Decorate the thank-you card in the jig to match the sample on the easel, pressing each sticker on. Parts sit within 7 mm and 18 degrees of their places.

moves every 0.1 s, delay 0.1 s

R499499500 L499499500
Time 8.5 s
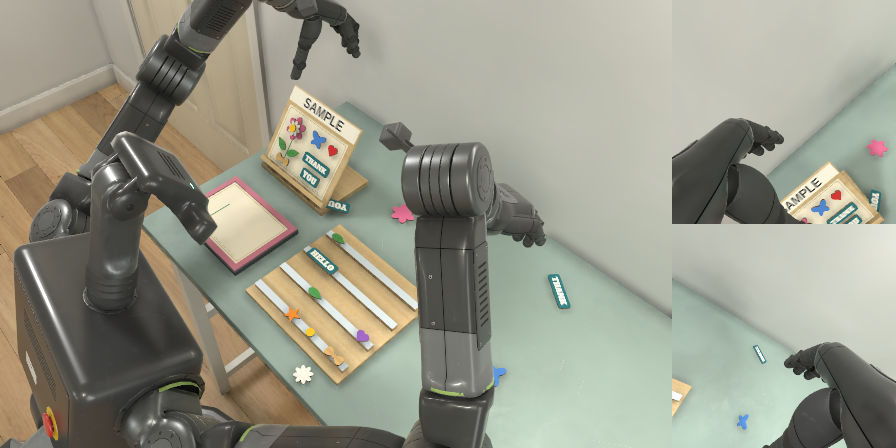C549 R546648367500600500581500559096t515488623i521606624m504606625r487607622l472604602e528658302 L495643463500600500419500441096t515512623i521394624m504394625r487393622l472396602e425652469

hold
R498499501501500500500
R497499503502501501500
R496499505504501503500
R496500507506501504500e500501498
R495500509507502505500e500502497
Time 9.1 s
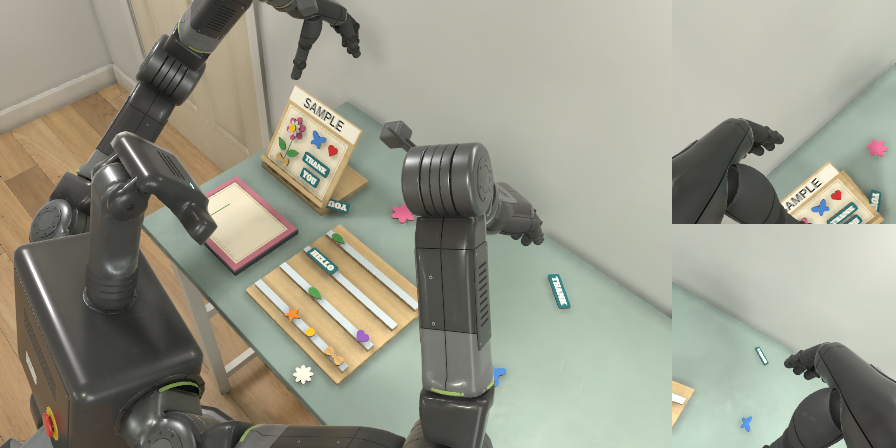C549 R545648369497600504582500558096t515488623i521606624m504606625r487607622l472604602e529658301 L495643463500600500419500441096t515512623i521394624m504394625r487393622l472396602e425652469

R494500511508503506500e500501498
R492499513510504508500e501503499
R491499514512504510500e501504497
R490499516513505512500e501504497
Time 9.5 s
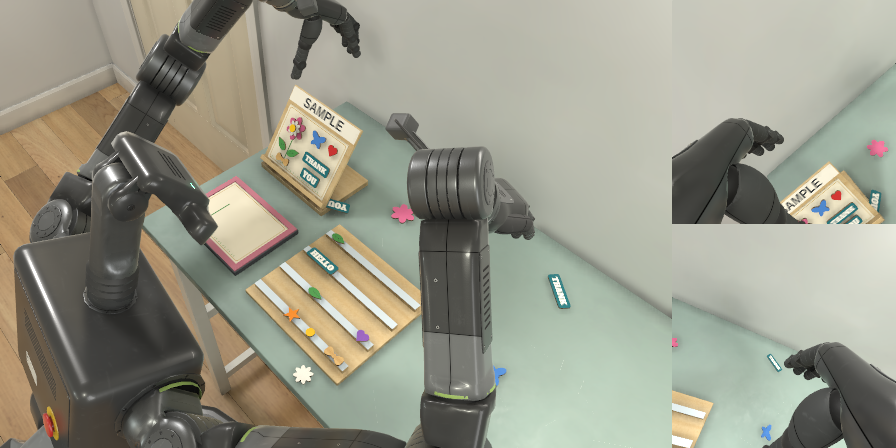C549 R542648375488598517584502554096t515488623i521606624m504606625r487607622l472604602e529659300 L495643463500600500419500441096t515512623i521394624m504394625r487393622l472396602e425652469

R489498517514505513500e501504497
R487497518514506516500e501505497
R486495519515507519500e501504498
R485492519516507521500e500503495
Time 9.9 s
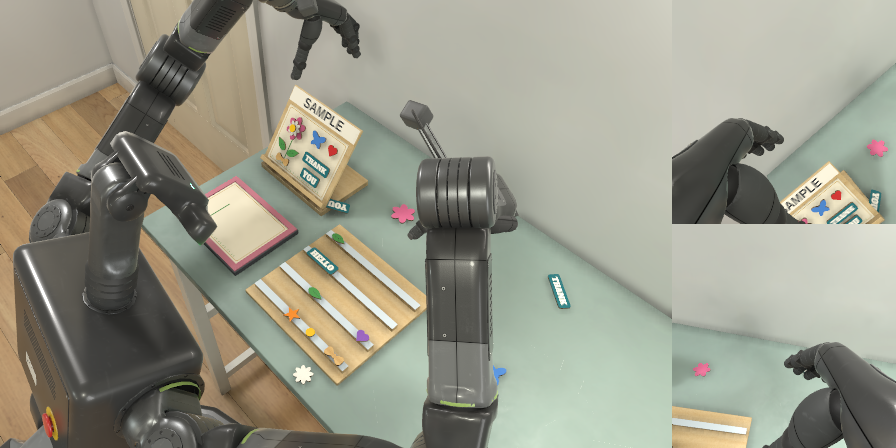C549 R537648383470588537587510548096t515488623i521606624m504606625r487607622l472604602e529661299 L495643463500600500419500441096t515512623i521394624m504394625r487393622l472396602e425652469

R484491518517508523500e500505493
R483489518517509527500e501506495
R483488517516509530500e501507495
R484484516516509533500e501507495
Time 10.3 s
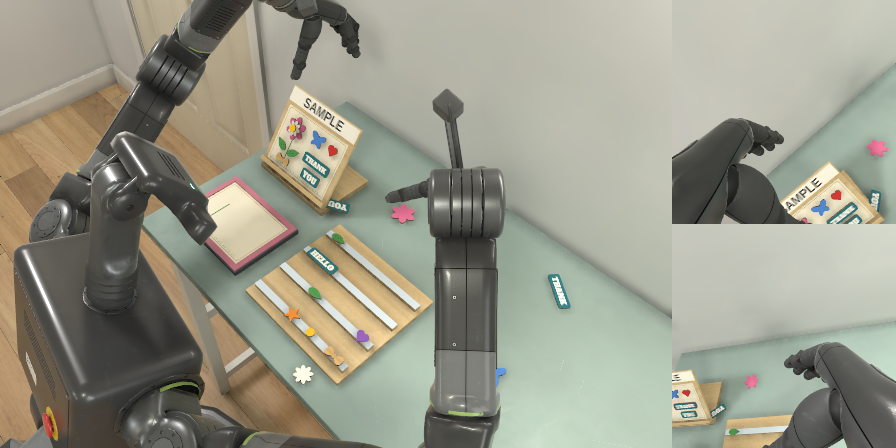C549 R530643392448561560585531542096t515488623i521606624m504606625r487607622l472604602e529662296 L495643463500600500419500441096t515512623i521394624m504394625r487393622l472396602e425652469

R486482514515509536500e501507495
R487479512514509540500e500506494
R489478510513509542500e500507493
R494478508511509546500e499507492
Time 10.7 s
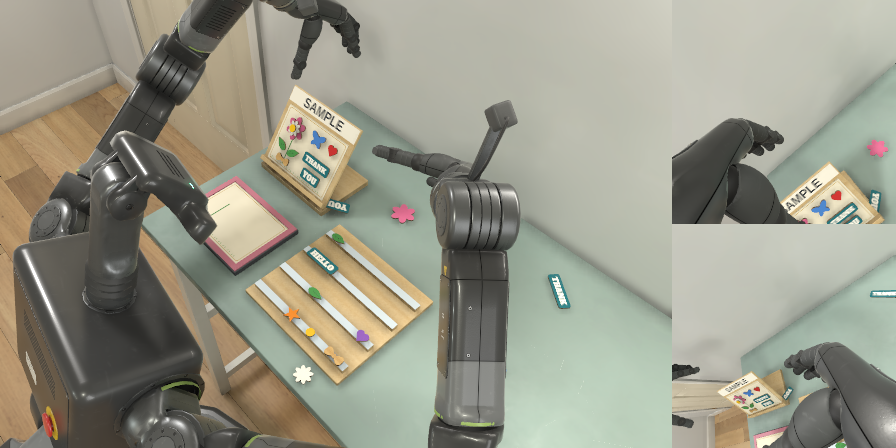C549 R524634398436515576565564542096t515488623i521606624m504606625r487607622l472604602e529665293 L495643463500600500419500441096t515512623i521394624m504394625r487393622l472396602e425652469

R498476506510509549500e500506494
R501475504509508551500e500507494
R505476502508506554500e501508493
R510478499506504555500e500507493
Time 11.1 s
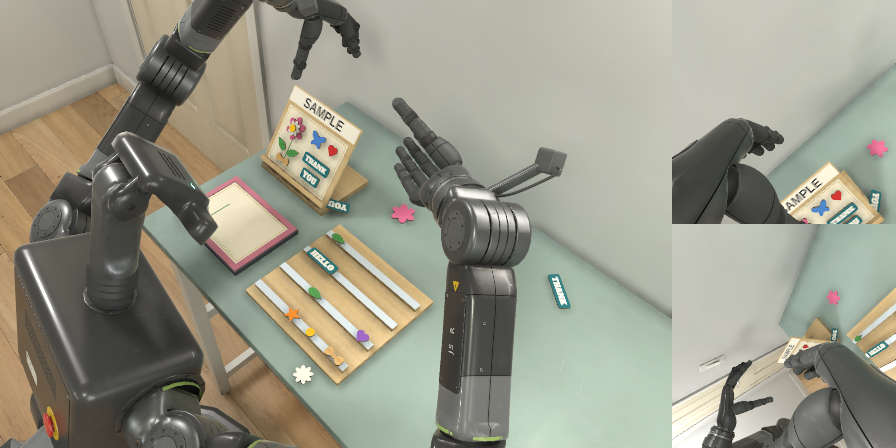C549 R524622401455464581514587547096t515488623i521606624m504606625r487607622l472604602e529667290 L495643463500600500419500441096t515512623i521394624m504394625r487393622l472396602e425652469

R515482498505503558500e500509493
R520484497505502559500e499507491
R523487495505500562500
R526490493505499562500
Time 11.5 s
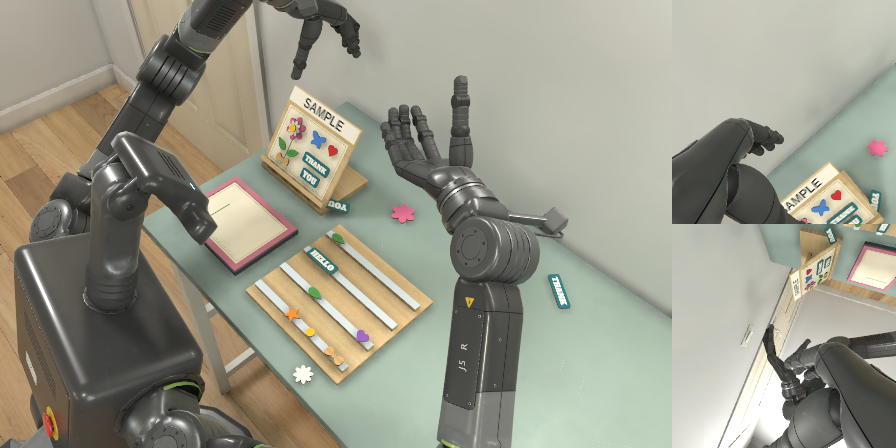C549 R534614400502439579447566553096t515488623i521606624m504606625r487607622l472604602e528670286 L495643463500600500419500441096t515512623i521394624m504394625r487393622l472396602e425652469

R528495493505497562500
R530499493506495563500
R532504492507494564500
R532506492509494564500
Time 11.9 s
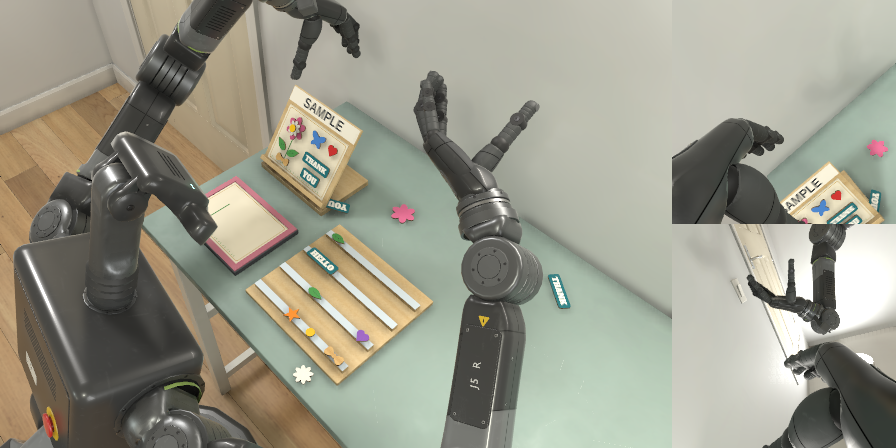C549 R548613397548459577414494551096t515488623i521606624m504606625r487607622l472604602e527673283 L495643463500600500419500441096t515512623i521394624m504394625r487393622l472396602e425652469

R532502494513495564500 L498499500
R527495500514499556500
R520493507512503546500e503490511
R513497511507506539500e504488514
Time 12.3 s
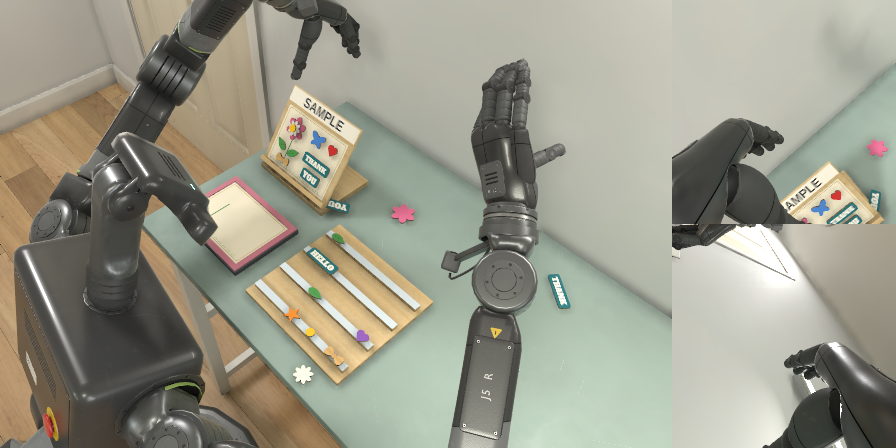C549 R562615396564497576450423540096t515488623i521606624m504606625r487607622l472604602e527671283 L495643463500600500419500441096t515512623i521394624m504394625r487393622l472396602e425652469

R510508514502507538500
R506517514498507536500
R501527513495507535500
R495537515491506535500
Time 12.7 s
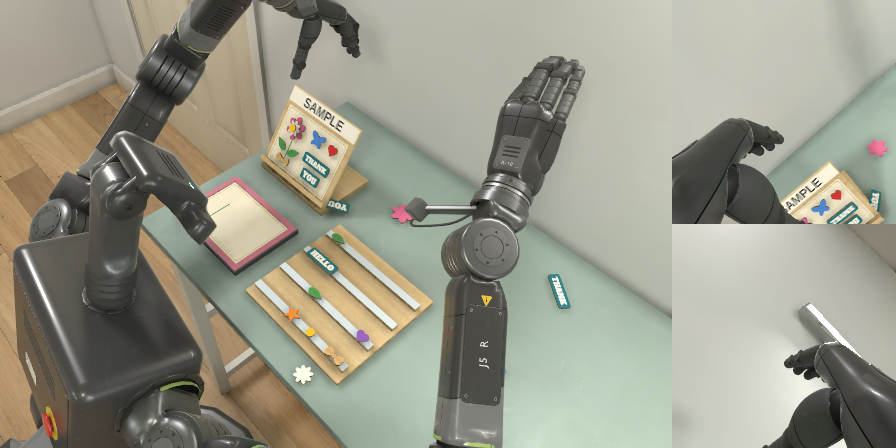C549 R567622401563532570502409541096t515488623i521606624m504606625r487607622l472604602e527665288 L495643463500600500419500441096t515512623i521394624m504394625r487393622l472396602e425652469

R489549518487504534500
R484562522483502534500
R478568521481500532500
R473570517479500532500
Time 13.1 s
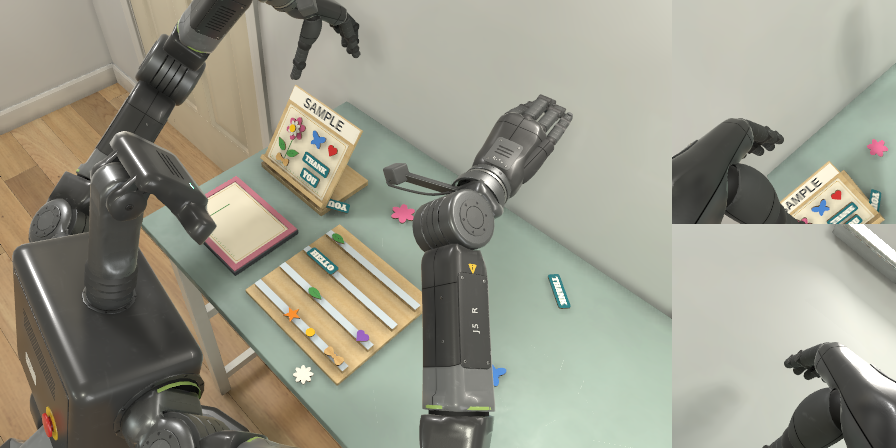C549 R562646408540572556545431556096t515488623i521606624m504606625r487607622l472604602e529661296 L495643463500600500419500441096t515512623i521394624m504394625r487393622l472396602e425652469

R474562504479502528500e506504521
R483547487481506522500e504505511
R496531472485511516500e502505501
R506517464488515511500e500503495
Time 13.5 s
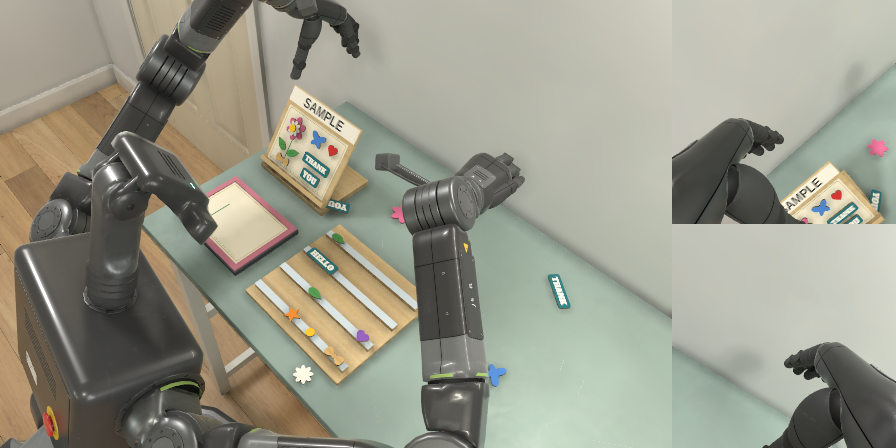C549 R552671406512594531568469567096t515488623i521606624m504606625r487607622l472604602e530663300 L495643463500600500419500441096t515512623i521394624m504394625r487393622l472396602e425652469

R509512462489516507500e500505492
R508509463490515506500e500504494
R507507466491514505500
R505505468492512504500
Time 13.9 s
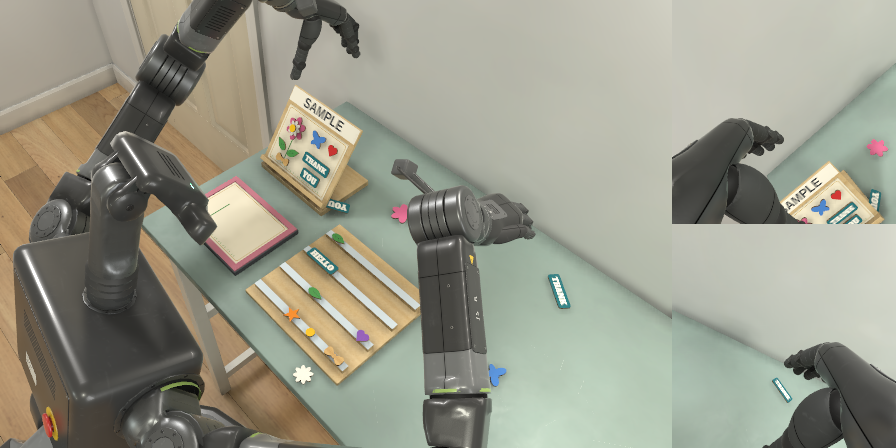C549 R556677390506599515584487553096t515488623i521606624m504606625r487607622l472604602e530664296 L495643463500600500419500441096t515512623i521394624m504394625r487393622l472396602e425652469

R503504471493511503500
R502503474494510503500e500504495
R501503478495509503500e501505498
R501503482495508503500
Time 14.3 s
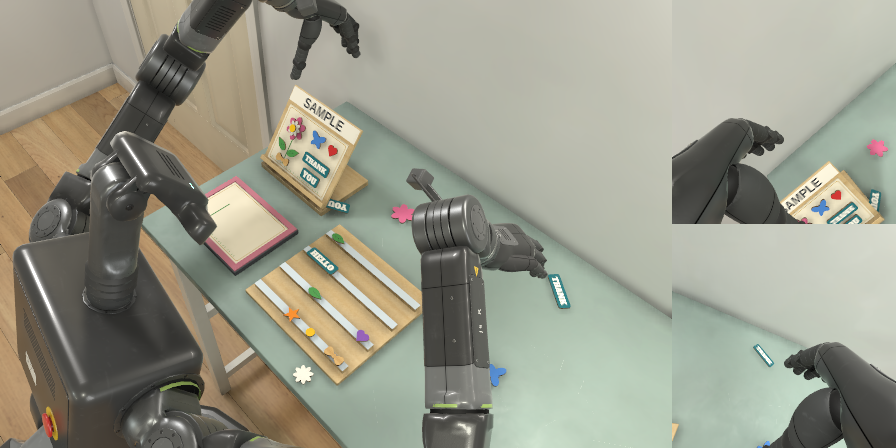C549 R558679378503600505592495540096t515488623i521606624m504606625r487607622l472604602e529666293 L494643463500600500419500441096t515512623i521394624m504394625r487393622l472396602e425652469

R500501486496506502500
R499500489497504501500
R499499493498503501500
R499499496
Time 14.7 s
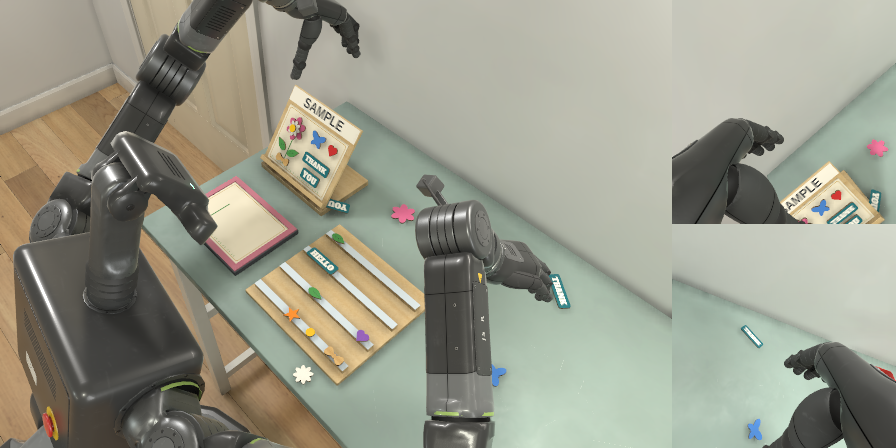C549 R558680372500600500594500533096t515488623i521606624m504606625r487607622l472604602e529665292 L495643463500600500419500441096t515512623i521394624m504394625r487393622l472396602e425652469

hold
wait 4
R498497500
hold
hold
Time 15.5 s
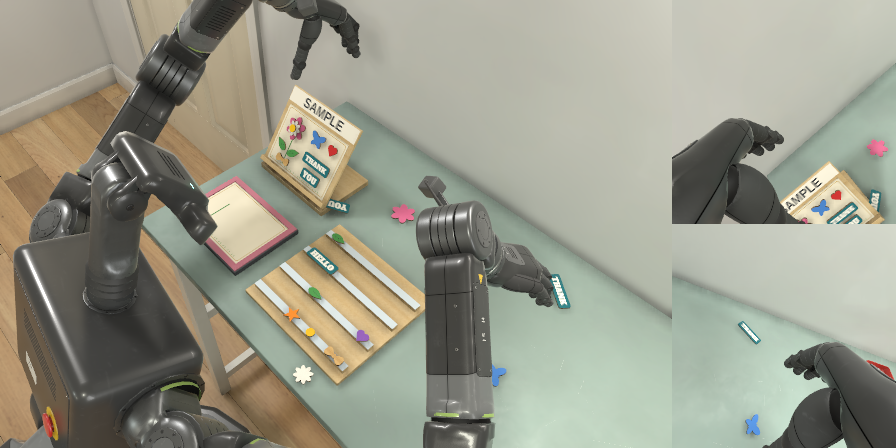C549 R558680372500600500595500532096t515488623i521606624m504606625r487607622l472604602e529665292 L495643463500600500419500441096t515512623i521394624m504394625r487393622l472396602e425652469

hold
Rm500499500
Ri498500500m500488501r500493501l500499501
Ri496500500m500457488r500467498l502482507
Ri495500500m501443464r502439474l505451500
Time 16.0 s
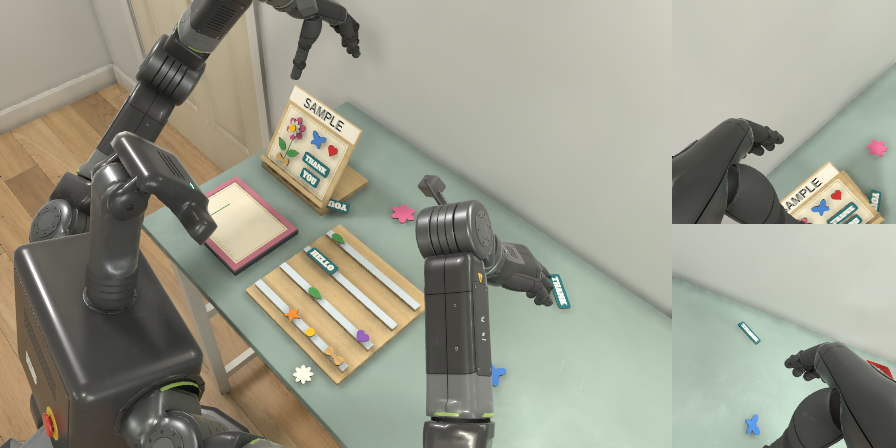C549 R558680372500600500595500532093t515488623i519606624m504586624r487593623l472599605e529665292 L495643463500600500419500441096t515512623i521394624m504394625r487393622l472396602e425652469

Rm502458455r502447453l507438474
Ri498500500m502482467r504472453l505458452
Rm501496487r502494474l503486463
Rm500498493r500499492l500502483
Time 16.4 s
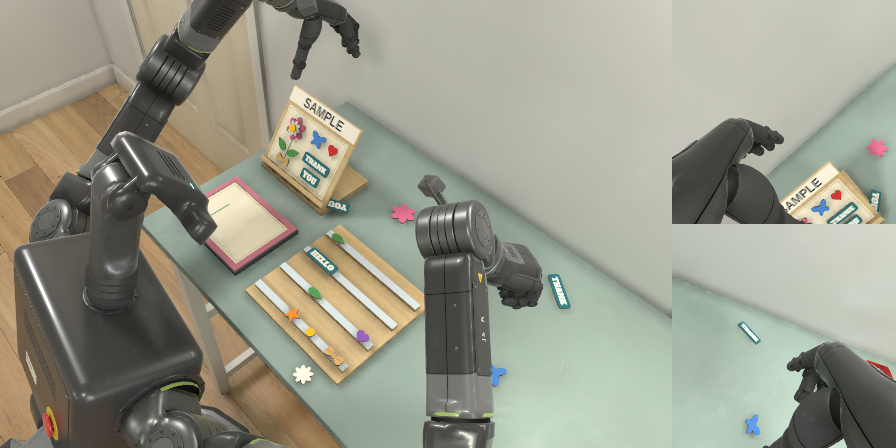C549 R558680372500600500595500532072t515488623i515605624m506544579r490540571l479537565e529665292 L495643463500600500419500441096t515512623i521394624m504394625r487393622l472396602e425652469

Rm500500496r500501495l500502494
Rt500505501i500495501m500500497 L493501503500502500500
Rt500510502i500490502 L480504509500506500500e477503514
Rt500512501i500489501r500500499 L467507516500511500500e460505522
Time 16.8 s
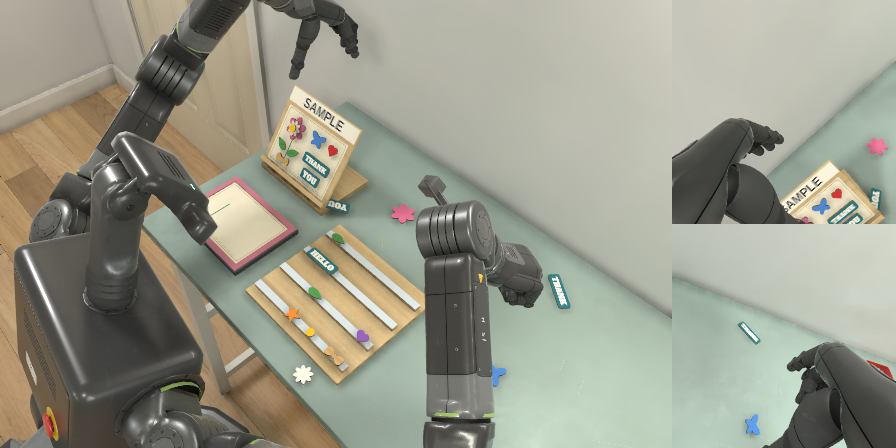C549 R558680372499600500595501532063t515493624i515600625m506543575r490540566l478539560e529665292 L492644464499600500417500445096t515512623i521394624m504394625r487393622l472396602e422652471

R497498501t500511499i500487495 L456510521500514499500e446506525
R501501503500501499500t500510494i500489491 L450513524500516500500e438509523
R510509508500502499500t499511487i500488484 L448513525499517500500e438511518
R519518514500504500500t501511484i501489487 L450513525499518500500e447517514
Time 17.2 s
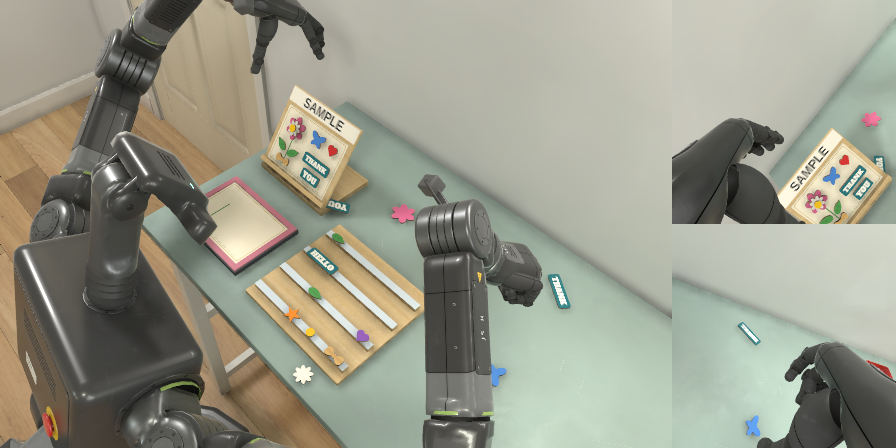C549 R559682373500600500595500531039t515509619i515582615m506543575r490540566l478539560e529666293 L472649474500600501407500464096t515512623i521394624m504394625r487393622l472396602e397656480

R526524520500505500500t501510488i501490492 L450513525499518500500e453522511
R529527522500506499500t501512494i501491498 L450513525499517500500
R531529523500506499500t500506498i501497499m500500499r500500499 L448513525500517500500
R531529522500507499500t500500499i500499500r499500500 L449512524500517500500
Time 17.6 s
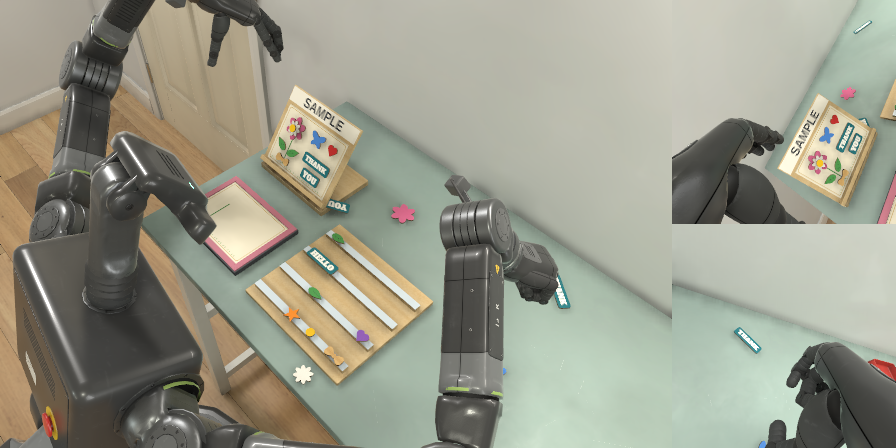C549 R571693382500600499597500523020t516522607i517570607m506543574r490540566l478539560e532669302 L451655484500600500401500489096t515512623i521394624m504394625r487393622l472396602e378666484

R531529522501507498500t500501499i500498500r499500500 L450512523500517500500
R531529522501507498500t500502500r500500501 L450512524500517501500
R530528522500506499500m500500501 L452512523500516501500
R528526520500506499500t501504499i501495498m501500500r500500499 L456511521500515500500
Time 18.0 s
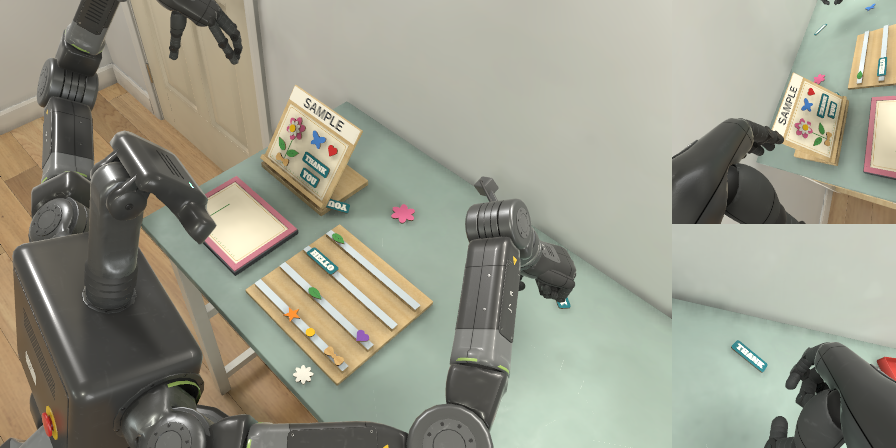C549 R584705392501600499599499513018t516523606i517569607m506543574r490540566l478539560e534674315 L431661494500600500401500513096t515512623i521394624m504394625r487393622l472396602e365674483

R524522517501505498500t501512496i502488495m500500497r500500497l501500498 L462510518500513500500
R521519515501504498500t501500500i500500501m499500500r500500499l501500500e499506525 L467507514500512500500e486503496
R518516512501503499500t500497501i499505502m500500501r500500501 L475505510500509501500e487497494
R513510508501503499500t500495502m500500502 L483503507501506501500e490495495
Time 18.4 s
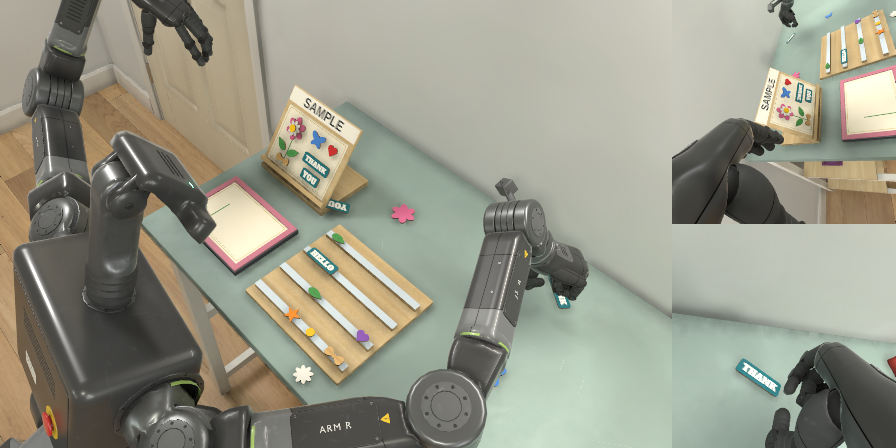C549 R593714399502600500600498508013t517527605i518566607m506543573r490540565l479539559e534677325 L417665501501600499405501530096t515512623i521394624m504394625r487393622l472396602e358676481

R506505503 L492501503
hold
L500498498500500500500
R500499498500500500500
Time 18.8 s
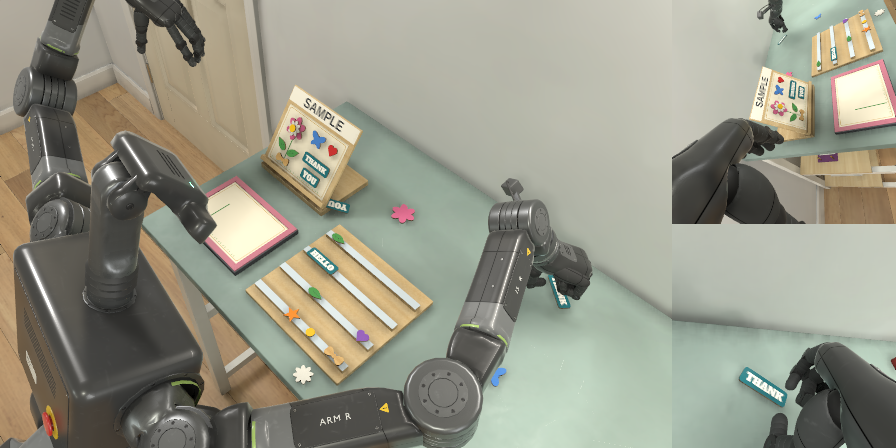C549 R595715400502600500600498506016t517525606i517568607m506543574r490540566l479539559e534678327 L415665502500600500405500532096t515512623i521394624m504394625r487393622l472396602e357675480

hold
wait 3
R500498498 L500497497
hold
R500499498
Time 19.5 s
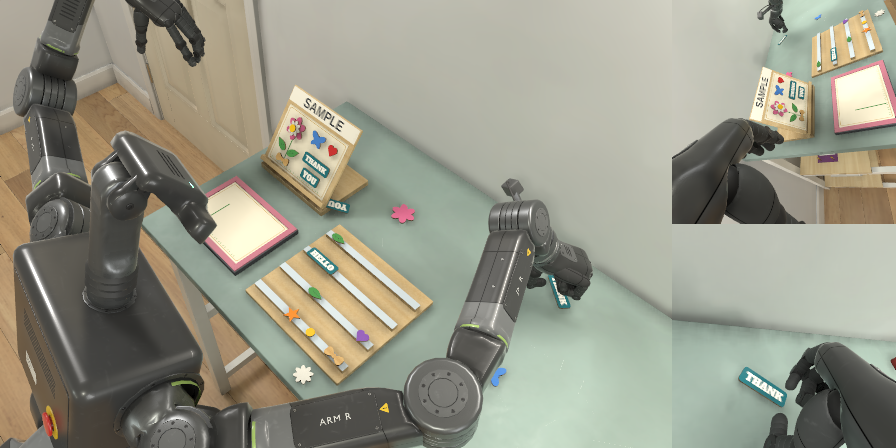C549 R595715400502600500600498506016t517525606i517568607m506543574r490540566l479539559e534678328 L415665502500600500405500532096t515512623i521394624m504394625r487393622l472396602e357675480

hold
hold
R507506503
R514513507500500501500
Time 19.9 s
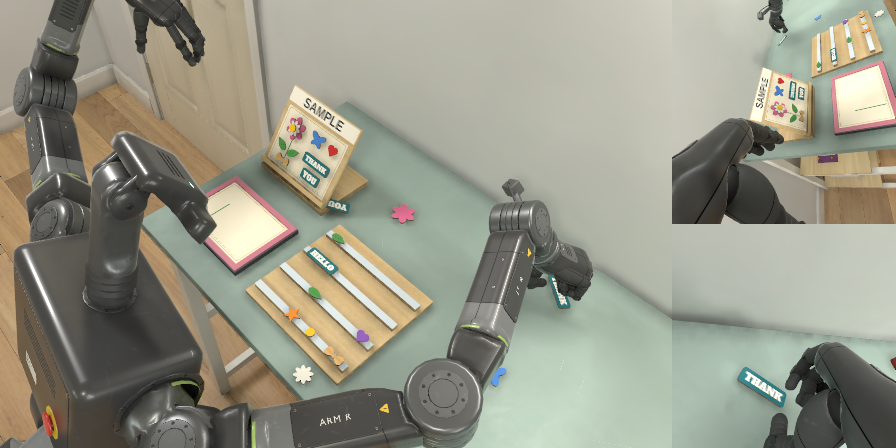C549 R596716401502600500600498506016t517525606i517568607m506543574r490540566l479539559e534678329 L415665502500600500405500532096t515512623i521394624m504394625r487393622l472396602e357675480

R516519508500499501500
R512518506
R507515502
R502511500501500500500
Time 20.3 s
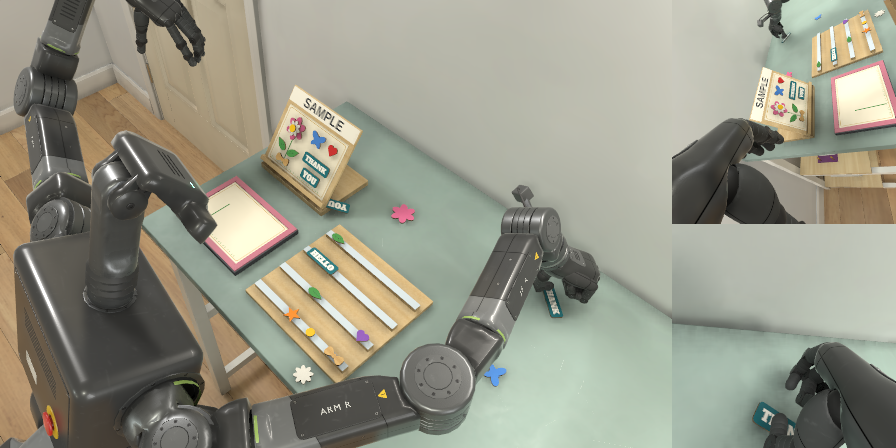C549 R602724404501600500600499507016t517525606i517568607m506543574r490540566l479539559e533682335 L415665502500600500405500532096t515512623i521394624m504394625r487393622l472396602e357675480

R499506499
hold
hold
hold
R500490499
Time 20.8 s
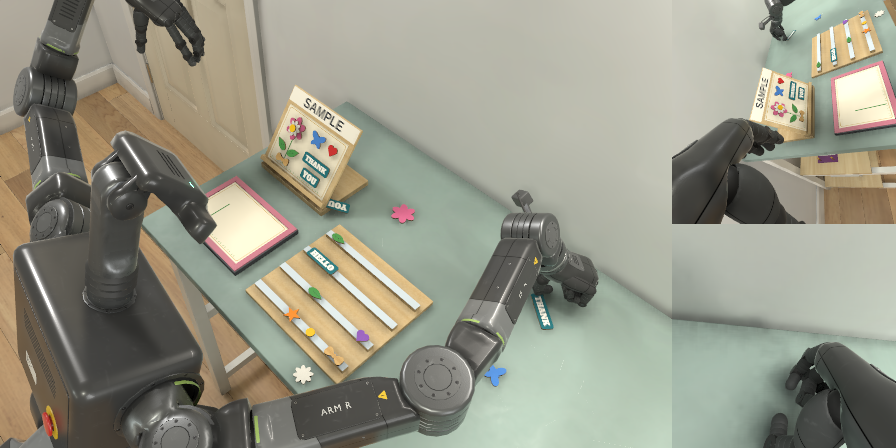C549 R601726404501600500600499507016t517525606i517568607m506543574r490540566l479539559e533683335 L415665502500600500405500532096t515512623i521394624m504394625r487393622l472396602e357675480

R500480499
R499476499
R499480498
R499489498
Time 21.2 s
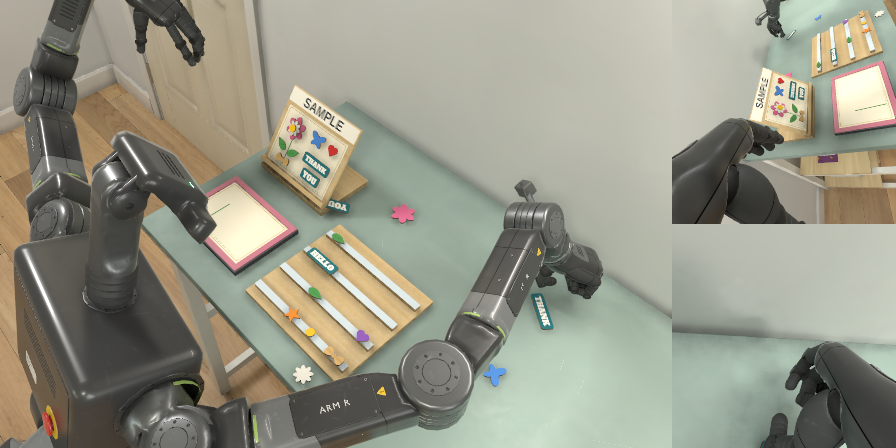C549 R601718404501600500600499507016t517525606i517568607m506543574r490540566l479539559e532680336 L415665502500600500405500532096t515512623i521394624m504394625r487393622l472396602e357675480

R500495499
hold
hold
R499494498
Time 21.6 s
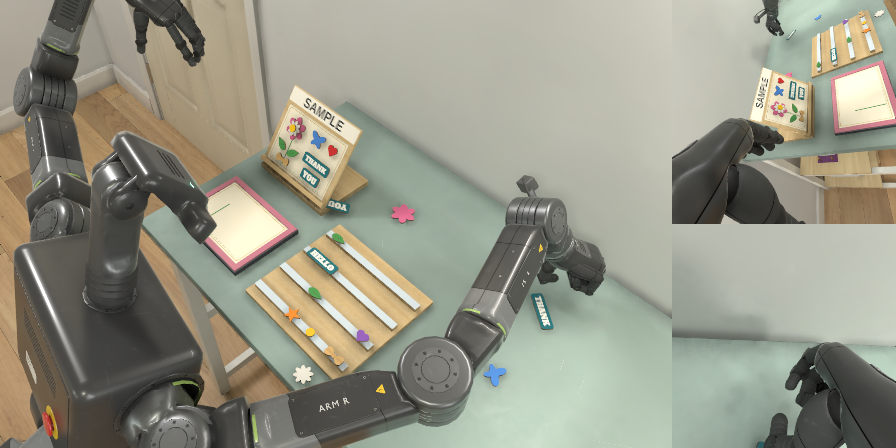C549 R602717404501600500600499507016t517525606i517568607m506543574r490540566l479539559e532679336 L415665502500600500405500532096t515512623i521394624m504394625r487393622l472396602e357675480

R497490496
R485491486e504494478
R472497475e507496457
R468499470
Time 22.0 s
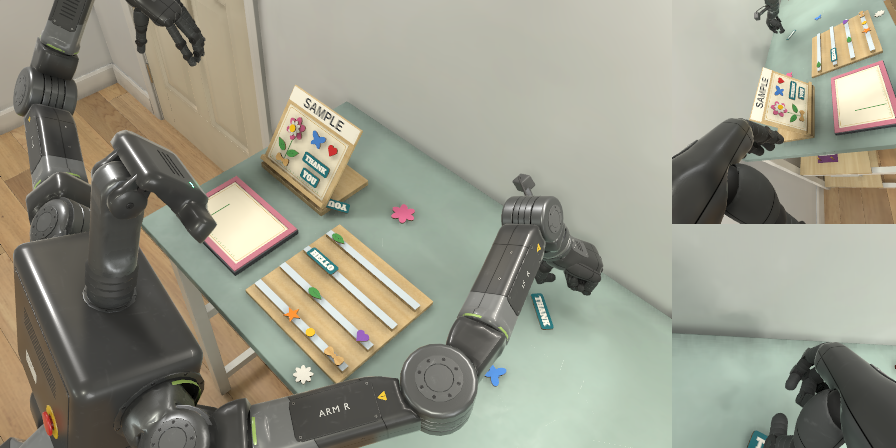C549 R596715399501600500600499507016t517525606i517568607m506543574r490540566l479539559e534677326 L415665502500600500405500532096t515512623i521394624m504394625r487393622l472396602e357675480

R473501475
R479501481
R483501485499499501500
R489500489
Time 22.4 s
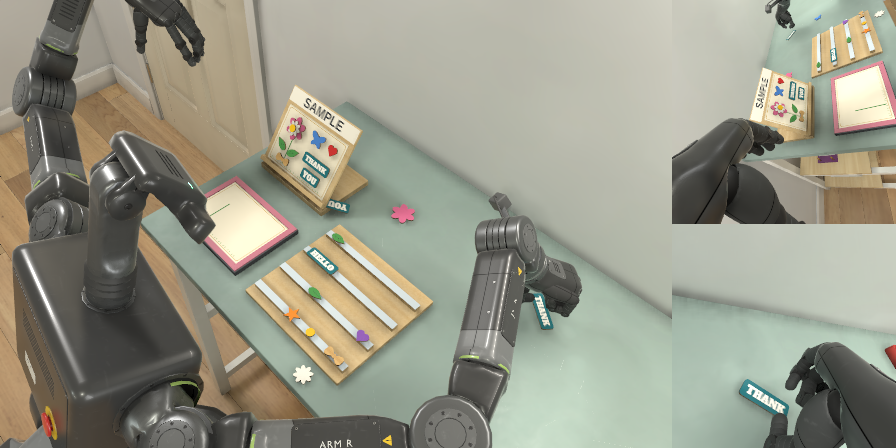C549 R587715391501600500600499507016t517525606i517568607m506543574r490540566l479539559e535678314 L415665502500600500405500532096t515512623i521394624m504394625r487393622l472396602e357675480

R495499495
hold
hold
R507506503
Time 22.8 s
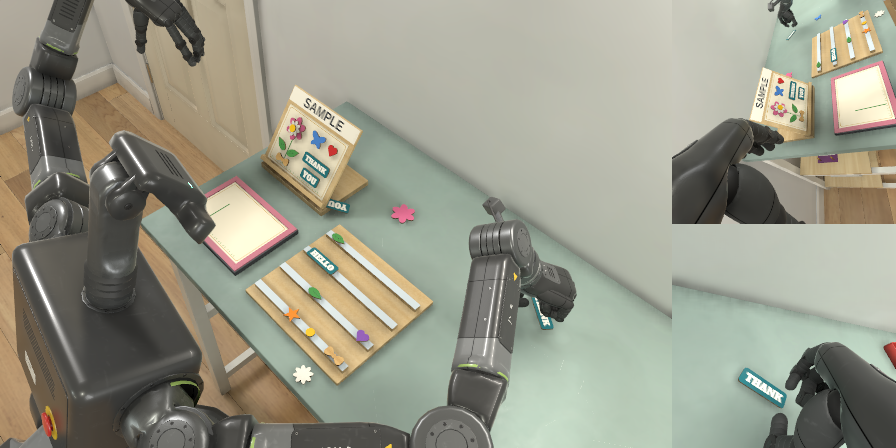C549 R585715390501600500600499507016t517525606i517568607m506543574r490540566l479539559e535678313 L415665502500600500405500532096t515512623i521394624m504394625r487393622l472396602e357675480

R513514506
R515519507
R512519506
R507516503
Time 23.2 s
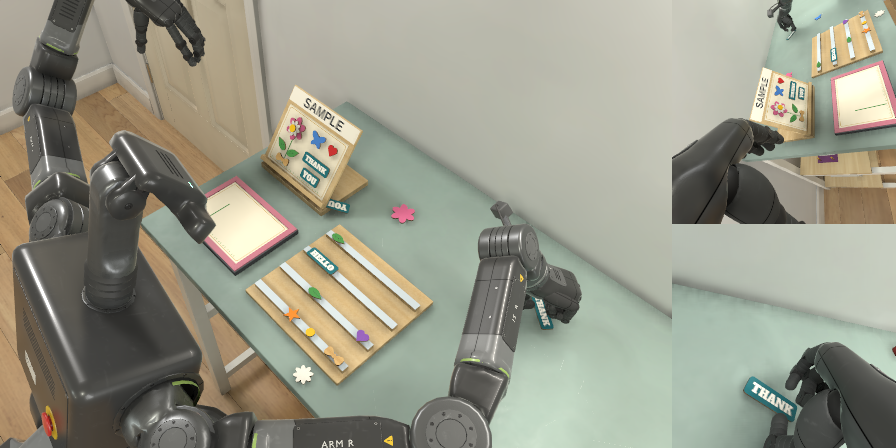C549 R591722393500600499600500507016t517525606i517568607m506543574r490540566l479539559e535682317 L415665502500600500405500532096t515512623i521394624m504394625r487393622l472396602e357675480

R502512500501500499500 L499498498
hold
R499501498
hold
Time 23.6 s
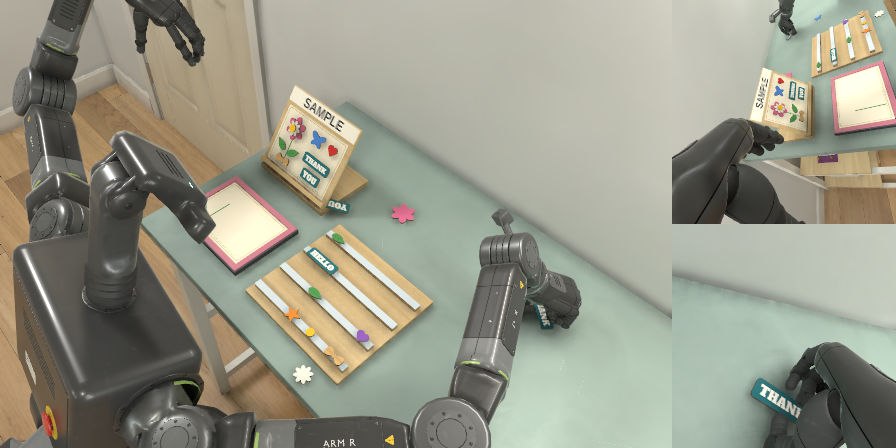C549 R591726393501600500600499507016t517525606i517568607m506543574r490540566l479539559e535683317 L415665502500600500405500532096t515512623i521394624m504394625r487393622l472396602e357675480

hold
Rt500503500i500498500
Rt500505500i500495500
R500499499
Rt500503500i500495500
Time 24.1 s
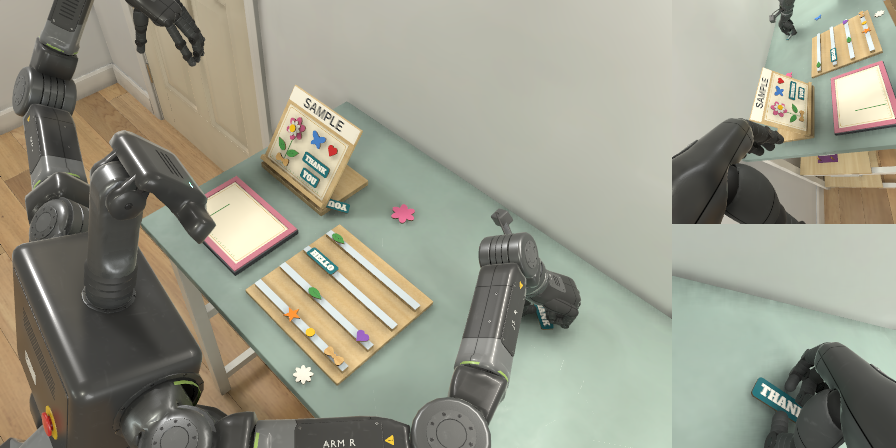C549 R591726393501600500600499507010t517529606i518564607m506543574r490540566l479539559e535683317 L415665502500600500405500532096t515512623i521394624m504394625r487393622l472396602e357675480

Ri500495500
Rt500502500
Rt500499499i500498499m500500499r500500499
Rt500500499m500500497r500500497l500500498
hold
R499496499t500502500i500497499m500500497r500500497l500500497
R499493499m500500497e500494502
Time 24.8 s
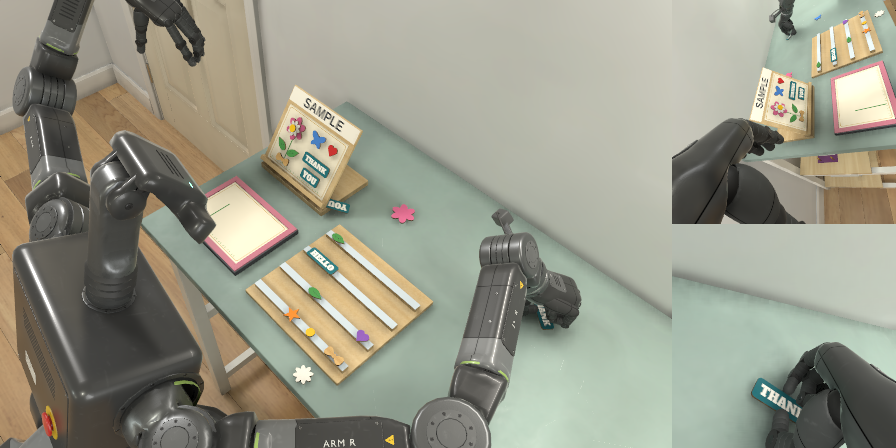C549 R592726393501600500600499507008t517529606i518563608m506543571r490540563l479539558e535683317 L415665502500600500405500532096t515512623i521394624m504394625r487393622l472396602e357675480

R499489499t500502499r500501498l500501498
R500487499
R500485499r500501499
R500486498
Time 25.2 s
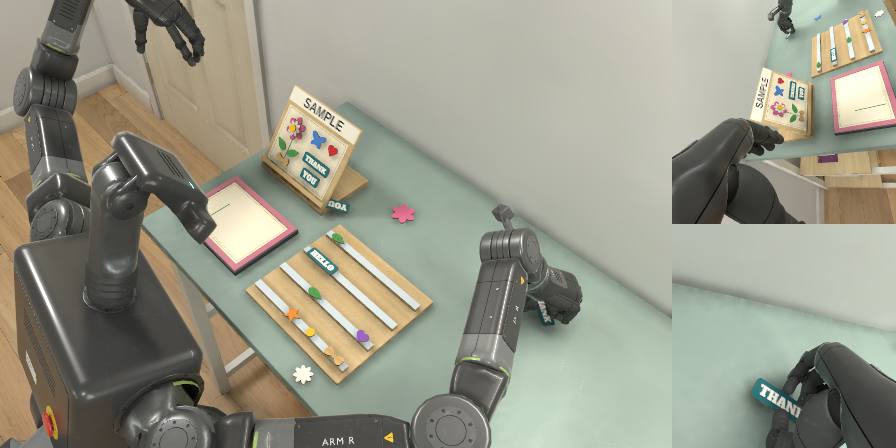C549 R591722393501600500600499508008t517530607i518563608m506543569r490541561l478540555e535680317 L415665502500600500405500532096t515512623i521394624m504394625r487393622l472396602e357675480

R500491498
hold
R500499499
hold
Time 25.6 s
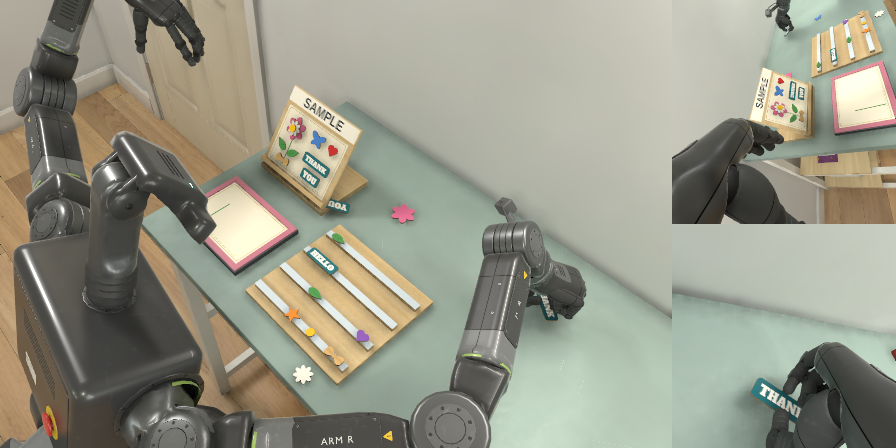C549 R591719393501600500600499507008t517530607i518563608m506543569r490541561l478540555e535680318 L415665502500600500405500532096t515512623i521394624m504394625r487393622l472396602e357675480

R499498499
R499494499
R498490499
R492488501500499500500
R482489504500497500500
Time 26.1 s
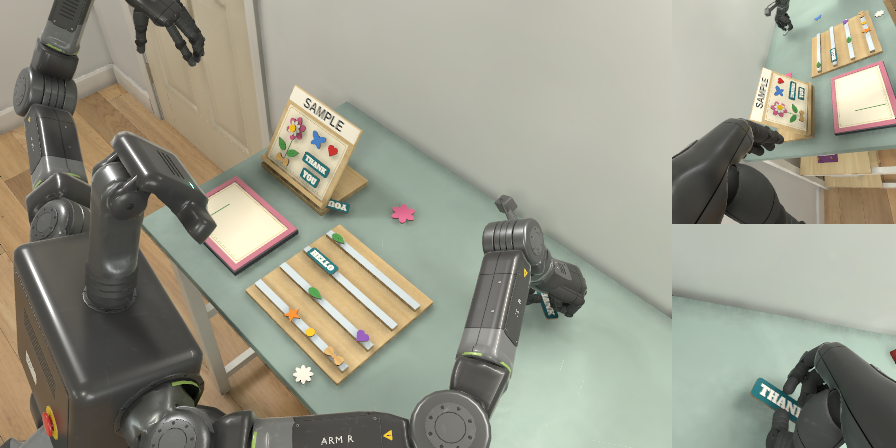C549 R591717393501600500600499508008t517530607i518563608m506543569r490541561l478540555e535678318 L415665502500600500405500532096t515512623i521394624m504394625r487393622l472396602e357675480

R468492509500495500500
R455496513500494501500e499496497
R449499515500493501500e499496499
R447499515500492500500e500498503
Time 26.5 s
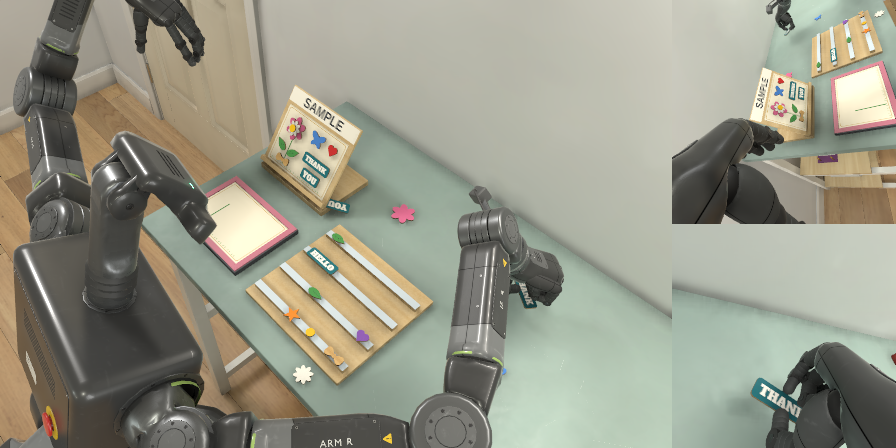C549 R576714398501600500599499515008t517530607i518563608m506543569r490541561l478540555e535677316 L415665502500600500405500532096t515512623i521394624m504394625r487393622l472396602e357675480

R446500515500492500500e500499505
R447499516500492501500e500499509
R447498516500492501500e499496513
R447499515500493501500e499497516
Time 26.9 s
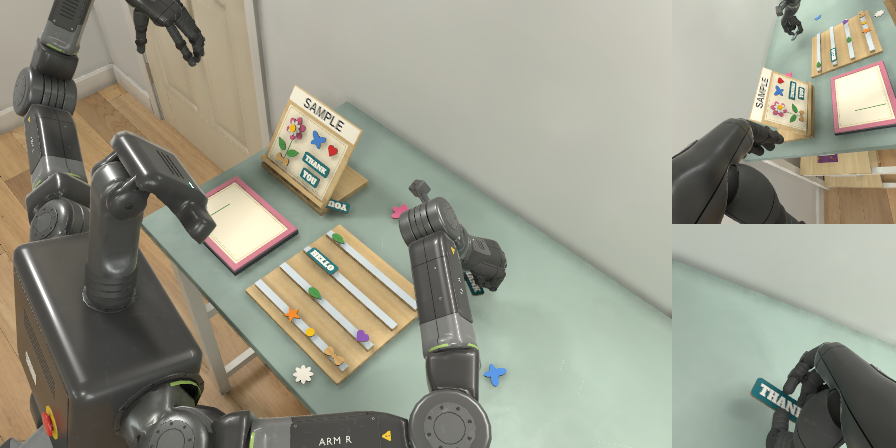C549 R554714404501600500597499526008t517530607i518563608m506543569r490541561l478540555e534676319 L415665502500600500405500532096t515512623i521394624m504394625r487393622l472396602e357675480

R447498516501493501500e498496519
R447499516500492501500e497496523
R447499515500492501500
R447499515500492501500
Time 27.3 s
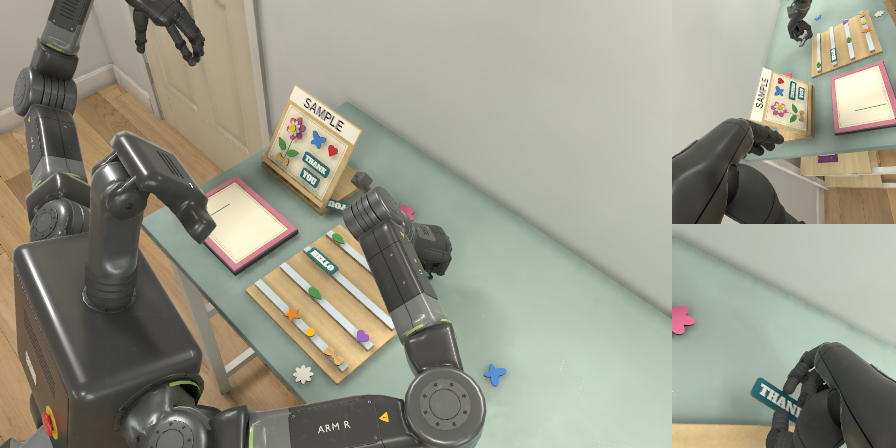C549 R532714411501600501593499536008t517530607i518563608m506543569r490541561l478540555e533674327 L415665502500600500405500532096t515512623i521394624m504394625r487393622l472396602e357675480

R447499515500492501500
R447499515500492500500
R448500515500493500500e489494534
R448499516500493501500e487493535
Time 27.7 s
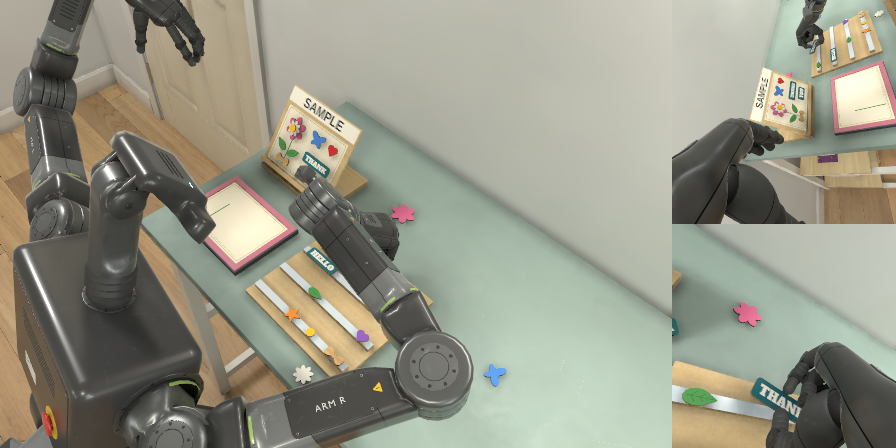C549 R509714417501600501588499547008t518530607i518563608m506543569r490541561l478540555e530673340 L415665502500600500405500532096t515512623i521394624m504394625r487393622l472396602e357675480

R446498516500492501500e483485535
R446499515501492500500e479481535
R447498515501492500500e477484535
R448499515500492501500e474484534
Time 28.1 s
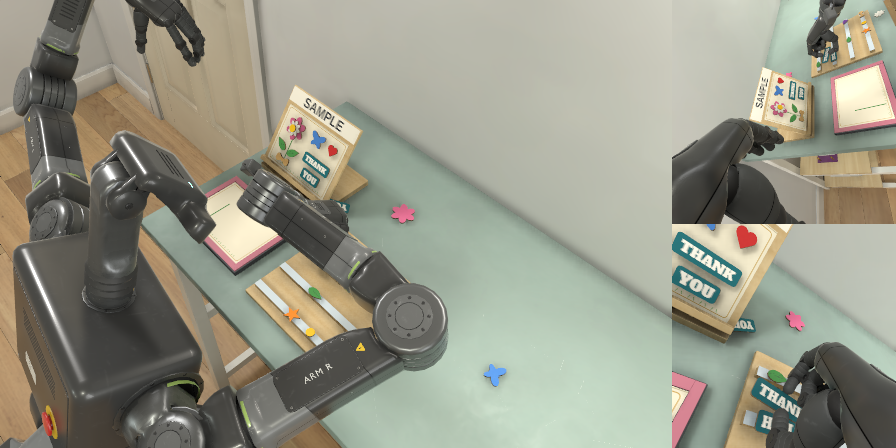C549 R487714424500600501583499556008t518530607i518563608m506543569r490541561l478540555e521666355 L415665502500600500405500532096t515512623i521394624m504394625r487393622l472396602e357675480

R448499515500492501500e470481533
R449499515501493500500e467479531
R452500513501493500500e468481527
R459502511500494501500e472488523
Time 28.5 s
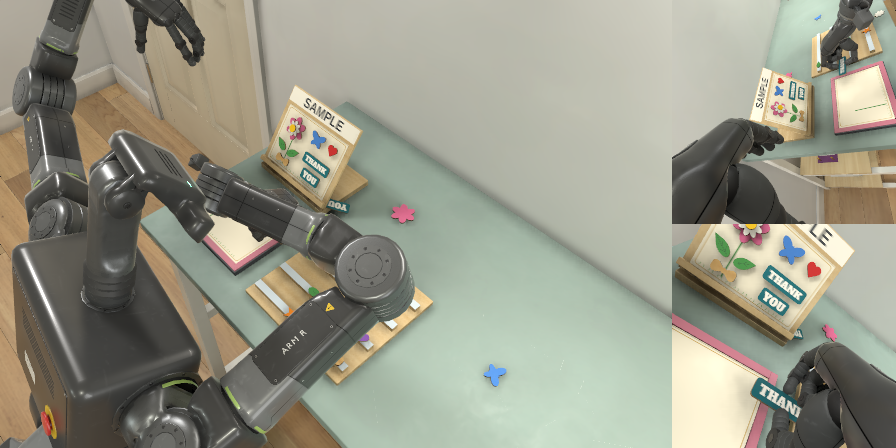C549 R465715431500600501576499565008t518530607i518563608m506543569r490541561l478540555e508658368 L415665502500600500405500532096t515512623i521394624m504394625r487393622l472396602e357675480

R471510508500496501500
R483517504
R493518501501499500500e497514510
R498513499e500515507
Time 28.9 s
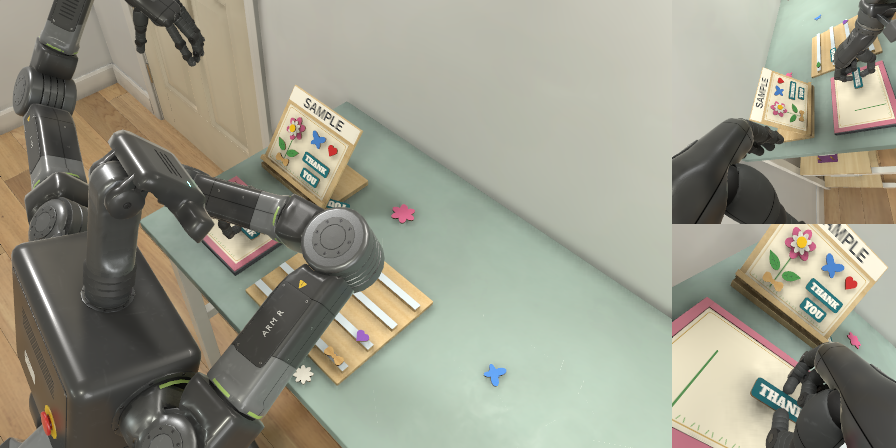C549 R454720434499600501573500568008t518530607i518563608m506543569r490541561l478540555e503659374 L415665502500600500405500532096t515512623i521394624m504394625r487393622l472396602e357675480

R500507498e501511504
hold
hold
hold
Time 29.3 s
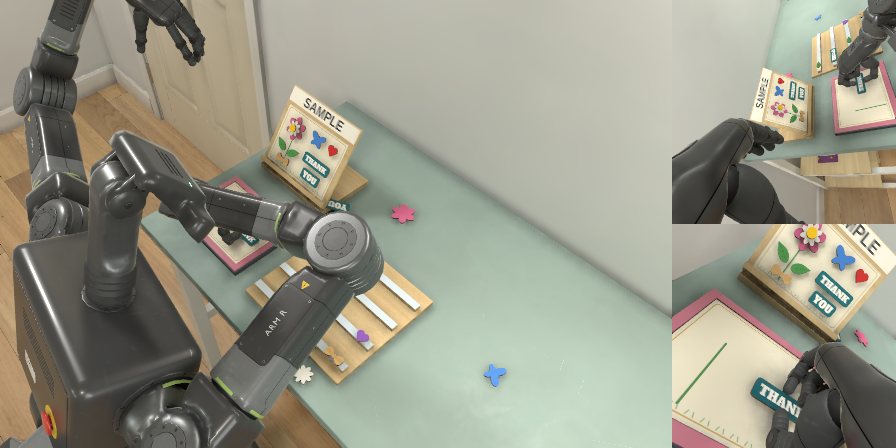C549 R454723434500600501573499569008t518530607i518563608m506543569r490541561l478540555e503662374 L415665502500600500405500532096t515512623i521394624m504394625r487393622l472396602e357675480

hold
Rt500501500i500499500
Rt500499500i500501500
Rt500498500i500502500
Rt500497500i500503500
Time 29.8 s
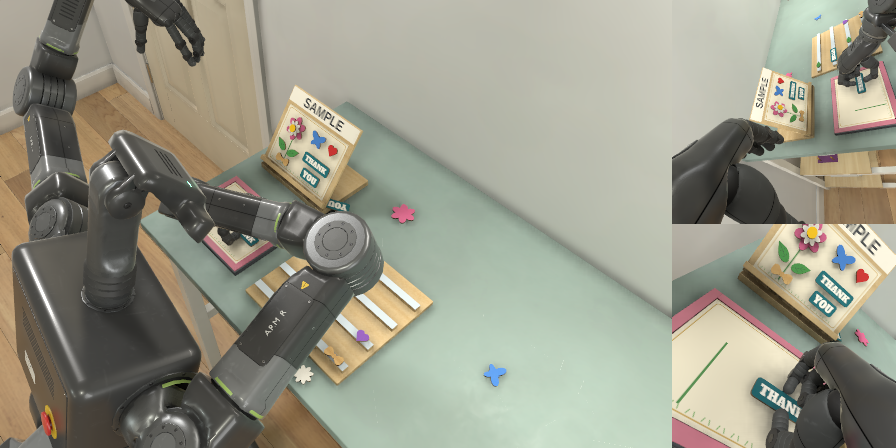C549 R454723434500600501573499569009t517529607i518564608m506543569r490541561l478540555e503662374 L415665502500600500405500532096t515512623i521394624m504394625r487393622l472396602e357675480

Ri500504500m500500503r500500502l500500502
Ri500502499m500500504r500499503
Rm500500504r500499503
Rr500500502l500500501
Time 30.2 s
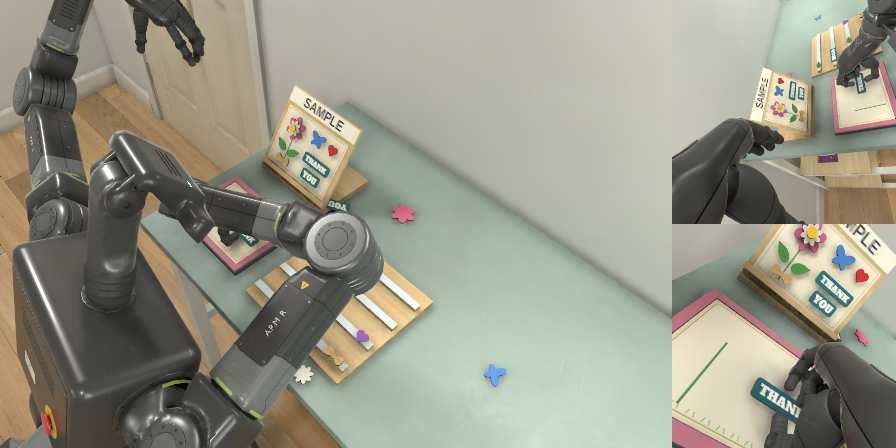C549 R454723434500600501573499569013t518527607i518567608m506543573r490540564l478540557e503662374 L415665502500600500405500532096t515512623i521394624m504394625r487393622l472396602e357675480

R500498499m500500502r500500502l500500501
R500497499
R500494499
R499492498l501499501
R497493496498500501500
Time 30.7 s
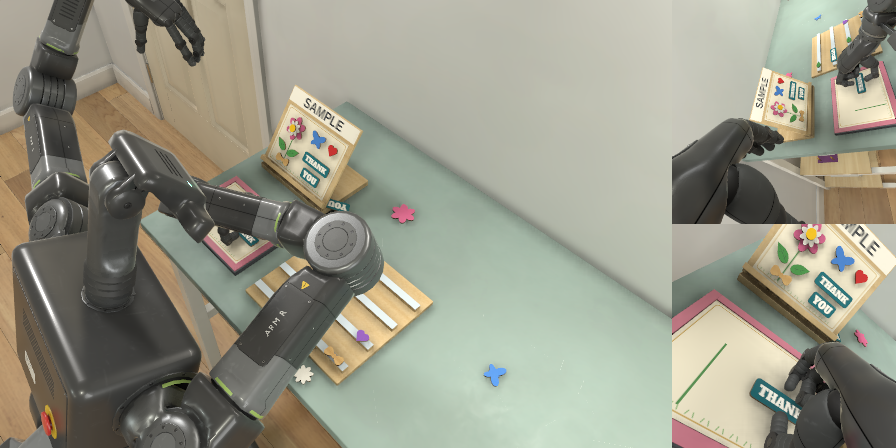C549 R454721434500600501573499569013t518527607i518567608m506543574r490540566l478540558e503661374 L415665502500600500405500532096t515512623i521394624m504394625r487393622l472396602e357675480

R494496494497500503500
R493499493496499504500l500499501
R493501492496499503500
R496503495
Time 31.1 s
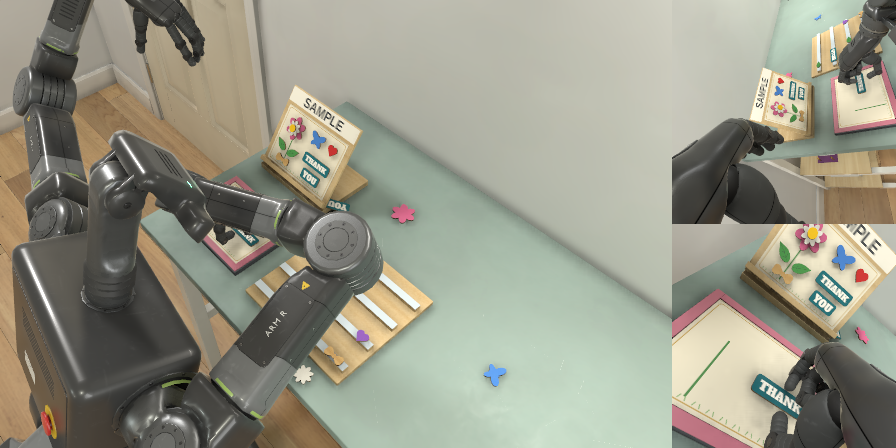C549 R452720431496600497572505569013t518527607i518567608m506543574r490540566l479539559e503662374 L415665502500600500405500532096t515512623i521394624m504394625r487393622l472396602e357675480

R498504497
R499504499
R499503499
R500502499
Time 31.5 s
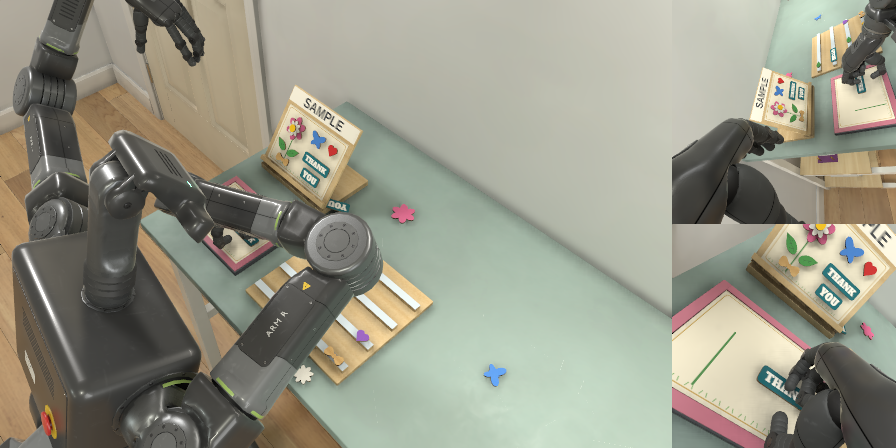C549 R451722431495600496572507569013t518527607i518566607m506543574r490540566l479539560e503663375 L415665502500600500405500532096t515512623i521394624m504394625r487393622l472396602e357675480

hold
hold
R499497498i499501502
R500492498
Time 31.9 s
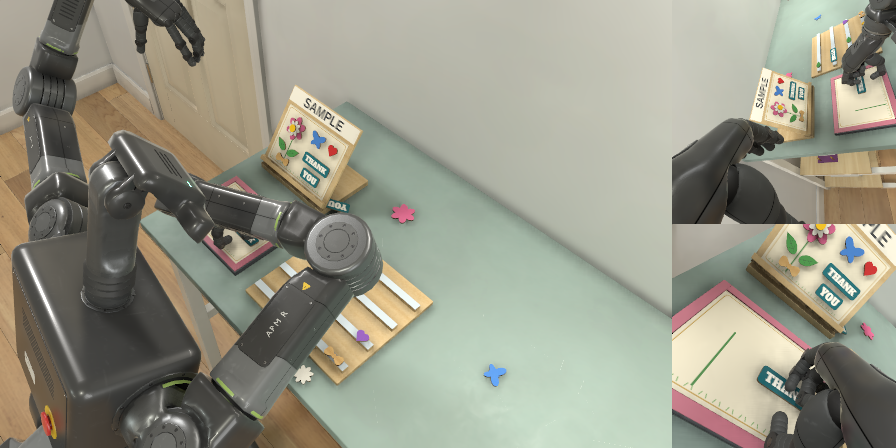C549 R451722431495600496572506569013t518527607i518566607m506543574r490540566l479539560e503663375 L415665502500600500405500532096t515512623i521394624m504394625r487393622l472396602e357675480

R503484498e499485494
R509478498e501476488
R526480496i500500499e512481479
R543488494501500499500e525494471
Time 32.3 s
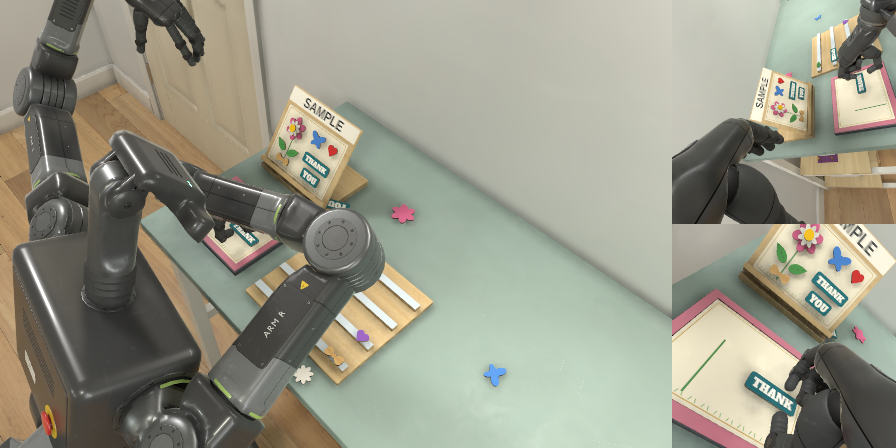C549 R456715430495600496572506569013t518527607i517567608m506543574r490540566l479539560e505656369 L414665502500600500405500532096t515512623i521394624m504394625r487393622l472396602e357675480

R555494493502501498500e531501467
R557497493e529507467
R555496493502500498500e529515468
R554497492502500498500e526514467
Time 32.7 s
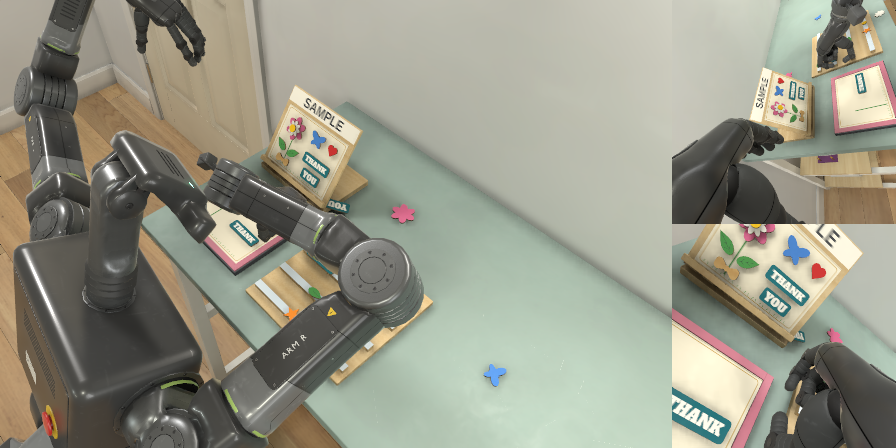C549 R479713428498600498573503569013t518527607i517567608m506543574r490540566l479539560e518658355 L415665502500600500405500532096t515512623i521394624m504394625r487393622l472396602e357675480

R549499493501500498500
R544497494501500498500
R535498495501500498500
R528498496
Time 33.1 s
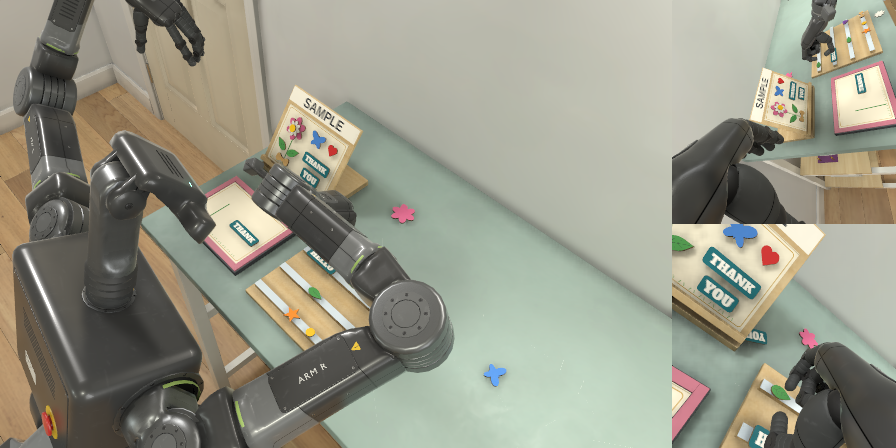C549 R498713426500600499573500569013t518527607i517567608m506543574r490540566l478539560e526662343 L415665502500600500405500532096t515512623i521394624m504394625r487393622l472396602e357675480

R515499497
R505499498
R500499499
hold
R499499500501500500500
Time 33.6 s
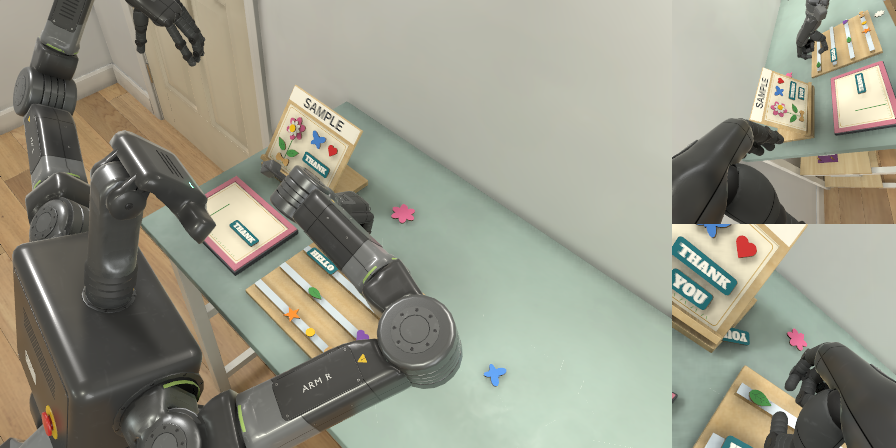C549 R502713426500600500573500569013t518527607i517567608m506543574r490540566l478539560e527663341 L415665502500600500405500532096t515512623i521394624m504394625r487393622l472396602e357675480

R497504504t500503499i500497499m500500499l500500499
R494509509501501500500t500501500i500498500m500501500l501500500
R494513509501501499500t500503499i500497499m500500499
R495514506t500499500i500500501m500500501
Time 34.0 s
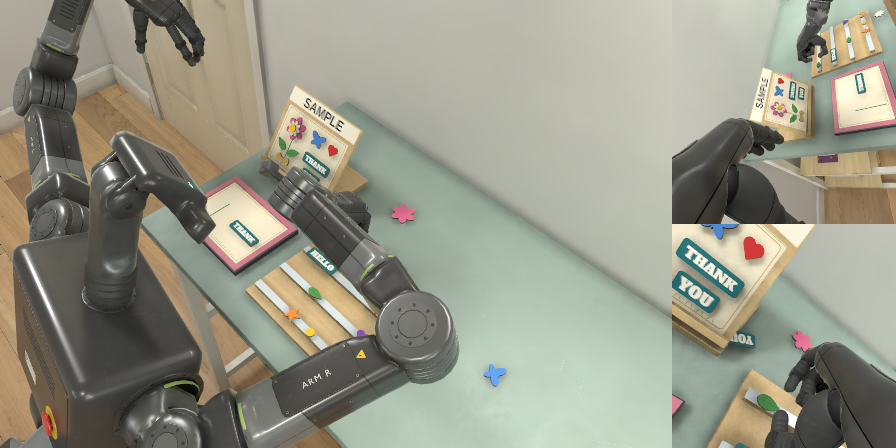C549 R500716429501600501573499568011t518529606i518565607m506544574r490540566l479539559e526665345 L415665502500600500405500532096t515512623i521394624m504394625r487393622l472396602e357675480

R498513502t500499500
R499509500
R500504499
hold
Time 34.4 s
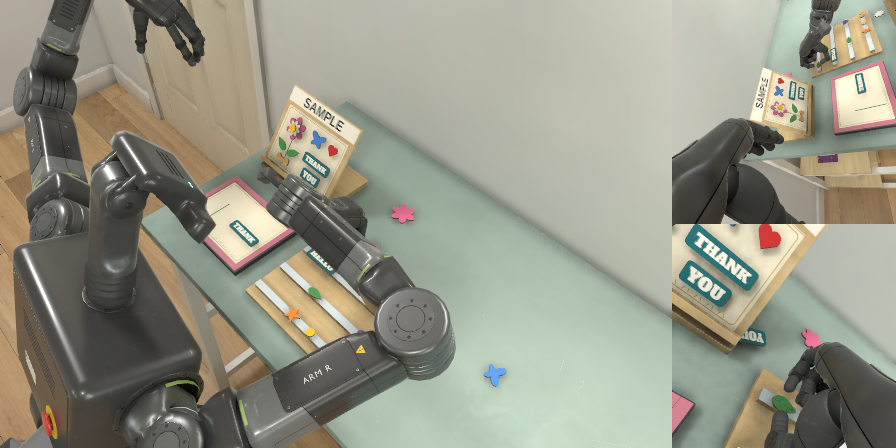C549 R500721430501600501573498568012t517528606i518565608m506543574r490540566l479539560e526667346 L415665502500600500405500532096t515512623i521394624m504394625r487393622l472396602e357675480

hold
Rt500503500i500497499
Rt500505500i501495499
Ri501495500
Rt500503500i501495500
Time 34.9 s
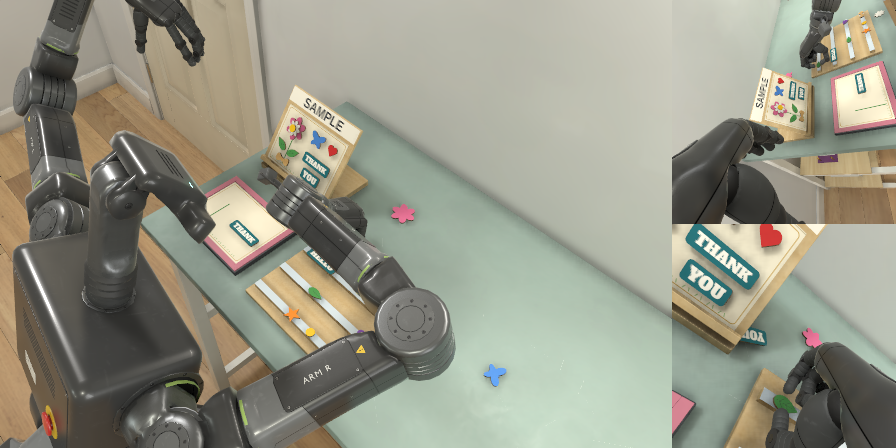C549 R500721430501600501573498568005t518532606i518561608m506543574r490540566l479539560e526667346 L415665502500600500405500532096t515512623i521394624m504394625r487393622l472396602e357675480

Rt500502500i500495500
Rt500497500i500495500
Rt500499499i500499499m500500499
Rt500501499i500498498m500500497r500500498l500501498
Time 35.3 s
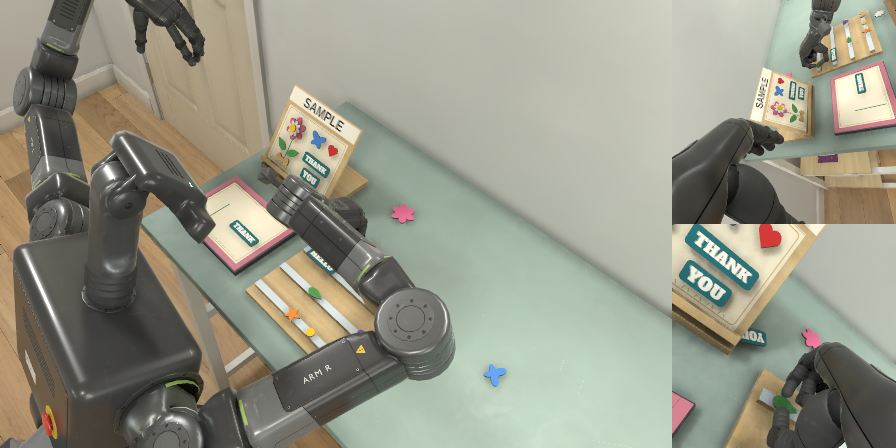C549 R500721430501600501573498568005t517531606i518558609m506543574r490540566l479539560e526667346 L415665502500600500405500532096t515512623i521394624m504394625r487393622l472396602e357675480

Rt500503499i500497498r500500497l500500498
Rm500500497r500500497l500500497
Rm500500497r500500497l500500498
R500497499t500501499r500501498l500501498
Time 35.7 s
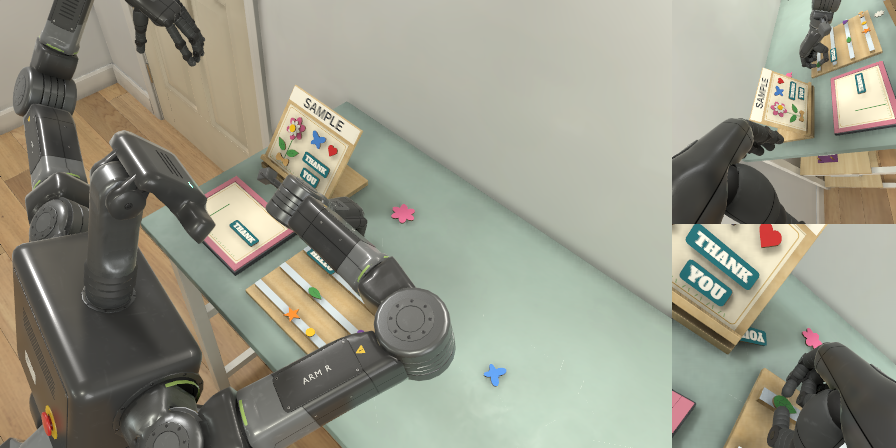C549 R500721430501600501573498568004t518532606i518559608m506543570r490540562l479539556e526667346 L415665502500600500405500532096t515512623i521394624m504394625r487393622l472396602e357675480

R500493499m500500498e498494500
R500489499
R499486498
R500486498
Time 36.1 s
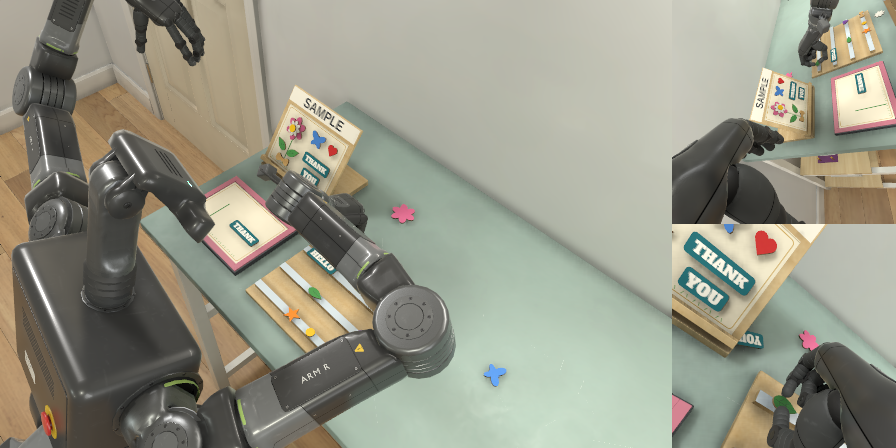C549 R500717430501600501573498568004t518532606i518559608m506543568r490541561l479540555e525664346 L415665502500600500405500532096t515512623i521394624m504394625r487393622l472396602e357675480

R500486499
R500491499
hold
hold
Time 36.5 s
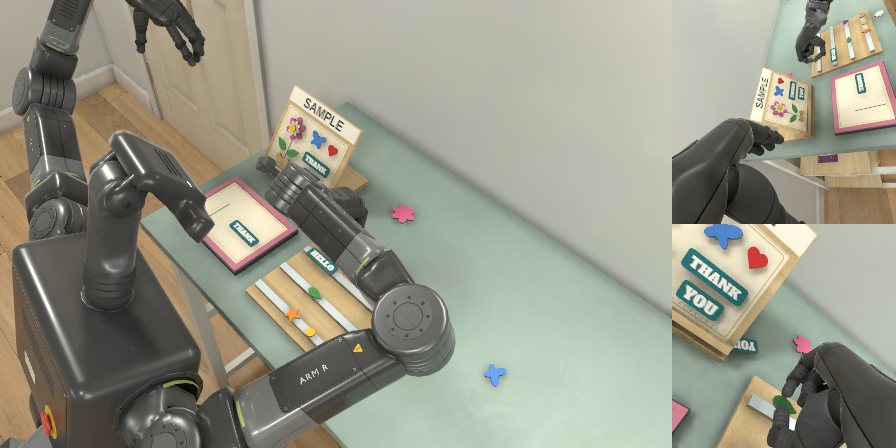C549 R500714430501600501573498568004t518532606i518559608m506543568r490541561l479540555e525663345 L415665502500600500405500532096t515512623i521394624m504394625r487393622l472396602e357675480

R486499502500497500500
R472499506500493500500
R459499510500489500500
R452499512500487500500e486496525
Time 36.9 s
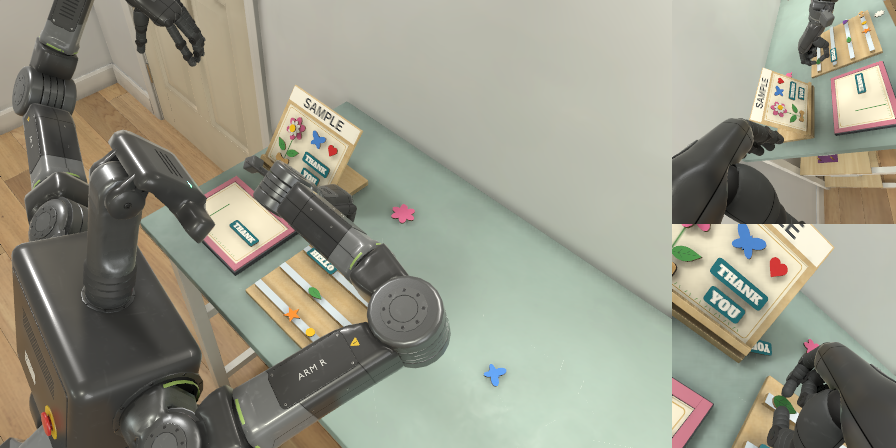C549 R490714433501600501567499574004t518532606i518559608m506543568r490541561l479540555e523663351 L415665502500600500405500532096t515512623i521394624m504394625r487393622l472396602e357675480

R449500512500487501500e483495527
R448500512500486501500
R448499512500486500500
R448499512500486500500
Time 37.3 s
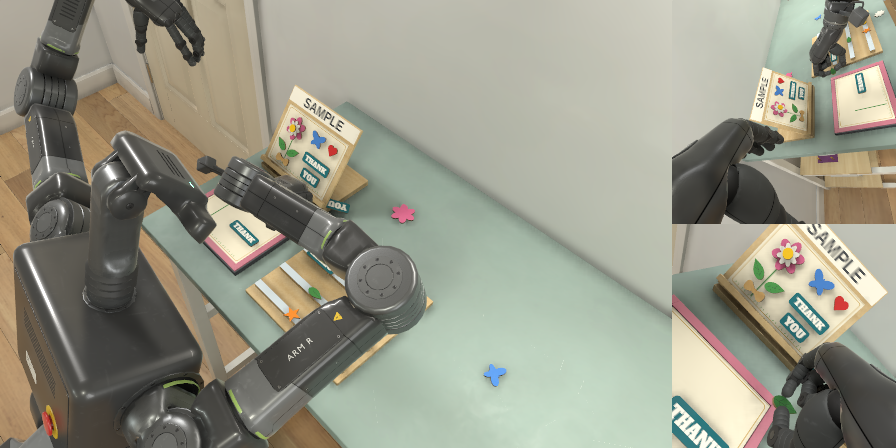C549 R468714438501600501551499586004t518532606i518559608m506543568r490541561l479540555e515661362 L415665502500600500405500532096t515512623i521394624m504394625r487393622l472396602e357675480

R448499512500487500500
R449500512501487501500e475499526
R454501511501487501500e476500523
R461504509500489500500
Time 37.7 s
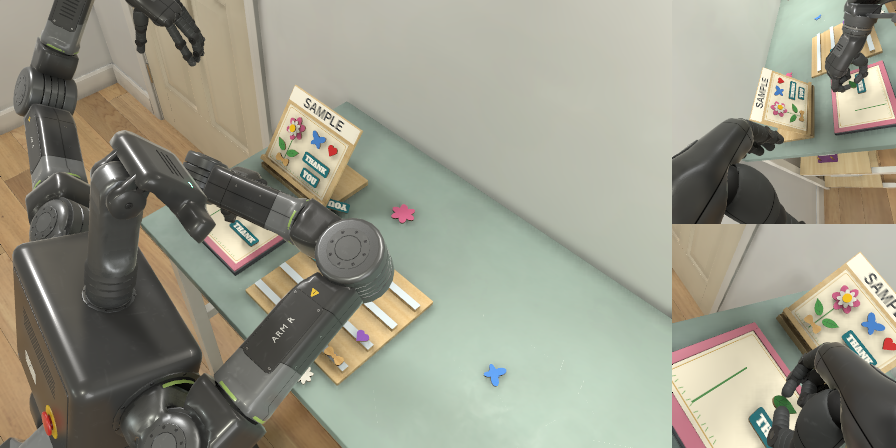C549 R447715443500600501533499594004t518532606i518559608m506543568r490541561l479540555e504661373 L415665502500600500405500532096t515512623i521394624m504394625r487393622l472396602e357675480

R474512505500493500500
R486518502
R495518500501499501500
R498513499
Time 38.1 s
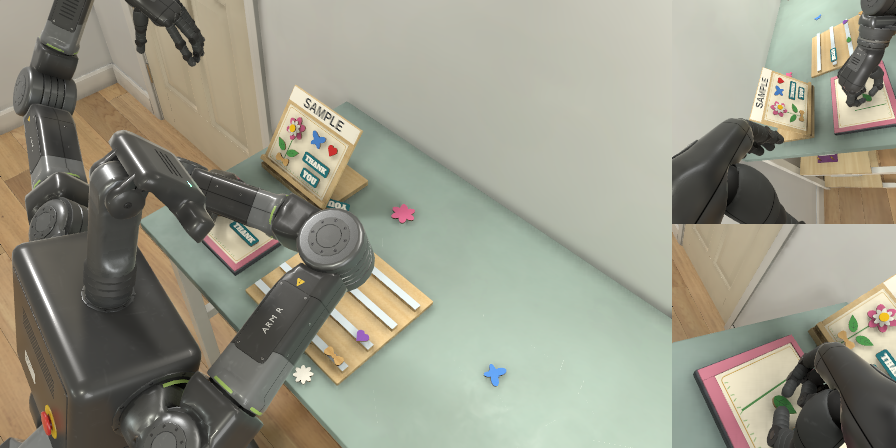C549 R440721445500600501527499596004t518532606i518559608m506543568r490541561l479540555e500665378 L415665502500600500405500532096t515512623i521394624m504394625r487393622l472396602e357675480

R500507499
hold
hold
hold
hold
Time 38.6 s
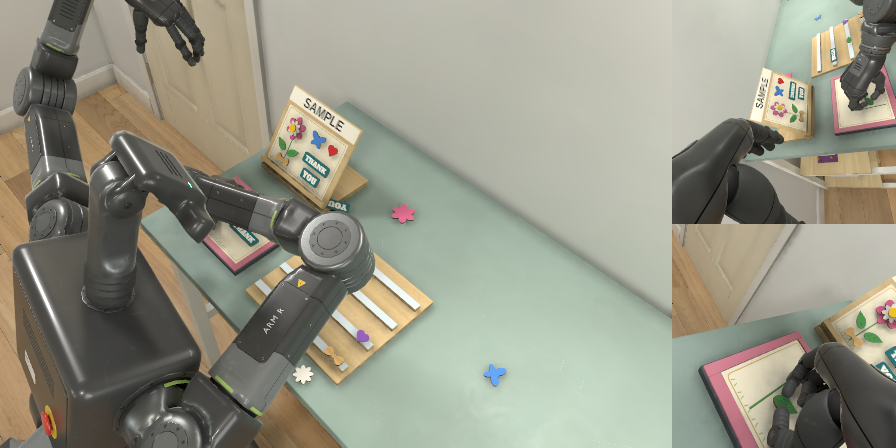C549 R440723445500600501527499596004t518532606i518559608m506543568r490541561l479540555e501666378 L415665502500600500405500532096t515512623i521394624m504394625r487393622l472396602e357675480

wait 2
Ri501497499r500500499
Ri500499500
Rt500499500i500501500r500500501
Rr500500501
Rt500498500i500502500
Rt500497500i500503500
Rt500498500i499504500m500500502r500500501l500500502
Rt499500500m500500504r500500502l500499502
Rt500501500m500500504l500499503
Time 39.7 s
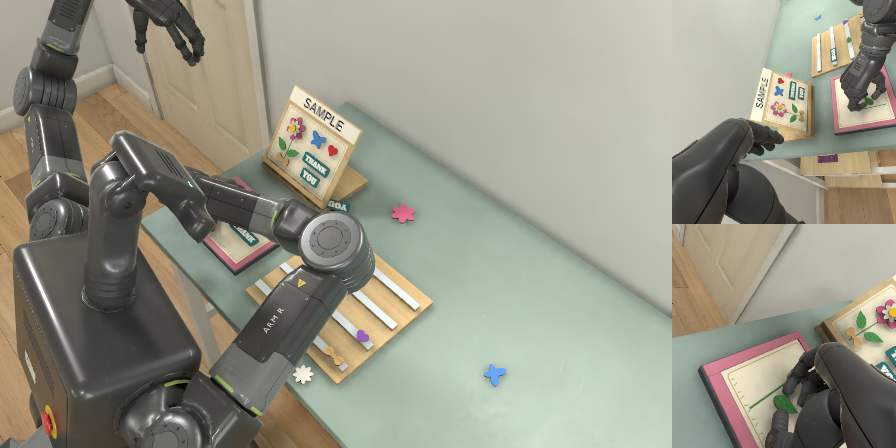C549 R440723445500600501527499596009t518529606i518563608m506543570r491541562l479540556e501666378 L415665502500600500405500532096t515512623i521394624m504394625r487393622l472396602e357675480

R500498499m500500503r500500502l500500502
R500497499m500500502r499500502
R500494499l500500501
R500492498r500500502
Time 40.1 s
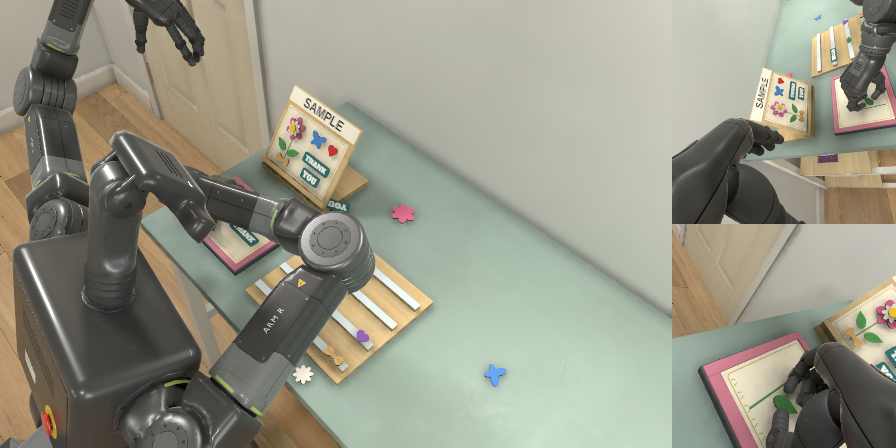C549 R440723445500600501527499596008t518530606i518564608m507543573r490541565l478539559e501665378 L415665502500600500405500532096t515512623i521394624m504394625r487393622l472396602e357675480

R499492496499500500500
R499494492496500501500
R499498490495500501500
R500501490495500501500
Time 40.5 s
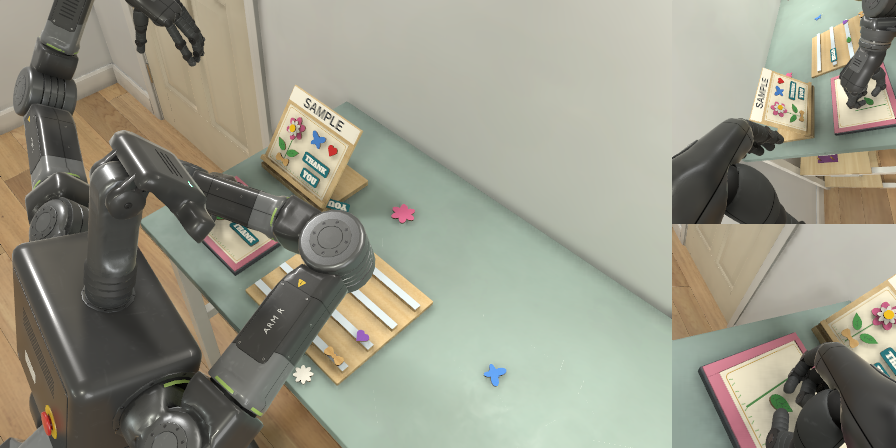C549 R440720443499600497527503596008t518530606i518564608m507543574r490541566l478539559e501664377 L415665502500600500405500532096t515512623i521394624m504394625r487393622l472396602e357675480

R499503493496500501500
R500503496
R500504498
R500504499
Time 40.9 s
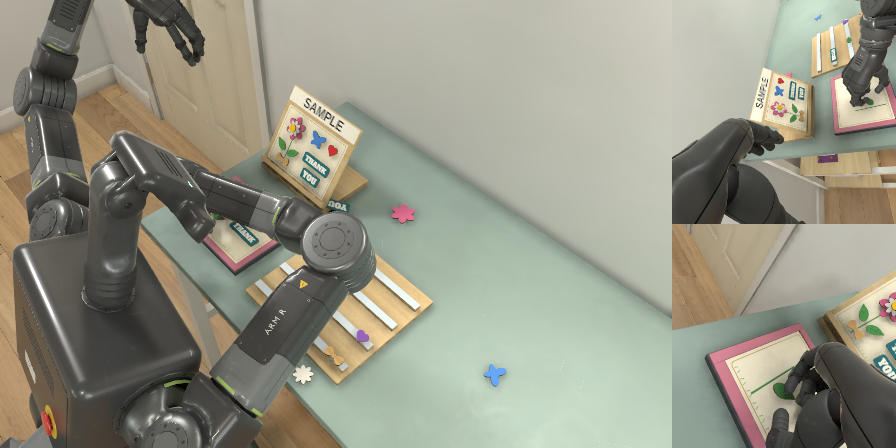C549 R440722441498600493527507596008t518530606i518564608m507543574r490541566l478539559e501665377 L415665502500600500405500532096t515512623i521394624m504394625r487393622l472396602e357675480

R499503499
hold
hold
R499489498t499496500i499506501e498493499
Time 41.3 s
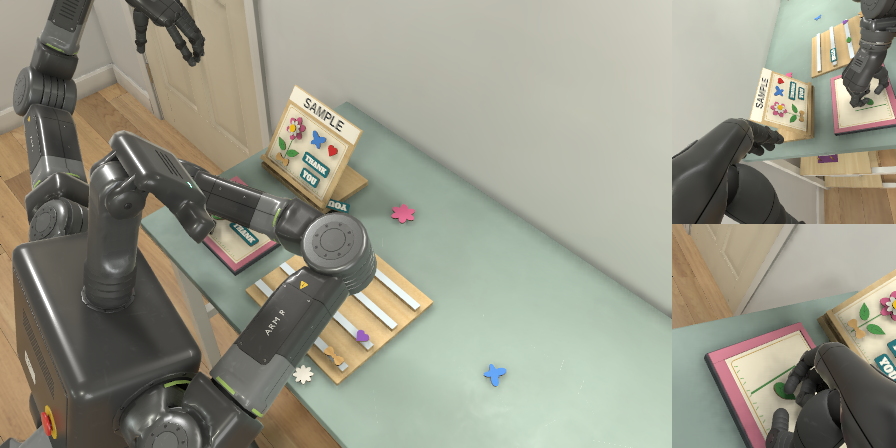C549 R440722441498600494527507596008t518530606i518563607m507543574r490541566l478539559e501666377 L415665502500600500405500532096t515512623i521394624m504394625r487393622l472396602e357675480

R502477498500498500500t499490501i498513501e497480494
R517476497503493501500t498488502i498515500e513480480
R532485494505488502500t498491501i499509499e530493469
R543494492507484503500t499495500i500503500e543516463
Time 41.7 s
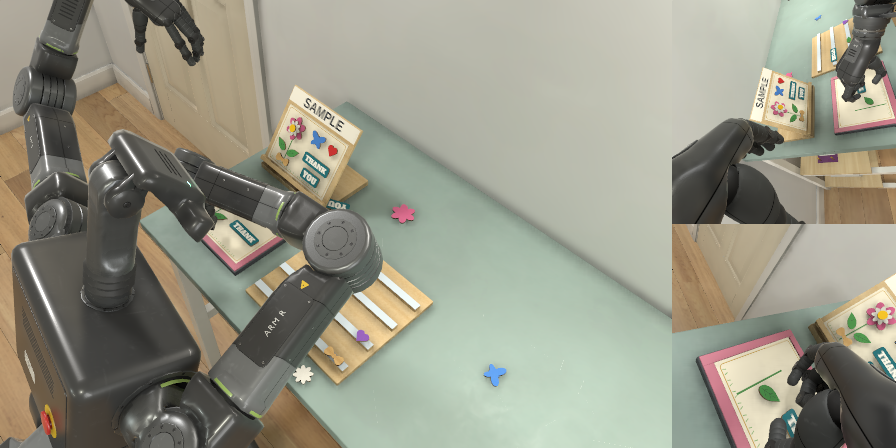C549 R446715440497600497518504598028t516518608i516578608m506543574r490541566l478539559e507660370 L414665502500600500405500532096t515512623i521394624m504394625r487393622l472396602e357675480

R545498493507483503500t500498499e543530463
R544500493507483502500i500499500
R544500493508483502500
R543499493508483502500
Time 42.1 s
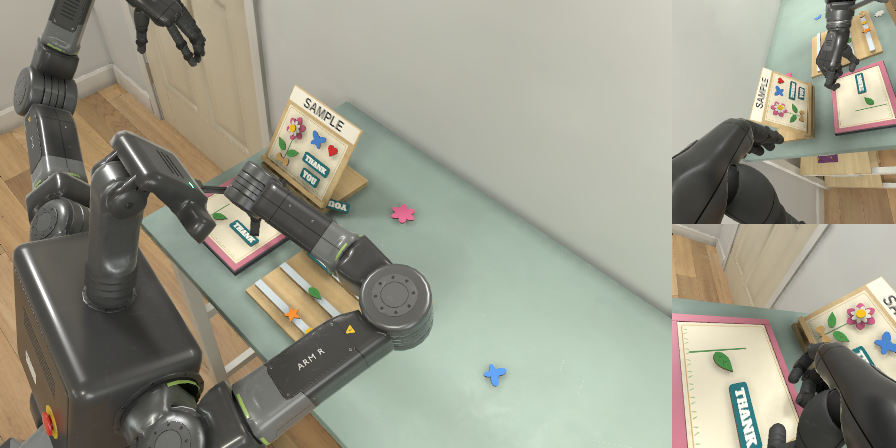C549 R464715439493600506494494600029t516516607i516578608m506543574r490541566l478539559e524671353 L415665502500600500405500532096t515512623i521394624m504394625r487393622l472396602e357675480

R544500493508483501500
R544500493508484500500
R544500493508484500500
R544500493508483500500
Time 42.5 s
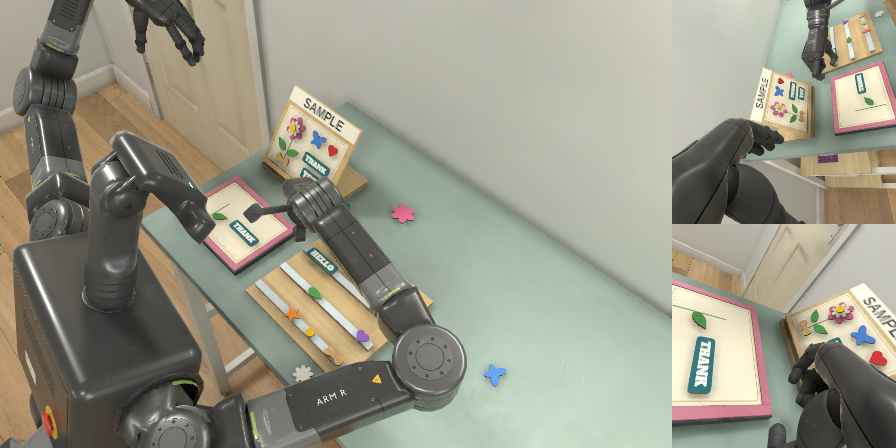C549 R483715437490598515471482594029t516516607i516577607m506543574r490541566l478539559e532682338 L415665502500600500405500532096t515512623i521394624m504394625r487393622l472396602e357675480

R544500493508483500500
R545500494507486500500e503522484
R547500497506489499500e501517491
R549500504504493499500e499512503
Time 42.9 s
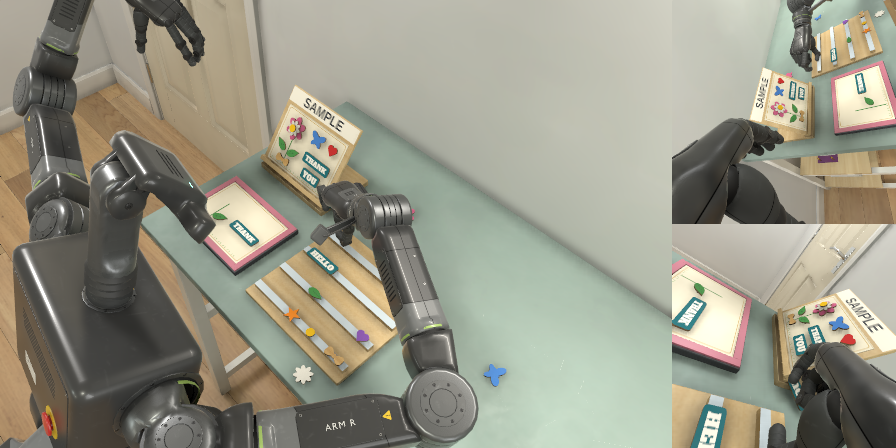C549 R502715435486596523453473584029t516516607i516577607m506543574r490541566l478539559e534691330 L415665502500600500405500532096t515512623i521394624m504394625r487393622l472396602e357675480

R549501512e497507515
R548500518
R545499520
R540499518
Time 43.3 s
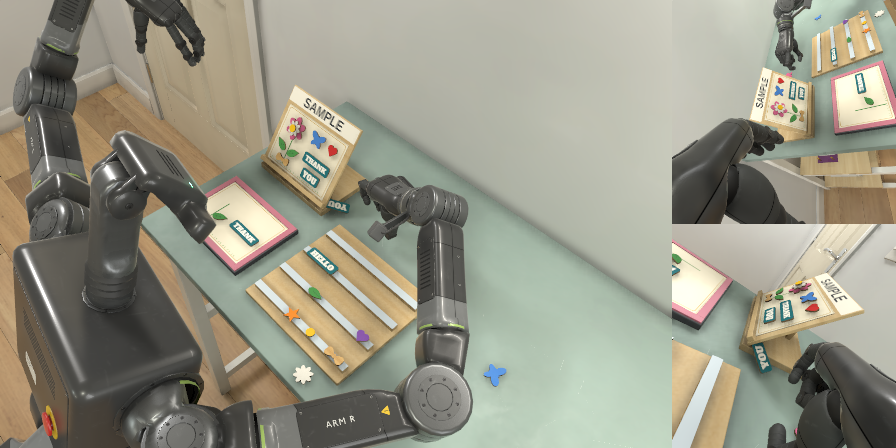C549 R522715443485596524451472582029t516516607i516577607m506543574r490541566l478539559e532693338 L415665502500600500405500532096t515512623i521394624m504394625r487393622l472396602e357675480

R535499516
R530499513
R524499510
R513499505
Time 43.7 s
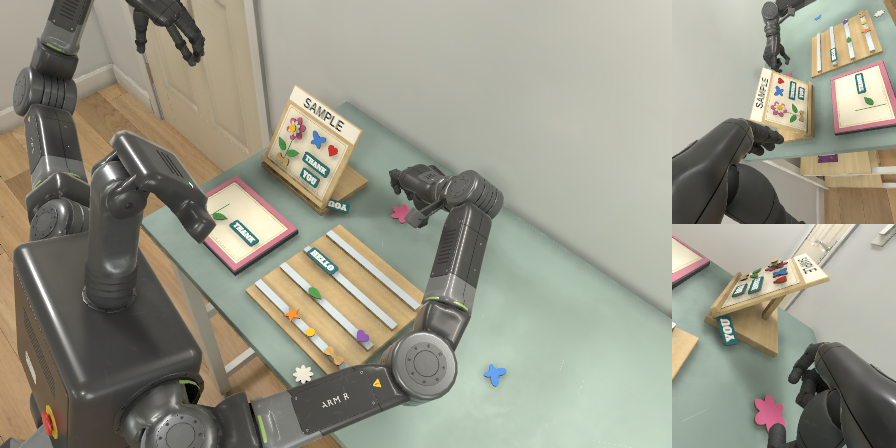C549 R535716449485596524451472582029t516516607i516577607m506543574r490541566l478539559e528692349 L415665502500600500405500532096t515512623i521394624m504394625r487393622l472396602e357675480

hold
hold
hold
R504499501504501502500
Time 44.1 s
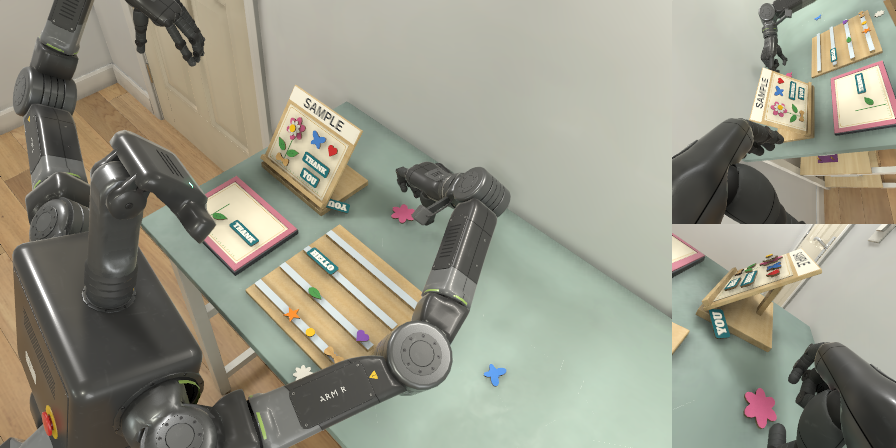C549 R536715450485596524451472582029t516516607i516577607m506543574r490541566l478539559e527691351 L415665502500600500405500532096t515512623i521394624m504394625r487393622l472396602e357675480

R509499503507501504500
R512500504509500505500
R511499505510500505500
R509500505510500505500
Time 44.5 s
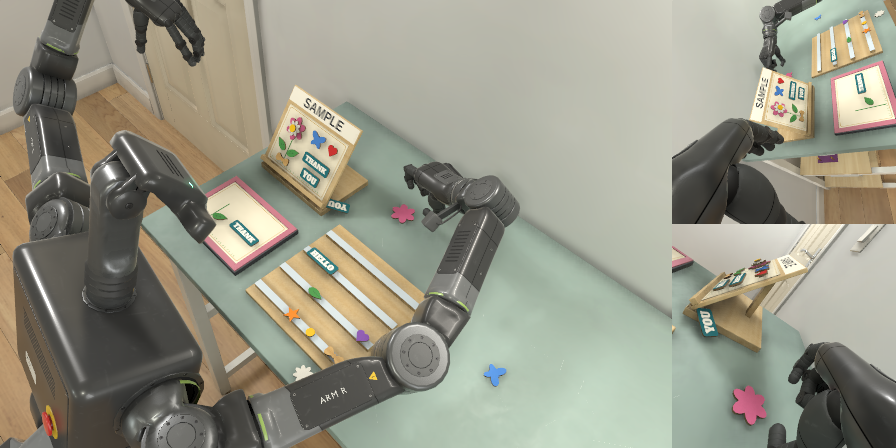C549 R540715452479592535453460579029t516516607i516577607m506543574r490541566l478539559e526695352 L415665502500600500405500532096t515512623i521394624m504394625r487393622l472396602e357675480

R508500503508500504500
R504499501504500502500
hold
hold
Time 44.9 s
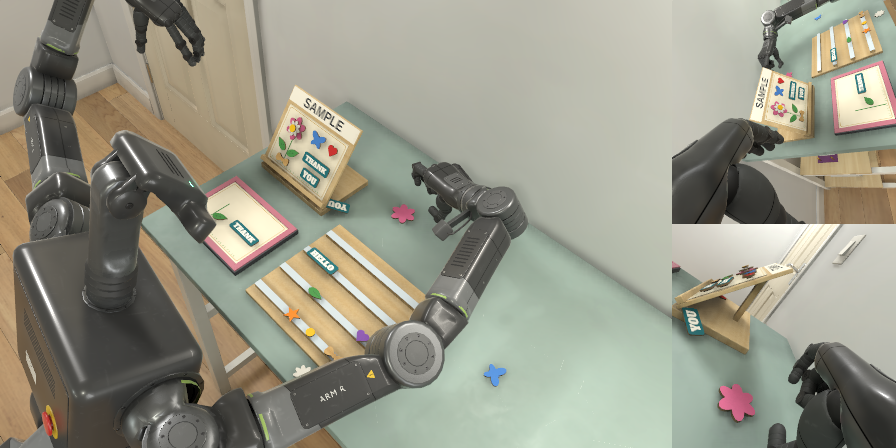C549 R542715454476588541455452576029t516516607i516577607m506543574r490541566l478539559e525696354 L415665502500600500405500532096t515512623i521394624m504394625r487393622l472396602e357675480

hold
R497501498497502499500
R493502498493503497500
R490503497488504494500e504490494
R488504497486505493500e504485495
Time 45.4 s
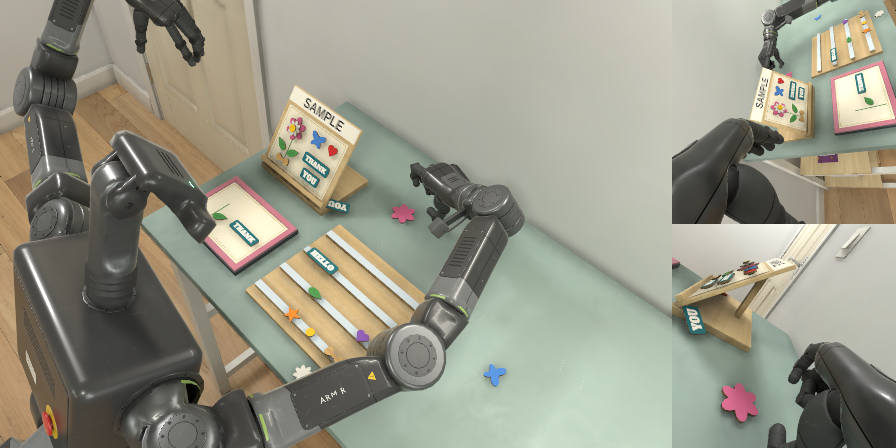C549 R541717453480591535456459580029t516516607i516577607m506543574r490541566l478539559e526694352 L415665502500600500405500532096t515512623i521394624m504394625r487393622l472396602e357675480

R487505497484506493500e501484499
R487505497484506492500e498484504
R487505497485506492500e496485507
R489505497487505494500e495487508
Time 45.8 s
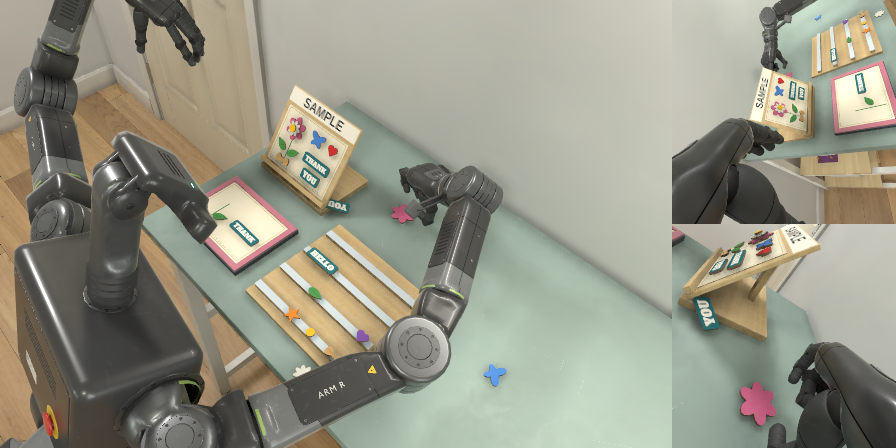C549 R536720452493599515460483590029t516516607i516577607m506543574r490541566l478539559e526688352 L415665502500600500405500532096t515512623i521394624m504394625r487393622l472396602e357675480

R492506498490504495500
R494508498493503496500
R496509499496501498500
R498510499
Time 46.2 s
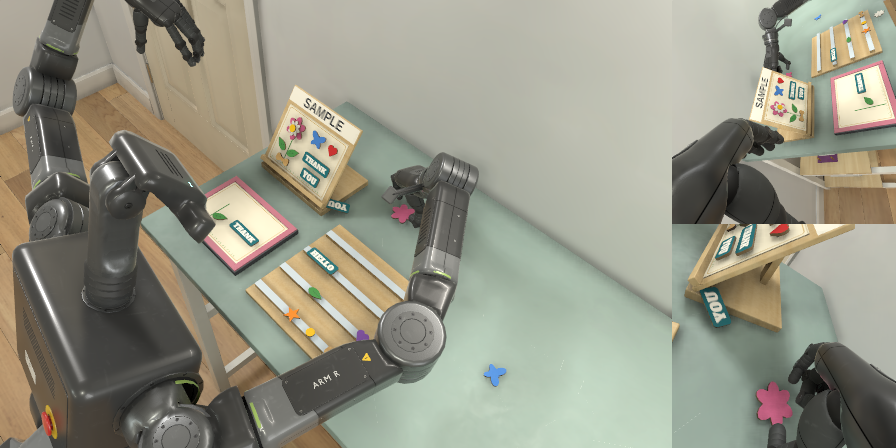C549 R533723451500600502465498593029t516516607i516577607m506543574r490541566l478539559e525686354 L415665502500600500405500532096t515512623i521394624m504394625r487393622l472396602e357675480

R499507499
hold
hold
Rt500502500i500497500
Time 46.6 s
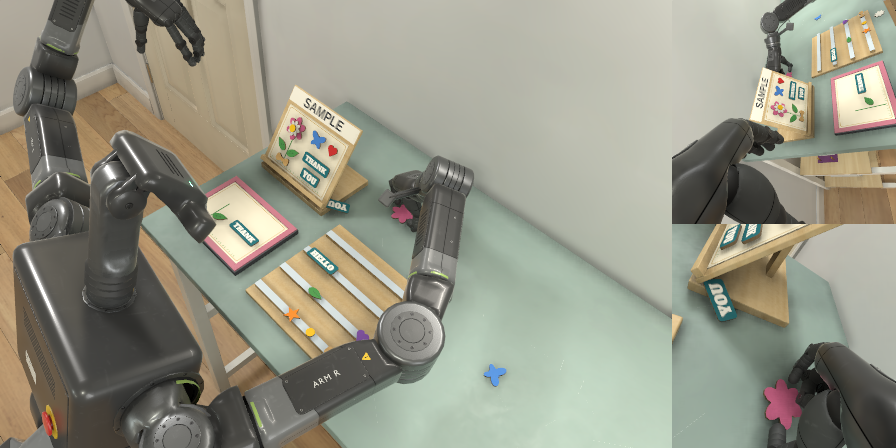C549 R533726451500600501464499593029t516516607i516577607m506543574r490541566l478539559e525687354 L415665502500600500405500532096t515512623i521394624m504394625r487393622l472396602e357675480

Rt501505499i501495500
R500499498i501495500
Rt501504500i501495500
Rt500503500i500495500
Rt500499500i499500500
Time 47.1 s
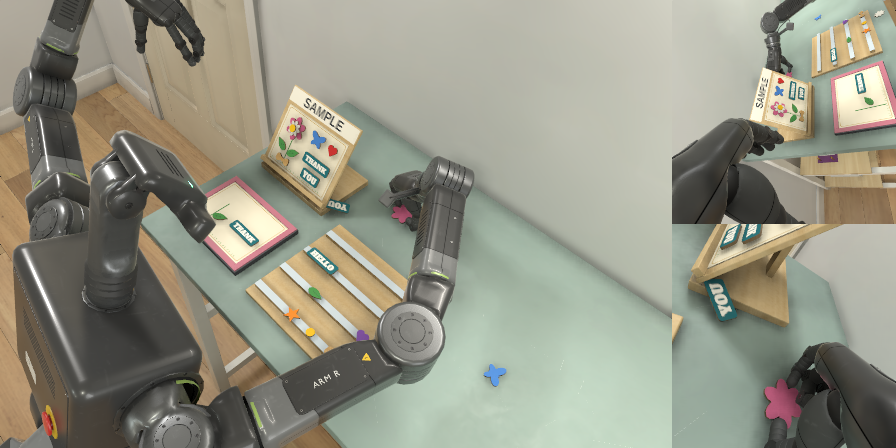C549 R533726451500600501464499593021t517521607i517572608m506543574r490541566l478539559e525687354 L415665502500600500405500532096t515512623i521394624m504394625r487393622l472396602e357675480

Rt500500499i500498499m500500499r500500498l501500499
Rm500500497r500500497l501500498
Rt500502500i501497499l501500497
R499496499m500500497r500500497
R499492499l500501498
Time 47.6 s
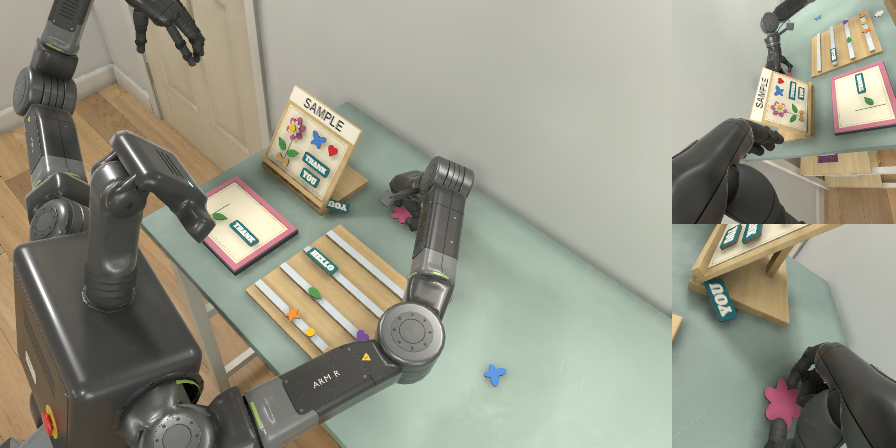C549 R533726451500600501464499593021t517521607i517571608m507543571r490541563l479539557e525687354 L415665502500600500405500532096t515512623i521394624m504394625r487393622l472396602e357675480

R499488499m500501498r500501498
R500486498
R500486498
R500487498
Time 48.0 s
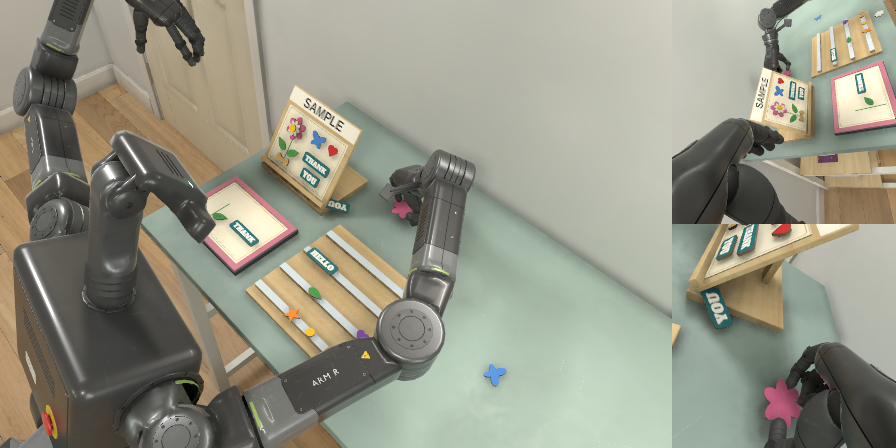C549 R533721451500600501464499593022t517521607i517571608m506544569r490541561l479540555e525684355 L415665502500600500405500532096t515512623i521394624m504394625r487393622l472396602e357675480

R499491499
hold
hold
hold
R500495498
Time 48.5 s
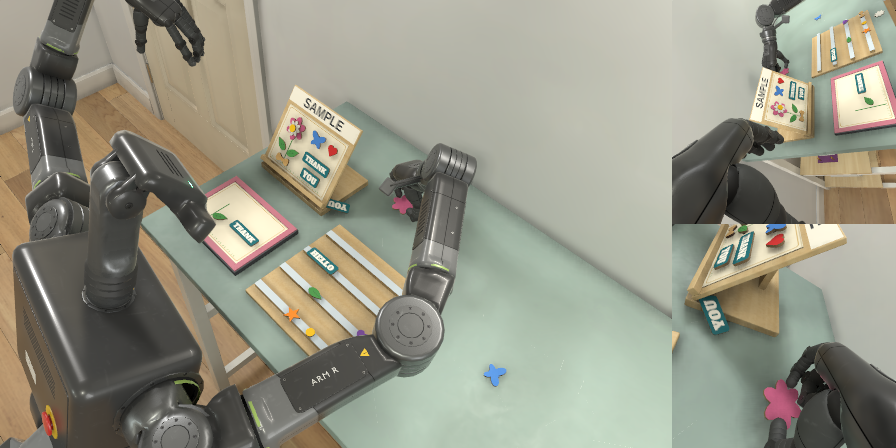C549 R533719451500600501464499593022t517521607i517571608m506544569r490541561l479540555e525683355 L415665502500600500405500532096t515512623i521394624m504394625r487393622l472396602e357675480

R499490498
R493488494
R485489488500498500500e506494487
R473492478500496500500e511496476
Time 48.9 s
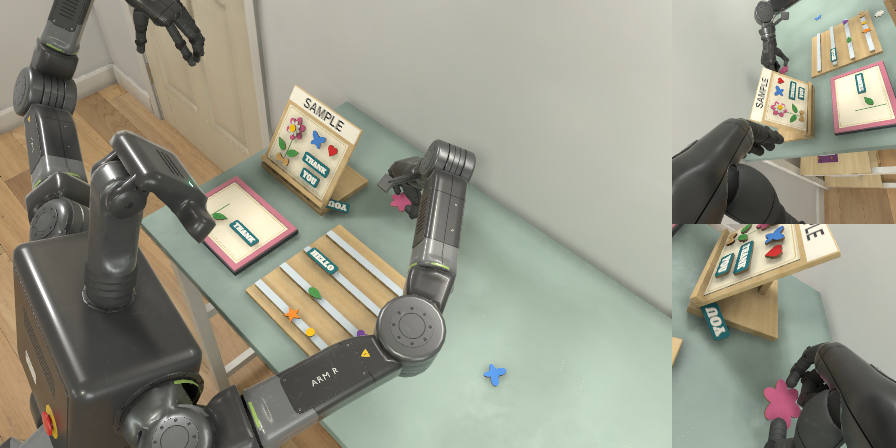C549 R530715449500600501463499593022t517521607i517571608m506544569r490541561l479540555e526681352 L415665502500600500405500532096t515512623i521394624m504394625r487393622l472396602e357675480

R463496471500495500500e513499469
R457498467500494500500e512501468
R455499466500494501500e510501471
R455499466500494501500e508500474
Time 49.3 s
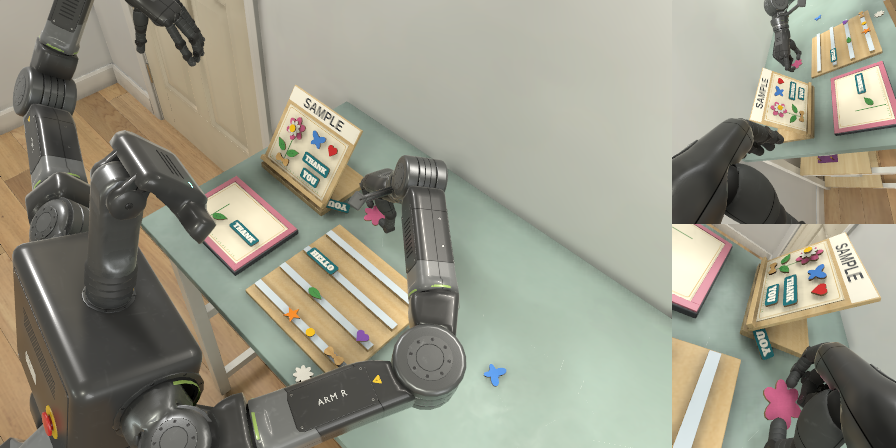C549 R514714436500600502456499590022t517521607i517571608m506544569r490541561l479540555e531681339 L415665502500600500405500532096t515512623i521394624m504394625r487393622l472396602e357675480

R455499467499494501500e505498479
R453499473499494501500
R452498484500493501500
R452500503500493500500
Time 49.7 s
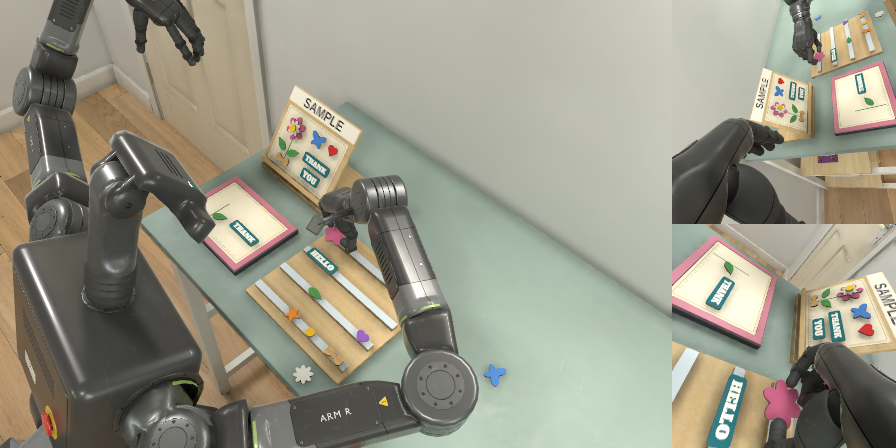C549 R495714425500600501448499586022t517521607i517571608m506544569r490541561l479540555e533680333 L415665502500600500405500532096t515512623i521394624m504394625r487393622l472396602e357675480

R454499521500494500500
R454499530500494501500e485493545
R455499531500494501500
R455499530500494500500
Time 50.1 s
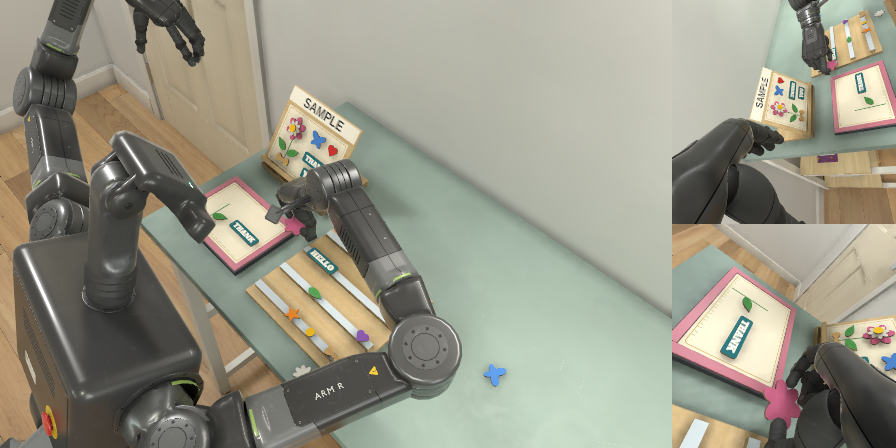C549 R475715436499600500441499581022t517521607i517571608m506544569r490541561l479540555e527677349 L415665502500600500405500532096t515512623i521394624m504394625r487393622l472396602e357675480

R455498530500494500500
R454498530501494500500e472497543
R456499529501494500500e470491538
R460500526501495500500e470488533
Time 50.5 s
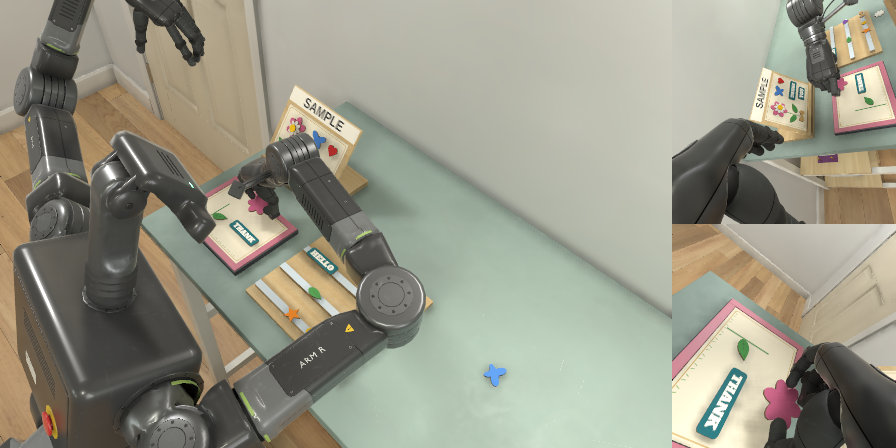C549 R457714449499600500434500575022t517521607i517571608m506544569r490541561l479540555e516675366 L415665502500600500405500532096t515512623i521394624m504394625r487393622l472396602e357675480

R466504522501496500500e473495528
R477511515501497501500e482505520
R488518508
R496518502
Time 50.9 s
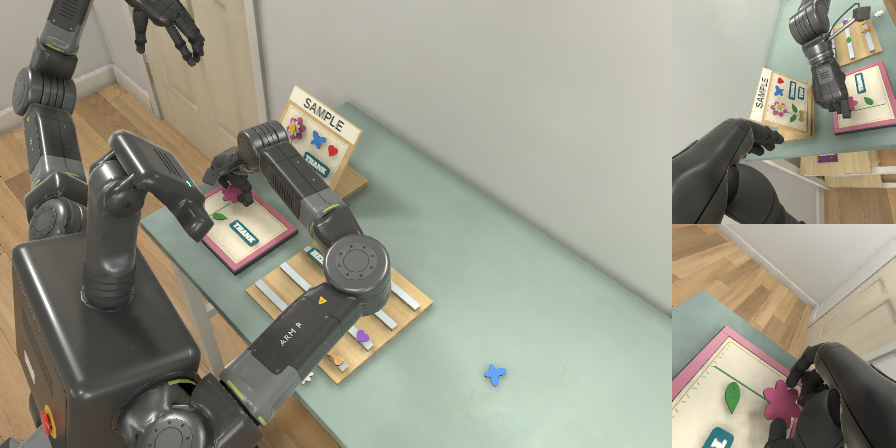C549 R446719456499600500431499572022t517521607i517571608m506544569r490541561l479540555e508675375 L415665502500600500405500532096t515512623i521394624m504394625r487393622l472396602e357675480

R499513499
R499507498
hold
hold
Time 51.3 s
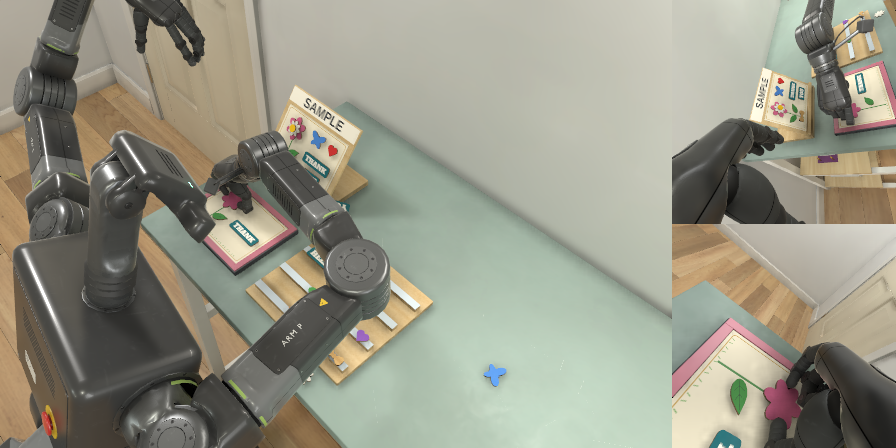C549 R446723456499600501431499572022t517521607i517571608m506544569r490541561l479540555e508678375 L415665502500600500405500532096t515512623i521394624m504394625r487393622l472396602e357675480

R500500499
Ri500498500
Rt500501500i500499500
Rt500499500i500501500
Rt500498500i500502500
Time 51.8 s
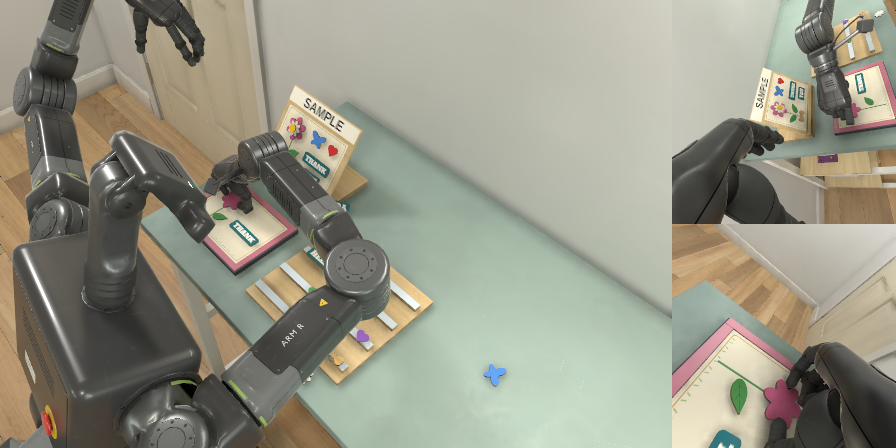C549 R446723456499600501431499572022t517521607i517572608m506544569r490541561l479540555e508678375 L415665502500600500405500532096t515512623i521394624m504394625r487393622l472396602e357675480

Rt500497500i500503500
Rt500497500i500503500
Rt499497500i499504500m500500503r500500502l500500502
Rm500499504l500499502
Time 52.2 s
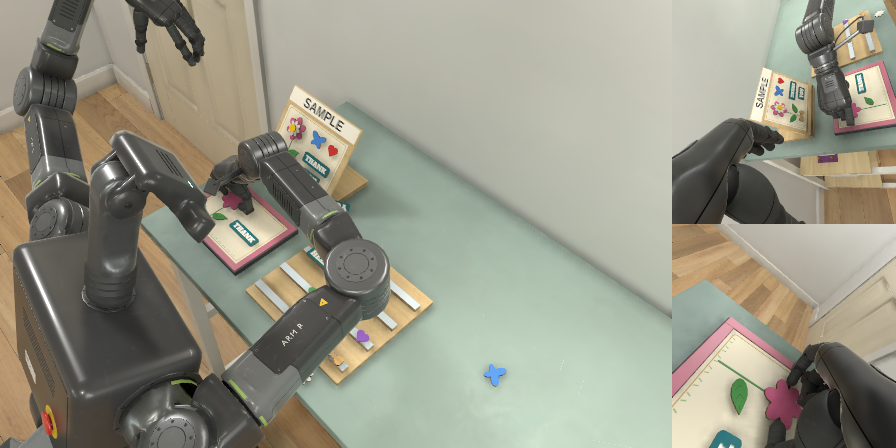C549 R446723456499600501431499572028t516517607i517576608m507544569r490541562l479540556e508678375 L415665502500600500405500532096t515512623i521394624m504394625r487393622l472396602e357675480

Ri499502500m500499504l500499503
Rr499500502
R500498499m500500502l500500502
hold
R500496499r500499501
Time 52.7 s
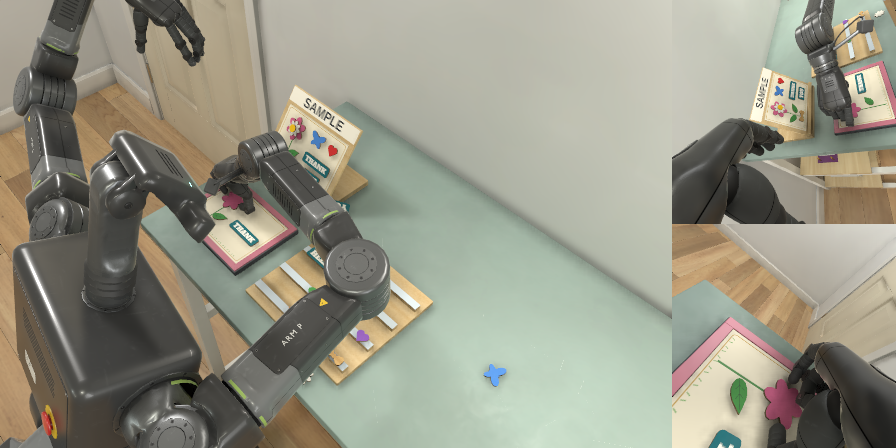C549 R446723456499600501431499572029t516516607i516577608m506543574r490541565l478539559e508678375 L415665502500600500405500532096t515512623i521394624m504394625r487393622l472396602e357675480

R499493498
R500490498500500499500
R504492494498499498500r500500501
R509495490497499496500
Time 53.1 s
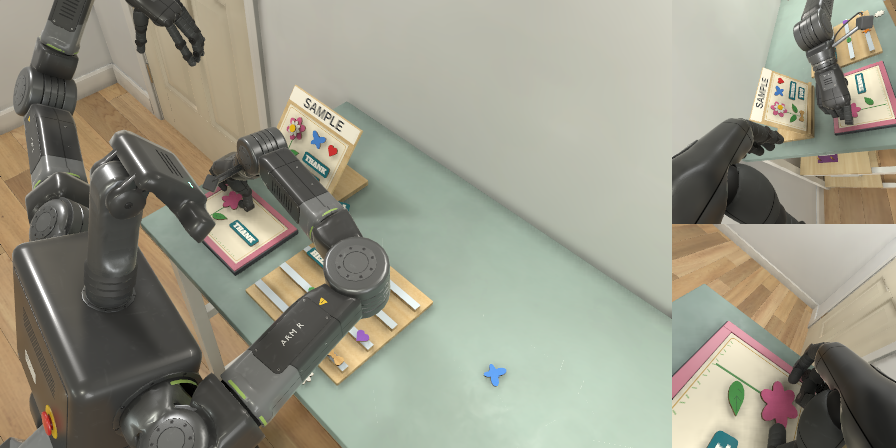C549 R446720456500600500430500572029t516516607i516577608m506543574r490540566l478539559e508676375 L415665502500600500405500532096t515512623i521394624m504394625r487393622l472396602e357675480

R512499487496500496500
R511501487496500496500
R507503492
R502504497e499498501
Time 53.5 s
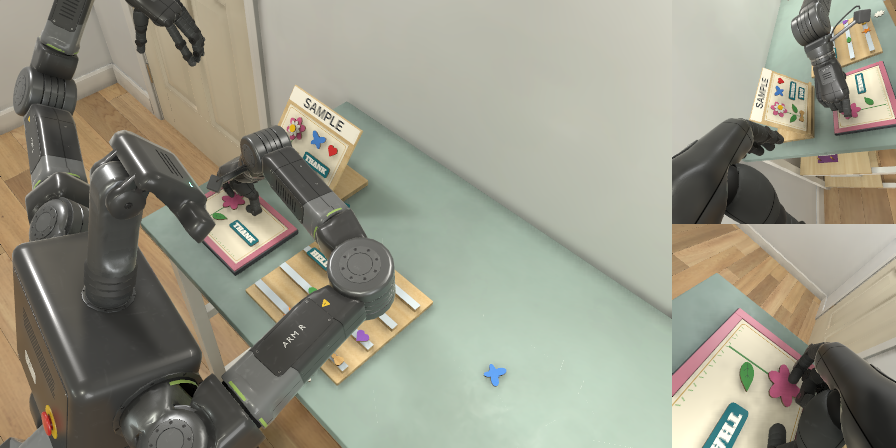C549 R451721451505600495430507571029t516516607i516577608m506543574r490540566l478539560e510675373 L415665502500600500405500532096t515512623i521394624m504394625r487393622l472396602e357675480

R500504498e499500501
R499503498
R500503498
Ri500501501
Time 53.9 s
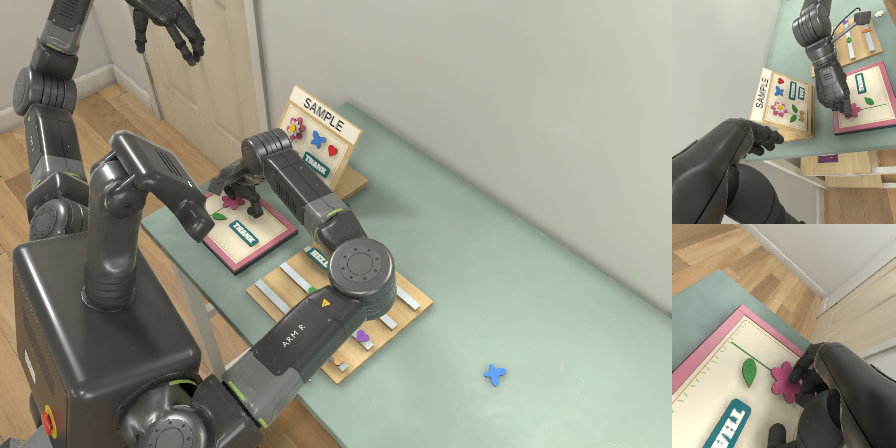C549 R451722451505600495430507571029t516516607i516577607m506543574r490540566l478539560e510674373 L415665502500600500405500532096t515512623i521394624m504394625r487393622l472396602e357675480

hold
hold
R500488498i499502502
R501476497499501499500
R506475490500508498500i500501500
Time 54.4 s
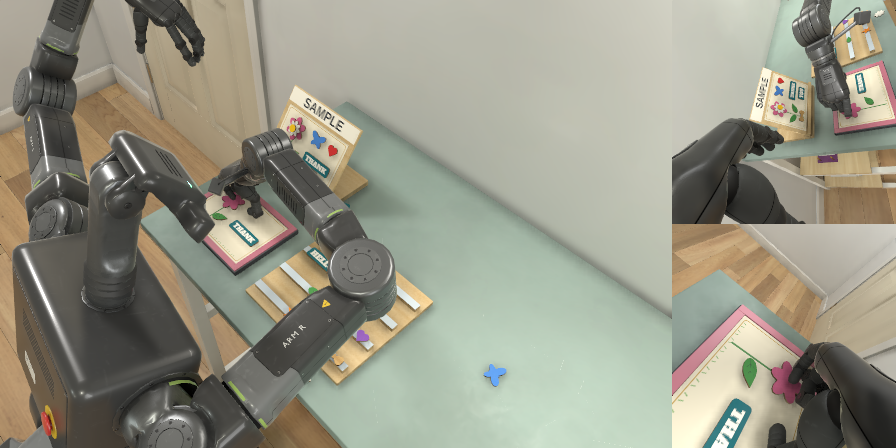C549 R451719451505600495430507571030t516516607i516578608m506543574r490540566l478539560e510672372 L415665502500600500405500532096t515512623i521394624m504394625r487393622l472396602e357675480

R512486480500516498500i500500499e511477480
R516493475501519498500i500499499e513476476
R517497475500520498500e511479477
R516499476500520497500e509481478
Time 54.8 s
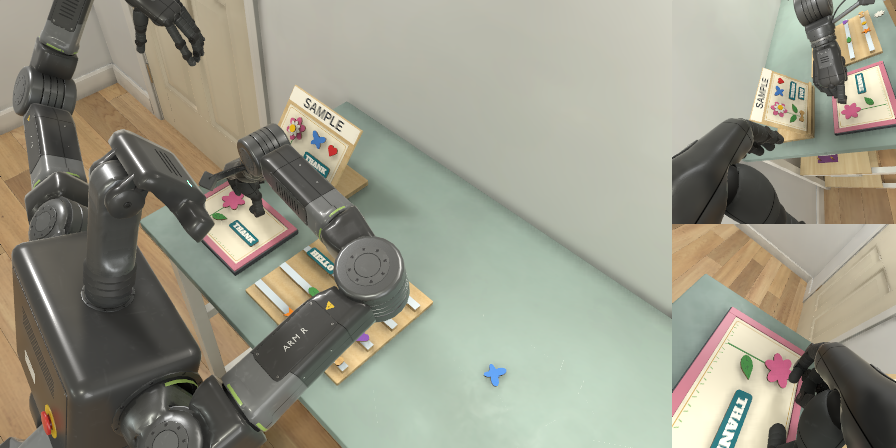C549 R456714444506600494447508585029t516516607i516578607m506543574r490540566l478539560e515663363 L415665502500600500405500532096t515512623i521394624m504394625r487393622l472396602e357675480

R516498477500519497500e506478478
R516498476500519497500
R516498475500520497500
R516498475501520497500
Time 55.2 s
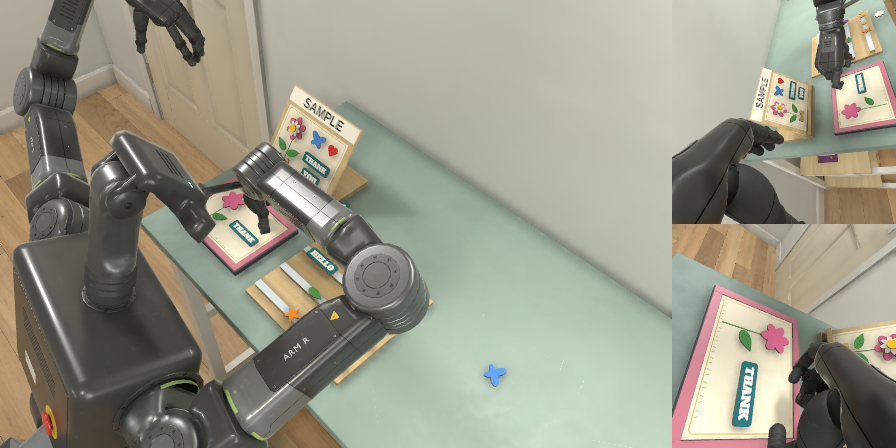C549 R463714434508599492474510596029t516516607i516578607m506543574r490540566l478539560e517654353 L415665502500600500405500532096t515512623i521394624m504394625r487393622l472396602e357675480

R516498476501519497500
R516498477501519498500
R517498476500520497500
R516498476500520497500e497484485
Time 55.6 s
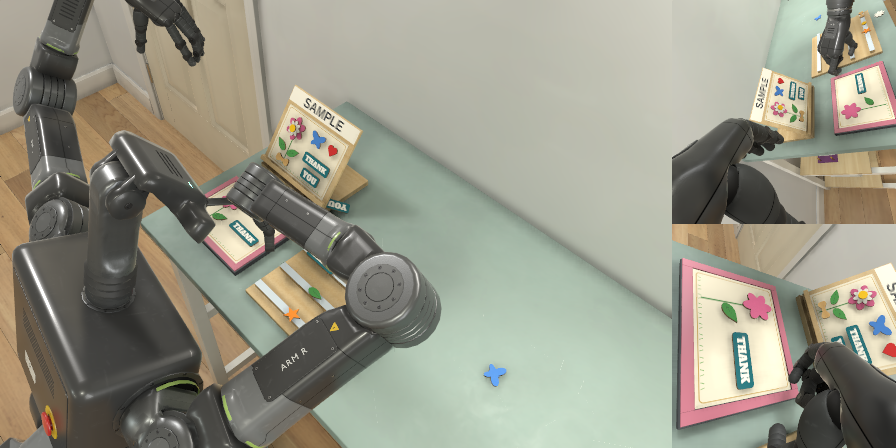C549 R471714425509599491502509600029t516516607i516578607m506543574r490540566l478539560e518648345 L415665502500600500405500532096t515512623i521394624m504394625r487393622l472396602e357675480

R515498476501519497500e496485486
R516498476501519497500e496487487
R516498476500519496500
R517498476500519496500
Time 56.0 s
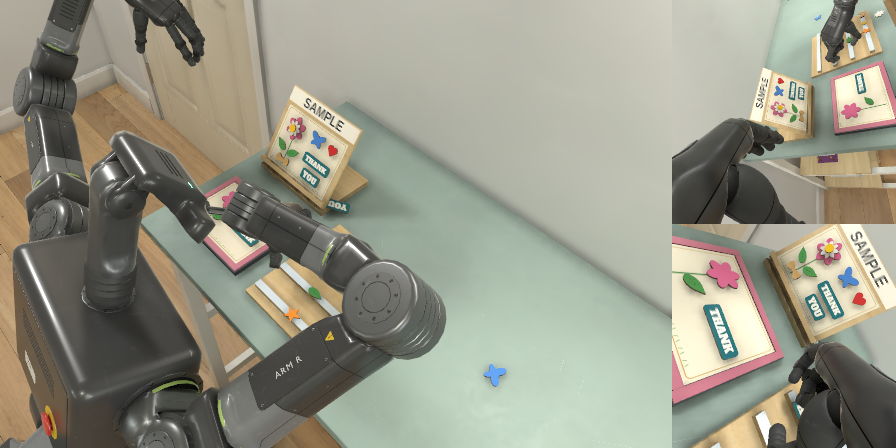C549 R478713415511599490530507595029t516516607i516578607m506543574r490540566l478539560e517642339 L415665502500600500405500532096t515512623i521394624m504394625r487393622l472396602e357675480

R516499476501519496500
R516499476501519496500
R515498477501519497500
R514498478501517497500e495491492
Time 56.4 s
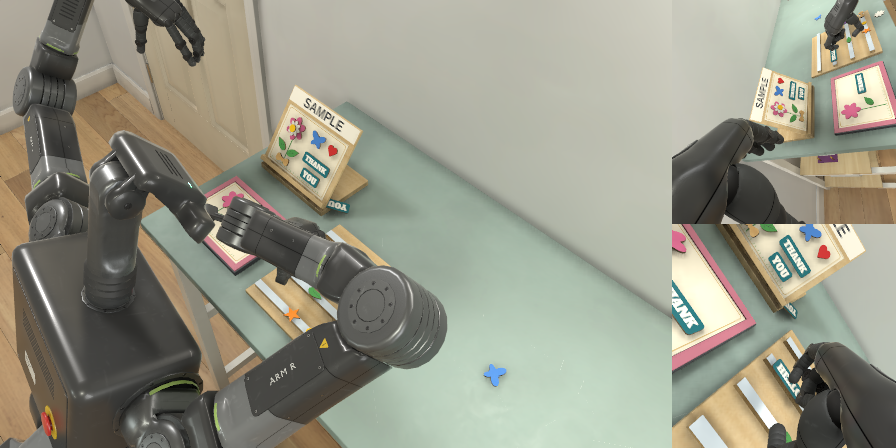C549 R485713405513598488555503583029t516516607i516578607m506543574r490540566l478539560e516639334 L415665502500600500405500532096t515512623i521394624m504394625r487393622l472396602e357675480

R512498481501514497500e495491493
R510499484501512497500
R508499488500510498500
R505499493500506499500
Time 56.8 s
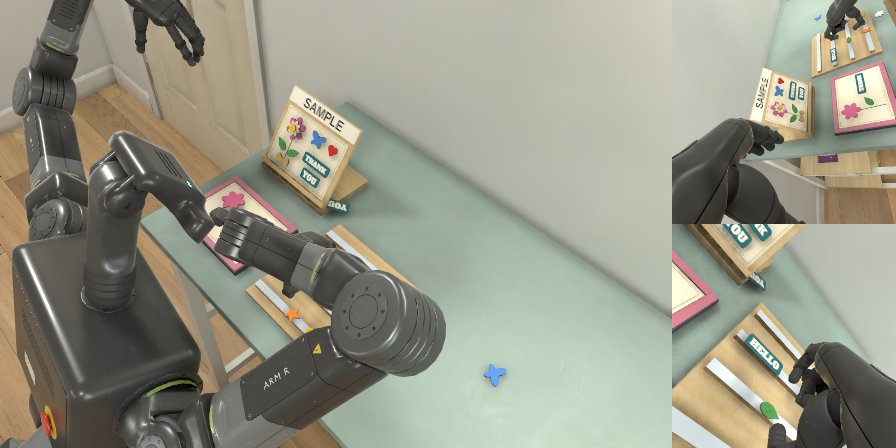C549 R490713398514598487571499571029t516516607i516578607m506543574r490540566l478539560e515636331 L415665502500600500405500532096t515512623i521394624m504394625r487393622l472396602e357675480

hold
R500499498
hold
R499500499t500502500i500497500
R498503500t501508499i501492500
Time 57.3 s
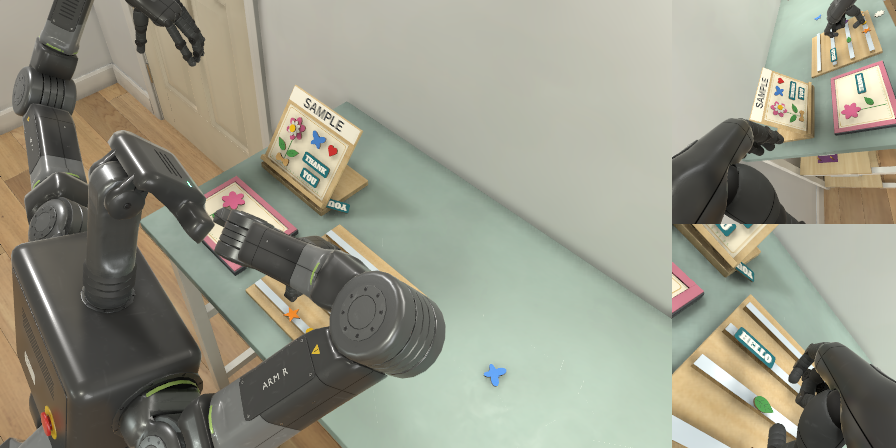C549 R491713397514598486573499568029t516516607i516577607m506543574r490540566l478539560e514636331 L415665502500600500405500532096t515512623i521394624m504394625r487393622l472396602e357675480

R497507501500499500500t502511500i501491501
R497509502t501506499i501495499m500500499r500500499l501500499
R498510501499499500500t500497500i500499500m500501500r501500500l501500500
R499510500t500501500i500496500
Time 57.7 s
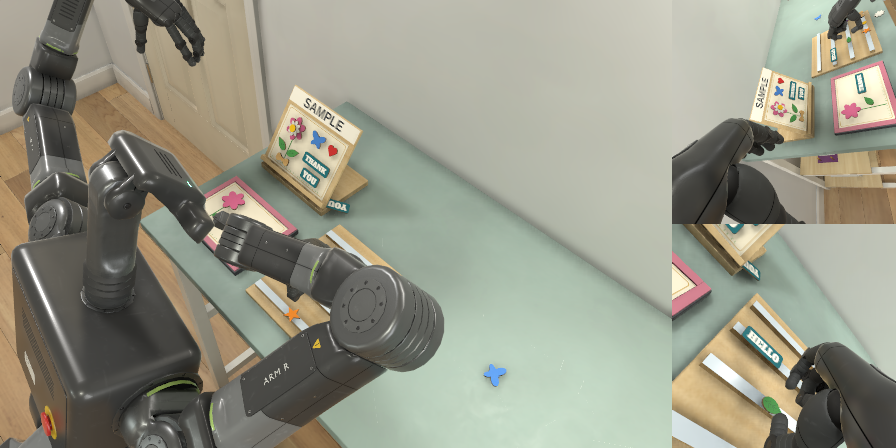C549 R490716398514598486573499569017t517524606i517569607m506543574r490540566l479539559e515637334 L415665502500600500405500532096t515512623i521394624m504394625r487393622l472396602e357675480

R500509499t500499500
R500508498t500503500r499500500
R501508497t500502499i500497499m500499500
Rt501511497i502490496m500499498r500500498l500500498
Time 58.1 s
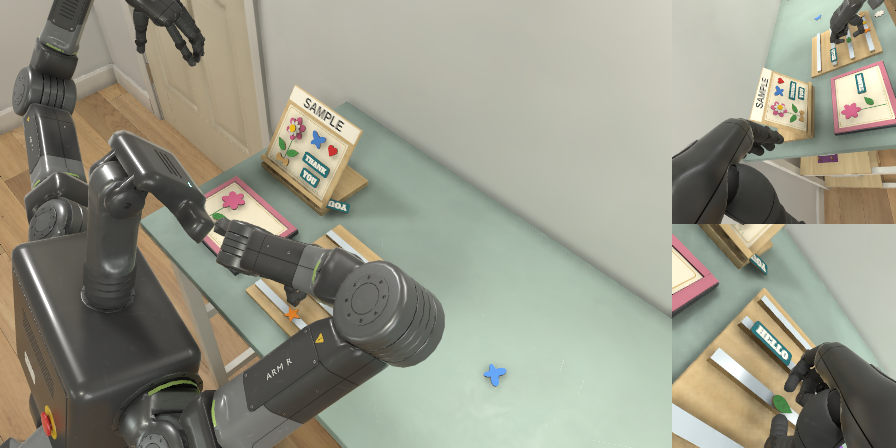C549 R490720398514598485572500569014t517526606i517565608m507544574r490540566l479539559e516639336 L415665502500600500405500532096t515512623i521394624m504394625r487393622l472396602e357675480

R500501499t500501500i500501500m499500500r501500500l500499500
Rt500500501m500500501r500500501l500500501
Rl500500501
Rt500501501i500497501
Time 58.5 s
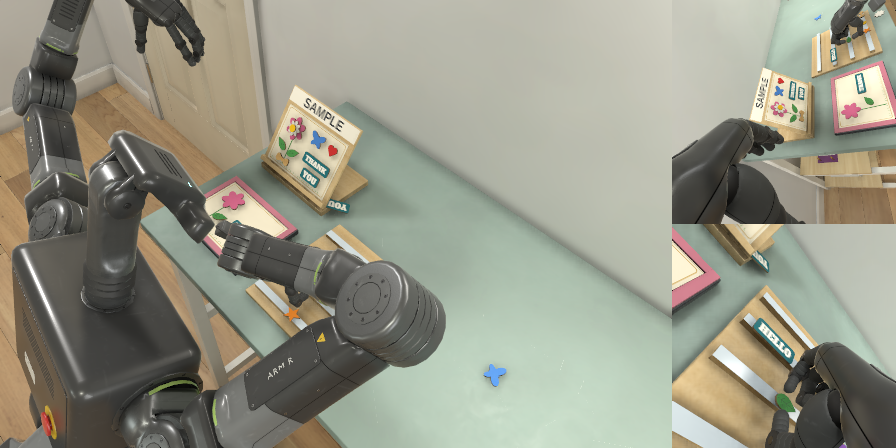C549 R490721398514598485572500569011t517529606i518566607m506543574r490540566l479539560e516639336 L415665502500600500405500532096t515512623i521394624m504394625r487393622l472396602e357675480

Rt500504500
Rt500505500i500495500
Ri501495500
Ri501495500
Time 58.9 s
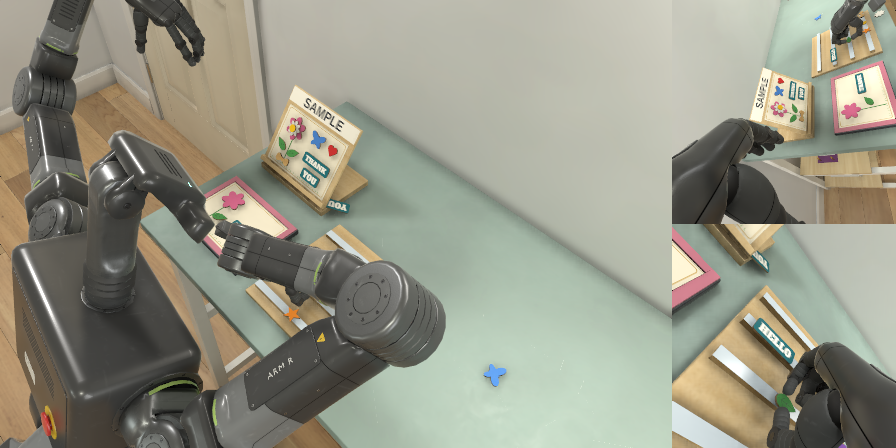C549 R490721398514598485572500569004t517533606i518561608m507543575r490540566l479539560e516639336 L415665502500600500405500532096t515512623i521394624m504394625r487393622l472396602e357675480

Rt500502500i500500499
Rt500499499i500498498m500500499r500500499
Ri500497498m500500497r500500497l500500498
Rt501500499
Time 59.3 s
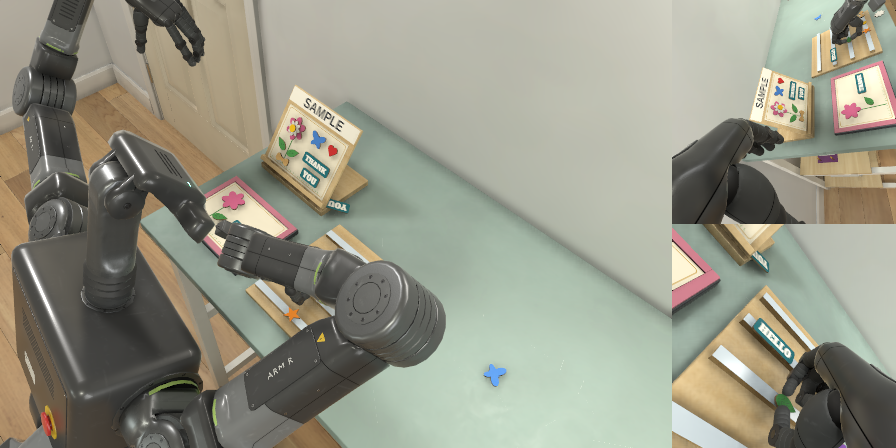C549 R490721398514598485572500569004t517532606i518559607m507543573r490540565l479539559e516639336 L415665502500600500405500532096t515512623i521394624m504394625r487393622l472396602e357675480

R500496499m500500497r500500497l501500497
R500493499m500500497r500500497l501501498
R499489500t500502499r500501498l500501498
R499487500m500500498r500501498
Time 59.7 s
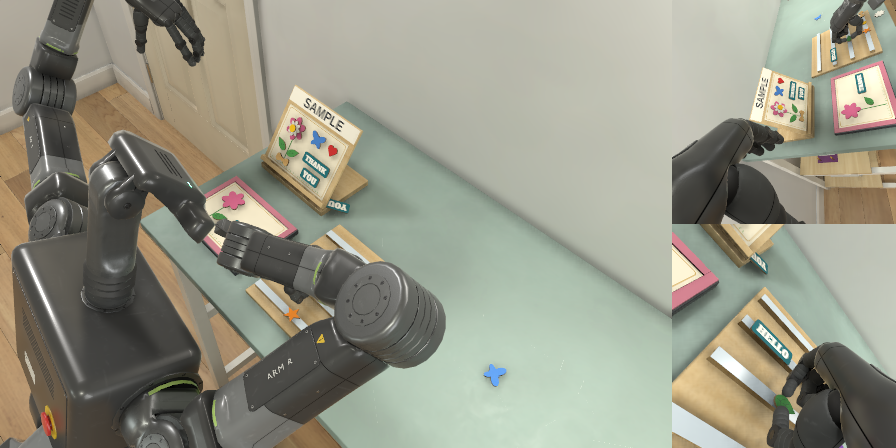C549 R490719398514598486572500569004t518532607i518559608m507543569r490541562l479540556e515639335 L415665502500600500405500532096t515512623i521394624m504394625r487393622l472396602e357675480

R499486500e495492495
R499487499
R499491499
hold
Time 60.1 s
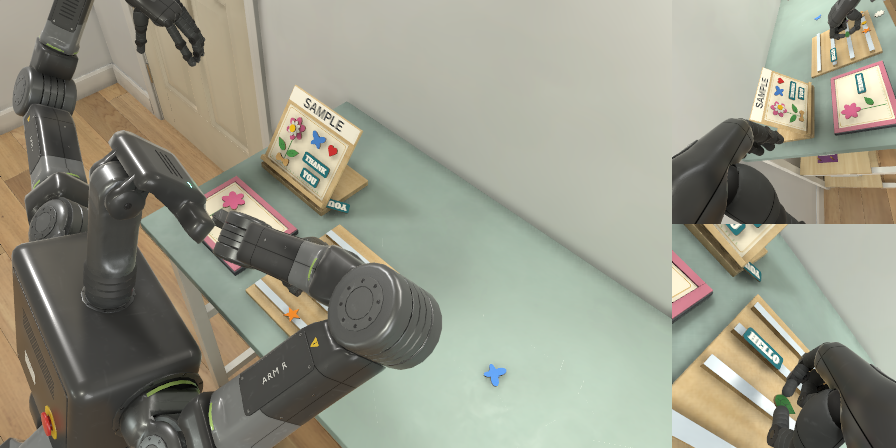C549 R489714398514598486572500569004t518533607i518559608m507543568r490541561l478540555e514636333 L415665502500600500405500532096t515512623i521394624m504394625r487393622l472396602e357675480

hold
hold
hold
R496499502501495500500
R492499506501490501500
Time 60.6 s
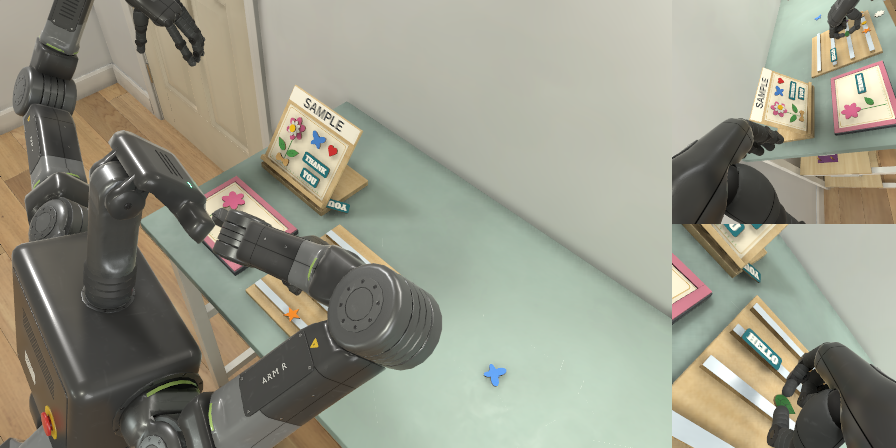C549 R489714399515598486571499571003t518533607i518559608m507543568r490541561l478540555e514636333 L415665502500600500405500532096t515512623i521394624m504394625r487393622l472396602e357675480

R489499509500485502500
R487499511500482503500
R486499512500481504500
R486499512500481504500
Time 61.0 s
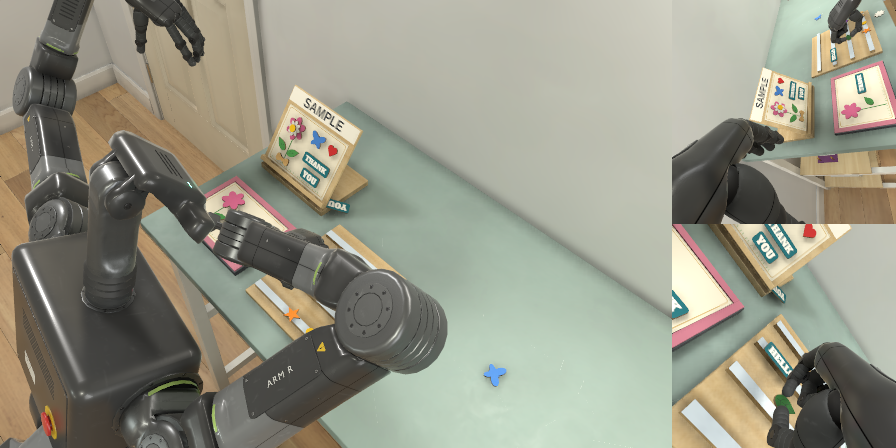C549 R484714404514598489552502585004t518533607i518559608m507543568r490541561l478540555e517639333 L415665502500600500405500532096t515512623i521394624m504394625r487393622l472396602e357675480

R486499513500481503500
R486499512500481503500e505508502
R486499512500480503500e505508502
R486499512501480503500
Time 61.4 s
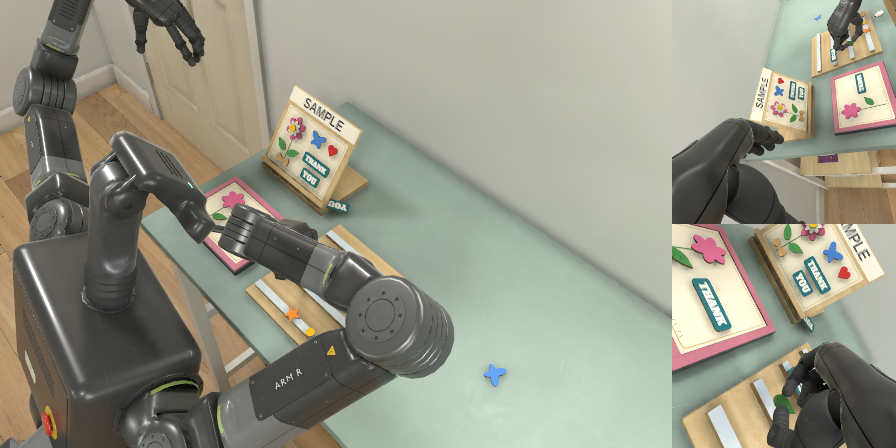C549 R478714410512599492526505597004t518533607i518559608m507543568r490541561l478540555e519643334 L415665502500600500405500532096t515512623i521394624m504394625r487393622l472396602e357675480

R486499512501481503500
R486499512501481503500
R486499512501481502500
R486499512501480502500
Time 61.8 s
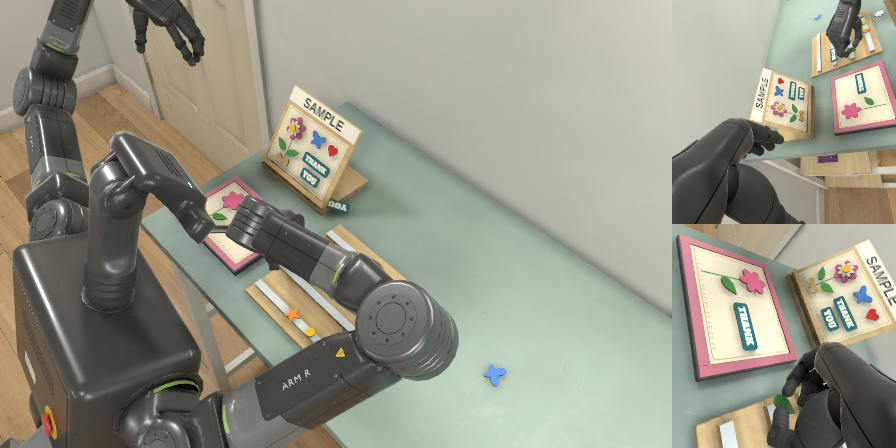C549 R472714415510599496498504600004t518533607i518559608m507543568r490541561l478540555e522648336 L415665502500600500405500532096t515512623i521394624m504394625r487393622l472396602e357675480

R486499512501481502500
R486499512501481502500e502511511
R486499512501480501500e500511514
R486499512501480501500e502514514
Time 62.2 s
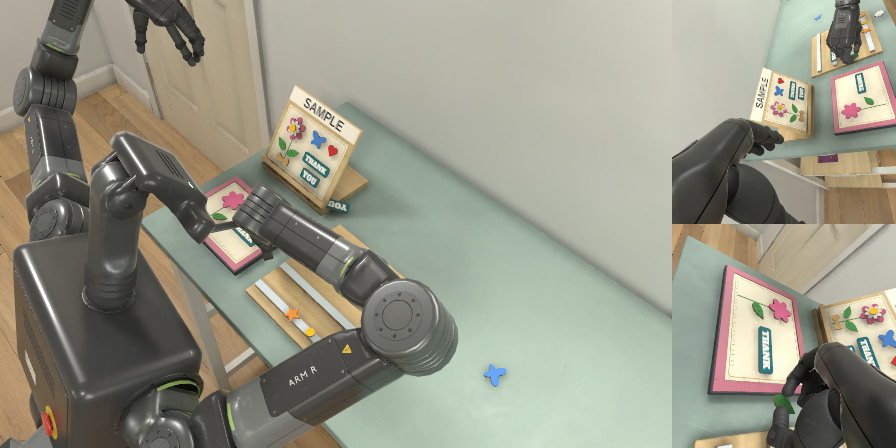C549 R466714421509600499470503595004t518533607i518559608m507543568r490541561l478540555e523653341 L415665502500600500405500532096t515512623i521394624m504394625r487393622l472396602e357675480

R486499512501480502500e502516515
R486500512501481502500
R486500513501481501500
R486499512501481500500
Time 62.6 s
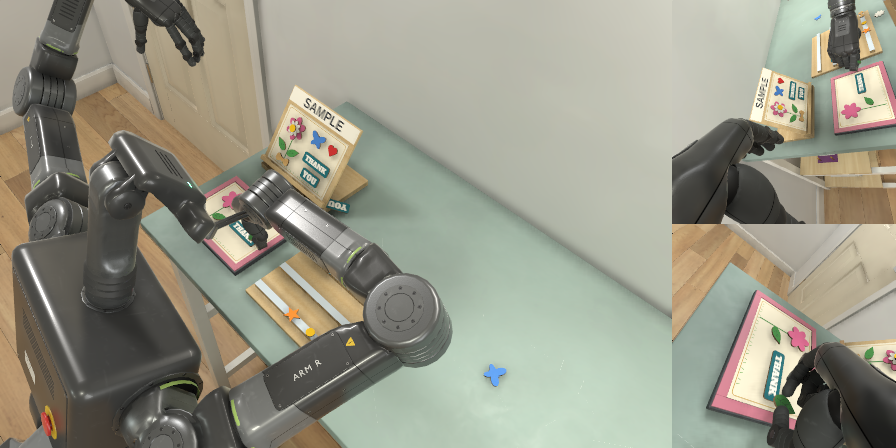C549 R460714427507600502444502583004t518533607i518559608m507543568r490541561l478540555e523659348 L415665502500600500405500532096t515512623i521394624m504394625r487393622l472396602e357675480

R486499512502481500500
R485499512502480500500
R486499512502480500500
R486499512502480500500
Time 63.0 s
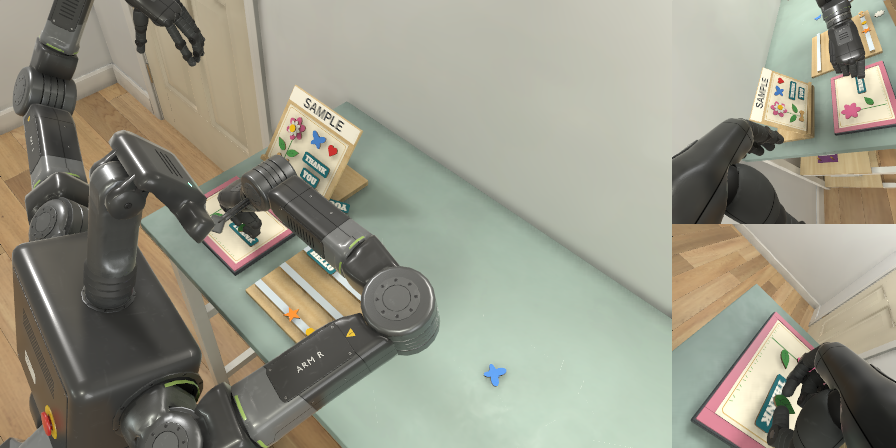C549 R454714432506600506423500564003t518533607i518559608m507543568r490541561l478540555e521667356 L415665502500600500405500532096t515512623i521394624m504394625r487393622l472396602e357675480

R486499512501481500500
R486499512501481500500e487514524
R486499512502481500500e486512523
R486499512502480499500e483506523
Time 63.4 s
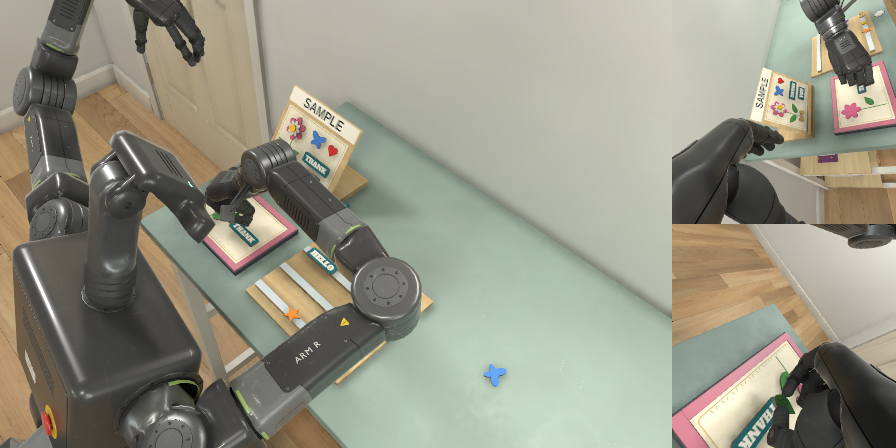C549 R448714438503600509408499540003t518533607i518559608m507543568r490541561l478540555e516673365 L415665502500600500405500532096t515512623i521394624m504394625r487393622l472396602e357675480

R485499512502480499500e481497521
R485499512502480499500e478491521
R486499512502481498500e477499523
R487499512503481498500e477504523
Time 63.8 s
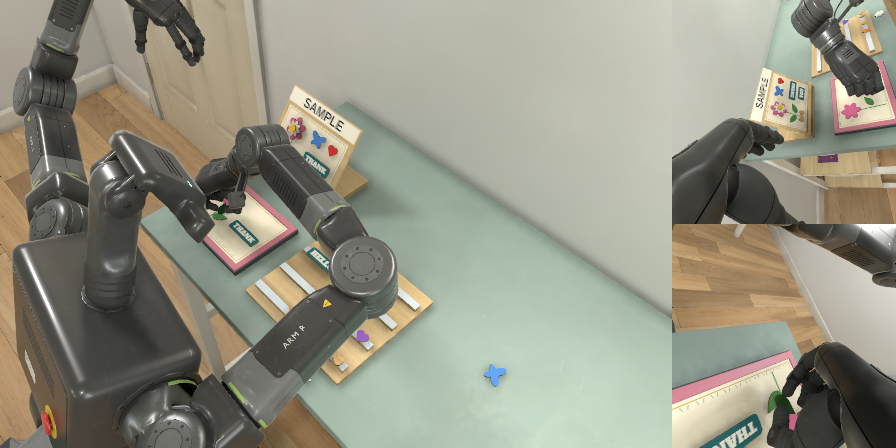C549 R442714444502599512401501513003t518533607i518559608m507543568r490541561l478540555e508672374 L415665502500600500405500532096t515512623i521394624m504394625r487393622l472396602e357675480

R486500512503481499500e475500522
R486499512502481499500e472497521
R487500510502483498500
R489503508502485498500
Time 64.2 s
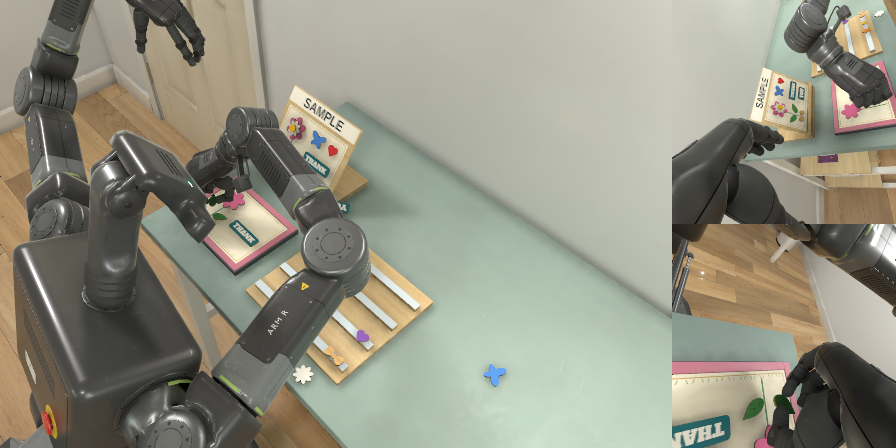C549 R436715449500599516401503486003t518533607i518559608m507543568r490541561l478540555e498672382 L415665502500600500405500532096t515512623i521394624m504394625r487393622l472396602e357675480

R493511506501490499500
R496518503501495499500
R498519500
R500513499500499500500
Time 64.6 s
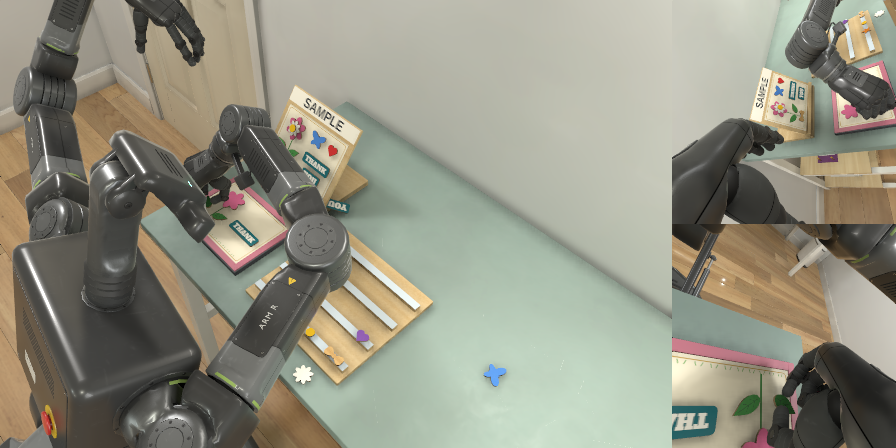C549 R434721451500599517403504476003t518533606i518559608m507543568r490541561l478540555e494677385 L415665502500600500405500532096t515512623i521394624m504394625r487393622l472396602e357675480

R500507498
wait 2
Rt499501499
Ri500499500
Rt500499500i500501500
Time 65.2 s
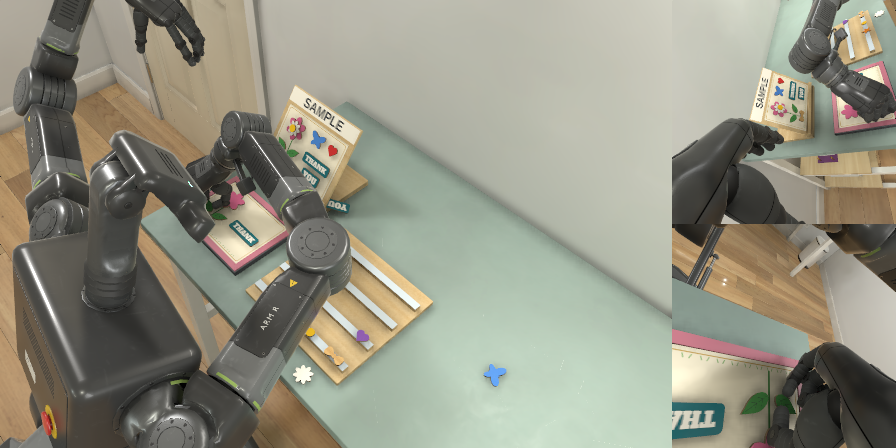C549 R434723451500599516403504476004t518533606i518559608m507543568r490541561l478540555e494678385 L415665502500600500405500532096t515512623i521394624m504394625r487393622l472396602e357675480

Rt500498500
R500499499t501497500i500502500
Rt500497500i499503500
hold
Ri500502500
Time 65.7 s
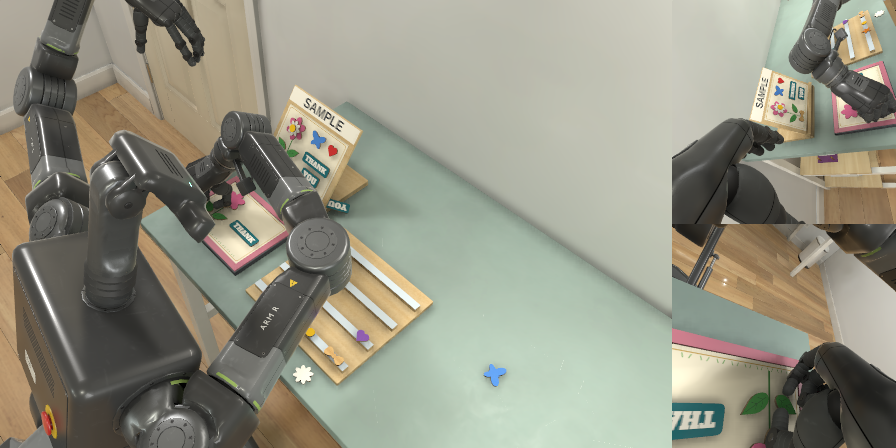C549 R434723451500599516403504476008t518529606i518562608m507543568r490541561l478540555e494678385 L415665502500600500405500532096t515512623i521394624m504394625r487393622l472396602e357675480

hold
hold
R500497499
R500494499
R499491498500501500500t500501500i500501500m500500502r500500502l500500501e497494501
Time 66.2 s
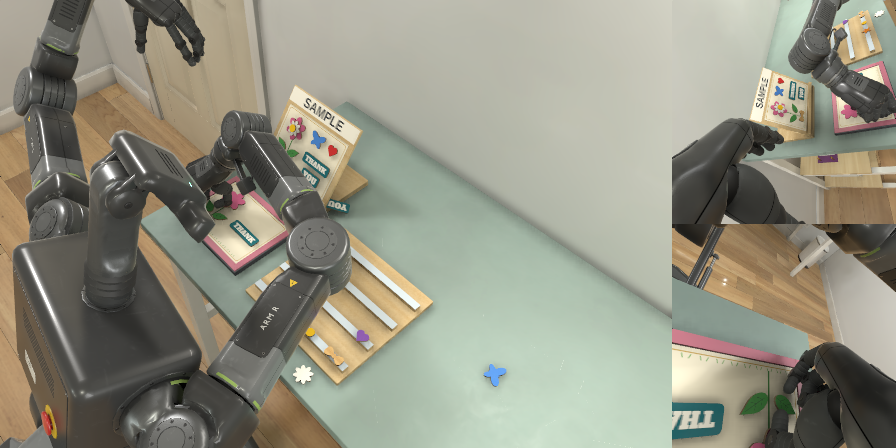C549 R434722451500599516403504476009t518529606i518563608m507543568r490541561l478540555e494678385 L415665502500600500405500532096t515512623i521394624m504394625r487393622l472396602e357675480

R500493498499504500500m500500504r500499503l500499502e499493499
R502497499498508499500m500500504l501499503
R503499499497512499500m500500503r500500502
R503499499496514499500r500500502l500500502
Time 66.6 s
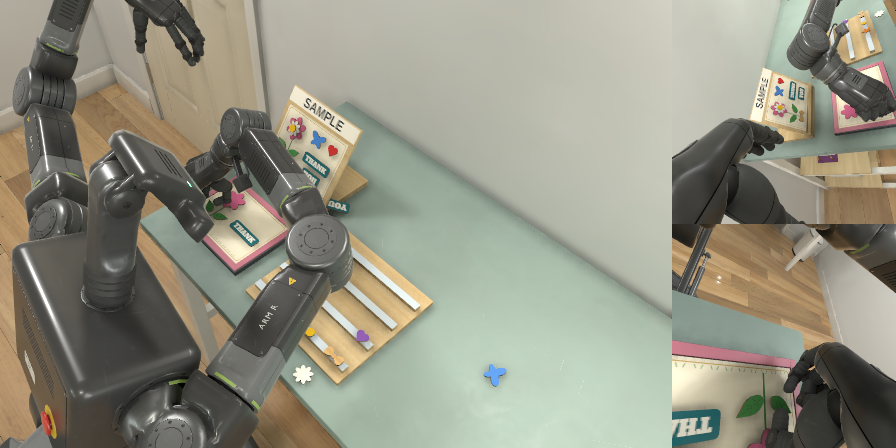C549 R434721451502599513401504486009t518530606i518564608m507543573r490540564l479539558e495675384 L415665502500600500405500532096t515512623i521394624m504394625r487393622l472396602e357675480

R503499499495516499500m500500501r500500502l500500501
R504499499495516499500l500500501
R504499498495515499500
R503499499496513500500e501492497
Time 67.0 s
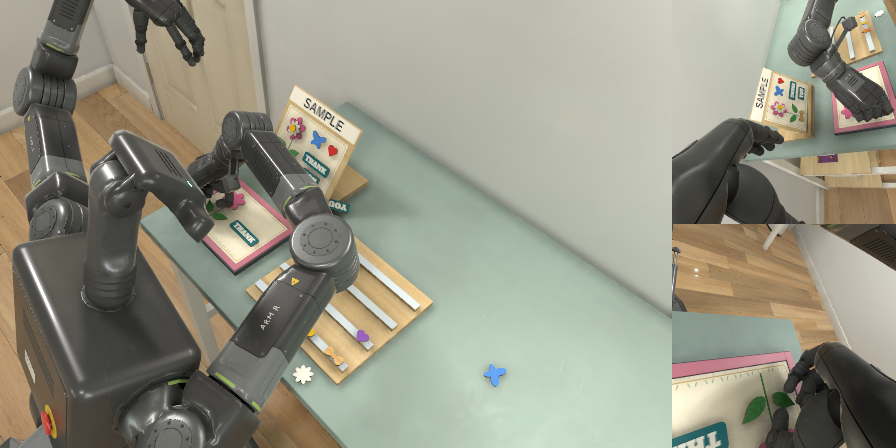C549 R436721451506600505400505508009t518530606i518564608m507543574r490540566l478539559e497673383 L415665502500600500405500532096t515512623i521394624m504394625r487393622l472396602e357675480

R502499499497511500500
R502499499497510499500
R502499499497509499500
R502499499498507499500
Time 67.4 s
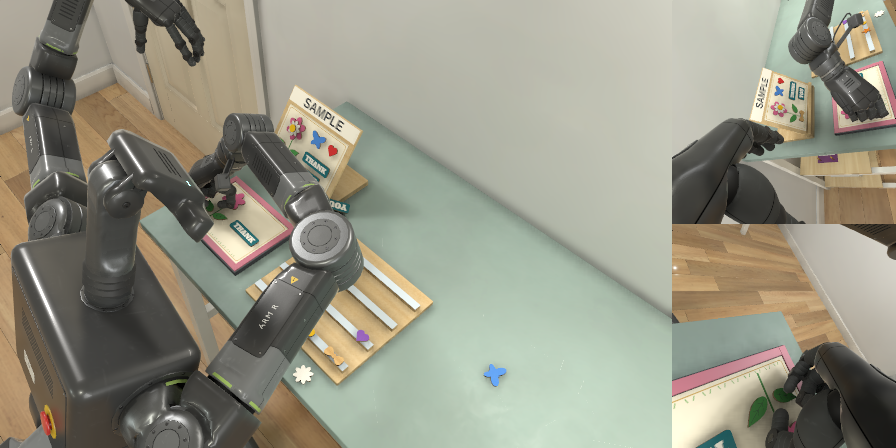C549 R437721451507600499403507523009t518530606i518564608m507543574r490540566l478539560e497670382 L415665502500600500405500532096t515512623i521394624m504394625r487393622l472396602e357675480

R501501498
R500503498
R500504499
R500503499
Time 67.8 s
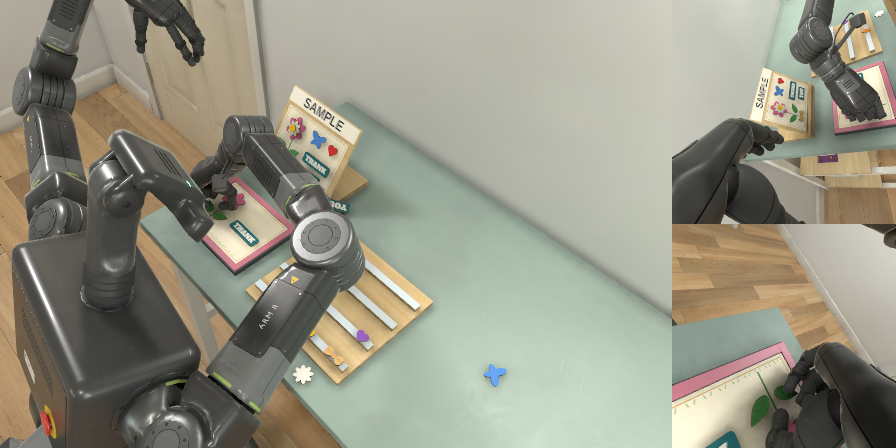C549 R438722451507600498404507526009t518530606i518564607m507543574r490540566l478539560e497670382 L415665502500600500405500532096t515512623i521394624m504394625r487393622l472396602e357675480

R500503499
Ri499501501
Ri499501502
hold
R501500499i499502503
R501495499
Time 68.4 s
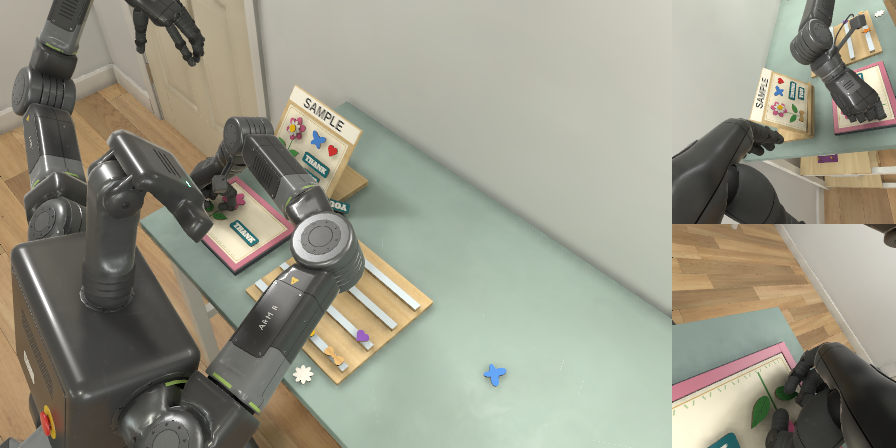C549 R437722451507600498404507526008t518530606i518563606m507543574r490540566l478539560e497670382 L415665502500600500405500532096t515512623i521394624m504394625r487393622l472396602e357675480

R503490499i499502503
R512491503
R523494506i500500499e502502499
R528498508i500499498e502505500
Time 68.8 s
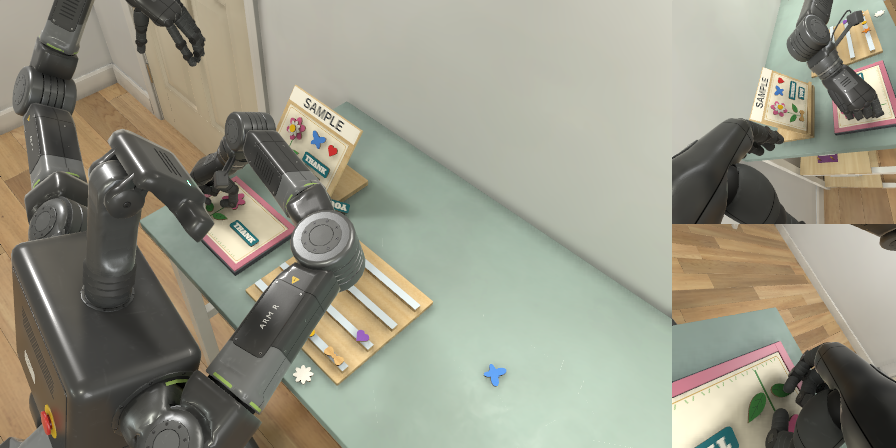C549 R441720452507600498404508525009t518530606i517565609m507543574r490540566l478539560e498670381 L415665502500600500405500532096t515512623i521394624m504394625r487393622l472396602e357675480

R527499508e500505502
R516501505
R505503501500500500500
R500505499
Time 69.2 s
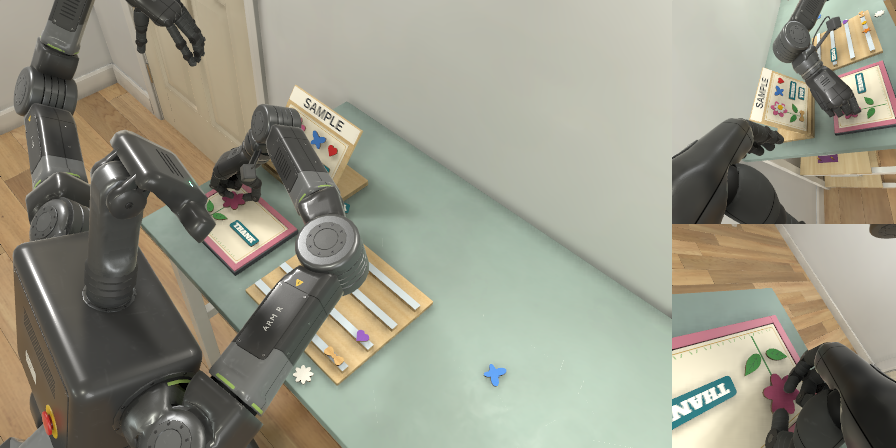C549 R450720455507600498404507525009t518530606i518564608m507543574r490540566l478539560e499672381 L415665502500600500405500532096t515512623i521394624m504394625r487393622l472396602e357675480

R499505498
R500504498
R500503499
R500503499
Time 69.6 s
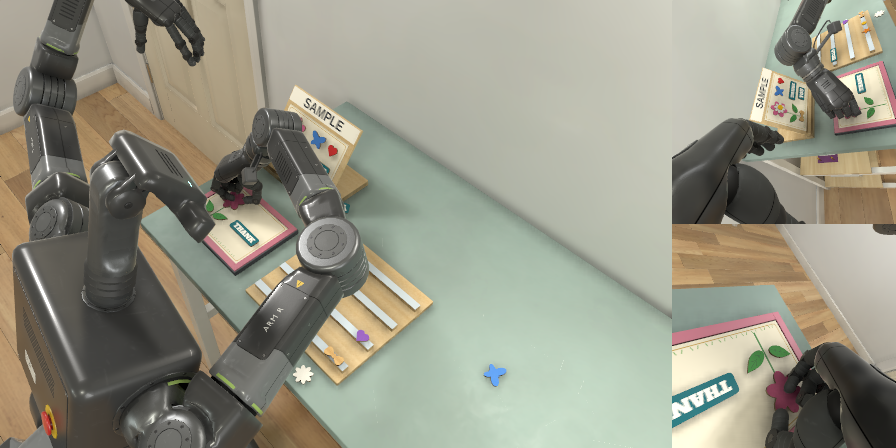C549 R450722455507600498404507525009t518530606i518564607m507543574r490540566l478539560e499673381 L415665502500600500405500532096t515512623i521394624m504394625r487393622l472396602e357675480

Ri500500501
hold
Ri500501502
R501500498
R501489498i499502503
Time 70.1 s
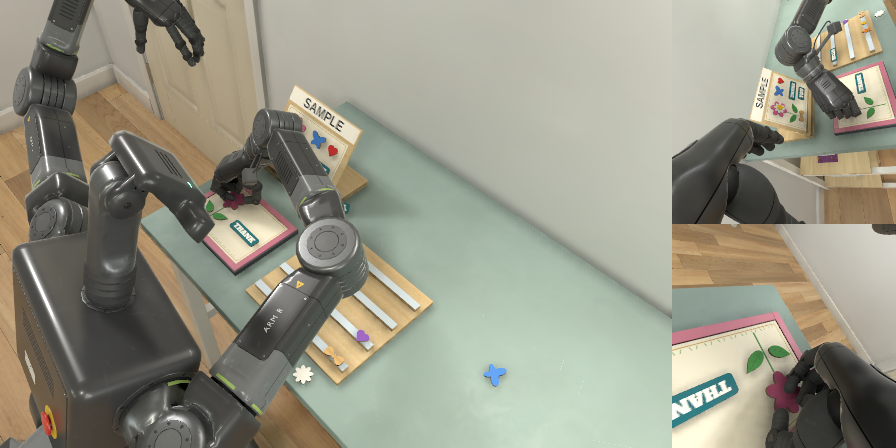C549 R449722455506600498404507526008t518530606i518564607m507543574r490540566l478539560e499673381 L415665502500600500405500532096t515512623i521394624m504394625r487393622l472396602e357675480

R502478495
R510476480501503500500e516483483
R520483462501507501500i500499499e535483466
R527492453501509501500e543487454
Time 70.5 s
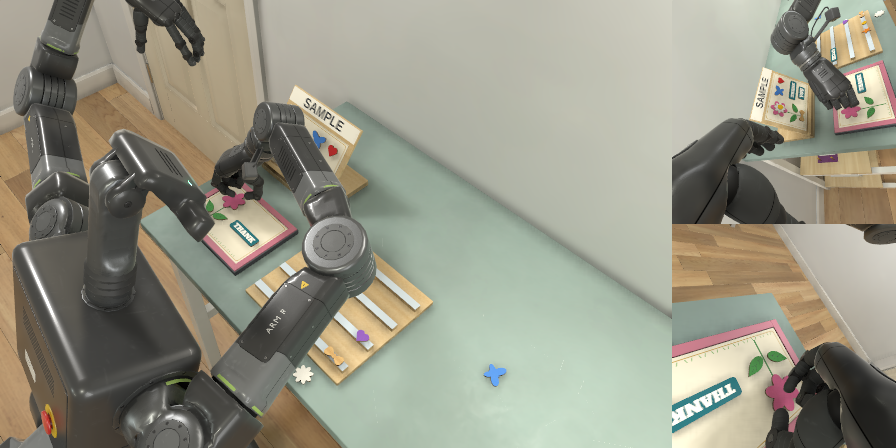C549 R454715448507600499405507530009t518530606i517565609m507543574r490540566l478539560e507667373 L414665502500600500405500532096t515512623i521394624m504394625r487393622l472396602e357675480

R527497452501508501500e538493455
R526498453500508501500e534495452
R526498453500508502500e530496450
R526498453500509502500e526496448
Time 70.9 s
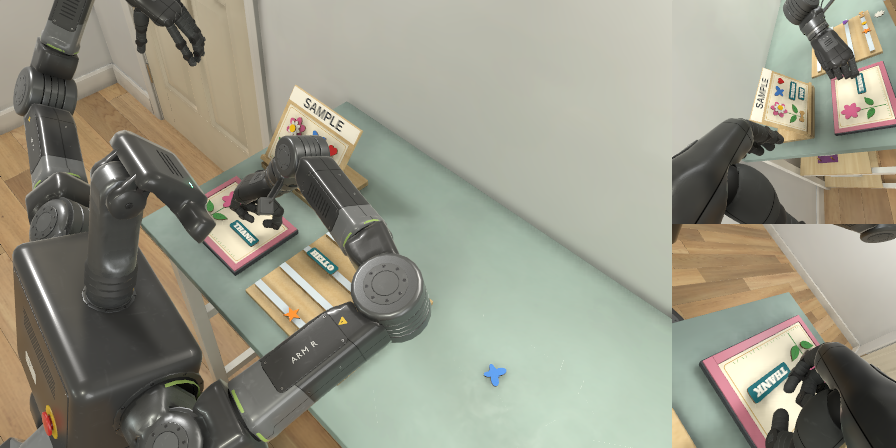C549 R465714429505600500409504541009t518530606i517564608m507543574r490540566l478539560e522664353 L415665502500600500405500532096t515512623i521394624m504394625r487393622l472396602e357675480

R526498453500509501500e523499446
R526499453500508501500e518501447
R526498454500508501500e514502446
R526498454500508501500e511505444
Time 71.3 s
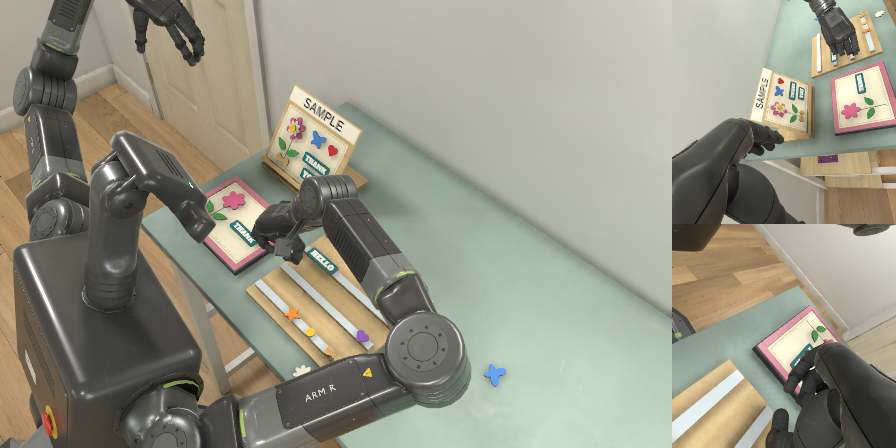C549 R476714410503600500415502552009t518530606i517564608m507543574r490540566l478539560e530664329 L415665502500600500405500532096t515512623i521394624m504394625r487393622l472396602e357675480

R526499454500508501500e507506442
R526499453500508501500e503509441
R526498453500508501500e498509441
R526498454500508502500e494512443
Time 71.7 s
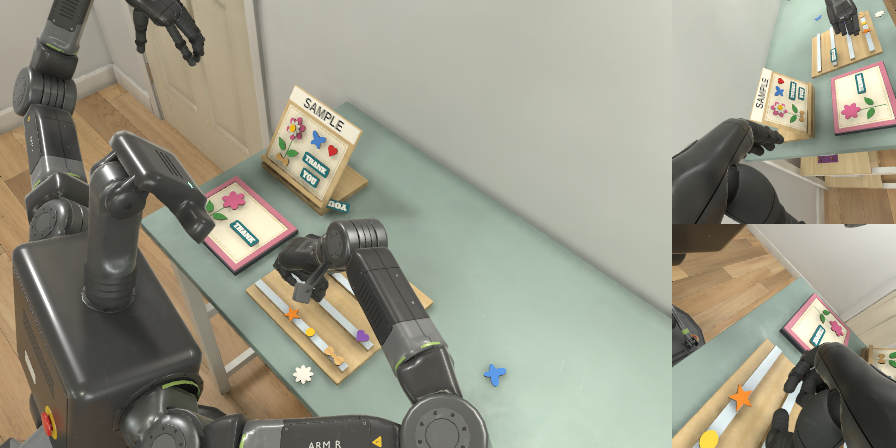C549 R487714391501600501422500562009t518530606i517564608m507543574r490540566l478539560e532667304 L415665502500600500405500532096t515512623i521394624m504394625r487393622l472396602e357675480

R525498456500508502500e490513445
R522499460499507501500e489514454
R519499465499506500500e487510460
R516499471499505501500
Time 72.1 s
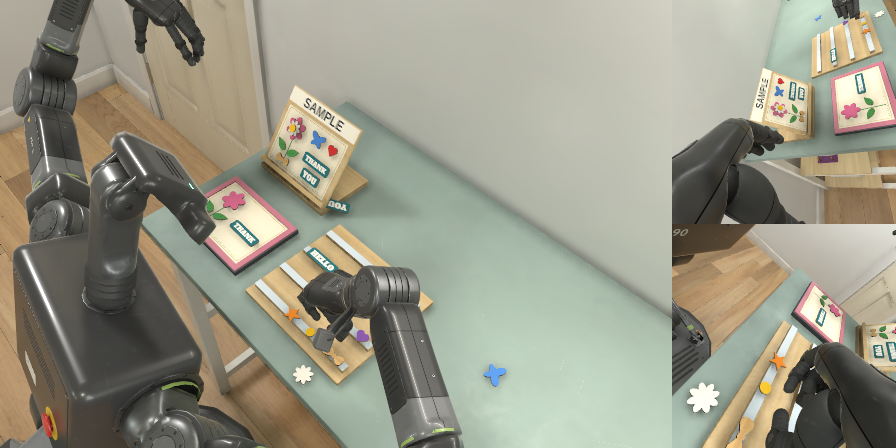C549 R497713374499600501429499570009t518530606i517564608m507543574r490540566l478539560e527673283 L415665502500600500405500532096t515512623i521394624m504394625r487393622l472396602e357675480

R512498478500504501500
R507500487
hold
hold
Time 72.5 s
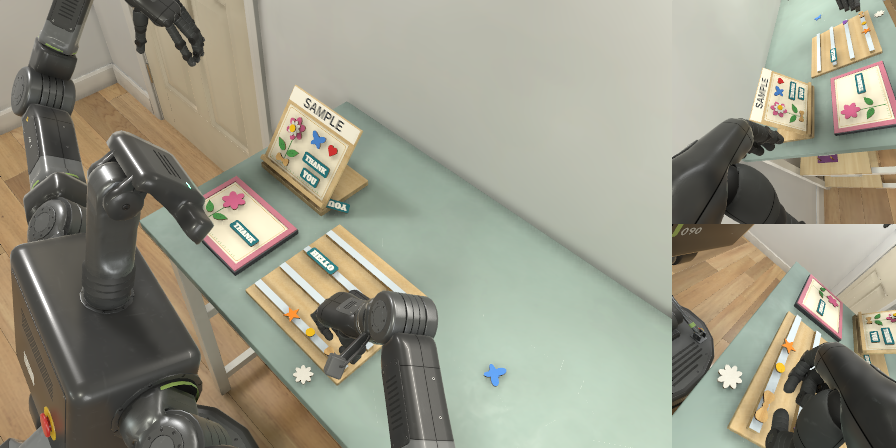C549 R501713368498600501432498573009t518530606i517564608m507543574r490540566l478539560e524675276 L415665502500600500405500532096t515512623i521394624m504394625r487393622l472396602e357675480

hold
R498502498500500499500t500497500i500502499
R496506497t499491501i499508499
R496509497500500499500t498489502i499511500
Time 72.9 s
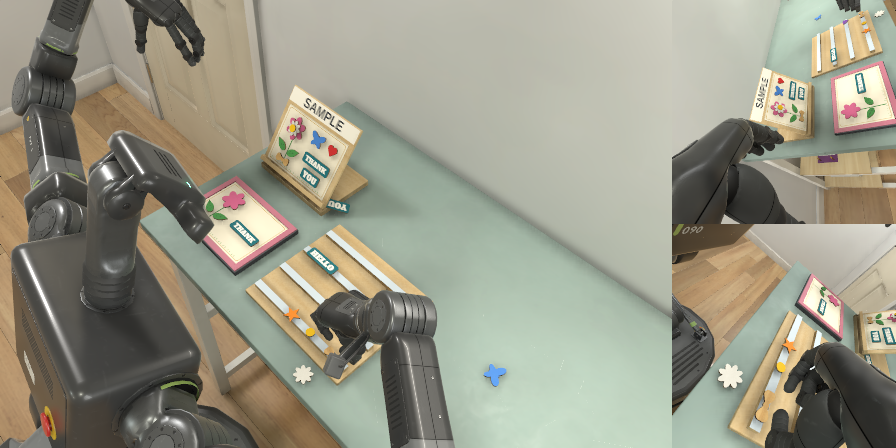C549 R500714368499600501431499573014t517526607i517567607m507543574r490540566l478539560e524675276 L415665502500600500405500532096t515512623i521394624m504394625r487393622l472396602e357675480

R497509497t498491501i499509500
R498509498t499496499
R498509498
R499509499
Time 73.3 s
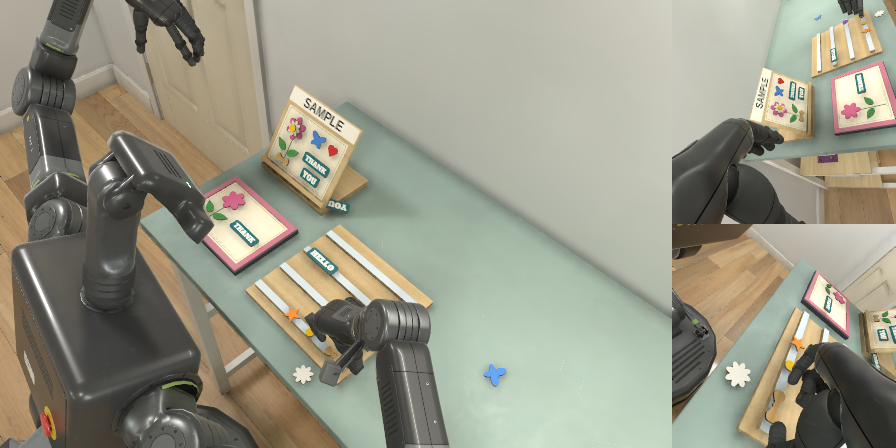C549 R499718368500600501431499573027t516518607i516576607m507543574r490540566l478539560e524677275 L415665502500600500405500532096t515512623i521394624m504394625r487393622l472396602e357675480

R499508499
hold
R500501499
hold
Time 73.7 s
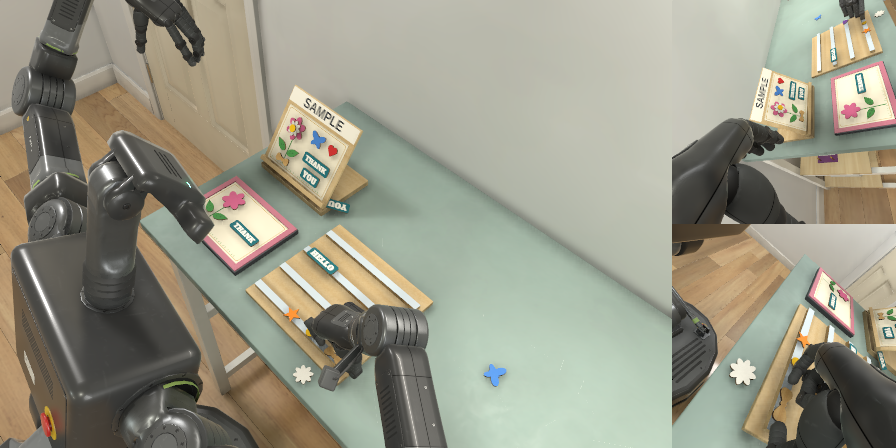C549 R499721368500600501431499573027t516518606i516576607m507543574r490540566l478539560e524677275 L415665502500600500405500532096t515512623i521394624m504394625r487393622l472396602e357675480

hold
Rt501502500i500497500
Rt501504500i500495500
Rt501504500
Rt500503500i500495500
Rt500502500i500495500
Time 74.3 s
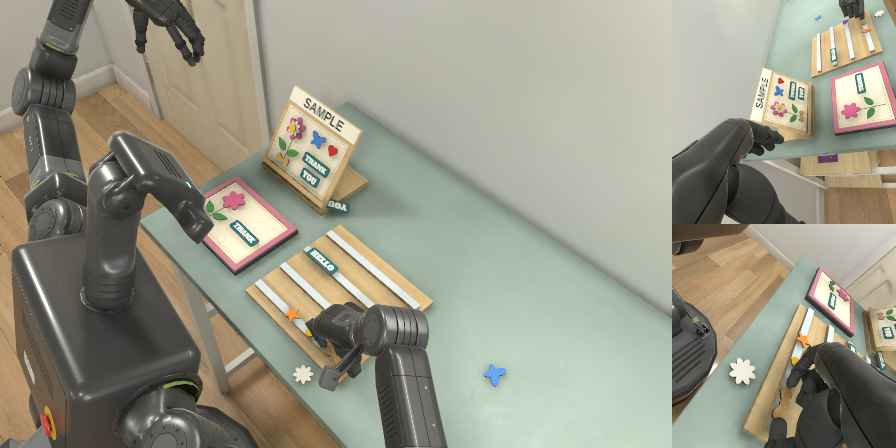C549 R499721368500600501431499573020t517522606i517571607m507543574r490540566l478539560e524678275 L415665502500600500405500532096t515512623i521394624m504394625r487393622l472396602e357675480

Rt500497500i501495500
Rt500499500i500499500
Rt500502499i500498499m500500499r500500499l501500499
Rm500500497r500500497l501500497
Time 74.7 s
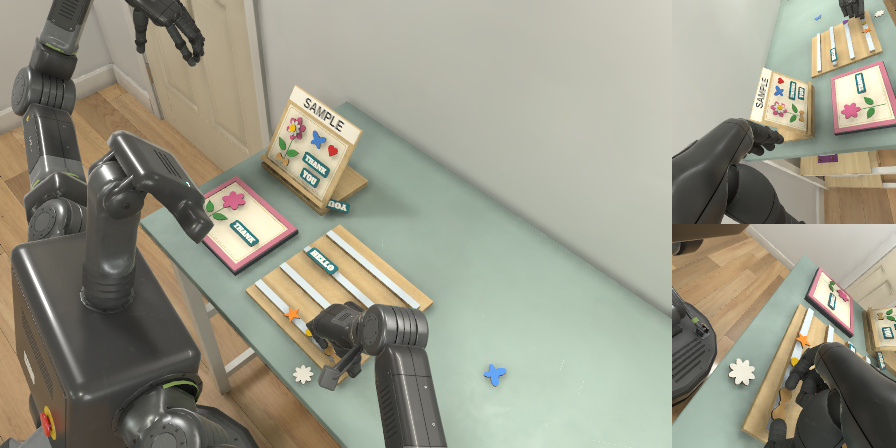C549 R499721368500600501431499573020t517521606i517569608m507543573r490540565l479539559e524677275 L415665502500600500405500532096t515512623i521394624m504394625r487393622l472396602e357675480

Rt500503499i500497499
Rm500500497r500500497
R500496499m500500498r500501498l500501498
R500493499m500501498
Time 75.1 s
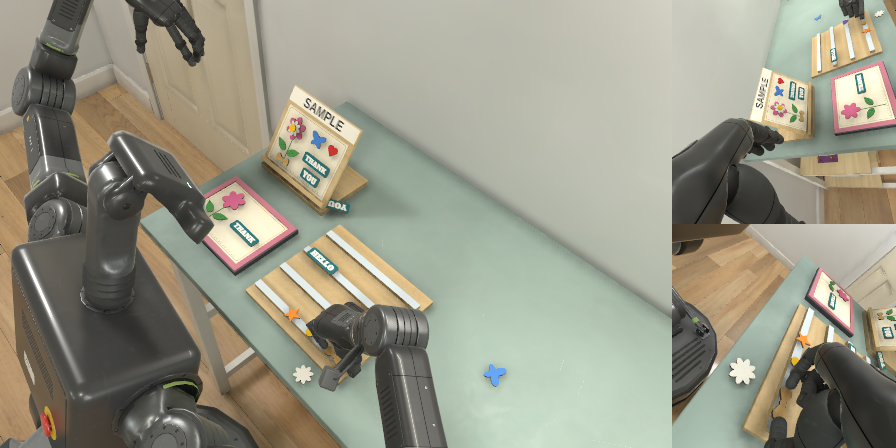C549 R499720368500600501431499573019t517522607i517570608m507543570r490541562l479539556e524677275 L415665502500600500405500532096t515512623i521394624m504394625r487393622l472396602e357675480

R499489499
R499488499
R499486499
R500487499
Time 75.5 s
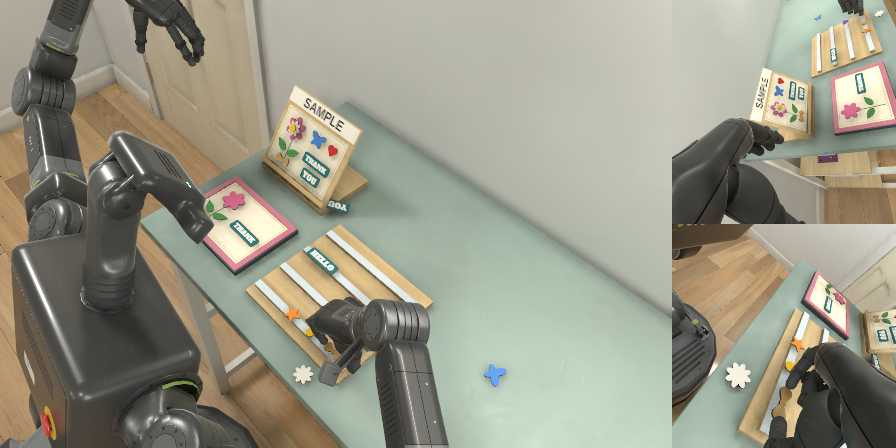C549 R499716368500600501431499573020t517522607i517570608m507544568r490541561l479540555e524676275 L415665502500600500405500532096t515512623i521394624m504394625r487393622l472396602e357675480

R500491499
hold
hold
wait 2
R490499510e505491512
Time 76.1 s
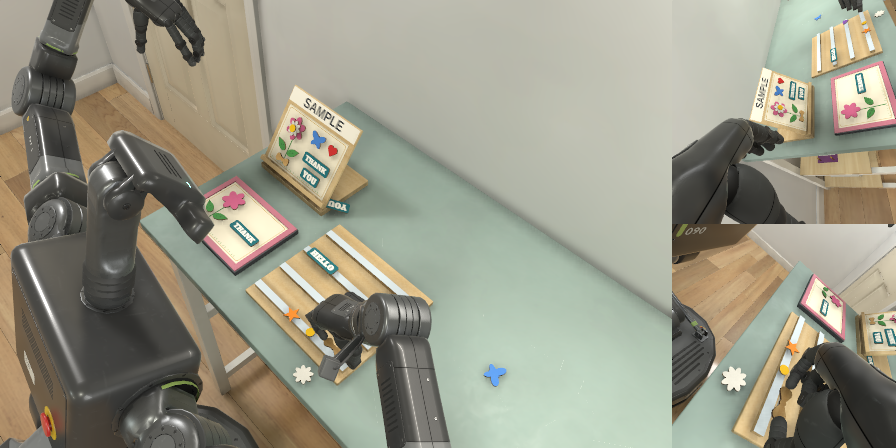C549 R499714368500600501431499573020t517522607i517570608m507544568r490541561l479540555e524676276 L415665502500600500405500532096t515512623i521394624m504394625r487393622l472396602e357675480

R480500522
R471500533
R466499539
R463499541e512480555
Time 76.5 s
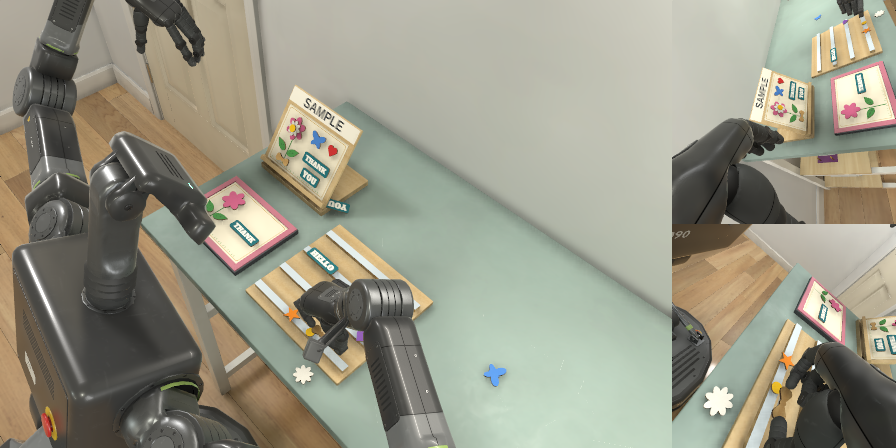C549 R490714378500600500431500573020t517522607i517570608m507544568r490541561l479540555e529669290 L415665502500600500405500532096t515512623i521394624m504394625r487393622l472396602e357675480

R462499542e507477558
R463499542e502477559
R463499542501500500500e498481561
R464499542e493482559
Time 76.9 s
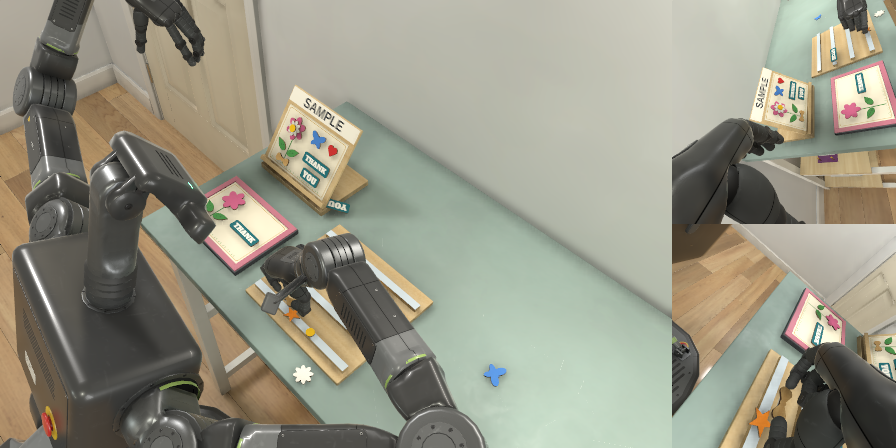C549 R475714396500600500431500573020t517522607i517570608m507544568r490541561l479540555e530660315 L415665502500600500405500532096t515512623i521394624m504394625r487393622l472396602e357675480

R463499542e488484560
R464499542e483484557
R463499542
R463499542502500499500
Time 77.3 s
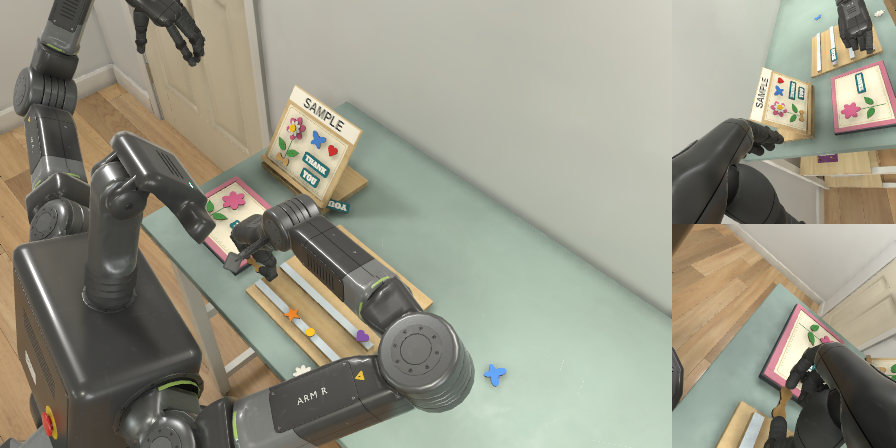C549 R459714413500600500431500572020t517522607i517570608m507544568r490541561l479540555e523653339 L415665502500600500405500532096t515512623i521394624m504394625r487393622l472396602e357675480

R463499542e473493552
R463499542e470496550
R464499542e469500547
R468500538e474510542
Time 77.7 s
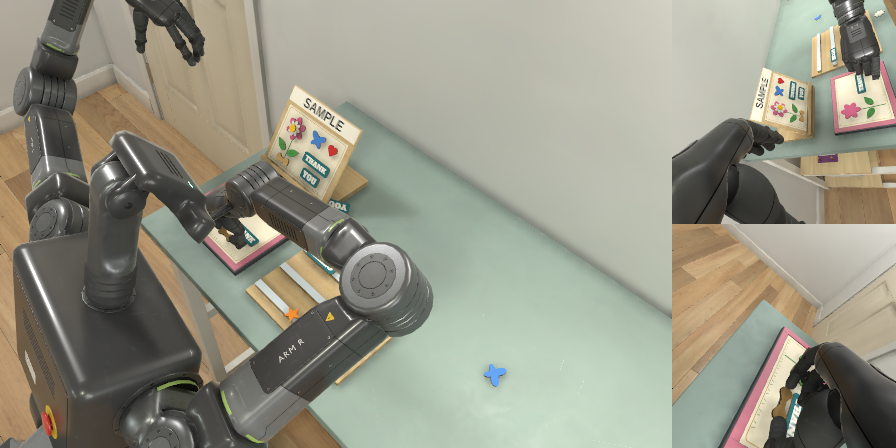C549 R443715431501600500431500572020t517522607i517570608m507544568r490541561l479540555e511652360 L415665502500600500405500532096t515512623i521394624m504394625r487393622l472396602e357675480

R472502533e480520538
R481511522e490529528
R490518513e496528519
R496518505e500524511
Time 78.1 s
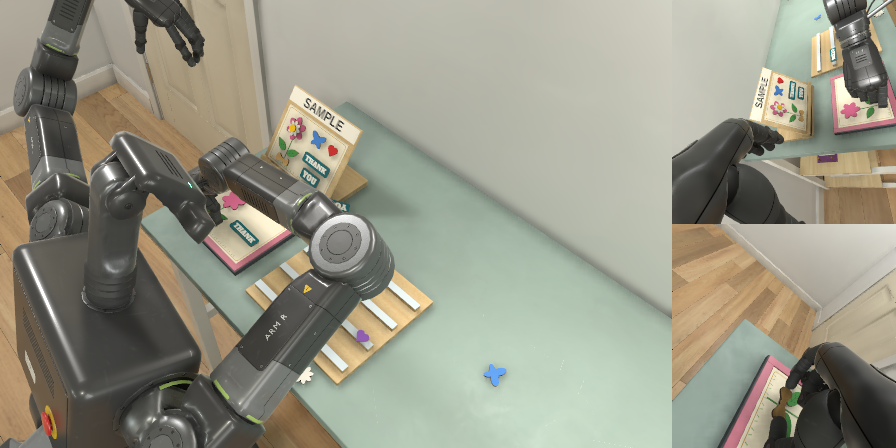C549 R433718443501600501431500572020t517522607i517570608m507544568r490541561l479540555e506661372 L415665502500600500405500532096t515512623i521394624m504394625r487393622l472396602e357675480

R498514500e502518506
R499507498
R500502499
hold
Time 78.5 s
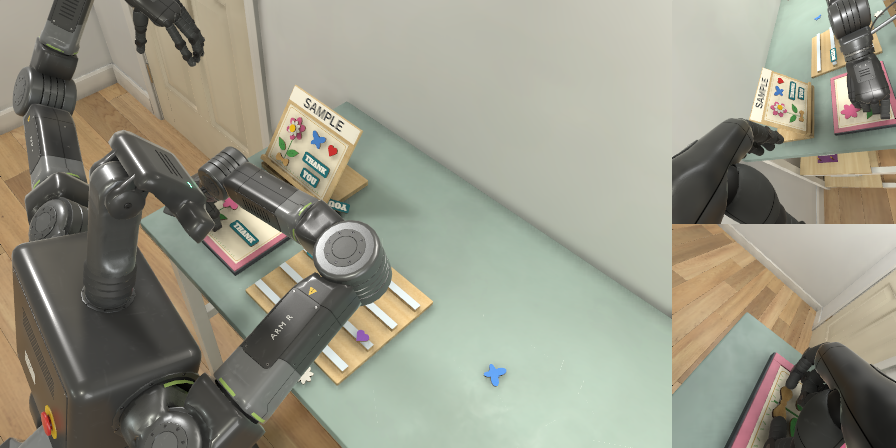C549 R432723444501600501431499572020t517522606i517570608m507544568r490541561l479540555e506665373 L415665502500600500405500532096t515512623i521394624m504394625r487393622l472396602e357675480

hold
Rt499501500i500498499
Rt500500501i500499500e501508502
Rt500499500i500501500
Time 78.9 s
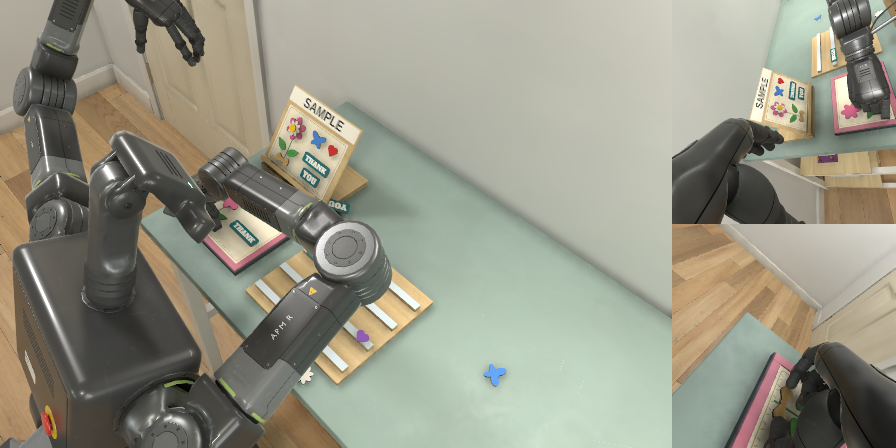C549 R432723444501600502431499572020t517522607i517570608m507544568r490541561l479540555e506666373 L415665502500600500405500532096t515512623i521394624m504394625r487393622l472396602e357675480

Rt500498499i500502500
Rt500497499i500503500
Ri500503500
Rm500500502r500500501l500500501
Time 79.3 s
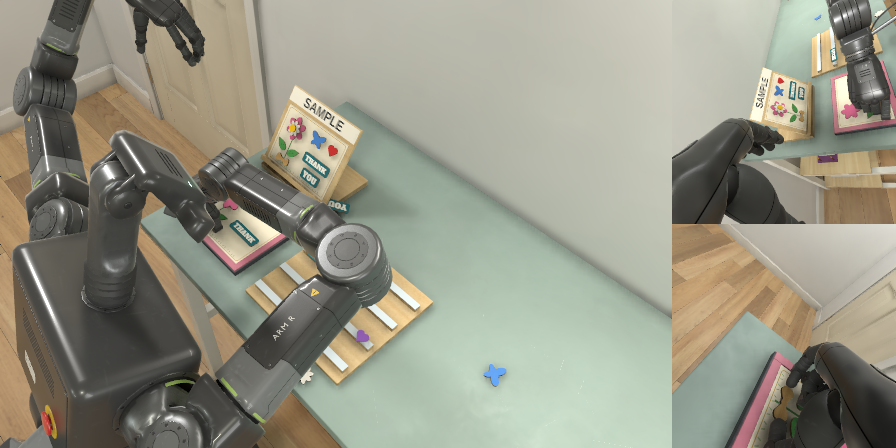C549 R432723444501600501431500572025t517519606i517573608m507544569r490541561l479540555e507667373 L415665502500600500405500532096t515512623i521394624m504394625r487393622l472396602e357675480

Rm500499504r500500502l500500502
R500498499m500499504
R500497499m500500503r500500502l500500502e501508502
R500495499r500500502
R500492499
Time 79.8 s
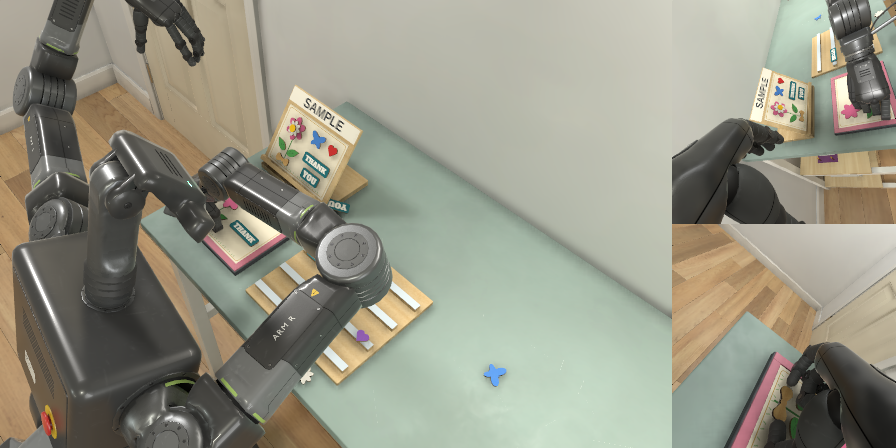C549 R432723444501600501431499572025t517519606i517574608m507544573r490541564l478540558e507669374 L415665502500600500405500532096t515512623i521394624m504394625r487393622l472396602e357675480

R502490497499500499500r500499502l500499501
R506493492498500498500m500500501
R510497489496500498500
R510500488496500497500l501500501
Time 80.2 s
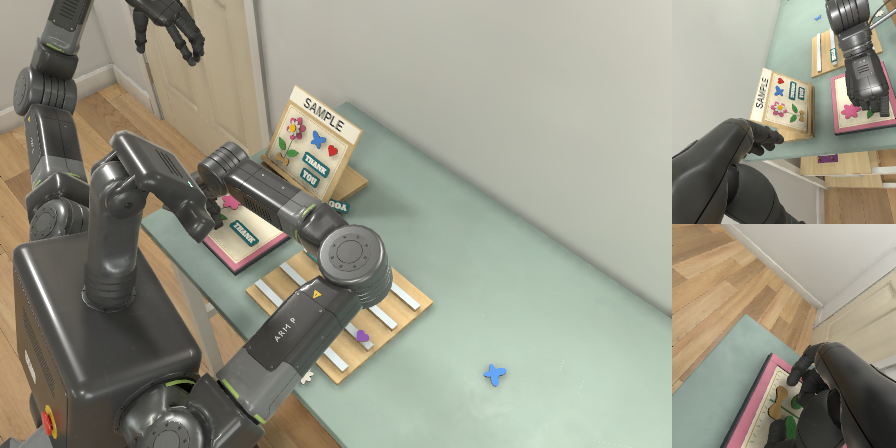C549 R434720442502600499431502572025t517519606i517574608m507544574r490540566l478539559e508667372 L415665502500600500405500532096t515512623i521394624m504394625r487393622l472396602e357675480

R508503491496500498500
R504504495498500499500
R501504498
R499504499
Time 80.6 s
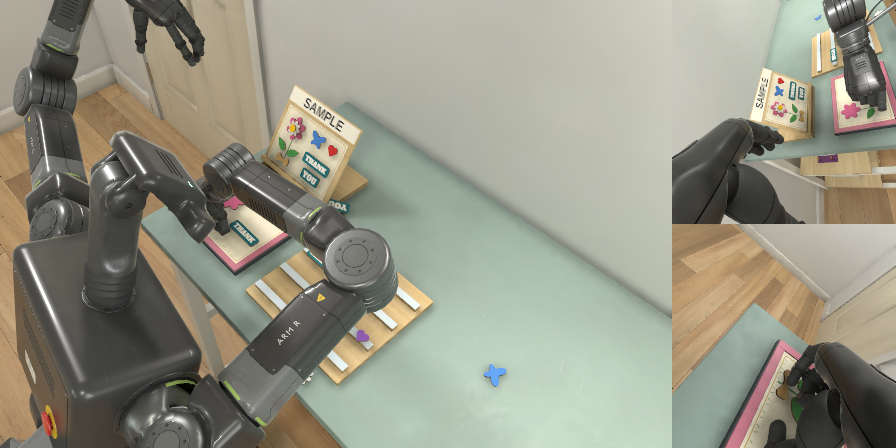C549 R437722440505600495431507572025t517519606i517574608m507544574r490540566l479539560e509668371 L415665502500600500405500532096t515512623i521394624m504394625r487393622l472396602e357675480

R499503498
Ri499501501
R500502498i499502501
hold
Ri499502502
R500495498i499503502
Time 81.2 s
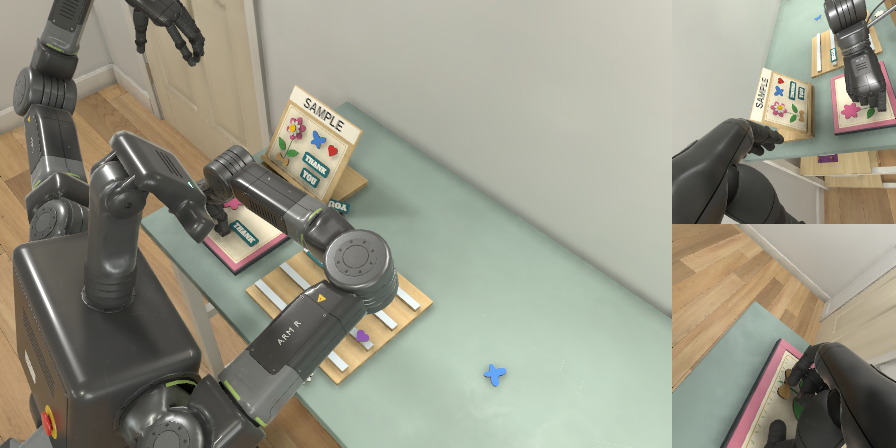C549 R437722440504600495431506572024t517519606i517573606m507544574r490540566l479539560e509668371 L415665502500600500405500532096t515512623i521394624m504394625r487393622l472396602e357675480

R500482498
R510476492500503499500e504486490
R529481481501509499500i500499500e518483472
R544491471501513500500e528488459
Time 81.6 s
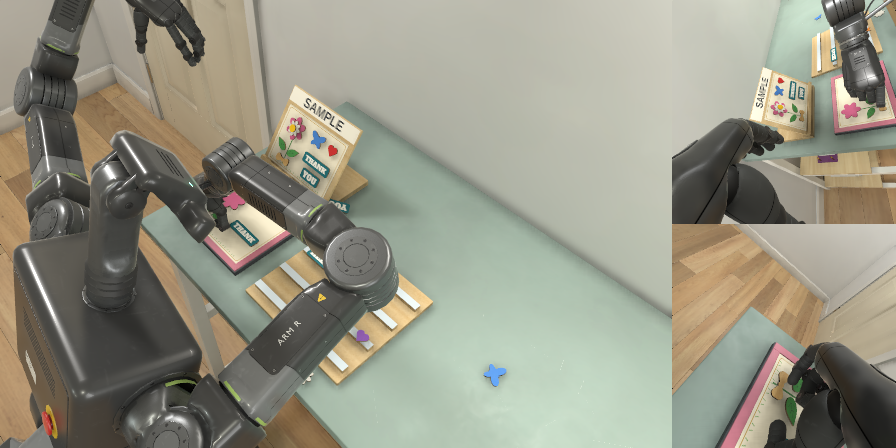C549 R440716438505600495433507574026t517519606i516576608m507544574r490540566l479539560e512663366 L415665502500600500405500532096t515512623i521394624m504394625r487393622l472396602e357675480

R549496468501515500500i500499499e531494453
R547499469501515500500i500499499e526496454
R545499471501515500500e522497454
R546499471501515500500e519497451
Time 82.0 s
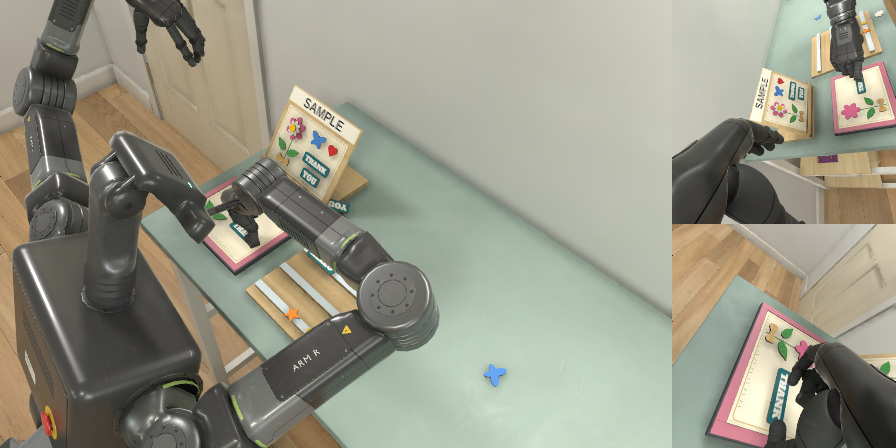C549 R460715426504600496451505587025t517519606i516574607m507544574r490540566l479539560e524661346 L415665502500600500405500532096t515512623i521394624m504394625r487393622l472396602e357675480

R546500470501514499500
R547499469501514499500
R546500470500514500500
R547500470500515500500
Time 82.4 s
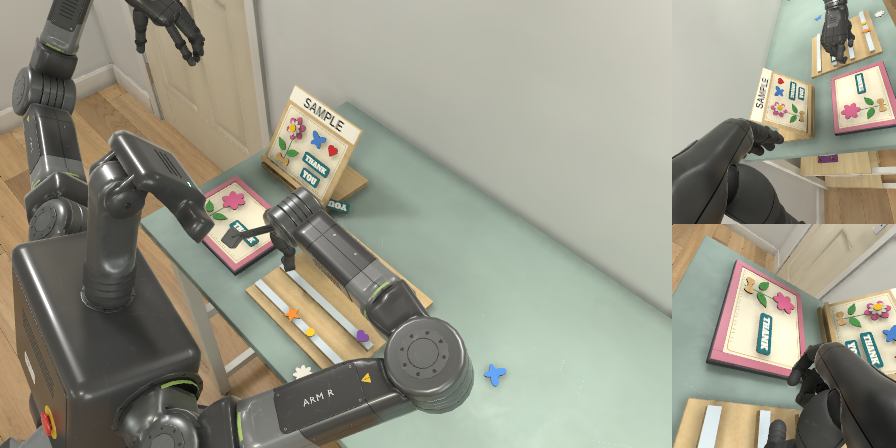C549 R479715414503600498470503595025t517519606i516574607m507544574r490540566l479539560e531662324 L415665502500600500405500532096t515512623i521394624m504394625r487393622l472396602e357675480

R545499471501515500500e503505453
R545499470501515500500e500505453
R545499470501514500500e498508454
R547501470500514500500
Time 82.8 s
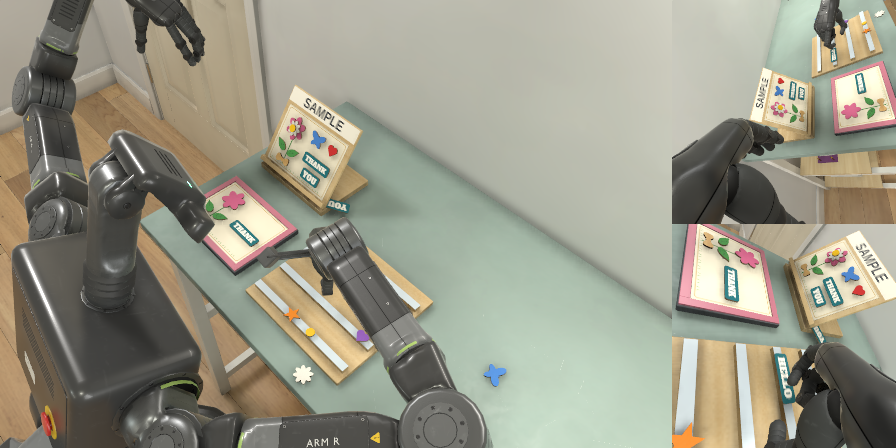C549 R499715402502600498491502600025t517519606i516574607m507544574r490540566l479539560e531666304 L415665502500600500405500532096t515512623i521394624m504394625r487393622l472396602e357675480

R547498471500514499500
R546499470500515500500
R547500470501515500500
R547500470501515500500e490509468
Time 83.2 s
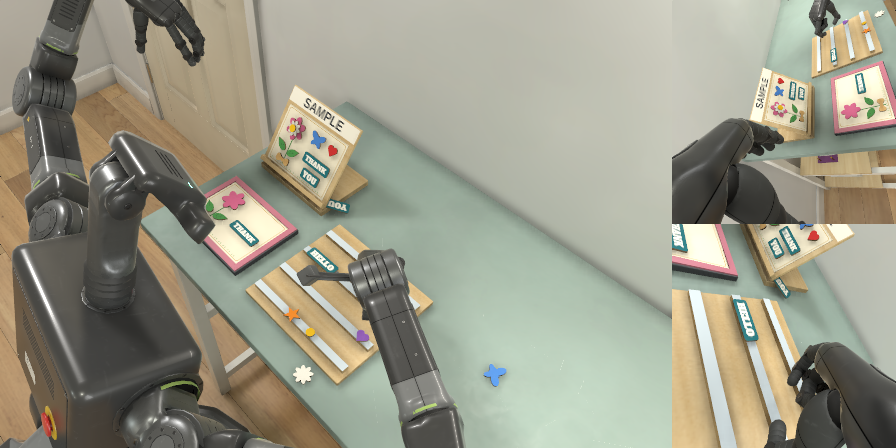C549 R519715390501600499512501599025t517519606i516574607m507544574r490540566l479539560e529671287 L415665502500600500405500532096t515512623i521394624m504394625r487393622l472396602e357675480

R546500469501515500500e489507471
R546499470501515500500
R546500470500514500500
R546499471500514500500
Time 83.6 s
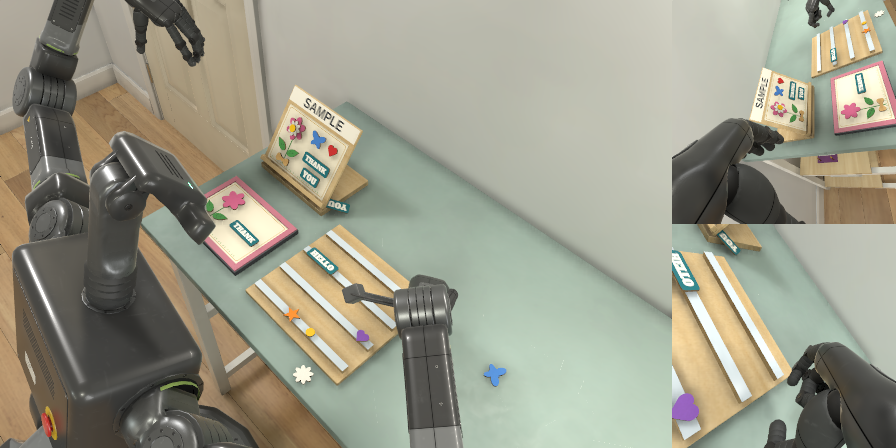C549 R538715379501600500533500594025t517519606i516574607m507544574r490540566l479539560e524675276 L415665502500600500405500532096t515512623i521394624m504394625r487393622l472396602e357675480

R546499470500514500500
R542499472501514500500
R538499475501512500500e495502491
R532500479500510500500e496500494
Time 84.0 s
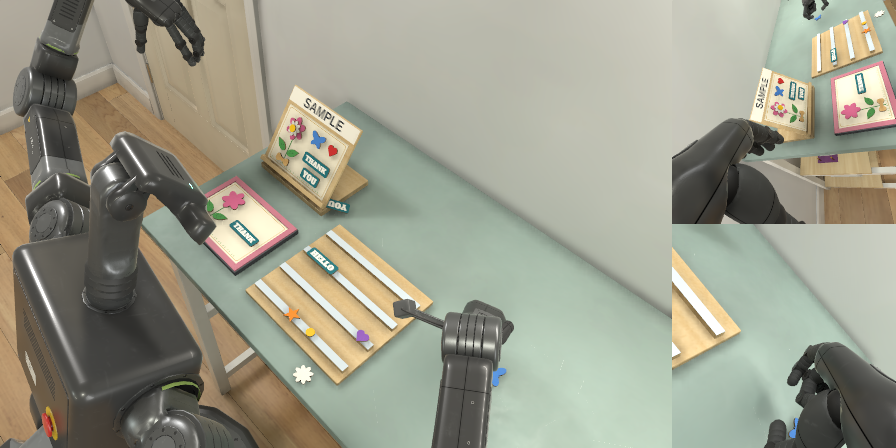C549 R557715367500600501551499586025t517519606i516574607m507544574r490540566l479539560e522678271 L415665502500600500405500532096t515512623i521394624m504394625r487393622l472396602e357675480

R526499483500508500500
R517499488500506499500
R508499494500503499500
hold
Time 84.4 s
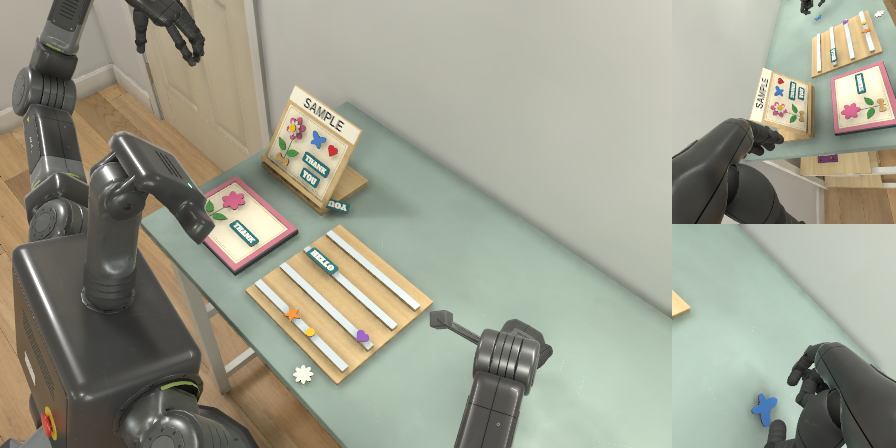C549 R566715361500600501560499580025t517519606i516574607m507544574r490540566l479539560e521678269 L415665502500600500405500532096t515512623i521394624m504394625r487393622l472396602e357675480

hold
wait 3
R499499500
hold
R499499500
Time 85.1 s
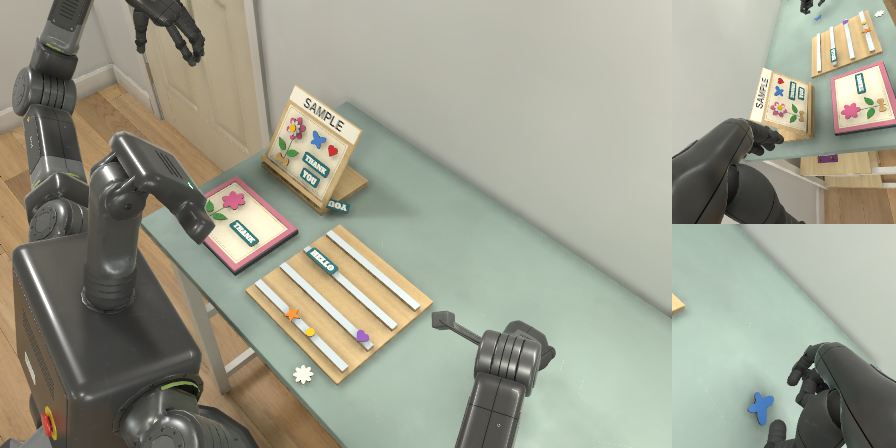C549 R567715361500600501560499580025t517519606i516574607m507544574r490540566l479539560e521678270 L415665502500600500405500532096t515512623i521394624m504394625r487393622l472396602e357675480

hold
hold
R497508502t499502500i500498500
R495516503t499501500
R495520503t500507499i501492498m500500498r500500498l500500498
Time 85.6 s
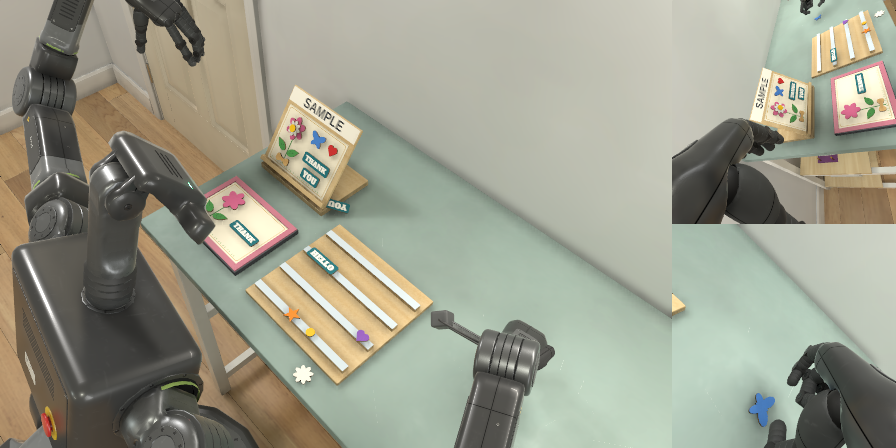C549 R566718362500600501560499580024t516520606i517573607m507544574r490540566l479539560e521679270 L415665502500600500405500532096t515512623i521394624m504394625r487393622l472396602e357675480

R497518502t500501500i500499500m499500500r499500500l499500500
R498515501t501505499i501495498m500500499r500500499l500500499
R499510500t500498501i499503501m500500501r500500501l500500501
R499505499
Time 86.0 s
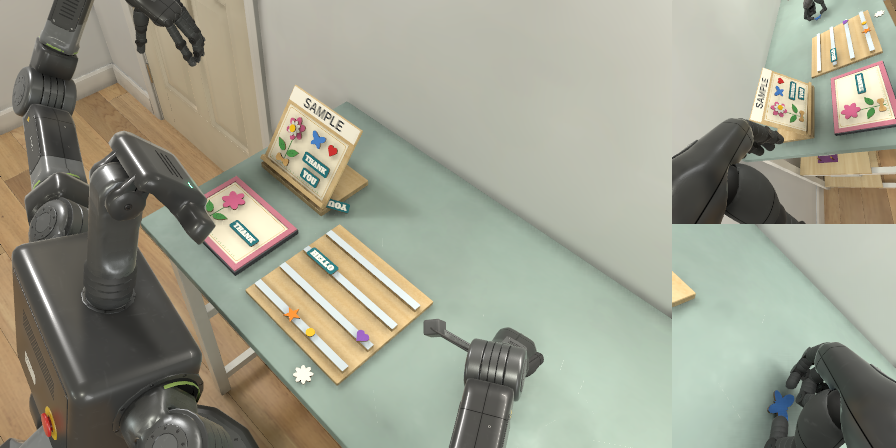C549 R565725363500600501560499580017t517524605i517568606m506544573r490540565l479539559e522680270 L415665502500600500405500532096t515512623i521394624m504394625r487393622l472396602e357675480

hold
R500499499
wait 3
Rt501505500i501495500
hold
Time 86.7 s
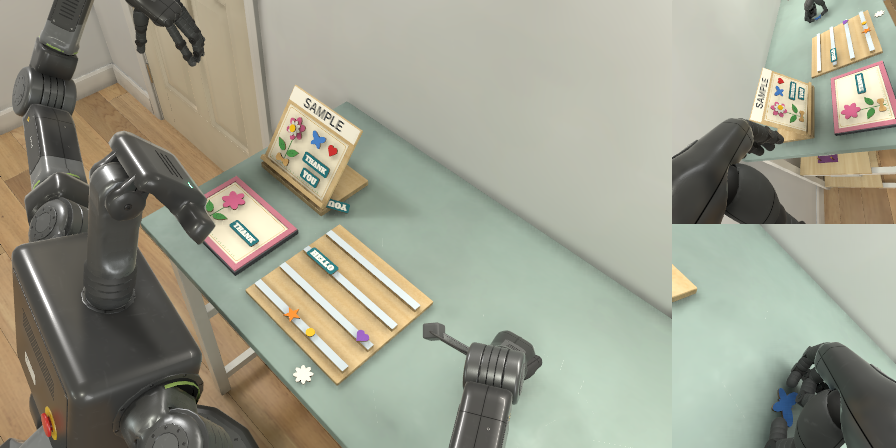C549 R565726363500600501560499580021t516522606i517571607m506544574r490540566l479539560e521681270 L415665502500600500405500532096t515512623i521394624m504394625r487393622l472396602e357675480

Ri501495500
Rt500502500i500495500
Ri500495500
Rt500502500i500495500
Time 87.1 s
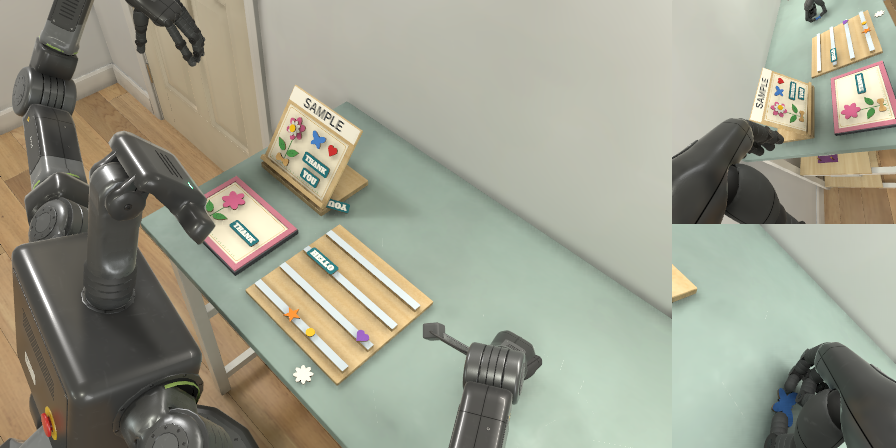C549 R565726363500600501560499580012t517527607i518564608m506544574r490540566l479539560e521681270 L415665502500600500405500532096t515512623i521394624m504394625r487393622l472396602e357675480

Rt501503500i501495500
Ri500498500
Rt500502499i500498499m500500499r500500499l500500499
Rm500500497r500500497l500500497
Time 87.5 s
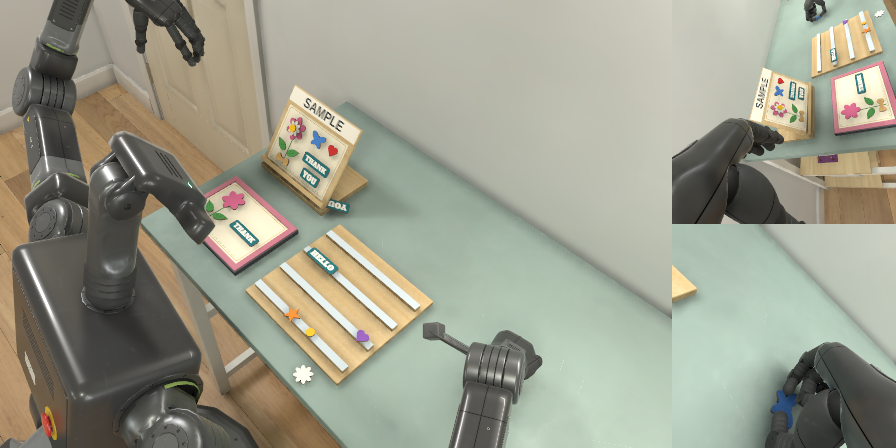C549 R565726363500600501560499580010t517528607i518562608m506544574r490540566l478539559e521680270 L415665502500600500405500532096t515512623i521394624m504394625r487393622l472396602e357675480

R500498499
R500495499m500500497r500500497l501500497
R500491500m500500497r500501498l501501498
R499488500
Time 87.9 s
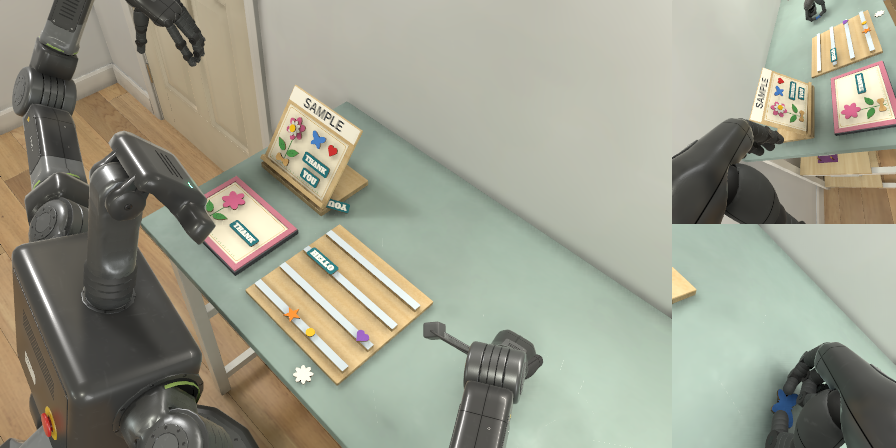C549 R565724363500600501560499580010t517528607i518562608m506544570r490540562l479540556e521680270 L415665502500600500405500532096t515512623i521394624m504394625r487393622l472396602e357675480

R499486499
R499486499
R499489499
hold
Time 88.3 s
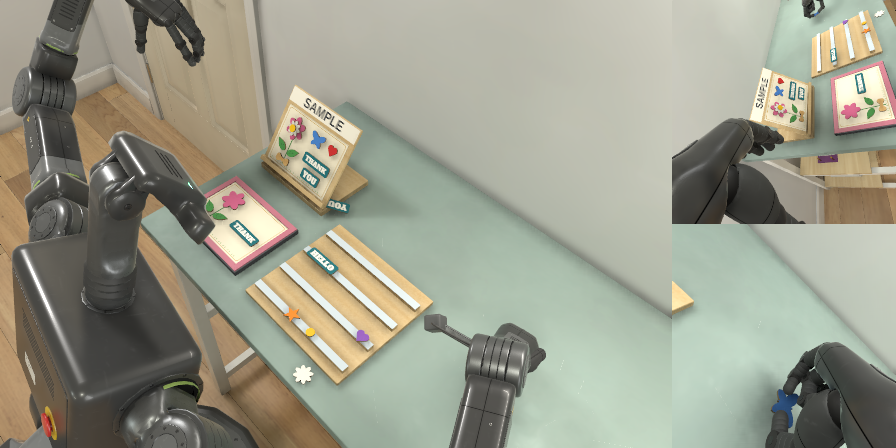C549 R565719363500600501560499580010t517528607i518562608m507544569r490541562l479540555e522679270 L415665502500600500405500532096t515512623i521394624m504394625r487393622l472396602e357675480

R500497499
hold
hold
hold
R499495499
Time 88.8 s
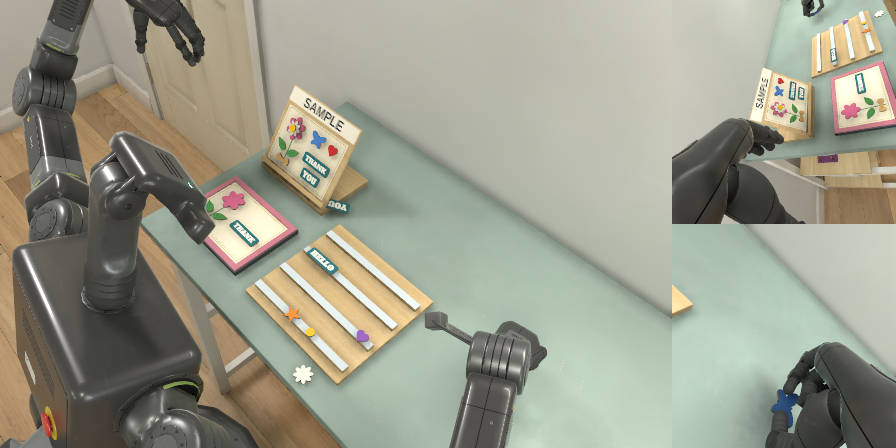C549 R565719363500600501560499580010t517528607i518562608m507544569r490541562l479540555e522679270 L415665502500600500405500532096t515512623i521394624m504394625r487393622l472396602e357675480

R498491500e501494502
R493488505500498500500
R485489511500494500500
R472492521500489500500
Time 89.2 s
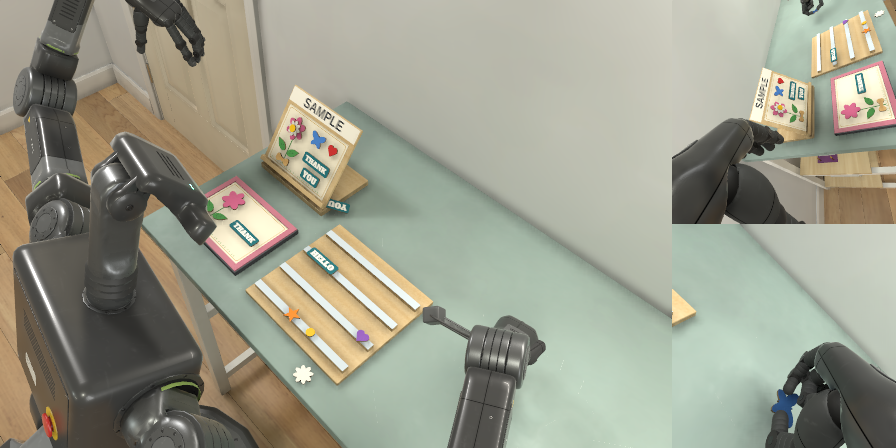C549 R562715365500600501557499582010t517528607i518562608m507544569r490541562l479540555e522677271 L415665502500600500405500532096t515512623i521394624m504394625r487393622l472396602e357675480

R461496529500486500500
R456499534500484501500e510492520
R455499535500483501500e510490521
R454499535500483500500e511490526
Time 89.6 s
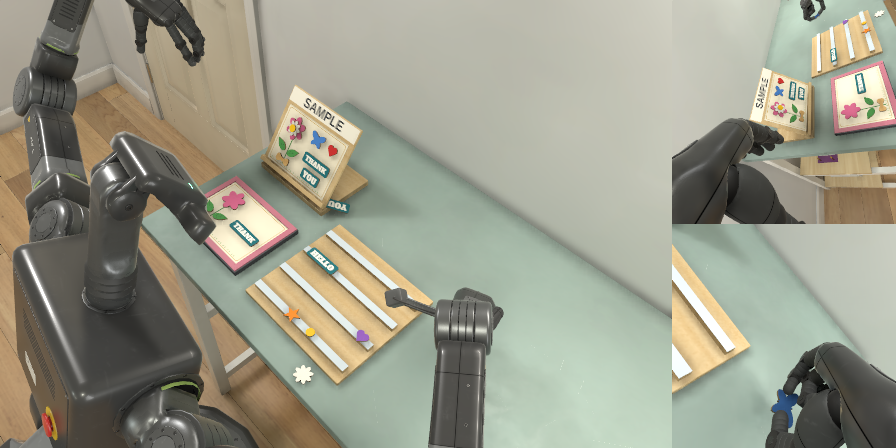C549 R545714379500600500537500593010t517528607i518562608m507544569r490541562l479540555e525674278 L415665502500600500405500532096t515512623i521394624m504394625r487393622l472396602e357675480

R455499534500483500500e511491528
R455499535500483501500
R455498535500483501500
R454499534500483501500
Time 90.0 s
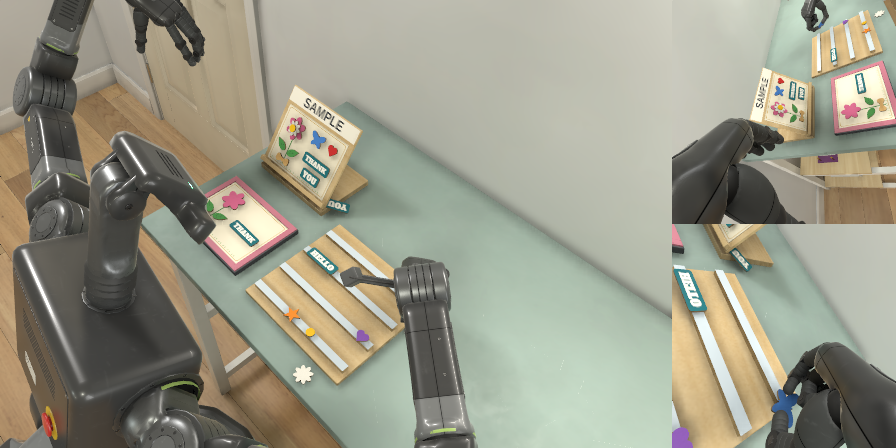C549 R526714393499600499514501599010t517528607i518562608m507544569r490541562l479540555e530670291 L415665502500600500405500532096t515512623i521394624m504394625r487393622l472396602e357675480

R454499534501483501500e508492539
R455499534501483501500
R455499534501483500500
R455499534500483501500
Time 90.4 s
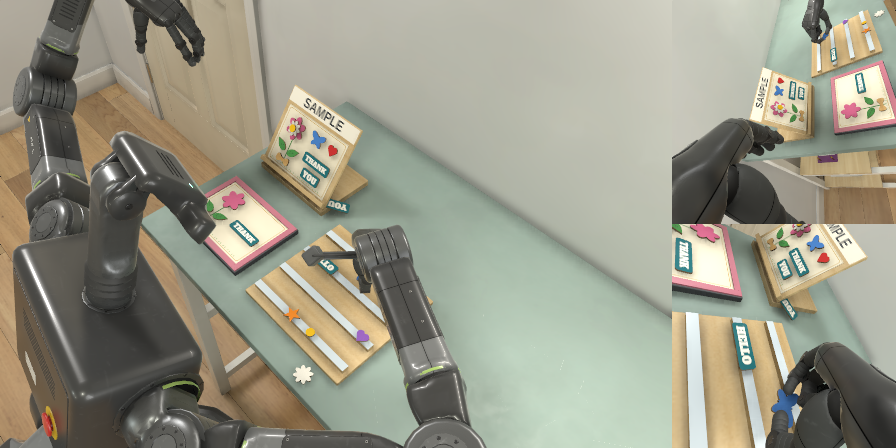C549 R506714408499600499489501599010t517528607i518562608m507544569r490541562l479540555e533667309 L415665502500600500405500532096t515512623i521394624m504394625r487393622l472396602e357675480

R455499534500483501500e499495550
R455499535501483501500
R456499534501484500500
R454499534501483501500
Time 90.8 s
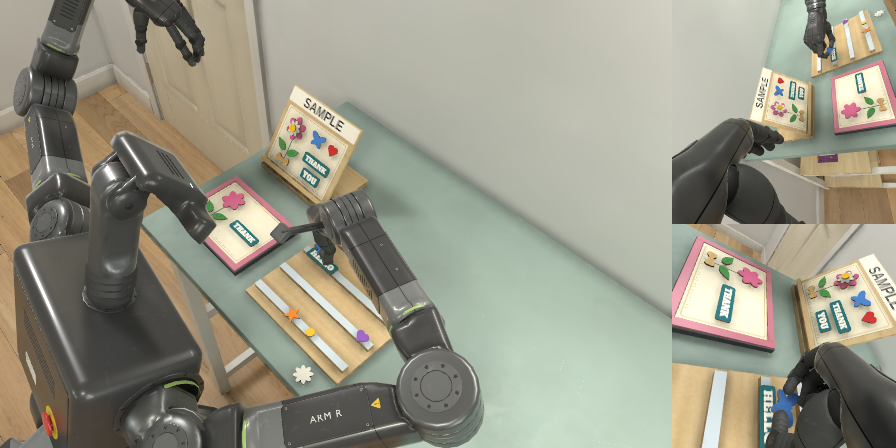C549 R487715423499600499465501594010t517528607i518562608m507544569r490541562l479540555e531666330 L415665502500600500405500532096t515512623i521394624m504394625r487393622l472396602e357675480

R455499534501483501500e487504552
R455499533501484501500e483504551
R456499533501484501500e480506550
R459500530501484501500
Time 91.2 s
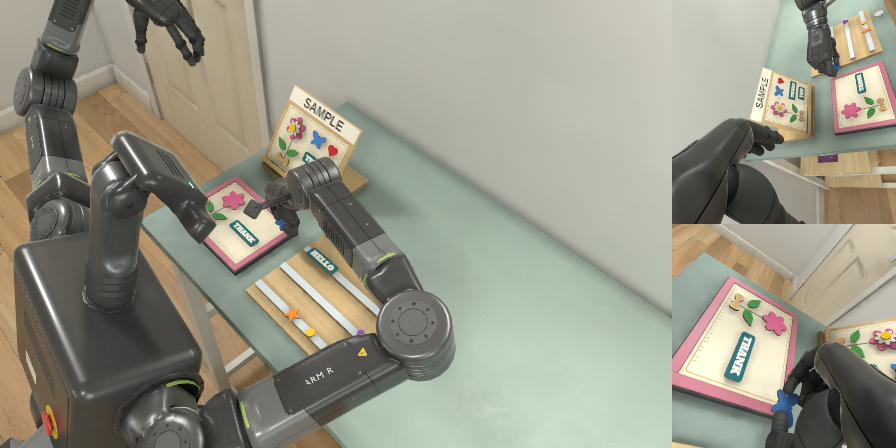C549 R469714437498600498443500582010t517528607i518562608m507544569r490541562l479540555e524668351 L415665502500600500405500532096t515512623i521394624m504394625r487393622l472396602e357675480

R464503526501486501500
R475510518501491500500
R486517510501496500500
R495518503501498500500
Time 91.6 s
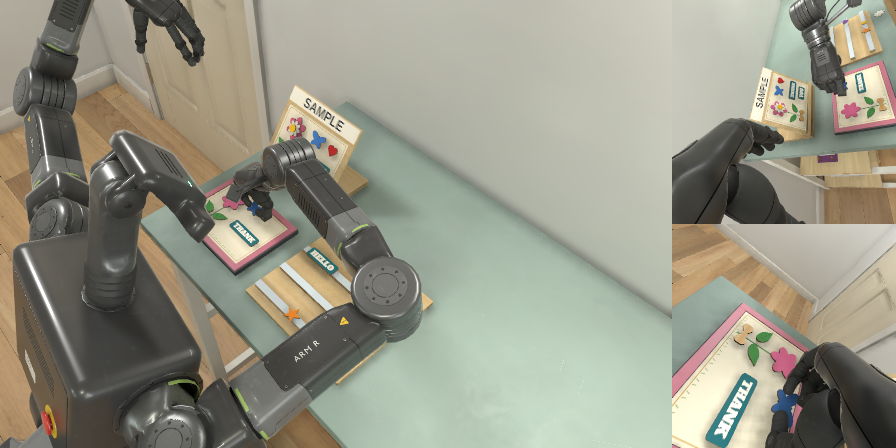C549 R457719446498600498432500573010t517528607i518563608m507544569r490541562l479540555e518673363 L415665502500600500405500532096t515512623i521394624m504394625r487393622l472396602e357675480

R498515500
R500508499
hold
hold
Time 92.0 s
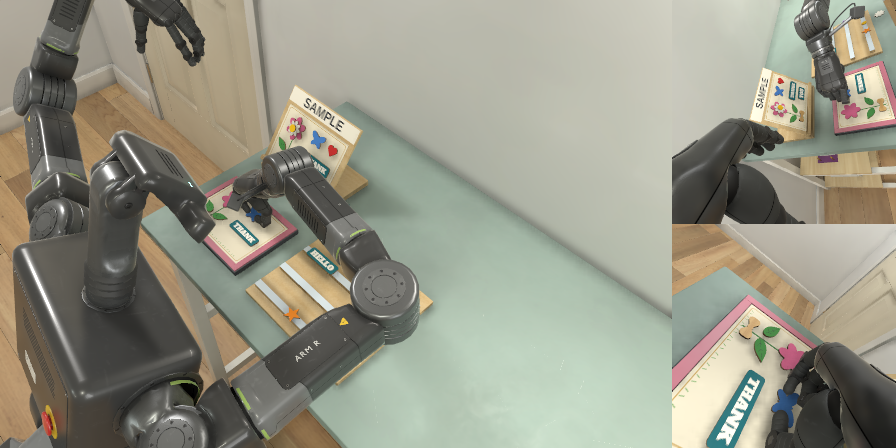C549 R457723446498600499431499573010t517528607i518563608m507544569r490541562l479540555e518676364 L415665502500600500405500532096t515512623i521394624m504394625r487393622l472396602e357675480

hold
R500499498
hold
Rt500500499i501497498m500500499r499501499
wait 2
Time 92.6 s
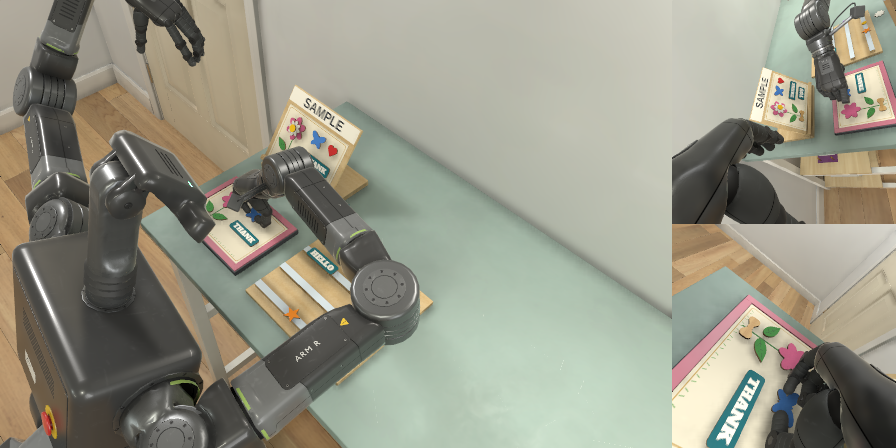C549 R457723446498600499431499573010t517528606i518562608m507544568r490541561l479540555e518676364 L415665502500600500405500532096t515512623i521394624m504394625r487393622l472396602e357675480

hold
hold
R500498498
hold
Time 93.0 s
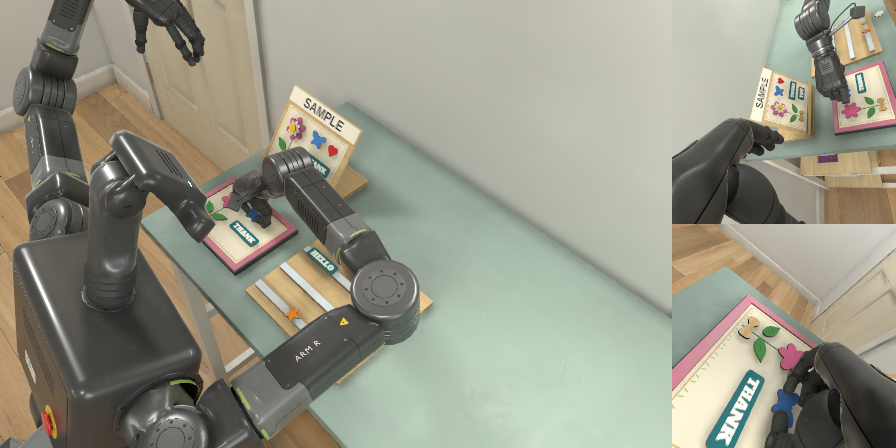C549 R457723446498600499432499573010t517528606i518563608m507544568r490541561l479540555e518676364 L415665502500600500405500532096t515512623i521394624m504394625r487393622l472396602e357675480

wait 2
Ri500498499
R500498498i500499500
Rt500499500i500501500
Rt500498500i500502500
Rt500497500i500503500
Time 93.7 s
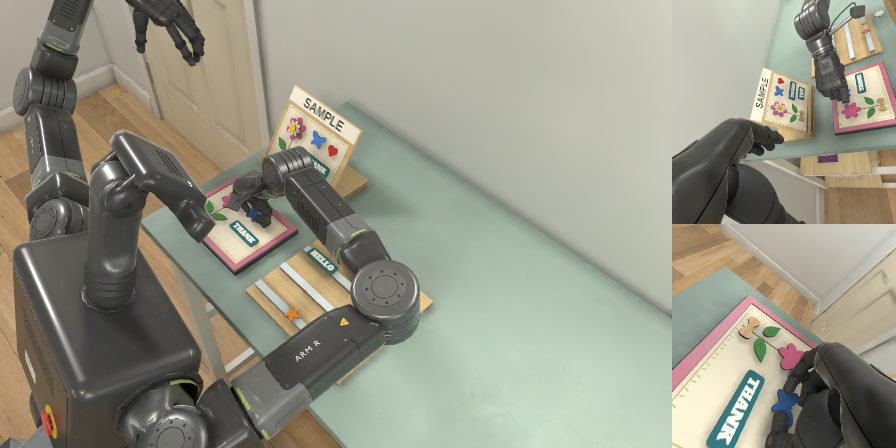C549 R457723445498600499431499573011t517528606i518563608m507544568r490541561l479540555e518676364 L415665502500600500405500532096t515512623i521394624m504394625r487393622l472396602e357675480

Rt499495500i499507500m500500503r500500502l500500502
Rt500497500m500500504l500499503
Rm500500505r500500502
Rr500500502l500499502
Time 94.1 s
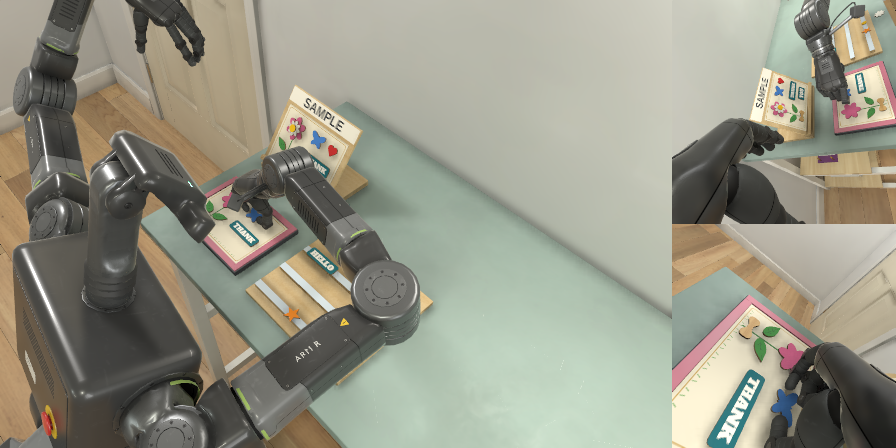C549 R457723446498600499431499573019t517523606i517570608m507544571r490541563l478540557e518676364 L415665502500600500405500532096t515512623i521394624m504394625r487393622l472396602e357675480

Rr500500502
Rm500500501
R500498498r500499501l501500501
R500495498r500499501e498495501
R500492499
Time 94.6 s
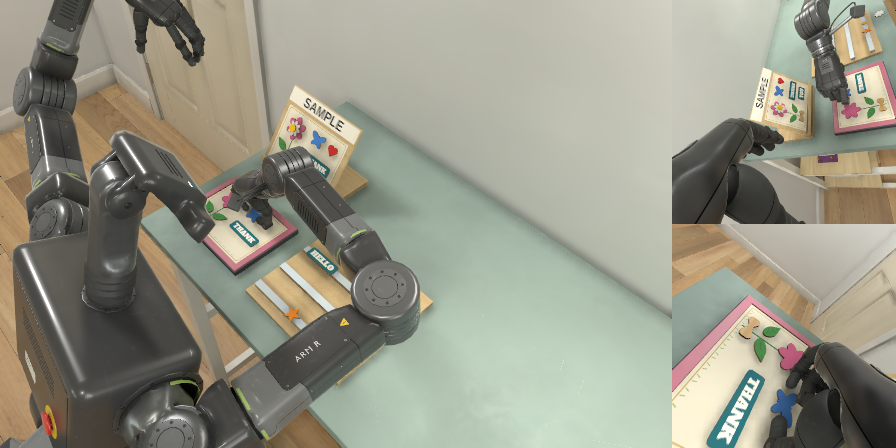C549 R457722445497600499431499573019t517523606i517570608m507544574r490541565l479539559e518675364 L415665502500600500405500532096t515512623i521394624m504394625r487393622l472396602e357675480

R502492498499500499500
R506494494498500497500
R509497492498501496500
R510500491497501495500
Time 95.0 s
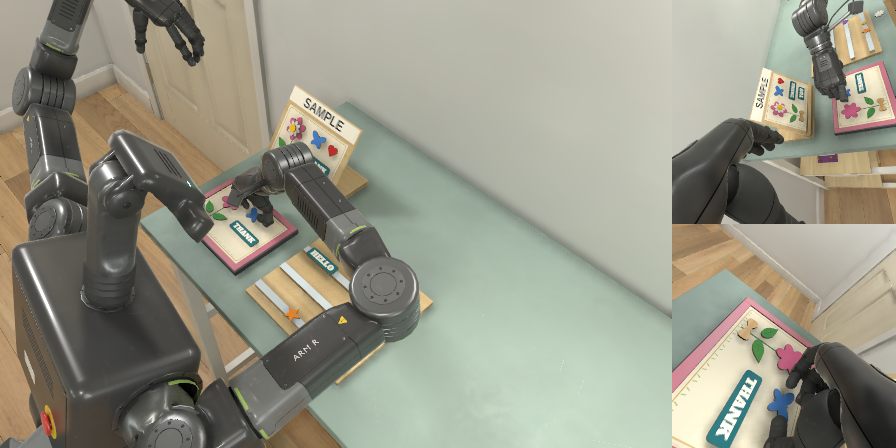C549 R459720444500600497432502573019t517523606i517570608m506544574r490540566l479539560e518672363 L415665502500600500405500532096t515512623i521394624m504394625r487393622l472396602e357675480

R508502493498500496500
R504503496
R501504498
R499504499
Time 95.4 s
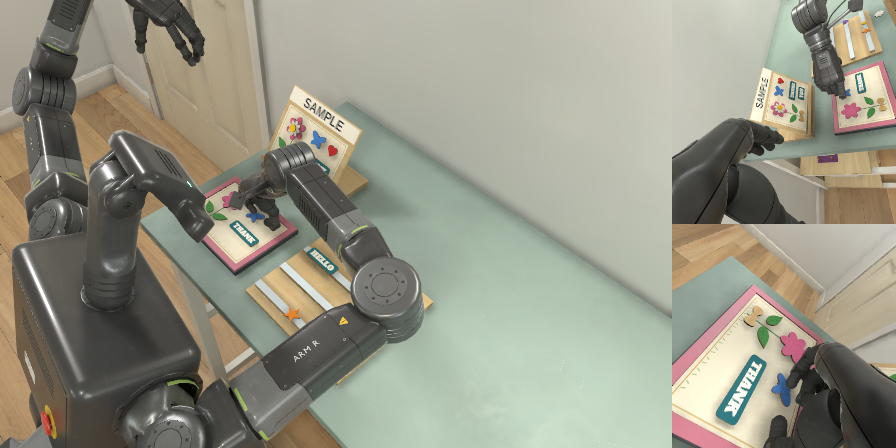C549 R462721442504600495432507573019t517523606i517570608m506544574r490540566l479539560e518672362 L415665502500600500405500532096t515512623i521394624m504394625r487393622l472396602e357675480

R499503499
hold
R500502498
hold
hold
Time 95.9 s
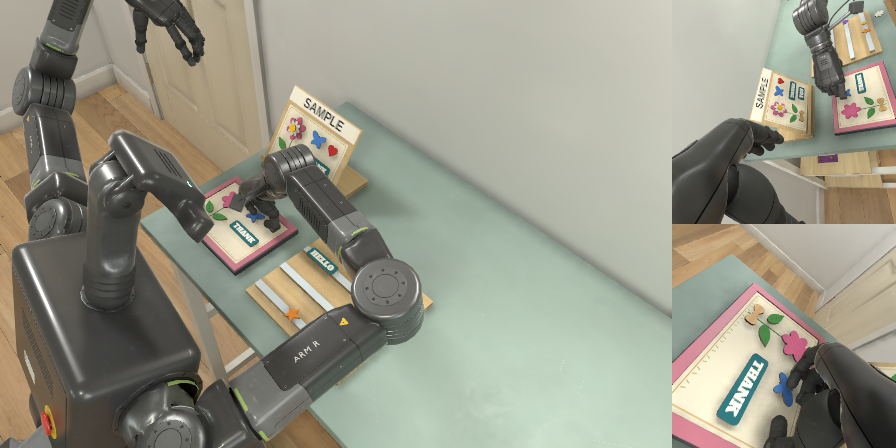C549 R462722442504600495432506573019t517523606i517570607m506544574r490540566l479539560e518672362 L415665502500600500405500532096t515512623i521394624m504394625r487393622l472396602e357675480

R500495498i500501502
R499489499499500499500
R492490505
R485494511i500500499e487494515
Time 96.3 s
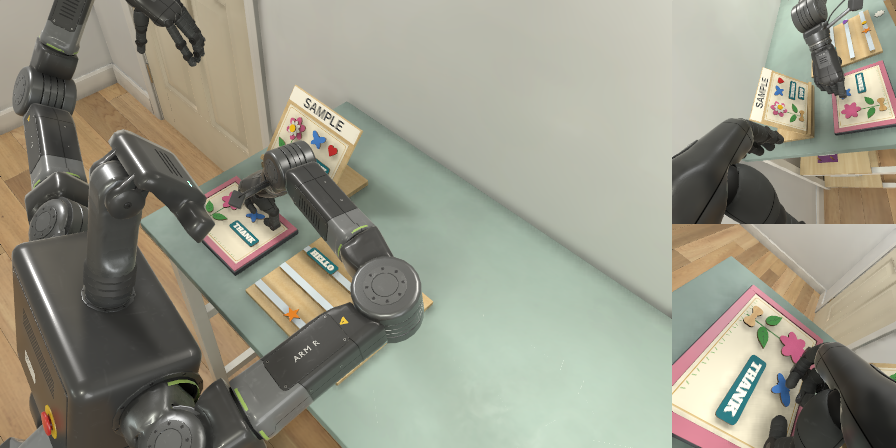C549 R461720443505600494432507573019t517523606i517571609m506544574r490540566l479539560e517671363 L415665502500600500405500532096t515512623i521394624m504394625r487393622l472396602e357675480

R480498514
R479499516
R480499515
R484499512
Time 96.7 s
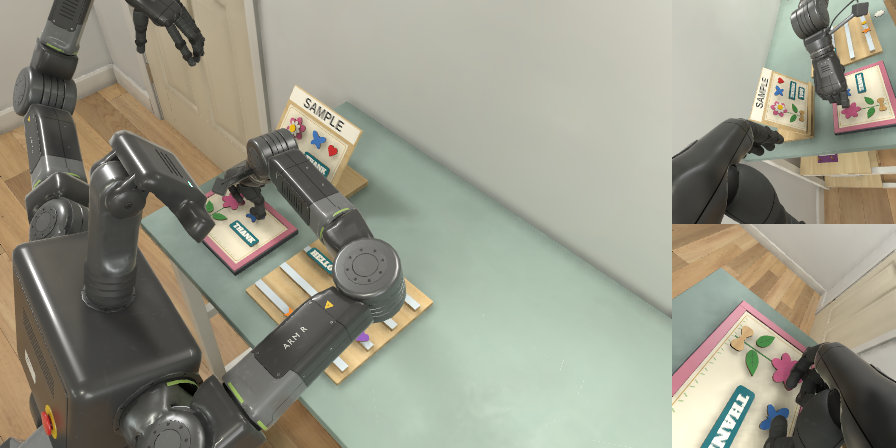C549 R452719450505600494432508573019t517523606i517571607m507544574r490540566l479539560e510670371 L415665502500600500405500532096t515512623i521394624m504394625r487393622l472396602e357675480

R490501506
R496503501
R500505499
R500505499
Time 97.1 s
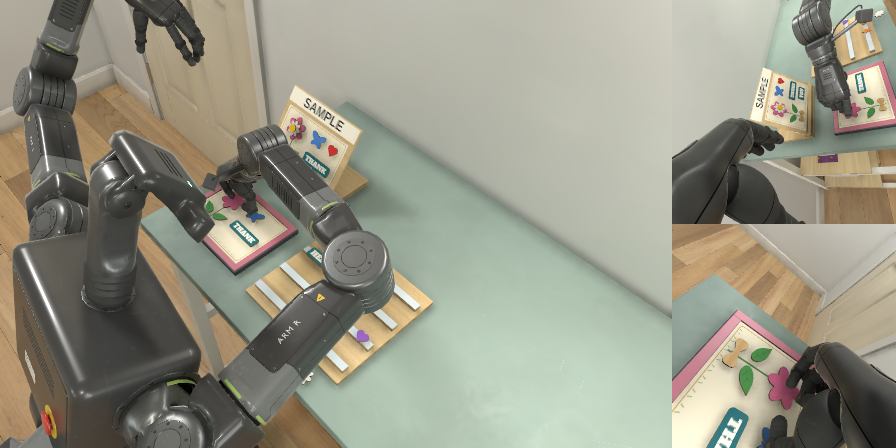C549 R450721452505600494432507573019t517523606i517571607m507544574r490540566l479539560e508671373 L415665502500600500405500532096t515512623i521394624m504394625r487393622l472396602e357675480

R500504499
R499503498
R500502498
R500502498
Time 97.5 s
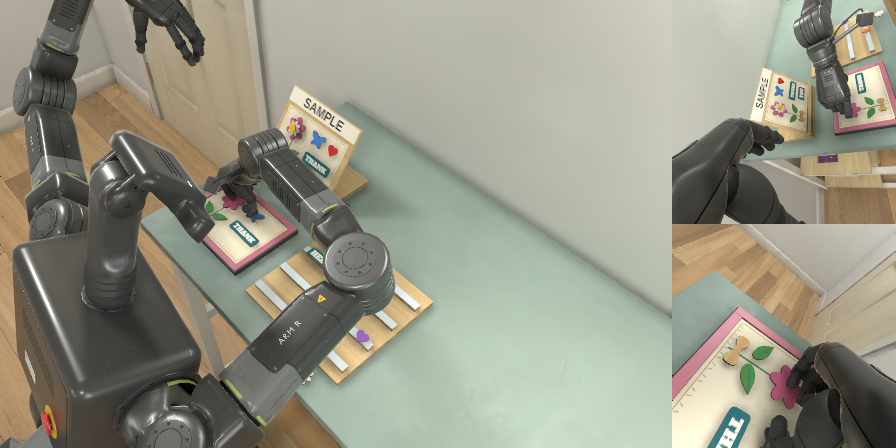C549 R450722452505600495432507573019t517523606i517570606m507544574r490540566l479539560e509672373 L415665502500600500405500532096t515512623i521394624m504394625r487393622l472396602e357675480

Ri500500501
Ri500500502
R500499498t500503501i500499502
R500487498499500499500t500502500i500499501e496491501
R501475496500501499500t500508498i501493498m500500498r500500498l500500498e497484498
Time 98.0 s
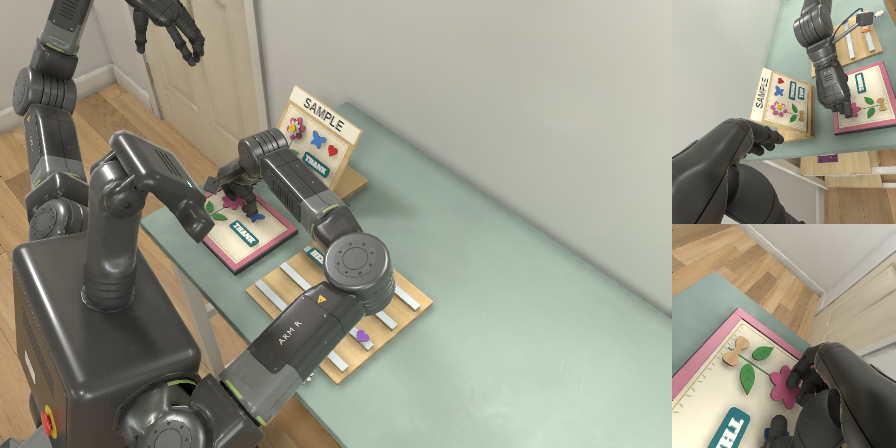C549 R450721452505600494432507573017t517525607i517569608m506544574r490540566l479539560e508670373 L415665502500600500405500532096t515512623i521394624m504394625r487393622l472396602e357675480

R502472487502506502500t501514495i502487494m500500497r500500497l500500497e507483487
R504480476504511505500t501513495i502488495m500500497r500500497l501500497e518486475
R507490469505515507500t500494502i499505503m500500502r500500502l500500502e523485466
R507497467506517507500m500500502r500500502l500500502e522487464
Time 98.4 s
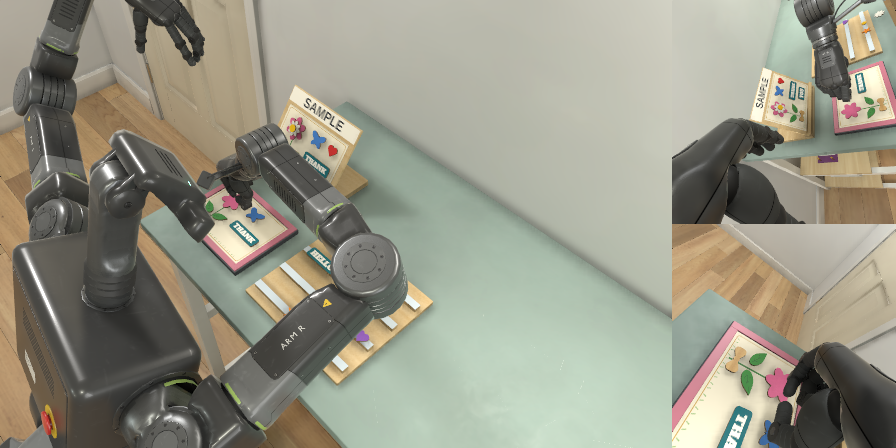C549 R451713444499600499443500582001t518536603i519559604m507544572r490540563l479539557e515663363 L415665502500600500405500532096t515512623i521394624m504394625r487393622l472396602e357675480

R509500470506517508500m500500502r500500502e520490464
R512500474505517508500m500500501r500500501l500500501e517492466
R521501482504517509500t500499500i500501500e516498468
R528500491503516510500e514505473
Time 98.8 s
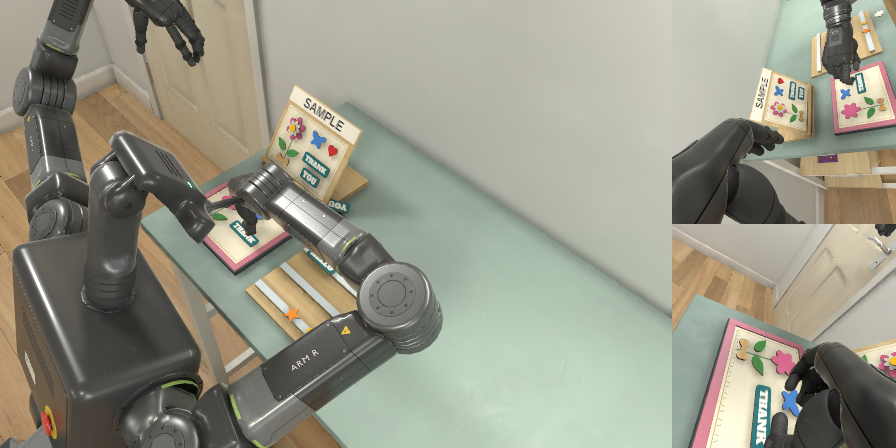C549 R457713434488599508465488593015t517526606i517567608m507543574r490540566l478539560e523660348 L415665502500600500405500532096t515512623i521394624m504394625r487393622l472396602e357675480

R533501496502516510500
R533501496502517510500
R533502496502517510500
R533501496503516510500
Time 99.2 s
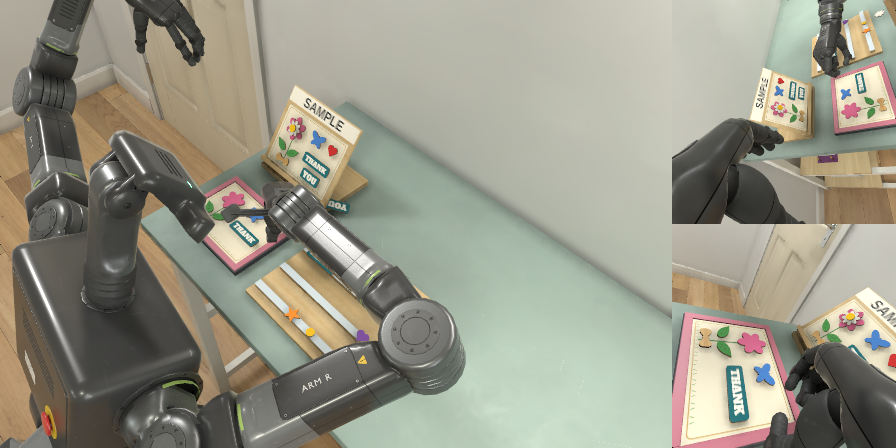C549 R470714433476596516491482598015t517526606i517568608m507544574r490540566l478539560e529664337 L415665502500600500405500532096t515512623i521394624m504394625r487393622l472396602e357675480

R533502496502516510500
R534502496501516510500e508512478
R539501497501513509500e506510479
R545502498501509507500e505510480
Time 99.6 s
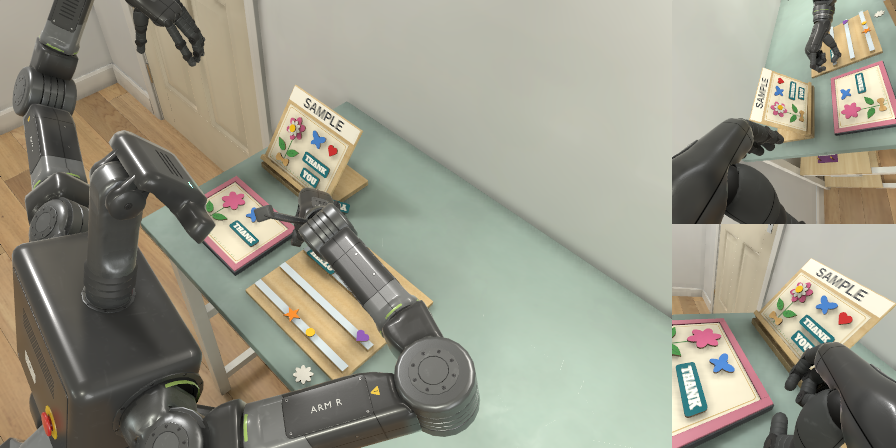C549 R484714433467591524515480597015t517526606i517568608m507544574r490540566l478539560e532669327 L415665502500600500405500532096t515512623i521394624m504394625r487393622l472396602e357675480

R548502504
R545501513500501501500
R535500525
R524500531
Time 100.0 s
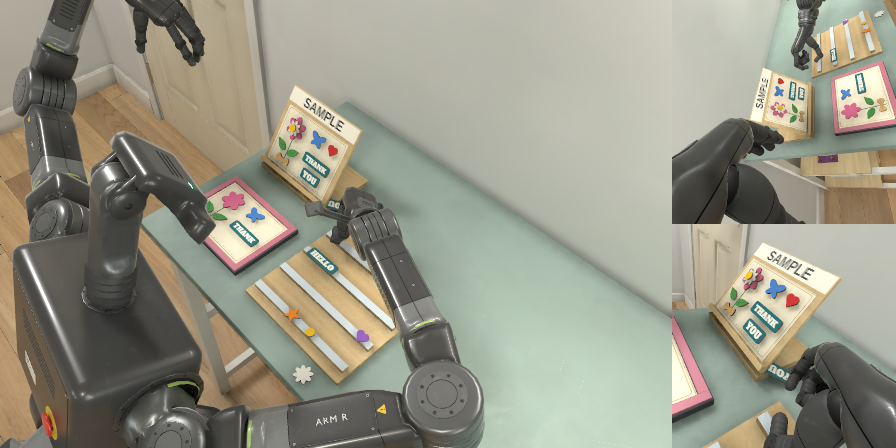C549 R503715439464590525519481596015t517526606i517568608m507544574r490540566l478539560e533674326 L415665502500600500405500532096t515512623i521394624m504394625r487393622l472396602e357675480

R516500530
R512499524
R507498513
hold
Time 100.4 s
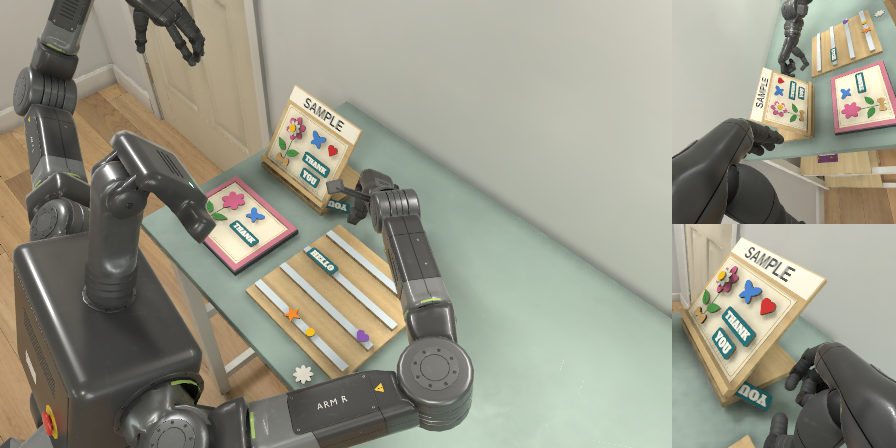C549 R508716449464590525519481596015t517526606i517568608m507544574r490540566l478539560e532678335 L415665502500600500405500532096t515512623i521394624m504394625r487393622l472396602e357675480

hold
hold
R491504503e498496506
R483509507501501500500
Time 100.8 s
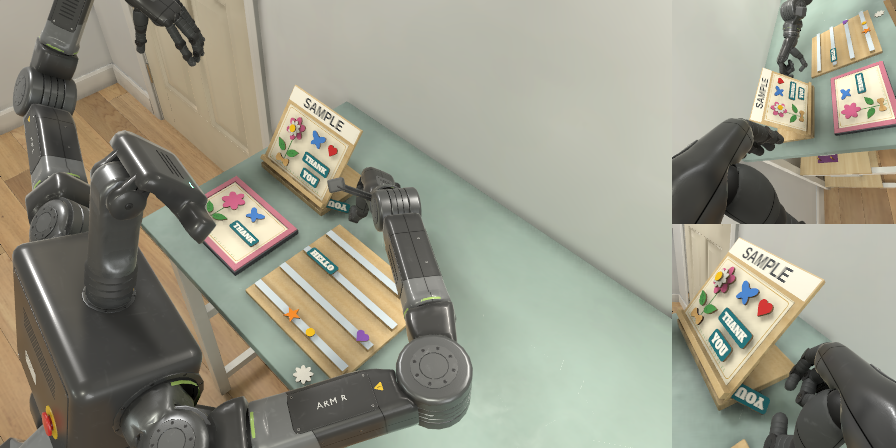C549 R507716450465590525519481596015t517526606i517568608m507544574r490540566l478539560e532677336 L415665502500600500405500532096t515512623i521394624m504394625r487393622l472396602e357675480

R480512509
R483512507500501499500
R489512504
R493509502
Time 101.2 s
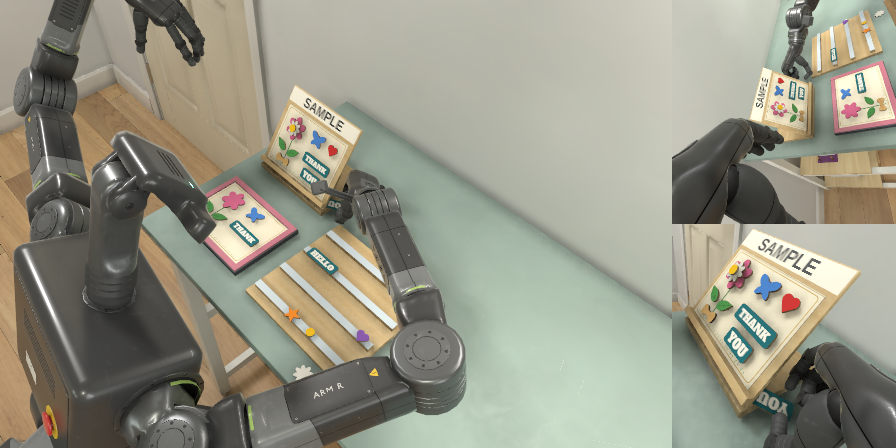C549 R500722453466590526520480596015t517526606i517568608m507544574r490540566l478539560e530676340 L415665502500600500405500532096t515512623i521394624m504394625r487393622l472396602e357675480

R497505500
R499501500
hold
hold
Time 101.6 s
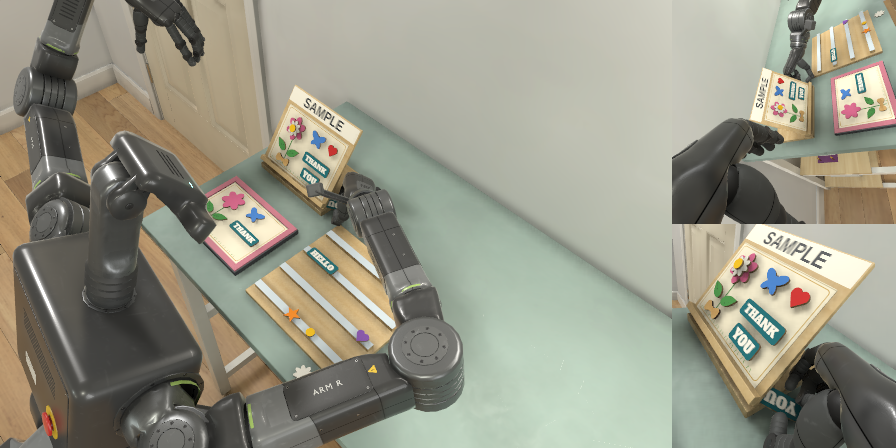C549 R500723454466590526520481596015t518526606i517568608m507544574r490540566l478539560e530677341 L415665502500600500405500532096t515512623i521394624m504394625r487393622l472396602e357675480

R500500499501500500500t499503500i500497500
Rt500505500i501495500
Ri501495500
Ri501495500
Rt499502500i500495500
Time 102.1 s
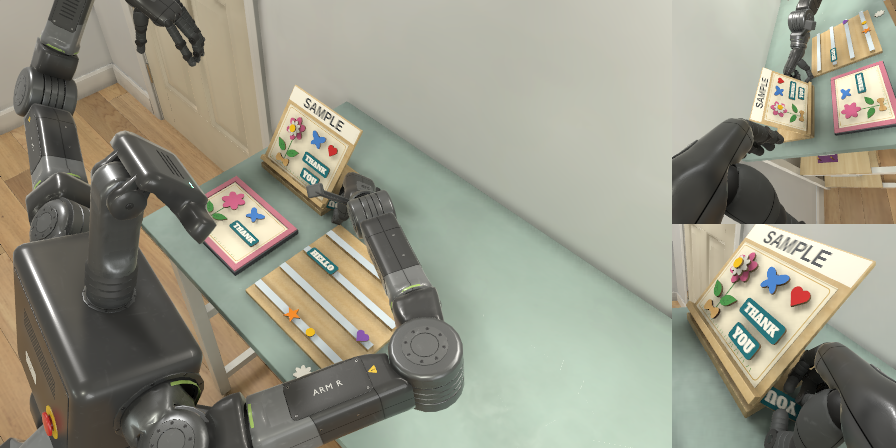C549 R500723454466590526520480596008t518530606i518563608m507544574r490540566l478539560e530677341 L415665502500600500405500532096t515512623i521394624m504394625r487393622l472396602e357675480

Ri500495500
Rt500503500i501495500
Rt500503500i501495500
Rt500504500i500495500
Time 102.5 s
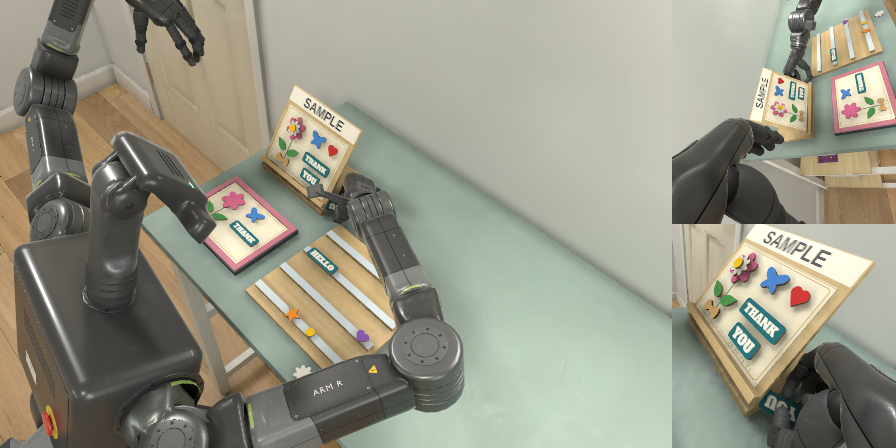C549 R500723454466590526520480596002t517533606i519557608m507544574r490540566l478539560e530677341 L415665502500600500405500532096t515512623i521394624m504394625r487393622l472396602e357675480

Ri499500500
R500499498t500503500
R502498498t500503500
R505497498t500503500
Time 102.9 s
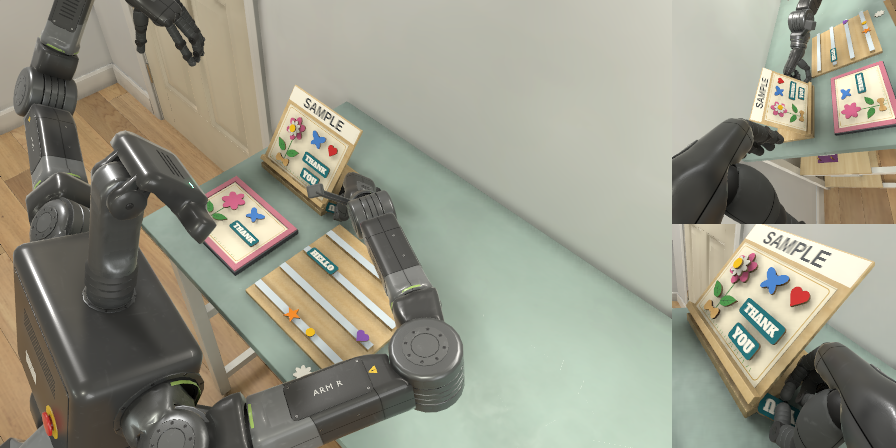C549 R500723453466590526520480596000t517537606i519556608m507544574r490540566l478539560e530677341 L415665502500600500405500532096t515512623i521394624m504394625r487393622l472396602e357675480

R508495497t500504500
R510494497t500504500
R511490497t500501500i500499499
R511486497t501501499i501496499m500500499r500500499l501500499
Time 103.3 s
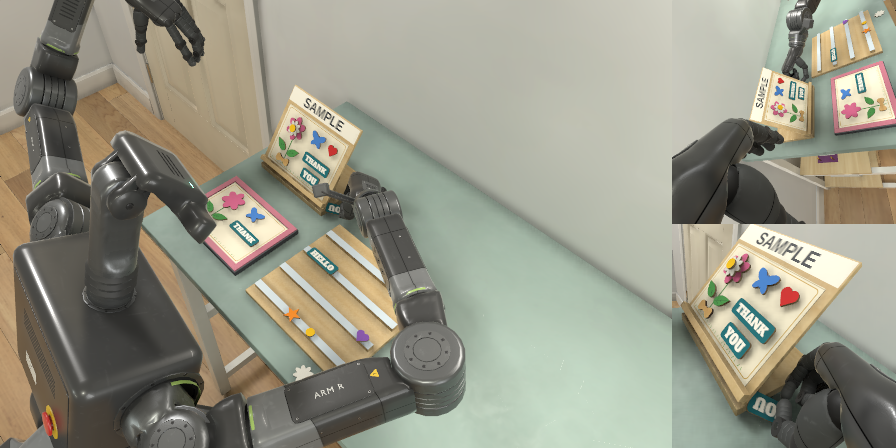C549 R503722453466590526520480596000t517541606i519556608m507544574r490540566l478539560e531678339 L415665502500600500405500532096t515512623i521394624m504394625r487393622l472396602e357675480

R509482497t500500499m500500497r500500497l501500497
R507481498t500501499i500497499m500500497
R503487498i500498499m500500497r500500497l500500498e499494501
Rm500500497r500501498l500501498
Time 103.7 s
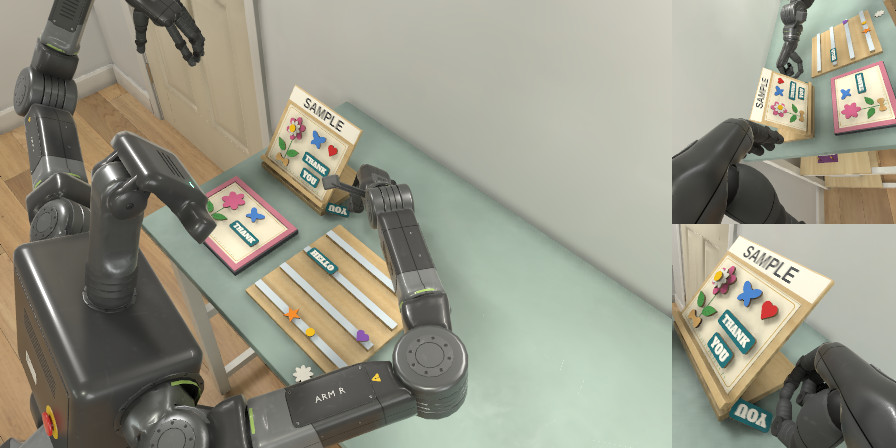C549 R507715452466590526520480596000t518541606i519553608m507544571r490540563l479539557e531676338 L415665502500600500405500532096t515512623i521394624m504394625r487393622l472396602e357675480

Rr500501498
R500499499
R499499499500501500500
R494503497499505500500t500498500i500503500m500500501r500500501l500500501
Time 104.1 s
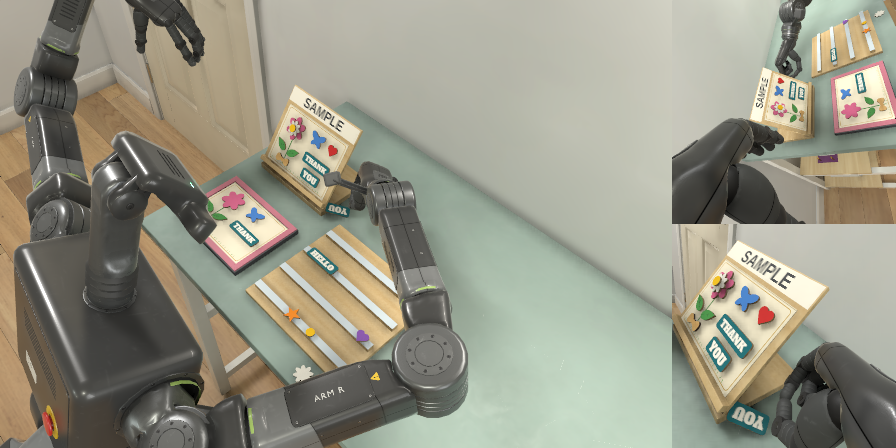C549 R507715452466590526521480596000t518541606i519553608m507544569r490541561l479540555e531675338 L415665502500600500405500532096t515512623i521394624m504394625r487393622l472396602e357675480

R489507495499508499500t500491501i499510500m500500502r500500502l500500502
R485509494499510499500t499486502i498514500r500499505l500500503
R485510494499511499500t499488500m499500502r500499503l500500502
R488511497499508499500t500493500i499506500m499500504r500500502l500500502
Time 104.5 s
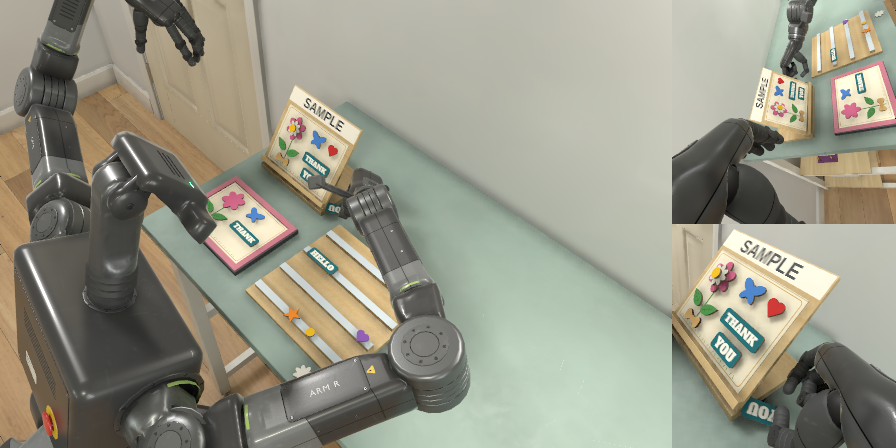C549 R502719451471591529533481592011t517528607i517566608m506544571r490540565l478540558e530669338 L415665502500600500405500532096t515512623i521394624m504394625r487393622l472396602e357675480

R492512500500505499500r500500501
R495512502t500499500m500500502e498504508
R496509502l501499501
hold
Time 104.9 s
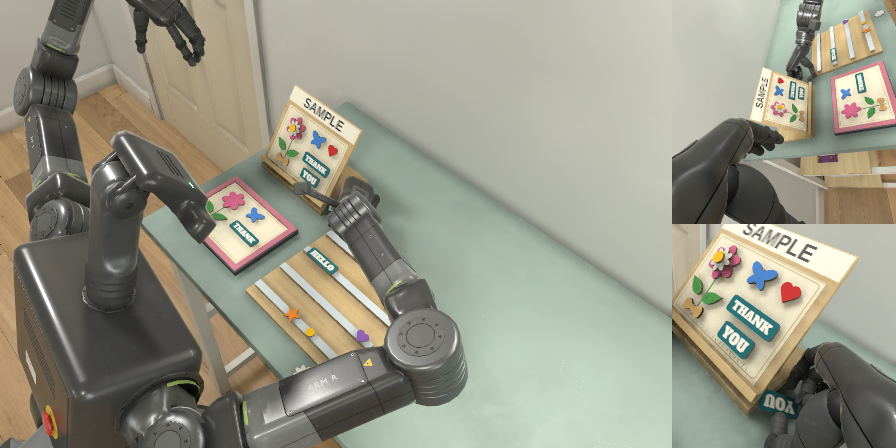C549 R500723452473591530537481591015t517526606i517568608m506543574r490540566l478539560e529670340 L415665502500600500405500532096t515512623i521394624m504394625r487393622l472396602e357675480

R499503499
hold
hold
Rt499502500i500497500
Rt499505500i501495500
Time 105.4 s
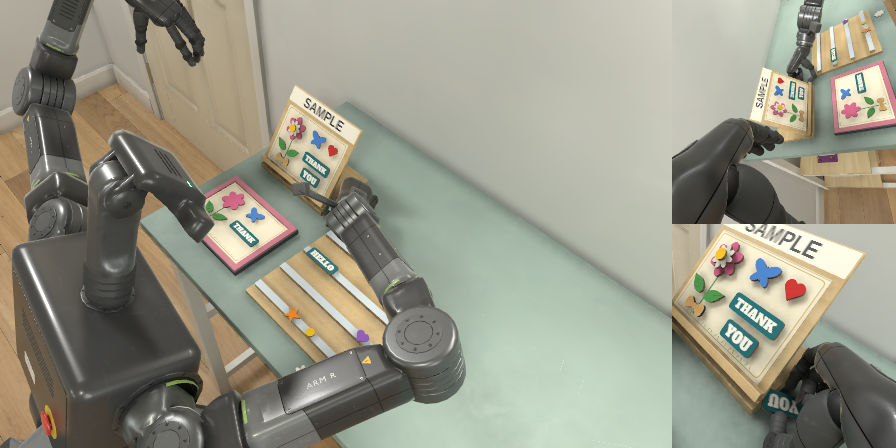C549 R499724452473591530537481591014t518526606i517568608m506543574r490540566l479539560e529670341 L415665502500600500405500532096t515512623i521394624m504394625r487393622l472396602e357675480

hold
Ri501495500
Rt499498500i500499500
Rt499499499i500498499m500500499r500501498l500500498
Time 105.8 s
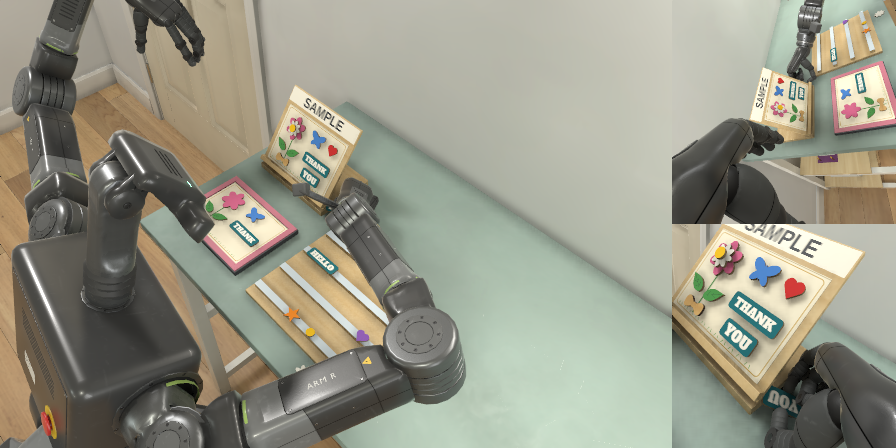C549 R499724452473591530537481591008t518530607i518564608m506543574r490540566l479539560e529670341 L415665502500600500405500532096t515512623i521394624m504394625r487393622l472396602e357675480

Rm500500497r500500497l500500497
Rt499501500i500497499r500500497
Rm500500497r500500497l500501498
Rm500500497l500501498
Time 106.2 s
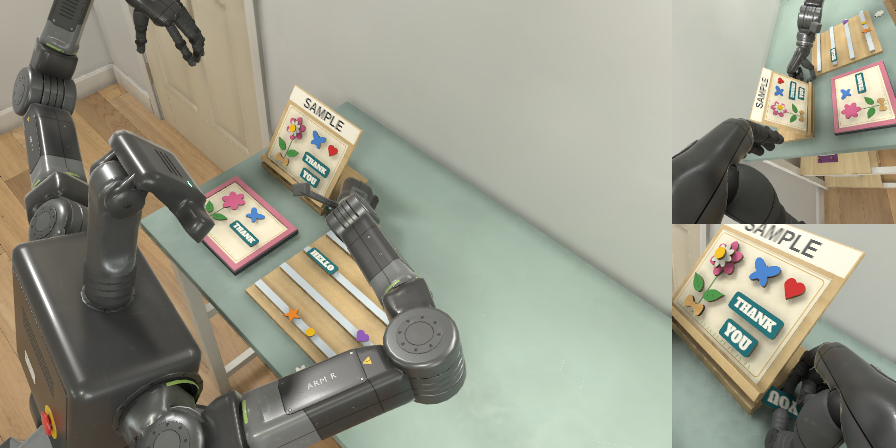C549 R499724452473591530537481591008t518530606i518563608m506543571r490540563l479539557e529670341 L415665502500600500405500532096t515512623i521394624m504394625r487393622l472396602e357675480

Rt500501499r500501498
hold
R502497498
R504495497
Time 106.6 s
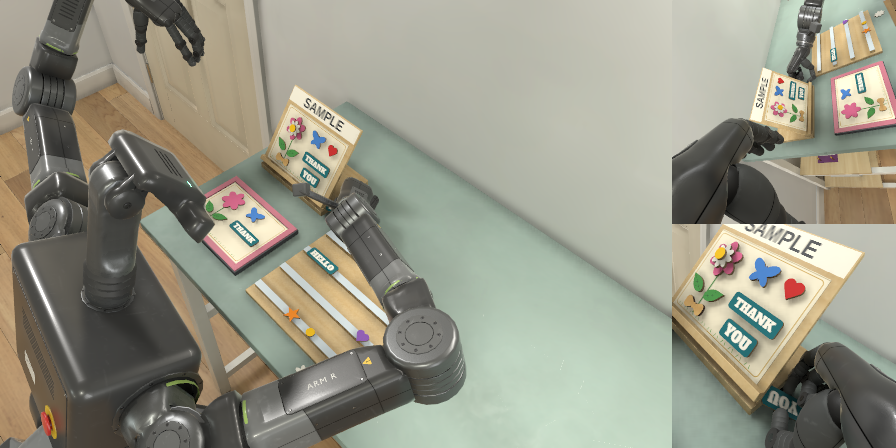C549 R499724452473591530537481591008t518530606i518563608m506543569r490541561l479540555e529670341 L415665502500600500405500532096t515512623i521394624m504394625r487393622l472396602e357675480

R506492497
R508490497
R509488496
R509486496
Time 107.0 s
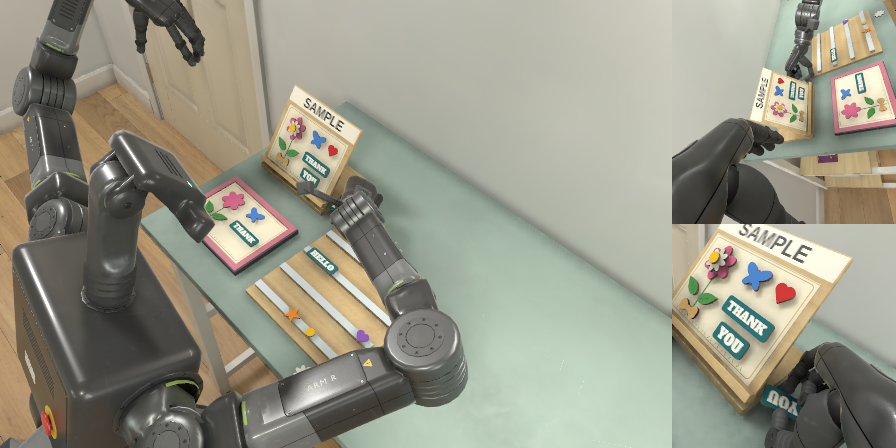C549 R502721451473591530537481591008t518530606i518563608m506543569r490541561l479540555e529669338 L415665502500600500405500532096t515512623i521394624m504394625r487393622l472396602e357675480

R507484497
R504484497
R502490498
R501495499
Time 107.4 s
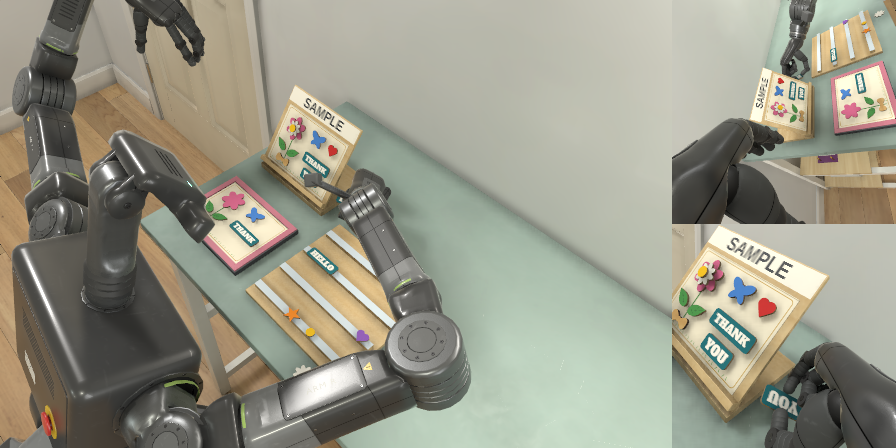C549 R505716450473591530537481591008t518530606i518563608m506543569r490541561l479540555e529666337 L415665502500600500405500532096t515512623i521394624m504394625r487393622l472396602e357675480

hold
hold
R499498493500495498500
R499498488501490496500
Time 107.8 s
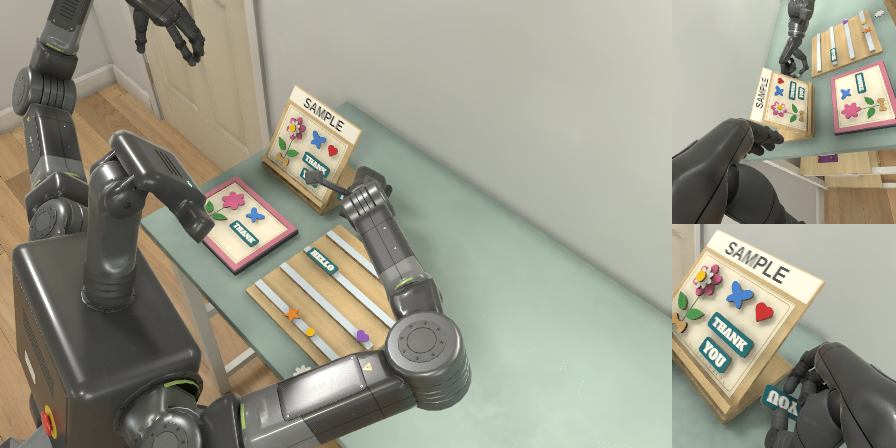C549 R505715450473591530536481591008t518530606i518563608m506543569r490541561l479540555e529666336 L415665502500600500405500532096t515512623i521394624m504394625r487393622l472396602e357675480

R499498483502486494500
R498499481503484493500e506508483
R498499479502482492500e506510483
R498499479502482492500e506514484
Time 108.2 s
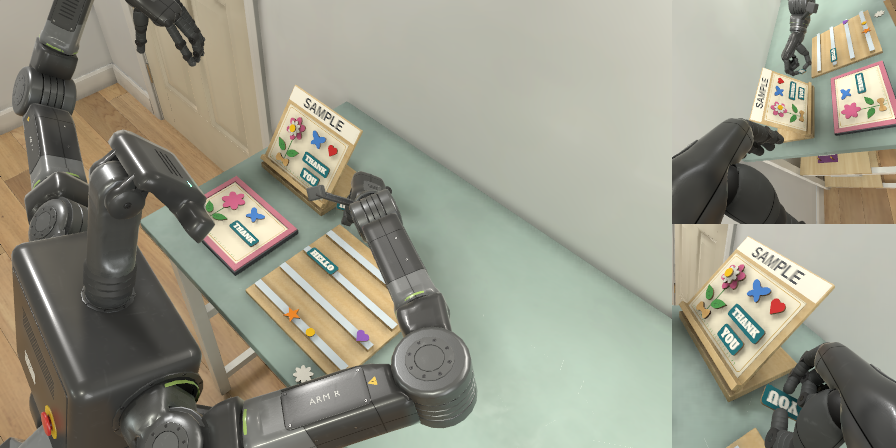C549 R505715443475593527515476596008t518530606i518563608m506543569r490541561l479540555e532669329 L415665502500600500405500532096t515512623i521394624m504394625r487393622l472396602e357675480

R498498479502482492500e506517485
R498498479503482492500e505518486
R499499479503481493500e504517488
R498498480502481493500e503517490
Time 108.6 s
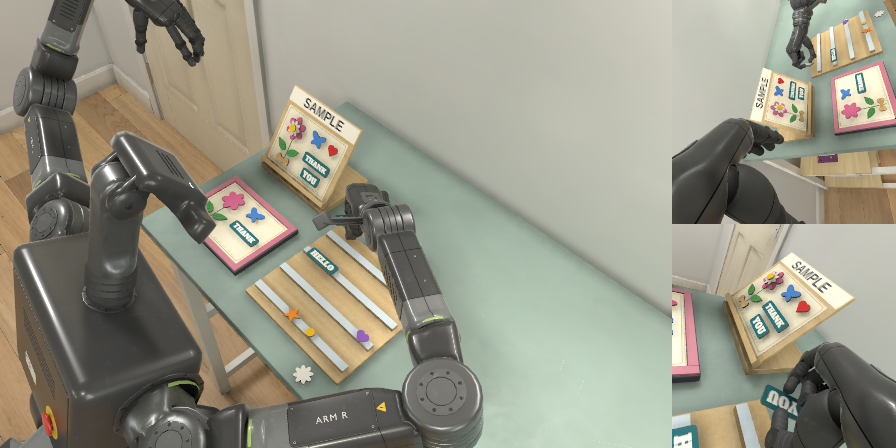C549 R505715435480595525487472595008t518530606i518563608m506543569r490541561l479540555e534676322 L415665502500600500405500532096t515512623i521394624m504394625r487393622l472396602e357675480

R494499483501481492500
R490499488501482492500
R485499494501482493500
R481499498501481494500
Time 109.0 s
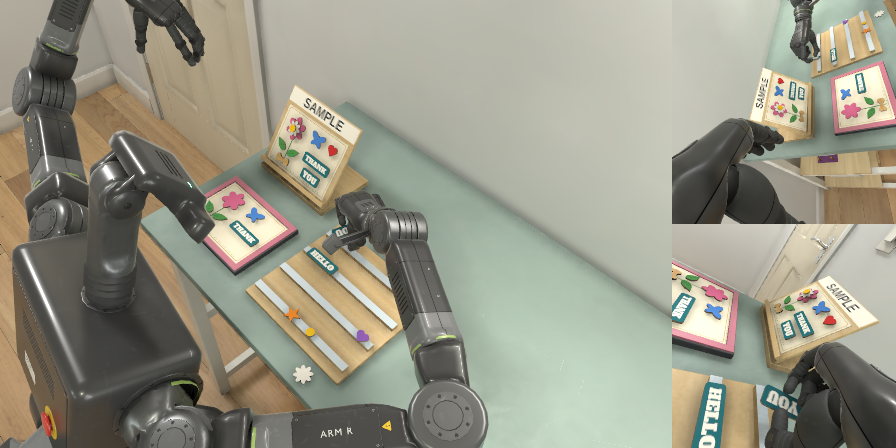C549 R502715429484596522460473588008t518530606i518563608m506543569r490541561l479540555e535681322 L415665502500600500405500532096t515512623i521394624m504394625r487393622l472396602e357675480

R479498500500481494500
R479499499500481494500
R479498499500482494500e497499520
R479499499501482493500e497498520
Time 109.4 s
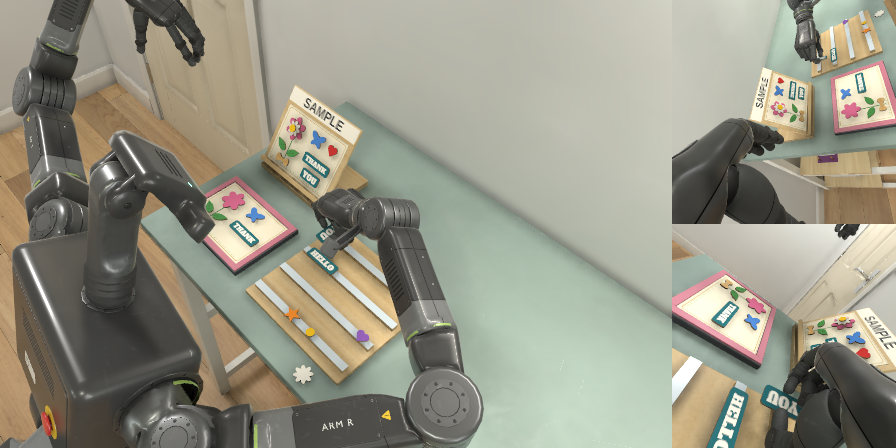C549 R494715429487597519435478573008t518530606i518563608m506543569r490541561l479540555e534682330 L415665502500600500405500532096t515512623i521394624m504394625r487393622l472396602e357675480

R480498500501481493500e496499521
R480498500500481494500e494500524
R479498500499481495500e493499524
R479499499499481495500
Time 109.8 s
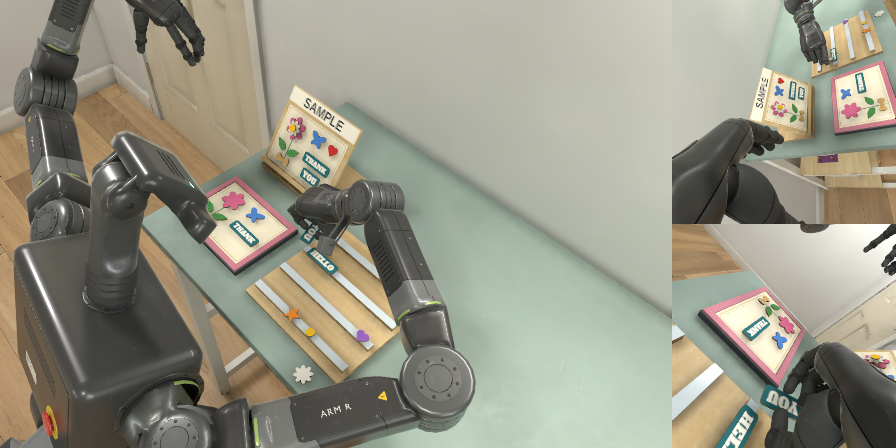C549 R485714429492598516416484553008t518530606i518563608m506543569r490541561l479540555e532681338 L415665502500600500405500532096t515512623i521394624m504394625r487393622l472396602e357675480

R479499499499481495500
R479499500499481495500
R479499499499481495500
R480499499499482494500
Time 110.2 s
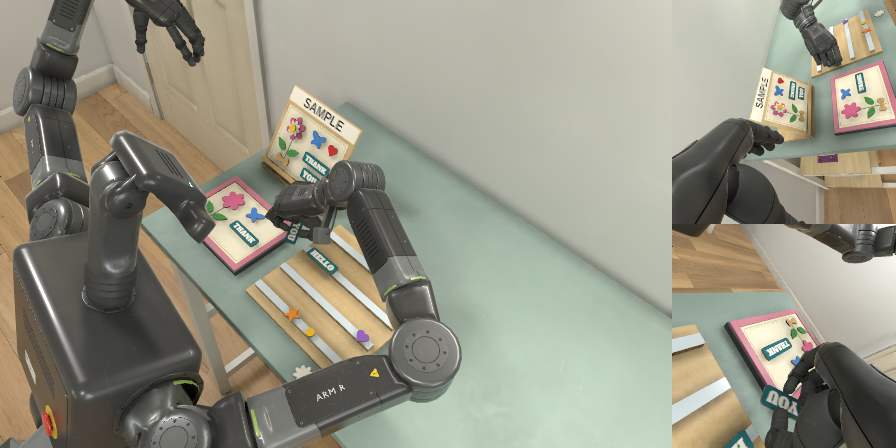C549 R477715429495599513404491528008t518530606i518563608m506543569r490541561l479540555e528681349 L415665502500600500405500532096t515512623i521394624m504394625r487393622l472396602e357675480

R480498499499482494500e487492525
R479498500498481495500e485492526
R479499499498481495500
R480499499498481495500
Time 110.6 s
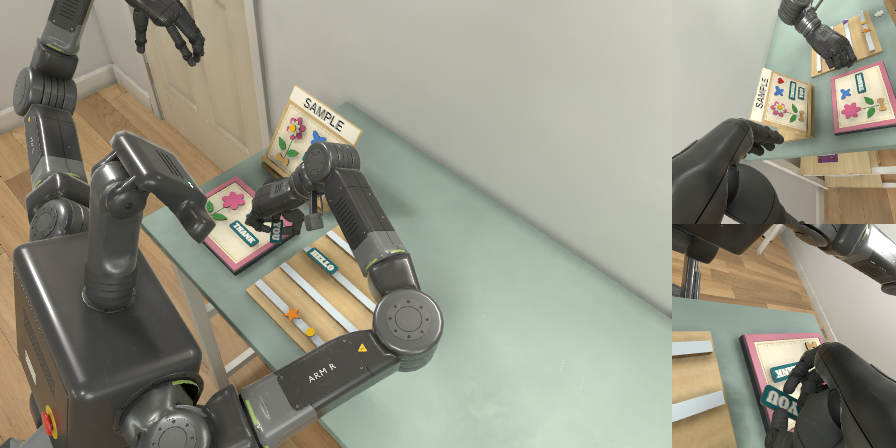C549 R468714429499600510400499501008t518530606i518563608m506543569r490541561l479540555e522678359 L415665502500600500405500532096t515512623i521394624m504394625r487393622l472396602e357675480

R480499499498481496500
R479499500497482496500t498501499e479489525
R479499500497482496500e477483524
R479498499497481496500e475486524
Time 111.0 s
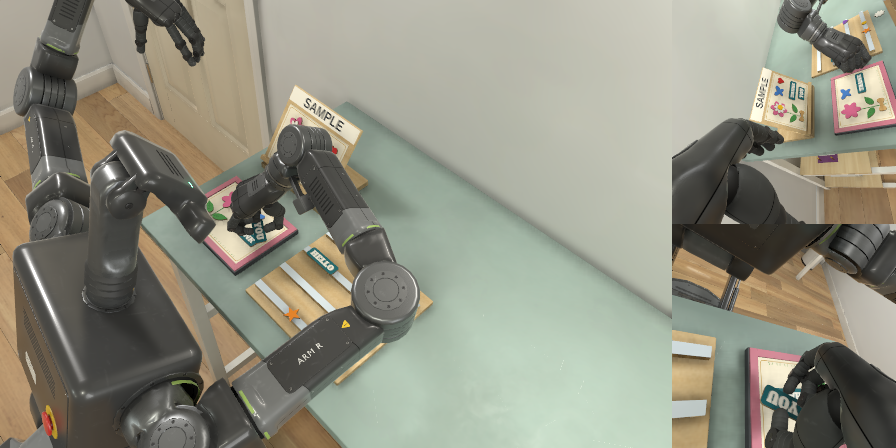C549 R460714429504600507404505474008t518530606i518563608m506543569r490541561l479540555e514674369 L415665502500600500405500532096t515512623i521394624m504394625r487393622l472396602e357675480

R480498499497481496500e475494523
R480499499497482496500e474493522
R481500499497483497500e474488519
R484502499498485497500e476490517
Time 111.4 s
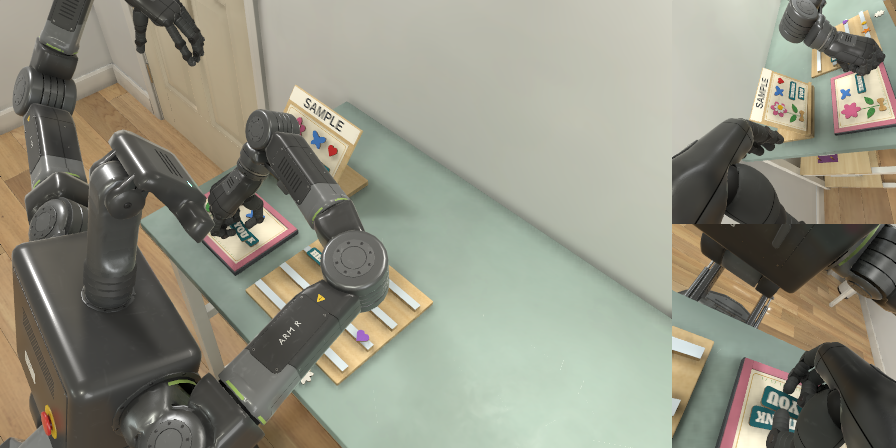C549 R452714429508600504415509449008t517530606i518563608m506543569r490541561l479540555e503670377 L415665502500600500405500532096t515512623i521394624m504394625r487393622l472396602e357675480

R489508499499489498500e484500512
R493515499499493499500
R496517499
R499514499
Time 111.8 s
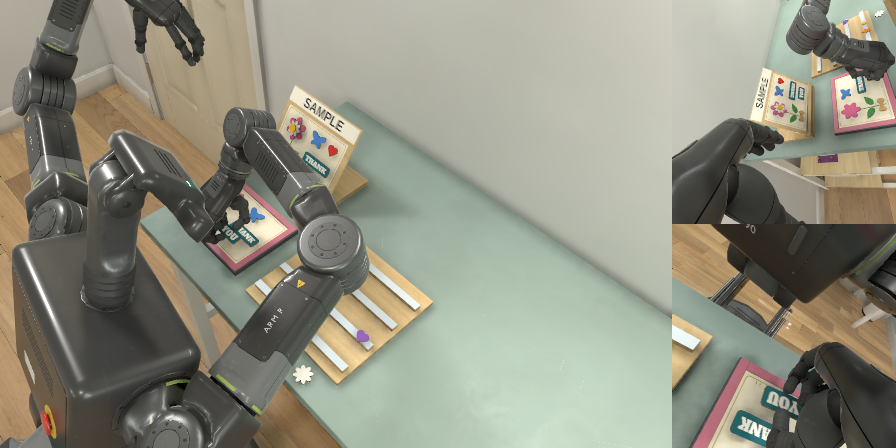C549 R448719429510600503423509437008t517530606i518563608m506543569r490541561l479540555e499672381 L415665502500600500405500532096t515512623i521394624m504394625r487393622l472396602e357675480

R500507498
hold
hold
R499499499
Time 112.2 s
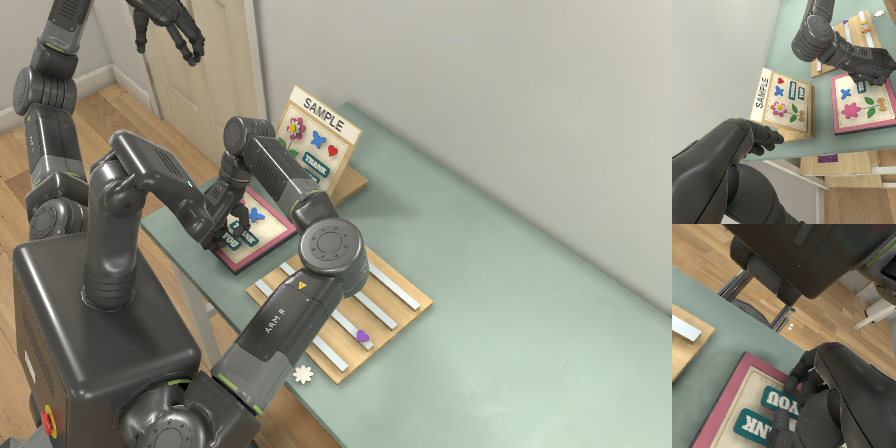C549 R448722429510599503423509437008t517530606i518563608m506543569r490541561l479540555e499673381 L415665502500600500405500532096t515512623i521394624m504394625r487393622l472396602e357675480

Rt500501500
R500499499i500499500
Rt500499500i500501500
Rt500498500i500502500
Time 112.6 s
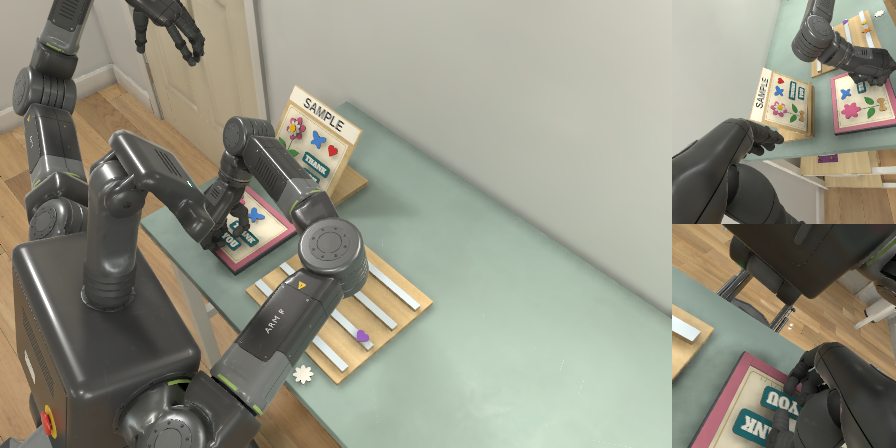C549 R447722429510600503423509437008t517530606i518563608m506543569r490541561l479540555e499673381 L415665502500600500405500532096t515512623i521394624m504394625r487393622l472396602e357675480

Rt500497500i500503500
Ri500504500m500500503r500500502l500500502
Rm500500504l500499502
Rt500499500m500500504l500499503
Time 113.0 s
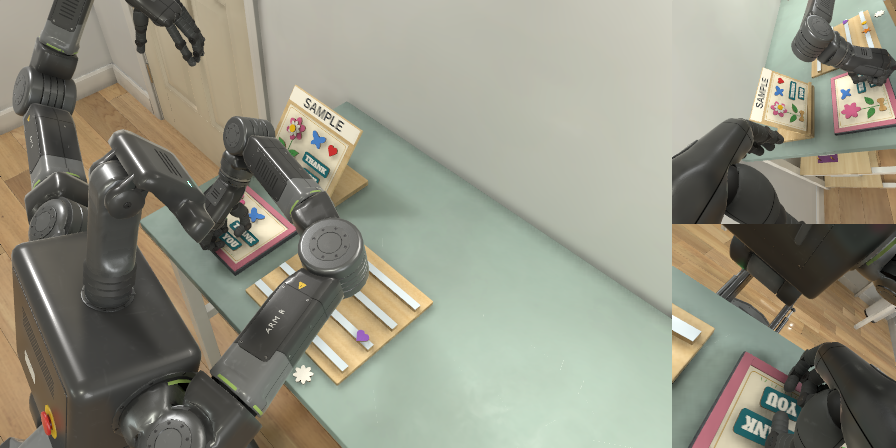C549 R448722429510600503423509437013t517527606i518567608m506543570r490541562l478540556e499673381 L415665502500600500405500532096t515512623i521394624m504394625r487393622l472396602e357675480

Rm500500503r500500502l500500502
R500498499
R500497499r500500502l501500501
R499494499
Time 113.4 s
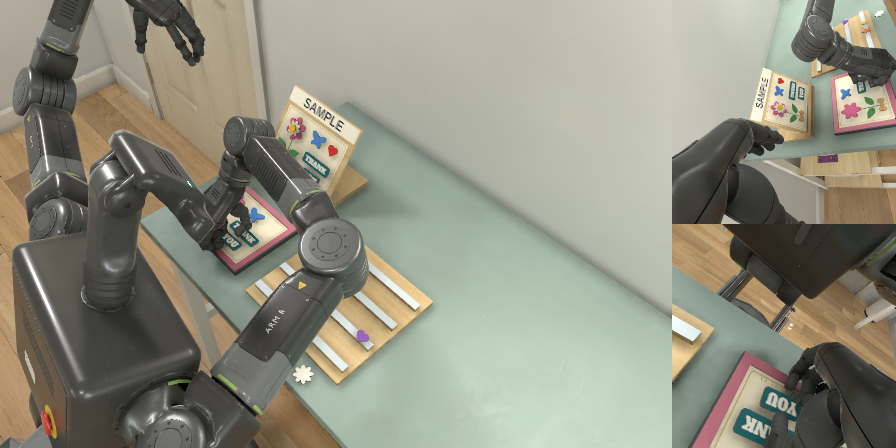C549 R448722429510600503423509437014t517526606i518568608m506543574r490541564l478539559e499673381 L415665502500600500405500532096t515512623i521394624m504394625r487393622l472396602e357675480

R500493499r500499501
R503494501501500501500
R506496503501500502500
R508499505501500502500
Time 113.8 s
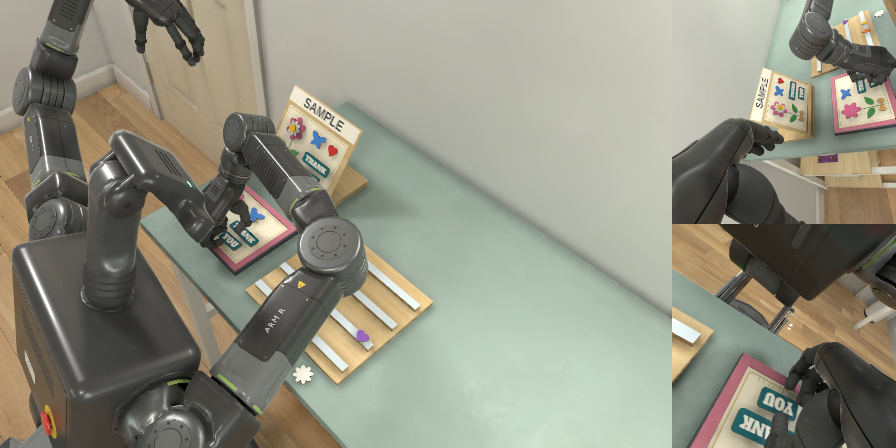C549 R448720430509600504423509437014t517526606i518568608m506543574r491540566l479539559e500673381 L415665502500600500405500532096t515512623i521394624m504394625r487393622l472396602e357675480

R508501505501500502500
R505504503501500502500e499502502
R502505500
R500505499
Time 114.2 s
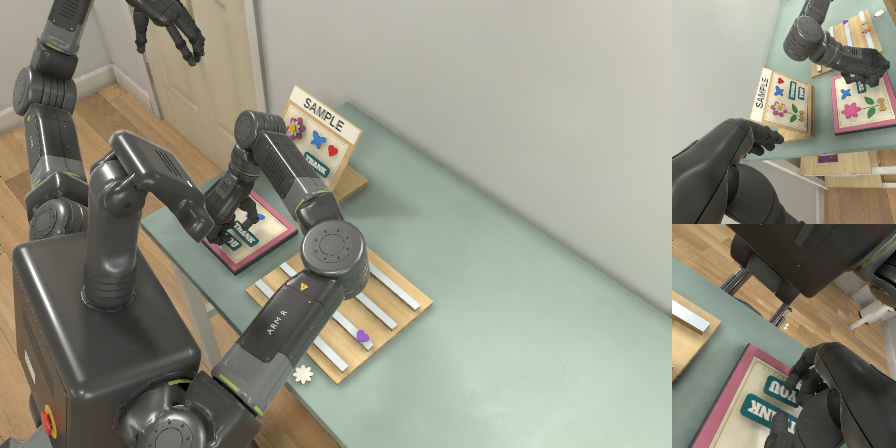C549 R451721432506600505423507437014t517526606i518568608m506543574r491540566l479539559e500674381 L415665502500600500405500532096t515512623i521394624m504394625r487393622l472396602e357675480

R499504499
Ri499500500
R500502499
Ri499500501
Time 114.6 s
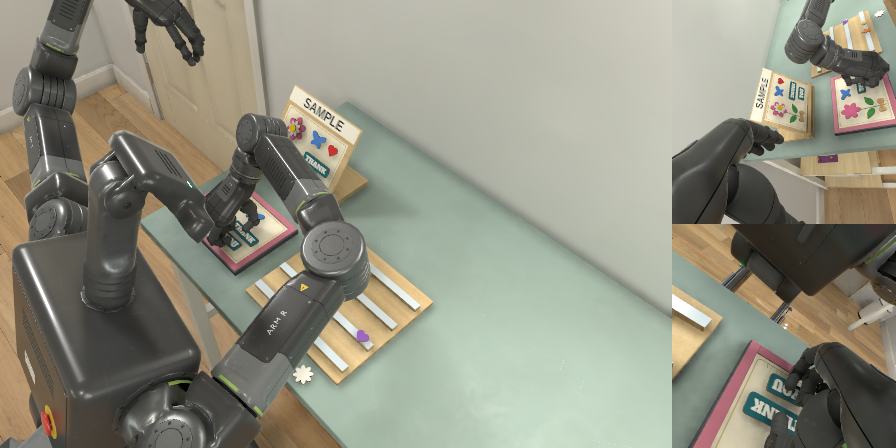C549 R451722432505600504423507437014t517526606i517567607m506543574r491540566l479539559e500674381 L415665502500600500405500532096t515512623i521394624m504394625r487393622l472396602e357675480

hold
R500499499
R500488499
R501476496
R509477480500507500500e519488481
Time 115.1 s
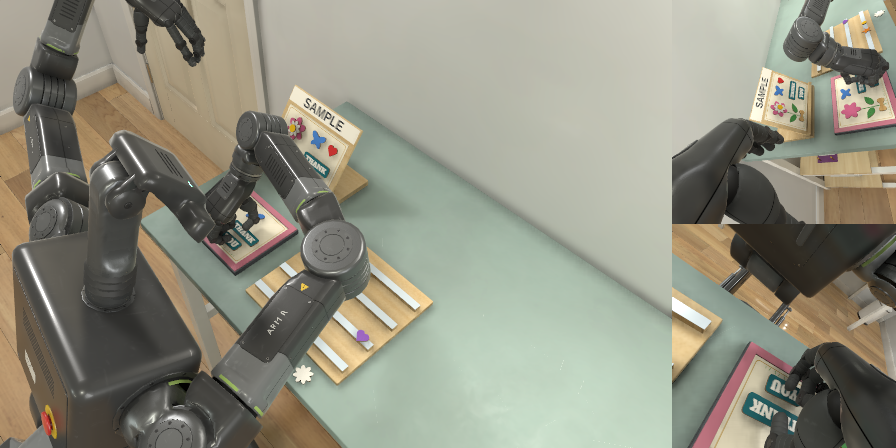C549 R451718432505600504423507437014t517526606i517567608m506543574r491540566l479539559e500672380 L415665502500600500405500532096t515512623i521394624m504394625r487393622l472396602e357675480

R518486463500515501500e539490463
R525495453500520502500e548496451
R525498451500520502500e545500446
R524500451500520502500e540501442
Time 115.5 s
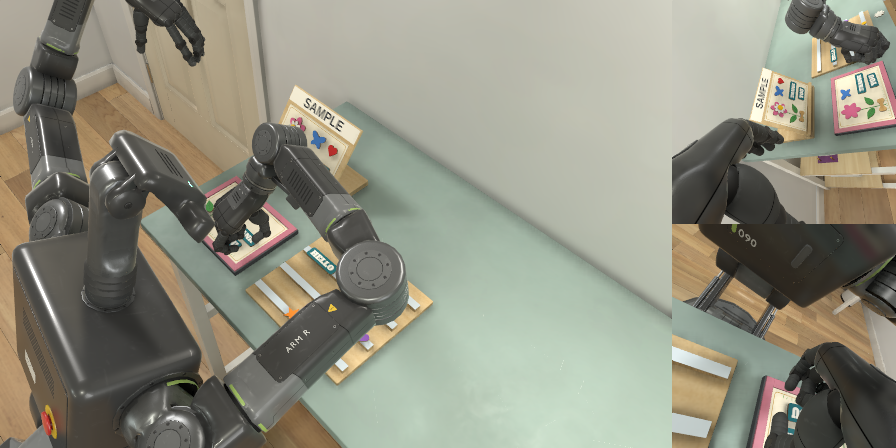C549 R460714415505600504410506458014t517526606i517567608m506543574r491540566l479539559e518670362 L415665502500600500405500532096t515512623i521394624m504394625r487393622l472396602e357675480

R523500452500520502500e533501441
R523500452499520502500e529502437
R524500452499520502500e523504435
R524500453499519502500e517504433
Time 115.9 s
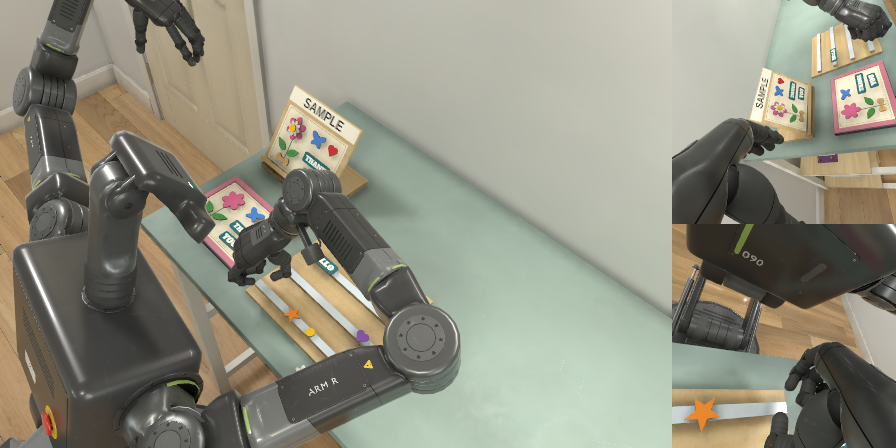C549 R470715396503600502401503485014t517526606i517567608m506543574r491540566l479539559e531670335 L415665502500600500405500532096t515512623i521394624m504394625r487393622l472396602e357675480

R524499453499519502500e511504430
R523500453499519502500e505507429
R522500454499519502500e498507430
R521500458499517502500
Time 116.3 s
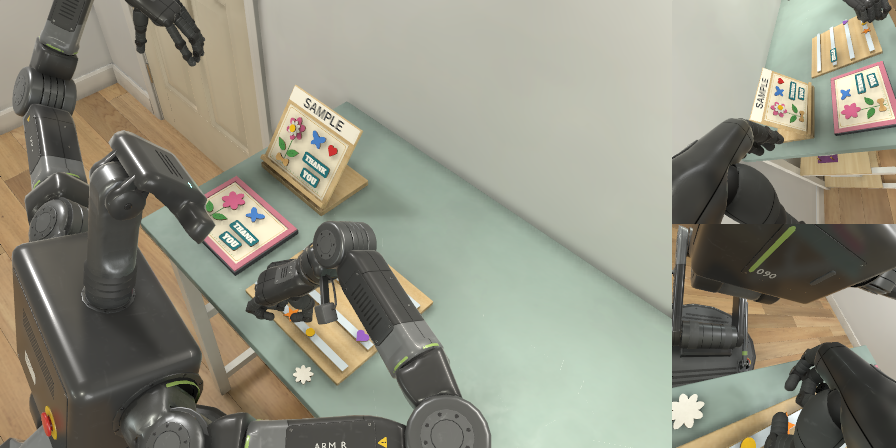C549 R480715377501600501401501513014t517526606i517567608m506543574r491540566l479539559e533672306 L415665502500600500405500532096t515512623i521394624m504394625r487393622l472396602e357675480

R518499463499515501500
R515500470499512501500
R512500477499509500500
R506500486499505500500
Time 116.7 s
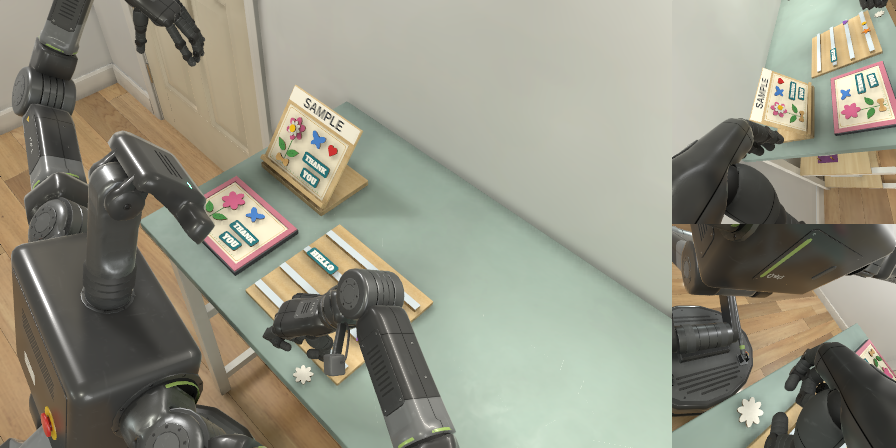C549 R486715364499600501405499531014t517526606i517567608m506543574r491540566l479539559e529676285 L415665502500600500405500532096t515512623i521394624m504394625r487393622l472396602e357675480

R502499495
hold
hold
hold
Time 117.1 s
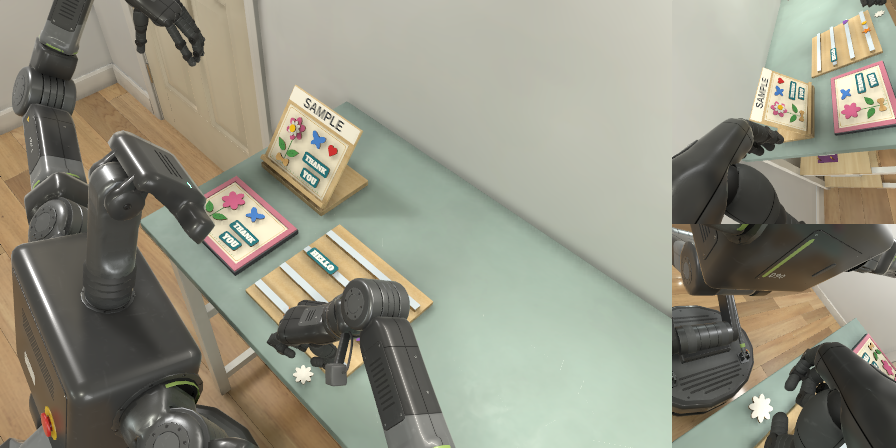C549 R487715363499600500405499532014t517526606i517567608m506543574r491540566l479539559e528677284 L415665502500600500405500532096t515512623i521394624m504394625r487393622l472396602e357675480

hold
R499504497t499495500i499505499
R499509496t499493500i499507499
R499513496
R499512496t500497500
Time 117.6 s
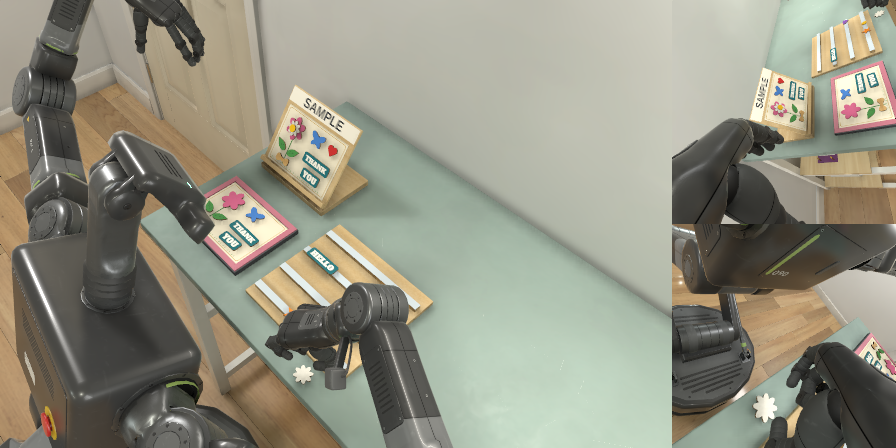C549 R487719362499600500405499532023t516520606i516574607m506543574r491540566l479539559e528678283 L415665502500600500405500532096t515512623i521394624m504394625r487393622l472396602e357675480

R499512497500501500500e499502496
R499512498
R500512498
R500510499
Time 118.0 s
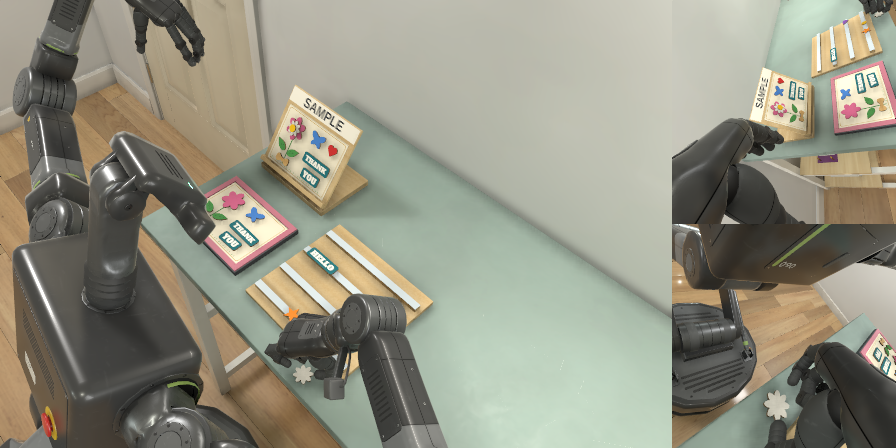C549 R487724362499600500406499533025t516519606i516574607m506543574r491540566l479539559e528680282 L415665502500600500405500532096t515512623i521394624m504394625r487393622l472396602e357675480

R500506499
hold
hold
Rt500502500i500498500
Rt500505500i500495500
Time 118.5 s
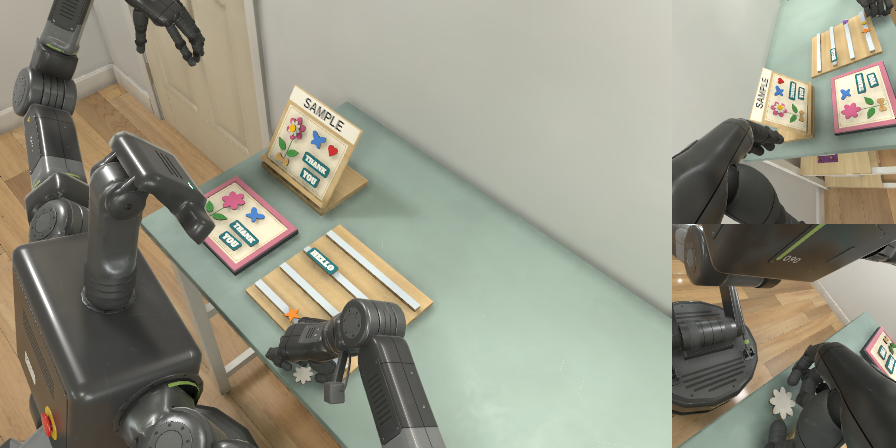C549 R487726362499600500406500533024t516519606i516574607m506543574r491540566l479539559e528680282 L415665502500600500405500532096t515512623i521394624m504394625r487393622l472396602e357675480

hold
Ri500495500
Ri500496500
Rt500502500i500496500
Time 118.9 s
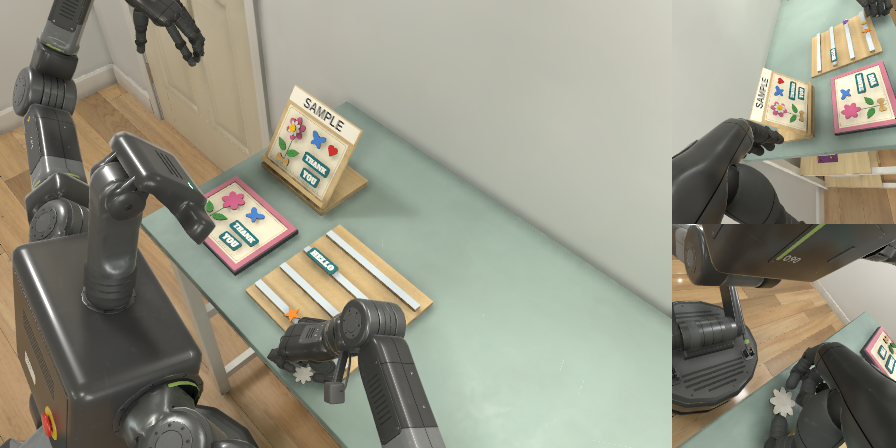C549 R487726361500600500406500533017t517524606i517568607m506543574r491540566l479539559e528680282 L415665502500600500405500532096t515512623i521394624m504394625r487393622l472396602e357675480

Rt500503500i500496500
Rt500504500i500495500
Rt501504500i501495500
Rt501504500i501495500
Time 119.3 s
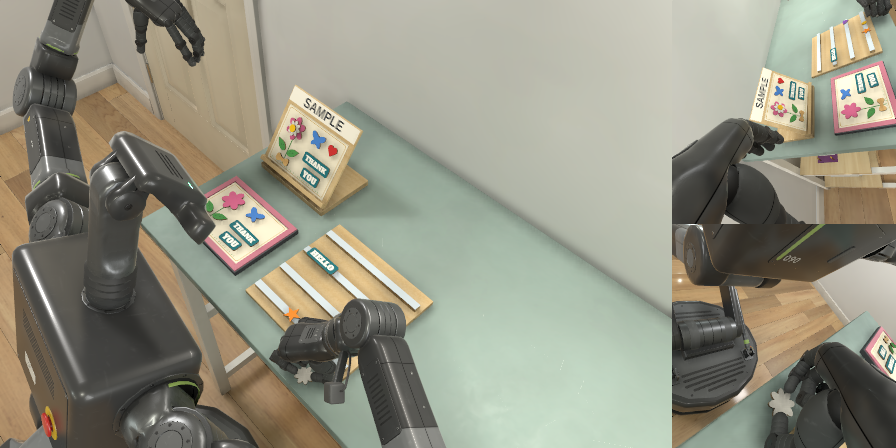C549 R487726362499600500406499533011t517527607i518563608m506543574r491540566l479539559e528680282 L415665502500600500405500532096t515512623i521394624m504394625r487393622l472396602e357675480

Rt500500499i500499499
Rt499500499i500498499m500500498r499501498l500500498
Rt499502499i500497499m500500497
R500496499m500500497r500500497l500500497
R500493499m500500497r500500497
R500490499t501501500i501497499r500501498l500501498
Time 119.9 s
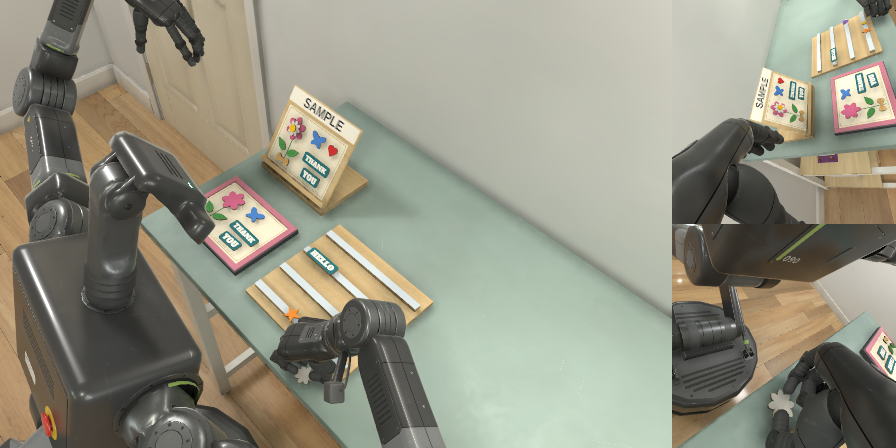C549 R487725362499600500406499533007t517530606i518561608m506543571r490540563l479539557e528680282 L415665502500600500405500532096t515512623i521394624m504394625r487393622l472396602e357675480

R499488498t500501500m500501498
R499486499t500504501i500496501m500500505r500500505l500500504
R500487499t500504501i500496501r500499505
R500491499t500504500i500496500
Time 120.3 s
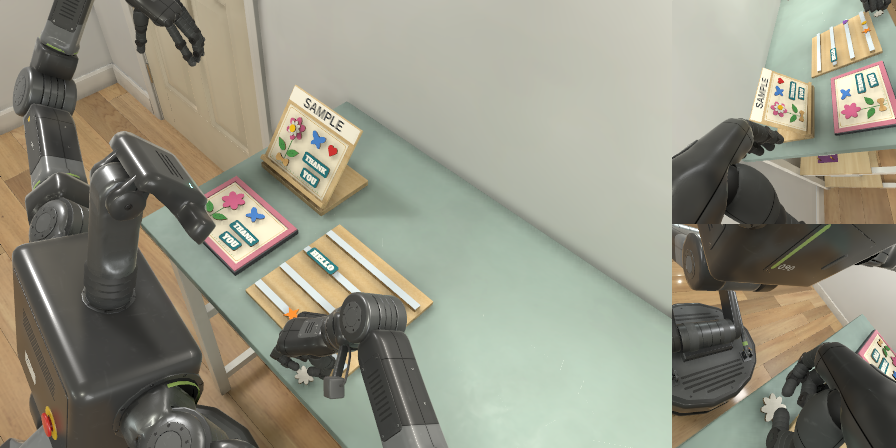C549 R487720362499600500406499533003t517532606i518558608m506543572r490541564l478540558e528678282 L415665502500600500405500532096t515512623i521394624m504394625r487393622l472396602e357675480

Rt500504500i501495500
Ri501495500
Rt500503500
Rt500503500
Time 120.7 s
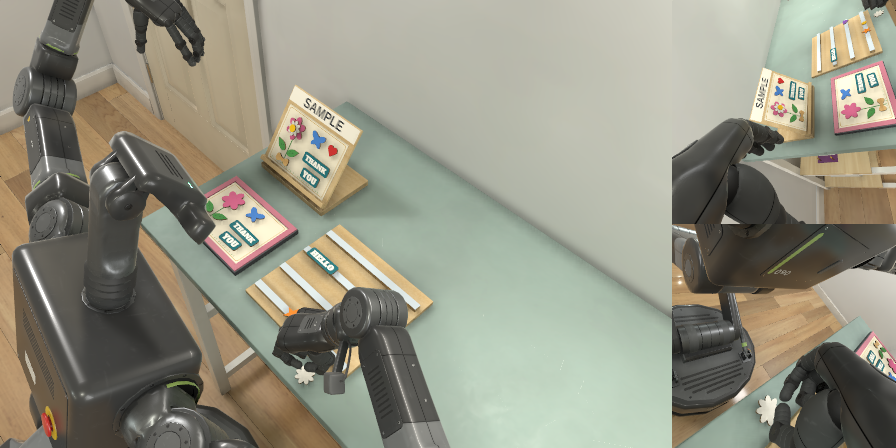C549 R487719362499600500406499533000t517537607i519552608m506543574r490540566l478539560e528678282 L415665502500600500405500532096t515512623i521394624m504394625r487393622l472396602e357675480

Rt500504500
Rt500505500
R500500500t500501499i500499499
Rt500502498i500497498m500500498r500500498l501500498
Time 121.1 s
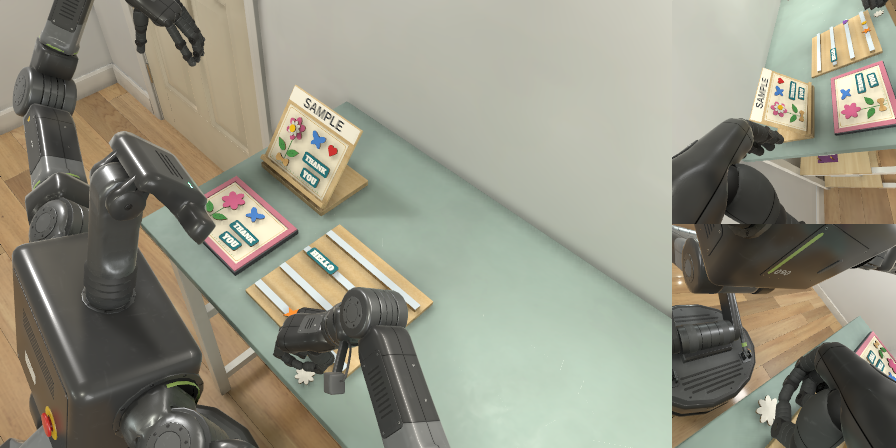C549 R487719362499600500406499533000t517540607i519552609m506543574r490540566l478540560e528678282 L415665502500600500405500532096t515512623i521394624m504394625r487393622l472396602e357675480

Rm500500497r500500497
Rm500500497r500500497l500500497
Rt501502499m500500497r500500497
R499497498t500500499i500500499r500500499
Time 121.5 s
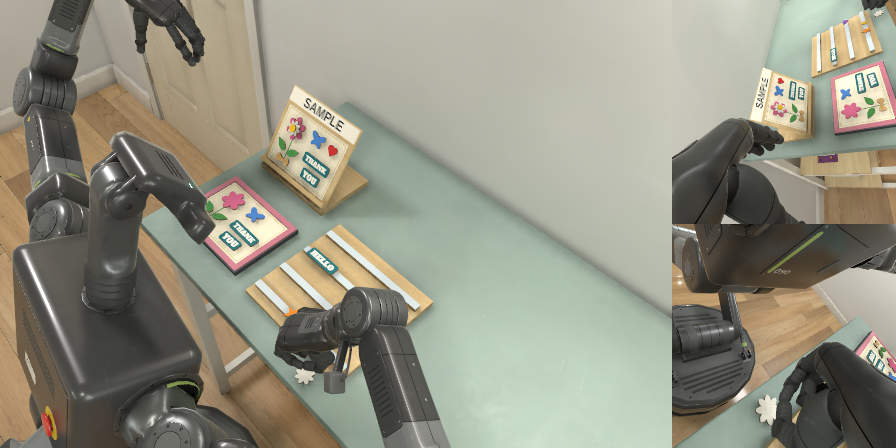C549 R487719362499600500406499533000t517540606i519551608m506543571r490540563l479540557e528678282 L415665502500600500405500532096t515512623i521394624m504394625r487393622l472396602e357675480

R499493498t500492502i499510501m500500501r500500501l501500501
R500490499501501500500t499484501i497520500m500500502r500500502l500500502
R501489499501504500500t499482500i497521500m500499503r500500502l500499502
R501492499500509500500t499488500m500500502r500500502l500500502
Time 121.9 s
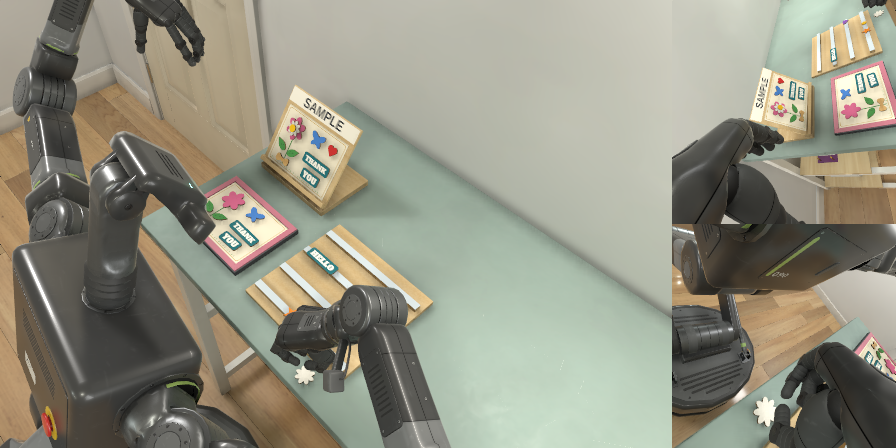C549 R487716362499600501406499534011t517528608i517566608m506543572r490540564l478539558e528677282 L415665502500600500405500532096t515512623i521394624m504394625r487393622l472396602e357675480

R501496499500514500500t500494500m500501502r500500502e493495488
R502499500500517500500t500498500e493499485
R502500499500518500500t500499499m500500501
R503501499500519500500
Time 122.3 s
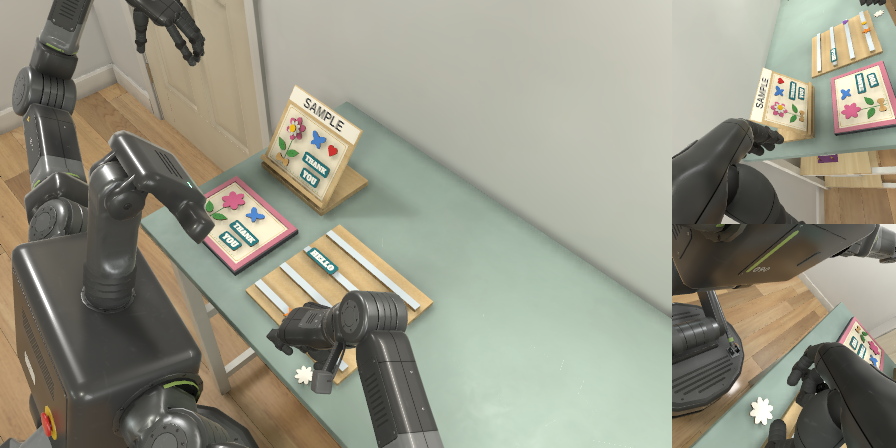C549 R487715362499600500415499553025t516520607i516574608m506544574r490540566l478539559e525677276 L415665502500600500405500532096t515512623i521394624m504394625r487393622l472396602e357675480

R502499499501519500500
R502500499501518500500
R501500499500515500500
R502500499500513500500
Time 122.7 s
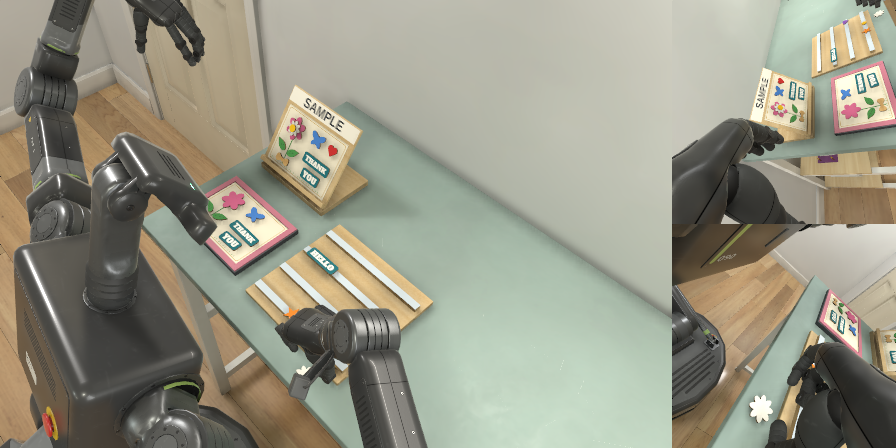C549 R489715362500600501432499573024t516519606i516574608m506543574r490540566l478539559e522678270 L415665502500600500405500532096t515512623i521394624m504394625r487393622l472396602e358675480

R501500500500511500500e495497492
R501500499501507500500
hold
R500500499500501500500
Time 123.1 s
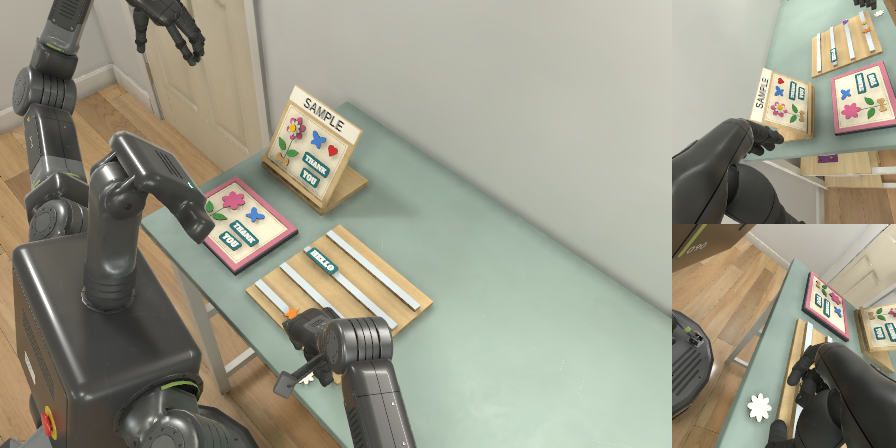C549 R489715362500600502442498581024t516519606i516574608m506543574r490540566l478539559e520678268 L415665502500600500405500532096t515512623i521394624m504394625r487393622l472396602e357675480

hold
hold
hold
R497508497
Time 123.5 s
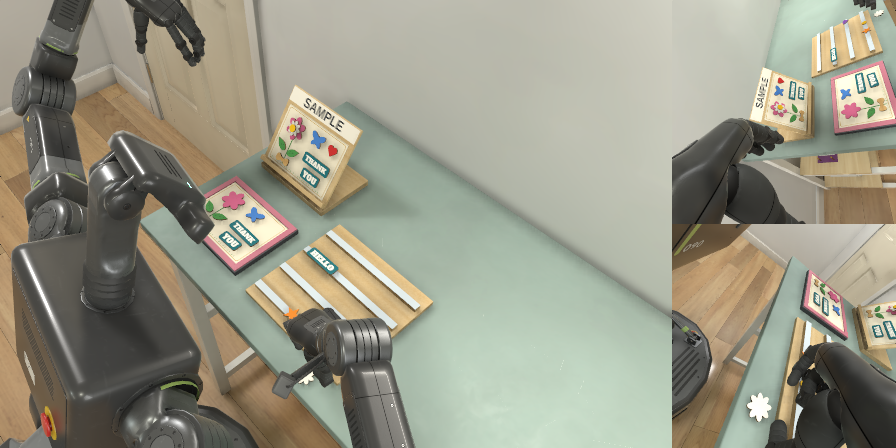C549 R489715362500600501442499582024t516519606i516574608m506543574r490540566l478539559e520677268 L415665502500600500405500532096t515512623i521394624m504394625r487393622l472396602e357675480

R495517495
R495521495
R497519497500499500500
R498515499
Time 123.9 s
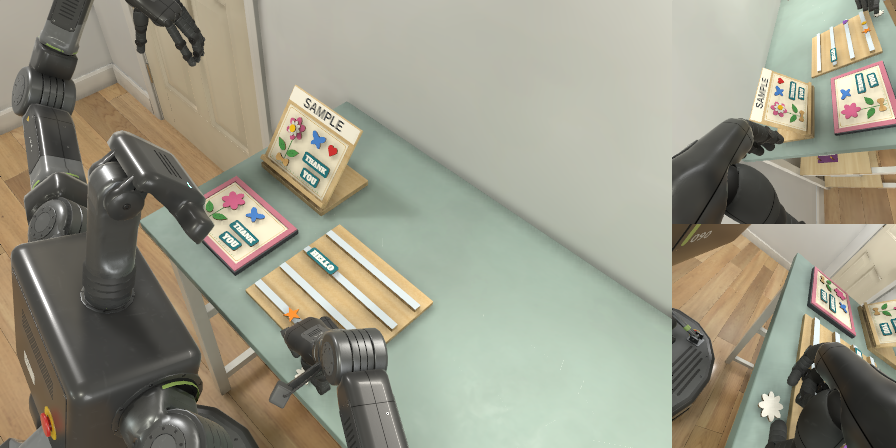C549 R488722361499600501442499582024t516519606i516574608m506543574r490540566l478539559e519680267 L415665502500600500405500532096t515512623i521394624m504394625r487393622l472396602e357675480

R499510499
R499505499
hold
hold
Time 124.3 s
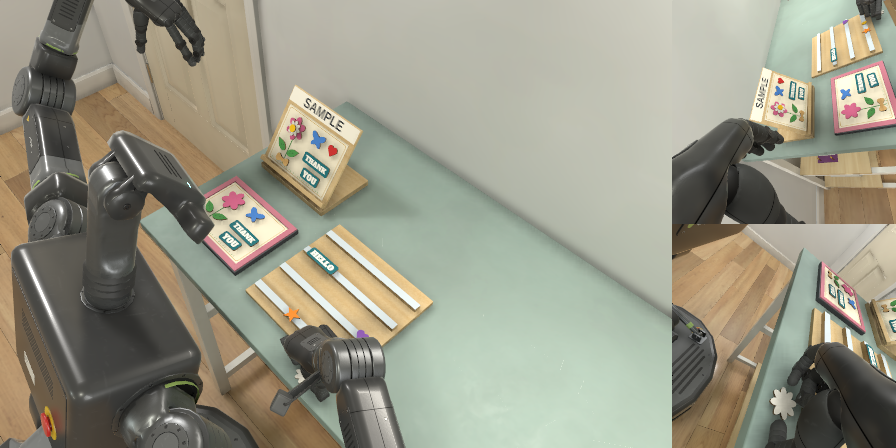C549 R487726361499600501442499581024t516519606i516574608m506543574r490540566l478539559e520681267 L415665502500600500405500532096t515512623i521394624m504394625r487393622l472396602e357675480

hold
Rt501504500i501495500
hold
Ri501495500
Ri500495500
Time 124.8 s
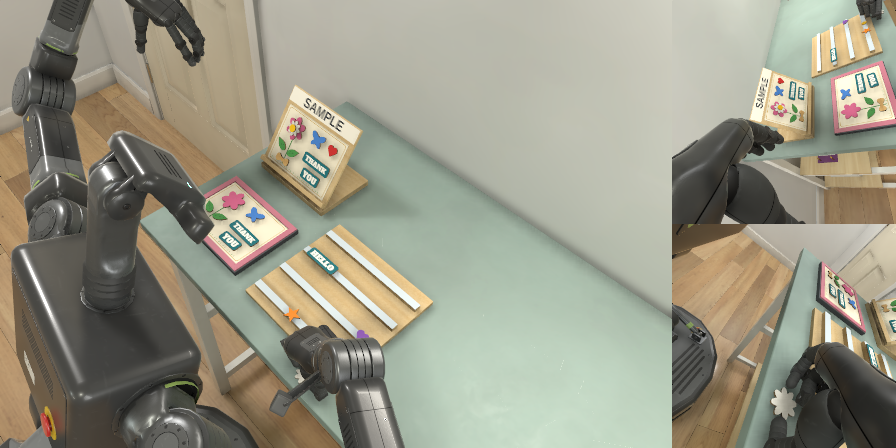C549 R487726361499600501442499581018t517523606i517569608m506543574r490540566l478539559e520681267 L415665502500600500405500532096t515512623i521394624m504394625r487393622l472396602e357675480

Rt500503500i500495500
Rt500503500i500495500
Rt500503500i500495500
Rt500499500i500499500
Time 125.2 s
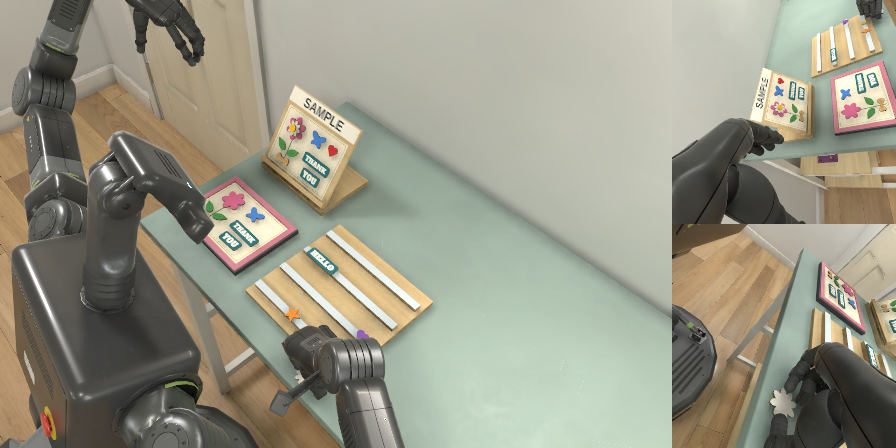C549 R487726361499600501442499581014t517525607i517565608m506543574r490540566l478539559e520681267 L415665502500600500405500532096t515512623i521394624m504394625r487393622l472396602e357675480

Rt500501499i501498499m500500498r500501498l500500499
Rm500500497r500500497l500500497
R500498498t500503499i500496498m500500497r500500497
R500495498m500500497r500500497l501500498
R500491499m500500497l501501498
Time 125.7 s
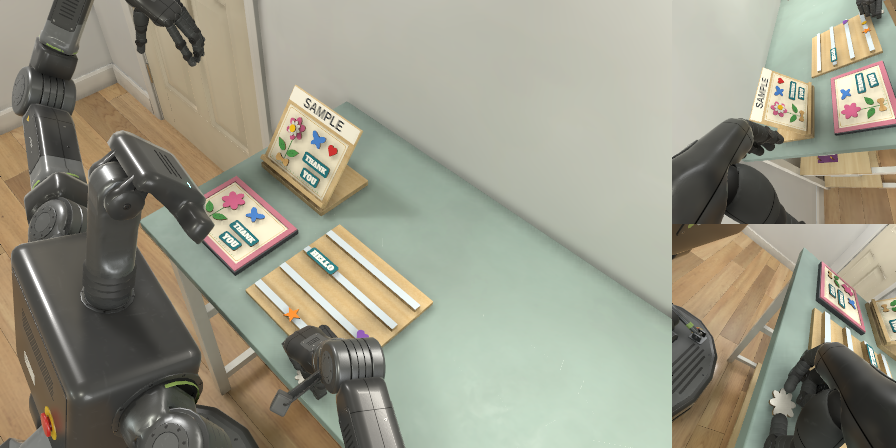C549 R487725361499600501442499581014t517525607i517565608m506543571r490540562l478540557e519681267 L415665502500600500405500532096t515512623i521394624m504394625r487393622l472396602e357675480

R500488500r500501498
R500487499
R499486499
R499489499
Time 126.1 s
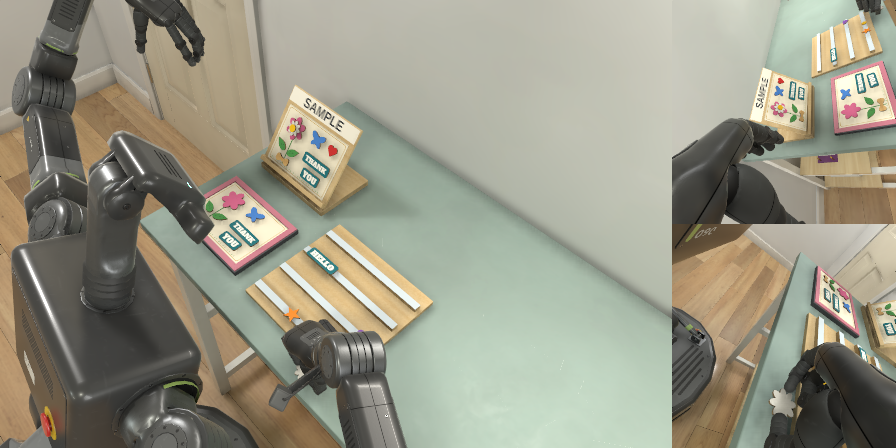C549 R487720361500600501442499581014t517526607i517565608m506543569r490541561l479541555e519680267 L415665502500600500405500532096t515512623i521394624m504394625r487393622l472396602e357675480

R500494499
hold
hold
hold
R499495499
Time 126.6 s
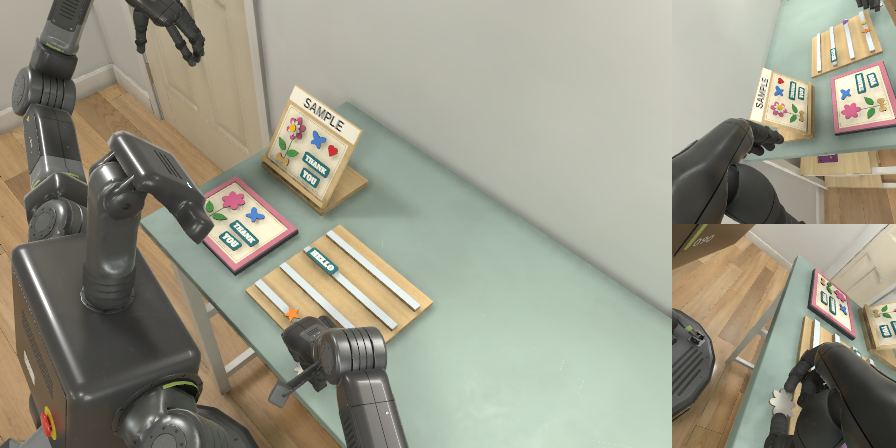C549 R487719361499600501442499581014t517526607i517565608m506543569r490541561l479541555e520680267 L415665502500600500405500532096t515512623i521394624m504394625r487393622l472396602e357675480

R499491500
R497488506500501500500
R493489515e511485520
R487492529500502500500
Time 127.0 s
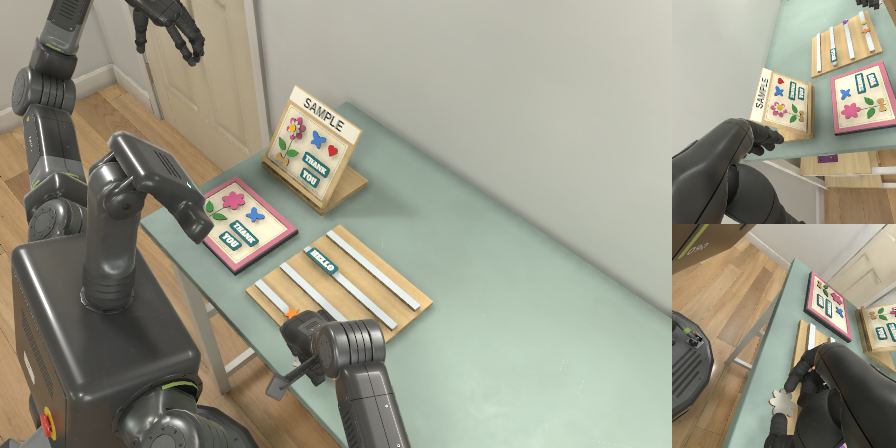C549 R486715364499600501443499582014t517526607i517565608m506543569r490541561l479541555e522676271 L415665502500600500405500532096t515512623i521394624m504394625r487393622l472396602e357675480

R482496541500503500500
R479499547500503500500
R479499548500503500500e517476562
R479499548500504501500e509476564
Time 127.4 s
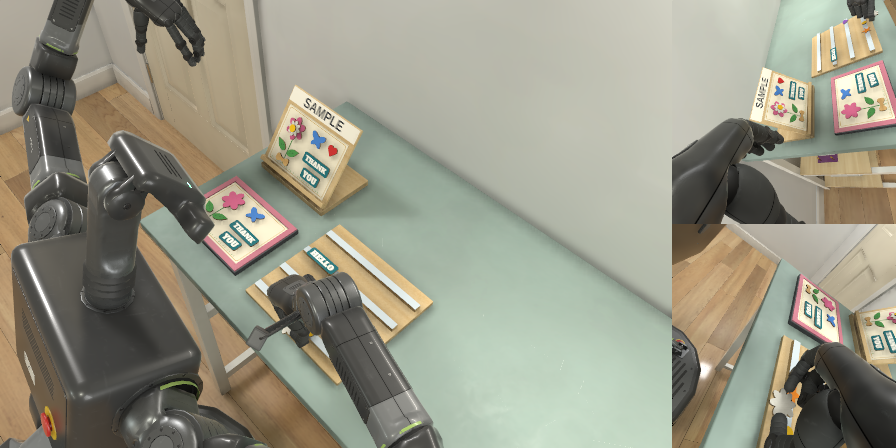C549 R478715382499600500446500584014t517526607i517565608m506543569r490541561l479541555e530667295 L415665502500600500405500532096t515512623i521394624m504394625r487393622l472396602e357675480

R479499549501504501500e504479563
R479499549501504501500e499482561
R479499548501504500500e494484560
R479499548501503500500e489486559
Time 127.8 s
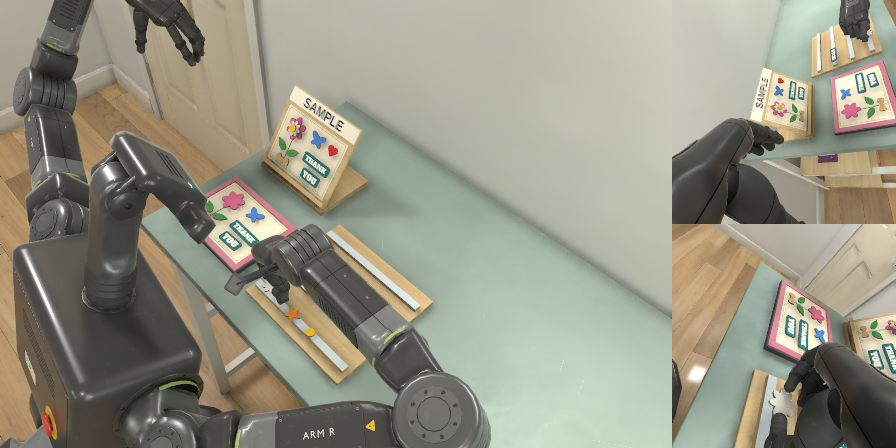C549 R469715403498600499450500587014t517526607i517565608m506543569r490541561l479541555e530659320 L415665502500600500405500532096t515512623i521394624m504394625r487393622l472396602e357675480

R479499549501503500500
R479499548501504500500
R479498548501504501500
R479498548501504501500e479498549
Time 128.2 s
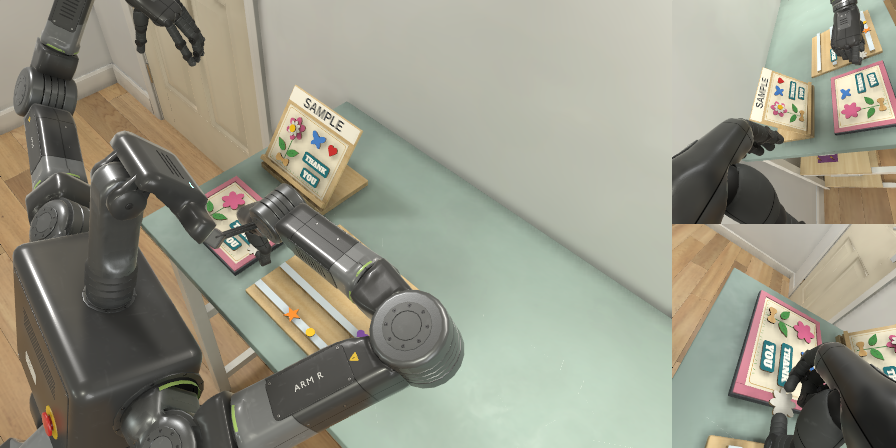C549 R460715424498600499454500589014t517526607i517565608m506543569r490541561l479541555e523655343 L415665502500600500405500532096t515512623i521394624m504394625r487393622l472396602e357675480

R480499548501504501500e476498546
R480499548501503500500e473499545
R480499546500503500500e474506543
R482499543501503500500e478515538
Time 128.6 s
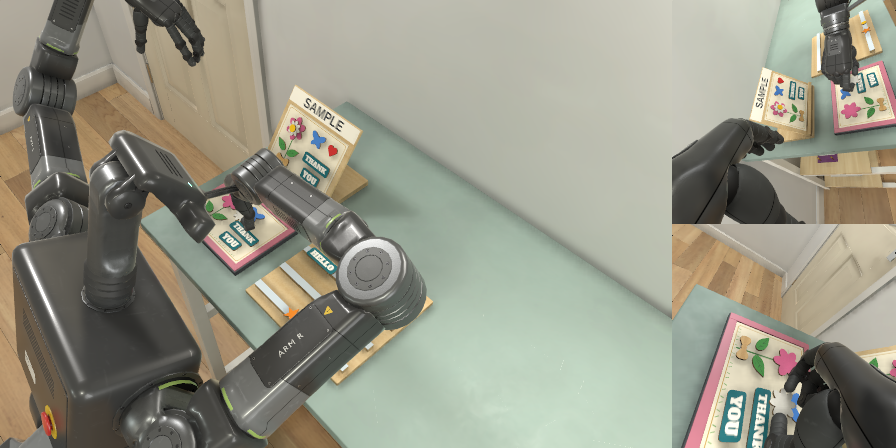C549 R451715443498600498458500591014t517526607i517565608m506543569r490541561l479541555e512655361 L415665502500600500405500532096t515512623i521394624m504394625r487393622l472396602e357675480

R484502537501503501500e483528536
R490508526e490530526
R493515516501502500500e492522518
R497515507e496515510
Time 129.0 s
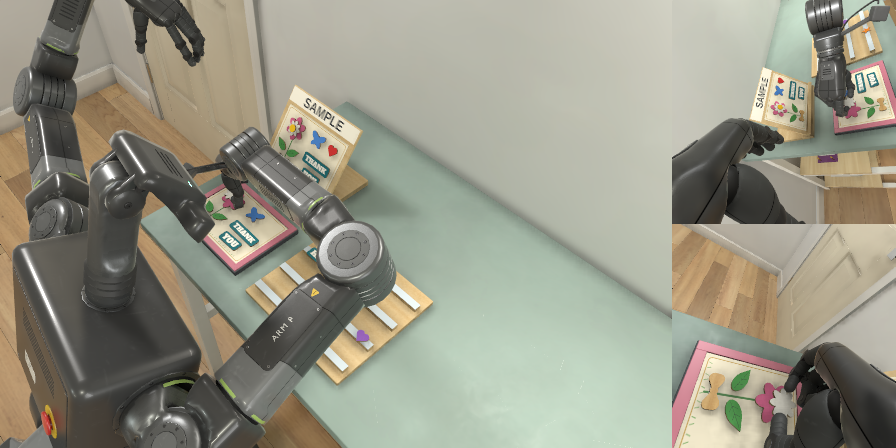C549 R446718456497600499461500592014t517526607i517565608m506543569r490541561l479541555e507665372 L415665502500600500405500532096t515512623i521394624m504394625r487393622l472396602e357675480

R499512501e500514505
R500507498500500500500
hold
hold
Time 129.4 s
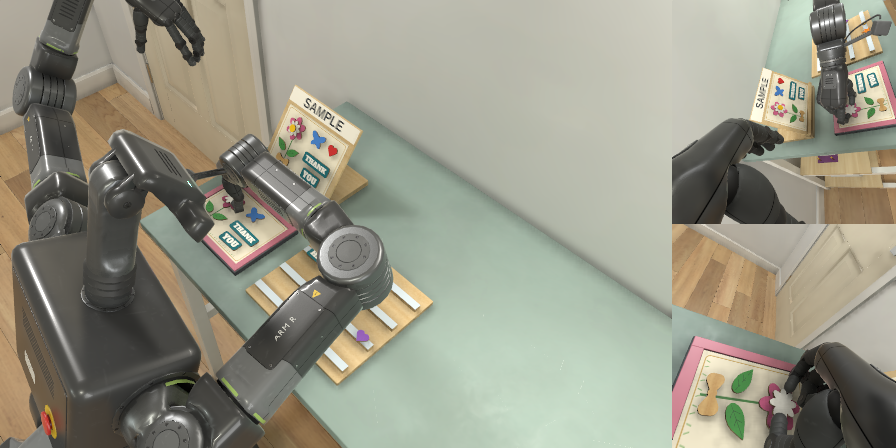C549 R446722456497600499462500592014t517526607i517565608m506543569r490541561l479541555e507668373 L415665502500600500405500532096t515512623i521394624m504394625r487393622l472396602e357675480

Ri500497500
Rt500501500i500499500
Rt500499500i500501500
Rt500498500
Rt500497500i500502500
Rt500497500i500503500
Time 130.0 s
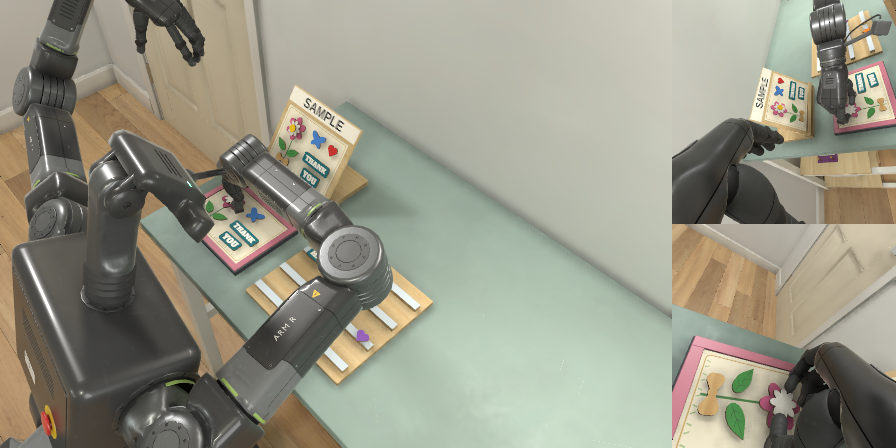C549 R446722456497600499462500592015t517524607i517566608m506543569r490541561l479541555e507668373 L415665502500600500405500532096t515512623i521394624m504394625r487393622l472396602e357675480

R500498499t499496500i499505500
Rt499498500
Rm500500502r500500502l500500502
Rt500501500m500500504r500499503
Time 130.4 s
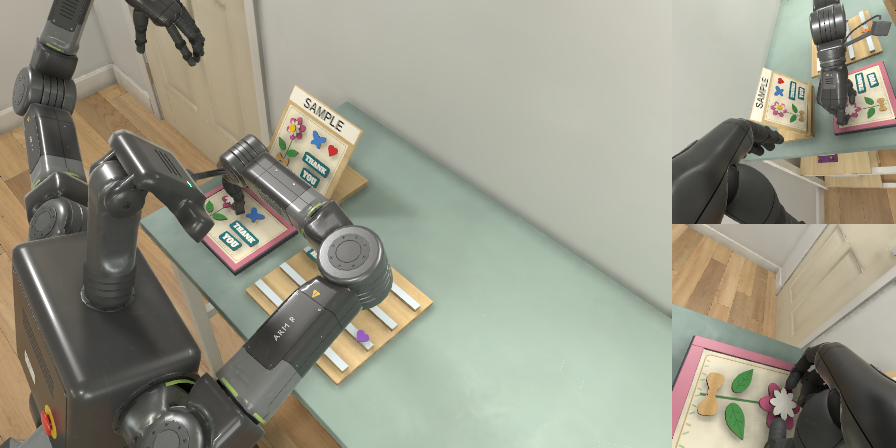C549 R446722456497600499462500592022t516521607i517571608m506543569r490541561l479541555e507668373 L415665502500600500405500532096t515512623i521394624m504394625r487393622l472396602e357675480

Rt500501499m500500504r500499503
R500498498m500500503l500500502
R500497498r500500502
R500493499m500500501l500499501
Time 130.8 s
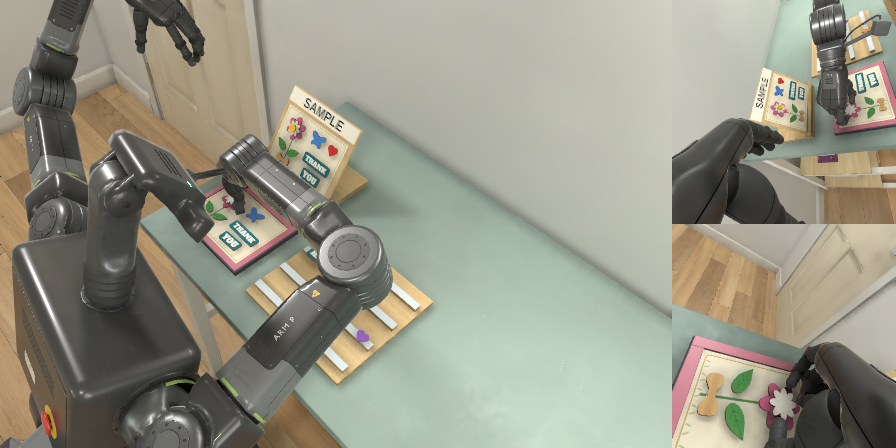C549 R446722456497600499462500592021t516522606i517572608m506543573r490540564l479540558e507668373 L415665502500600500405500532096t515512623i521394624m504394625r487393622l472396602e357675480

R500491498l500499501
R502492494499500499500r500500501
R504495489497500497500
R505498486496500496500
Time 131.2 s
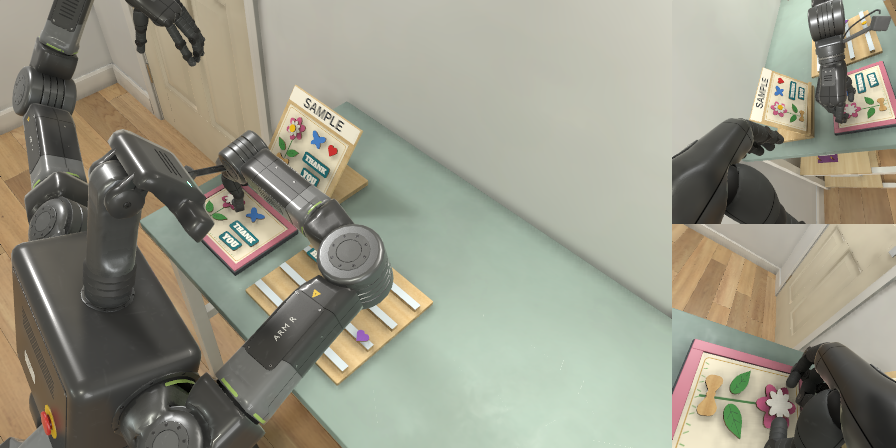C549 R447719455498600498462501592021t516522606i517572608m506543574r490540566l478539559e507666372 L415665502500600500405500532096t515512623i521394624m504394625r487393622l472396602e357675480

R505501487496500496500
R503503492
R501504496
R500504498
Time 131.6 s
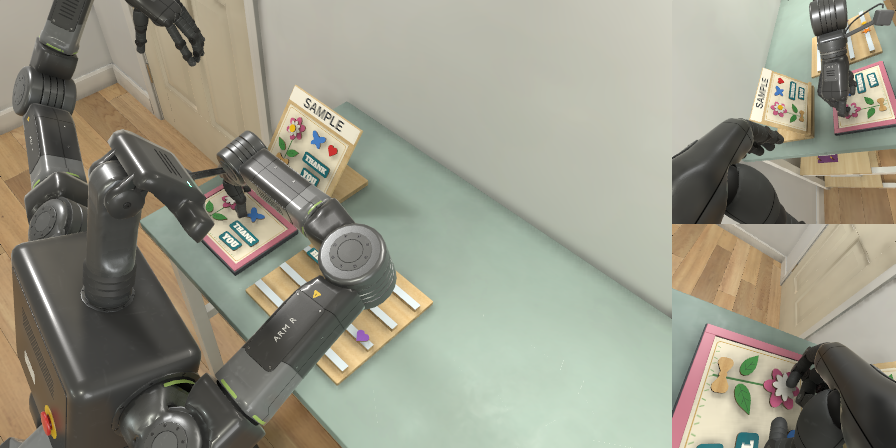C549 R448720451502600494462507592021t516522606i517572608m506543574r490540566l478539559e508665372 L415665502500600500405500532096t515512623i521394624m504394625r487393622l472396602e357675480

R500504499
hold
Ri500501500
hold
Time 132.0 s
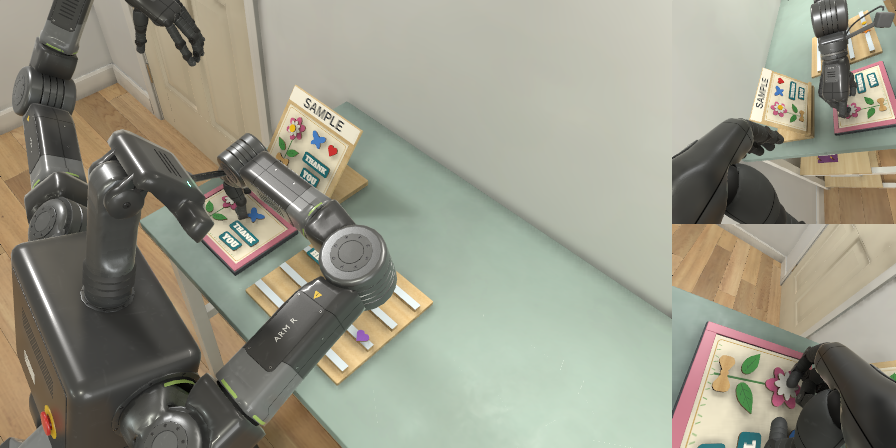C549 R448721451502600494462506592020t516522606i517571606m506543574r490540566l478539559e508666372 L415665502500600500405500532096t515512623i521394624m504394625r487393622l472396602e357675480

hold
R500497498i499502502
R500492497
R502486495500499500500
R505482489i500499500
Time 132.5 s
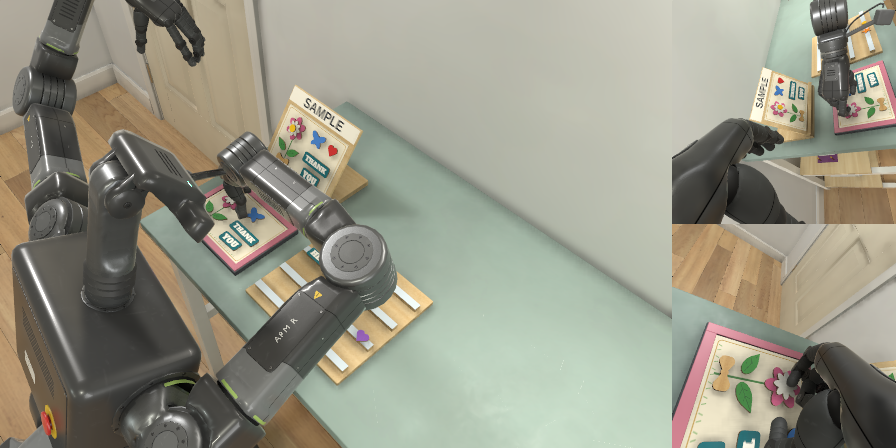C549 R449718450502600494462507592021t516522606i516573608m506543574r490540566l478539559e509665371 L415665502500600500405500532096t515512623i521394624m504394625r487393622l472396602e357675480

R513484475501497500500e516492479
R521490461501496500500e526494466
R527496453501495501500e531502459
R527497451501495501500e530506456
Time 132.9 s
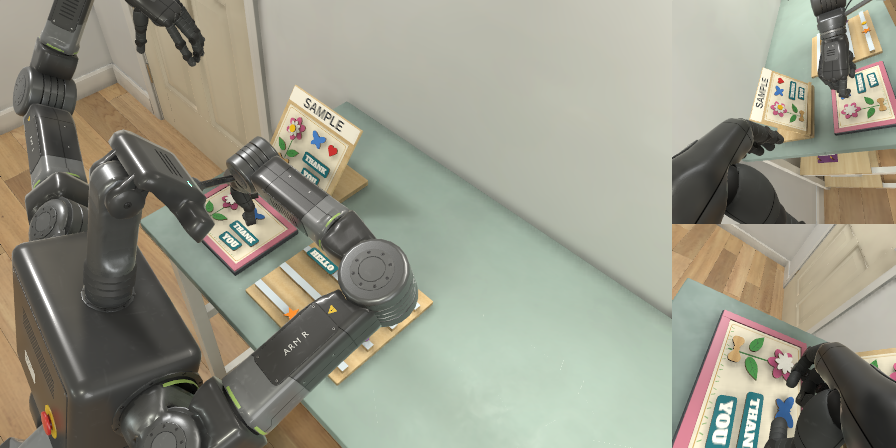C549 R457714437502600495457505590021t516522606i517572608m506543574r490540566l478539559e518663358 L415665502500600500405500532096t515512623i521394624m504394625r487393622l472396602e357675480

R526499452501495501500e527508454
R526498452501495501500e524509451
R527498451500494501500e522512448
R528498451500494500500e518514447
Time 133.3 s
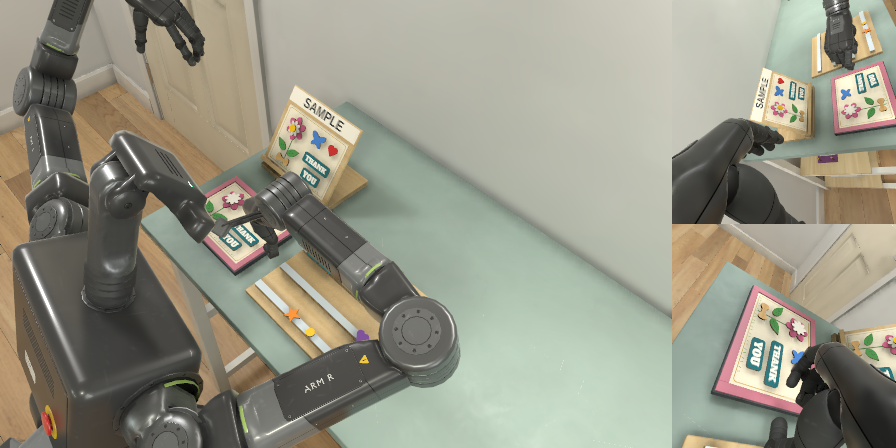C549 R468714418501600498450503587021t516522606i517572608m506543574r490540566l478539559e529666337 L415665502500600500405500532096t515512623i521394624m504394625r487393622l472396602e357675480

R528499451500495501500e514514444
R527499451501495501500
R526499452501495501500
R526498453500495500500
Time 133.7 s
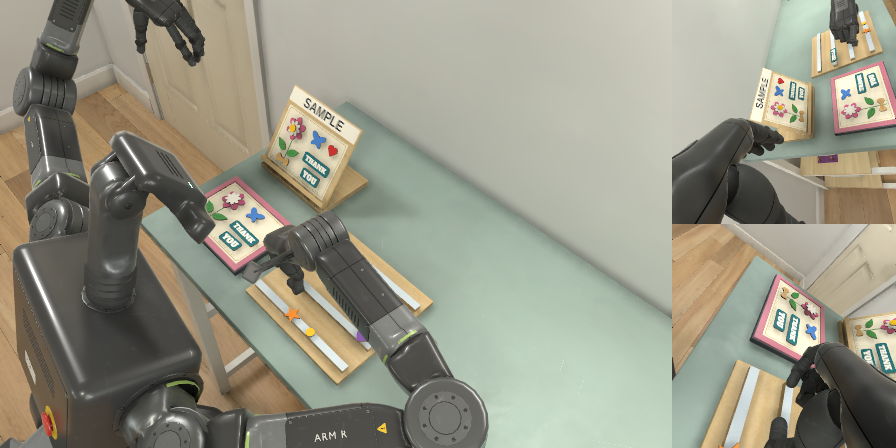C549 R479713398500600500444500583021t516522606i517572608m506543574r490540566l478539559e534673312 L415665502500600500405500532096t515512623i521394624m504394625r487393622l472396602e357675480

R524498457500495500500
R520499463500495501500
R516499470500496501500e493508465
R513499476
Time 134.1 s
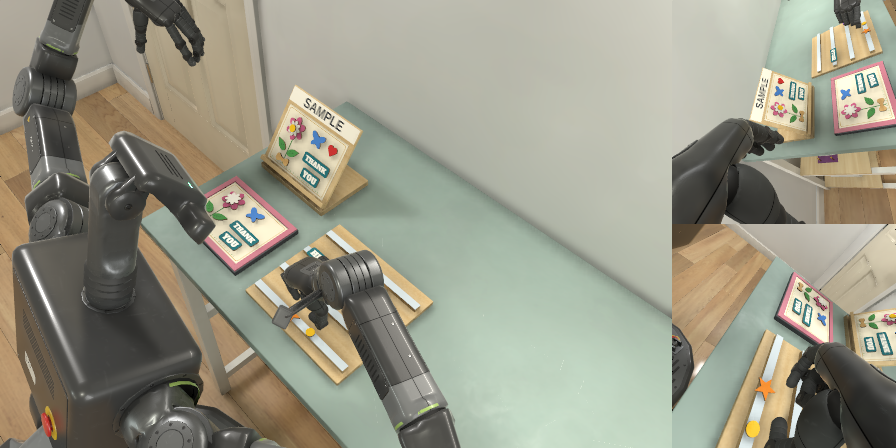C549 R488713383500600500439499579021t516522606i517572608m506543574r490540566l478539559e532678293 L415665502500600500405500532096t515512623i521394624m504394625r487393622l472396602e357675480

R508498485500499500500
hold
hold
hold
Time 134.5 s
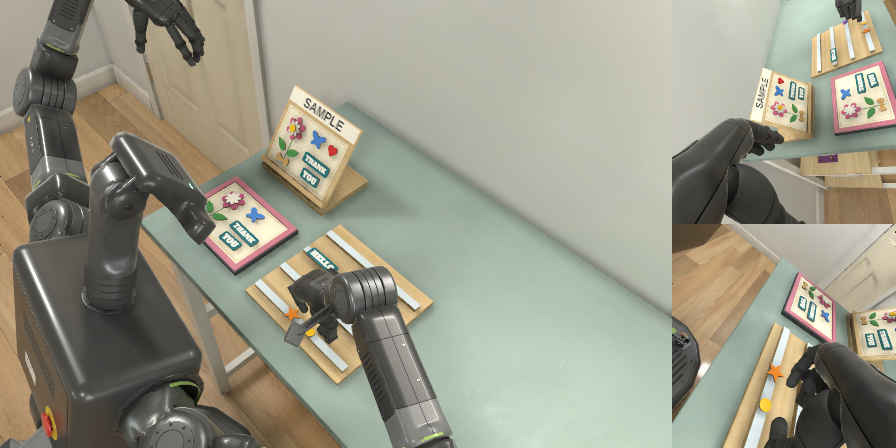C549 R490713379500600500439499579021t516522606i517572608m506543574r490540566l478539559e531679289 L415665502500600500405500532096t515512623i521394624m504394625r487393622l472396602e357675480

R498503499t501505500i501495499
R497507498
R496509497i501495500
R497509497500499500500t500502500
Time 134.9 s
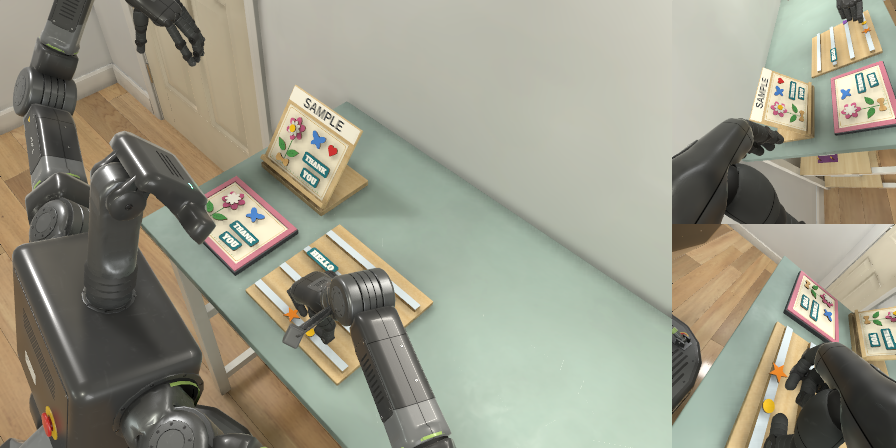C549 R489715379500600500439500579014t517526606i518567607m506543574r490540566l478539559e531680289 L415665502500600500405500532096t515512623i521394624m504394625r487393622l472396602e357675480

R498509498
R498510499t500498500
R499509499t500501499i500496498m500500499r500500499
R500508499t500501500i499500500m500500501r499500500
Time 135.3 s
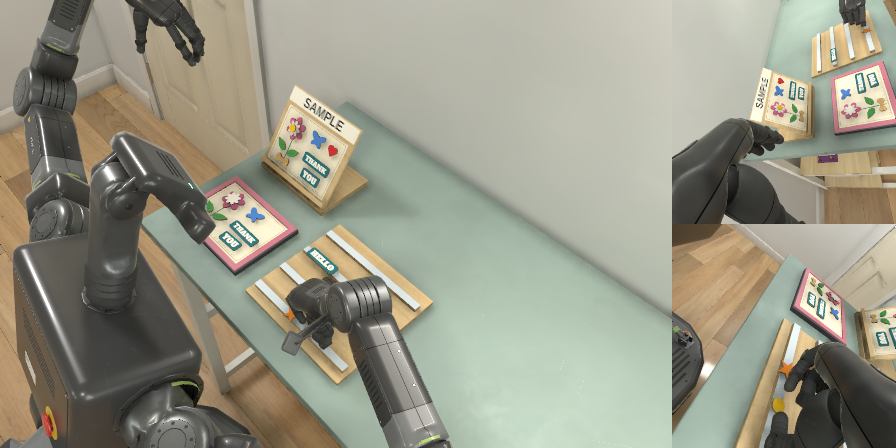C549 R489720379500600500438500578013t517526606i518565607m506543574r490540566l478539559e531682289 L415665502500600500405500532096t515512623i521394624m504394625r487393622l472396602e357675480

R500504499t500502500i500498500m500501500
Ri500502501m500500501
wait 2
Rt500504500i500495500
hold
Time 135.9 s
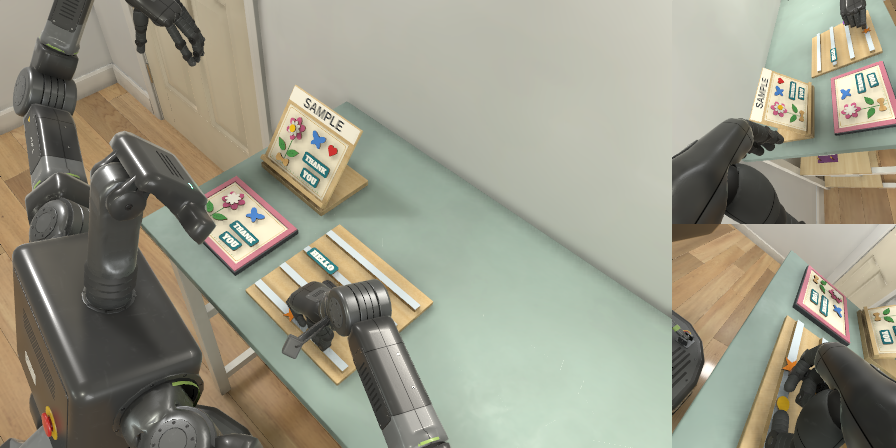C549 R489721379500600500438500578011t517529606i518566608m507543574r490540566l478539559e531683289 L415665502500600500405500532096t515512623i521394624m504394625r487393622l472396602e357675480

Rt500504500i500495500
Ri500495500
Rt500497500i500495500
Ri500495500
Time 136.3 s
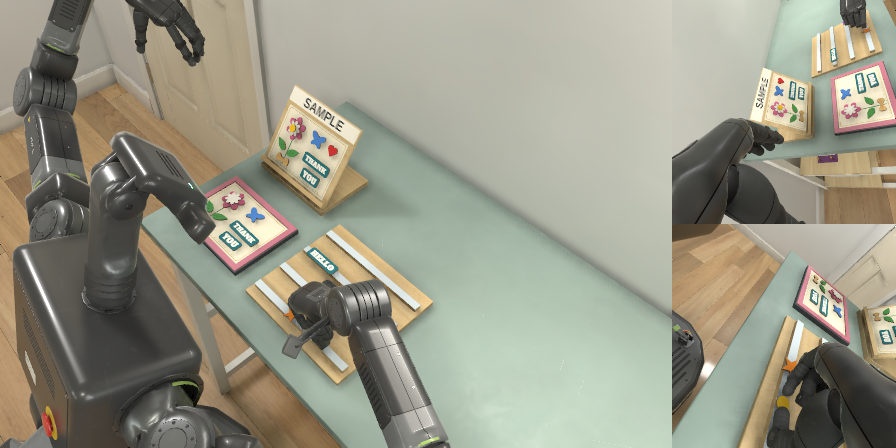C549 R489721379500600500438500578004t517532606i518559608m507543574r490540566l478539559e531683289 L415665502500600500405500532096t515512623i521394624m504394625r487393622l472396602e357675480

Rt500500499i500498499
R500500498t501503499i501498498m500500497r500501498l501500498
Rr501500497
Rm500500497l500500497
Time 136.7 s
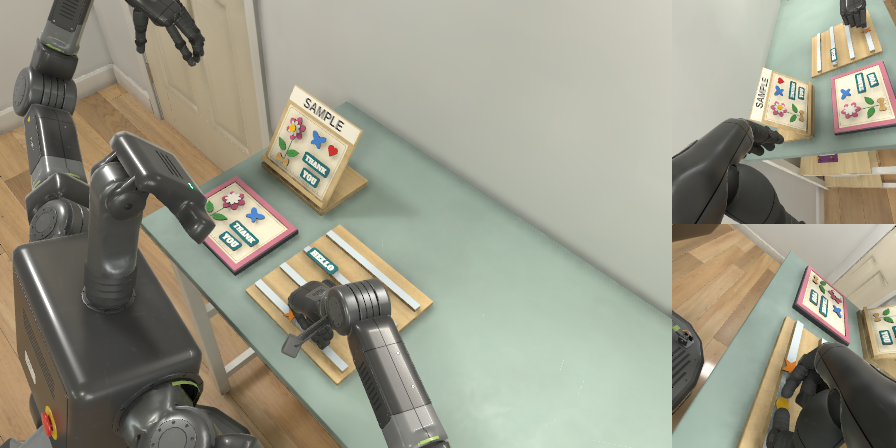C549 R489721379500600500438500578004t518532606i519558608m507543573r490540565l479540558e531683289 L415665502500600500405500532096t515512623i521394624m504394625r487393622l472396602e357675480

R500498498m500500497r500500497
R499495499t500501500
R499491499i500497499m500501498r500501498l501501499
R500488499
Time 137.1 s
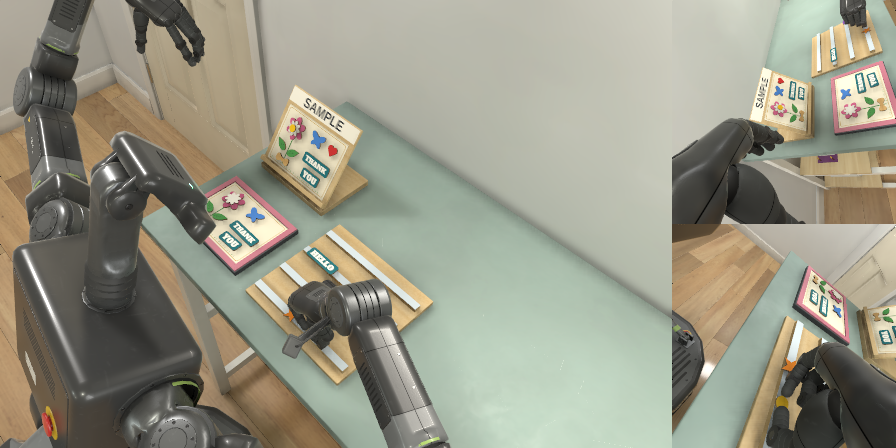C549 R489720379500600500438500578004t518532606i519558608m507543569r490540561l478540556e531682289 L415665502500600500405500532096t515512623i521394624m504394625r487393622l472396602e357675480

R500487499
R500486499
R499489499
R500494499
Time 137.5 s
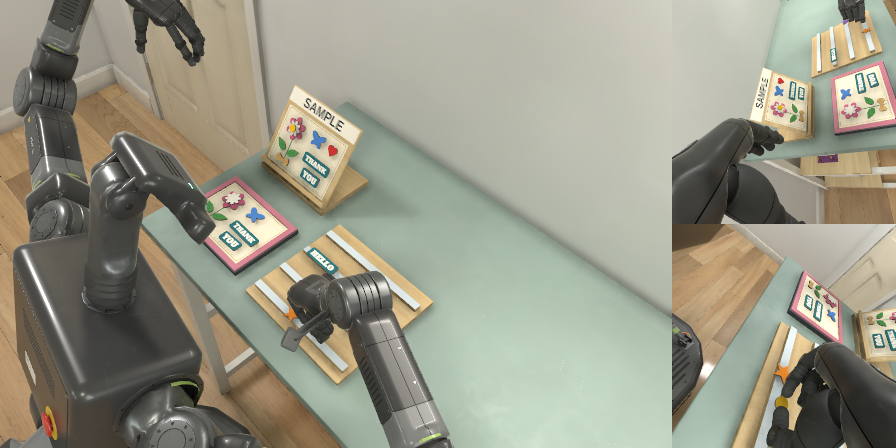C549 R489715379500600500438500578004t518532607i518558608m507544568r490541561l479540555e531680289 L415665502500600500405500532096t515512623i521394624m504394625r487393622l472396602e357675480

Re500497499
hold
hold
hold
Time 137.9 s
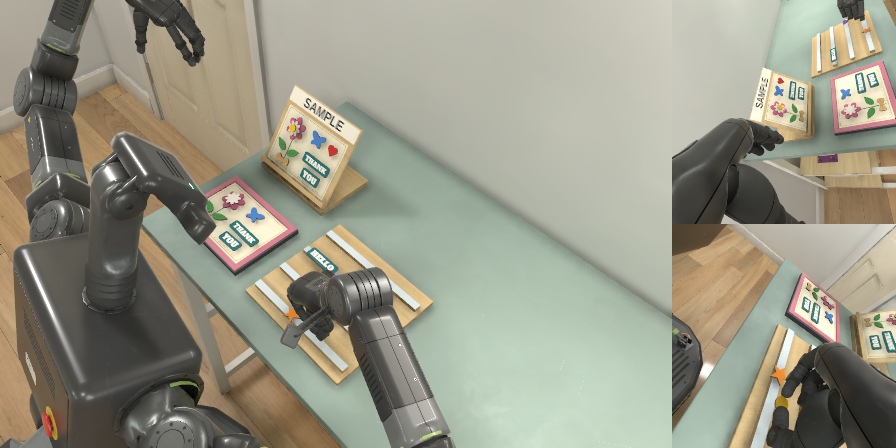C549 R489714379500600500438500578004t518532607i518558608m507544568r490541561l479540555e531679289 L415665502500600500405500532096t515512623i521394624m504394625r487393622l472396602e357675480

R493499511
R485499525
R479500538
R476500543e507487555
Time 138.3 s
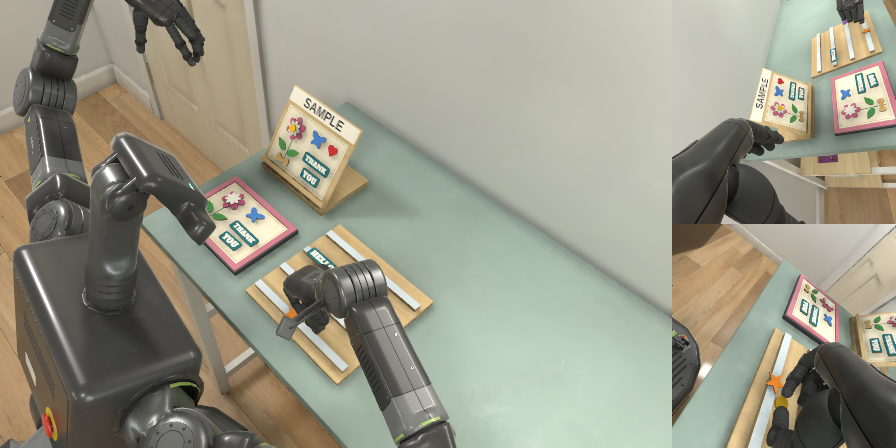C549 R485714386499600500438500578004t518532607i518558608m507544568r490541561l479540555e534678301 L415665502500600500405500532096t515512623i521394624m504394625r487393622l472396602e357675480

R474499546
R473498547
R473499548
R474499547501499500500e490492557
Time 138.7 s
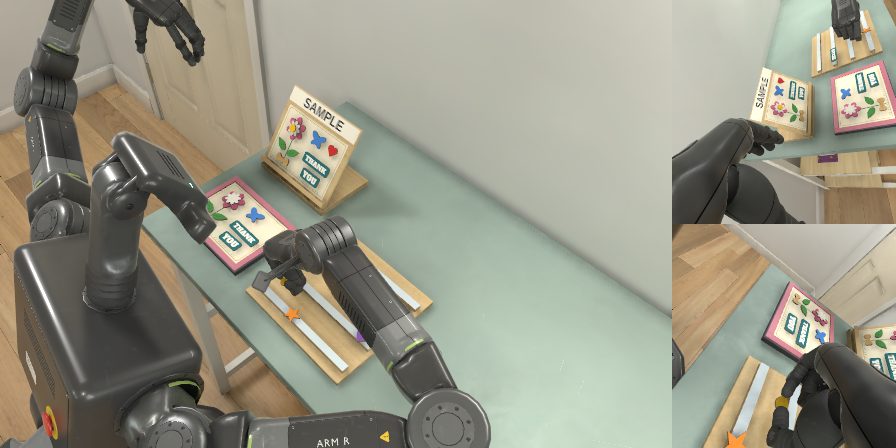C549 R474714405500600499438500578004t518532607i518558608m507544568r490541561l479540555e533673326 L415665502500600500405500532096t515512623i521394624m504394625r487393622l472396602e357675480

R474499547e486493555
R473499548501498500500e483496554
R473500548501497501500e480500553
R474499548501497501500e476501551
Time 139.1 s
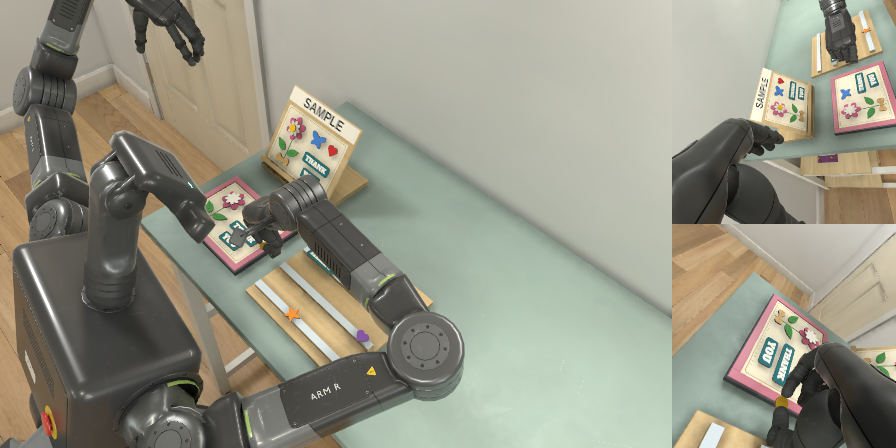C549 R463714425500600499436500577004t518532607i518558608m507544568r490541561l479540555e526670349 L415665502500600500405500532096t515512623i521394624m504394625r487393622l472396602e357675480

R475498546500497501500e474502547
R475498546e471503545
R477500542501498501500e471507541
R480500537501498500500e472506534
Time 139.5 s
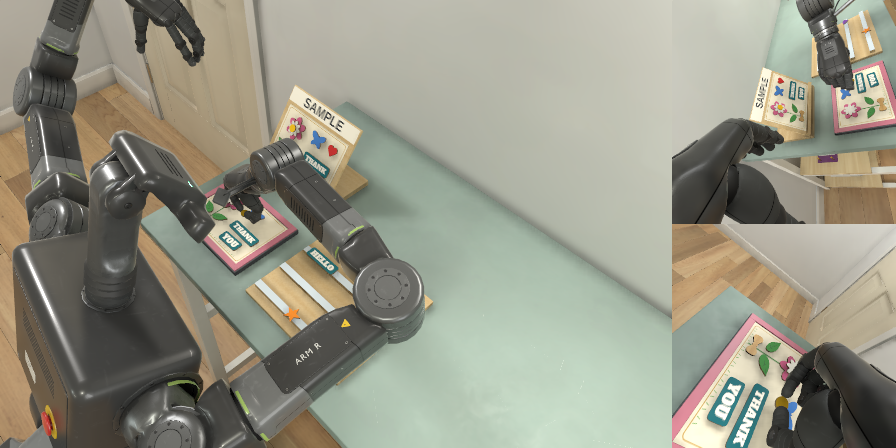C549 R452714445498600498433500574004t518532607i518558608m507544568r490541561l479540555e514672367 L415665502500600500405500532096t515512623i521394624m504394625r487393622l472396602e357675480

R484505529501498500500e477507526
R488510521
R494513510
R498511502
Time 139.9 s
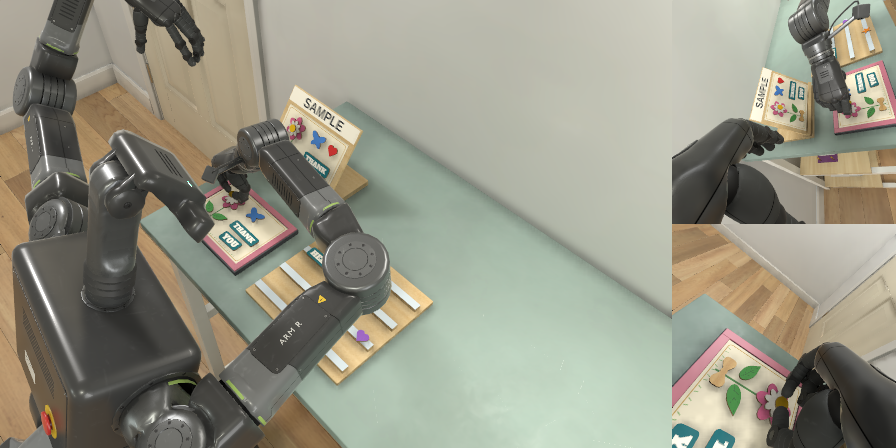C549 R445718456498600498431500572004t518532607i518558608m507544568r490541561l479540555e507675376 L415665502500600500405500532096t515512623i521394624m504394625r487393622l472396602e357675480

R500506498
R500502499
hold
hold
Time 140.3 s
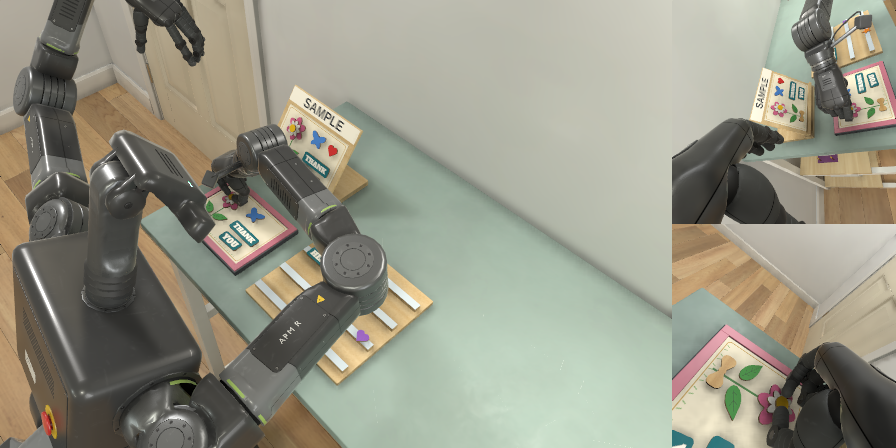C549 R445720457498600499431499573004t518532607i518558608m507544568r490541561l479540555e507676376 L415665502500600500405500532096t515512623i521394624m504394625r487393622l472396602e357675480

Rt499501499i500498499
Rt500501500i500499500
R500499499t500499500i500501500
Rt500498500
Rt500497500i500503500
Ri499505500m500500501r500500501l500500501
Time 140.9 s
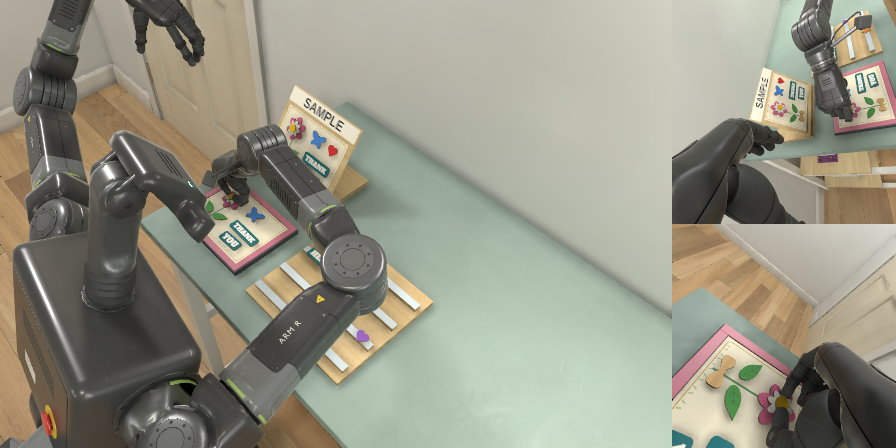C549 R445720457498600499431499573007t518530607i518560608m507544568r490541561l479540555e507676376 L415665502500600500405500532096t515512623i521394624m504394625r487393622l472396602e357675480

Rt499500500m500500503r500500502l500500502
Rt500501500m500499504
Rm500500504r500500502l500500502
R500498498r500500502
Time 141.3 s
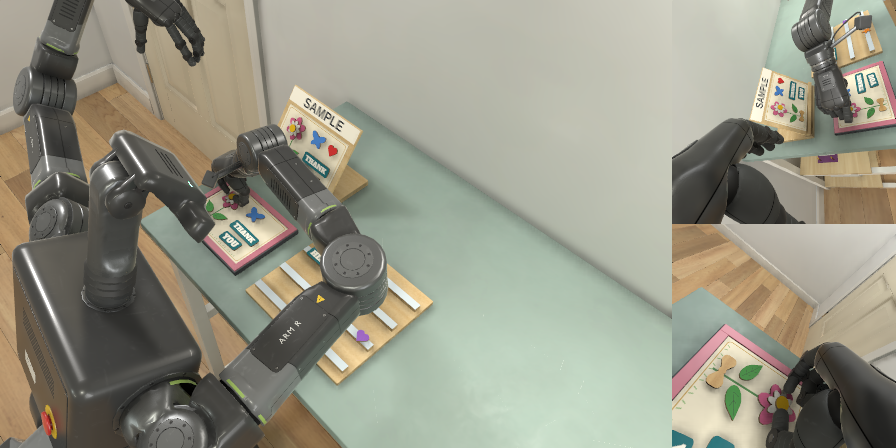C549 R445720457498600499431499573008t518530607i518564608m507543572r491541563l479540557e507676376 L415665502500600500405500532096t515512623i521394624m504394625r487393622l472396602e357675480

R500497498
R500494499r499500502l500499501
R500492499
R502493496499499498500r500499501
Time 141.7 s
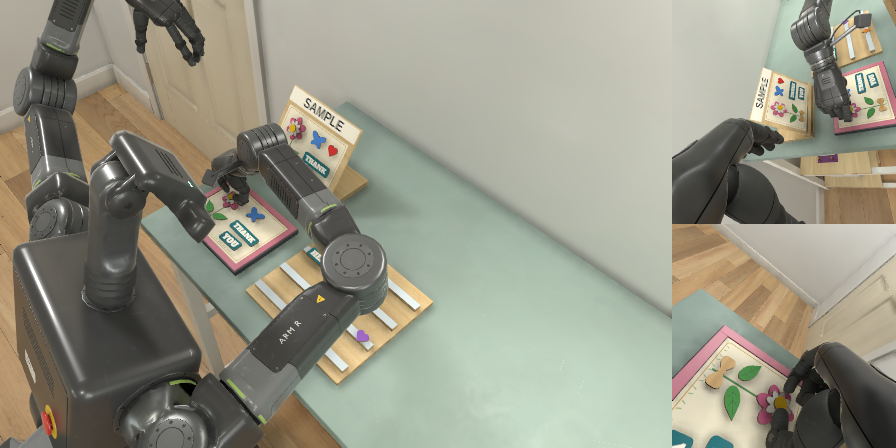C549 R446719457498600499431499573009t518530607i517564608m507544573r490541565l478540559e507675375 L415665502500600500405500532096t515512623i521394624m504394625r487393622l472396602e357675480

R505495493498499497500l500499501
R506498492497499496500m500500501
R505501493497499496500
R503503495
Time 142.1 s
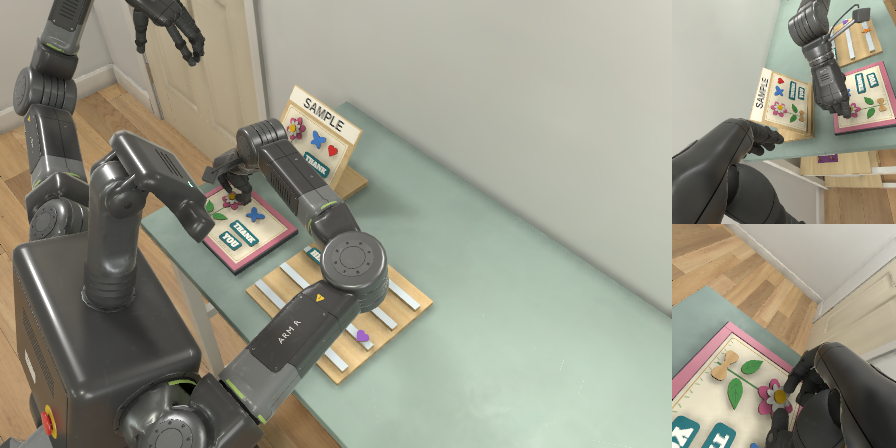C549 R448718454503600495430506571009t518530607i517564608m507544574r490540566l478539560e507673375 L415665502500600500405500532096t515512623i521394624m504394625r487393622l472396602e357675480

R501504497500500499500
R500505498
R500504499
hold
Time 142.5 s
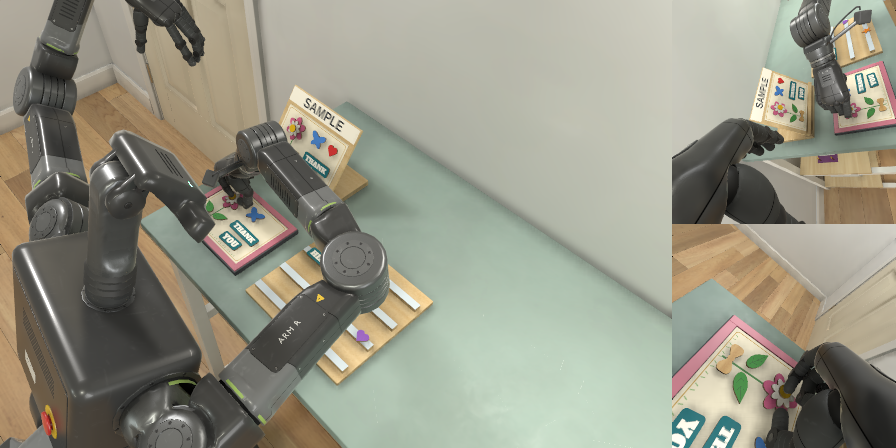C549 R448719454504600496430506572008t518530607i518563607m507544574r490540566l478539560e507674375 L415665502500600500405500532096t515512623i521394624m504394625r487393622l472396602e357675480

hold
R500502498i500500501 Lt500494501i501491496m500508500r500506500l500505503
Lt499483502i502492497m500518501r500514502l499512506
Lt499470503i503493497m499518501r499518503l496516507
Lt499460500i502493496m498513502r496518501l496516506
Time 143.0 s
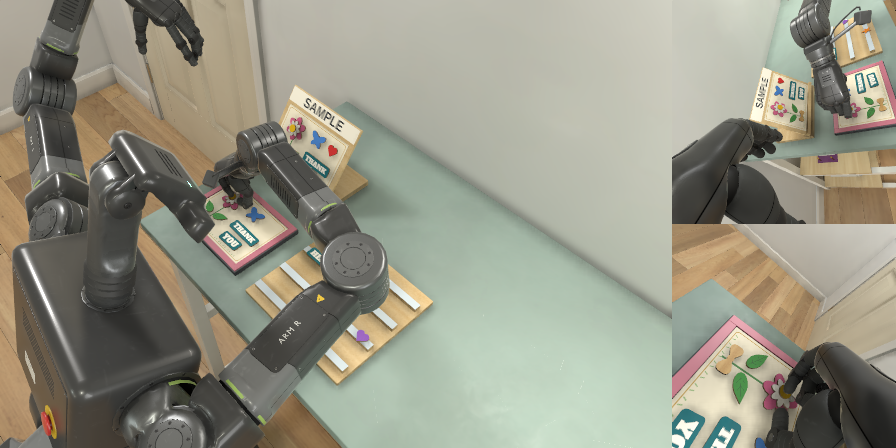C549 R448720454504600496430506572008t518531607i518563607m507544574r490540566l478539560e507674375 L415665502500600500405500532088t515500625i523388622m504407626r487403623l471404607e357675480

Lt503458494i501493496m500518497r498518500l498517504
Lt506458486i501492495m501517497r500518498l500517503
Lt508462479i501489493m502517495r502517497l502516501
Lt508467475i501489493m501516494r502517496l504515500
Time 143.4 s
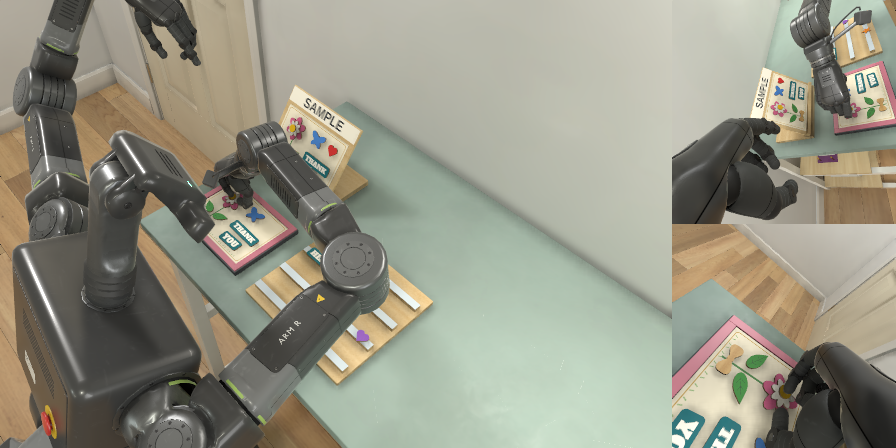C549 R448720454504600496430506572008t518531607i518563607m507544574r490540566l478539560e507674375 L415665502500600500405500532029t518447617i524379616m504428624r485427623l468426613e357675480

Ri500501502 Lt507475474i501490492m501516493r502516494l506515498
Lt504486482i501492493m500515492r502516493l506514497
Li501494495m500514491r502515492l506514496
Lm500513490r502514491l505514495
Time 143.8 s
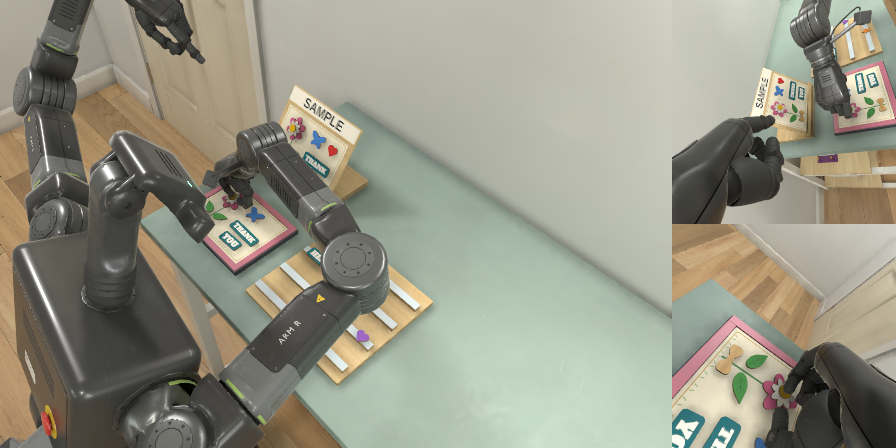C549 R448719454504600496430506572008t518531607i518563608m507544574r490540566l478539560e507674375 L415665502500600500405500532000t527417589i525368609m504449615r488449615l475446610e357675480

R500500498 Lt504500499i501494494m501512489r502513490l505513494
R500489498i499501502 Lt505500500i500494494m500511488r502512489l504512494
R501475496e496485500 Lt505500499i500494494m500509488r501511488l506508495
R508465487500504499500i500499500 Lt505500499i500495494m500508488r501510488l507506495
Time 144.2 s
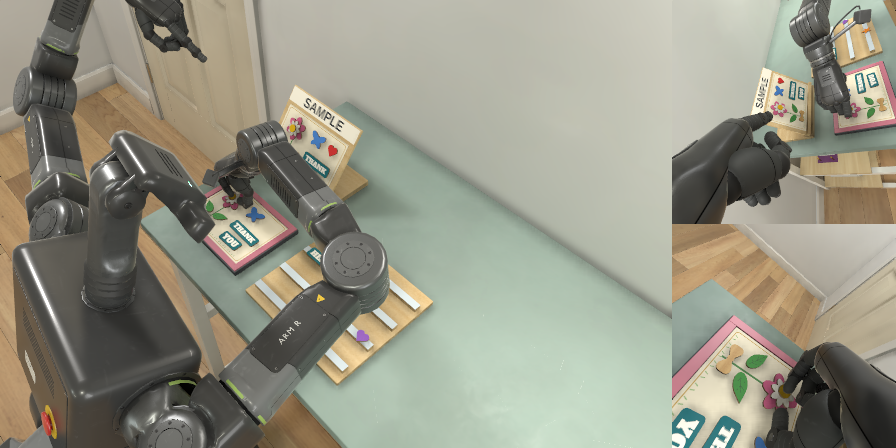C549 R448717454504600495430506571009t518531607i517564609m507544574r490540566l478539560e507671374 L415665502500600500405500532000t531417587i526361603m505464600r491466602l475460605e357675480

R516463476501508499500i500499499e514471475 L500499498500501500500i501495494m500507487r501508487l507504496
R523467467501510500500e521472464 L504506499500504500500t497501501i501495494m500504489r501506488l505501497
R527472462501511501500i500500499e523476459 L508515501499509500500t494500502m500501492r501503491l504501497
R527474461501512501500i500500499 L512523503499513499500t494500501i500498497m500499494r500501493l504501497
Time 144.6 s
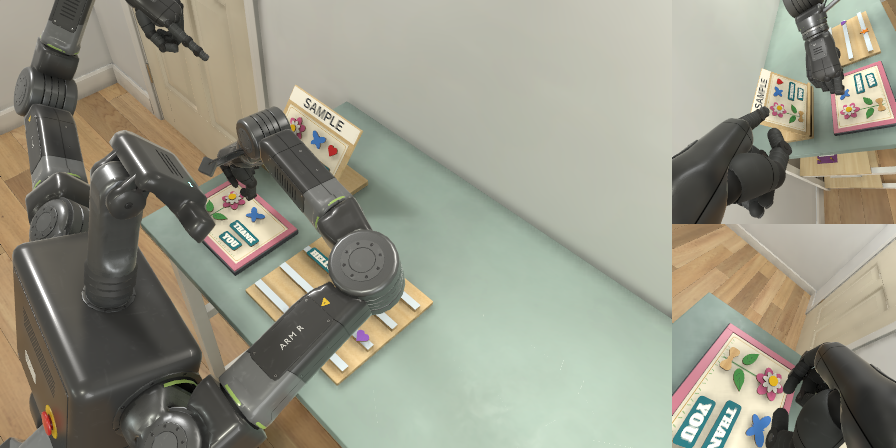C549 R456703444504600496439505579008t518530607i518564609m507544574r490540566l478539560e515659360 L416667502500600500407500536000t532417587i527356596m505472584r492476585l481467599e358676480

R527475461501512500500 L514528504498516499500t496500501m500499495r500500494l504501497e504505502
R527473461501512500500 L515530504498518499500t497500500i500502502m500498495r500499495l504501497
R527474460500512500500 L514530503498518499500m500498495r500499495l503500497
R527475460500512500500 L515531504498518499500m500498495r500498495l503500497
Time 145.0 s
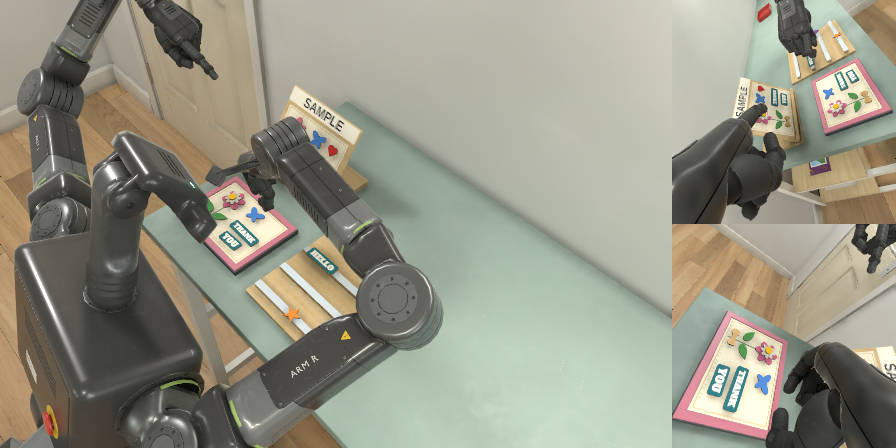C549 R467693428503600498454503589008t518530607i518564608m507544574r490540566l478539560e523653341 L422679504501600497418503557000t527417588i527356596m505470577r492476577l482469596e360678482

R528474460500513500500e508490454 L516531505498518499500m500497496r499498495l503500496
R527474461500513501500e504489454 L516530504499518498500m500497496r499498496l504501496
R527474461501512501500 L515530503499518498500m500497496r499498496l504501495
R527474460501512500500 L515531503499518498500m500497496r500497496l504501495
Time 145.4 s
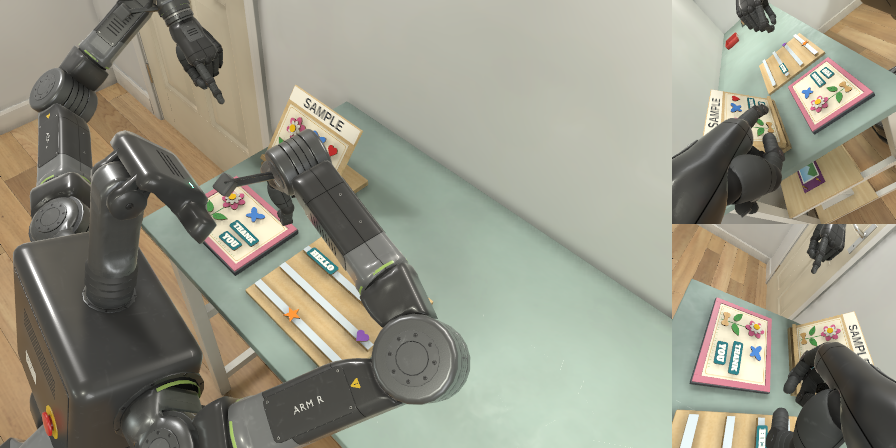C549 R479682412502600498471502596008t518530607i518564608m507544574r490540566l478539560e525650321 L428692506502600494435506576000t526417588i527357597m505466571r491473571l483469592e366680484

R527475461500512500500 L515531504498518498500m500497496r500497496l504501495
R526475463500511500500 L515530504498517498500m500497497r500497496l504501495
R524477465500511501500e496500464 L515528504499516498500m500496497r499497496l503501495e524503504
R521479468500510501500e495499469 L513525503500515498500r499497497l503501495e522498504
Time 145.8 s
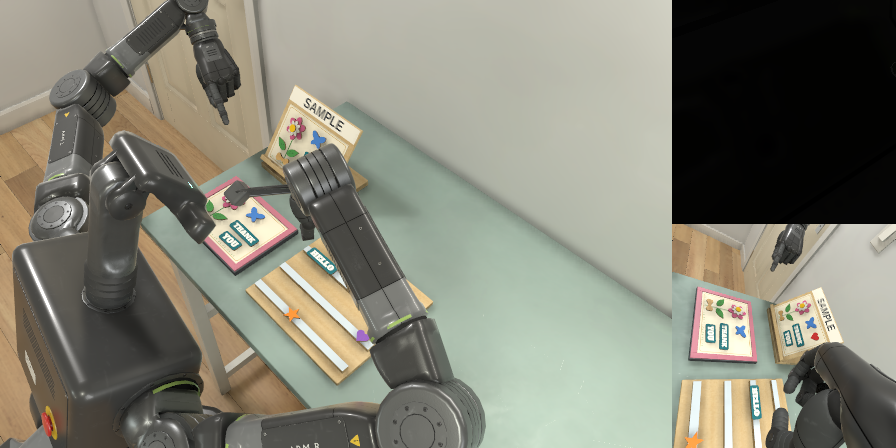C549 R490672397501600500487500599008t518530607i518564608m507544574r490540566l478539560e525650304 L435705508502599490457510590000t526417588i527357597m505462566r491469565l485471587e376682486

R518482473500508500500e495500475 L511521503500514498500m500498498r499496497l503501495e521495502
R515486479500506500500 L509518502499511499500r499496497l502501495e520495501
R511489483500505500500 L507514502499508499500r499496497l502501495e517495501
R506493490 L504507500500505499500l501500495
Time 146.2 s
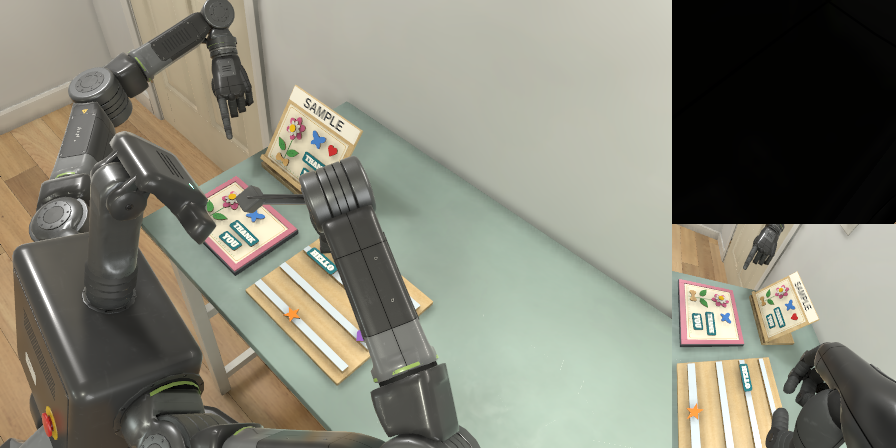C549 R498666387500600500498500600008t518530607i518564608m507544574r490540566l478539560e523650295 L439715510503599488474512596000t526417588i527357597m505460564r490464559l485472582e383680487

Lr500499500l501500495
Ll500500495
Ll500500495
Ll500500495 B501500500
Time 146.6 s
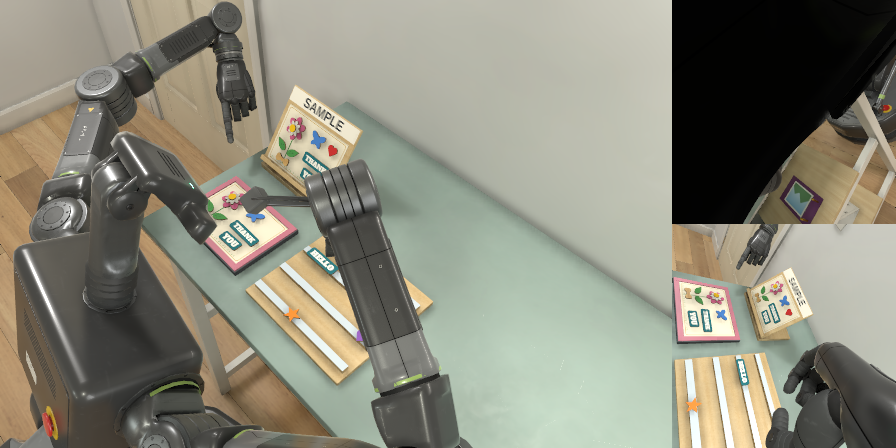C549 R499665385500600500500500600008t518530607i518564608m507544574r490540566l478539560e523650294 L440716510503599488477512597000t526417588i527357597m505460564r490462558l484472577e384680487

Ll501500495 B509500500
L500499499l501499495 B522500500
Ll501499496 B533500500
Ll500499496 B537500500
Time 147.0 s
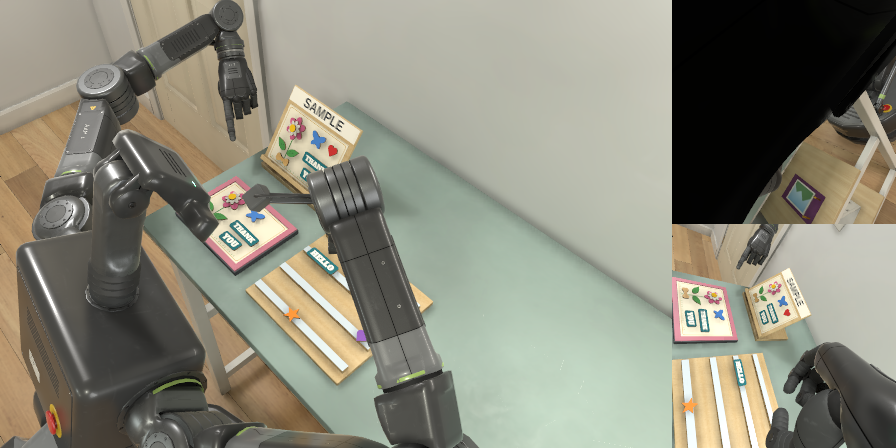C549 R503664388501600500500500600008t518530607i518564608m507544574r490540566l478539560e530650299 L444715513503599489477512597000t526417588i527357597m505460564r490462559l483472571e390680491

Ll500499496 B533500501
Ll500499496 B520500501
Ll500498496
Ll500498496
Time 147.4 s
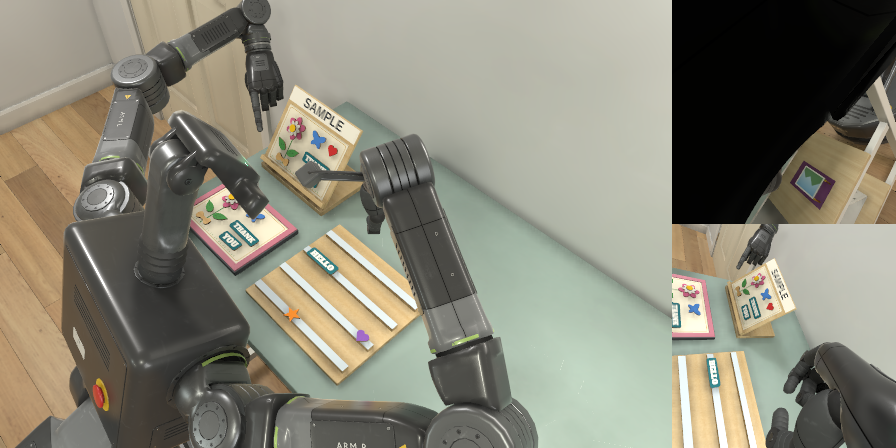C549 R514666397500600499500501600008t518530607i518564608m507544574r490540566l478539560e537650305 L455717521502599488477512596000t526417588i527357597m505460564r490462559l482471566e397680497

Ll500498496
Ll500498496
Ll500498497
Ll500497497
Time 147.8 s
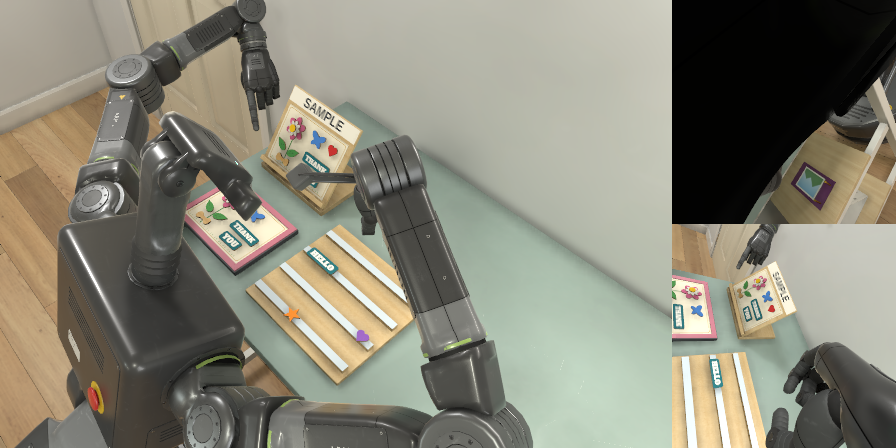C549 R512665395500600500500500600008t518530607i518564608m507544574r490540566l478539560e537650305 L453716520503599488477512597000t526417588i527357597m505460564r490462559l481468561e397680497

Ll500497497
Ll500497497
Ll500497497
Ll499497497
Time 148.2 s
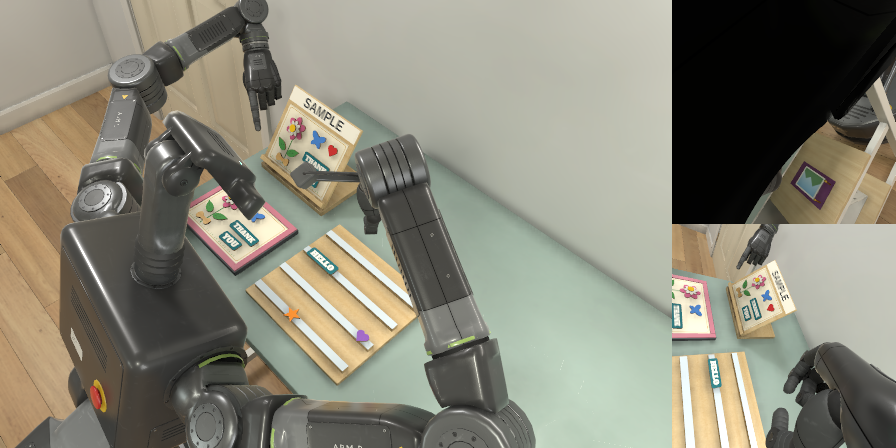C549 R512665395500600500500500600008t518530607i518564608m507544574r490540566l478539560e537650305 L453716520503599488477512597000t526417588i527357597m505460564r490462559l480465557e397680497

hold
Le501495499
Le502489499
Le501488498
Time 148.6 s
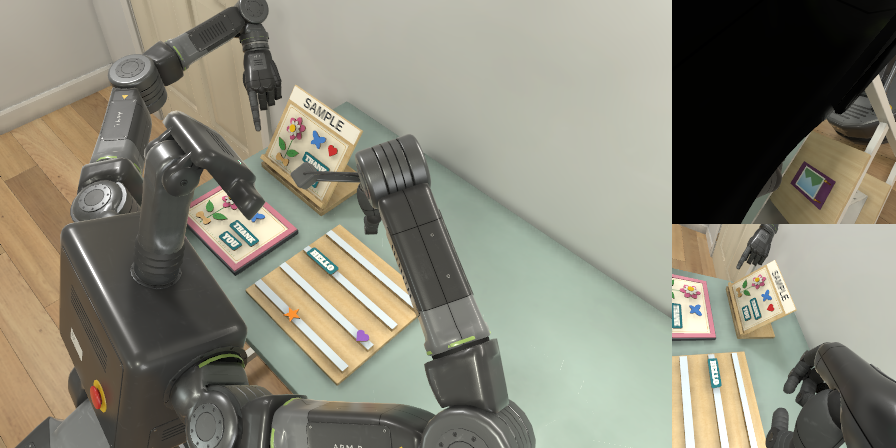C549 R512665396500600500500500600008t518530607i518564608m507544574r490540566l478539560e537650305 L453716520503599488477512596000t526417588i527357597m505460564r490462559l479462554e397678496

Le502487498
Le503487498
Le504487498
Le504488498
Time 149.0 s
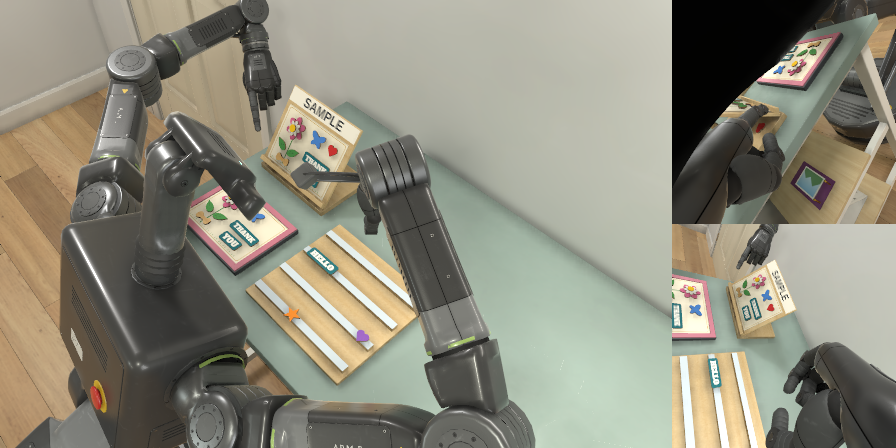C549 R512665396500600500500500600008t518530607i518564608m507544574r490540566l478539560e537650305 L453716520503599488477512596000t526417588i527357597m505460564r490462559l479462554e397673496

Le504487498
Re501501502 Le506486497
Le506487496
hold
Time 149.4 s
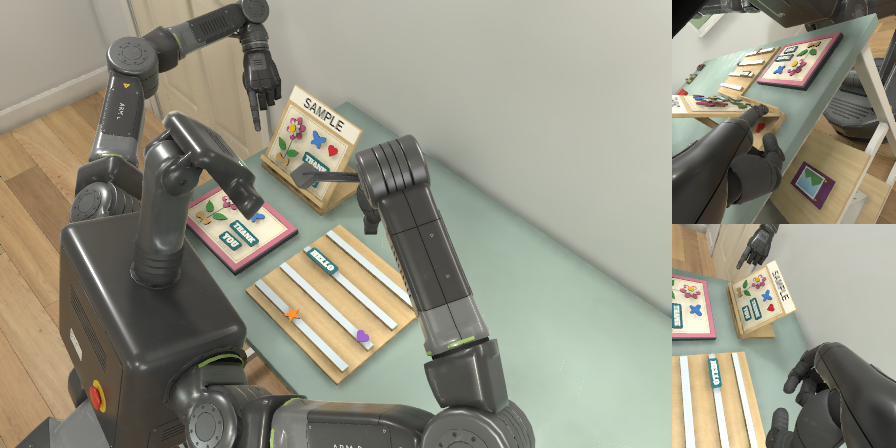C549 R512665396500600500500500600008t518530607i518564608m507544574r490540566l478539560e537650305 L453716520503599488477512597000t526417588i527357597m505460564r490462559l479462554e399667494

hold
hold
hold
hold
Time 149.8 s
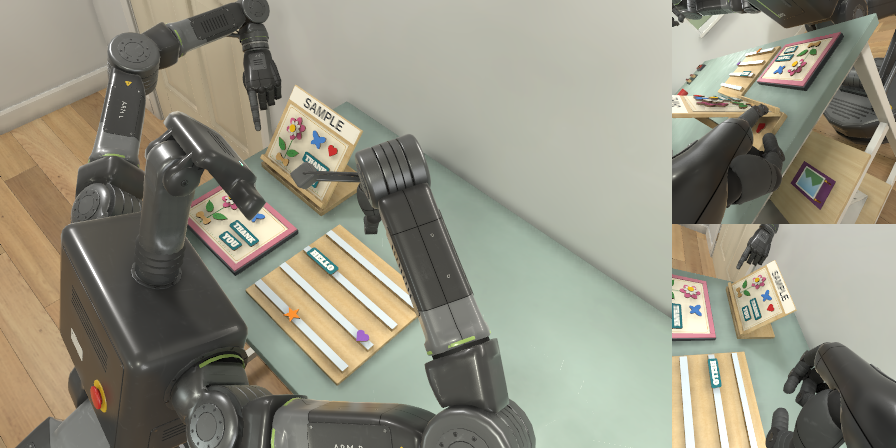C549 R512665395500600500500500600008t518530607i518564608m507544574r490540566l478539560e537651305 L453716520503599488477512597000t526417588i527357597m505460564r490462559l479462554e399667494

L508504499501499500500
L516510498
Re501501500 L519514495501499501500e513511503
L517514492e507513502
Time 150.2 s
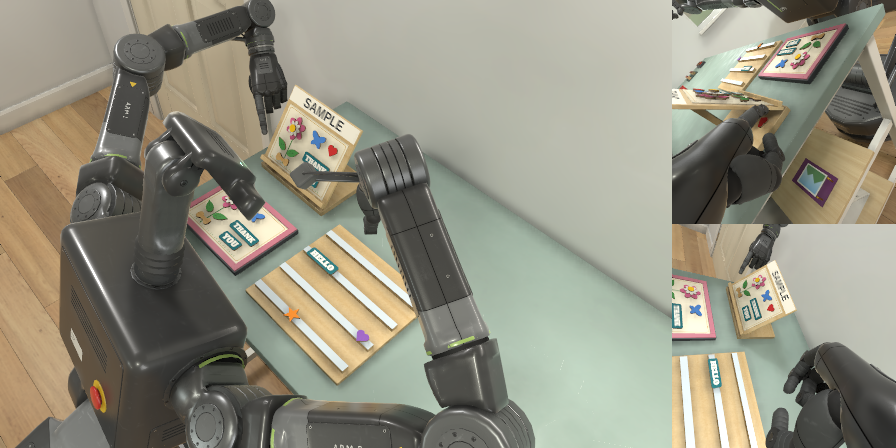C549 R512665395500600500500500600008t518530607i518564608m507544574r490540566l478539560e537651305 L459720519503599489476511596000t526417588i527357597m505460564r490462559l479462554e402669495

L511512487501499500500e499511503
L506510484e490512502
L502508483e488511502
L500508485e491510502
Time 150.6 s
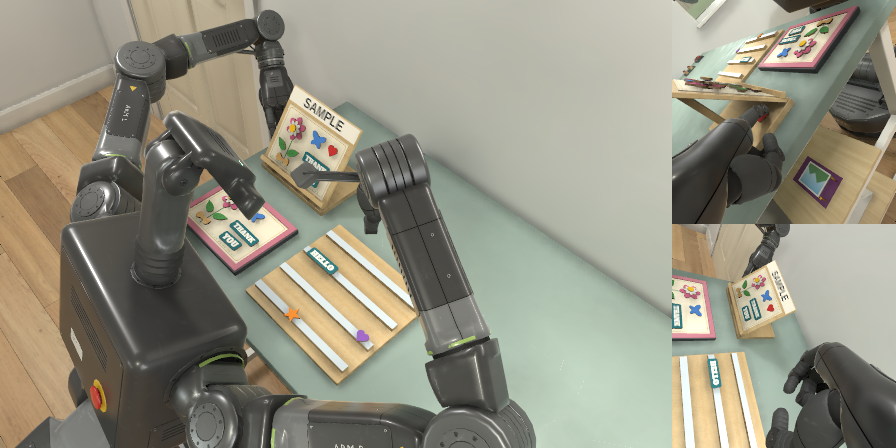C549 R512665395500600500500500600008t518530607i518564608m507544574r490540566l478539560e537651305 L462725514502600490475510596000t526417588i527357597m505460564r490462559l479462554e399674496

L501506488e492507500
L500505489
L500503490
L500502492
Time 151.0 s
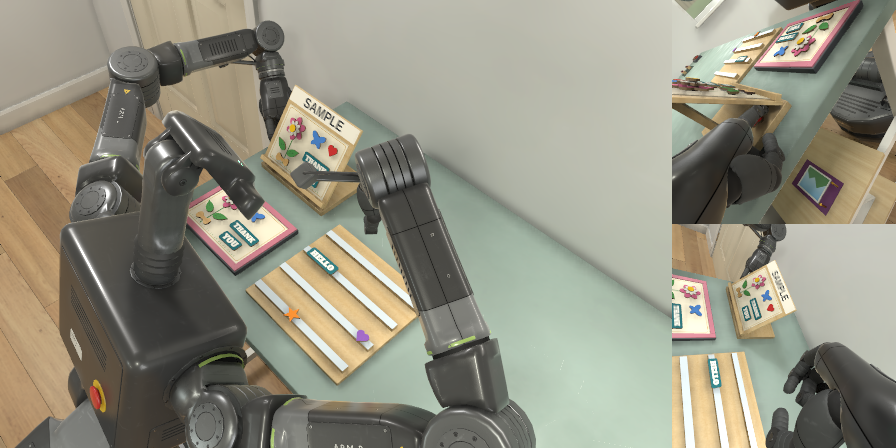C549 R512665395500600500500500600008t518530607i518564608m507544574r490540566l478539560e537650305 L462728510502599490475510596000t526417588i527357597m505460564r490462559l479462554e396676496

L501501495
hold
Li500499499
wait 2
L499499499500497500500
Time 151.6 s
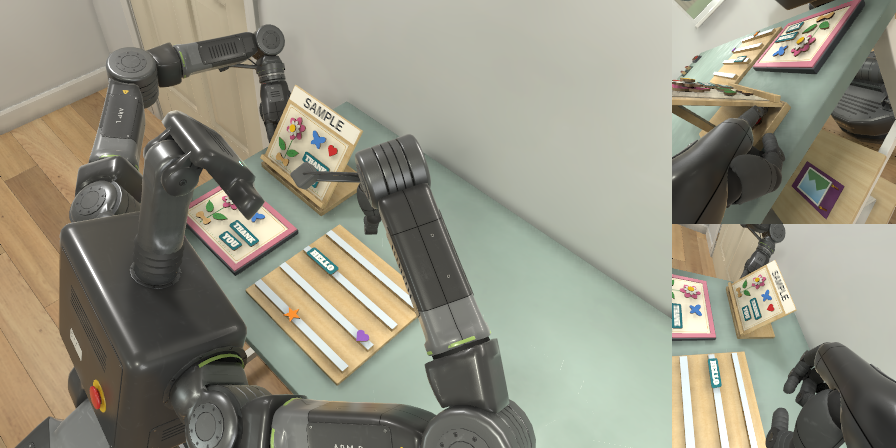C549 R512665395500600500500500600008t518530607i518564608m507544574r490540566l478539560e537650305 L463728509503599490475510596000t526417588i527356596m505460564r490462559l479462554e396676496

L499499499500495500500i500501500
L499499499500493500500i500501501
L499498499501493500500
L499498497501490500500
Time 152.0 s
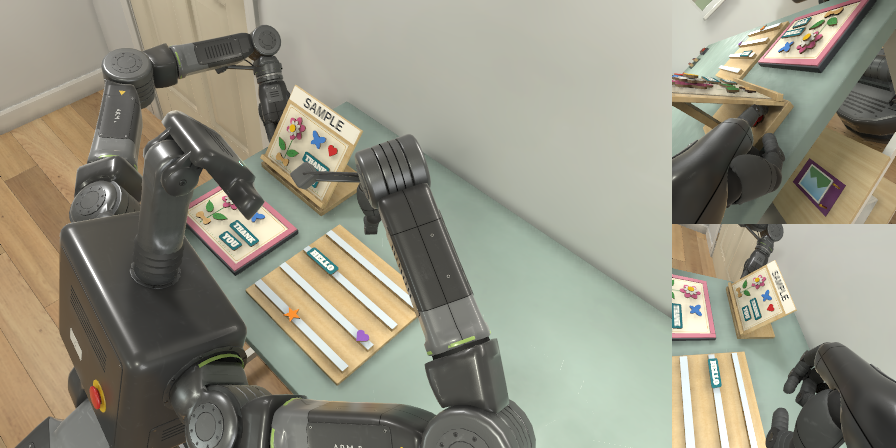C549 R512665395500600500500500600008t518530607i518564608m507544574r490540566l478539560e537650305 L462729509503599490466510594000t526417588i528356596m505460564r490462559l479462554e393676496

L499499495500487500500i498501501
L498499495500486500500i496502502
L496499497500485500500i494503503
L495499498500484500500i491504505
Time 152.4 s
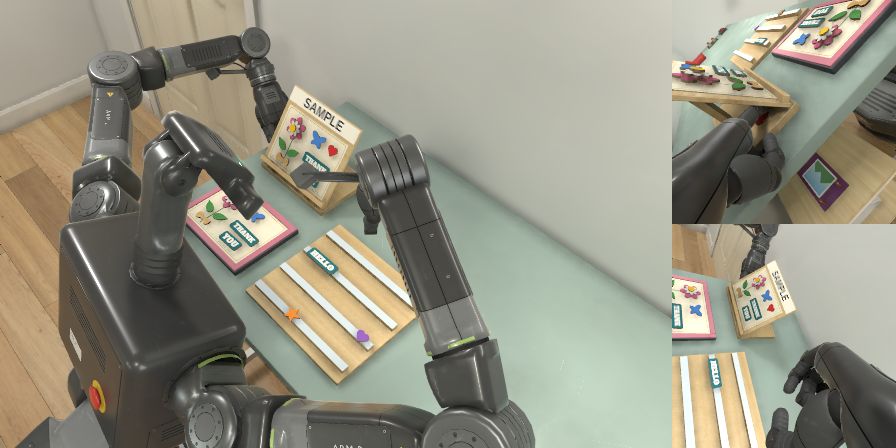C549 R512665395500600500500500600008t518530607i518564608m507544574r490540566l478539560e537650305 L461728507505599491450510586000t526417588i530356595m505460564r490462559l479462554e385678495

L495499498500483500500i489505506
L496500499501484500500i489505506
L496501499501486501500i495507507e483502496
L496500499501487501500i504506506e485501496
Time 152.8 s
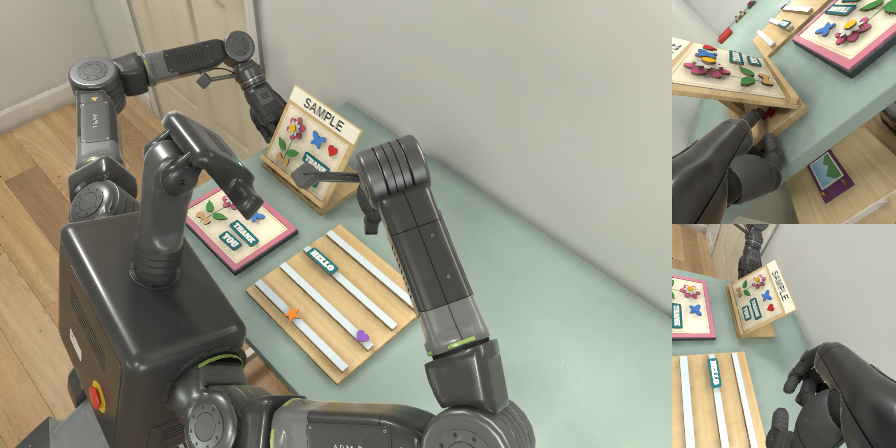C549 R513665395500600500500500600008t518530607i518564608m507544574r490540566l478539560e537651305 L460728507507599492433510573000t526417588i518358598m505460564r490462559l479462554e376680493

L496499500501489500500i513502502e487502496
L497500504501492500500i513502501
L498500508i513501499
L499499509i510501499
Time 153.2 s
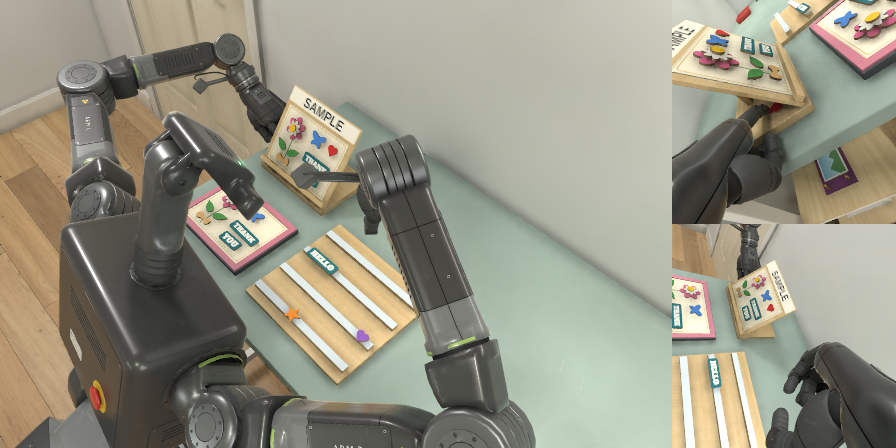C549 R512665395500600500500500600008t518530607i518564608m507544574r490540566l478539560e537651305 L459728508508599494424510565000t526417588i531357597m505460564r490462559l479462554e373680491

L499499508i504500500
L499499506500501500500i496500501
L499498504i487500502
L500496502i487501502
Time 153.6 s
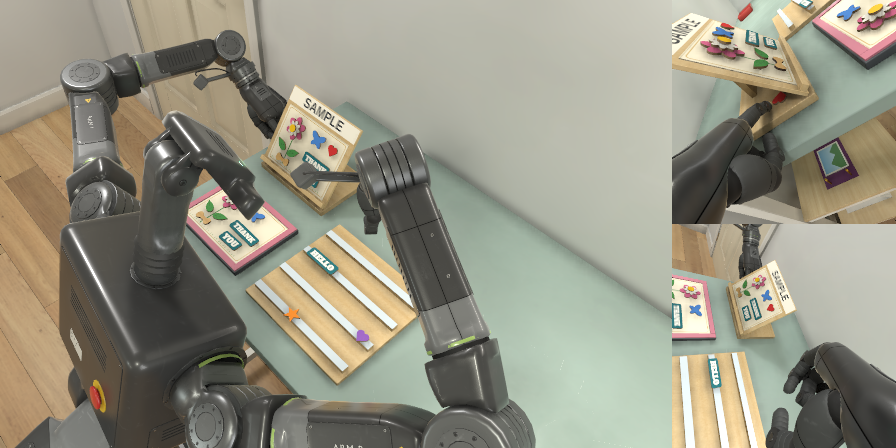C549 R512665396500600500500500600008t518530607i518564608m507544574r490540566l478539560e537651305 L459729512508599493425510565000t526417588i529356596m505460564r490462559l479462554e374680492

L500494499i489501501
L499489499i500501500
L498485501500500501500i505499499
L500481504499499504500
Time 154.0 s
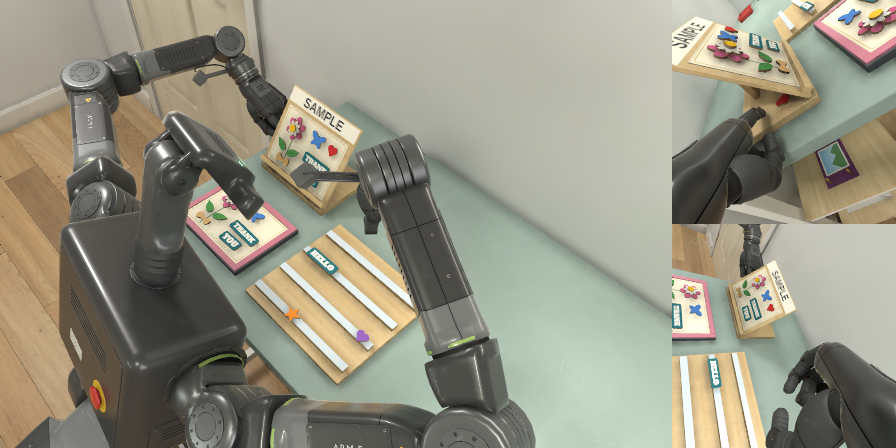C549 R512665395500600500500500600008t518530607i518564608m507544574r490540566l478539560e537651305 L458725512507600493425510565000t526417588i524357597m505460564r490462559l479462554e375679492

L502479507497497507500
L504477510496497510500i501500500
L504476511495496511500
L504478509496497510500e529483503
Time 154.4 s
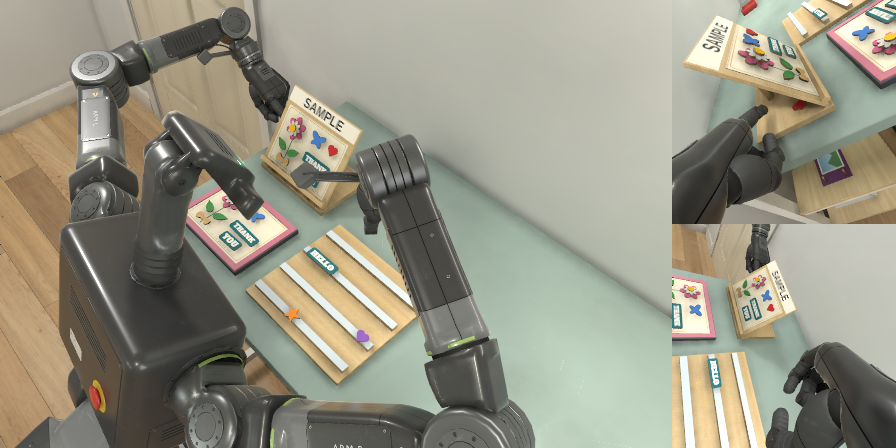C549 R512665396500600500500500600008t518530607i518564608m507544574r490540566l478539560e537651305 L459716516495599488421504561000t526417588i526356597m505460564r490462559l479462554e383674494

L503482507497497508500e523485501
L501489503
L500495500499499502500
hold
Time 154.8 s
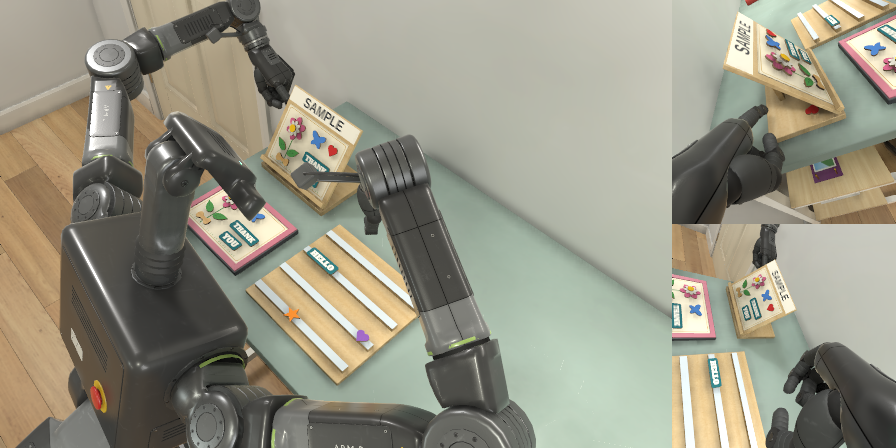C549 R512665395500600500500500600008t518530607i518564608m507544574r490540566l478539560e537651305 L460712518488598484419500559000t526417588i526356597m505460564r490462559l479462554e389670494

hold
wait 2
L500505498501506497500
L500510498502512494500
L499514498502515492500
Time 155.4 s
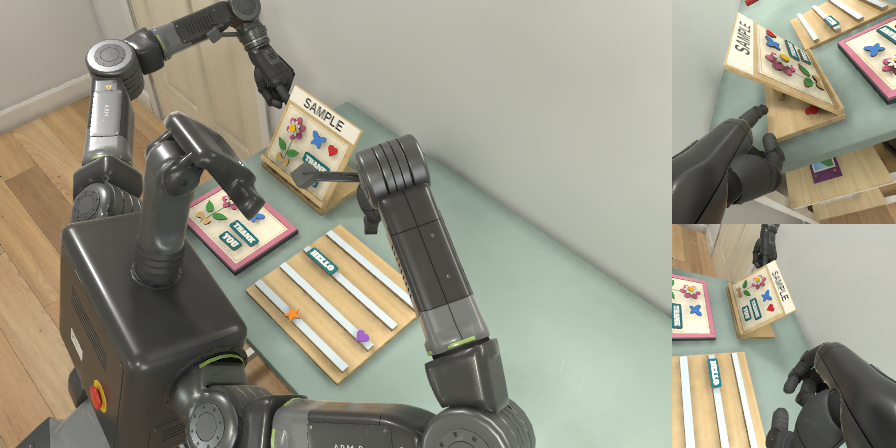C549 R512665395500600500500500600008t518530607i518564608m507544574r490540566l478539560e537651305 L460713518490598485423501563000t526417588i526356597m505460564r490462559l479462554e390671494

L499514498502516492500
L499515497502517492500
L500515497502517492500
L500514497502516492500
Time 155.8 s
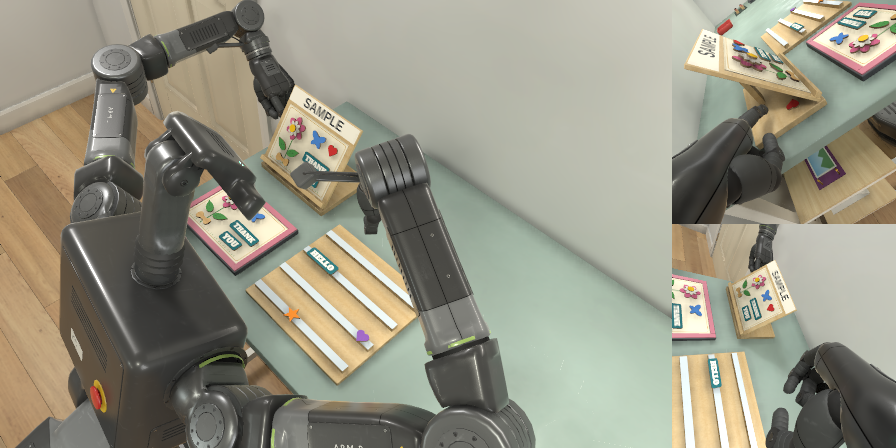C549 R512665396500600500500500600008t518530607i518564608m507544574r490540566l478539560e537651305 L460720518498599490440507580000t526417588i526356597m505460564r490462559l479462554e391675495

L499513496502514493500
L499512493501509496500e501502500
L499511491
L500507492
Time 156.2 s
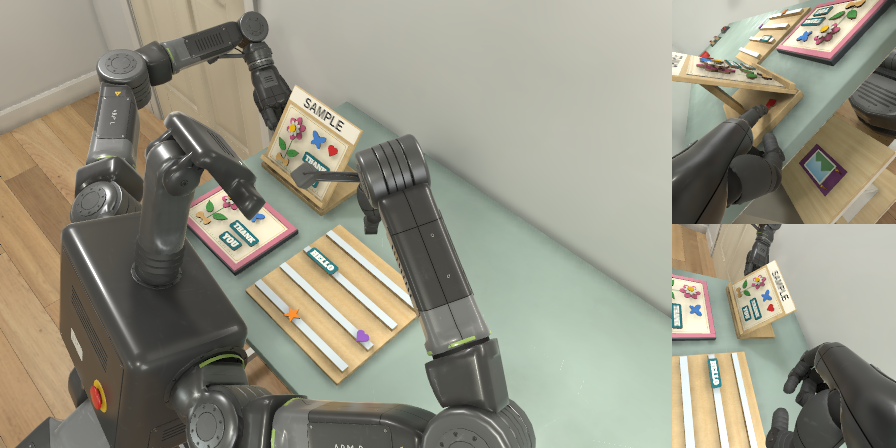C549 R512665396500600500500500600008t518530607i518564608m507544574r490540566l478539560e537650305 L460726516505600491455510589000t526417588i526356597m505460564r490462559l479462554e391676496

L501506494
L502502496
L501500496
L501499496
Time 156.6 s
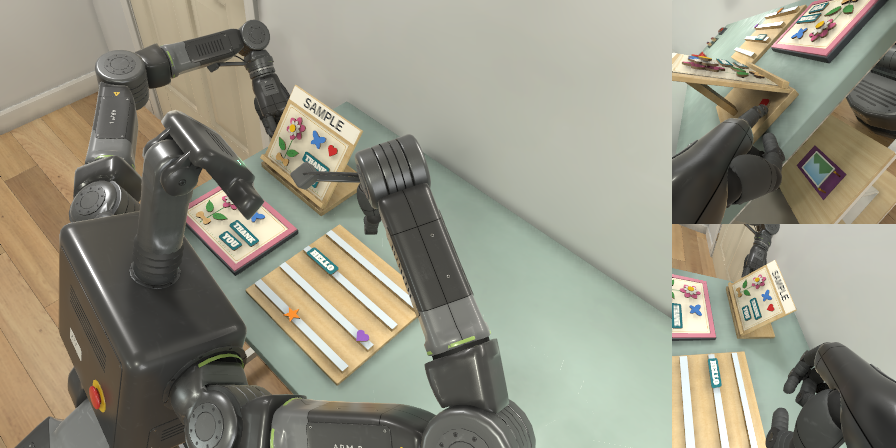C549 R512665396500600500500500600008t518530607i518564608m507544574r490540566l478539560e537650305 L461728514505600491455510589000t526417588i527356597m505460564r490462559l479462554e390677496

L501499496i501501500
L501499497
L501499497
L502499496
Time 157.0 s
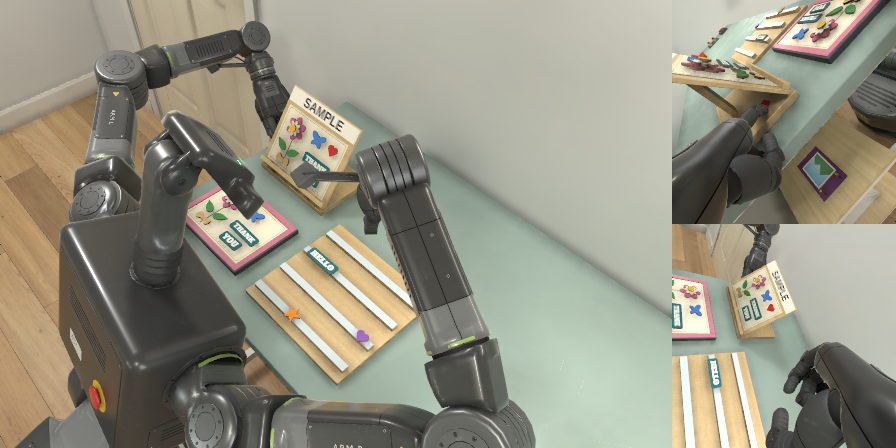C549 R512665396500600500500500600008t518530607i518564608m507544574r490540566l478539560e537650305 L461729513505599491455510589000t526417588i527357597m505460564r490462559l479462554e390677496

Li501499500
L501499496501500500500i500501502
Li500501502
Li500499499
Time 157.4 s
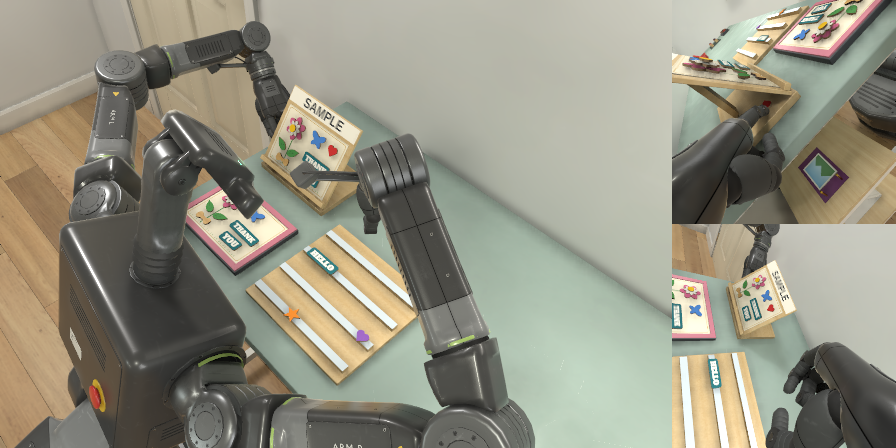C549 R512665396500600500500500600008t518530607i518564608m507544574r490540566l478539560e537650305 L461728513506599490455511588000t526417588i527358599m505460564r490462559l479462554e390677496

Li500497497
L500500498i500495494
L499499500i500493491
L497498503502499501500i500497496
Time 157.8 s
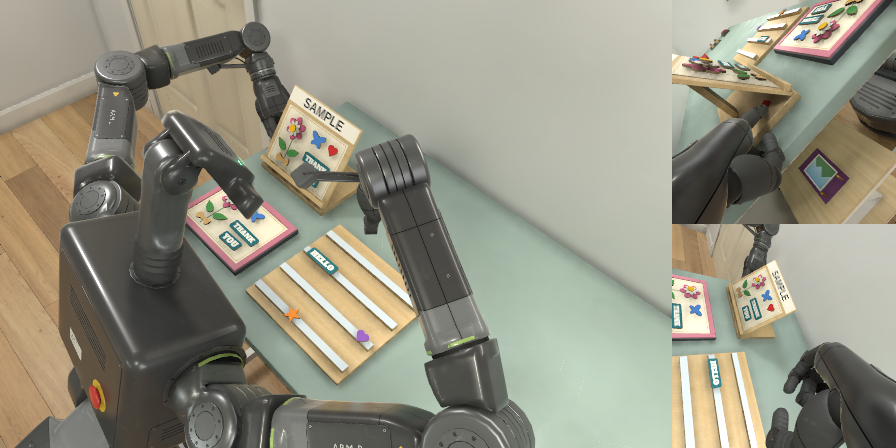C549 R513665395500600500500500600008t518530607i518564608m507544574r490540566l478539560e537651305 L461729513505599491455511589000t526417588i527354594m505460564r490462559l479462554e390677496

L492498501501493500500i500501501
L488499496500487499500i500503504
L486500493499484499500
L487500492499483499500i500502502
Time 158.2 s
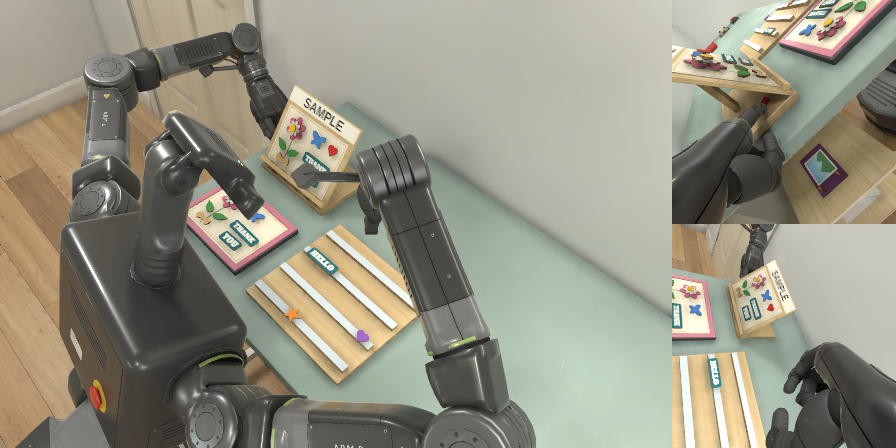C549 R512665395500600500500500600008t518530607i518564608m507544574r490540566l478539560e537650305 L457729512507599491442511581000t526417588i527355596m505460564r490462559l479462554e381679494

L488499491499483499500
L489499490499483499500
L489500490499483499500
L489500489499483499500
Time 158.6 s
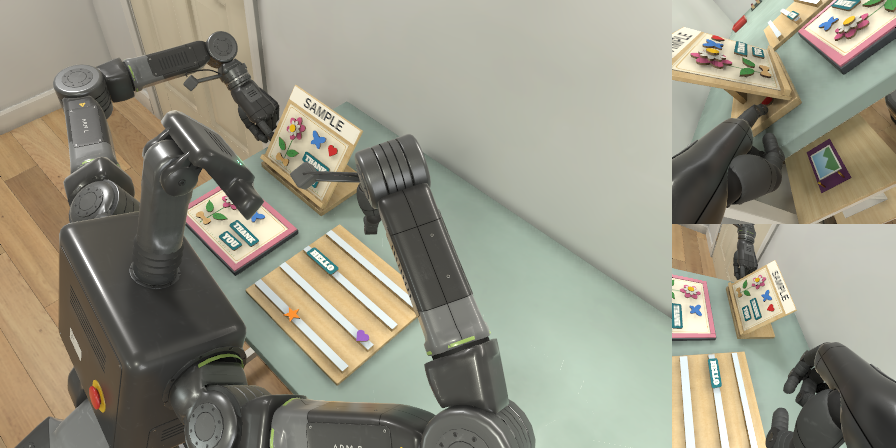C549 R512665395500600500500500600008t518530607i518564608m507544574r490540566l478539560e537650305 L453729509510599492424513564000t526417588i527356596m505460564r490462559l479462554e367684489

L490500489500484499500
L491499488500484499500i500501501
L492499488500484499500i500501502
L493500488499484499500
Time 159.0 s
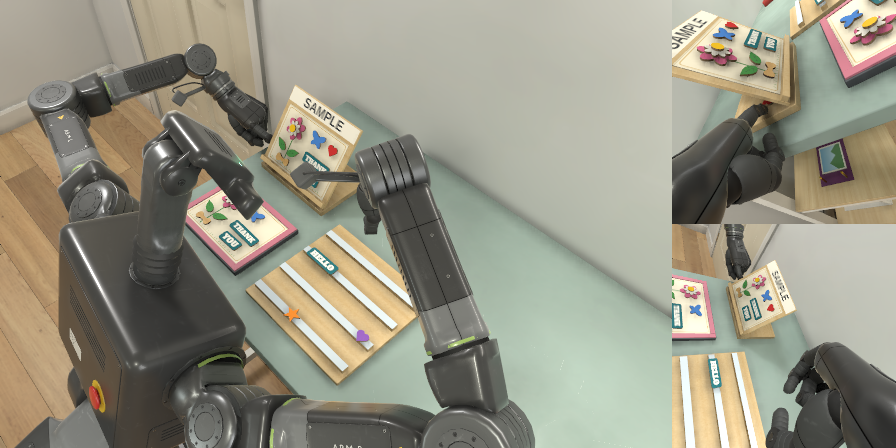C549 R512665395500600500500500600008t518530607i518564608m507544574r490540566l478539560e537650305 L449729504513599495411514544000t526417588i527356597m505460564r490462559l479462554e356689483

L497499491499490499500e488510491
L501499495i501501501e498505497
R500499499 L504499498
L504498498i501500498
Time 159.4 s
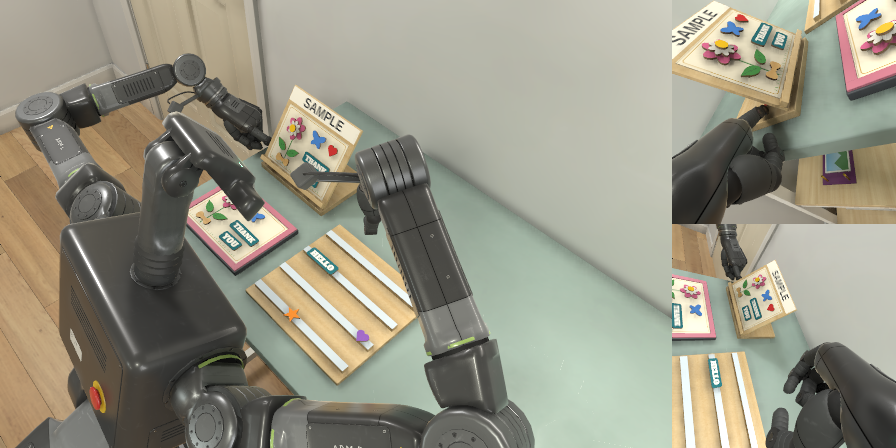C549 R512665396500600500500500600008t518530607i518564608m507544574r490540566l478539560e537651305 L449729502515599495408516536000t526417588i527357598m505460564r490462559l479462554e353692481

L503499497i500498497
L502499497i499498497
Li499500500
L501498499
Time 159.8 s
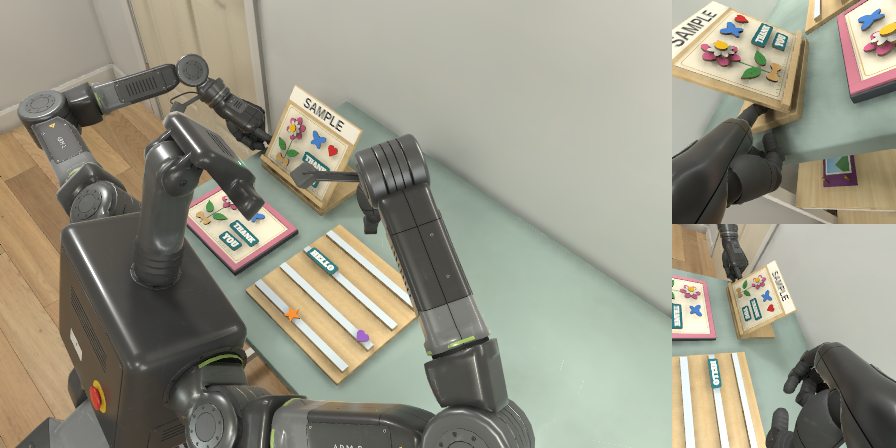C549 R512665395500600500500500600008t518530607i518564608m507544574r490540566l478539560e537651305 L450730502514599495408515536000t526417588i527356595m505460564r490462559l479462554e354691481

hold
Li500500501
L499499499i500500501
L496498500
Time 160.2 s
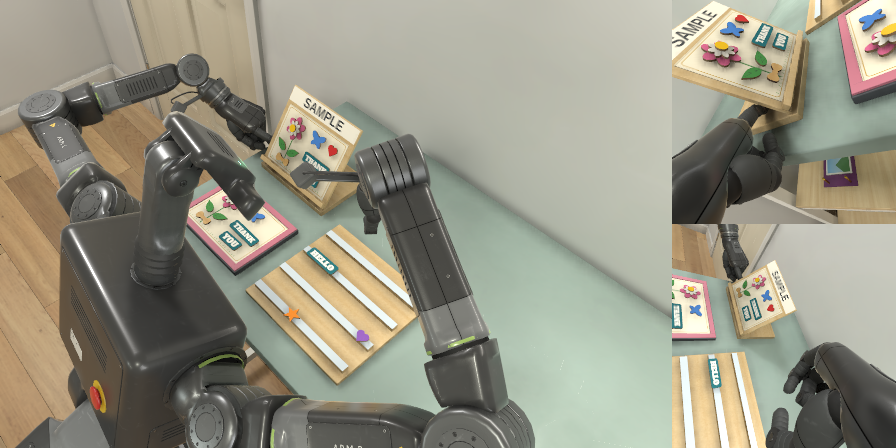C549 R512665395500600500500500600008t518530607i518564608m507544574r490540566l478539560e537651305 L450729502514599495408515536000t526417588i527356596m505460564r490462559l479462554e354691481

L494497502501501501500
L496496508501507501500
L501497513500514501500
L505497515500517501500
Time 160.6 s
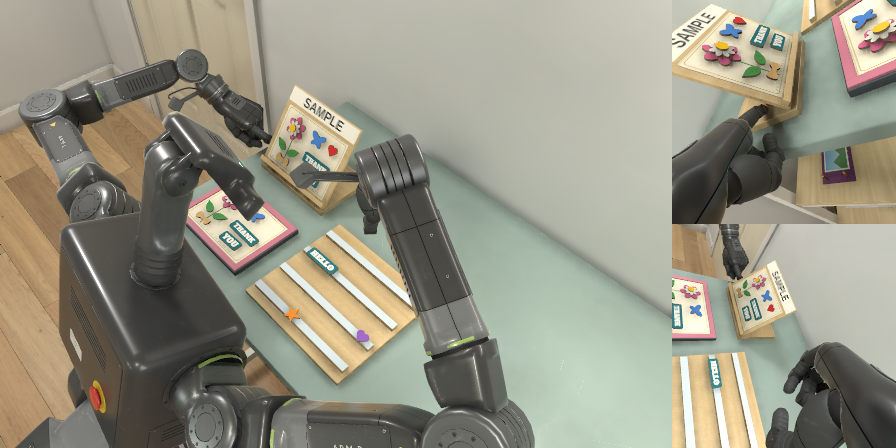C549 R512665395500600500500500600008t518530607i518564608m507544574r490540566l478539560e537651305 L449729505513599494412514545000t526417588i527356597m505460564r490462559l479462554e357689484

L506497515501517501500
L507497514501518501500e530483516
L507497513501518501500e533481515
L509497512501518501500
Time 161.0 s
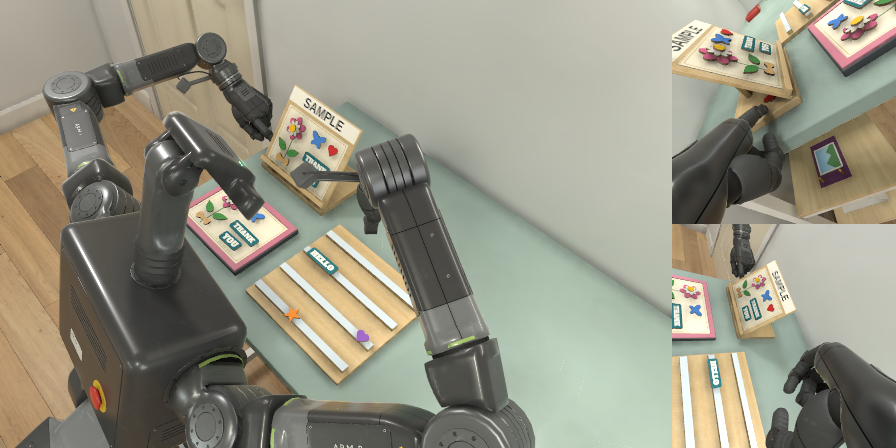C549 R512665396500600500500500600008t518530607i518564608m507544574r490540566l478539560e537650305 L452728512510599492426513566000t526417588i527356597m505460564r490462559l479462554e369682490

L510498511501517501500
L511499509501517501500
L511498508502517501500
L512498507502518501500
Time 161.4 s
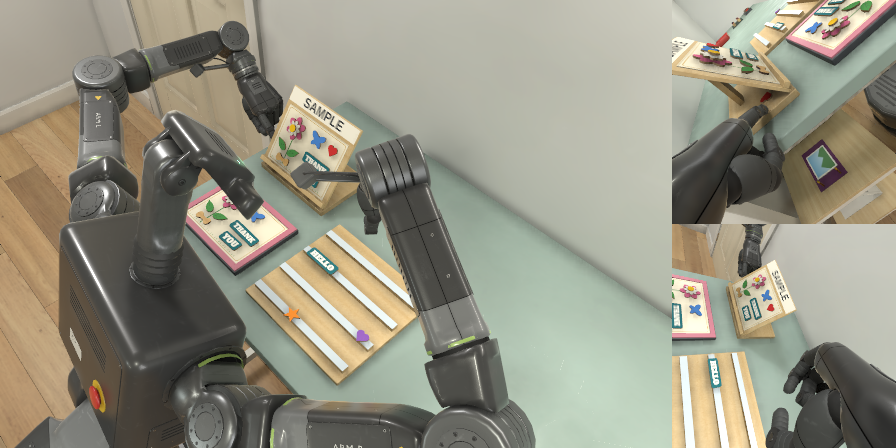C549 R512665396500600500500500600008t518530607i518564608m507544574r490540566l478539560e537650305 L456728516507599491445511583000t526417588i527356597m505460564r490462559l479462554e383678494

L512499505501517501500e537493504
L508499502501511500500
hold
hold
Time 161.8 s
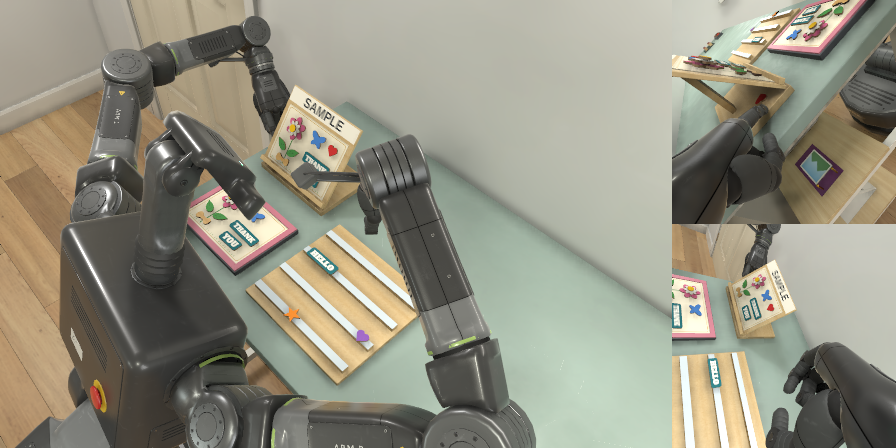C549 R513665396500600500500500600008t518530607i518564608m507544574r490540566l478539560e537651305 L459728518505600491459510591000t526417588i527356597m505460564r490462559l479462554e393677496

hold
L502499495500503500500
L504499491500506501500
L505498487500509501500
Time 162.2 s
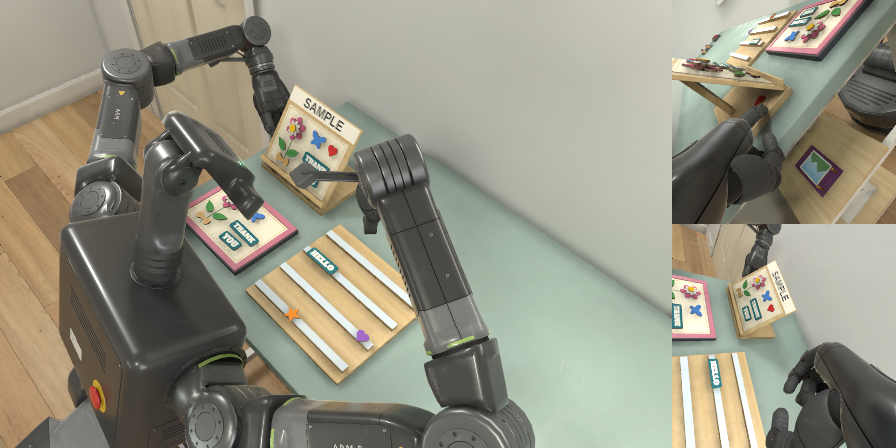C549 R512665396500600500500500600008t518530607i518564608m507544574r490540566l478539560e537650305 L460728516504600491463510592000t526417588i527356597m505460564r490462559l479462554e394676496

L505498486500510500500
L506499486500510500500
L506500486500509500500
L505500488500506500500
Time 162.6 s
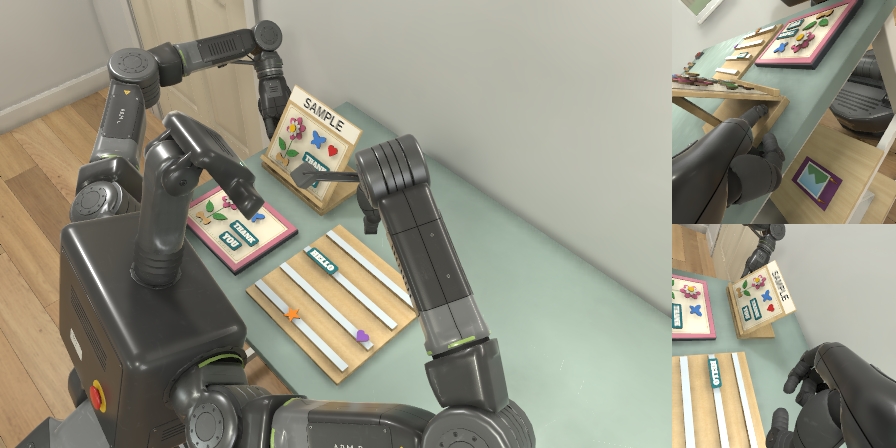C549 R512665395500600500500500600008t518530607i518564608m507544574r490540566l478539560e537650305 L462728511503600491476510597000t526417588i527356597m505460564r490462559l479462554e397676496

L504500490
L504499491
L503499492500499500500
L502499494500498500500i500501500
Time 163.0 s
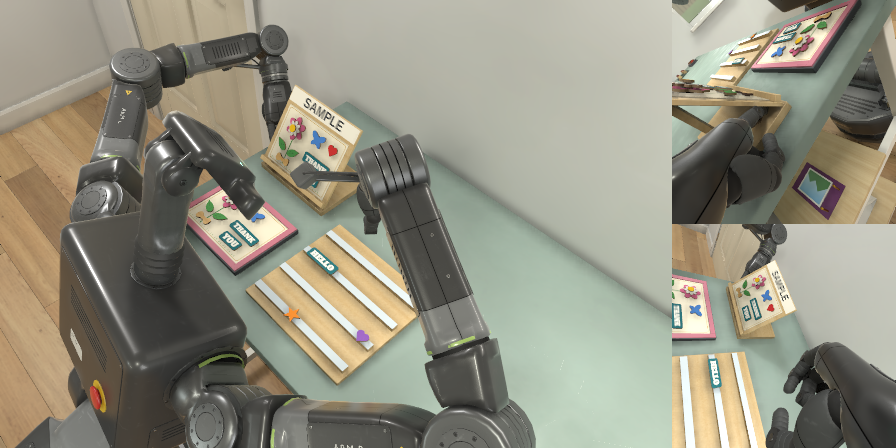C549 R512665395500600500500500600008t518530607i518564608m507544574r490540566l478539560e537650305 L464729508502600490478510597000t526417588i527356597m505460564r490462559l479462554e397676496

L502499496500497500500i500500499
L501499497500497500500i500500499e499496499
L500498498501496500500
L499498500501494499500i500500501
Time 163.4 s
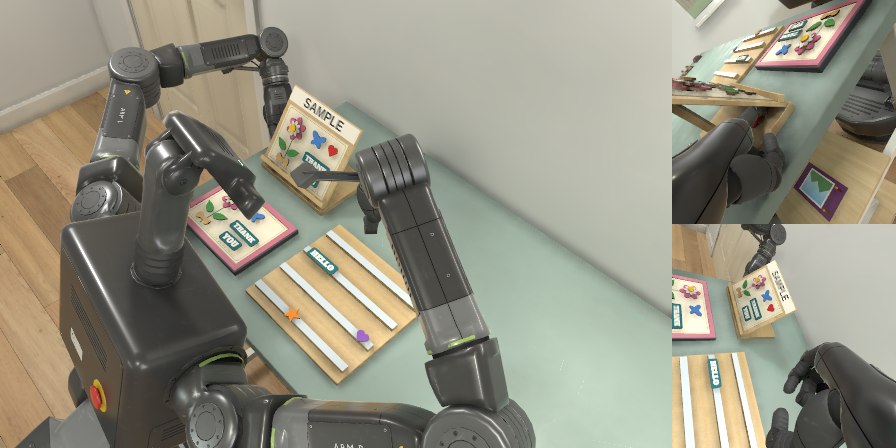C549 R512665396500600500500500600008t518530607i518564608m507544574r490540566l478539560e537651305 L465729507503599490473510596000t526417588i527356596m505460564r490462559l479462554e396675496

L498499500500494499500i499501502
L498499500500496500500i499501502
Li499502502
Li499502502
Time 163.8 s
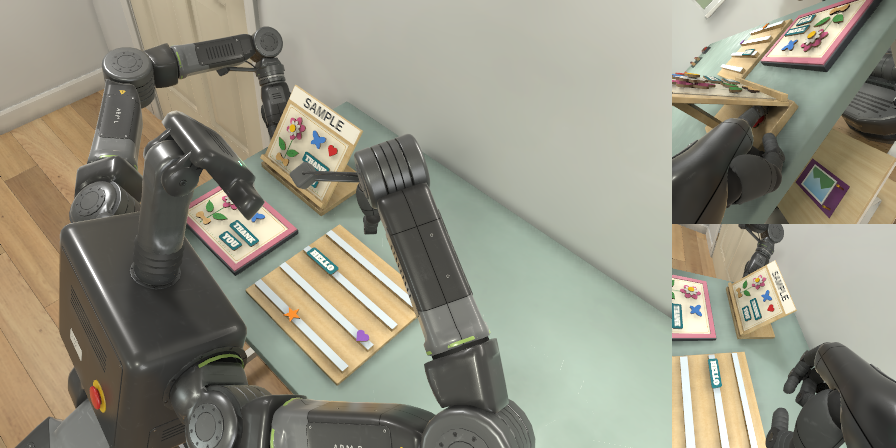C549 R512665395500600500500500600008t518530607i518564608m507544574r490540566l478539560e537651305 L464729507504599490468510594000t526417588i527356597m505460564r490462559l479462554e394676496

Li499502502
Li499502503
hold
L500499500
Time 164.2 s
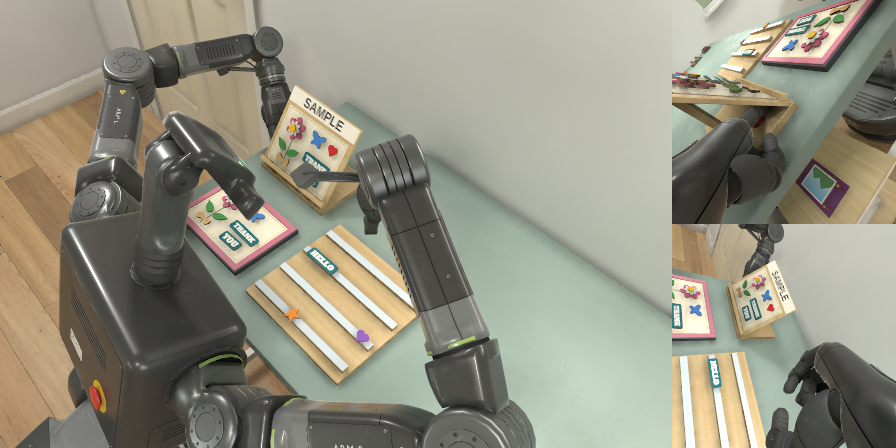C549 R512665395500600500500500600008t518530607i518564608m507544574r490540566l478539560e537651305 L464729507504599490468510594000t526417588i527356597m505460564r490462559l479462554e394676496

L500500500
Li499501500
Li499498497
Li500498496
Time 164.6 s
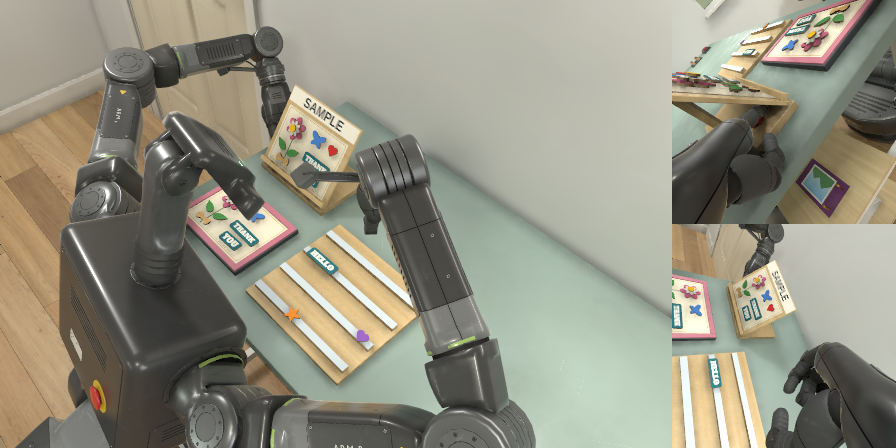C549 R512665395500600500500500600008t518530607i518564608m507544574r490540566l478539560e537651305 L464729508504599490468510594000t526417588i526356596m505460564r490462559l479462554e394676496

Li500500499
L498498499501498500500i500501501
L496497500500494500500i500501502
L495498500500492500500i500501502
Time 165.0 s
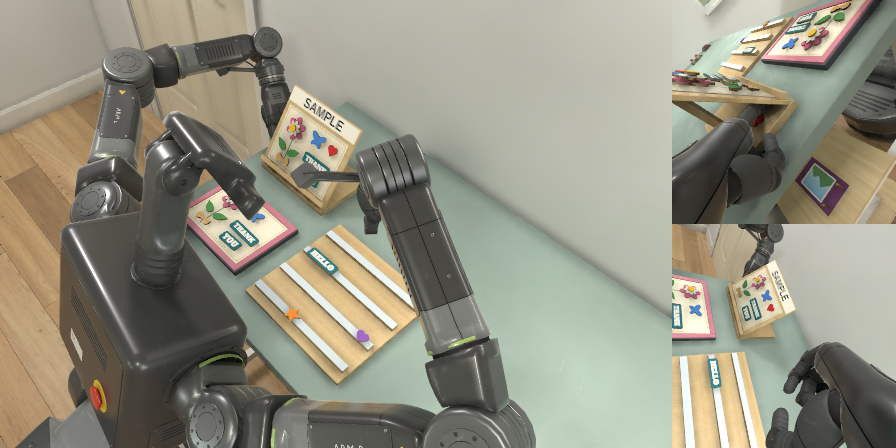C549 R512665395500600500500500600008t518530607i518564608m507544574r490540566l478539560e537651305 L464729508504600491465510593000t526417588i526355595m505460564r490462559l479462554e393676496

L494498500500490500500i500501502
L494498499500489500500
L494499498500487500500i500502503
L495499497501486500500i500501501
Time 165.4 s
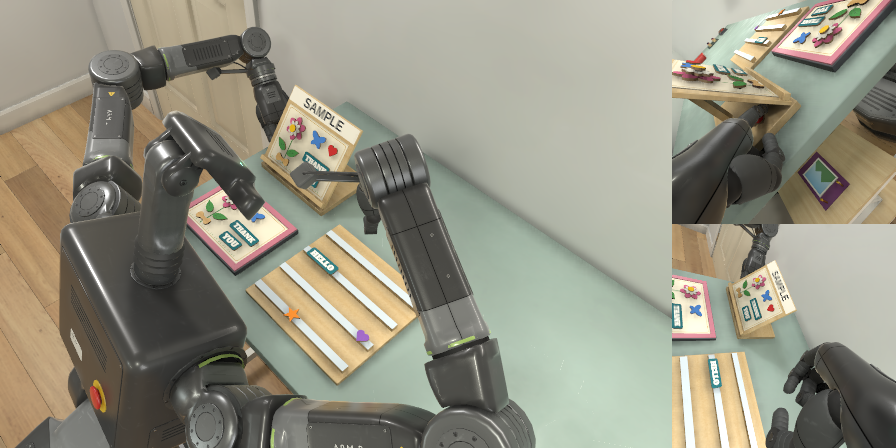C549 R512665395500600500500500600008t518530607i518564608m507544574r490540566l478539560e537651305 L461729508505599491450510586000t526417588i527356596m505460564r490462559l479462554e385677495

L495499496501486500500i500502502
L495499497500487500500i499501500
L495499498500488500500i498502501
L496499499501488500500i497502502
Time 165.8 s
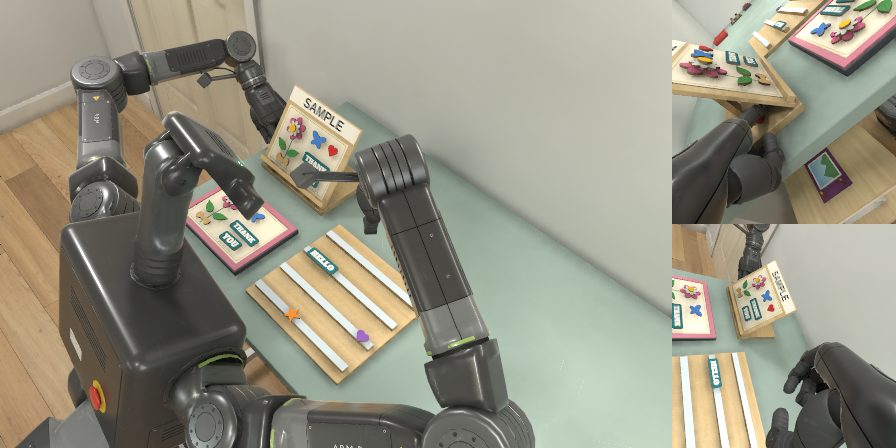C549 R512665395500600500500500600008t518530607i518564608m507544574r490540566l478539560e537651305 L459729507506599492435510575000t526417588i527356596m505460564r490462559l479462554e377679493

L497499499501489500500i497502503
L497499500500490500500i497502504
L498499502500493500500i498503505
L499499503500494500500i499503504
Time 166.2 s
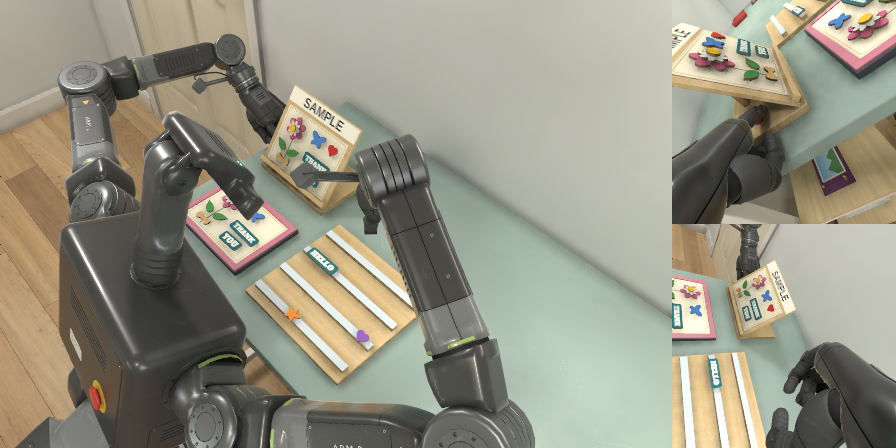C549 R512665395500600500500500600008t518530607i518564608m507544574r490540566l478539560e537651305 L458729507508599493425510566000t526417588i525356597m505460564r490462559l479462554e372681491

L500499504501495500500i501503503
L500499505501496500500i502498497
L500500507i502495493
L500500508i501495493
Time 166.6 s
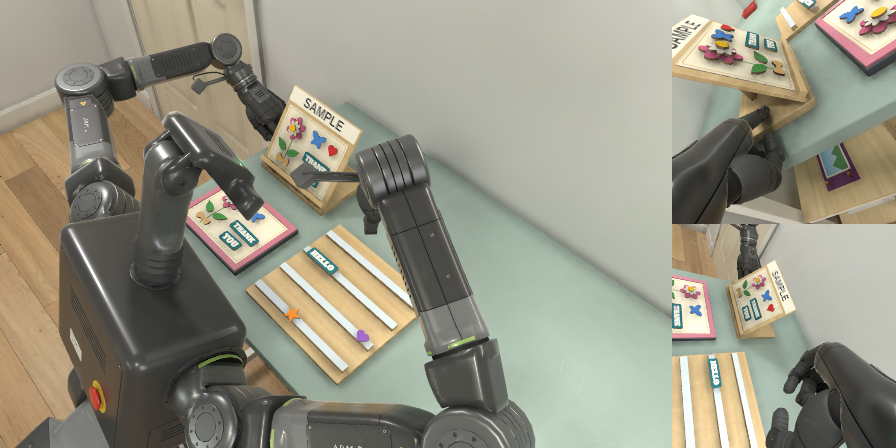C549 R512665395500600500500500600008t518530607i518564608m507544574r490540566l478539560e537651305 L458729510509599494422511562000t526417588i528356596m505460564r490462559l479462554e372681491

L500499507i499495493e506494503
L500497504i499496494
L500494499i499499498
L499491497i500501501
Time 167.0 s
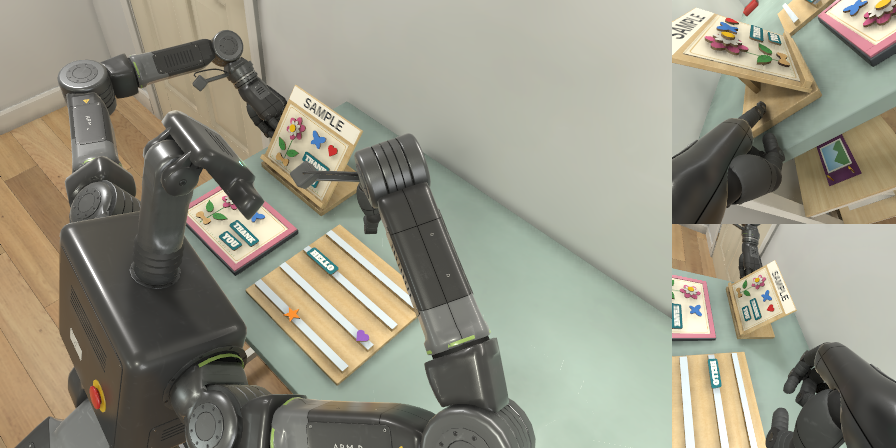C549 R512665395500600500500500600008t518530607i518564608m507544574r490540566l478539560e537650305 L458728512508599494422510562000t526417588i527353593m505460564r490462559l479462554e373680491

L499486499i500501501
L502482500499499502500
L505480501498498505500
L508479501498498508500
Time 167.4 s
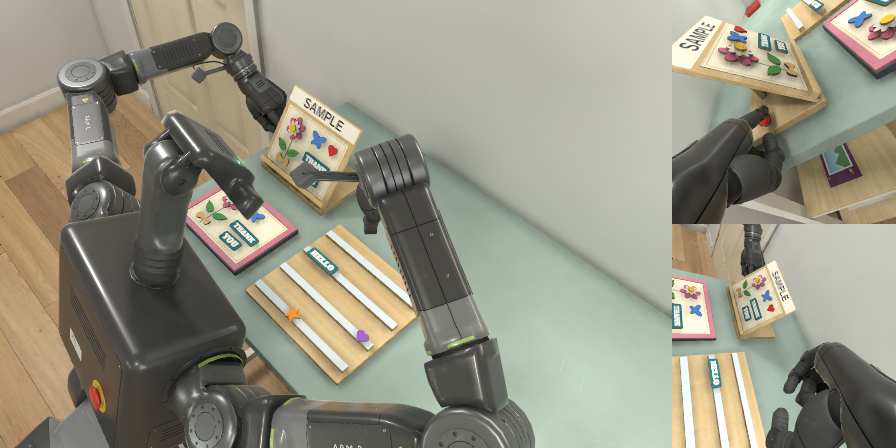C549 R512665395500600500500500600008t518530607i518564608m507544574r490540566l478539560e537650305 L459722512505600493421509560000t526417588i527356597m505460564r490462559l479462554e375678492

L509477501497497509500
L509478500497497509500
L508481500498498507500
L505486500499498505500
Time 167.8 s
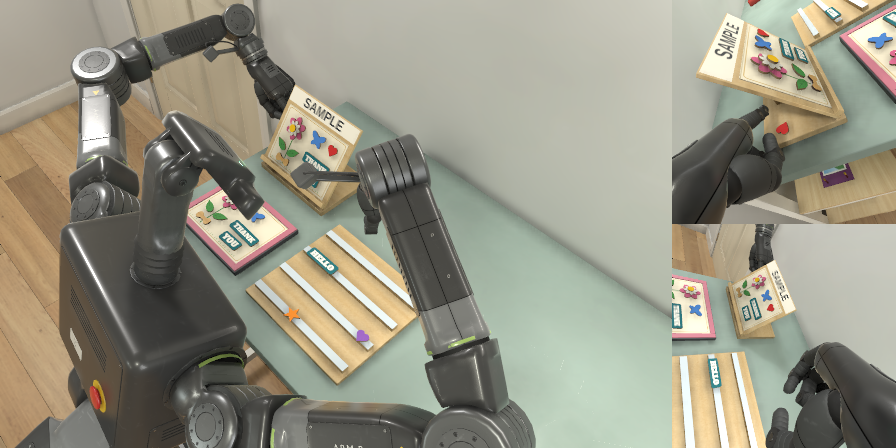C549 R512665395500600500500500600008t518530607i518564608m507544574r490540566l478539560e537650305 L462714513494599489418501557000t526417588i527356597m505460564r490462559l479462554e383673494

L502492500
L500497499
hold
hold
hold
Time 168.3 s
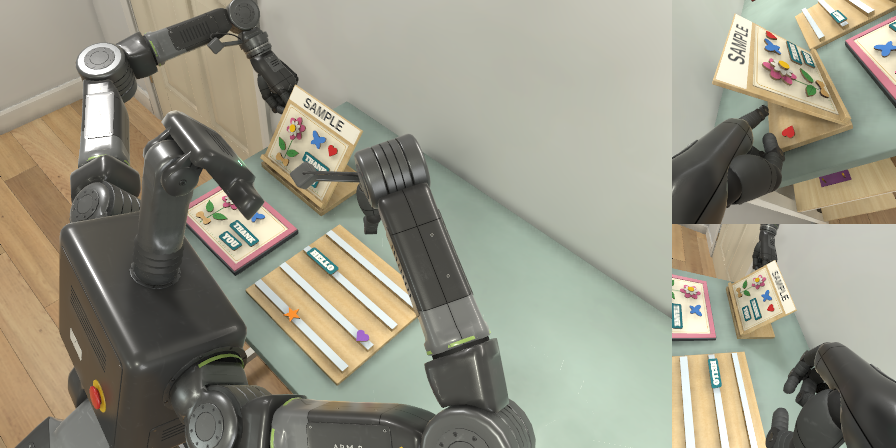C549 R512665395500600500500500600008t518530607i518564608m507544574r490540566l478539560e537650305 L463712513492599488417500556000t526417587i527356597m505460564r490462559l479462554e385672494

Lt500500499
Lt499505508i498502503m500500501
Lt494529530i494514514m501500503r500500501
Lt491561538i491528522m501499506r500499503l500500501
Lt492575526i492530520m501497508r500500503l500500502
Lt495559508i495523512m500498507r500498505l500499504
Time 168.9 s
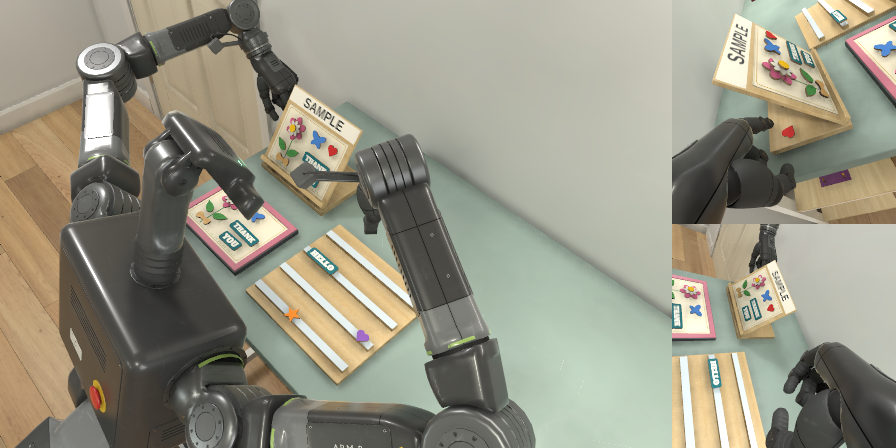C549 R512665395500600500500500600008t518530607i518564608m507544574r490540566l478539560e537650305 L463712513492599488417500556037t518472626i518382619m506458570r490462561l478462556e385672494

Lt497538497m500498505
Lt499519497m500499502r500499503l500499503
Lt499511498
Lr500500501
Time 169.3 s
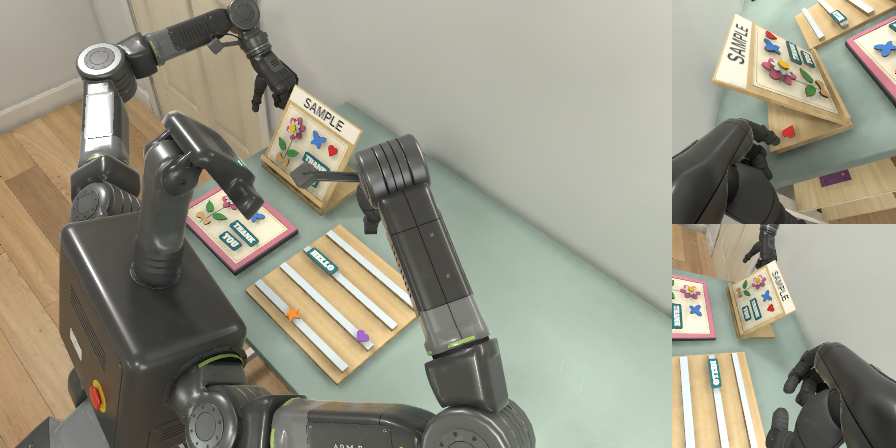C549 R512665395500600500500500600008t518530607i518564608m507544574r490540566l478539560e537650305 L463712513492599488417500556070t515510624i516394623m506457574r490460565l478461559e385672494

hold
Lt500501500
L502499498499501500500t500490501i500512502e506495500
L508500495498501501500t500484502i500517501
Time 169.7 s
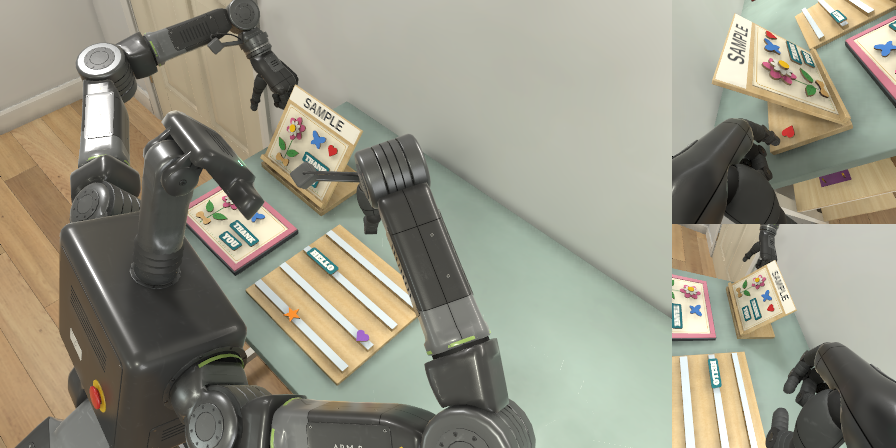C549 R512665396500600500500500600008t518530607i518564608m507544574r490540566l478539560e537650305 L463712513492599488418500557068t515510624i516397624m506457574r490460566l478461560e385671494

L513501493498501502500t500485499i499517495
L516503492497501502500t500489493i500513487
L516503491497502502500t500489486i501512484
L516503491497502502500t500490485i501510489e519504504
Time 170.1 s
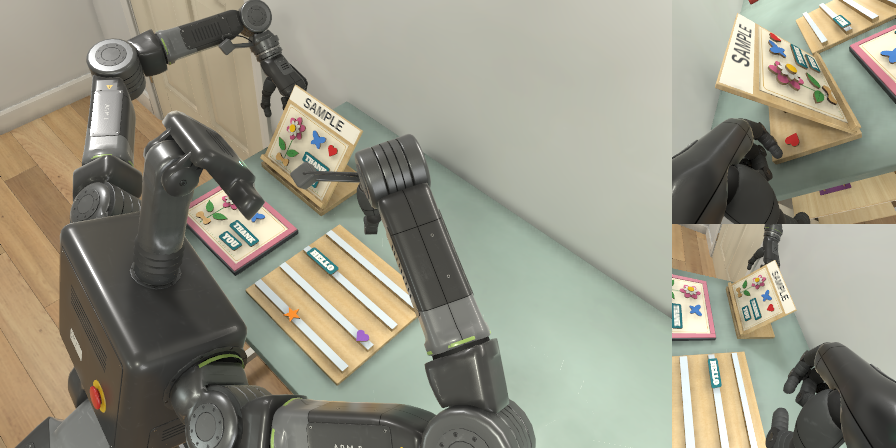C549 R512665395500600500500500600008t518530607i518564608m507544574r490540566l478539560e537651305 L469714510489598484419500558037t516490617i516420612m506457574r490460566l478461560e392670494

L515502490497501502500t501490489i501510495
L514503489497501502500t501490495i500503499
L513501487498501501500t500496499i501504499m500500499l501500499
L513502486t500501499i500501500m500499500l501500500
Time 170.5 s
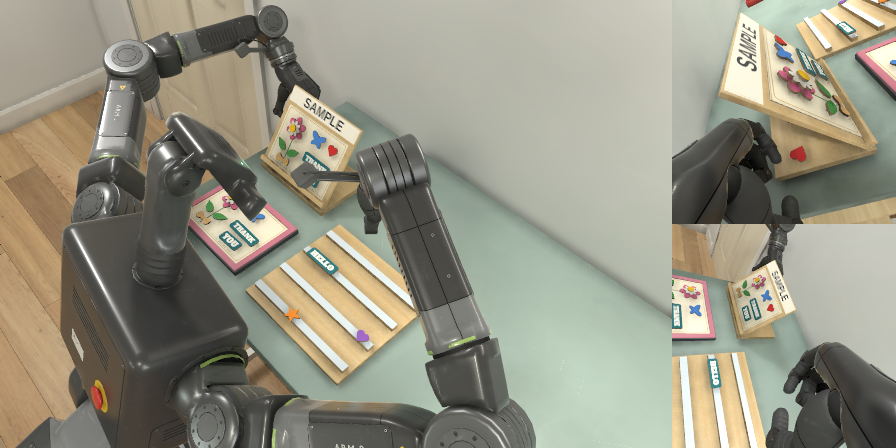C549 R512665396500600500500500600008t518530607i518564608m507544574r490540566l478539560e537651305 L475715506486597480420501560021t516479607i517428607m506456574r490460566l478461560e398671495

L512503486499501501500t500498499i500502500m500500501
L512503486498501501500m500500501
L510502488
L505500493i500502500m500500499
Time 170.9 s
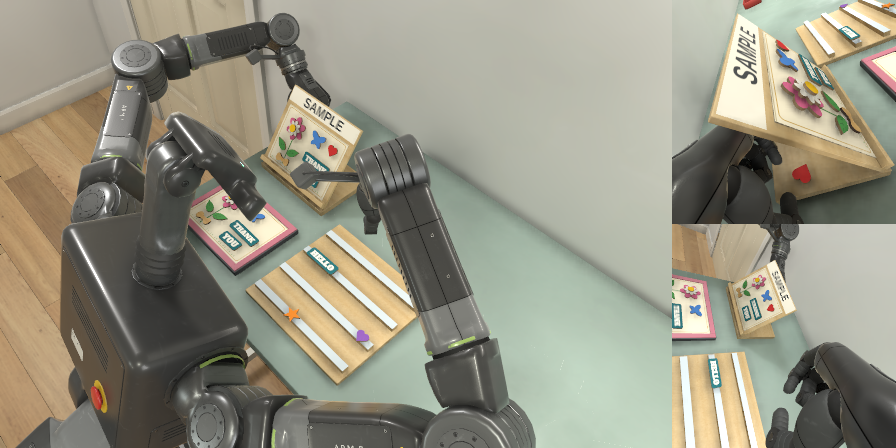C549 R512665395500600500500500600008t518530607i518564608m507544574r490540566l478539560e537651305 L480717501484596478421501561019t516477606i517430607m506456575r490460566l479461560e401672495

Lt501491498i502510497m500500497r500499498l500500498
Lt501500500i500500501m500500499r500499500l499500500
Lt500501501m500500501r500500501l500500501
L498502498l500500501
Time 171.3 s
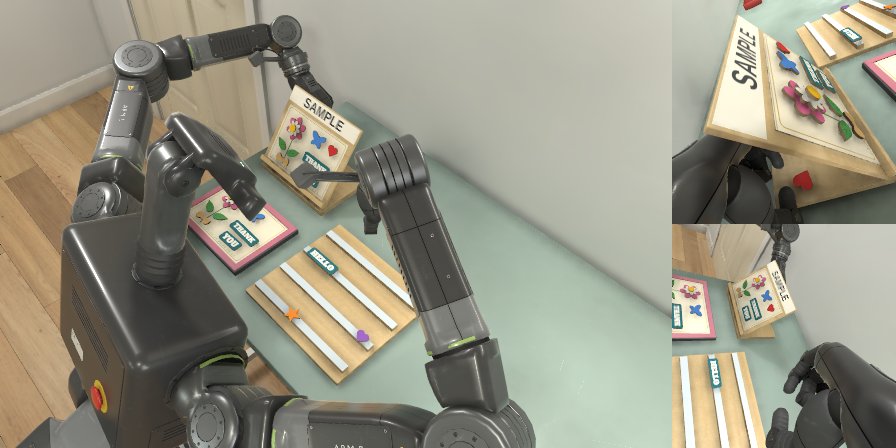C549 R512665395500600500500500600008t518530607i518564608m507544574r490540566l478539560e537651305 L481717500484596478420501561015t517474606i517432608m506456573r490460565l478461559e401672495

L494508493
L491512490
L491511492
L495508495e496501500
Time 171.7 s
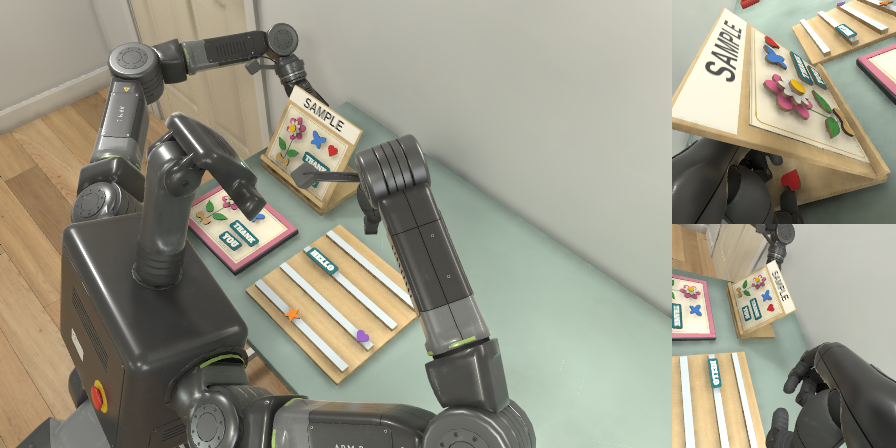C549 R512665395500600500500500600008t518530607i518564608m507544574r490540566l478539560e537651305 L478721498485596478420501561017t517476606i517431608m506456574r490460566l478461560e397674496

L498504497
hold
hold
hold
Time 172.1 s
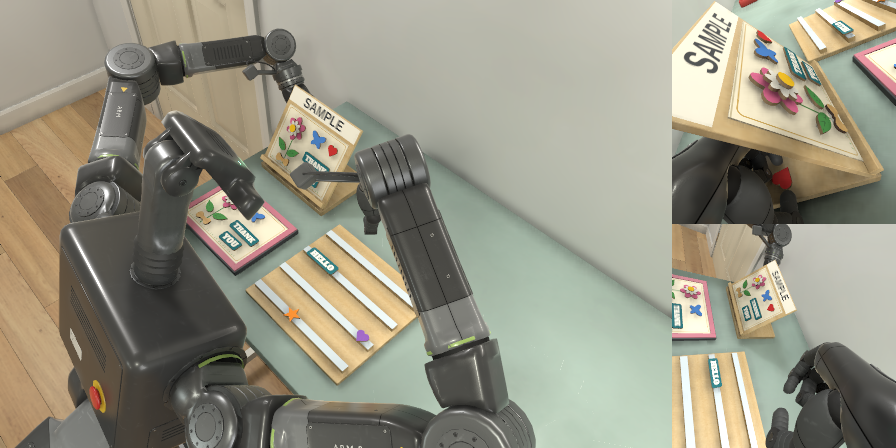C549 R512665395500600500500500600008t518530607i518564608m507544574r490540566l478539560e537651305 L478723497484596478420501561017t517476606i517431608m506456574r490460566l478461560e397673496

Lt501496500i501505500
Lt501495500
Li501506500
Li500506500
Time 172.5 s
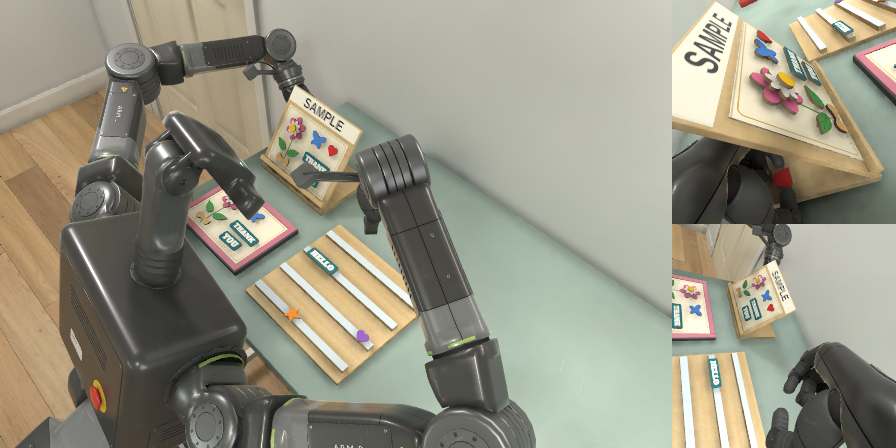C549 R512665395500600500500500600008t518530607i518564608m507544574r490540566l478539560e537650305 L478723497485596478420501561010t517471607i518436608m506456574r490460566l478461560e397673496

Lt500499500i500506500
Lt500498500i500506500
L499499499t500500499i501502498m500500499r500500499
Li501502498m500500497r500500497l501500498
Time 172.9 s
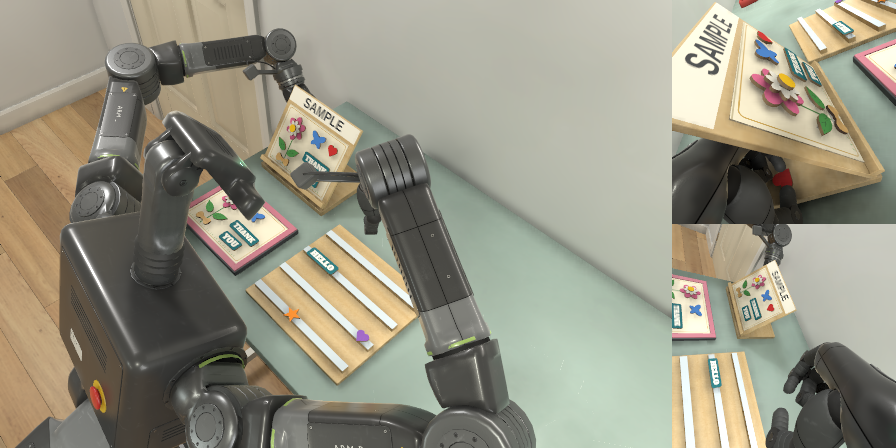C549 R512665395500600500500500600008t518530607i518564608m507544574r490540566l478539560e537650305 L478722497485596478420501561008t517471607i518439609m506456574r490460566l478461560e397673496

L499498500
L500495501m500500497r500500497l501500497
L502492502t500498500i500504499m500500497
L503490502r500499498l500499498
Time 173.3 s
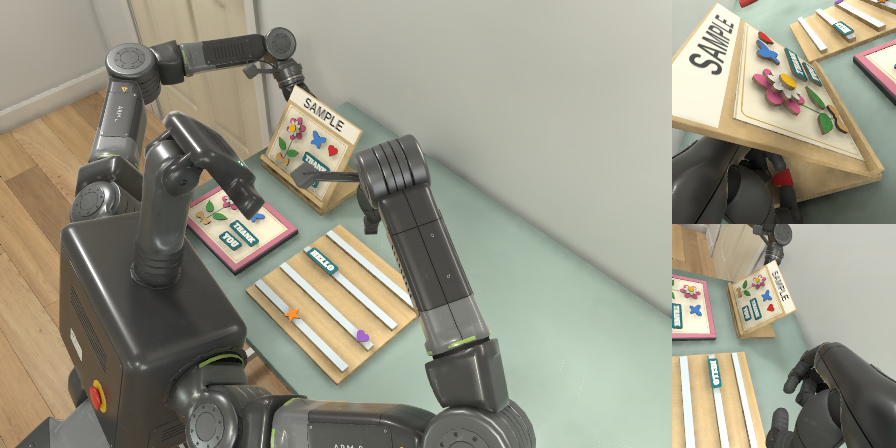C549 R512665395500600500500500600008t518530607i518564608m507544574r490540566l478539560e537650305 L478721498484596478420501561008t518471607i518439608m506456570r490460562l479461557e397673496

L504488503t500498499
L504487504m500500499
L503488503
hold
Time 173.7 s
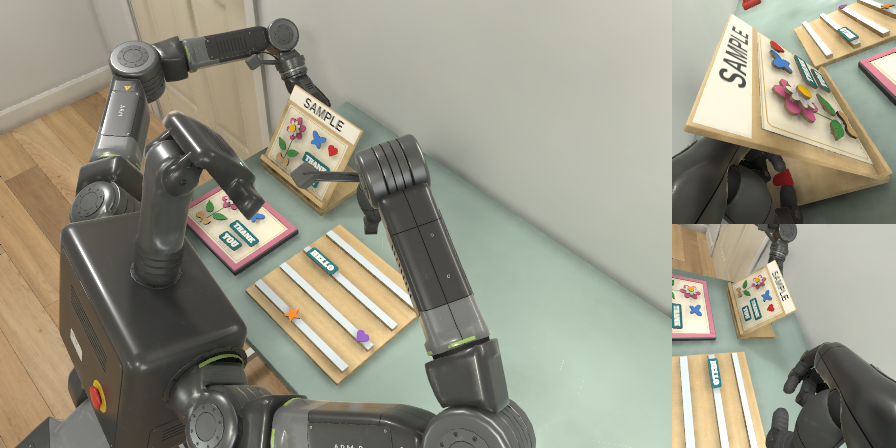C549 R512665395500600500500500600008t518530607i518564608m507544574r490540566l478539560e537650305 L480717500484596478420501561008t518471607i518439609m506456568r490459561l479460556e400672495

L500497499
hold
hold
L493497508
L485496519500502500500
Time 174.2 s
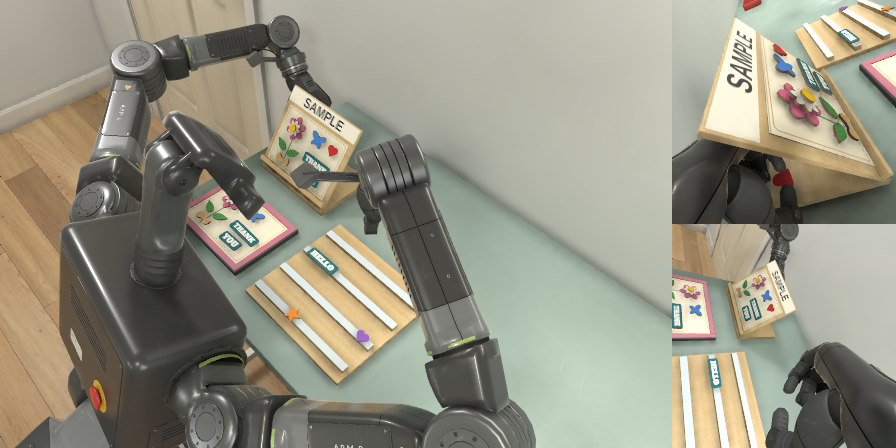C549 R512665395500600500500500600008t518530607i518564608m507544574r490540566l478539560e537650305 L479716501484596478420501561008t518471607i518439609m506456568r490459561l479460556e400672495

L477495530500503500500e501500500
L471494533501505500500e502498500
L464492525501508499500
L458493510501512499500
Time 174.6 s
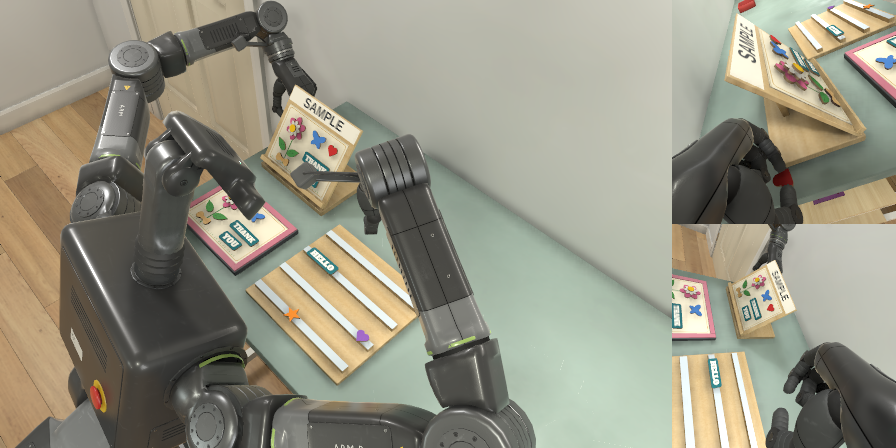C549 R512665396500600500500500600008t518530607i518564608m507544574r490540566l478539560e537650305 L467714513484597480425501566008t518471607i518439609m506456568r490459561l479460556e398672495

L456495489501515500500
L457496472501516500500
L459496463501517500500e462506495
L460497461500518500500e464507493
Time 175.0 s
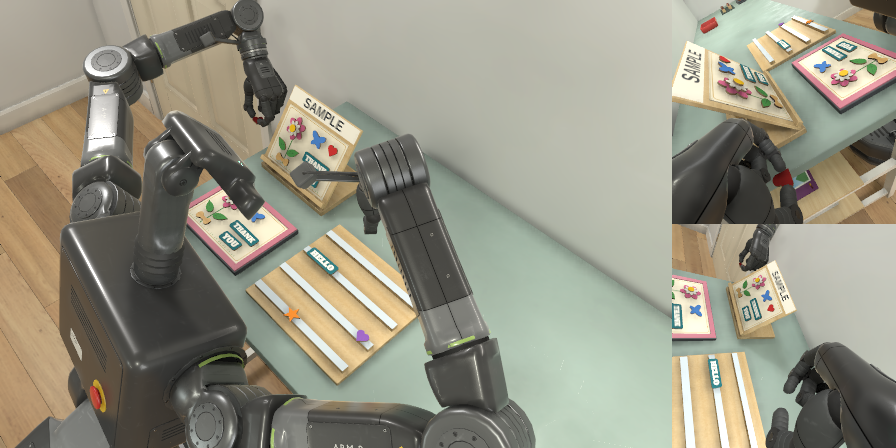C549 R512665395500600500500500600008t518530607i518564608m507544574r490540566l478539560e537650305 L449713505481597485442501581008t518471607i518439609m506456568r490459561l479460556e383675494

Re499499500 L468497457500518500500e471506493
L480499453500517501500
L499499449500515501500
L515498448499514501500
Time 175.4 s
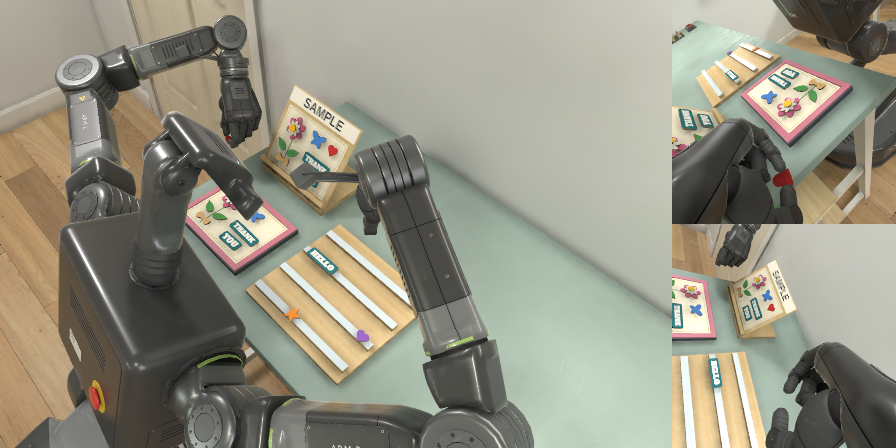C549 R512665396500600500500500600008t518530607i518564608m507544574r490540566l478539560e537650304 L441713487478597491463500593008t518471607i518439609m506456568r490459561l479460556e374677492

L523500447499513502500
L525501447499512502500e531484505
L525501448499512501500e535484505
L525500448499512500500e539483503
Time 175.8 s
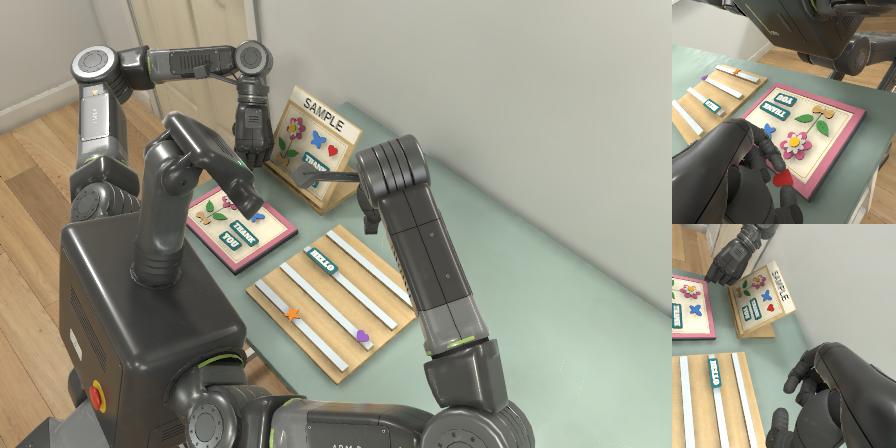C549 R512665395500600500500500600008t518530607i518564608m507544574r490540566l478539560e537650304 L451713466474597495481500598008t518471607i518439609m506456568r490459561l479460556e386671494

L525501447499512500500e543485502
L524502449500512501500e547484499
L522503453499511501500
L520506459499510500500
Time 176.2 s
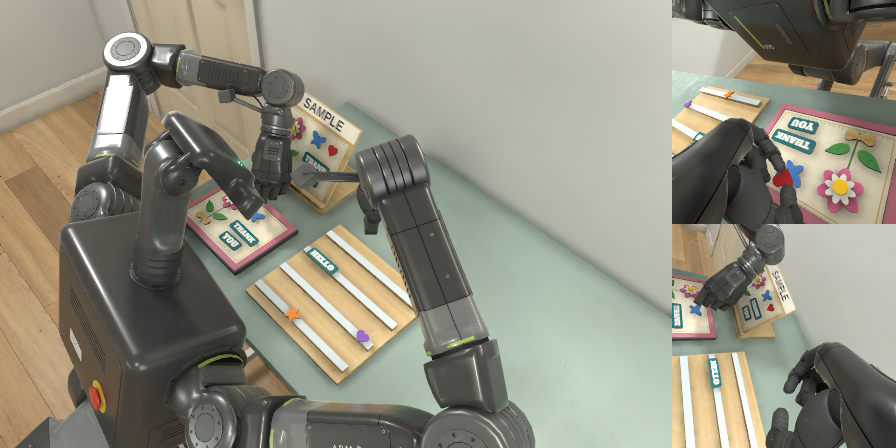C549 R512665395500600500500500600008t518530607i518564608m507544574r490540566l478539560e537650305 L461714446473596500498500600008t518471607i518439609m506456568r490459561l479460556e404665494

L513512470499506500500
L508518480500503500500
L503517491e512504499
L501514497e505503500
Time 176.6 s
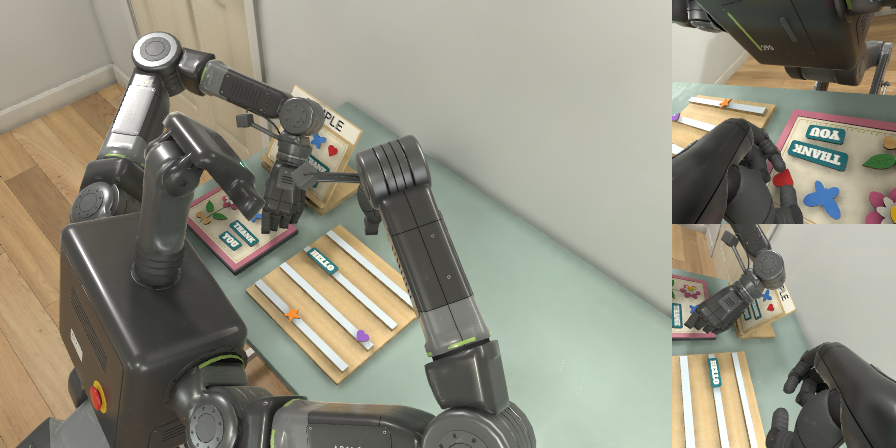C549 R512665395500600500500500600008t518530607i518564608m507544574r490540566l478539560e537650304 L465721438472596501505500600008t518471607i518439609m506456568r490459561l479460556e414666493

L499507500499500499500
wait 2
Lt499499499i501503499
Li500501500
Lt500501500i500499500
Lt500502500
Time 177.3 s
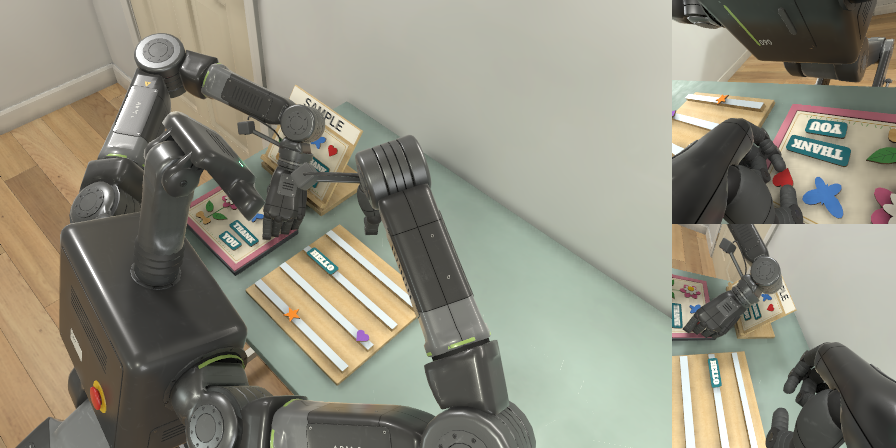C549 R512665395500600500500500600008t518530607i518564608m507544574r490540566l478539560e537650304 L465723438473596500505501600008t518471607i518439609m506456568r490459561l479460556e414666493

Lt500503500i500498500
Lt500503500i500497500
Lt500504500i499494500m500500501r500500501l500500501
Lt499501500i499495499m500500503r500500502l500500502
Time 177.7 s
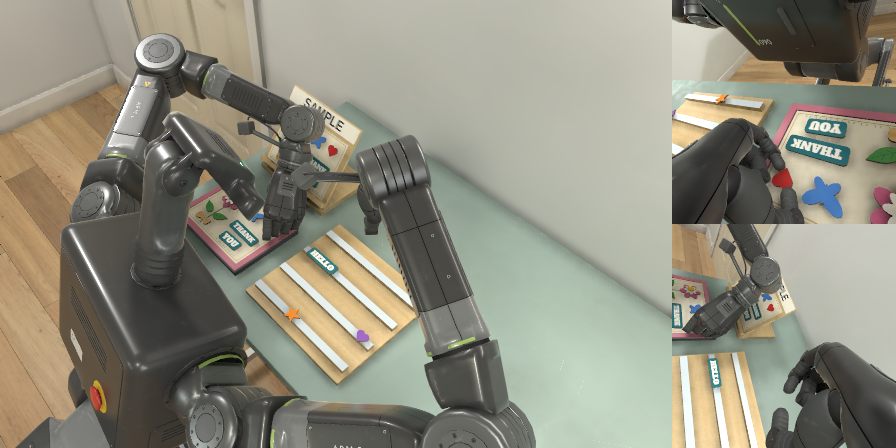C549 R512665395500600500500500600008t518530607i518564608m507544574r490540566l478539560e537650304 L465723438473596500505501600013t518474607i518436609m506456568r490459561l479460556e414666493

Lm500500504
Lm500500504r500500502l500500502
Lt500499500m500500503r500500502
L500498499
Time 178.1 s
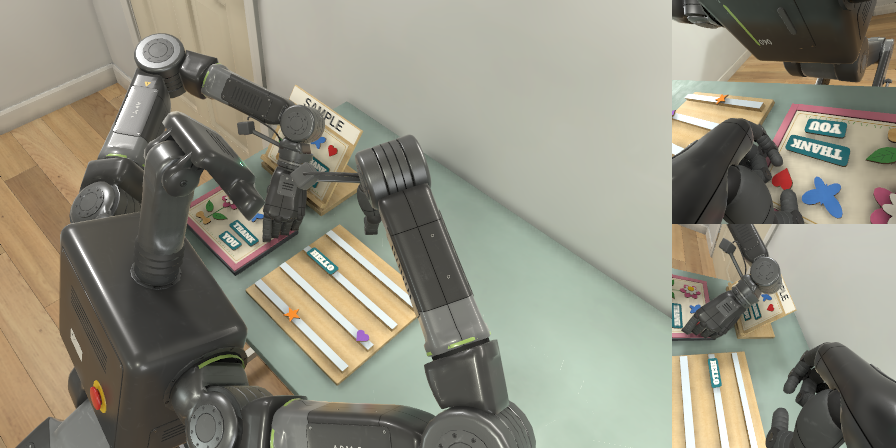C549 R512665395500600500500500600008t518530607i518564608m507544574r490540566l478539560e537650304 L465723438473596500505501600016t517475607i517432608m506456573r491459564l478460558e414666493

L500497499r500500502l500501501
L499494499
L499491500
L499493502501500496500
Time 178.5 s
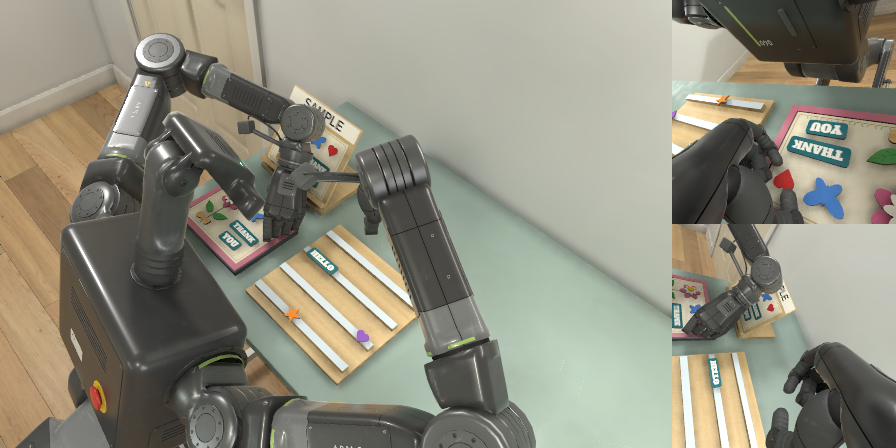C549 R512665395500600500500500600008t518530607i518564608m507544574r490540566l478539560e537650304 L465721438473596500505501600015t517474607i517432608m506456574r491459566l478461559e414666493

L500497504502500492500
L499499505503501489500
L499499506503501488500
L499499505503501488500
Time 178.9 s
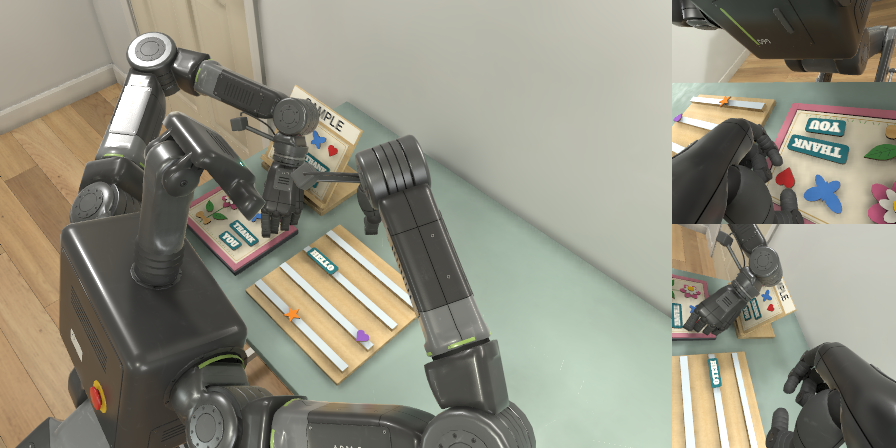C549 R512665395500600500500500600008t518530607i518564608m507544574r490540566l478539560e537650304 L466720439484599504505497600015t517474607i517432608m506456574r491459566l478461559e408666494

L500499505502500489500e483500501
L500499504502500491500
L499499503501500494500
L499501501501500497500
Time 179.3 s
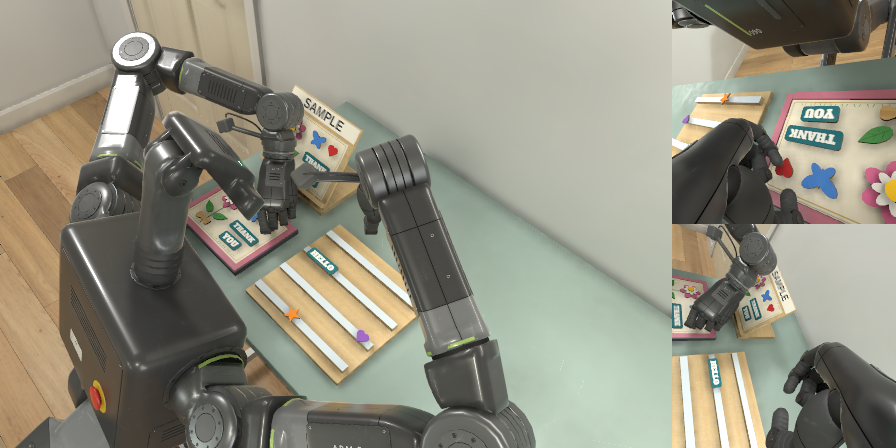C549 R512665395500600500500500600008t518530607i518564608m507544574r490540566l478539560e537650304 L466720442499600507505493600015t517474607i517432608m506456574r491459566l478461559e402666494

L500504500
L500505499
L499504499
hold
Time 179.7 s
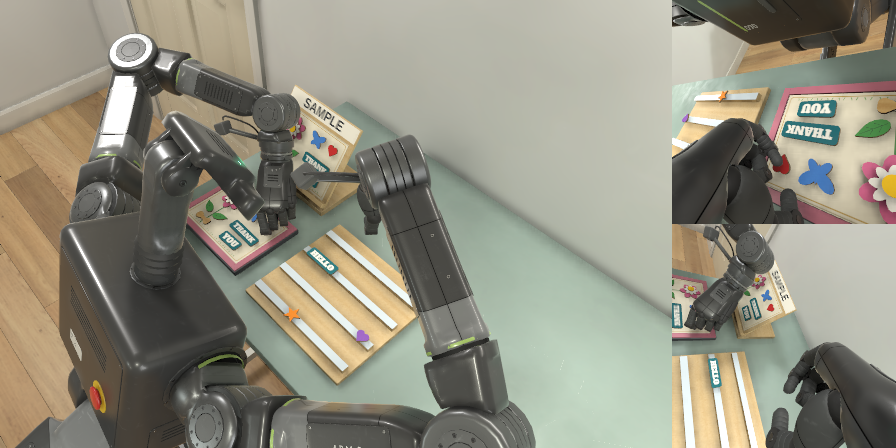C549 R512665395500600500500500600008t518530607i518564608m507544574r490540566l478539560e537650304 L467722442500600507505493600015t517474607i517432607m506456574r491459566l478461559e402667494

hold
hold
L499488500i500499502
L498474501
L493461502500497499500e489488496
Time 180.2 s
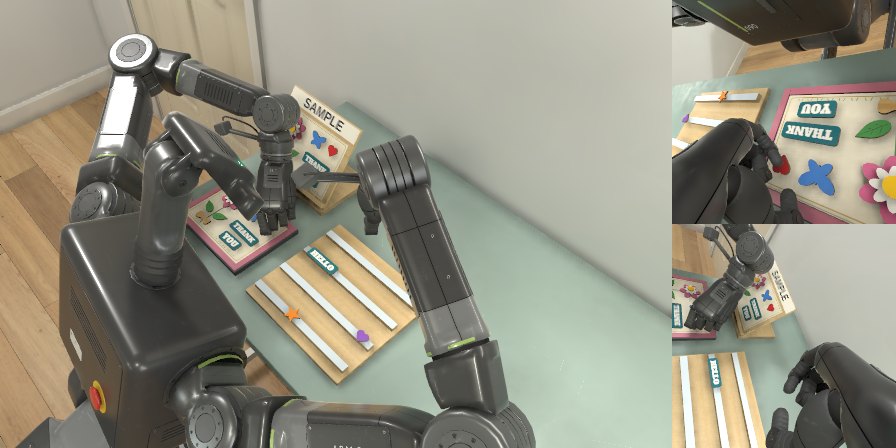C549 R513665395500600500500500600008t518530607i518564608m507544574r490540566l478539560e537650304 L467719442500600507505493600015t517474607i517432608m506456574r491459566l478461559e401666494

L486456505499494499500i500501500e478489496
L477457509498489499500i500501499e465496496
L470460512497486500500
L467464512497485500500e460514497
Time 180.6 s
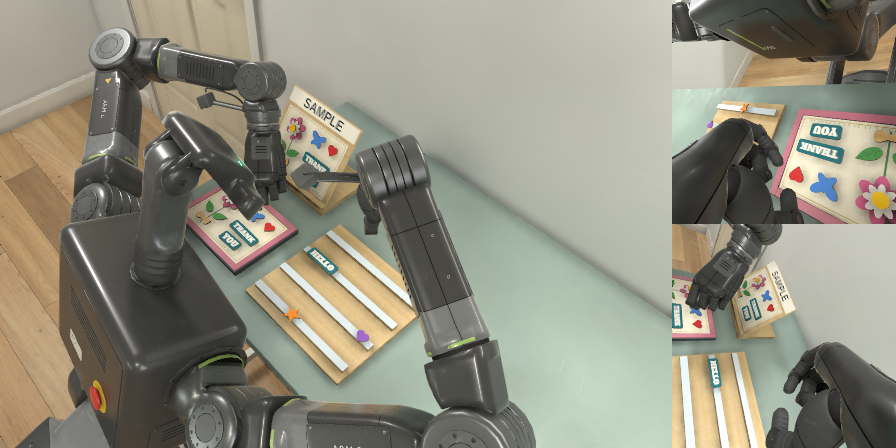C549 R512665395500600500500500600008t518530607i518564608m507544574r490540566l478539560e537650304 L460702445501600505493495600015t517474607i517432608m506456574r491459566l478461559e387664492

L470467511497486500500e467519498
L474471510498487501500e474517498
L478475509498489501500e481509496
L482479507499491501500e483505496
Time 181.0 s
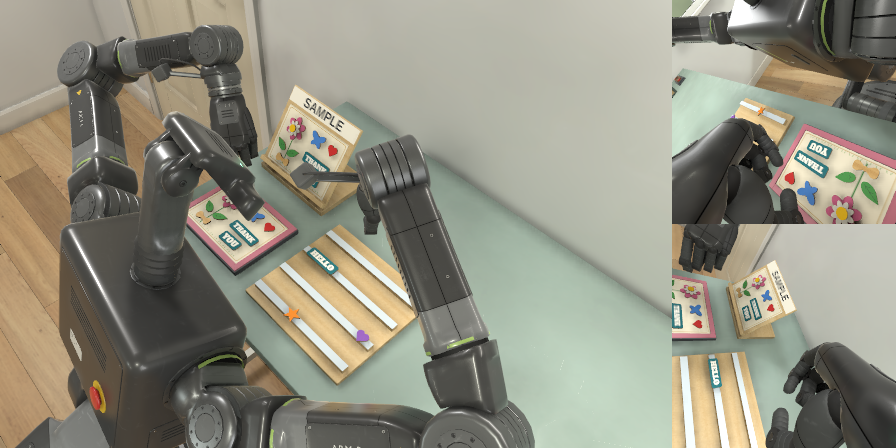C549 R512665395500600500500500600008t518530607i518564608m507544574r490540566l478539560e537650305 L448689450501600501474499596015t517474607i517433608m506456574r491459566l478461559e376671491

L486484504499493500500e490504497
L492491502e496503499
Le499501500
hold
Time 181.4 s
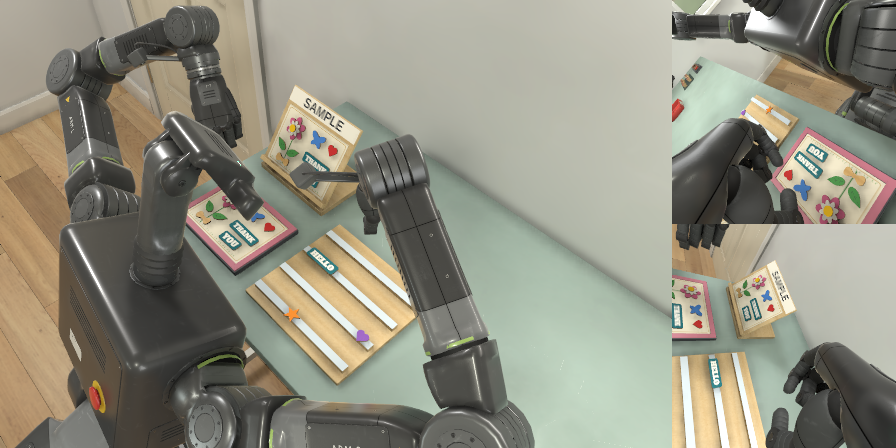C549 R512665395500600500500500600008t518530607i518564608m507544574r490540566l478539560e537650304 L443684451501600500466500594015t517474607i517433608m506456574r491459566l478461559e372672490

hold
hold
hold
hold
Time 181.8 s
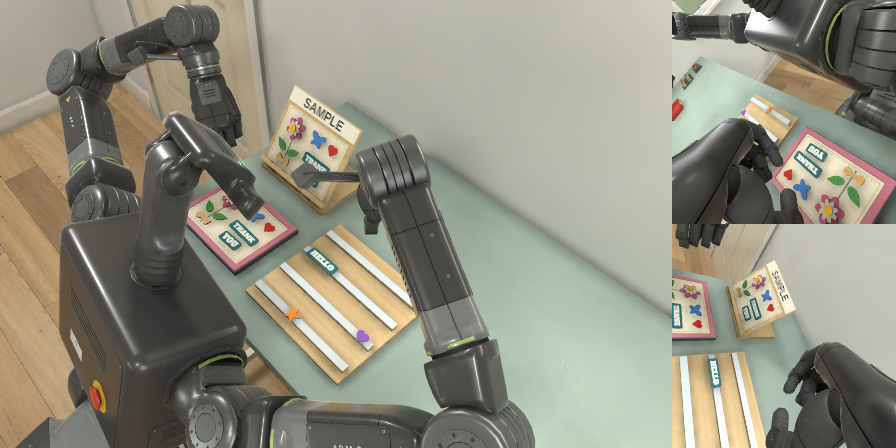C549 R512665395500600500500500600008t518530607i518564608m507544574r490540566l478539560e537650305 L443684451500600500466500594015t517474607i517433608m506456574r491459566l478461559e372672490

hold
hold
hold
hold
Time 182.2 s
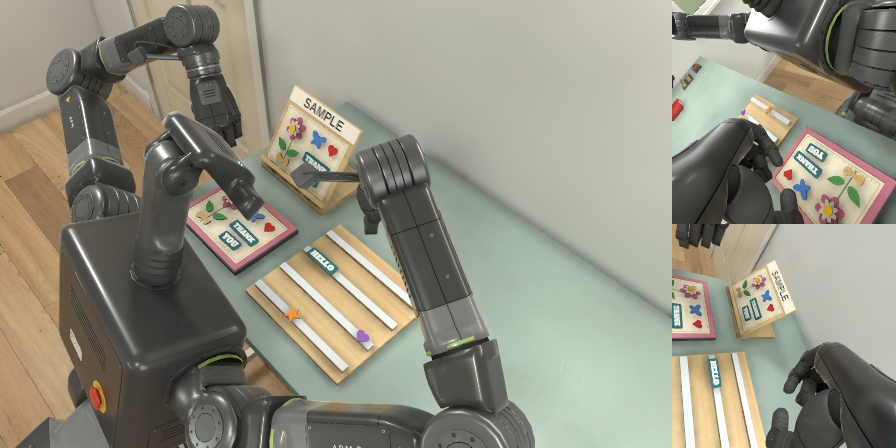C549 R512665395500600500500500600008t518530607i518564608m507544574r490540566l478539560e537650305 L443684451500600500466500594015t517474607i517433608m506456574r491459566l478461559e372672490

hold
hold
hold
hold
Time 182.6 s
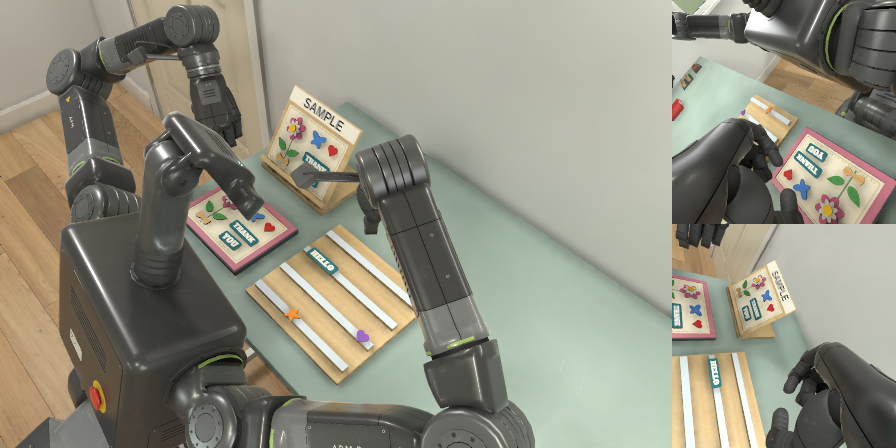C549 R512665395500600500500500600008t518530607i518564608m507544574r490540566l478539560e537650305 L443684451500600500466500594015t517474607i517433608m506456574r491459566l478461559e372672490

done
